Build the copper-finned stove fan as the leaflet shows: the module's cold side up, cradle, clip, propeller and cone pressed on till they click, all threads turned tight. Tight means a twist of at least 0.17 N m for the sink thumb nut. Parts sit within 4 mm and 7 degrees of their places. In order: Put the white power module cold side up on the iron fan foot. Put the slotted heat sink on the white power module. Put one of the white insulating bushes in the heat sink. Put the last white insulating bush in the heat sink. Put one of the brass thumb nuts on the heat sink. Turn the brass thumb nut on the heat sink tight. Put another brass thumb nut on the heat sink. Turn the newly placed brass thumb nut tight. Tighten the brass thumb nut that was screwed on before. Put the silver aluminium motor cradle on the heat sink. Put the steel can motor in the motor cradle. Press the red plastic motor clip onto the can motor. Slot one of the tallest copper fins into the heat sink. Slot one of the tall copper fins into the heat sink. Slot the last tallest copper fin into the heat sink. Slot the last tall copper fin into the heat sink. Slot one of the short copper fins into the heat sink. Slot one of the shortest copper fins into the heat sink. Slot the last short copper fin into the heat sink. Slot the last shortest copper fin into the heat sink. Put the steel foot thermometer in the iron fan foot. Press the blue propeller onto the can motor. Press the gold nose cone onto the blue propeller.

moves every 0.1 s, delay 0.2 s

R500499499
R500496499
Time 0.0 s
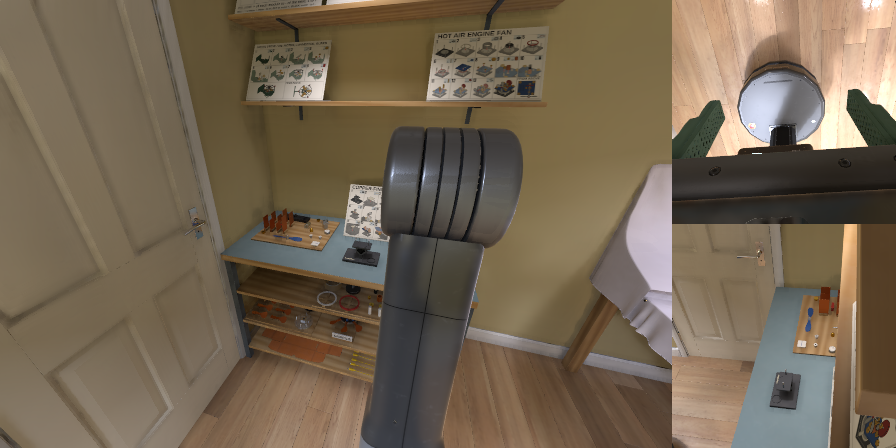C527 R562607379500600500596500471110e522520301

R500490499e500491500
R499482499e500482500
R499479499e500478500
R500481499e500479501
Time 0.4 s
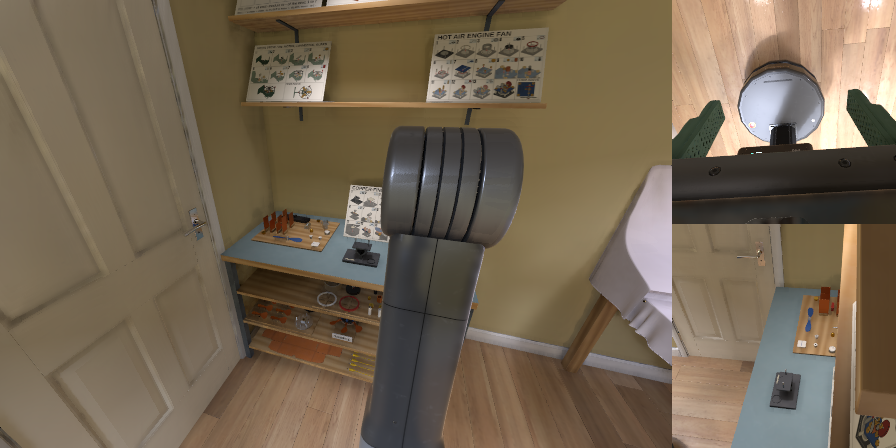C527 R562606379500600500596500471110e522521300

R500487500e500485501
hold
hold
hold
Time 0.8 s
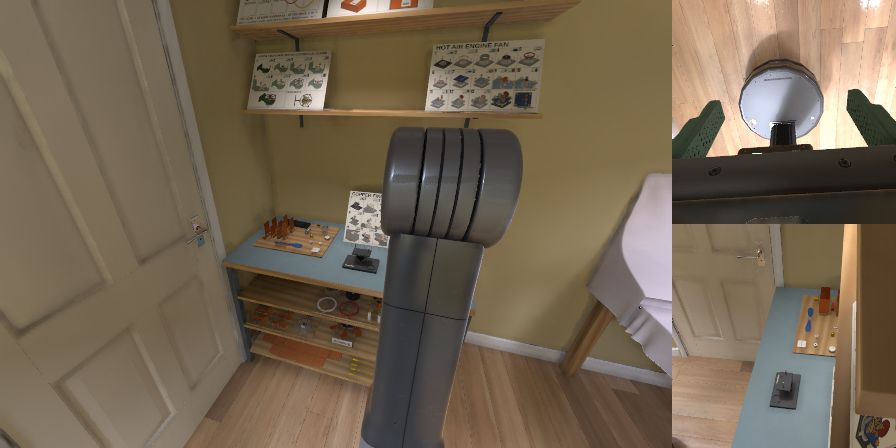C526 R562607379500600500596500471110e522520301

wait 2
R500499499
B503504499
B506509498
B510514498
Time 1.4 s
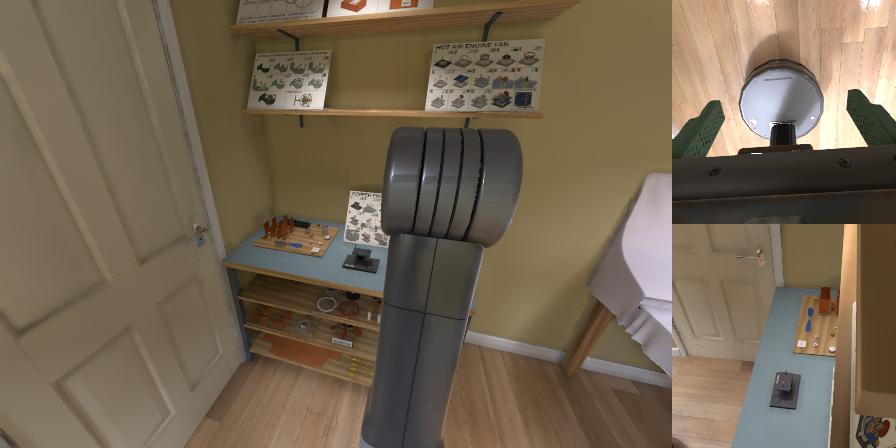C527 R562607379500600500596500471110e522520301

B513519497
B517524496
B520529495
B523533494
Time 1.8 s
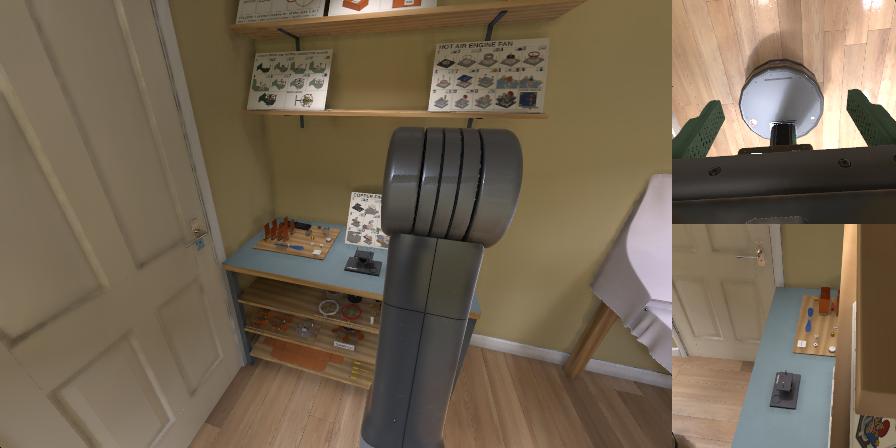C526 R562607379500600500596500471110e522520301

B526537493
B529541492
B531545492
B534548491
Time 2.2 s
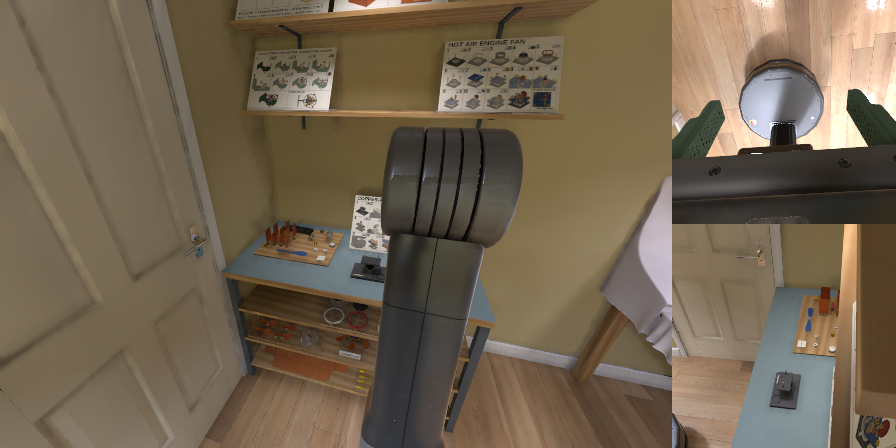C526 R562607379500600500596500471110e523520299

B536551490
B537553490
B539555490
B540557490
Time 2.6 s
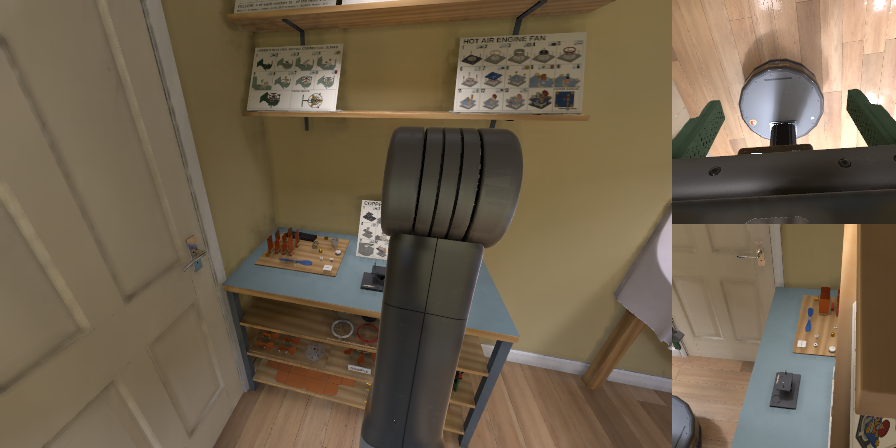C527 R562607379500600500596500471110e524520298

B541558489
B542559489
B542560489
B542560489
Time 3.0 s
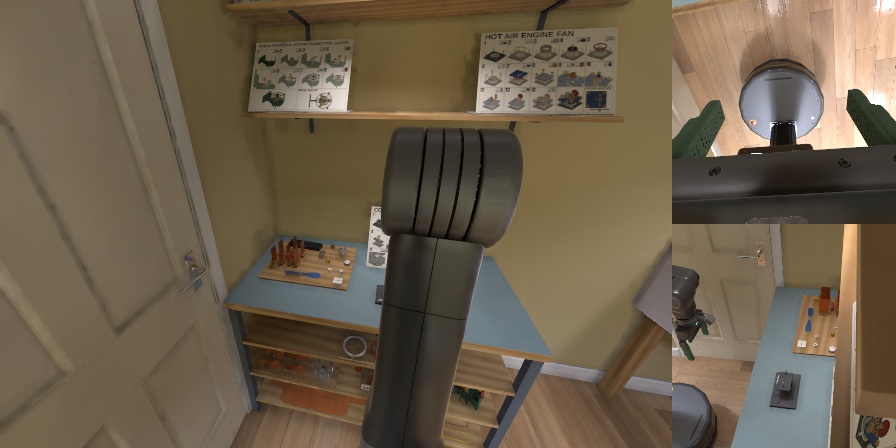C527 R562607379500600500596500471110e522520301

B541559489
B541557490
B540556490
B538555490
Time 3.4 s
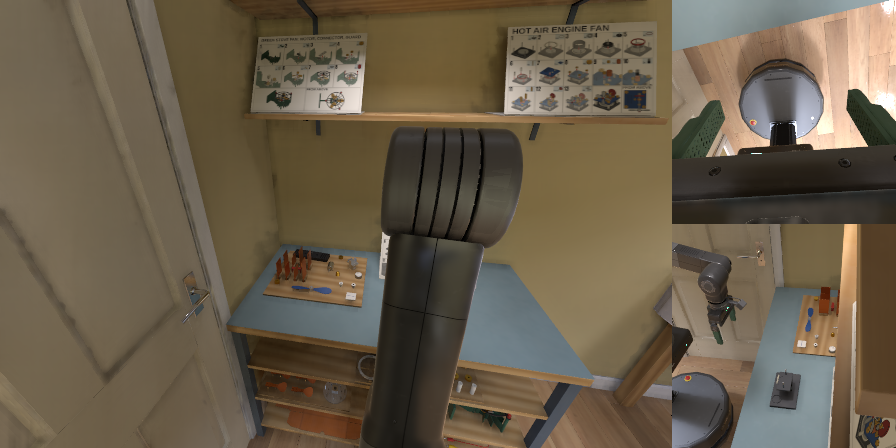C527 R562607379500600500596500471110e524520297

B537552490
B535549491
B533547492
B530544492
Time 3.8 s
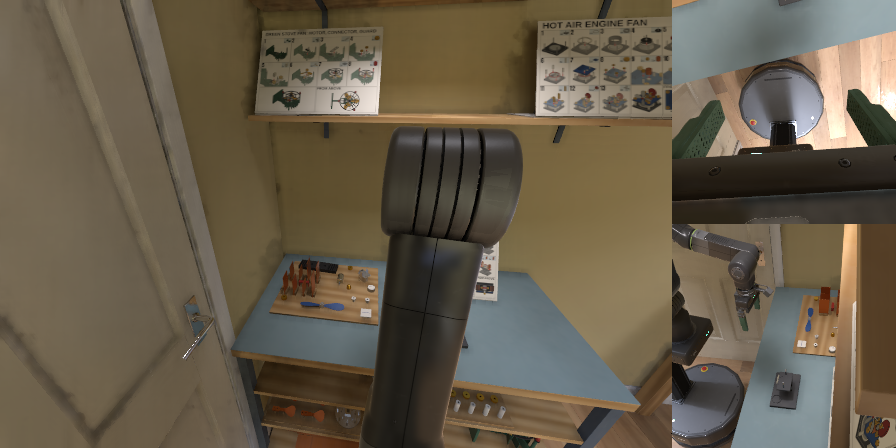C527 R563607379500600500596500471110e524520298

B527539492
B525535493
B522531495
B519527496
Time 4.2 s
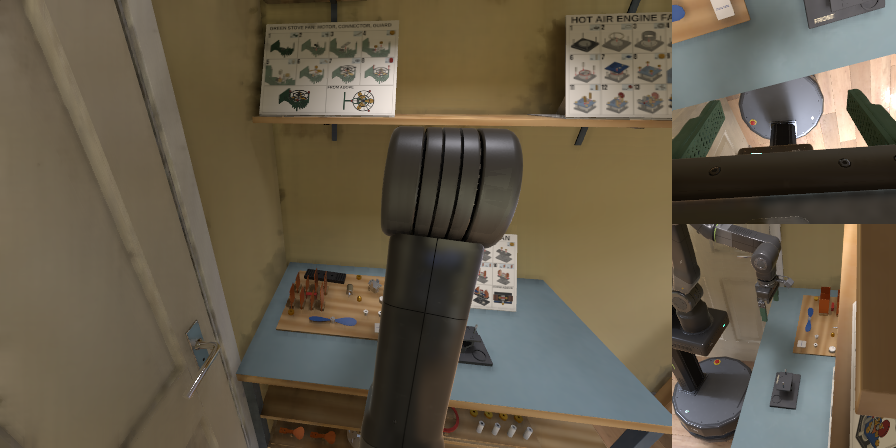C527 R562607379500600500596500471110e524520298

B515522496
B512517496
B508511498
B504506499
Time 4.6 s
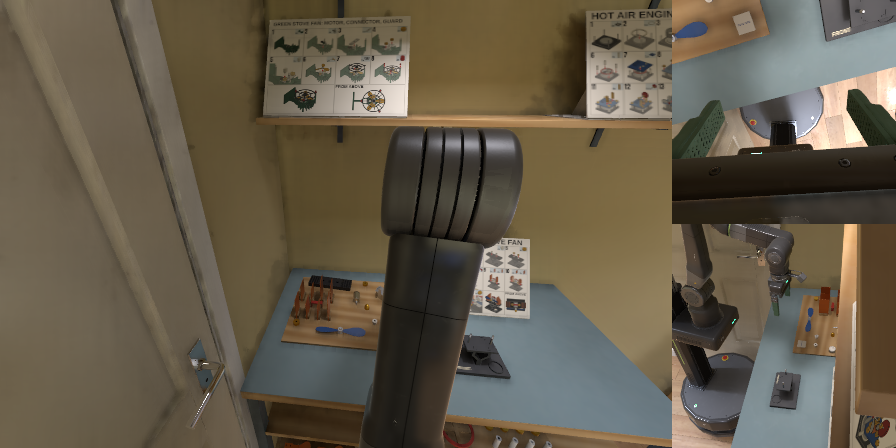C527 R562607379500600500596500471110e523520299

hold
hold
hold
hold
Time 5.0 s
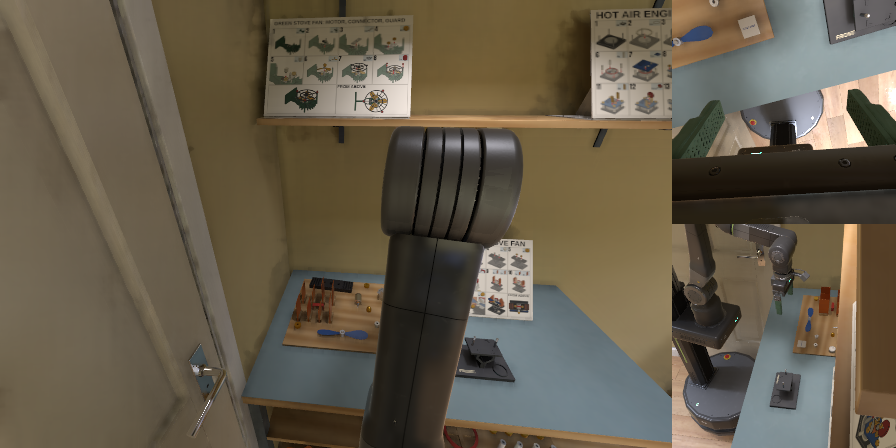C527 R562607379500600500596500471110e522520300

hold
R489496498501499500500
R476492498
R462488497502498499500
R453486497503497499500
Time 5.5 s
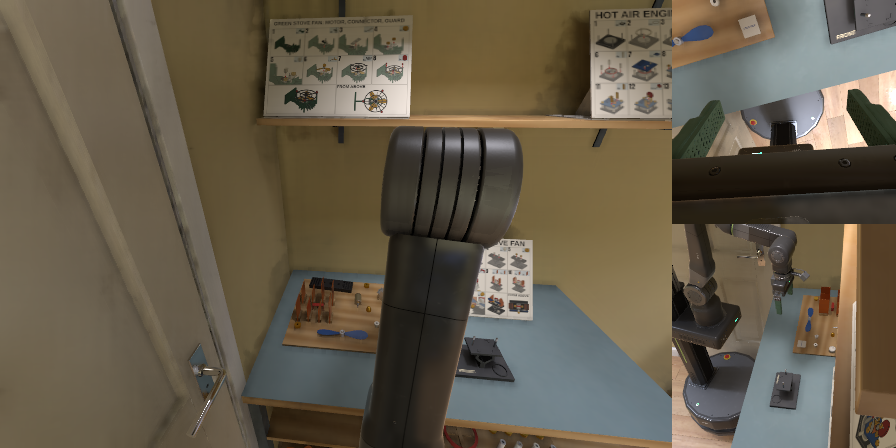C527 R561606379500600500596500471110e521519299

R448484496504496499500
R447484496503496500500
R447484496503497500500
R447484496503497500500
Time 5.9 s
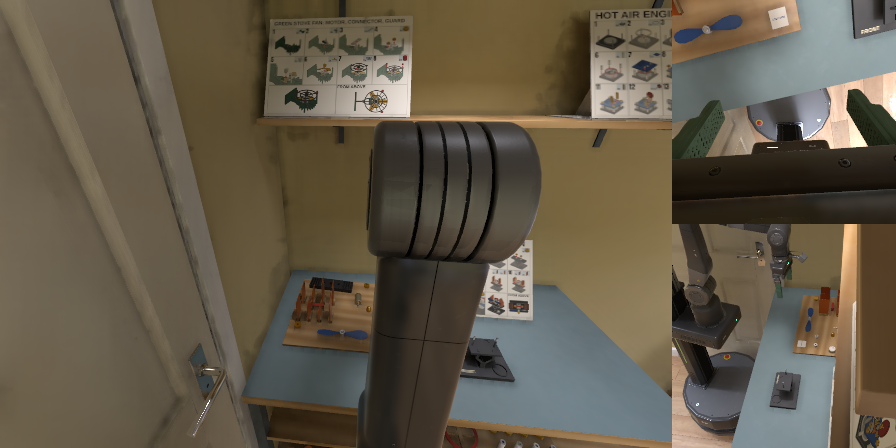C527 R542600378502600505597500475110e516518289

R447484496503497500500
R447484497504496500500
R448484497504496500500
R451485497503497500500
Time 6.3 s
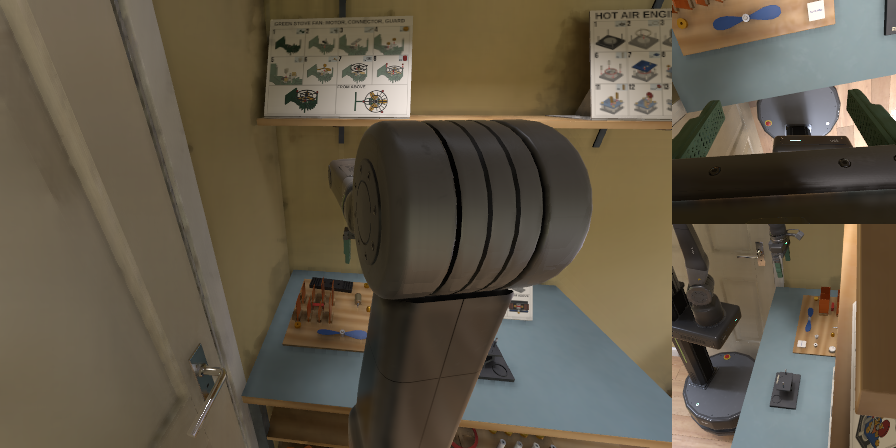C526 R521594377502600509598500479110e515517281

R462489498502498500500
R475492499501498501500
R488496500
hold
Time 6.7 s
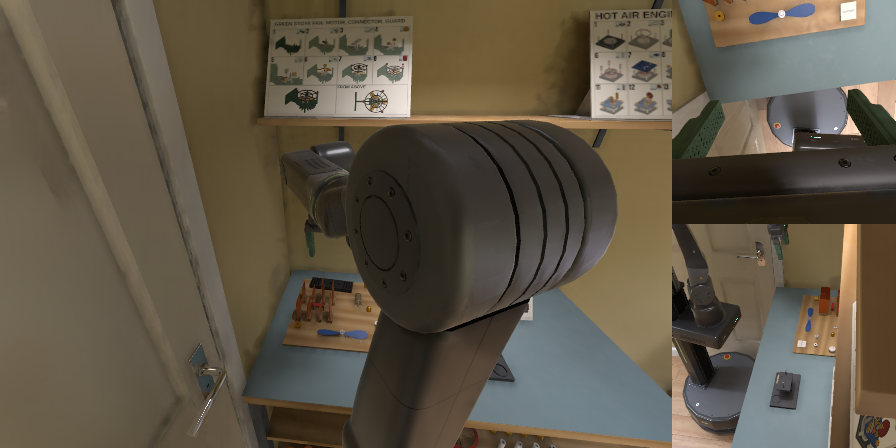C526 R498587376503599514599499484110e515517278

R500500500500500500500
hold
R502499500500500500460
R510494503500500500460
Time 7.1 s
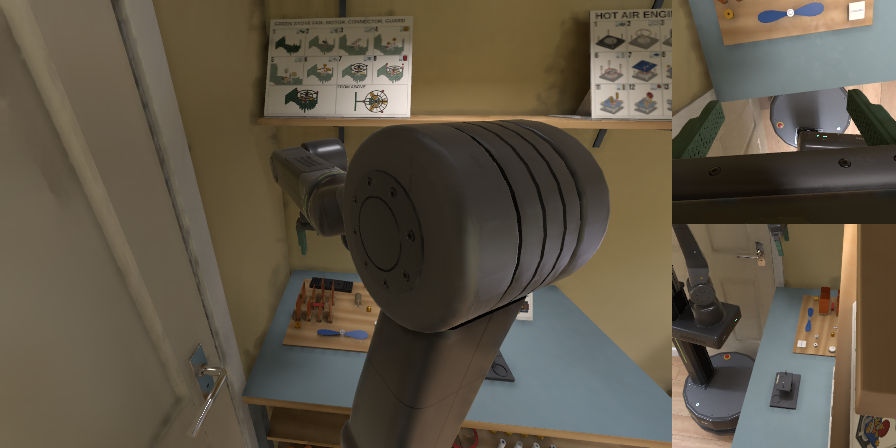C526 R495586376502599514599500485110e515517278

R519490506500503500460
R523492508499516502460
R525497508498530503478
R531502511498536503500
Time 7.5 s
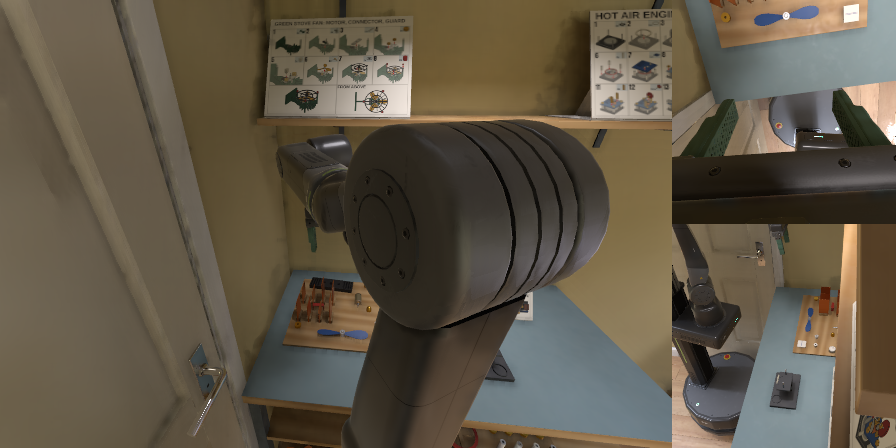C526 R497585377502599514599500485085e515517279

R538505513498537503500
R539509513498537503500
R537514512497537502500
R533520511497537502500
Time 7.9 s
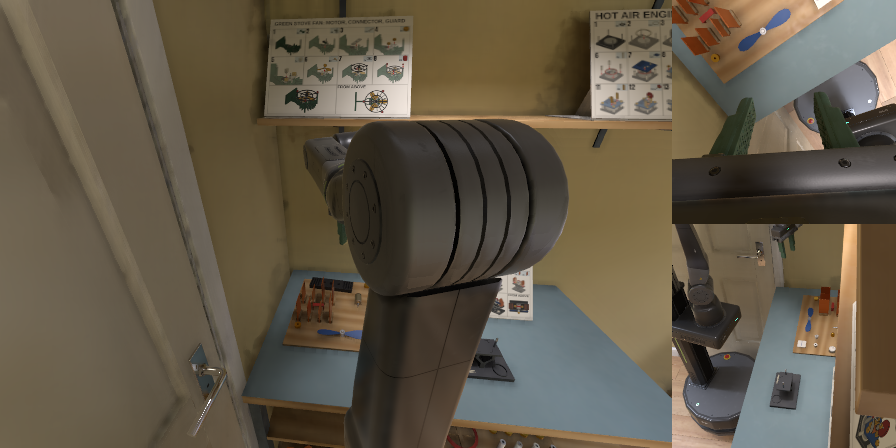C526 R512584382503599510578503438052e514517284

R530525510498537503500
R528529509498537503500
R526534508498535502500
R523541508499527501500
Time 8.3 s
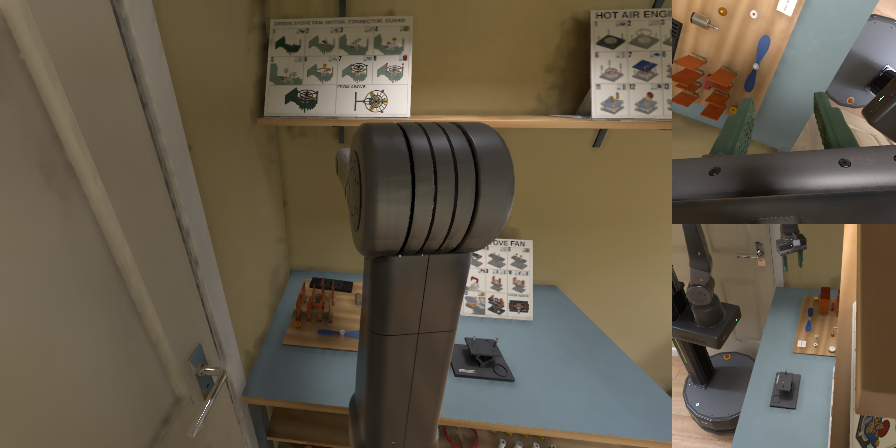C527 R527593387502600503532502405052e514518294

R521546507499517501500
R519550506500508501500
R517554505
R514555504
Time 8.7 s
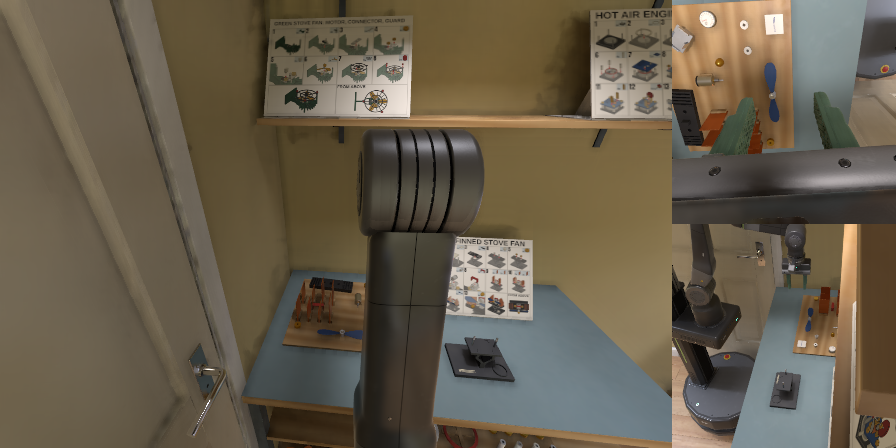C527 R537611391500600500491500400052e517521306

R511555504
R509556503
R507557502
R505557501
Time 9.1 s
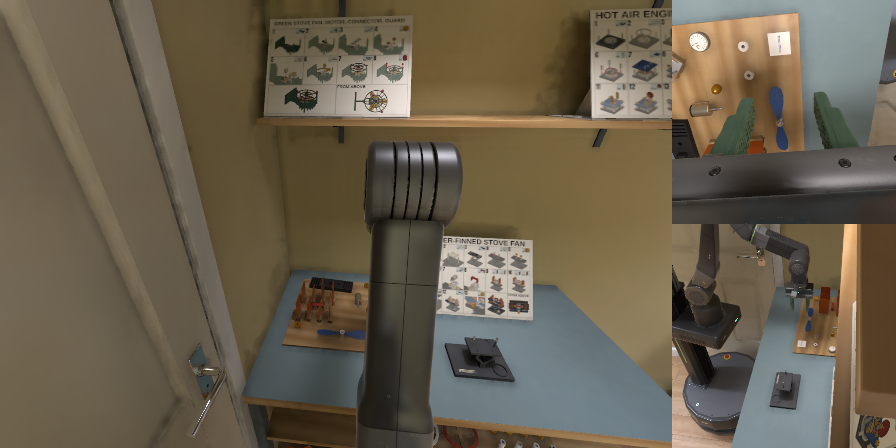C527 R544635393500600500489500401052e520526319

R504556500
R503555500
R502552499
R501541499
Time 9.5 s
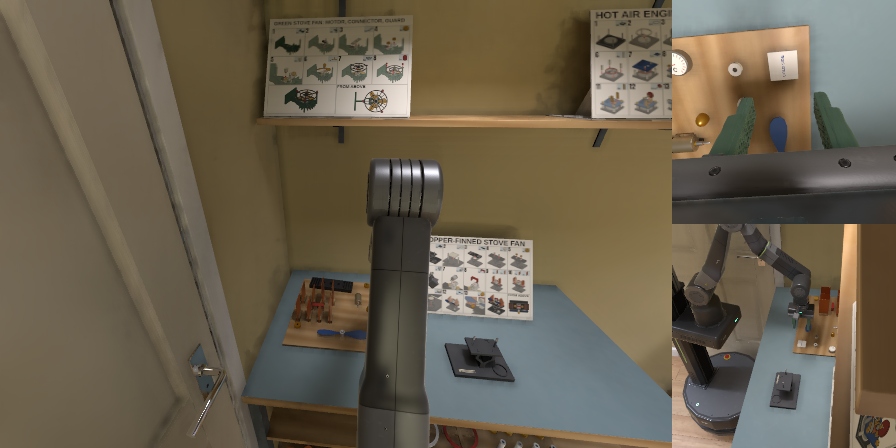C527 R546658394500600500489500401052e523534335

R500528499
R500513499
R500503499
hold
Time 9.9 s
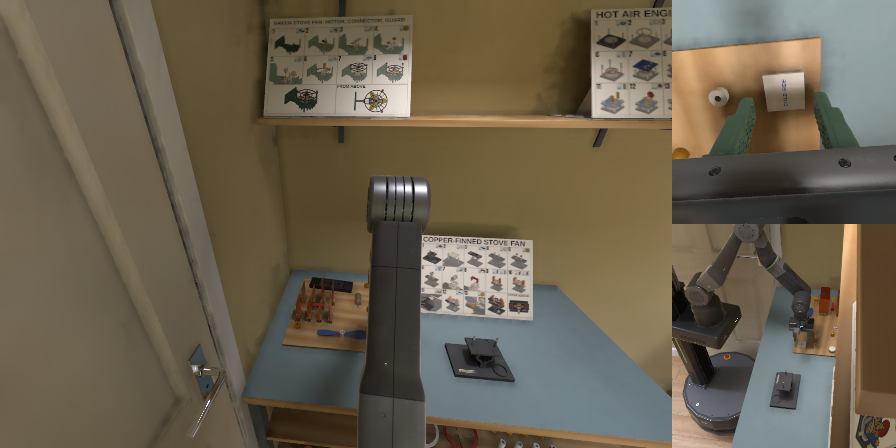C527 R547678394500600500489500401052e524544347

hold
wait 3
R499499499
hold
R500499499
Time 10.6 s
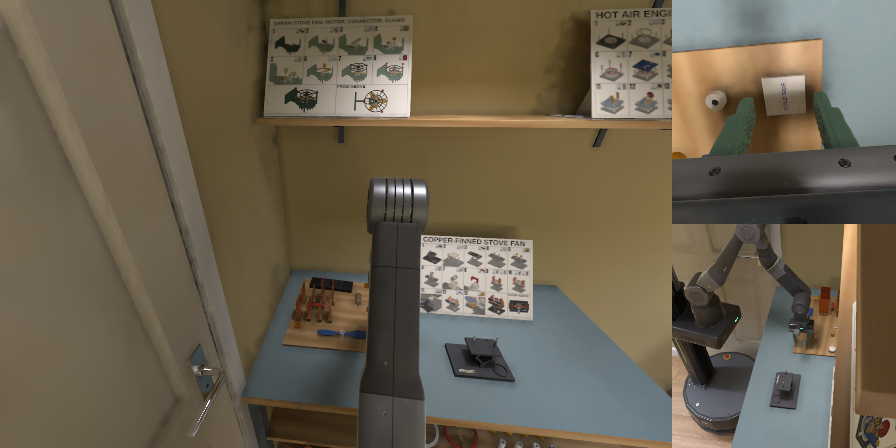C527 R547680394500600500490500401052e525544348

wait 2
R500508498
R500515498500501500460
R501512499500501500460
R500504500500500500460
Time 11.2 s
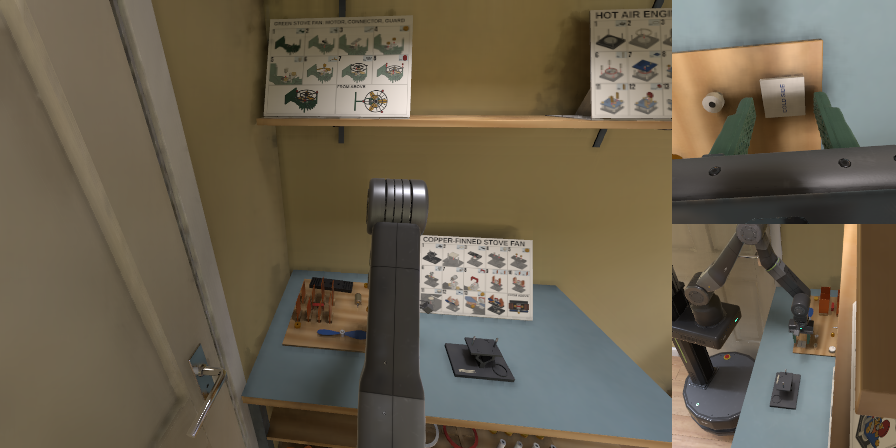C527 R547683394500600500489500401052e525545349

R500499499500500500460
R500499499500500500490
R500499499500500500490
R500499499500500500490
hold
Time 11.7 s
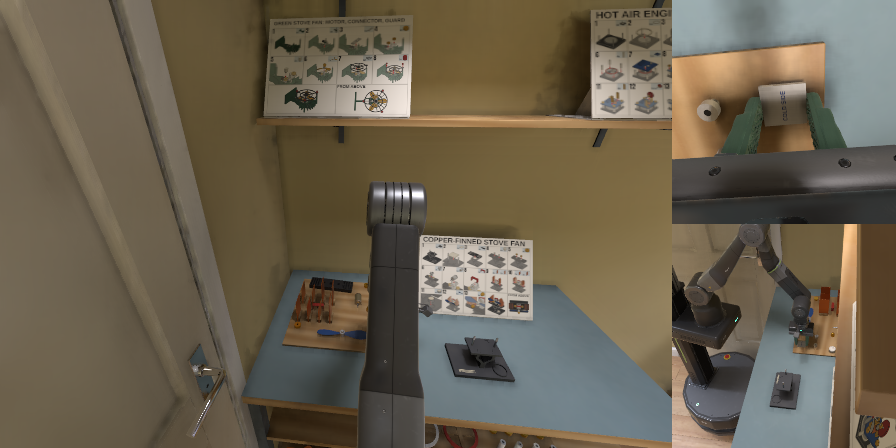C527 R547685394500600500489500401039e525547351

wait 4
R500493499
R500484499
R504471498
R510461497
R523457494
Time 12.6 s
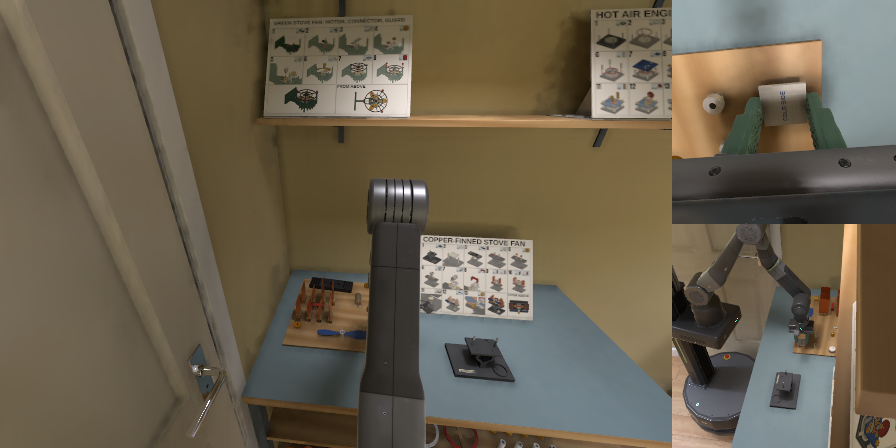C527 R547680394500600500489500401039e525545349

R535459490
R546467488
R552476487
R555484486
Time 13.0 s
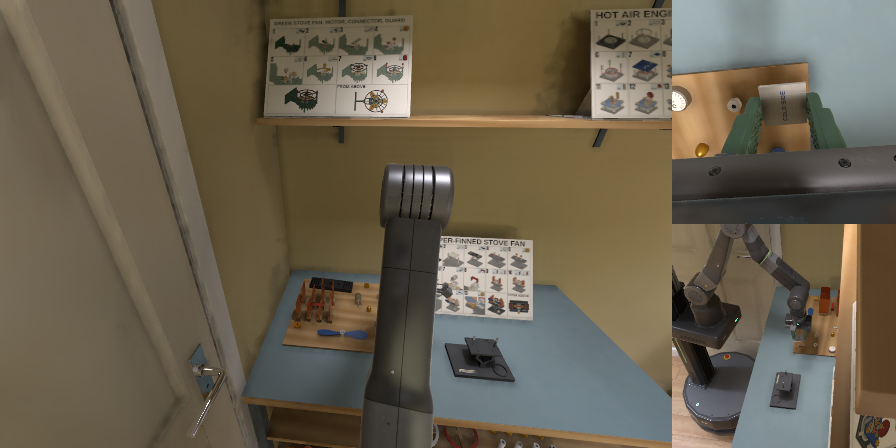C527 R559662391500600500489500401039e528536337

R556488485500499499500
R557492485
R557496485
R555499485
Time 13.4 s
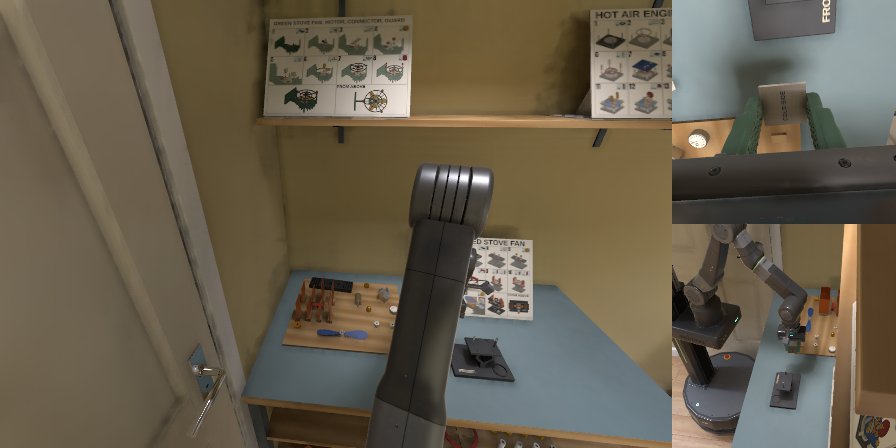C527 R583656385500600500490500401039e539535331

R550502487
R536505490
R521508494
R508506497
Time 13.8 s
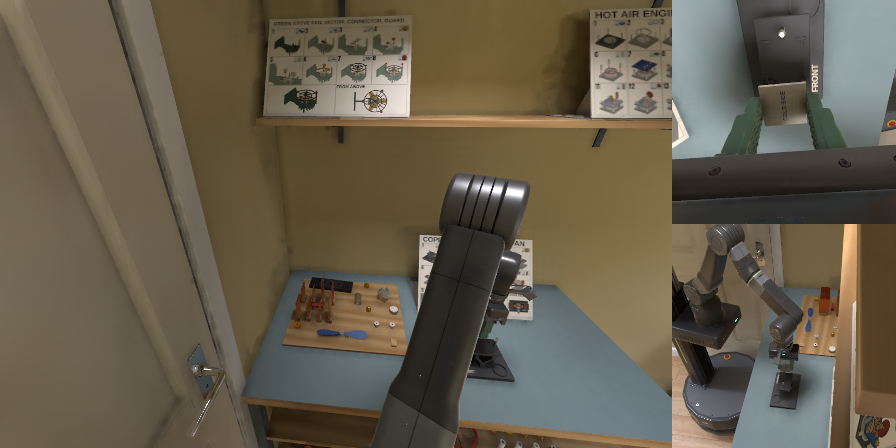C527 R606656379500600500490500401039e551539331

hold
hold
hold
R499499500
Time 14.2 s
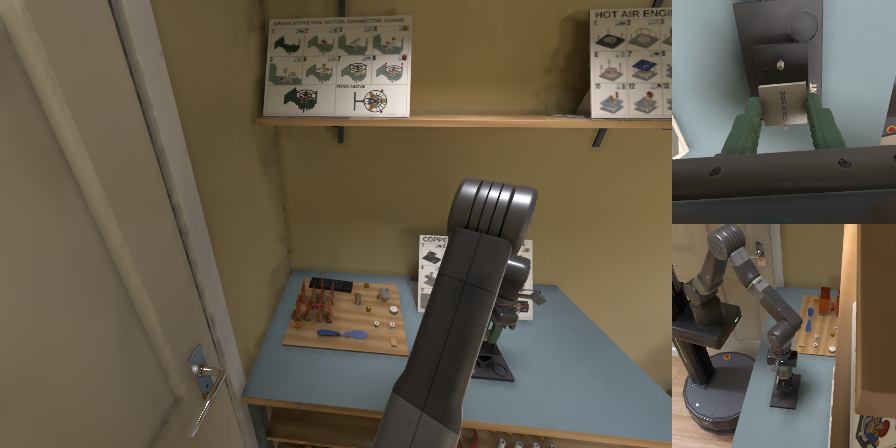C527 R610658378500600500490500401039e555541331

hold
hold
R498499500
hold
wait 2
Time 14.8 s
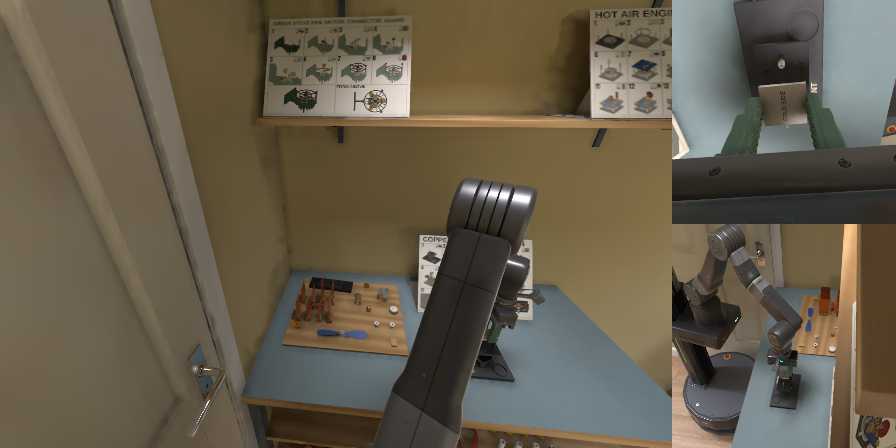C527 R610658378500600500490500401039e555541332

R500508499500500501500
R500518499
R499521499
R499517499
R499510499
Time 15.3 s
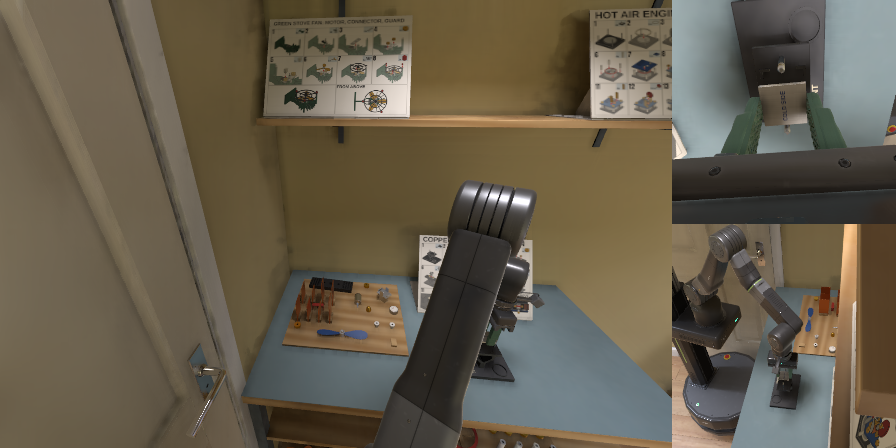C527 R610662378499600500490500401039e557543333

hold
hold
hold
hold
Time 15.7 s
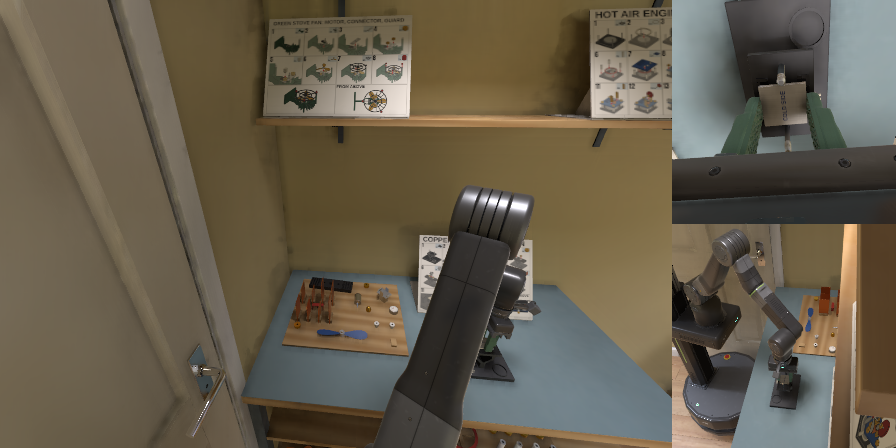C527 R610667378499600500490500401039e558545335

hold
R499501499501501500500
R499503499
R499504499
R499503499
R499503499
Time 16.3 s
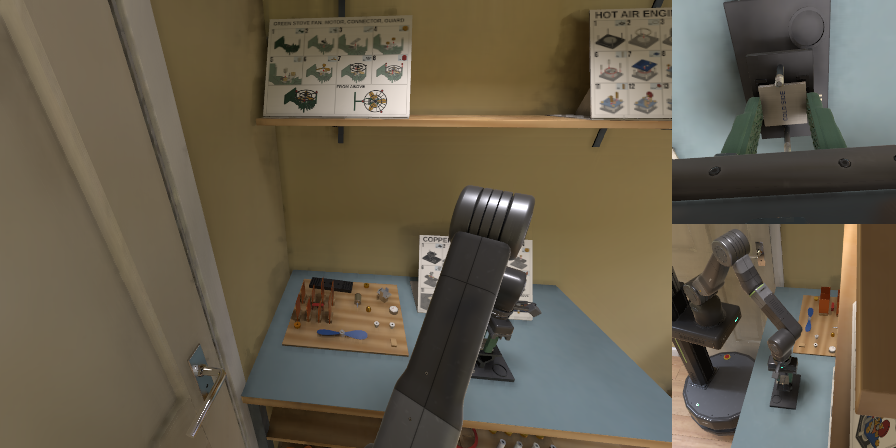C527 R610668378499600501489501401039e558545335

R499502500
R499501500
hold
hold
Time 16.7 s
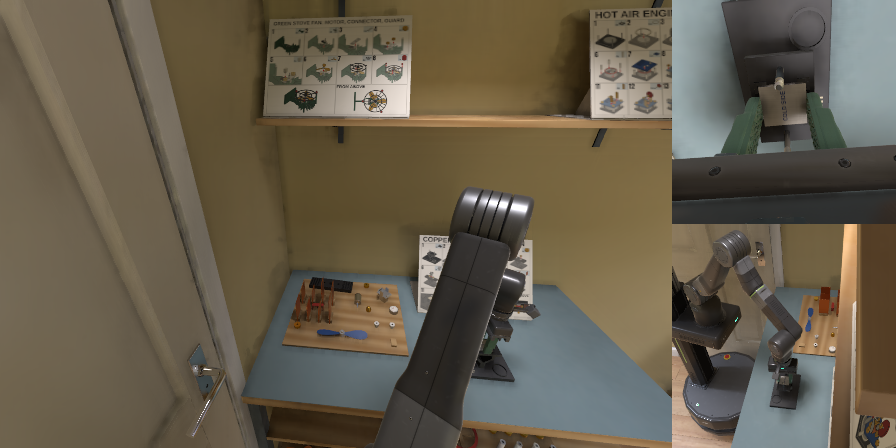C527 R610670378499600501489501401039e559546336

R499499499
R499498499500500500510
R499498499500500500506
hold
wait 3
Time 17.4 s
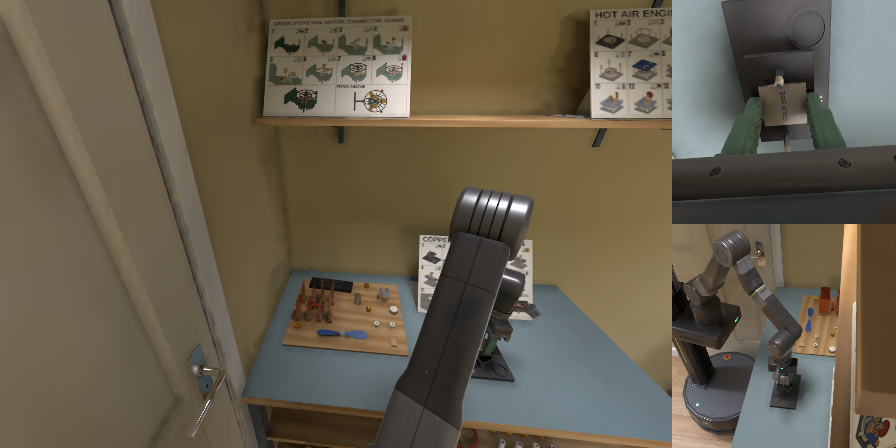C527 R610669378499600501489500401039e559546336

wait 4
R499500499
hold
hold
hold
R499491499
R498482500
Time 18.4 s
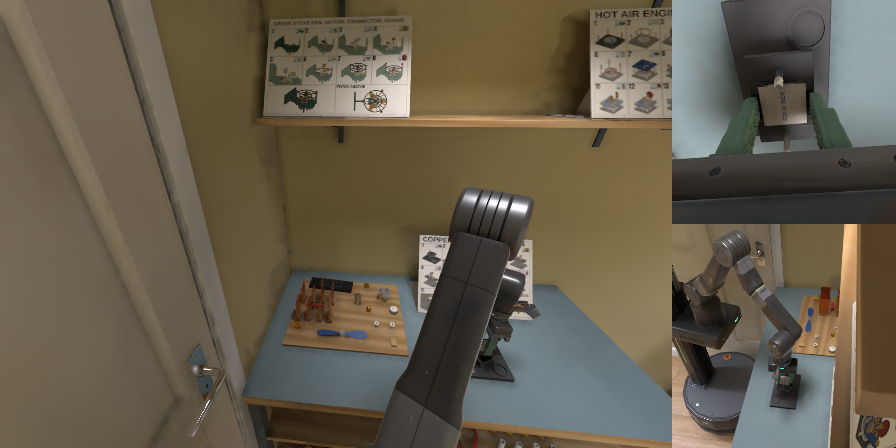C527 R610670378499600501489500401045e559546336

R491472505
R482467513500499500500
R470472522500494500500
R459481529500487500479
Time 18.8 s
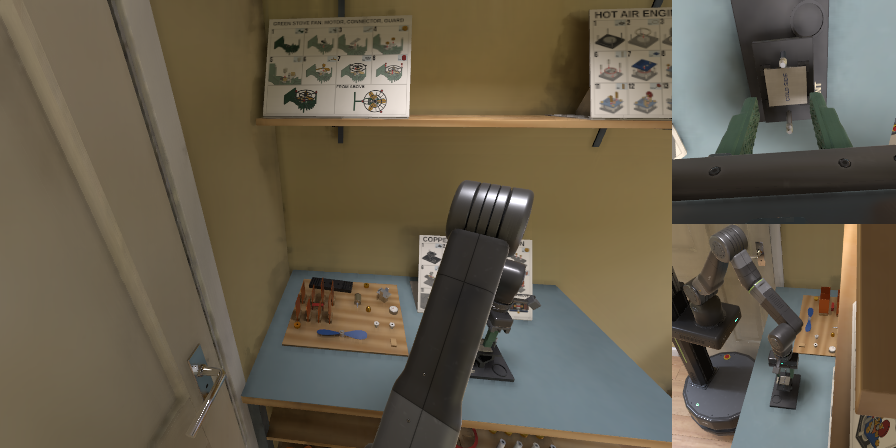C527 R607661380499600501489501401045e556542333

R453489534500481500500
R452495536500477500500
R451498537501478500500
R451499536501480500500
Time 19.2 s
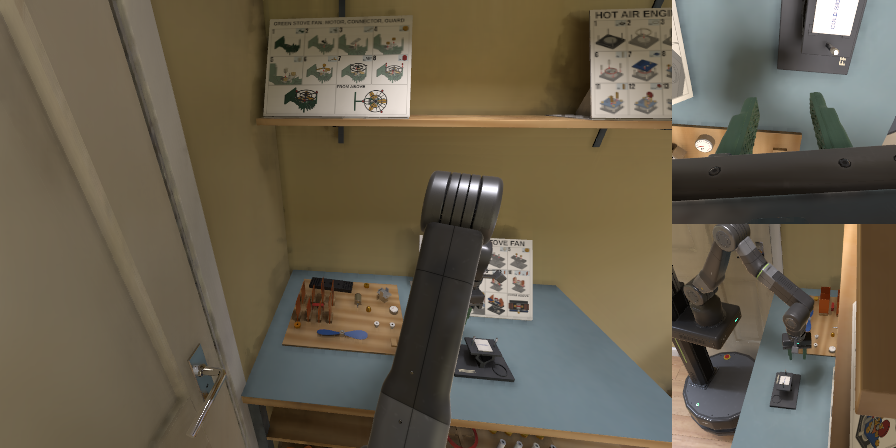C527 R590654393499600500511500401041e545539335

R451499536500482500500
R451500536500482500500
R451500536501482500500
R451499536500483501500
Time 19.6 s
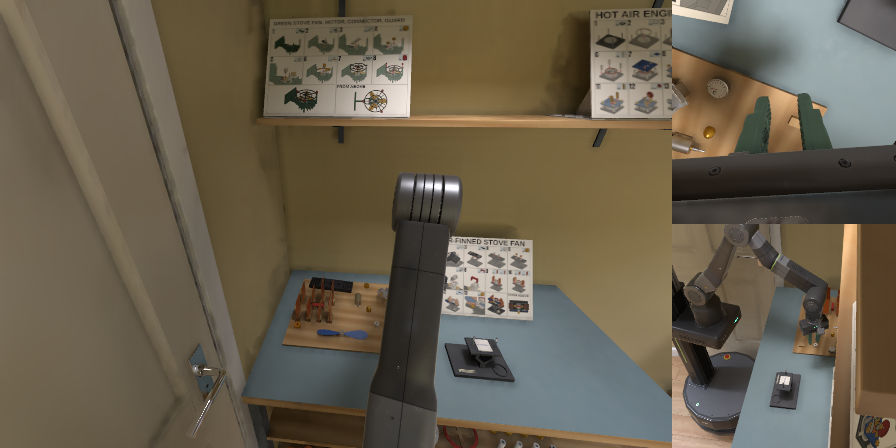C527 R569653410500600500540500409024e535541342

R451499536500483501500
R451500536501482500500
R452499536501482500500
R452499536500482500500
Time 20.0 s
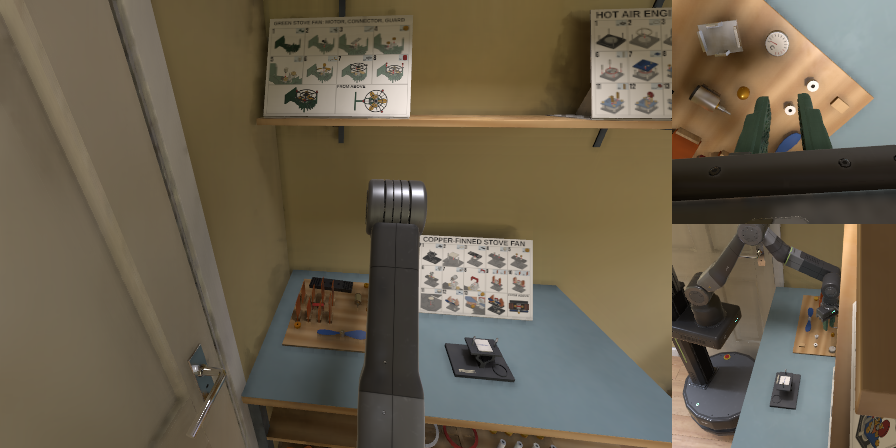C527 R547654426500600500564500423024e524546349

R452500536500481500500
R452501536500479500500
R452504536500474501500
R452507535501471501500
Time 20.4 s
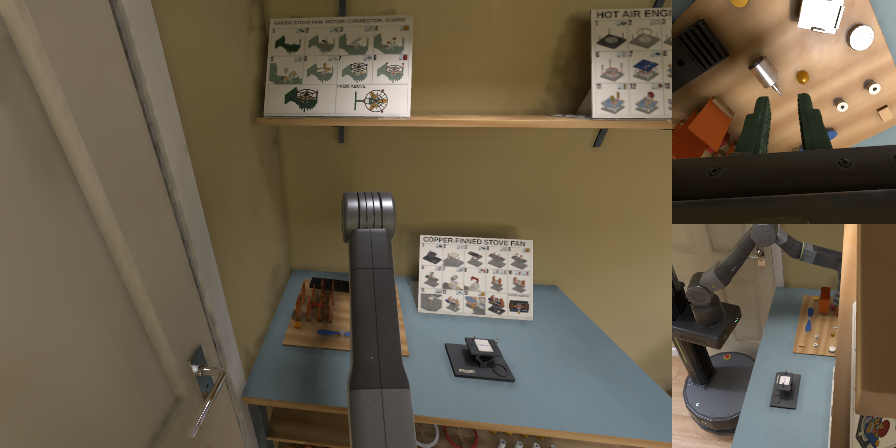C527 R526654442500600500583499444024e514554358

R454512534501477500500
R457518532501486500500
R463529528500494500500
R470537523
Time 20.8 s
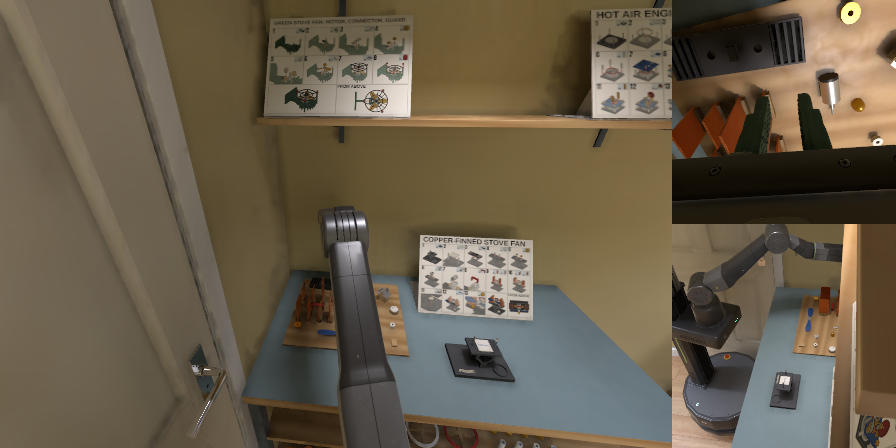C527 R505658458500600500597499477024e503569368

R482535514
R493527505501500501500
R499513500
hold
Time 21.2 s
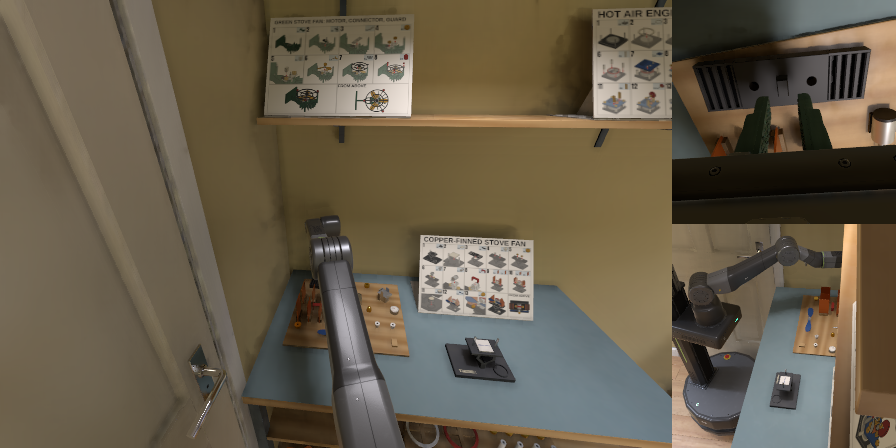C527 R494673467501600499598499481024e496590376

R500499499
hold
R501501499
R501506499
R501512499
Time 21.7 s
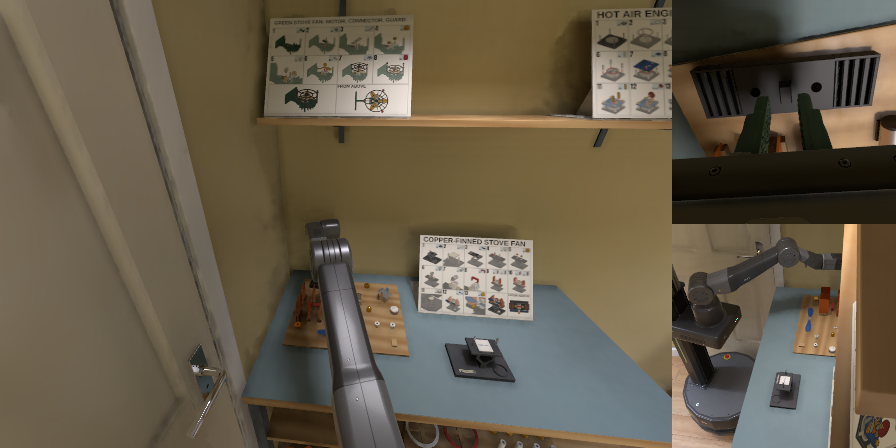C527 R494675467500600500598500481024e495591377

R501513500
R501510500
R501506499
R501504498
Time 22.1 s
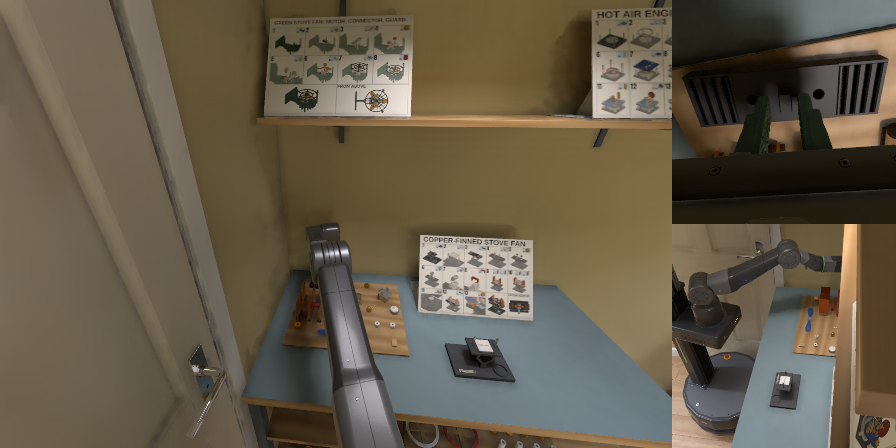C527 R494680467500600500598500481024e495594378

hold
hold
R500498499501500500476
hold
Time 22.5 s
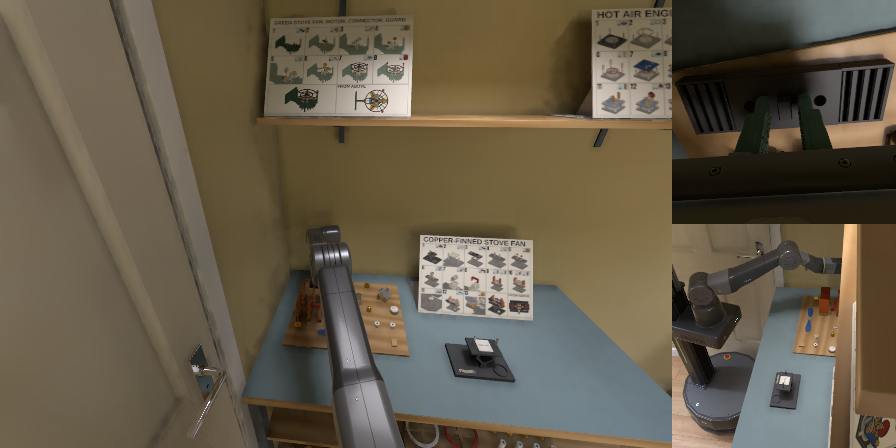C527 R494682467500600500598500481024e495595379

R500499499
hold
hold
hold
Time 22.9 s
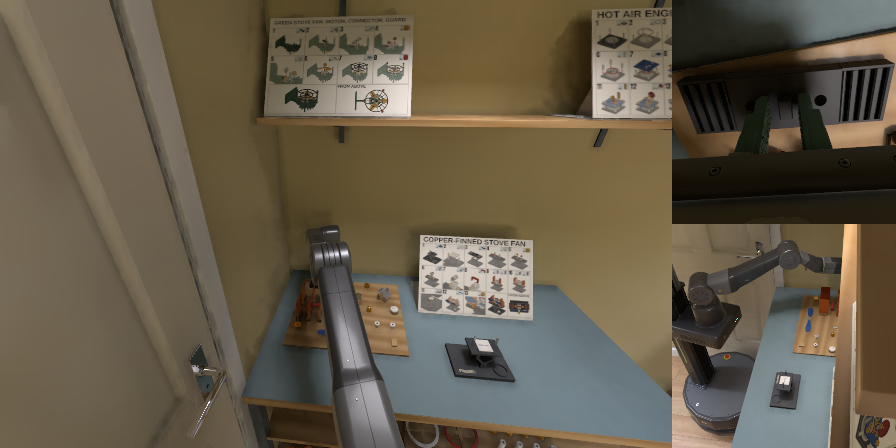C527 R494682467500600501598500481016e495595378

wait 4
R501493498
R501484498
R502468498
R504454497
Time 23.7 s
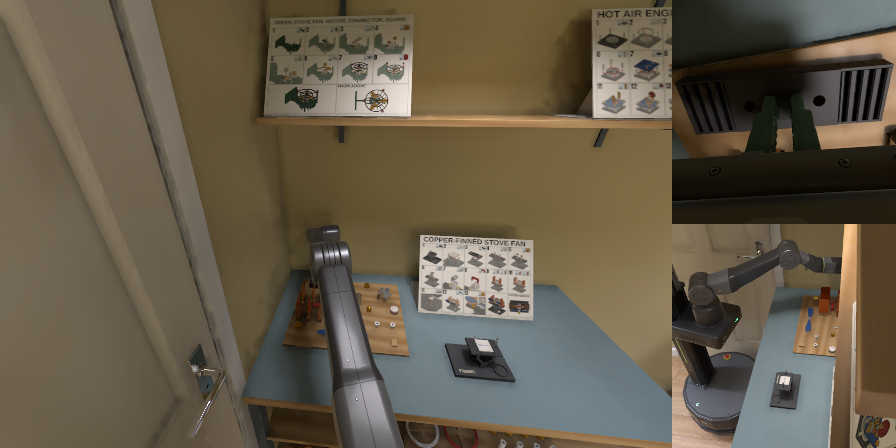C527 R494681467500600500598500481012e495594378

R509445493
R516444487
R526450479
R535461472
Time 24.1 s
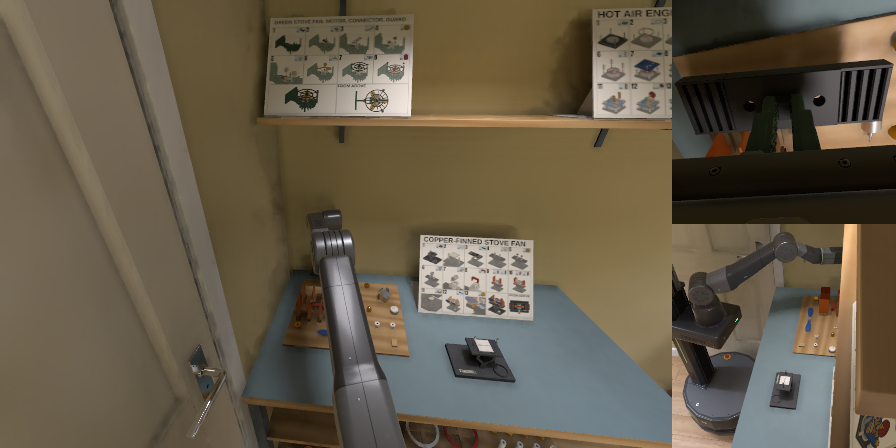C527 R496665466500600501598500481012e497584375

R542476467500499500500
R547488464
R548495463499499500500
R548497462499498500500
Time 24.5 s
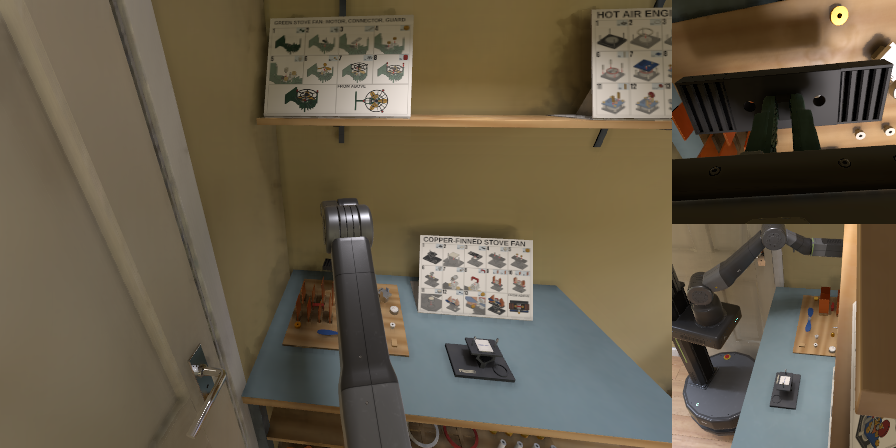C527 R513648453500600501598500482012e505564365

R547498462
R547497462
R548497463500499499500
R548497463
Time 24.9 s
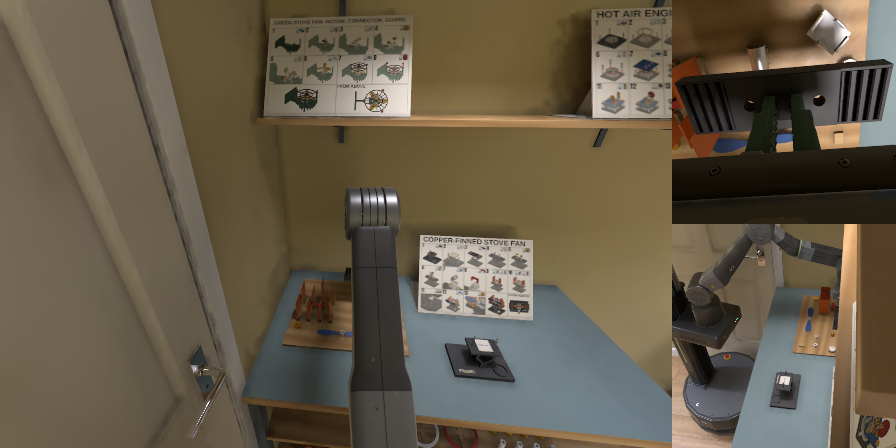C527 R533648437500600500599500483012e515551355

R547498462500499500500
R547498462500499500500
R548498463500499500500
R548497463
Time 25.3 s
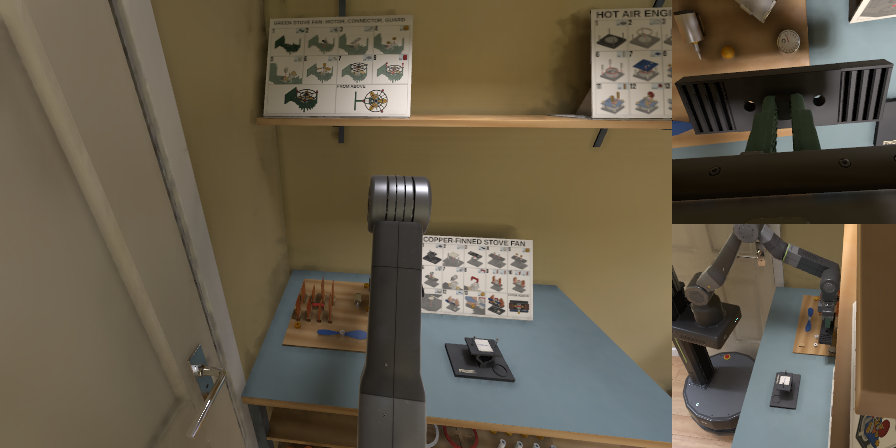C527 R554648421500600501599500485012e525543346

R547497463500499500500
R546498463
R547498463500499499500
R547498463
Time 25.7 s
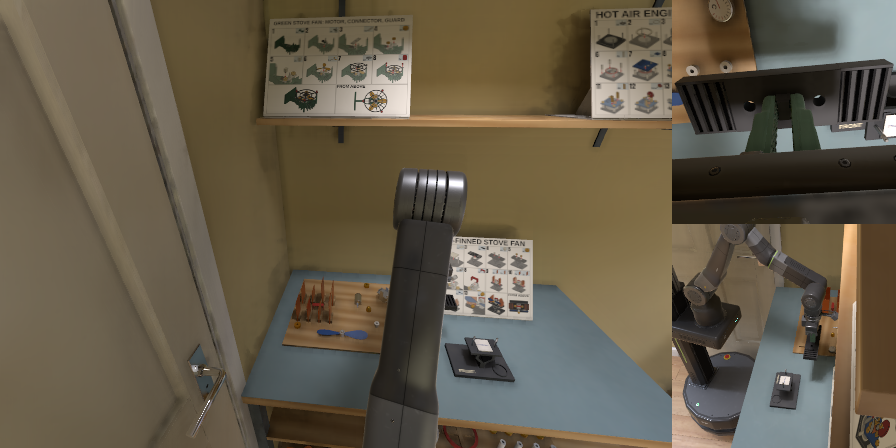C527 R575648405499600501599501487012e534538338

R547498463499499500500
R546498464
R543500465500499499500
R538503469500499499500
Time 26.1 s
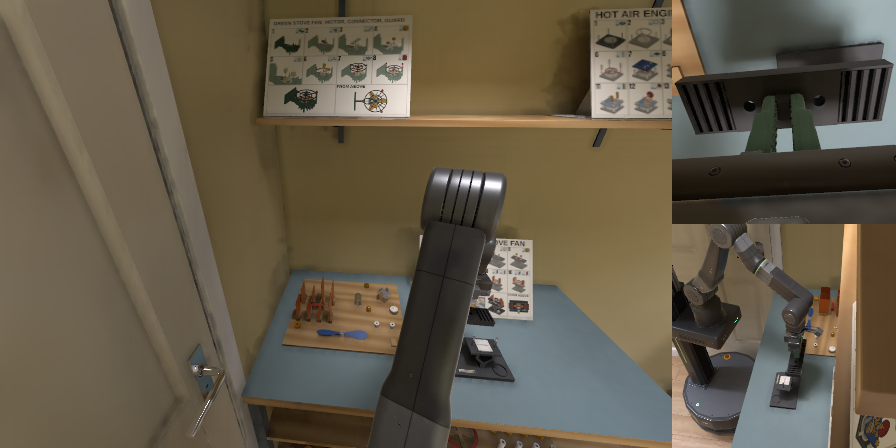C527 R596648389500600501599500488012e544536332

R524510481
R510515492
R502511497
hold
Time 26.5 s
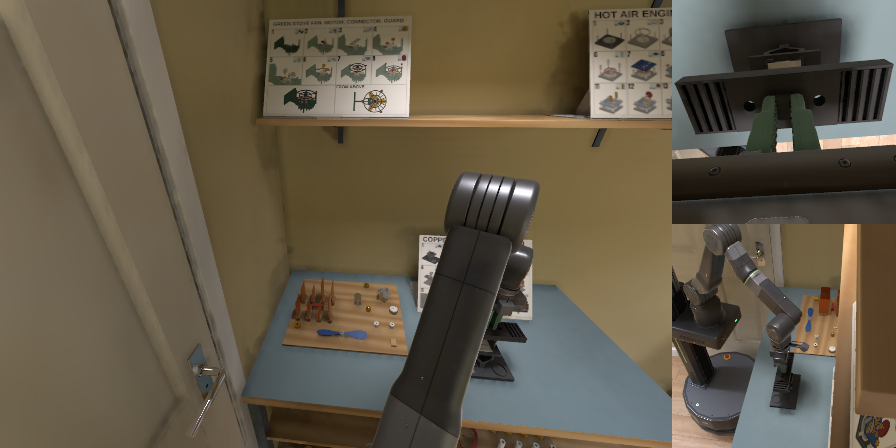C527 R610652378500600501599500489012e552538328

hold
hold
R498498500
R498500500501500500500
R498502500
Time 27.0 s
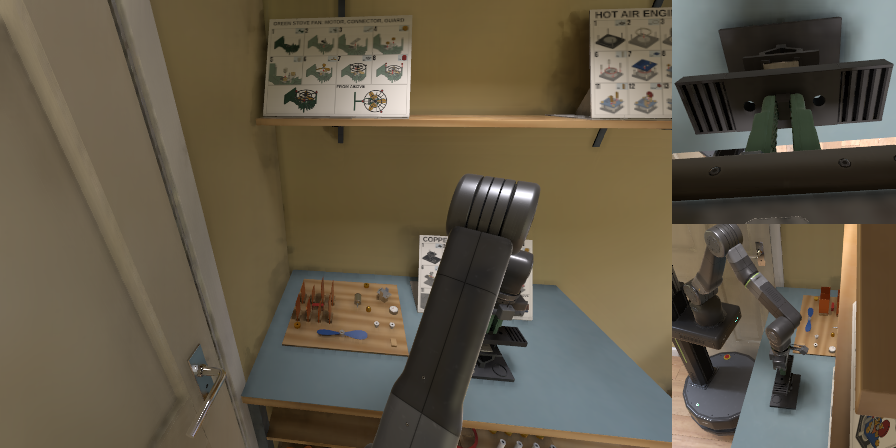C527 R610654378500600501599500489012e554539329

R499502500
R499503500
R499503500
R499503499
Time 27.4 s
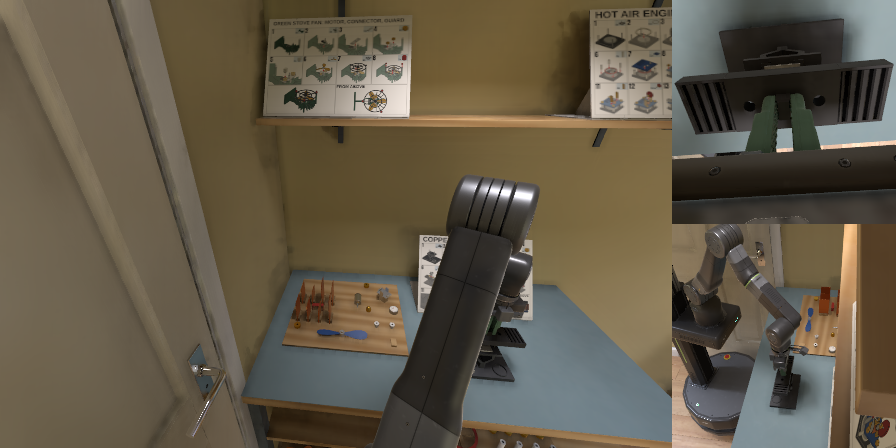C527 R610655378500600501599500489012e554539330

R499503499
R499503499
R499503499
R499503499
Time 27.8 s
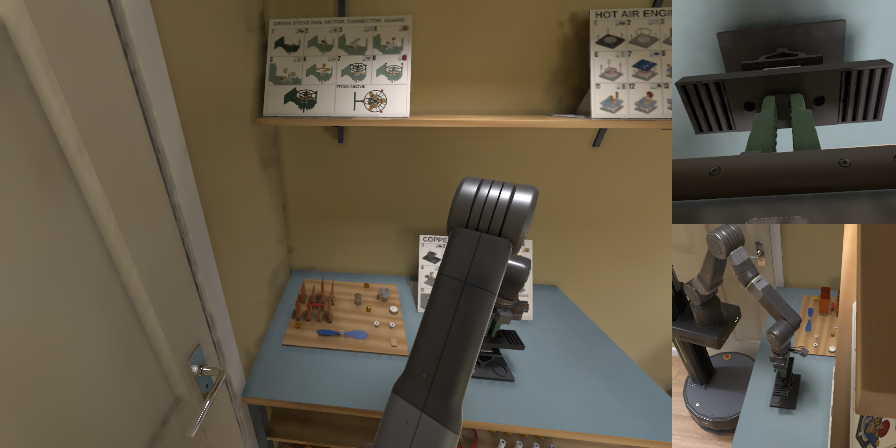C527 R610658378500600502599500489012e555540331

R499503499
R499503499
R499503499
R499503499
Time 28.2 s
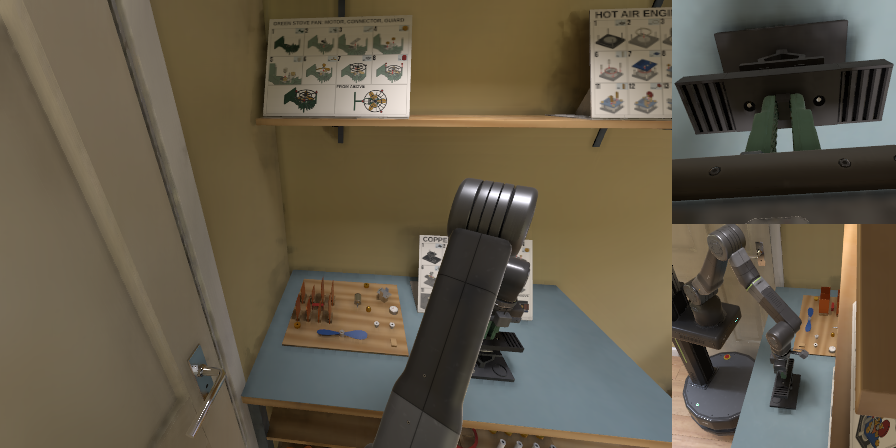C527 R610660378500600502599500489012e555541332

R499503500
R499503500
hold
hold
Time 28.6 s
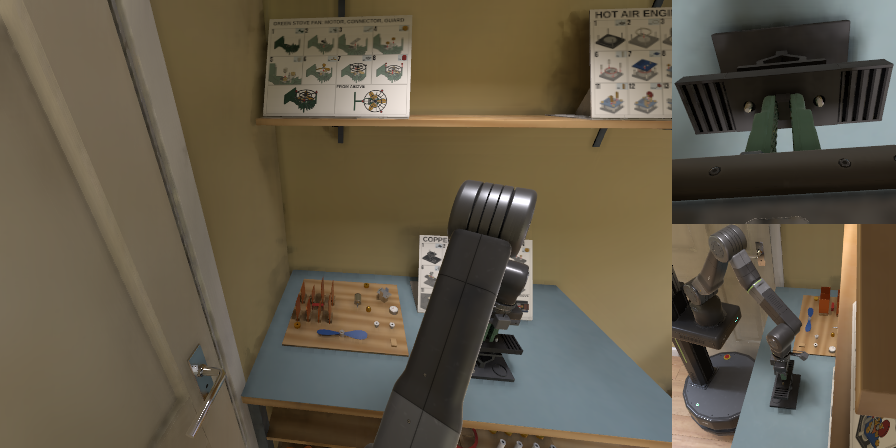C527 R610663378500600501599500489012e556542333

hold
R499498499
R499500499
hold
R499499500
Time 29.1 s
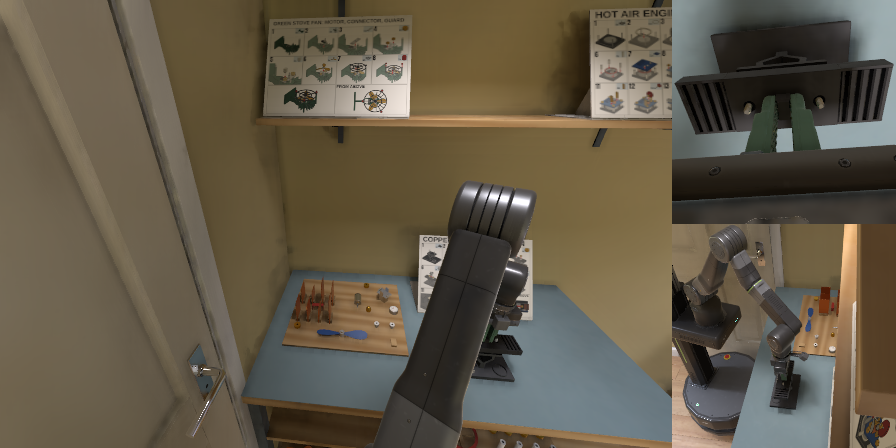C527 R610663378500600501599500489012e556542333

hold
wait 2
R499499499500499500510
R499499499500499500508
hold
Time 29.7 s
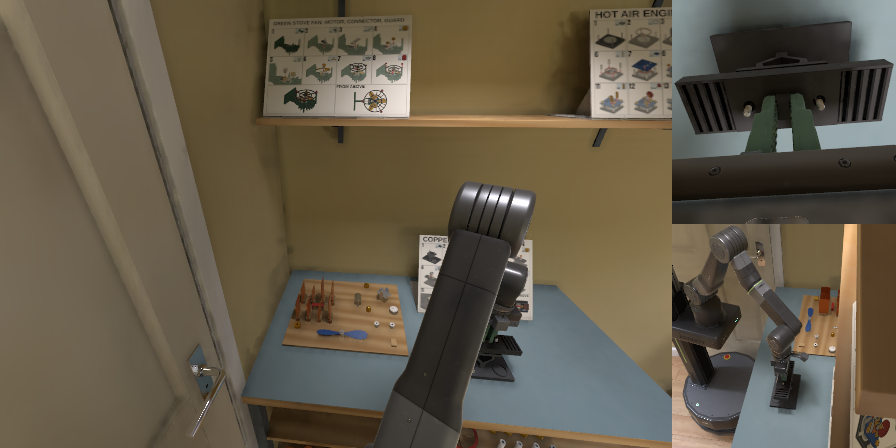C527 R610664378500600501599500489012e557543333

hold
hold
hold
hold
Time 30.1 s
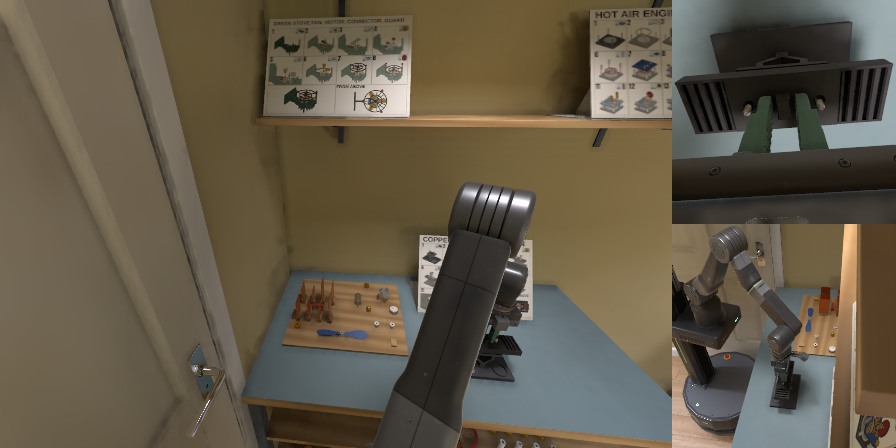C527 R610664378500600501600500490020e557543333

hold
R499488499
R497478500
R487478505
R474485512
R460491520
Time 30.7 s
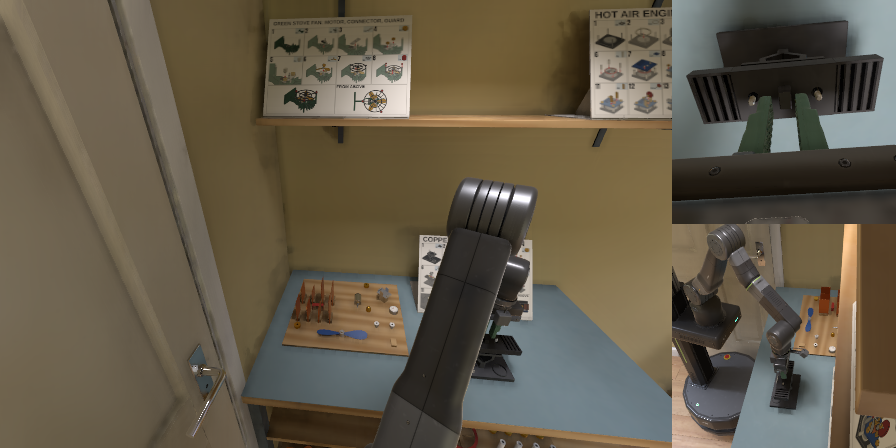C527 R609658379500600502600500490020e555541331

R450497525500501500510
R446500528
R445503527499500500500
R445506527
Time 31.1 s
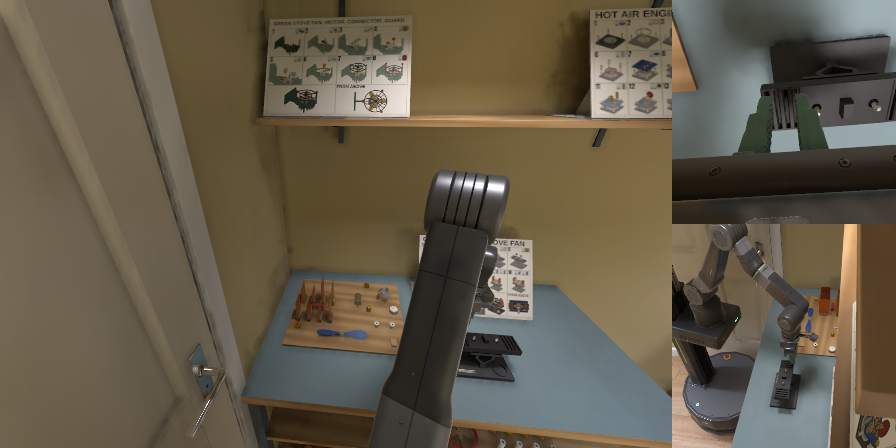C527 R591655388501600501599500489020e546538333

R446510527
R447515527500500501500
R450521525
R457531522
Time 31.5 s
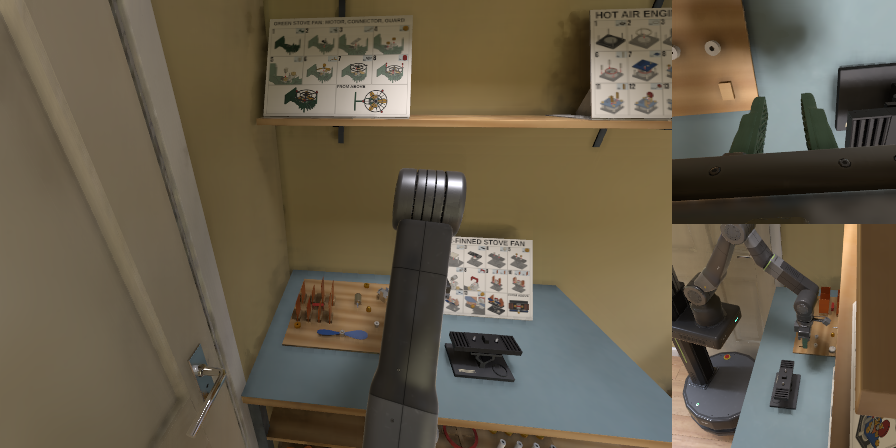C527 R568659401501600500599499489030e534538339

R466537517
R479535510
R491528504
R498515500
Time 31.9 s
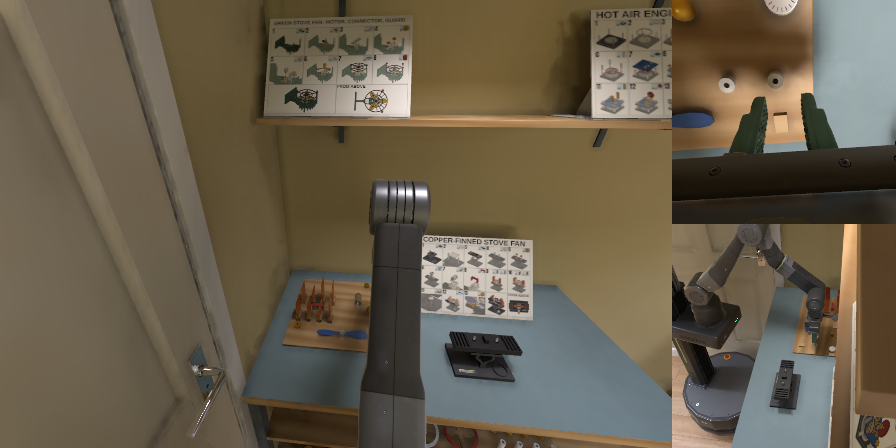C527 R550673409500600499599500489030e526546349

hold
hold
R500499499
hold
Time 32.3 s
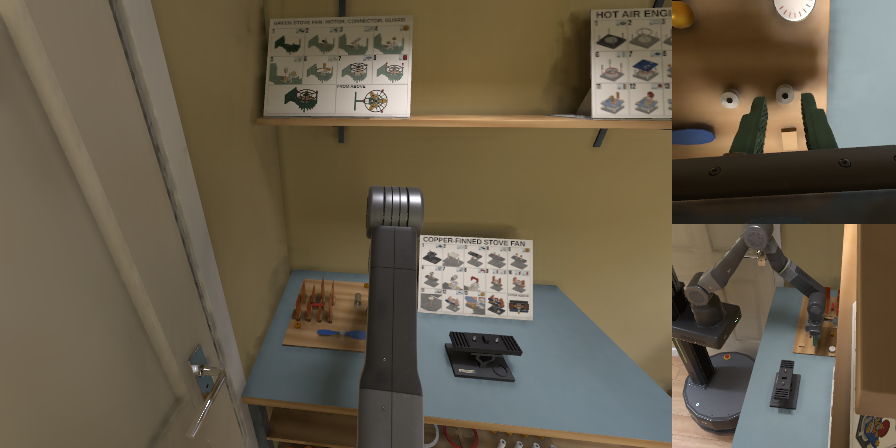C527 R549679410500600500599500489030e525550354

hold
hold
R501499499
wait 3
R500510500
R501519500500500500470
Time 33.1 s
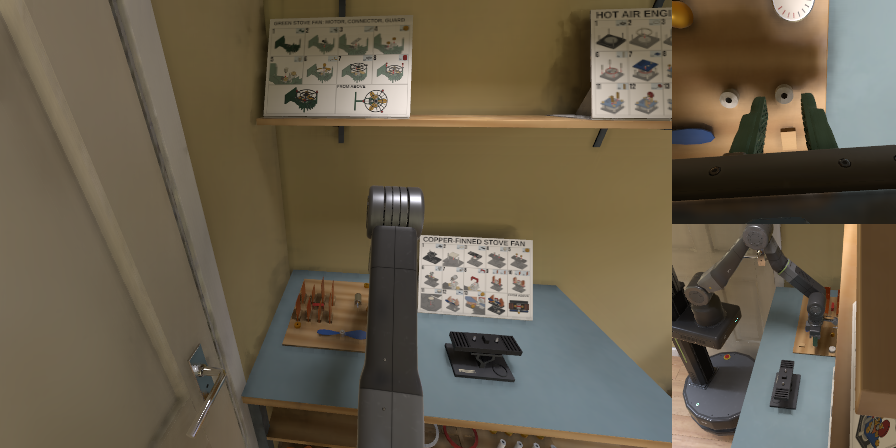C527 R549679410500600500599500489030e525550354

R501514500
R500503499
hold
hold
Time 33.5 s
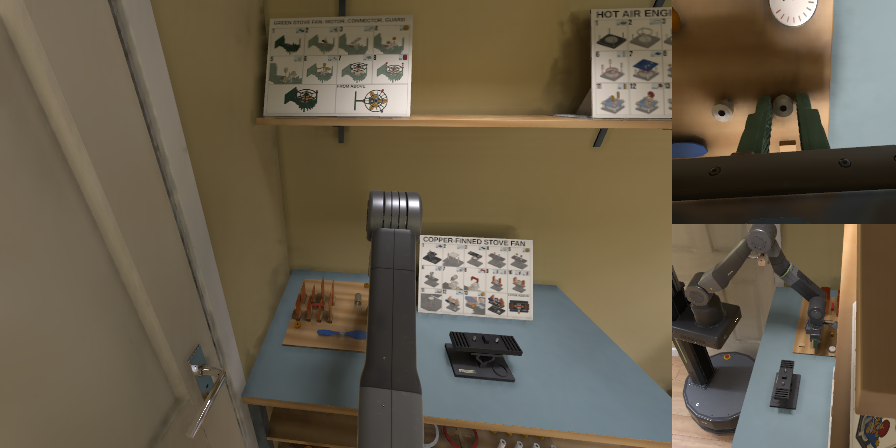C527 R550684410500600500599500489017e526553357

R500500499
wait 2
R500489499
R501477498
R504466496
R510461494
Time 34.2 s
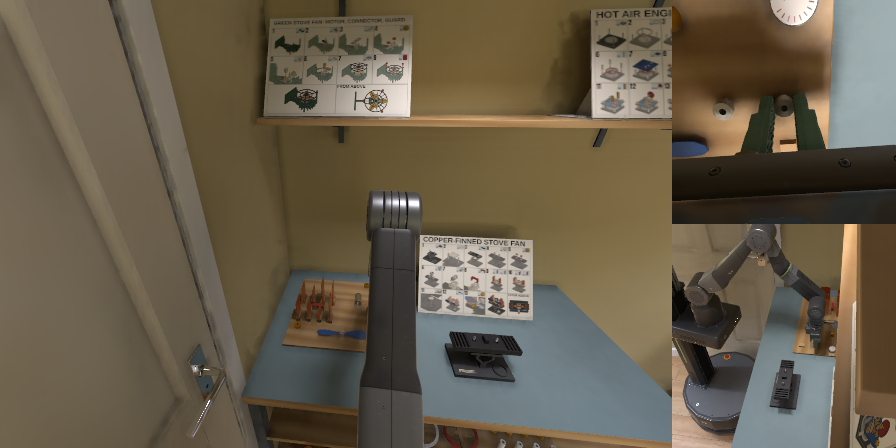C527 R549683410500600500599500489017e526552356

R522460489
R534462484
R543469479
R547477477
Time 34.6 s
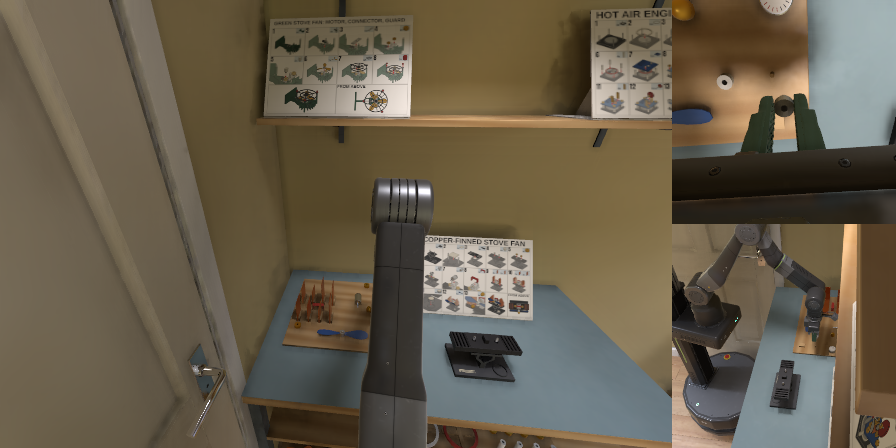C527 R555667408500600500599500489017e528543347

R549484476
R551488475
R551491474
R551494475
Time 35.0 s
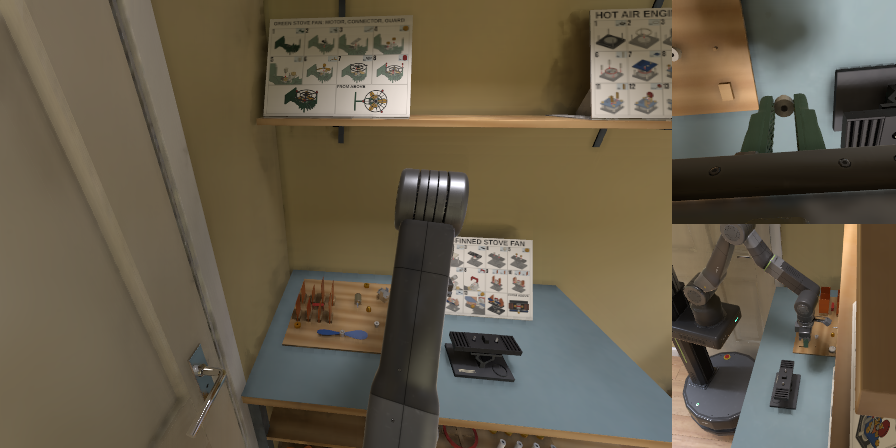C527 R575656398499600500599501489017e536538338

R552496475
R551498475
R549500476
R544502477
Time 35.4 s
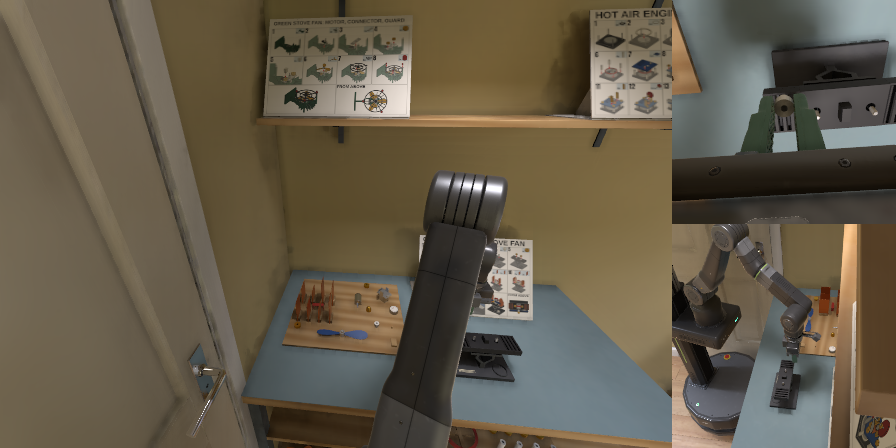C527 R594654389499600500599501489017e547539333

R532505483
R518508491
R507506496
hold
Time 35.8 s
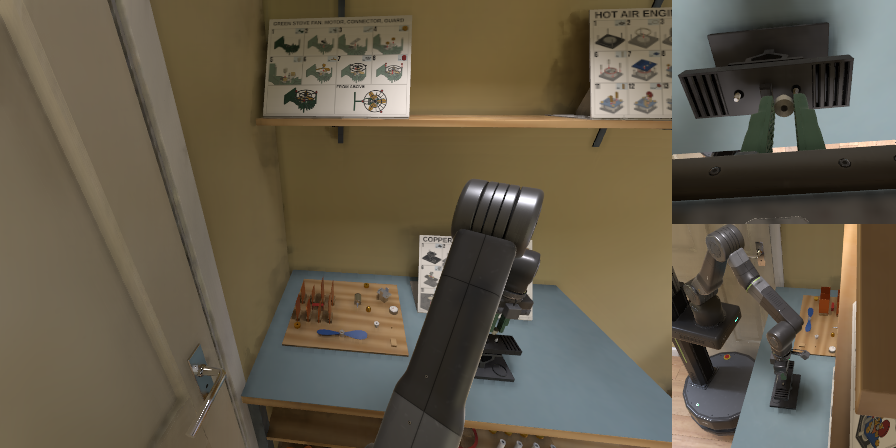C527 R616655378499600500599501489017e557542331

hold
hold
hold
hold
hold
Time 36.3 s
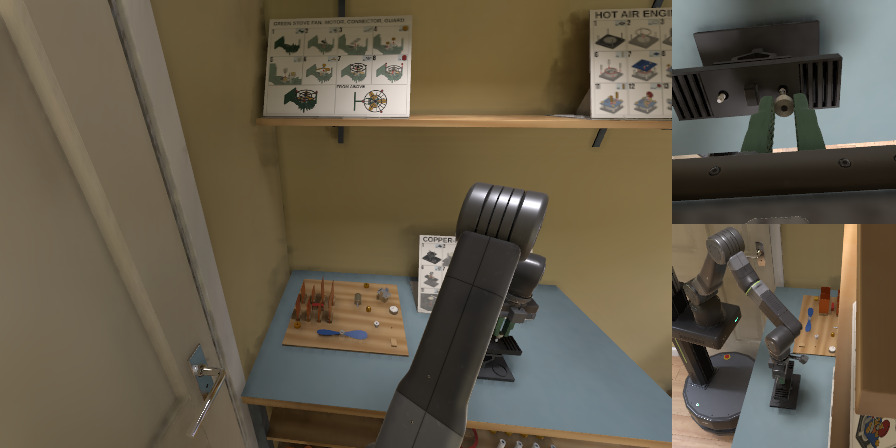C527 R618656377500600500599500489017e559543331

R498499500
hold
R498499499
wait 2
R499500500
R499502500
R499503500
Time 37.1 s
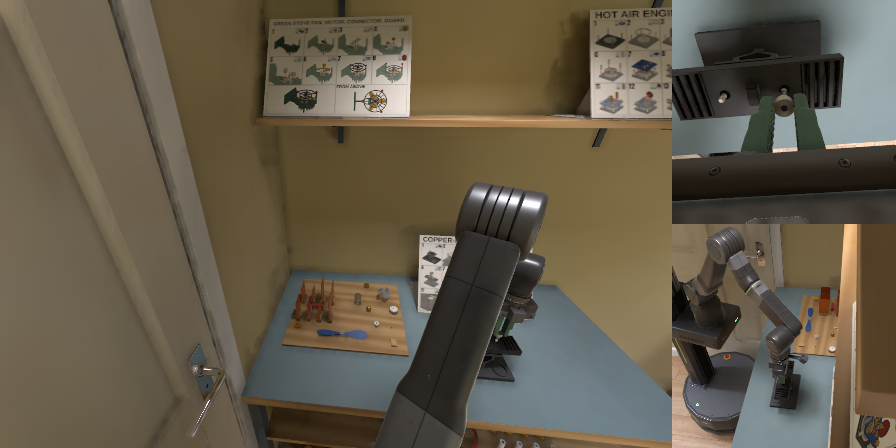C527 R618656377500600500599500489017e559543331

R499504499
R499505499
R499505499
R499504500
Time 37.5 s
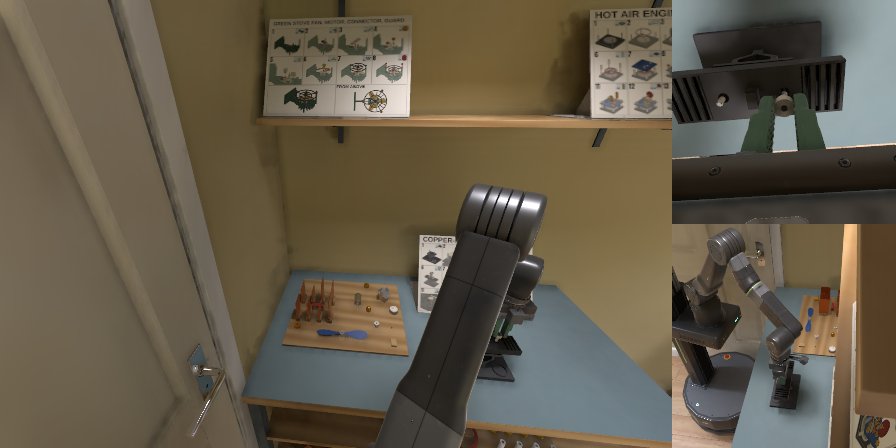C527 R618658378500600500599500489017e559543332

R499504500
R499504499
R499504499
R499504499
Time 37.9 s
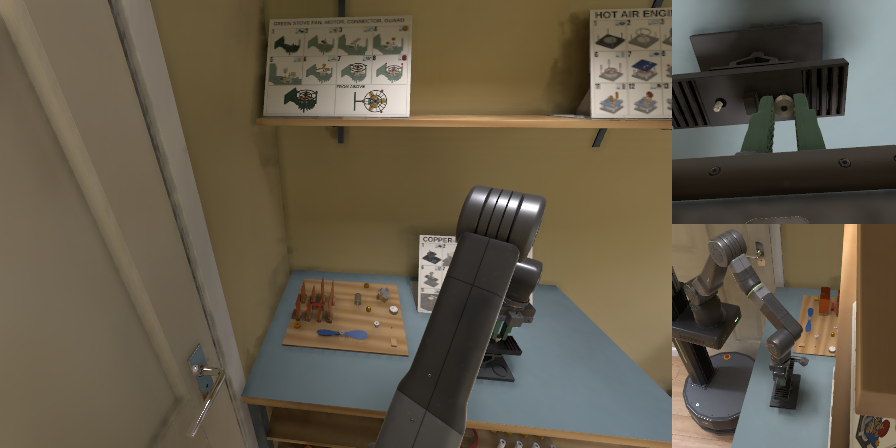C527 R618661378500600500599500489017e560544333

R499504500
R499506500
R499508500
R499499500
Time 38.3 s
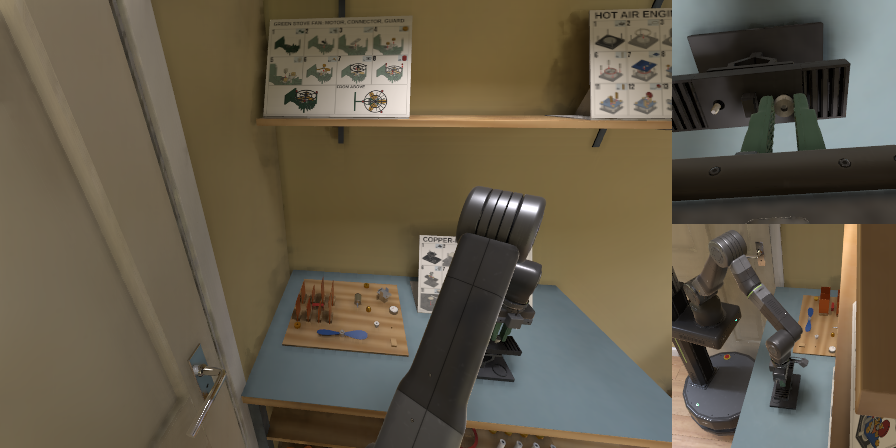C526 R618662378500600500599500489017e561545334

hold
R499500499
hold
hold
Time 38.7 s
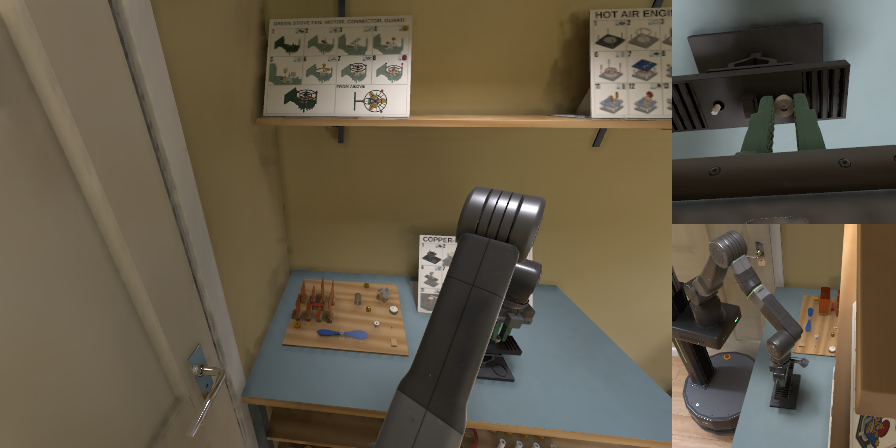C527 R618662378500600500599500489017e561545333

hold
R499500500
R499502500501500499500
R499503499
R499504499
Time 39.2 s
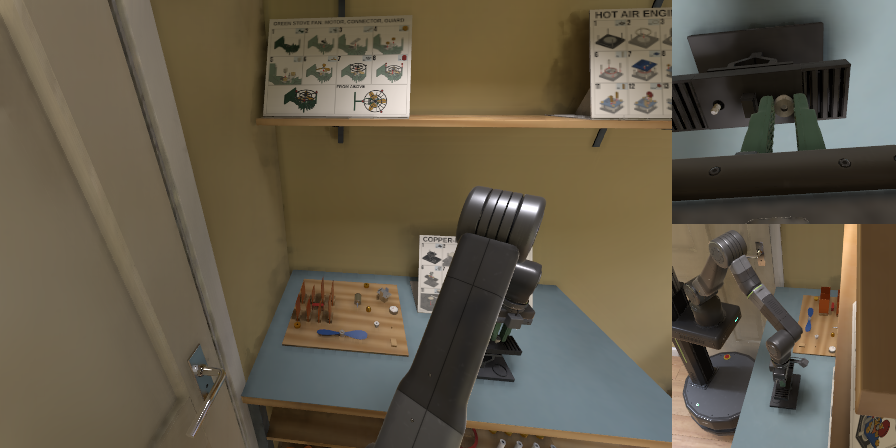C527 R618662378500600500599500489017e561545333

R499504499
hold
hold
R498499500500500500510
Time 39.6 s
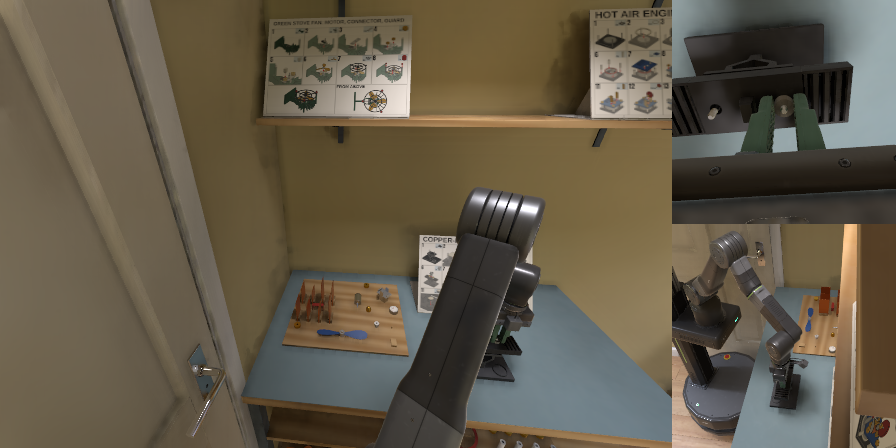C527 R618664378501600501599499489017e561545334

R499499500500500500506
hold
hold
hold
hold
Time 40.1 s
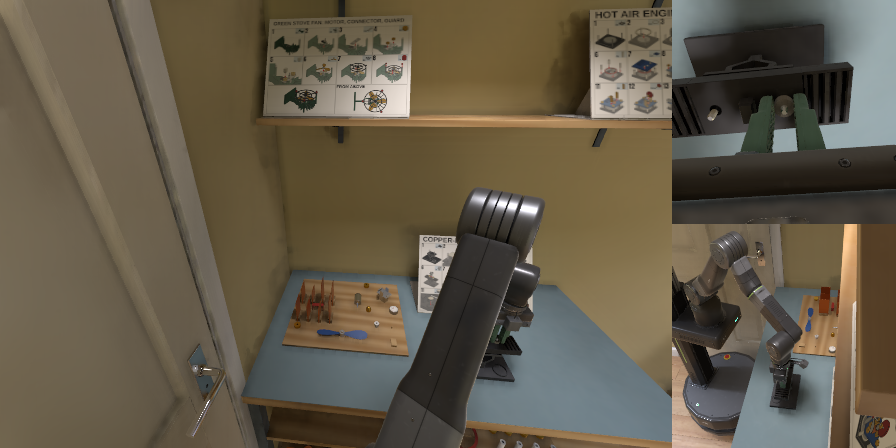C527 R618664378501600501599499489017e561546334

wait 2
R499491499
R497482500
R488481503
R476486509
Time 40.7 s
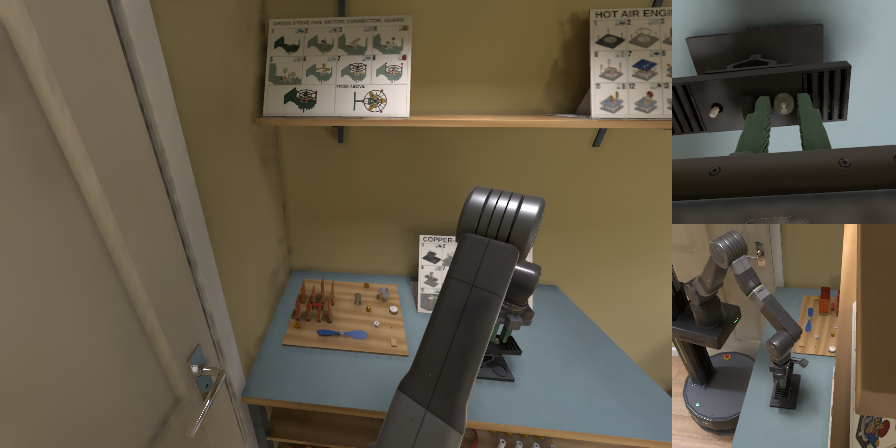C527 R618662378501600501599500489023e561545333

R462492515
R452496518500500500507
R447498520
R447499521
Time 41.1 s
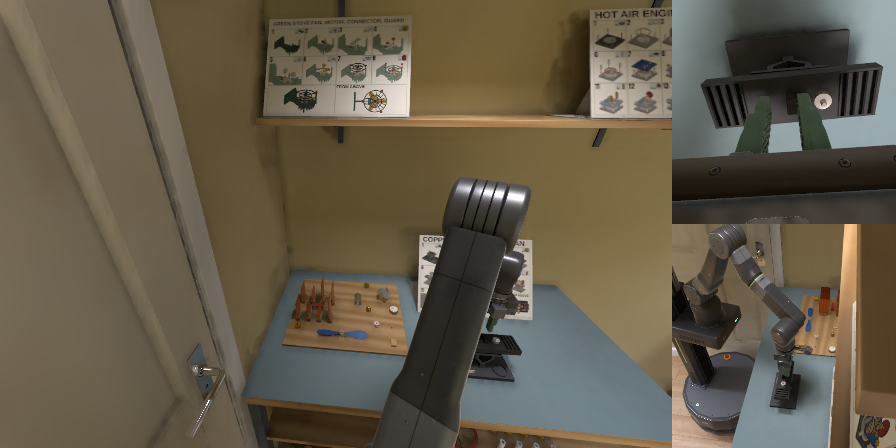C527 R606657383501600501599499489023e553541332

R447501521
R446503521
R447504521500500501500
R447505520
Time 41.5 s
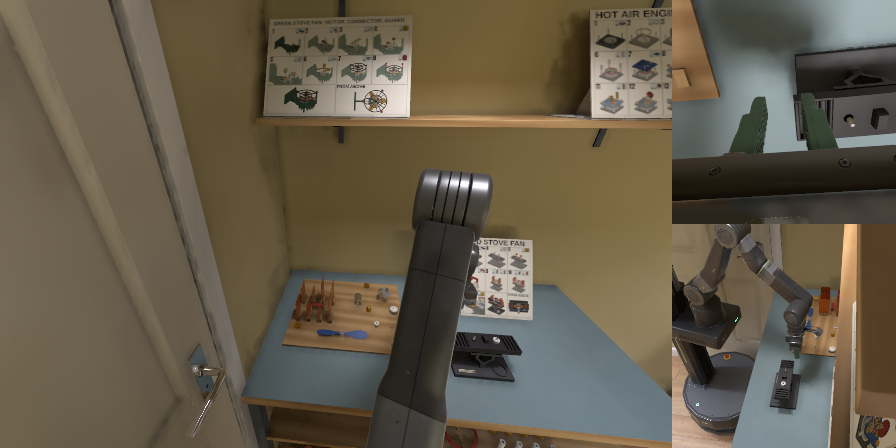C527 R583657392501600501599499489030e541538335

R447508520
R448510520
R450514520
R451519519
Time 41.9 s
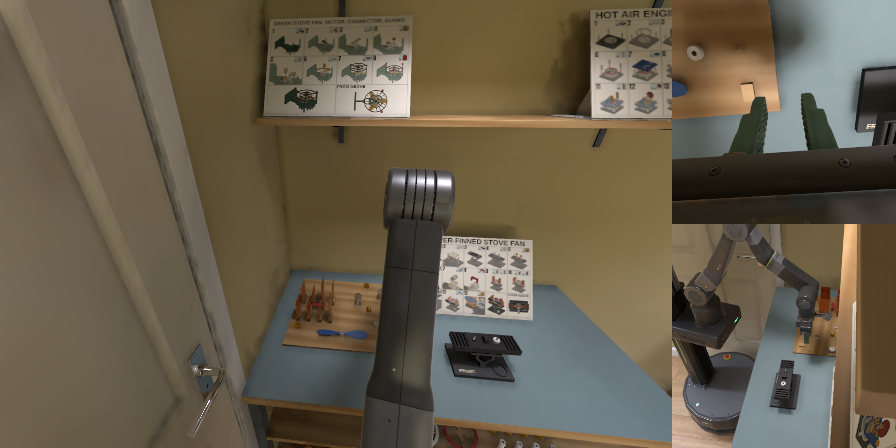C527 R559660402501600500599499489030e530538340

R457527517
R465532514
R478530508
R490523503
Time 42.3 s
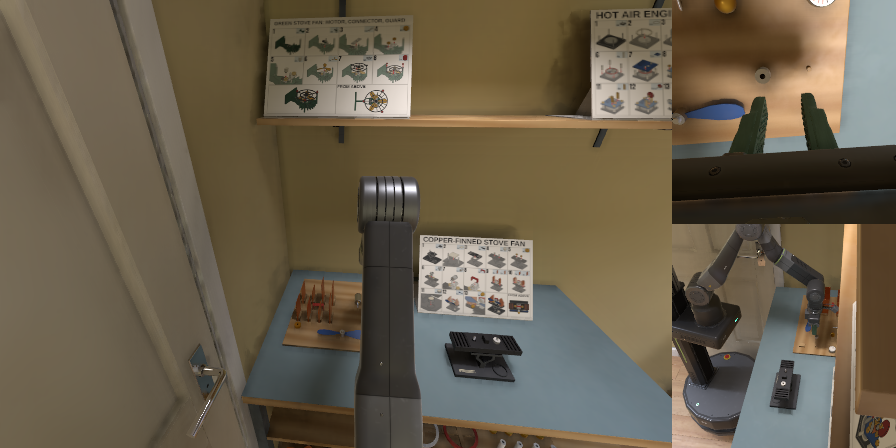C527 R540670410501600500599499489030e520543348

R498512500
R500504499
R500499499500500500500
hold
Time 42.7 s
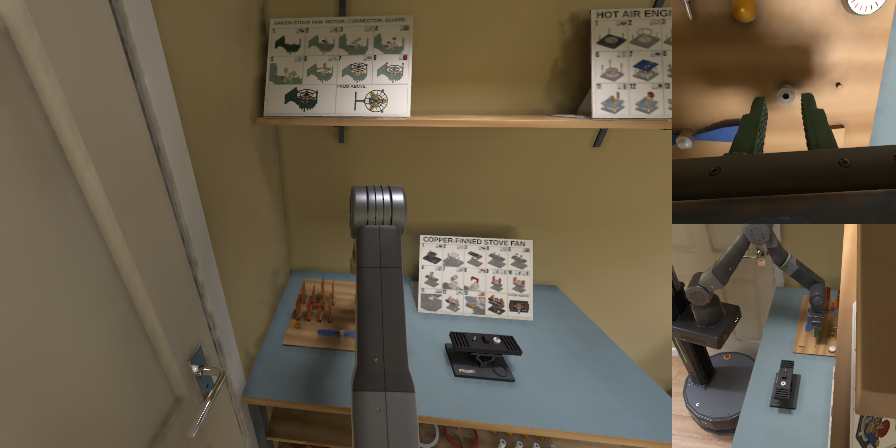C527 R535679412500600500599500489030e517549354

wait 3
R501499499
R502499499
hold
R501500499
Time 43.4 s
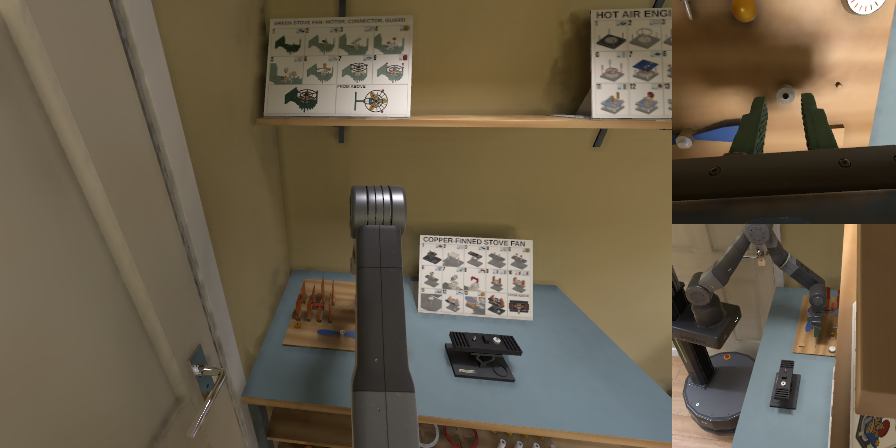C527 R535679412500600500599500489030e517549354

hold
hold
R500509499
R500518499500500501470
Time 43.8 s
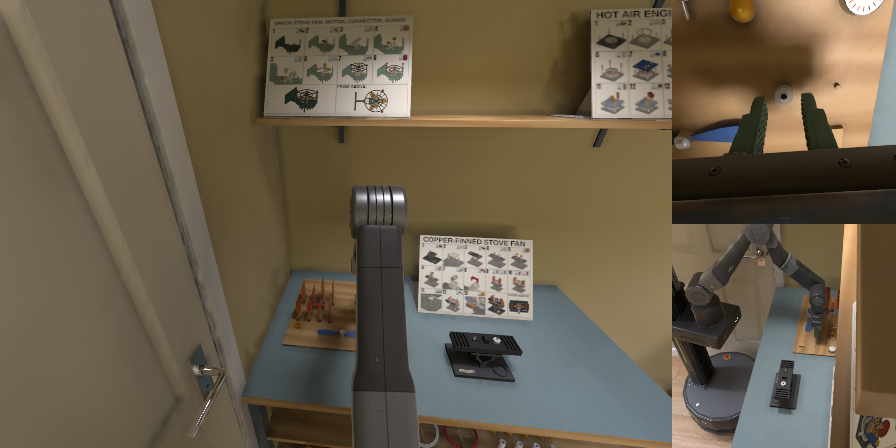C527 R536679412500600500599500489030e518549354

R500514499
hold
hold
hold
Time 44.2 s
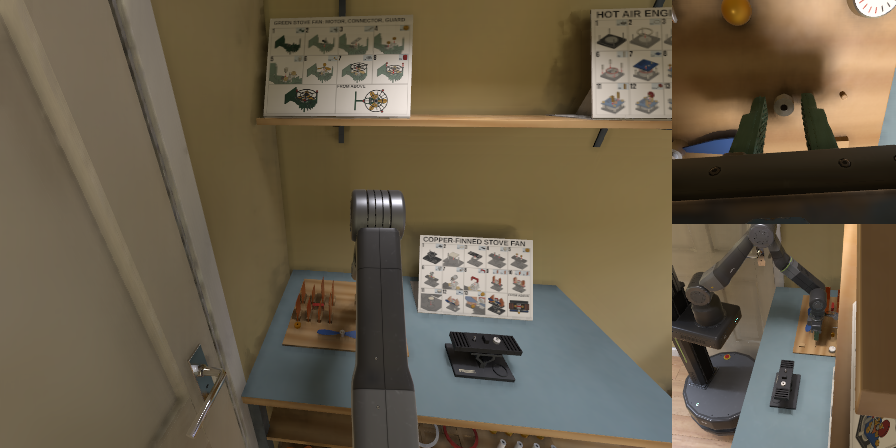C527 R536684412499600500599501489024e518553357

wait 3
R501500499
hold
hold
R500489499
R501477499
R504466497
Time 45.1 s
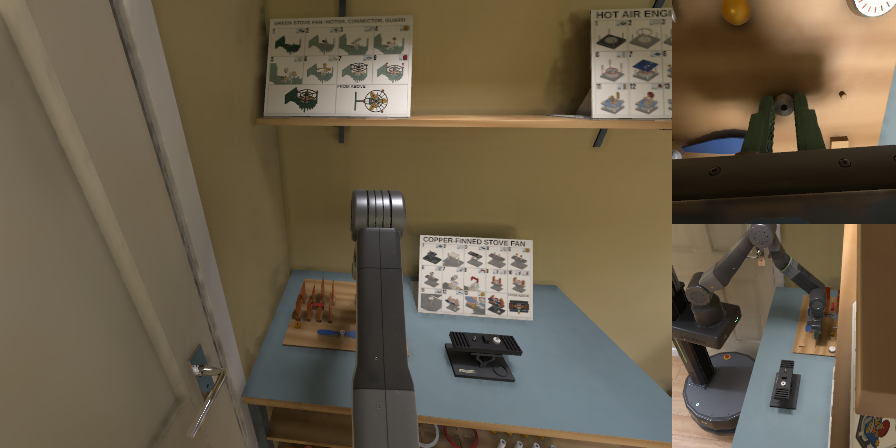C527 R536684412499600500599501489017e518553357

R509462494
R521460489
R533462483
R541469479
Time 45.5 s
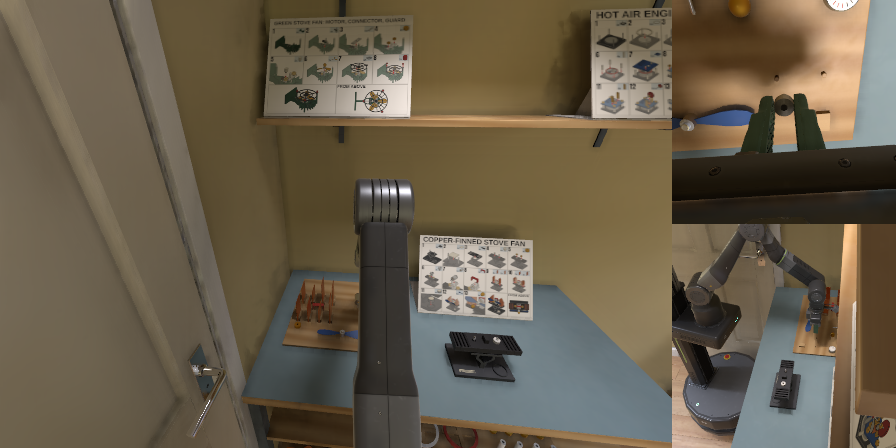C527 R539669410499600500599501489017e519545350

R545477477
R548484475
R550488474
R550491475
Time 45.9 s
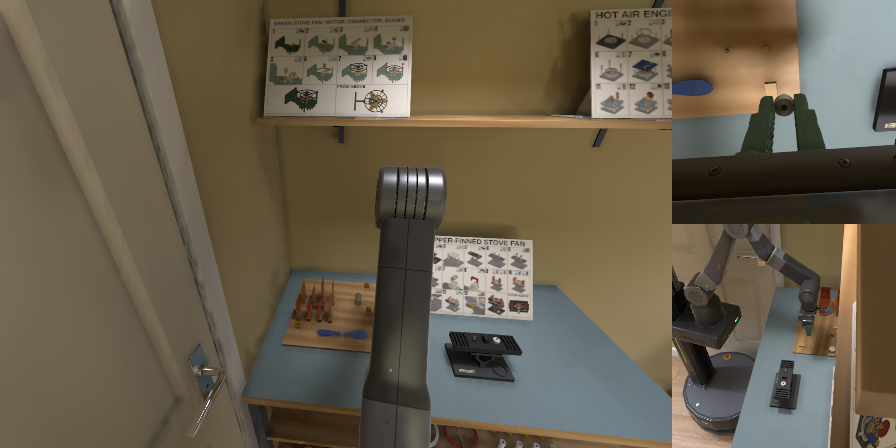C527 R557657401499600500599501489017e527537339

R550494475
R550497474
R550498474
R548500476
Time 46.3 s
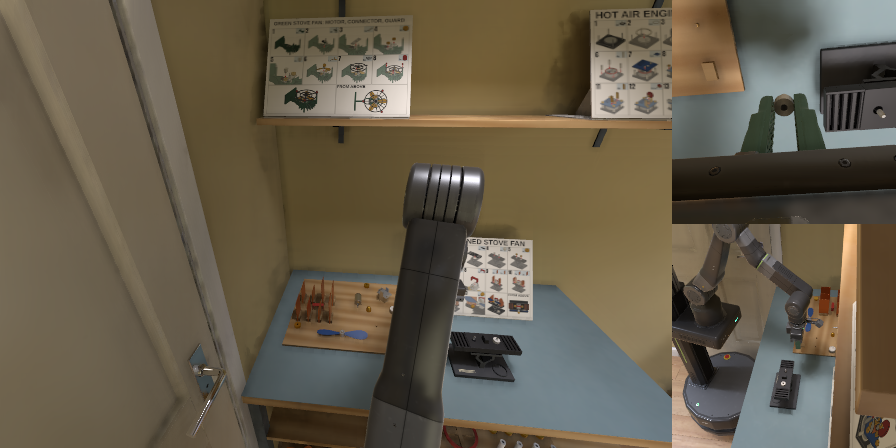C527 R579654390499600500599501489017e537535333

R543502478
R531506484
R518507491
R507505496
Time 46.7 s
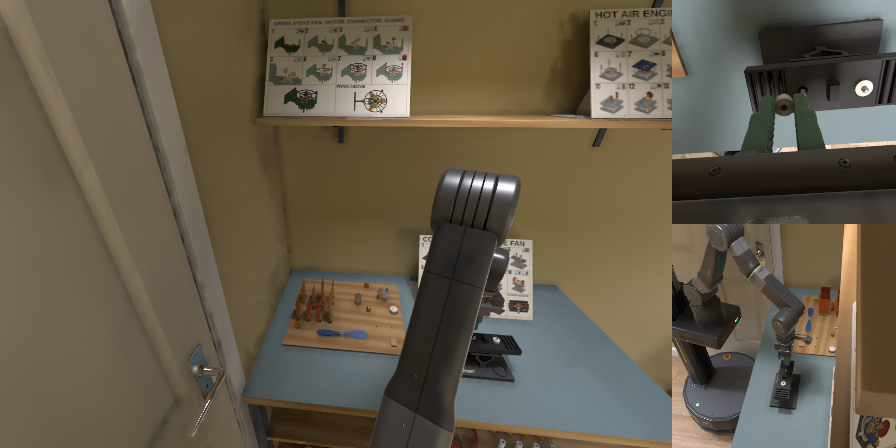C527 R599654380499600500599501489017e547537330

R500501498500500499500
hold
hold
hold
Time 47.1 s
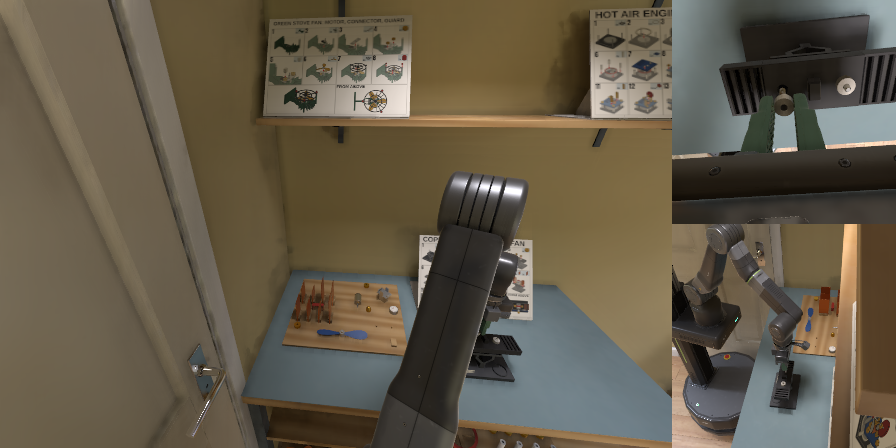C527 R602656379500600500599500489017e550538330

hold
hold
R498500500
hold
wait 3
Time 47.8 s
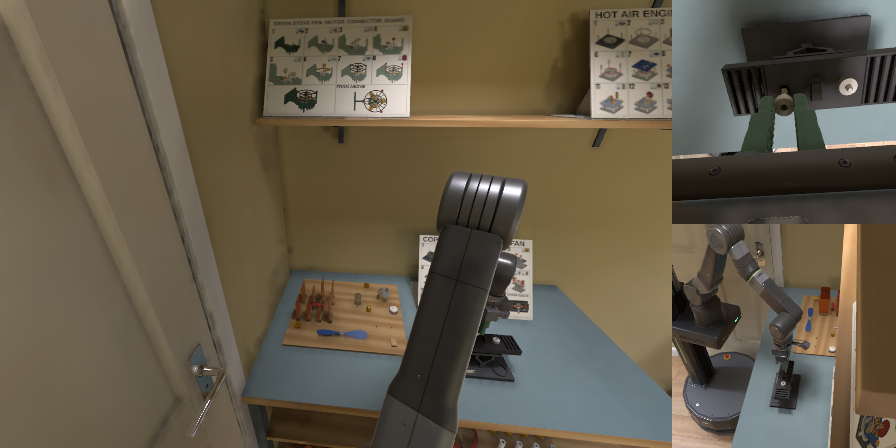C527 R602656379500600500599500489017e550538330

R499501499
R499503499
R500505500
R500505500
R499504499
R499504499
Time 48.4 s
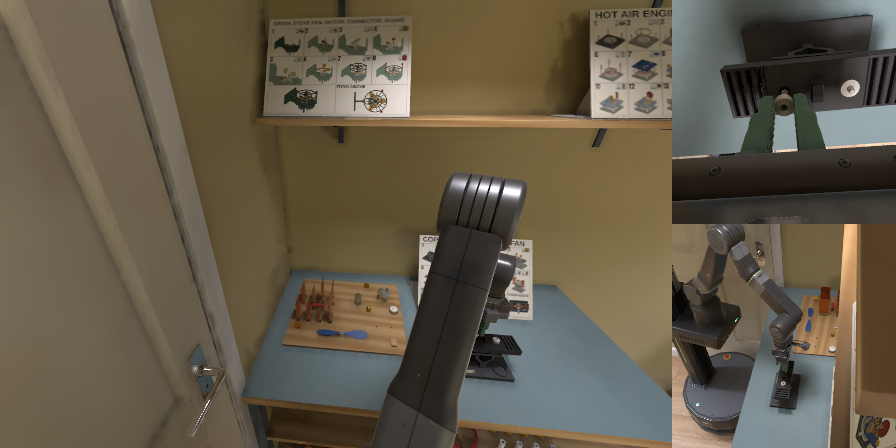C527 R602658379500600500599500489017e551539331

R499504499
R499505499
R499505499
R499504500
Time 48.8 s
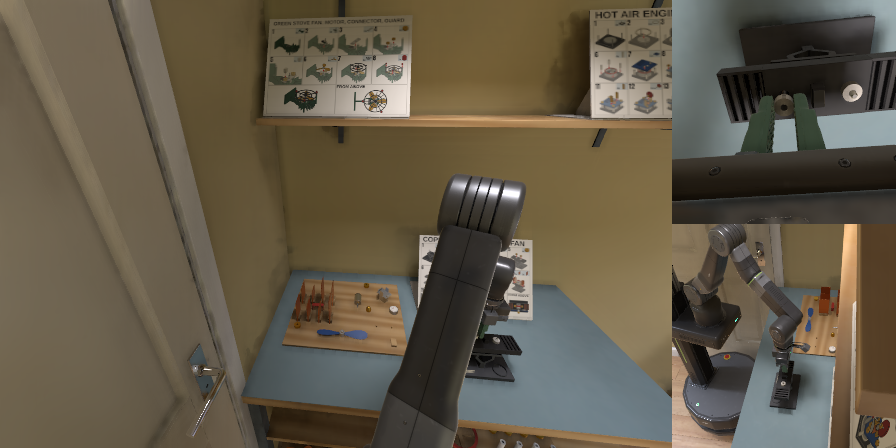C527 R602660379500600500599500489017e551539332

R499504500
R499504499
R499504499
R499503499
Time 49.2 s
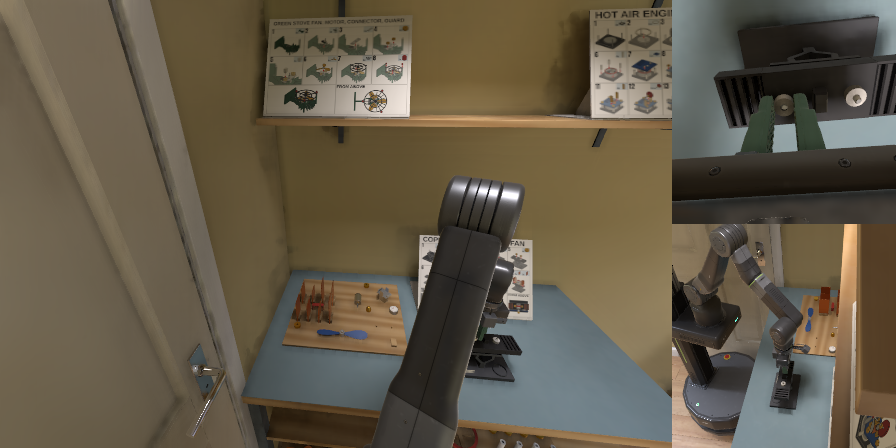C527 R602663379500600500599500489017e552540333

hold
hold
hold
R499500499500500500510
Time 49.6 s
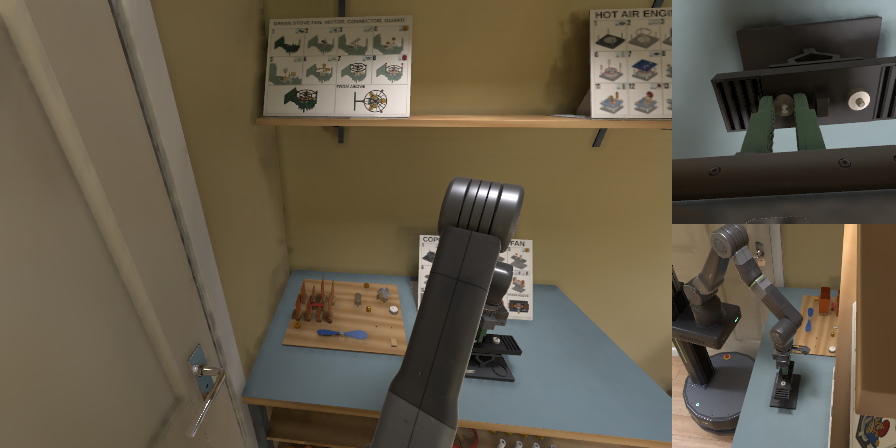C527 R602664379500600500599500489017e552541334

R499500499500500500506
hold
hold
hold
hold
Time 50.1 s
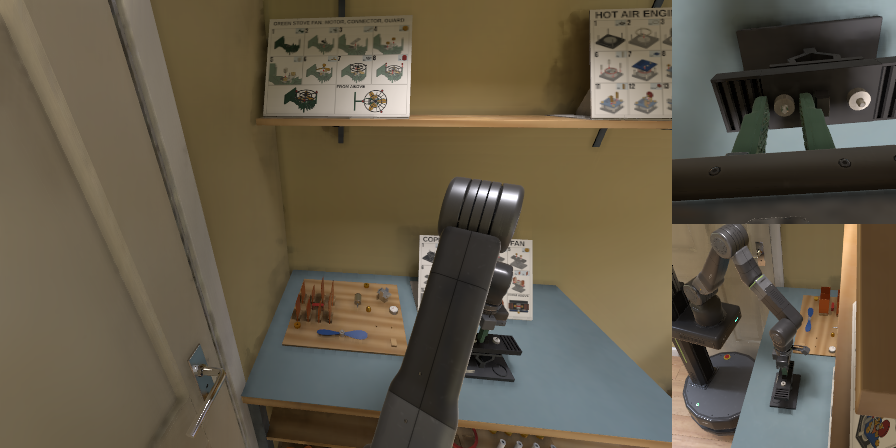C527 R602664379500600500599500489027e552541334

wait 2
R500490500
R498481501
R491481509
R482487520500498500500
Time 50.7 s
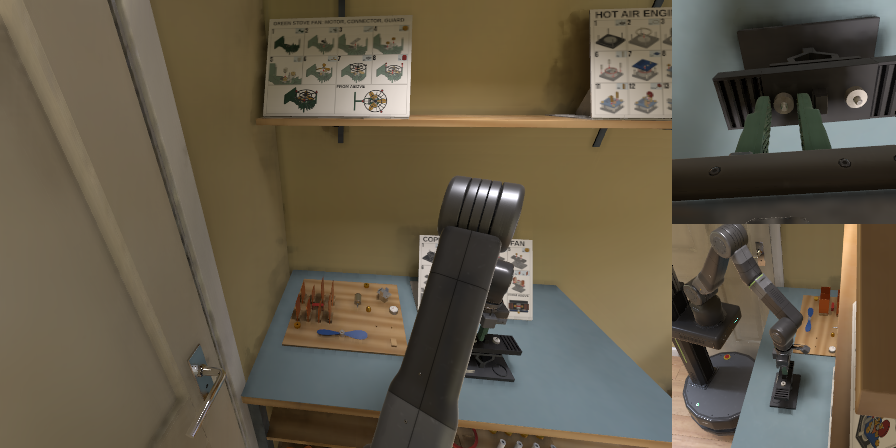C527 R602662379500600500599500489023e552541333

R473493533500490500500
R466496541500481500513
R462497546500479500500
R460499547500481500500
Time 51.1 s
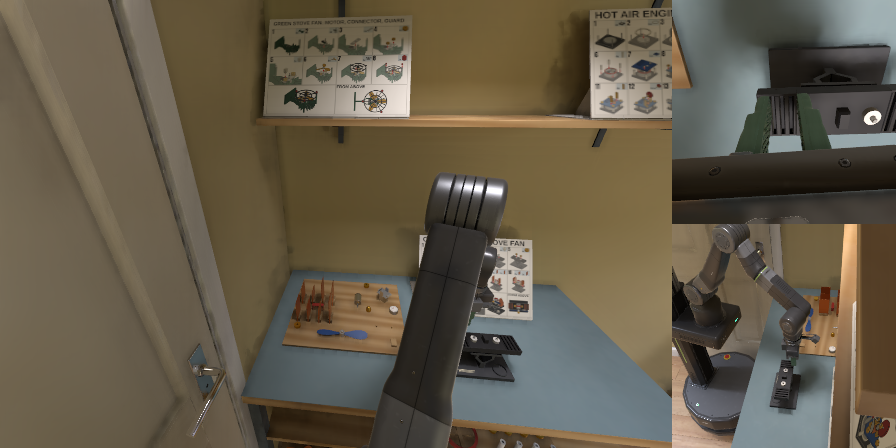C527 R593657390500600500600500500023e547539335

R460500547501482500500
R461501546501481500500
R462502546501480500500
R461503547500479500500
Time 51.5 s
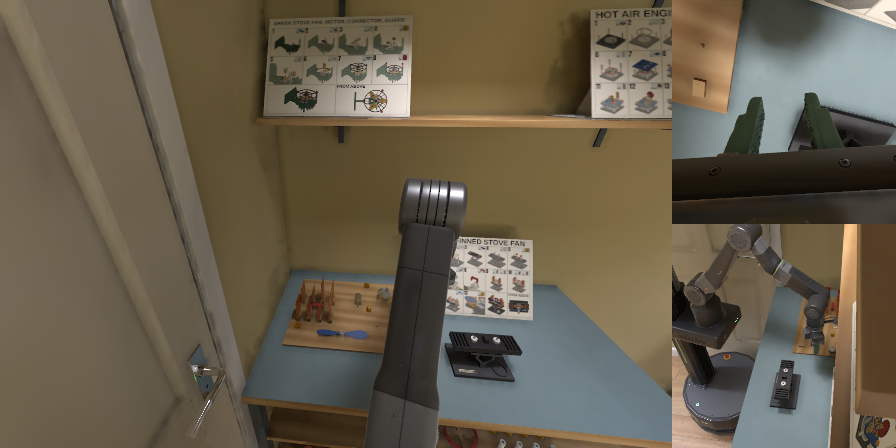C527 R576657411500600500596500529036e538544344

R461505547500477500500
R461506546501475501500
R462508546501473501500
R462510546501474500500
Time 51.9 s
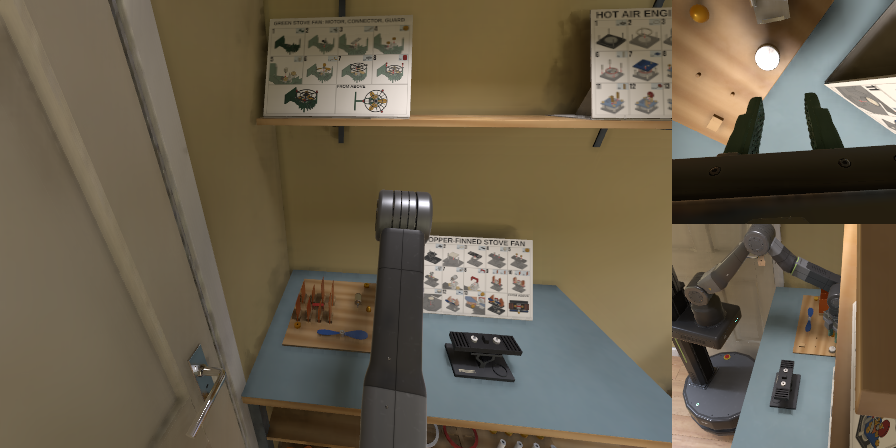C527 R559659432501600499580500560036e530553356

R463514545500484500500
R464518544500494500500
R467526540
R472532534
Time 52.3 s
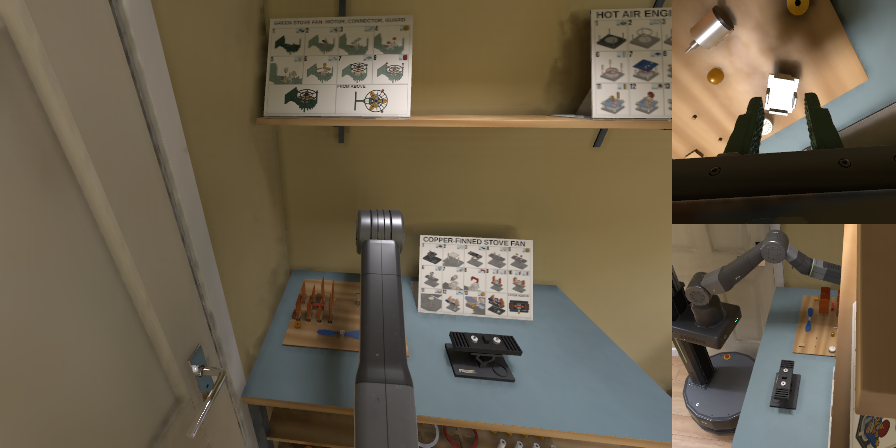C527 R545663450500600499559500580036e522567368

R483531521
R492526509
R498513502
R500504500
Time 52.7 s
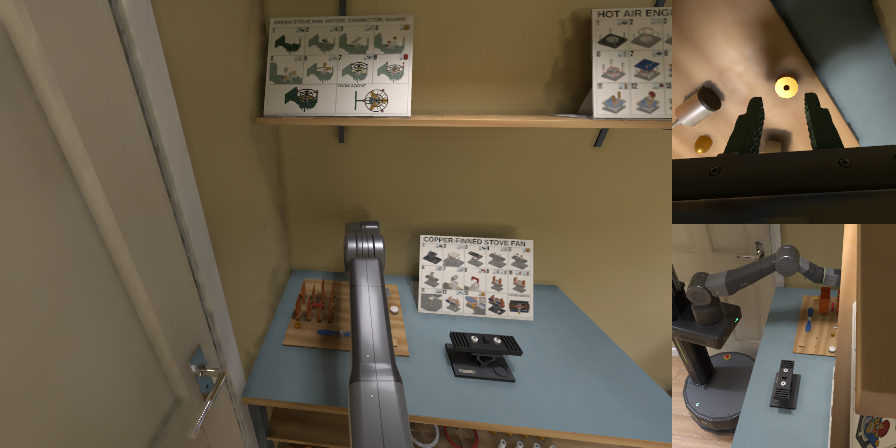C527 R533676464501600499558501581036e516588378

R501499499
hold
hold
hold
R502499498
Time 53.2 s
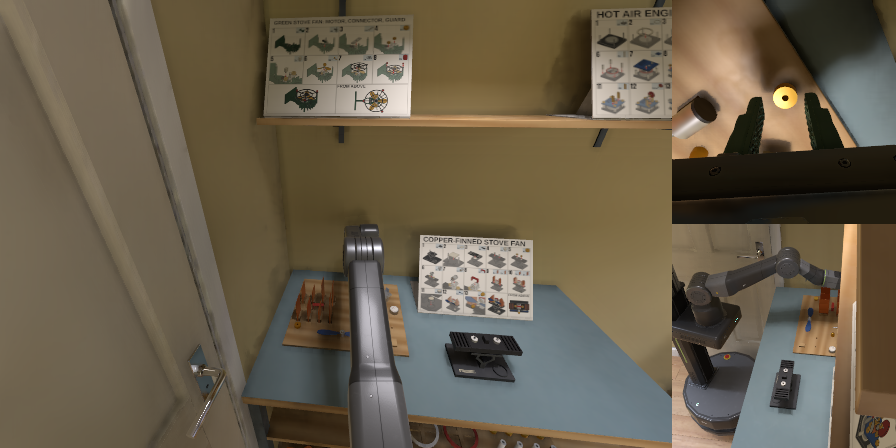C527 R532680465500600500558500581036e515591379

hold
R502499498
hold
hold
hold
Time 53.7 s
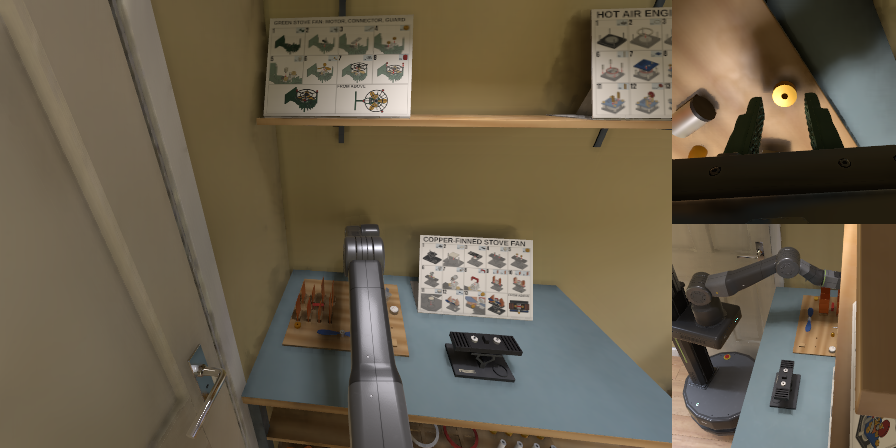C527 R533680465500600500559500581036e516590379

R500509499501501501500
R500518500501501501464
R501514500
R500504499
hold
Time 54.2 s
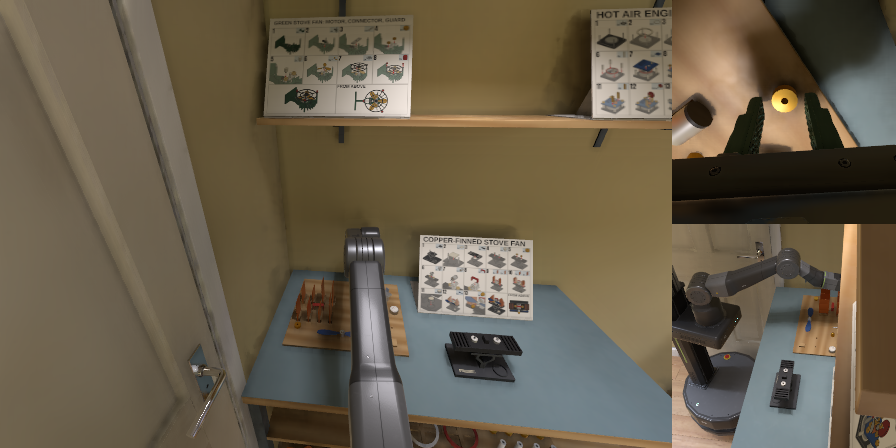C527 R533683465500600500559500581036e516592380

hold
hold
hold
hold
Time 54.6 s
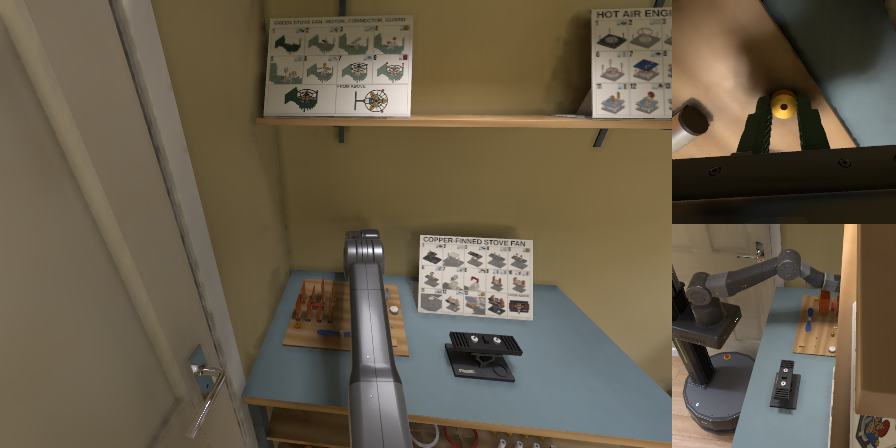C527 R533685465500600500559500581021e516593380

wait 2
R501492499
R501484498
R505471494
R511461487
R522459477
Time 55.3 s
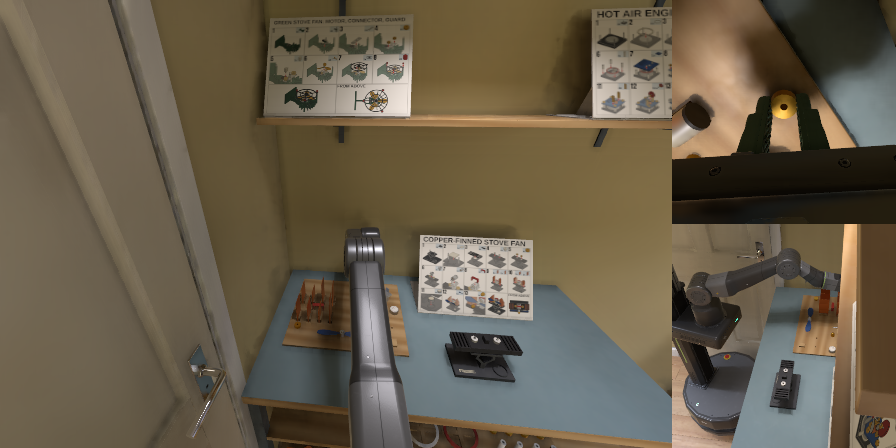C527 R533682465500600501559500581021e516591379

R531464467
R538471461
R540477458500497500500
R541483457499486500500
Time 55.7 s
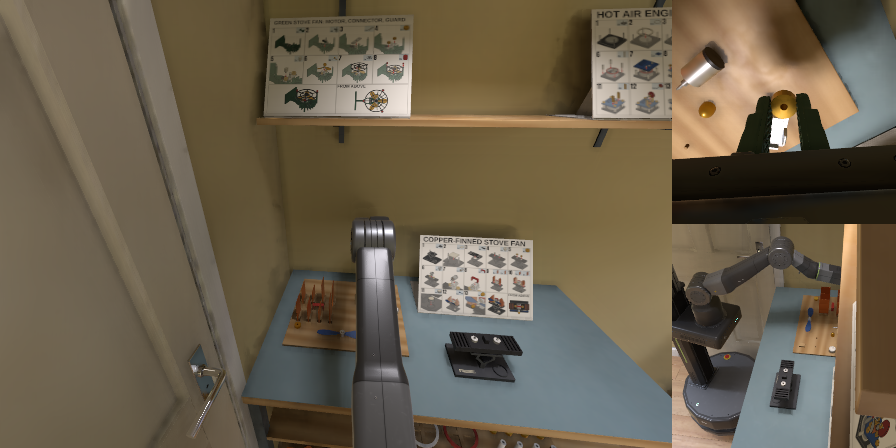C527 R542666456499600501559500581021e521573371

R542486456499475499500
R542489456500471499500
R542491456500472500500
R542493456499474500500
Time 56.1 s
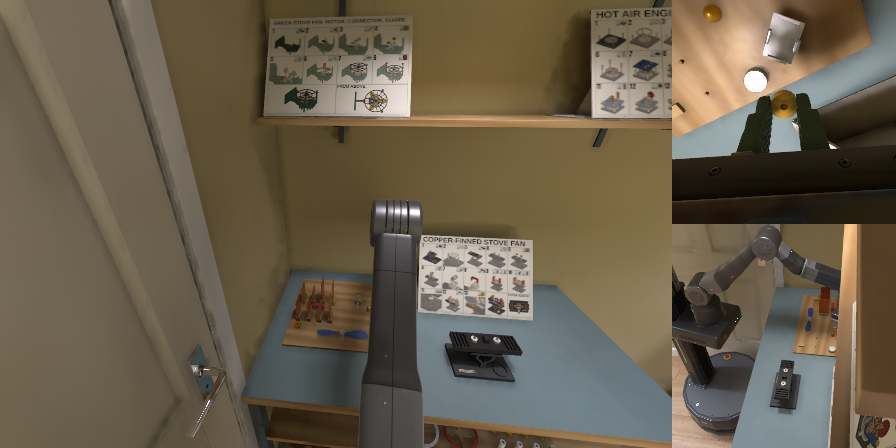C527 R559658438499600500542500591021e530558360

R543494455499476500500
R543495455500477500500
R542496456500478500500
R542497456500480499500
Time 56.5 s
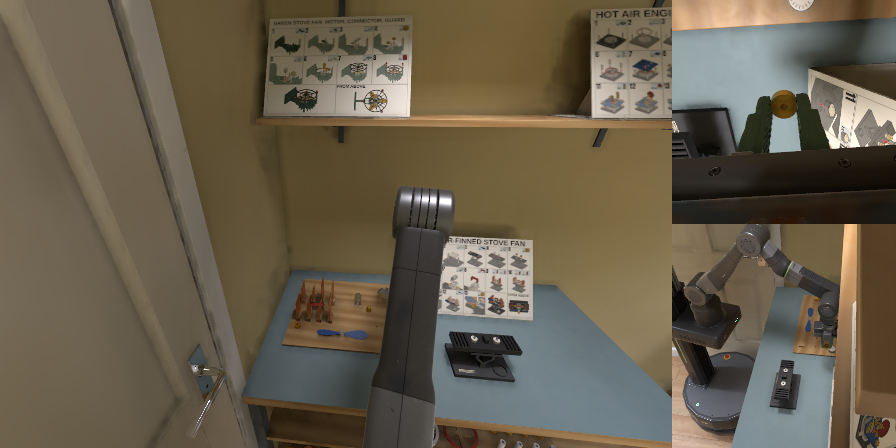C527 R578655419499600500503500600021e539549349

R542498456500481499500
R542499455500479500500
R541500456500478500500
R540501458500480499500
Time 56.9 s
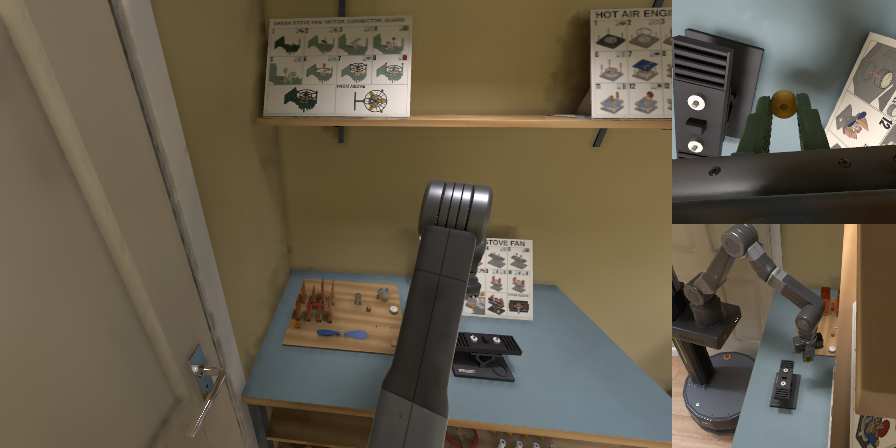C527 R597654399499600500472499596021e548544340

R536502462499484499500
R525504472
R514507484500498500500
R505505493
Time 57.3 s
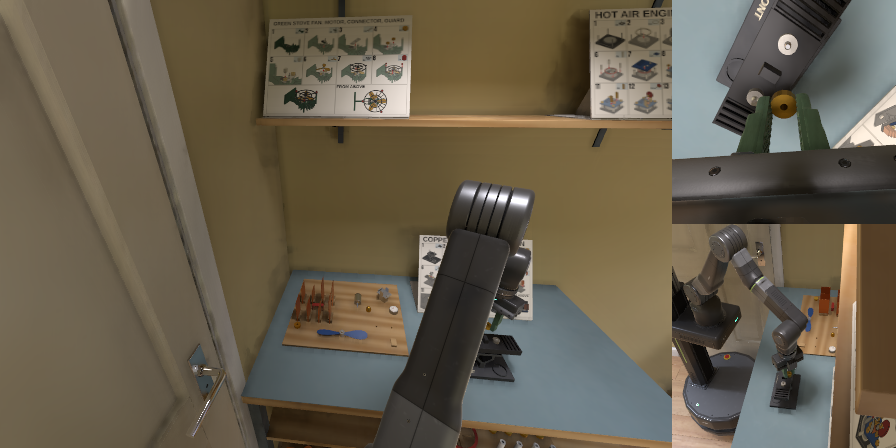C527 R614655381499600500445500584021e557542333

hold
hold
hold
hold
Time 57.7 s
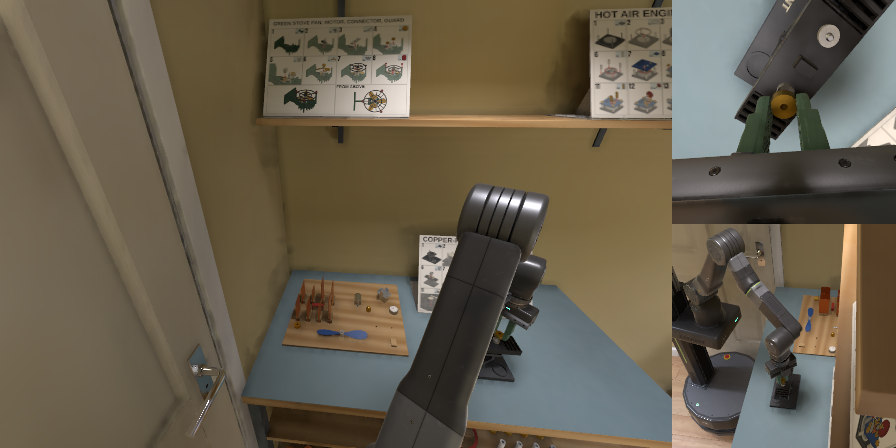C527 R618657377499600500444499583021e560543331

hold
hold
R498499500
R497499500
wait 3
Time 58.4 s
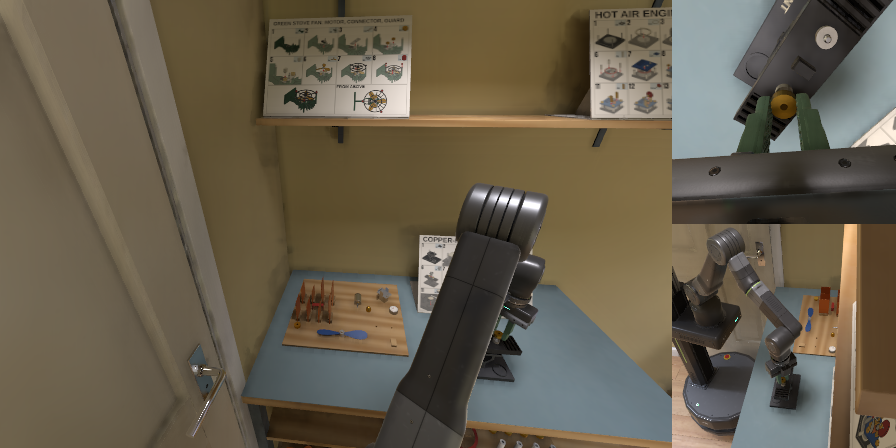C527 R618657377499600500444500583021e559543331

R500500499500500499500
R500501499
R499501500
hold
hold
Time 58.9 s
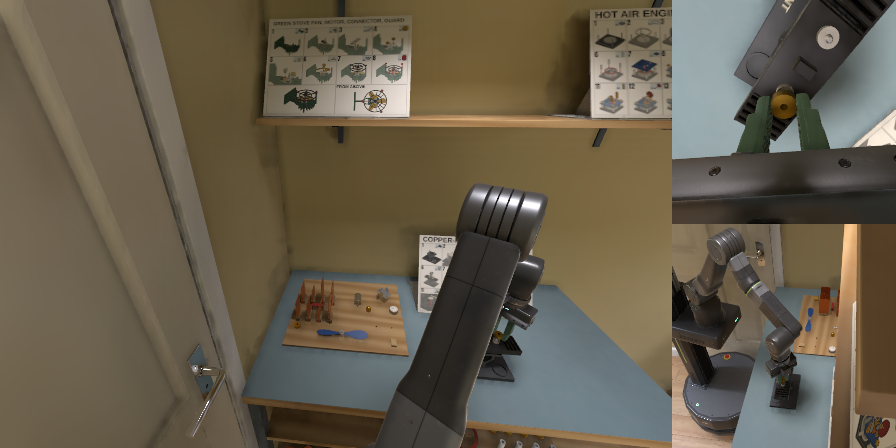C527 R618658377500600500444500583021e559543332

hold
R499500499
R499501499
R499503499
R499503499500502500500
R499502500500514500500
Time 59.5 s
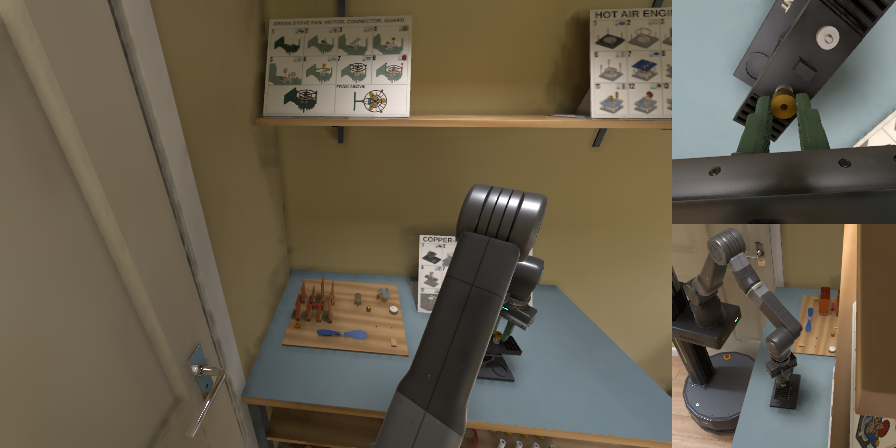C527 R618658377500600500444500583021e560543332

R499500499500529499500
R499500499500542499500
R499500499500552500500
R499500500500555500500
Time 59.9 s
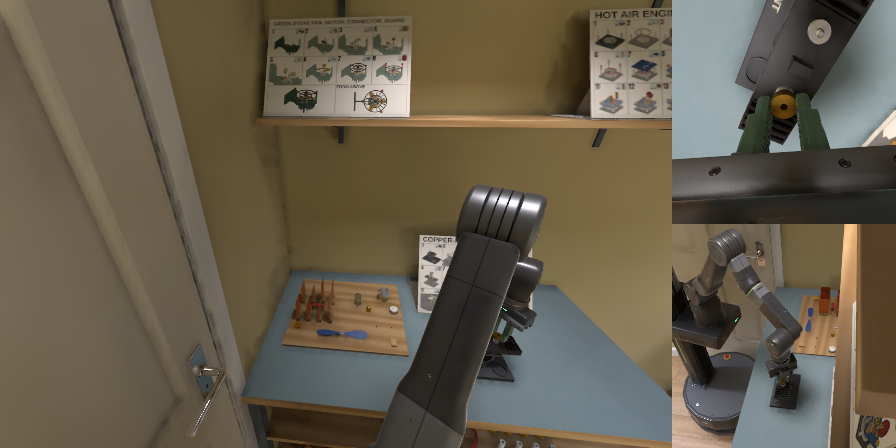C527 R618659377500600500463500593021e560544332

R499500500500556500500
R499500500500556500500
R499500500500556500500
R499500500500556500500
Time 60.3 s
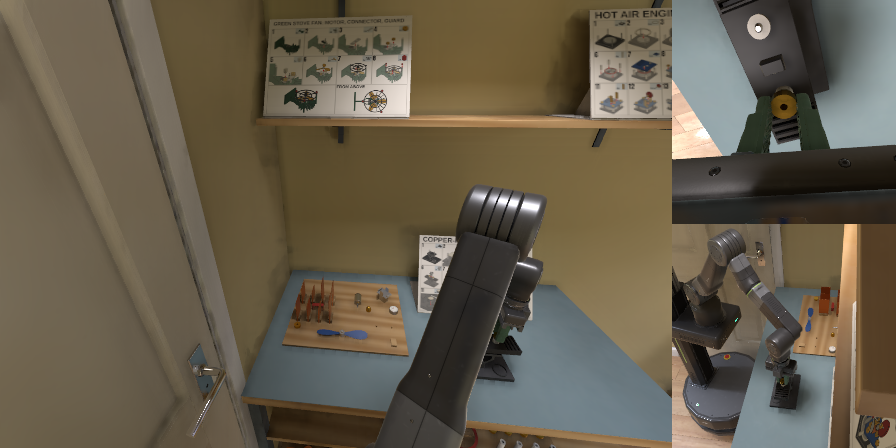C527 R618659377500600500542500591021e560544332

R499500500500556499500
R499500500500555499500
R499500500500555500500
R499500500501556500500
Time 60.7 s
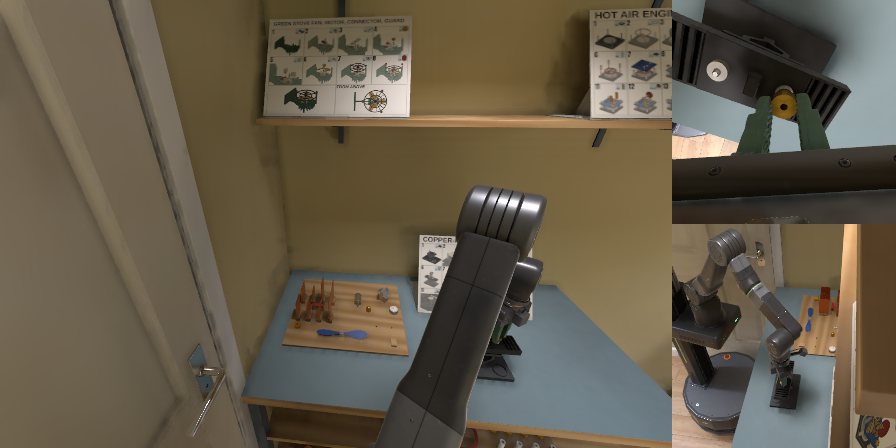C527 R618659377500600500596500528021e560544333

R499500500501556499500
R499500500500556499500
R499500500500556499500
R500500500500556499500
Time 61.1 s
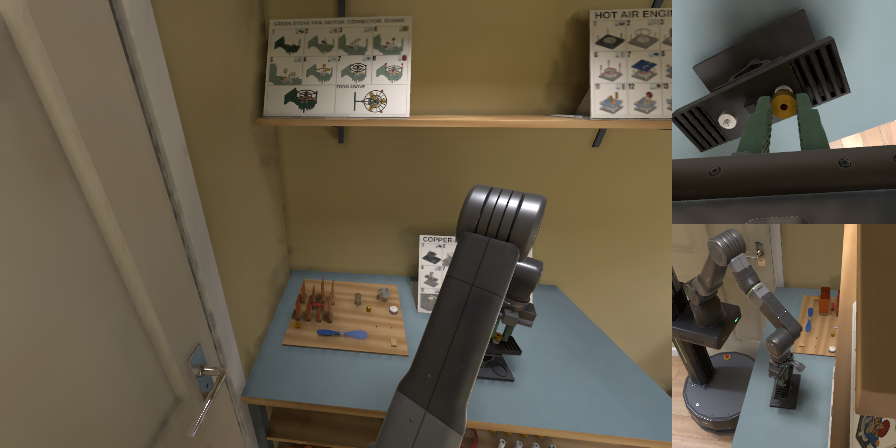C527 R618659377500600500585500447021e560544332

R500500500500556499500
R500500500501555499500
R500500500501555499500
R500500500500556500500
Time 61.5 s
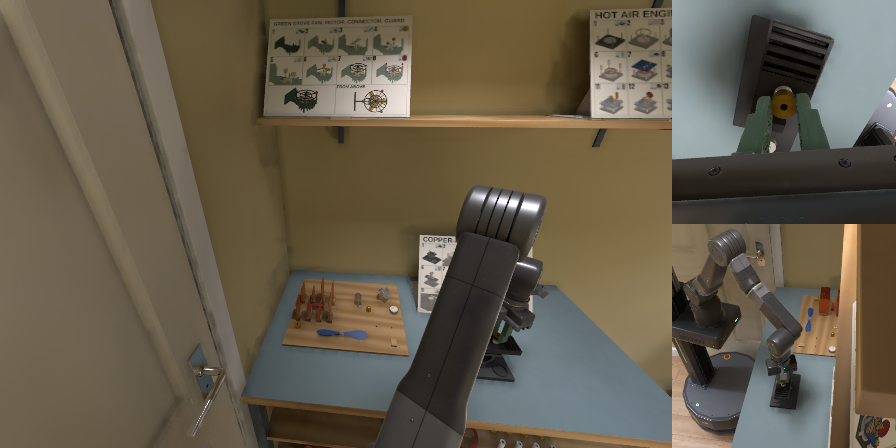C527 R618660377500600499516499401021e560544333

R500500500500556500500
R500500500500556499500
R499500499500556499500
R499500499500556499500
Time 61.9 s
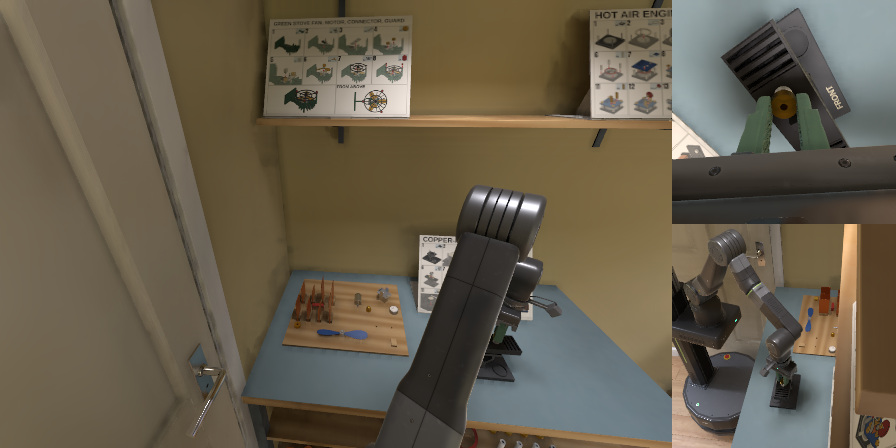C527 R618660377500600500437499422021e560544333

R499500499500556499500
R499500499500556499500
R499500499500552499500
R499500499500532499500
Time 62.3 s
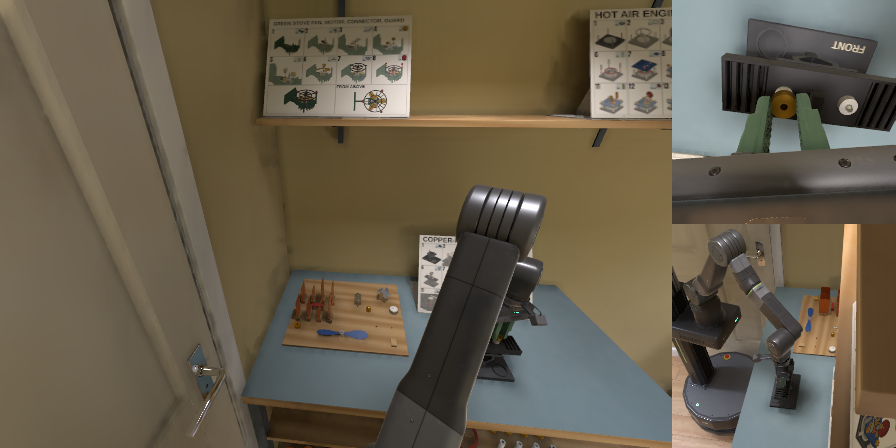C527 R618660377500600500400500496021e560544333

R499500499500511499500
hold
hold
R499500499500498500510
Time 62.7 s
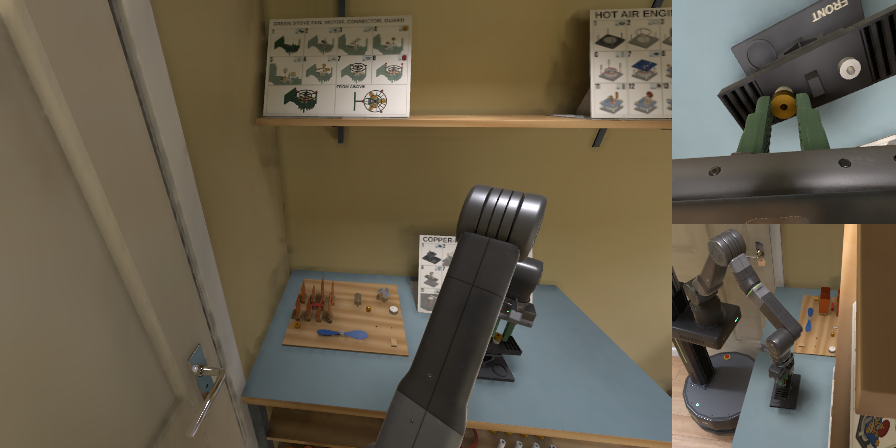C527 R618660377500600500410500545021e560544332

R499500499500494500509
R499500499500484499500
R499500499500472499500
R499500499500459500500
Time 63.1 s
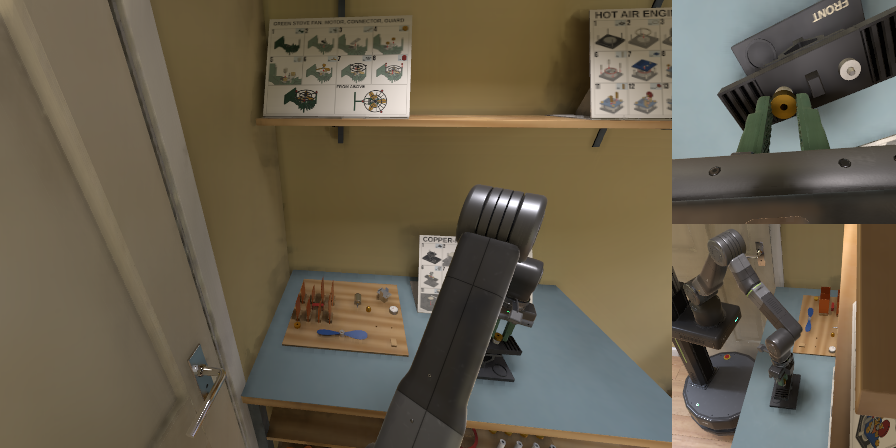C527 R618660377500600500409500541021e560544332

R499499500500449500500
R499498500500445500500
R499498499500444500500
R499499499500444500500
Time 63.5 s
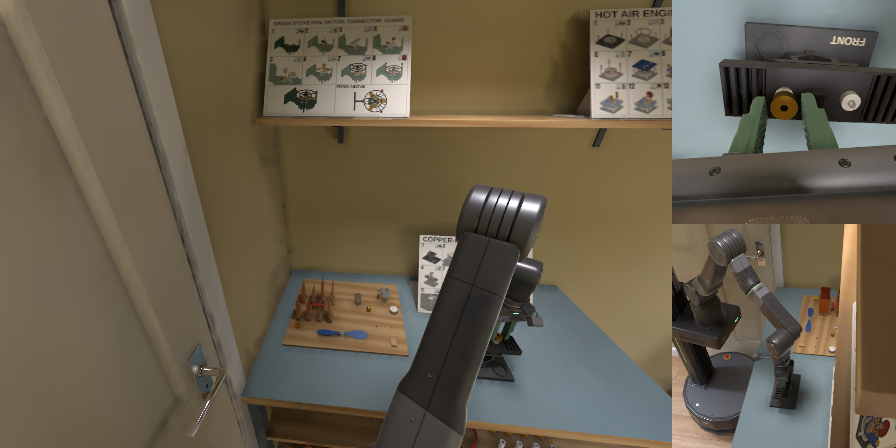C527 R618660377500600500401500485030e560544332

R499499499500444500500
R499499500500444500500
R499499500500444500500
R499499499499444500500
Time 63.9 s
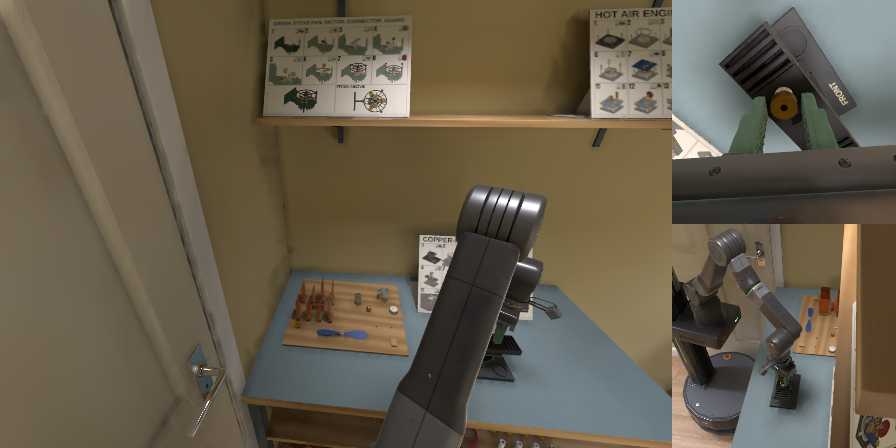C527 R618660377500600500438500422030e560544332

R499499499499444500500
R499499499500444500500
R499499499500446500500
R499499499500459500500
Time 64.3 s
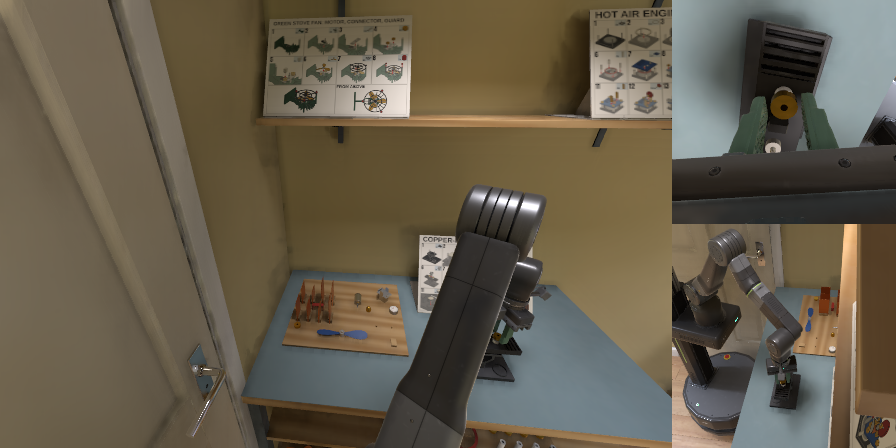C527 R618660377500600499528499404030e560544332

R499499500500474500500
R499499500500481500500
R499499499500482500500
R499499499500481500500
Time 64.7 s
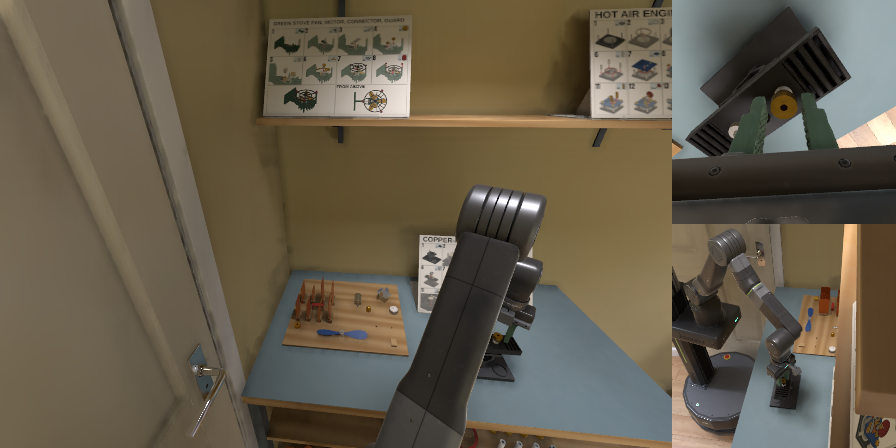C527 R618660377500600500579500439030e560544332

R499499499500479500500
R499499500500466500500
R499499500500452500500
R499499499500445500500
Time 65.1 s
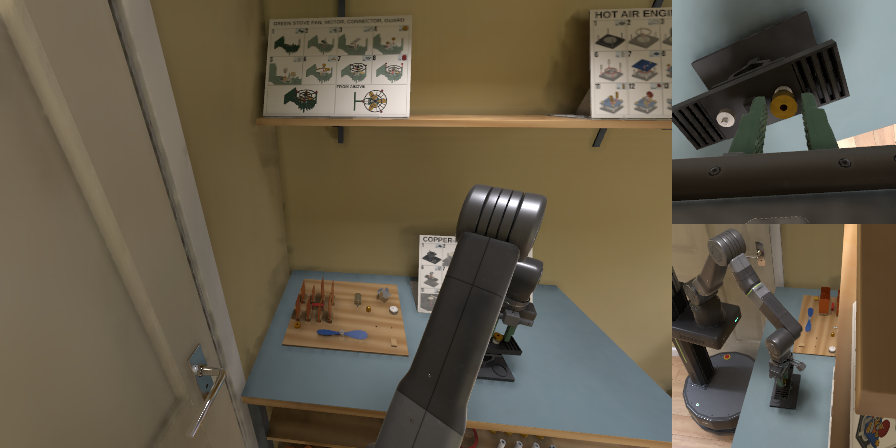C527 R618659377500600500594500465030e560544332

R499499499500444500500
R499499499500444500500
R499499499500444500500
R499499499500444500500
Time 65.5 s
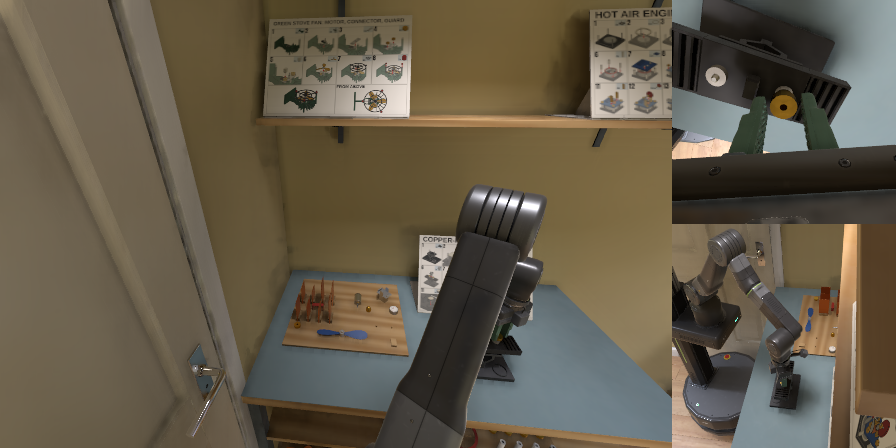C527 R618659377500600500591500541030e560544332

R499499500500444500500
R499499500500444500500
R499499499500444500500
R499498499500444500500
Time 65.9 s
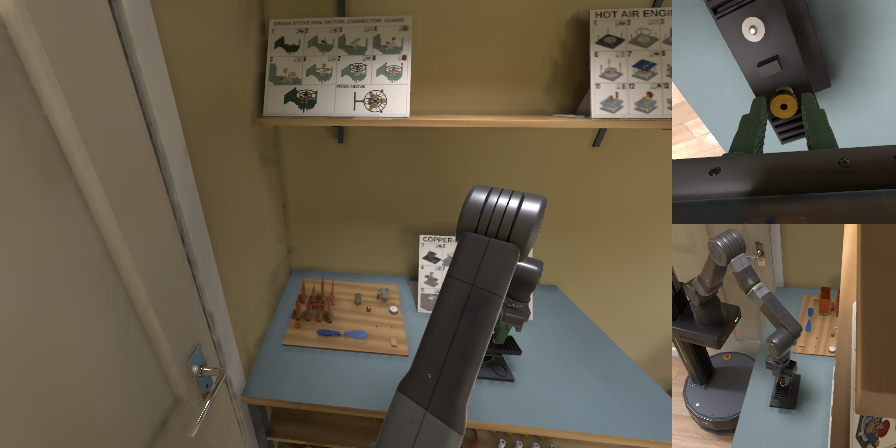C527 R618659377500600500529500596030e560544332

R499498499500448500470
R499499500500466500500
R499500500500486500500
R499499499500498500500
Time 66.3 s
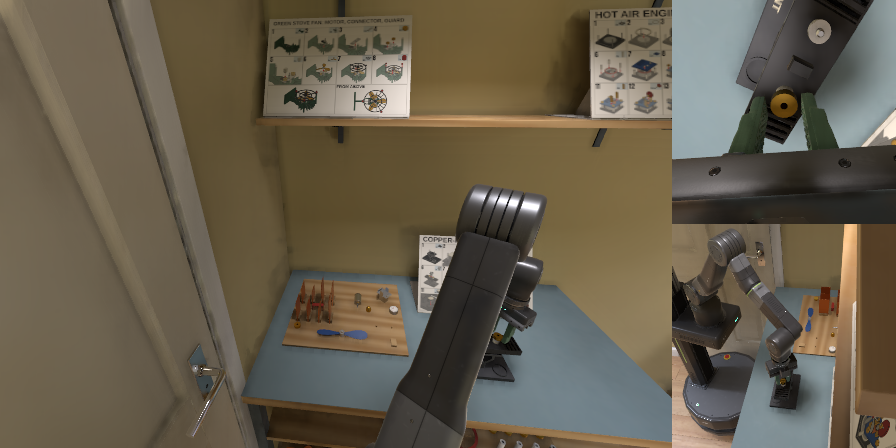C527 R618659377500600500449500586030e560544332

R499499499501504500500
R499499499501515500500
R499499499500528499500
R499500500500541499500
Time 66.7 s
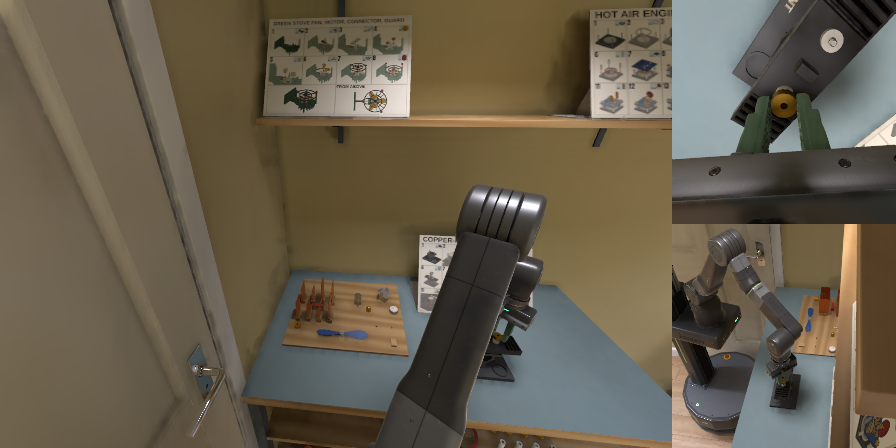C527 R618659377500600500441500580022e560544332

R499500500500551500500
R499500500500555500500
R499500500500556500500
R499500500500557500500
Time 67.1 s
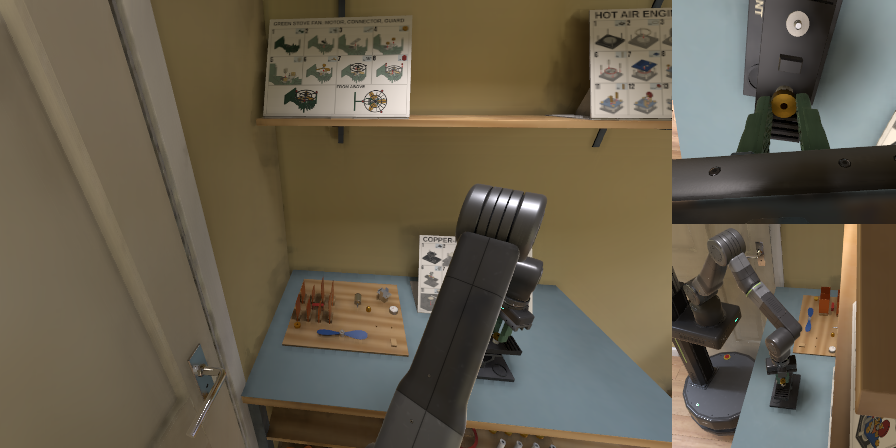C527 R618659377500600500495500600021e560544332

R499500500500557500500
R499500500500556499500
R499500500500556499500
R499500500501557500500
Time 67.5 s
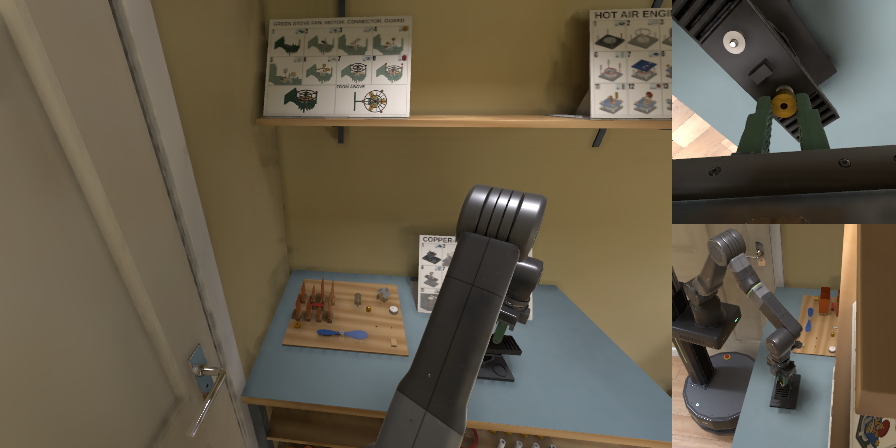C527 R618659377500600500572500569021e560544332

R499500500501557500500
R499500500500556499500
R499499500500556499500
R499499500501556499500
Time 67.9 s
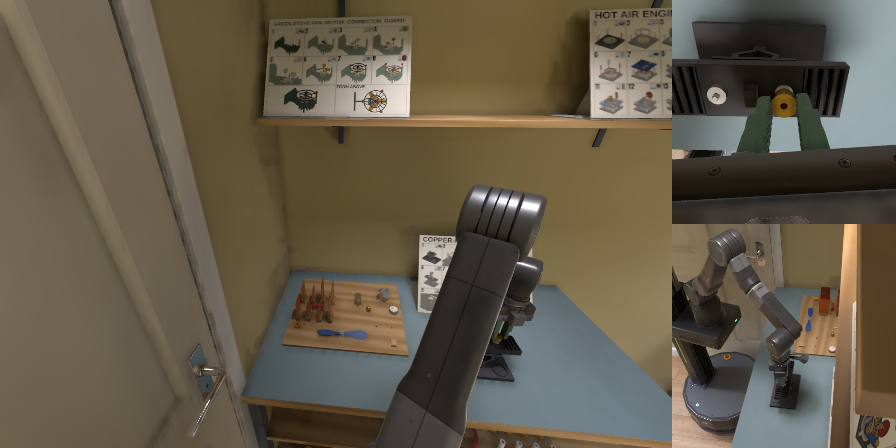C527 R618659377500600500600500490021e560544332

R499499500501557499500
R499500500501557499500
R499500500501556500500
R499500500500556500500
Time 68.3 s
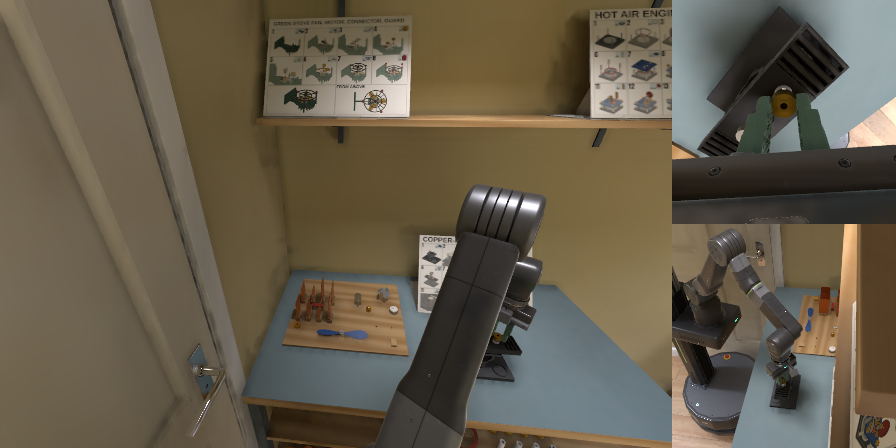C527 R618659377500600499558499419021e560544332

R499500500500557500500
R499499500501557499500
R499499500500556499500
R499499500500556499500
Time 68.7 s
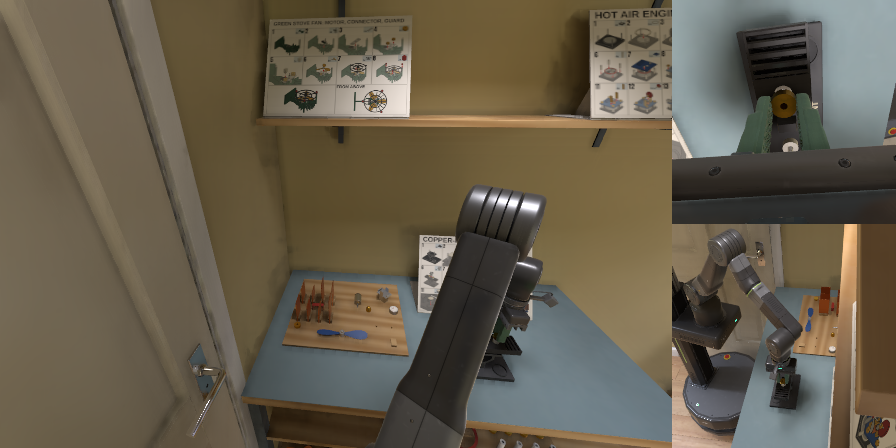C527 R618659377500600499476499403021e560544333

R499499500501556499500
R499500499501556499500
R499500499501557499500
R499499499501557500500
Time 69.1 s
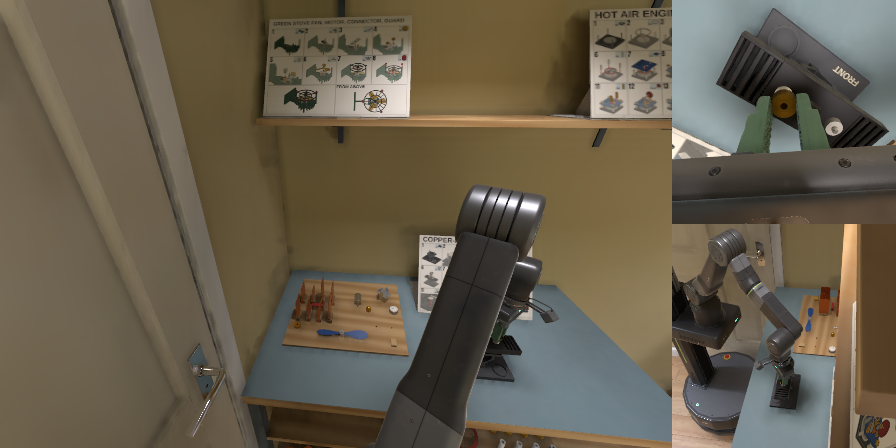C527 R618659377500600499411500454021e560544333

R499499499500552500500
R499499499500532499500
R499499499500512499500
hold
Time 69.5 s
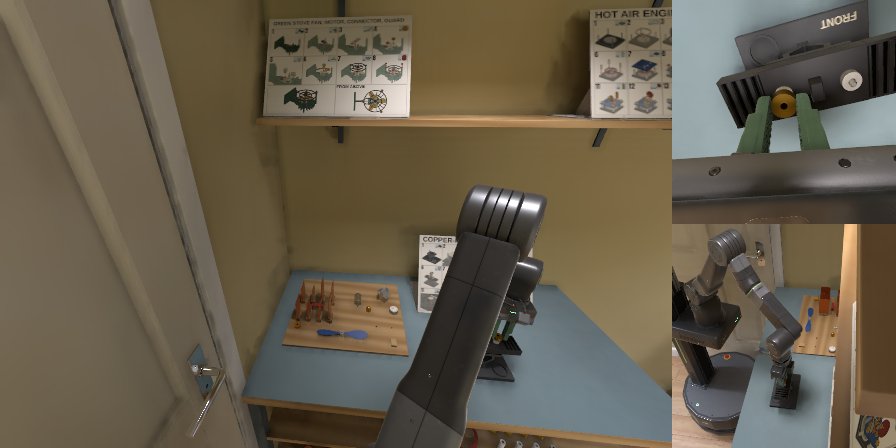C527 R618659377500600500406500535021e560544332

hold
R499499499500498500510
R499499499500494500509
R499499499500485500500
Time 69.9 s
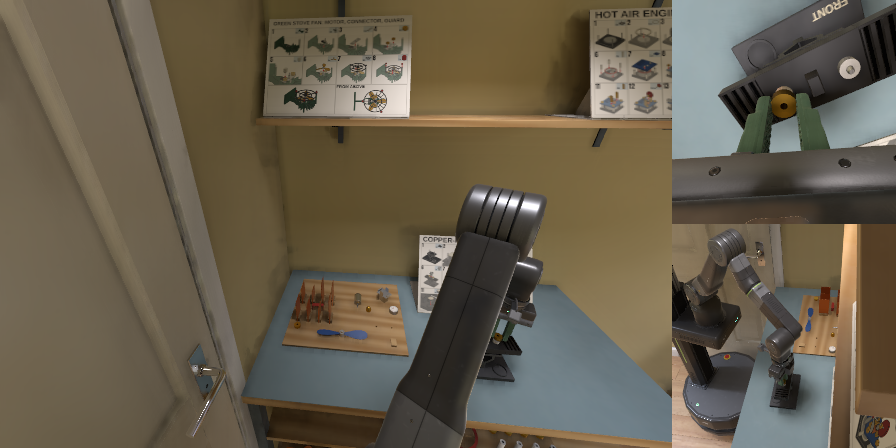C527 R618659377500600500411500545021e560544332

R499499500500473500500
R499499500500459500500
R499500499500449500500
R499500499500445500500
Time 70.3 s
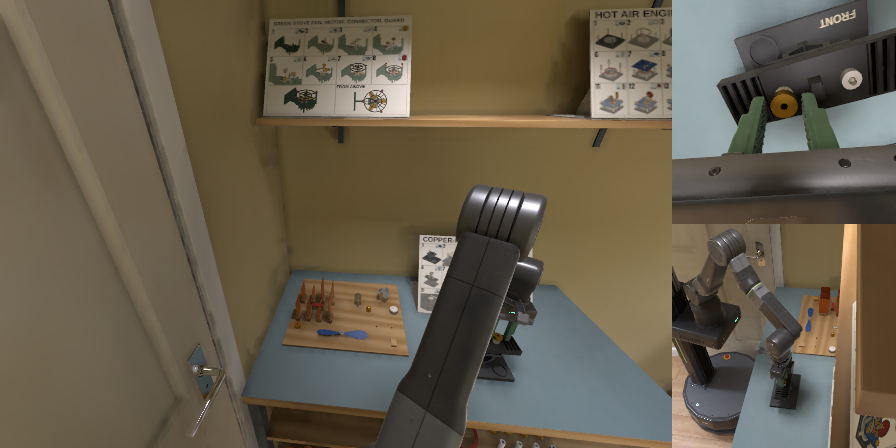C527 R618659377500600500403500523031e560544332

R499499499500444500500
R499499500500444500500
R499499500500444500500
R499499499500444500500
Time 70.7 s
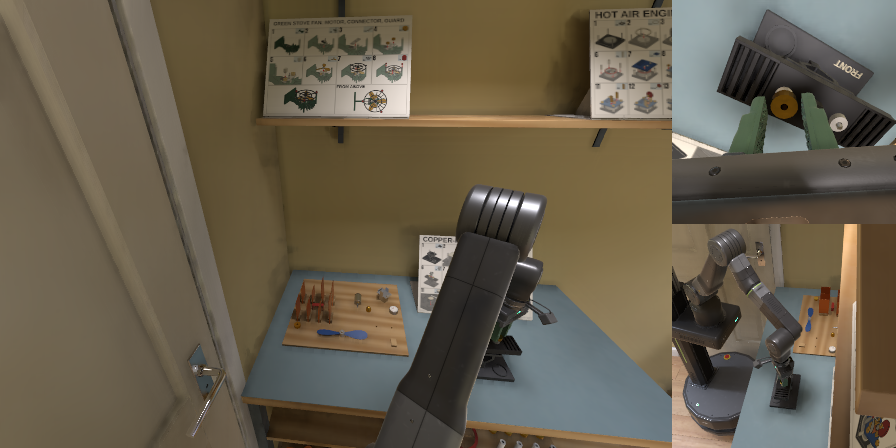C527 R618660377500600500416500445030e560544332

R499499499500444500500
R499499499500444500500
R499499500500444500500
R499499499500444500500
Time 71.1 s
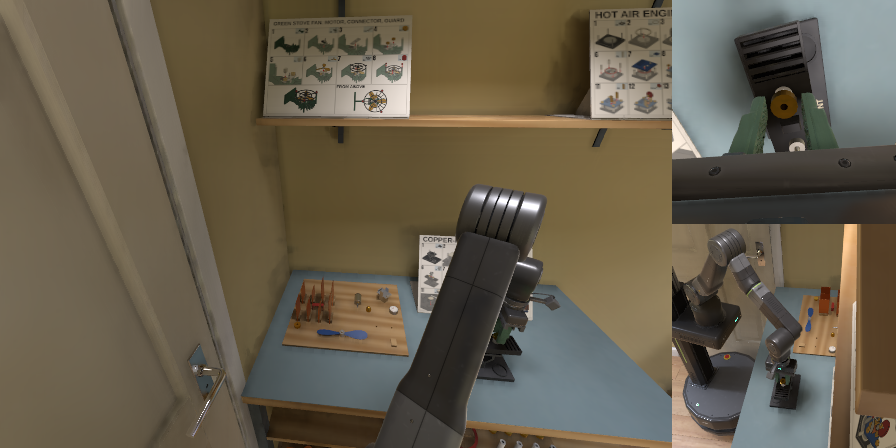C527 R618659377500600500486500401030e560544332

R499499499499444500500
R499499499499444500500
R499499500500444500500
R499499500500444500500
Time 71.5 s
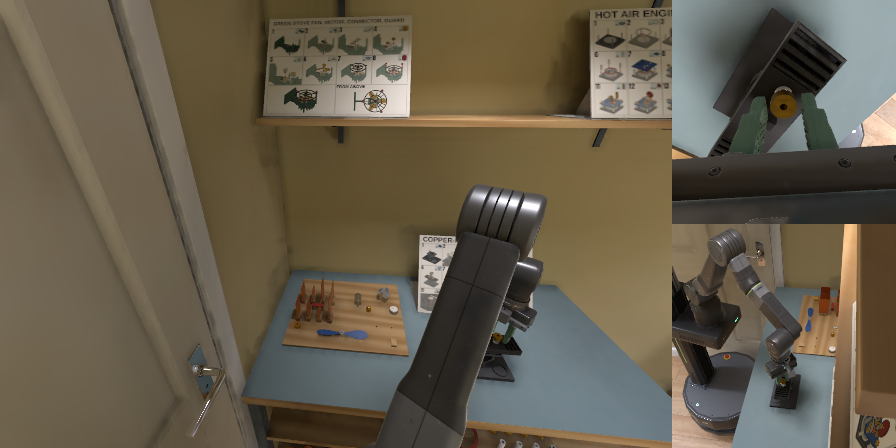C527 R618659377500600500566500424030e560544332

R499499499500444500500
R499499499500443500500
R499499499500444500500
R499499499500444500500
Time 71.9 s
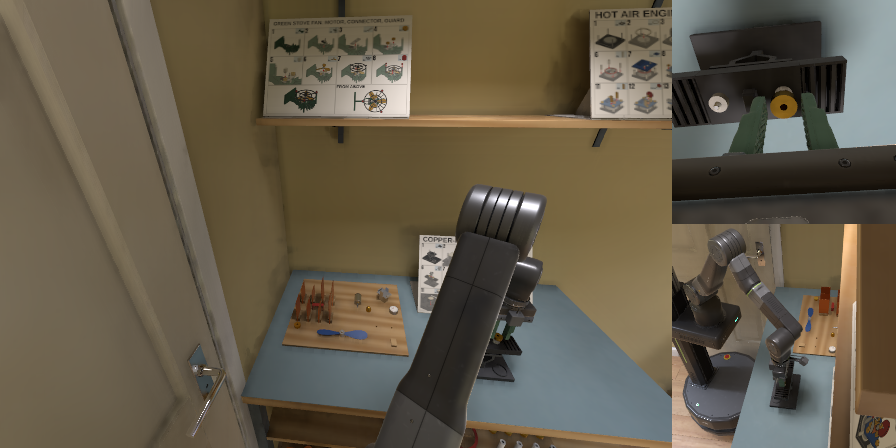C527 R618659377500600500600500500030e560544332

R499499500500444500500
R499499500500444500500
R499500499500444500500
R499500499500444500500
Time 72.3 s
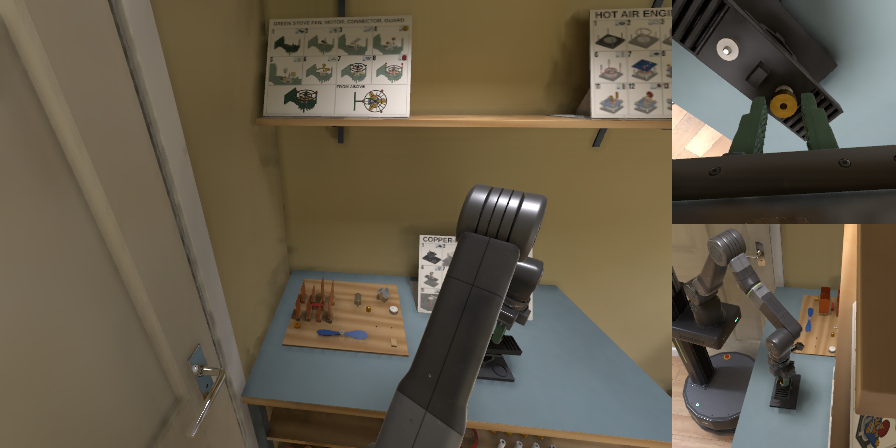C527 R618659377500600500566500575030e560544332

R499499499500446500500
R499499500500459500500
R499499499500474500500
R499499499500481500500
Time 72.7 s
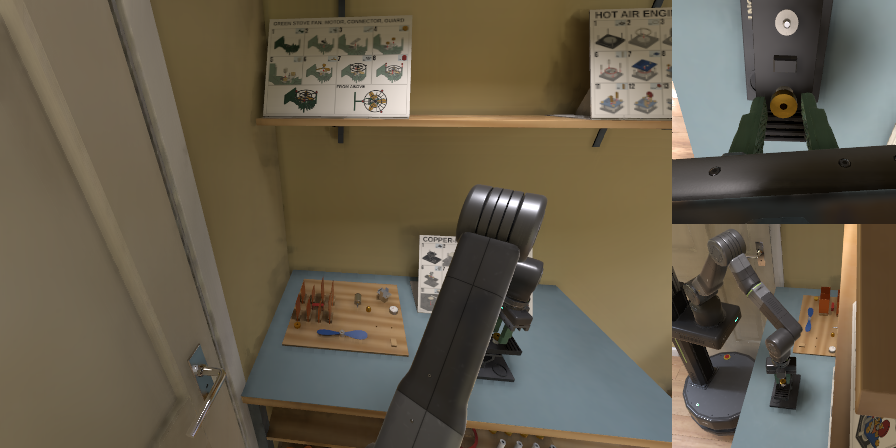C527 R618660377500600500488500599030e560544332

R499499499500482500500
R499499500500482500500
R499499500500483500470
R499499499500488499500
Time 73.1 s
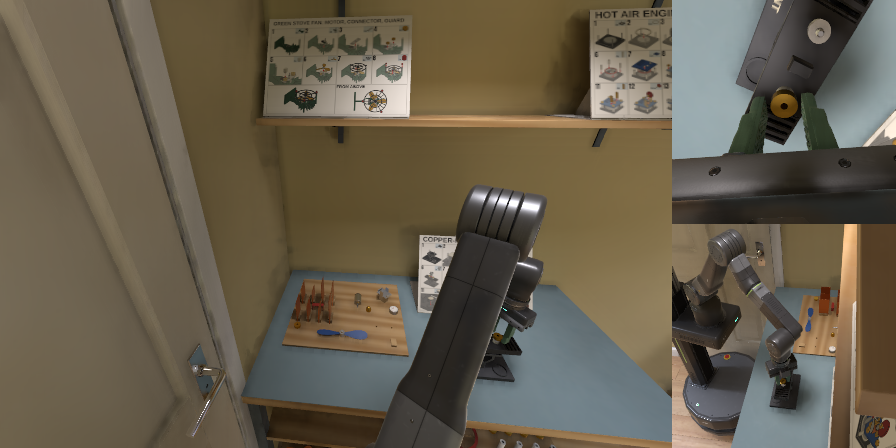C527 R618659377500600500458500591030e560544332

R499499499500494499500
R498499499500499500500
R499499499500504500500
R499499499500515500500
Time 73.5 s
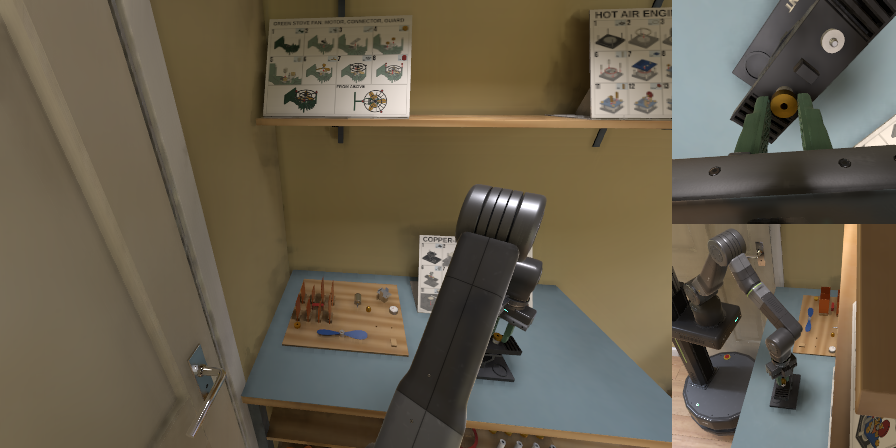C527 R618659377501600500439501579023e560544332

R499499499500527500500
R499499499501541500500
R499499499501552500500
R499499500500556500500
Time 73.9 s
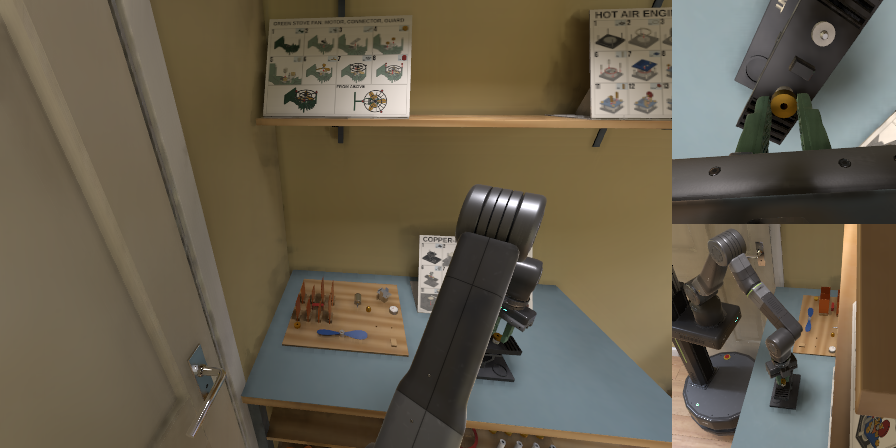C527 R618660377500600499458501591023e560544332

R499499500500556500500
R499499500500556499500
R499499500500556499500
R499499500501556500500
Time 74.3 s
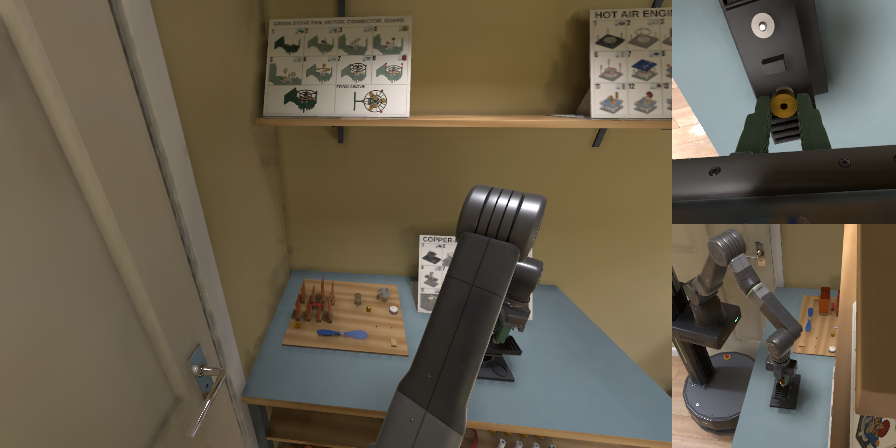C527 R618660377500600500537500593023e560544332

R499499500501557500500
R499499500500557499500
R499499500500556499500
R499499500501556499500
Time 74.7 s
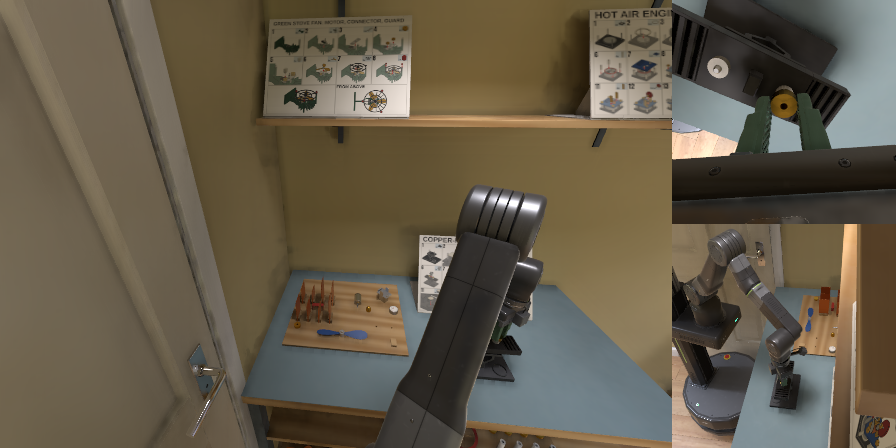C527 R618660377500600500594500533023e560544332

R499499500501556499500
R499499500500557499500
R499499500500557499500
R500499500500556499500
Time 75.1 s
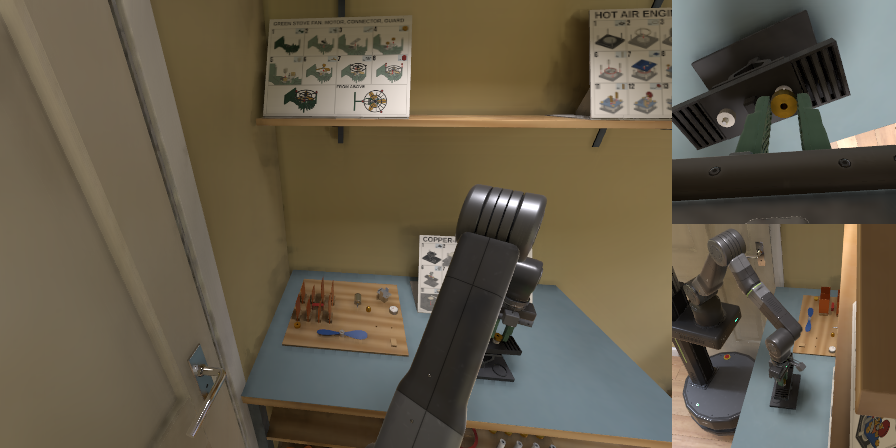C527 R618660377500600500587500451023e560544332

R500499500501556499500
R500499500500557499500
R500499500500557499500
R500499500501556499500
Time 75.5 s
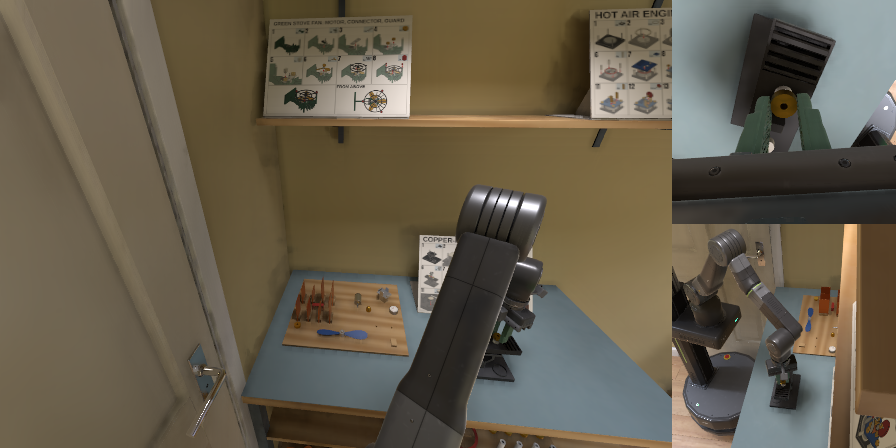C527 R618660377500600500519500402023e560544333

R500499500501556499500
R499499500501556499500
R499499499501556499500
R499499499501557499500
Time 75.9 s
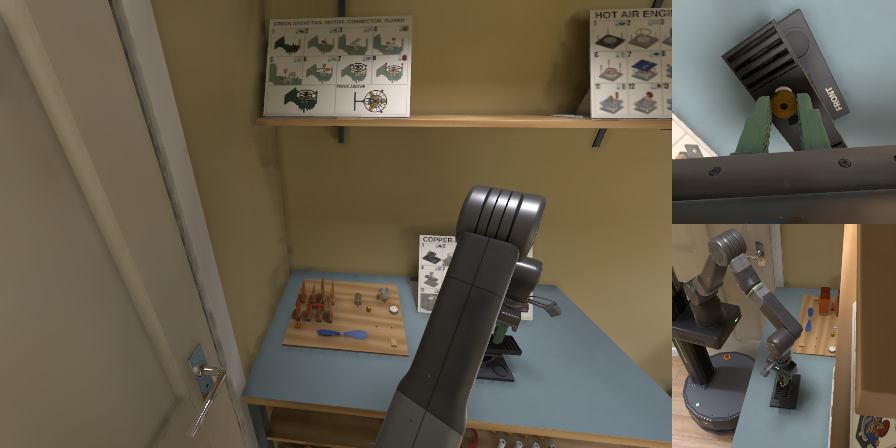C527 R618660377500600499438499421023e560544333

R499499499501557500500
R499499499500556499500
R499499499500552499500
R499499499500533500500
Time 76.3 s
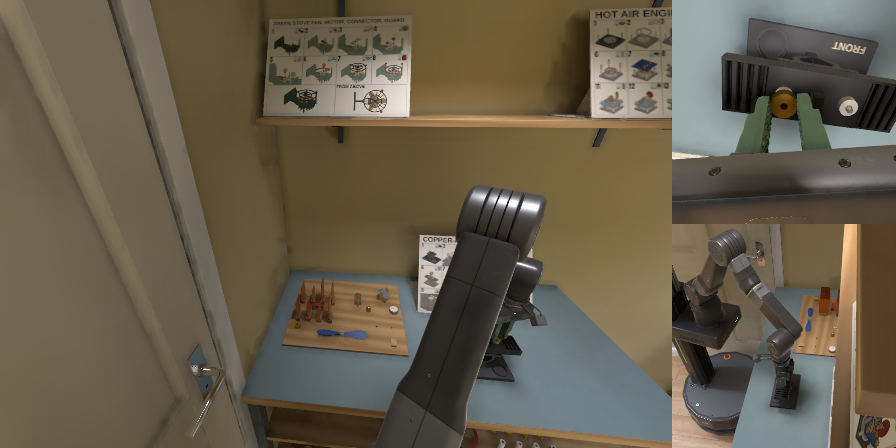C527 R618660377500600500400500495023e560544332

hold
R499499499500502500500
hold
hold
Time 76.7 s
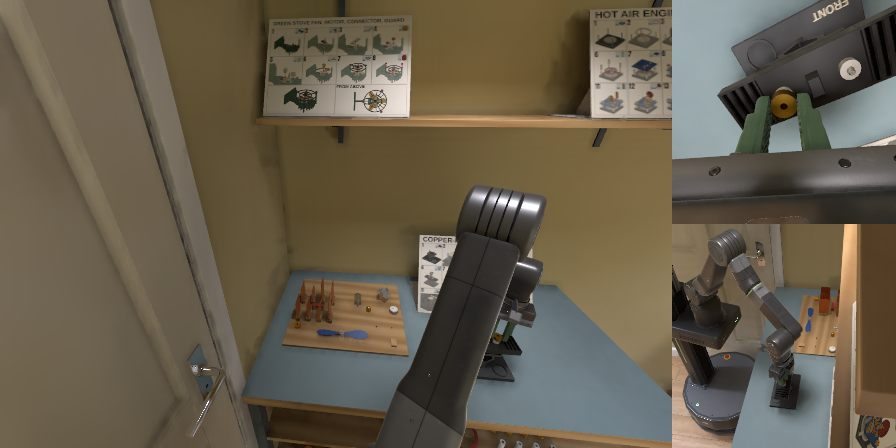C527 R618660377500600500410500544023e560544332

R499499499500498500510
R499499499500494500508
R499499499500484500500
R499499499500473500500
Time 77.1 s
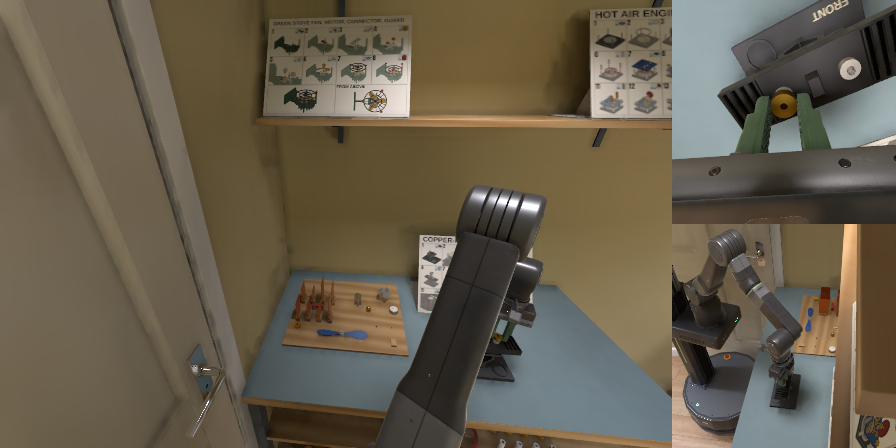C527 R618660377500600500410500544023e560544332

R499499500500460500500
R499499500500449500500
R499499499500445500500
R499499499500444500500
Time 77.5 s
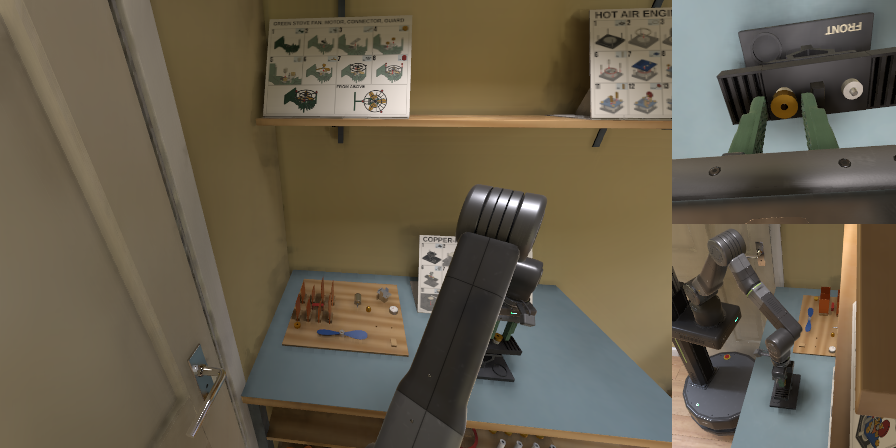C527 R618660377500600500400500505031e560544332

R499499500500444500500
R499499500500444500500
R499499499500444500500
R499499499500444500500
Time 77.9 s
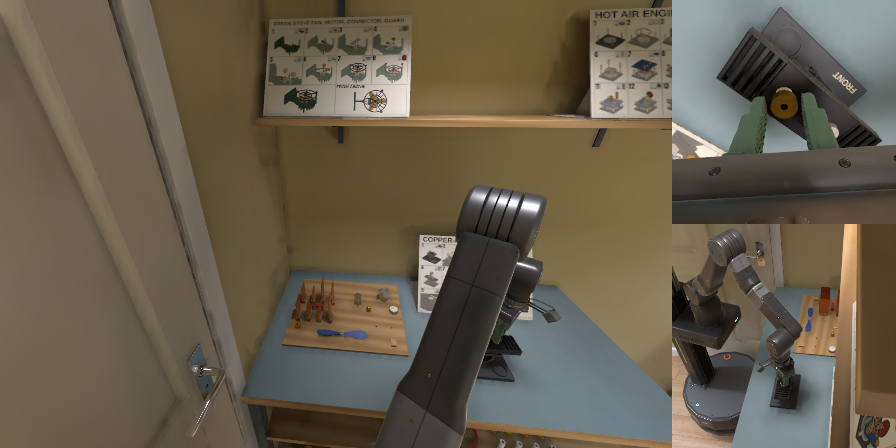C527 R618660377500600500430500429031e560544332

R499499499500444500500
R499499499499444500500
R499499499499444500500
R499499500500444500500
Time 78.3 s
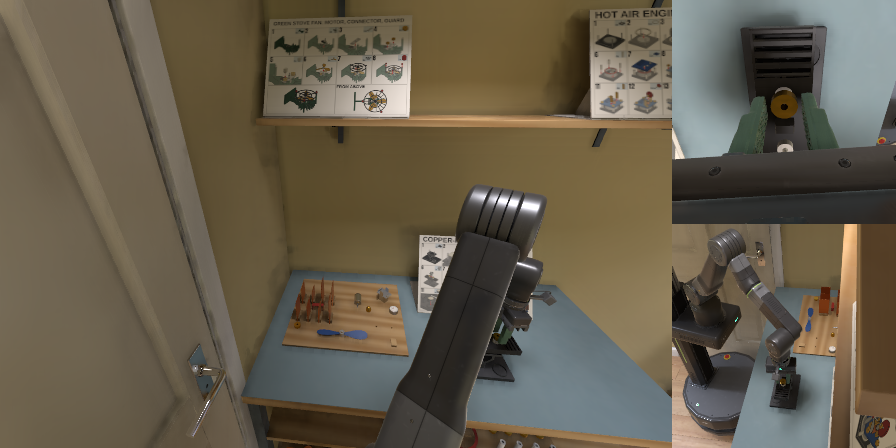C527 R618660377500600500508500400031e560544332

R499499500500444500500
R499499499500444500500
R499499499500444500500
R499499499500444500500
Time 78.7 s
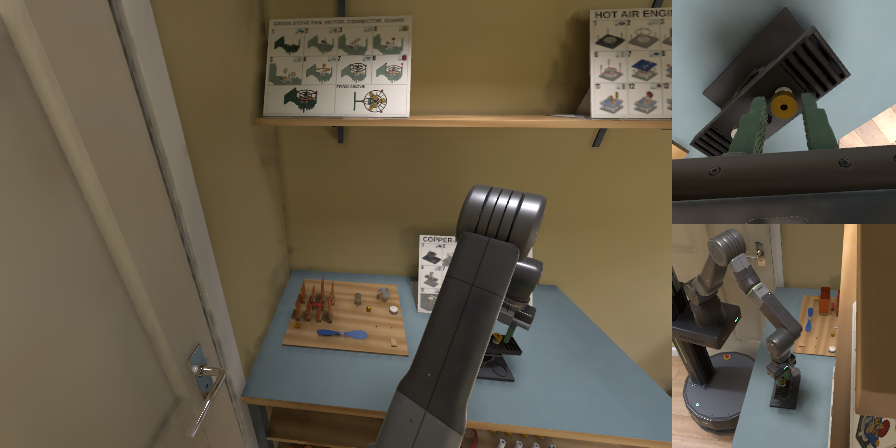C527 R618660377500600500573500432031e560544332

R499499500500444500500
R499499500499444500500
R499500499499444500500
R499500499500444500500
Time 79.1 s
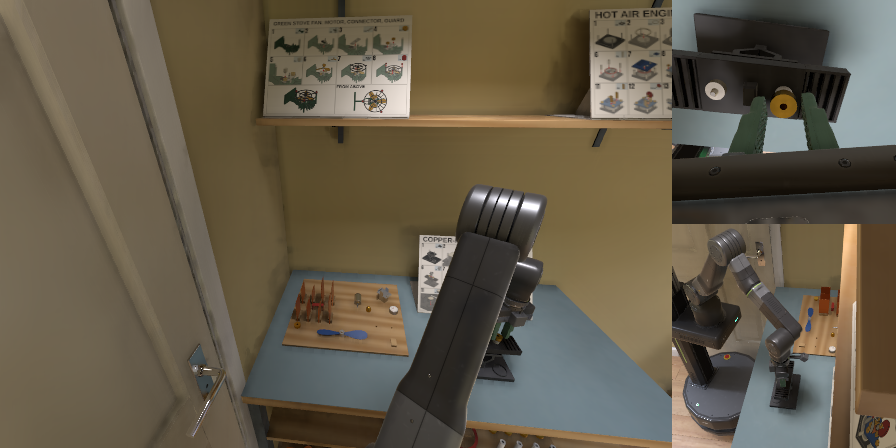C527 R618660377500600500599500510031e560544332

R499499499500444500500
R499498499500444500500
R498499500500443500500
R499499499500444500500
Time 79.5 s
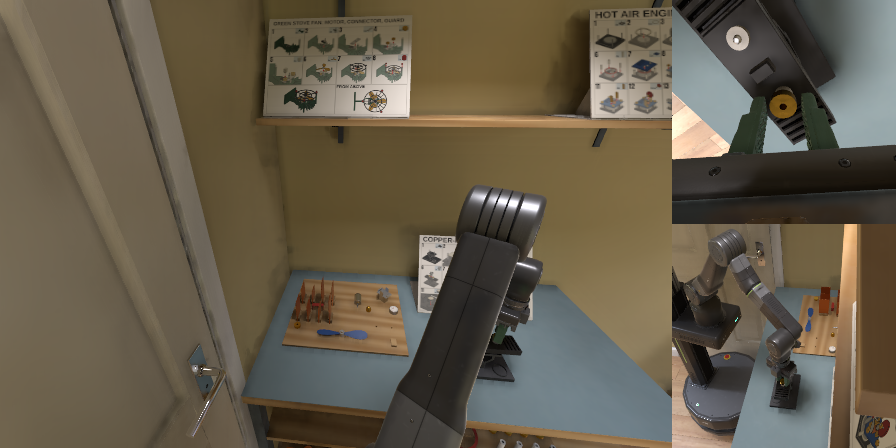C527 R618660377500600499549500587031e560544332

R499499499500444500500
R499499499500447500469
R499499500500466500500
R499499500500486500500
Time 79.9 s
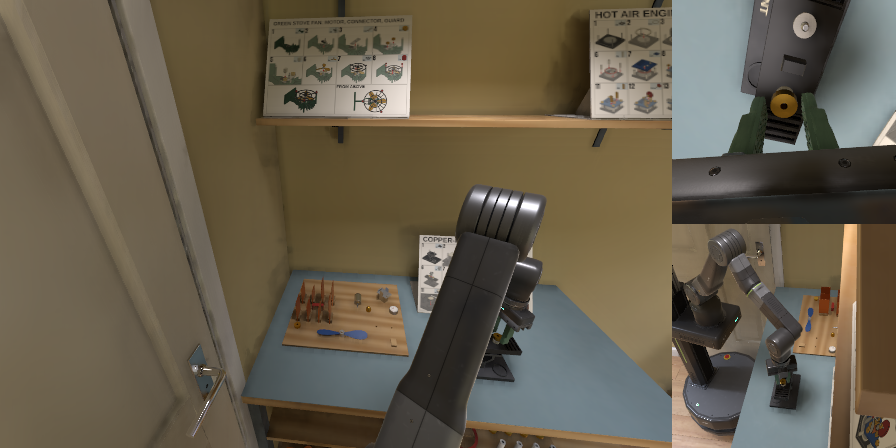C527 R618660377500600500466501594031e560544332

R499499499500498500500
R499499499500505500500
R499499499500516500500
R499499499500527500500
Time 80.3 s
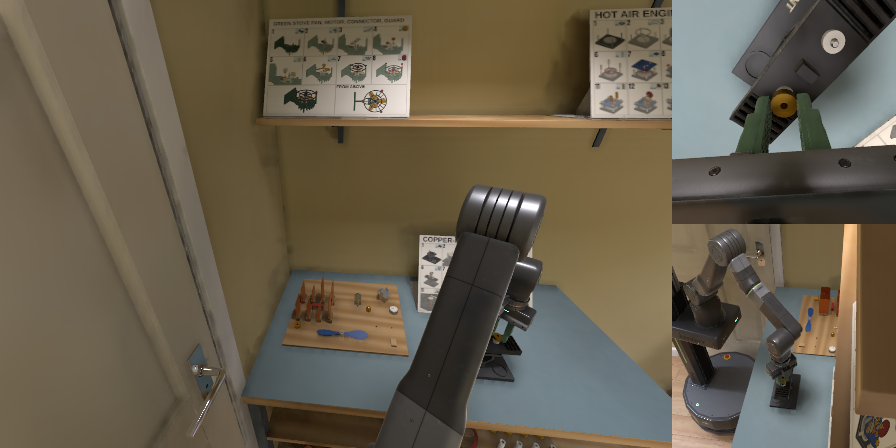C527 R618660377500600500439501579022e560544332

R499500499500541500500
R499500499500551500500
R499500500500555499500
R499500500500556499500
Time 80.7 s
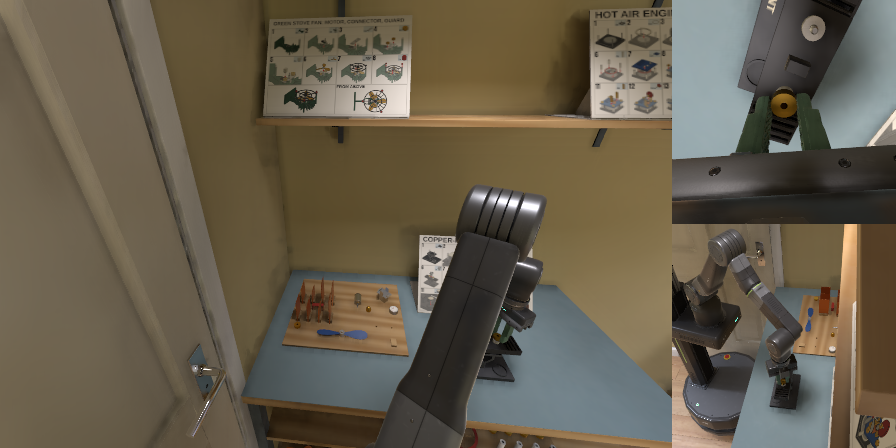C527 R618660377500600500475500597022e560544332

R499500500501557500500
R499500500501557500500
R499500500500556499500
R499500500500556499500
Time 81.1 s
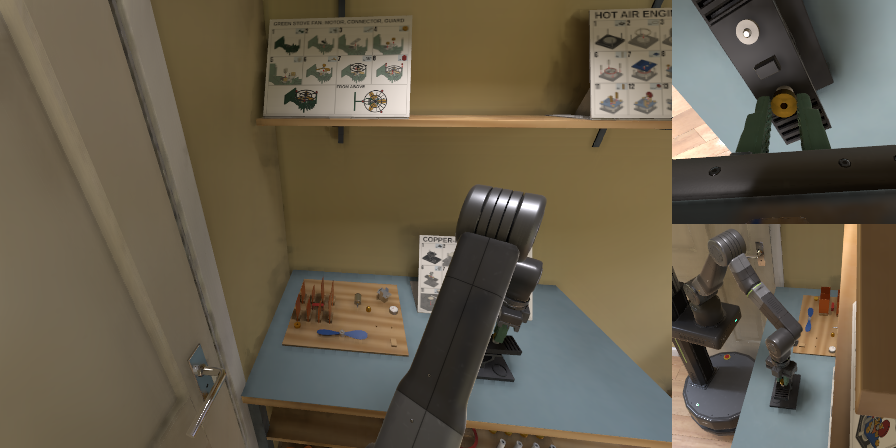C527 R618660377500600500556500583022e560544333

R499500500501556499500
R499500500501557499500
R499499500501557500500
R499499500500556500500
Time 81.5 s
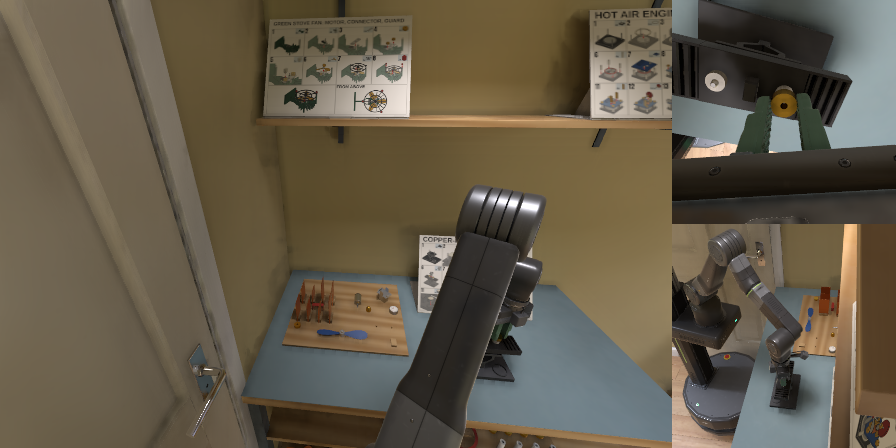C527 R618660377500600499599500513022e560544333

R499499500500556499500
R499499500501557499500
R500500500501557499500
R500500500500556500500
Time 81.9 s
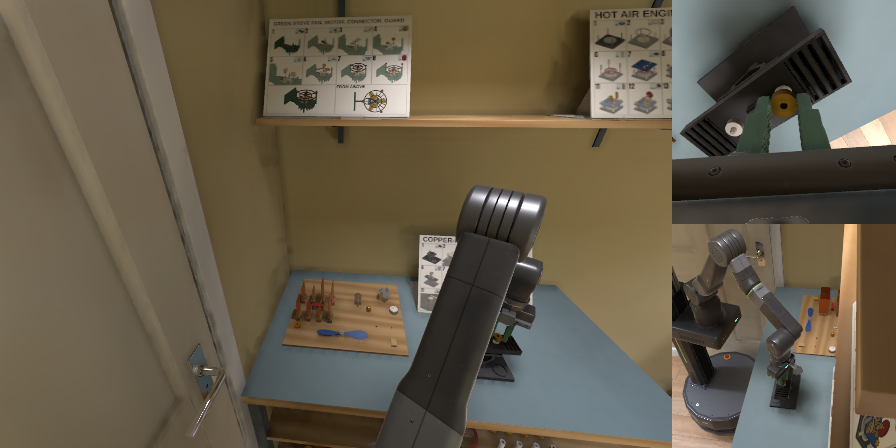C527 R618660377500600499574500433022e560544333

R500500500500556500500
R500500500500557499500
R500500500500557499500
R500499500500556499500
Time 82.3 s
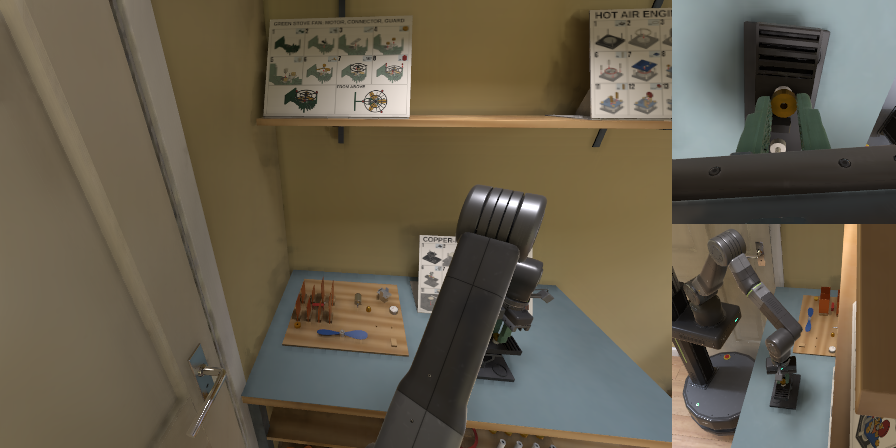C527 R618660377500600500509500400022e560544333

R500499500501556499500
R500500499501556499500
R500500499501557500500
R499500499500557500500
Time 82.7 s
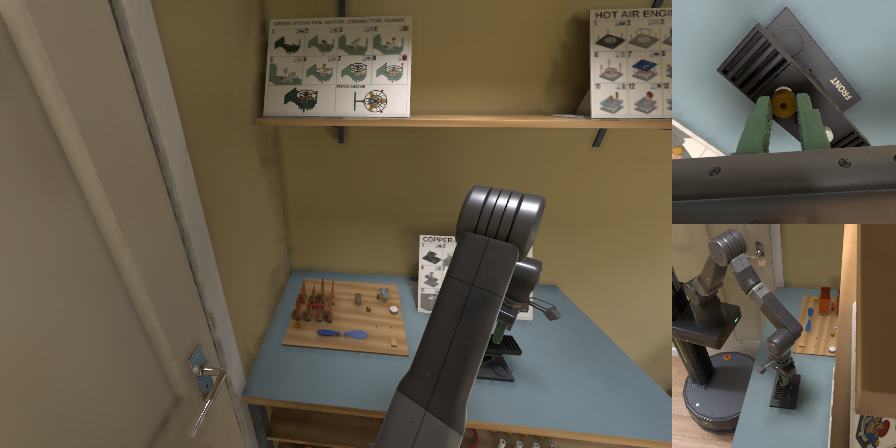C527 R618660377500600499423500436022e560544333

R499499499500556499500
R499499499500552499500
R499499499500533500500
R499499499500512500500
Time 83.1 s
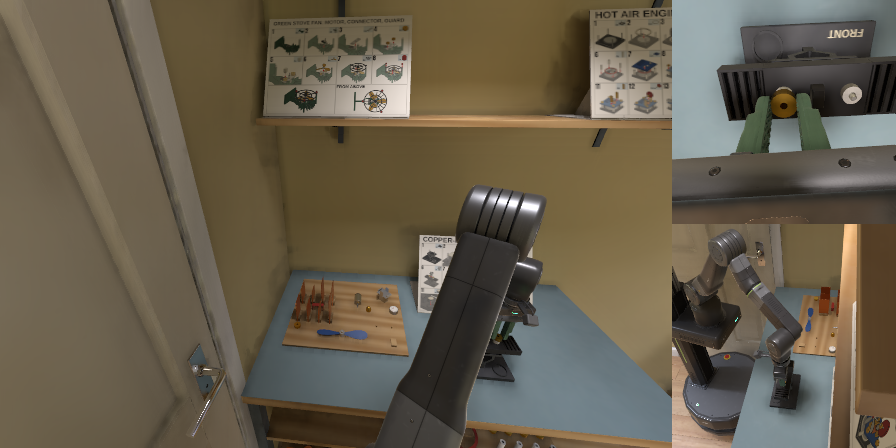C527 R618660377500600500401500516022e560544332

hold
hold
R499499499500498500510
R499499499500494500508
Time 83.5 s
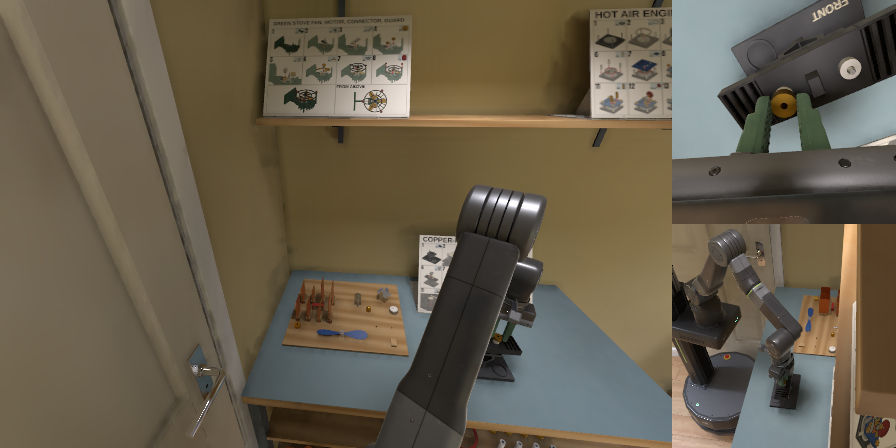C527 R618660377500600500410500545022e560544332

R499499499500485500500
R499499499500473500500
R499499499500459500500
R499499499500449500500
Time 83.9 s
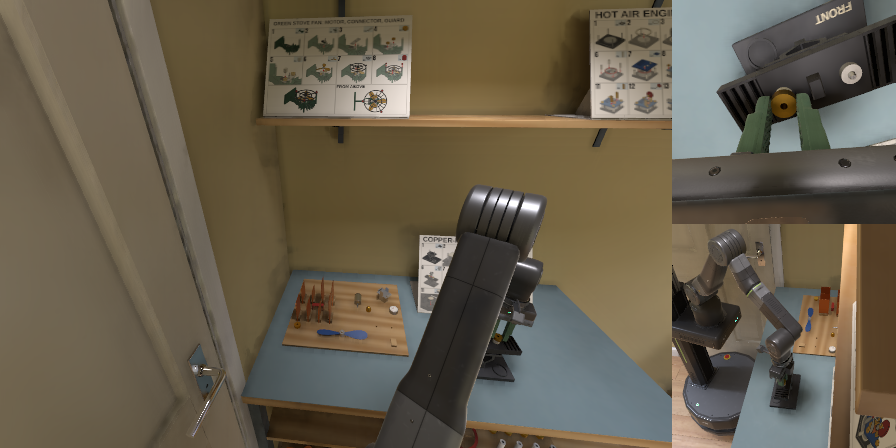C527 R618660377500600500406500534021e560544332

R499499499500445500500
R499499500500444500500
R499500500500444500500
R499500500500444500500
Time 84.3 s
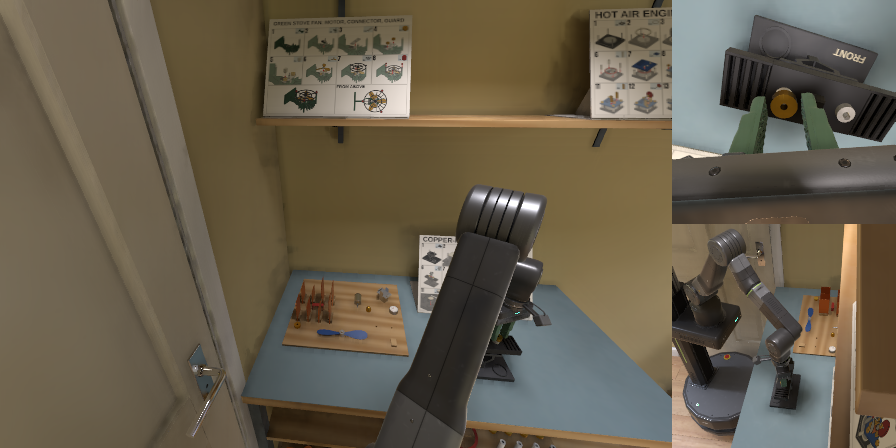C527 R618660377500600500407500464030e560544332

R499499499500444500500
R499499499500444500500
R499499499500444500500
R499499500500444500500
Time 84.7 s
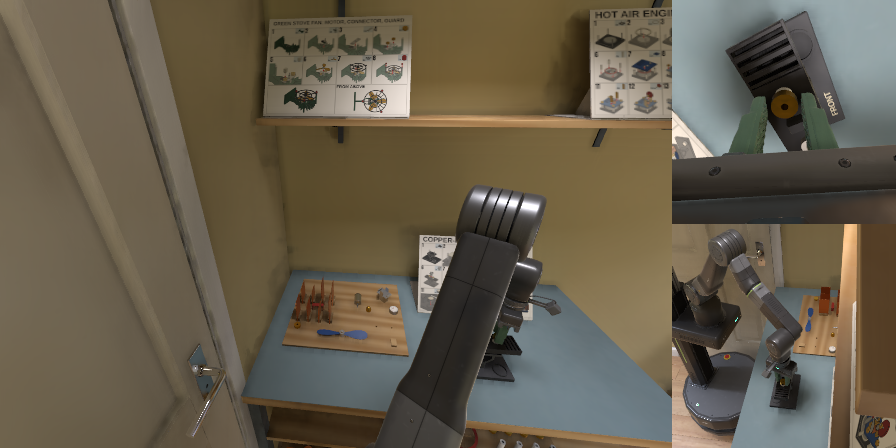C527 R618660377500600500466500406030e560544332

R499499500500444500500
R499499499499444500500
R499499499499444500500
R499499499500444500500
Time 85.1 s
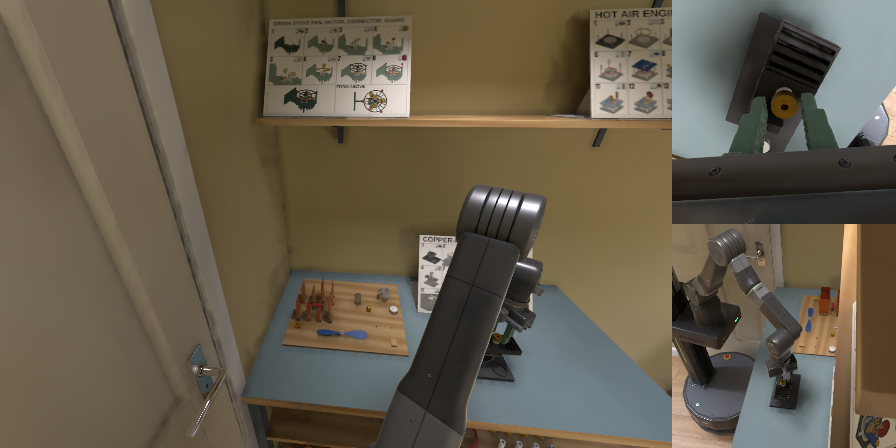C527 R618660377500600500548500412030e560544332

R499499499500444500500
R499499499500444500500
R499499500500444500500
R499499500500444500500
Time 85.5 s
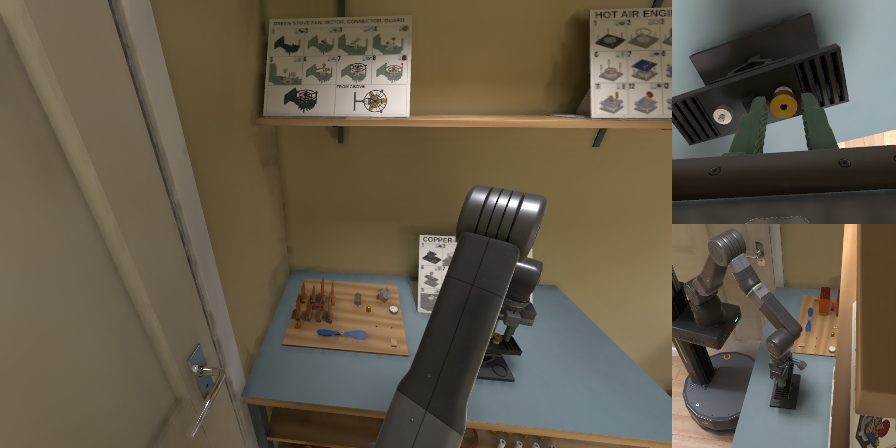C527 R618660377500600500598500479030e560544332

R499499499500444500500
R499499499500444500500
R499499499500444500500
R499499500500444500500
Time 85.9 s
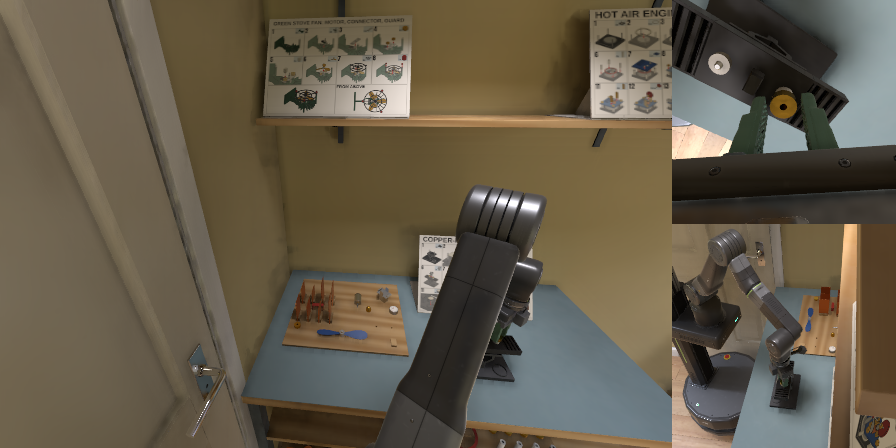C527 R618660377500600500580500559030e560544332

R499499500500444500500
R499499499500444500500
R499500499500444500500
R499499499500447500470
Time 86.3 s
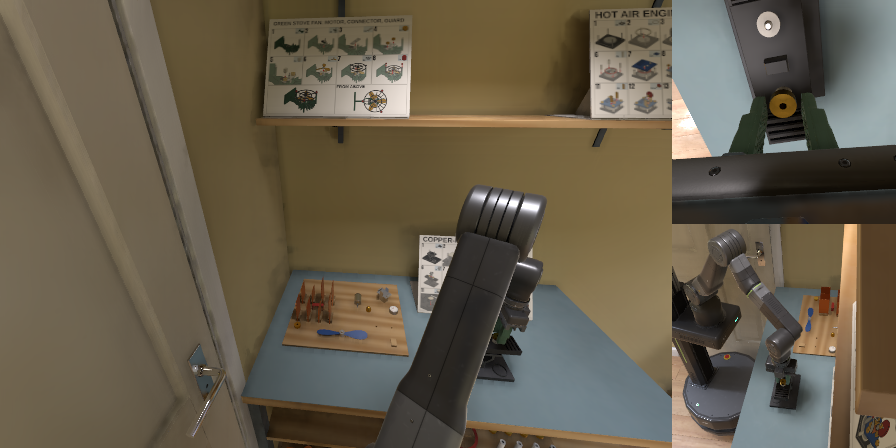C527 R618660377500600500508500600030e560544332

R499499499500466500500
R499499499500486500500
R499499499500498500500
R499499499500503500500
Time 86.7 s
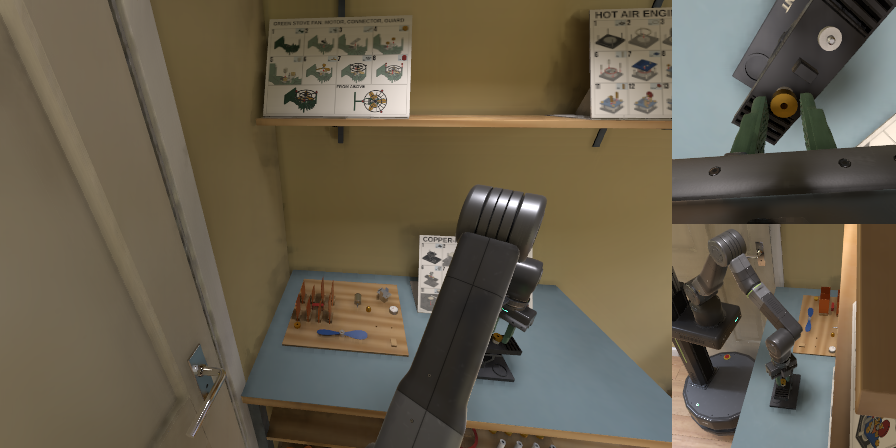C527 R618660377500600500441500581023e560544332

R499499499500507500500
R499499499500509499500
R499499499500510499500
R499499499500511500500
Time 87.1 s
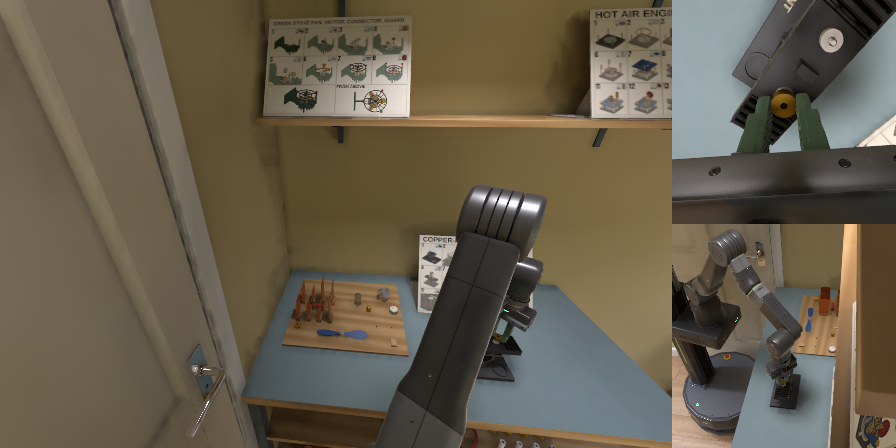C527 R618660377500600500443500582021e560544332

R499499499500511500500
R499499499500513500500
R499499500500529500500
R499499500500547500500
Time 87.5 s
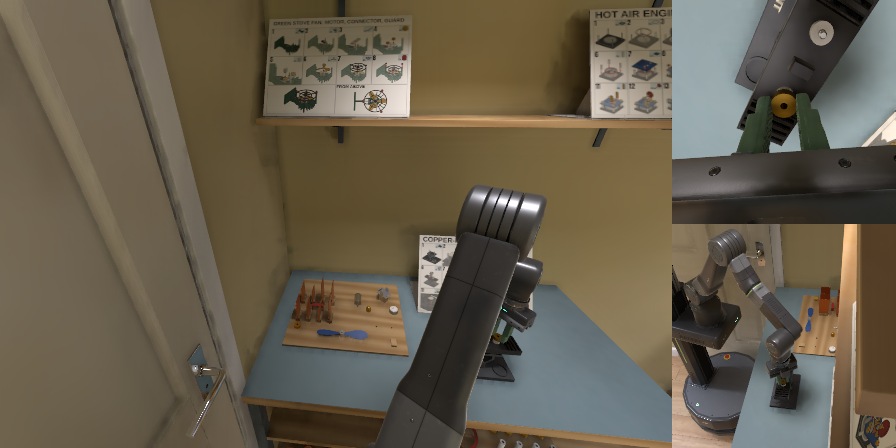C527 R618660377500600500456500590021e560544332

R499499500500555500500
R499499500500556499500
R499499500500556499500
R499499500500557500500
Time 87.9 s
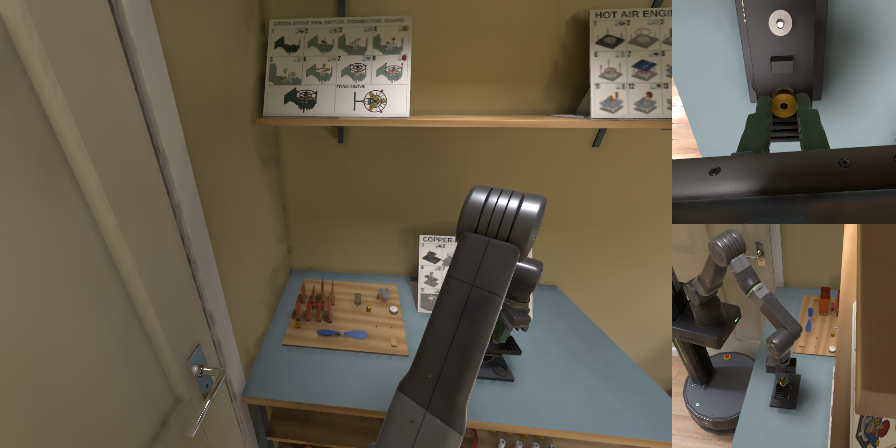C527 R618660377500600500516500599021e560544333

R499499500501557500500
R499499500501556499500
R499499500500556499500
R499499500500557499500
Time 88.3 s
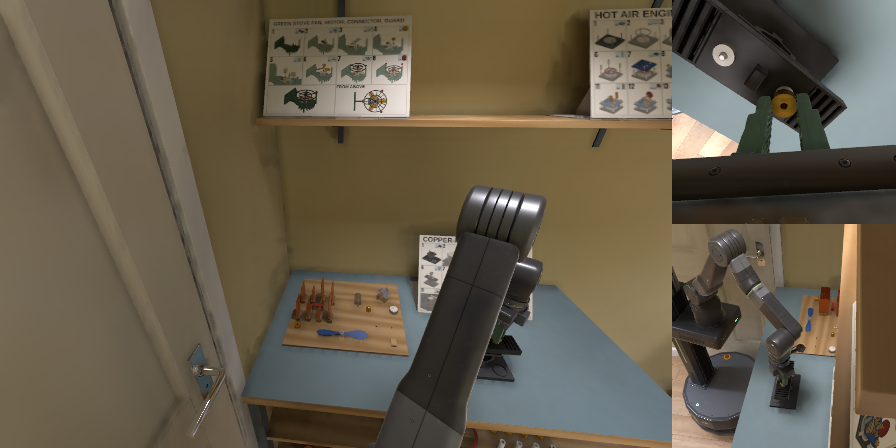C527 R618660377500600500585500552021e560544333

R499499500501557499500
R499499500501556499500
R499499500500556499500
R499499500500556500500
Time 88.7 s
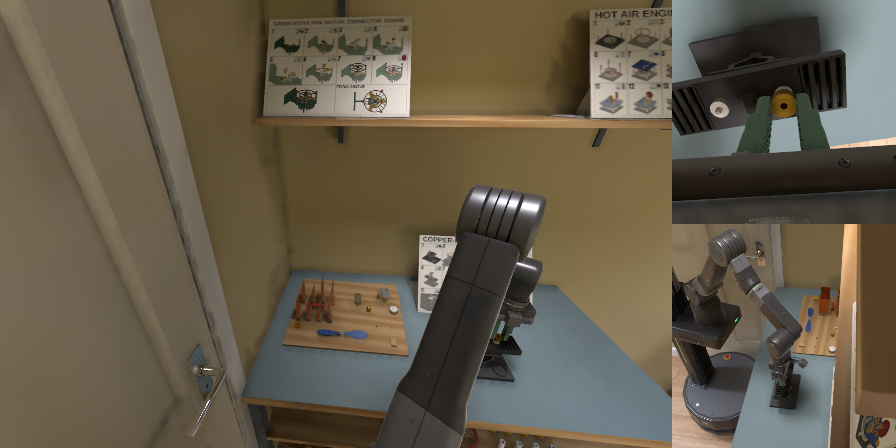C527 R618660377500600500595500469021e560544333

R499499500500556500500
R500499500500557499500
R500499500500557499500
R500499500500556499500
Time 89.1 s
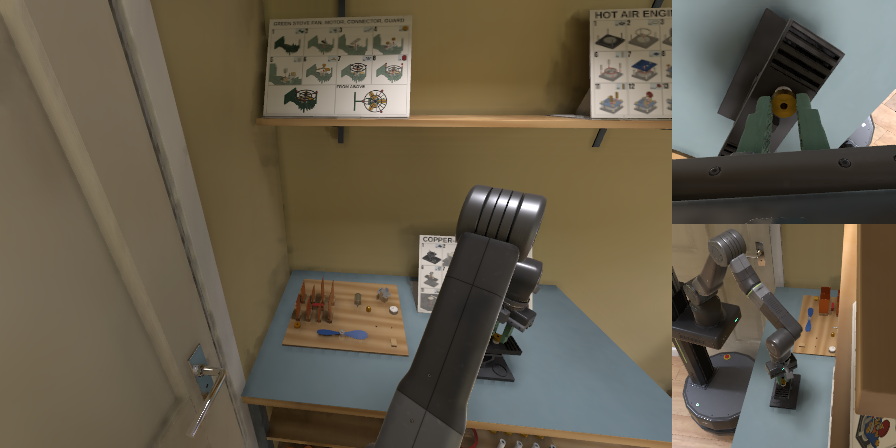C527 R618660377500600499540500408021e560544333

R500499500500556499500
R500499500501557499500
R499499500501557499500
R499499499500556499500
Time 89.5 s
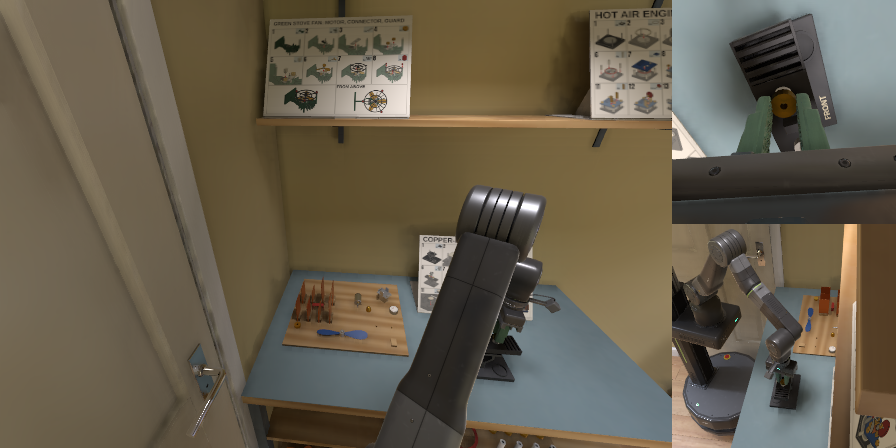C527 R618660377500600499466499406021e560544333

R499499499500556499500
R499499499501556499500
R499499499501556499500
R499499499500553499500
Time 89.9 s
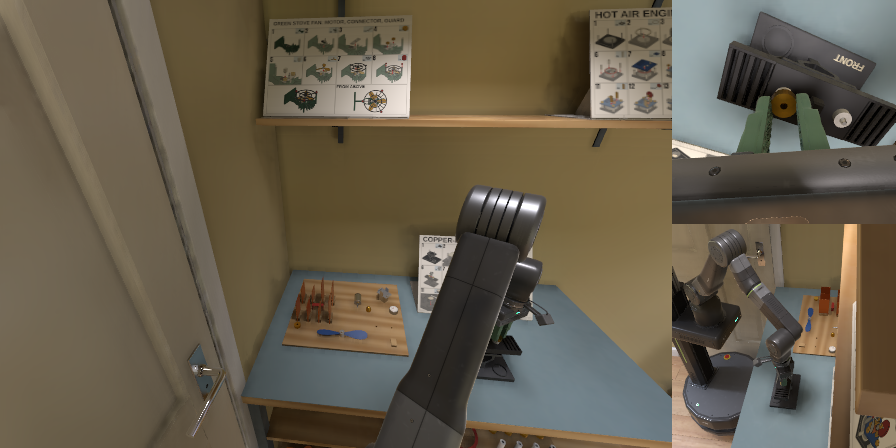C527 R618660377500600499403500474021e560544333

R499499499500533500500
R499499499500511500500
hold
hold
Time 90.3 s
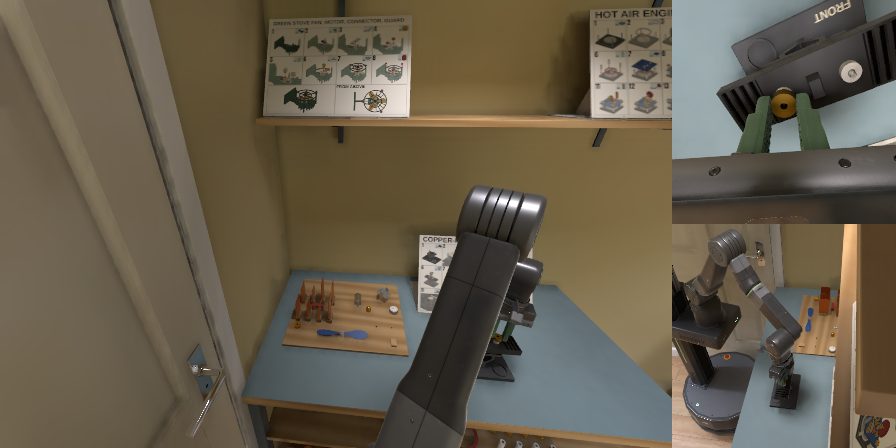C527 R618660377500600500410500543021e560544332

R499499499500500500510
R499499499500500500509
hold
hold
hold
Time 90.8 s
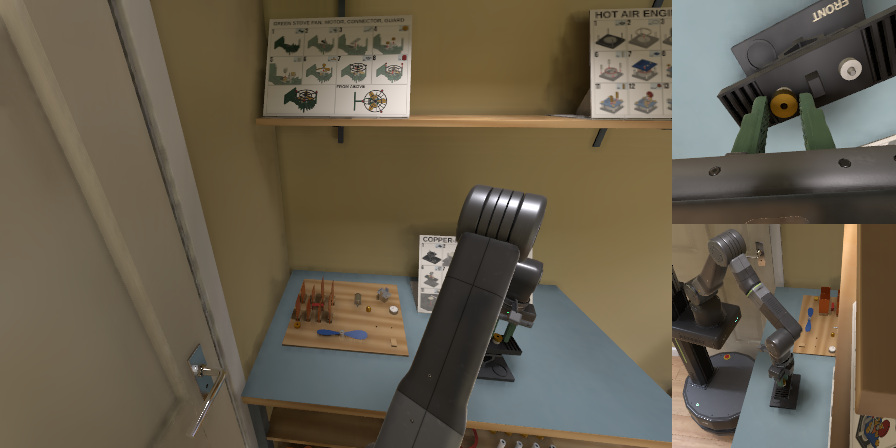C527 R618660377500600500410500544031e560544332

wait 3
R499490500
R498481500
R495480500
R490485501500499500500
R479492504500490500500
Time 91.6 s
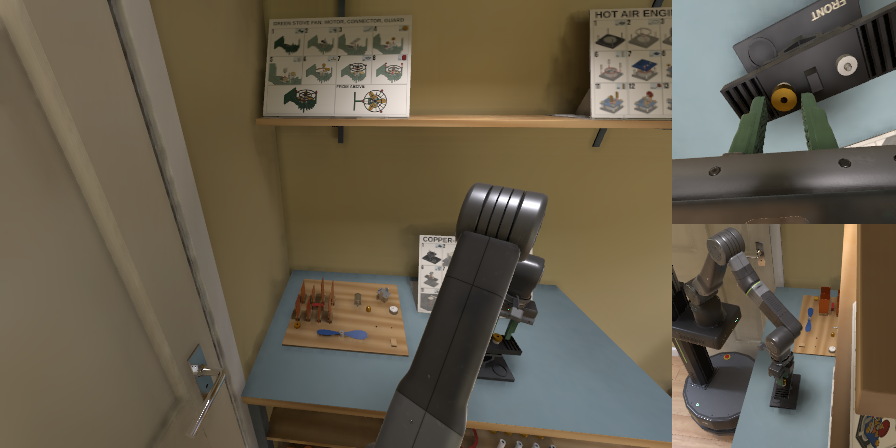C527 R618656377500600500410500544030e559542331

R466497507500479500506
R453498510500472499500
R443499511500468500500
R440499512500467500500
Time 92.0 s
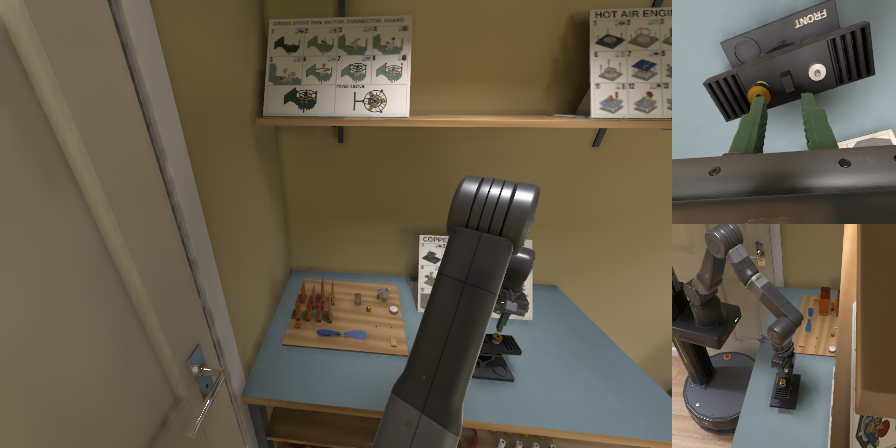C527 R609652379500600500404500529030e553539330

R440499512500467500500
R439499513500467500500
R440499513500467501500
R440500512500467501500
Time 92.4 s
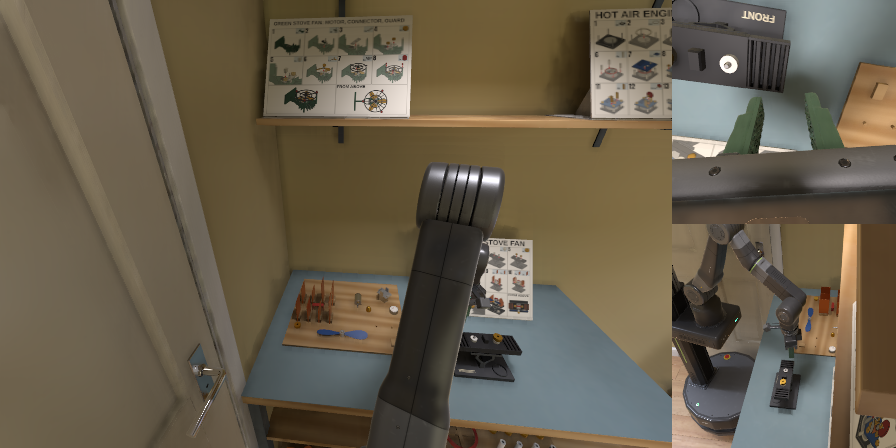C527 R584652385501600500402501480036e539534329

R440500512500467501500
R440499513500467500500
R440499513500467500500
R440499513500467501500
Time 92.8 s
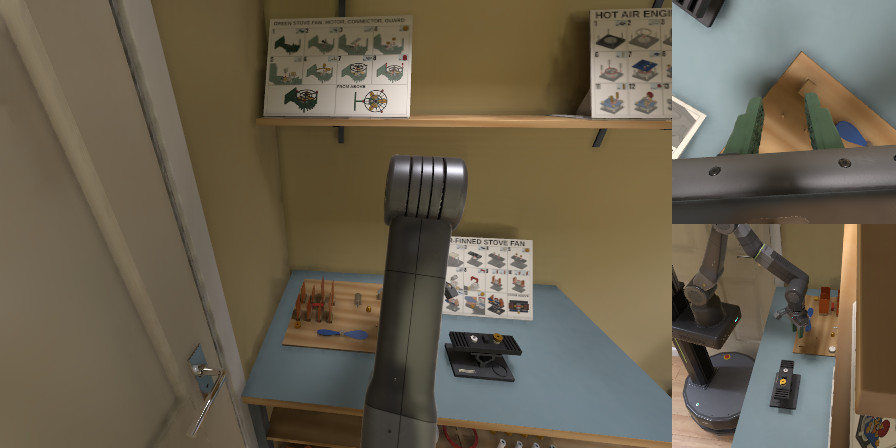C527 R558652391501600500424500435036e527531329

R441499512500468501500
R441499512500468501500
R440499513500467501500
R440500513500467501500
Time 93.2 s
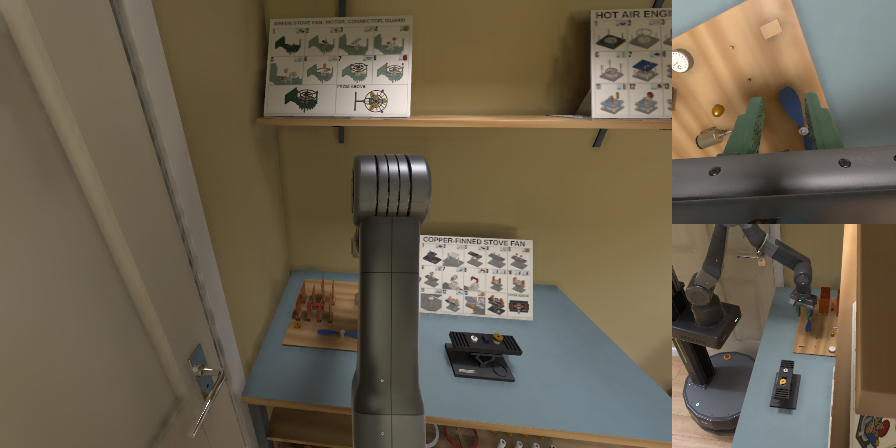C527 R532652397501600500465500406036e515531330

R441500512500467501500
R441499513500467501500
R441499513500467501500
R443501512500466501500
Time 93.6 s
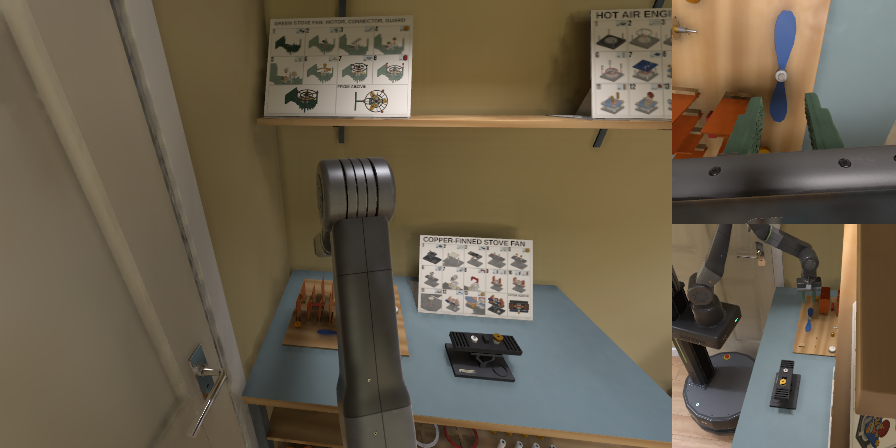C527 R505652403501600500515500401036e503533332

R445501511500464501500
R450504510500467500500
R457509509500473500500
R468517506500484501500
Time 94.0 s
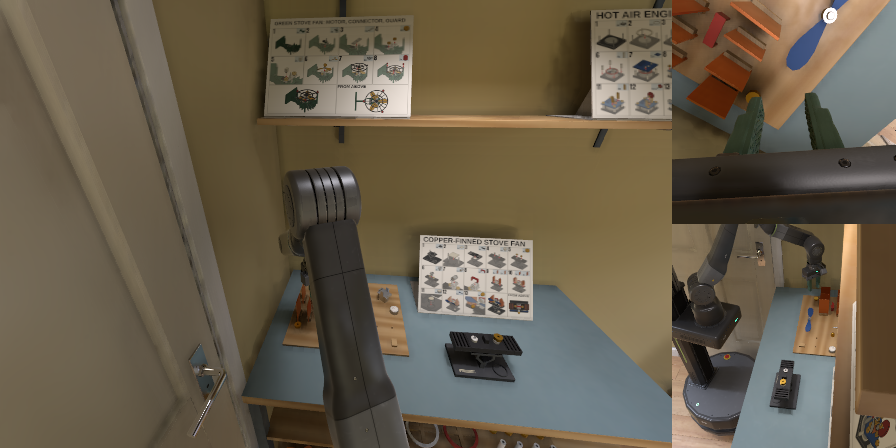C527 R480653408500600500563499422036e492538336

R480527504
R491540502
R498548500
R500542498
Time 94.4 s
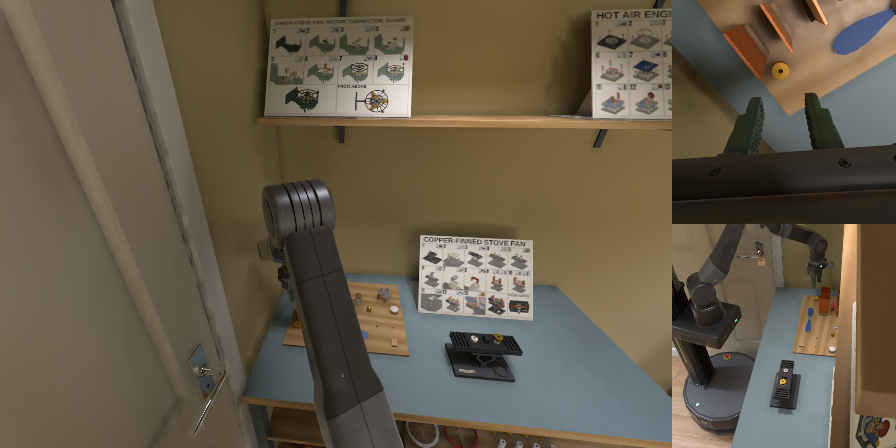C527 R465661412501600500581499442036e483545341

R501530498
R501515499
hold
hold
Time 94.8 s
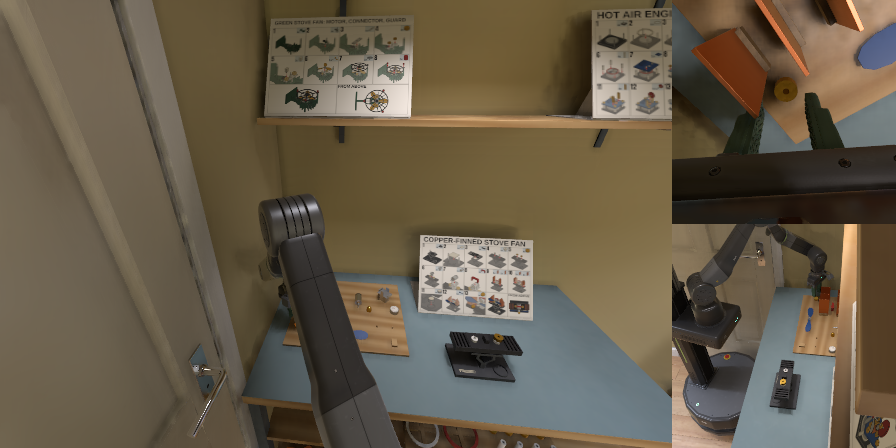C527 R464679412500600500581500441036e479553349

hold
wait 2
R501499498
R502499498
hold
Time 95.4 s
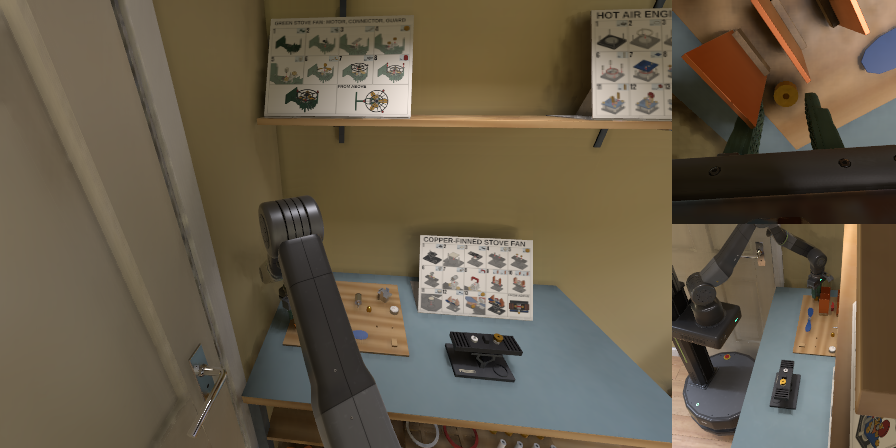C527 R464680412500600500581500441036e478554349

hold
hold
R501509499
R501518499501499500464
R501514499
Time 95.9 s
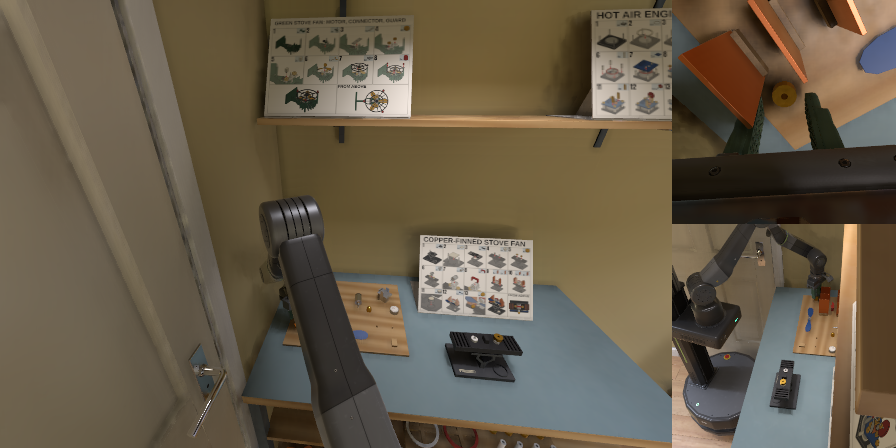C527 R465680412500600500581500441036e479554349

hold
R501499499
hold
hold
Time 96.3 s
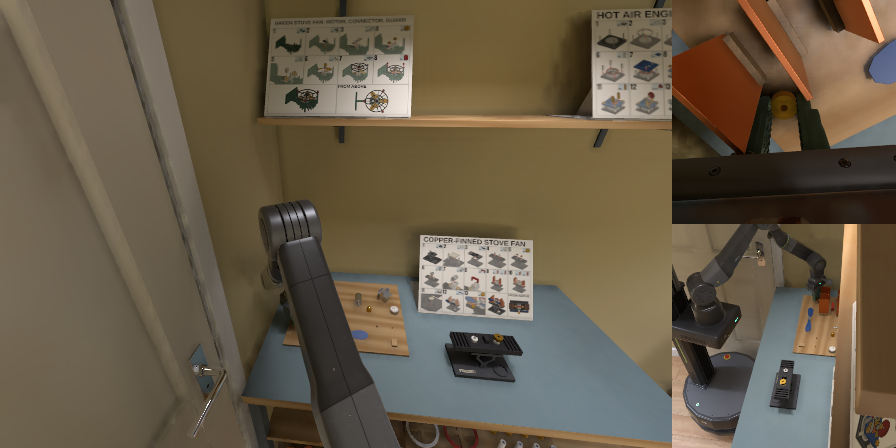C527 R465685412500600500581500442021e477557351

R500499499
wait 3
R501492499
R501483499
R501470499
R500459499
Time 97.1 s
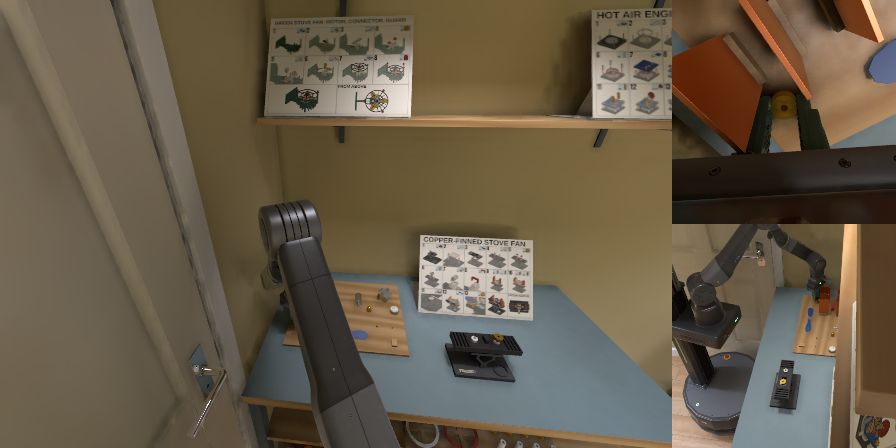C527 R465684412500600501581500442021e478556351

R500452499
R503452498
R515461495499499500500
R528472493499495500500
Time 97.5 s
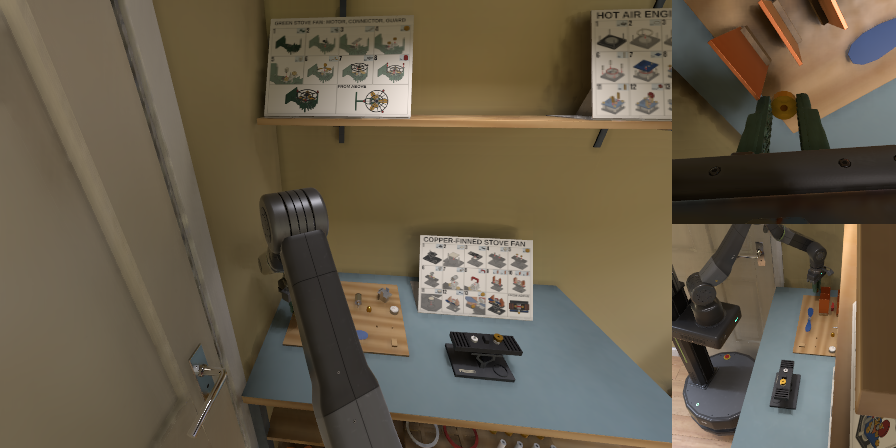C527 R465668412500600501581500442021e481547344

R537483491500481500500
R540491489500468500500
R547496488500464500500
R554498487500464500500
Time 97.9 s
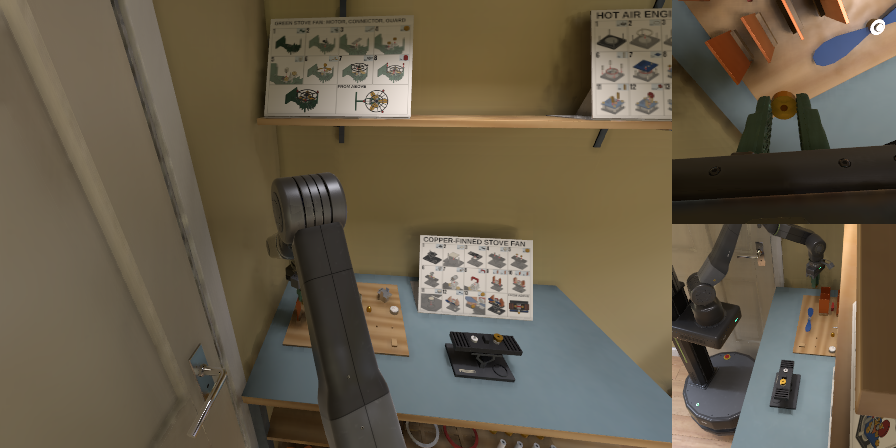C527 R475655410500600500588500453021e489539337

R558499485500464499500
R558499485500464499500
R558499485500464499500
R558499485500465500500
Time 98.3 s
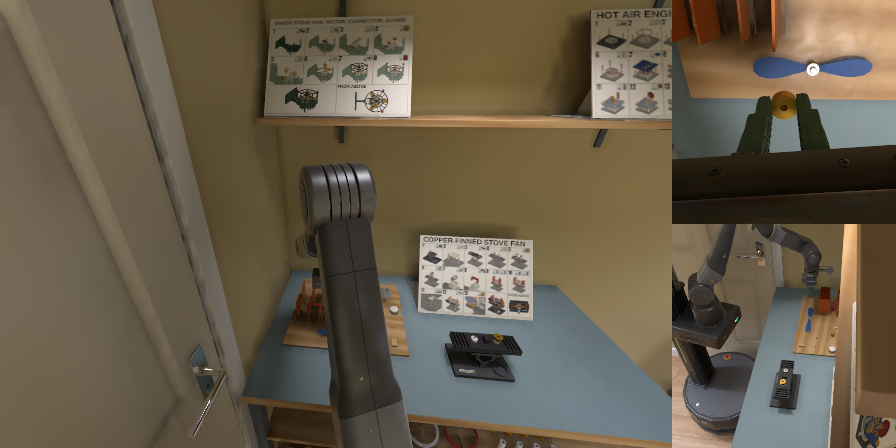C527 R494654405499600500600501499021e500535334

R559499485500465500500
R559499485500465499500
R558499485500464499500
R558499485500464499500
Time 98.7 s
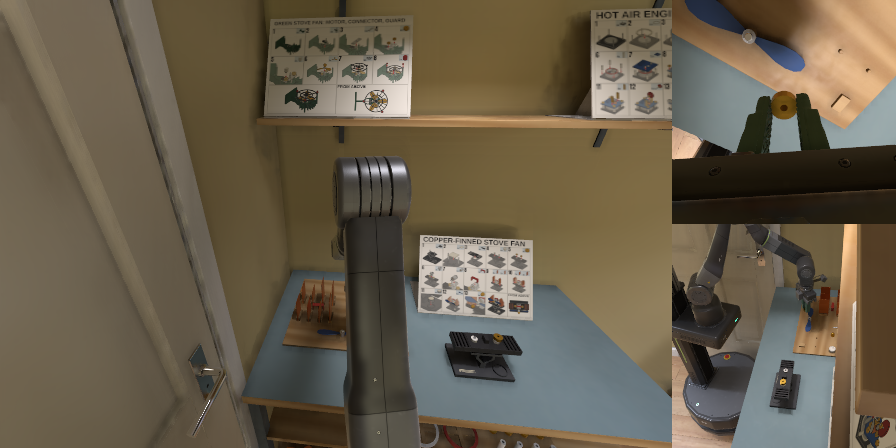C527 R523654398499600500583501556021e512532332

R558499485500465499500
R558500485500465499500
R558500486500464500500
R558499486500464500500
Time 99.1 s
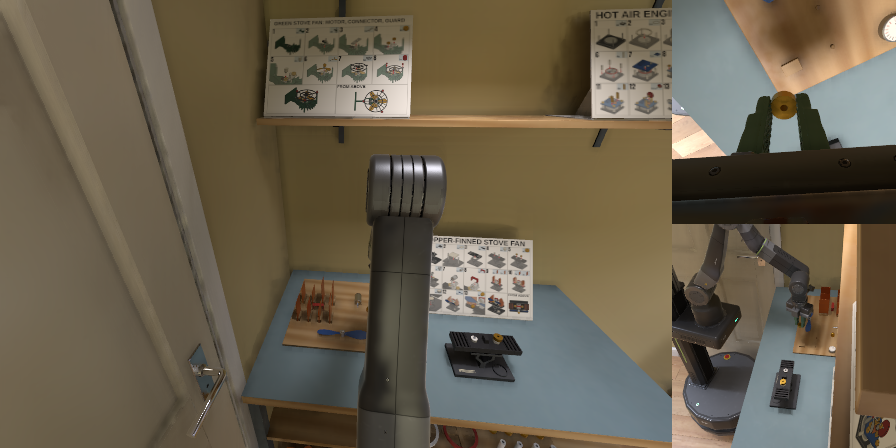C527 R548654392499600500542500591021e523531330

R558499486500465499500
R558499485501465499500
R558499486501464499500
R556500486500466499500
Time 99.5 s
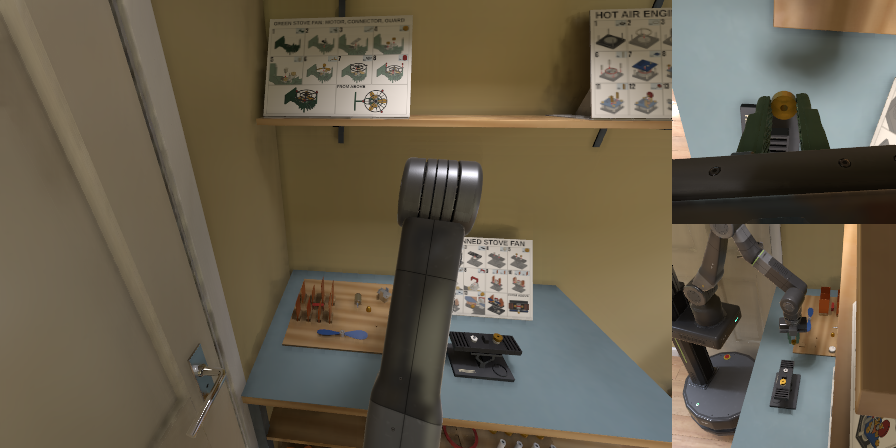C527 R571654386499600500496500600021e535533330

R545500489500471499500
R532501492500478500500
R517505495500488500500
R506508498
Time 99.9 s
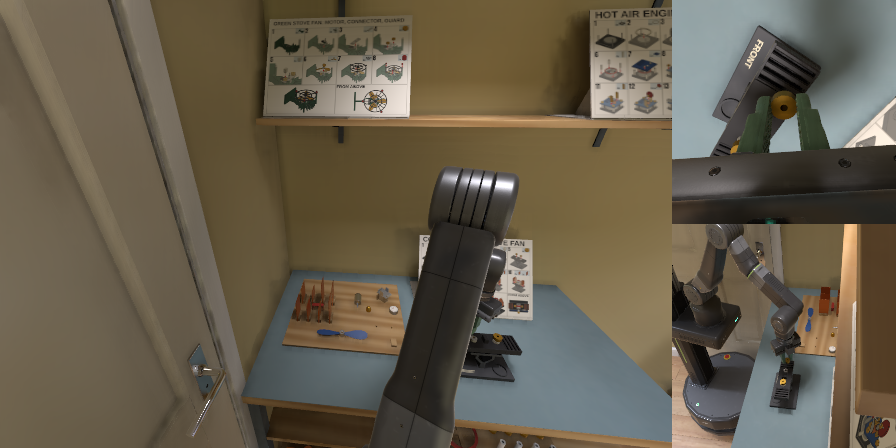C527 R595654380500600500447500585021e547536329

R500506499
hold
hold
hold
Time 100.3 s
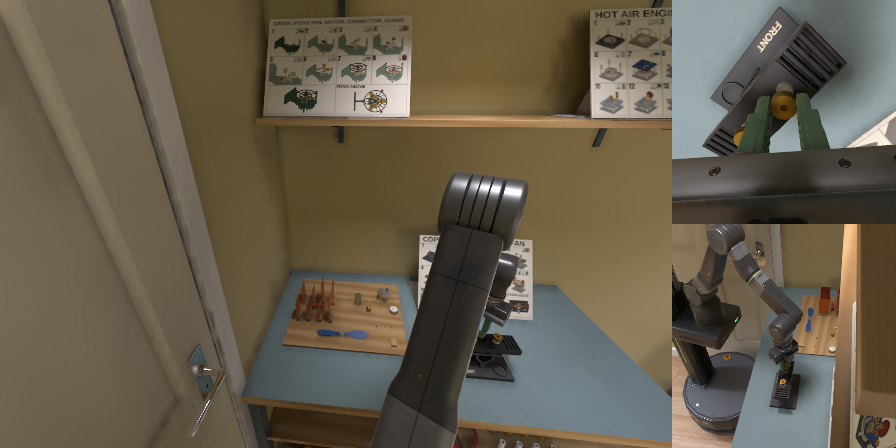C527 R602657379499600500435500576021e551538331

hold
hold
R498499500
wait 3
R499502500
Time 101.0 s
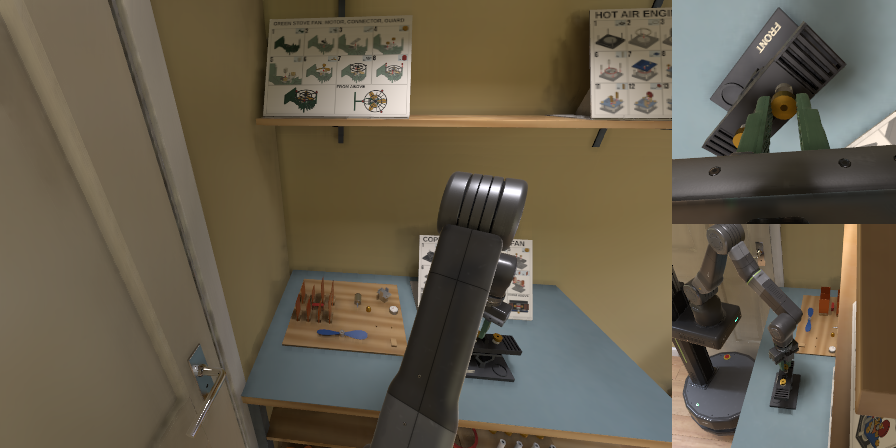C527 R602657379499600500435500576021e551538331

R499504500
R499504500
R500503499500502499500
R499502499500515499500
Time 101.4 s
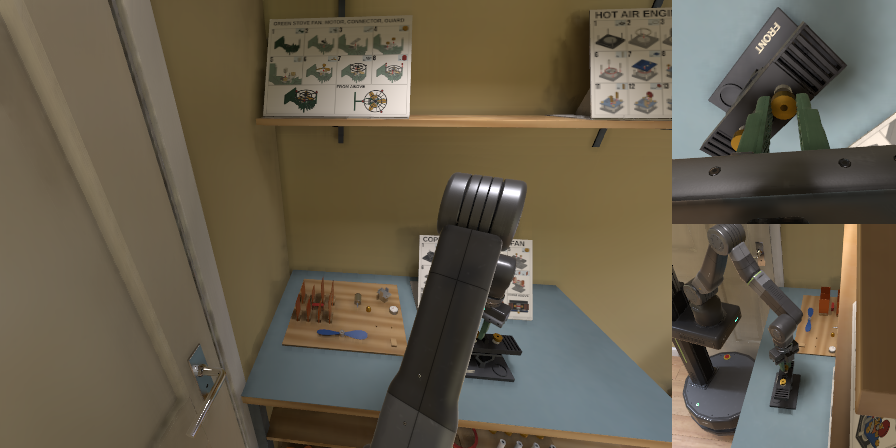C527 R602659379499600500435500576021e551539331

R499500500500529500500
R499500500500542500500
R499500500500552500500
R499500500500556500500
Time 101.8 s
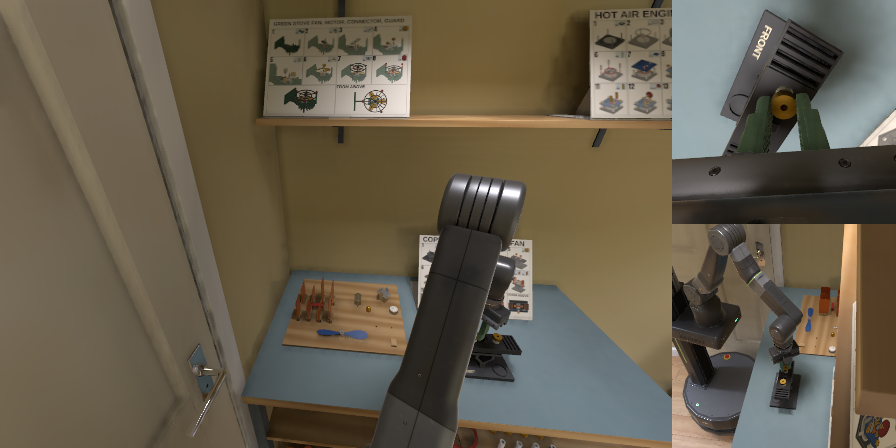C527 R602659379500600500461500592021e551539332

R499500500500556500500
R499500500500556500500
R499500500500557500500
R499500500500557500500
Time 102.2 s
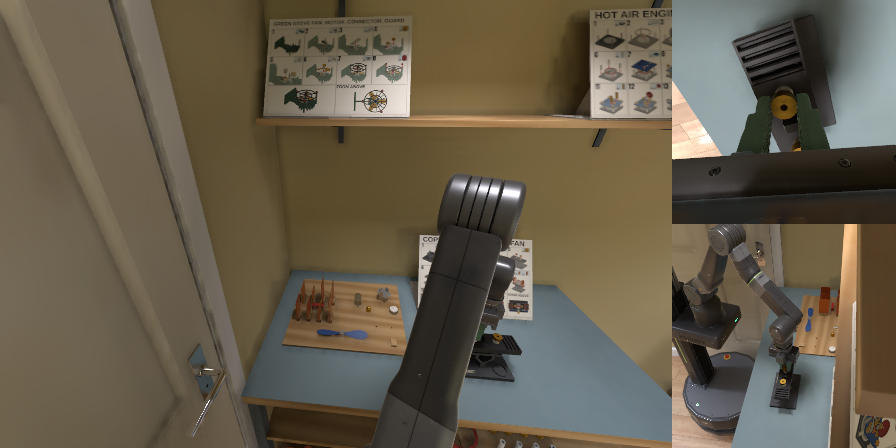C527 R602659379500600500542500591021e551539332

R499500500500556500500
R499500500500556500500
R499500500500556500500
R499500500500557500500
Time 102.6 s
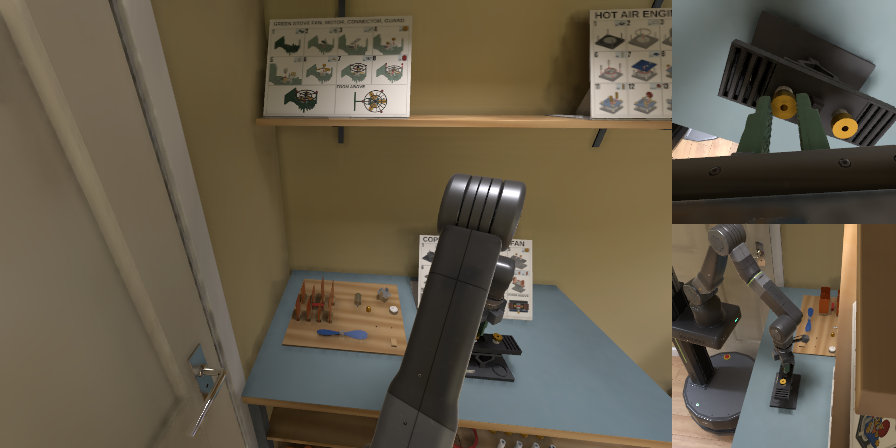C527 R602659379500600500596500529021e551539332

R499500500500557500500
R499500500500556500500
R499500500500556500500
R499500500500557500500
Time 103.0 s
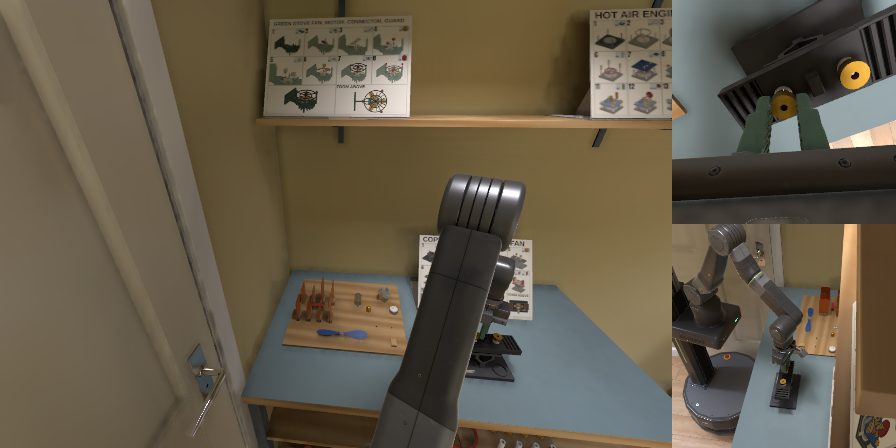C527 R602659379500600500590500456021e551539332

R499500500500557500500
R499500500500556500500
R499500500500556500500
R499500500500557500500
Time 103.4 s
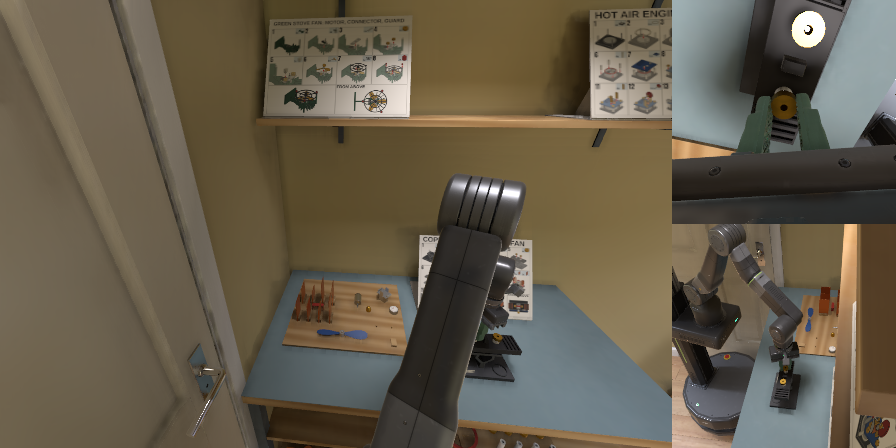C527 R602660379500600500516500401021e551539332

R499500500500557500500
R499500500500556500500
R499500500500556500500
R499500500500556500500
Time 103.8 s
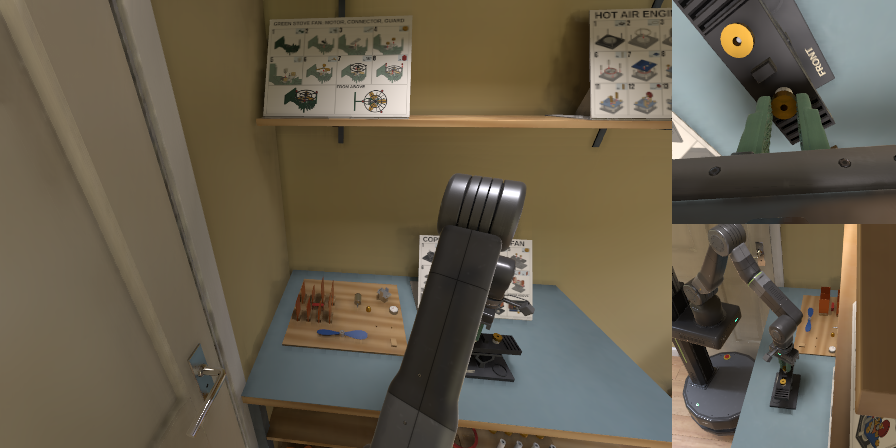C527 R602660379500600500436500423021e551539332

R499500500500557500500
R499500500500557500500
R499500500500552500500
R499500500500533500500
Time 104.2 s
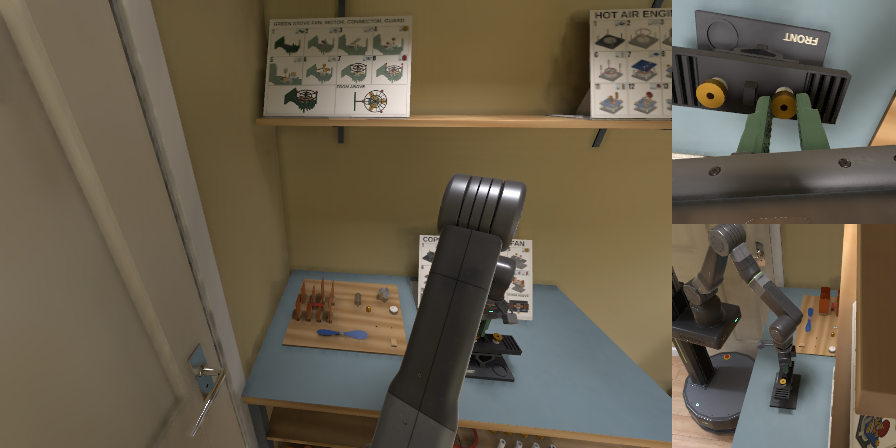C527 R602660379500600500400500497021e551539332

hold
hold
hold
R499500500500499500510
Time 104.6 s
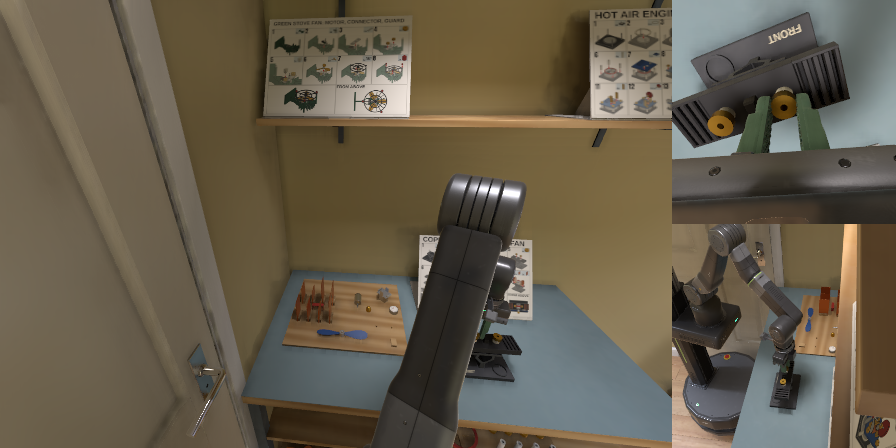C527 R602660379500600500407500536021e551539332

R499500500500495500509
R499500500500484500500
R499500499500473500500
R499499499500460500500
R499499499500449500500
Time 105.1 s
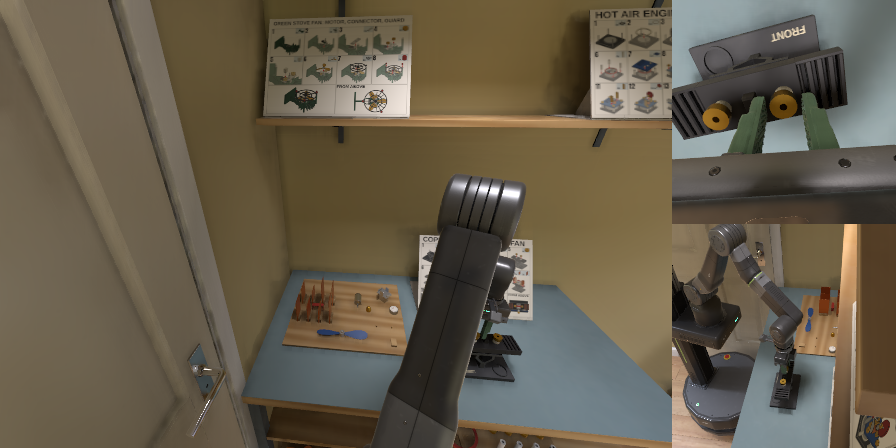C527 R602660379500600500403500525031e551539332

R499499499500445500500
R499499499500444500500
R499499499500444500500
R499499499500444500500
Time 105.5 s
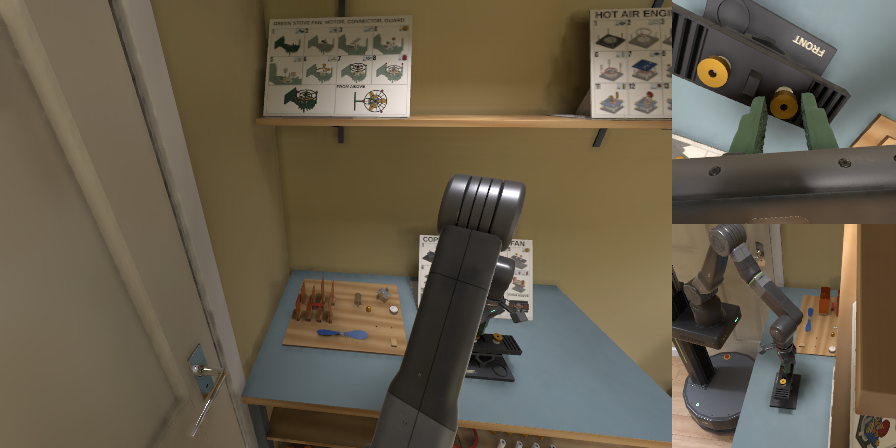C527 R602660379500600500415500447030e551539332

R499499499500444500500
R499499499500444500500
R499499500500444500500
R500499500500446500500
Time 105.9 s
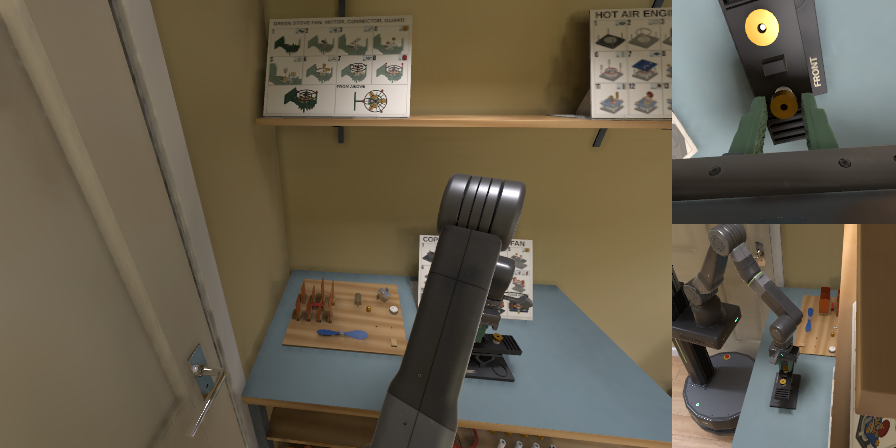C527 R602660379500600500484500401030e551539332

R500499499500459500500
R499499499500474500500
R499499499500481500500
R499499499500482500500
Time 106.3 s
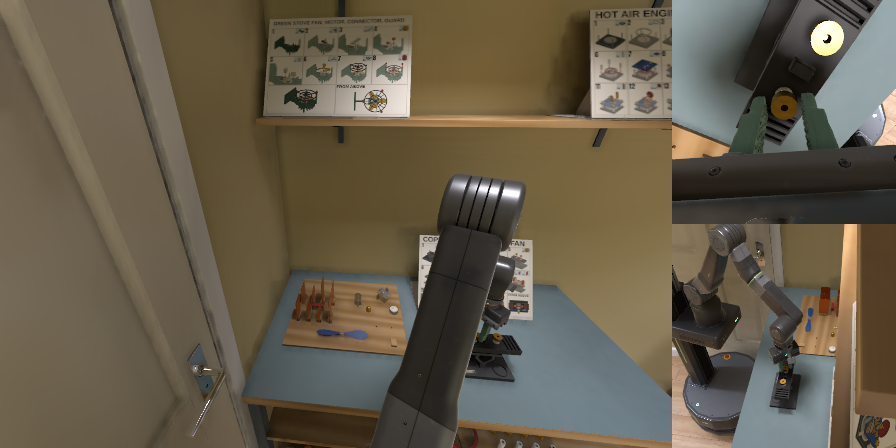C527 R602660379500600500551500414030e551539332

R499499499500481500500
R499499499500481500500
R499499500500482500500
R499499500500482500500
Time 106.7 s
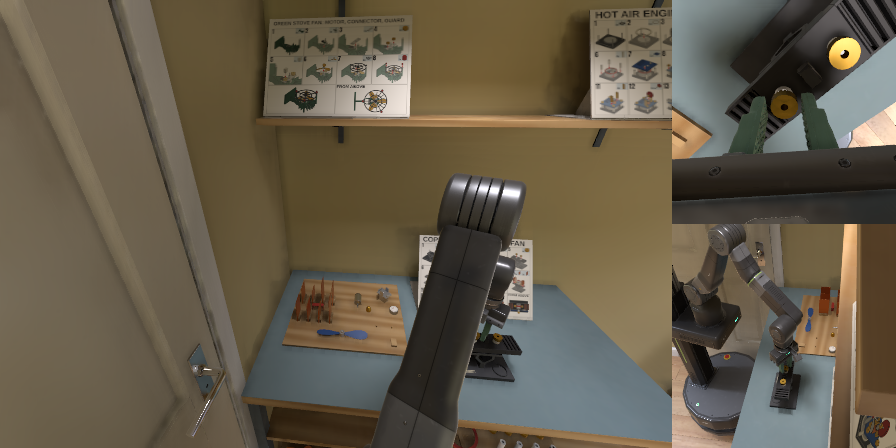C527 R602659379500600500574500432030e551539332

R499500499500482500500
R499499499500482500500
R500499499500482500500
R500499499500479500500
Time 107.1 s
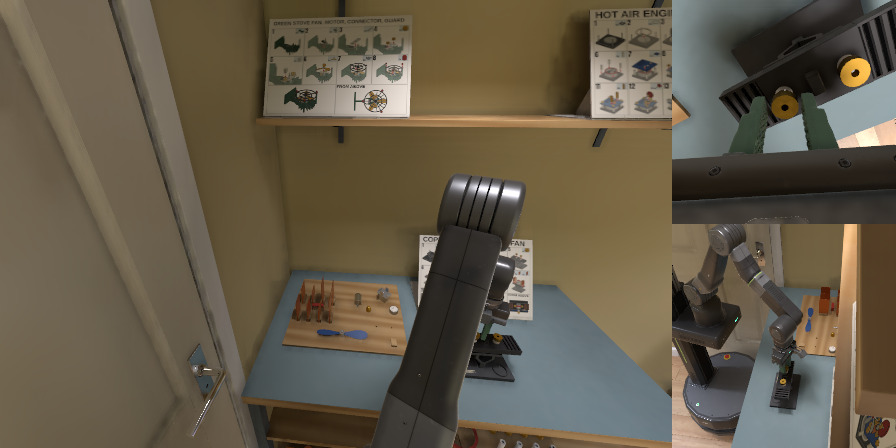C527 R602660379500600500589500455030e551539332

R499499499500466500500
R499499500500454500500
R499499500500461500500
R499499499500474500500
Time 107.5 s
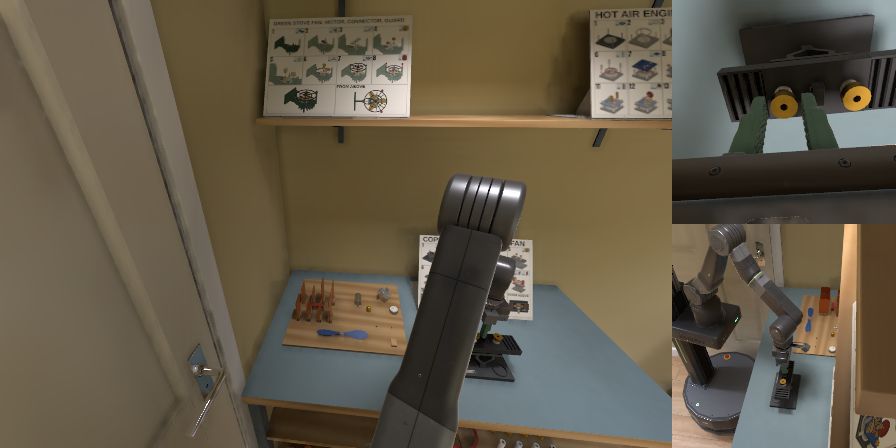C527 R602659379500600500600500498030e551539332

R499499499500480500500
R499499499500481500500
R499500500500482500500
R499499500501479500500
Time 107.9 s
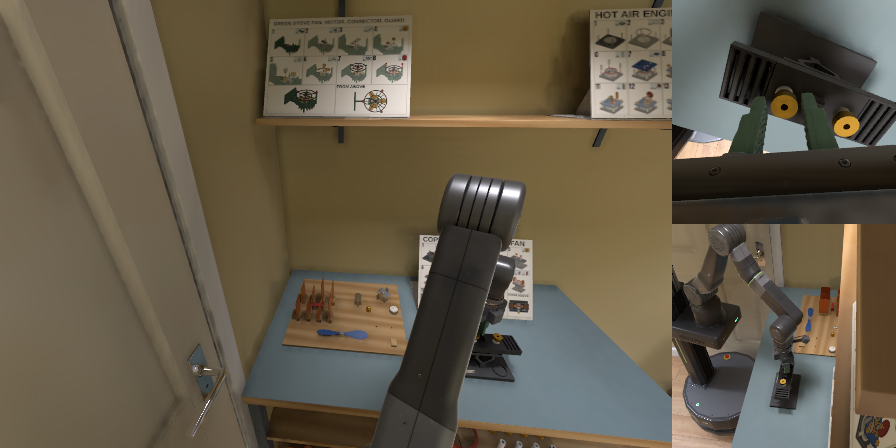C527 R602659379500600500592500538030e551539332

R499499499501466500500
R500499498500452500500
R500499499500446500500
R499499500500447500500
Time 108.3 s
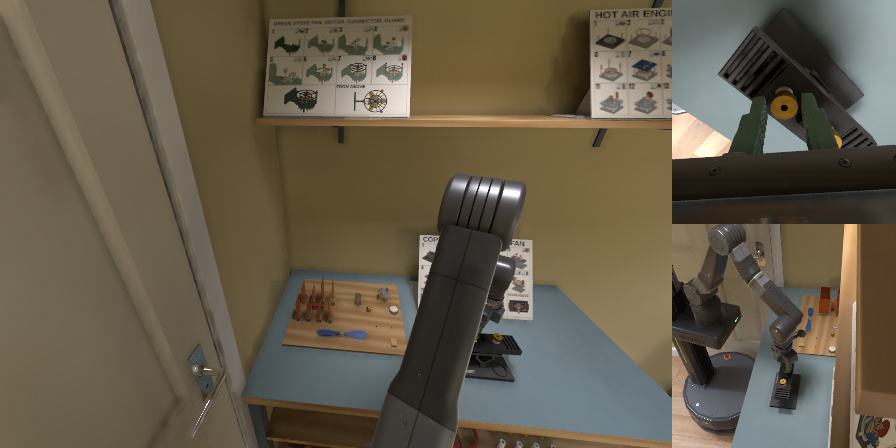C527 R602659379500600500574500568030e551539332

R499499500500459500500
R499499499500473500500
R499499499501481500500
R499499499501482500500
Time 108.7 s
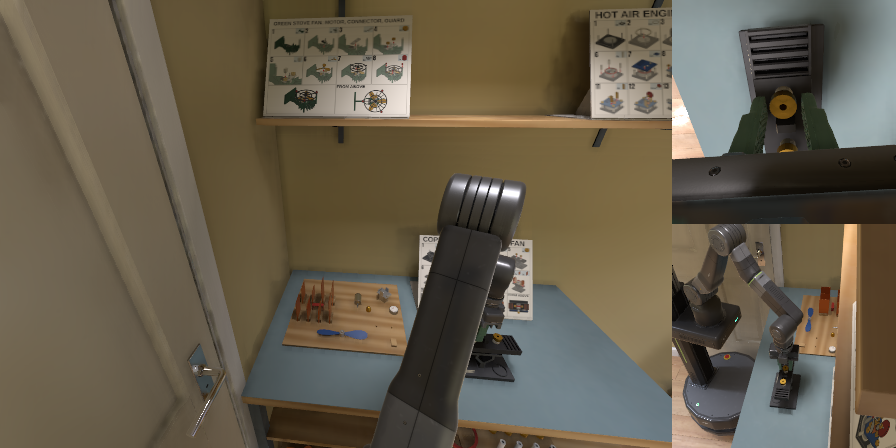C527 R602659379499600500504501600030e551539332

R499499499500482500500
R499499499500479500500
R499499500500466500500
R500499500500455500470
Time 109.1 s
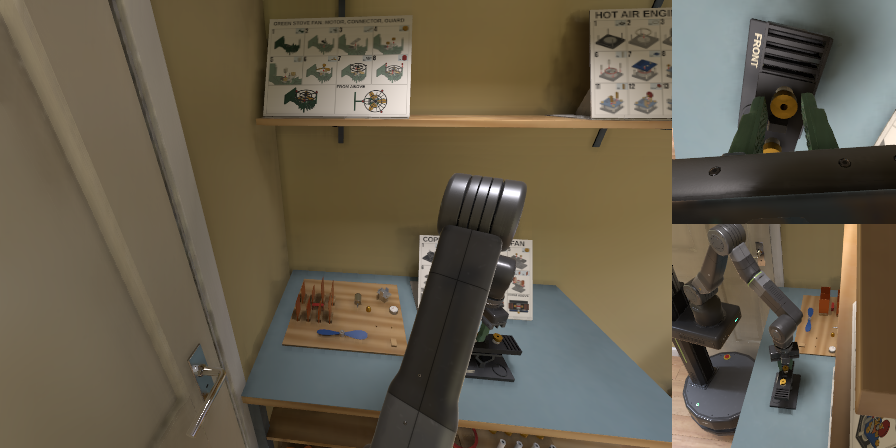C527 R602659379499600500476500597030e551539332

R500500499500467500500
R499500499501486500500
hold
R499499500500501500500
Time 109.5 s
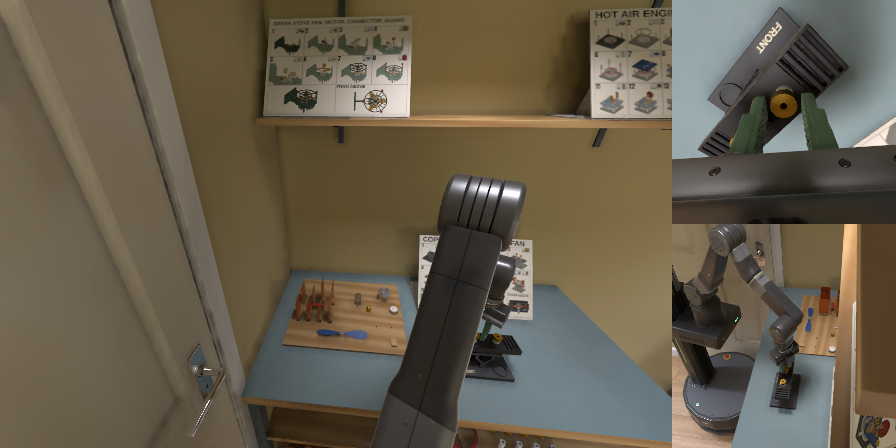C527 R602659379499600500432500574024e551539332

hold
R499499499500501500500
R499499499500502500500
R499499499500504500500
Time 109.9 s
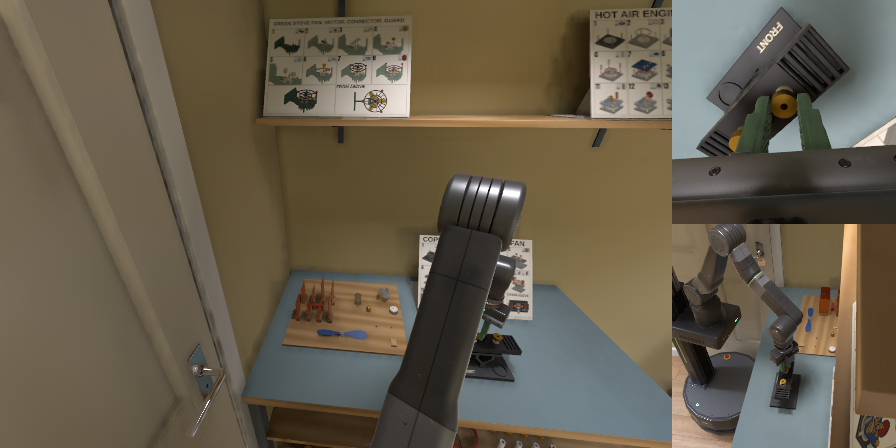C527 R602659379499600500432500573023e551539332

R499499500500514499500
R499499500500527499500
R499499500500541500500
R499499500500551500500
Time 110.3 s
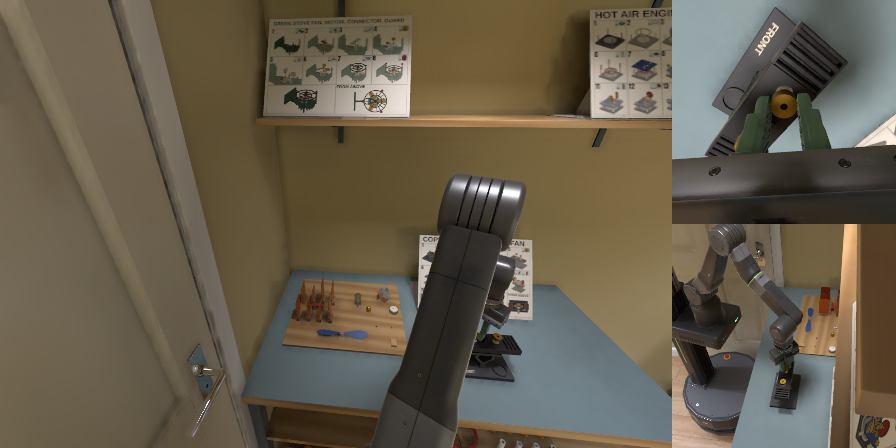C527 R602659379500600500445500583023e551539332

R499499500500555500500
R499499500500556500500
R499499500500557499500
R499499500500557499500
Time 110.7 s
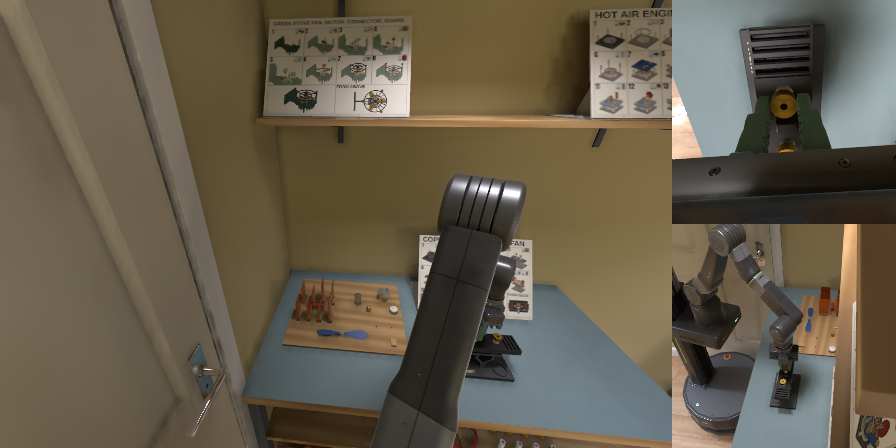C527 R602659379499600500507500600023e551539332

R499499500500556500500
R499499500500556500500
R499499500500557500500
R499499500500557500500
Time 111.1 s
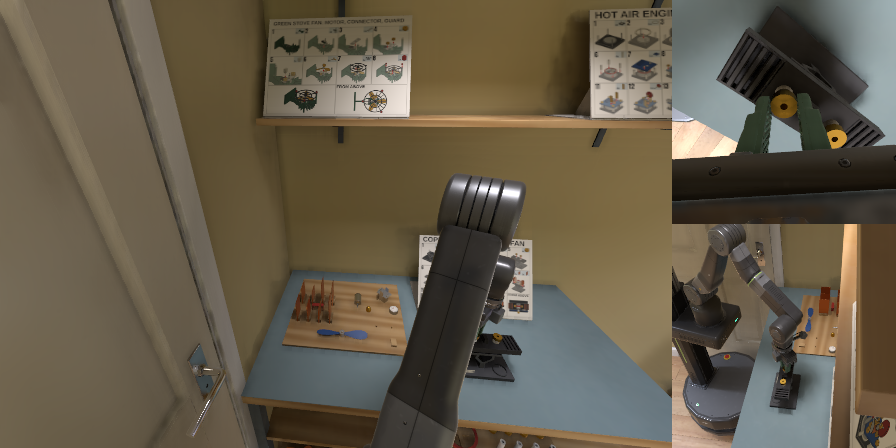C527 R602659379500600500580500560023e551539332

R499499500500556500500
R499499500500556500500
R499499500501557500500
R499499500501557499500
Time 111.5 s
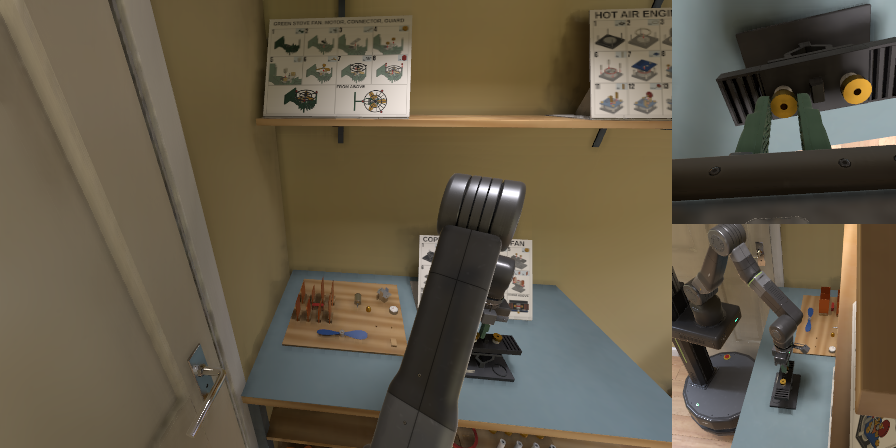C527 R602659379500600499598500479023e551539332

R499499500500556499500
R499499500500556500500
R499499500500557500500
R499499500500557500500
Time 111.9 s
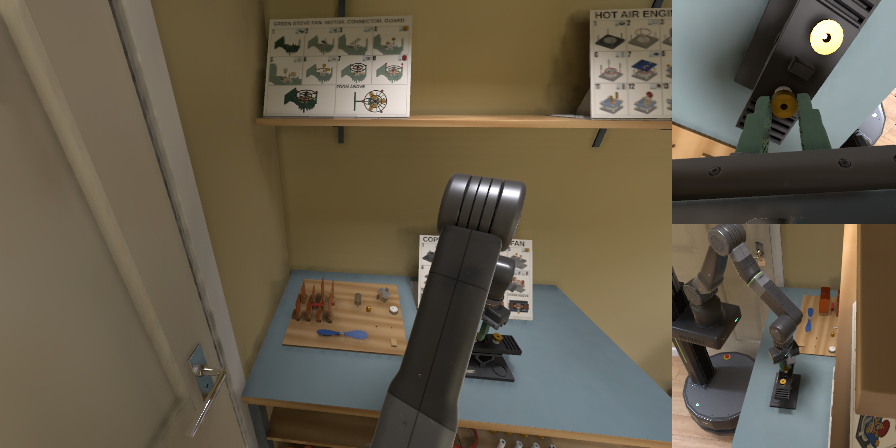C527 R602659379500600500538500408023e551539332

R499499500500556500500
R499499500500556500500
R499499500500556500500
R499499500500556500500
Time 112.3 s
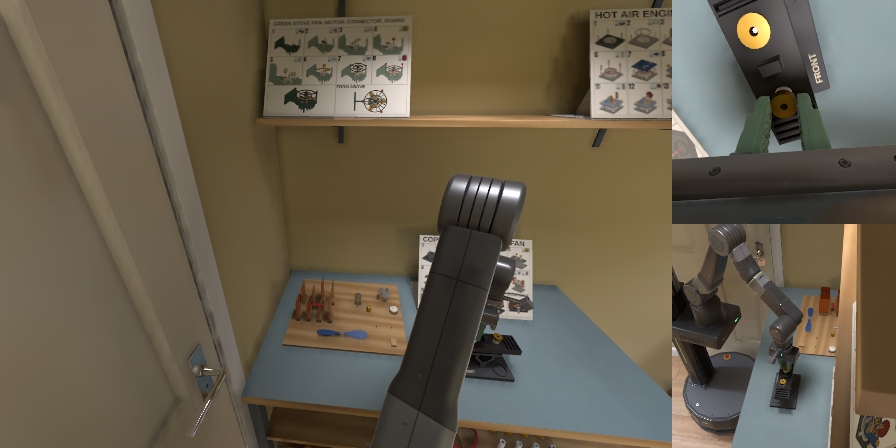C527 R602659379500600500455500411023e551539332

R499499499500557500500
R499499499500557500500
R499499499500556500500
R499499499500552500500
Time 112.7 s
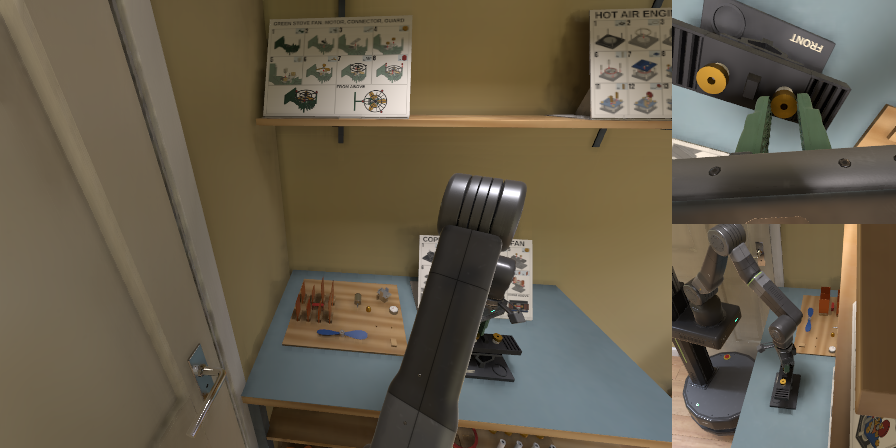C527 R602660379500600500403500476023e551539332

R499499499499533500500
R499499500499512500500
R499499500500502500500
hold
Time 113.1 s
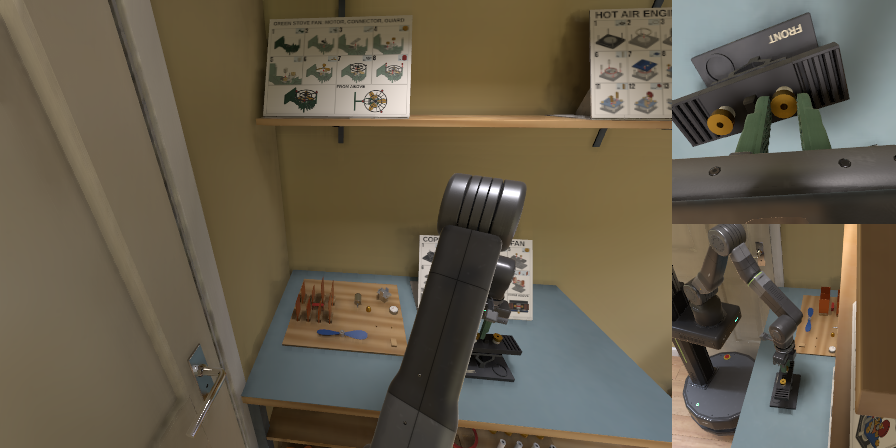C527 R602660379500600500407500536023e551539332

R499499500500499500510
R499499499500498500507
R499499499501495500500
R499499499501485500500
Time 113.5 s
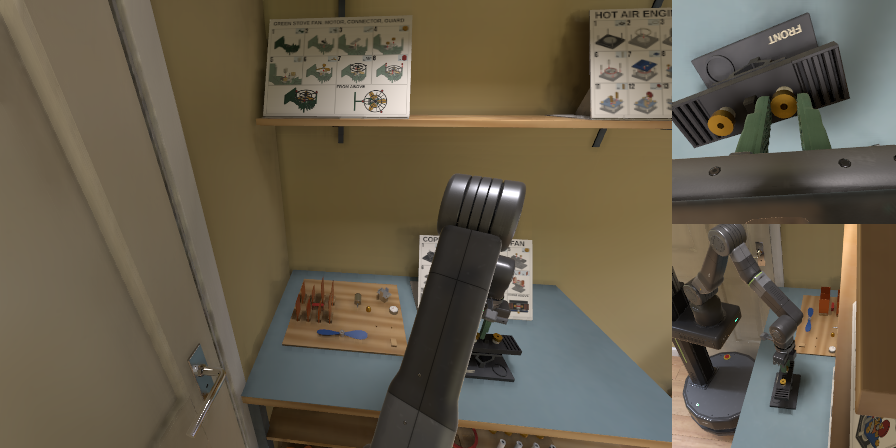C527 R602660379500600499407500536023e551539332

R499499499500473500500
R499499500500459500500
R499499500500449500500
R499499499500445500500
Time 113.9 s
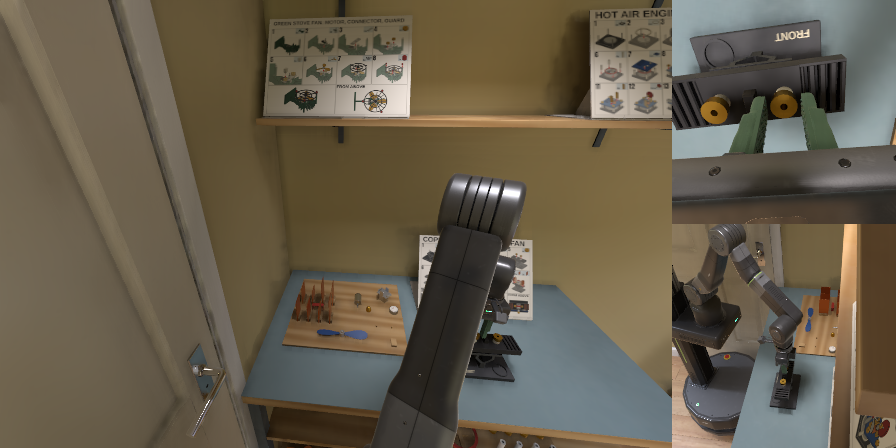C527 R602659379500600500400500506030e551539332

R499499499500444500500
R499499499500444500500
R499499499500444500500
R499499499500443500500
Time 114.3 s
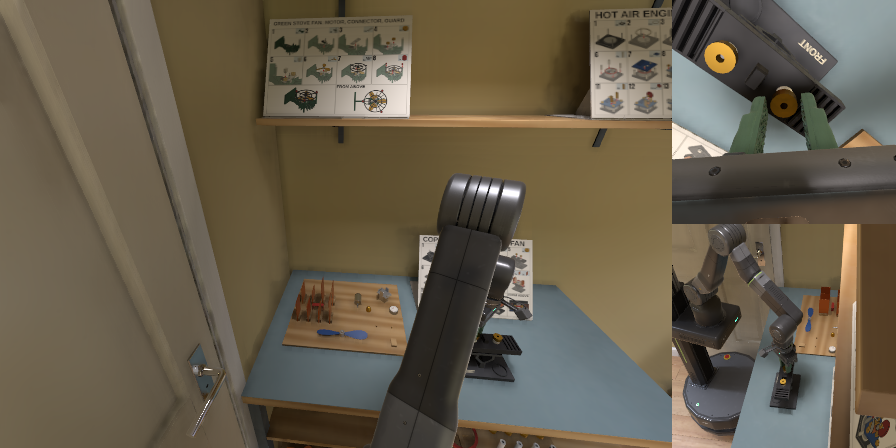C527 R602659379500600500429500430030e551539332

R499500499500443500500
R499500500500444501500
R500499500500444501500
R500499499500444500500
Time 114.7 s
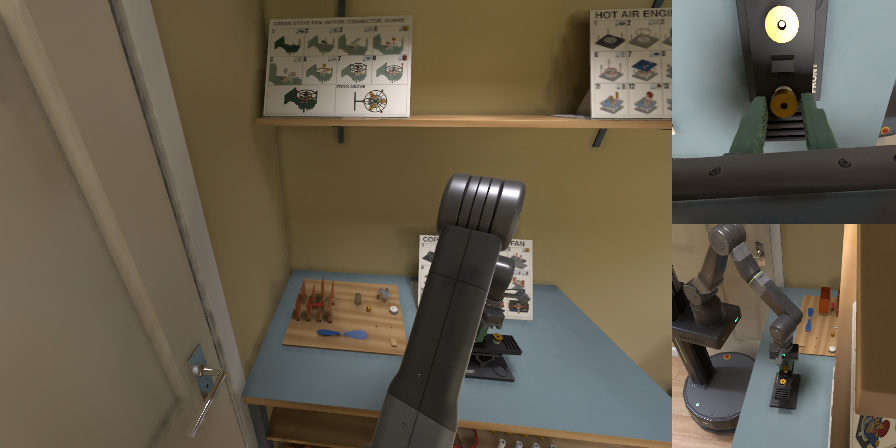C527 R602659379500600500507500400030e551539332

R499499499500444500500
R499499499500444500500
R499499499501444500500
R499499499501444500500
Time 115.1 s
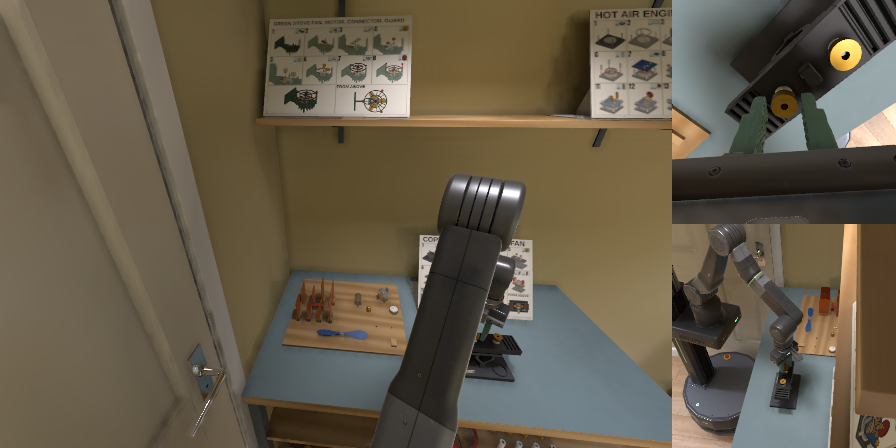C527 R602659379500600500579500439030e551539332

R499499499500444500500
R499500500500444500500
R499500500500444500500
R499499499500444500500
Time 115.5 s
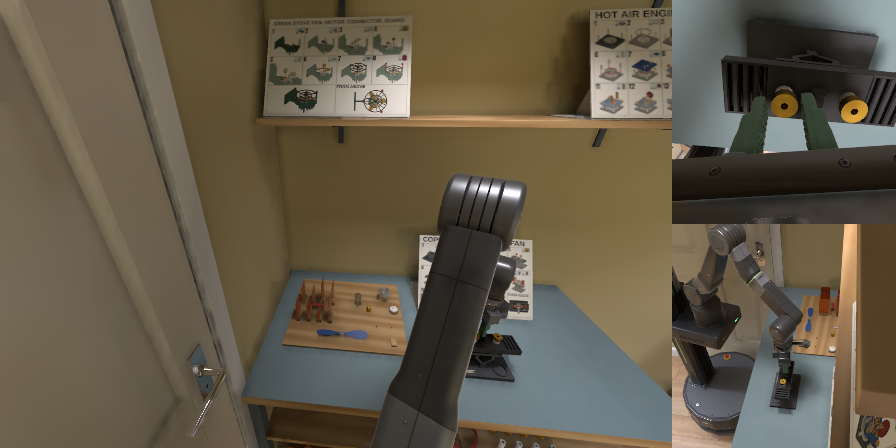C527 R602659379500600500600500509030e551539332

R499499499500443500500
R500499499501443500500
R500499500501444500500
R499499499500444499500
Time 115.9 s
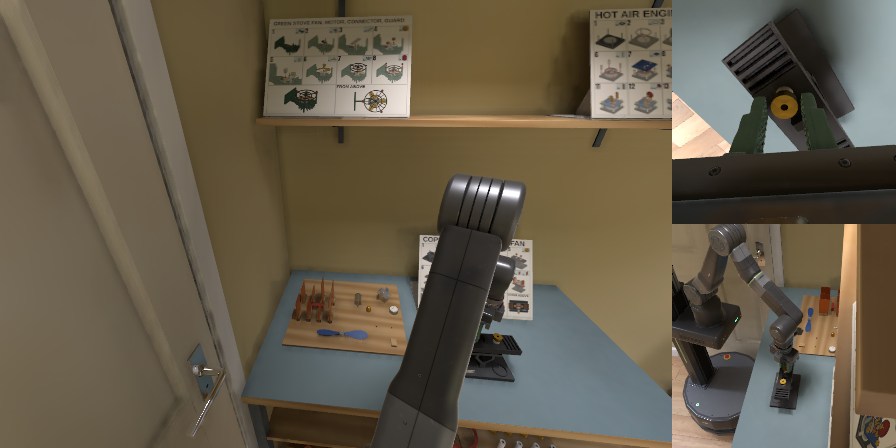C527 R602659379499600500549501587030e551539332

R499499499500444499500
R499499499500444500500
R499499499500448500470
R499500500500466500500
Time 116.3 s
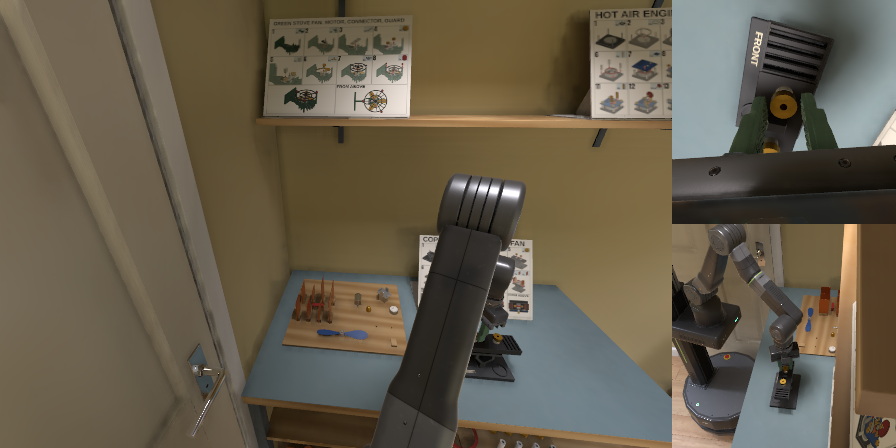C527 R602659379500600500467500594030e551539332

R499499500500486500500
R499499499500498500500
R499499500501504500500
R499499500501515500500
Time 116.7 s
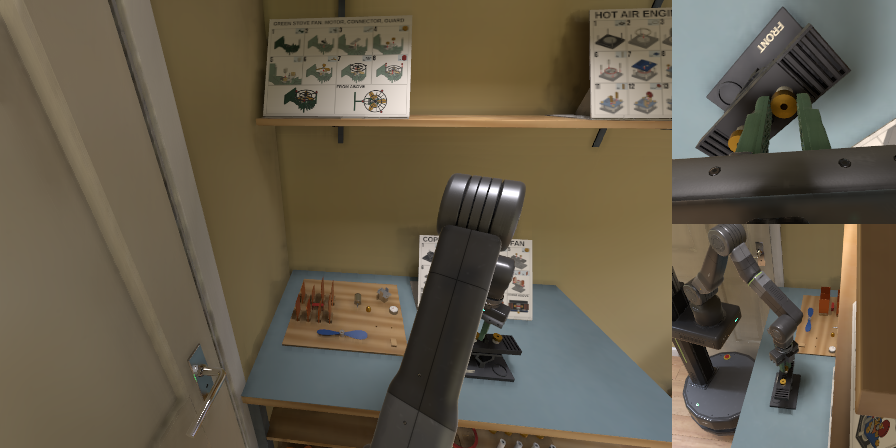C527 R602659379500600499431501572022e551539332

R499499500500528500500
R499499500500541500500
R499499500500551500500
R499499500500556500500
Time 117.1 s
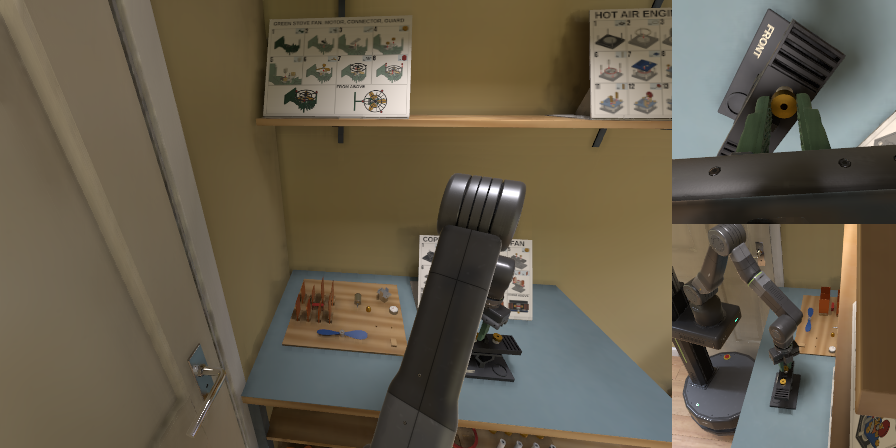C527 R602660379500600500456500590022e551539332

R499499500500557500500
R499499500500557500500
R499499500500557499500
R499499500500556499500
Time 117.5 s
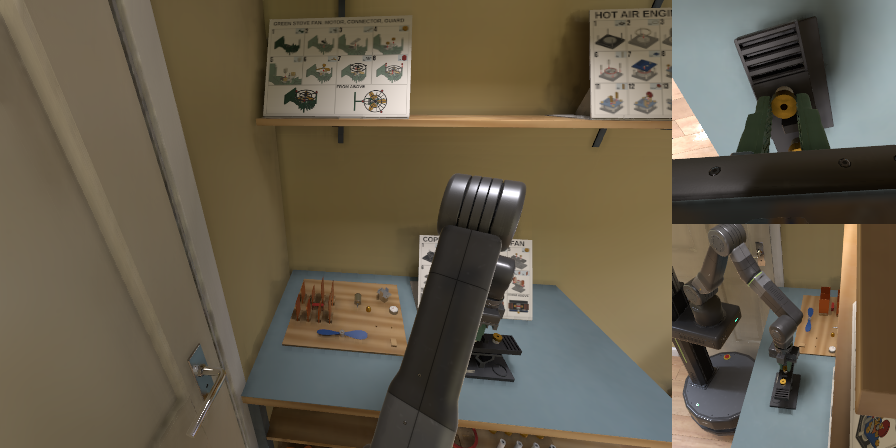C527 R602660379500600500537500593021e551539332

R499499500500556500500
R499499500501557500500
R499499500501557500500
R499499500500557500500
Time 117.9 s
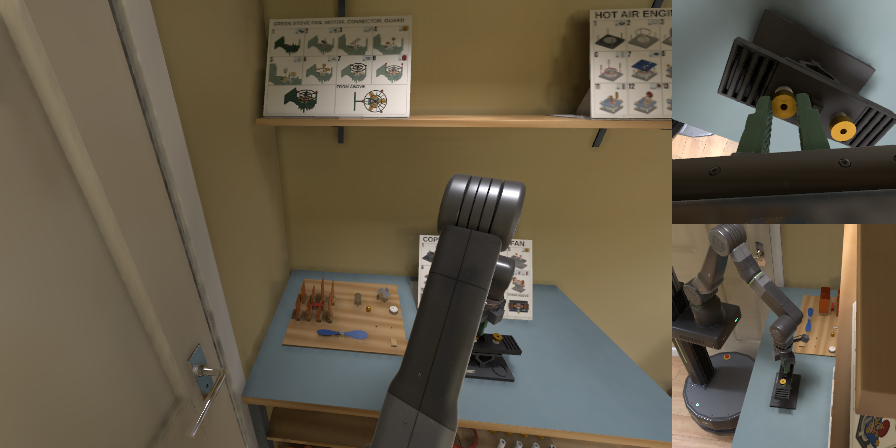C527 R602660379500600499595500533021e551539332

R499499499500557500500
R499499499500556500500
R499499500500556500500
R499499500500557499500
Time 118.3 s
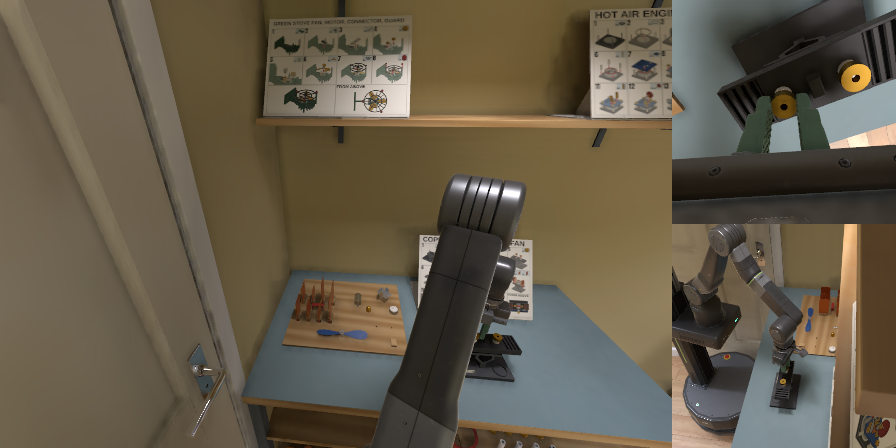C527 R602660379500600500586500449021e551539332

R499499500500557499500
R499499500500556500500
R499499500500556500500
R499499500500556500500
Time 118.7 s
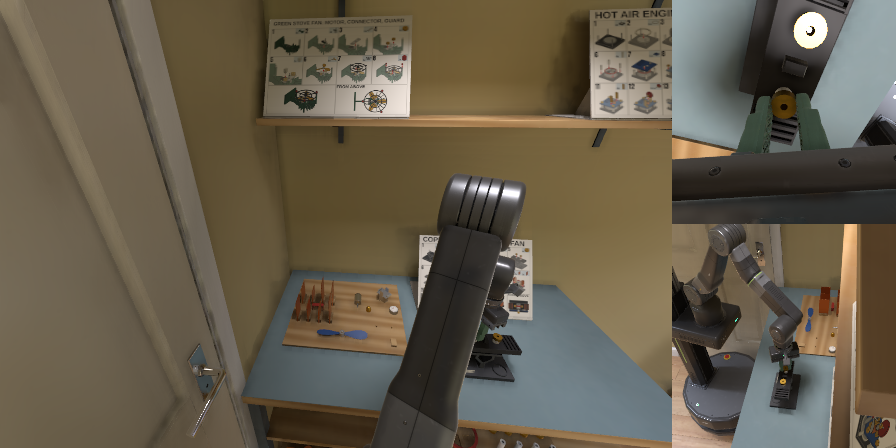C527 R602660379500600500518500402021e551539332

R499499500500556500500
R499499500500557500500
R499499500500557500500
R499499500500556500500
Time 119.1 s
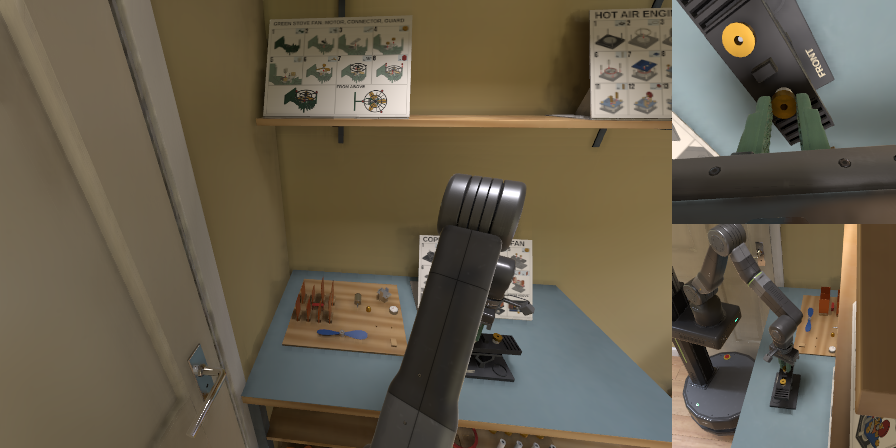C527 R602660379500600500438500422021e551539332

R499499500500556500500
R499499500500557500500
R499499500500553499500
R499499500500532499500
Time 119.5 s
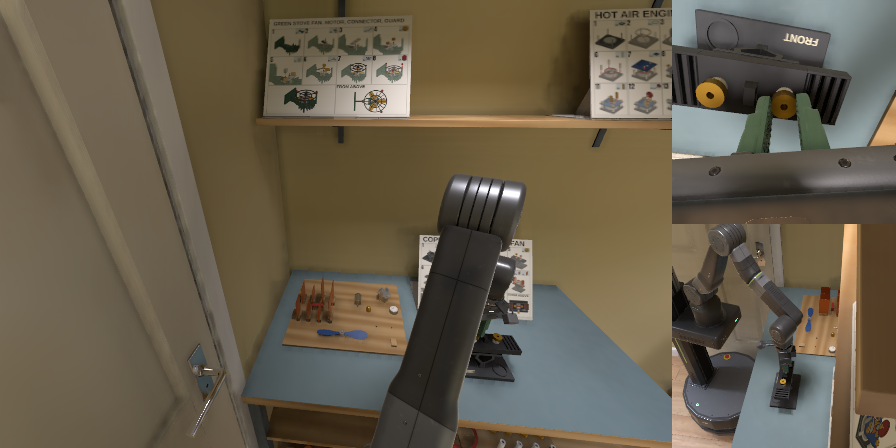C527 R602660379499600500401499485021e551539332

R499499500500511500500
hold
hold
R499499500501498500510
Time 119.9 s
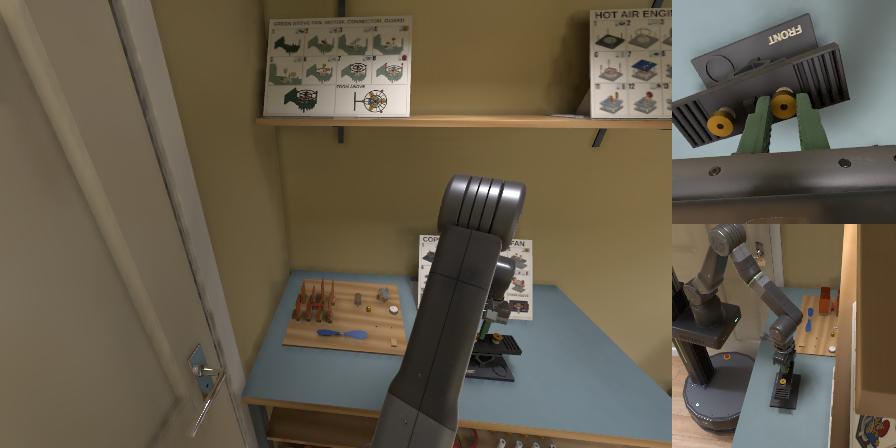C527 R602660379500600500406500535021e551539332

R499499500501494500509
R499499500500484500500
R499499500500472500500
R499499499500459500500
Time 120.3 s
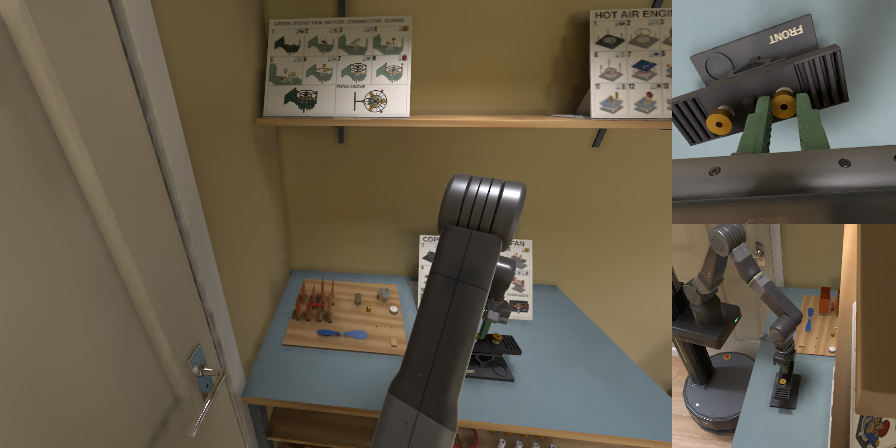C527 R602660379499600500404500529027e551539332

R499499499501449500500
R499499499501445500500
R499499499500444500500
R499499499500444500500
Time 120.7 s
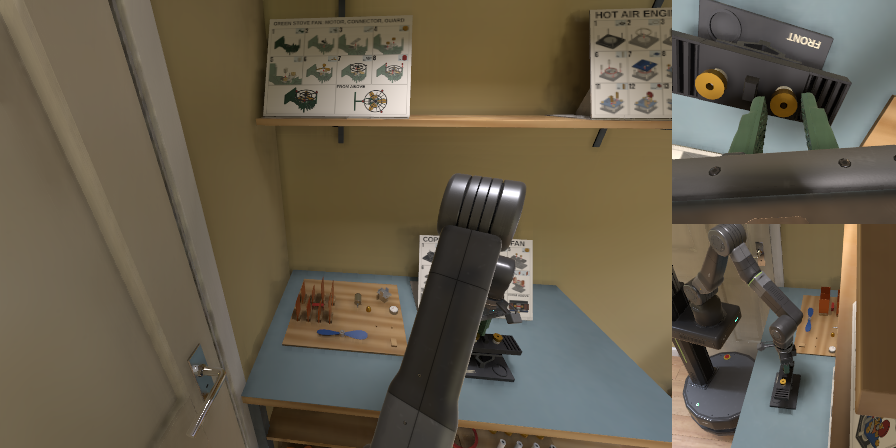C527 R602660379500600500406500465030e551539332

R499500499500444500500
R500499499500444500500
R499499499500444500500
R499499499500444500500
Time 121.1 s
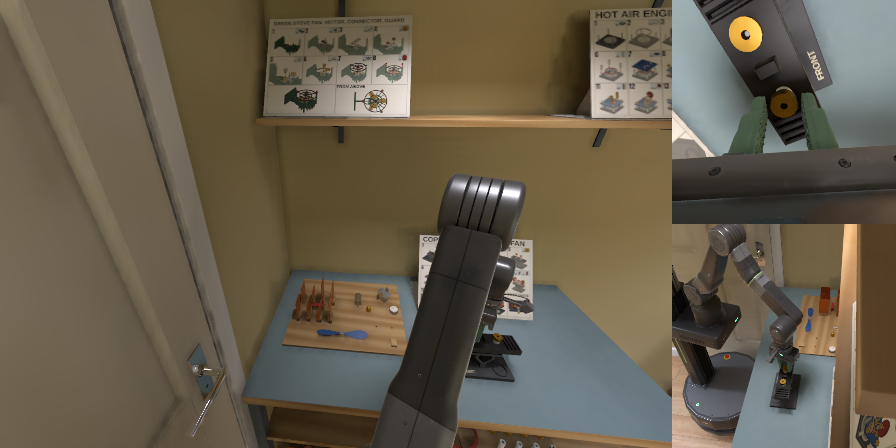C527 R602660379500600500465500406030e551539332

R499499500500444500500
R499499500500444500500
R499500499500444500500
R499500499500444500500
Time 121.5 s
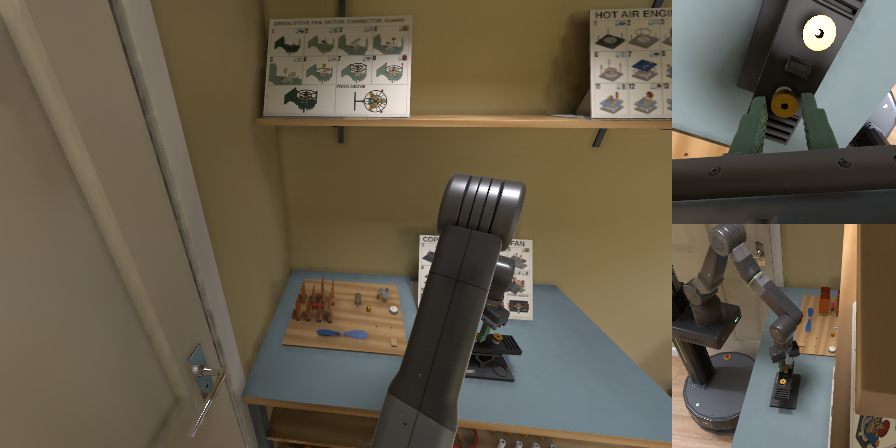C527 R602660379500600500548500412030e551539332

R500499499500444500500
R499499499500444500500
R499499499500444500500
R499499500500444500500
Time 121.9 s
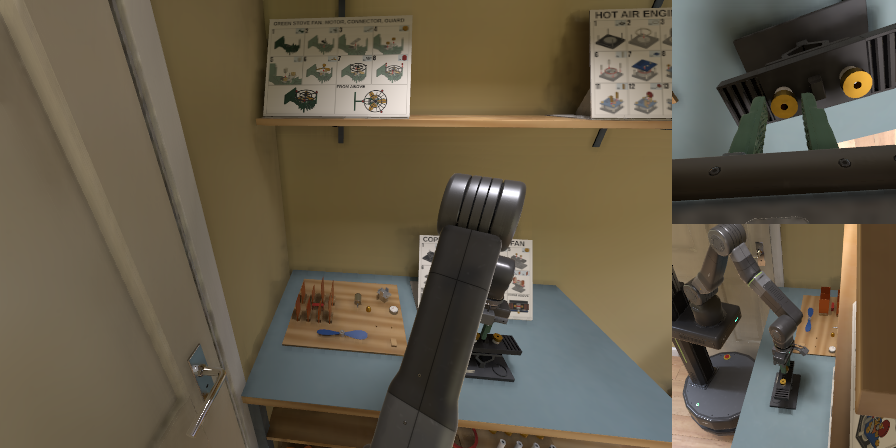C527 R602660379500600500598500478030e551539332

R499499500500444500500
R499499499500444500500
R499499499500444500500
R500499499500444500500
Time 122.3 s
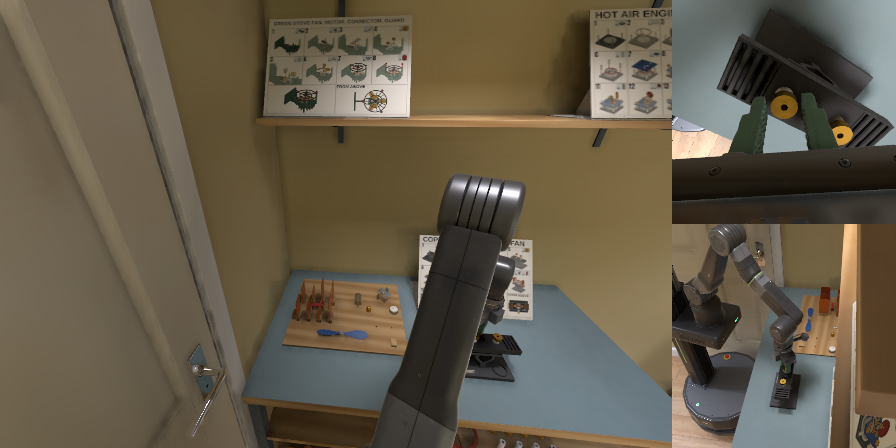C527 R602660379500600500587500550030e551539332

R500500499500444500500
R499500499500444500500
R499499500501444500500
R499499500501444500500
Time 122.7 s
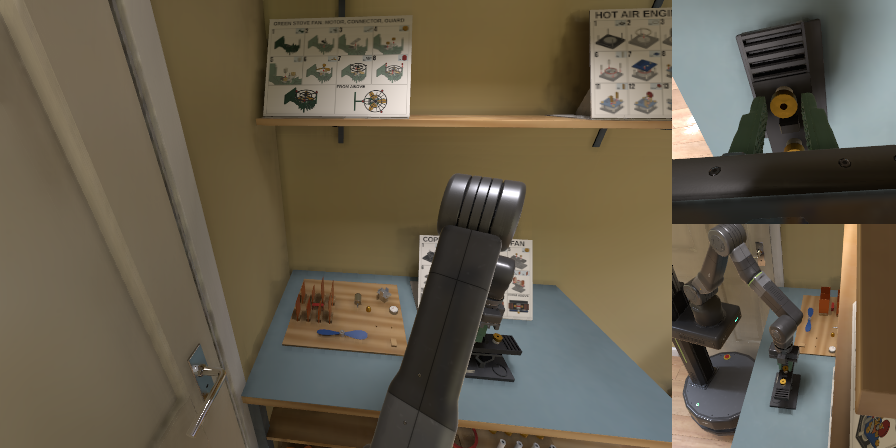C527 R602660379500600499509501600030e551539332

R499499499500448500470
R499499499500466500500
R499499499500486500500
R499499499500498500500
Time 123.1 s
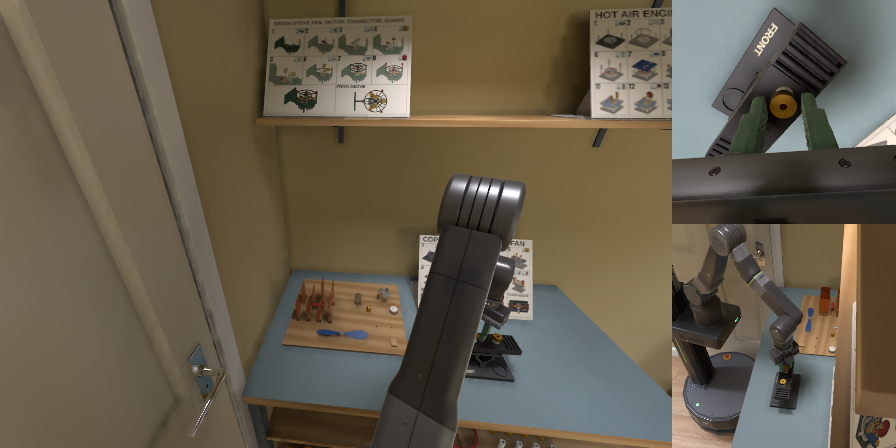C527 R602660379500600500436500577030e551539332

R499499499500504500500
R499499500500515500500
R499499500500528500500
R499499500500541500500
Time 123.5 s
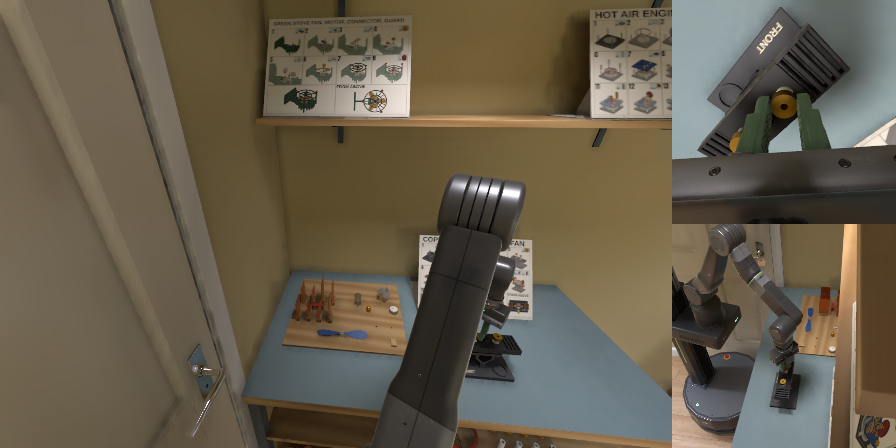C527 R602660379500600500435500576022e551539332

R499499500500551500500
R499499500500556499500
R499499500500557499500
R499499500500556500500
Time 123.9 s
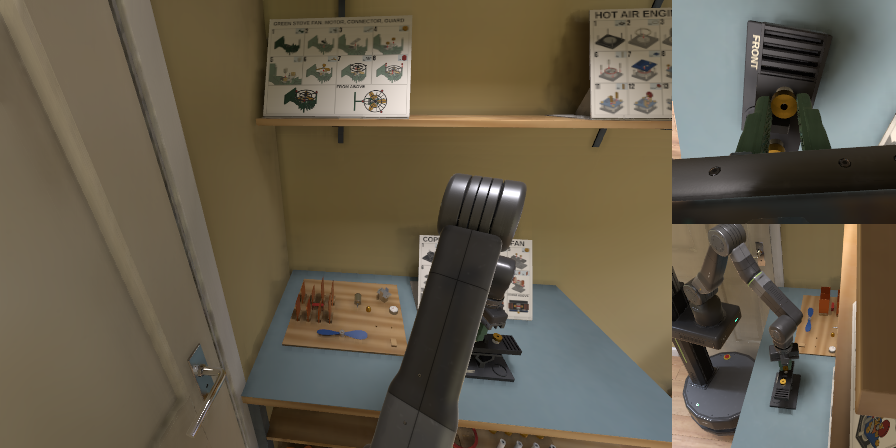C527 R602660379499600500496500600022e551539332

R499499500500556500500
R499499500500556500500
R499499500500556500500
R499499499500557500500
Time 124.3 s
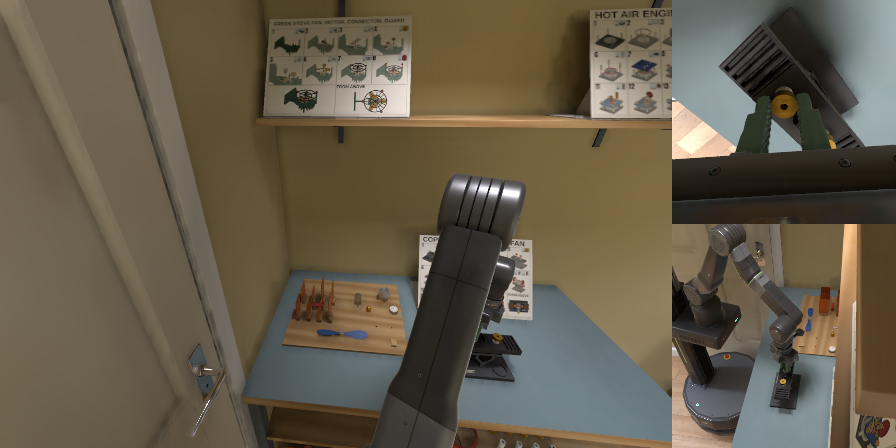C527 R602660379500600500573500568022e551539332

R499499499500557500500
R499499499500556500500
R499499499500556500500
R499499499500557500500
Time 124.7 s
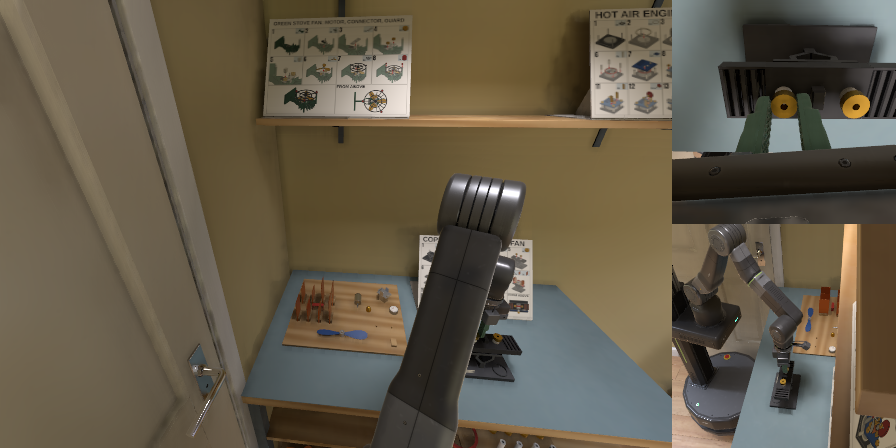C527 R602660379500600500599500489022e551539332

R499499499500557500500
R499499500500556500500
R499499500500556500500
R499499500500556500500
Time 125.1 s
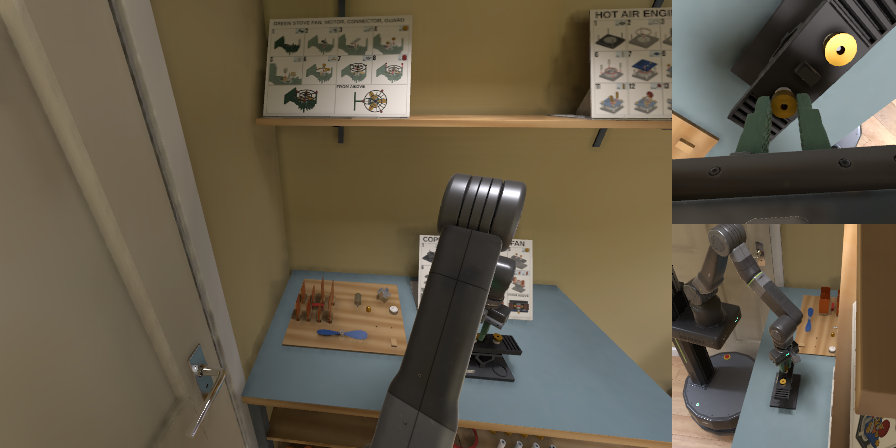C527 R602660379500600500557500418022e551539332

R499500500500557500500
R499499500500557499500
R499499500500556499500
R499499500500556500500
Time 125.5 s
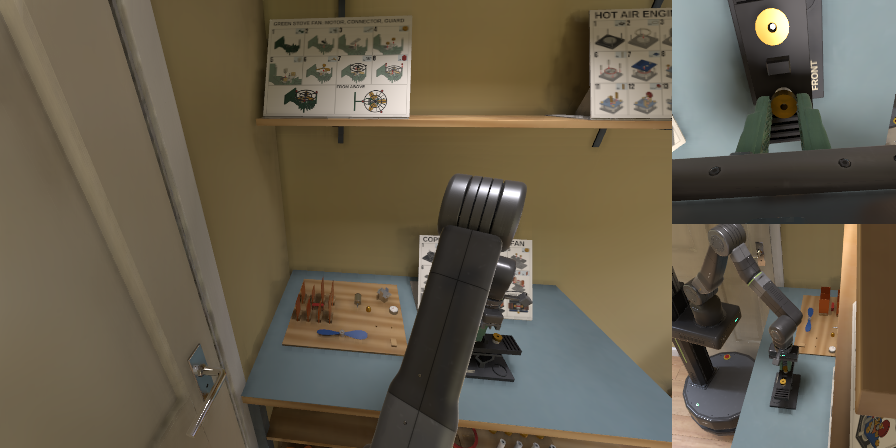C527 R602660379500600500475500403022e551539332

R499499500500556500500
R499499500500557500500
R499499500500557500500
R499499500500556500500
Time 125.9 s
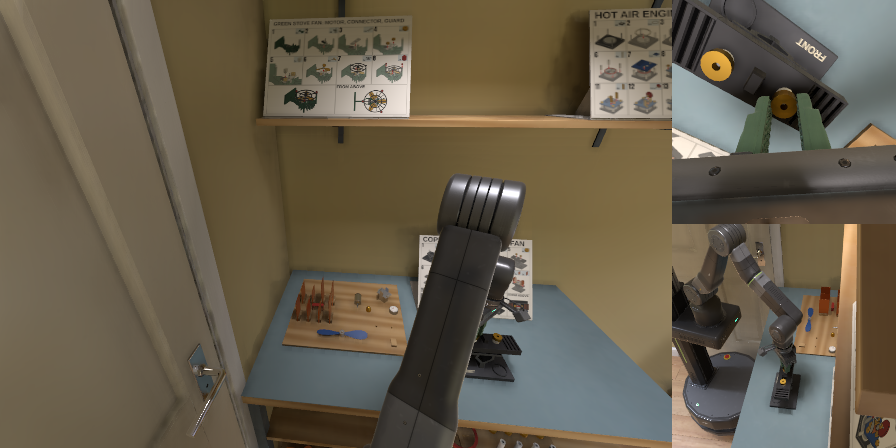C527 R602660379500600500416500446022e551539332

R499499500500552500500
R499499500500533500500
hold
hold
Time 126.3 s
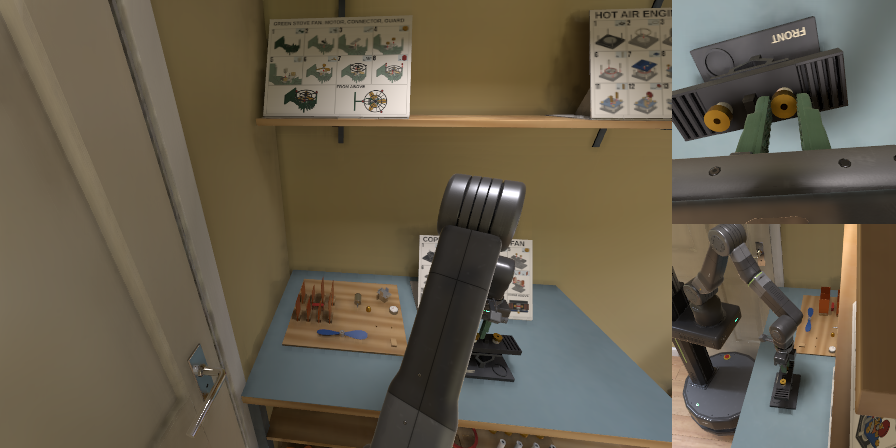C527 R602660379500600499405500532022e551539332

R499499500501500500500
hold
R499499500501499500510
R499499500500498500508
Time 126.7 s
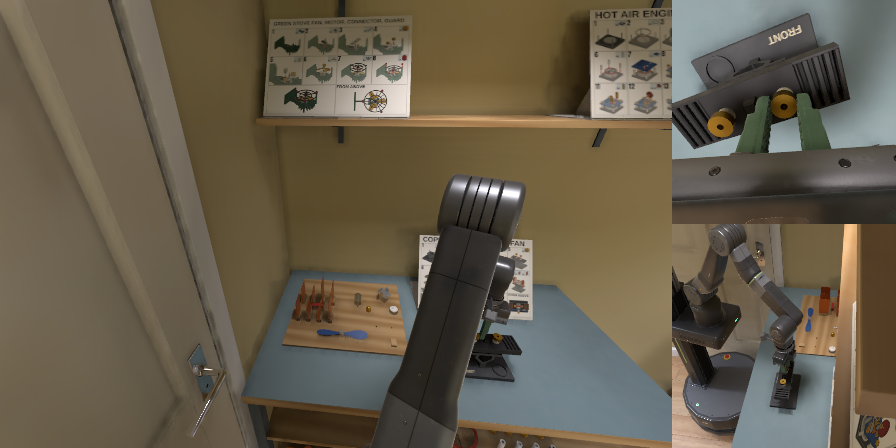C527 R602660379500600500407500536022e551539332

R499499500500495500500
R499499500501484500500
R499499499501472500500
R499499499500459500500
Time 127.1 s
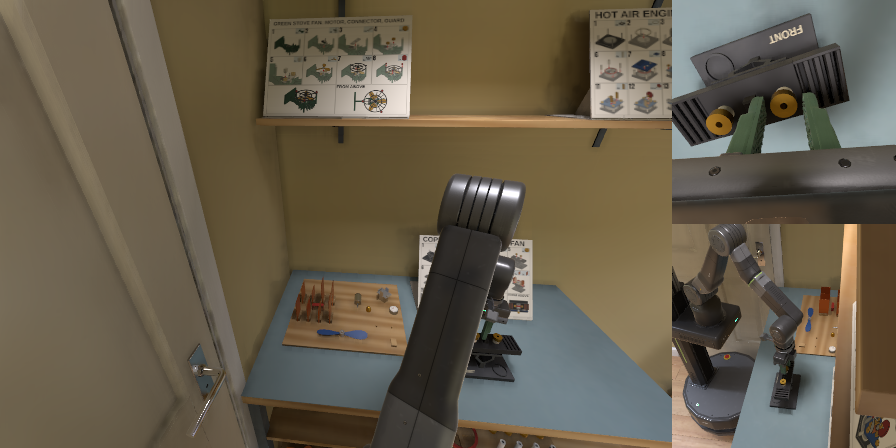C527 R602660379500600500405500530032e551539332

R499500499500449500500
R499500499500445500500
R499499499500444500500
R499499499500444500500
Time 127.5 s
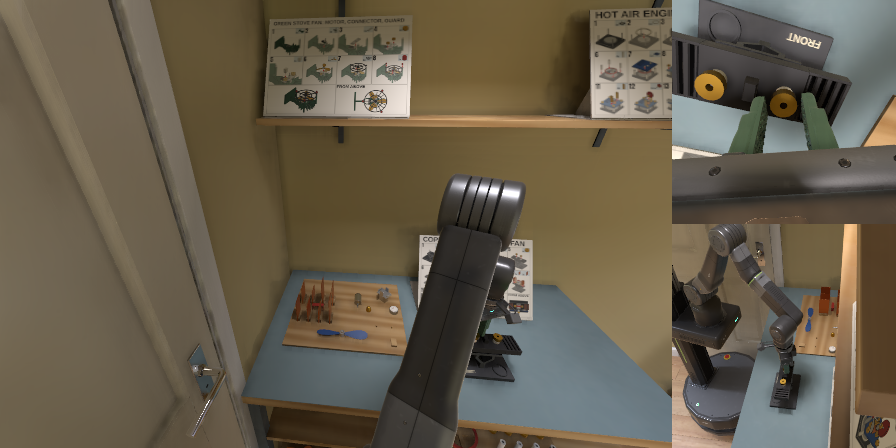C527 R602660379500600500406500465030e551539332

R499499499500444500500
R500499499500444500500
R500499500500444500500
R499500500500444500500
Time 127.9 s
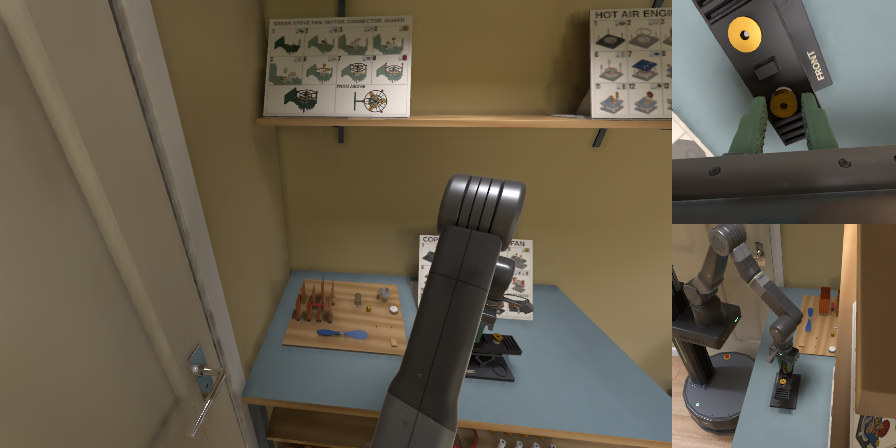C527 R602660379500600500465500406030e551539332

R499500499500444500500
R499499499500444500500
R499499499500444500500
R499499499500443500500
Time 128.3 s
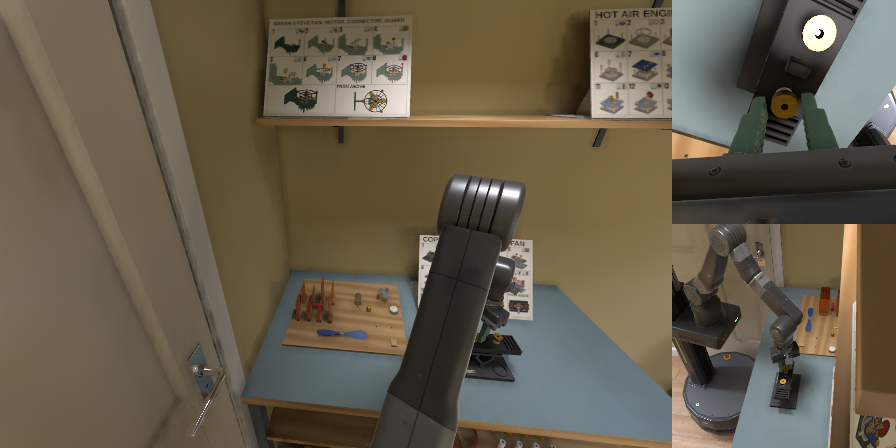C527 R602660379500600500547500412030e551539332

R499499499500443500500
R499499500500444500500
R499499500500444500500
R499499499500444500500
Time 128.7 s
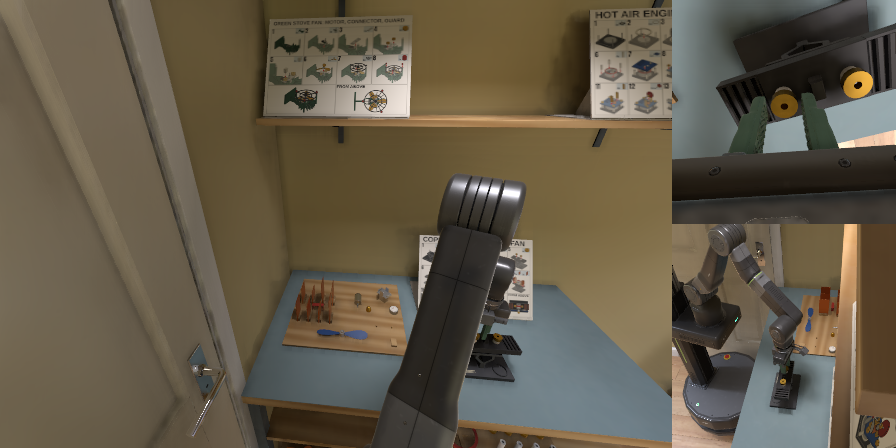C527 R602660379500600500598500478030e551539332

R499499499500444500500
R500499499500444500500
R500500499500447500500
R499500499500460500500
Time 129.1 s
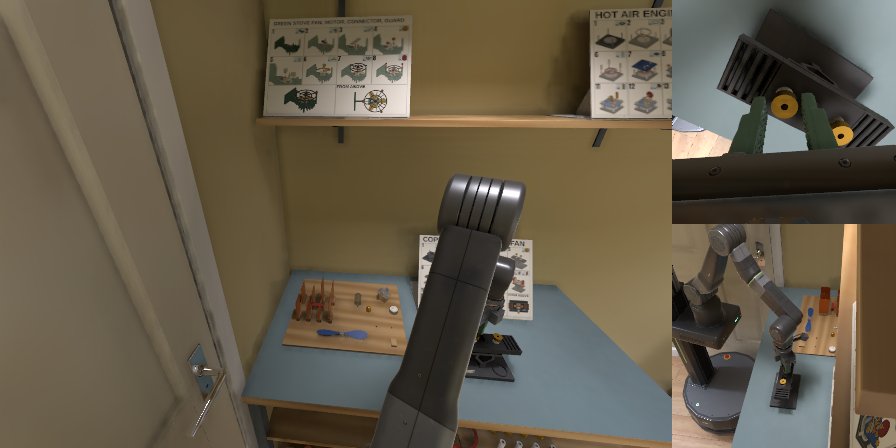C527 R602660379500600500581500559030e551539332

R499499500500474500500
R499499500500480500500
R499499499500481500500
R499499499501482500500
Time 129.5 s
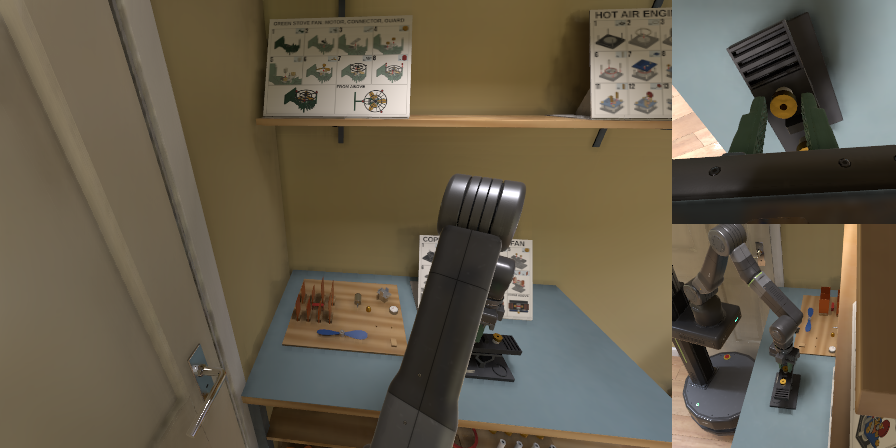C527 R602660379500600500538501592030e551539332

R499499499501479500500
R499499499500466500500
R499499499500452500500
R499499500500445500500
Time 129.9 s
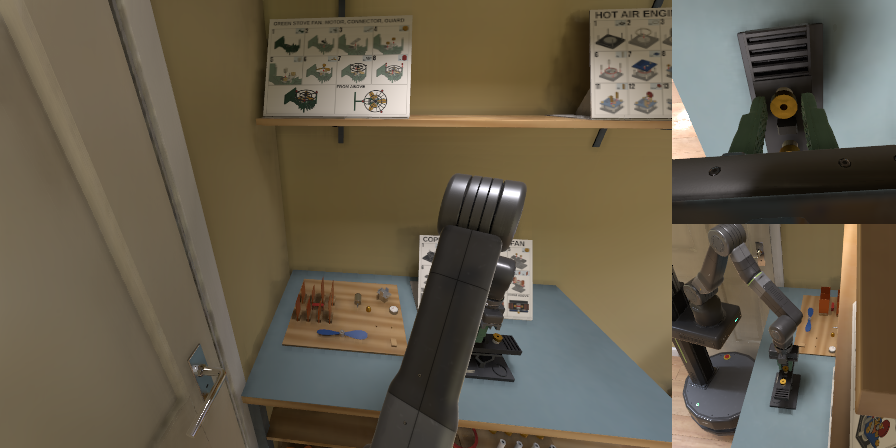C527 R602660379499600500505500600030e551539332

R500499499500448500470
R500500499501466500500
R499500499501486500500
R499499499500498500500
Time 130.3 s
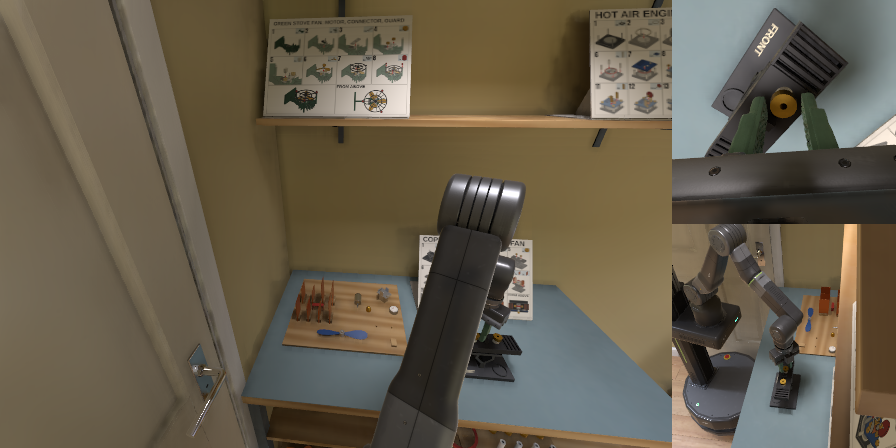C527 R602660379500600500436500576030e551539332

R499499500500504500500
R499499500500515499500
R499499500500528499500
R499499500500541500500
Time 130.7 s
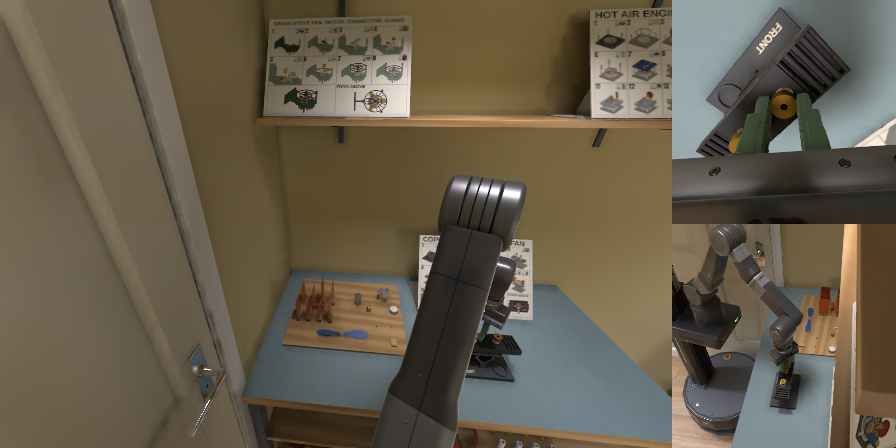C527 R602660379499600500435500576022e551539332

R499499500500551500500
R499499500500556500500
R499499500500557500500
R499499500500557500500
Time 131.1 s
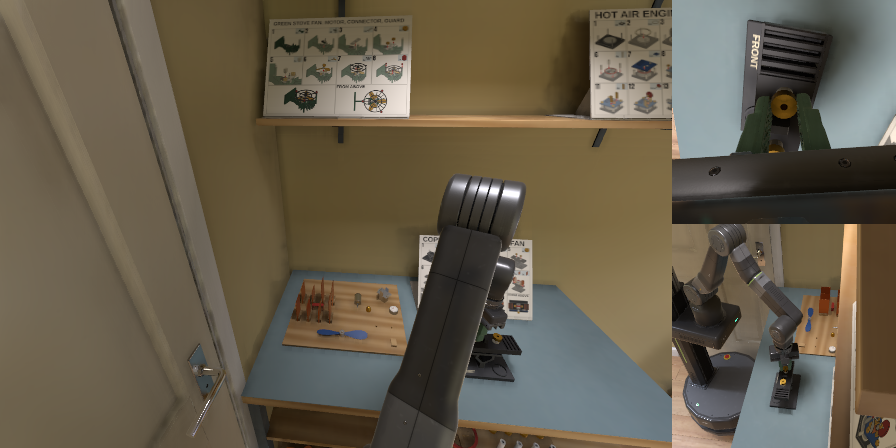C527 R602660379500600500495500600022e551539332

R499499500500556500500
R499499500500556500500
R499499500500557500500
R499499500500557500500
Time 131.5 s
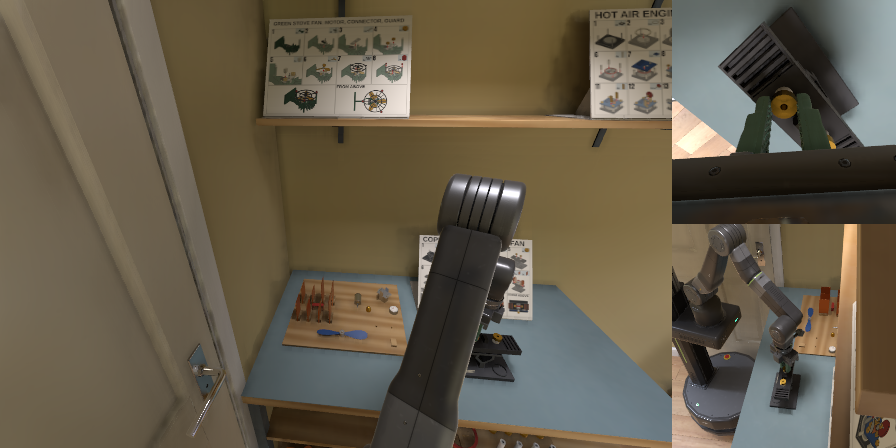C527 R602660379500600500573500569022e551539332

R499499500500556500500
R499499499500556500500
R499499499500557500500
R499499499500557500500
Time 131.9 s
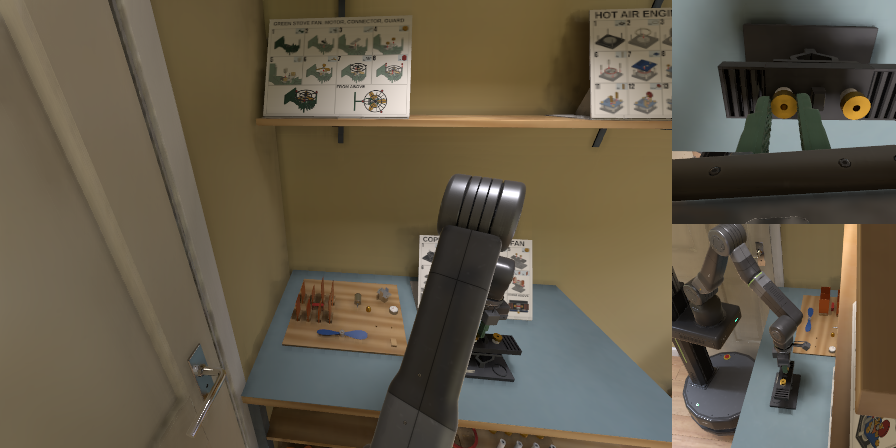C527 R602660379500600500600500490022e551539332

R499499500500556500500
R499499500500556500500
R499499500500556500500
R499499500500556499500
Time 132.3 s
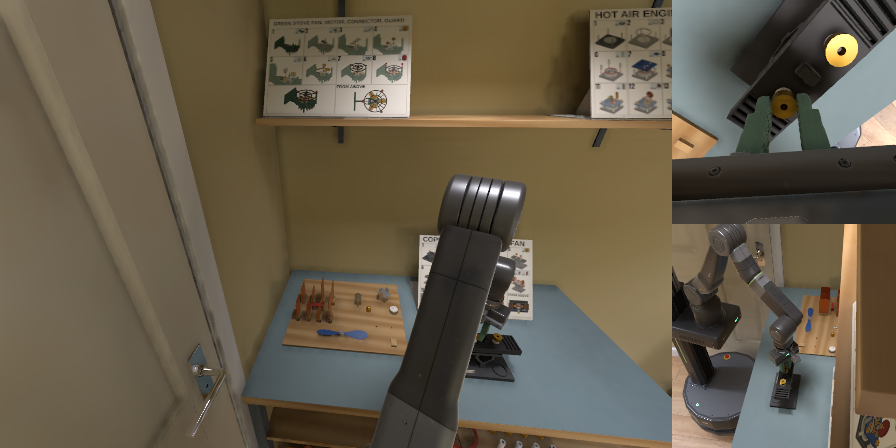C527 R602660379499600500558500418022e551539332

R499499500500557499500
R499499500500557500500
R499499500500556500500
R499499500500556500500
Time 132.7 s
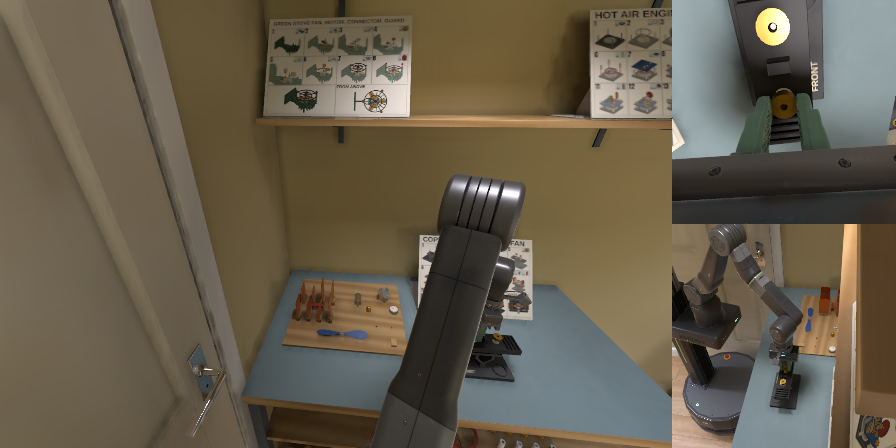C527 R602660379500600500476500403022e551539332

R499499500500557500500
R499499500500557500500
R499499500501556500500
R499499500501556500500
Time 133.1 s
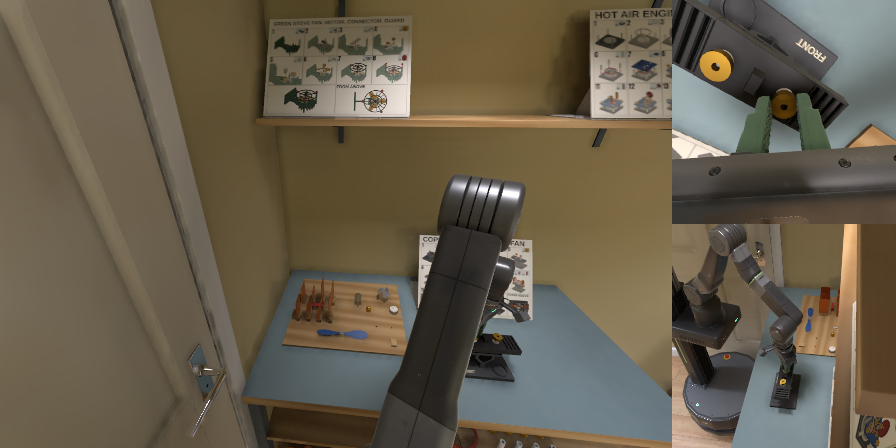C527 R602660379500600500416500446022e551540332

R499499500500553500500
R499499500500533500500
hold
hold
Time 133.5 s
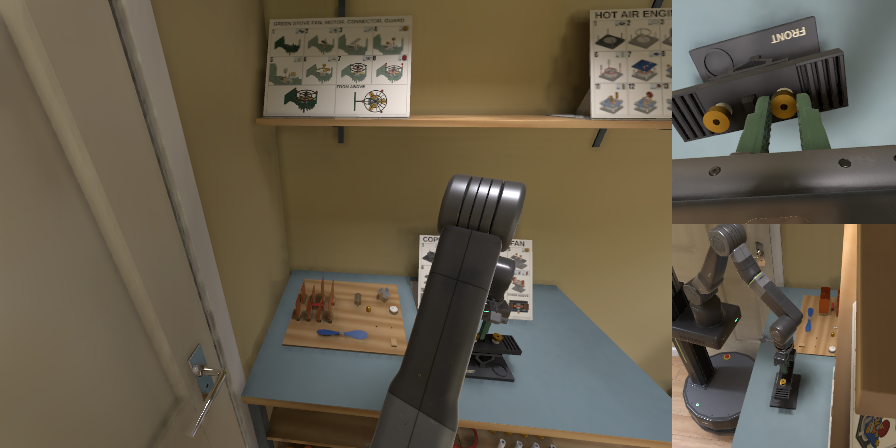C527 R602660379499600500405500532022e551540332

hold
R499499500500498500510
R499499500500495500508
R499499500501484500500
R499499499501472500500
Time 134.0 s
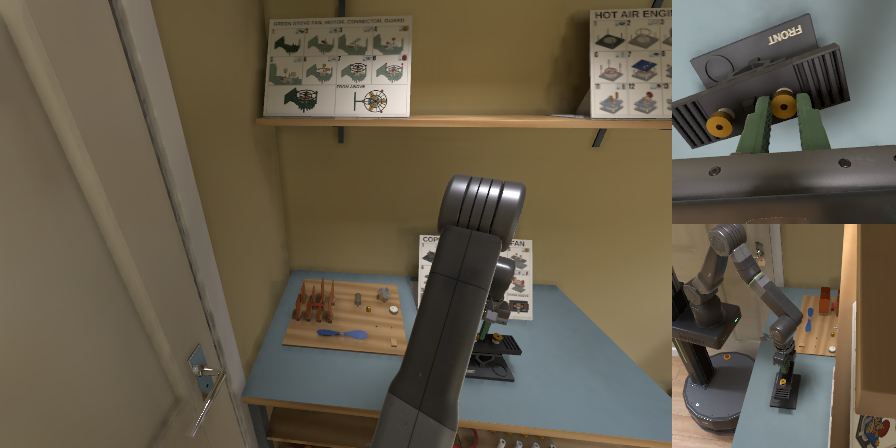C527 R602660379499600500406500534022e551540332

R499499498500459500500
R499499499500448500500
R499499500500444500500
R499499500500443500500
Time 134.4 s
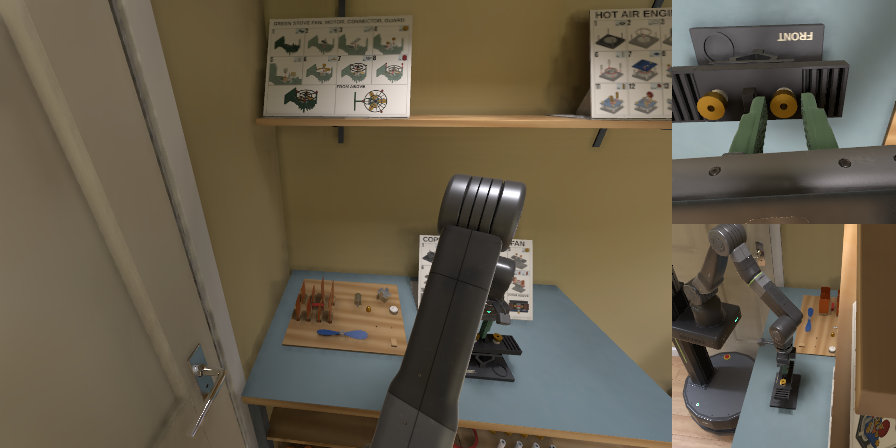C527 R602660379500600500400500495030e551539332

R499499499501443500500
R499499499501443500500
R500499499500443500500
R499500499500443500500
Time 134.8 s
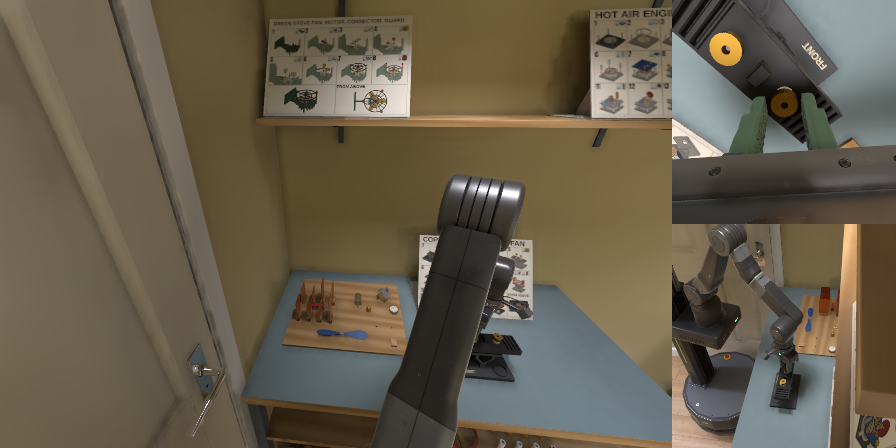C527 R602660379500600500439500421030e551539332

R499500499500443500500
R499499499500443500500
R499499500500443500500
R499499500500443500500
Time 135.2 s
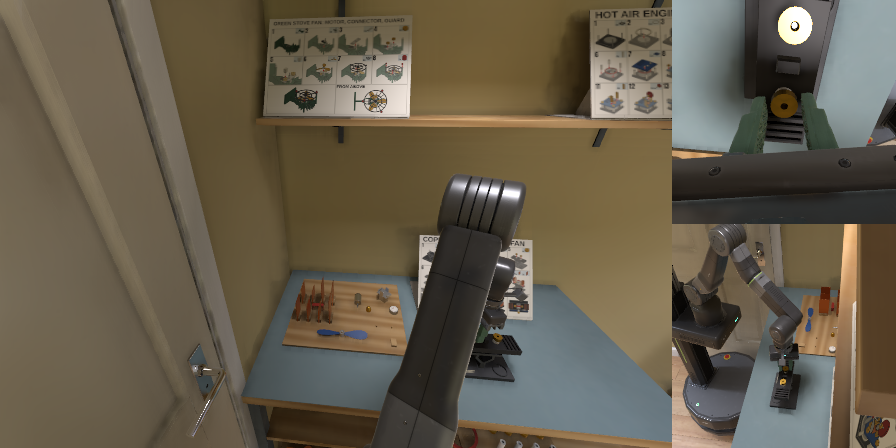C527 R602660379500600500521500402030e551539332

R499499499500443500500
R500499499500443500500
R500499499500443500500
R499500499500443500500
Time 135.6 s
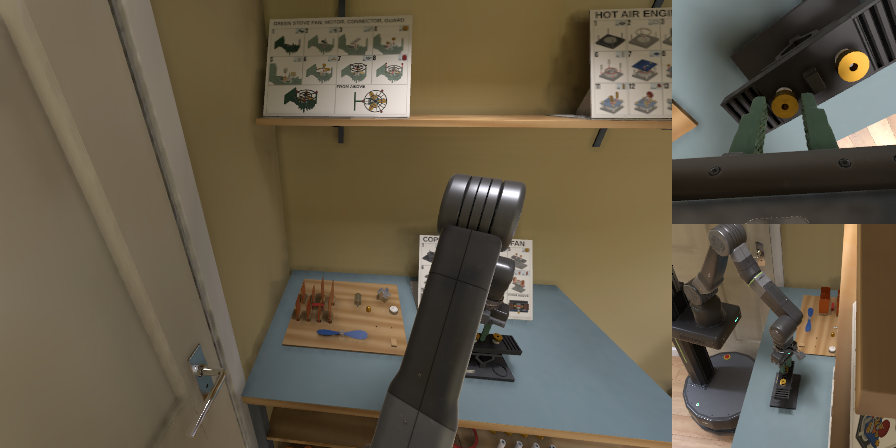C527 R602660379500600500588500453030e551539332

R499500499500443500500
R499499499500443500500
R499499500500443500500
R499499500501443500500
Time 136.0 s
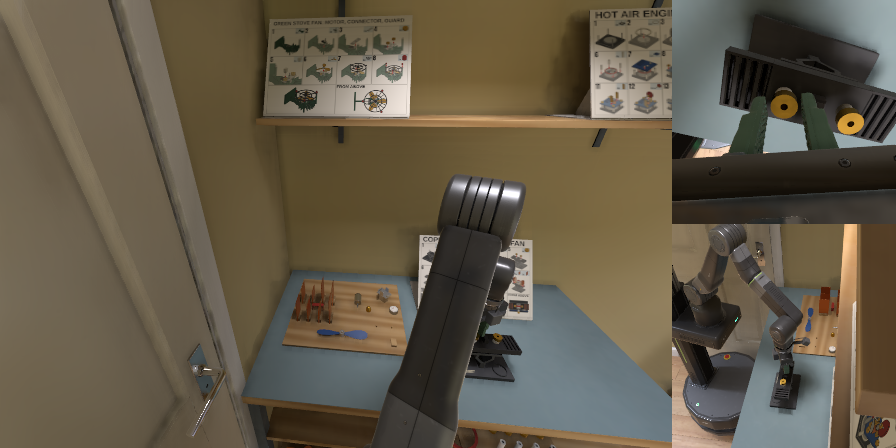C527 R602660379500600500593501537030e551540332

R499499499501443500500
R499499499500443500500
R499499499500443500500
R499499499500447500487
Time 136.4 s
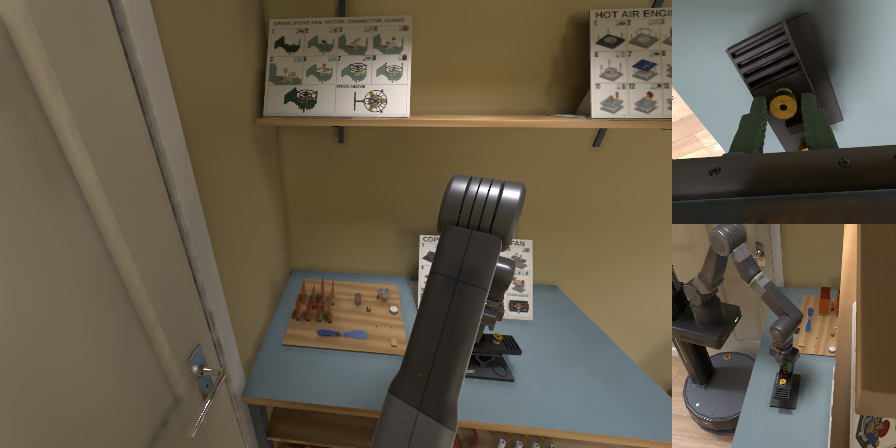C527 R602660379500600500542500591030e551539332

R500499499500466500500
R499499500500486500500
hold
R499499499501504500500
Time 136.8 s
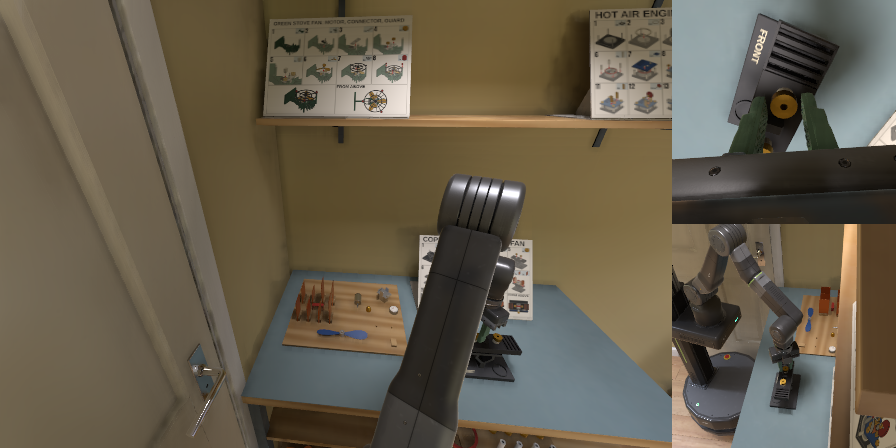C527 R602660379500600499462500592030e551539332

R499499500501516500500
R499499500500529500500
R499499500500543500500
R499499500500553499500
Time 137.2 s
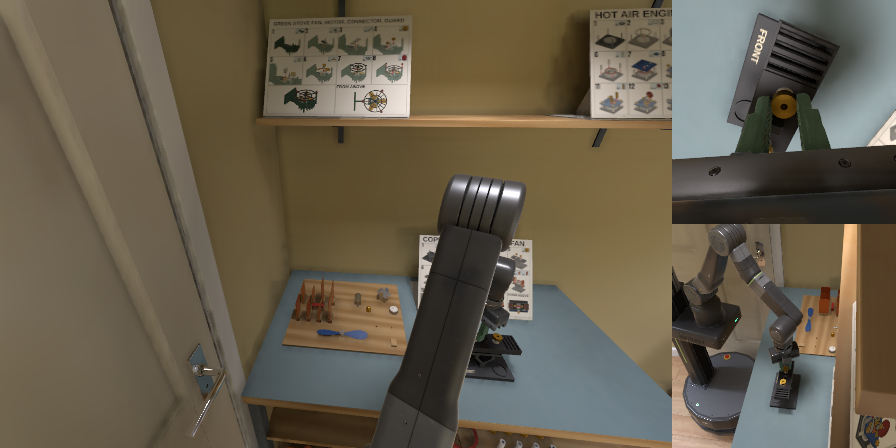C527 R602660379499600500469500595022e551539332

R500500500500557499500
R500500500500558500500
R500500499500559500500
R499500499500559500500
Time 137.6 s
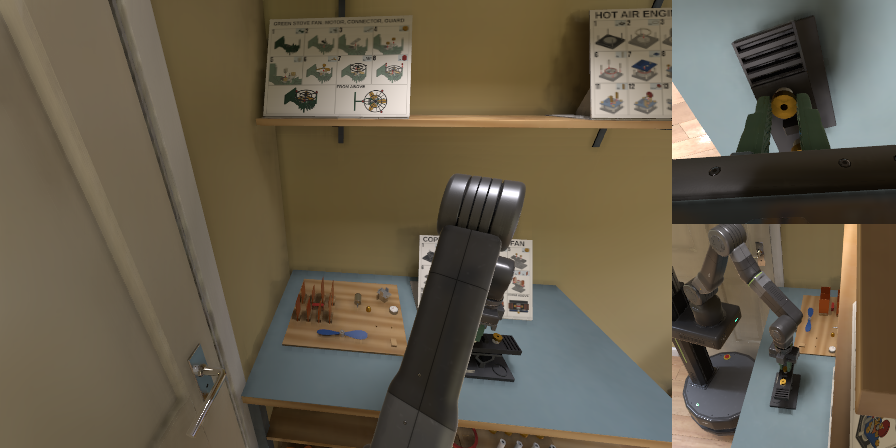C527 R602660379500600500541500591022e551539332

R499500499500558500500
R499499499500558500500
R499499499500559500500
R499500499500559500500
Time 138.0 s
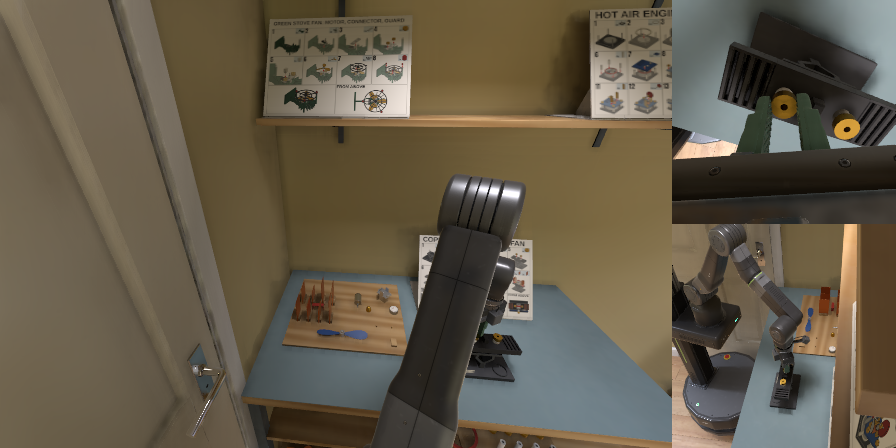C527 R602660379500600500597500525022e551539332

R499500499500558500500
R499500499500558500500
R499500499500559500500
R499500499500559500500
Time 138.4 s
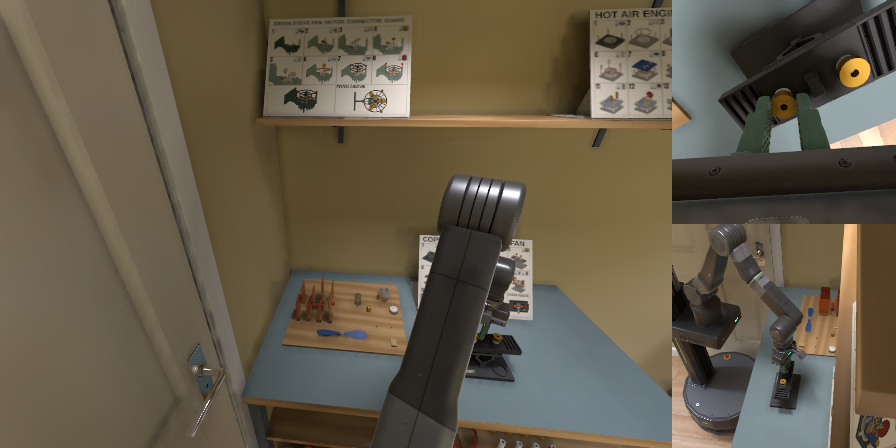C527 R602660379500600500587500450022e551539332

R499499499500559500500
R499499500500559500500
R499499500500559500494
R499499500500559500500
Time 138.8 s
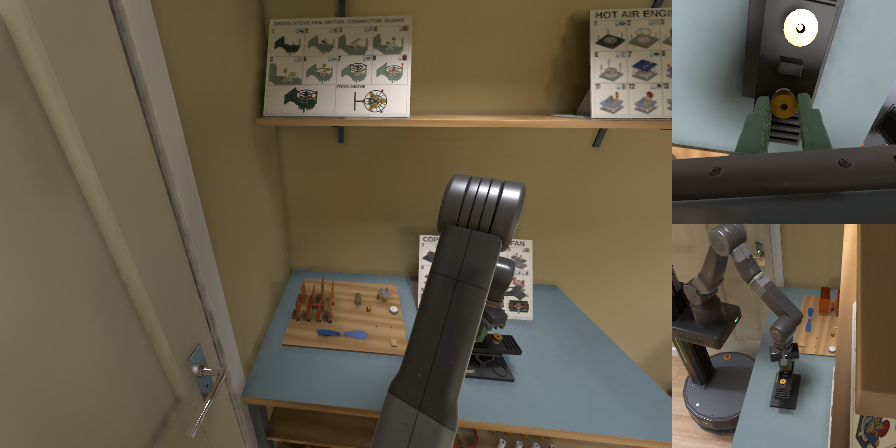C527 R602660379500600500506500400023e551539332

R499499500500559500500
R499499499500555499500
R500499499501535499500
hold
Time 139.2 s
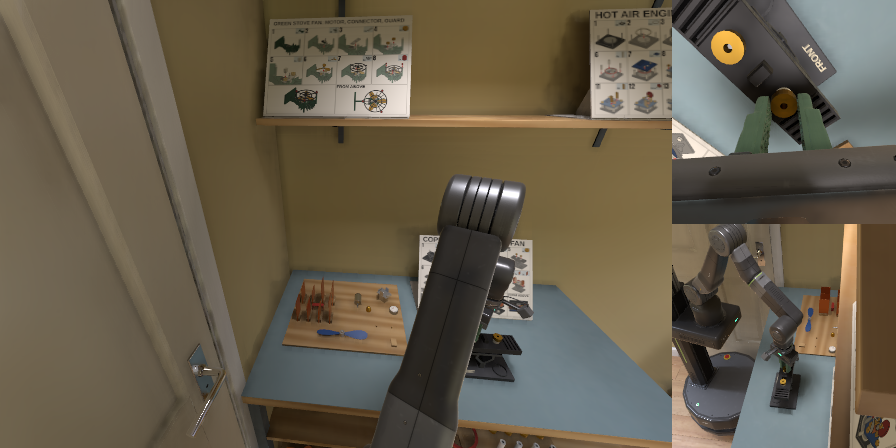C527 R602660379499600499426499432023e551540332

R499499499500502500500
hold
hold
hold
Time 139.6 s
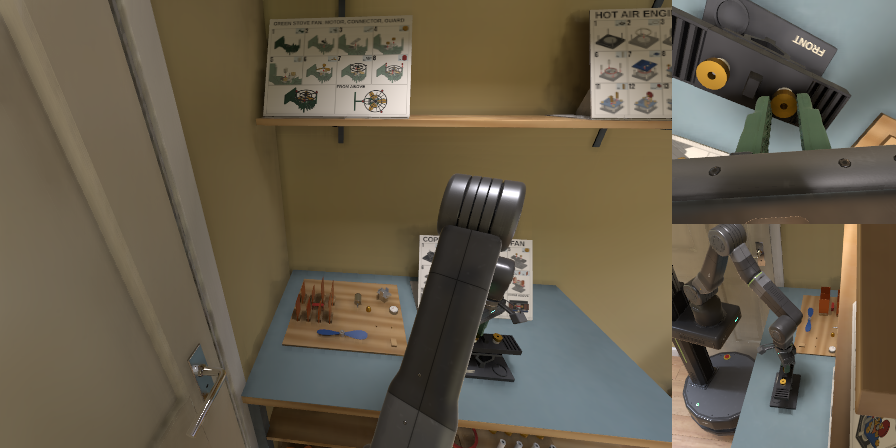C527 R602660379500600500409500458023e551539332

R499499499500523500500
R499499499500541500500
R499500499500530500500
R499500500500511500500
hold
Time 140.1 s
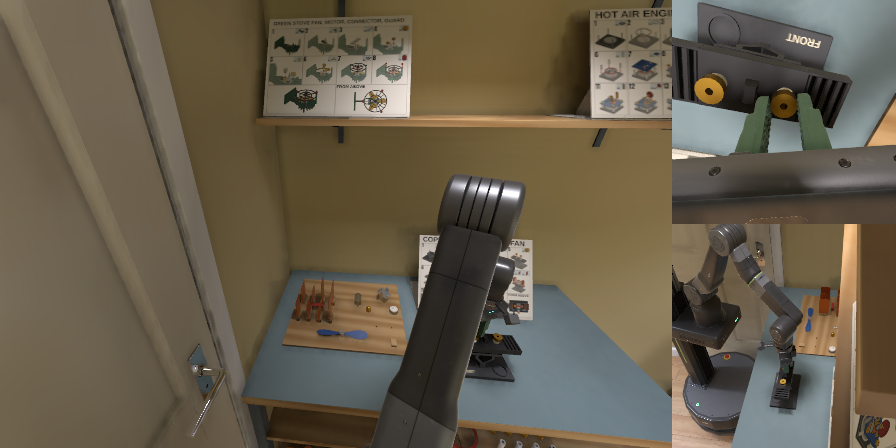C527 R602660379500600500401500487023e551539332

hold
R499499500500513500500
R499499499500524500500
R499500499500518500500
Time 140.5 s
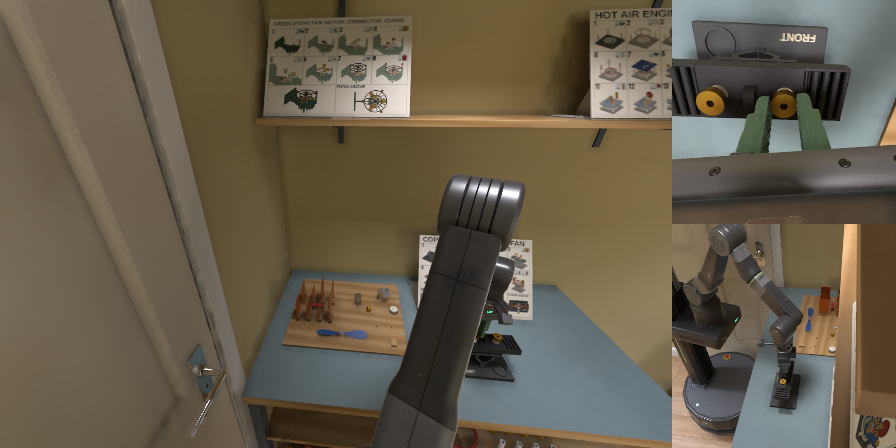C527 R602660379500600500400500497022e551539332

hold
hold
hold
R499499499500501500510
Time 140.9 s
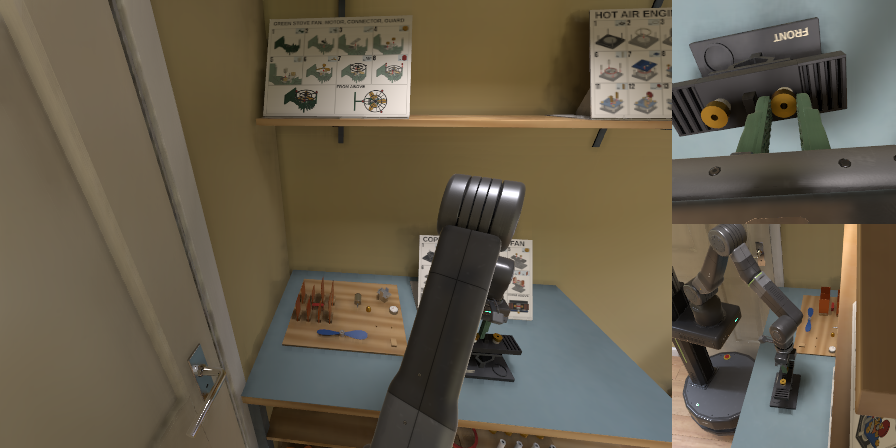C527 R602660379500600500402500520022e551539332

R499499499500501500508
hold
hold
hold
hold
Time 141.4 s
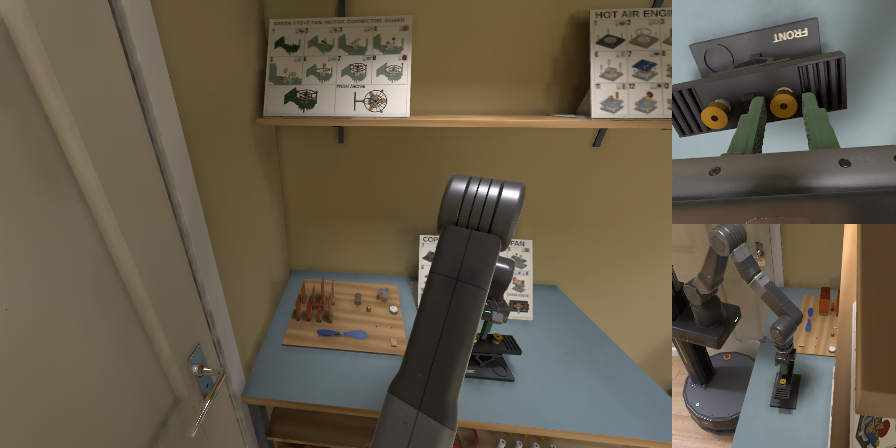C527 R602660379500600500402500521032e551539332

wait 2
R499495499500489500500
R499491499500476500503
R499490499501464500500
R500490500501455500500
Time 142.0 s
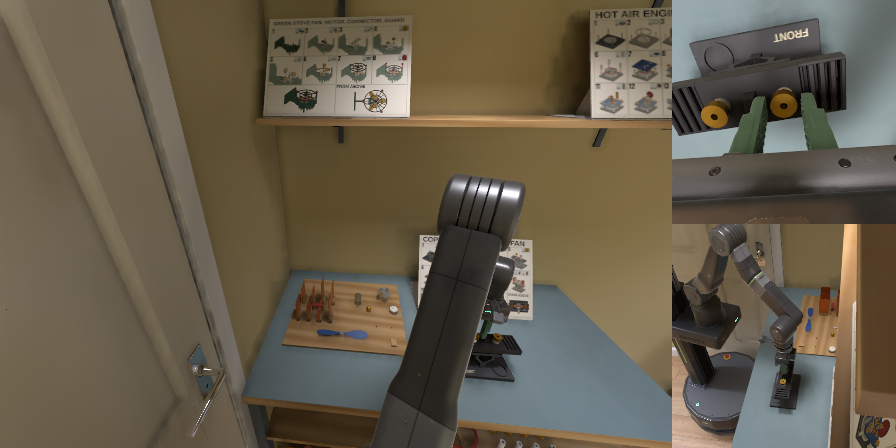C527 R602660379500600500401500514030e551539332

R503491499500450500500
R507493499500449500500
R510495498500449500500
R511497498500449500500
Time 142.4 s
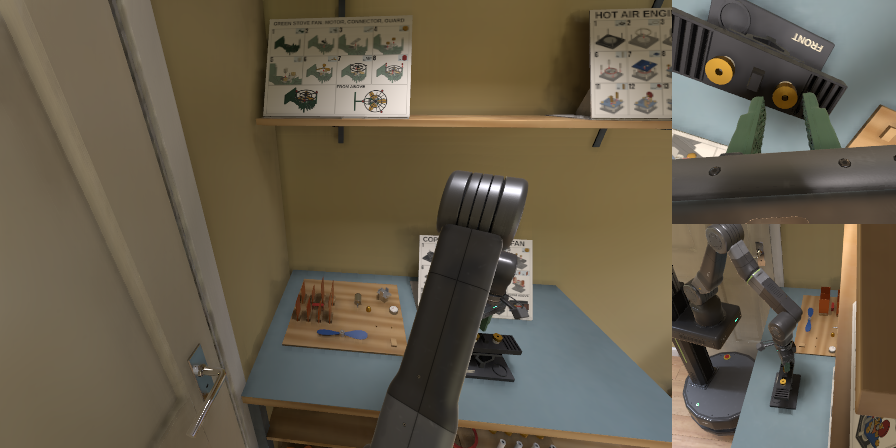C527 R603656379500600500412500452033e550538330

R513498498500449500500
R514499498500449500500
R516501497500449500500
R517503497500449500500
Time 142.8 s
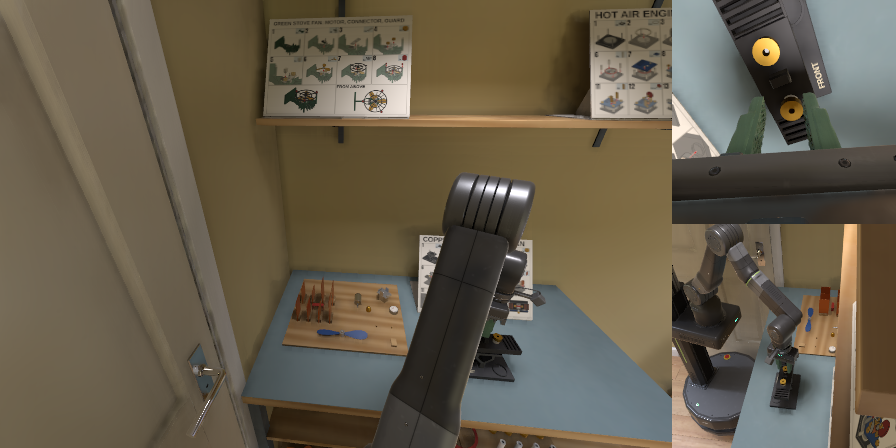C527 R608654379500600500471500404033e553539330

R516504498500449500500
R514504498500449500500
R508506498500449499500
R502507499500451499500
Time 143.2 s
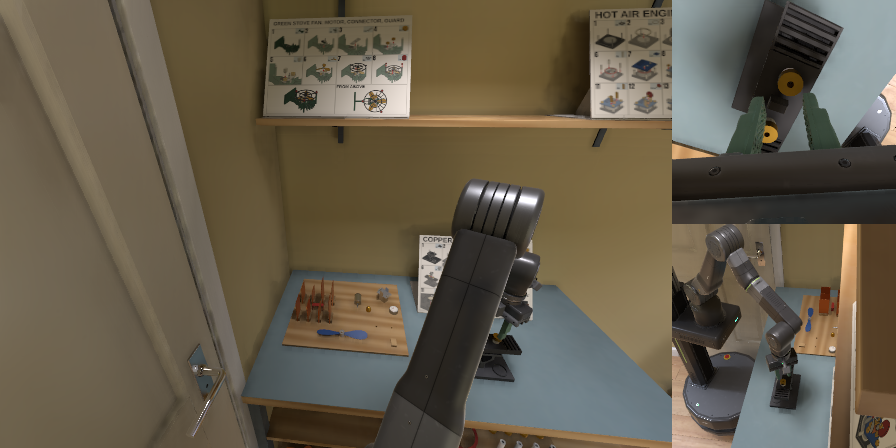C527 R615656378499600500546501411033e557541331

R500507499500460500500
R500507500500471500500
R500505500500485500500
R499501499
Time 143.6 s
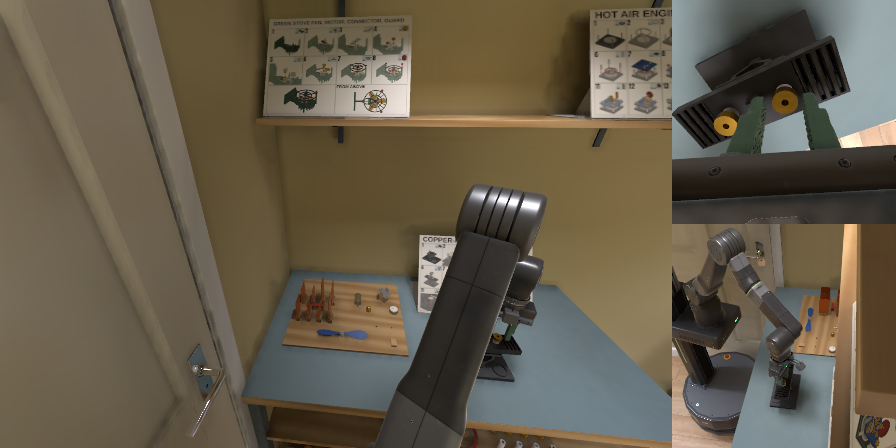C527 R618659377500600500593500462033e560544332

hold
hold
R499499500500498500497
R499499500500495500500
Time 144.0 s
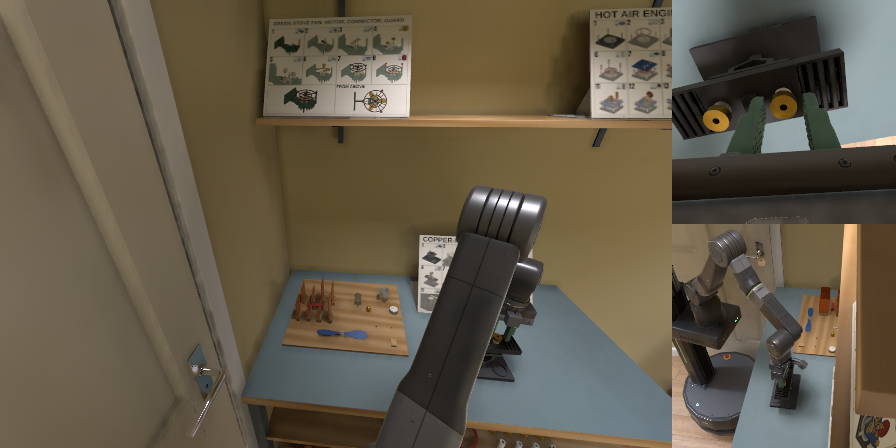C527 R618660377499600500597501475033e560544333

R499499499500486499500
R499499499500476499500
R498499499500464500500
R499499500500454500500
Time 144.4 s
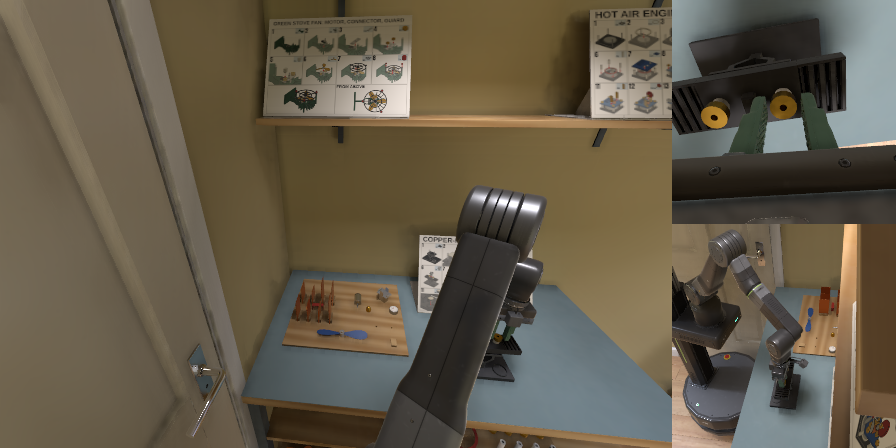C527 R618660377499600500598500481030e560544333

R499499500500451500500
R499499499500450500500
R499499499500450500500
R499499499500450500500
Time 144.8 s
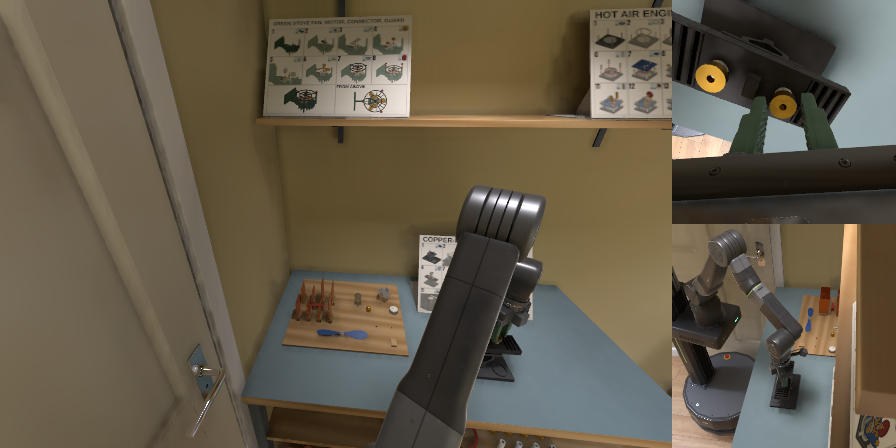C527 R618660378500600500588500547030e560544333

R499499499500450500500
R499500499500450500500
R499499500500450500500
R499499500500453500487
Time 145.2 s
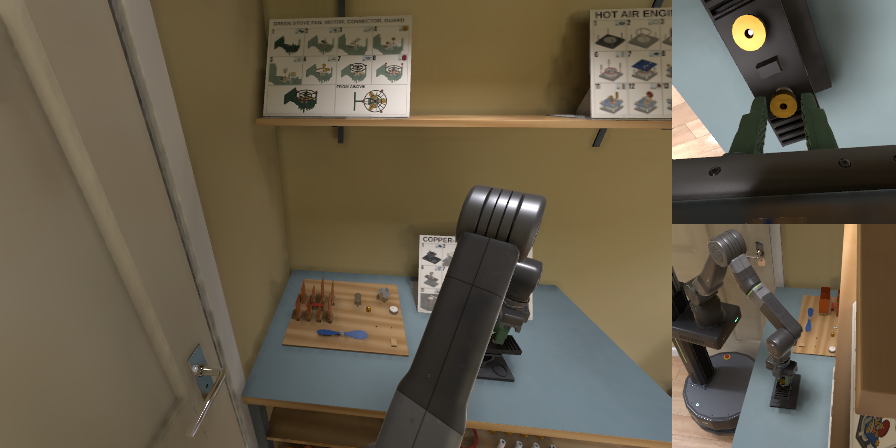C527 R618660377500600500531500595030e560544333

R499499499500469500500
R499499499500488500500
hold
R499499500501504500500
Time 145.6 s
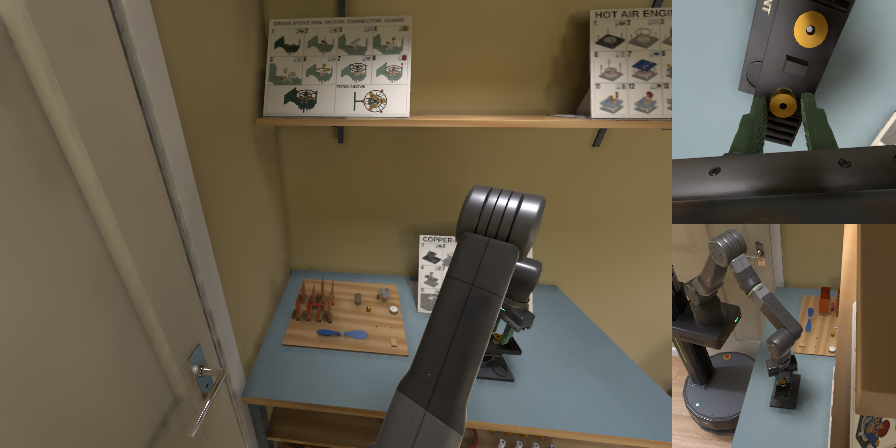C527 R618660377500600500468501595024e560544333

R499499500501516500500
R499499500500529500500
R499499500500543500500
R499499500500554500500
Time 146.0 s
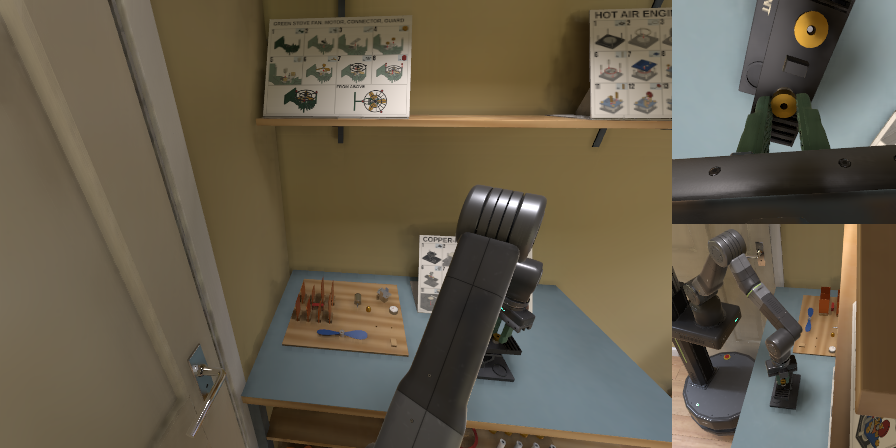C527 R618660377500600500476500597022e560544333

R499499500500558500500
R499499500500559500500
R499499500500559500500
R499499500500559500500
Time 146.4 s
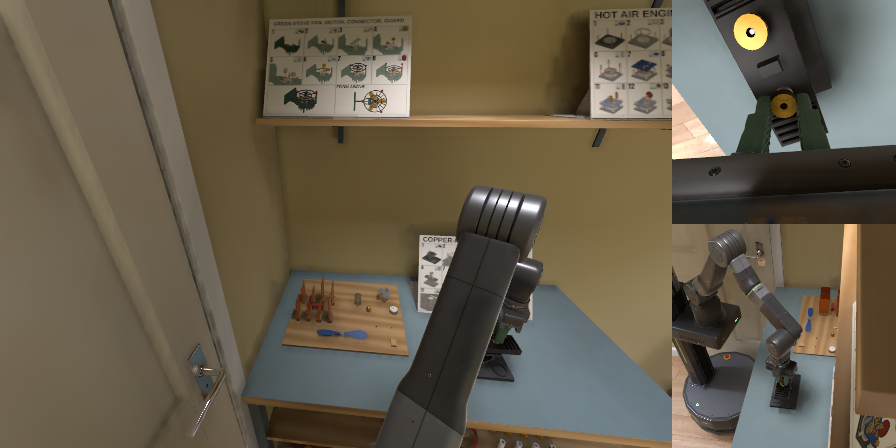C527 R618660377500600500548500588022e560544333

R499499500500560500500
R499499500500560499500
R499499500500559499500
R499499500500559500500
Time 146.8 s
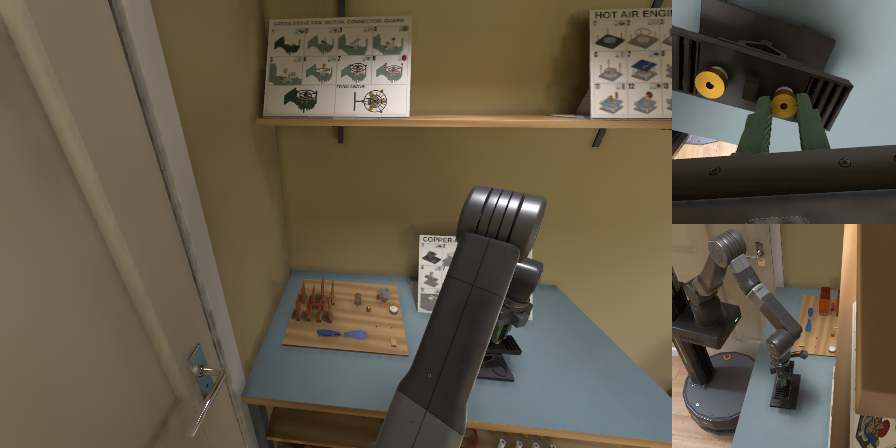C527 R618660377499600500596501529022e560544333

R499499500501560500500
R499499500501560499500
R499499500500559500500
R499499500500559500500
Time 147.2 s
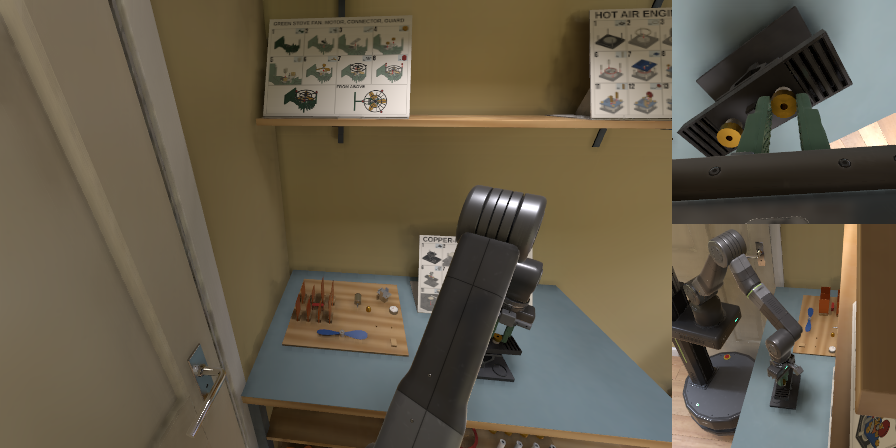C527 R618660377500600500576500434022e560544333

R499499500500560500500
R499499500500560500500
R499499500500559500500
R499499500500559499500
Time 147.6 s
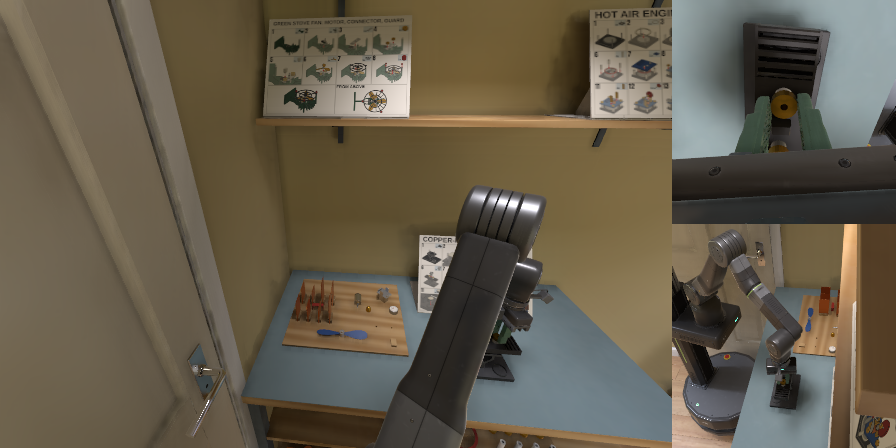C527 R618660377500600500496500400024e560544333

R499499500500559499500
R499499500501555499500
R500499500501535500500
R500499499500513500500
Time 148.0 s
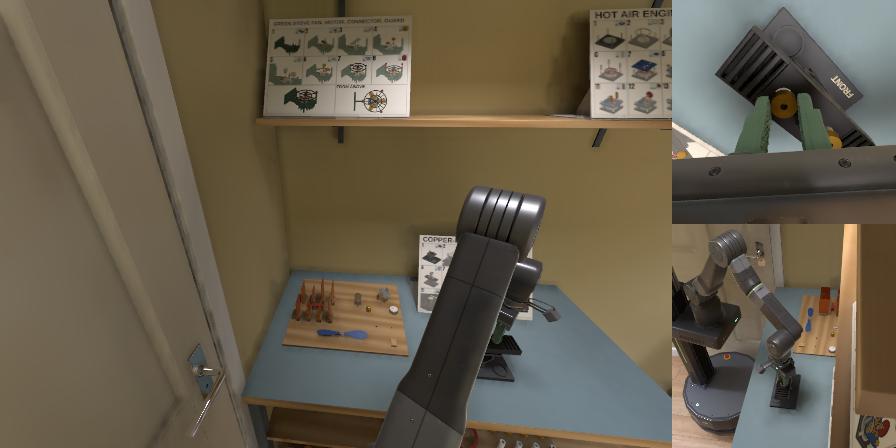C527 R618660377500600499420499440024e560544333

hold
hold
R499499499500522499500
R499499499500540499500
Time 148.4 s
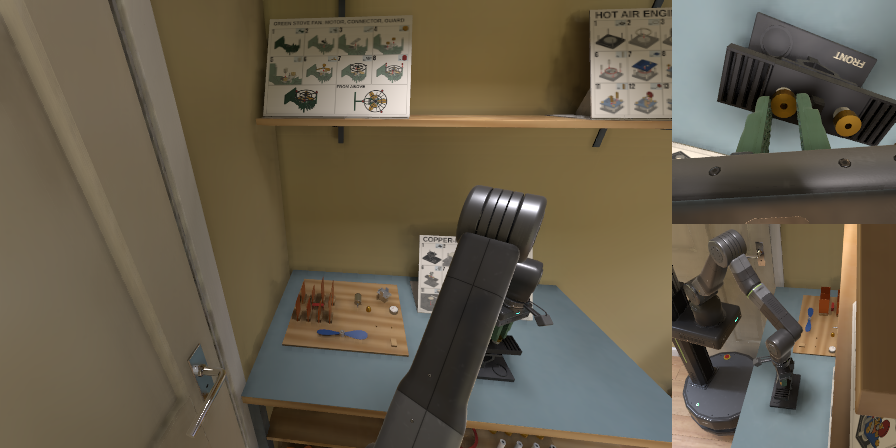C527 R618660377499600500405499468022e560544333

R499499500500529500500
R499499500500511500500
hold
hold
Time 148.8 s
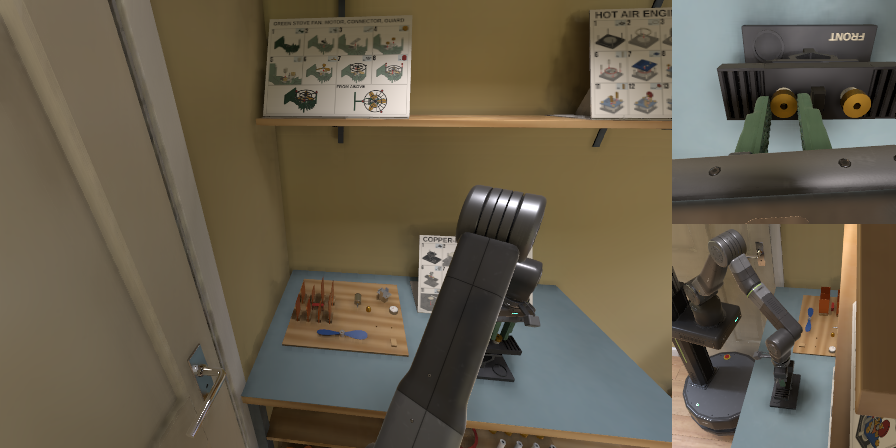C527 R618660377500600500400500504023e560544333

R499499499500501500510
R499499499500501500507
hold
hold
hold
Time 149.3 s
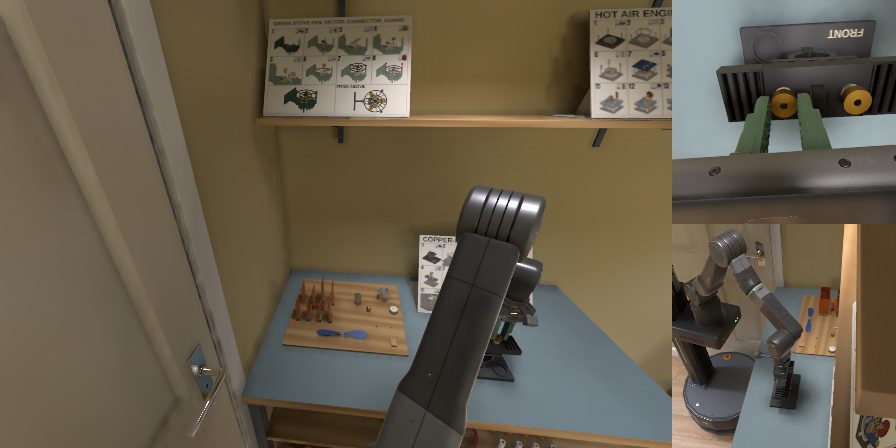C527 R618660377500600500400500506023e560544333

hold
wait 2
R499490499
R498481501
R490481508
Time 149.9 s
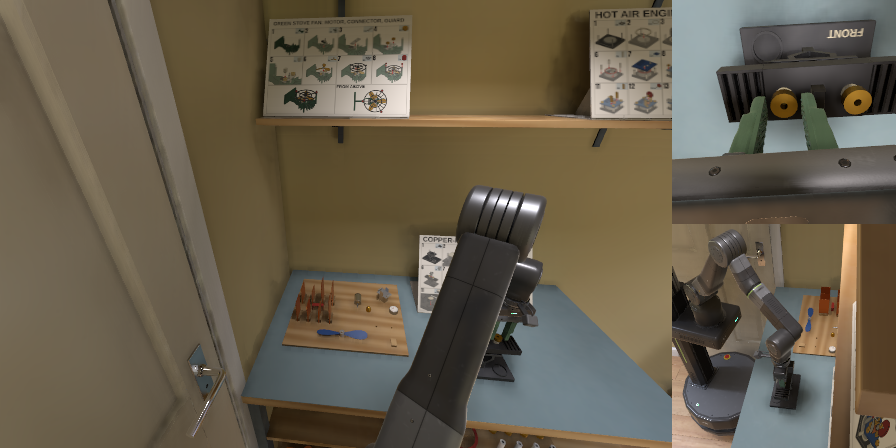C527 R618660377500600500400500507030e560544333

R480487517500498500500
R469492529500492500500
R460495537500485500519
R456498541500483500500
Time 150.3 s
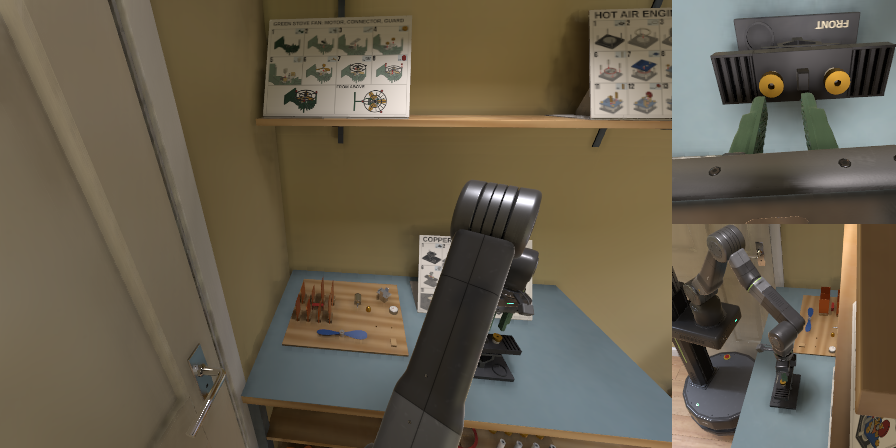C527 R614653381500600500400500506030e556542332

R456500541501485500500
R456501541501486500500
R456500541501485500500
R456502541500483500500
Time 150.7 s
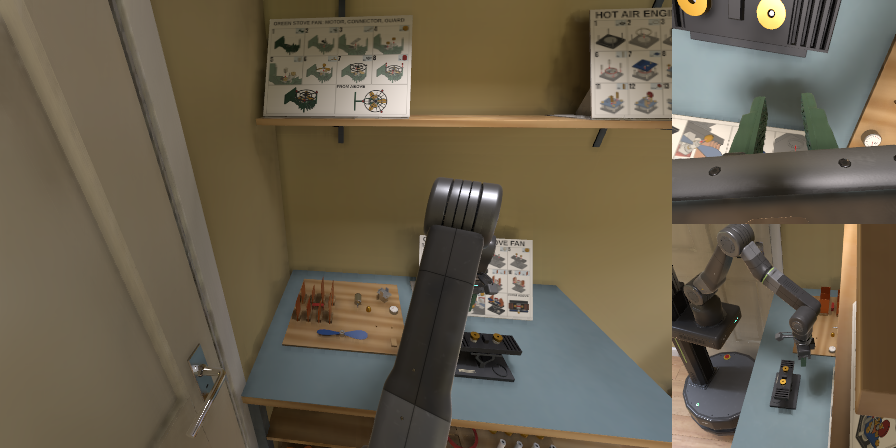C527 R598653396500600499401500486030e547543339

R457504541500482500500
R457505541501481500500
R457506540501480501500
R457509540500484501500
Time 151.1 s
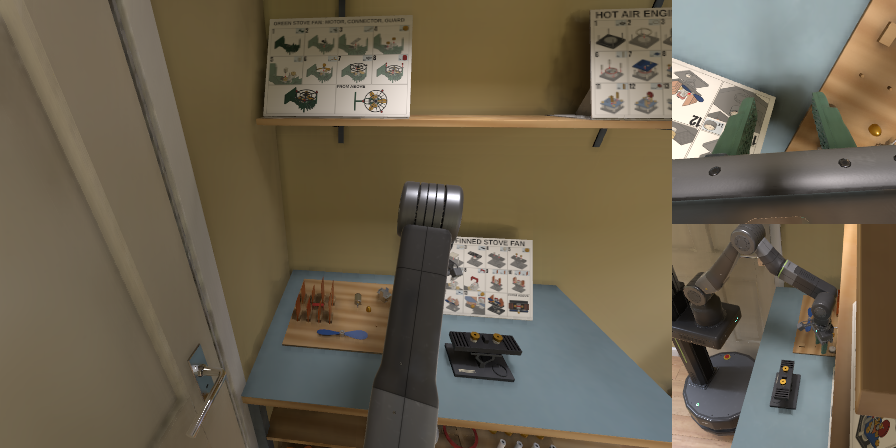C527 R577654417501600500409500459049e538547348

R458513539500490500500
R460519537501495500500
R465524533
R477526522
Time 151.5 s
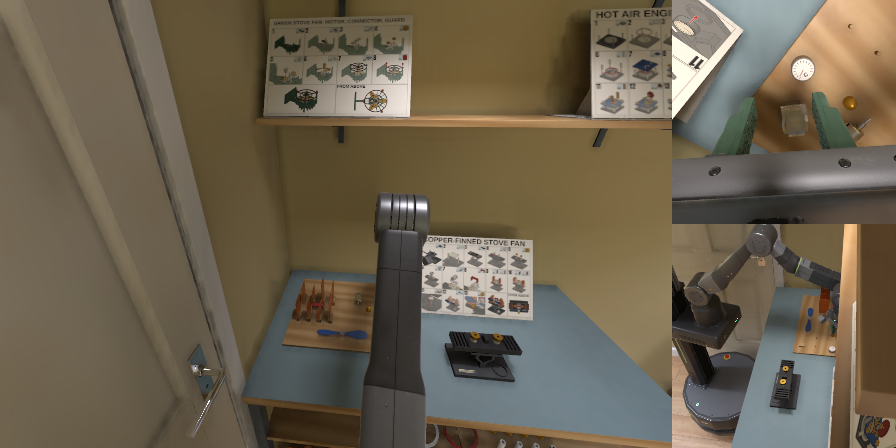C527 R559658435500600499421500439049e529556359

R489523510
R497513502
hold
hold
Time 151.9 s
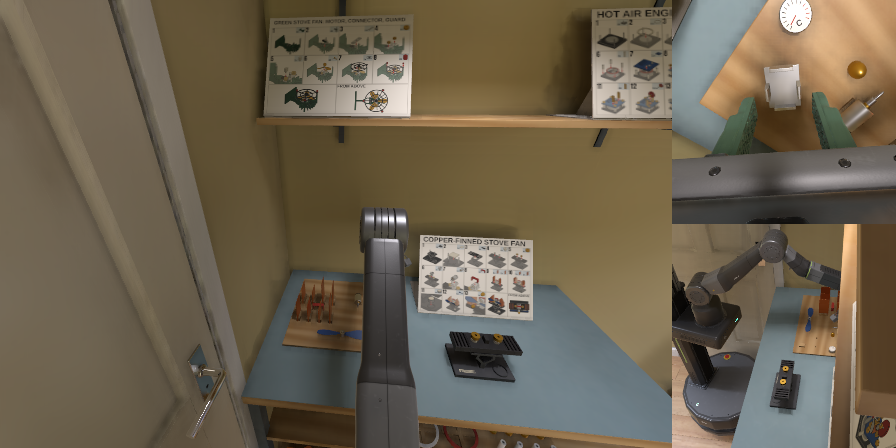C527 R548669445500600500422500438049e524566367

hold
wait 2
R501499499
R502499498
hold
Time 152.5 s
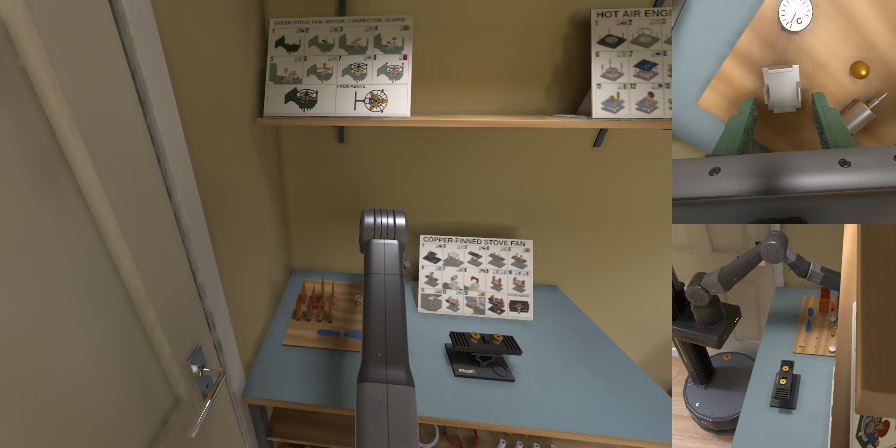C527 R548670446500600500422500438049e524567367

hold
hold
R500509500500499500500
R500518500
R500521499
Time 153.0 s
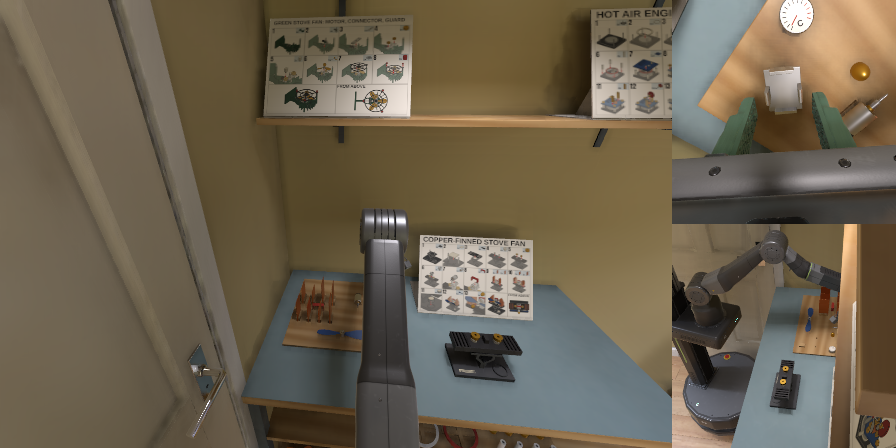C527 R548670446500600500422500438049e524567367

R500517499
R500510499
hold
hold
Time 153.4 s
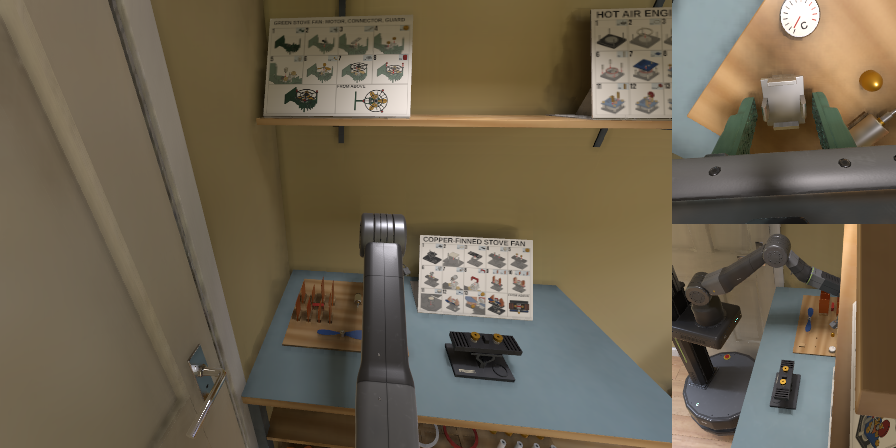C527 R548678446500600500422500437049e524571370

R500499499500500500460
R500499499500500500460
R500499499500500500460
hold
R501499499500500500490
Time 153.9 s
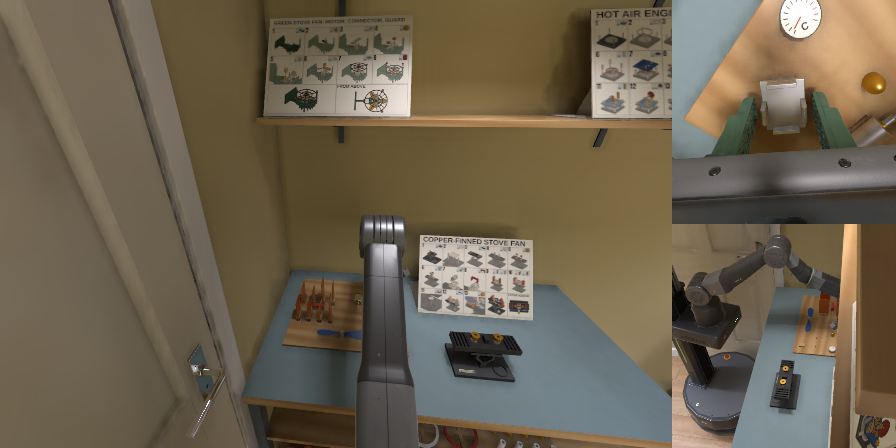C527 R548679446500600500422500437049e524572370

R500499499500500500490
R500499499500500500490
hold
hold
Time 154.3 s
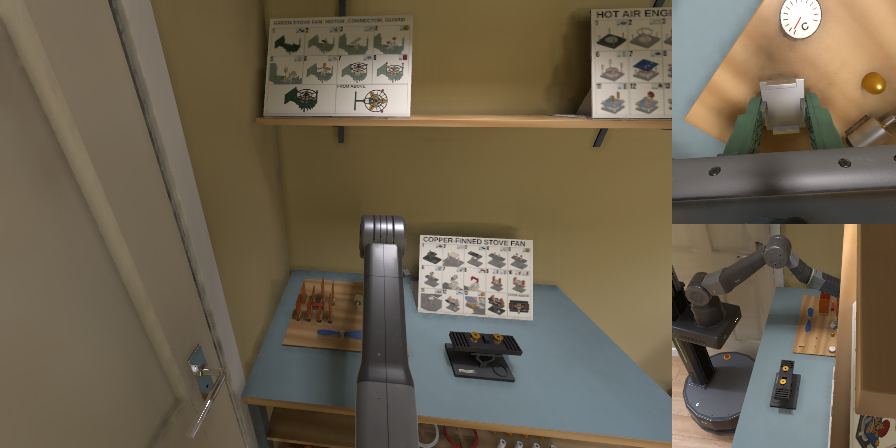C527 R548679446500600500422500437036e524572370

hold
hold
hold
R500493499
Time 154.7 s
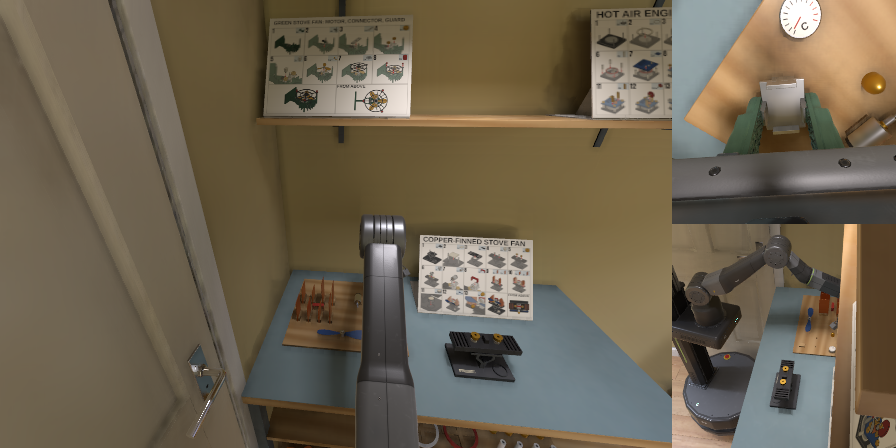C527 R548679446500600500422500437036e524572370

R501484498
R504470495
R509460490
R518458480
R526461470500499500500
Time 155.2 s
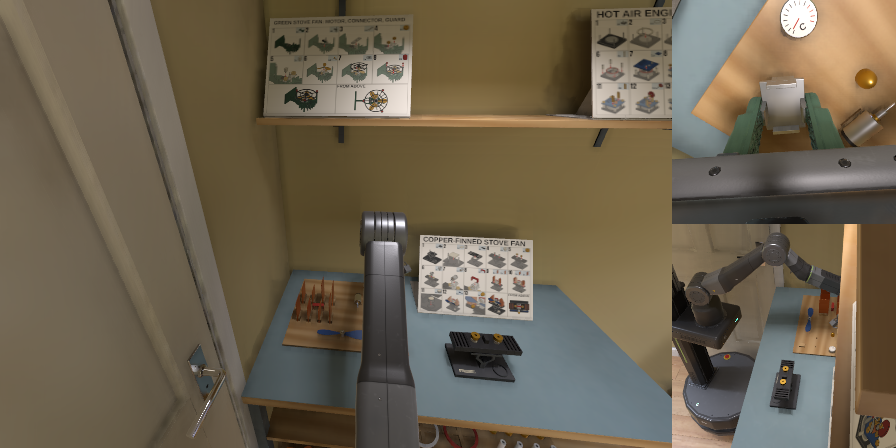C527 R549673445500600500422500437036e525568368

R531469466500493500500
R530478466500486500500
R526487471499475500500
R521490476499466500500
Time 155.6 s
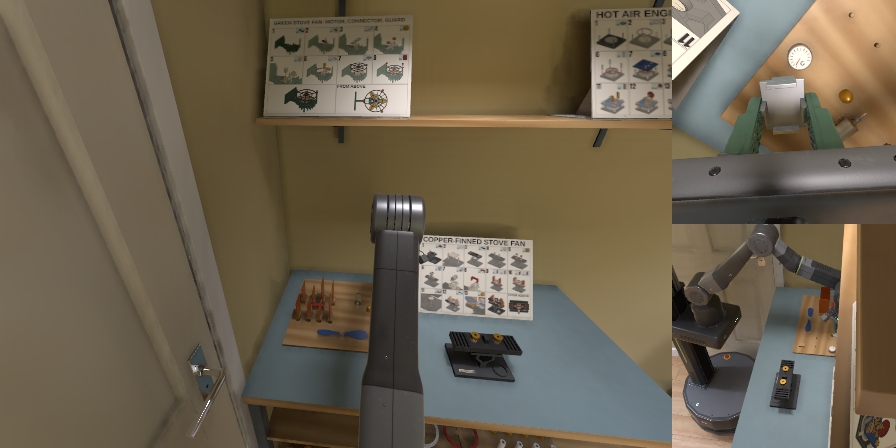C527 R559656434500600500425500433036e529554357

R520492478500462500500
R521493476500462500500
R523494474500462500500
R524494473500461499500
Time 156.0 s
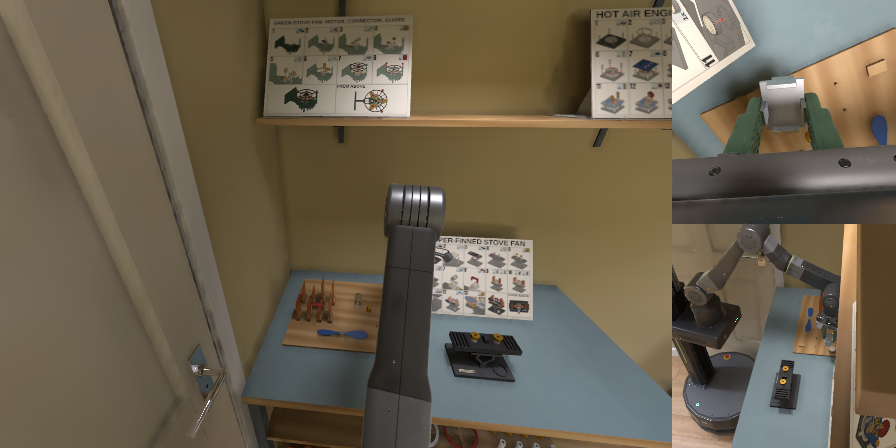C527 R569652423500600500463500407036e534547350

R525495471500461499500
R526495470500462500500
R529496468499462500500
R530497467499461500500
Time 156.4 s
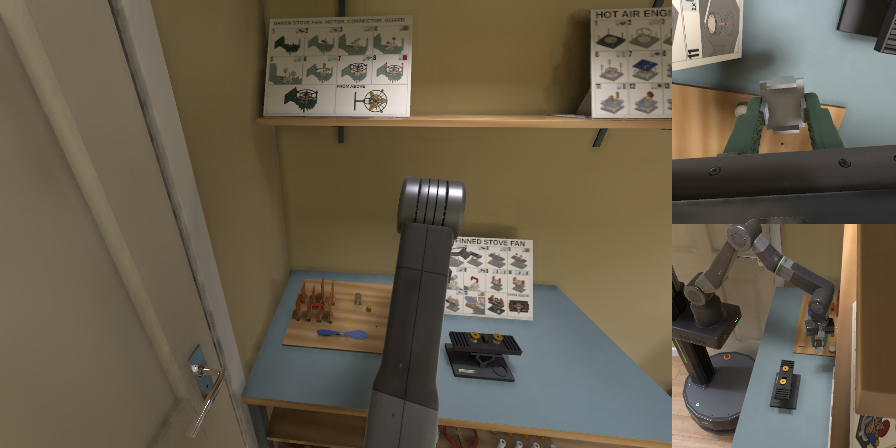C527 R580650411500600500521500402036e538543343

R531498465500461500500
R532498464500461500500
R529498467500461500500
R524499472500463499500
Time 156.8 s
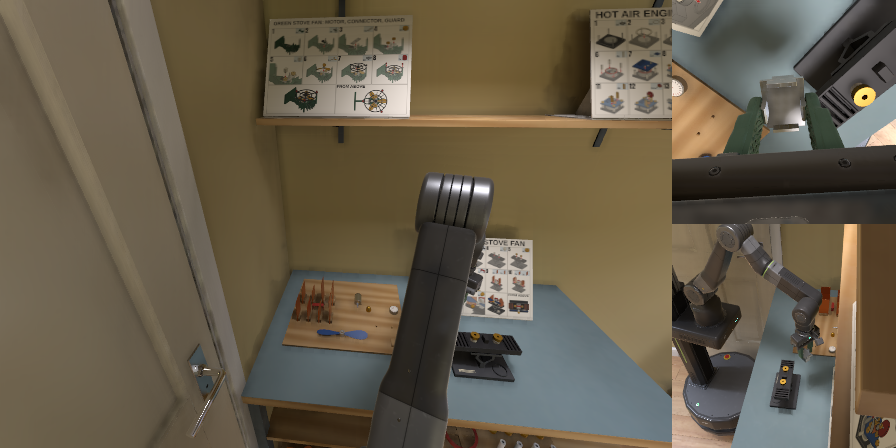C527 R591649399500600500566500425036e544539336

R522500475500468499500
R520502476500475500500
R516506480500487500500
R512507486499496499500
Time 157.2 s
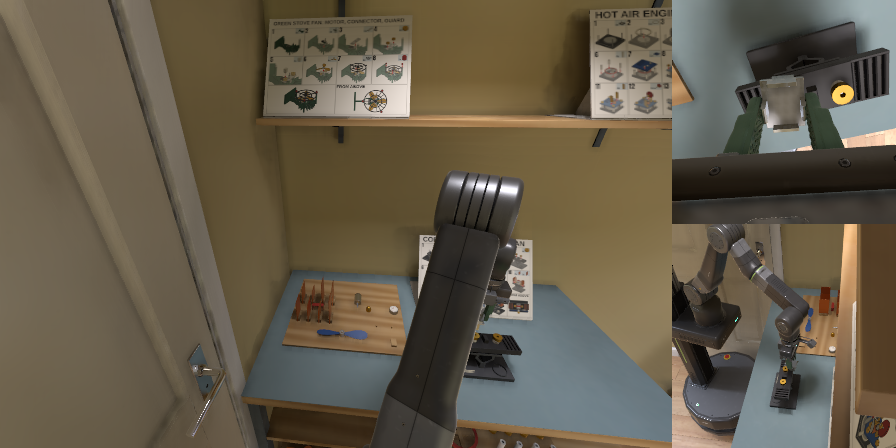C527 R605649384500600501597500478036e550538330

R506504493
R501501497500500500500
hold
hold
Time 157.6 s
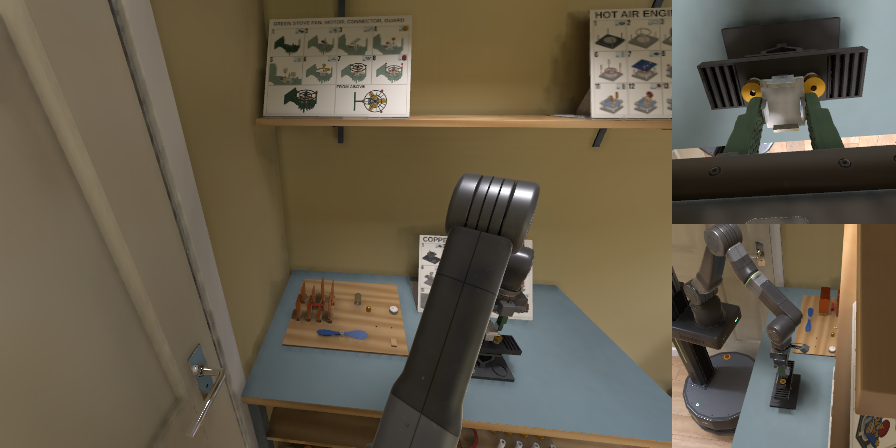C527 R610651378500600500599500490036e553538329

hold
hold
R498499500
R497499500
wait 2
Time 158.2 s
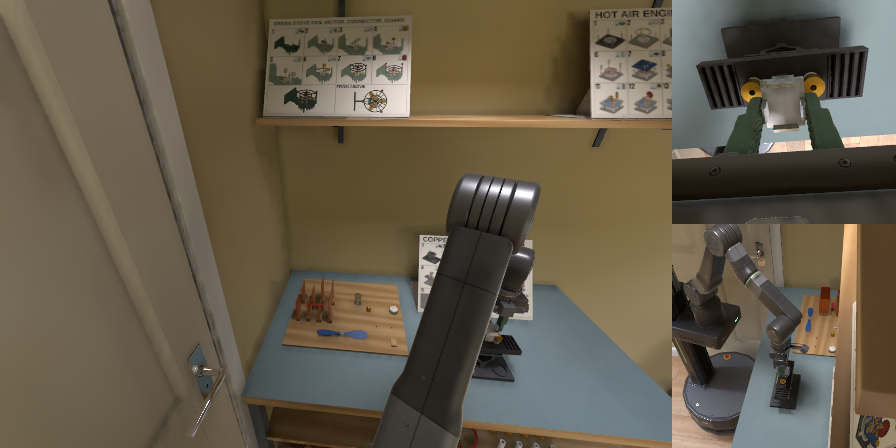C527 R610652378500600500599500489036e553538329

hold
R500500500
R500502501500499500500
R499503501
R499504500501499500500
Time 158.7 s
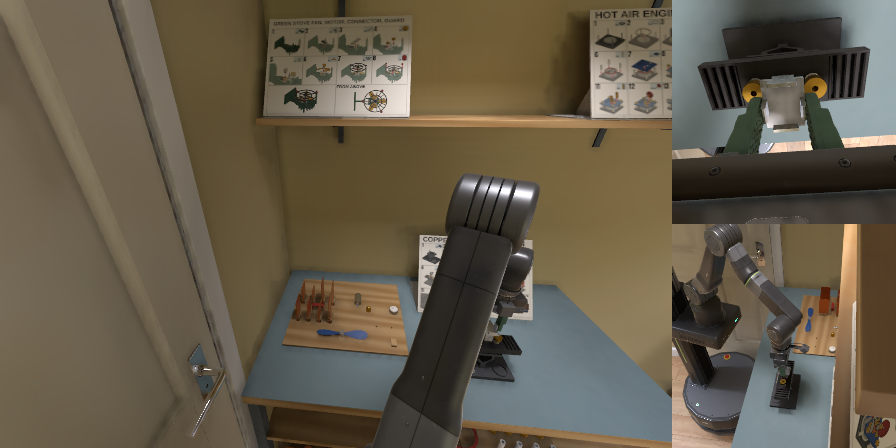C527 R610652378500600500599500490036e553538329

R499504499
R499505500
R499505500
R499504500
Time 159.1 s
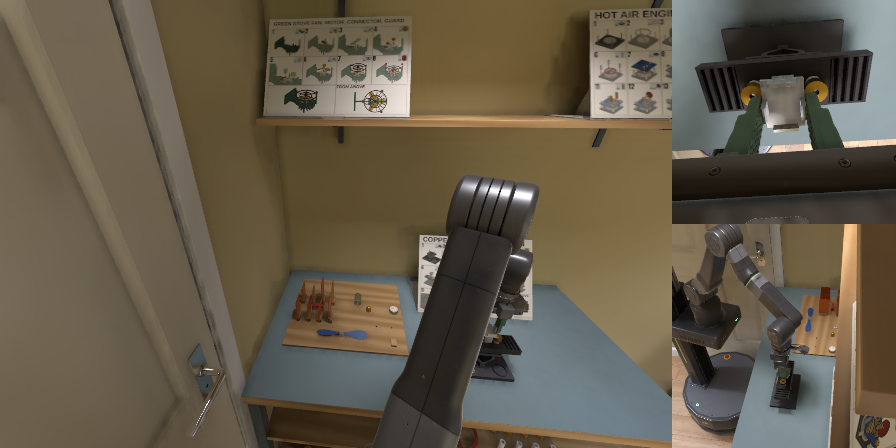C527 R610654379499600500600501491036e554539330

R499504500
R499504500
R499506500
R499508500
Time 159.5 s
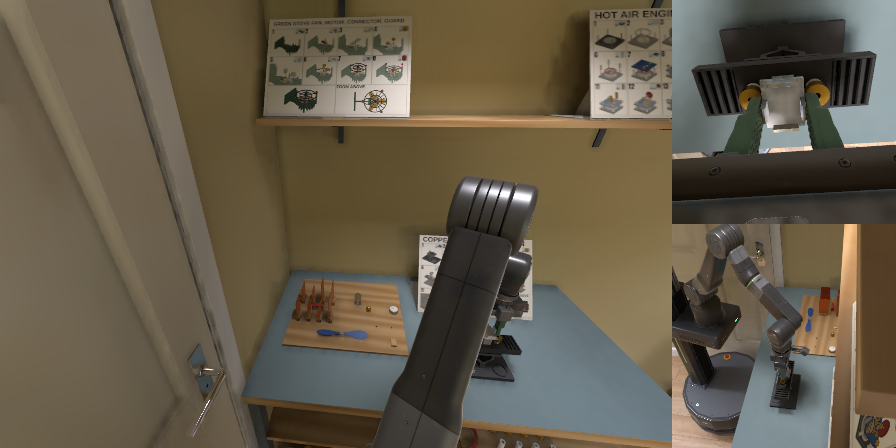C526 R610656379500600500600500491036e555540331

R499510500
R499512501
R499513501
R500500501500500500500
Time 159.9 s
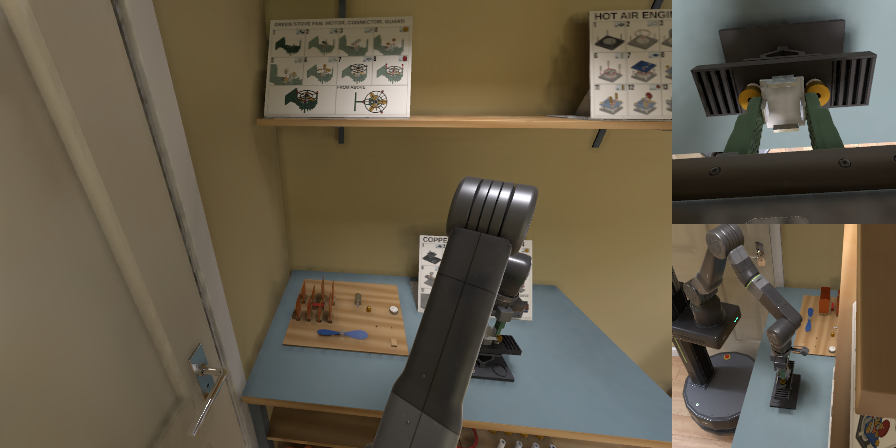C526 R610656379500600500600500491036e555540331

hold
hold
hold
hold
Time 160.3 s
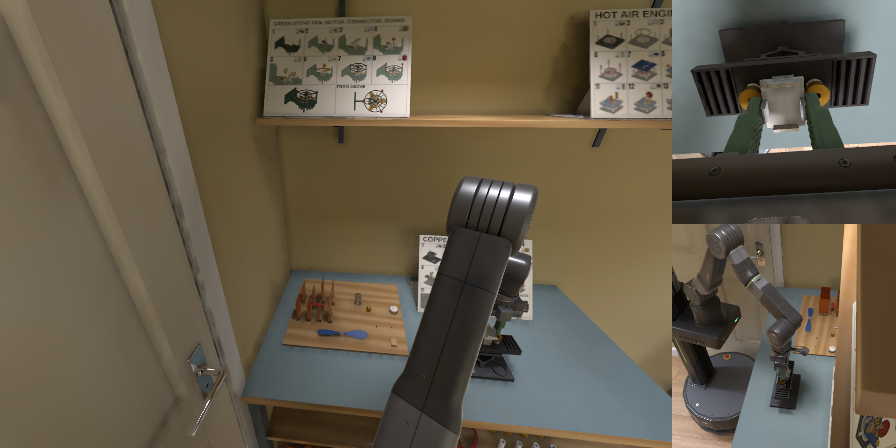C526 R610656379500600500600500491036e555540331

hold
R499499500
hold
hold
hold
R499499499
hold
hold
hold
R499499499500500500510
R499499499500500500506
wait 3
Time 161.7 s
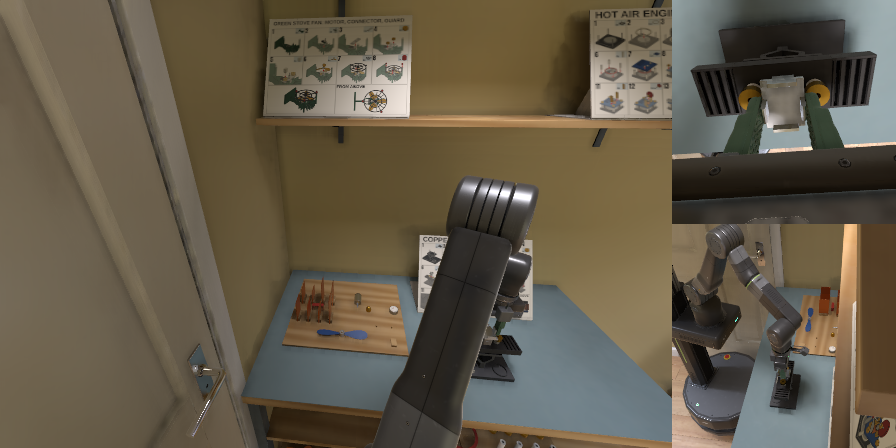C527 R610656378500600500600500491037e554540330

hold
hold
hold
R499493500
R499487501
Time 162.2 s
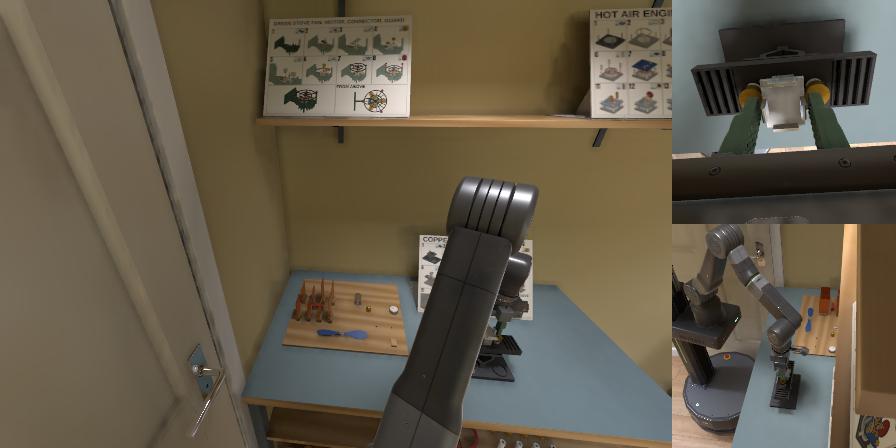C527 R610656378500600500600500491042e554540330

R499481501
R498480501
R490482506
R480487514
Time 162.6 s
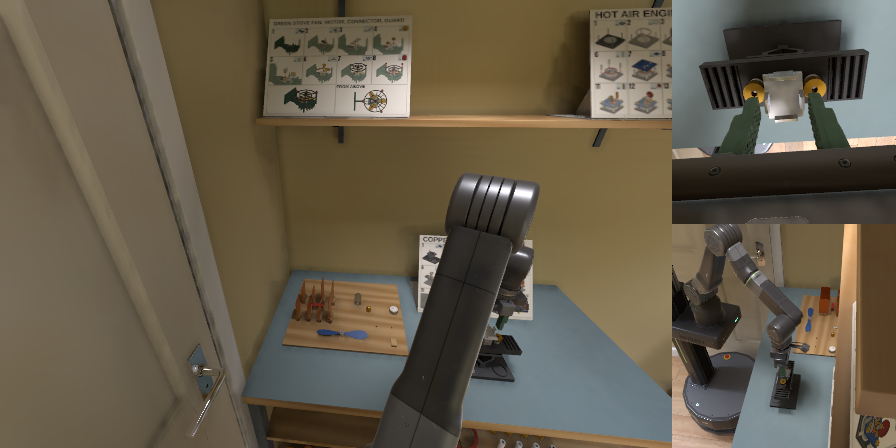C527 R610650379500600500600500491042e553538329

R468492524
R458495531500500500497
R453498534
R453499535
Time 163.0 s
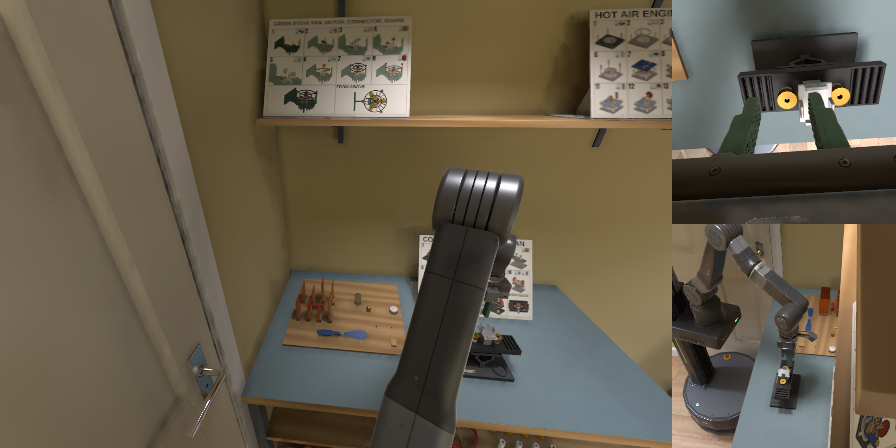C527 R600645387500600500600500491042e548536329

R454500535
R454501535
R454503535
R454504535
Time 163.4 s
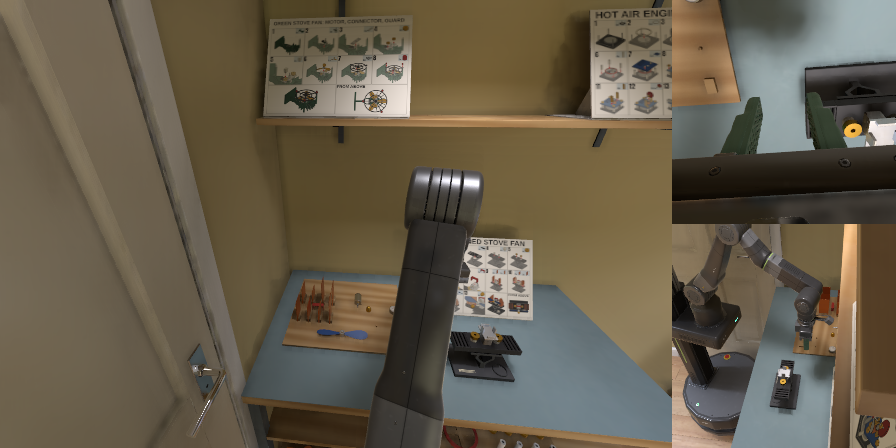C527 R580645403500600500600500491039e538537335

R454504535
R454506535
R454508534500501500500
R455511534
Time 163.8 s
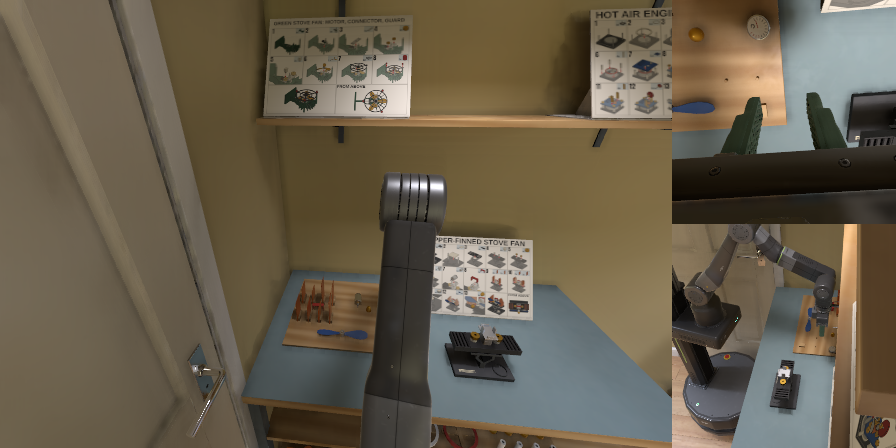C527 R559647418500600500600500491039e529541343

R456514534
R457517533
R458522531
R461528529
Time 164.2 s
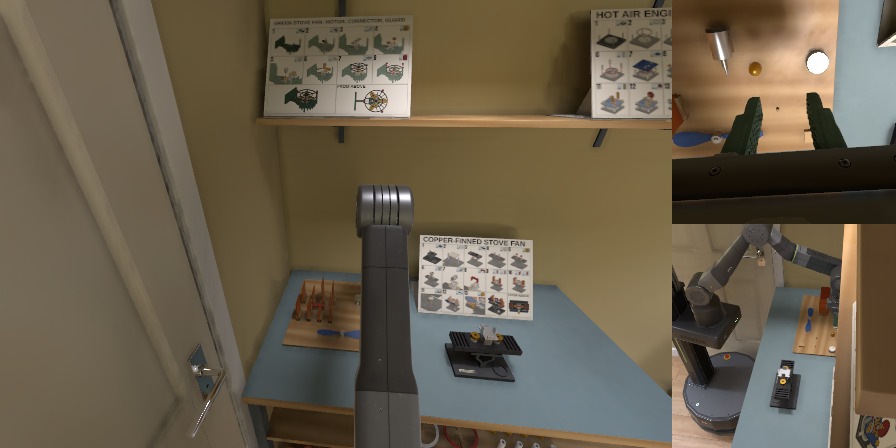C527 R540653434501600499599499490039e520549353

R468536524
R476541519
R486536511
R494526504
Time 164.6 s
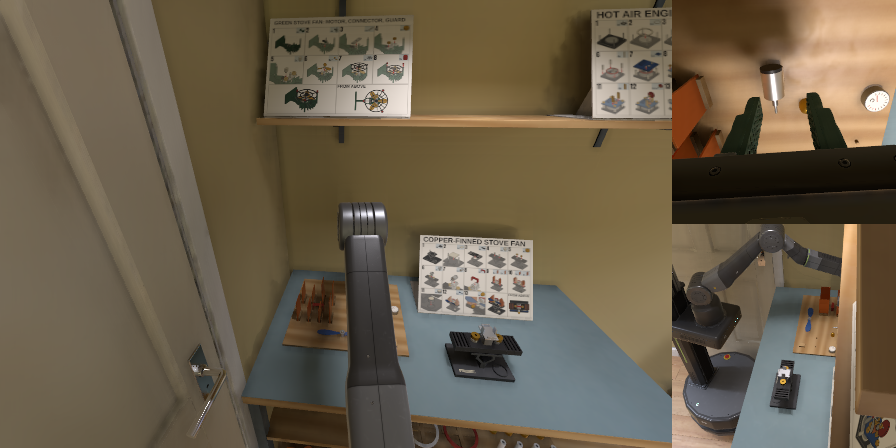C527 R524667446501600499600499490039e512562364

R500512499
R501503498
hold
hold
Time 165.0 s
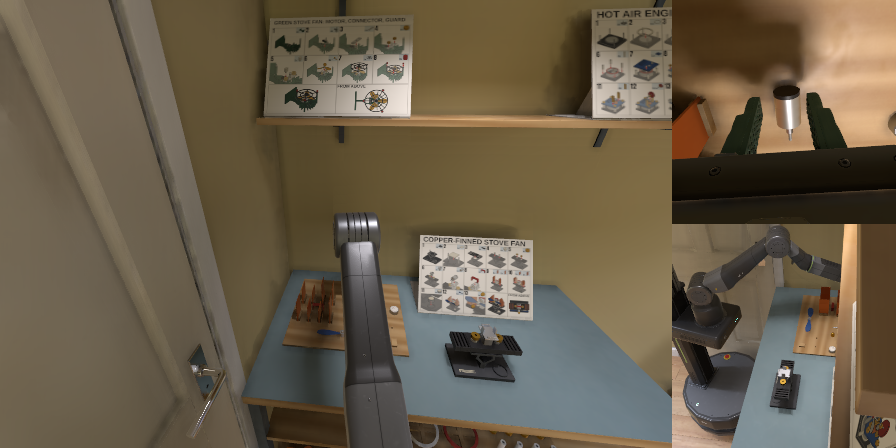C527 R521677448500600499600500490039e510570369

hold
hold
R502499499
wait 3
R501508498
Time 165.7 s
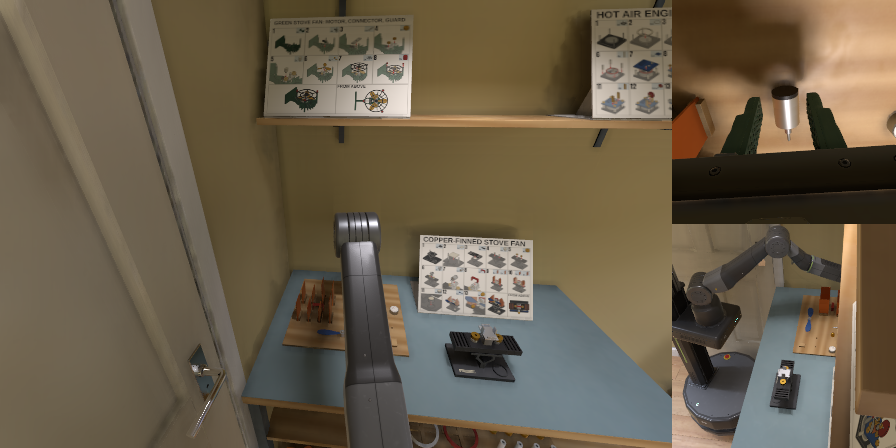C527 R522677448500600500600500490039e510570369

R501518498501501500500
R501520499
R501516499
R501509499
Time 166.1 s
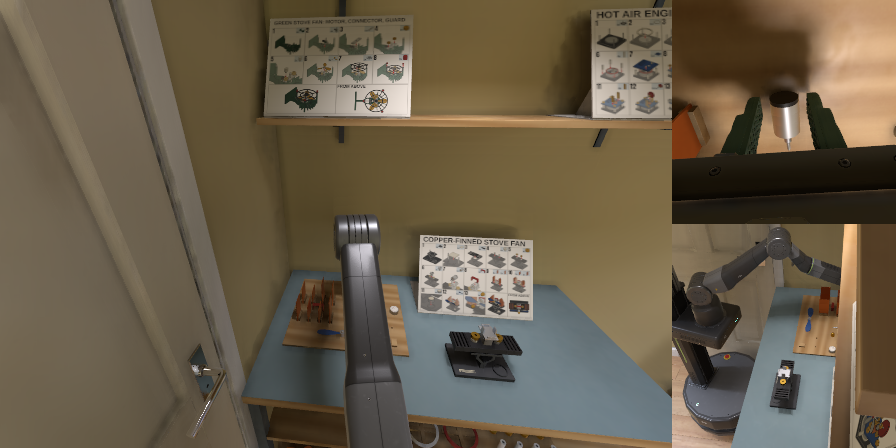C527 R522682448500600500599500489039e510571370

hold
R500499499
R500499499500500500461
hold
hold
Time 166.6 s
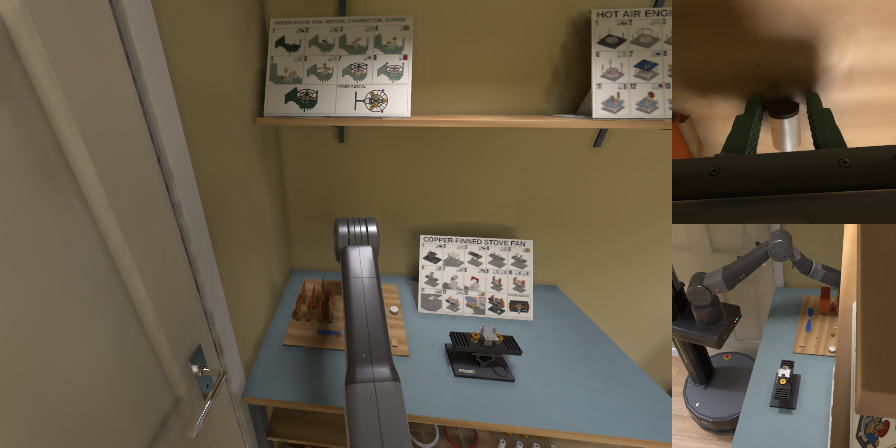C527 R522685448500600500599500489039e510574372

hold
hold
hold
hold
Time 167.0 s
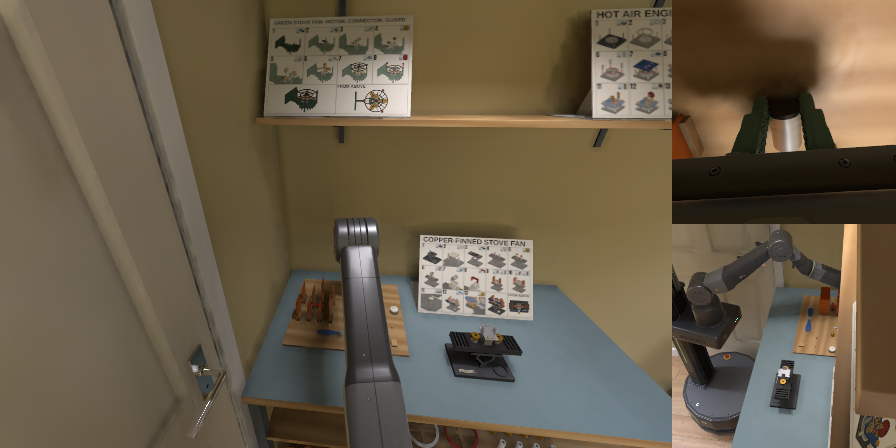C527 R522685448500600500599500489027e510574372

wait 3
R500491498
R501480498
R503468497
R508461494
R517455487
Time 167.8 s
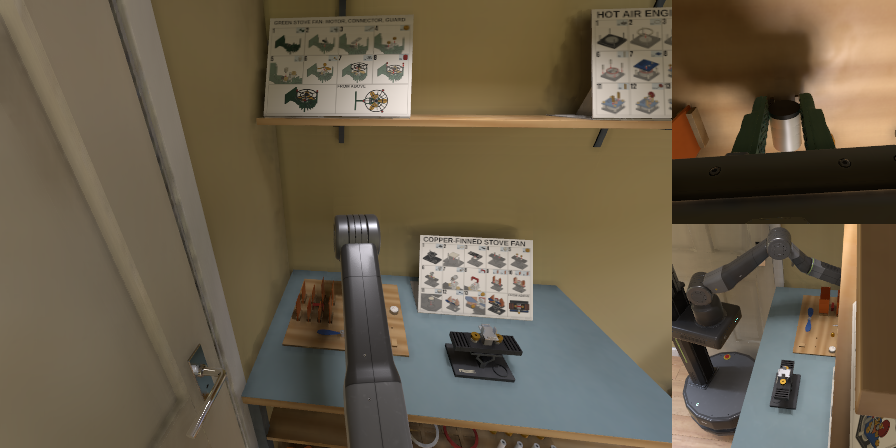C527 R522681448500600500599500489027e510572370

R526455481
R533460475
R539468471
R542474468
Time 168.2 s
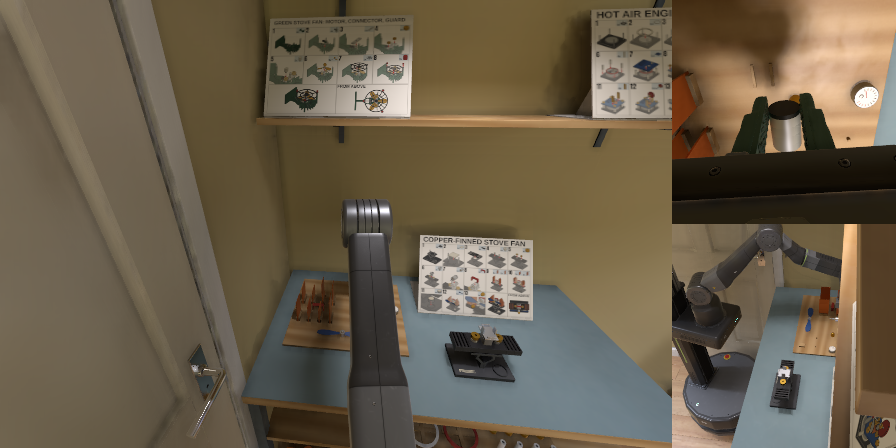C527 R531661442500600501599500489027e514559363

R544479467
R545484466
R546487466
R546489466
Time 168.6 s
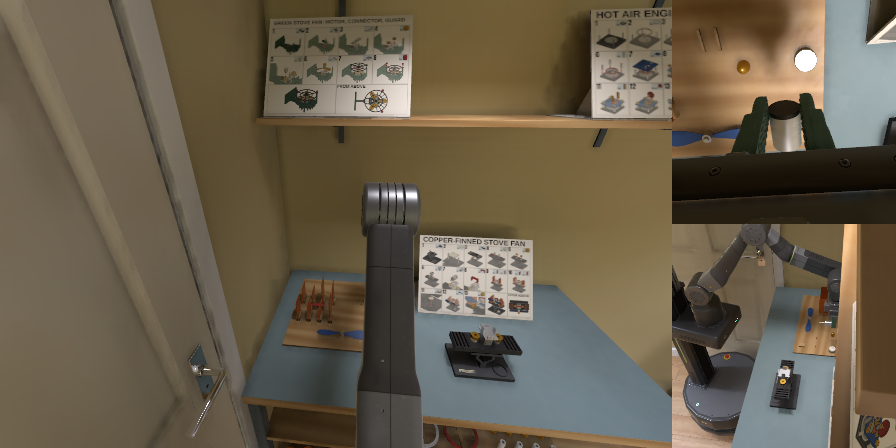C527 R549651428500600501599500489027e523548352

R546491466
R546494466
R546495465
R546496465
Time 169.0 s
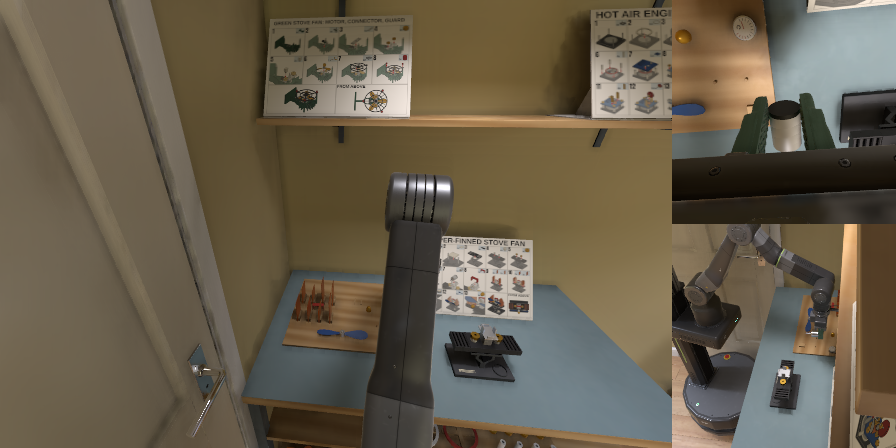C527 R569647413500600501599500489027e532541343

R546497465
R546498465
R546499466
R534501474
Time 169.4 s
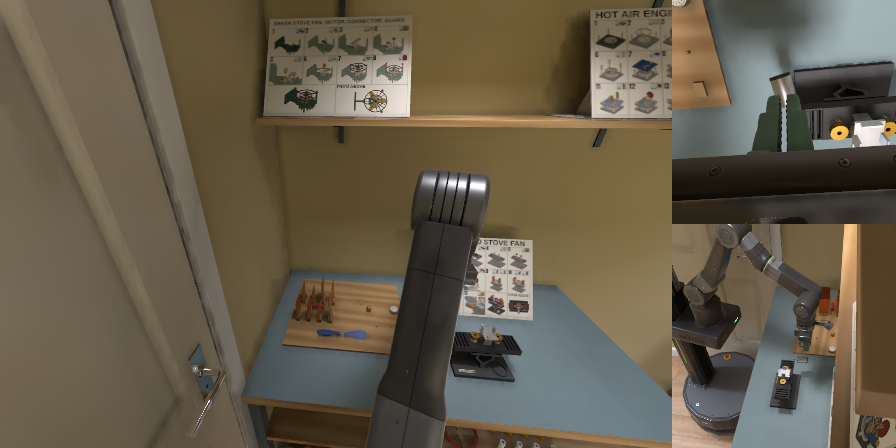C527 R590646398500600501599500489000e541538336

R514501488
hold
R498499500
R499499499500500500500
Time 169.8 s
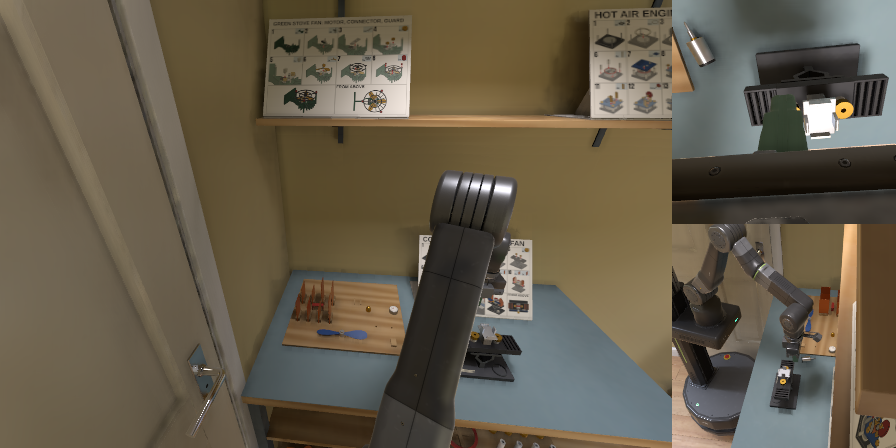C527 R601646390500600501599500489000e548538332

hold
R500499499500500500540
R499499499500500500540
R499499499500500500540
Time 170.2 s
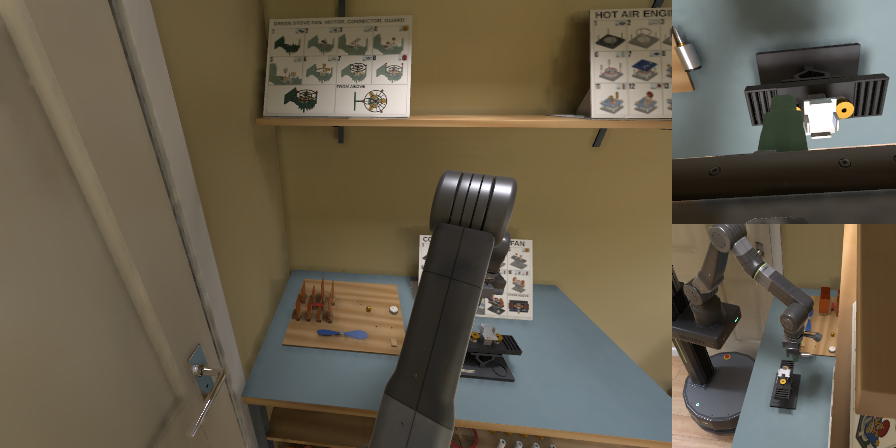C527 R601646390500600500599500489000e548538332

R499499500500500500540
R499499500500500500540
R499500499500500500540
R499499499501500500540
R500499499501500500540
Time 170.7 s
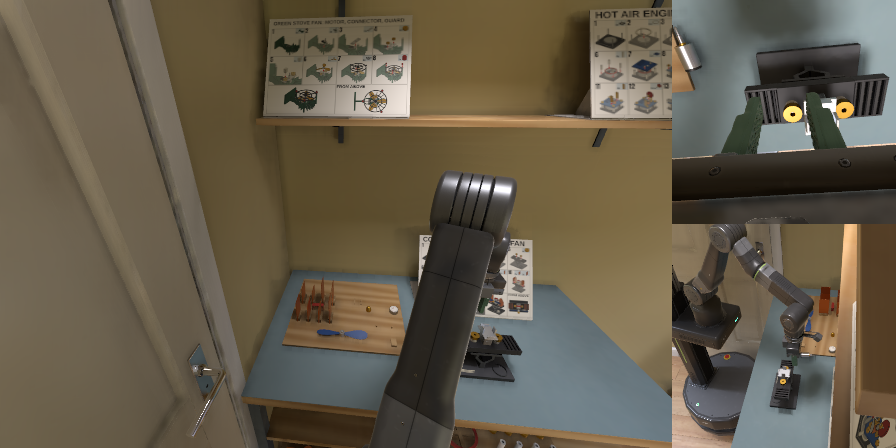C527 R601646390500600500599500489038e548538332

R500499499500500500523
hold
hold
hold
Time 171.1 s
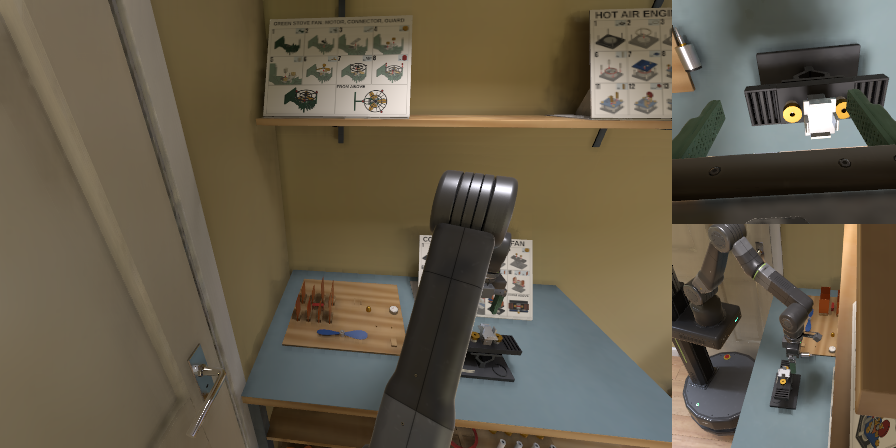C527 R602646390500600501599501489110e548538332

hold
hold
R497499500
hold
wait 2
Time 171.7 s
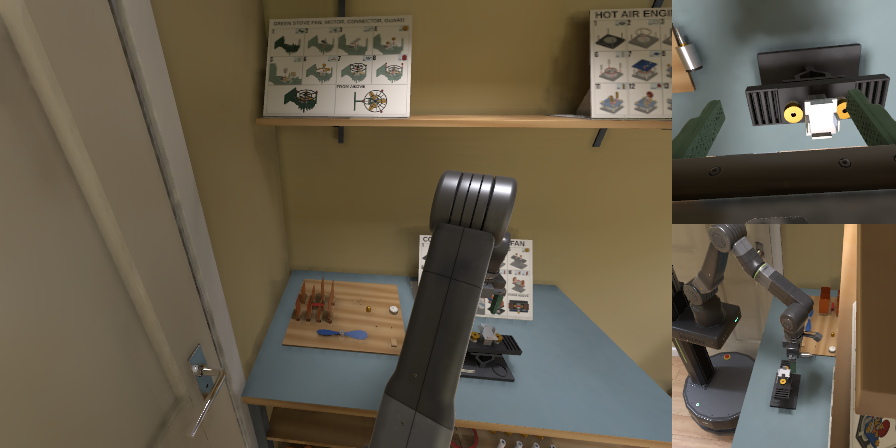C527 R601646390500600501599501489110e548538332

R492494499500503500460
R485490500500507500460
R486492500500519499460
R490496500500531500460
R491498501500536500462
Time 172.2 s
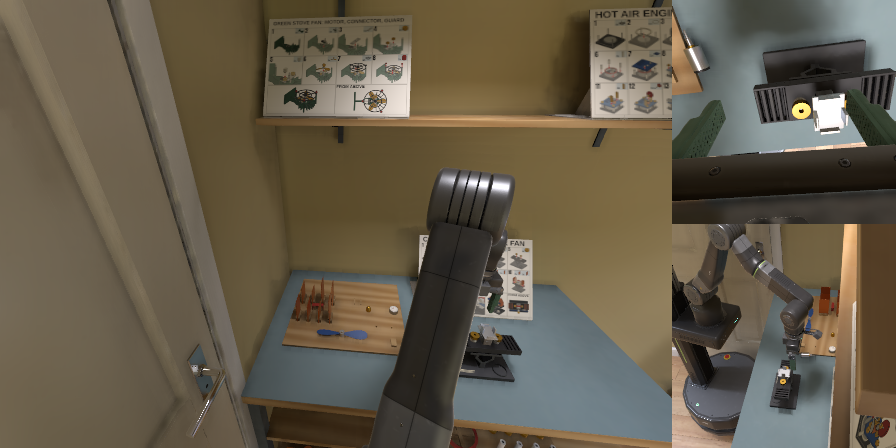C527 R598644390500600501599501484099e546536331

R489499500500538500500
R485500500500539500500
R483500501501539500500
R484500501501538500500
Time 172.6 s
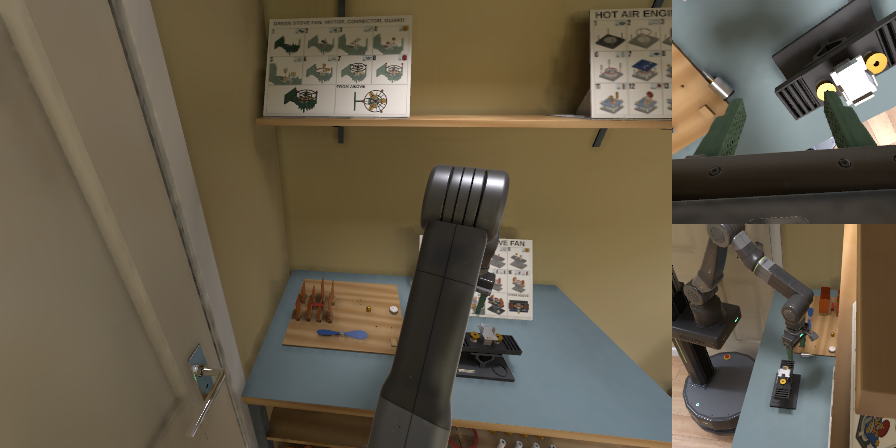C527 R594643391500600500578500437070e543535330

R485501500500538500500
R485502500500539500500
R485502500500539501500
R486503500501539501500
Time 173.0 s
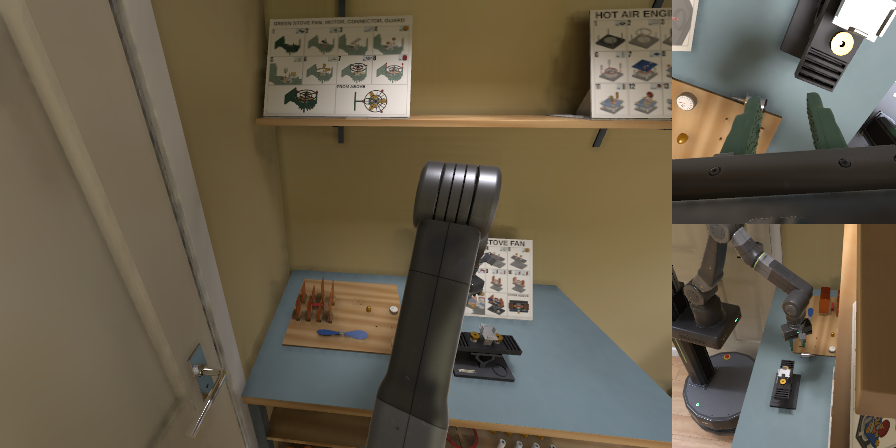C527 R587644391501600501530500405040e540534329

R487503501501539500500
R487503501500538500500
R488504500500538500500
R489505500500539500500
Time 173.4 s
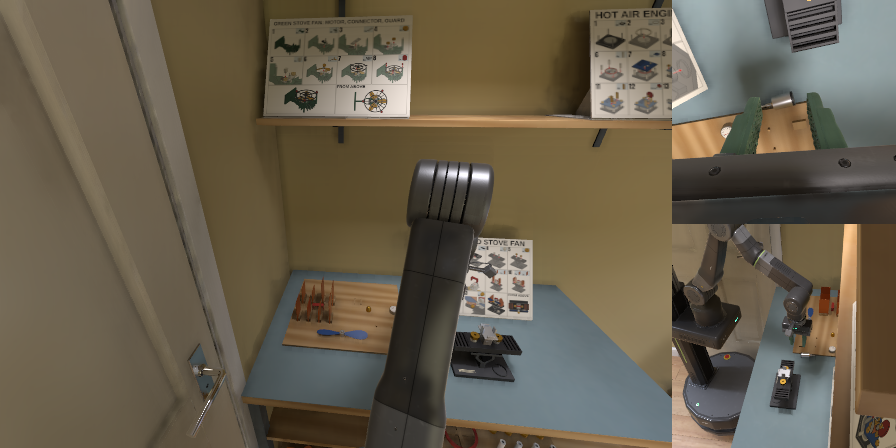C527 R581645392501600501471501404040e537533329

R489505500500539500500
R489506500500539500500
R490506500501539500500
R491506500501538500500
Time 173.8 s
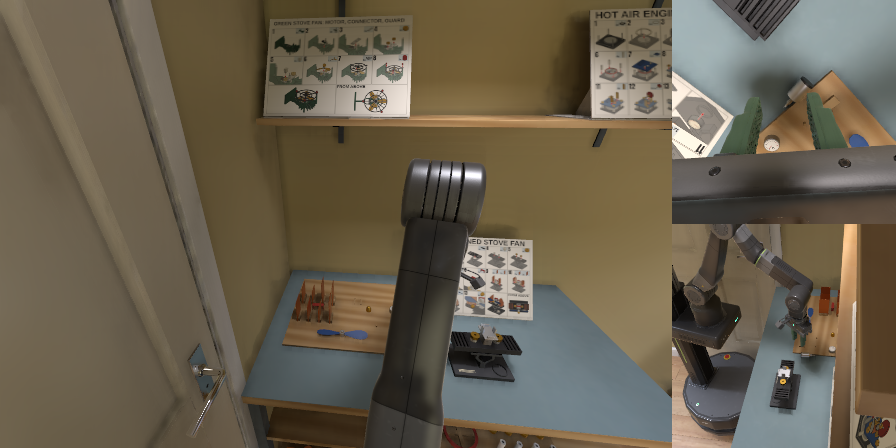C527 R576647392501600500423501436040e535533330

R489509500500536500500
R483523500500525500500
R477537501500513500500
R480547501
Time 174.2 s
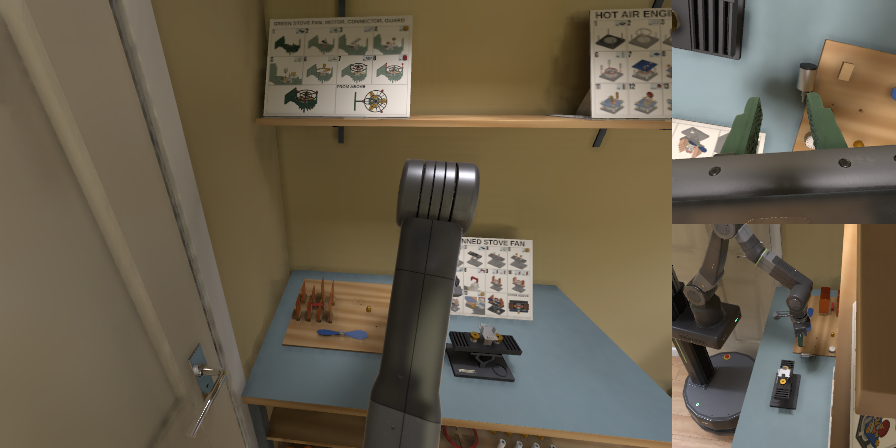C527 R572651393501600500401501488040e533534332

R486551500
R492543499
R497529500501500500500
R499514499
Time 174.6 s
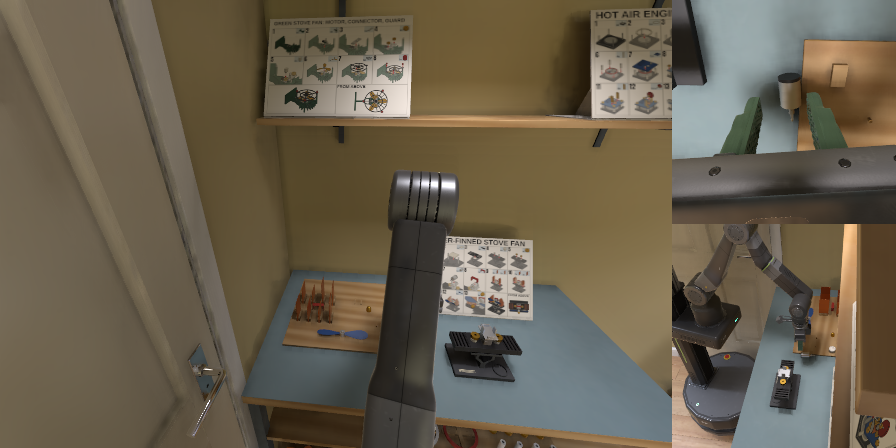C527 R564671393501600499400501500040e533541342

hold
R500499499
hold
hold
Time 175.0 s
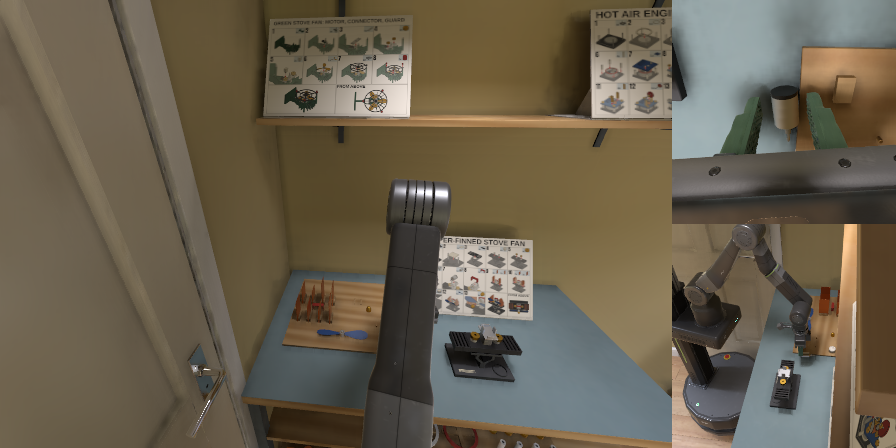C527 R563679393501600500400501500040e534545347

hold
hold
R501499500
hold
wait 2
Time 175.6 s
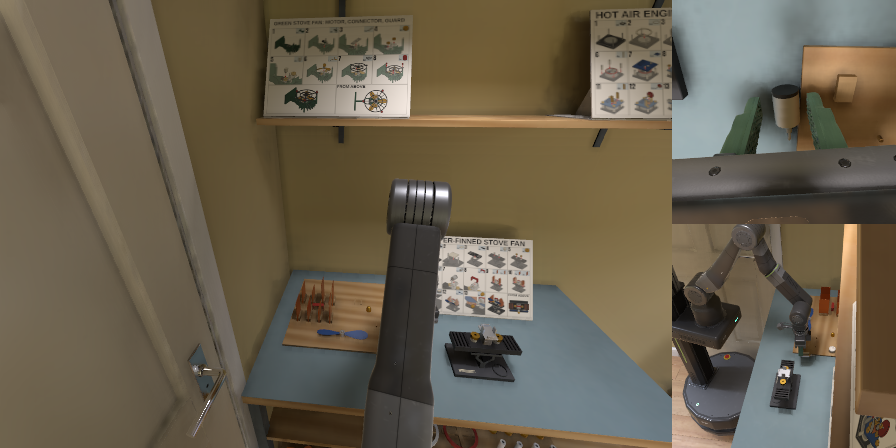C527 R563679393501600500400501500040e534545347

R499508498
R498516498500501501500
R499517499
R500512499
R499508499
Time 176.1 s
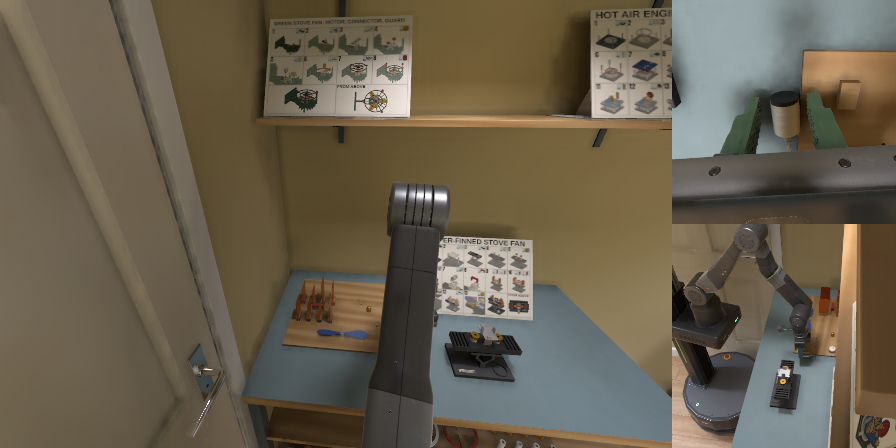C527 R563683393500600500400500501040e534547349

R499504499
R500501499
R500500499
R500500499500500500460
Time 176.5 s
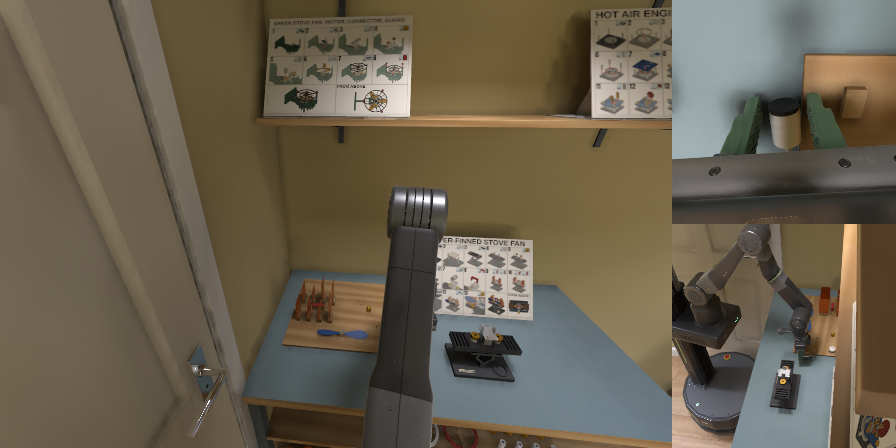C527 R563687393500600500400500501040e535550352

hold
hold
hold
hold
hold
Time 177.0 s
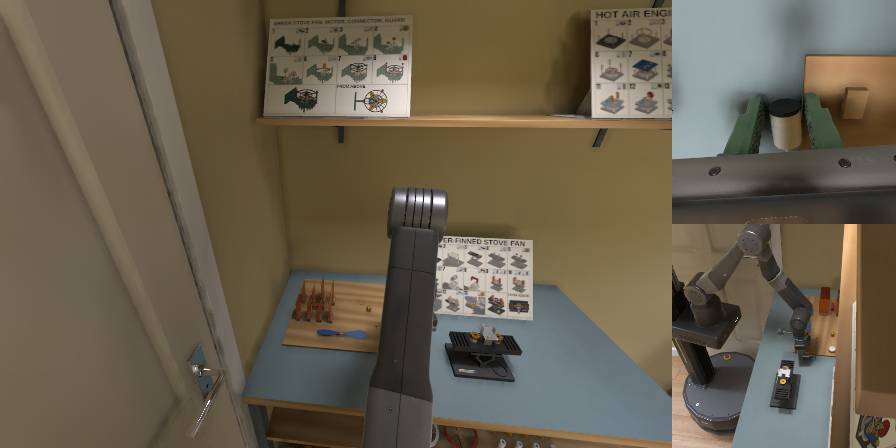C527 R563687393500600500400500501028e535550352

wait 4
R499491500
R500480500
R501467499
R504457498
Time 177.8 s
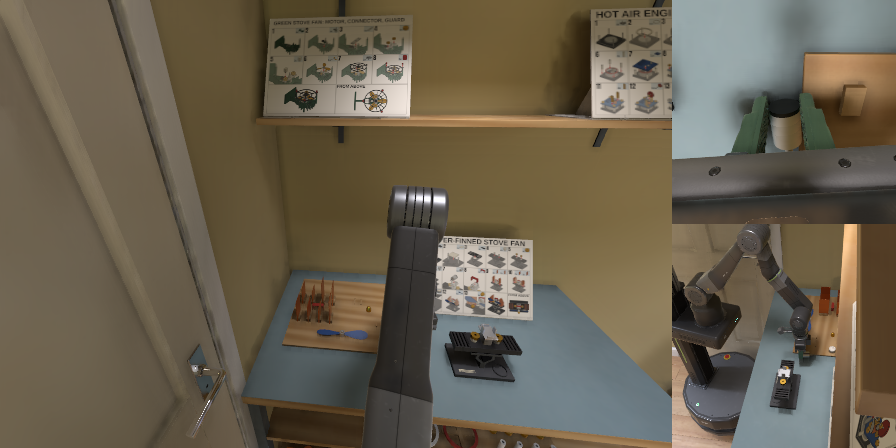C527 R563684393500600500400500501027e535549351

R511449497
R518447495500499500500
R523453494500494500500
R525464494500487500500
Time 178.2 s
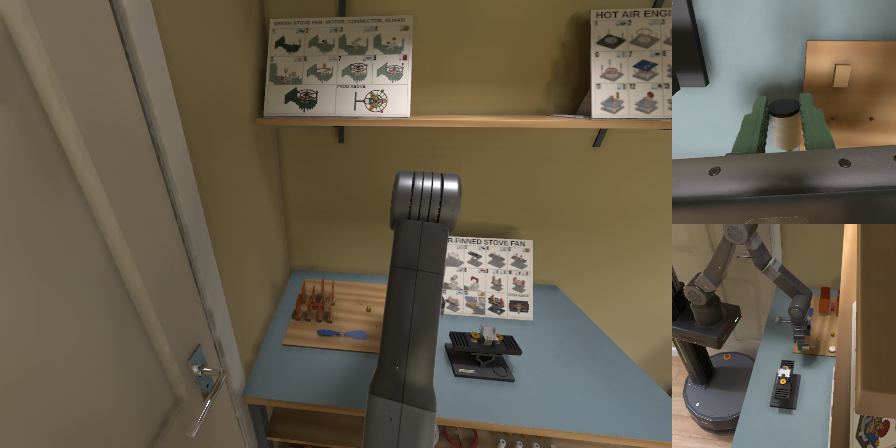C527 R567665393500600500400500501027e533539340

R521478495500476500500
R514487496499466500500
R511491497500462499500
R511492497500461499500
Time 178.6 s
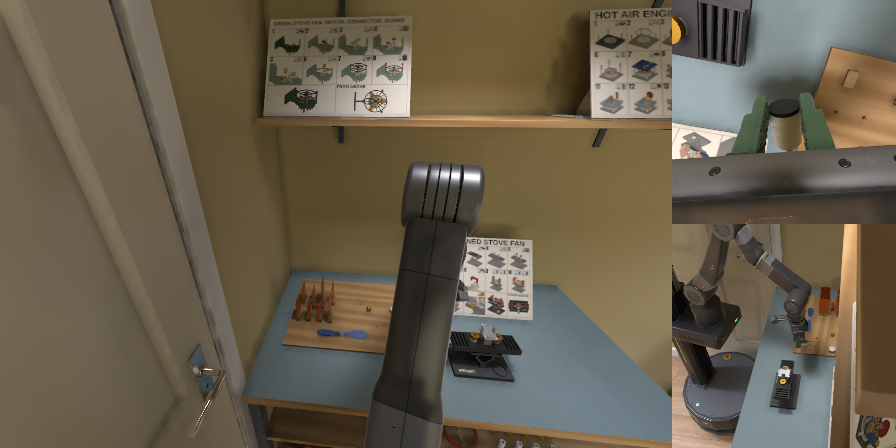C527 R576652390499600500404499473027e536534331

R512493496500461500500
R513494497500461500500
R514494497500462500500
R514494496500462500500
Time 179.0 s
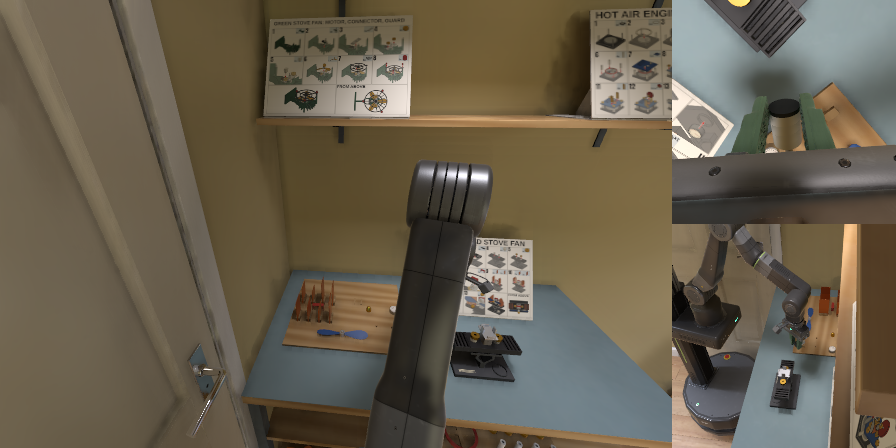C527 R581648389500600500435500424027e537533330

R514495496500461500500
R515495496500461500500
R516496495500461500500
R517496495500461500500
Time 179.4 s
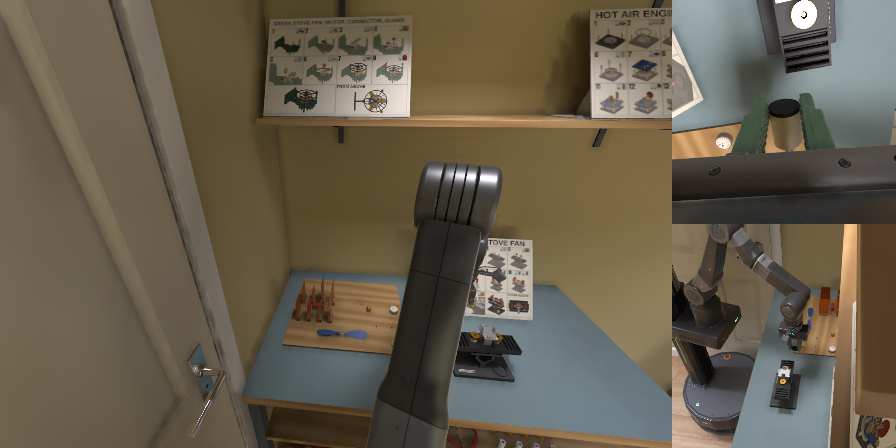C527 R588646388500600500488500401027e540534329

R518497496500462500500
R518497496500462500500
R518498495500461500500
R518498495500461500500
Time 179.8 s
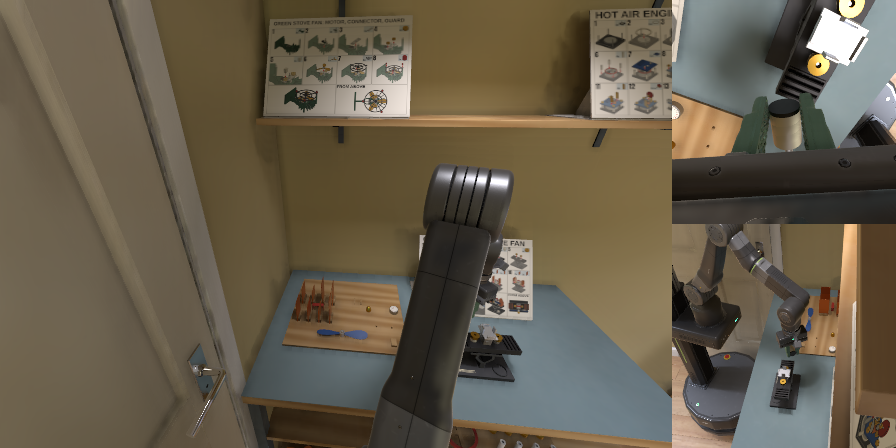C527 R596645386500600500545500411027e544535329

R517499495500461500500
R514499496500461499500
R511500497500463499500
R510501497500467500500
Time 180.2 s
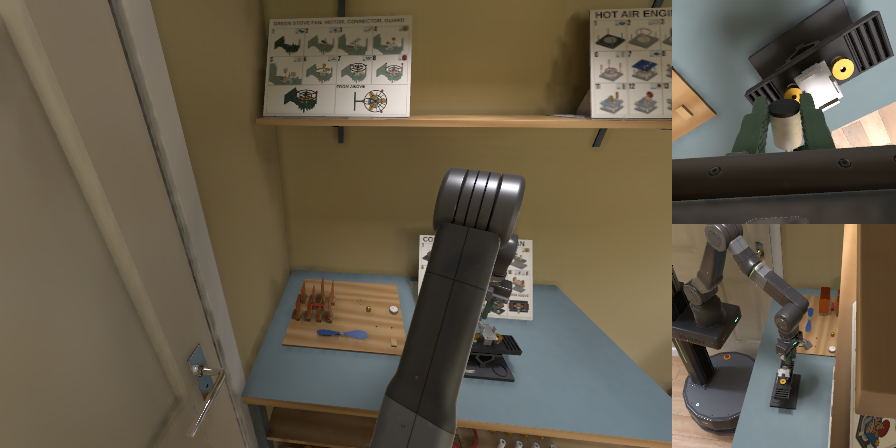C527 R604645385500600500588500452027e548536329

R512505497500479500500
R514508496
R509506497
hold
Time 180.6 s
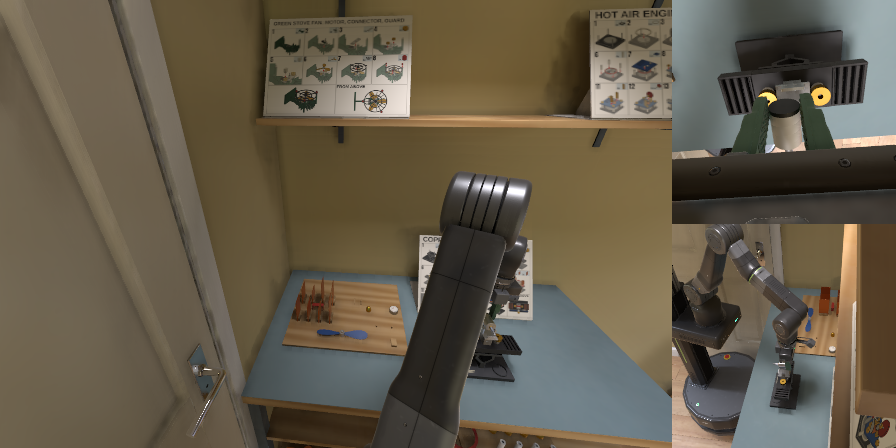C527 R609647384500600500599500489027e551538330

hold
hold
hold
hold
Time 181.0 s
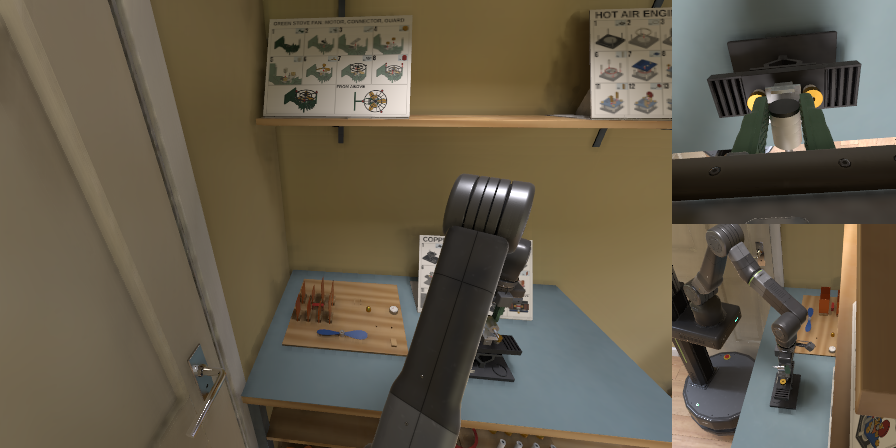C527 R611648383500600500599500489027e553539330

R498499499
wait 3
R499500500500499500500
R499501500
R499503499
R499504499
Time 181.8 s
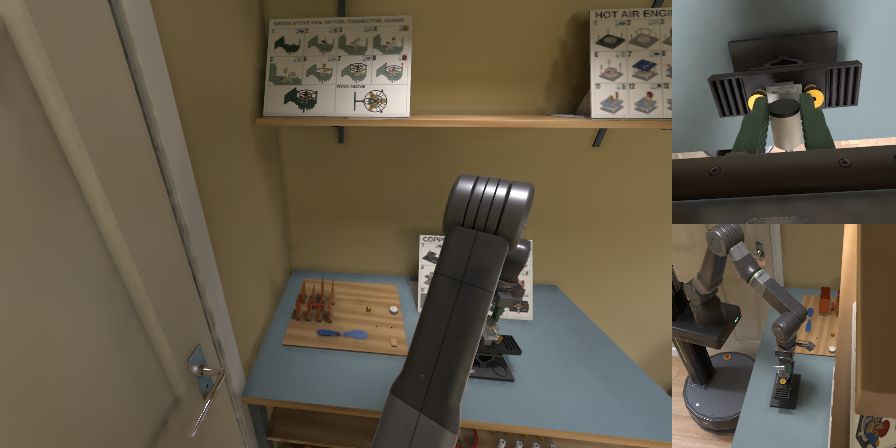C527 R610648383500600500599500489027e553539330

R499504499
R499504499
R499504499
R499503499
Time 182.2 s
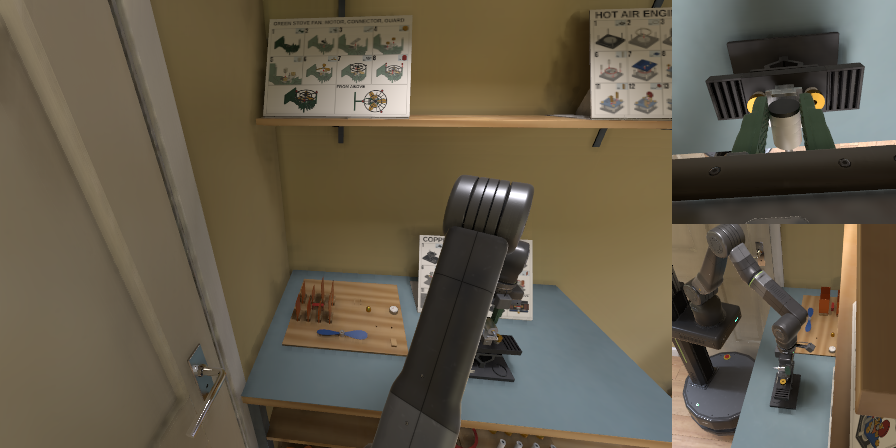C527 R610650383500600500599500490027e553540331

R499503499
R499504499
R499503500
hold
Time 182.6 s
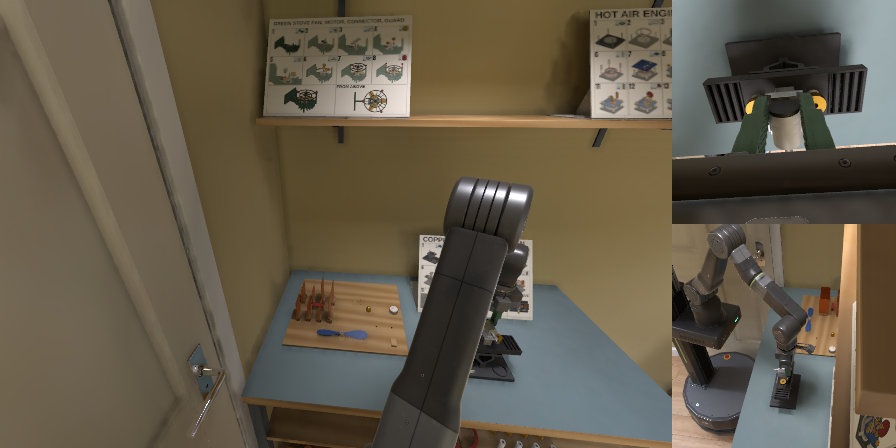C527 R610652383500600500599500490027e554540332

hold
R499499499
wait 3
R499499499500500500510
R499499500500500500506
hold
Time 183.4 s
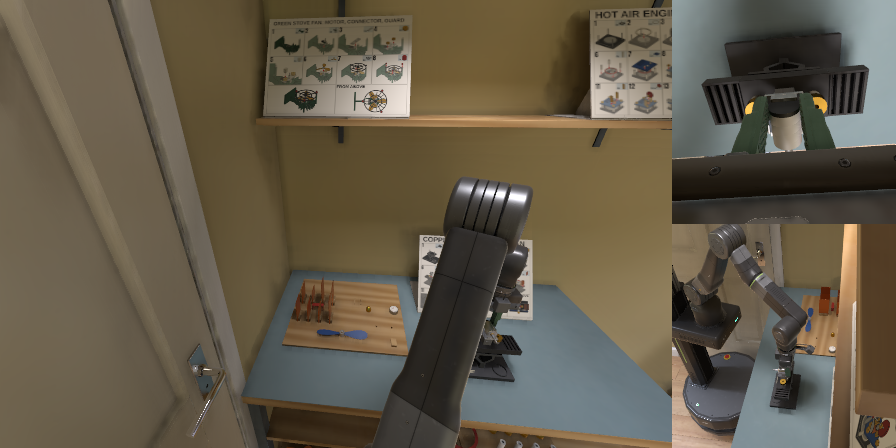C527 R610653383500600500599500490027e554541332

hold
hold
hold
hold
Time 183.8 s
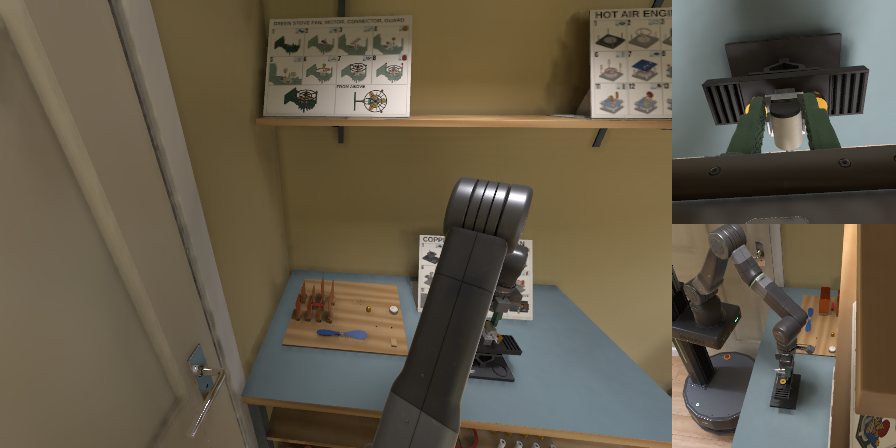C527 R610653383500600500599500490033e554541332

hold
R499493499
R499487499
R499481499
R498479500
R492476502
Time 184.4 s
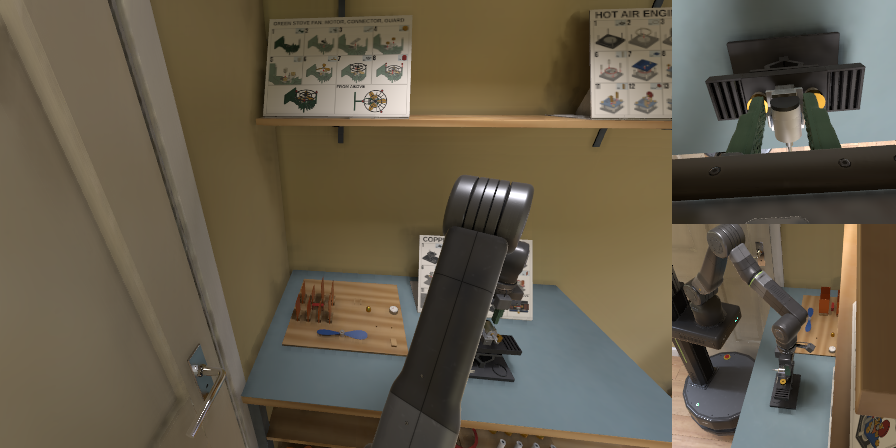C527 R610649383500600500599500490033e553540331

R482475506
R466483512500499500500
R453494517500499500523
R446499520
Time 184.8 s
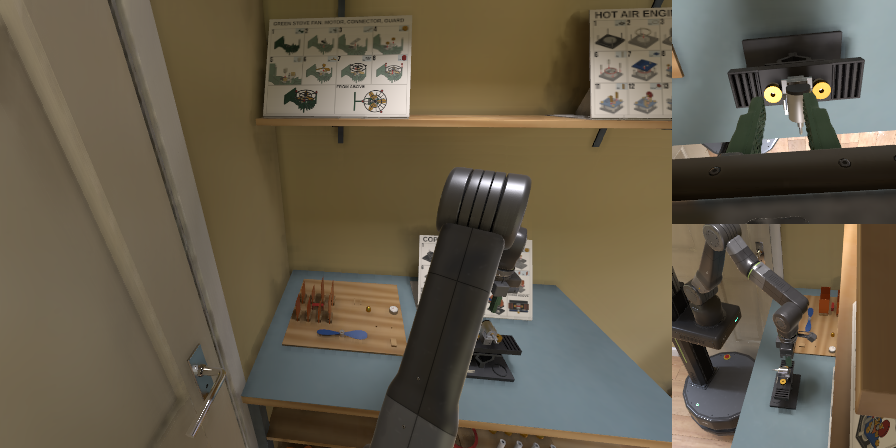C527 R605639385500600500600500490033e549536328

R444499521
R443499520
R444499520
R444499520
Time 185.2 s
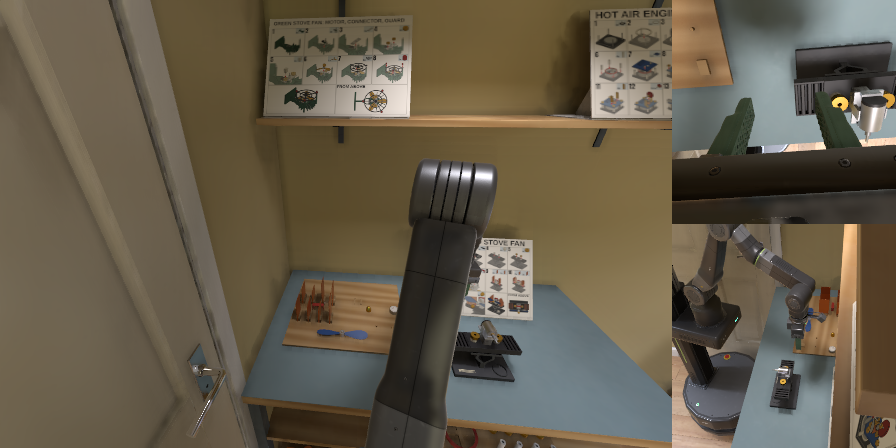C527 R585639393500600500600500491054e538533328

R444499521
R444500521500499501500
R444500520
R444499520
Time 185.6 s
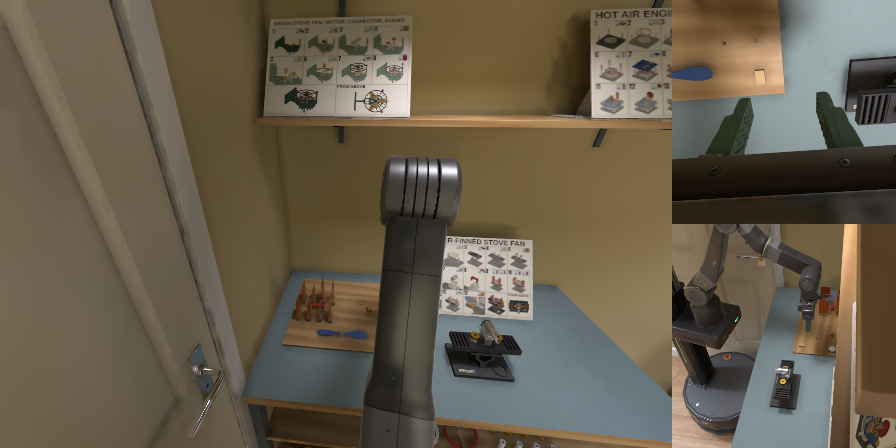C527 R557639404500600500600500491056e527532330

R444499520
R445499521
R445499521
R445499520501499500500
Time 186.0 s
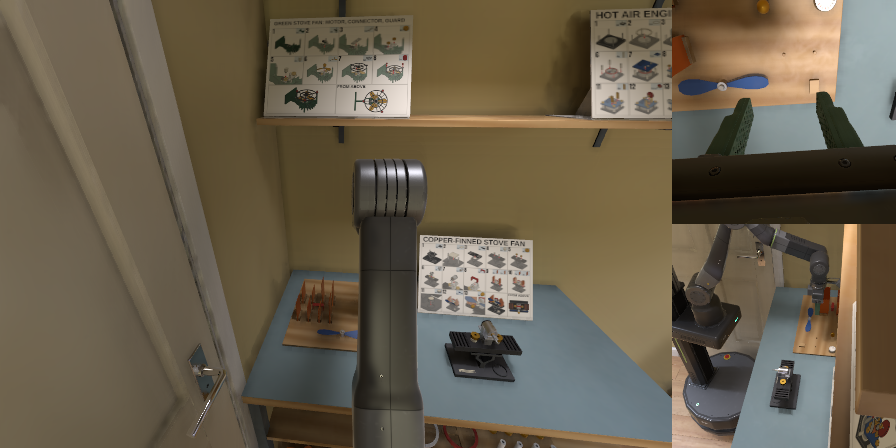C527 R536639412500600500600500491056e517533334

R445500520
R445501520
R446504520
R450515519
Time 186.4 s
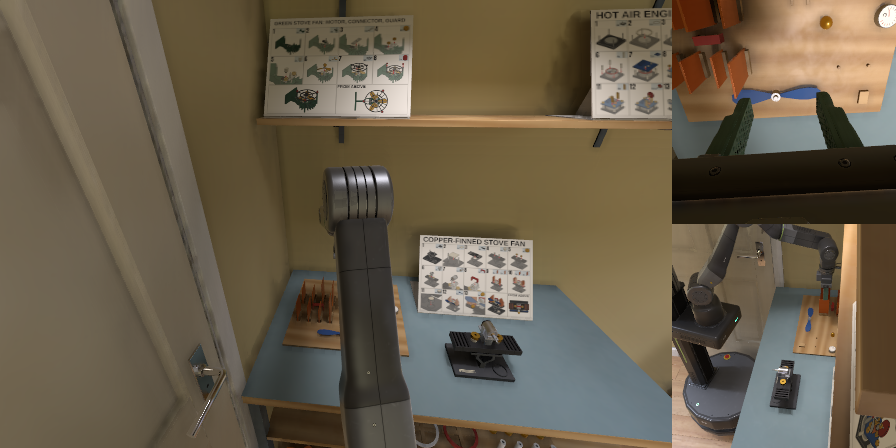C527 R511639422501600500600499492056e506537339

R456528516
R466542512500499501500
R477550508
R487555505
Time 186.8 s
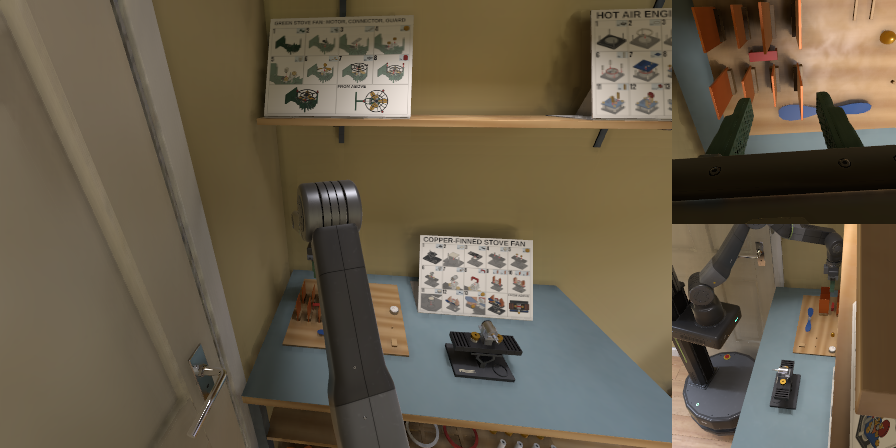C527 R487648431501600500600499493056e496546347

R493553502
R497542500
R499528499
R500514499
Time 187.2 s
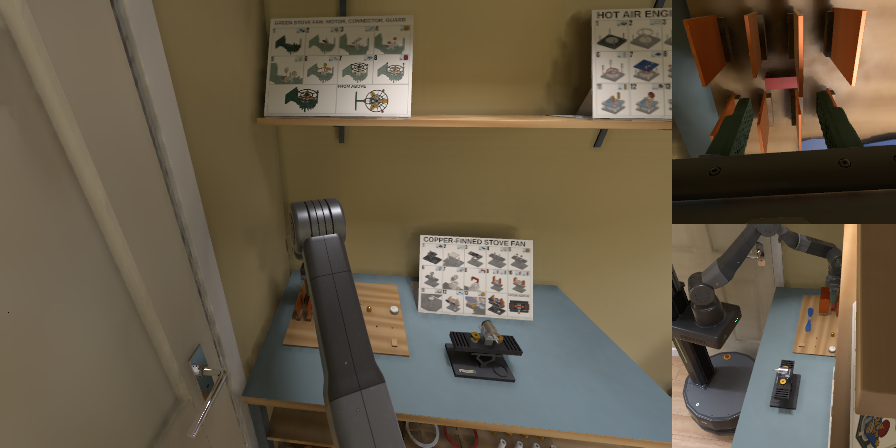C527 R482672433500600500600500493056e489558357

hold
R501499499
hold
hold
hold
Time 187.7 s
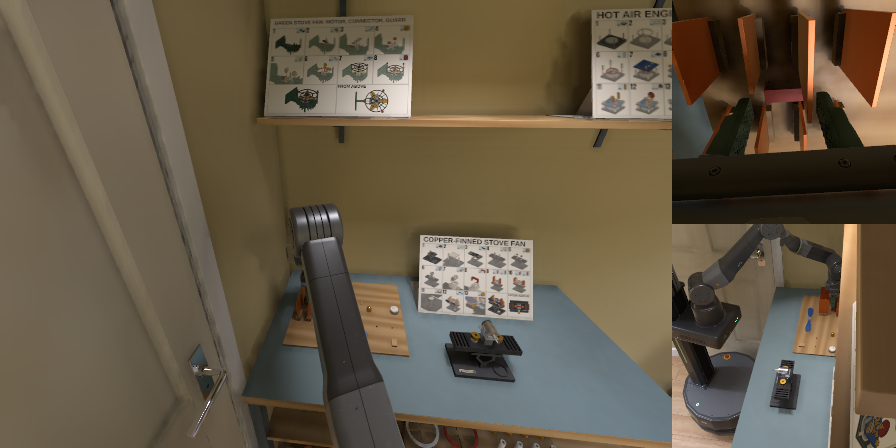C527 R481677433500600500600500493056e488562360

R502499498
hold
hold
R501499499
hold
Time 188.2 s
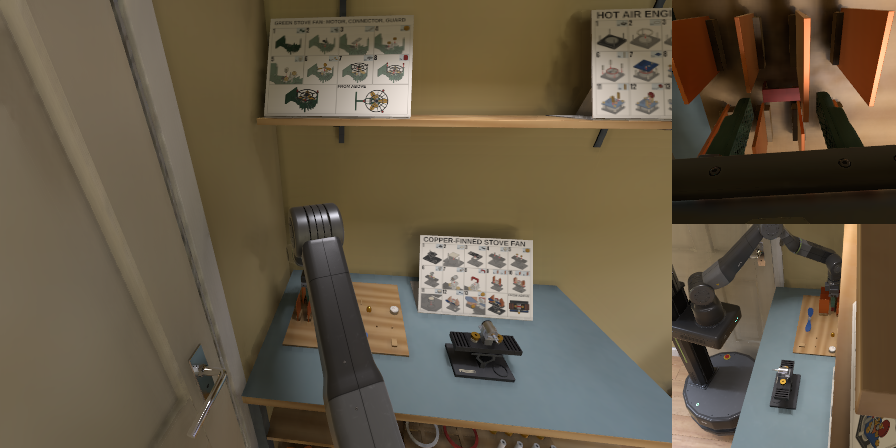C527 R482677433500600500600500493056e489561360

hold
R501506499500502500500
R501513500500503500500
R501512500
R501505499
R501501499
hold
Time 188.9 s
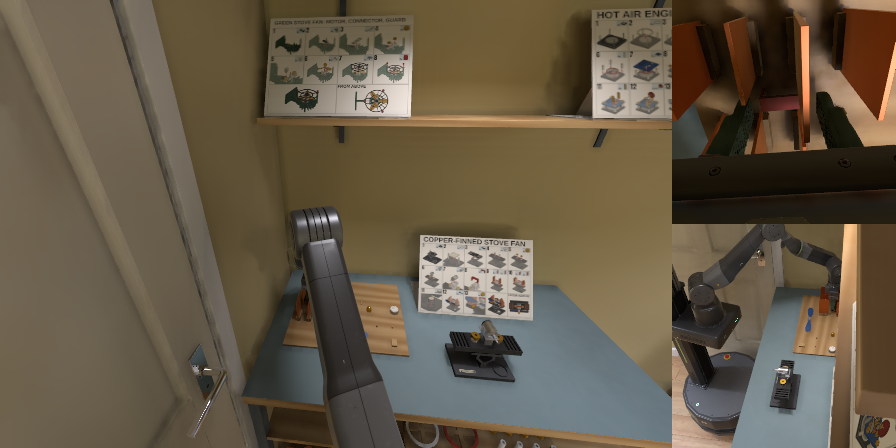C527 R482681433500600500600500490056e488564361

hold
R500499498500501500460
R500499498500501500460
R501499499500500500460
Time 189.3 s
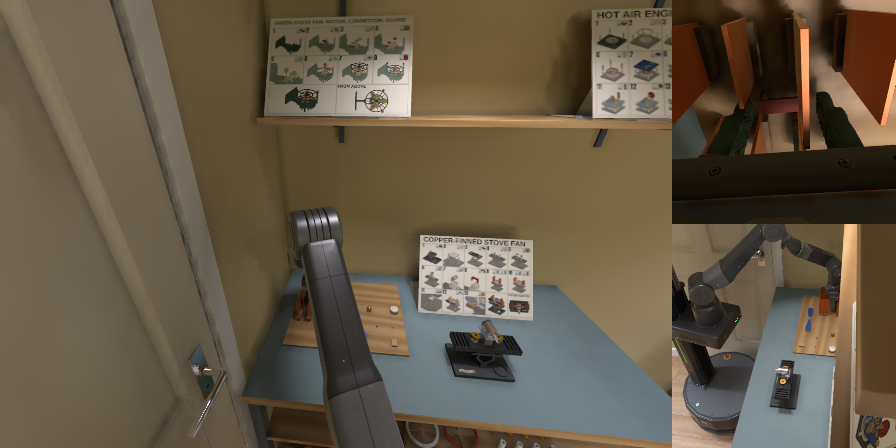C527 R482682433500600500600500490056e488564362

R501499499500500500460
R501499499501500500490
R500499499501500500490
R500499499500500500490
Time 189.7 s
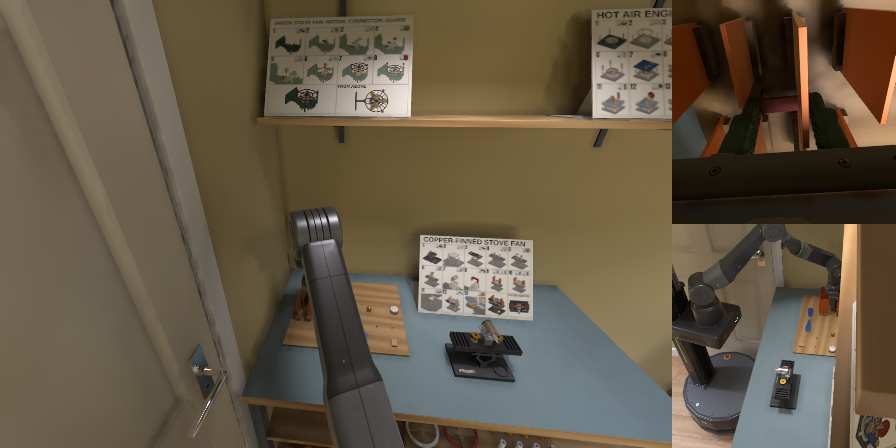C527 R482682433500600500599500490042e488564362

hold
hold
hold
hold
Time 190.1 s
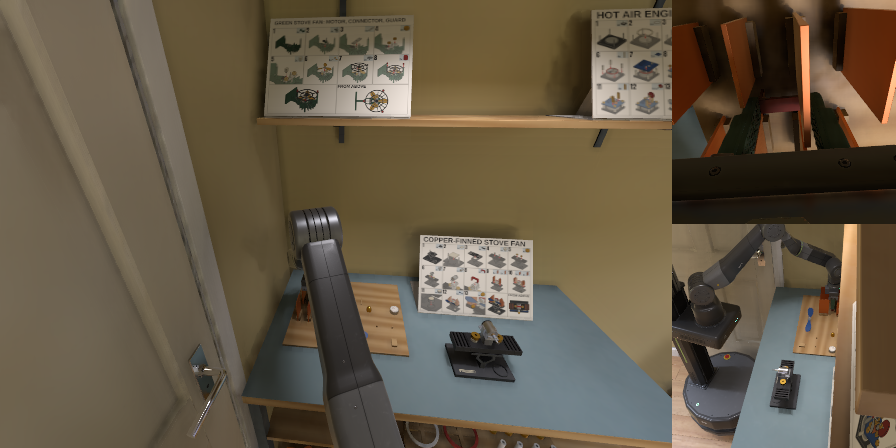C527 R482682433500600500599500490042e488564362

hold
R501487499
R501474499
R501465499
R501461498
R502457498
R505455497
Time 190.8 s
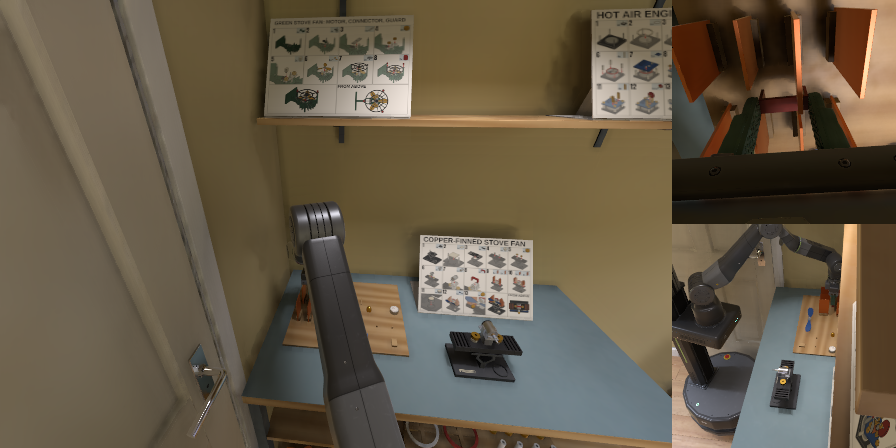C527 R482673433500600500599500490042e489559358

R514452494
R524450489
R536459483
R546473479
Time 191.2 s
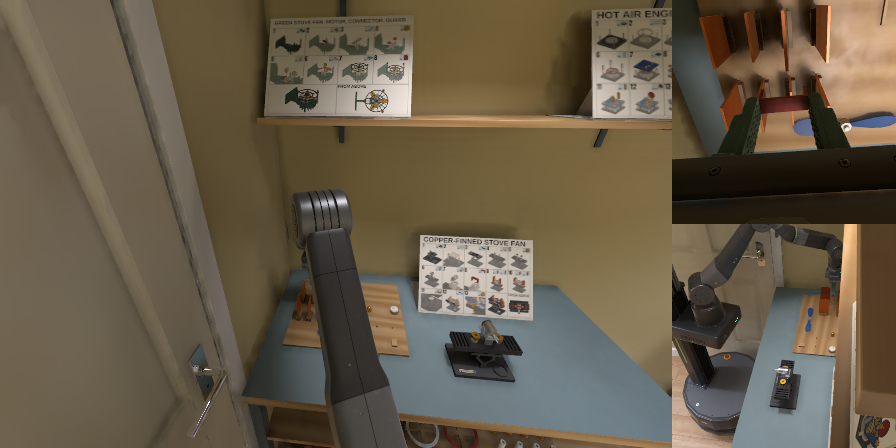C527 R485653432500600500599500490042e493550351

R552487477
R555495476
R556499475
R555499476
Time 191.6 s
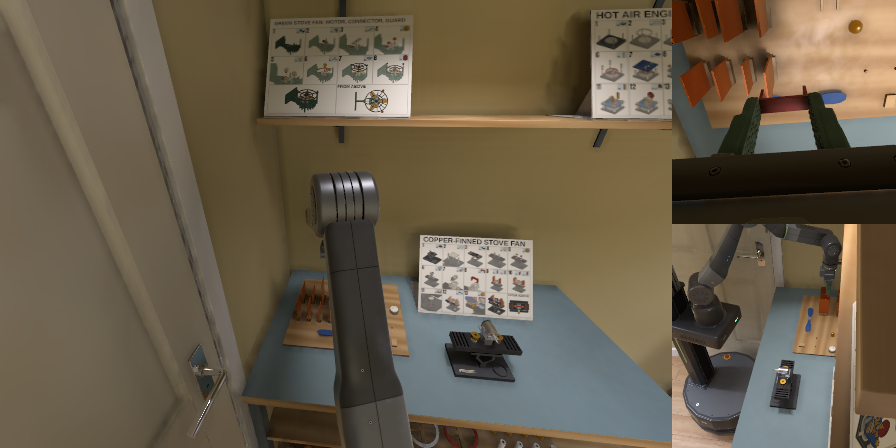C527 R503641424500600500599500490042e503539341

R555499475
R555499475
R555499475
R555500476
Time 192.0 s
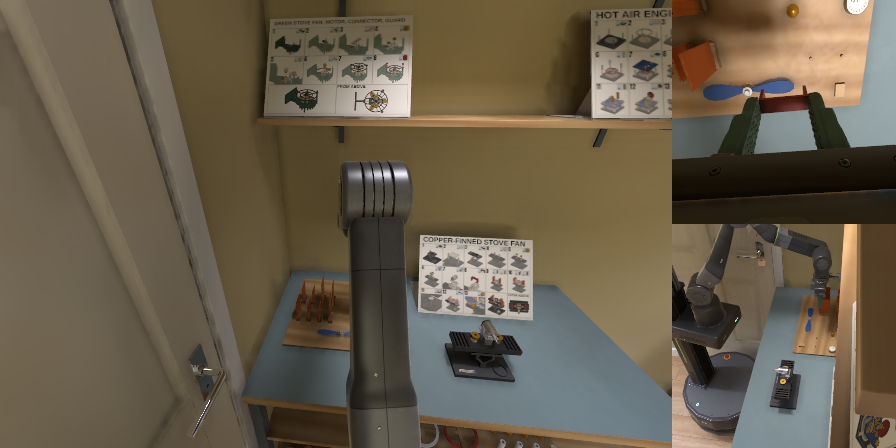C527 R525641415500600500599500490042e514534335

R555499476
R555499476
R555499476
R555500476
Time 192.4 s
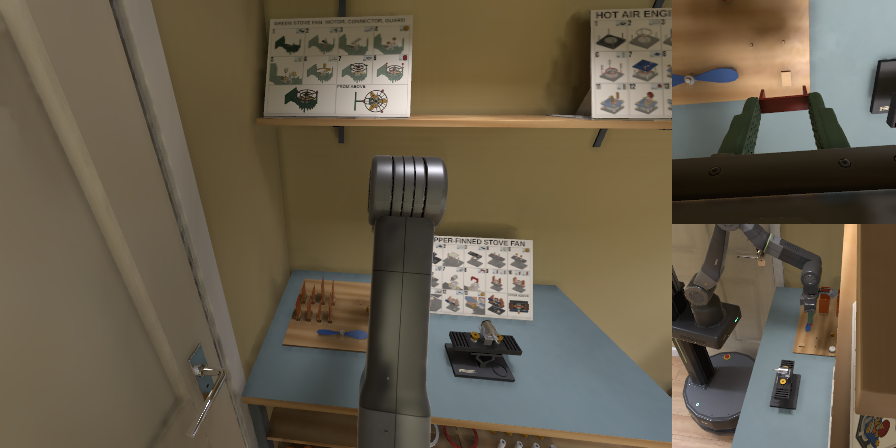C527 R552641403500600500599500490042e524531330

R554500475
R554499476
R554499476
R554500476
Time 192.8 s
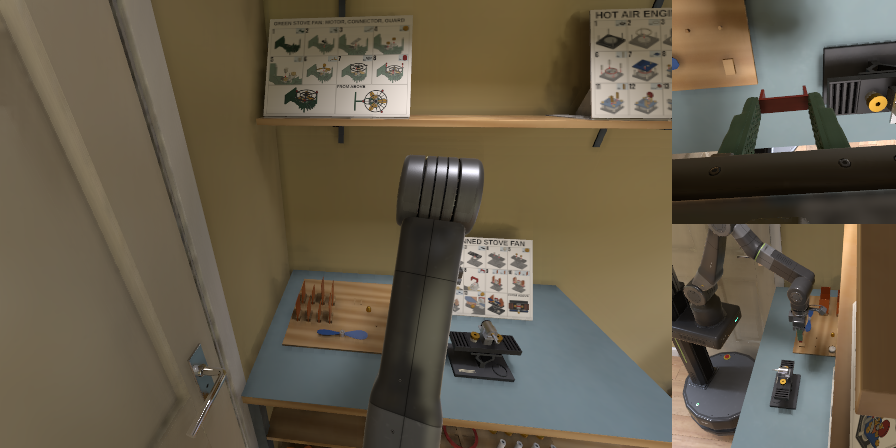C527 R576641393500600500599500490042e534531327

R553500476
R549500478
R535505484
R519509491
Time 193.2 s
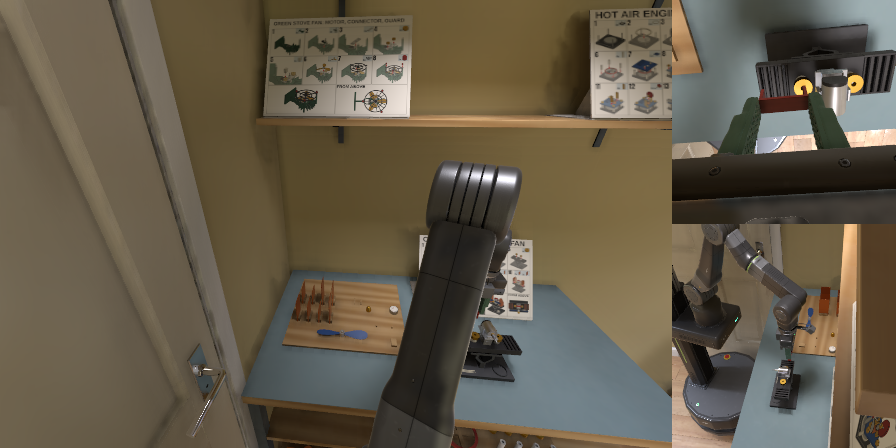C527 R600641383500600500599500490042e545533325

R507506496
R501502499
hold
hold
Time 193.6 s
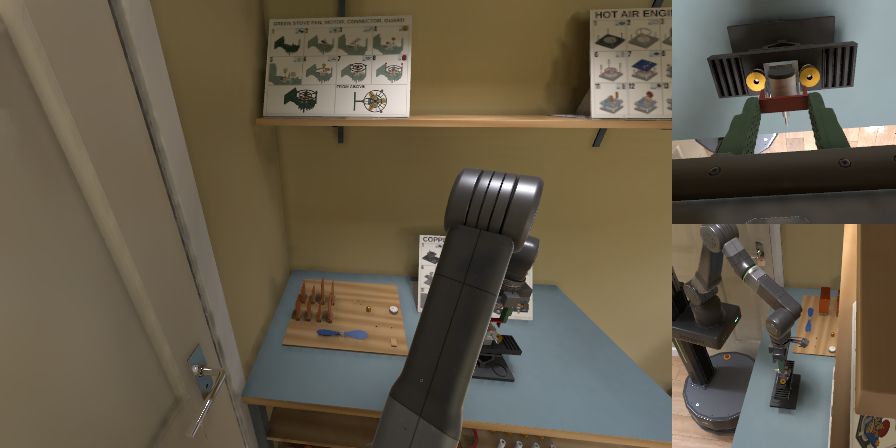C527 R610644378500600500599500490042e551536326

hold
hold
R498499499
R497499500
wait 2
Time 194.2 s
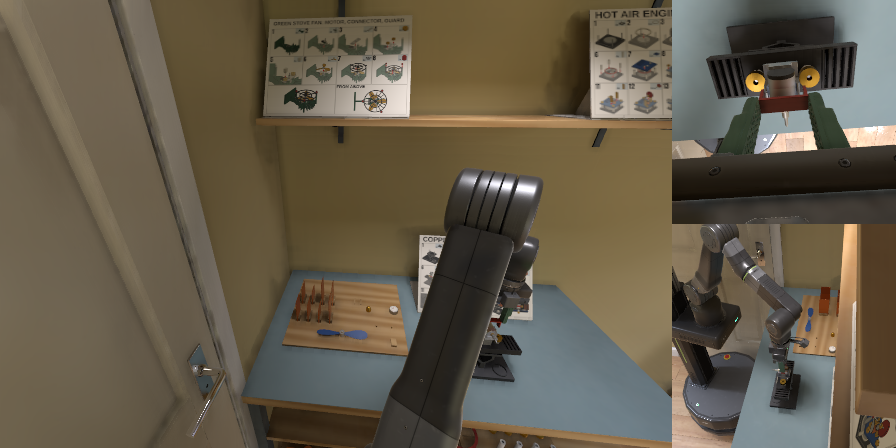C527 R610644378500600500599500490042e551536326

hold
R499500498
R499502498
R499503498
R499504499
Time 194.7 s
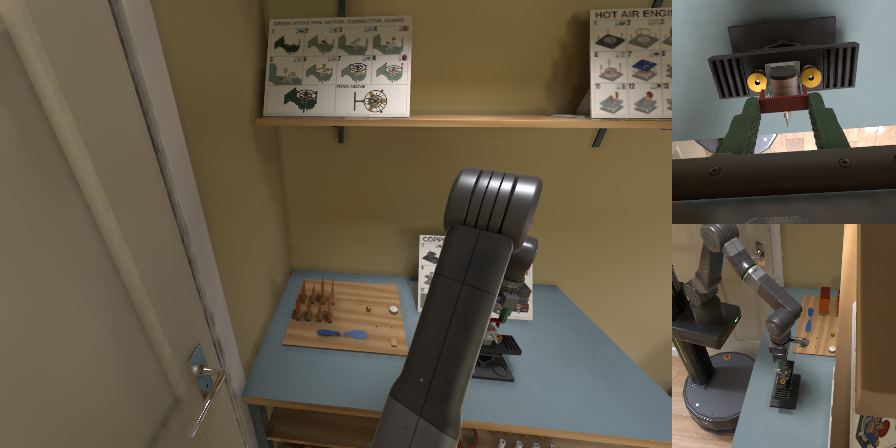C527 R610644378500600500599500490042e551536326

R499504499
R499504499
R499504499
R499504500
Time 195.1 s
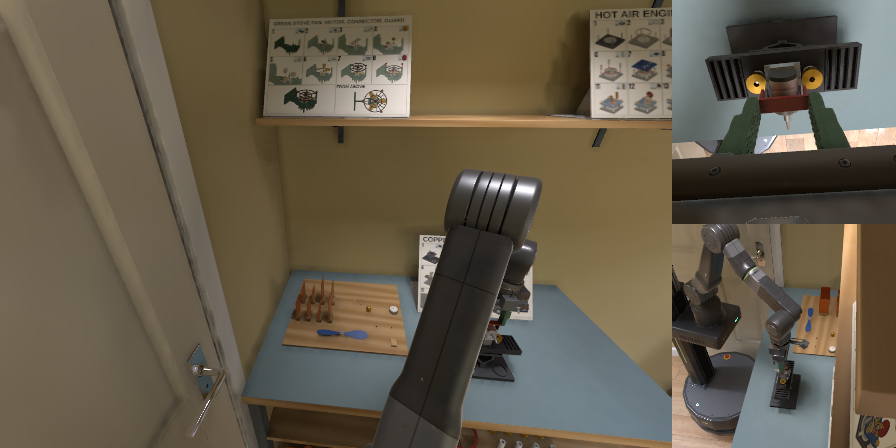C527 R610646378500600500599500490042e551536327

R499504500
R499504499
R499504499
R499506499
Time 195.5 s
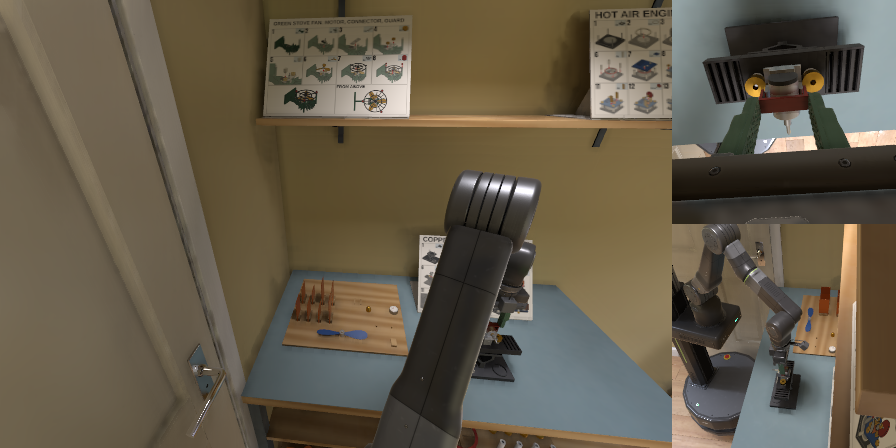C527 R610648378500600500599500490042e552537327

R499508499
R499510499
R499511499
hold
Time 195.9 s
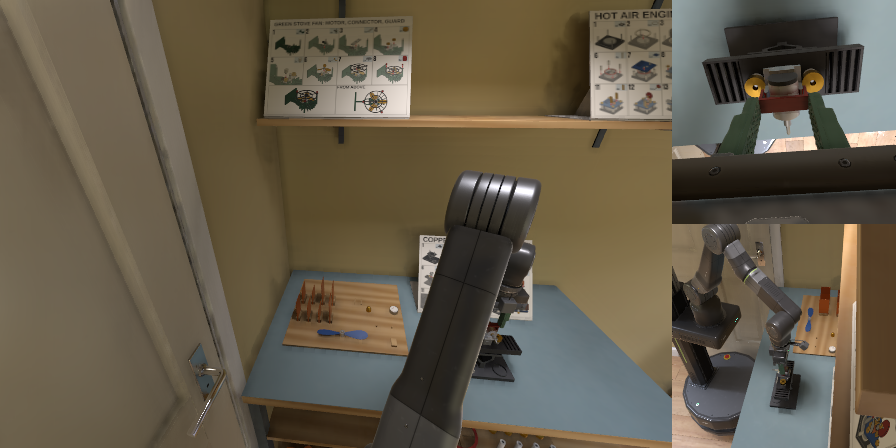C526 R610648378501600501599500490042e552537328

hold
R499505499
R499501499500500501510
R499500499500500501507
hold
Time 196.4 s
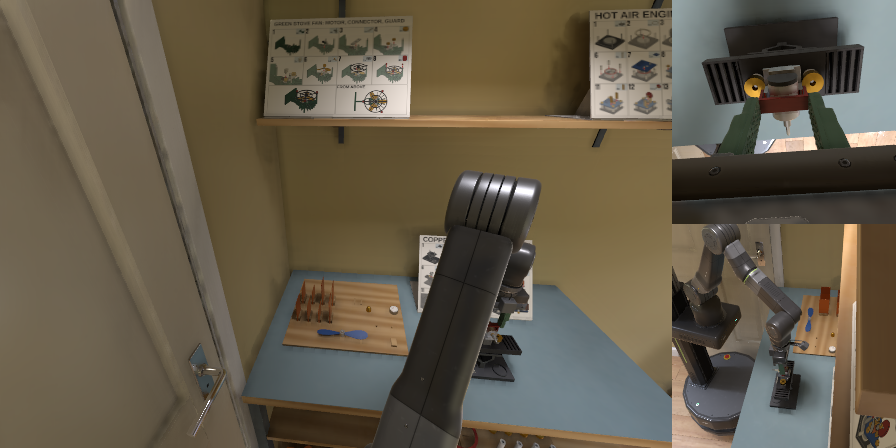C527 R610648378500600501599500490042e552537328

hold
R499499499
hold
hold
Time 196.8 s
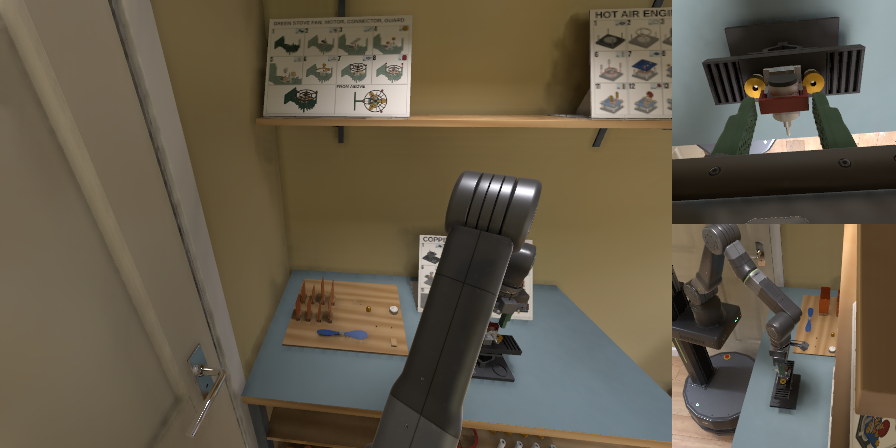C527 R610648378500600500599500490049e552537327

hold
R499492499
R497485500
R488484504
R476488508500499500500
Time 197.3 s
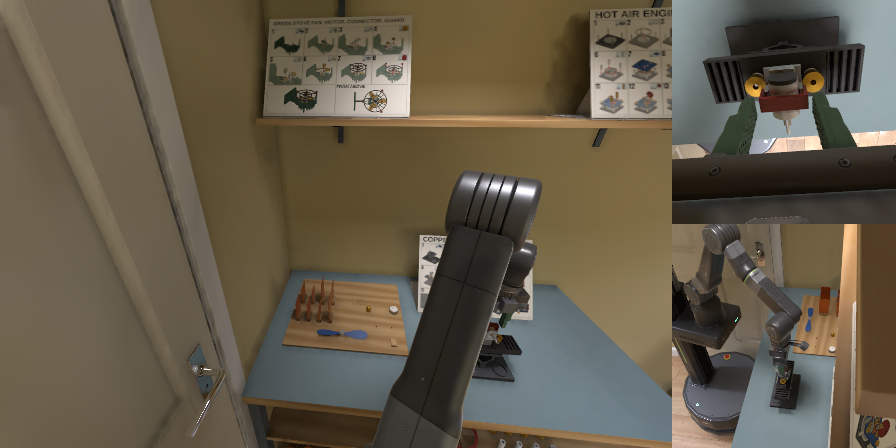C527 R610647378499600500599501490049e552537327

R464493512500492500500
R455495516500484500511
R449497518500476500500
R446498519500472500500
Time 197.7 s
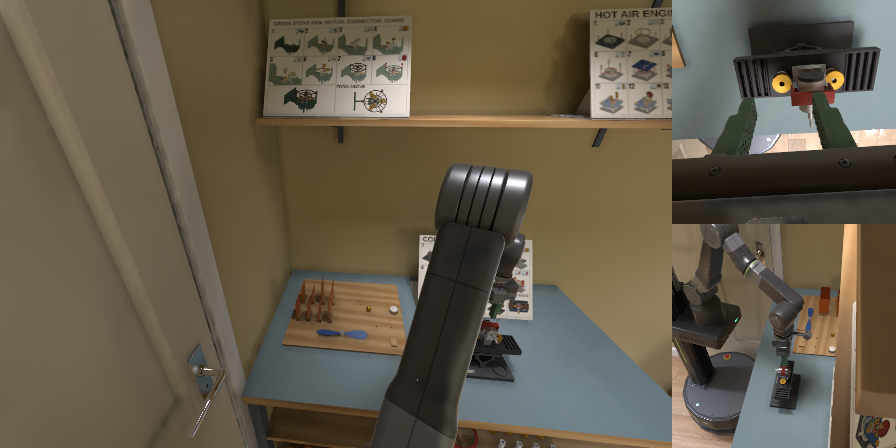C527 R601642382500600501600500495049e546533325

R444499519500473500500
R443500520500475500500
R443500520500475500500
R443501520500474500500
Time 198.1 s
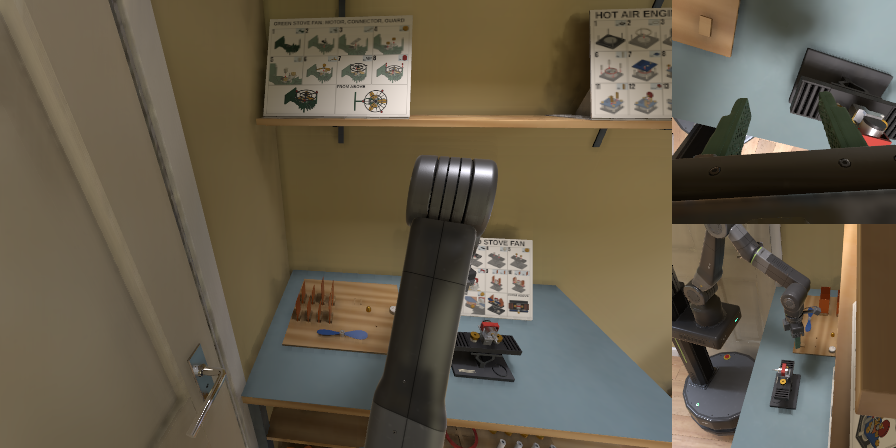C527 R578641390500600500594500533060e535531326

R444502520500473501500
R444502520500471501500
R444502520501468501500
R444503520501466501500
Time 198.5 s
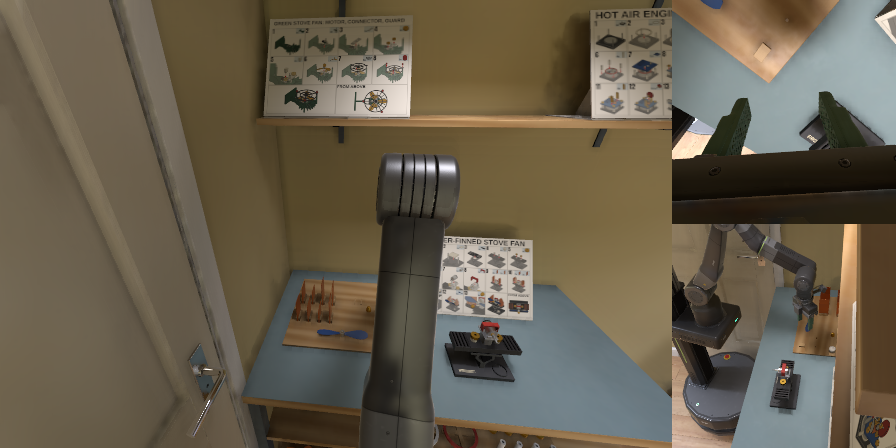C527 R553642400500600500574500567060e524531329

R446505519500464500500
R447506519500466500500
R447508519500478501500
R447511519500491501500
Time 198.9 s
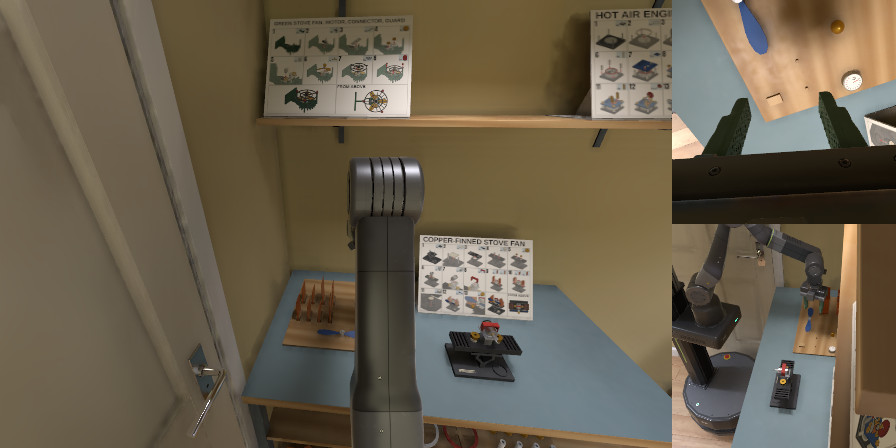C527 R529644409501600500531500595060e514533333

R448515519
R452519517
R467522511
R483521505
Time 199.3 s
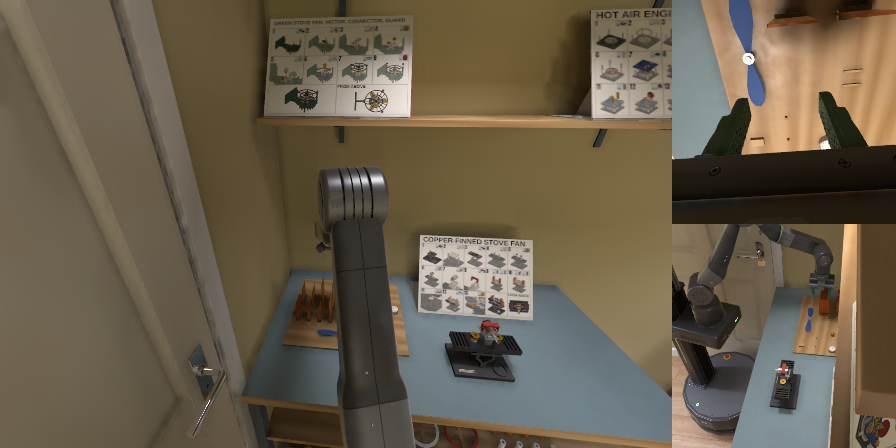C527 R505649417500600499511501599060e503539341

R494512501
hold
R501499499
hold
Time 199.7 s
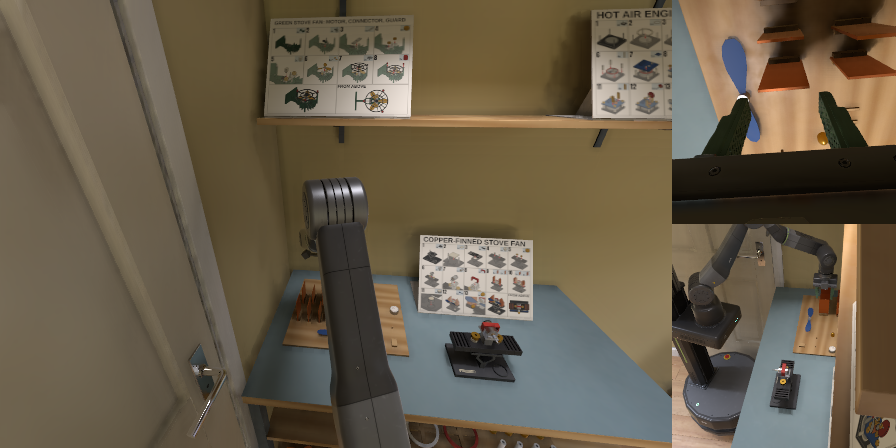C527 R495657421500600499511501599060e498544346

hold
hold
R502499498
R503499498
hold
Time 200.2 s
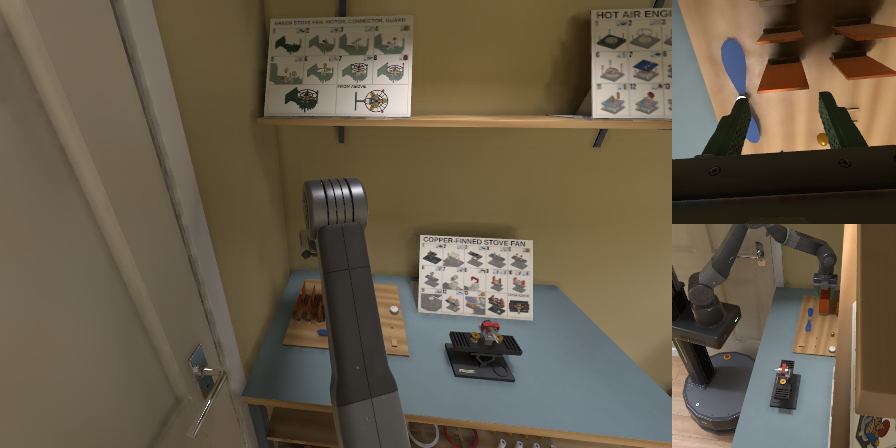C527 R495657421500600500511500599060e498544346

hold
hold
R499508499501500500500
R497517499501499500500
R498520499
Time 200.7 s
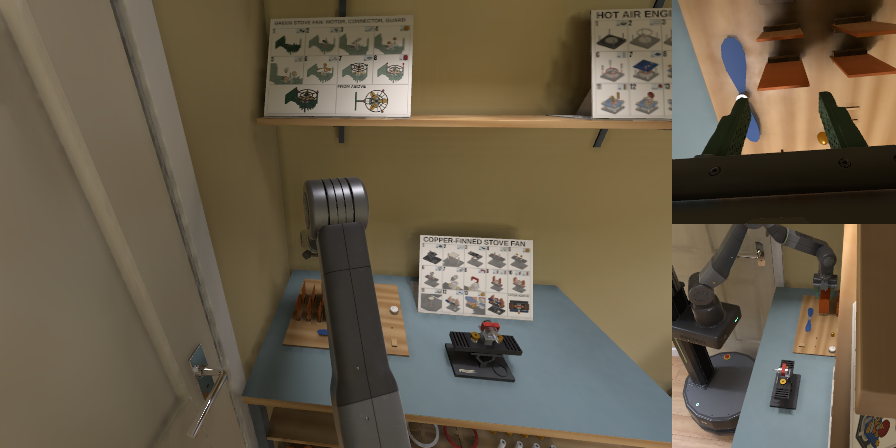C527 R496658421500600500511500599060e498544346

R500517499
R500510499
hold
hold
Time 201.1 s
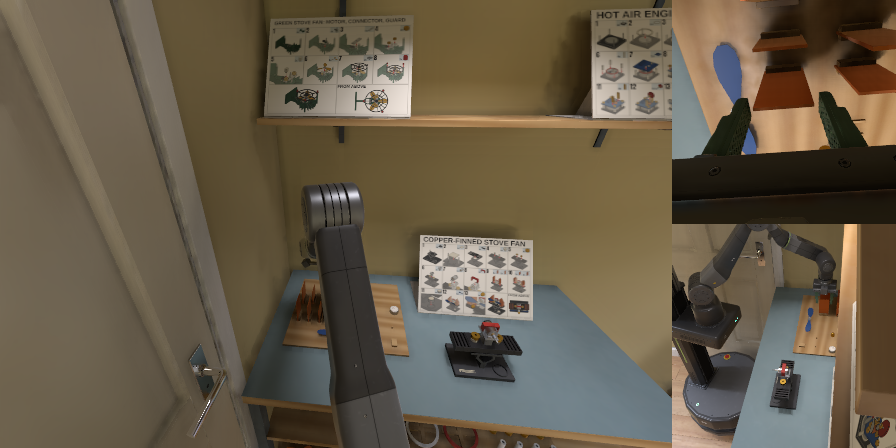C527 R495666421500600500510500599060e497547349

R501499499500500500460
R501499499500500500460
R501499499500500500460
hold
R501499499500500500460
R501499499500500500490
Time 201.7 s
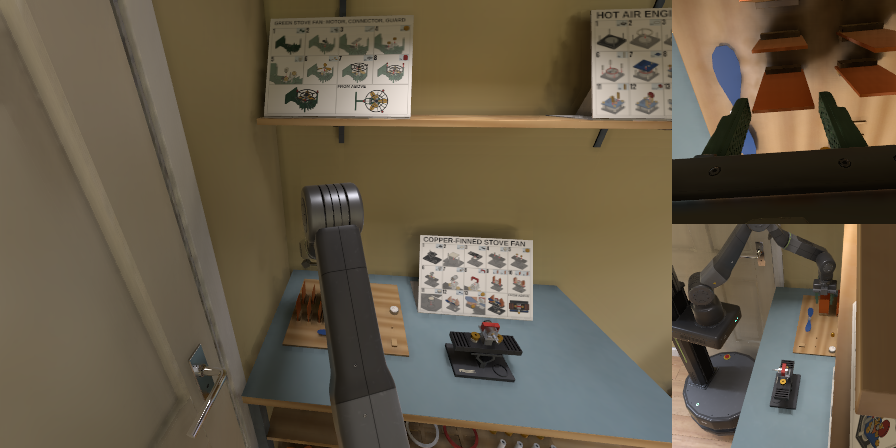C527 R495666421500600500510500599059e497548350

R500499499500500500490
R500499499500500500490
hold
hold
hold
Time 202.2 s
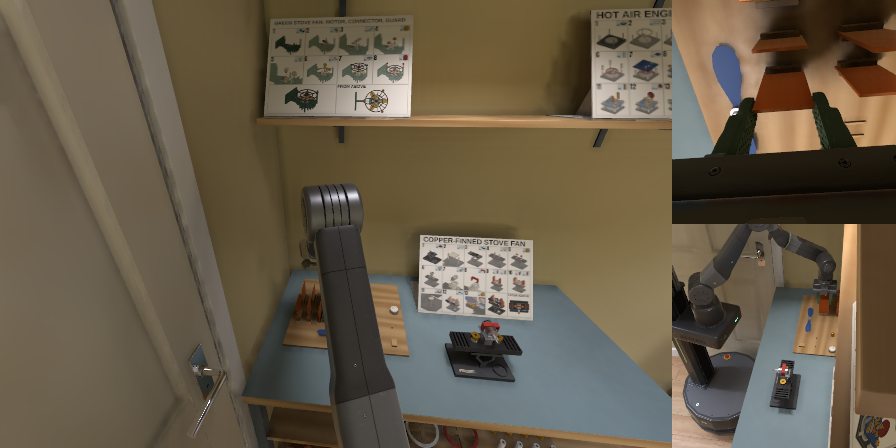C527 R495666421500600500510500599049e497548350

hold
R501487499
R501472499
R501460498501500500500
R502453498
R505446498
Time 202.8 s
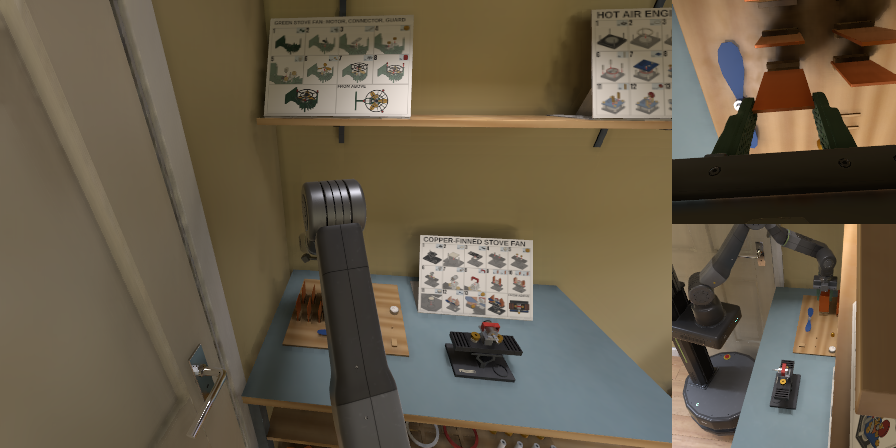C527 R495658421500600500510500599049e497545347

R508441497
R514440494
R522444491
R534457487
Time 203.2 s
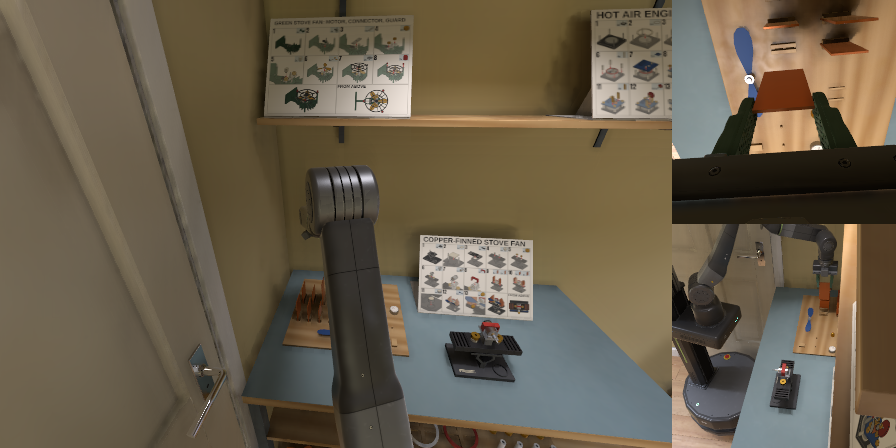C527 R497635420500600501510499599049e500537337

R546471484
R554485482
R557495480
R558499479500500500500
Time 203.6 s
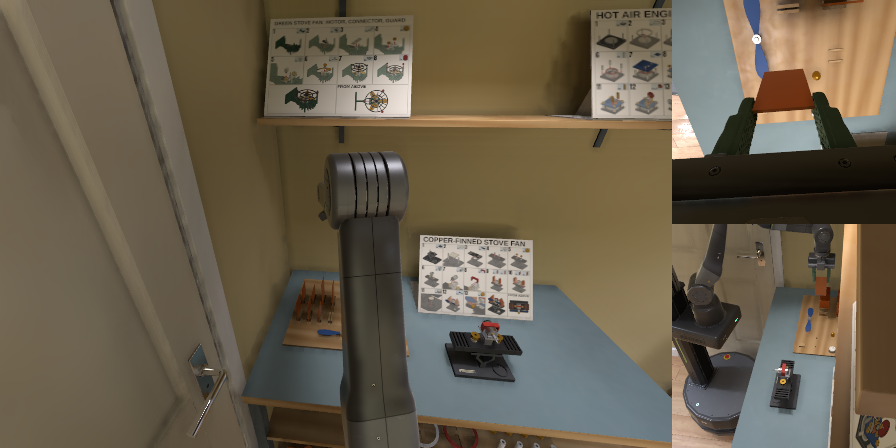C527 R514618415500600501510499599049e508530328

R558499479
R558499479
R558499479500500500500
R558499479
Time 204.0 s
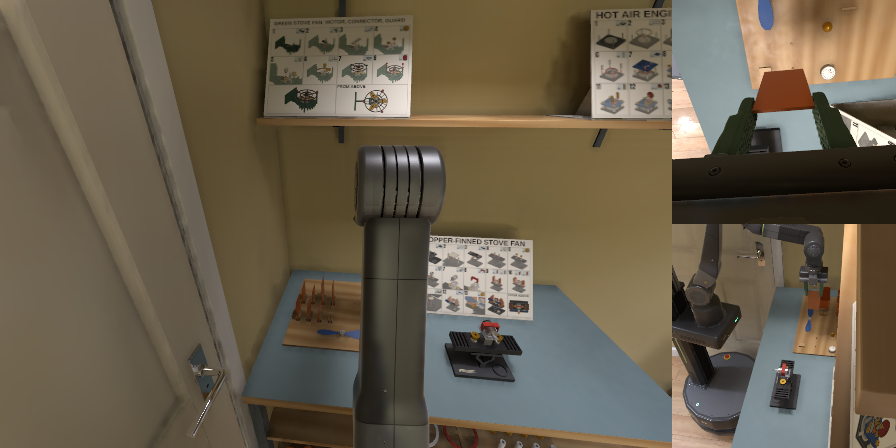C527 R539618406499600501510499599049e517527322

R558499479
R557499479
R557499480
R558499480500500500500
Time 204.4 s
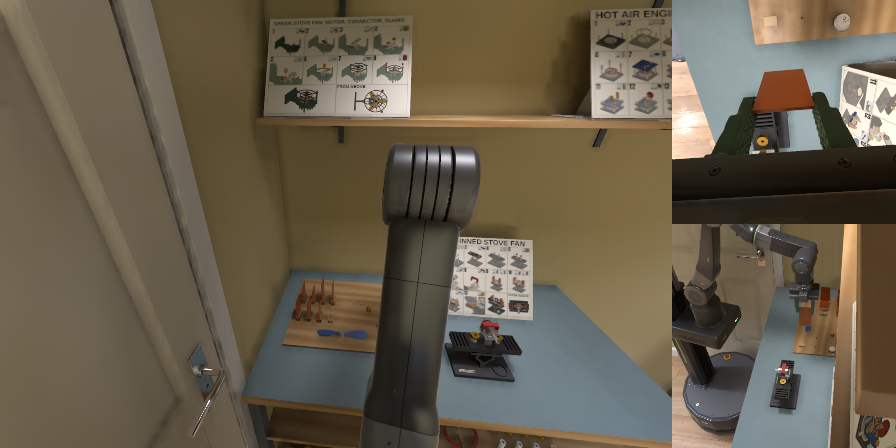C527 R565618397499600501510499599049e526526319

R558499479
R557499479
R557499480
R557499480499500500500
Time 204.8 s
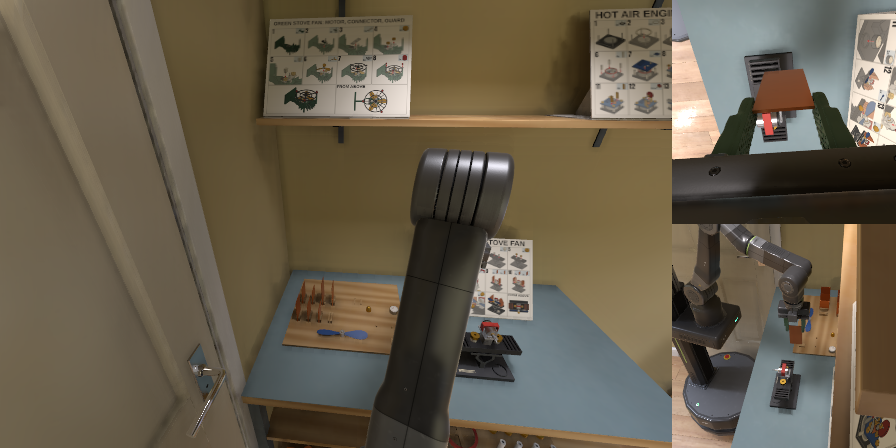C527 R590618388498600501510499599049e536528319

R556501480
R550510482
R541521485
R527537490
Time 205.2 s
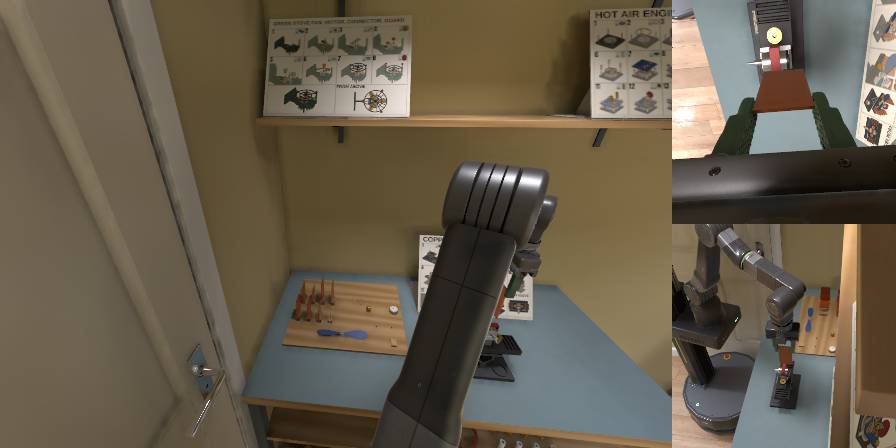C527 R615619380498600500510500599049e548532321

R513548495
R503543498
R499529499
R498514499
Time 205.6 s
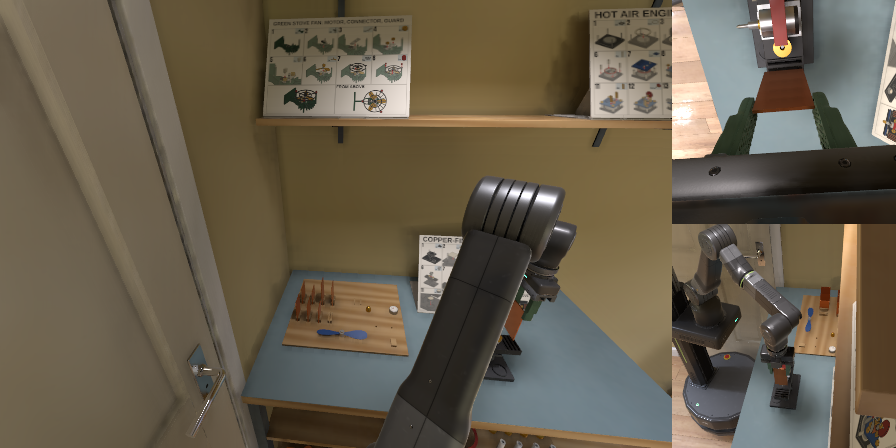C527 R625634377498600500510500599049e558539325

hold
hold
hold
hold
hold
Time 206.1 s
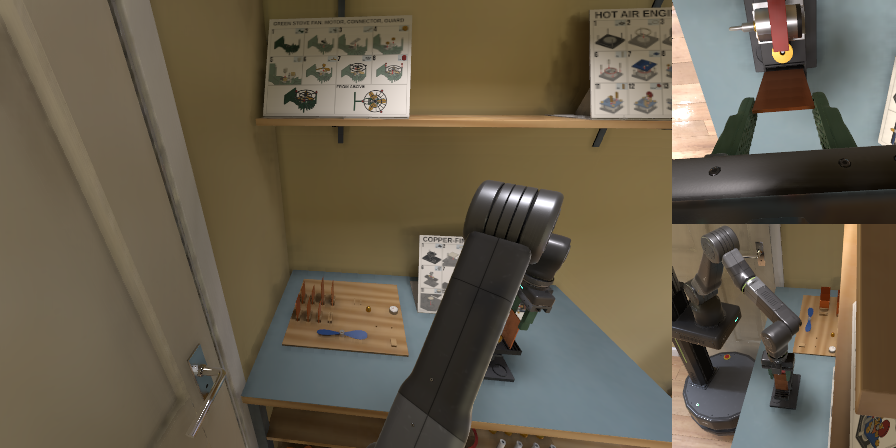C527 R626642376498600500510500599049e560541327

R497498500
R496498500
hold
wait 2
R499500499
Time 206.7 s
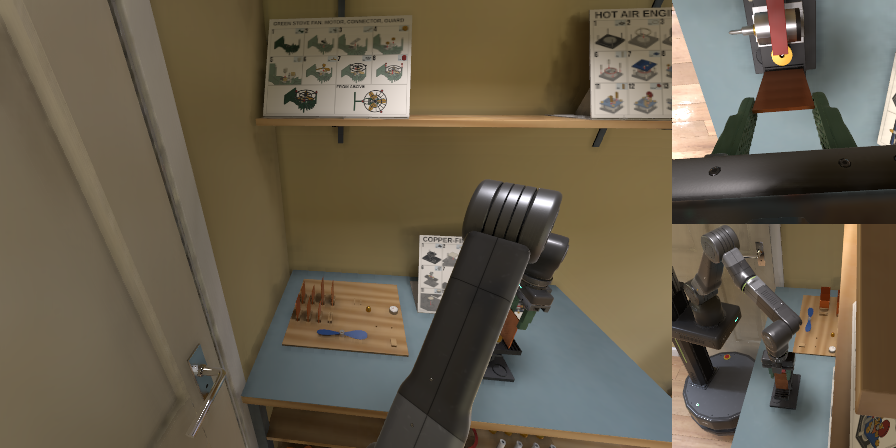C527 R625642377498600500510500599049e560540327

R499502500500500501500
R500503500
R500503500
R499503499
R498503499
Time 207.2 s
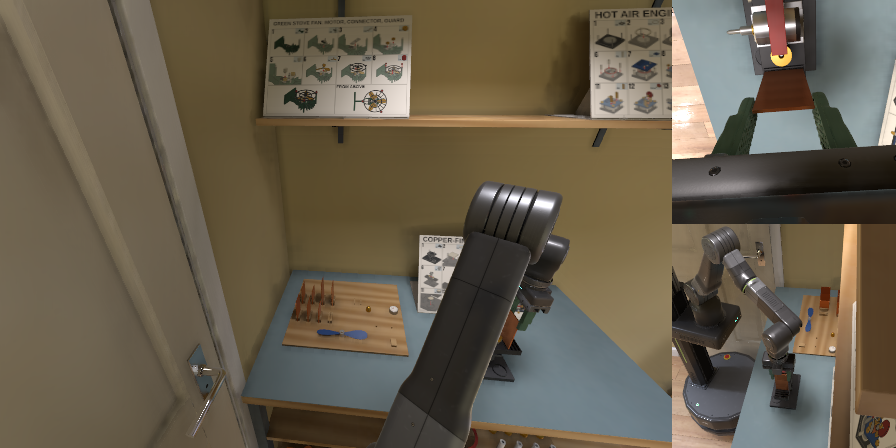C527 R625643377497600500510500599049e560541328

R498503499
R498503500
R499504500
R499504499
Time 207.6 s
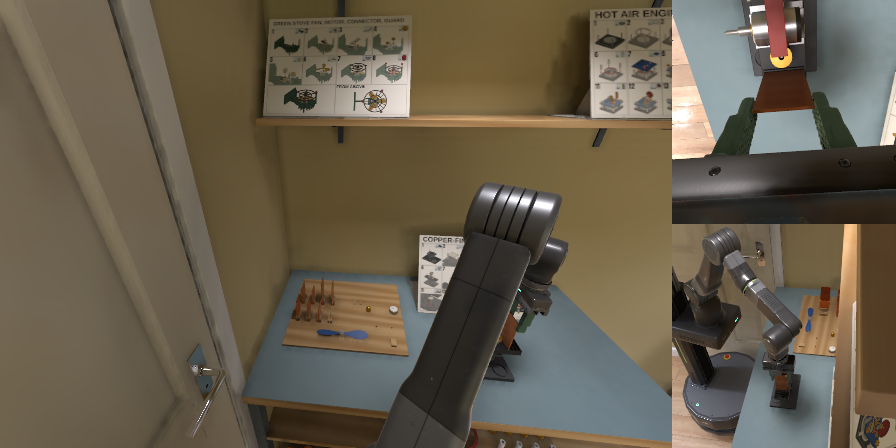C527 R625645377497600500510500599049e561542328

R499502499
hold
R498500499500500500500
hold
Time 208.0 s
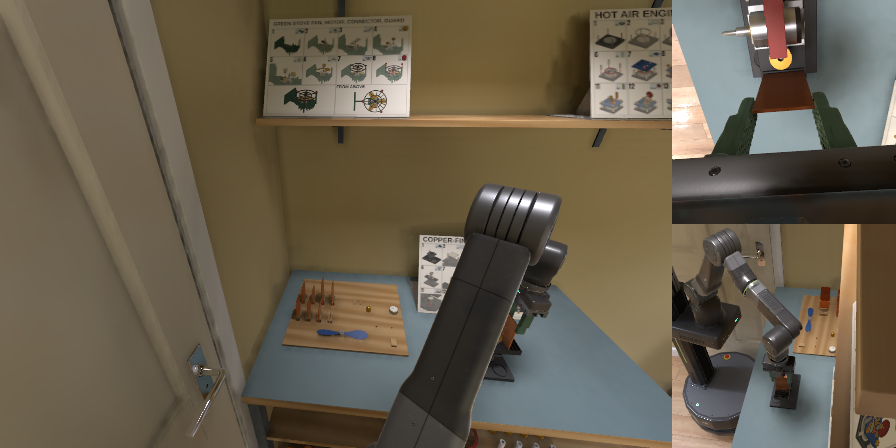C527 R625647377497600500510500599049e562542329

hold
R499501499500500500510
R499501499500500500506
hold
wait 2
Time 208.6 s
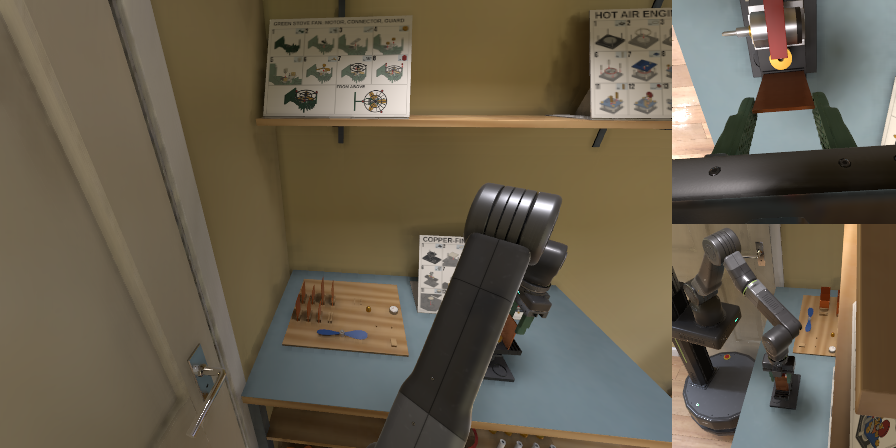C527 R625647377498600501510500599049e561542329

hold
hold
hold
hold
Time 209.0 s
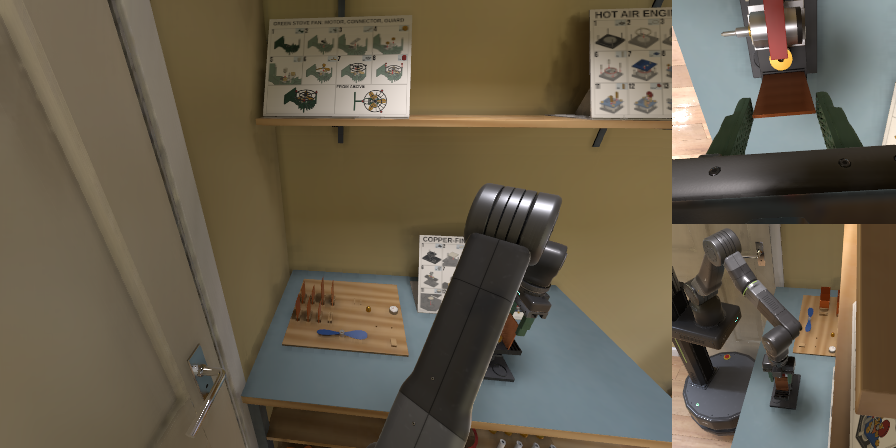C527 R625647377497600500510500599055e561542329

R499492500
R499485500
R498480499
R497480500
R489483505
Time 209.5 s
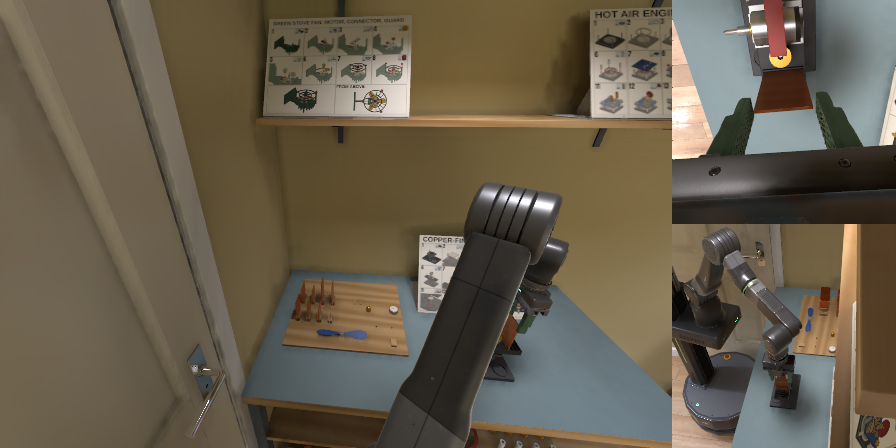C527 R625644377497600501510500599055e561541328

R477488511
R463492518
R453494523500500500505
R448497525
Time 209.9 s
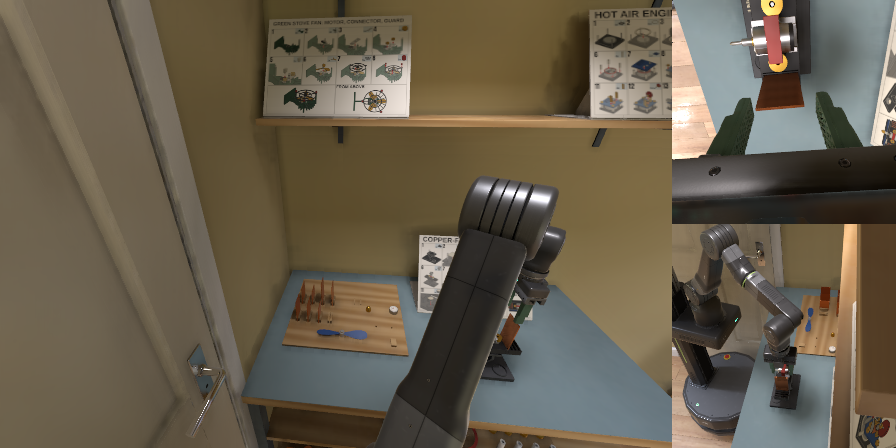C527 R620637379497600500510500599055e556538327

R447498526
R447499526500500500500
R447500526
R447500526500500499500
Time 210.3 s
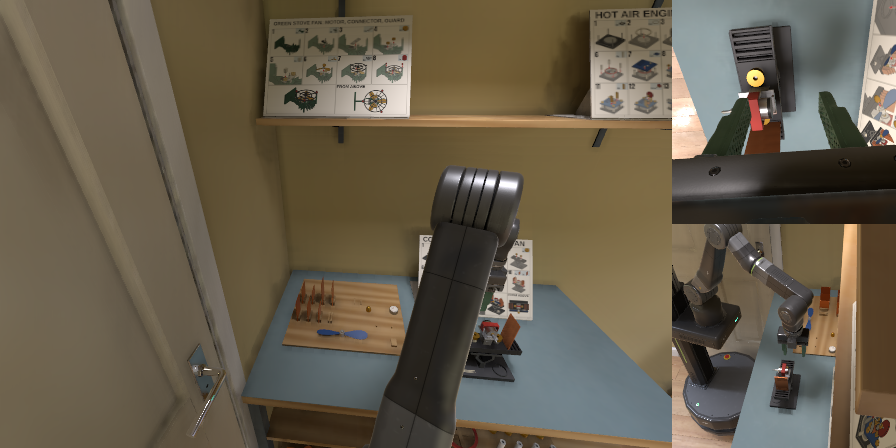C527 R599636390498600500510500599060e545535329

R447500526
R447501526
R448502526
R448503526
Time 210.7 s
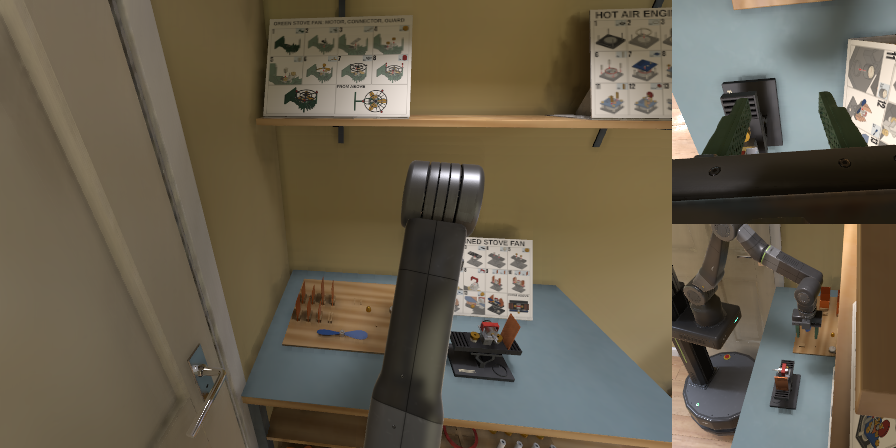C527 R576636402499600500510500599060e534534332

R448503526
R448504526
R448505526501500500500
R448506526
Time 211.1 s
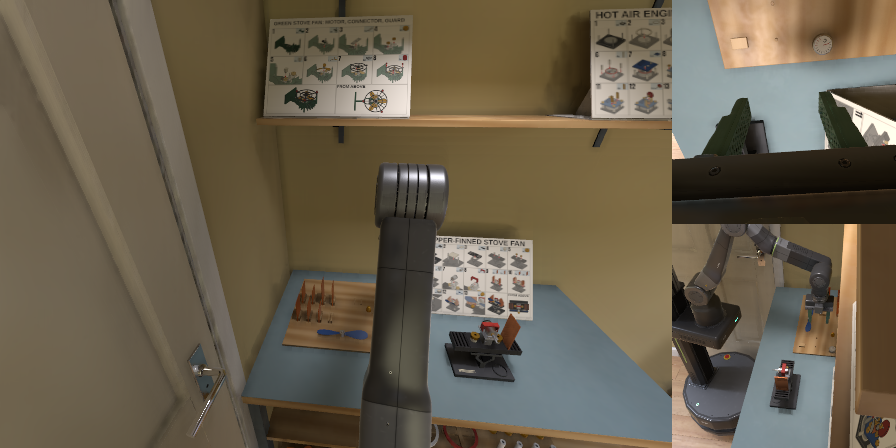C527 R556637413499600500510500599060e525536337

R448507525500500500500
R449509525
R449511525
R450514525501500500500
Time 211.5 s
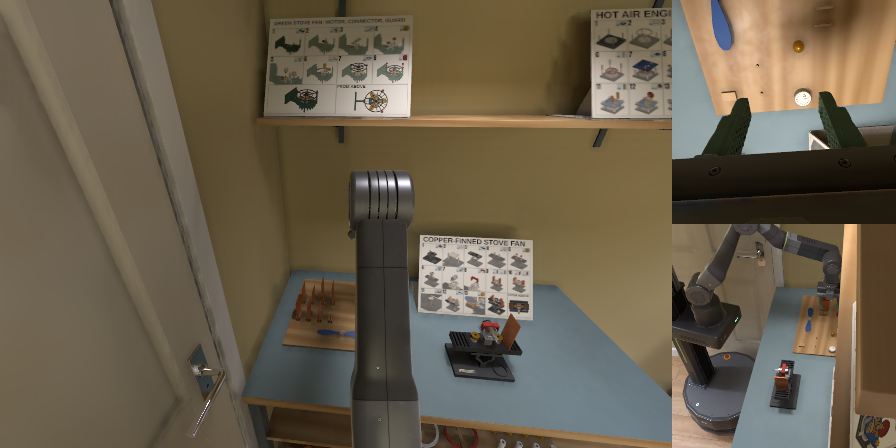C527 R531640426500600500510500599060e515541344

R452518524
R456525522
R462531519
R476529512
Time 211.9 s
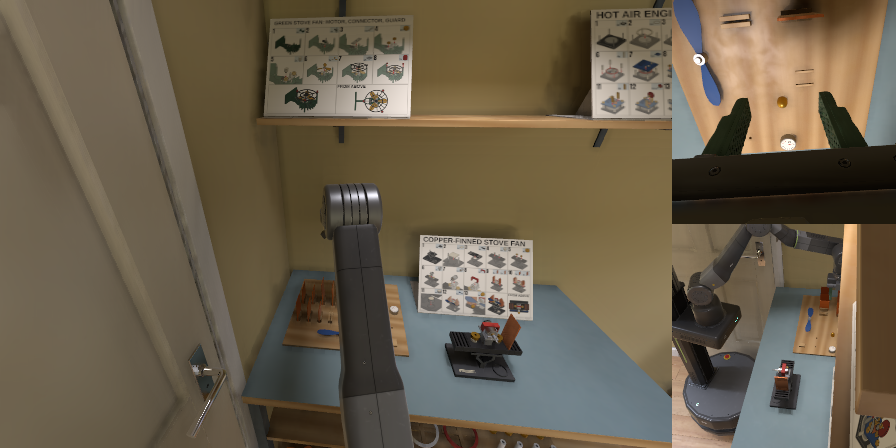C527 R511646436500600500510500599060e504549353

R490523504
R498512500
R500504499
hold
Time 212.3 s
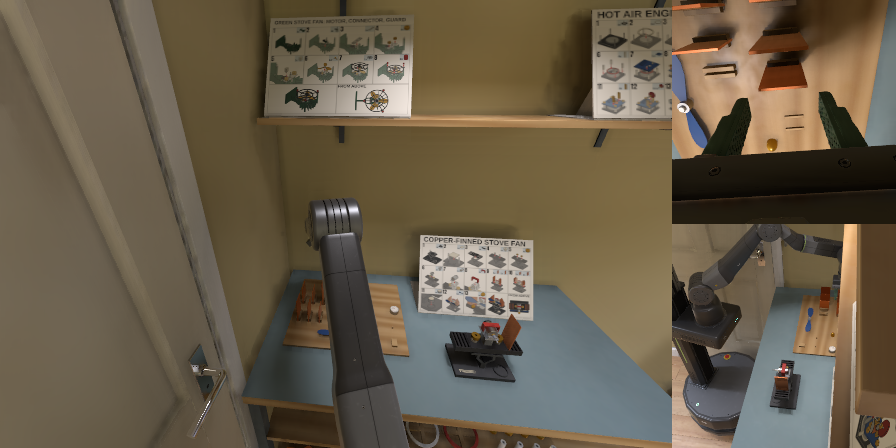C527 R497659443500600500510500599060e498559360

hold
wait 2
R502499498
R503499498
hold
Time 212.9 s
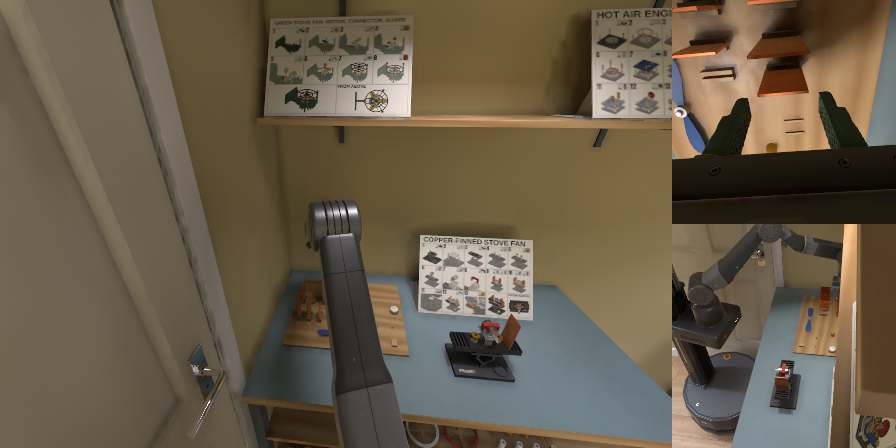C527 R497661443500600500510500599060e498559361

hold
hold
R500508499
R500517499499501500500
R500520499
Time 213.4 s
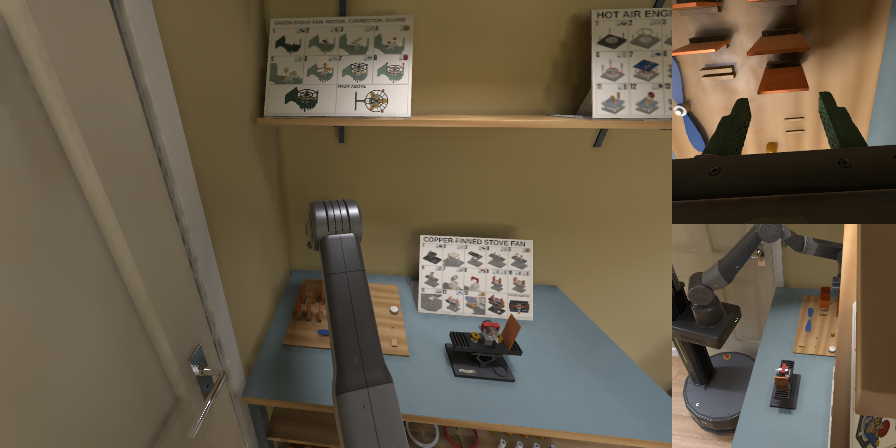C527 R497661443500600500510500599060e498559361

R501517499500500500500
R501509498
hold
hold
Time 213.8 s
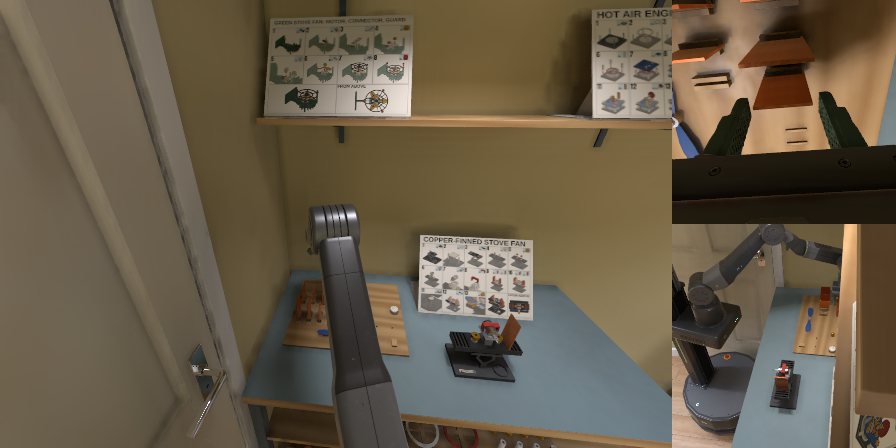C527 R497669443500600499511501599060e497563363

R501499499500500500460
R501499499500500500460
R500499499501500500460
R500499499
R500499499500500500490
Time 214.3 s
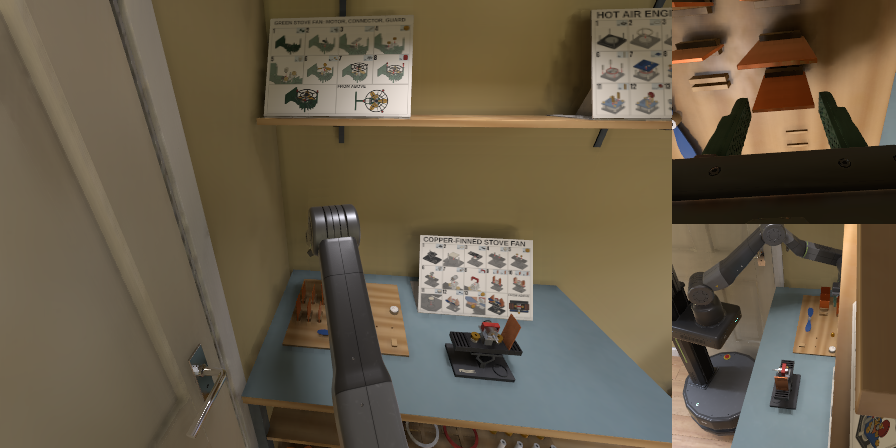C527 R497669443500600499511501599054e497563364

R500499499500500500490
R501499499500500500490
hold
hold
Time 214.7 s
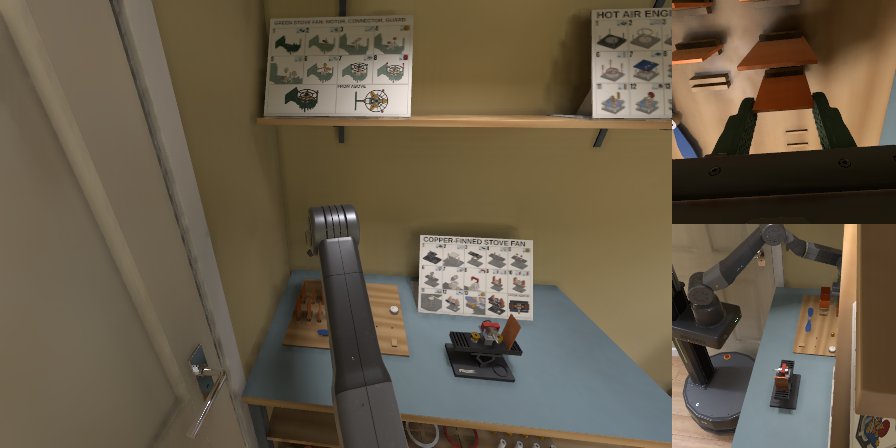C527 R497669443500600499511501599049e497563363

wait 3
R500486499
R500472499
R502460498
R504453497
R508445495
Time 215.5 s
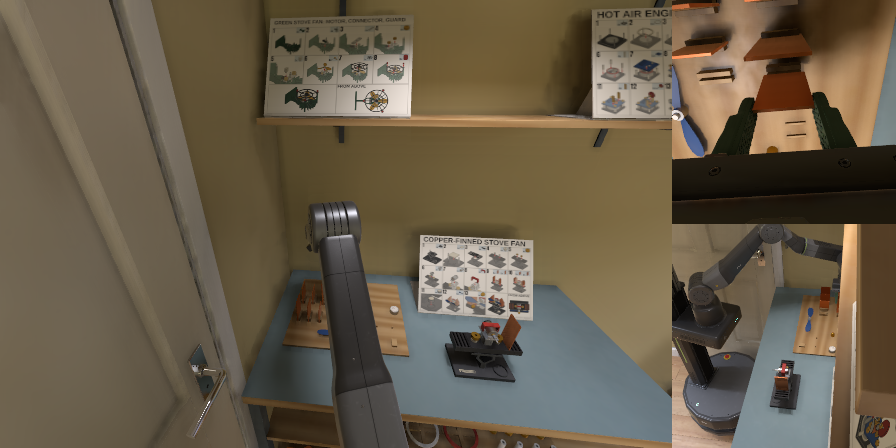C527 R497662443501600500511500599049e498561362

R513442493
R520443489
R528446486
R536453482
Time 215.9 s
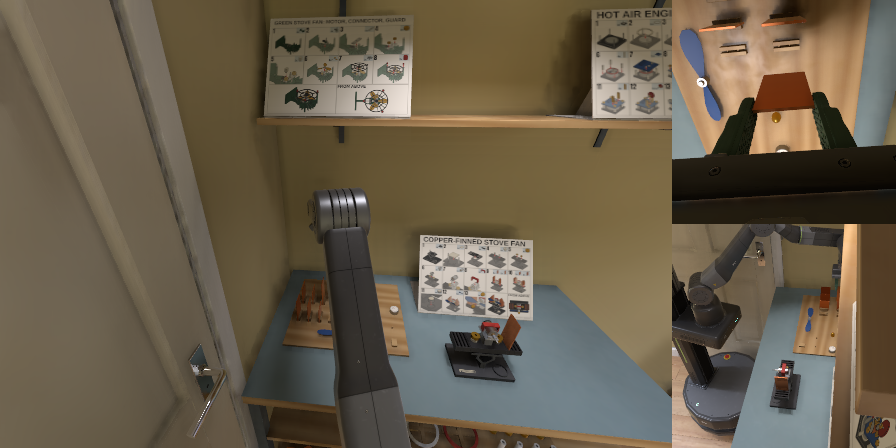C527 R502638441500600500511500599049e501551354

R542460478
R548469475500500501500
R552477473
R554486473
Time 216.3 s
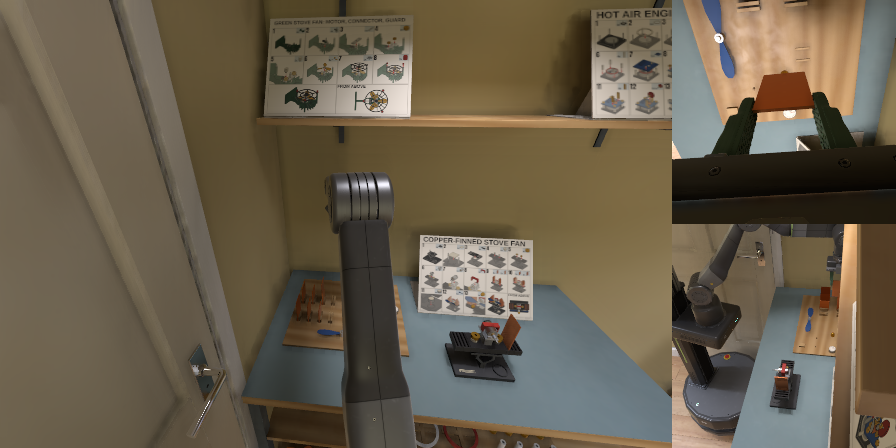C527 R518619433500600500511500599049e508541344

R555491472
R555495472
R555498471
R555499471500500500500
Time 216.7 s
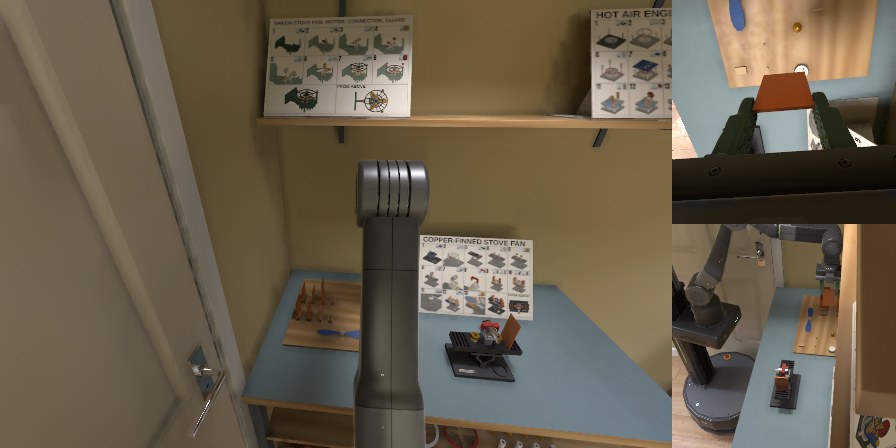C527 R542614421499600500511500599049e518534335

R556499472
R555499472
R555499472
R555499472
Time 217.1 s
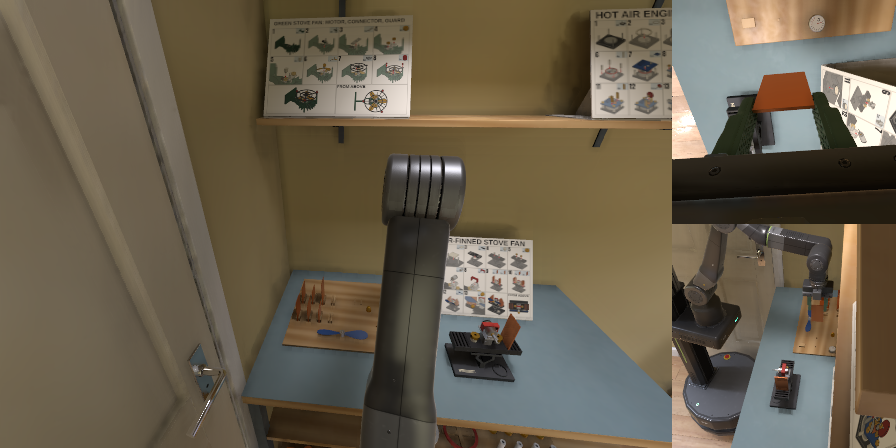C527 R566614409499600500511500599049e527531329

R555499472500499500500
R555499472
R555499471
R554499472
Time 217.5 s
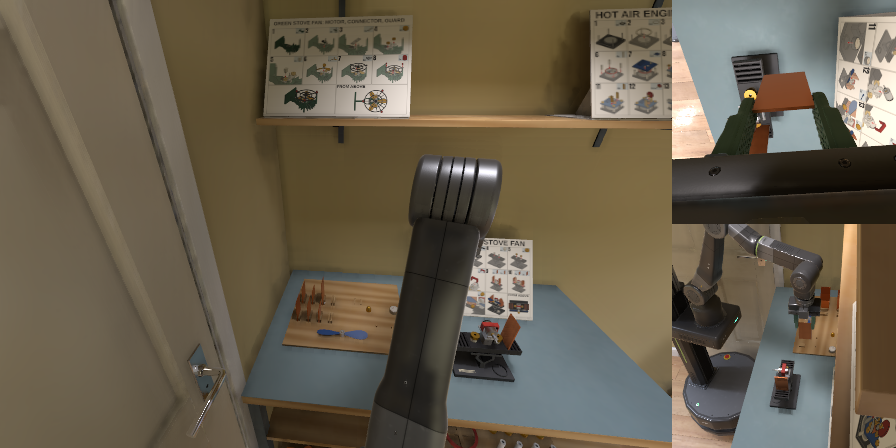C527 R590614397498600500510500599049e537531325

R554500472
R553505473500500500500
R551513473
R544527477
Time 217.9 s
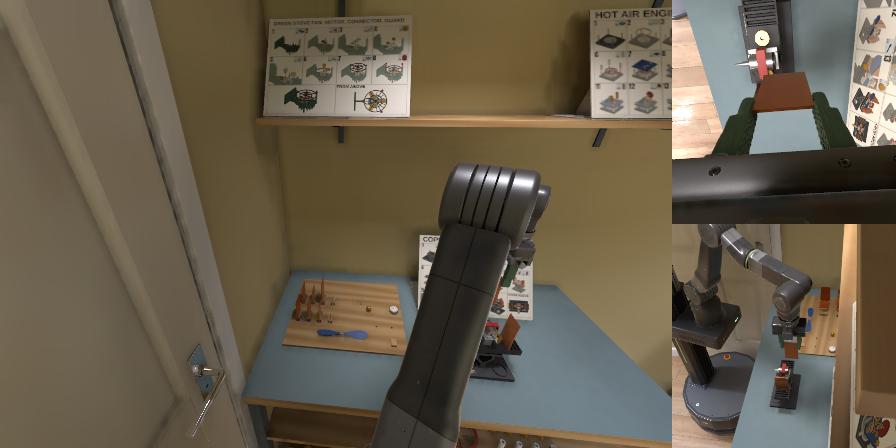C527 R615614385498600500510500599049e548533323

R534540482
R515550490
R499552497
R488541500
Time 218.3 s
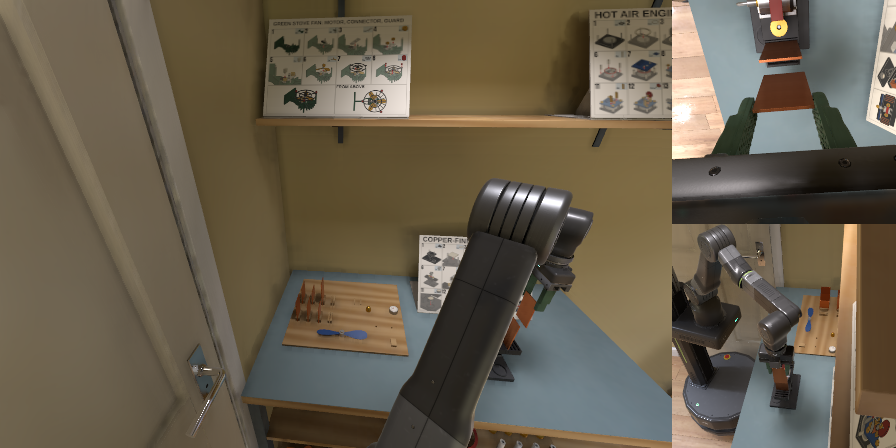C527 R632629376498600500510500599049e560539325

R485527501
R490512500
R496503499
hold
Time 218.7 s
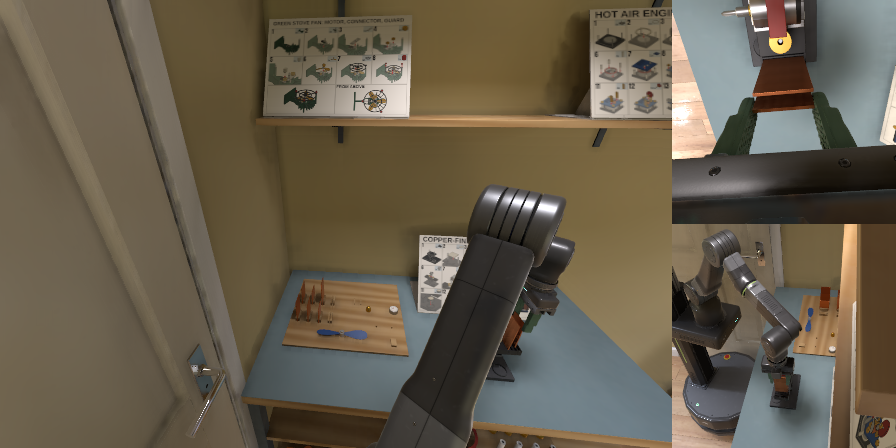C527 R628645376498600500510500599049e563543328

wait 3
R498499500
R497499500
R497498500
R498498500
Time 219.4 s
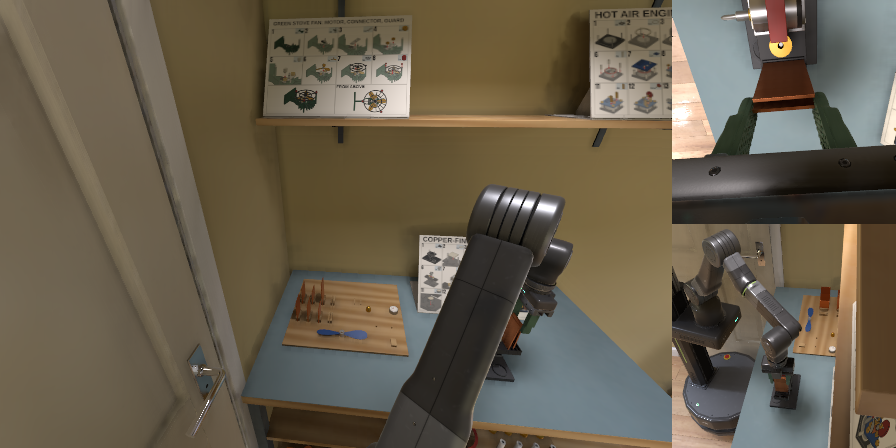C527 R628645376498600500510500599049e562543328

hold
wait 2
R499501500
R499504500
R498504500
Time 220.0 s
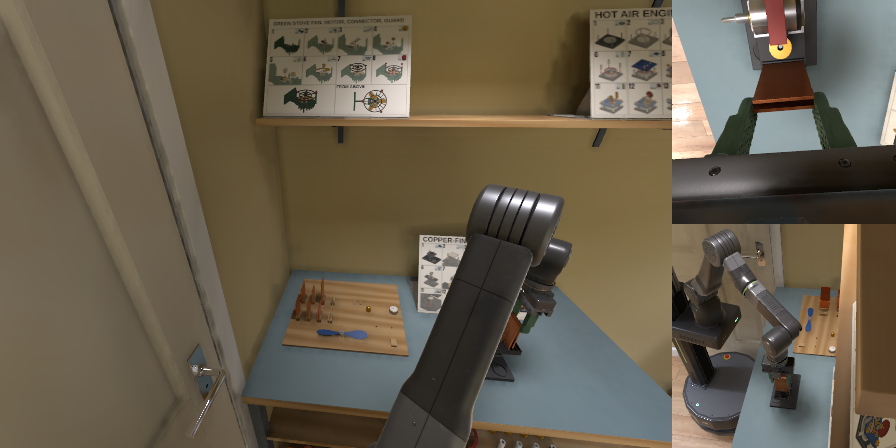C527 R628645377498600500510500599049e562543328

R498503499
R499503499500500500500
R499505499
R499507500
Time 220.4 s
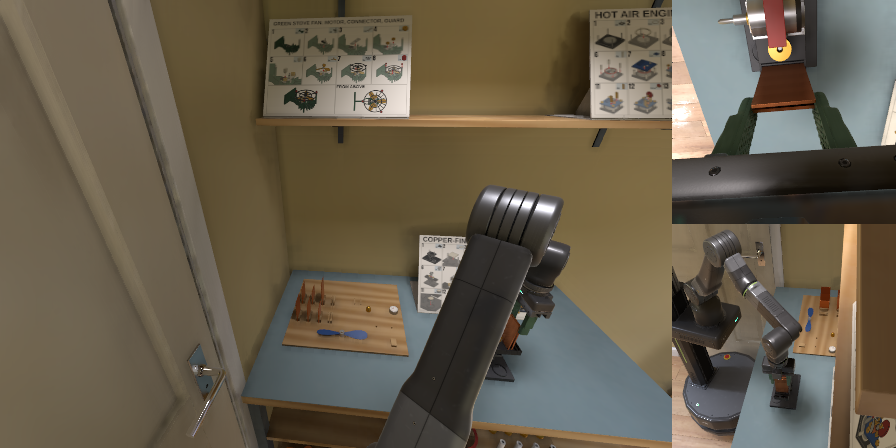C527 R628647377498600500510500599049e563543329

R499499500500500500500
hold
hold
hold
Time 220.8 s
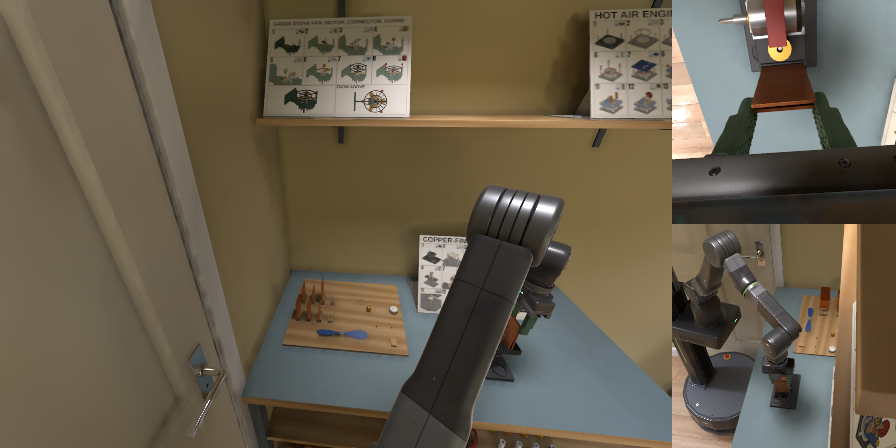C526 R628647377498600501510499599049e563543329

hold
hold
R499498499499500500500
R499497499
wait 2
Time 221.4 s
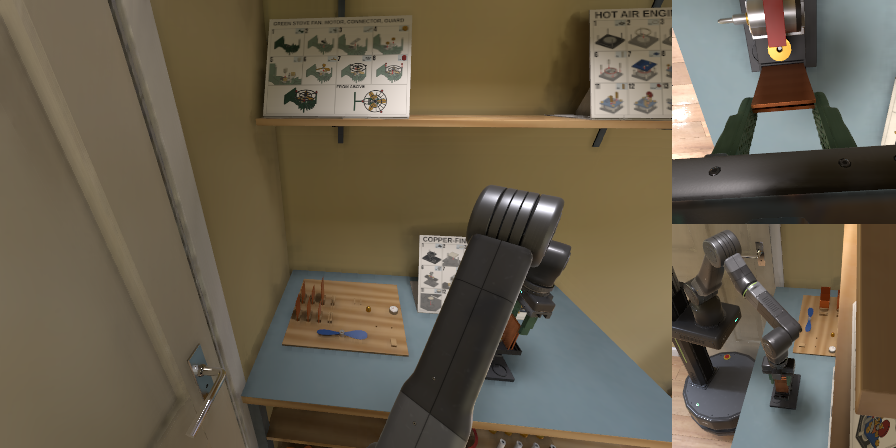C527 R628647377498600500510500599049e563543329

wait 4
R499500499
R499502499
R499504499
R499503499
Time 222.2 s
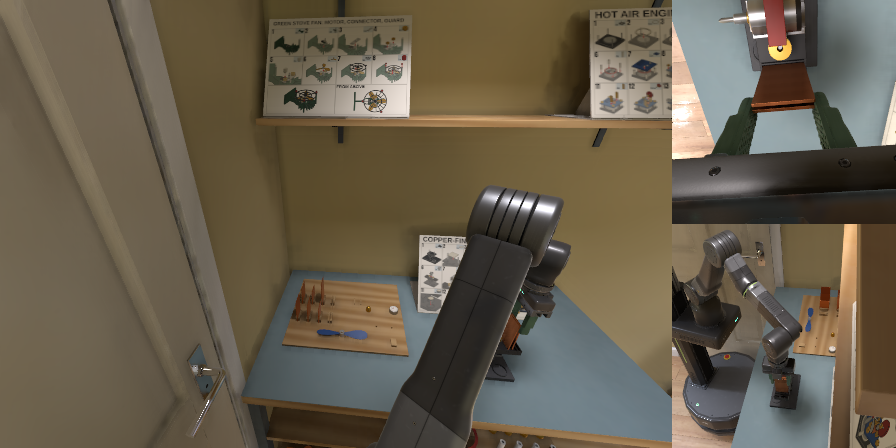C527 R628647377498600500510501600049e563543329

R499503500
R499503500
R499503499
R498502499
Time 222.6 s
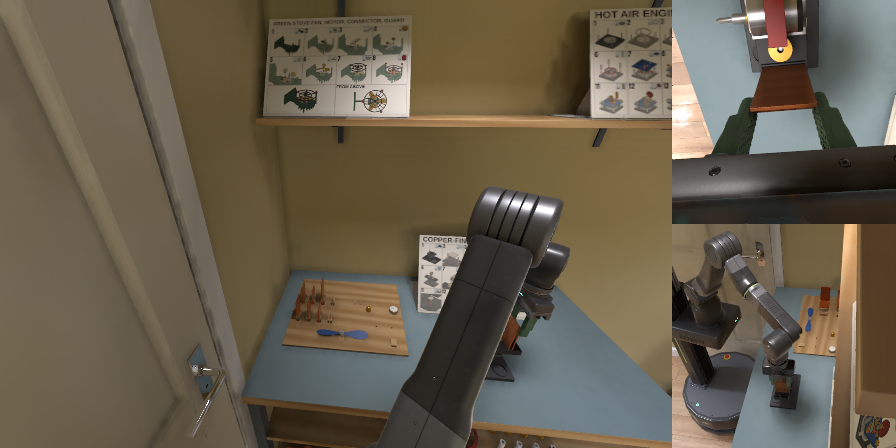C527 R628649377498600500510501599049e563544330

hold
hold
R499501499500500500510
R499500499500500500506
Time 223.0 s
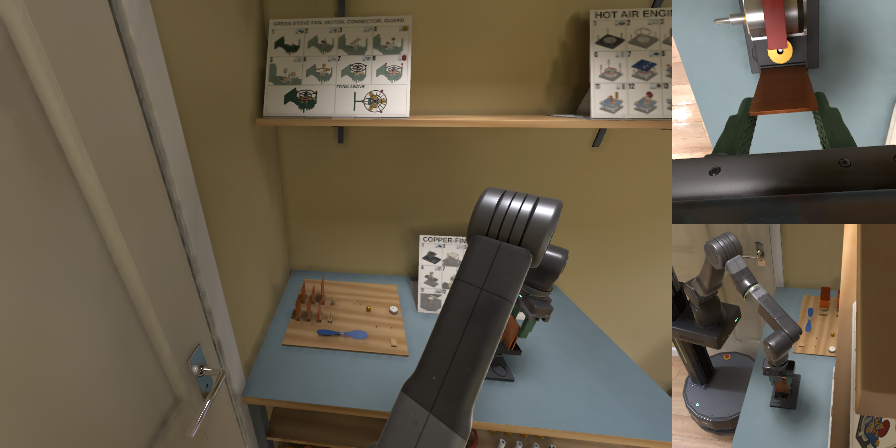C527 R628650377498600500510500599049e563544330

hold
hold
hold
hold
hold
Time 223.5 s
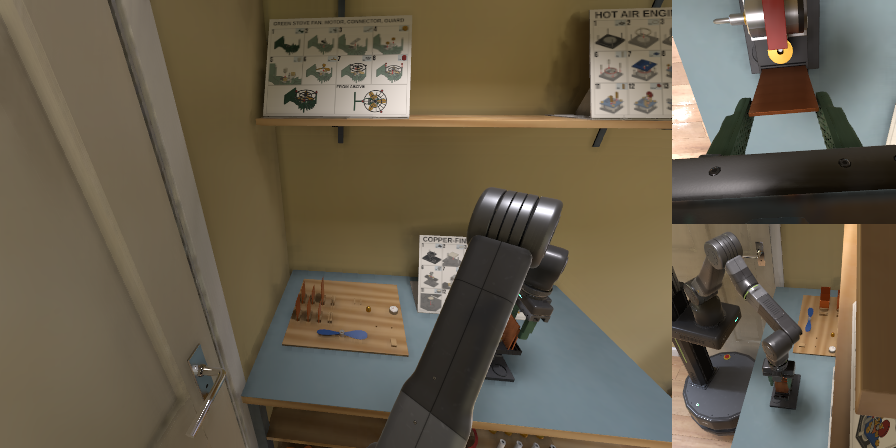C527 R628650376498600500510500599055e564544330

R499499500
hold
hold
hold
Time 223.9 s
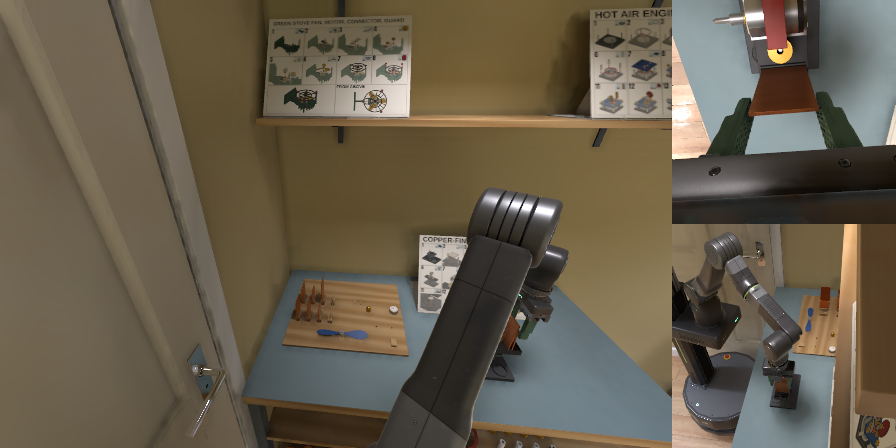C527 R628650377498600500510501599055e564544330

R499493499
R500486499
R500481499
R499479500
R488478505
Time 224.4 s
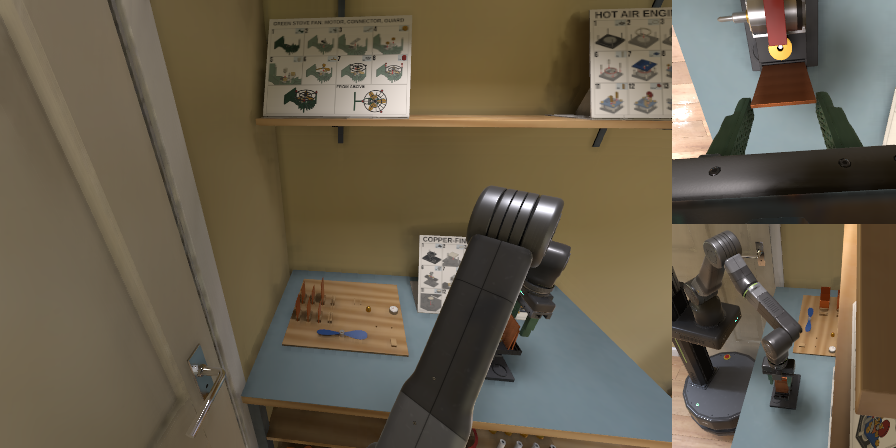C527 R628647376498600500510500599055e563544329

R475478511
R461484517
R451491522500501500505
R447496525
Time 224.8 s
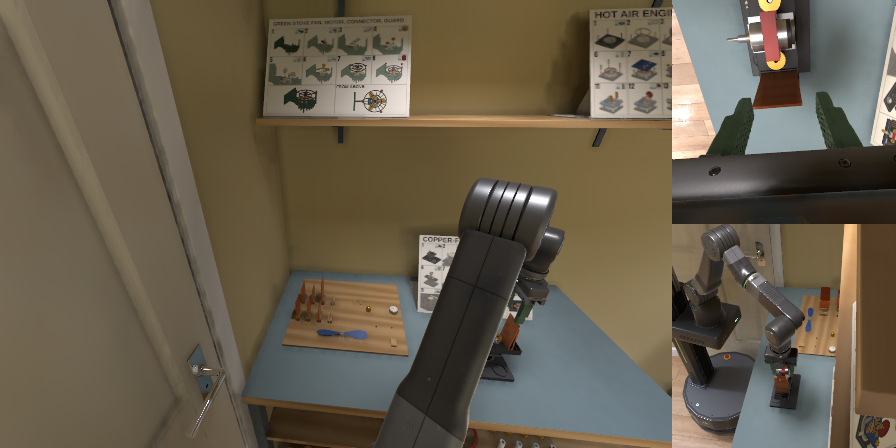C527 R621638380498600500510500599055e558540327

R446498525500500500500
R446499524
R446499524
R447500524
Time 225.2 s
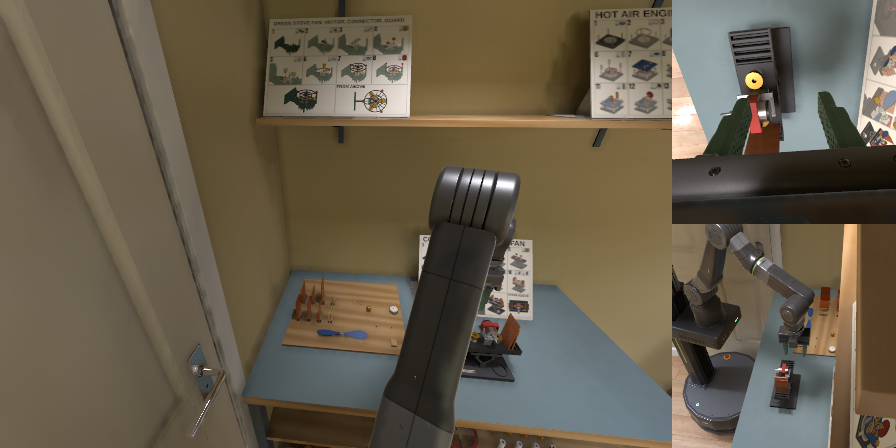C527 R601636390499600500511501599059e546535329

R447500524
R447499524
R447499525
R447499525500500500500
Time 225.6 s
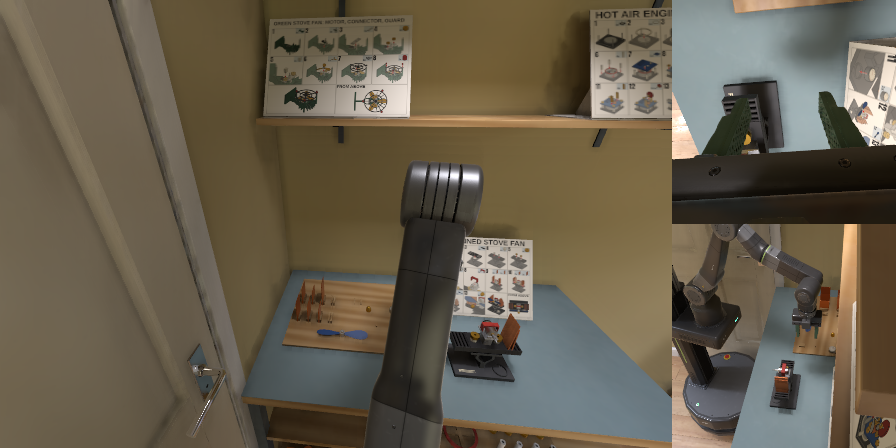C527 R575636402499600499511501599060e535534332

R447499524
R447499524501500500500
R447500524
R447500524
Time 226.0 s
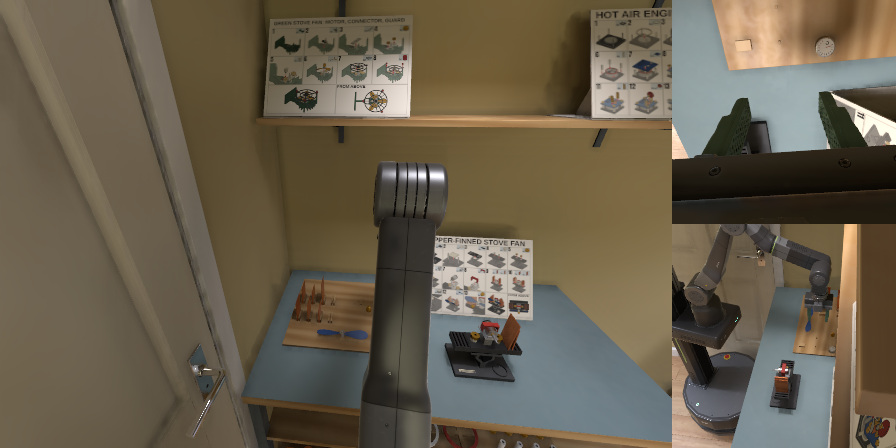C527 R552636413499600499511501599060e525535336

R447500524500500500500
R448501524
R448503524
R448506524
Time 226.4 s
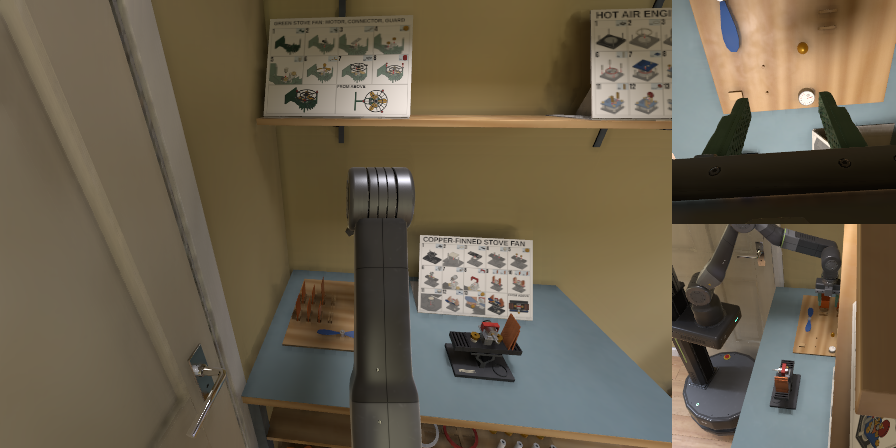C527 R529637424500600499511501599060e515538341

R448508524501501500500
R449512523
R451517522
R457526520
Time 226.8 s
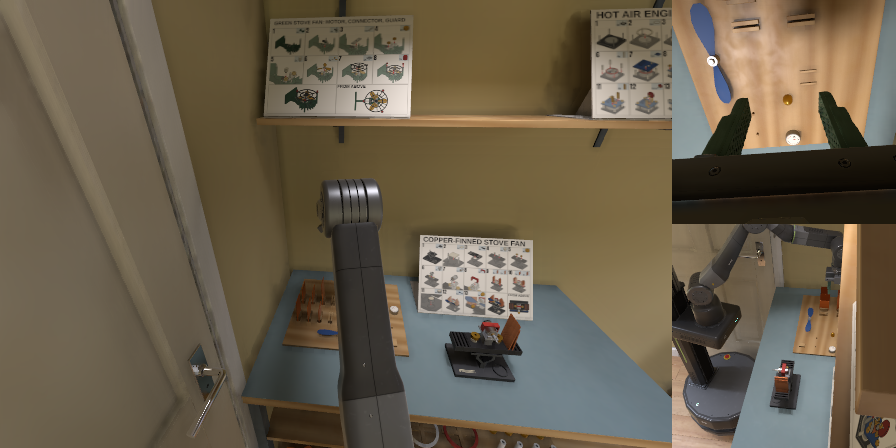C527 R506640436500600500512500599060e505545349

R465532517
R479531510
R491524503
R498513499
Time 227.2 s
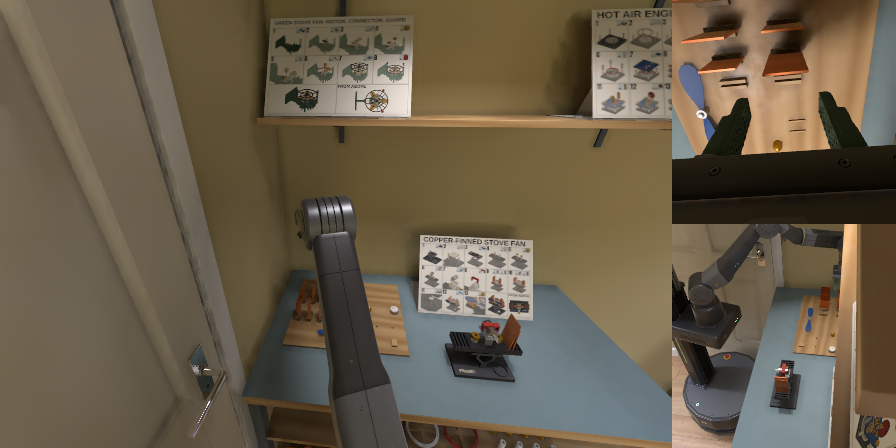C527 R488652444500600500512500599060e495556357

hold
hold
hold
hold
hold
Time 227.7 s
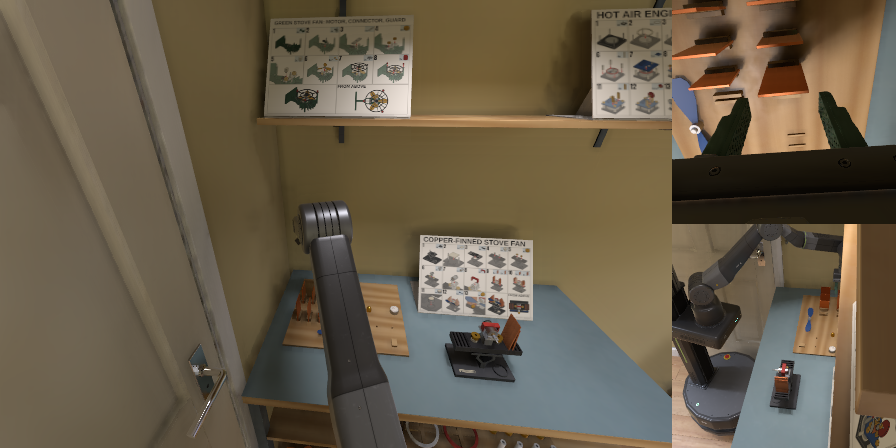C527 R487657444500600500512500599060e493560360

R502499499
R503499499
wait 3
R500508498500499500500
R500517498
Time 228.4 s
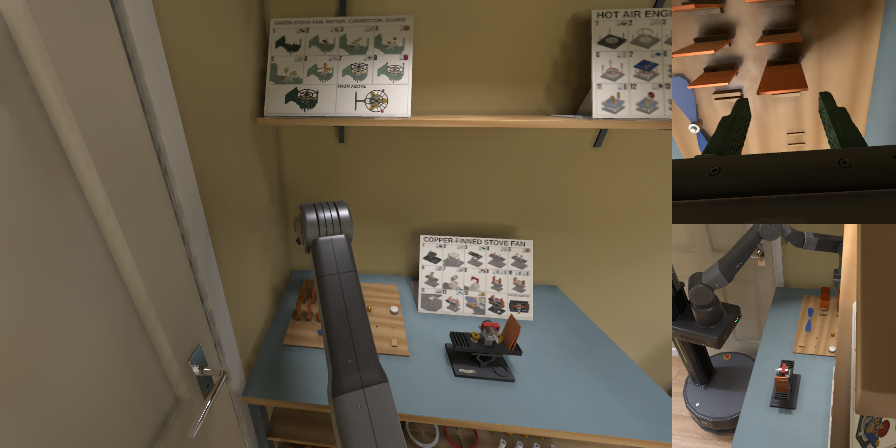C527 R487657445500600500512500599060e493560360

R500520498
R501517498
R501509499
hold
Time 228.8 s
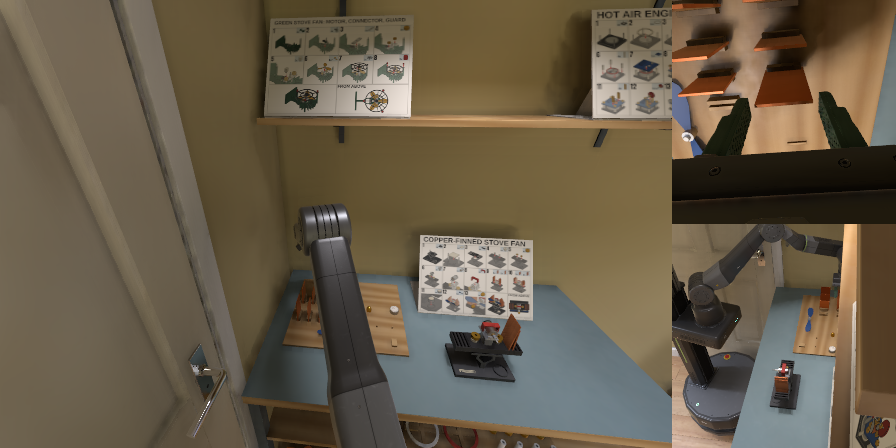C527 R487664444500600500511500599060e493562362

hold
R501499498500500500460
R500499499500500500460
R500499499500500500460
R501499499500500500460
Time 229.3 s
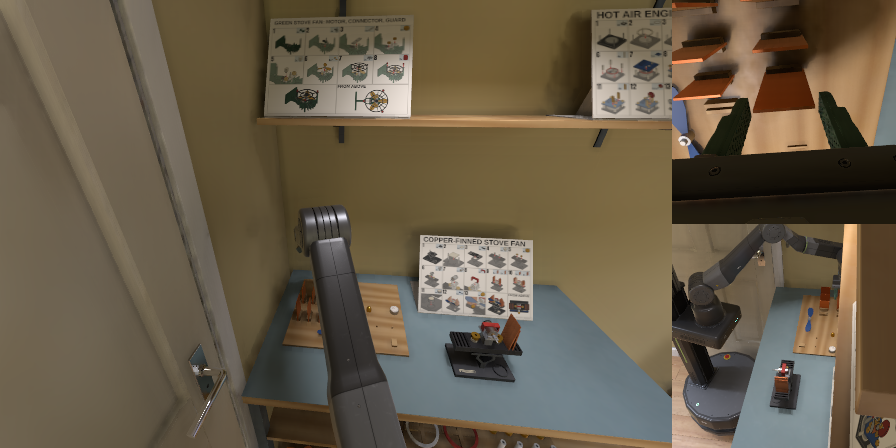C527 R487666444500600500511500599060e493563362

R501499499500500500490
R501499499500500500490
R501500499500500500490
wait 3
R500487498
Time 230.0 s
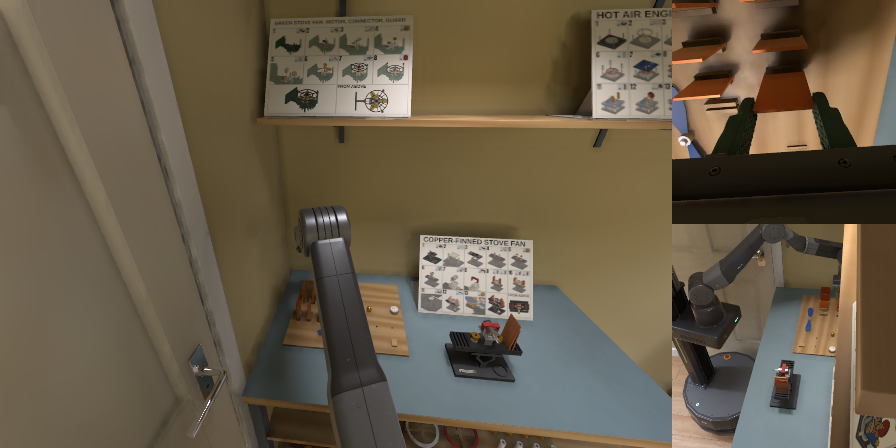C527 R487666444500600500511500599049e493563363

R502473498
R509463494
R519462488
R533466480
R544472473
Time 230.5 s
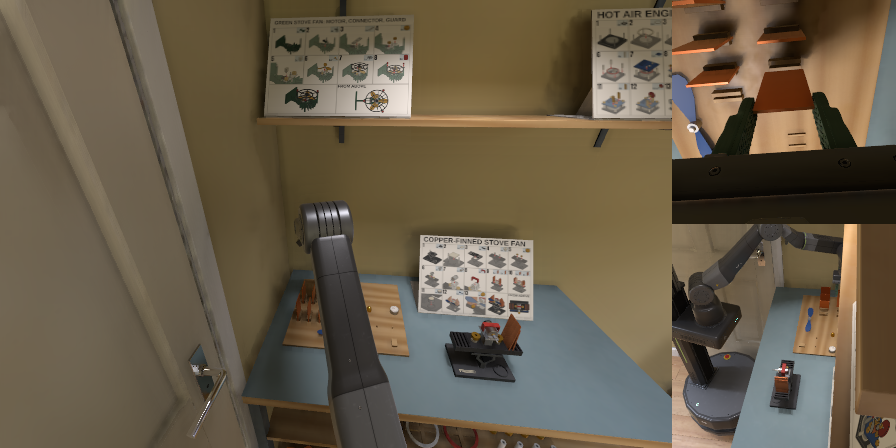C527 R489657443500600500511500599049e494559359

R547479471500503500500
R545485472500508500500
R536490477500521500500
R528493483500533500500
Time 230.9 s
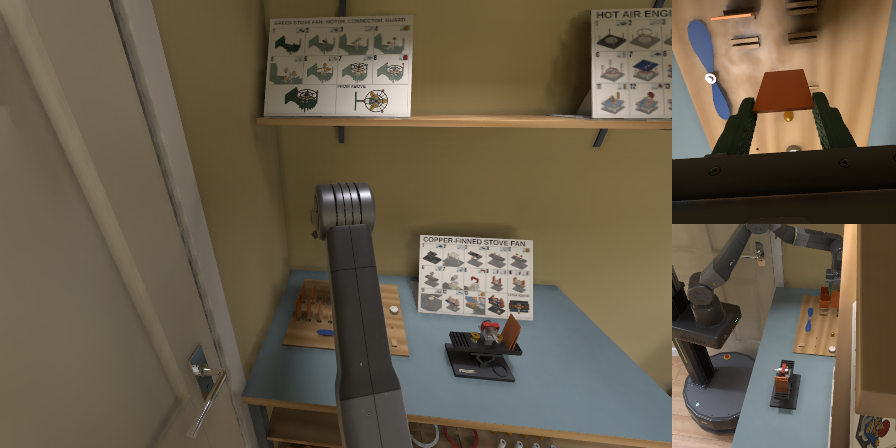C527 R506645433500600500513500599049e503546349

R525495485500538499500
R526496484500539499500
R528495482501539500500
R529495481501538500500
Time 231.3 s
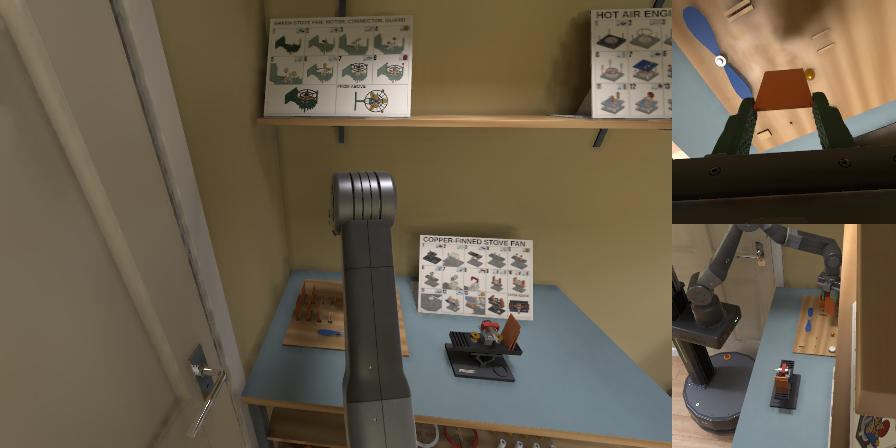C527 R519642425500600500553500585049e510540343

R531495481500539500500
R532496481500539500500
R533496480500539500500
R534496478500539500500
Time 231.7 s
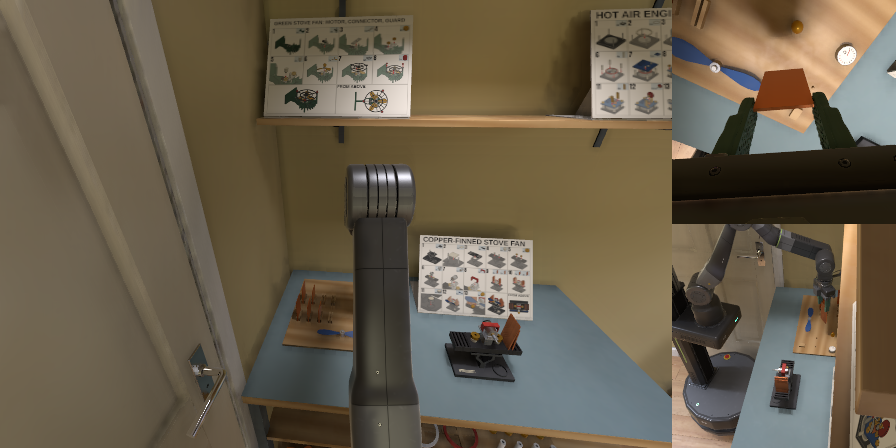C527 R532640418500600501592499540049e515536338

R536497477500538500500
R537498477500538499500
R539497476501539499500
R540497475501539500500
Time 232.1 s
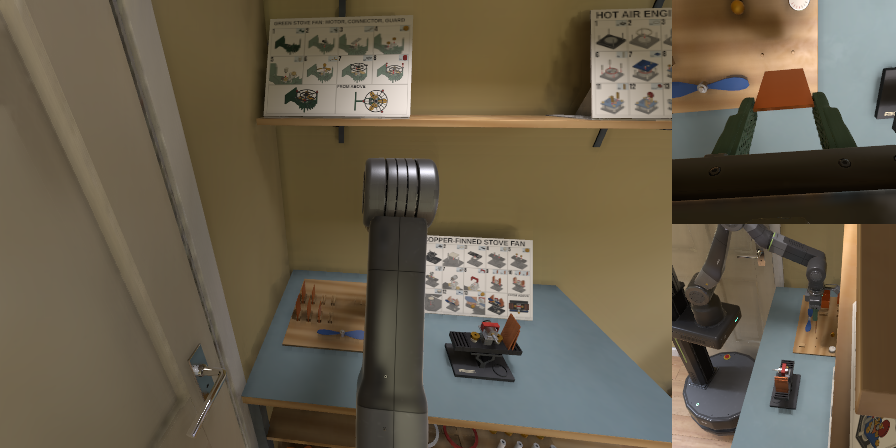C527 R547639409501600501598500482049e522533333

R542498473500539500500
R543498474500539500500
R541499475500538500500
R538499476500538499500
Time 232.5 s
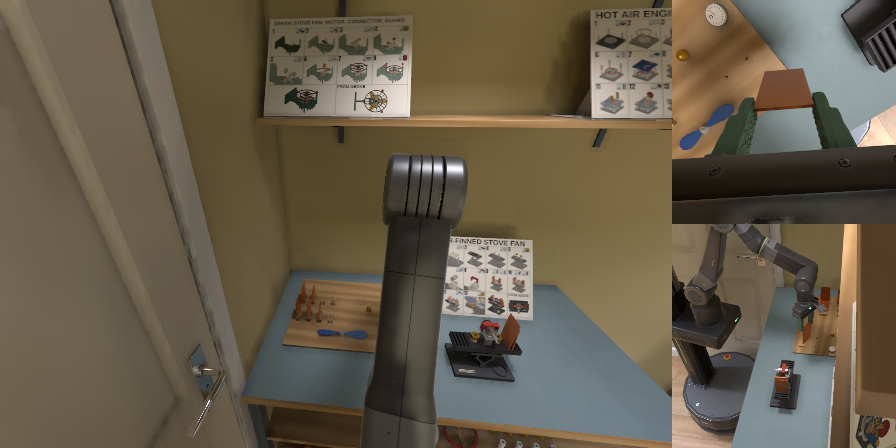C527 R565639398501600501571500430049e529530328

R531499480500539499500
R525500484500537499500
R527501483500528500500
R531502481500518500500
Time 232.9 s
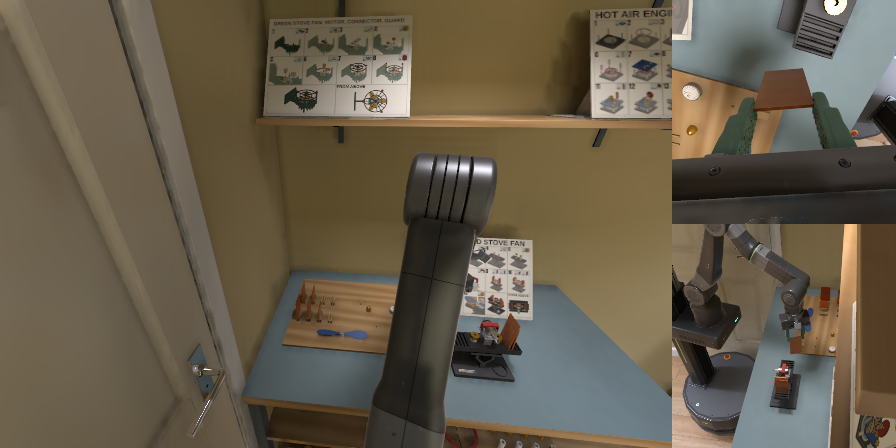C527 R581639388501600500520500402049e535530324

R526505483
R516507489500502499500
R507504495
hold
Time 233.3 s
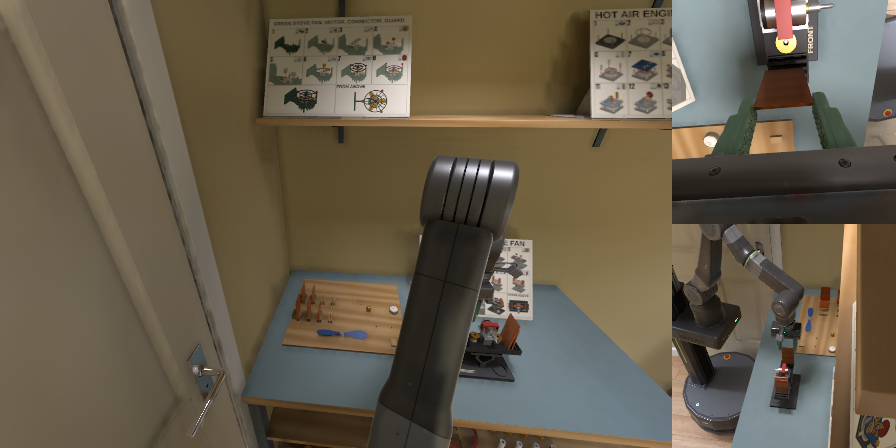C527 R593640381501600500490500401049e541531323

hold
hold
hold
hold
R498499499
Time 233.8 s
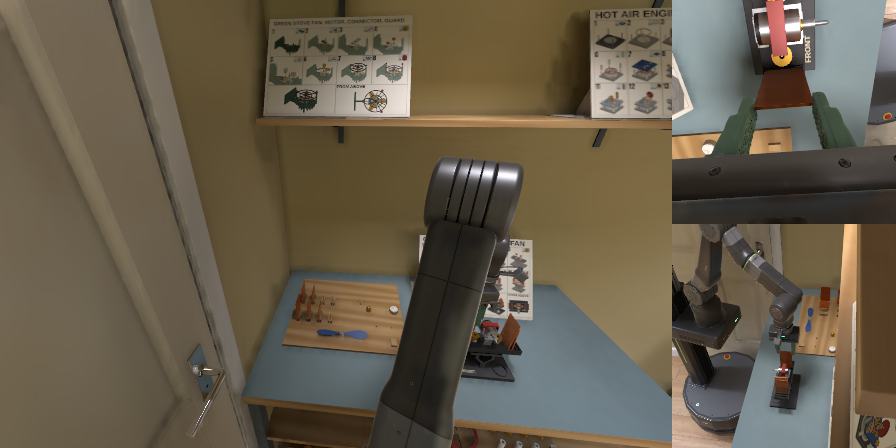C527 R595642380502600499490500401049e542531323

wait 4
R499499500500499500500
R499500500
R499502499
R499504499
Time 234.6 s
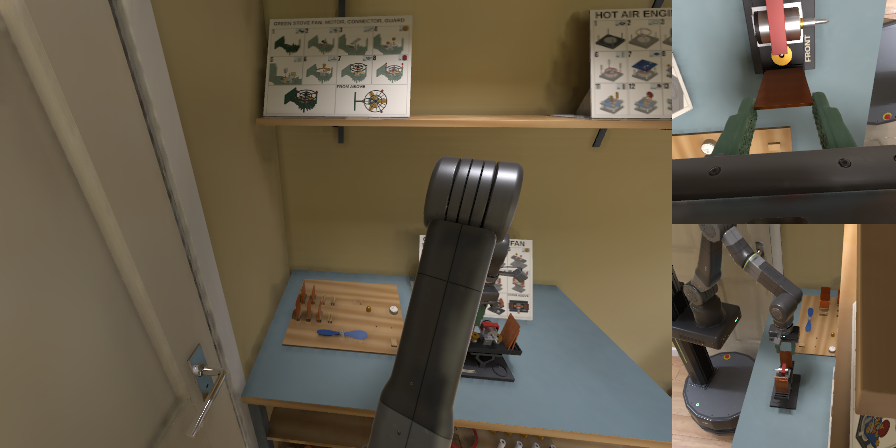C527 R595642380502600499490500401049e542531323

R499505499500500501500
R499505499
R499505499
R499503499
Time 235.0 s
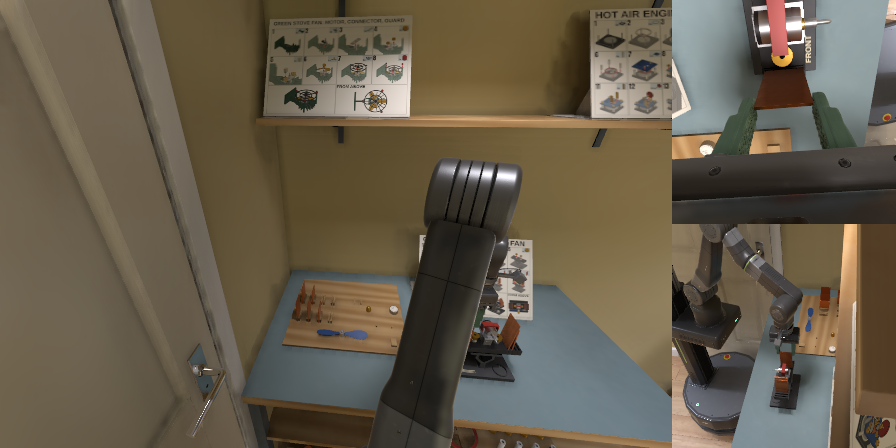C527 R595644380502600499490500400049e542532324

hold
hold
R499499499500500500500
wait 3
R499499499500500500510
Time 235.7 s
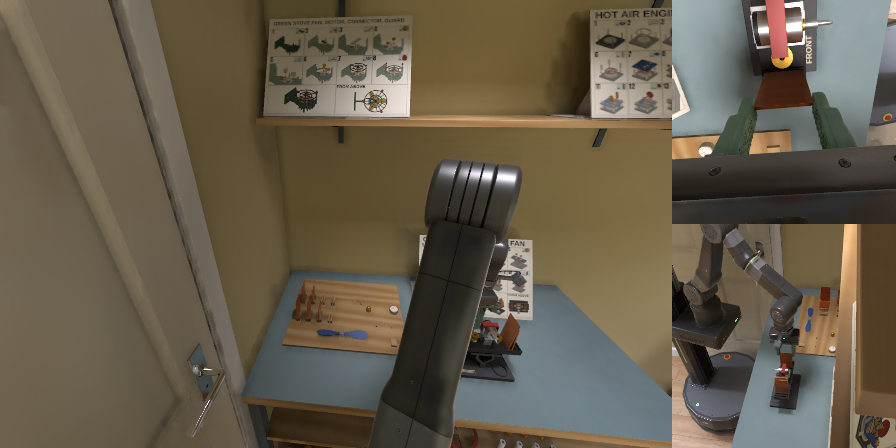C527 R595645380502600500490500400049e543532325

R499499499500500500506
hold
hold
hold
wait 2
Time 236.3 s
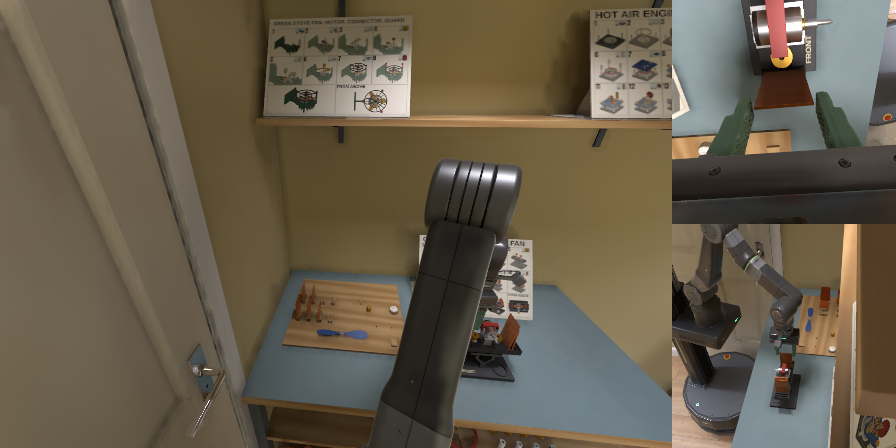C527 R595645380501600499490500400055e543532325

hold
R499488499
R497478500
R488479503
R478486507500499500500
R468492510500493500500
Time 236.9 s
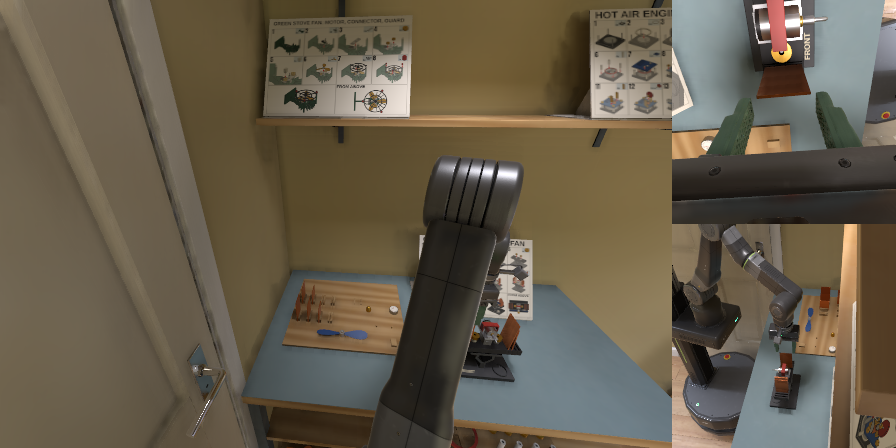C527 R594639380501600500490500400055e541531323

R464496512500485500505
R467497510500474500500
R470499508500466500500
R466499510500463501500
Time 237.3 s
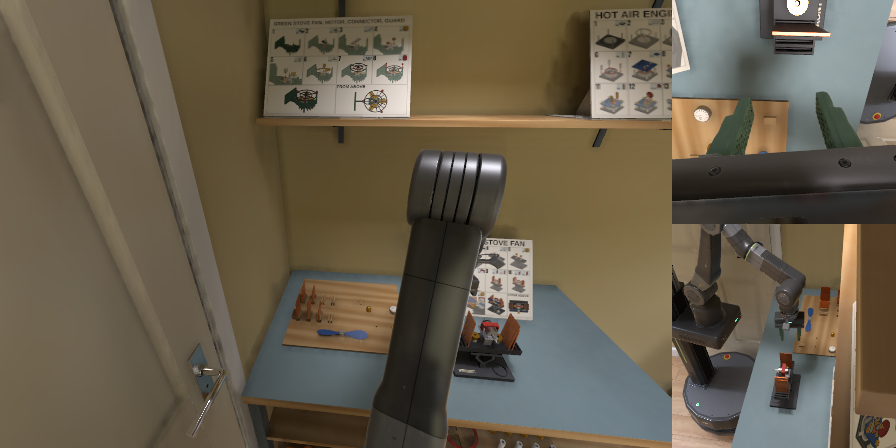C527 R582636384502600500502500400055e535528321

R459499513500463501500
R453499515500463500500
R450500516500462500500
R450500516500462500500
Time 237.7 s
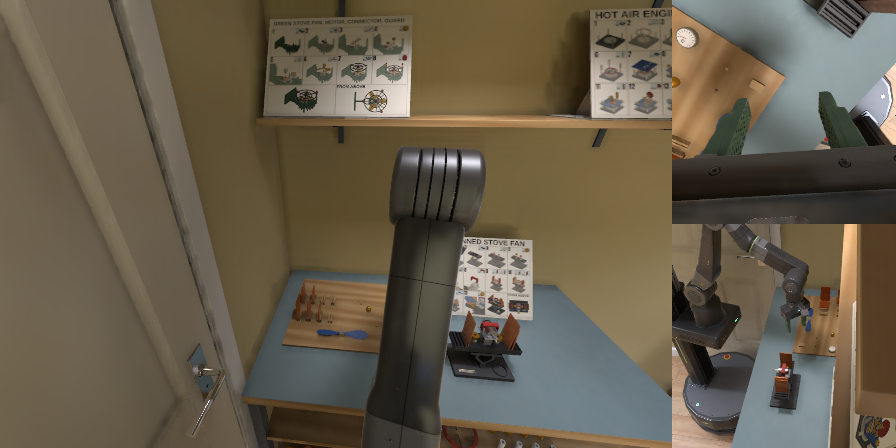C527 R565636390501600500559499419060e528527321

R452500515499463501500
R454501515499463501500
R455502515500463501500
R457502513500462501500
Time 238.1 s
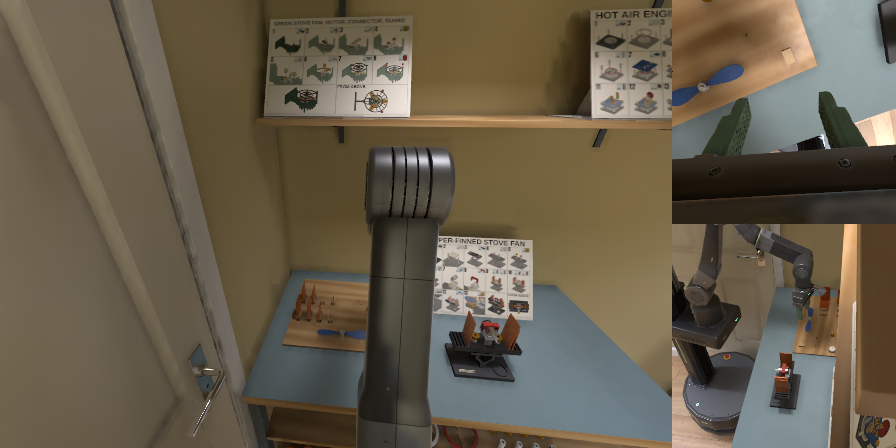C527 R543636398501600500594499465060e520527323

R459501512500462500500
R461502512500463500500
R462502512500463501500
R464503511500463501500
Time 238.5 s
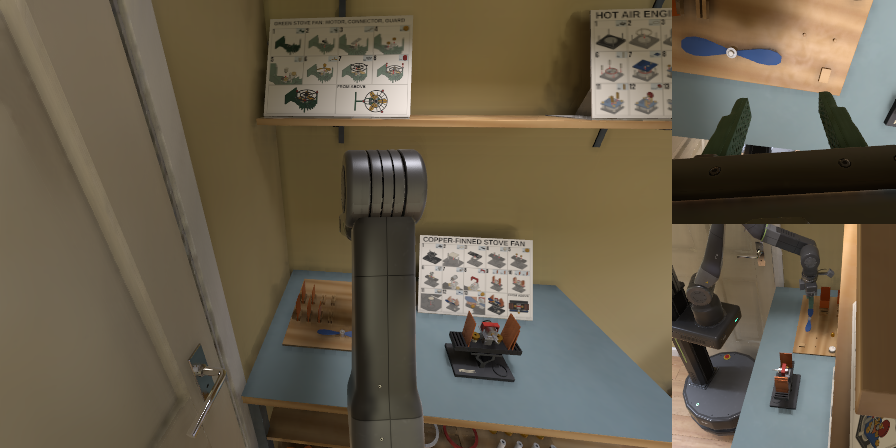C527 R525637404501600500598499522060e513529326

R466503511500463501500
R468504510500462501500
R469503510500462500500
R470504508500463500500
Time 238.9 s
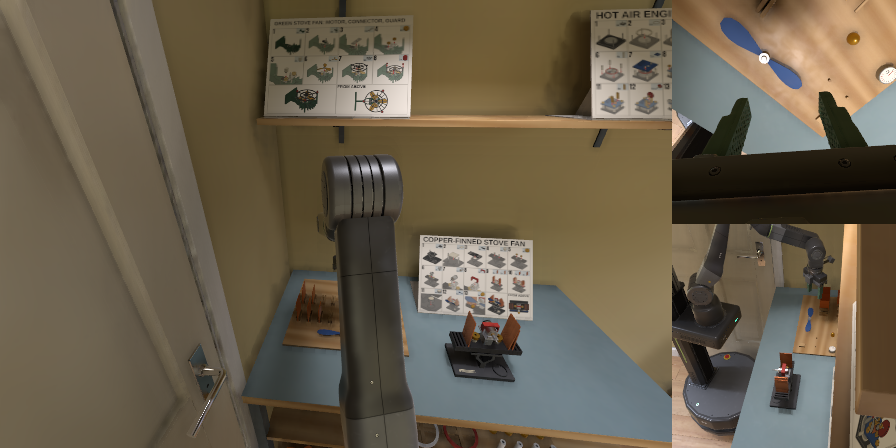C527 R509639410500600500570500571060e507531330

R470504508500464501500
R466506511500472501500
R460509513500481500500
R453514515500491500500
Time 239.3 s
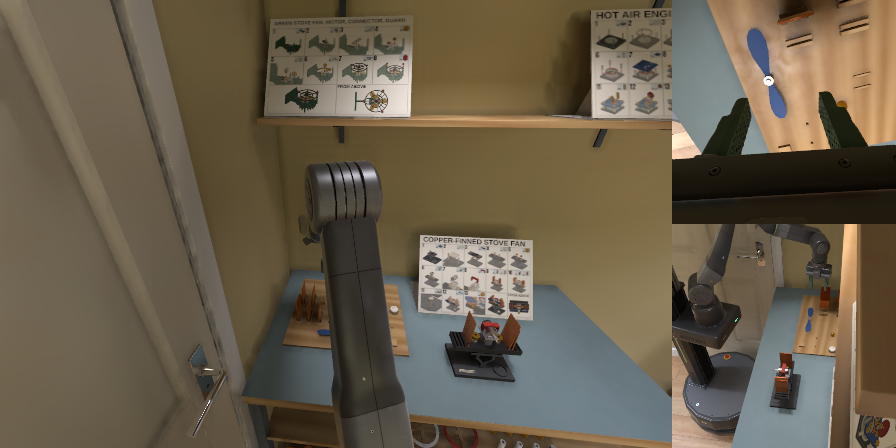C527 R495641414500600500523500597060e501534334

R450518516
R453526515501500501500
R461531512
R476529507
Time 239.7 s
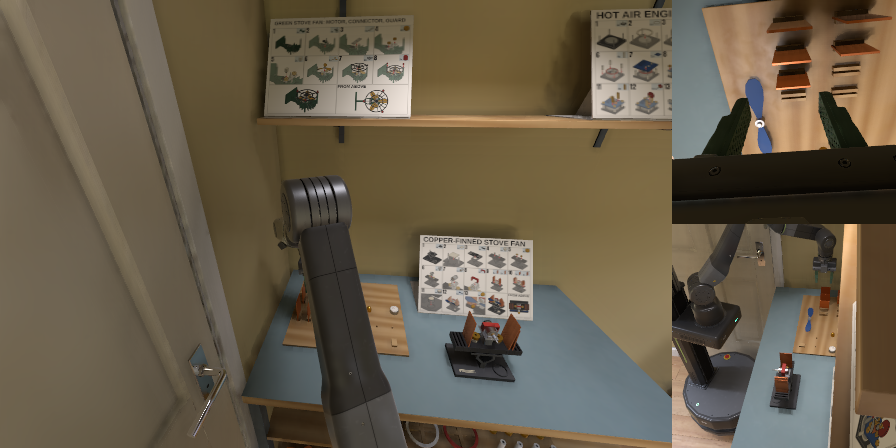C527 R475649421501600499511501599060e490542341

R489523503
R497513500
hold
hold
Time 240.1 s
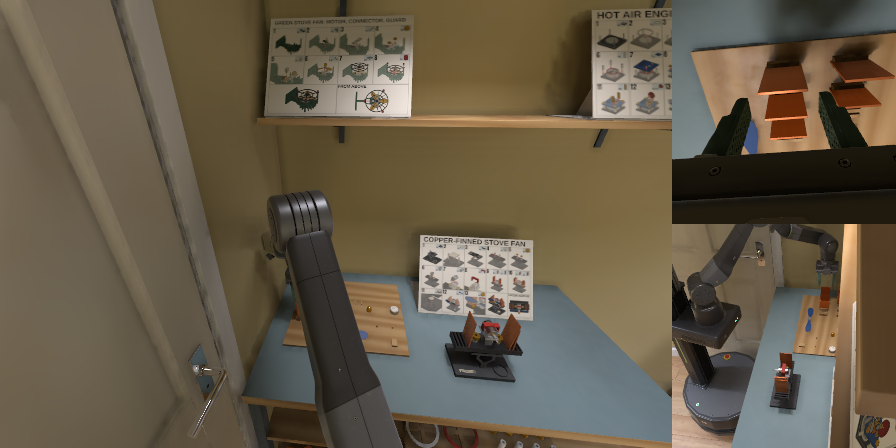C527 R465661424500600500511500599060e483551348

hold
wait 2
R502499499
hold
hold
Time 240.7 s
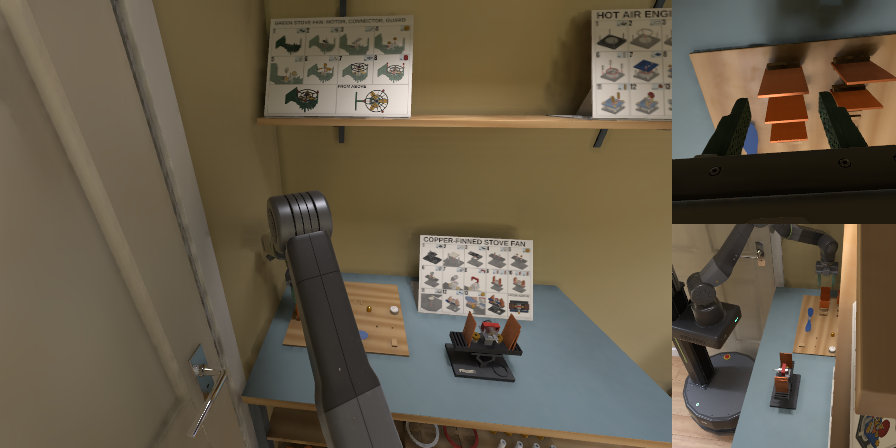C527 R465661424500600500511500599060e482551348

hold
R502508498
R502517498
R502520498
R501517499
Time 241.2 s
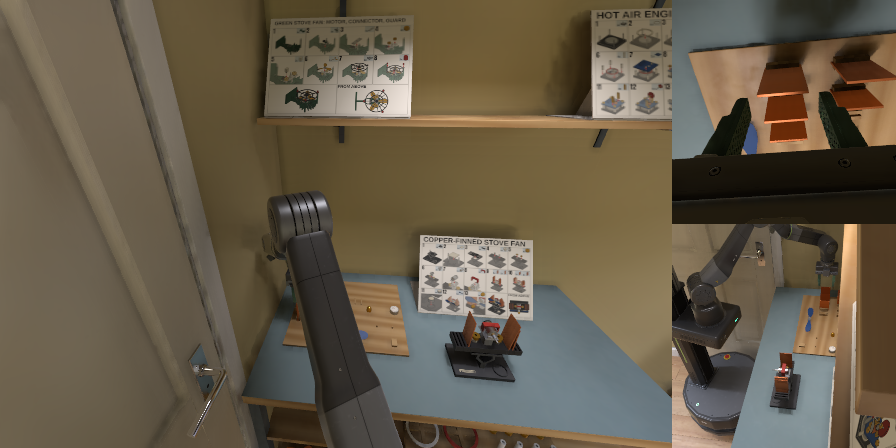C527 R466662424500600500511500599060e482552349

R501509499
R500502499
hold
R500499499500499500460
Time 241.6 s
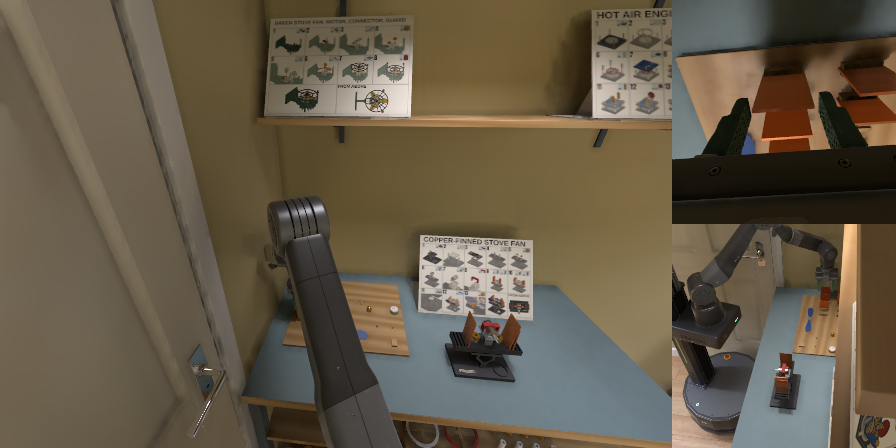C527 R466670424500600500511500599060e481555351

R501499499500499499460
R501499499500500500460
R500499498500501500460
R501499499500500500490
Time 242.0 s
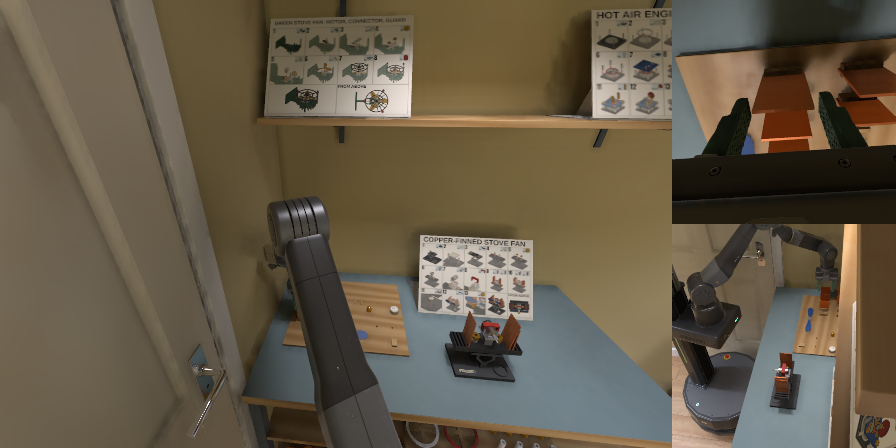C527 R466670424500600500510500600054e481555352

R500499499500500500490
R501499499500500500490
hold
hold
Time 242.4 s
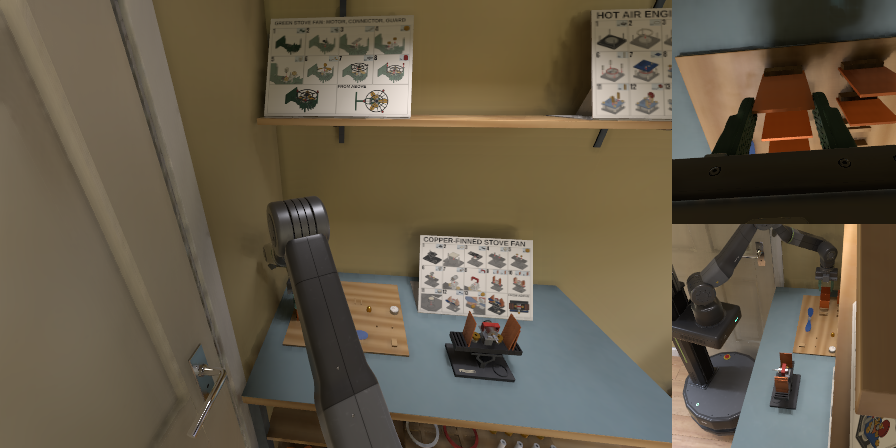C527 R466670424501600500510500599049e481555352

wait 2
R500486499
R501472499
R502459498
R505453497
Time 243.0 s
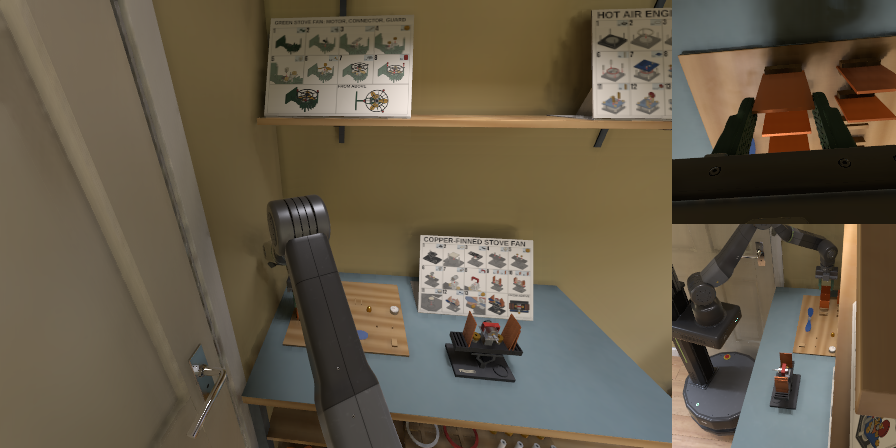C527 R466668424501600500510500599049e482554351

R513448494
R522448491500502500500
R527459490500511500500
R529474489500522500500
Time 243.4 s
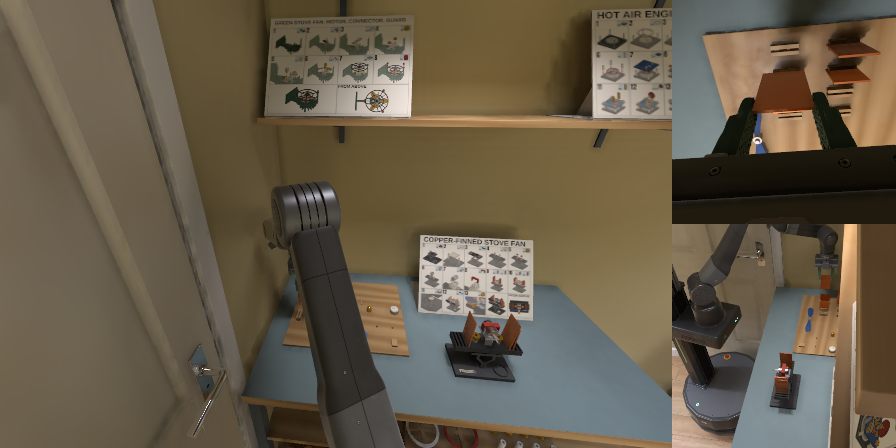C527 R470646423501600500511500599049e486545343

R530486488500531500500
R533492487500537500500
R542496484499540500500
R550498481500540500500
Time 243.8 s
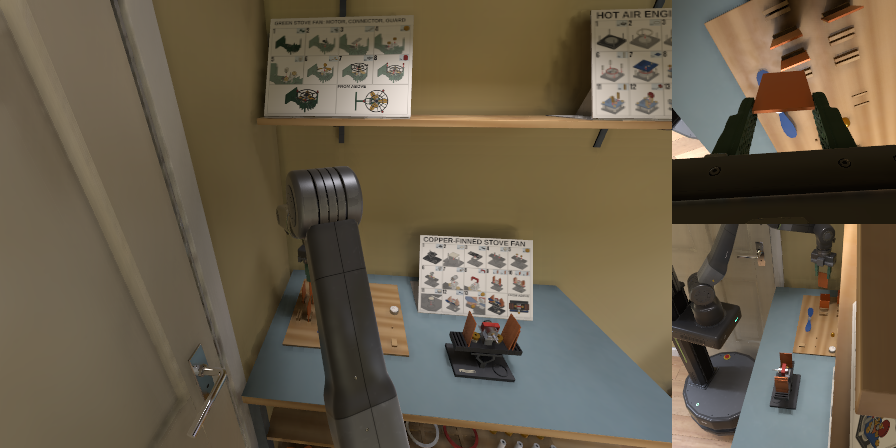C527 R482635418500600500546500589049e494537336

R554499480500539500500
R554499480500539500500
R554499480500540500500
R554498479499540500500
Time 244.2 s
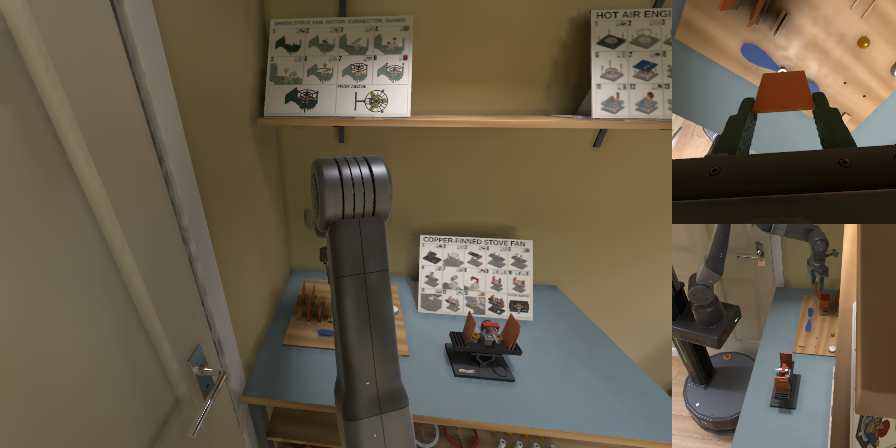C527 R501635411500600500585500553049e503532330

R554498480499539500500
R554499480500539499500
R554499480500540499500
R553499480500540499500
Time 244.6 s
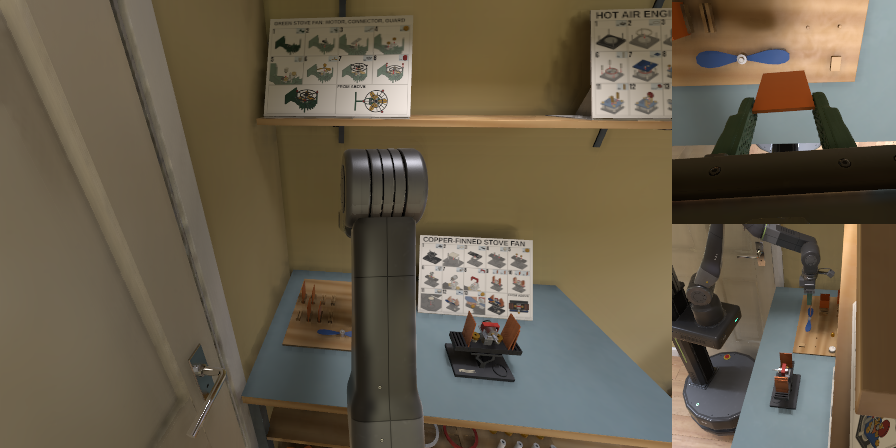C527 R528635402499600499599501488049e513528325

R553499480500539500500
R553499480500539500500
R554499481500539499500
R553499481499539499500
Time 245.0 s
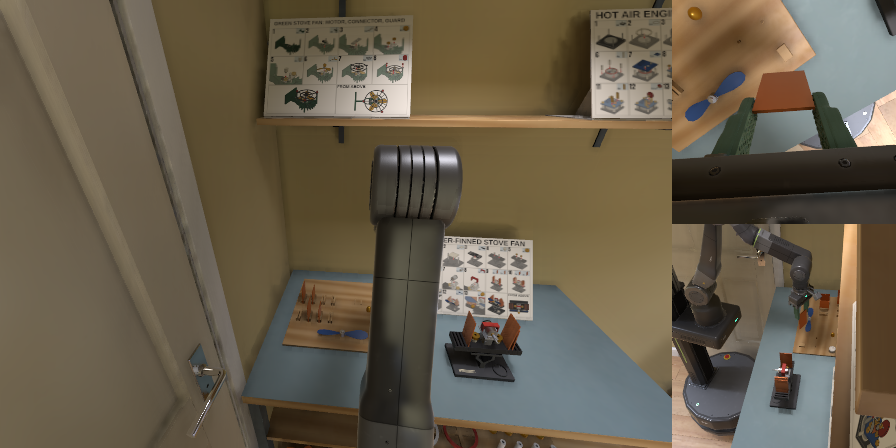C527 R551635394498600500574501433049e522527321

R553499480499540500500
R552499481500539500500
R544500483500534499500
R533502487500527499500
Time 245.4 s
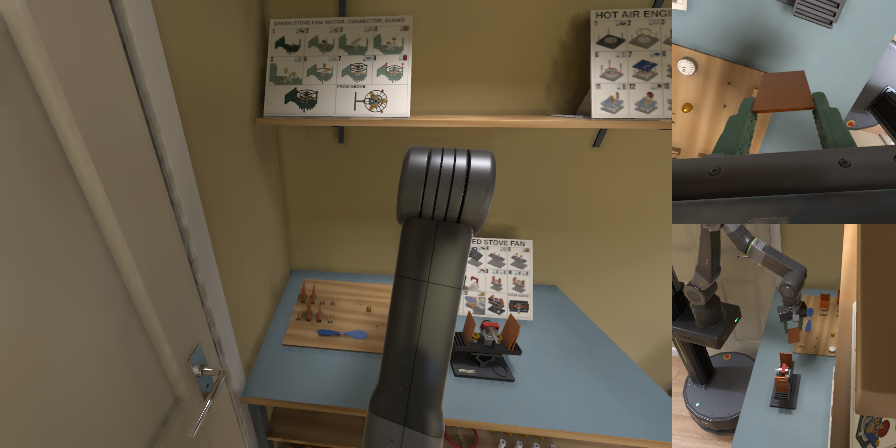C527 R575635385498600500522500403049e531527320

R522509492500515499500
R515518495
R513522497
R513520498500500500500
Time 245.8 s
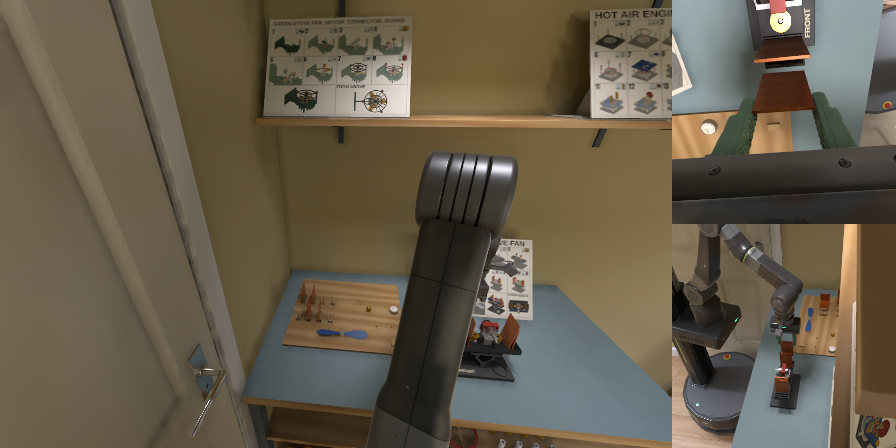C527 R588638381499600500490500401049e538529321

R508512498
hold
hold
hold
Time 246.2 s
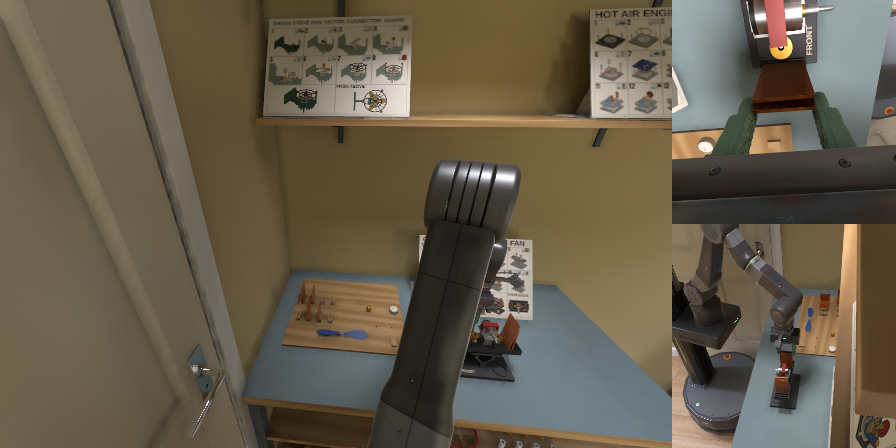C527 R593646380499600500489500401049e542532325

hold
hold
R499499500
R498499500
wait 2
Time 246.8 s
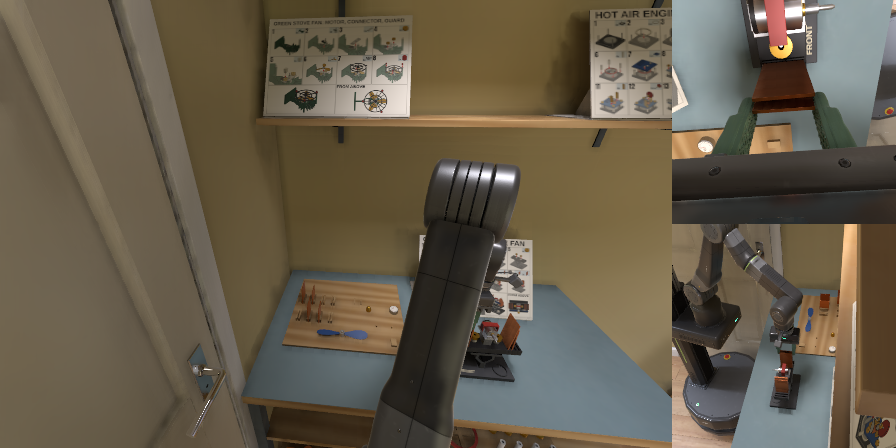C527 R592646380499600500490500401049e542532325

hold
R499500499
R500502499500499499500
R500504498
R499504499500499500500
R499503499
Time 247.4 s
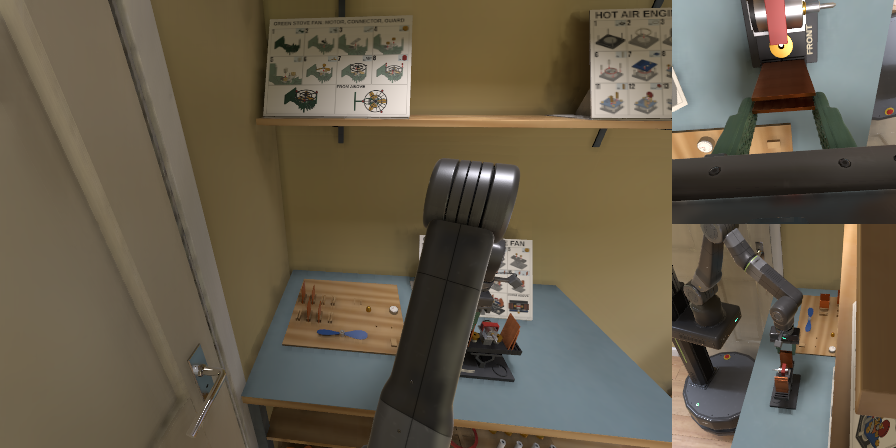C527 R592646380499600500490500400049e542532325

R500503499
R499504499
R499504499
R499503499
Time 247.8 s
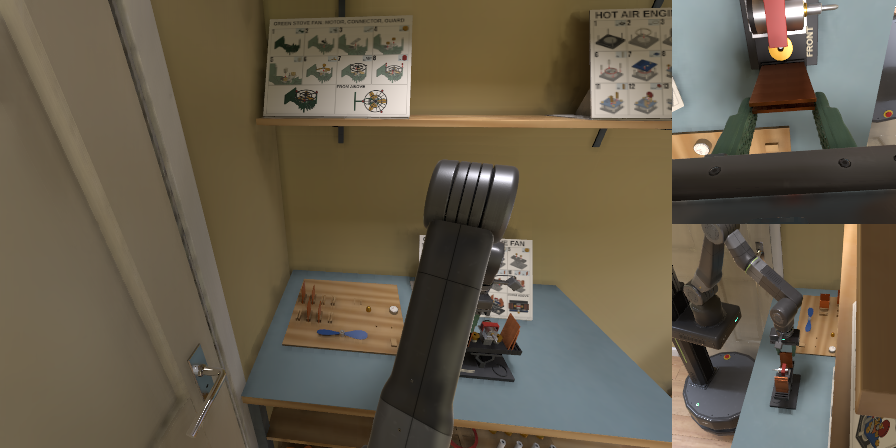C527 R592648380499600500491500400049e543533326

R499503499
R499503499
hold
hold
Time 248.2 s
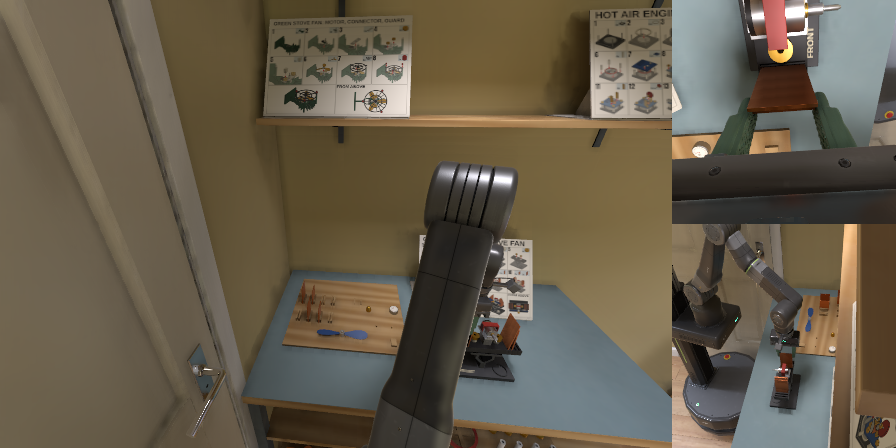C527 R592650380499600500491500400049e543533327

R499500499
R499500499499500500510
R499500499499500500506
R499500499500500500500
hold
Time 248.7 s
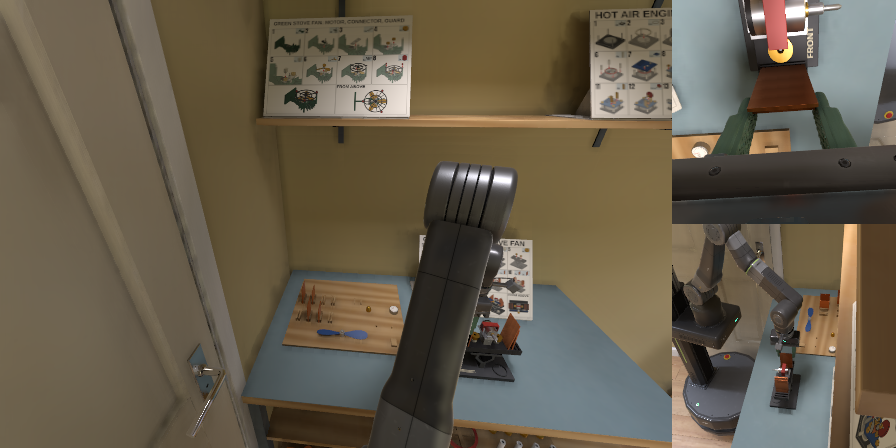C527 R592650380499600500491499400049e543533327

hold
hold
R499492499
R498485499
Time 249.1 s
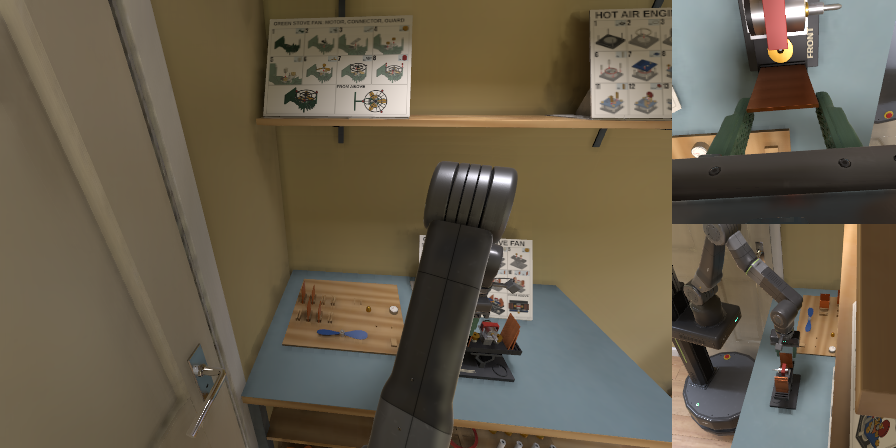C527 R592650380499600500491500400055e543534327

R497480499
R496479500
R487483504
R476487508500498500500
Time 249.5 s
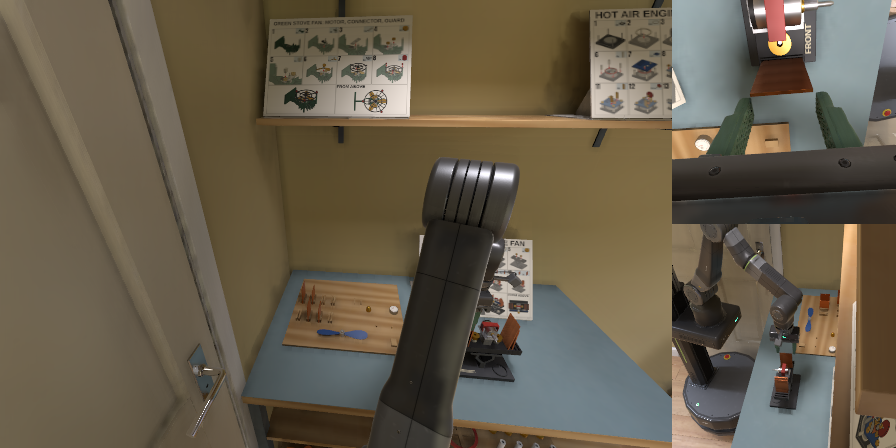C527 R591644380499600500491500400055e542532324

R468492510500489500500
R467496511500479500505
R469498511500470500500
R471498510500464500500
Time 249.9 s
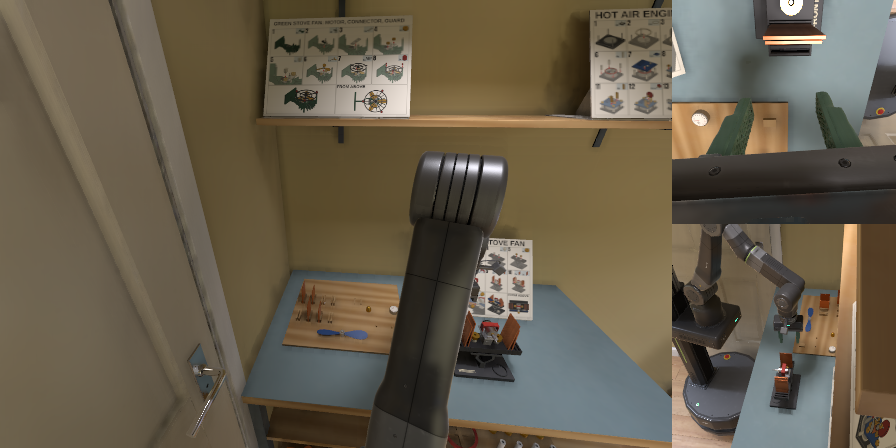C527 R581640384500600500503500400055e536529322

R465499511500461501500
R457499514500461501500
R453499516501461500500
R453500516501461500500
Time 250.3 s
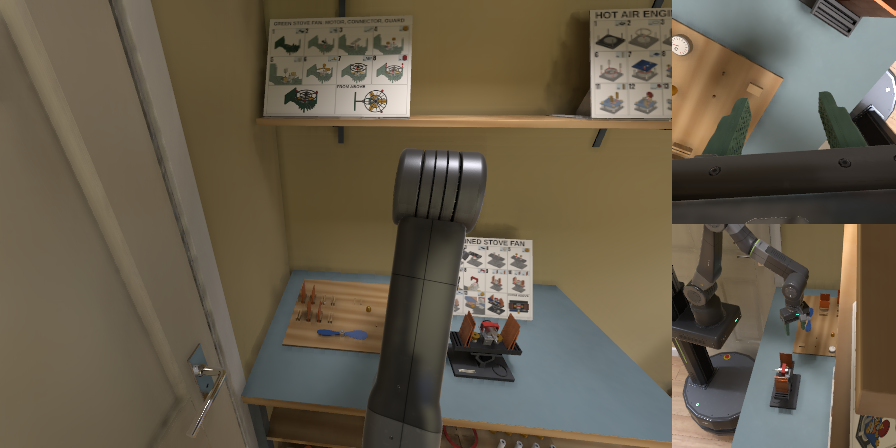C527 R566639389500600499555499416060e530528323

R454501516500461501500
R456501515500461501500
R458501514500461501500
R459501514500461500500
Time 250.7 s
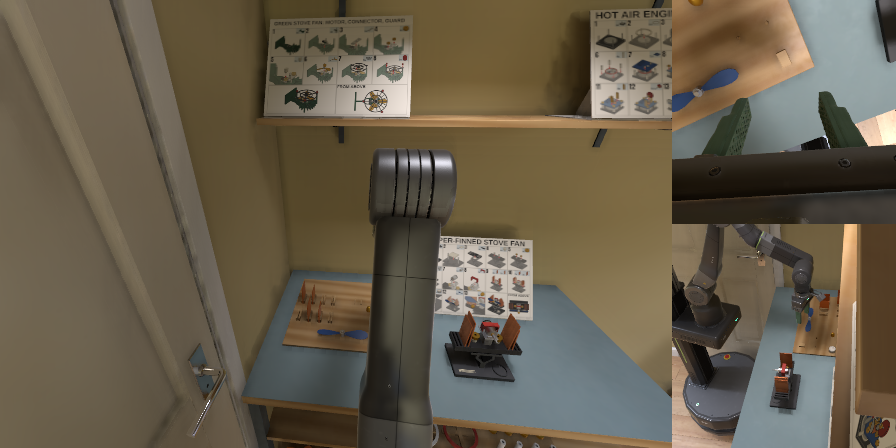C527 R546640397500600499592500462060e522528325

R461502514500461500500
R463503512500461501500
R465503512501461501500
R467503511501461501500
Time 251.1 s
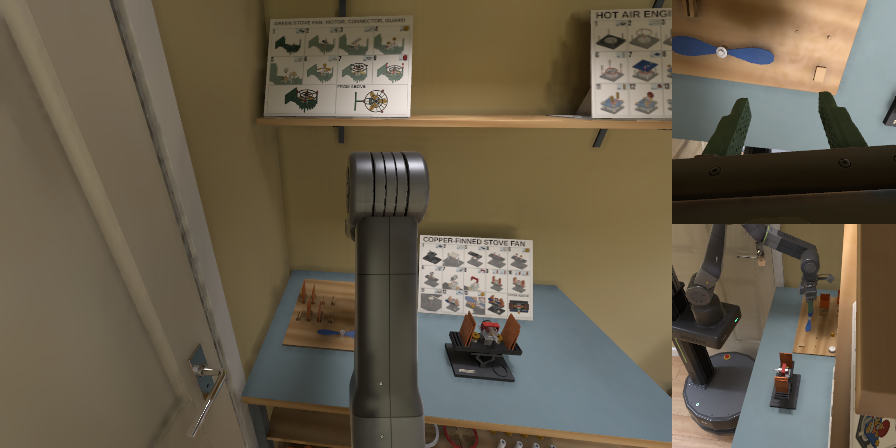C527 R528641403501600499598500521060e515530328

R468503510500461500500
R470503510500461500500
R471504510500460501500
R472504510501461501500
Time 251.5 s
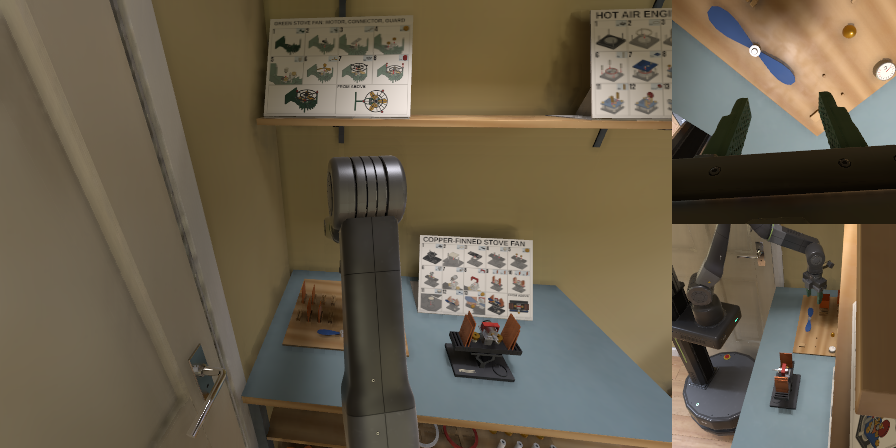C527 R514642409501600499569500572060e508532331

R470506510501465500500
R466507511500471500500
R457512514500483501500
R451519517
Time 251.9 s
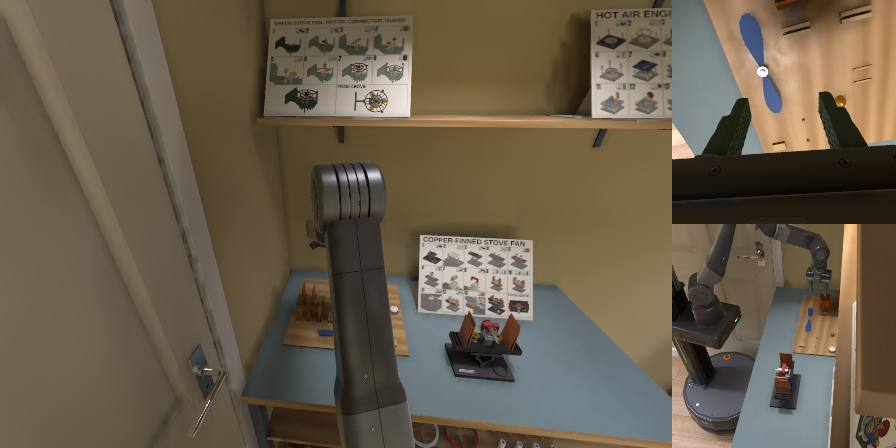C527 R500645414501600500520500598060e503535335

R452527517
R458533514
R474532508
R489525503
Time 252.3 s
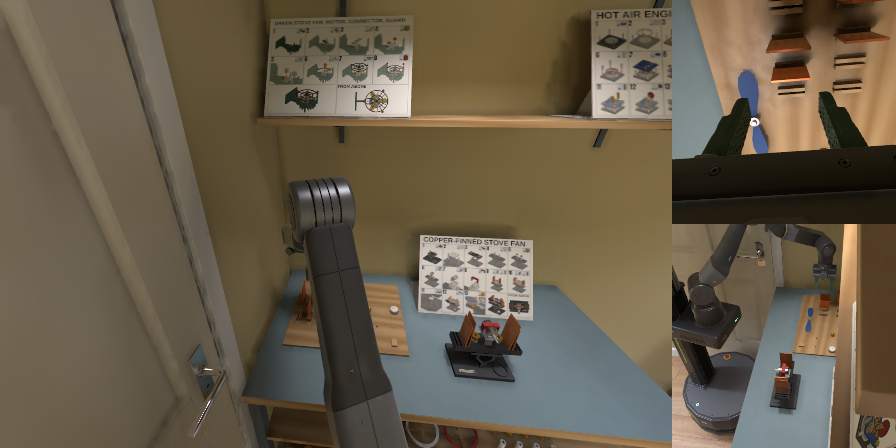C527 R480655421500600500510500599060e492543344

R498513500
hold
hold
R501499499
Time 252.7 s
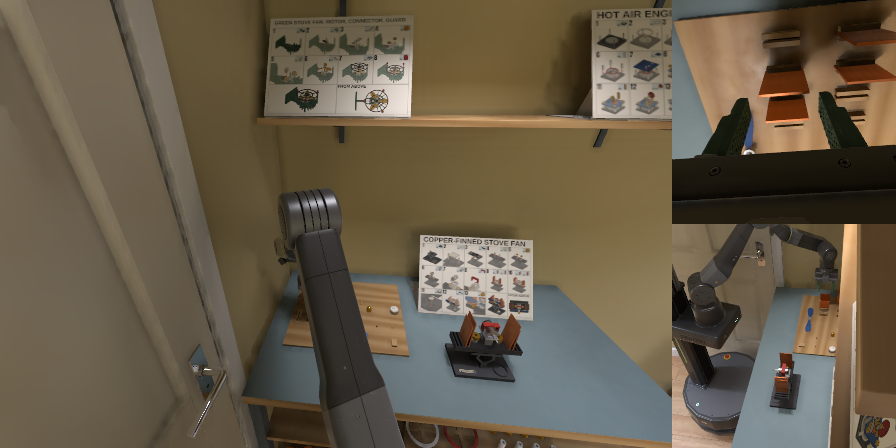C527 R475664423500600500511500599060e487550349

hold
hold
hold
R502499499
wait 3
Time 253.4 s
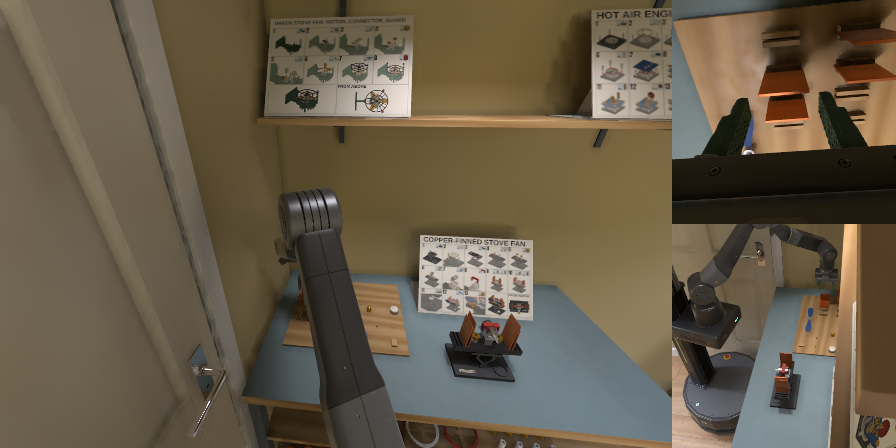C527 R475664423500600500511500599060e487550349

R501508498
R502518498500499499500
R502521499
R501516499
R501509499
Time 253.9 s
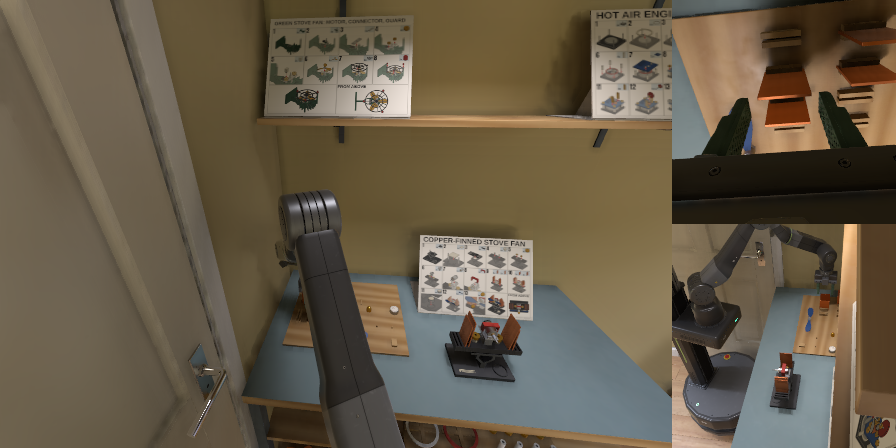C527 R476668423500600500510500599060e486552351

hold
hold
R501498499501500500460
R500499499500500500460
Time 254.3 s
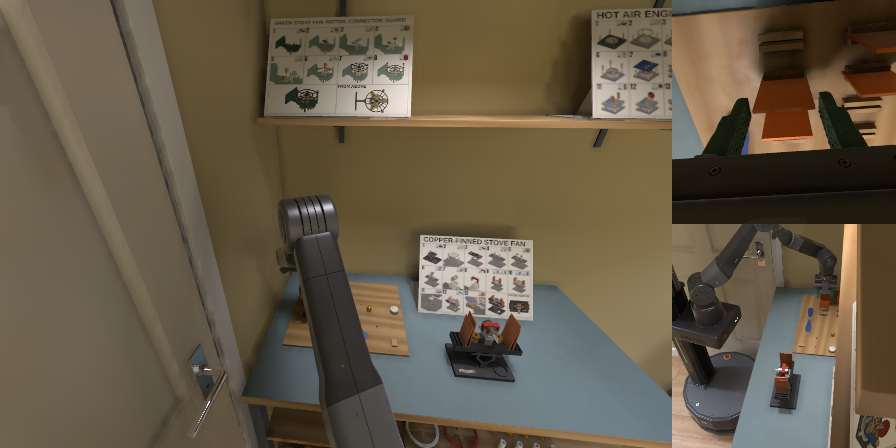C527 R476673423501600500510500599060e486554353

R500499499500500500460
R501499499500500500460
R501499499500500500490
R501499499500500500490
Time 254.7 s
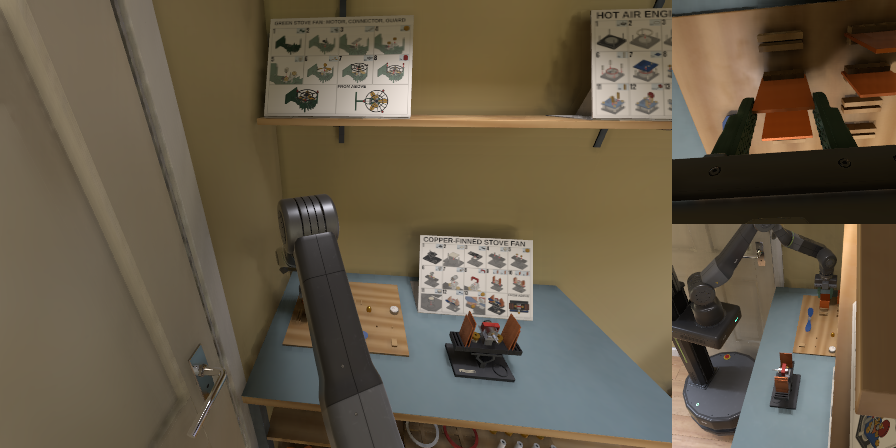C527 R476673423501600500510500599050e486554353

R500499499500500500490
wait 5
R501486499
R501472499
R502461498
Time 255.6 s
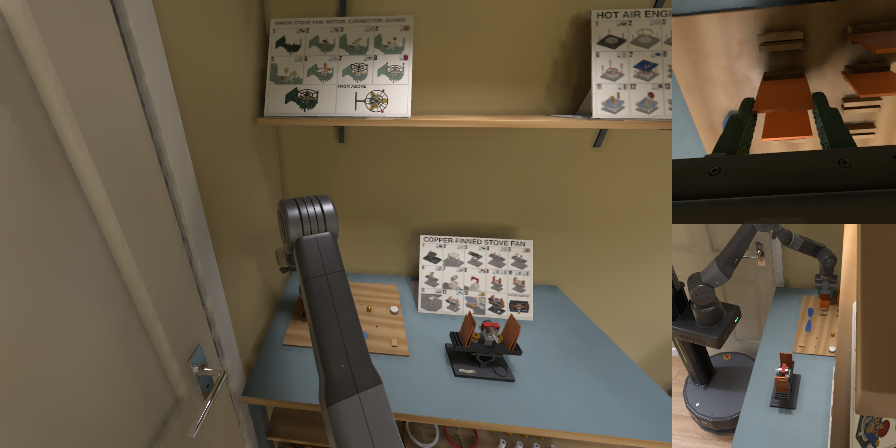C527 R476673423501600500510500599049e486554353

R505455497
R510448496
R517444494
R525445492
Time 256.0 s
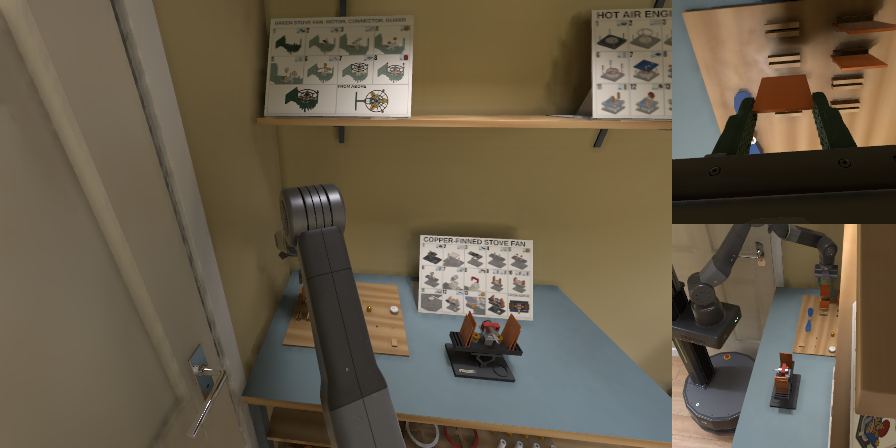C527 R477655422501600500510500599049e488547347

R533450490
R541458487
R547466485
R552473483
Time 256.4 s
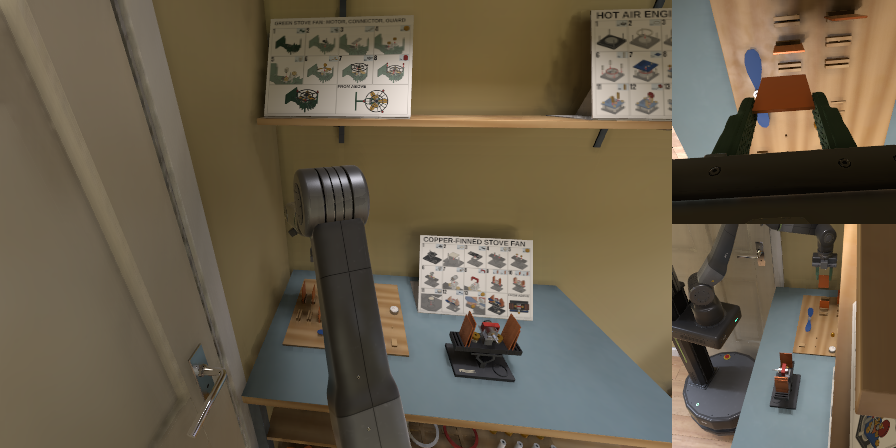C527 R489633419500600500510500600049e497537336

R555480483
R557486482
R558491482
R558495482
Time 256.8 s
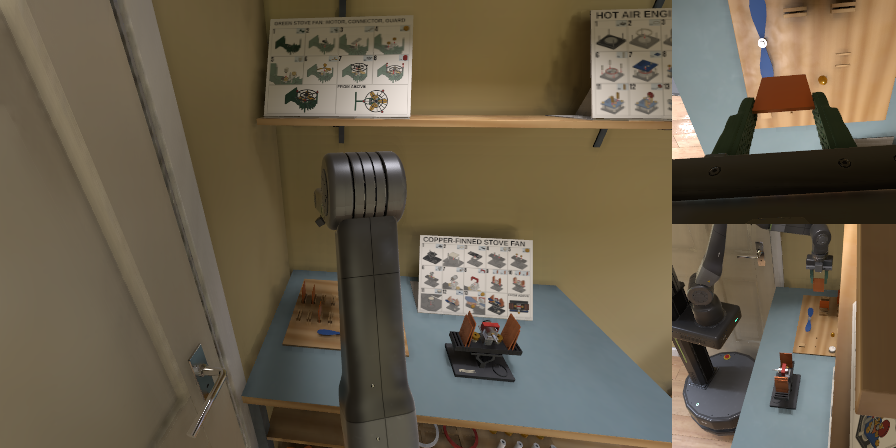C527 R512622412500600500510500599049e507530327

R558497482
R559499481
R559499482
R558499482
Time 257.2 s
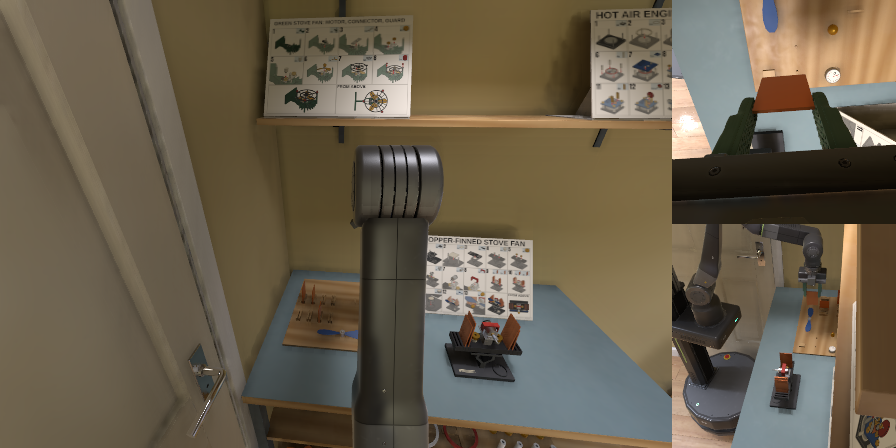C527 R534620406500600500510500600049e516527322

R558499482
R558499482
R558499482500500499500
R557499482
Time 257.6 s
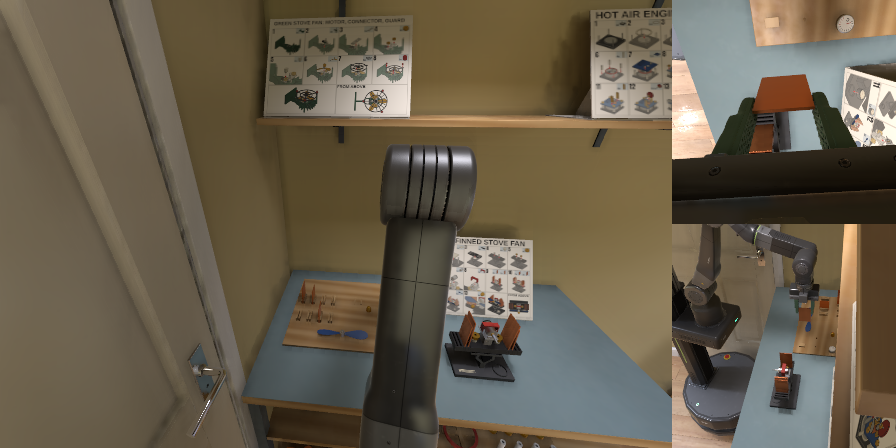C527 R560620398500600500510500599049e525526320

R557499482
R558500482
R558499482
R557499482
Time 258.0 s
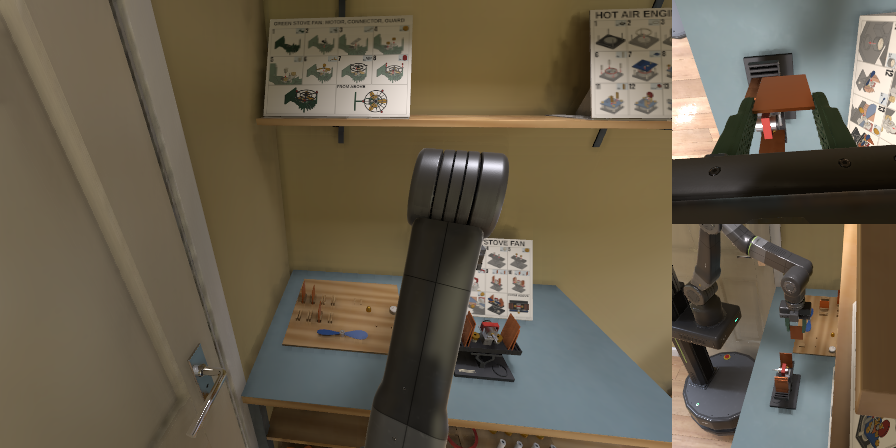C527 R589620390501600500510500600049e535528320

R557500482
R557504483
R555510483500501499500
R549522485
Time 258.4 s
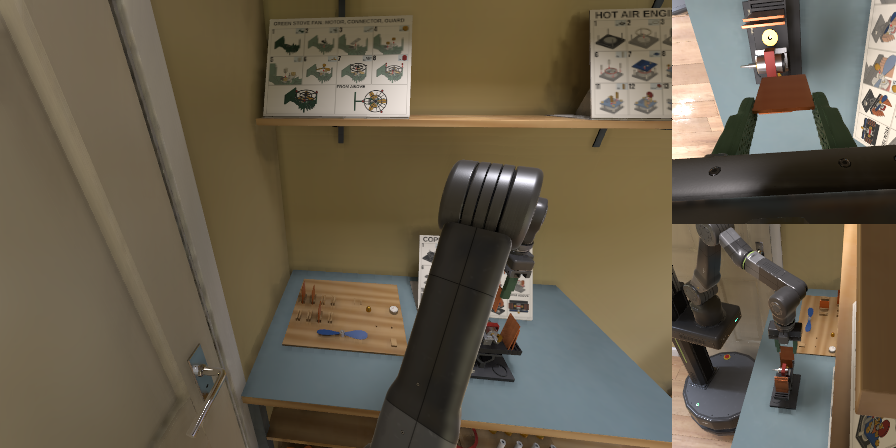C527 R614621382501600500510500600049e547532322

R540534487500500499500
R520545492
R501550497
R489541500
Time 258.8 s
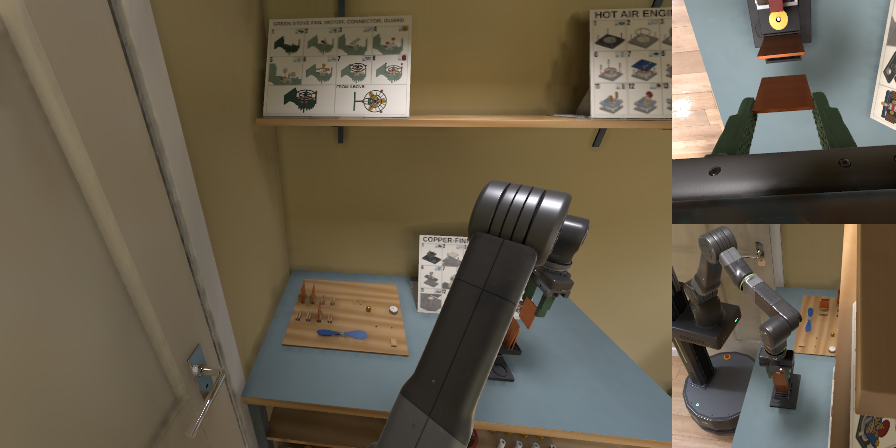C527 R634633376501600500511500599049e561540326

R486526501
R490512500
hold
hold
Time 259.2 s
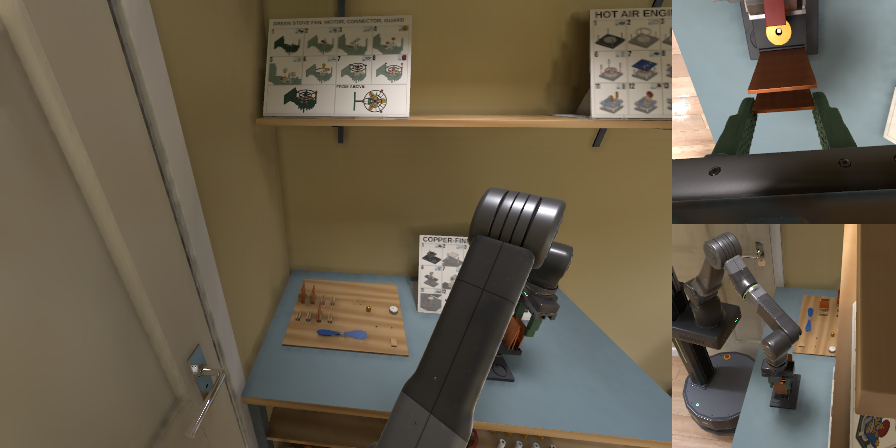C527 R631649376501600500510500599049e564544329

hold
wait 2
R497498500
hold
hold
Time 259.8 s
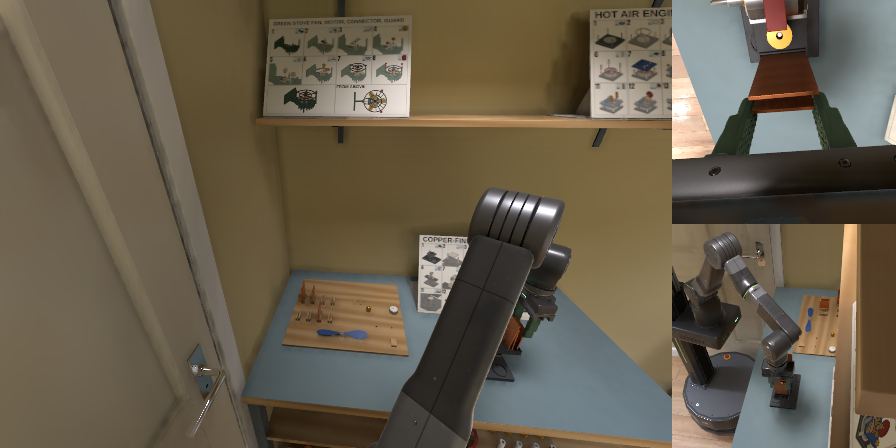C527 R631649376501600500511500599049e564544330

hold
R498500500
R498502500500499500500
R499504500
R499504500500499500500
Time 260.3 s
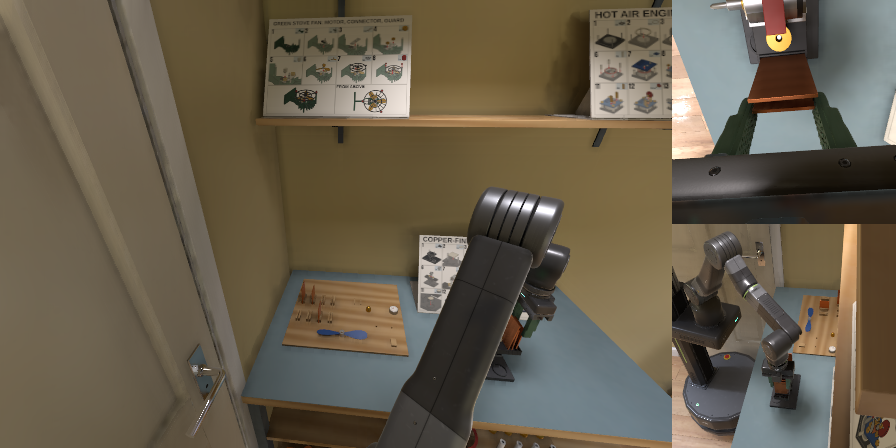C527 R630649376501600500510500599049e563544330

R499503499
R499503499
R499503499
R499503499
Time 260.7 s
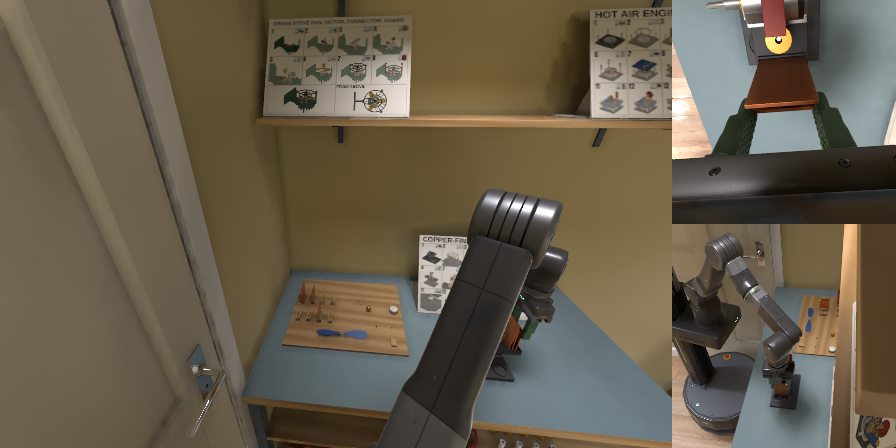C527 R630651376501600500509500600049e564545330

R499503499
R499504500
R498503500
hold
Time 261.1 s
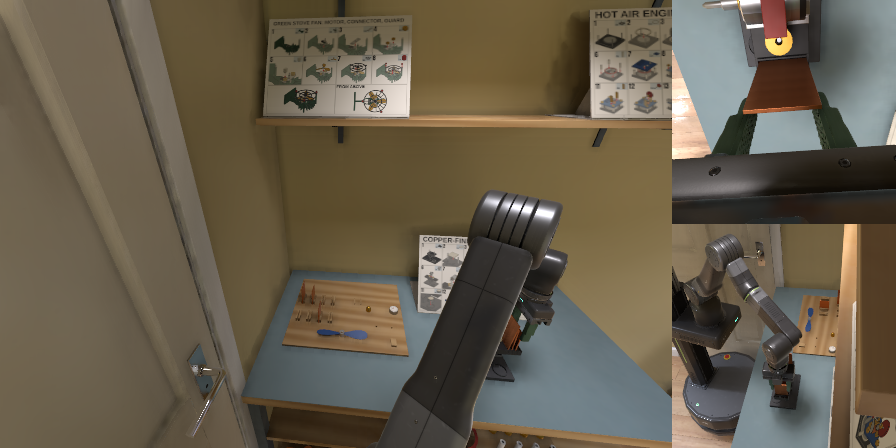C527 R630653376501600500509500600049e565546331

hold
R499501499500500501510
R499501499500500501506
hold
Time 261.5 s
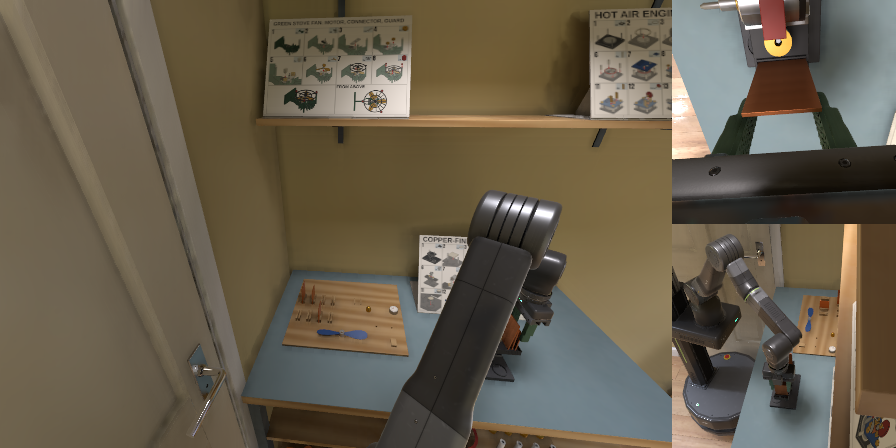C527 R630654377501600500509500600049e565546331

hold
hold
hold
hold
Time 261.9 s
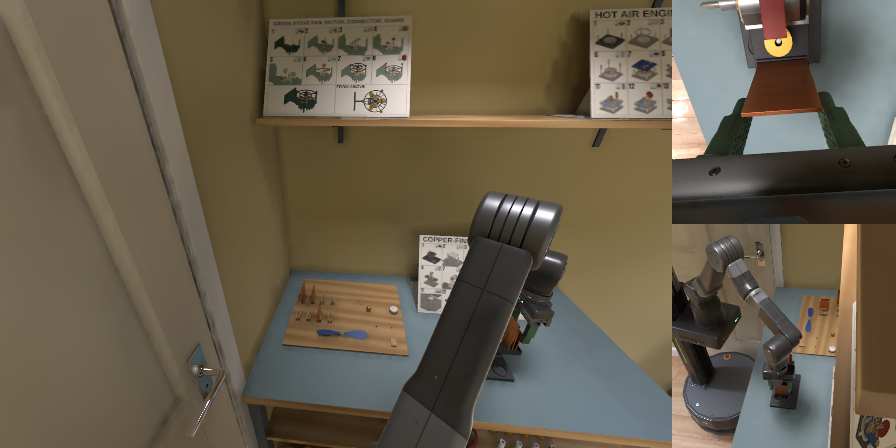C527 R630654376501600500509500600055e565546331

hold
R499492499
R500485499
R500480499
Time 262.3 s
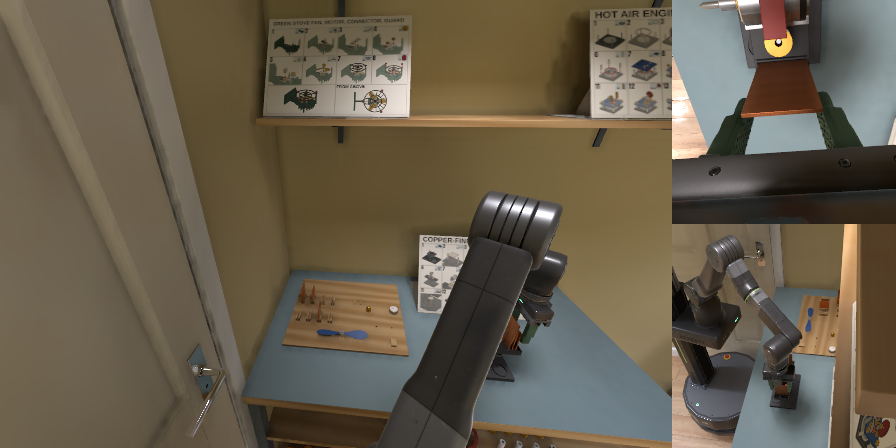C527 R630654376500600500509500600055e565546331

R499477500
R492470502
R481466505
R463471511
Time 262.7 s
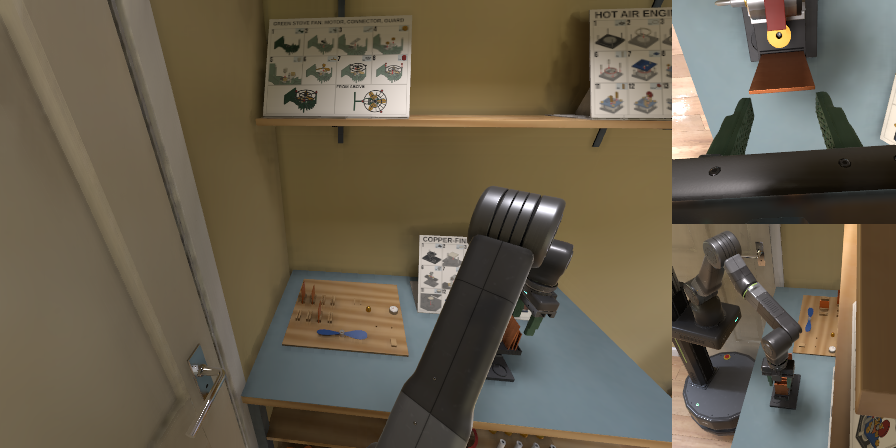C527 R630645376501600500509500600055e563544329

R449481515500500500505
R442490517
R441496517500501500500
R441499517
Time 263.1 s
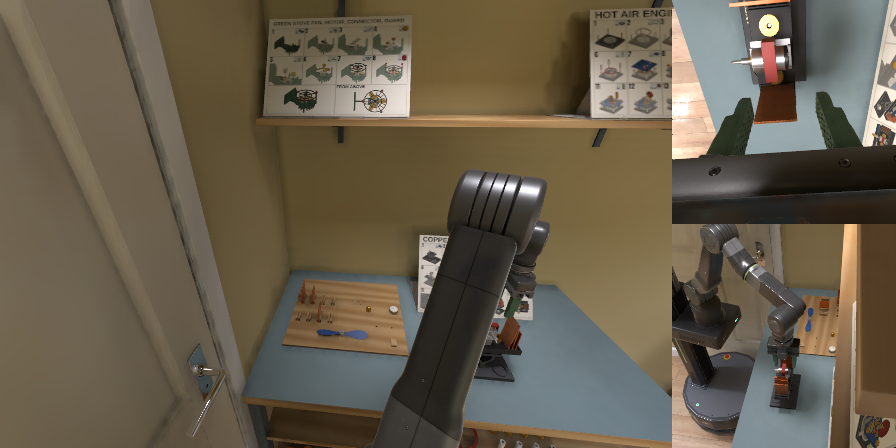C527 R613634382501600500509500600055e552536326

R441499517
R441499517
R441499517
R441499517
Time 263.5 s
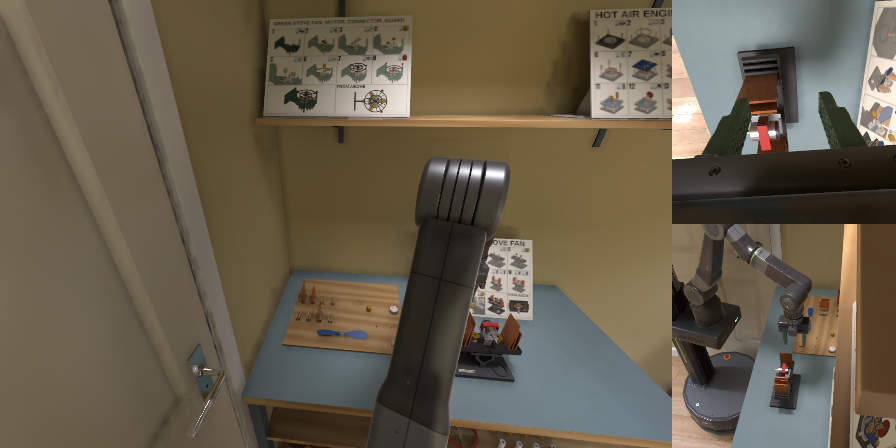C527 R587634390501600500510500600060e539531325

R442499518
R442499518500501501500
R442499517
R441499517
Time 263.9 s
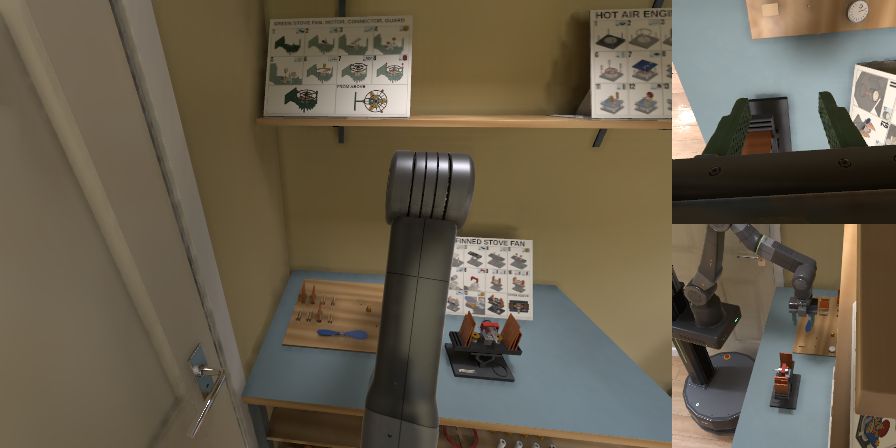C527 R562634398501600500510500599060e528529325

R441499517
R442501517
R442503517
R442505517
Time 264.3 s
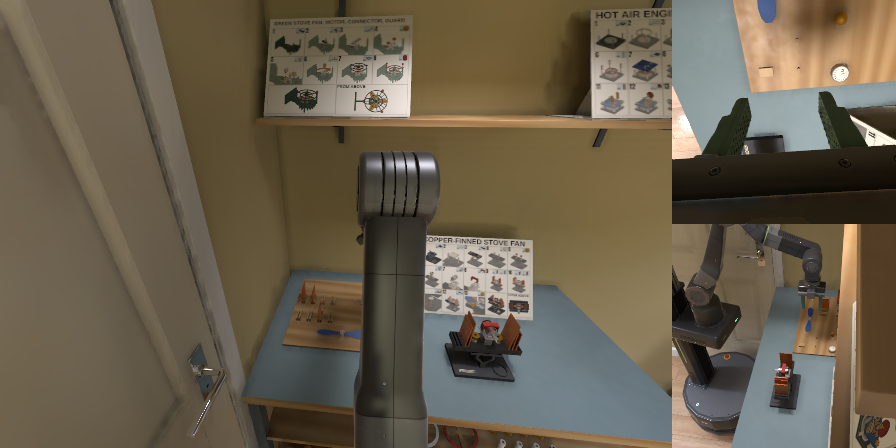C527 R536634406501600499511500599060e518529327

R443508517501501501500
R445513516
R446520516
R450528515
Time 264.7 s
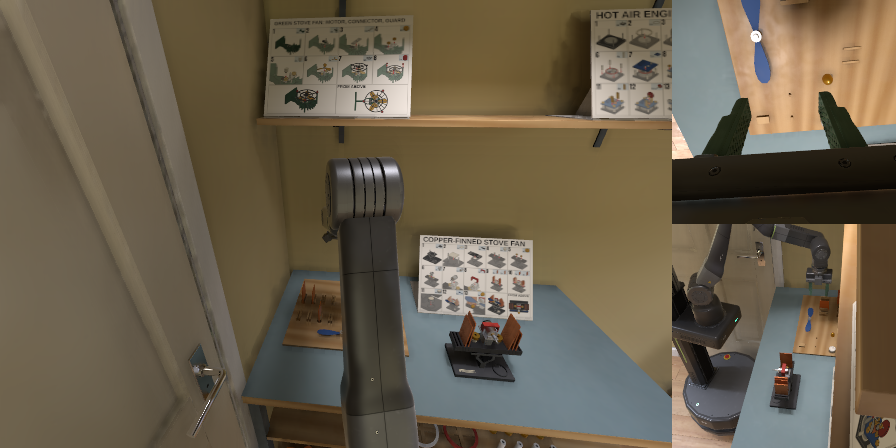C527 R511637414501600500512500599060e508533332

R456536513
R467544509
R477548506
R488541503
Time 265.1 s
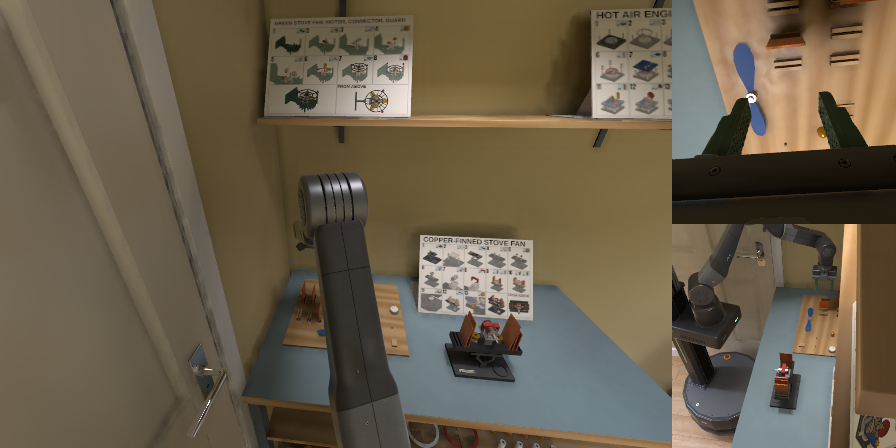C527 R490651421501600500512500599060e497540342

R496529500
R500514499
R500504499
hold
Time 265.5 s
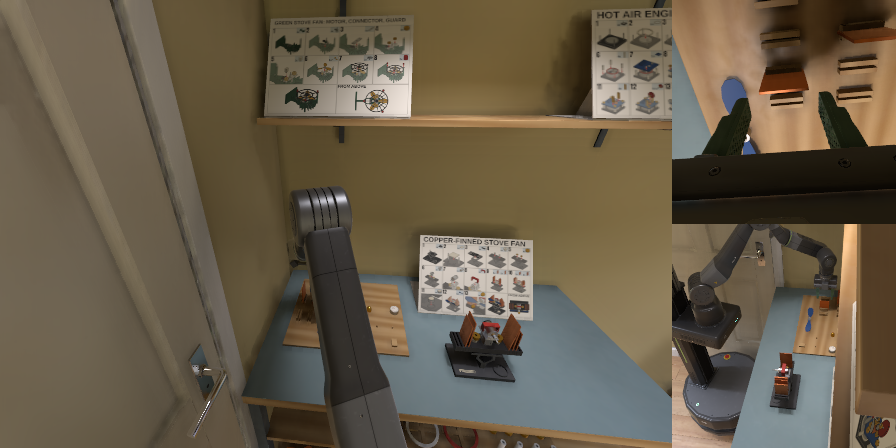C527 R485667422500600500512500599060e491549350

R501499499
hold
hold
R502499499
R503499498
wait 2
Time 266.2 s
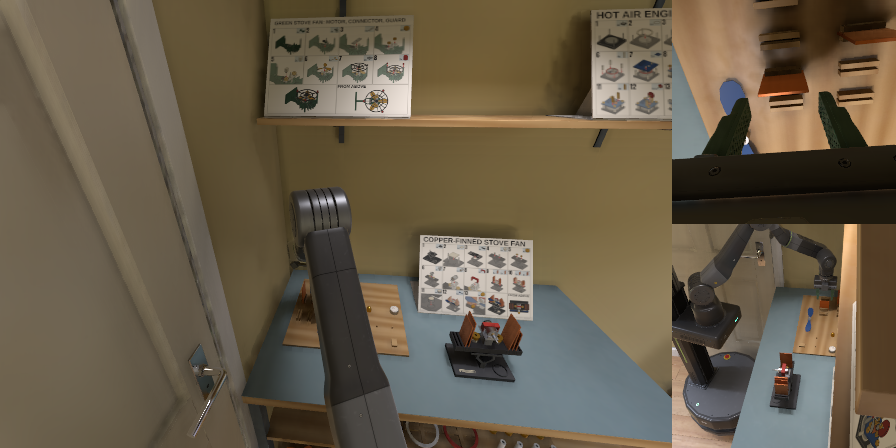C527 R485668422500600500512500599060e491550351

hold
R501508499
R501517499500499500500
R501521499
R500517499
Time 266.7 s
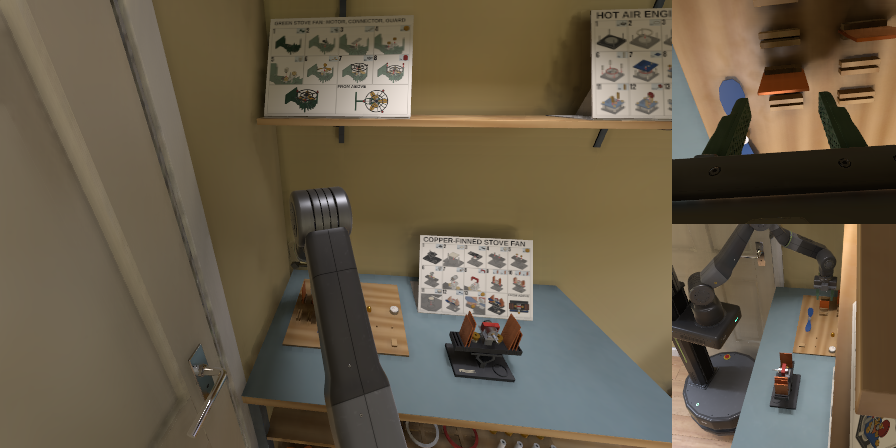C527 R486669422500600500512500599060e491550351

R500509499
hold
R501499499
R501499499500500501460
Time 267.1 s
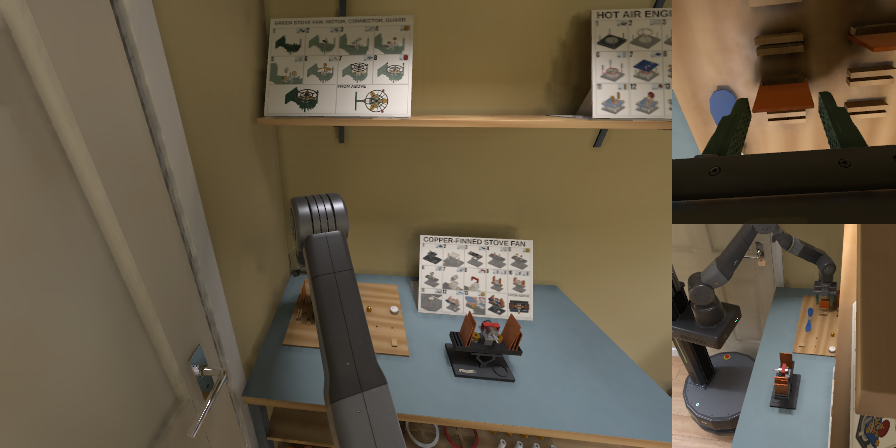C527 R486677422500600500511500599060e490554354

R501499499500500501460
R501499499500500500460
R500499498500500500460
R500499498500500500490
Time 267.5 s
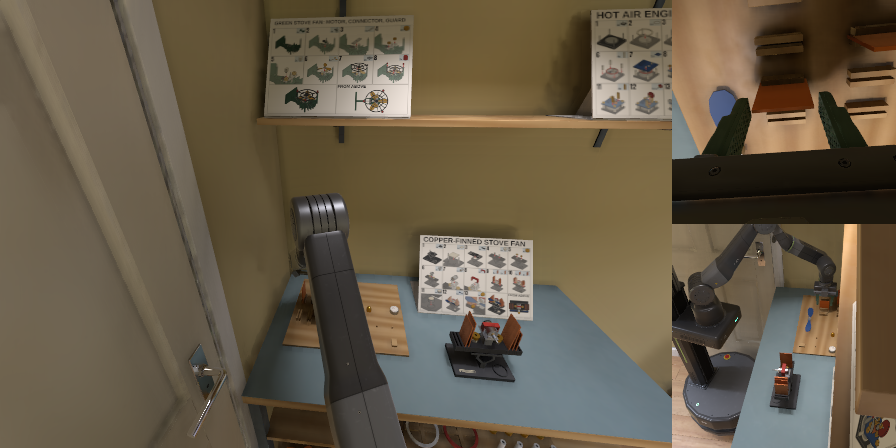C527 R486677422500600500511500599060e491554355

R501499499500500500490
R501499499500500500490
hold
hold
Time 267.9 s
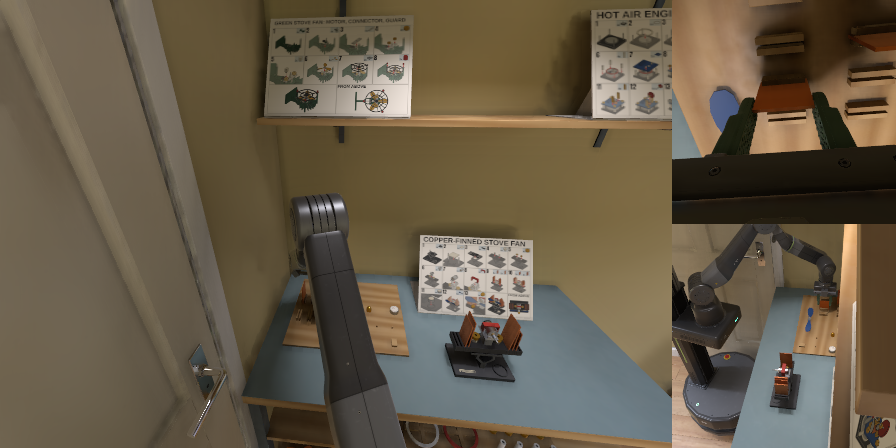C527 R486677422500600500511500599049e491554354

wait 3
R500487499
R501472499
R503460498
R507454497
R515449495
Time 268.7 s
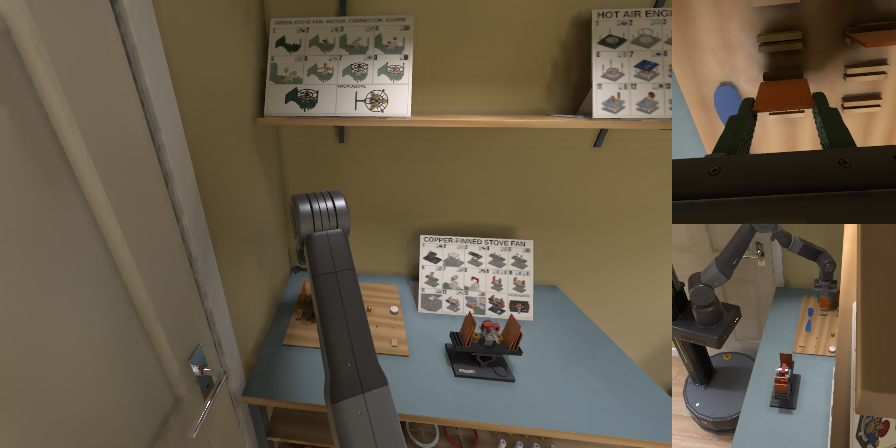C527 R486671422500600500511500599049e491551352

R524447492
R533450489
R541456487
R547463485
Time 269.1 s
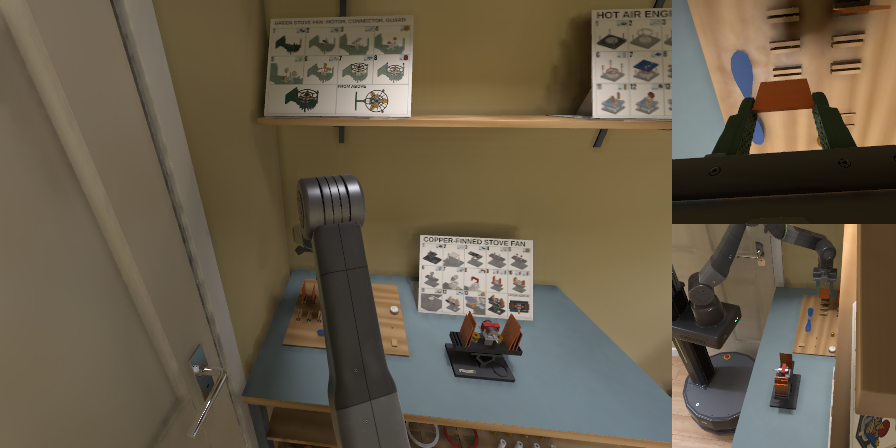C527 R492650420500600500511500599049e497541342

R550469484
R553474483
R555478482
R557482481
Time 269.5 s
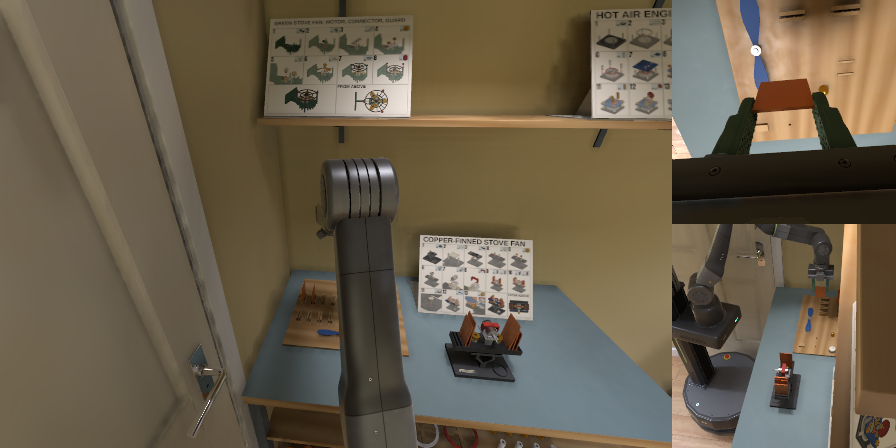C527 R511633414499600500511500599049e507532332

R558485481
R558488482500500499500
R558490482
R558492481
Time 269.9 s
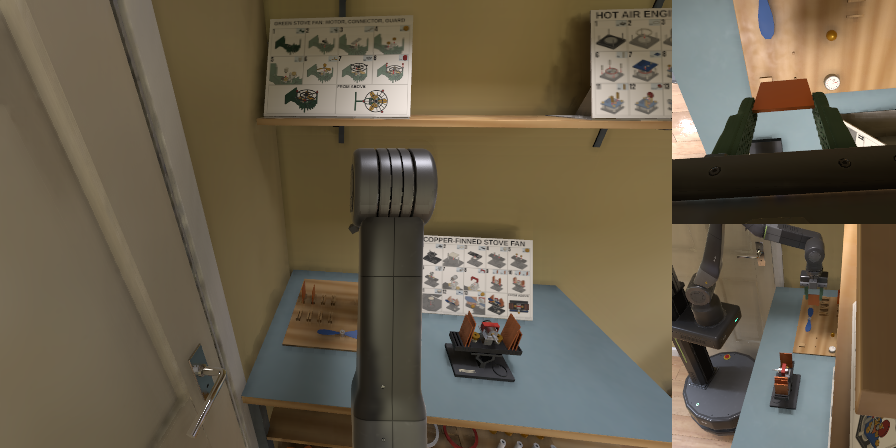C527 R536625407499600500511500599049e517528324

R558494481
R558495481
R558496481
R558498482
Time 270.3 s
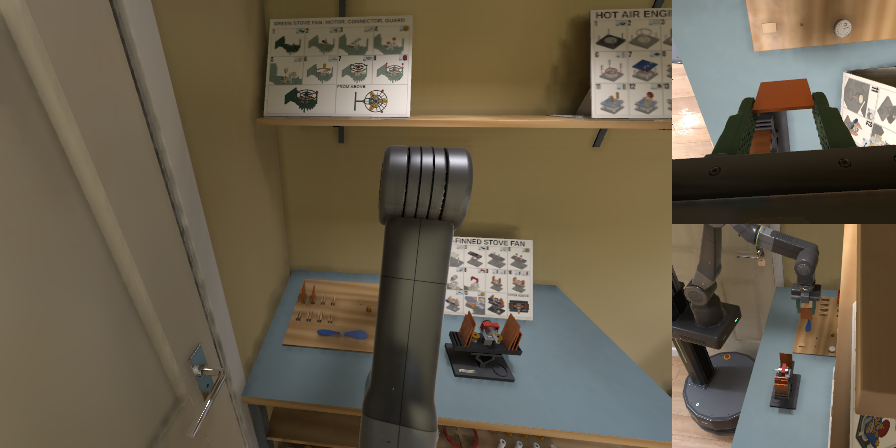C527 R562622399500600500511500599049e526527321

R558499482
R559500482
R558501481
R557503481
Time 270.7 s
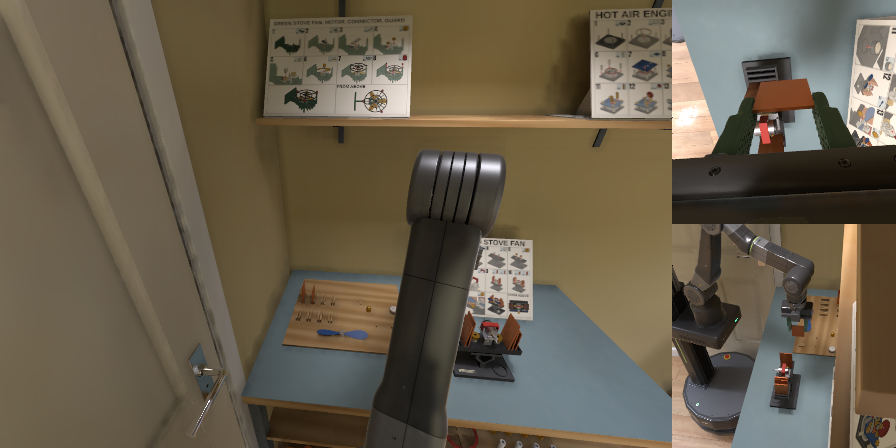C527 R587621391500600500511500599049e536529321

R557506482500500499500
R557510482
R555515482
R550524484
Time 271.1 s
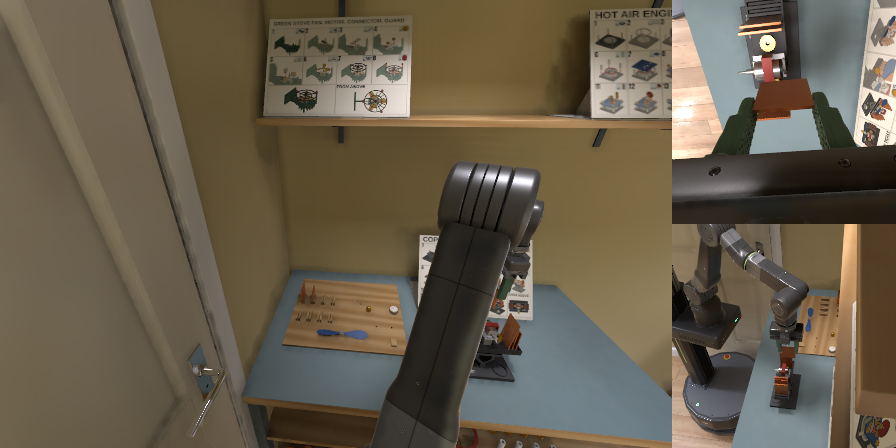C527 R613623383500600500511500599049e549533323

R541534487
R522545492
R502550497
R489541500
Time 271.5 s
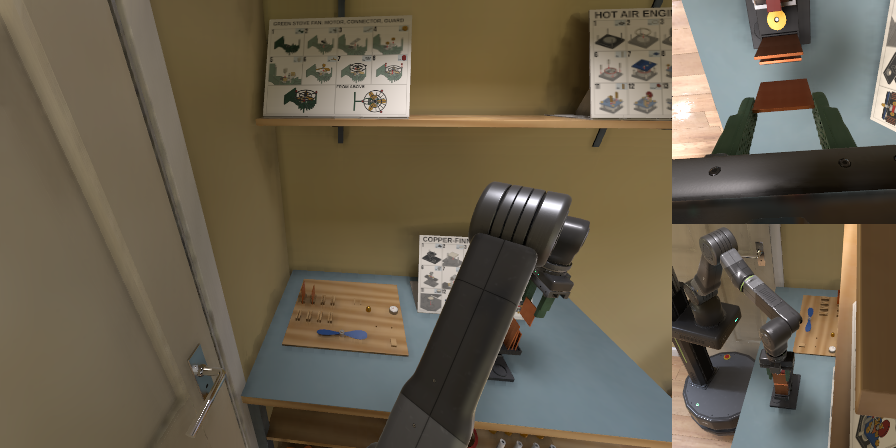C527 R635634376500600500511500599049e563542327

R486526501
R490512500
hold
hold
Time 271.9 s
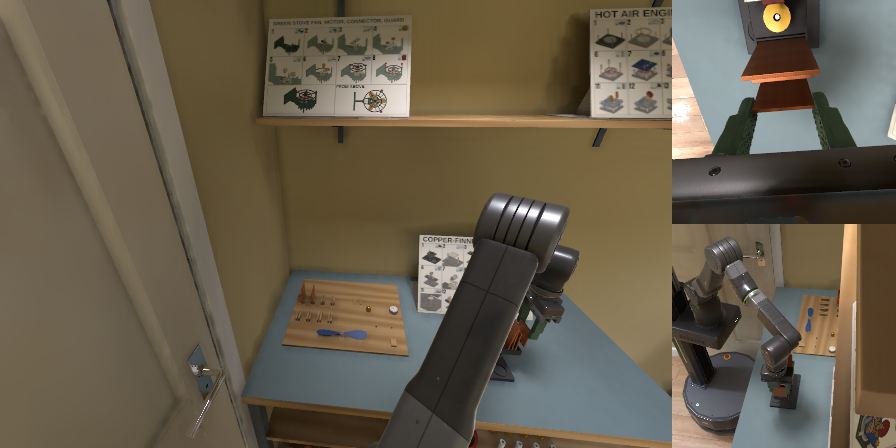C527 R634651376500600500511500599049e567547330

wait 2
R498499500
R497499500
R496499500
hold
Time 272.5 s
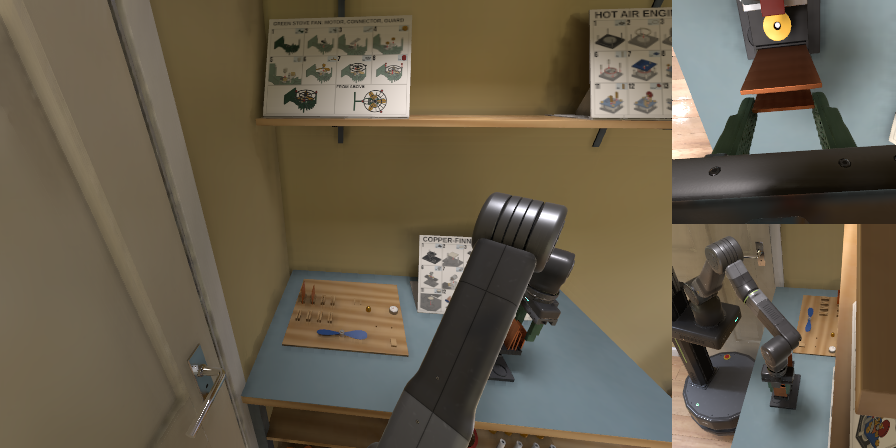C527 R633652376500600500511500599049e566547331

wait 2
R499500499
R499502500500499500500
R499503500
R499503500
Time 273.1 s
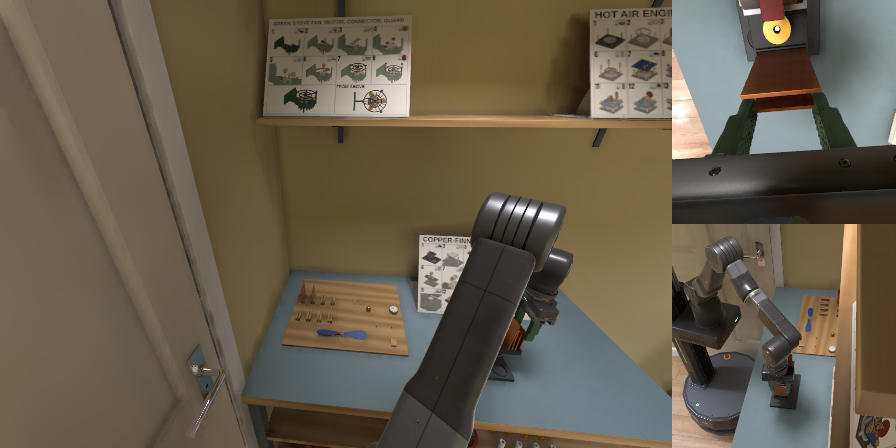C527 R632652376500600500511500599049e566547331

R499503499
R499503499
R499503499
R499504499
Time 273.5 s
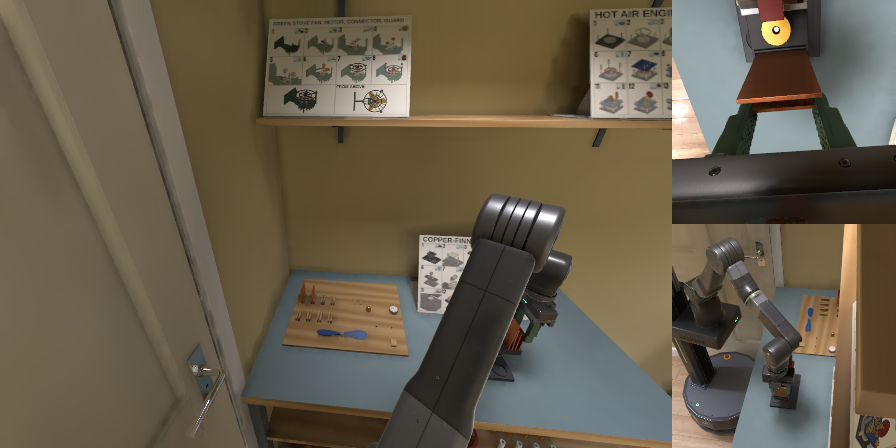C527 R633655376500600500510500600049e567547331

R499504499
R499503500
R499502500
hold
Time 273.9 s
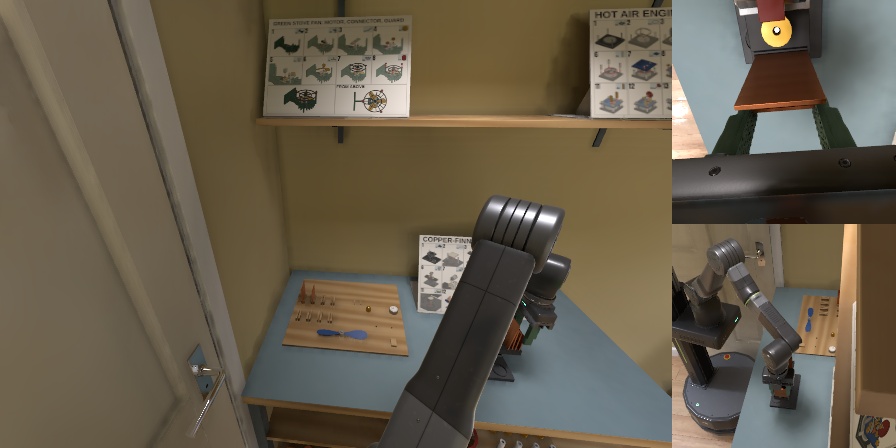C527 R633657376500600500510500600049e567548332

hold
R499501499499500500510
R499501499499500500506
hold
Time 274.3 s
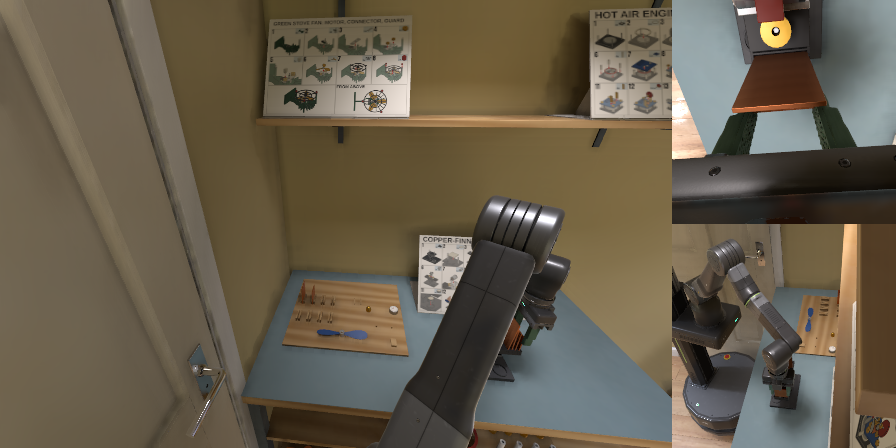C527 R633657376500600500510500600049e568549332

R498501499500500500500
hold
hold
hold
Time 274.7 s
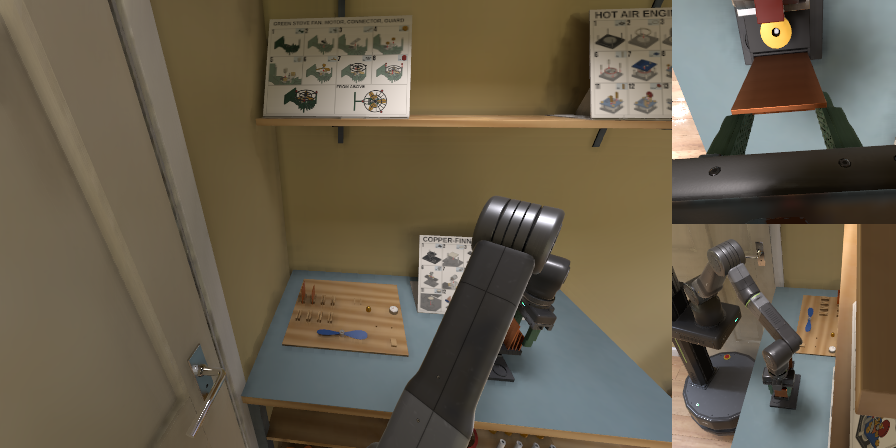C527 R633658376500600499510501600055e568549332

hold
hold
R500492499
R501485499
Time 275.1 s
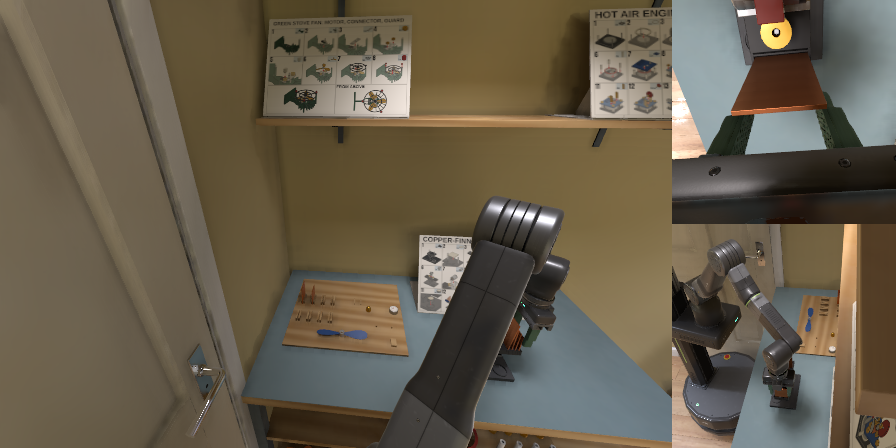C527 R632658376500600499510501600055e568549332

R501481499
R499478500
R496468501
R490461503
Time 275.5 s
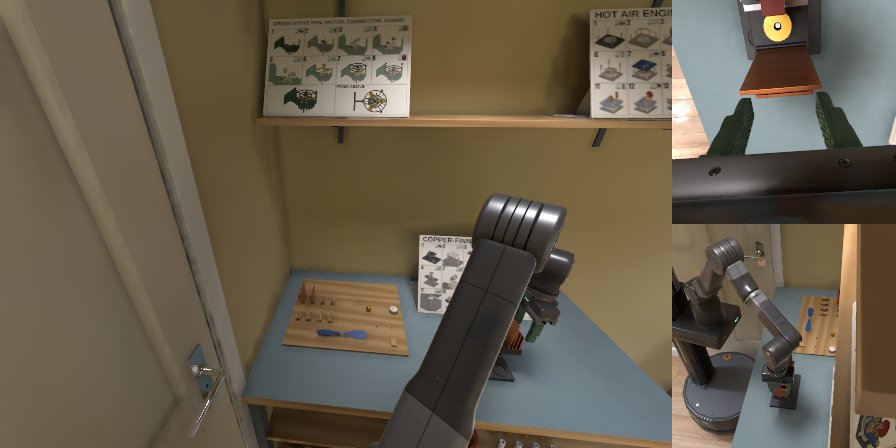C527 R633652376500600499510501600055e567547331

R475464509
R461473516500500500505
R450485520
R446494521
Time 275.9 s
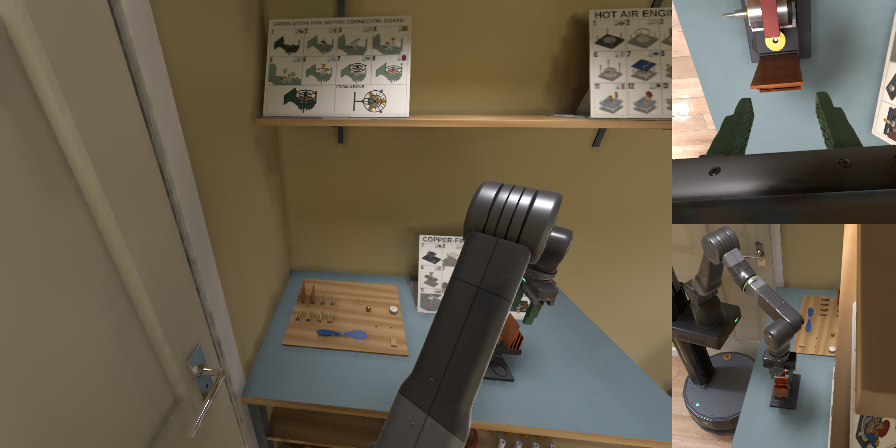C527 R626637379500600500510500600055e560541328

R445499522
R444500522
R444499522
R445499522
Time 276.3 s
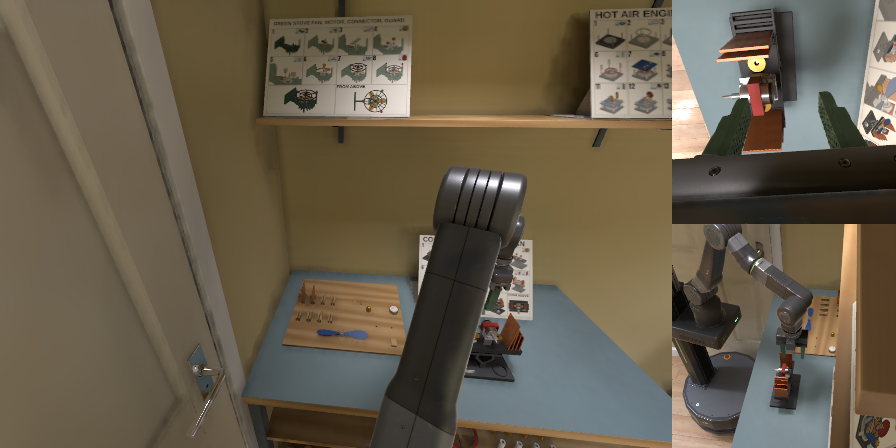C527 R603635389500600499510501600060e548535328

R445499522
R445500522
R445499522
R445499522
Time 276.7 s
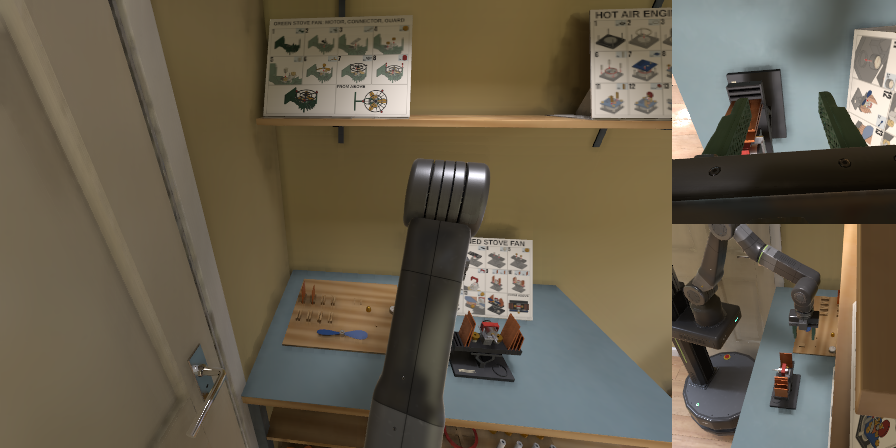C527 R582634398500600499510501600060e536533329

R445499522
R445499522
R445499522
R445500522
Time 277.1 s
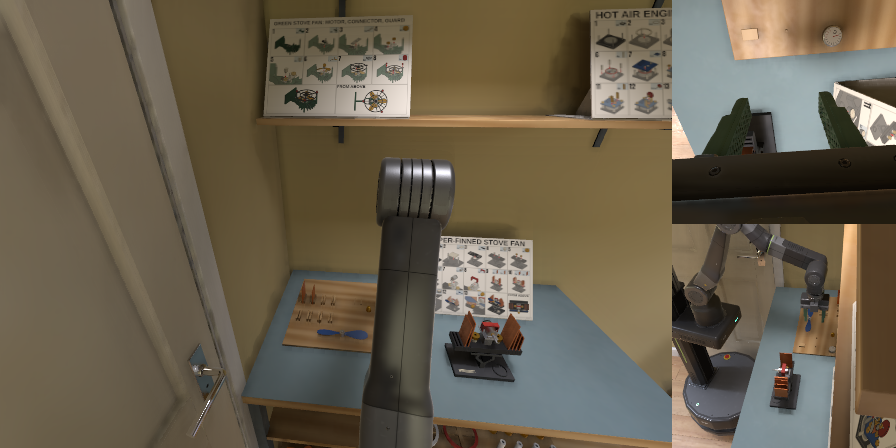C527 R555634409501600499510501600060e526533332

R445500522
R446499522
R446499522
R446500522
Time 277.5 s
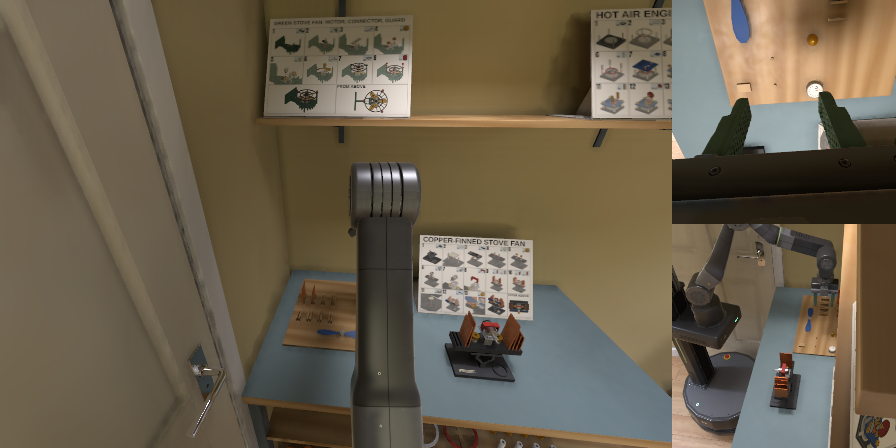C527 R534634418501600499510501600060e516535337

R446500522
R446499522
R446499522501501501500
R446500521
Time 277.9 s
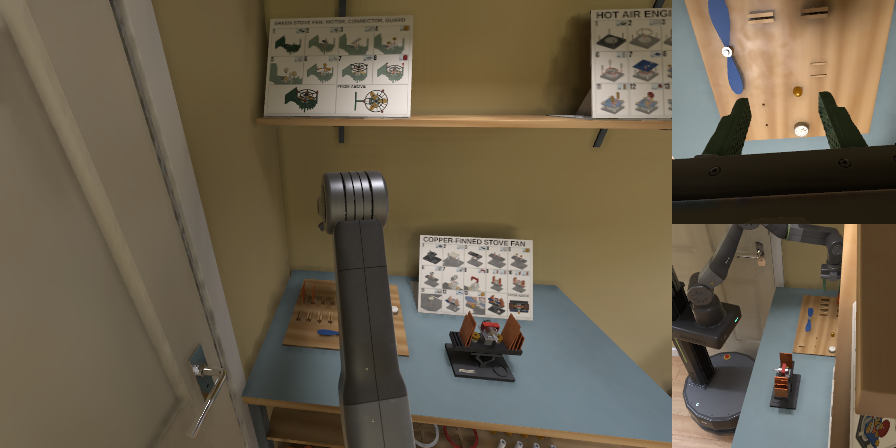C527 R507634430501600499510501599060e506540343

R447504521
R448511521
R455524518
R463537515
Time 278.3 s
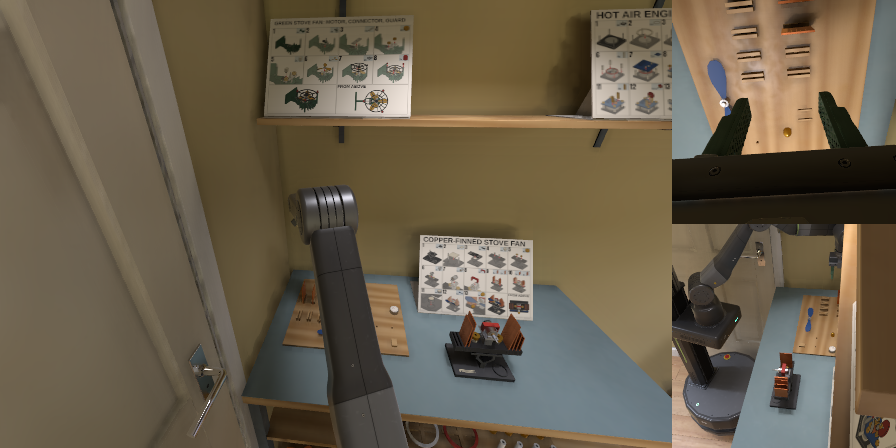C527 R483636440500600500511500599060e494549350

R475547510
R486550505
R494541501
R498528500
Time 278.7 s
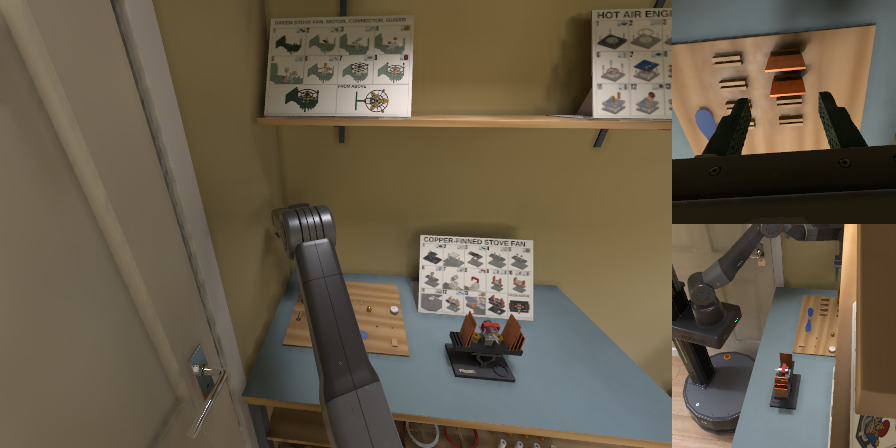C527 R469654446500600499511501599060e485562359

R500513499
R501503499
hold
hold
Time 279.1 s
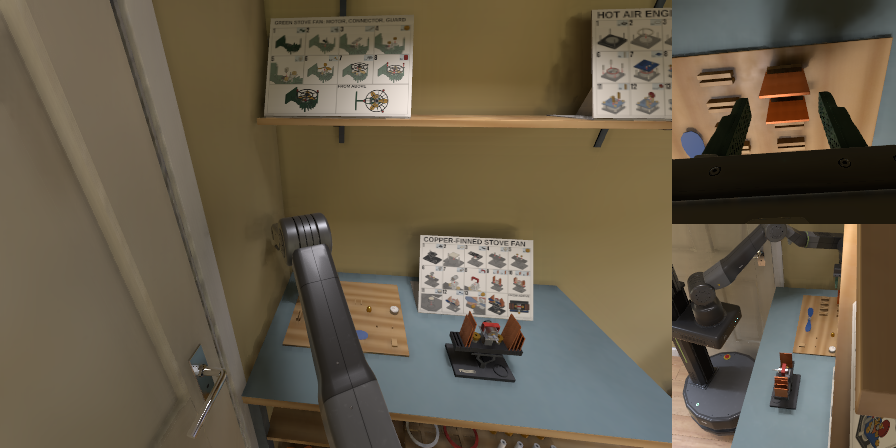C527 R467664446500600499511501599060e482568362

hold
hold
R502499498
hold
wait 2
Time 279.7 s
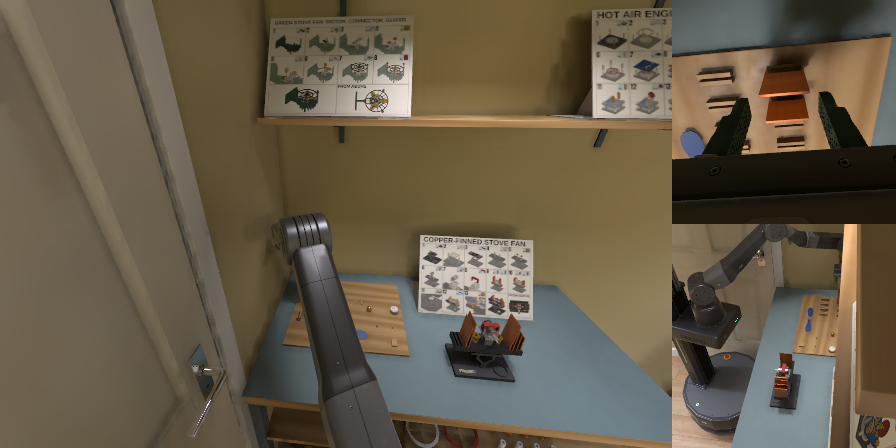C527 R468664446500600500511500599060e483568362

R502508499
R503517499500499499500
R502520499
R501517499
R501509498
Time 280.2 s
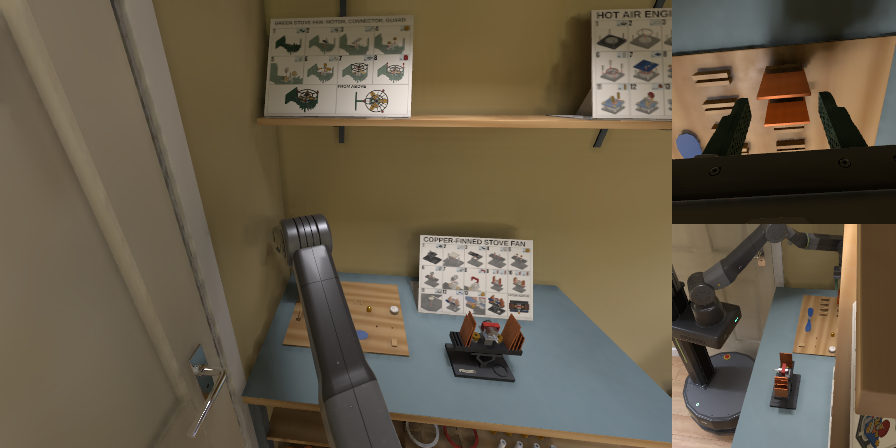C527 R468668446500600500510500599060e482570364

hold
R500499499
R500499499501500500460
R501499499501500500460
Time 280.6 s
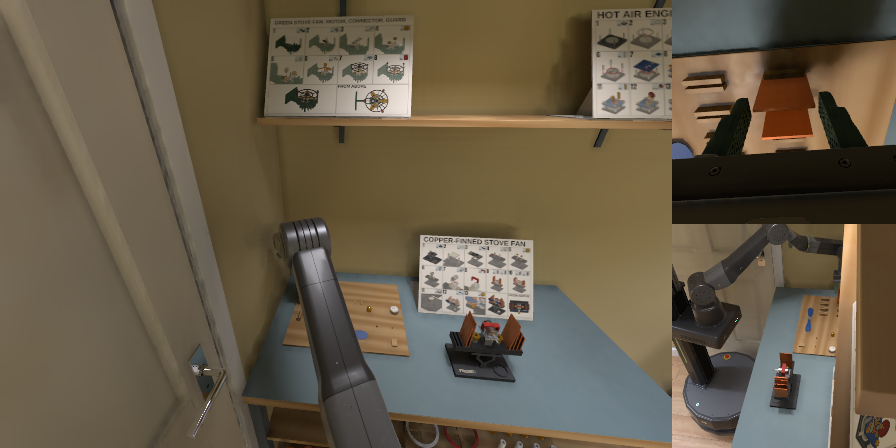C527 R468673446501600500510500600060e482572365

R501499499500500500460
hold
R500499499500500500460
R501499499500500500490
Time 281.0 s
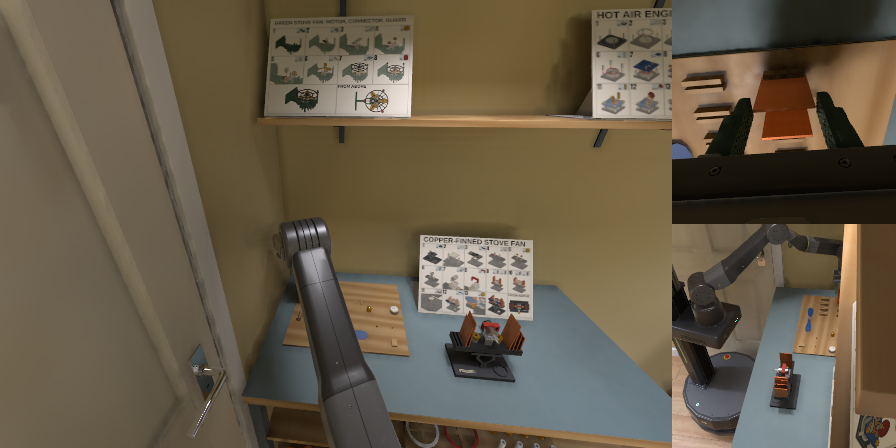C527 R468673446501600500510500600050e482572365

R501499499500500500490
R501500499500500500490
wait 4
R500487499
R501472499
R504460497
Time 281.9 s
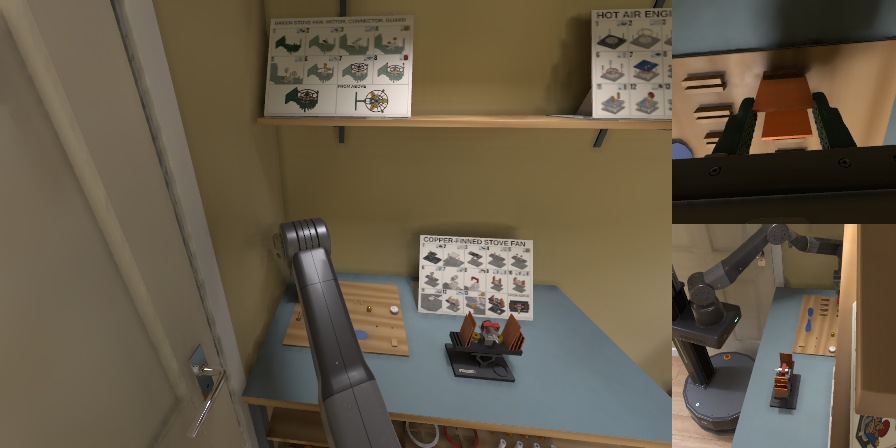C527 R468673446501600500510500600049e482572365

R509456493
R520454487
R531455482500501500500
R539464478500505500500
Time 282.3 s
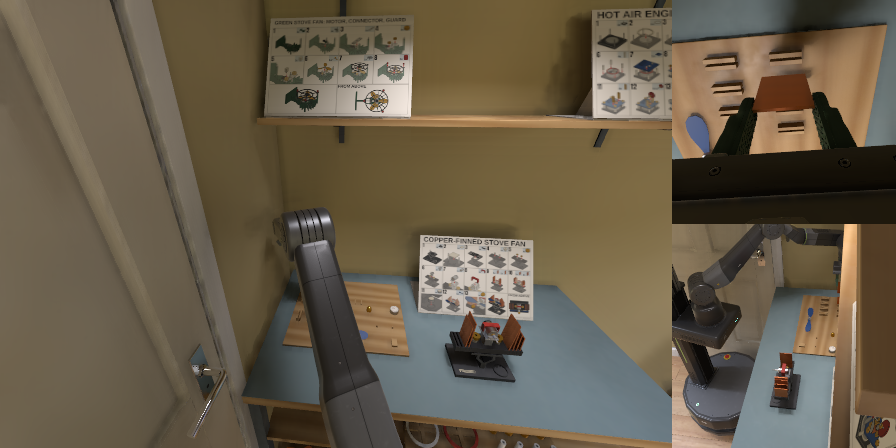C527 R471656445501600500510500600049e484564360

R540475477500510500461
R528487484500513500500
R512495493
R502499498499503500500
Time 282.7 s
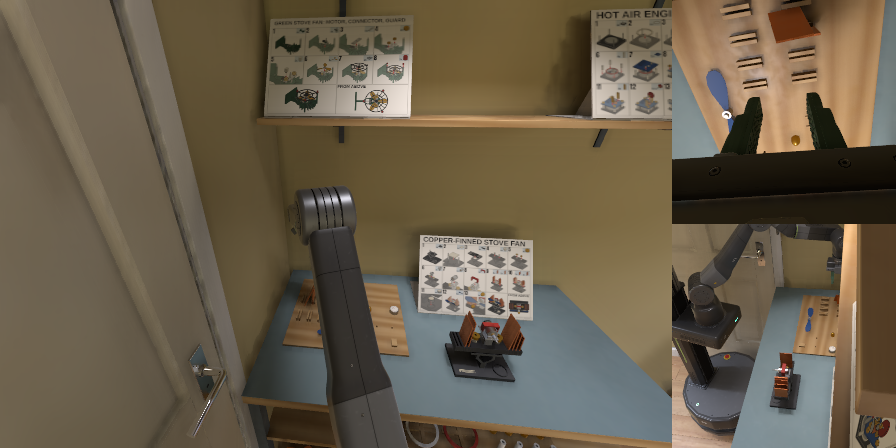C527 R487642436500600501520499598039e493549351

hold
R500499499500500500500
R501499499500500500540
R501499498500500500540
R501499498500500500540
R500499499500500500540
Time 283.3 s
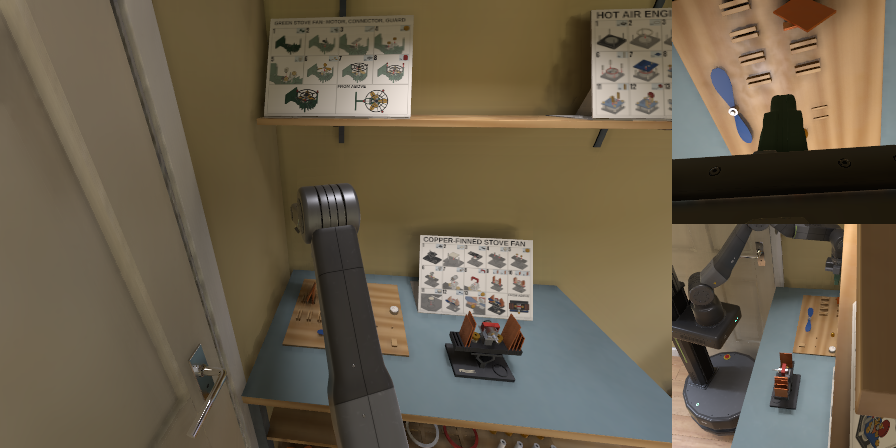C527 R488642435500600500525500597000e495548350

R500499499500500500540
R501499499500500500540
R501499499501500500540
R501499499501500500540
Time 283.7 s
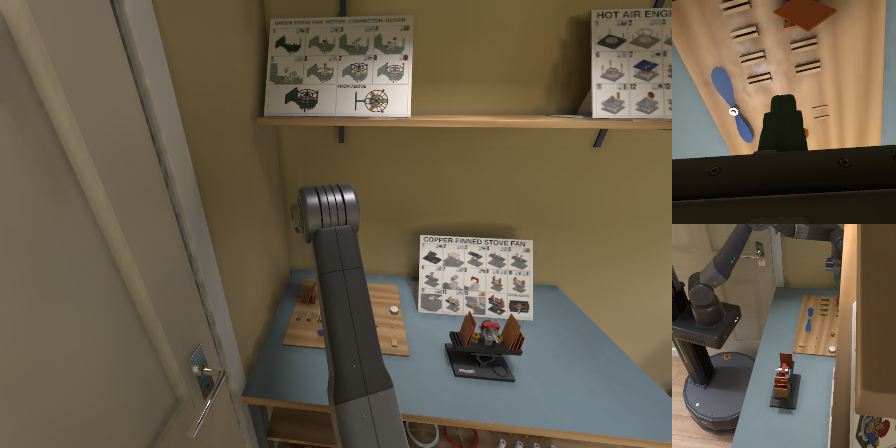C527 R488642435500600500525500597000e495548350

R501499498500500500540
R501499498500500500540
R501499499500500500540
R500499499500500500529
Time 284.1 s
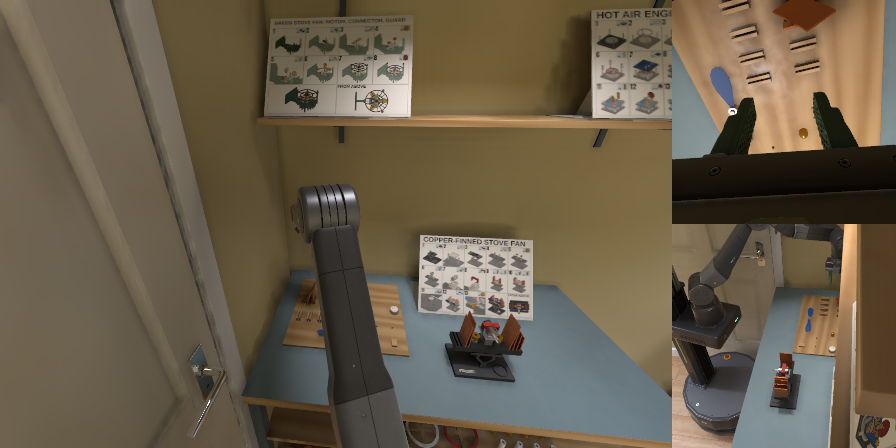C527 R488642435501600500525500597061e495548349

R500499499
hold
hold
hold
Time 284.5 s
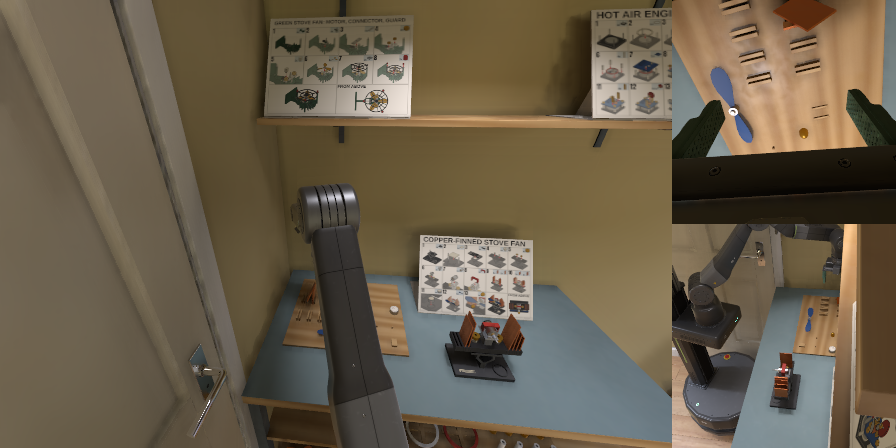C527 R488642435501600500525500597110e495548349

R500502501498506502460
R500506504495514503460
R499511507491522504460
R497513509489528506500
R497515510488531506500
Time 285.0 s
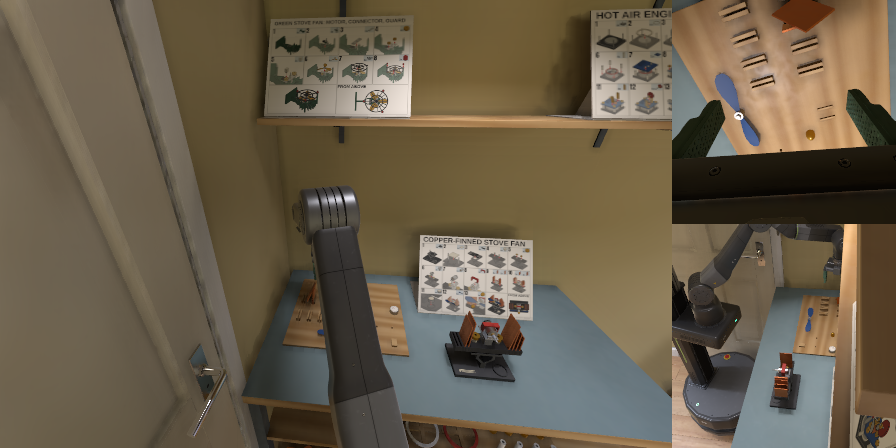C527 R488643436498600496535504594110e495550352

R497515511488532506460
R496515511488532507460
R497514511488532507460
R496512509488532506460
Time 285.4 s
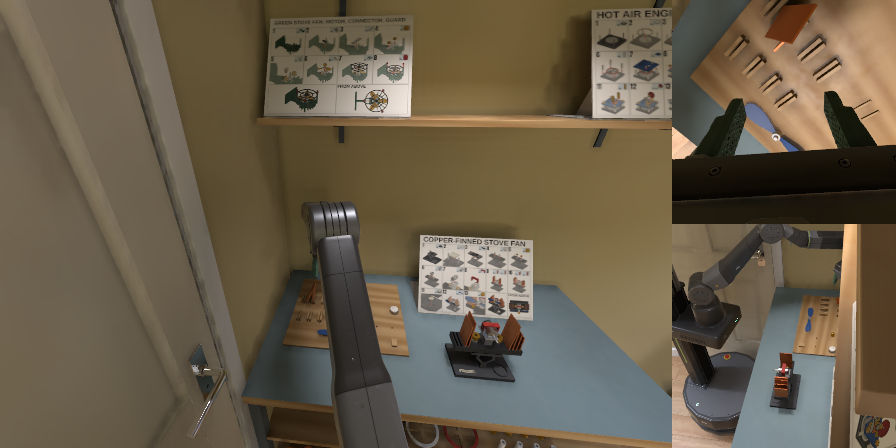C527 R486650441485597482571523566070e497563363

R496511508489532506460
R495513508490528506480
R495515508492522505500
R492517504494516503500
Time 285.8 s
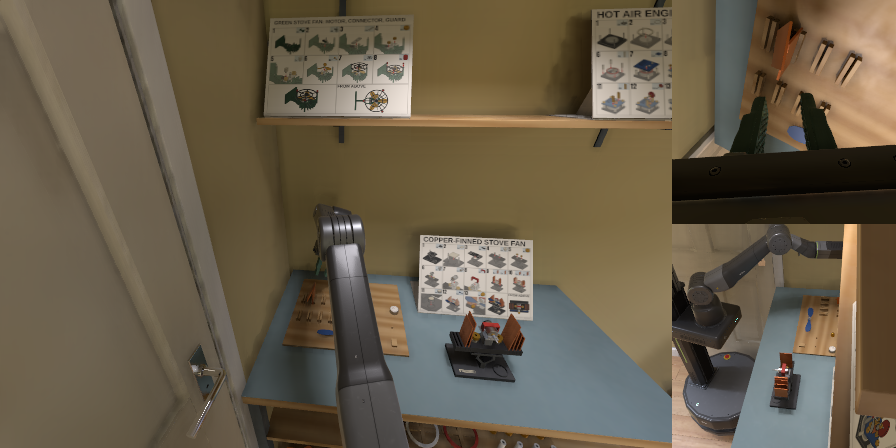C527 R484656446466591477590539520020e502572370

R492516500496511502500
R495510498
R499503498500501501500
hold
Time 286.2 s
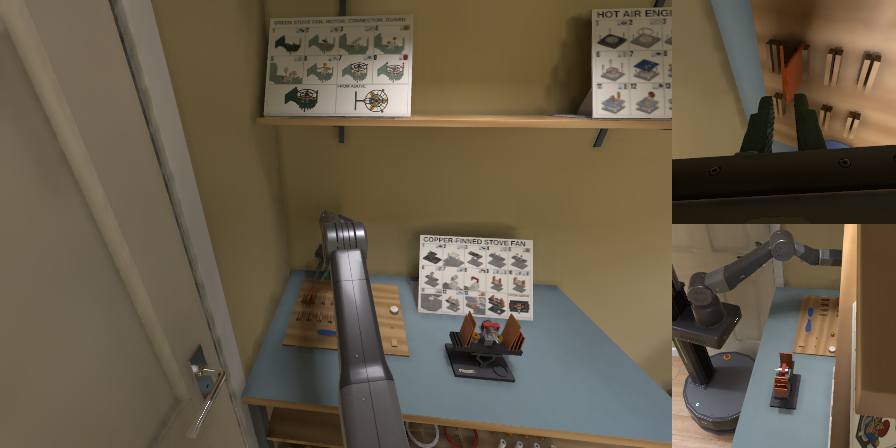C527 R481663448455587478589544492018e504578373

hold
R498504498
R495510496
R494512495
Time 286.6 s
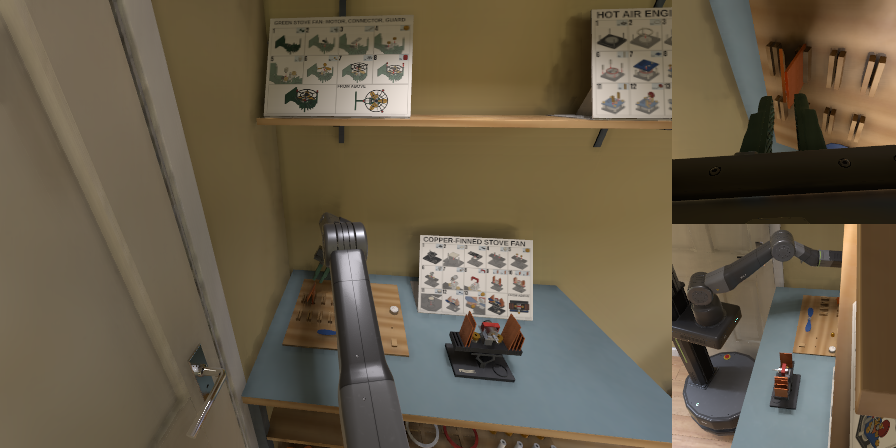C527 R480664448454586479589545491018e504578373

R495510496500501500500
R497506498
hold
hold
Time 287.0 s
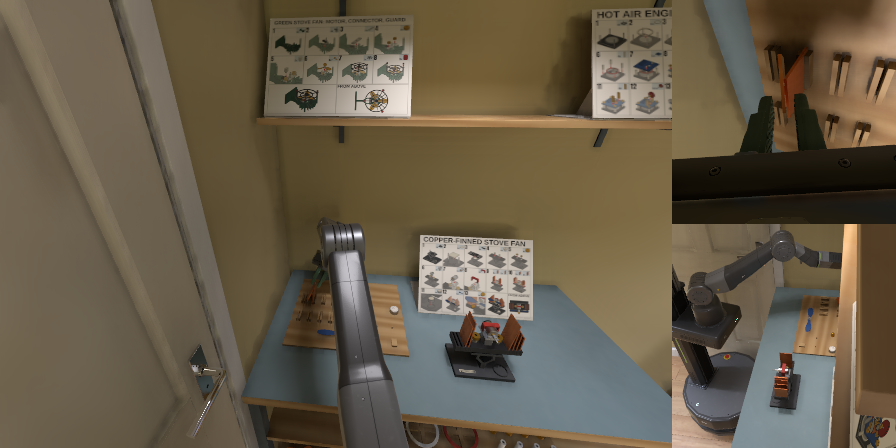C527 R478669447454586479589545490018e502579374

R501498499500500500482
hold
hold
hold
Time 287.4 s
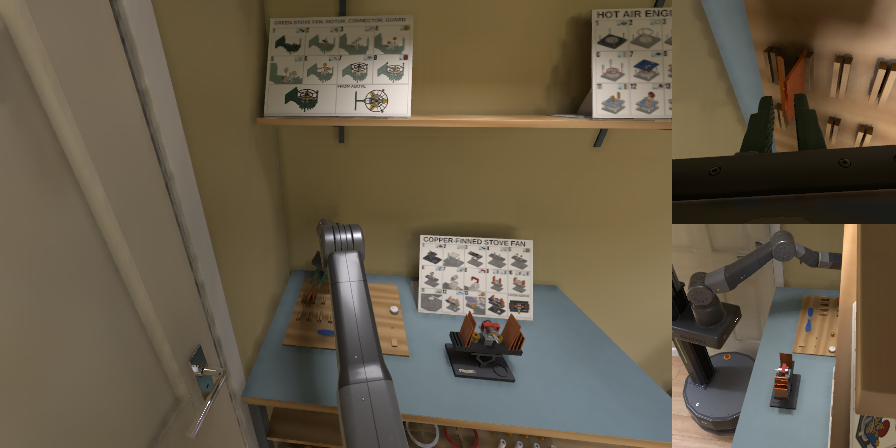C527 R478670447454586479589545490016e502579374

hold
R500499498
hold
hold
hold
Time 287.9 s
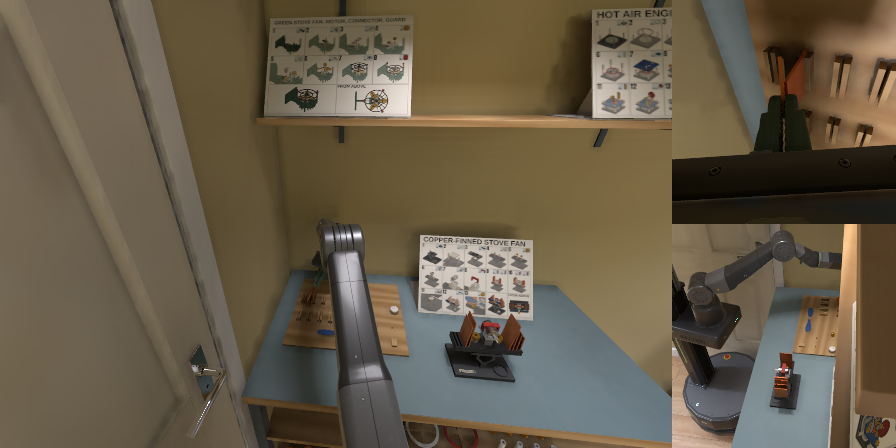C527 R478670447454586479589545490002e502579374

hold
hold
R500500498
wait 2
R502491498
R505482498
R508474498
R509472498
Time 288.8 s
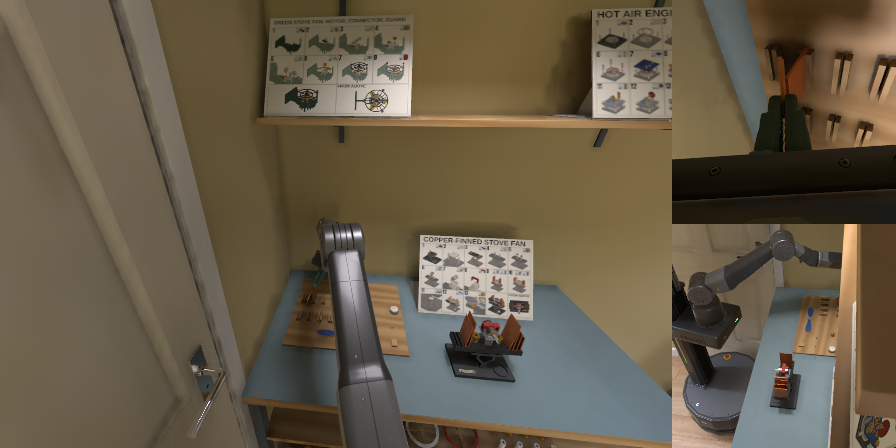C527 R478668446454586479589545490002e502579373

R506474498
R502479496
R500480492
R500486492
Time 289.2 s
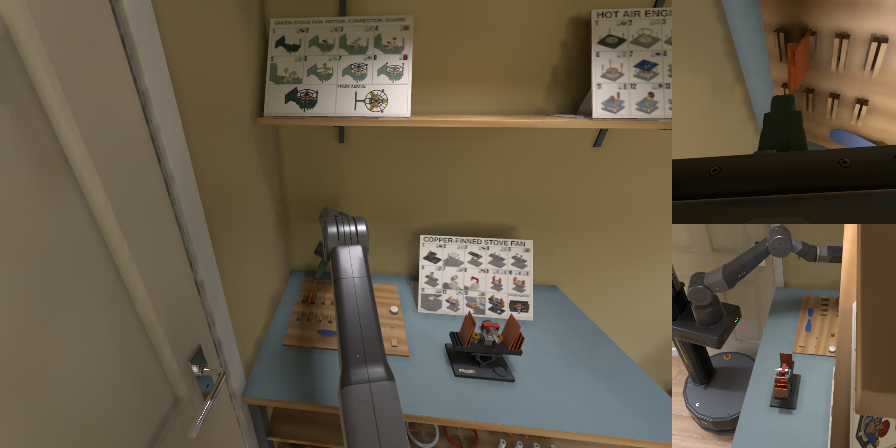C527 R481657446454586479589545490000e504573371

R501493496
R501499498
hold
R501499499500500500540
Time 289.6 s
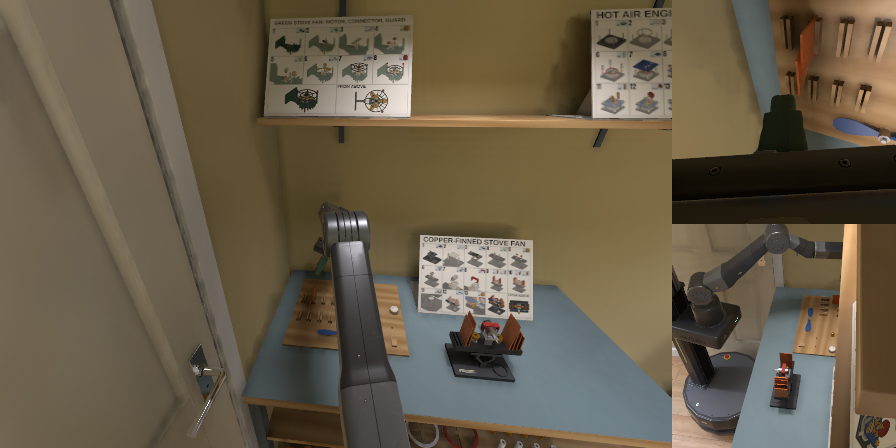C527 R481653444454586479589545490000e504569368

R500500498500505498540
R498501498499512496540
R496502497497521493540
R495504496496529490540
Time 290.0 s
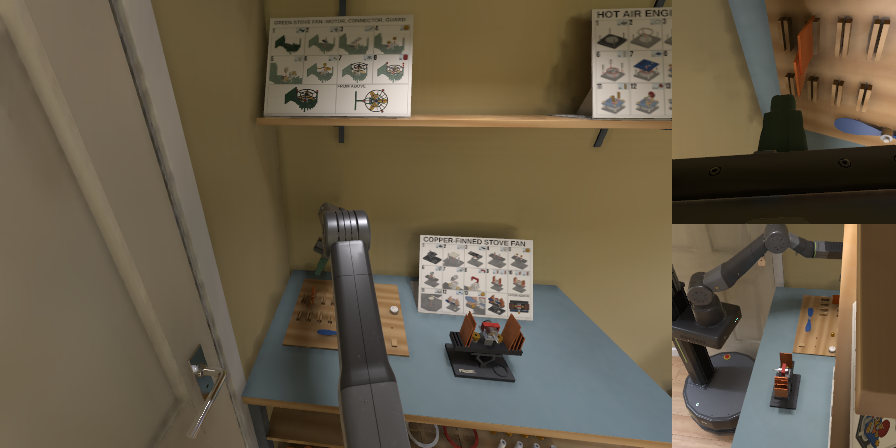C527 R480653444455587481589543485000e504568368

R494505495496533488539
R495505496496535487500
R496505496496535487500
R497504496495535488500
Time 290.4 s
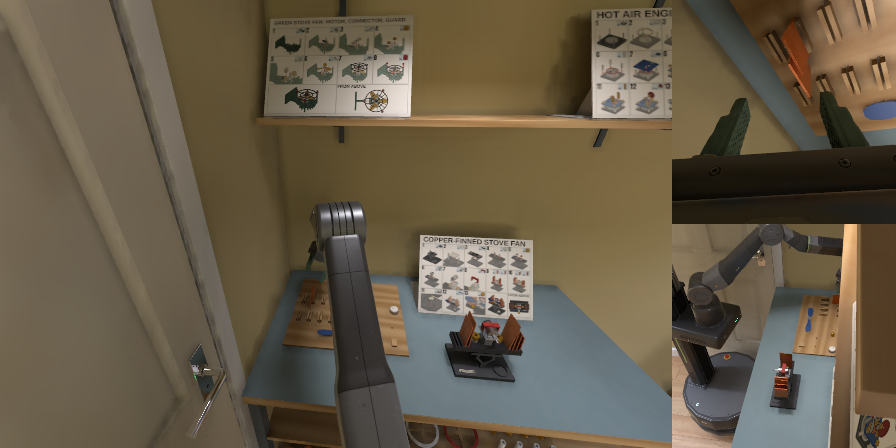C527 R478655443463593494579527445062e500561363

R498504496495535488500
R499505496496535487500
R498507495496534488500
R495510493496531489500
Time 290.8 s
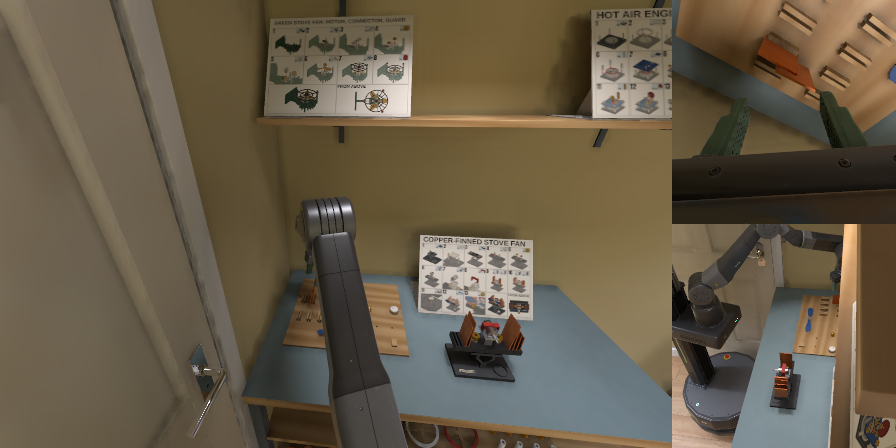C527 R477658441481598501542510410062e494557358

R496513494497525491500
R498513496498519493500
R501508497499512496500
R501502498500505498500
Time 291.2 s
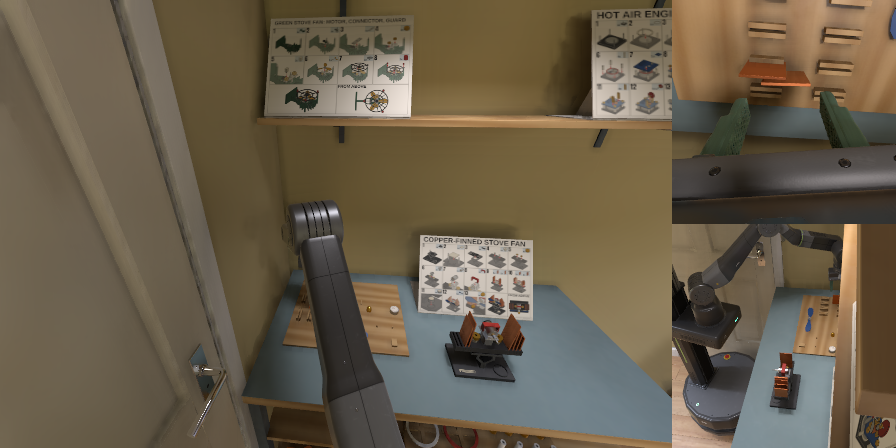C527 R475662440495600501505501400062e488559358

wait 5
R501499499
hold
hold
R501500499
R500506499
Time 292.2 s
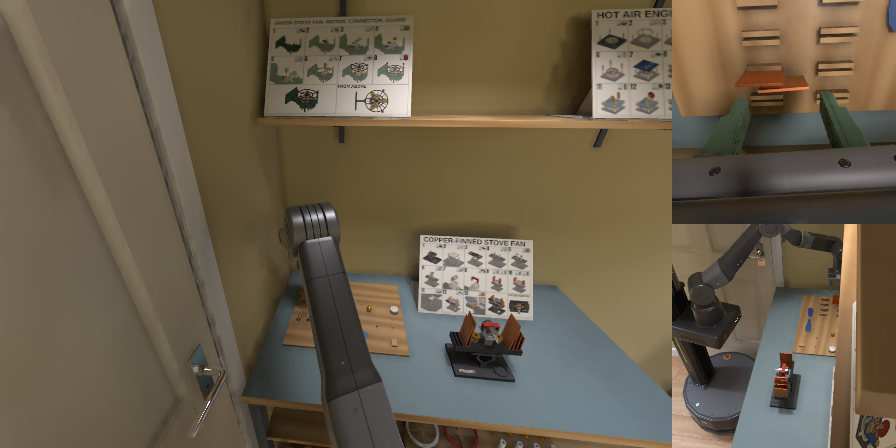C527 R475664439500600500494500400062e487560358

R500513499499501500500
R500513499
R501510500
R501506499
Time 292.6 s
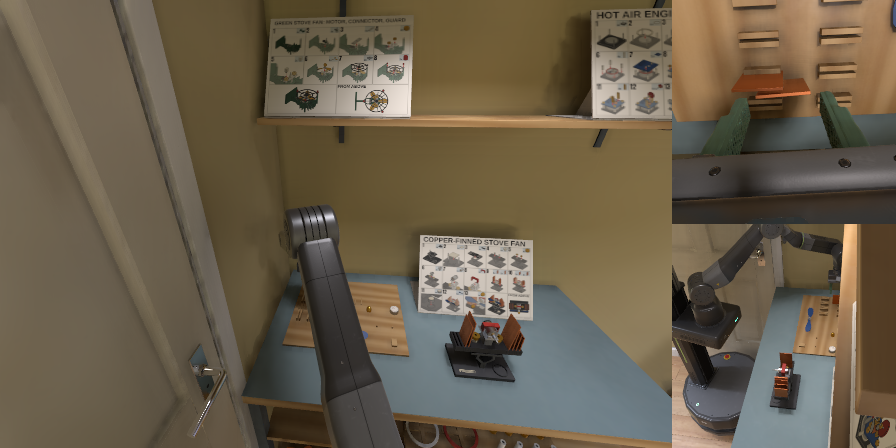C527 R475668439500600499494499400062e486562360

R501504499
hold
hold
R500499498501500500460
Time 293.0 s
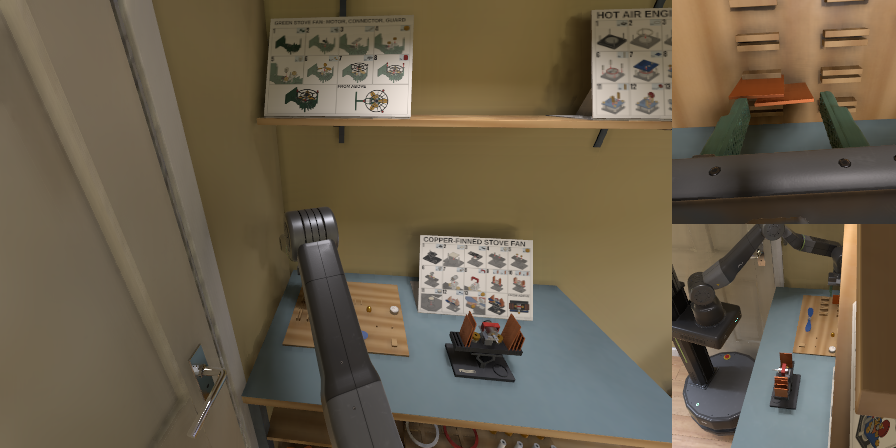C527 R475671439500600499494499400062e486564361

R500499498500500500460
R500499499500500500460
hold
R501499499500500500460
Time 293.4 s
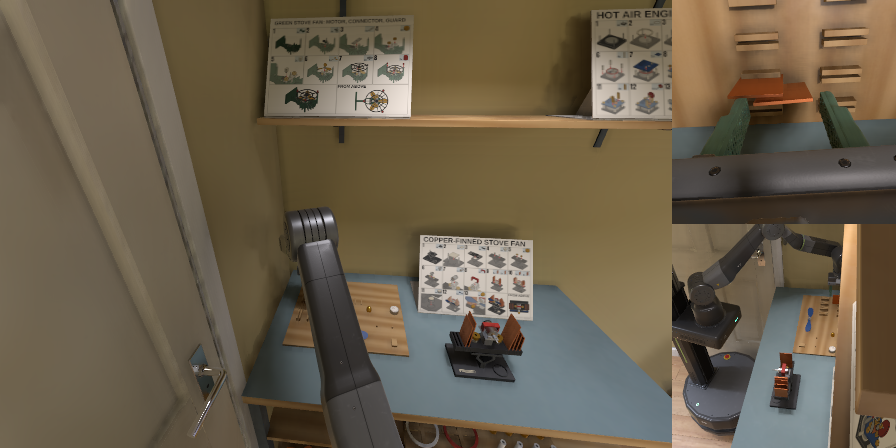C527 R475671439500600500494500400060e486564361

R501499499500500500490
R501499499500500500490
R501499499500500500490
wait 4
R501491499
R501482499
R500475498
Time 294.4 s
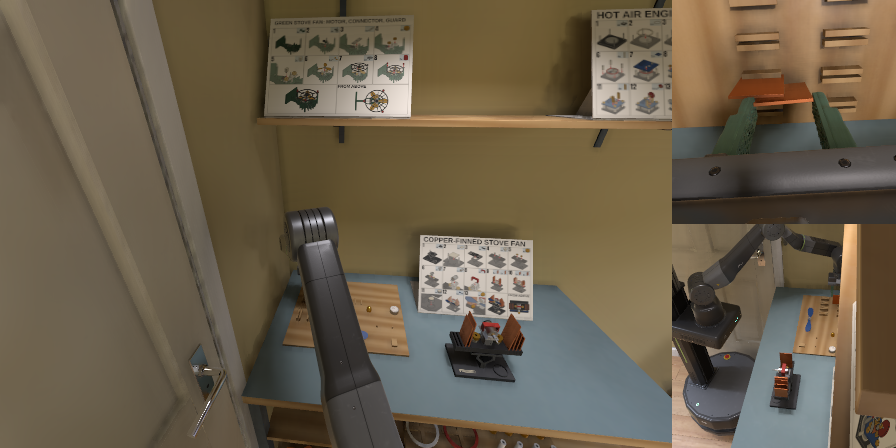C527 R475671440500600499494499400049e486564361

R500472498
R502464498
R506456497
R515451492
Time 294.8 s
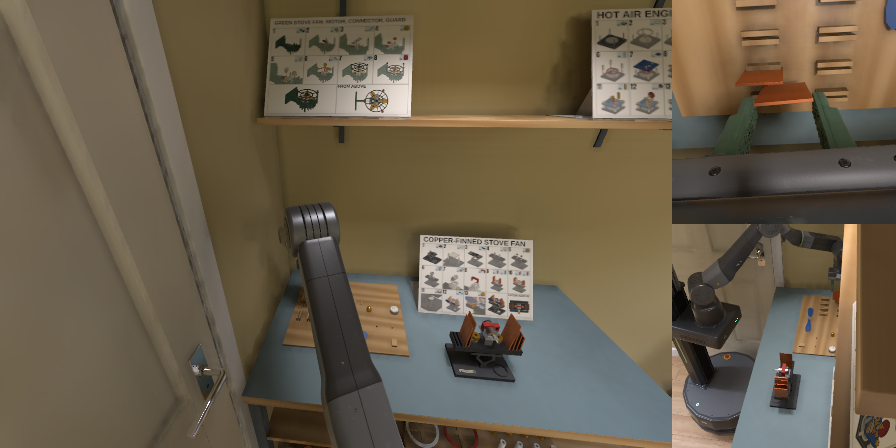C527 R475662439500600500494500400049e487560358

R525452486
R538463479500500498500
R548478474500500497500
R552490472500501497500
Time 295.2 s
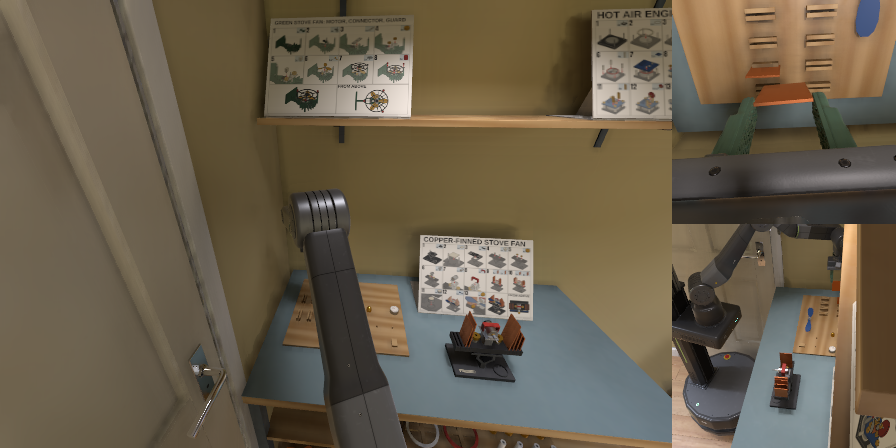C527 R481642436500600500494500400049e492549350

R554496471499501497500
R554499471499501497500
R554499470500501497500
R554499470500500496500
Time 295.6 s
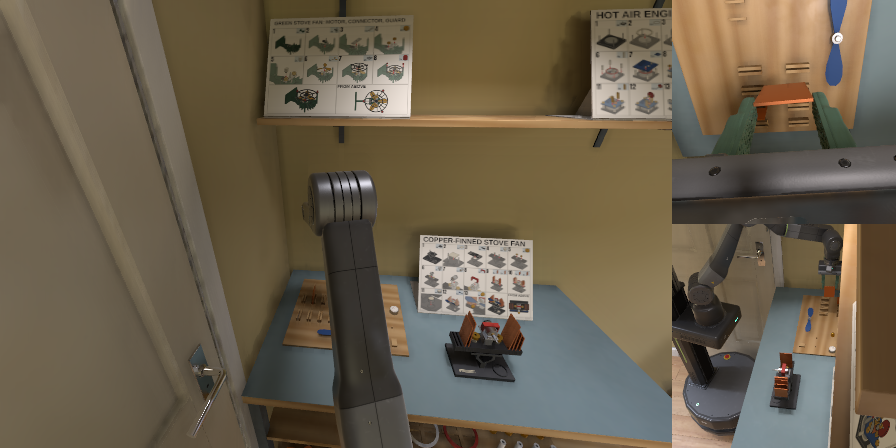C527 R503637425504600500493500400049e502539341

R554499470500500497500
R554499471499501497500
R555499471499501497500
R554499471500500497500
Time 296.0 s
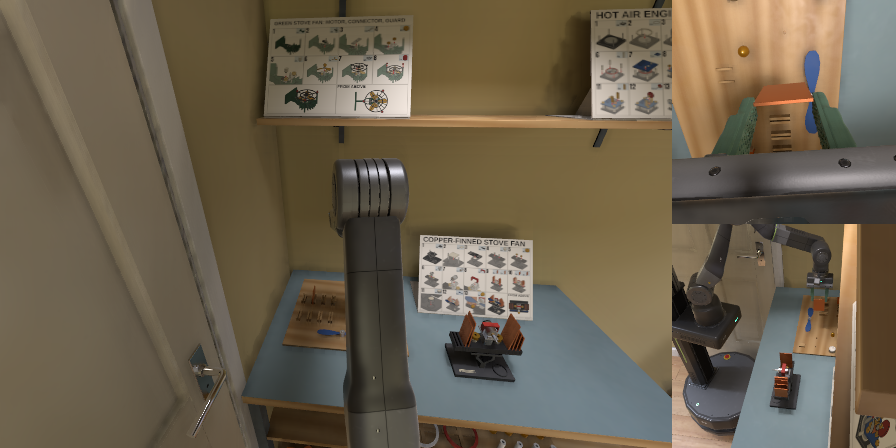C527 R526637412508600500492500400049e511532332

R554498471500500497500
R553499471500501497500
R553499471500501497500
R554499471499501496500
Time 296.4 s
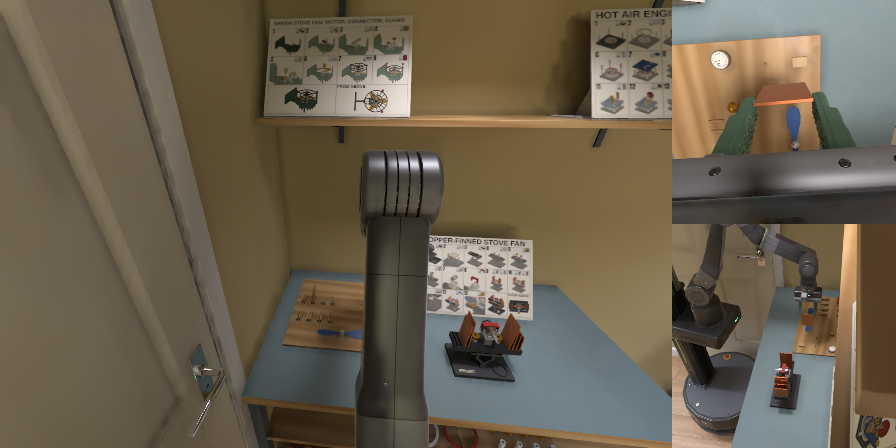C527 R550637400512599499491500400049e520529326

R553499472
R548500474500501497500
R541503477500500497500
R528511486
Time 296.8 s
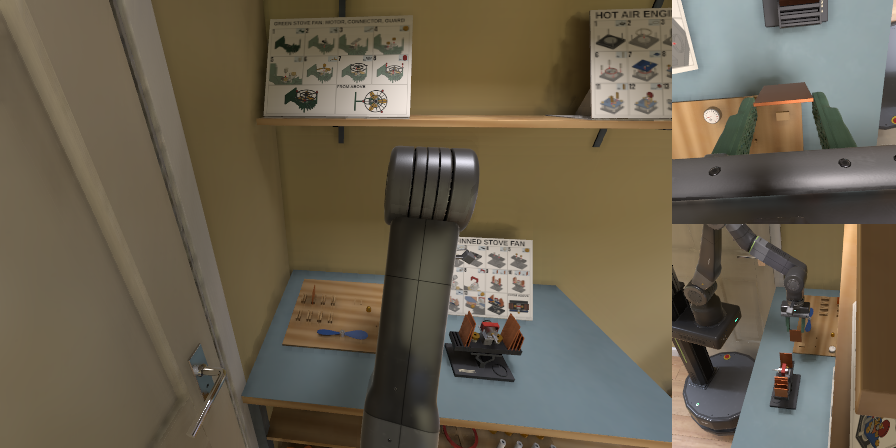C527 R571637389515599498490500400049e528527321

R518518494
R513521497
R512520498
R507512499
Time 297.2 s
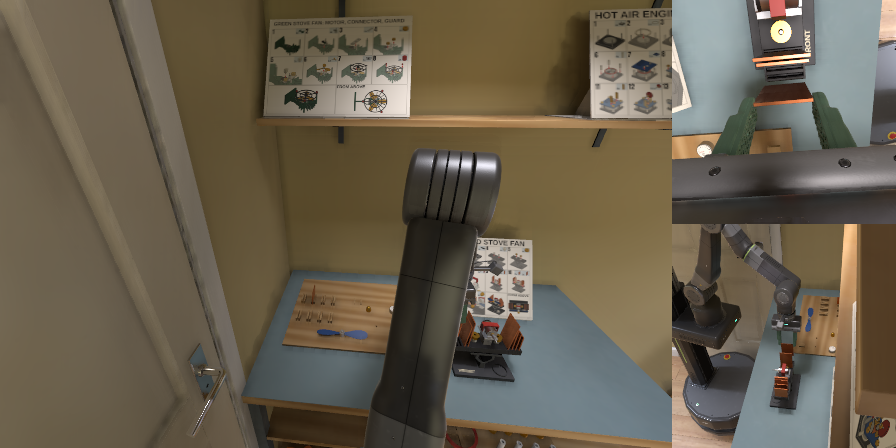C527 R587642381518598498490500401049e534528322

hold
R499498499
hold
hold
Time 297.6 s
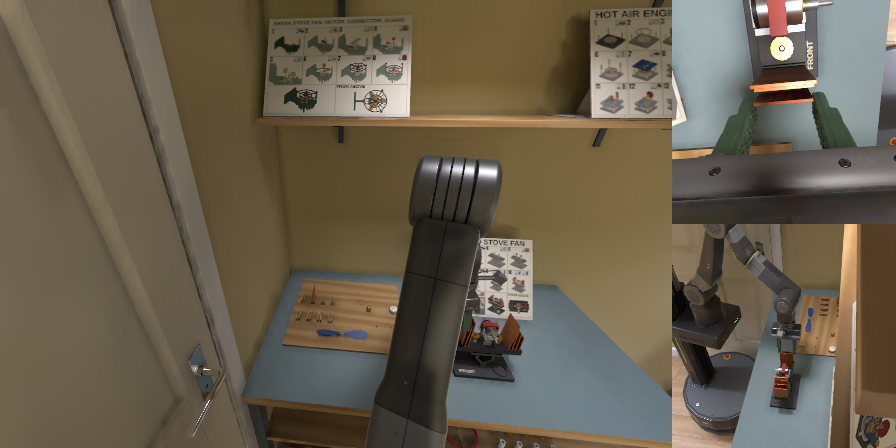C527 R590648380518598498490500401049e537531325

hold
R498499500
hold
hold
hold
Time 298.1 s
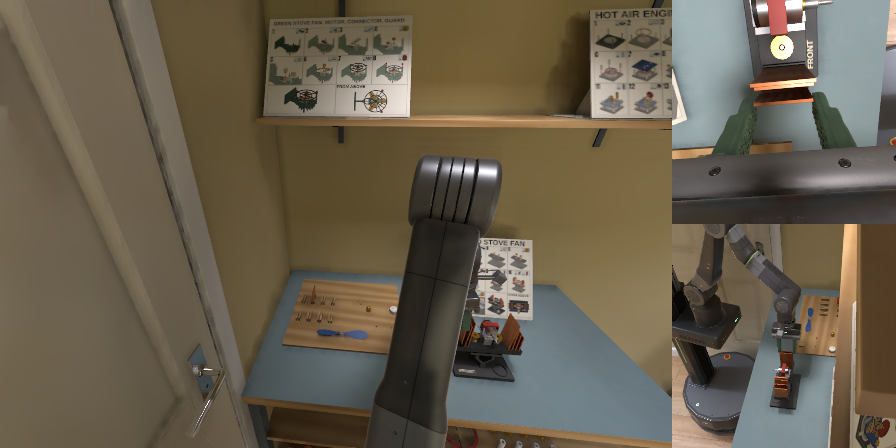C527 R590647381518598498490500401049e537531325

R499500499
R499502498500501499500
R499504498
R499504499500500499500
R499503499
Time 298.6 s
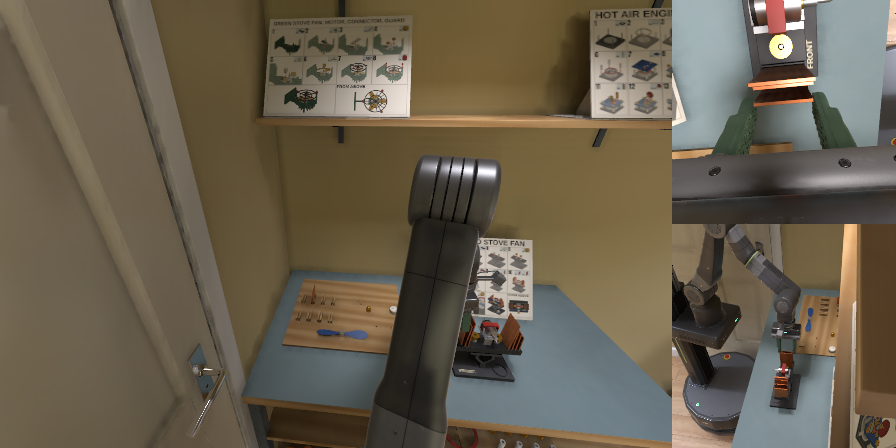C527 R590648380519598498489500401049e537531325

R499504499
R499506499
R500499500500500500500
R500499499
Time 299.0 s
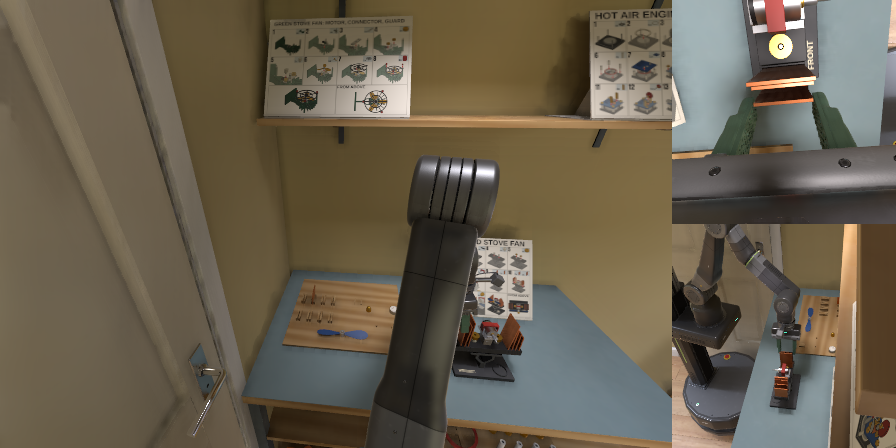C526 R590649381520598498489500401049e537531326

hold
hold
hold
hold
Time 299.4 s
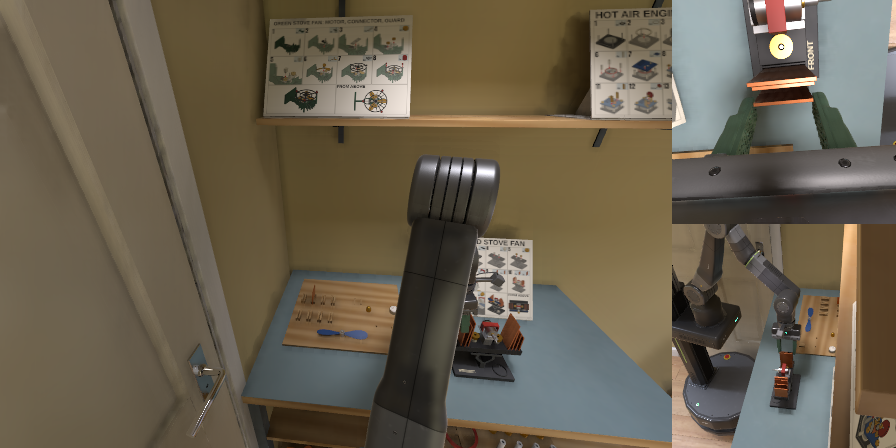C527 R590649380520598498489500401049e536531326

hold
R499499499499500501500
R499498499
hold
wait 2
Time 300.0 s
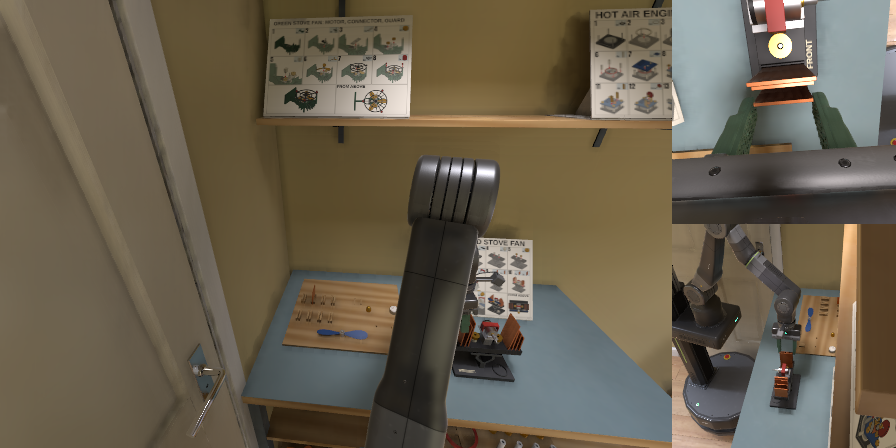C527 R590649380519598497489499401049e537531326

hold
R500498499
R500499499500499499500
R500501499
R499502499
R499503499
R499504499
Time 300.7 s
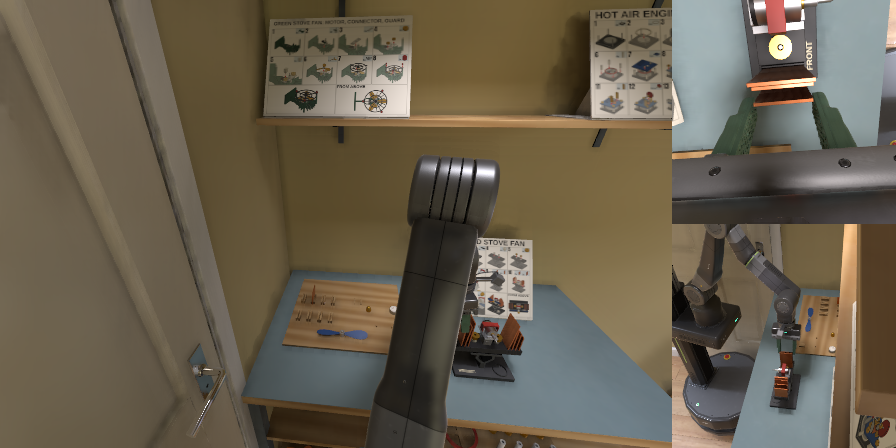C527 R590649380520598497490499400049e537531326

R500504499
R500503499
R500503499
R499503499
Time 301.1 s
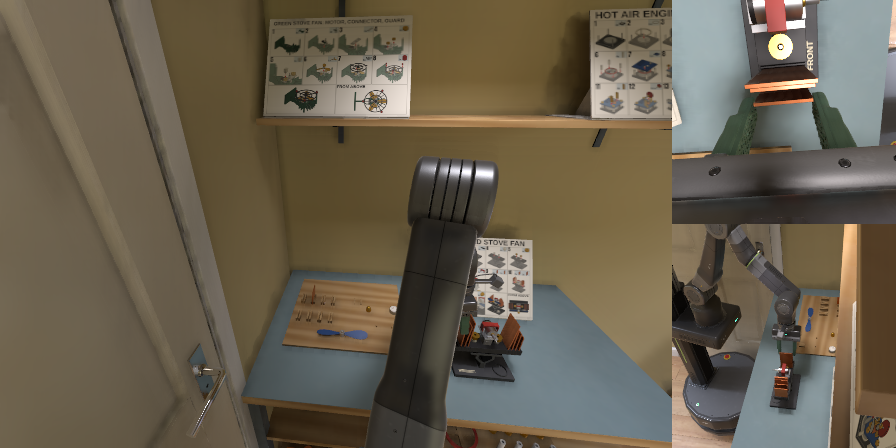C527 R590651380519598497490499400049e537532327

hold
hold
hold
hold
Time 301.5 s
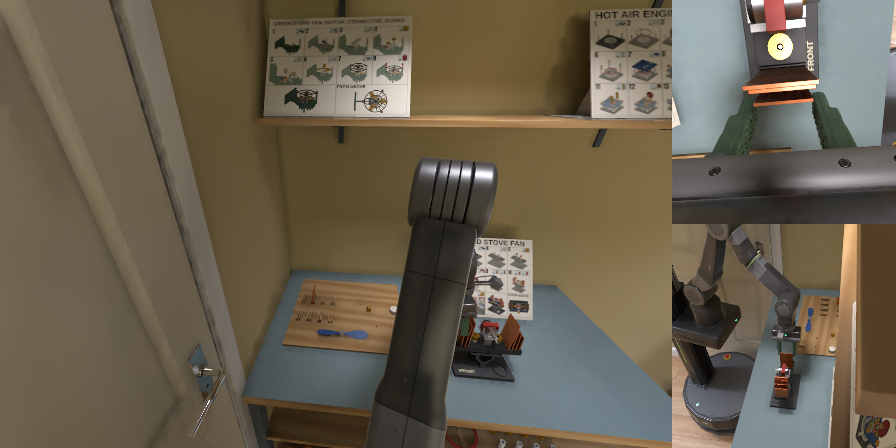C527 R590652380520598498490500401049e537532328

R499499499500500501510
R499499499500500501506
R499499499500500500500
hold
hold
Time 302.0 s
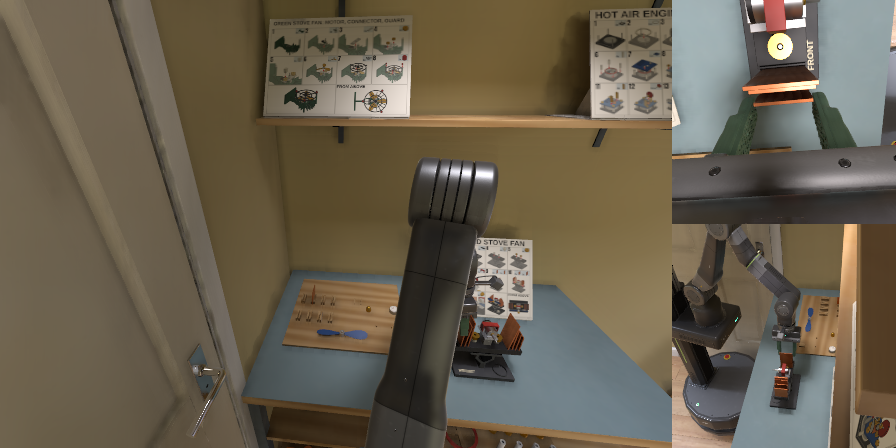C527 R590652380519598498490499401055e537532327

hold
hold
hold
hold
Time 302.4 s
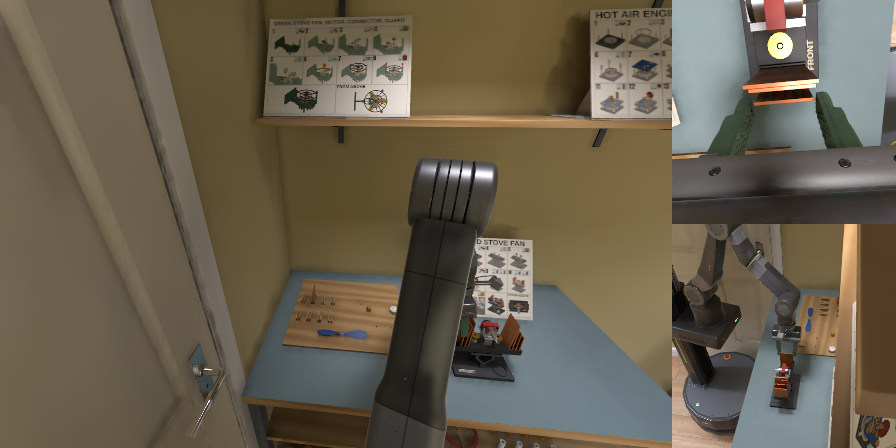C527 R590652380519598497490499400055e537532327

hold
hold
R500499498
hold
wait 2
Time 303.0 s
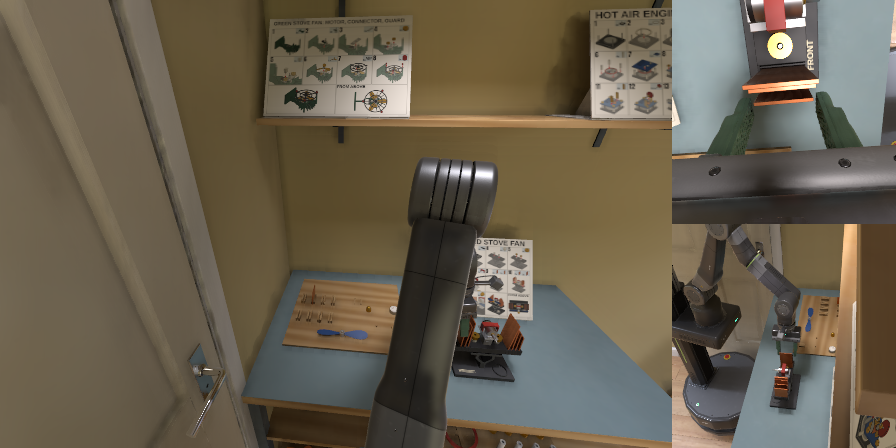C527 R590652380519598497490499400055e537532327

R498487500
R495476501
R487478505
R478486511
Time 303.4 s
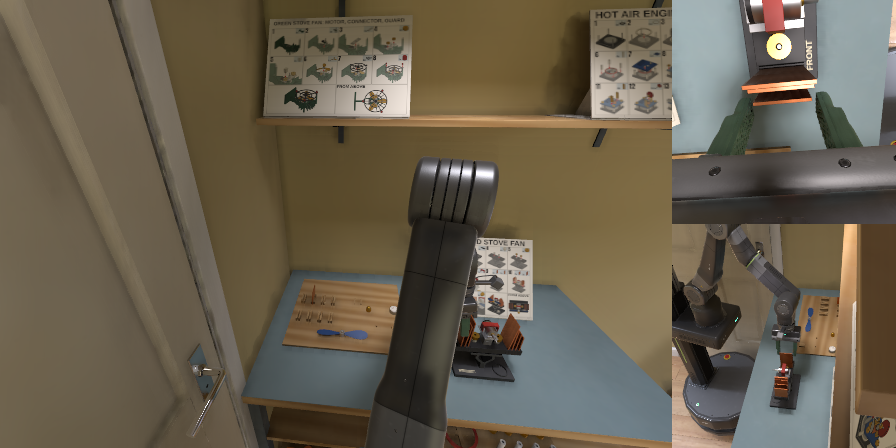C527 R590650380519598497490499400055e537531326

R465492519500500501500
R454495525501500502505
R449498528501500503500
R449499528500500504500
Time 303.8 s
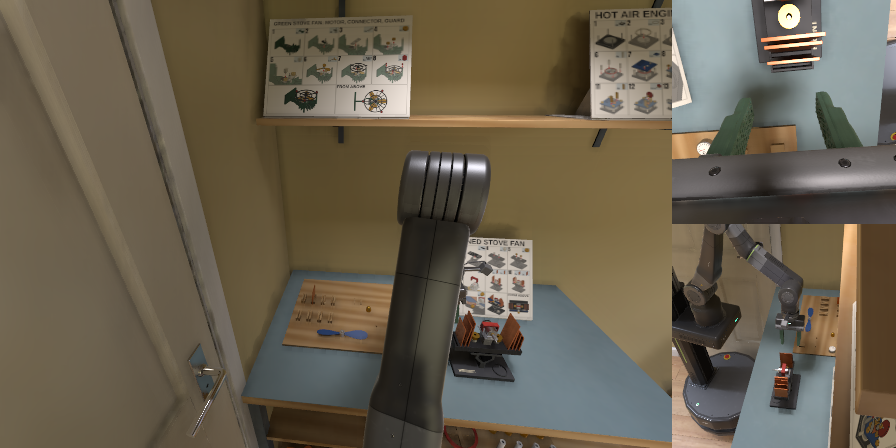C527 R580643385519598498490500401055e531529324

R449500528500500504500
R448501529501501503500
R449501529501500503500
R449501528501500504500
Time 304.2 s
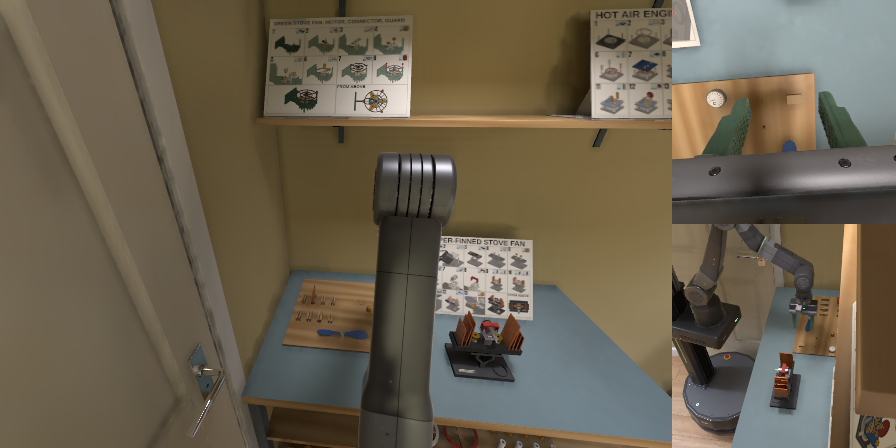C527 R558642398514599498490499401060e523531329

R449502528501500504500
R449503528501500504500
R449504528501500504500
R450505528500500504500
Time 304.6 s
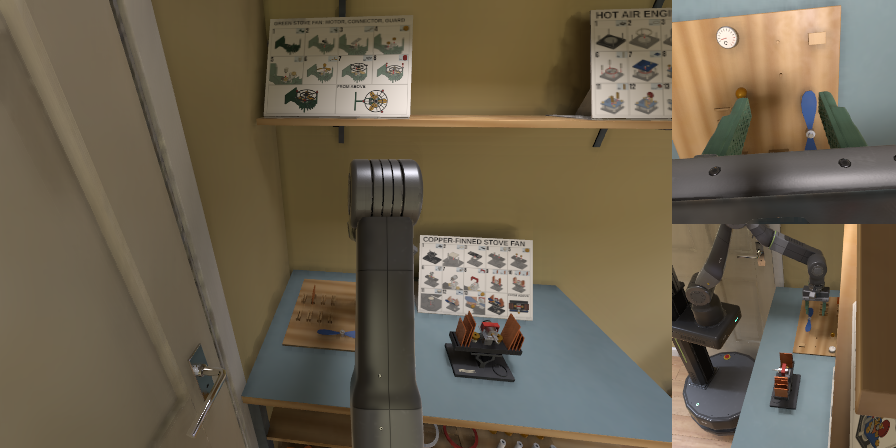C527 R536643411510599499489500401060e514534336

R450506528501500504500
R450508528501501505500
R450509528501500504500
R451512528501500503500
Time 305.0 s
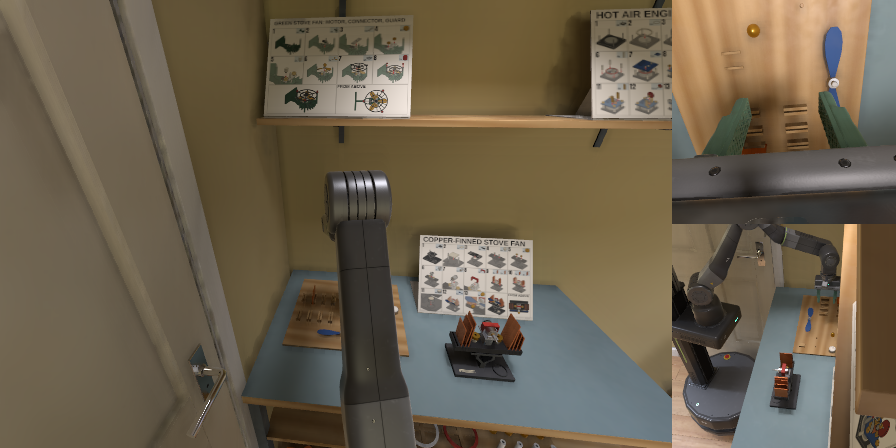C527 R513646424505600499489500401060e506541344

R452515527
R455519525
R459526523
R466532519
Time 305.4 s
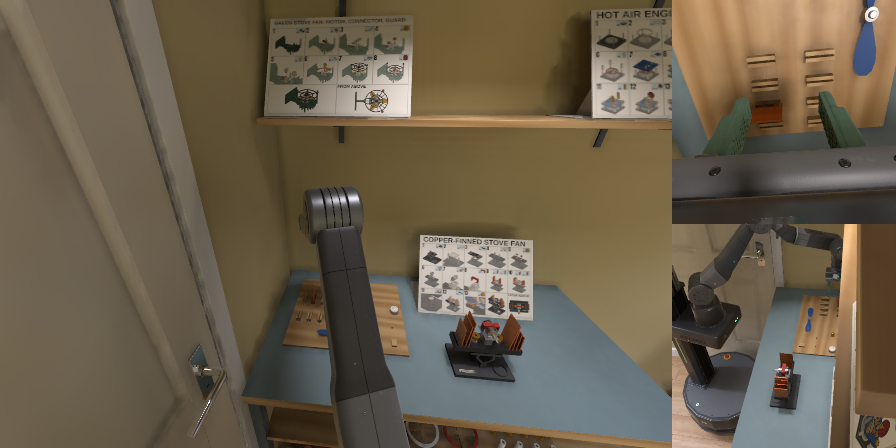C527 R494650435501600500489500401060e496551353

R479530512
R491524505
R498512501
R500503499
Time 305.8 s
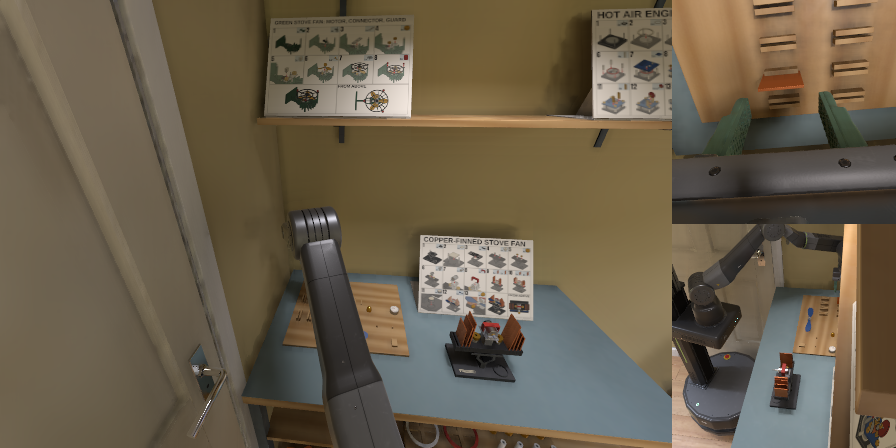C527 R477664445501600500489500401060e487565362

hold
hold
hold
hold
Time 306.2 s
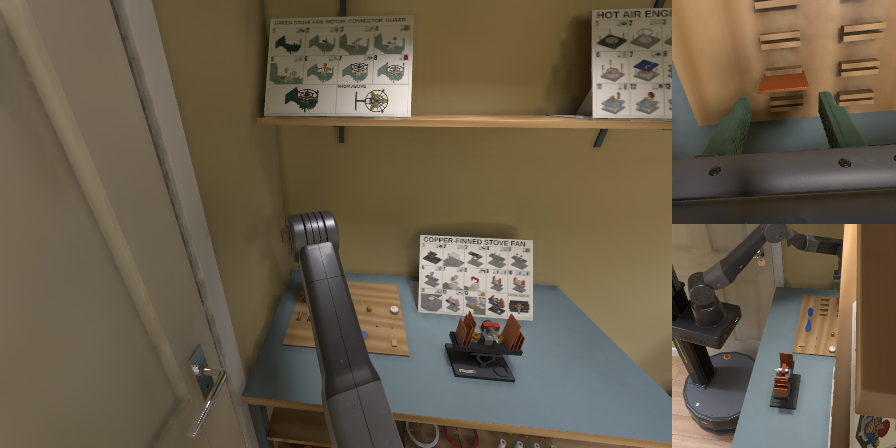C527 R476668446500600500489500401060e486567363

R502499499
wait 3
R501508498
R501517498500499501500
R501520499
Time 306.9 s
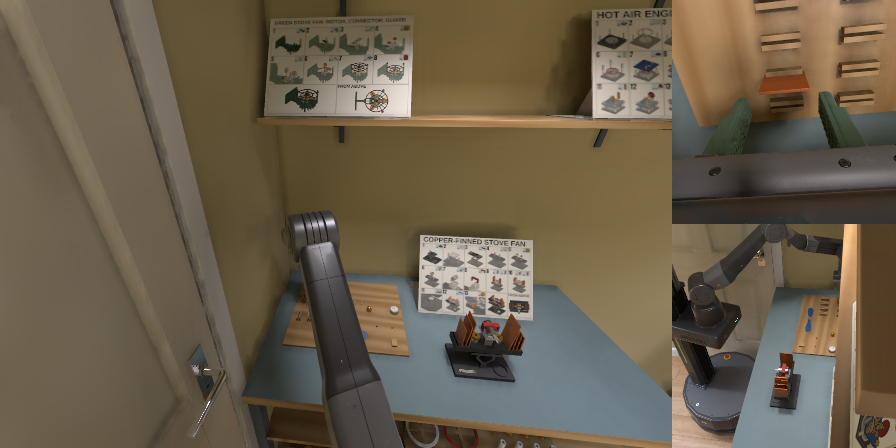C527 R476668446500600500489500401060e487567363

R501516500
R501510499
hold
hold
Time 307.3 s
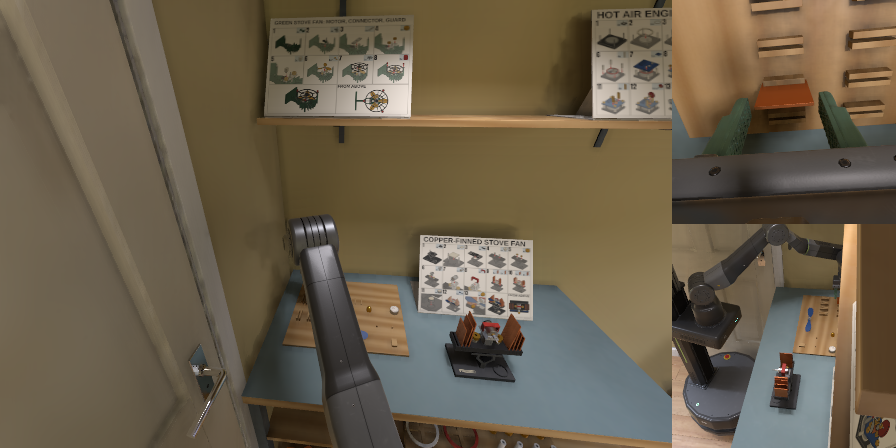C527 R476675445500600500490500401060e486570365

R500498499500500500460
R500499499500500500460
R500499499500500500460
hold
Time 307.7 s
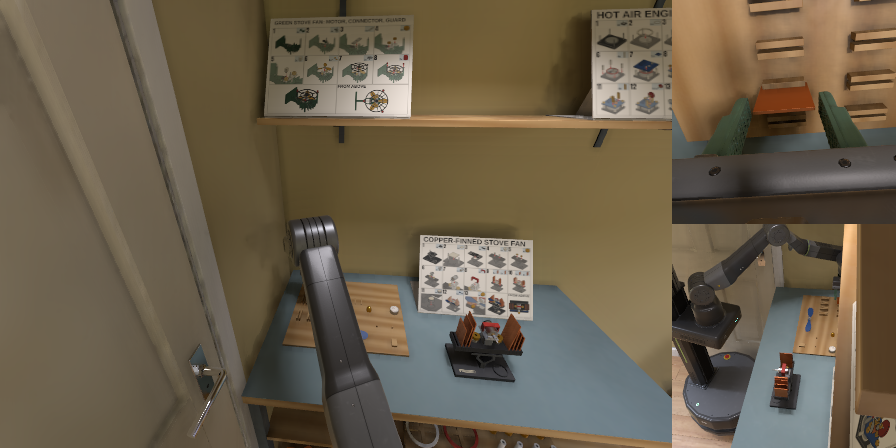C527 R476677445500600500490500401060e486571366

R501499499500500500460
R501499499500500500490
R501499499500500500490
R501499499500500500490
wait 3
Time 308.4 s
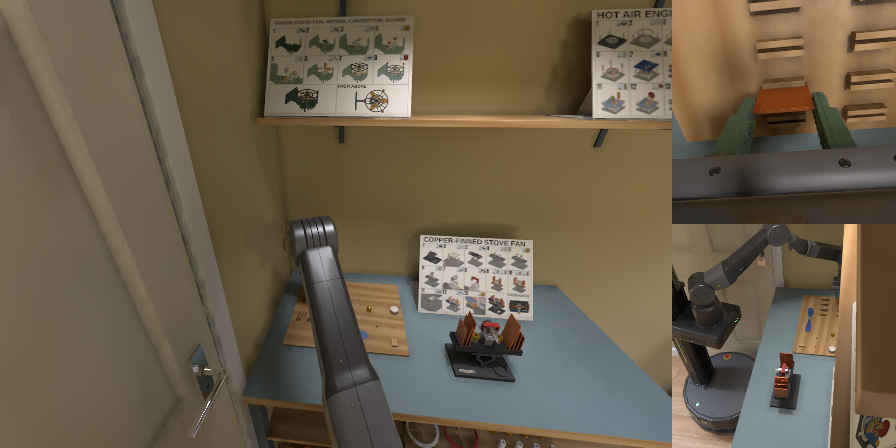C527 R476677446500600500490499401049e486571366

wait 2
R501486499
R501472498
R506462495
R512460491
R525460485
R536464478
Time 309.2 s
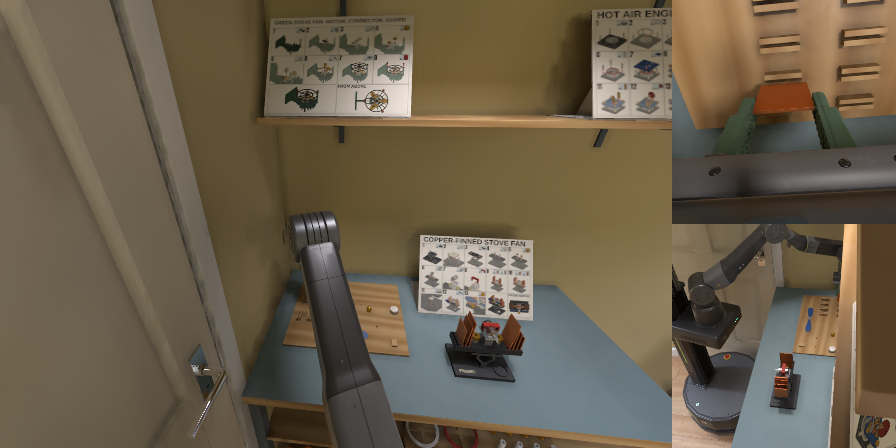C527 R477667445500600500490500401049e487566362

R543470473
R547477471
R549482470
R549485469500500499500
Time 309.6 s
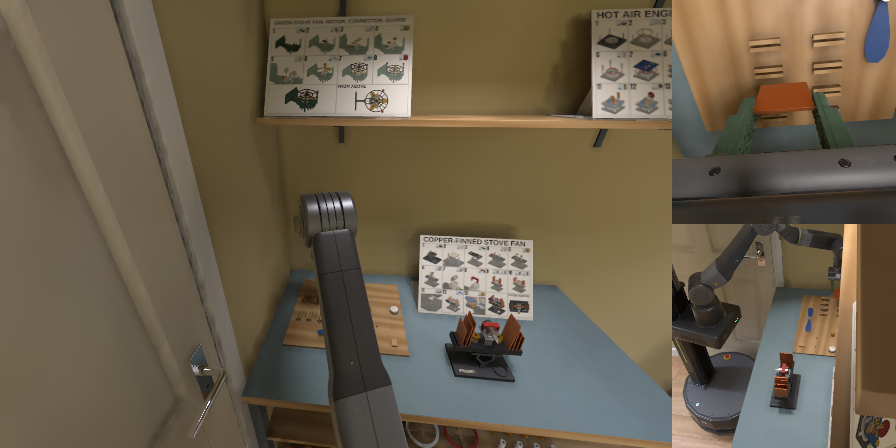C527 R491652436500600500490500401049e496551353

R550488469
R550491469
R551493469499500499500
R551493469499500498500
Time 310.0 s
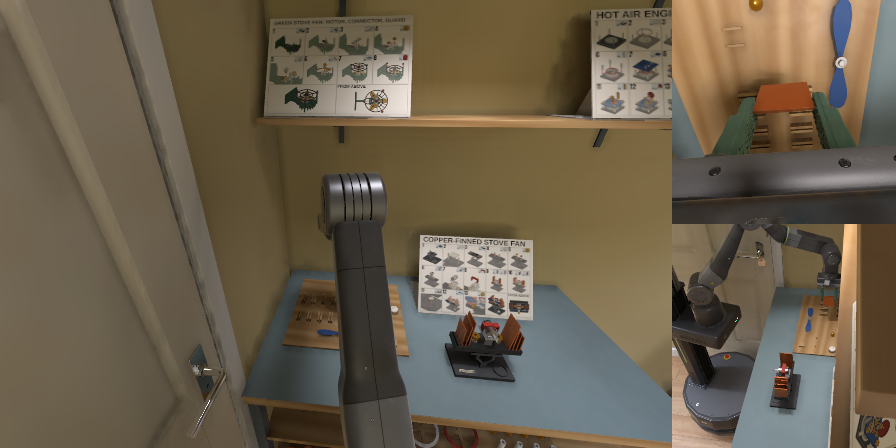C527 R513645424500600500490500401049e507540343

R550494469
R550496469
R551497469500500499500
R551497469
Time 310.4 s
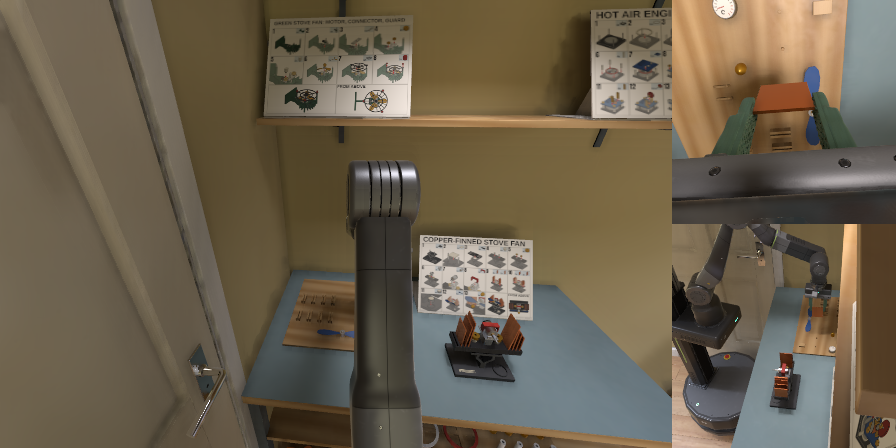C527 R532643412501600500490500401049e516534334

R550498468
R550499469500500498500
R550500469
R549500470
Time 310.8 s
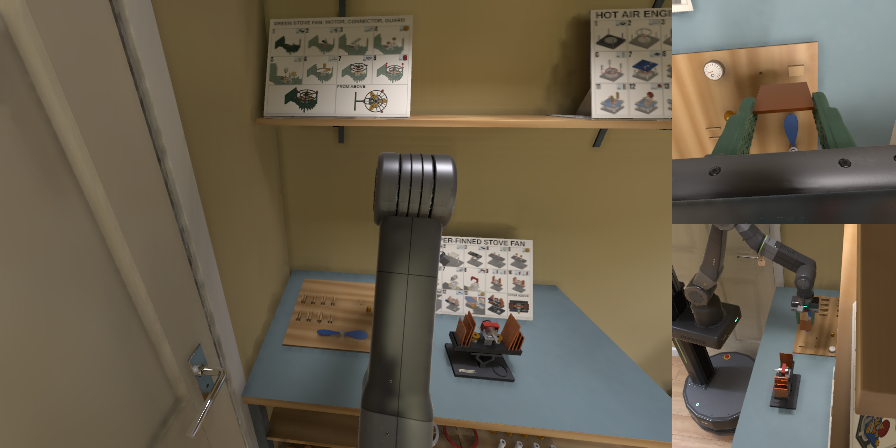C527 R557642397502600500490500401049e525530327

R543502473
R534505479499500499500
R523511487
R515516494
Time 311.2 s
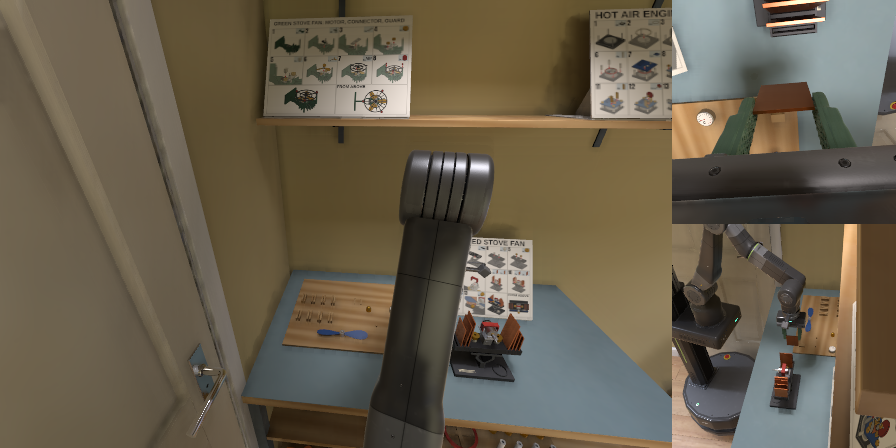C527 R578643384503600500490500401049e533529323

R512519497
R512518498
R507511499
hold
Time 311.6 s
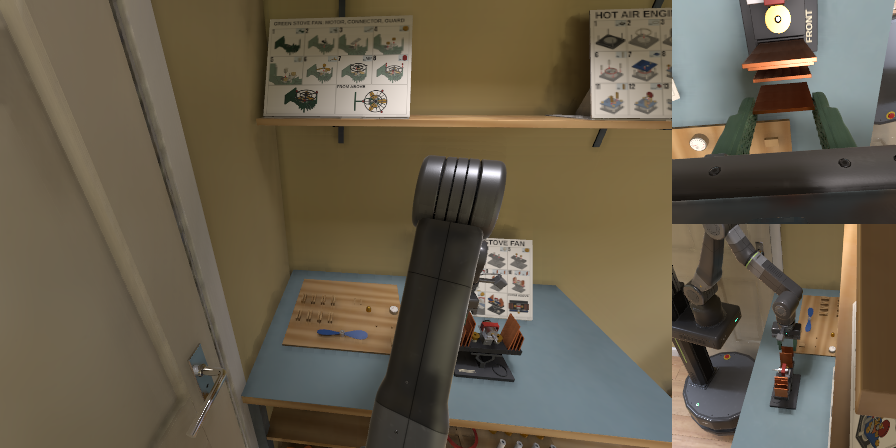C527 R586649381504600499490499401049e539532326

hold
hold
R500499499
hold
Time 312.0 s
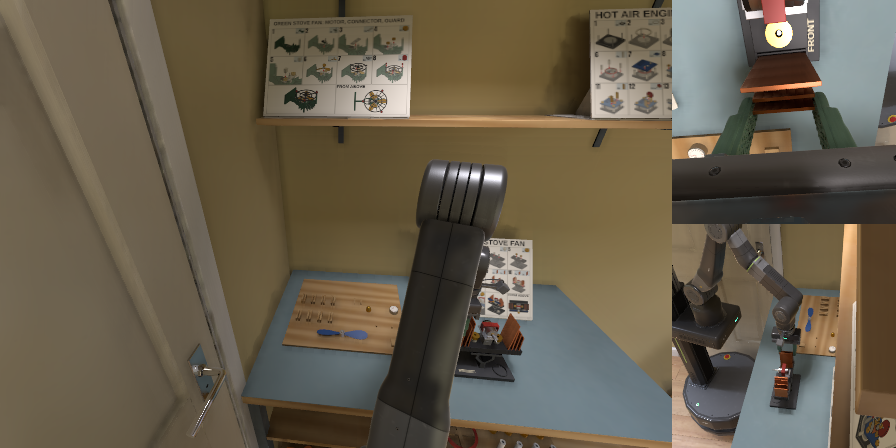C527 R588652381504600499490500401049e541533328

R499499499
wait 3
R499500499
R499503499
R499504499500499499500
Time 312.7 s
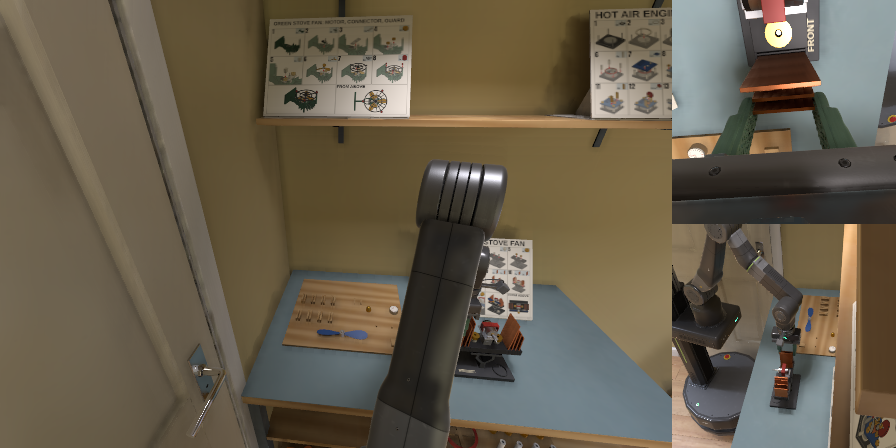C527 R588652380504600499490500401049e540533328

R499504499
R499504499
R500504499
R500504499
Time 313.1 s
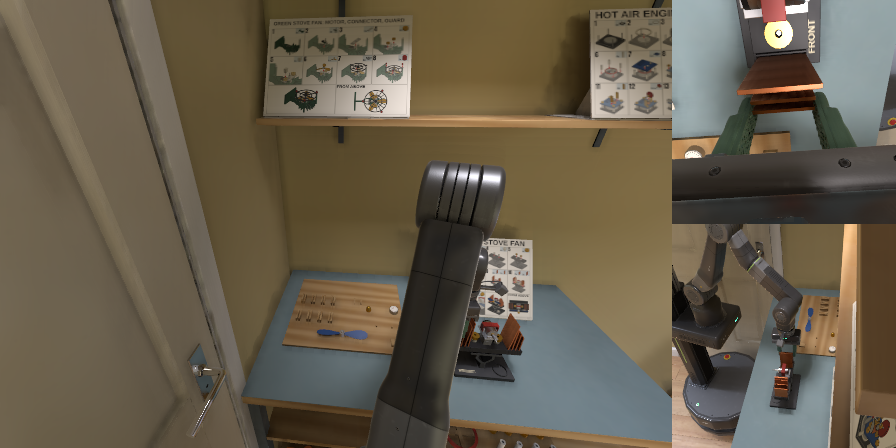C527 R588654380505600499491500400049e541533328

R500504499
R500503499
R500503499
R500502499
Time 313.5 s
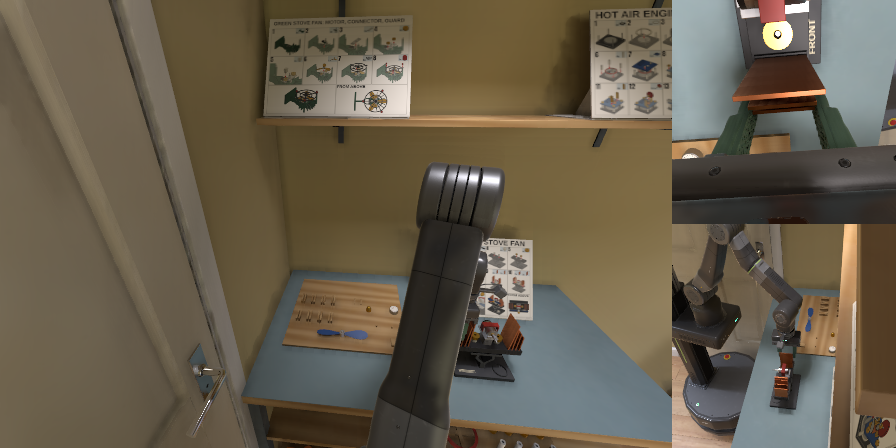C527 R588657380504600499491499400049e541534330

R500501499
R500501500500500500500
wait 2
R500500499
R500500499500500500510
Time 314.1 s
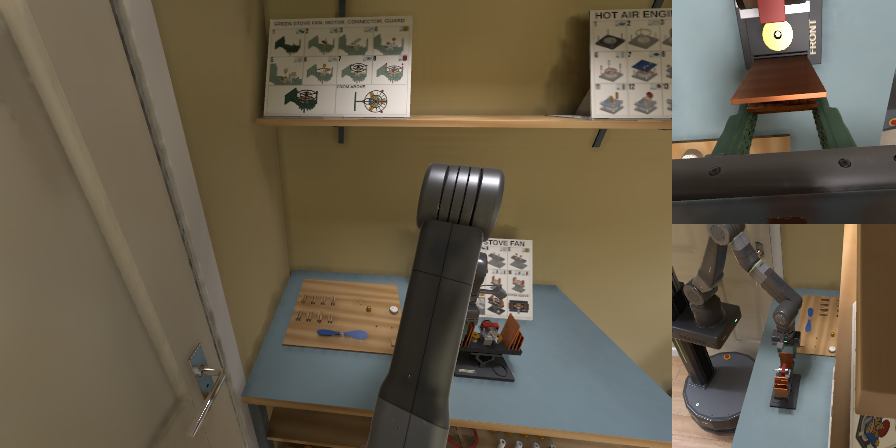C527 R588657380504600499491500400049e542535330

R500499499500500500506
hold
hold
hold
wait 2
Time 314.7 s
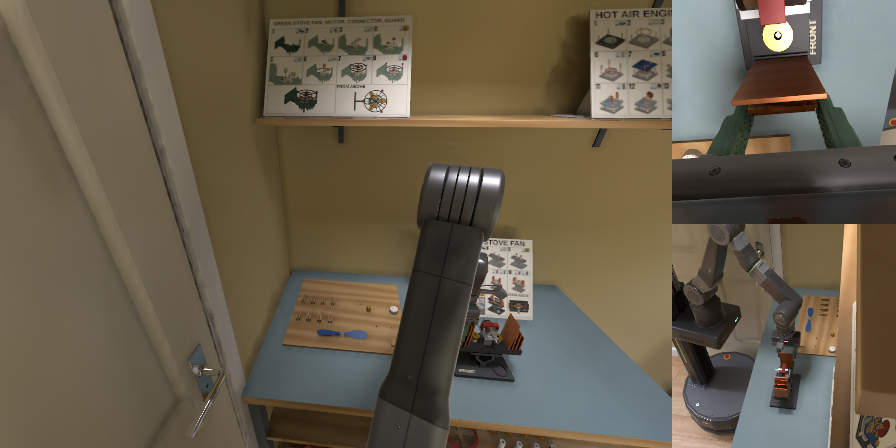C527 R588657380504600499491500400055e542535330

hold
R498499499
hold
hold
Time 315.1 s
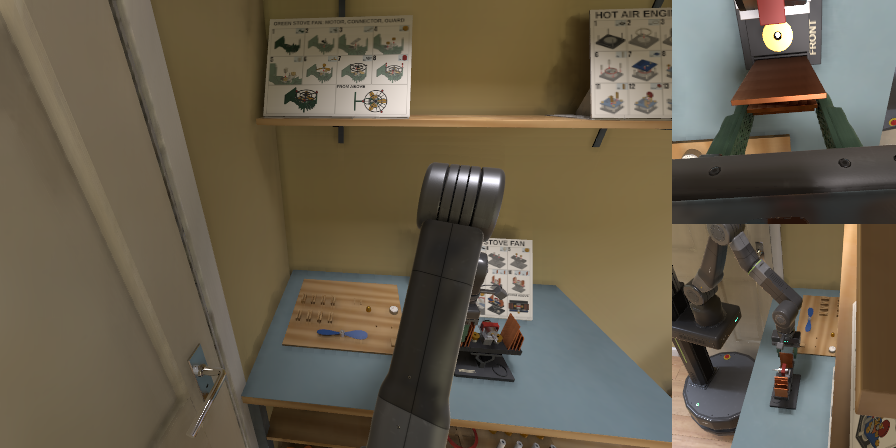C527 R588657380504600499491500400055e542535330

hold
R499493500
R498486500
R498481499
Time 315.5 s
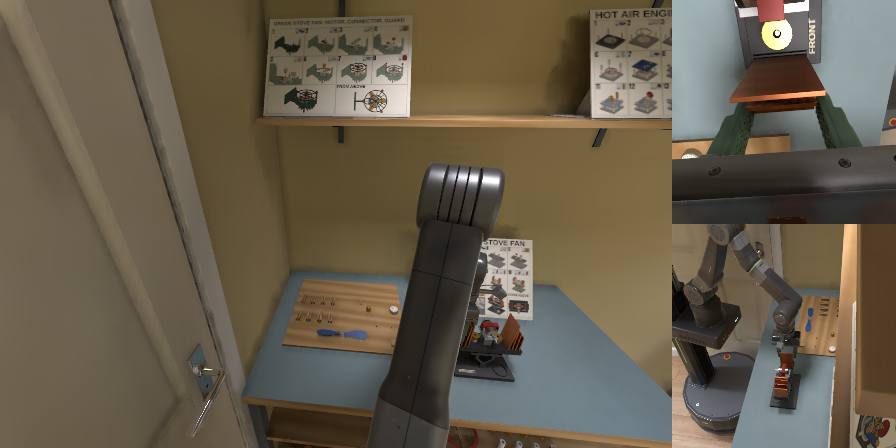C527 R588657380504600499491500400055e541534330

R497480500
R491482510
R484486522500499500500
R476492535500497501500
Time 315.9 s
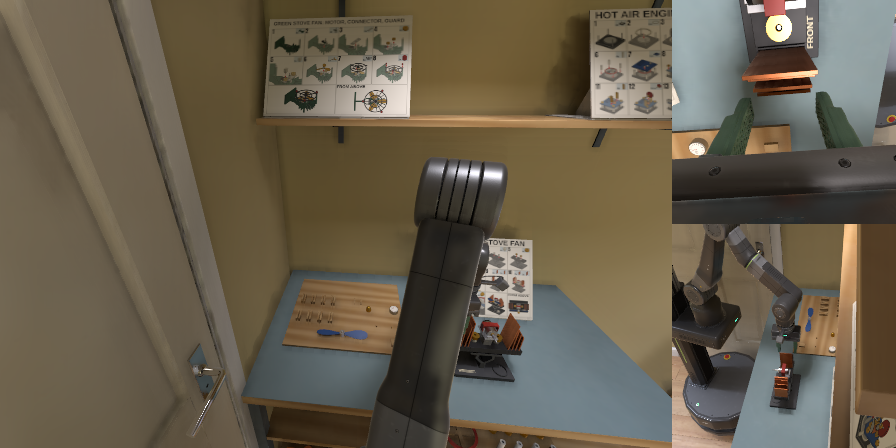C527 R587649381504600499491500400055e539532326

R470498545500496502491
R467503549500495502500
R466508549501495501500
R467514547501495502500
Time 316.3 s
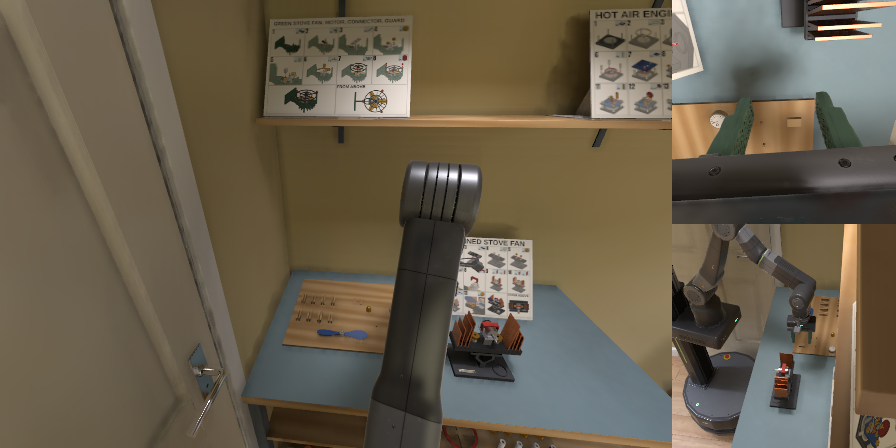C527 R576646398503600499495499400055e535534332

R469520545501495502500
R473529541
R476537536501498501500
R482545527
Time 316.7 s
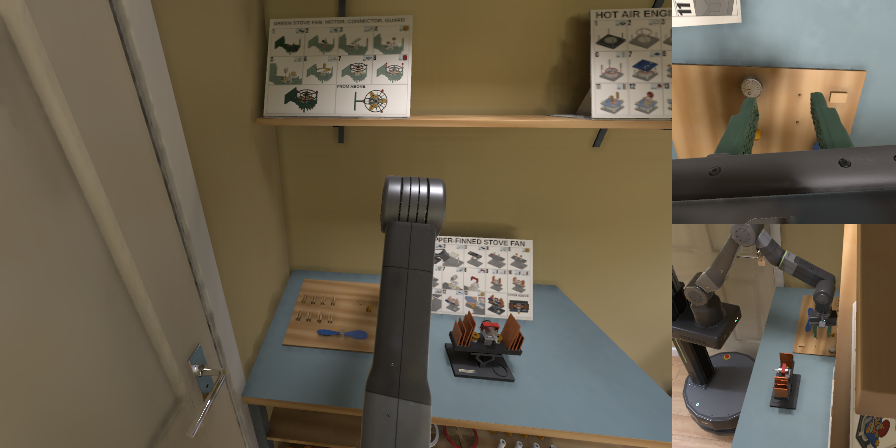C527 R562654419501600500503500400046e530543346

R488549517
R494542508
R498529503
R500514500
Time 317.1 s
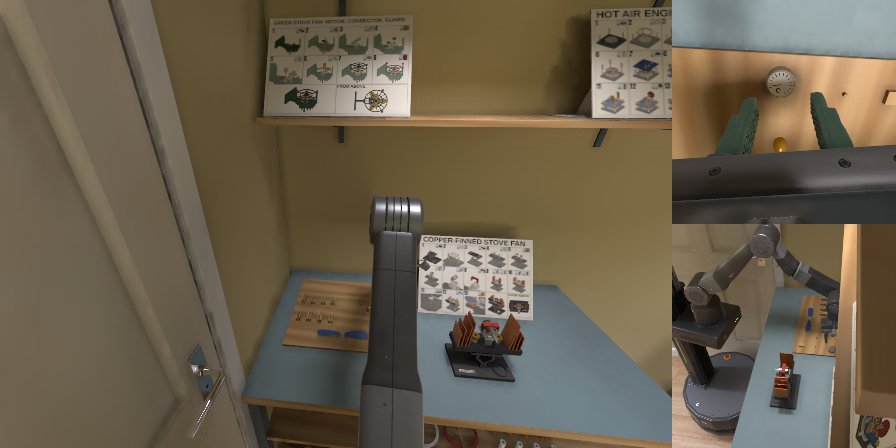C527 R555674429500600500504500400046e528557359

R500504499
hold
hold
hold
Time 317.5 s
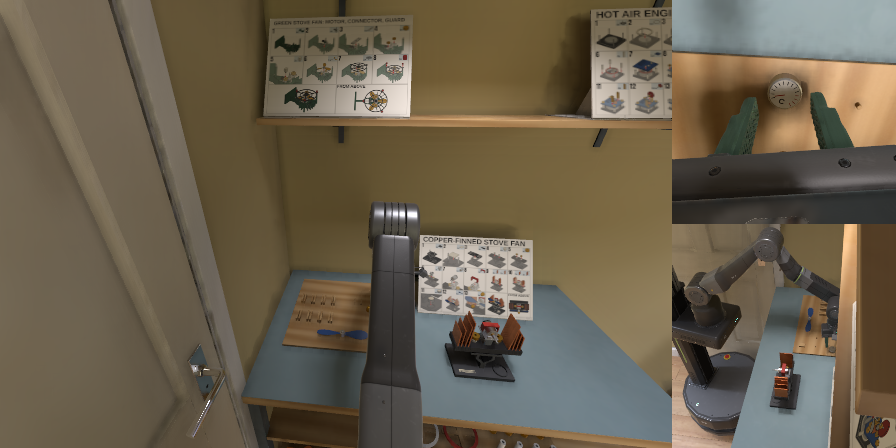C527 R555679430500600500504500400046e528561363

hold
hold
R501499499
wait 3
R500507499
R500513498499501500500
R500513499
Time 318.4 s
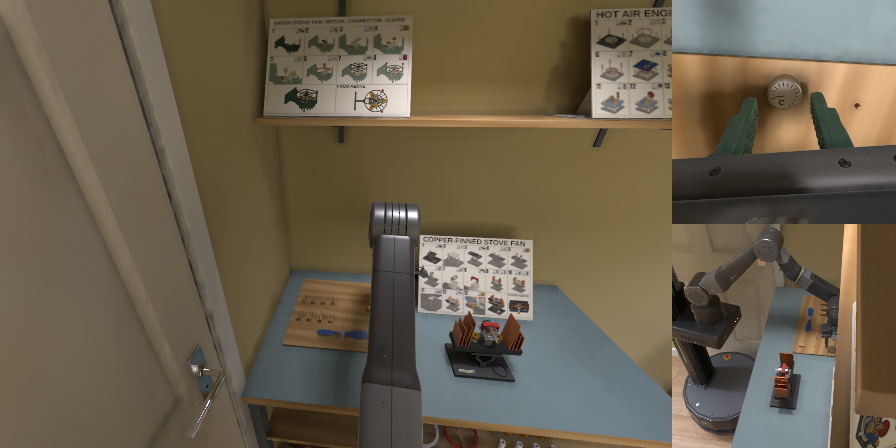C527 R555679430500600500504500400046e528561363

R500509499
R500507499
R500504499
hold
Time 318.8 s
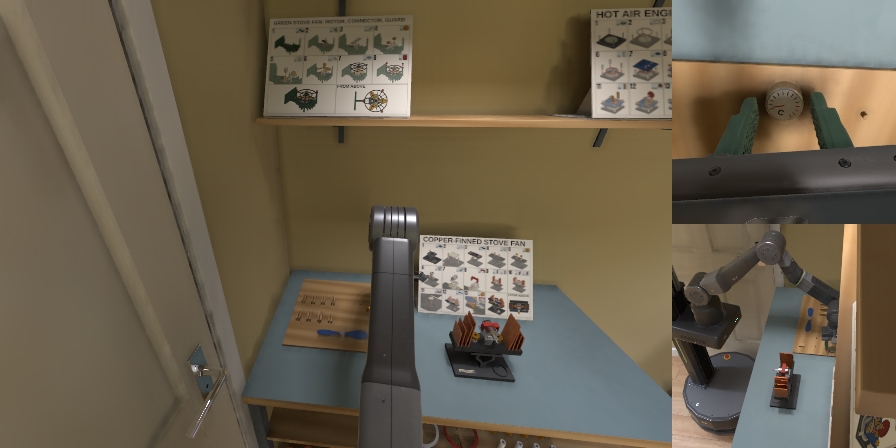C527 R555685430500600499503499400046e529565365

hold
R500499499501500499460
R500500499501500499460
R500500499500500500460
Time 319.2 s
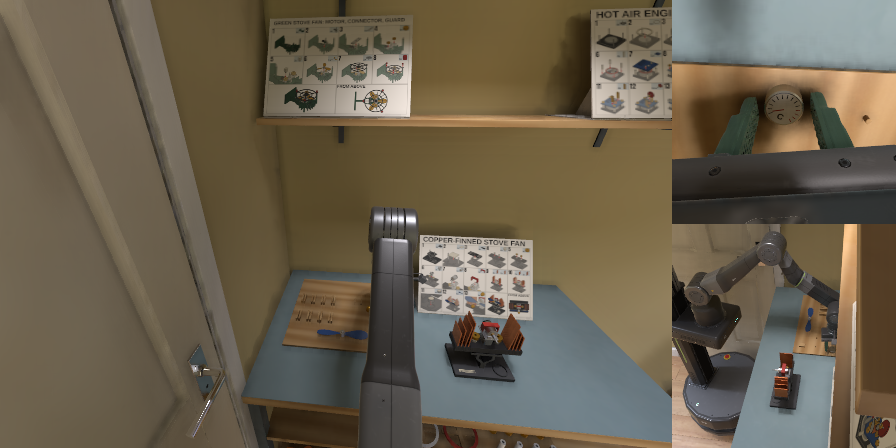C527 R555686430500600499503499400046e529565366

hold
R500499500500500500490
R500499499500500500490
R500499499500500500490
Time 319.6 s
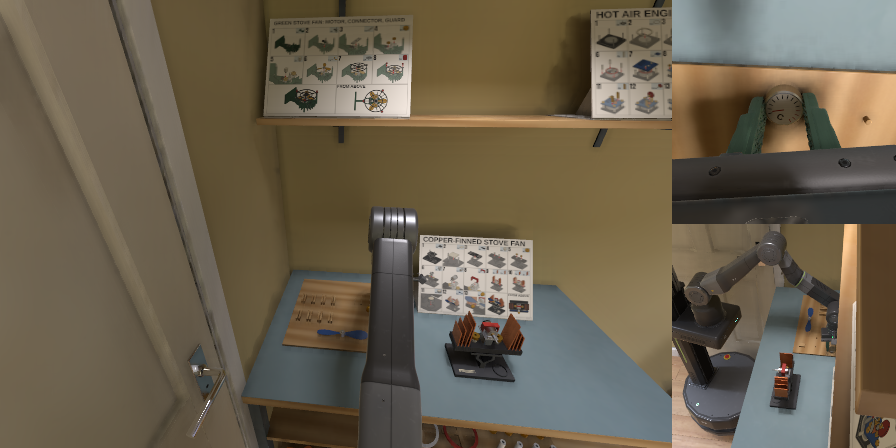C527 R555686430500600500503500400032e529565366

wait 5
R500492499
R500486499500498500500
R500485499500490500500
R500488499500481500500
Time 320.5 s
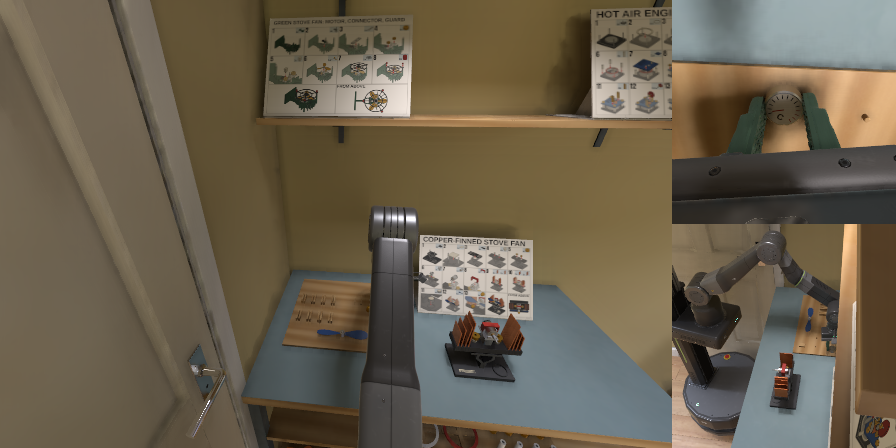C527 R555684430500600500503500400032e528565365

R500492499500473500500
R500496499500467500500
R500498499500466500500
R500498499500468500500
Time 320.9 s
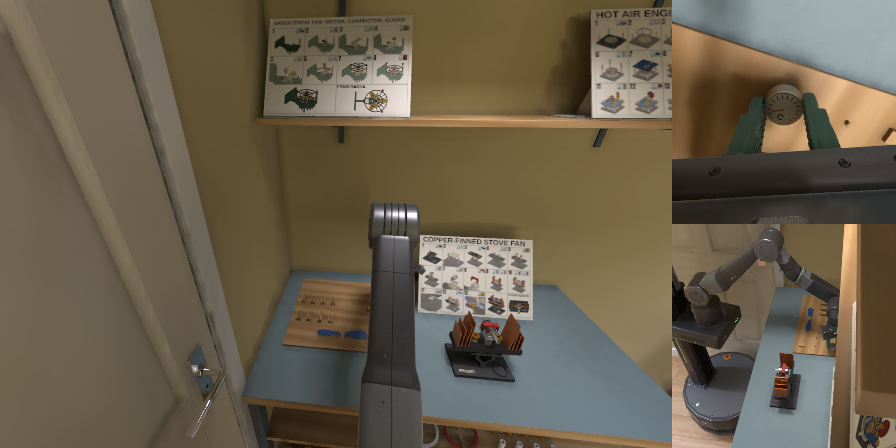C527 R555680430501600500529500404032e528562363

R500499499500470500500
R500499499500472500500
R500499499500472500500
R500499499500472500500
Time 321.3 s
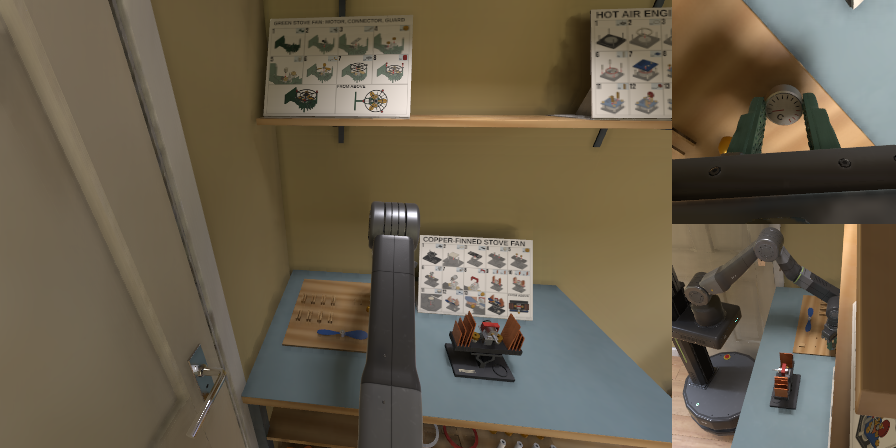C527 R555680430501600500575500434032e528561363

R500499500500473500500
R500499500500473500500
R500500499500473500500
R500500499500472500500
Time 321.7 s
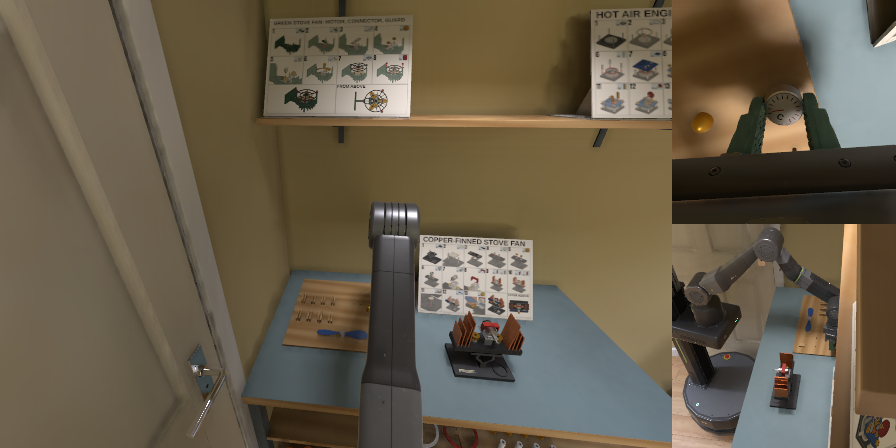C527 R555680430501600500595500470032e528561363

R500500499500470500500
R500499499500467500500
R500500499500465500500
R500502499500467500500
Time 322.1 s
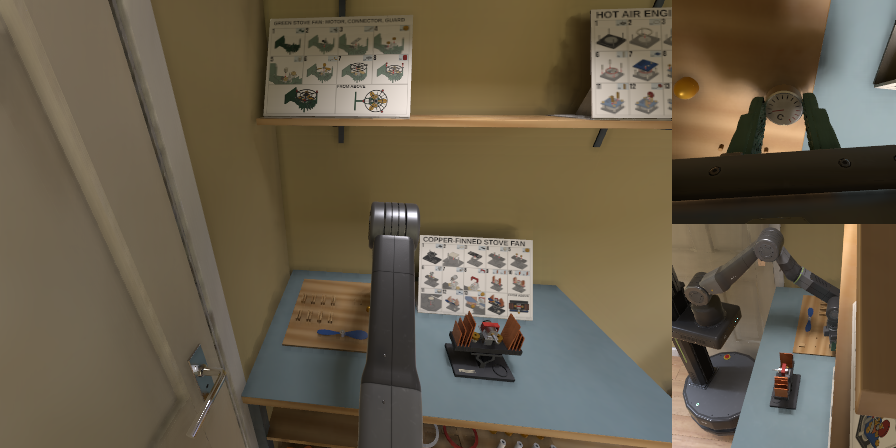C527 R555680430500600500599500514032e528562363

R500509499500478500500
R500515499500490500500
R500512499
hold
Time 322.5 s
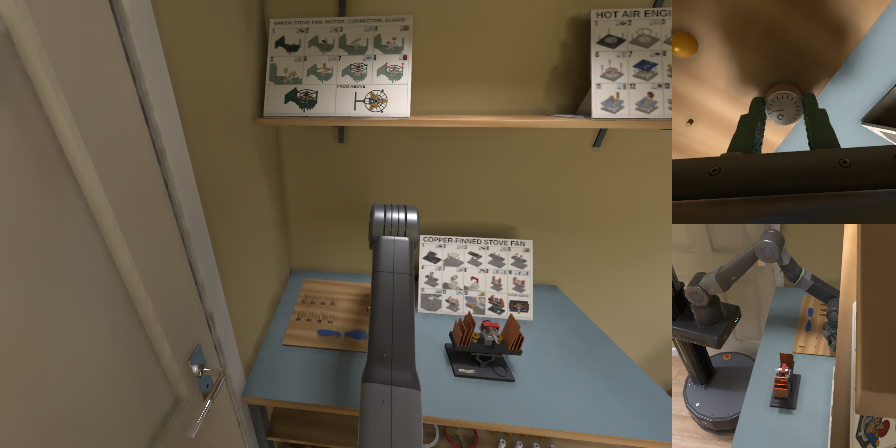C527 R555683430500600500585500552032e528563364

hold
hold
hold
R500501500
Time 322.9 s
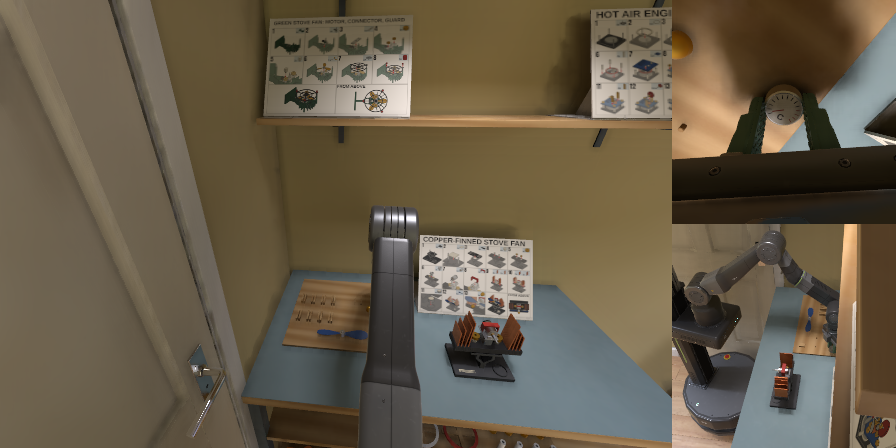C527 R555685430500600500585500553032e529564365

R500503500
R500503499
hold
hold
R500500499500500500514
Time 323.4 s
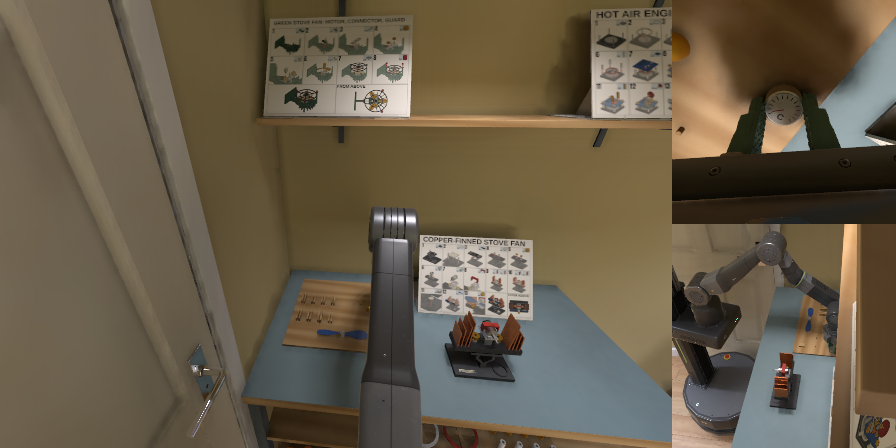C527 R555686430500600500585500553032e529565366

hold
hold
hold
hold
hold
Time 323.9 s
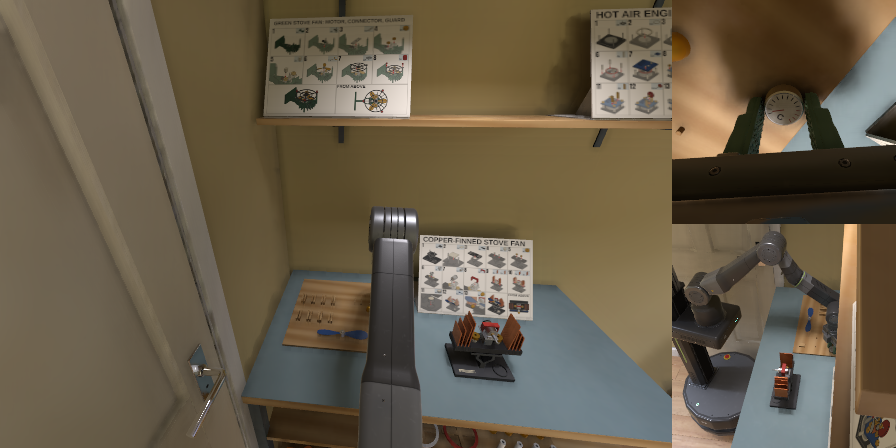C527 R555686430500600500585500553046e529565366

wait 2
R500486499
R500476499501500501500
R500480498506501503500
R500492498512503506500
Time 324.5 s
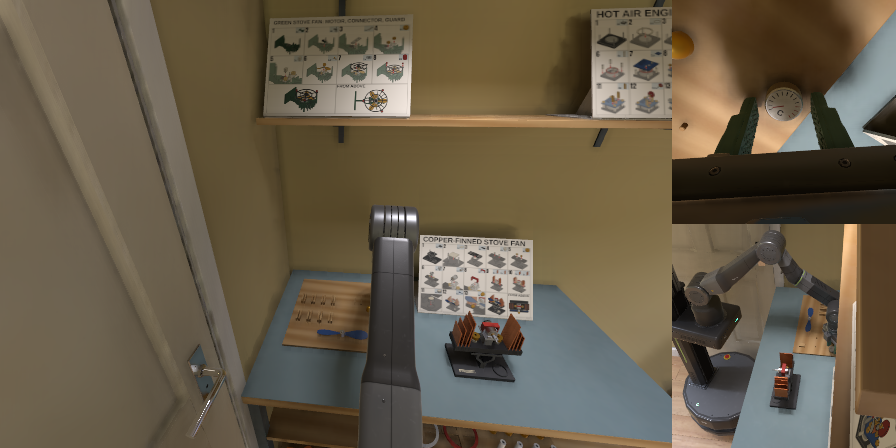C527 R555683430500600501585500553046e529564365

R499497499520505511500
R498497501527506515500
R499496501527506514500
R500496501525506513500
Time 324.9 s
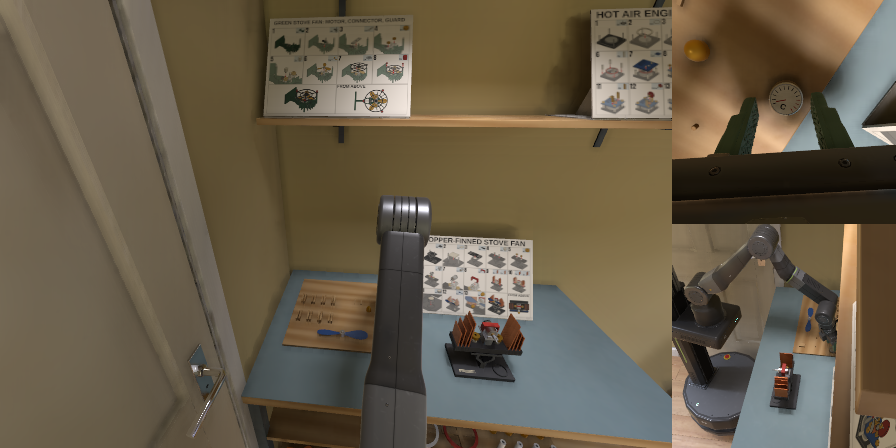C527 R554679430488596524588499548046e532556359

R500496500523505512500
R501497499519504510500
R501497498515504507500
R501498499508502504500
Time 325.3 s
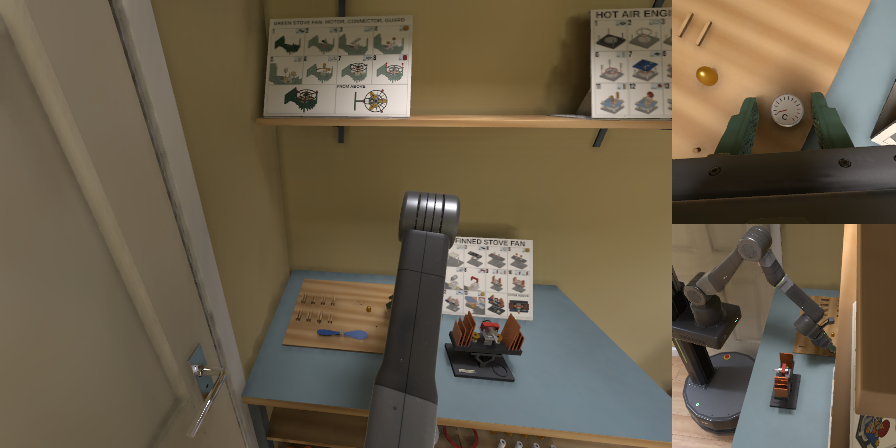C527 R554678430476578557592499540046e541552353

hold
hold
hold
R498506501501498501500
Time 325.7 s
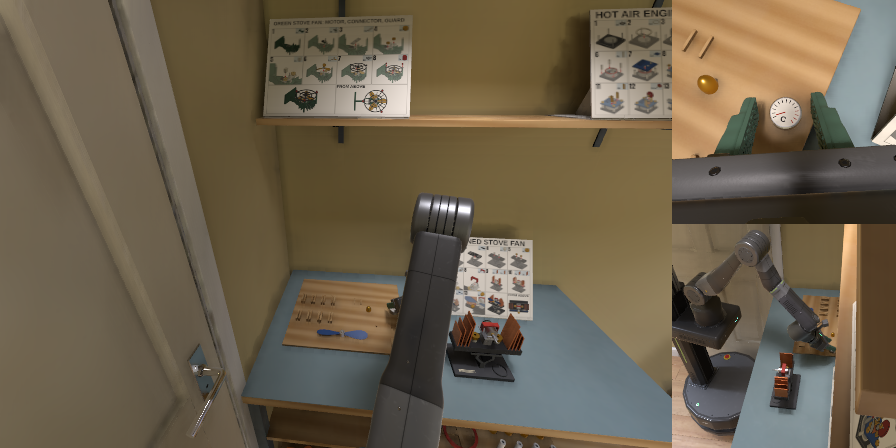C527 R555678430474571565593500537046e547553351

R498512503501496501500
R499514503
R499511501
R499505500
R499501499
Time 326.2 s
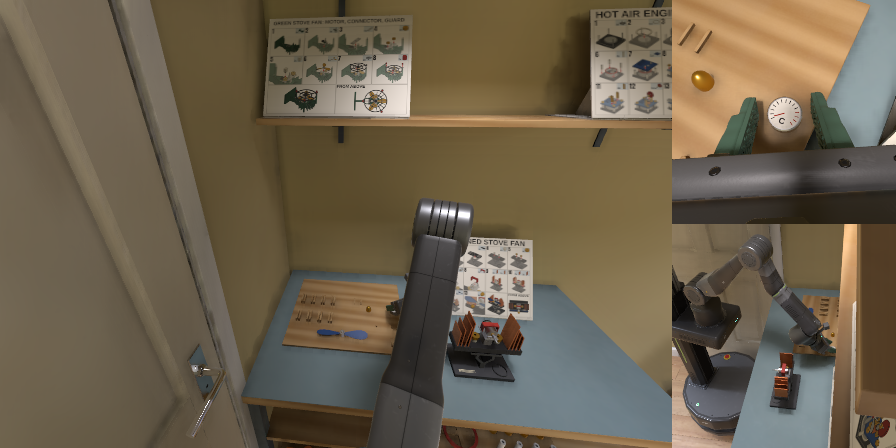C527 R554681431471570565591500541046e549557354

hold
R500500499500500500460
R500500499500500500460
R500499499500500500460
hold
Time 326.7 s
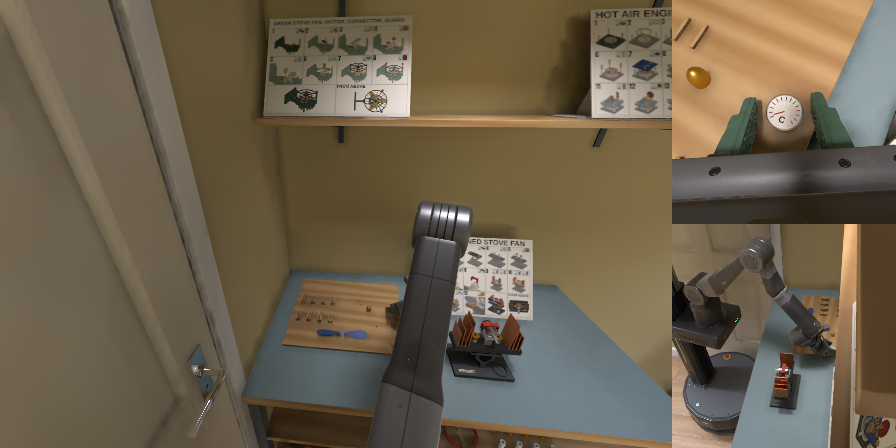C527 R554684431471570565591500541046e549558355

R499499500500500500464
hold
hold
hold
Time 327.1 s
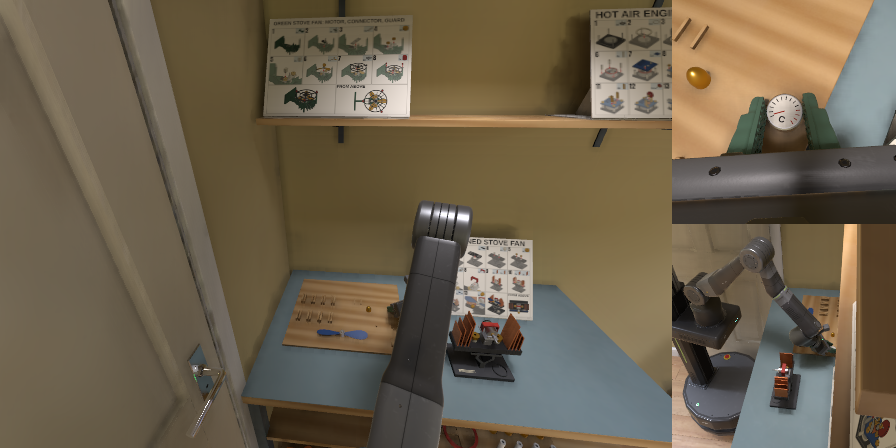C527 R554684432471570565591501541032e549558355

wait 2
R500493499
R500486497
R499485488
R498489476
R498493460
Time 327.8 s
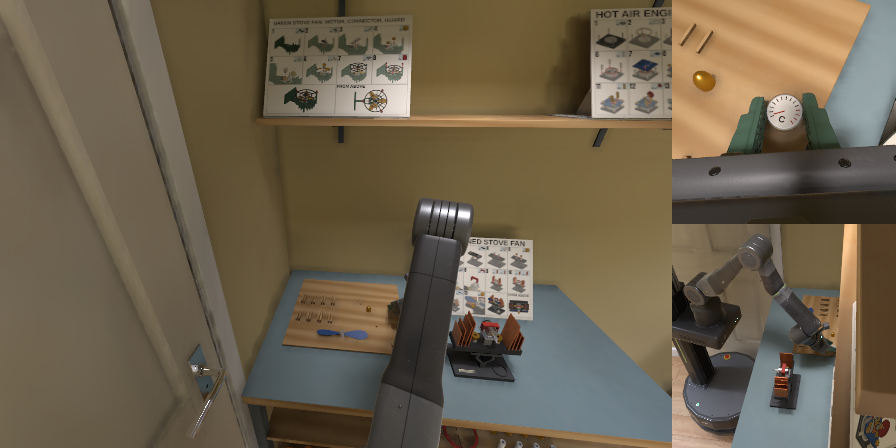C527 R554681431471570565591501541032e549556353

R498494449500501500500
R498496443500502500500
R497498442500503500500
R498499442
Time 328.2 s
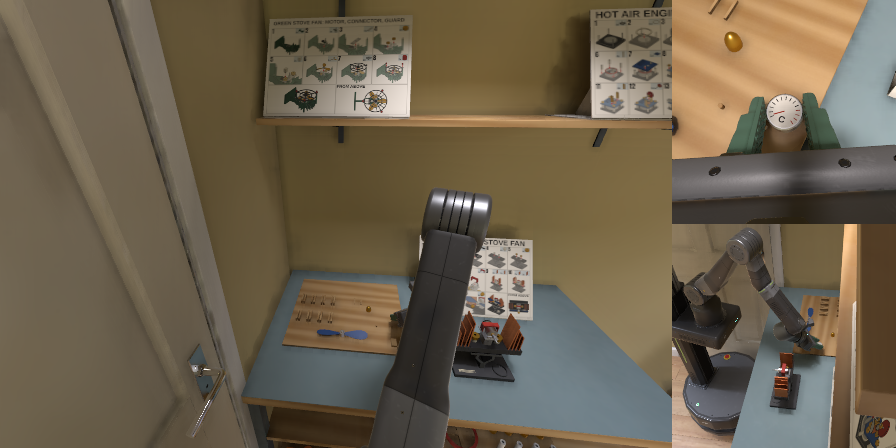C527 R554677412472570565592500539032e550549345

R502500442500502500500
R511500444500502500500
R520500447500502500500
R532500455500503500500
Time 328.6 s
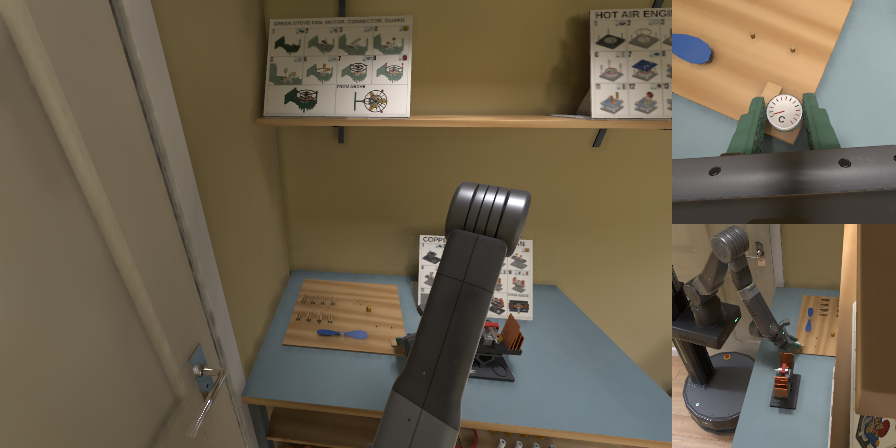C527 R554677387475570567594500535032e556543334

R543500464499503500500
R550500474499502500500
R554500482500503500500
R557500488500503500500
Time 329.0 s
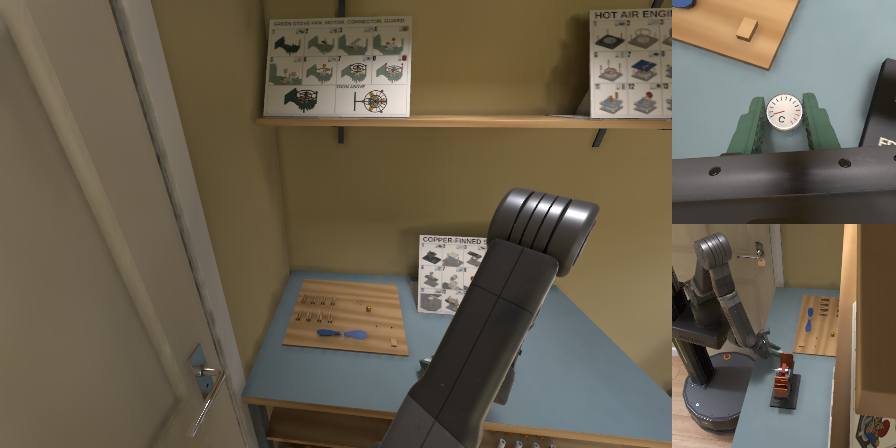C526 R570677369477570567595500532032e568542323

R559500492499503499500
R558500494499503499500
R558500495500503499500
R557501495500503500500
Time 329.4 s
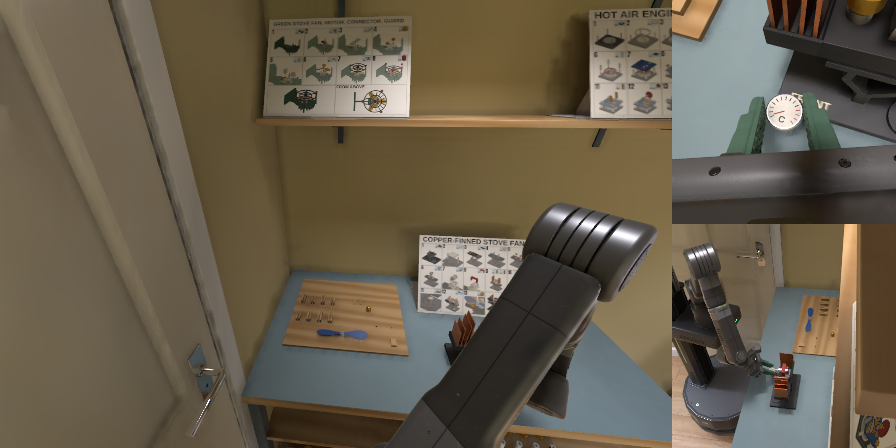C526 R595677364480570568596500528032e577545315

R554502495
R542504496500501499500
R528505498
R511504508
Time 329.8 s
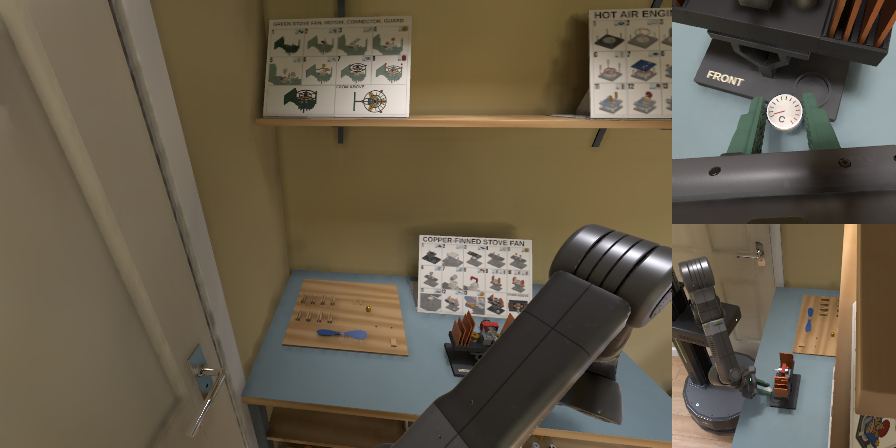C526 R619678362481571568597501525032e586552311

R499503518
R493501524
R493499522
R495499513
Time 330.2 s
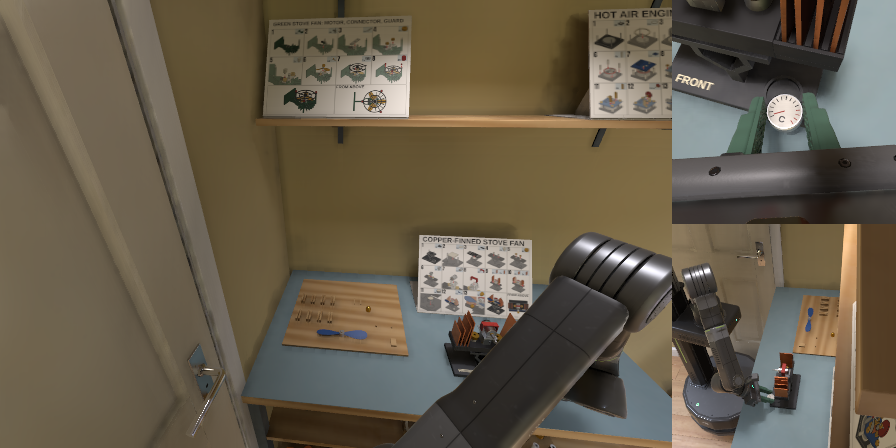C526 R623680367482571569597500525032e589556313

hold
hold
hold
hold
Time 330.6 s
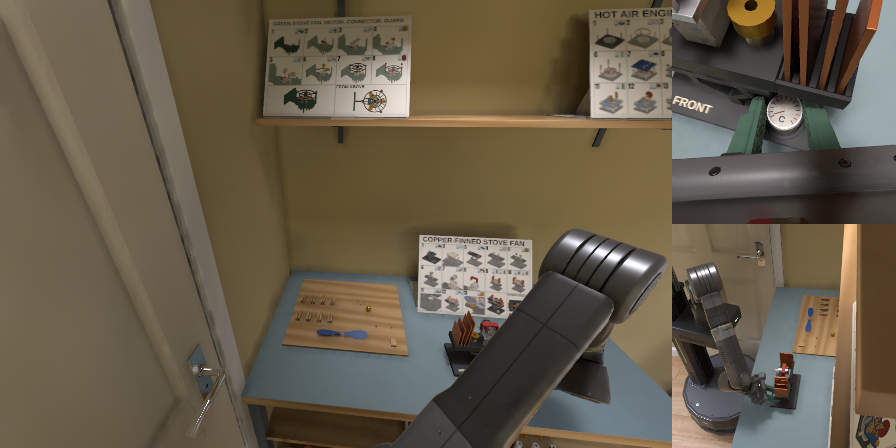C527 R622680372482571569597500525032e588556317

hold
R498499500
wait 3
R498500499
R498501499
R499502499501501500500
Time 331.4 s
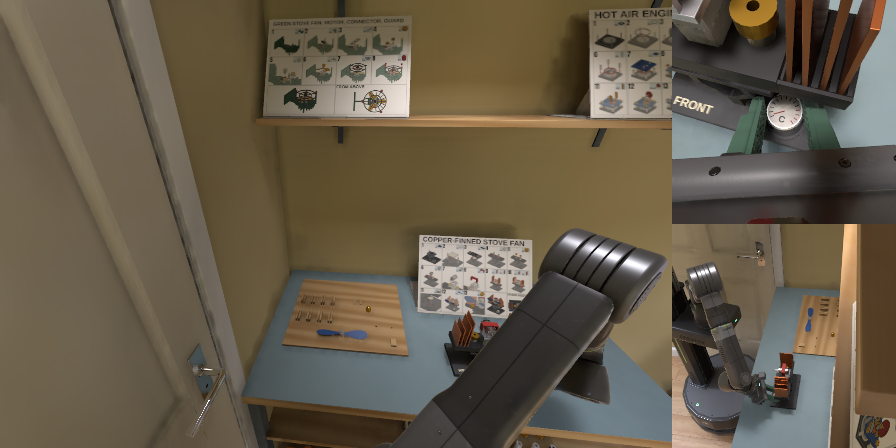C527 R621680372482571569597500525032e588556317

R500503499
R499503499
R499504499
R499505499
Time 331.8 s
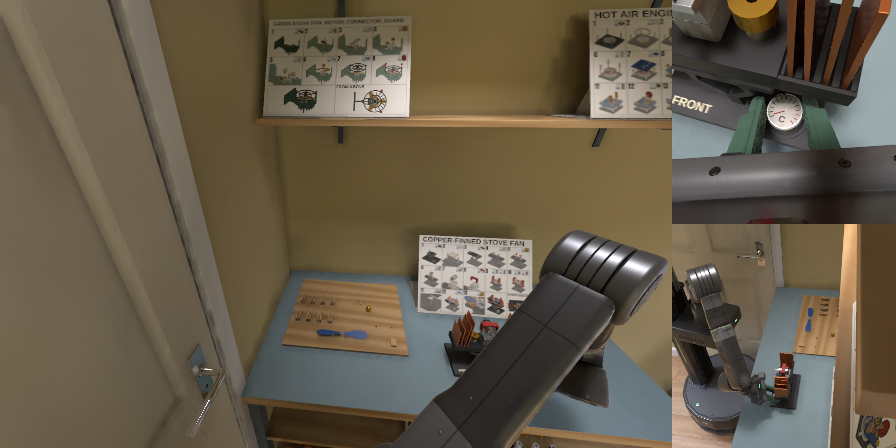C526 R621681372483570569597500524032e589557317

R499499500500500500500
R499499500499500499500
hold
hold
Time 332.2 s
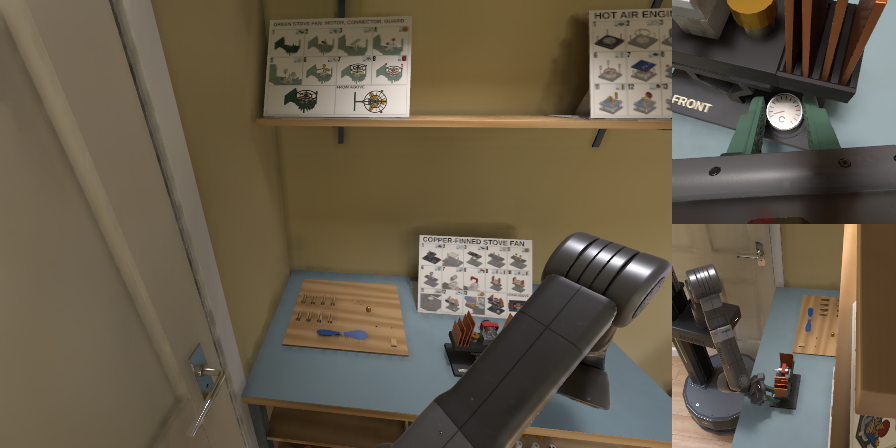C526 R622681371482569570597500524032e589557316

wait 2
R499498499
hold
R499498499
hold
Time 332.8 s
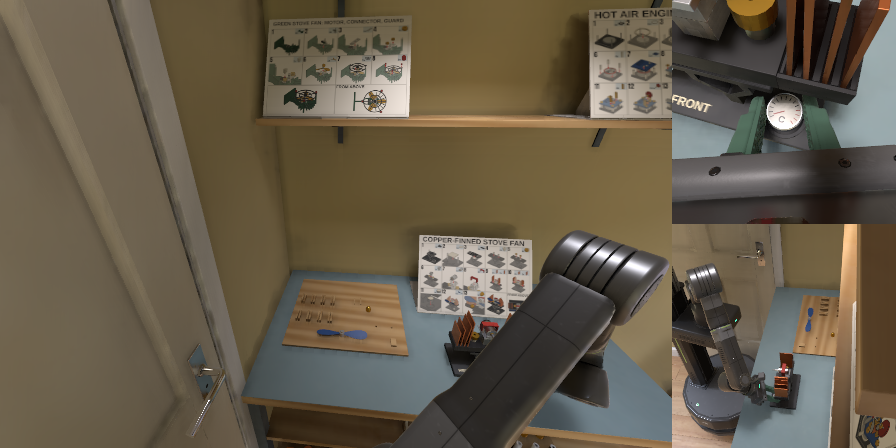C527 R621681371483570569597500524032e589557317

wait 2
R499499500
R499499501501500500500
R498500501
R499502500
R499503499
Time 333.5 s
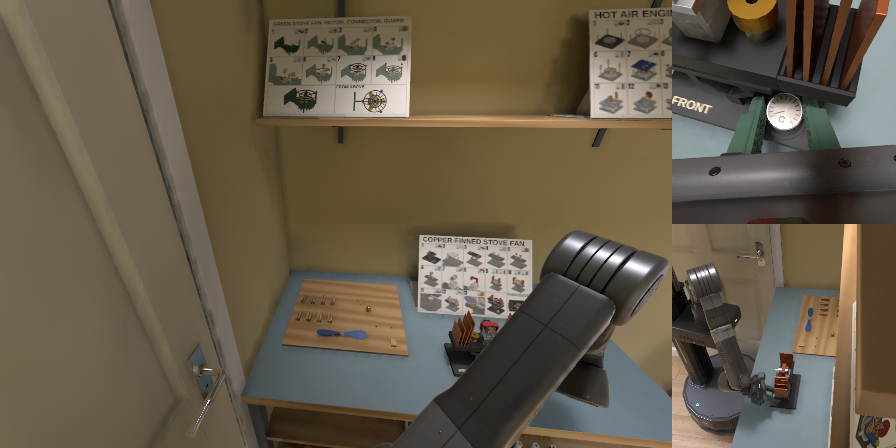C527 R621681372483570570597500524032e589557317

R499503499
R499504499
R499499500500500500500
hold
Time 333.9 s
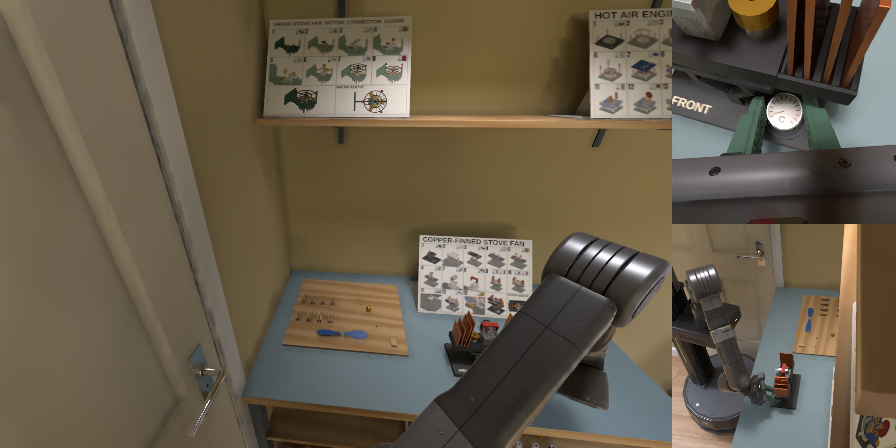C526 R622681372483569571597500524032e589557317

hold
hold
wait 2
R499499499499500500500
R499498499
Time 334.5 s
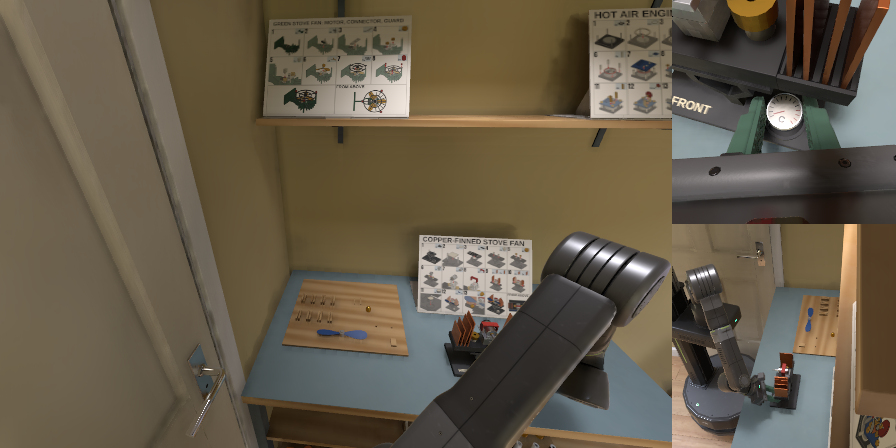C527 R621681372483569570597500524032e589557316

hold
hold
hold
R499499499
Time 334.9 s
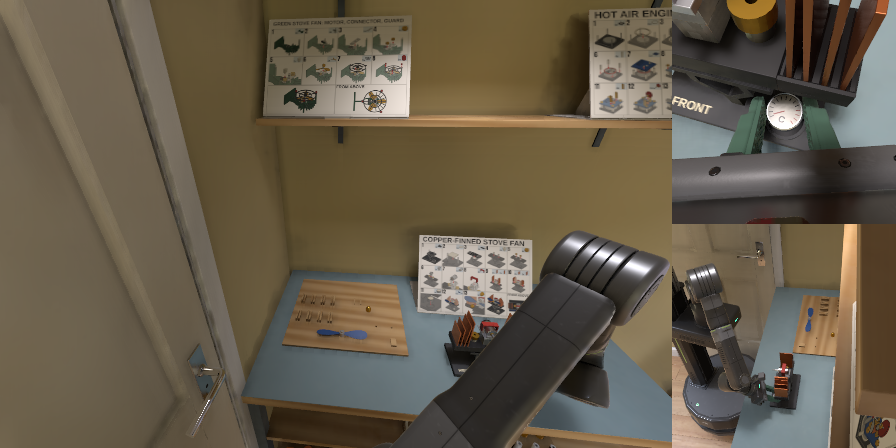C527 R621681372483570570597500524032e589557317

R499499497
R500499497
R500501498
R499503499
R499503500
hold
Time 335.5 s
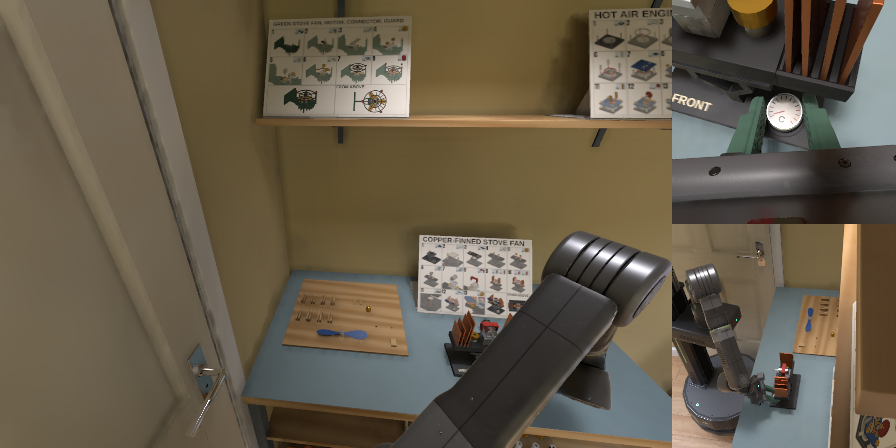C526 R622681371483569570597500524032e589557316

R499500500
hold
hold
R498500500500500500510
R498500500500500500506
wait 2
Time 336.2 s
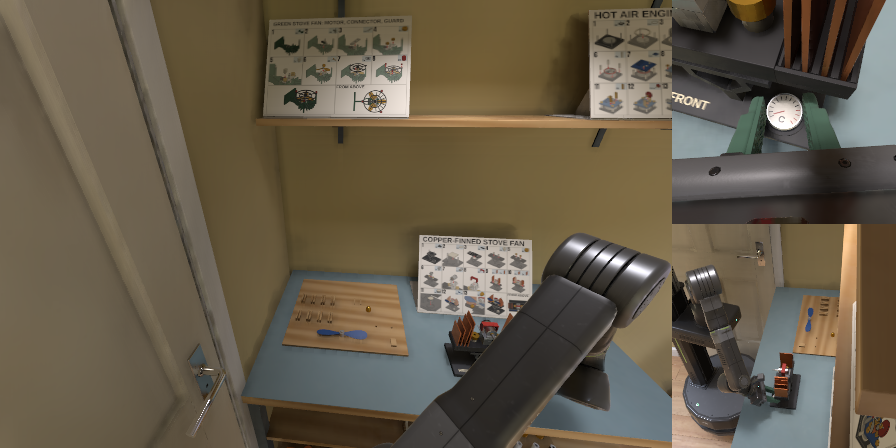C526 R622682371483570570597500524032e590558317

hold
hold
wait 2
R502494488
R505488477
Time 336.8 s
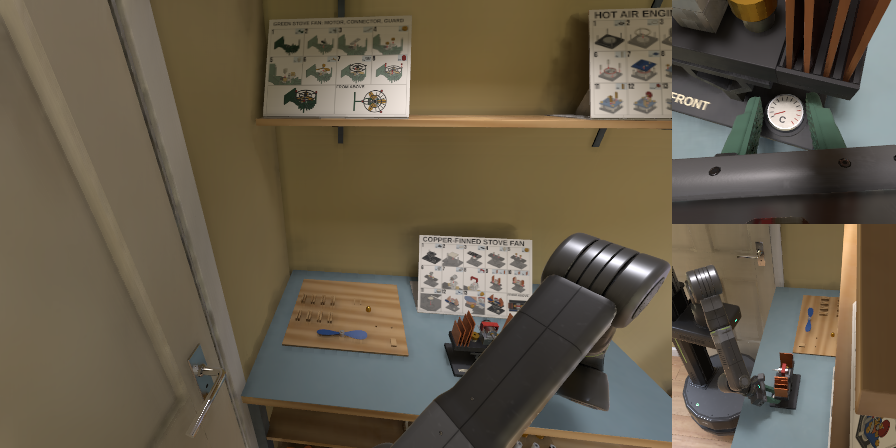C527 R621683371483570570597500524038e590558317

R507484470
R505483470
R492485481
R477487496499501500500
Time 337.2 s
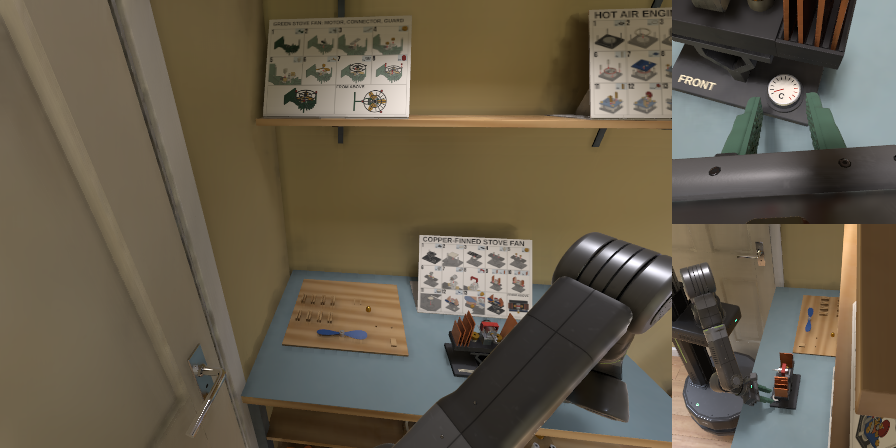C526 R624678363483569570597500524038e589555311

R463491505496507503500
R455495505492514507492
R450498505488522510500
R448499505485526513500
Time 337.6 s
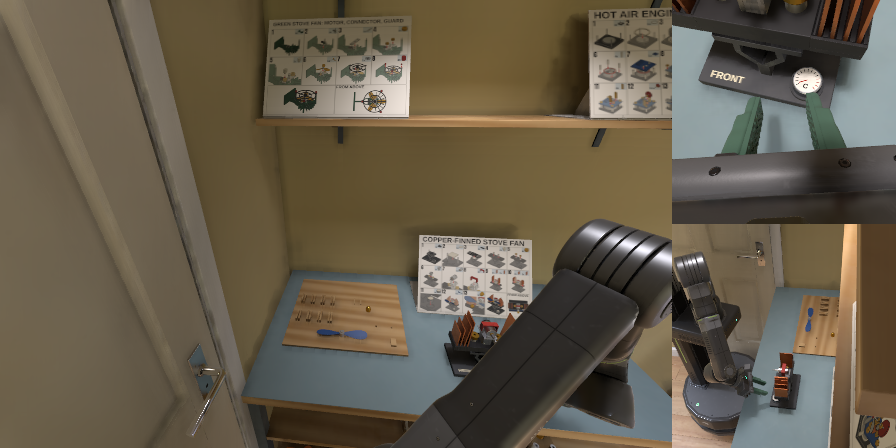C526 R615673359485571569598502520038e582547309

R445500505485526513500
R443501506486524511500
R443501509488522510500
R444501513489520510500
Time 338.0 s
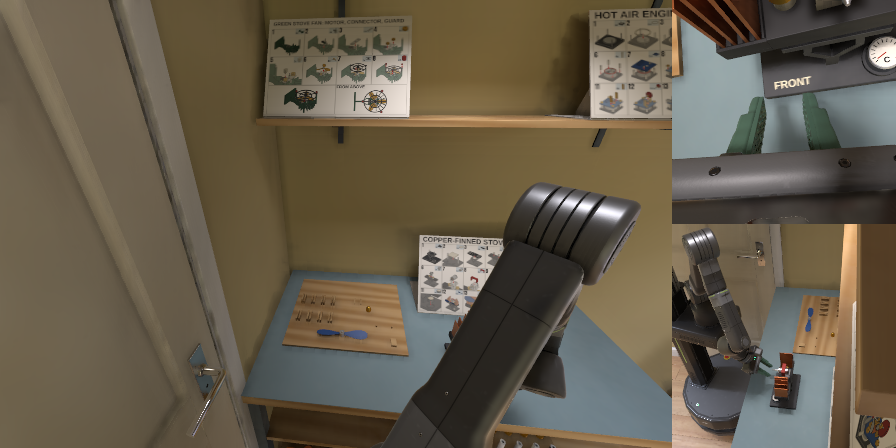C526 R593673362494582557596520481030e565537314

R450501515490519510500
R456500516490518509500
R459500517490518509500
R459500519490518509500
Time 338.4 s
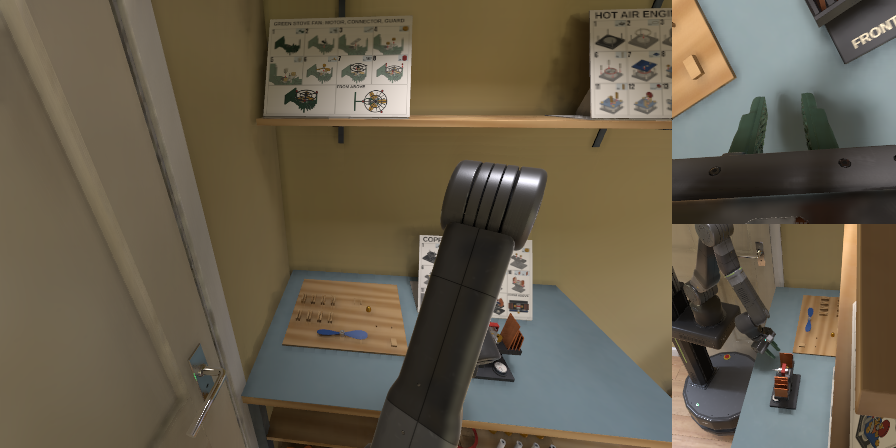C527 R570674367497590543582527449030e546532323

R459500519490518509500
R456500522490520509500
R453500526489522510500
R450500528487524512500
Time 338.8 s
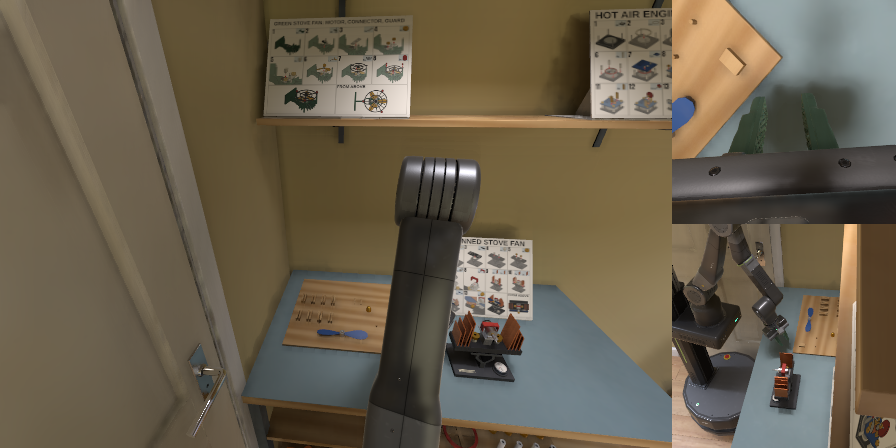C527 R552674375494595530561527426030e531532330

R449500528486527513500
R452501526484529514500
R456501523484530515500
R458501524488523512500
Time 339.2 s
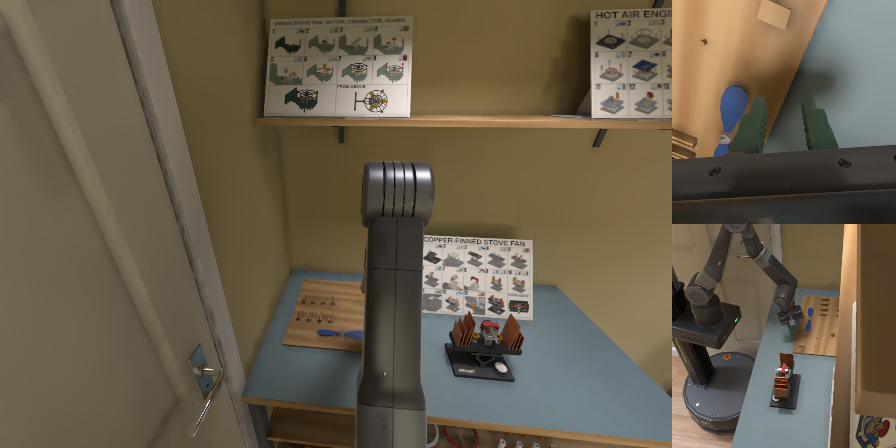C527 R533674386488598516532519407030e519535337

R458502525493514507500
R465504521497507504500
R475505515
R487504508
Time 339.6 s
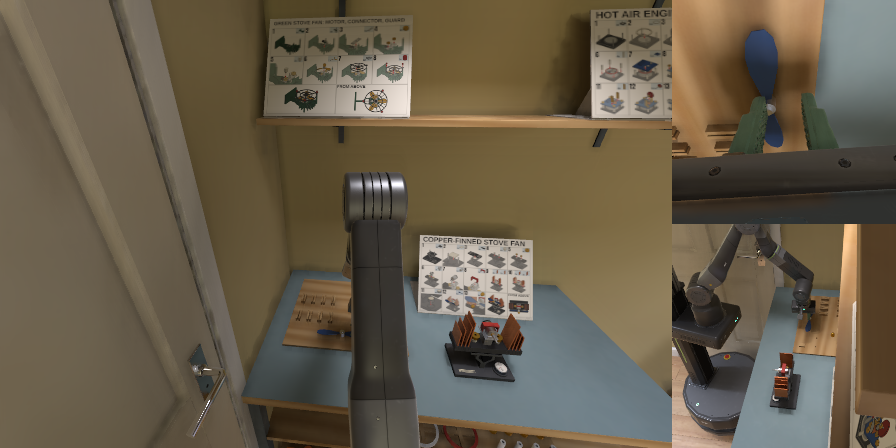C527 R511675398474597503492501400030e513541345

hold
hold
hold
hold
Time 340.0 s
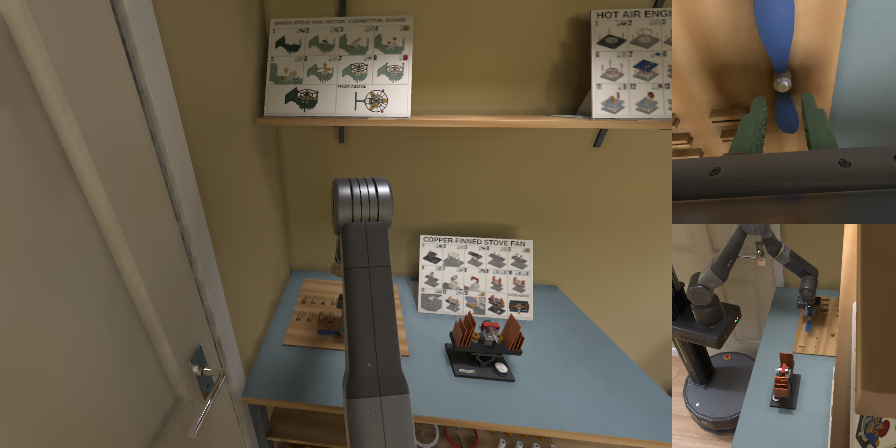C527 R504677403473596503490500400030e509544348

R500499499
R501499499
hold
hold
hold
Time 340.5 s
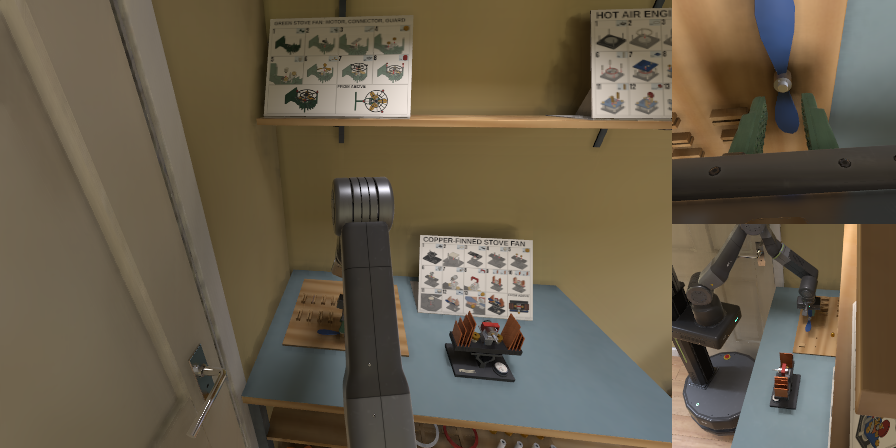C527 R504677403473596503490500400030e510544348

R500508499
R500517499
R500518500
R500514499
R500508499500500500500
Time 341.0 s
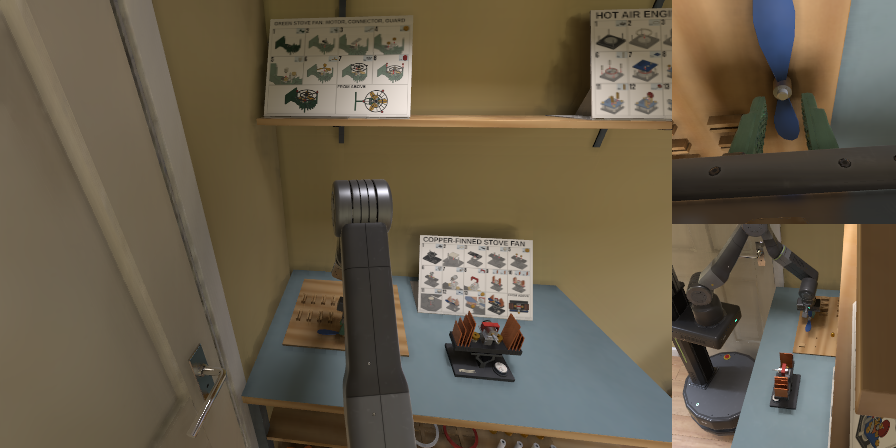C527 R504681403473596503490500400030e509546351

R500505499
hold
hold
R500499499500500500470
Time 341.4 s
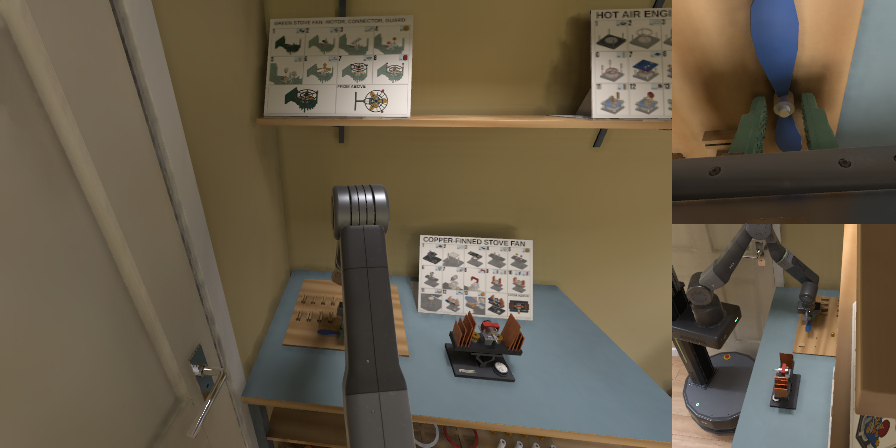C527 R504686403473596502490500400030e509549354

hold
hold
hold
hold
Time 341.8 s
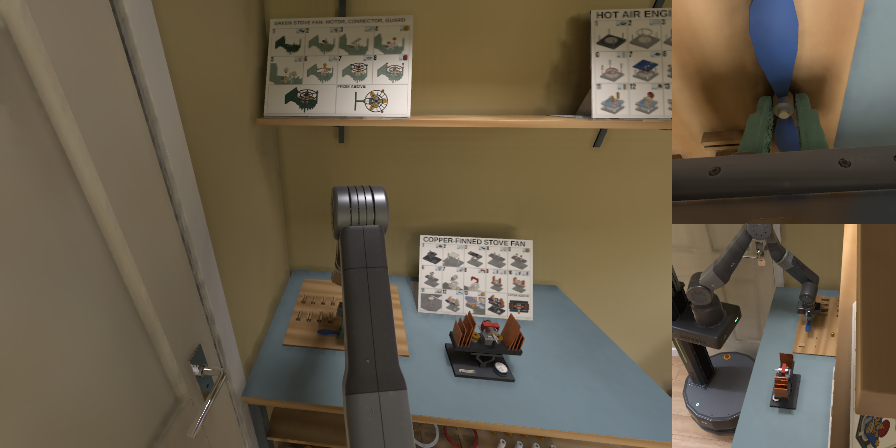C527 R504686403473596502490500400017e509549354

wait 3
R501493499
R501484499
R504471496
R509460492
R520456485
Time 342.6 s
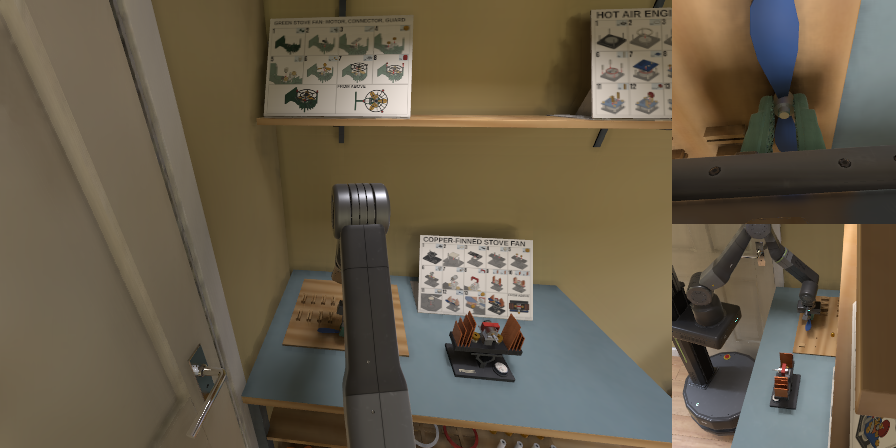C527 R504684403473596502490500400017e509547352

R530459477501500500500
R538468474510500499500
R541476474520500498500
R540483476525500498500
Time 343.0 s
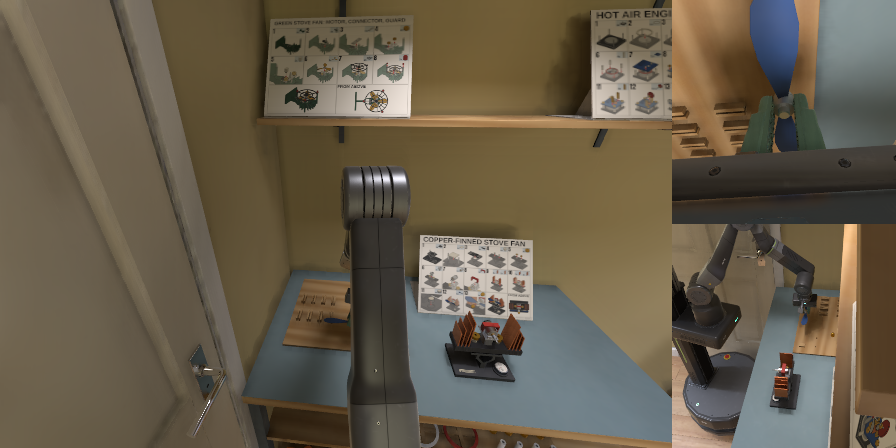C527 R512665397473596504490501400017e514536338

R538488478526500497500
R538491479524500497500
R536493478521500497500
R535495478519500498500
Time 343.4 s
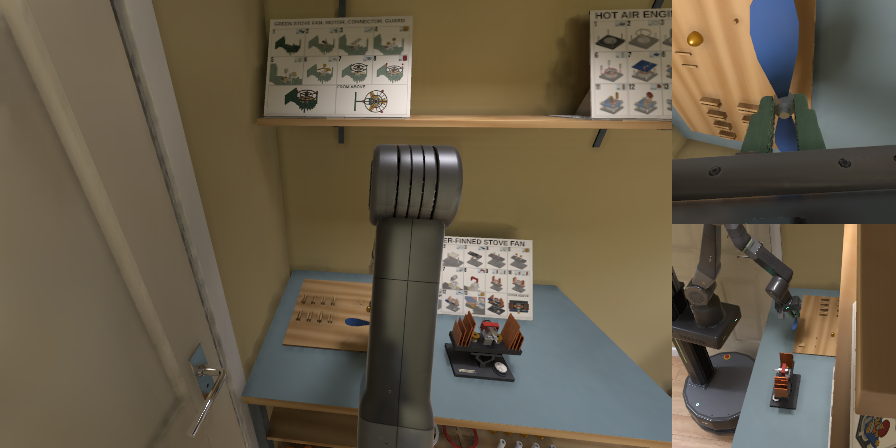C526 R527657388475591532491530405017e522526319

R536496477519500498500
R539495476520500498500
R541495476521499498500
R545495478524499497500
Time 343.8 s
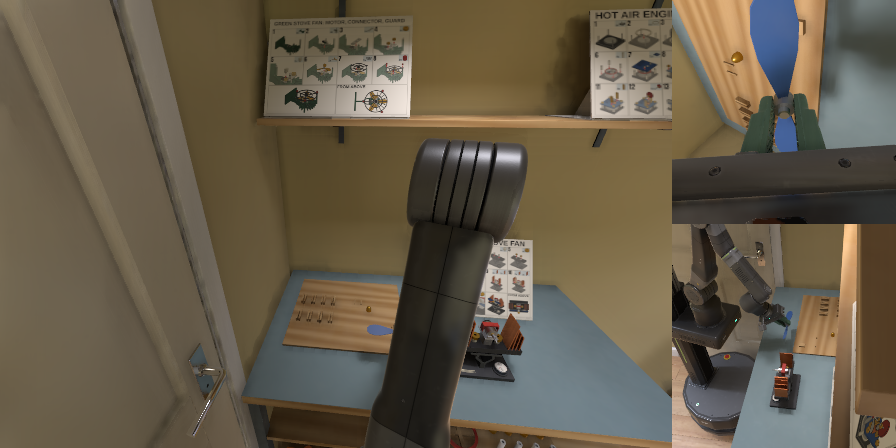C527 R545655377479576562492562422017e534524310

R548494479526500497500
R552494480524500497500
R555495481521500498500
R557496486520500498500
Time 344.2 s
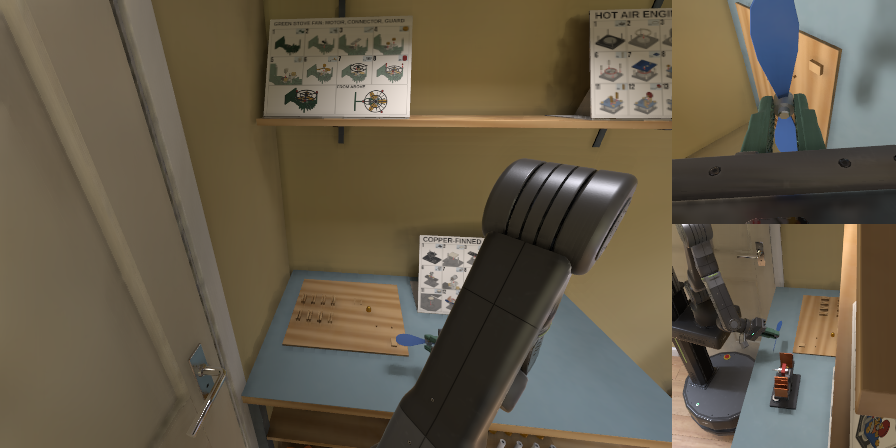C526 R565652367481551584494585448017e559530306

R557495491521500498500
R555495494524500497500
R550497495524500497500
R536502497515501499500
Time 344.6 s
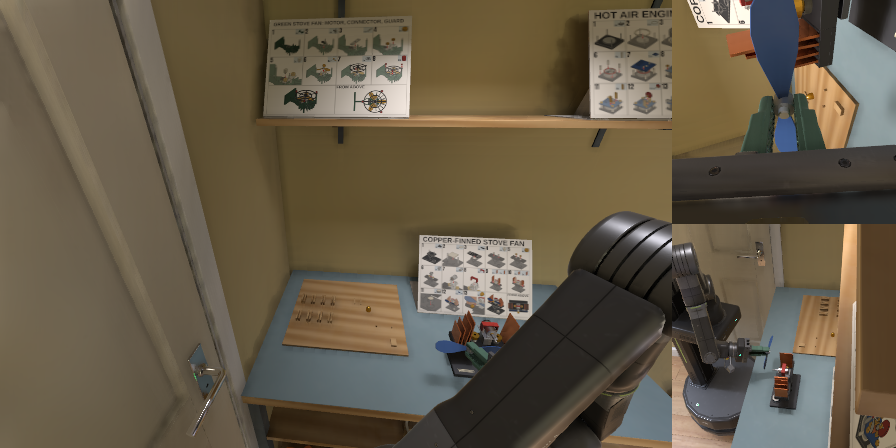C526 R590650361482522596497597477017e583544299

R521506501505501500500
R509505510501500500500
R503503516
R500501512
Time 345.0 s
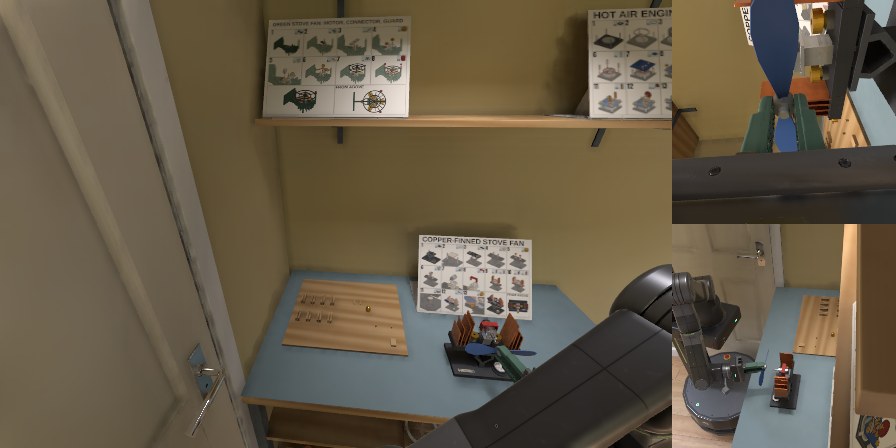C526 R607651359483500599500600500017e597558296

hold
hold
hold
hold
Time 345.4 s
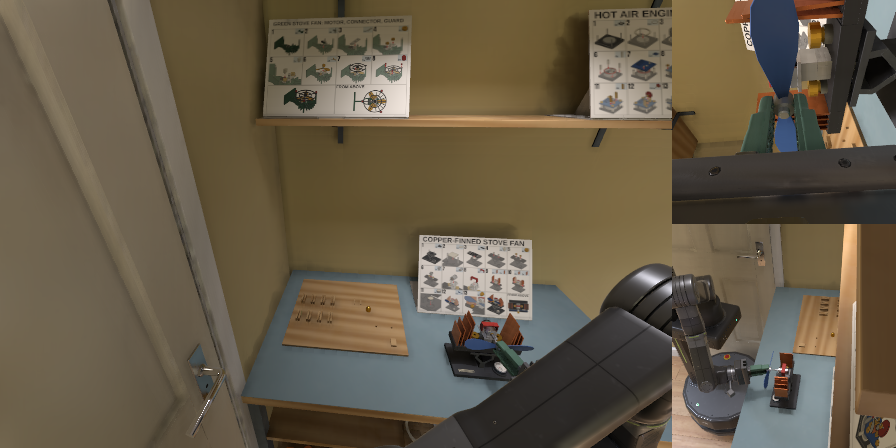C526 R608652364483500598500600500017e598559299

R498499500
hold
R498500500
hold
hold
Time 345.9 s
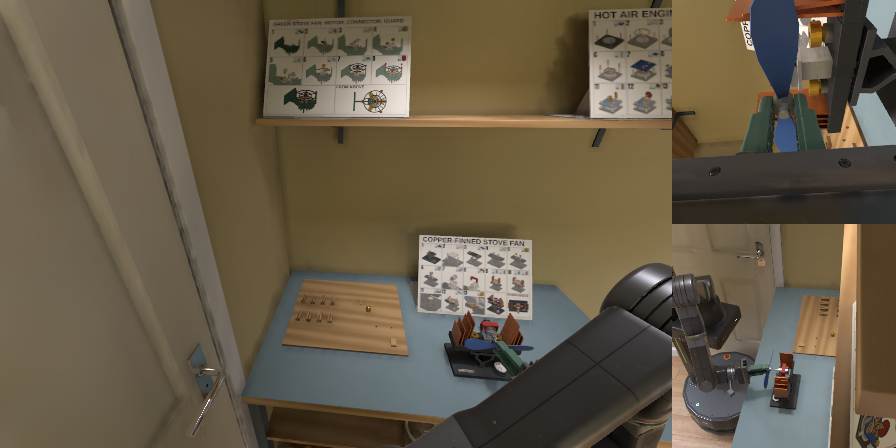C526 R608652364483500598500600500017e598559299

R499499500
R499499501
R500499503499499500500
R501499504
R500499504499499499500
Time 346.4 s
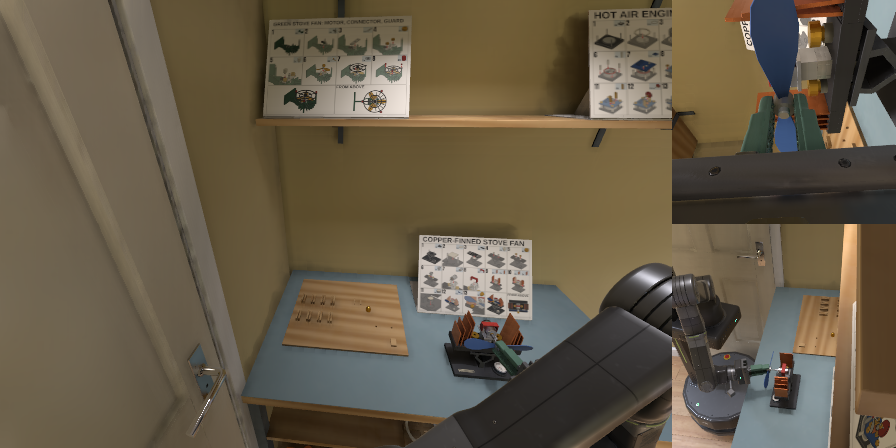C526 R608652364483500598500600500017e598559300

R500499505
R500499505500500500500
R500500504
R499500504
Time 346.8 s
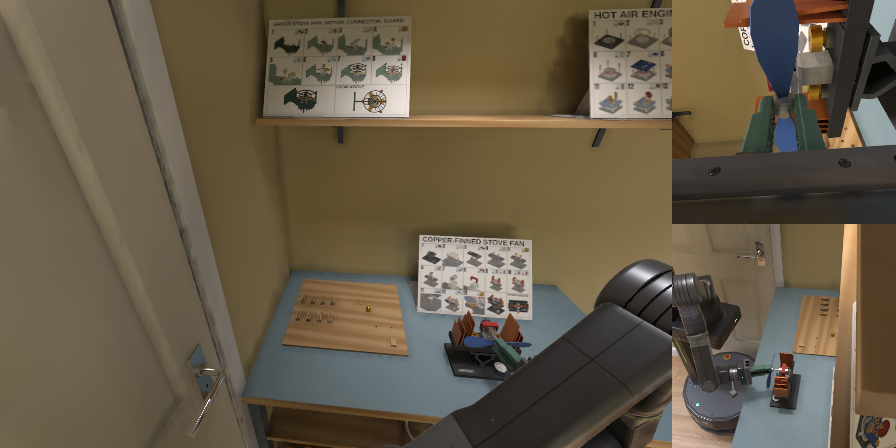C526 R608652366481502598500600498017e597559301

R499499505
R499499505
R499499503
hold
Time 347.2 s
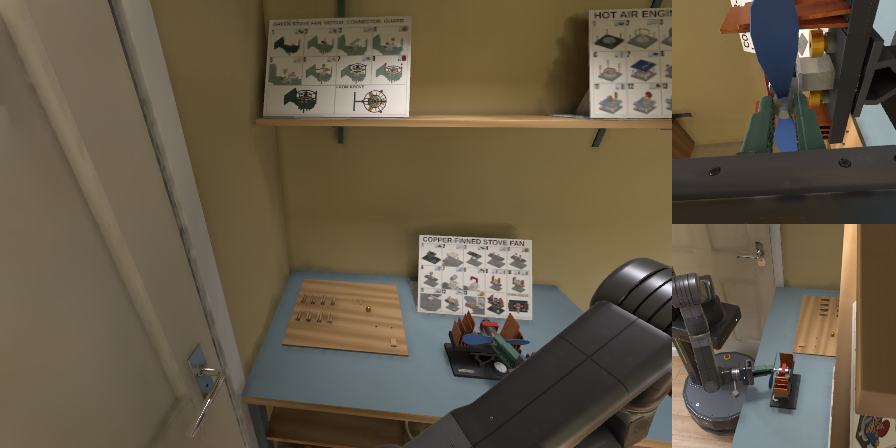C526 R609652368481502598500600498017e597559302

R499500502
hold
hold
R499499501
R499499500500500500510
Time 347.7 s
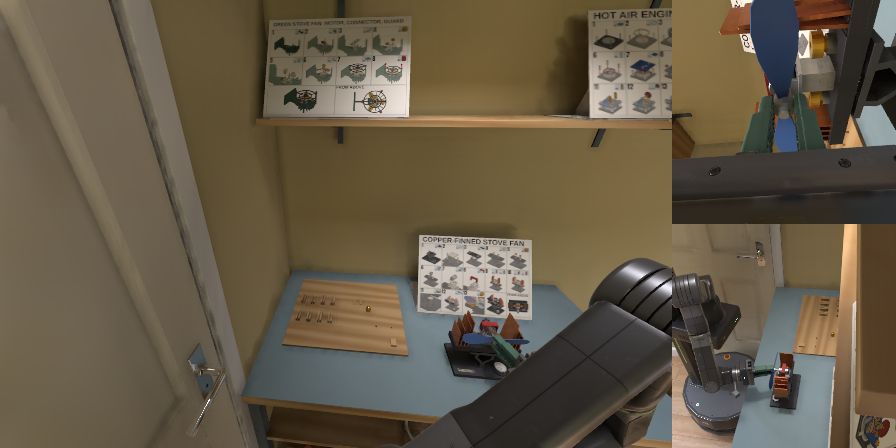C526 R609652369481501598500600499017e597560303

R499499500500500500506
hold
hold
hold
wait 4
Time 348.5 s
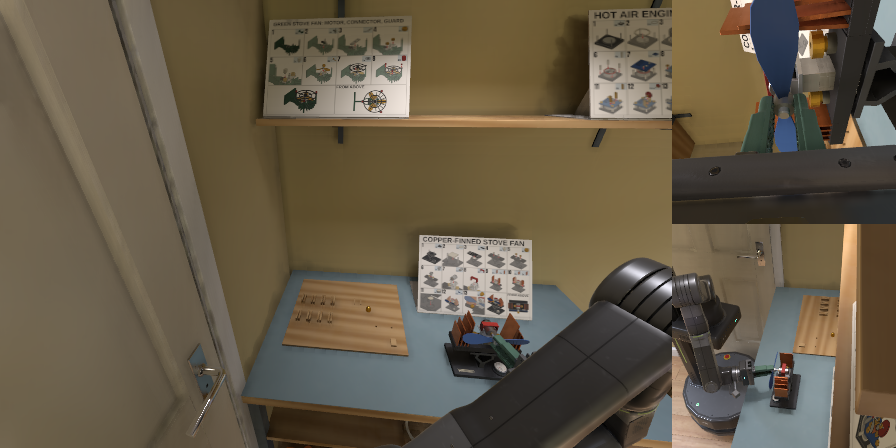C526 R609652369481501598500600498017e597559303

R498500499
hold
hold
hold
R498499485
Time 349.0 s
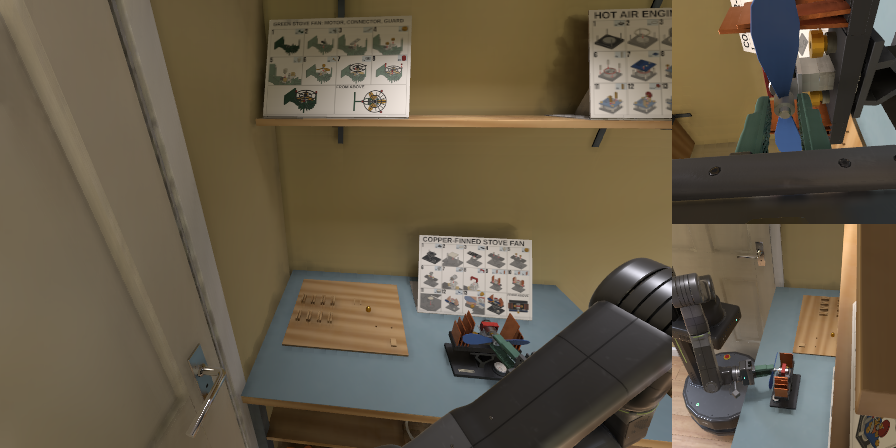C526 R608652369481501598500600499023e597560303

R495496474
R486485481
R473476497498499499500
R457481506487496494500
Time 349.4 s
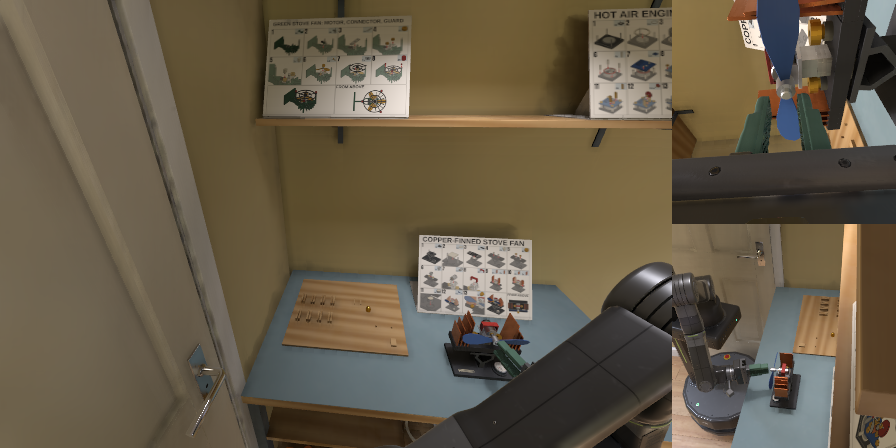C526 R607651362482501598500600499023e597559299

R445493509477494489509
R440500512476493488500
R441504516478493490500
R446505524479494490500
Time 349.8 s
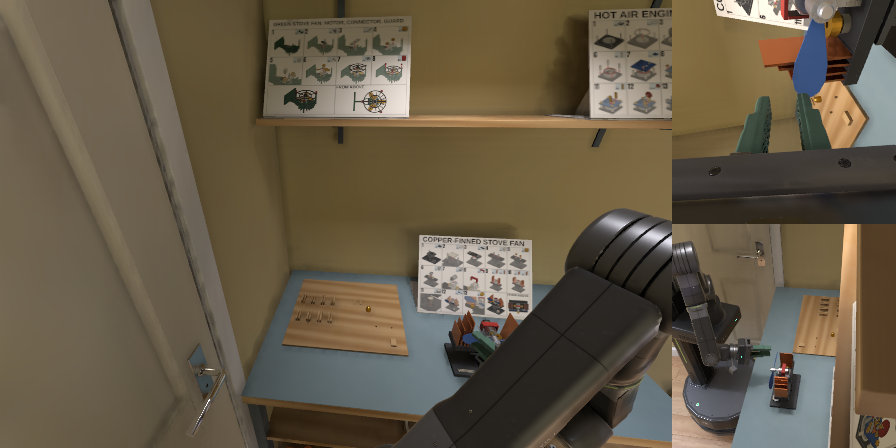C526 R588645365477525594511597477023e579541300

R451505532479494490500
R457505537477493490500
R462505540475493489500
R467504544476494488500
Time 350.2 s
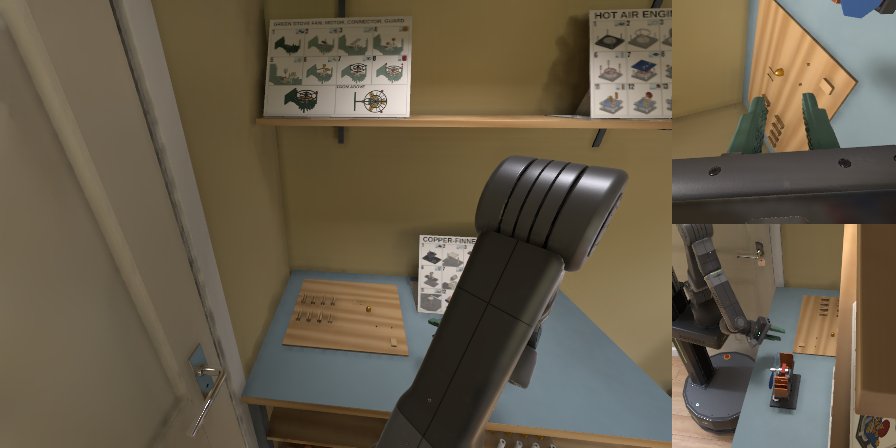C526 R565647377475557578528581449032e552528307

R469503547478494489500
R471505548478494489500
R473507546476494488500
R474510544473493486500
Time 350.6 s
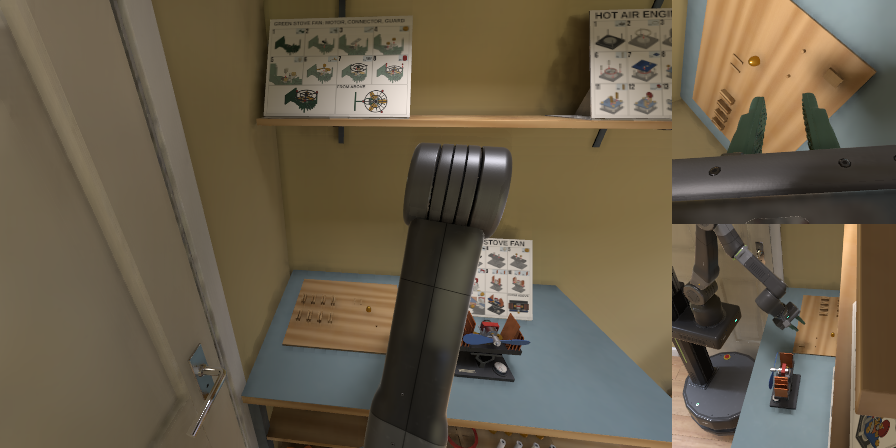C527 R551649396480584550546553429032e532526316

R475514542470492485500
R476520541475494488500
R477526540485497492500
R481535535494499496500
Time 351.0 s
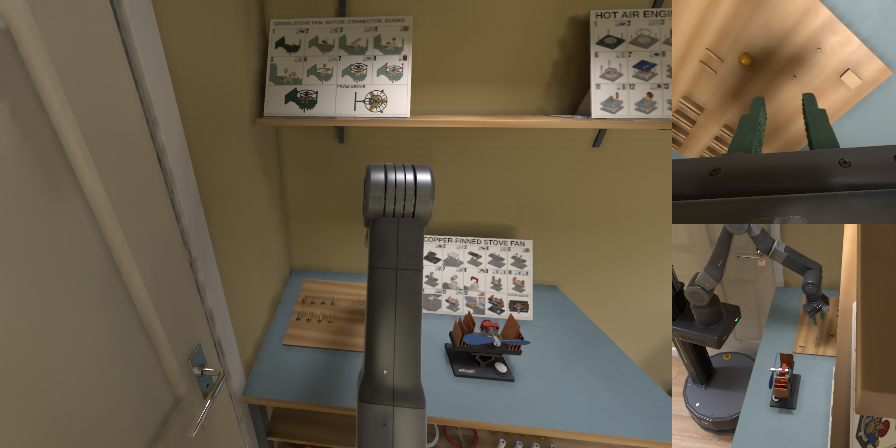C527 R541654414493599514560516422032e522536338

R484543528499499499500
R490541517
R496532507
R500518501
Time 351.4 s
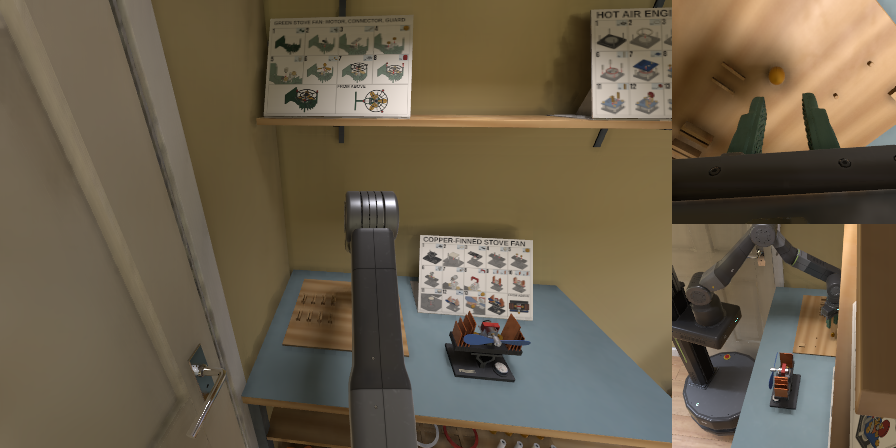C527 R532669429501600499563499422032e515553358

hold
hold
hold
hold
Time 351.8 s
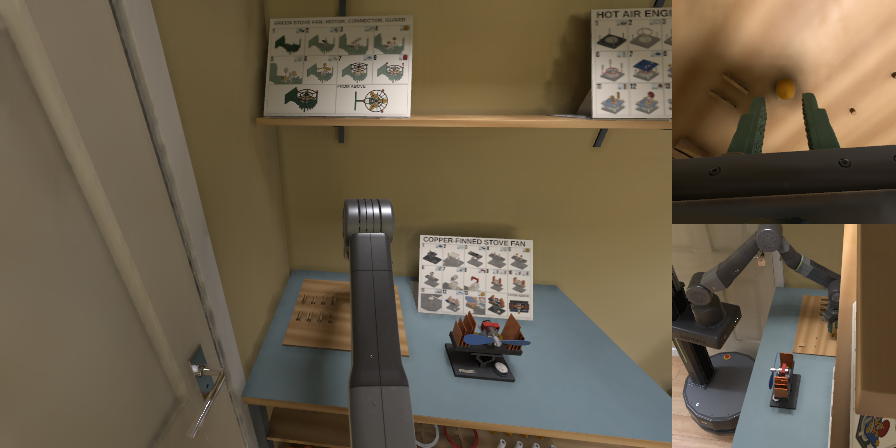C527 R530678431500600500563500422032e515559362

hold
hold
R502499498
hold
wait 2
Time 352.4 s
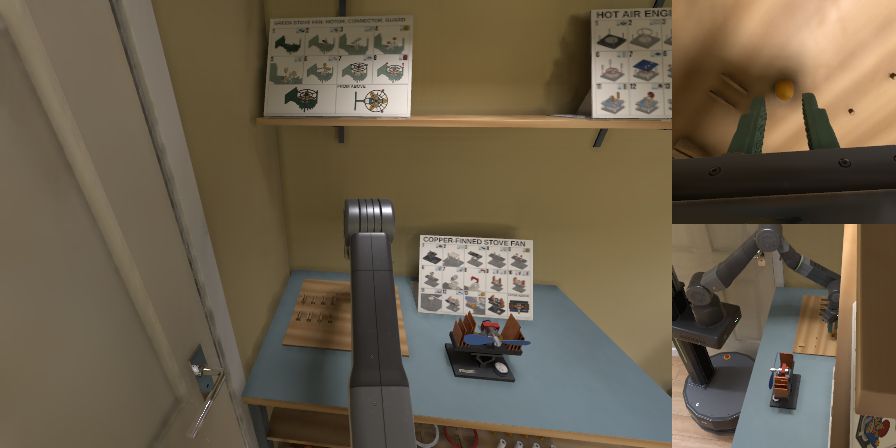C527 R531678431500600500563500422032e515559362

R500508499
R500517499
R500518499
R501514499
R501509499
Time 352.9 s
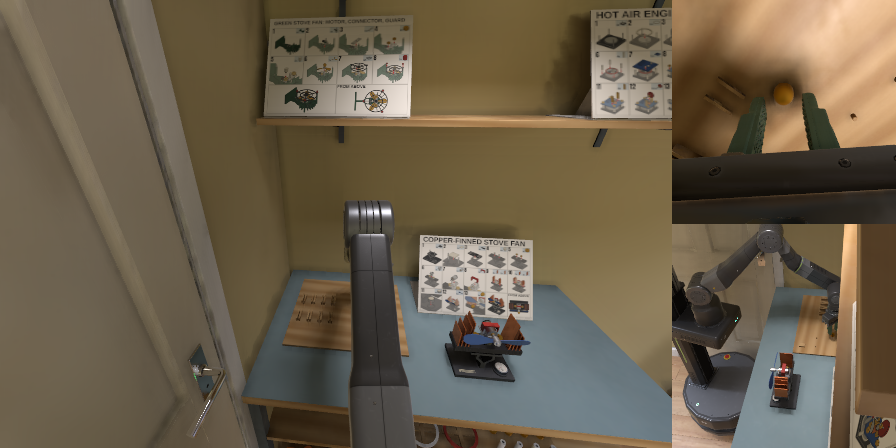C527 R531682431500600500563500422032e515561364

R500504499
R500501499
hold
R500499499500500500468
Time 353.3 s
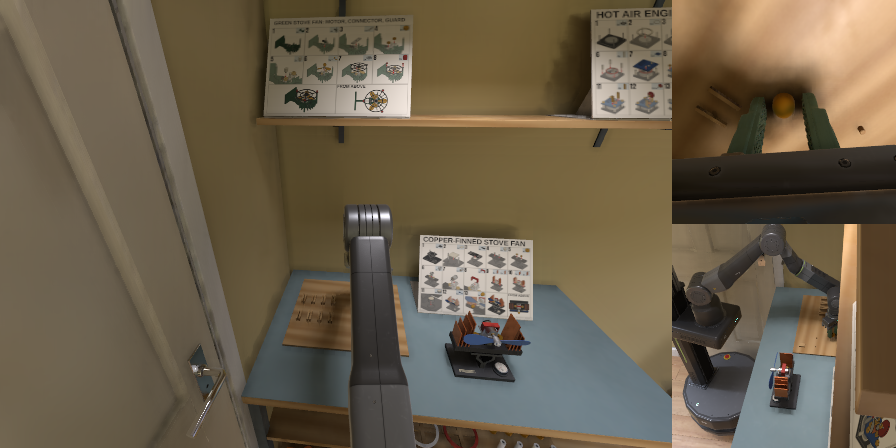C527 R531686431500600500563500422032e515564366

R500499499
hold
hold
hold
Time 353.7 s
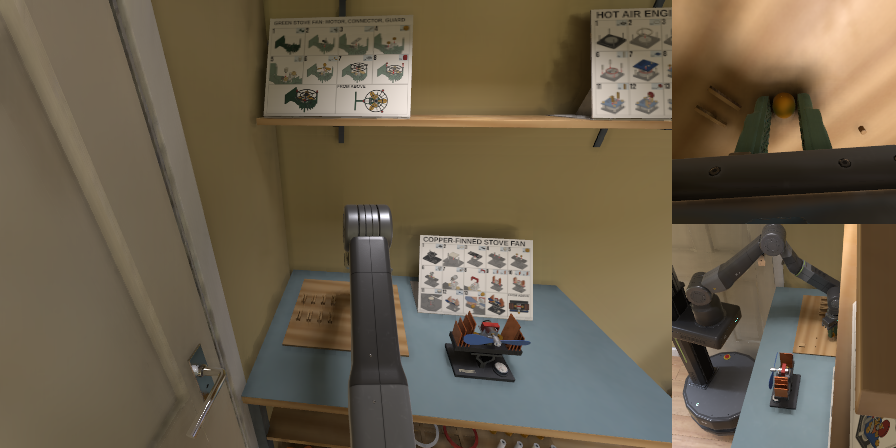C527 R531686431500600500563500422019e515564366

hold
R500500499
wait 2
R500493499
R501484498
R503470495
R506459489
R512455476
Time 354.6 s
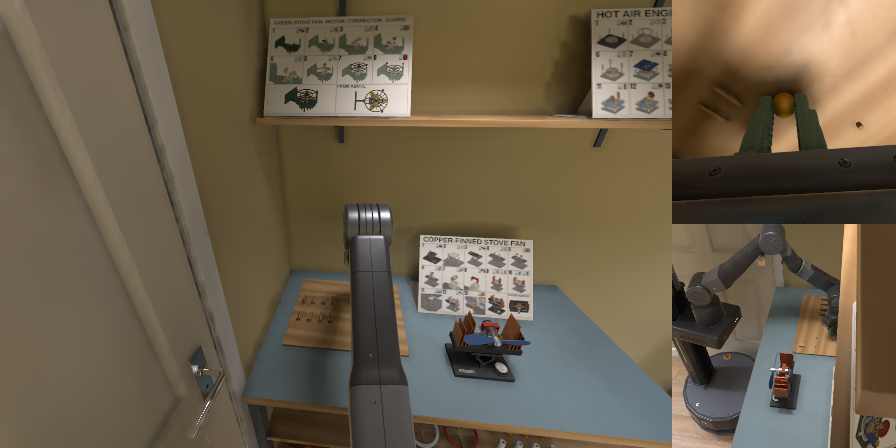C527 R531684431500600500563500422019e515562364

R518458465501501501500
R521467459508504503500
R522476458517507505500
R523482456525510508500
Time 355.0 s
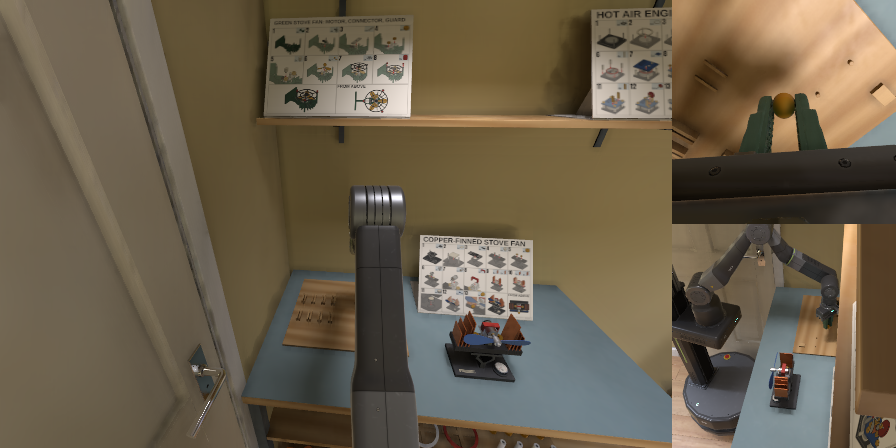C527 R536666422499600501563501422019e518547352

R523485456529512509500
R522489460526511508500
R520493466519508506500
R518496469516507505500
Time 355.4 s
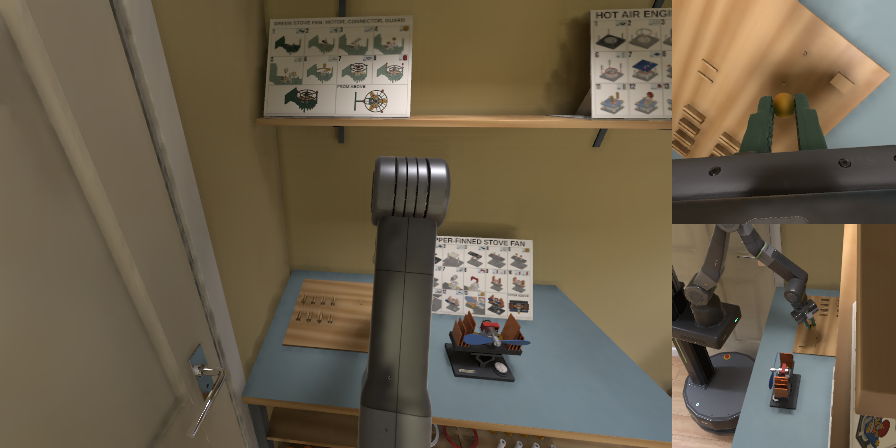C527 R545657404491593536549535421018e525531329

R517496468516506505500
R518496466516506505500
R519496466516506505500
R523496466519507506500
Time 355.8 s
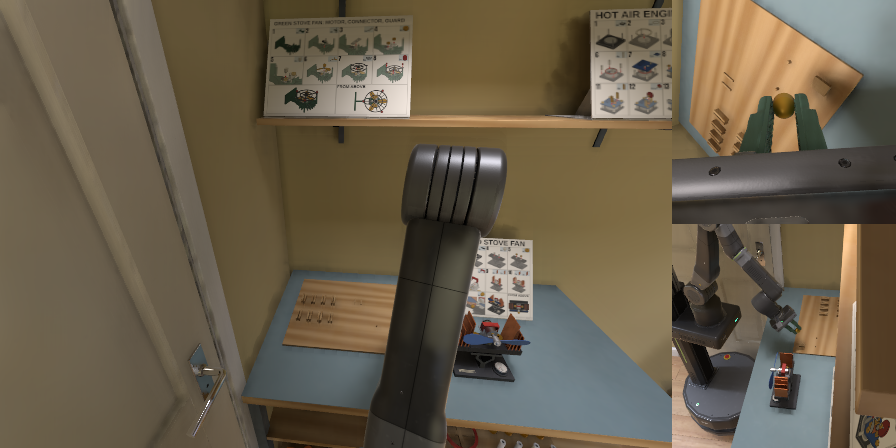C527 R554655389491579561536560428018e533526316

R528494465523508507500
R536493464525509506500
R543493463524509506500
R550494468522509506500
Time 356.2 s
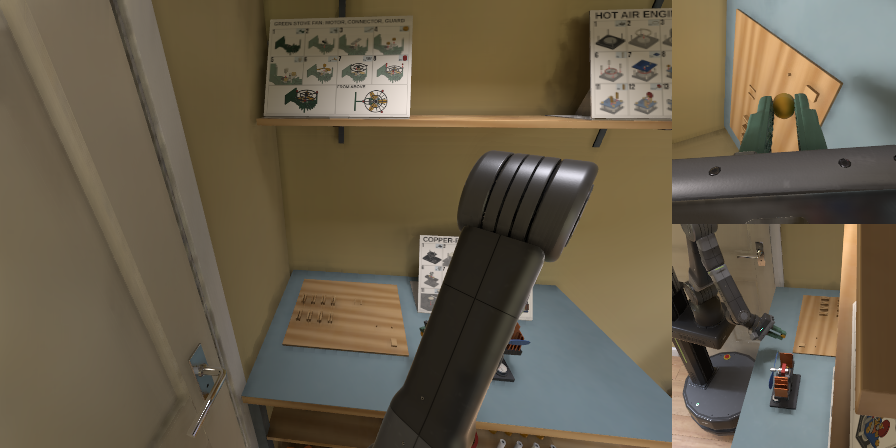C527 R564653373493558581523580445018e551528308

R555494478522508506500
R557495487523508507500
R557496492525509507500
R548500496520508506500
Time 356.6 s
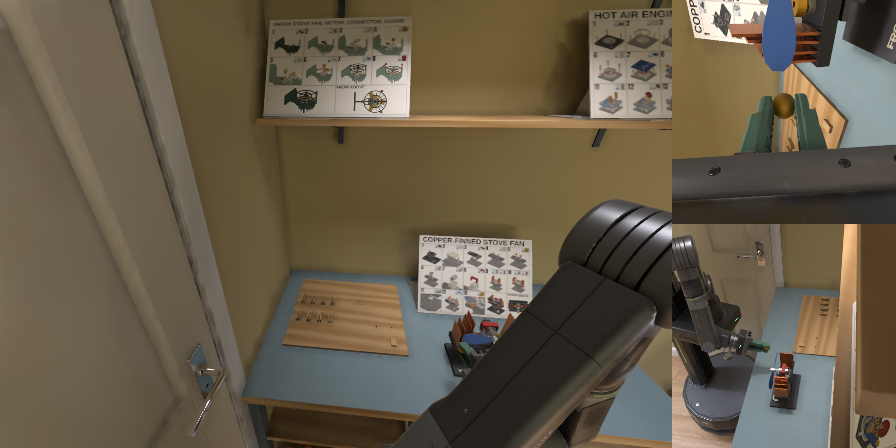C526 R586650360502527596509596473018e579540298

R532505499510504503500
R516506505
R506504514
R501502515
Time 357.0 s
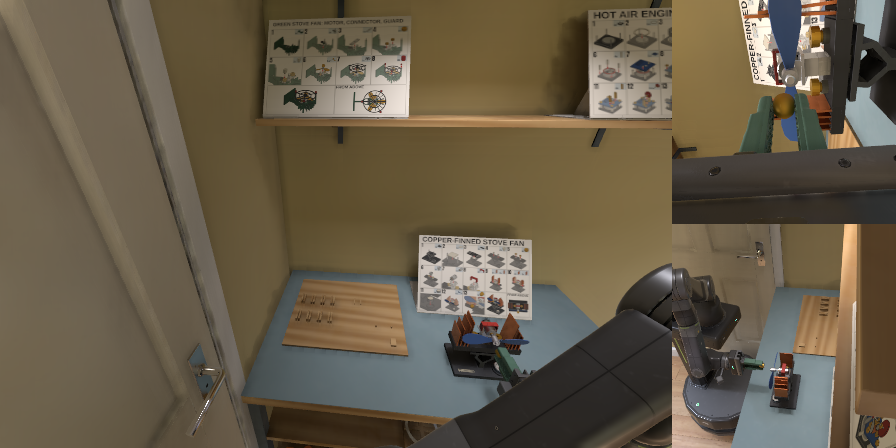C526 R606651357511501599500600499018e596556294

R500500508
hold
hold
hold
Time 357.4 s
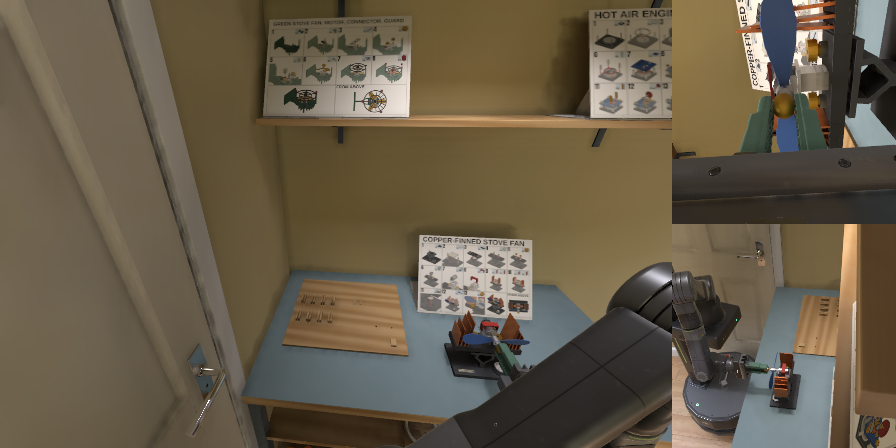C527 R609652362511501599500600499018e597557297

hold
R498500500
R497500501
hold
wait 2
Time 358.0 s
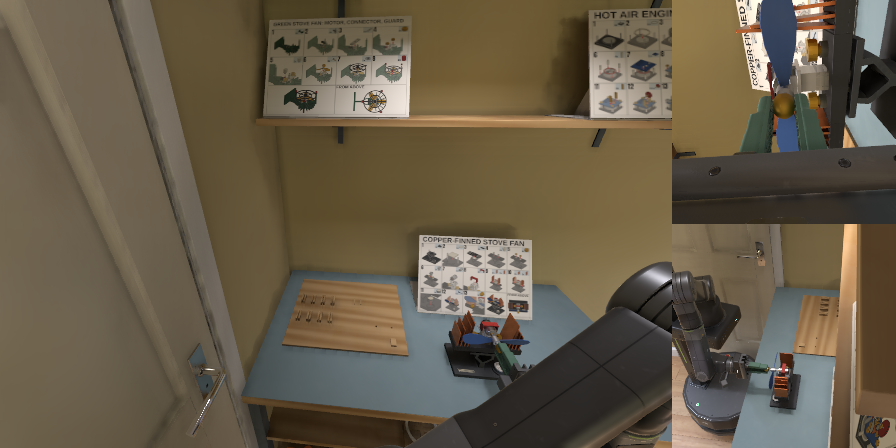C526 R608652362511501599500600499018e596557297

R499499500500499500500
R500500502499498500500
R501500504
R500500504
R500499504
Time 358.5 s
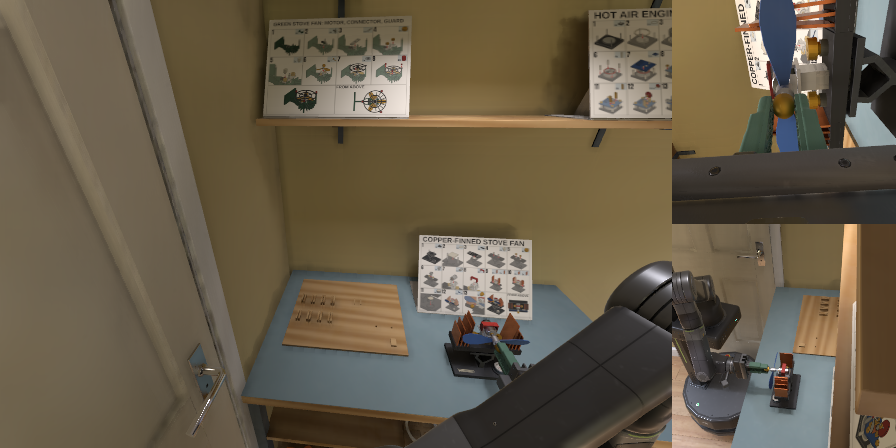C526 R608652363509501600500600499018e596557298

R500499504
R499499504
hold
hold
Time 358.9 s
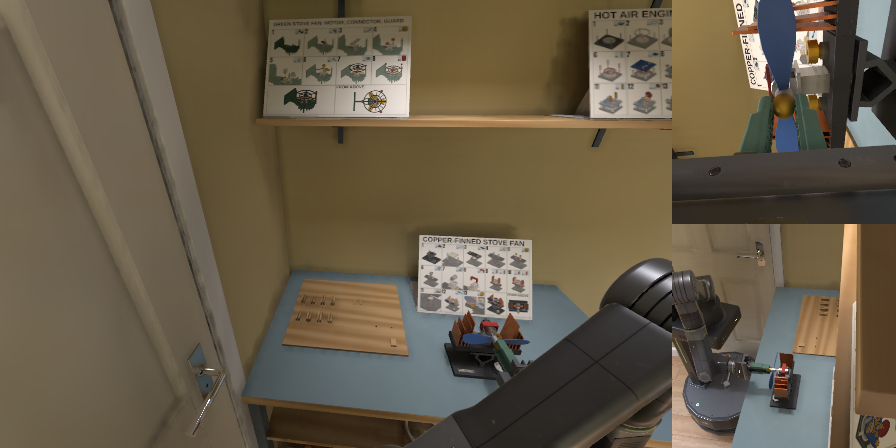C526 R609652365509502600500600498018e596557299

R499500501
R499500503
R499500505
R500501507
R500501509
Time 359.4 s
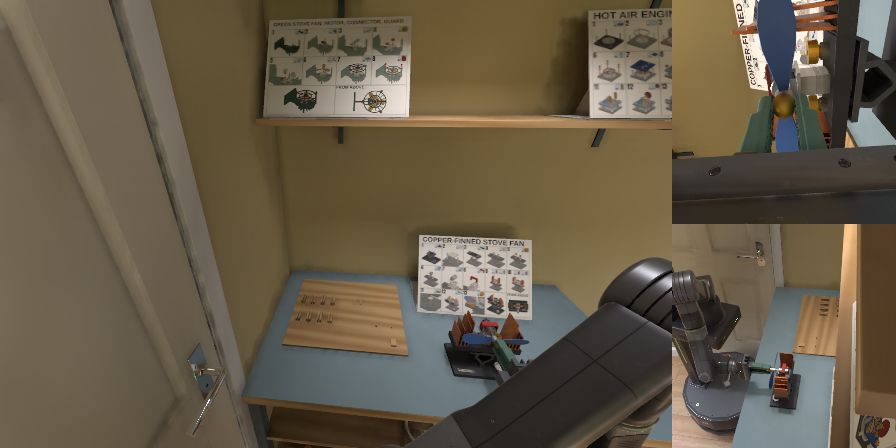C526 R609652365509501600500600499018e596557300

hold
hold
hold
R499500503
R499500500500500500510
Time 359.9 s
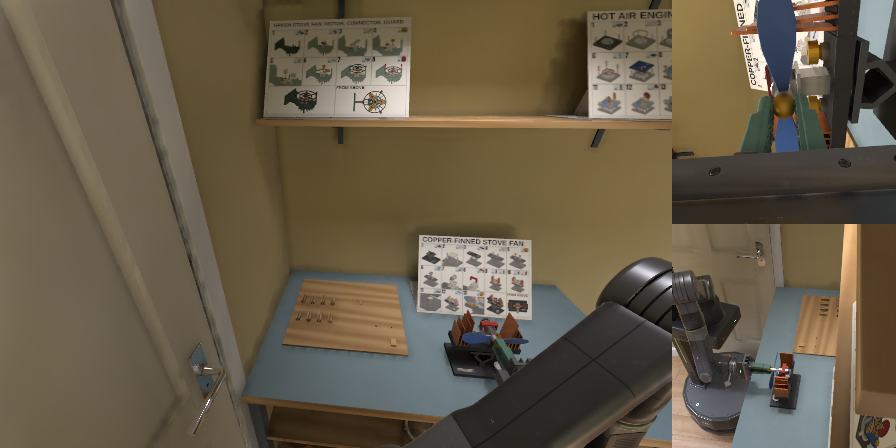C526 R609652366509501600500600499018e596557301

R499499501500499500507
R499499501
hold
hold
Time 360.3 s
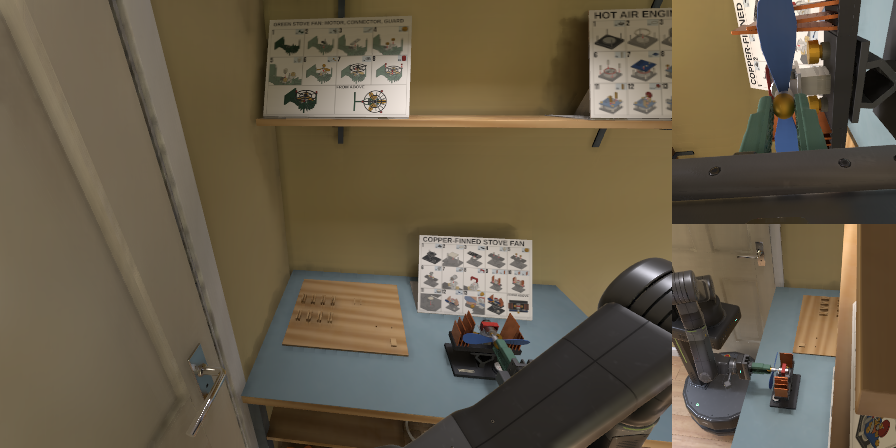C526 R609652365509501600500600499026e596557299

hold
hold
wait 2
R497500485
R494498469500500500540
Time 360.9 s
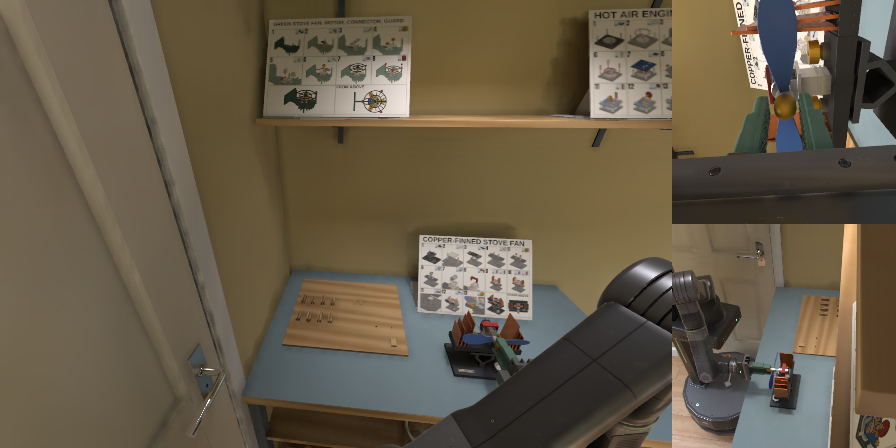C526 R609652366508501600500600499025e596557300

R484492456500500500540
R475488452500500500540
R475488461500500500540
R480490474500500500533
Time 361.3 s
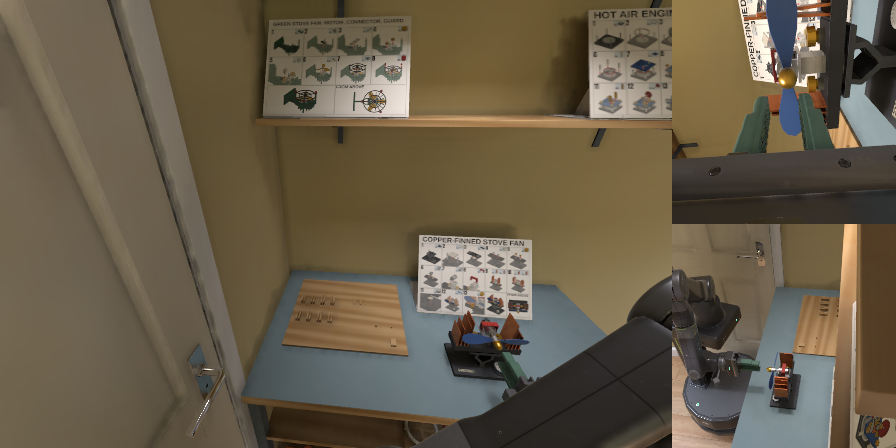C526 R604650351509502600500600498036e596555291

R488494487
hold
hold
hold
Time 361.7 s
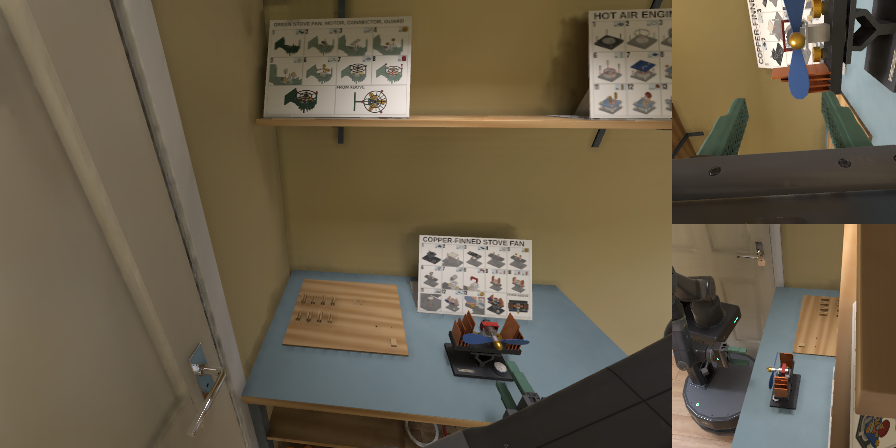C526 R598647341509502600499600499065e594551281

hold
hold
hold
hold
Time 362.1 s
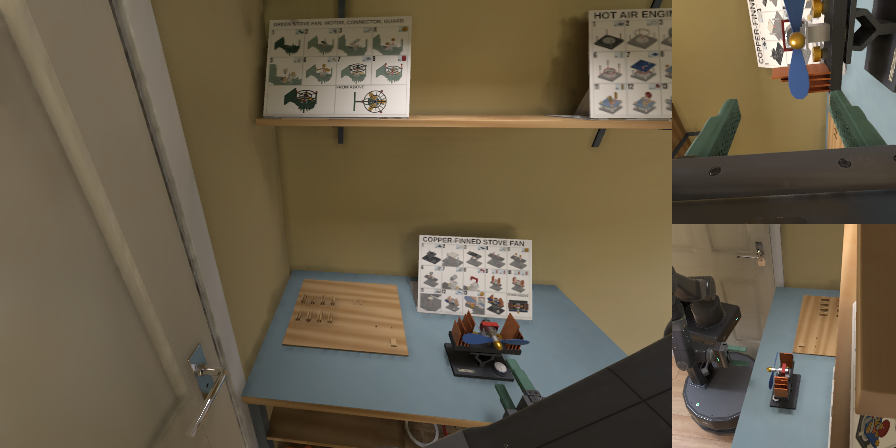C526 R598647341509501600499600499080e594551281

hold
hold
hold
hold
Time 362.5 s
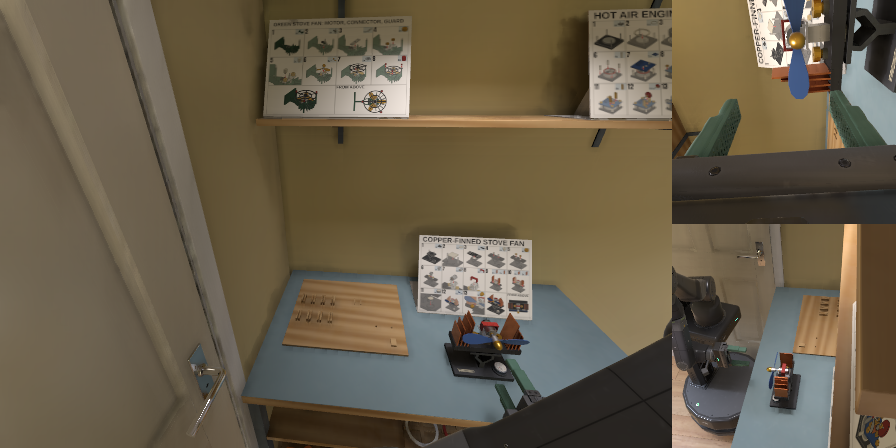C526 R598647341509501600499600499080e594551281

hold
hold
hold
hold
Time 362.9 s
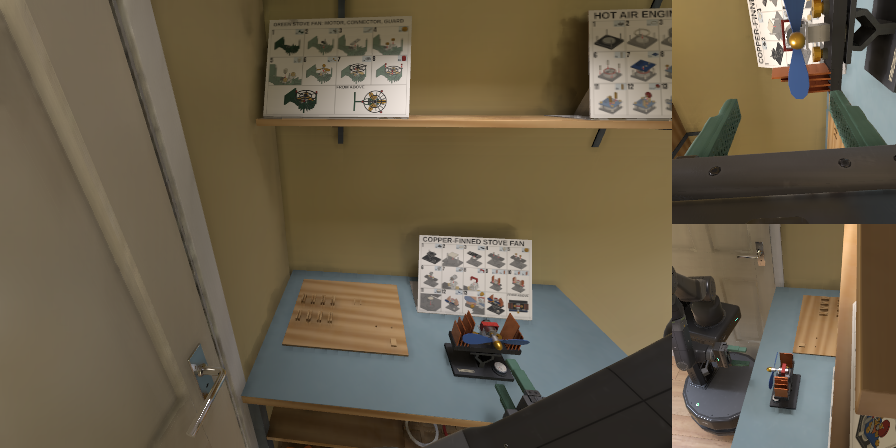C526 R598647341509501600499600499080e594551281

done
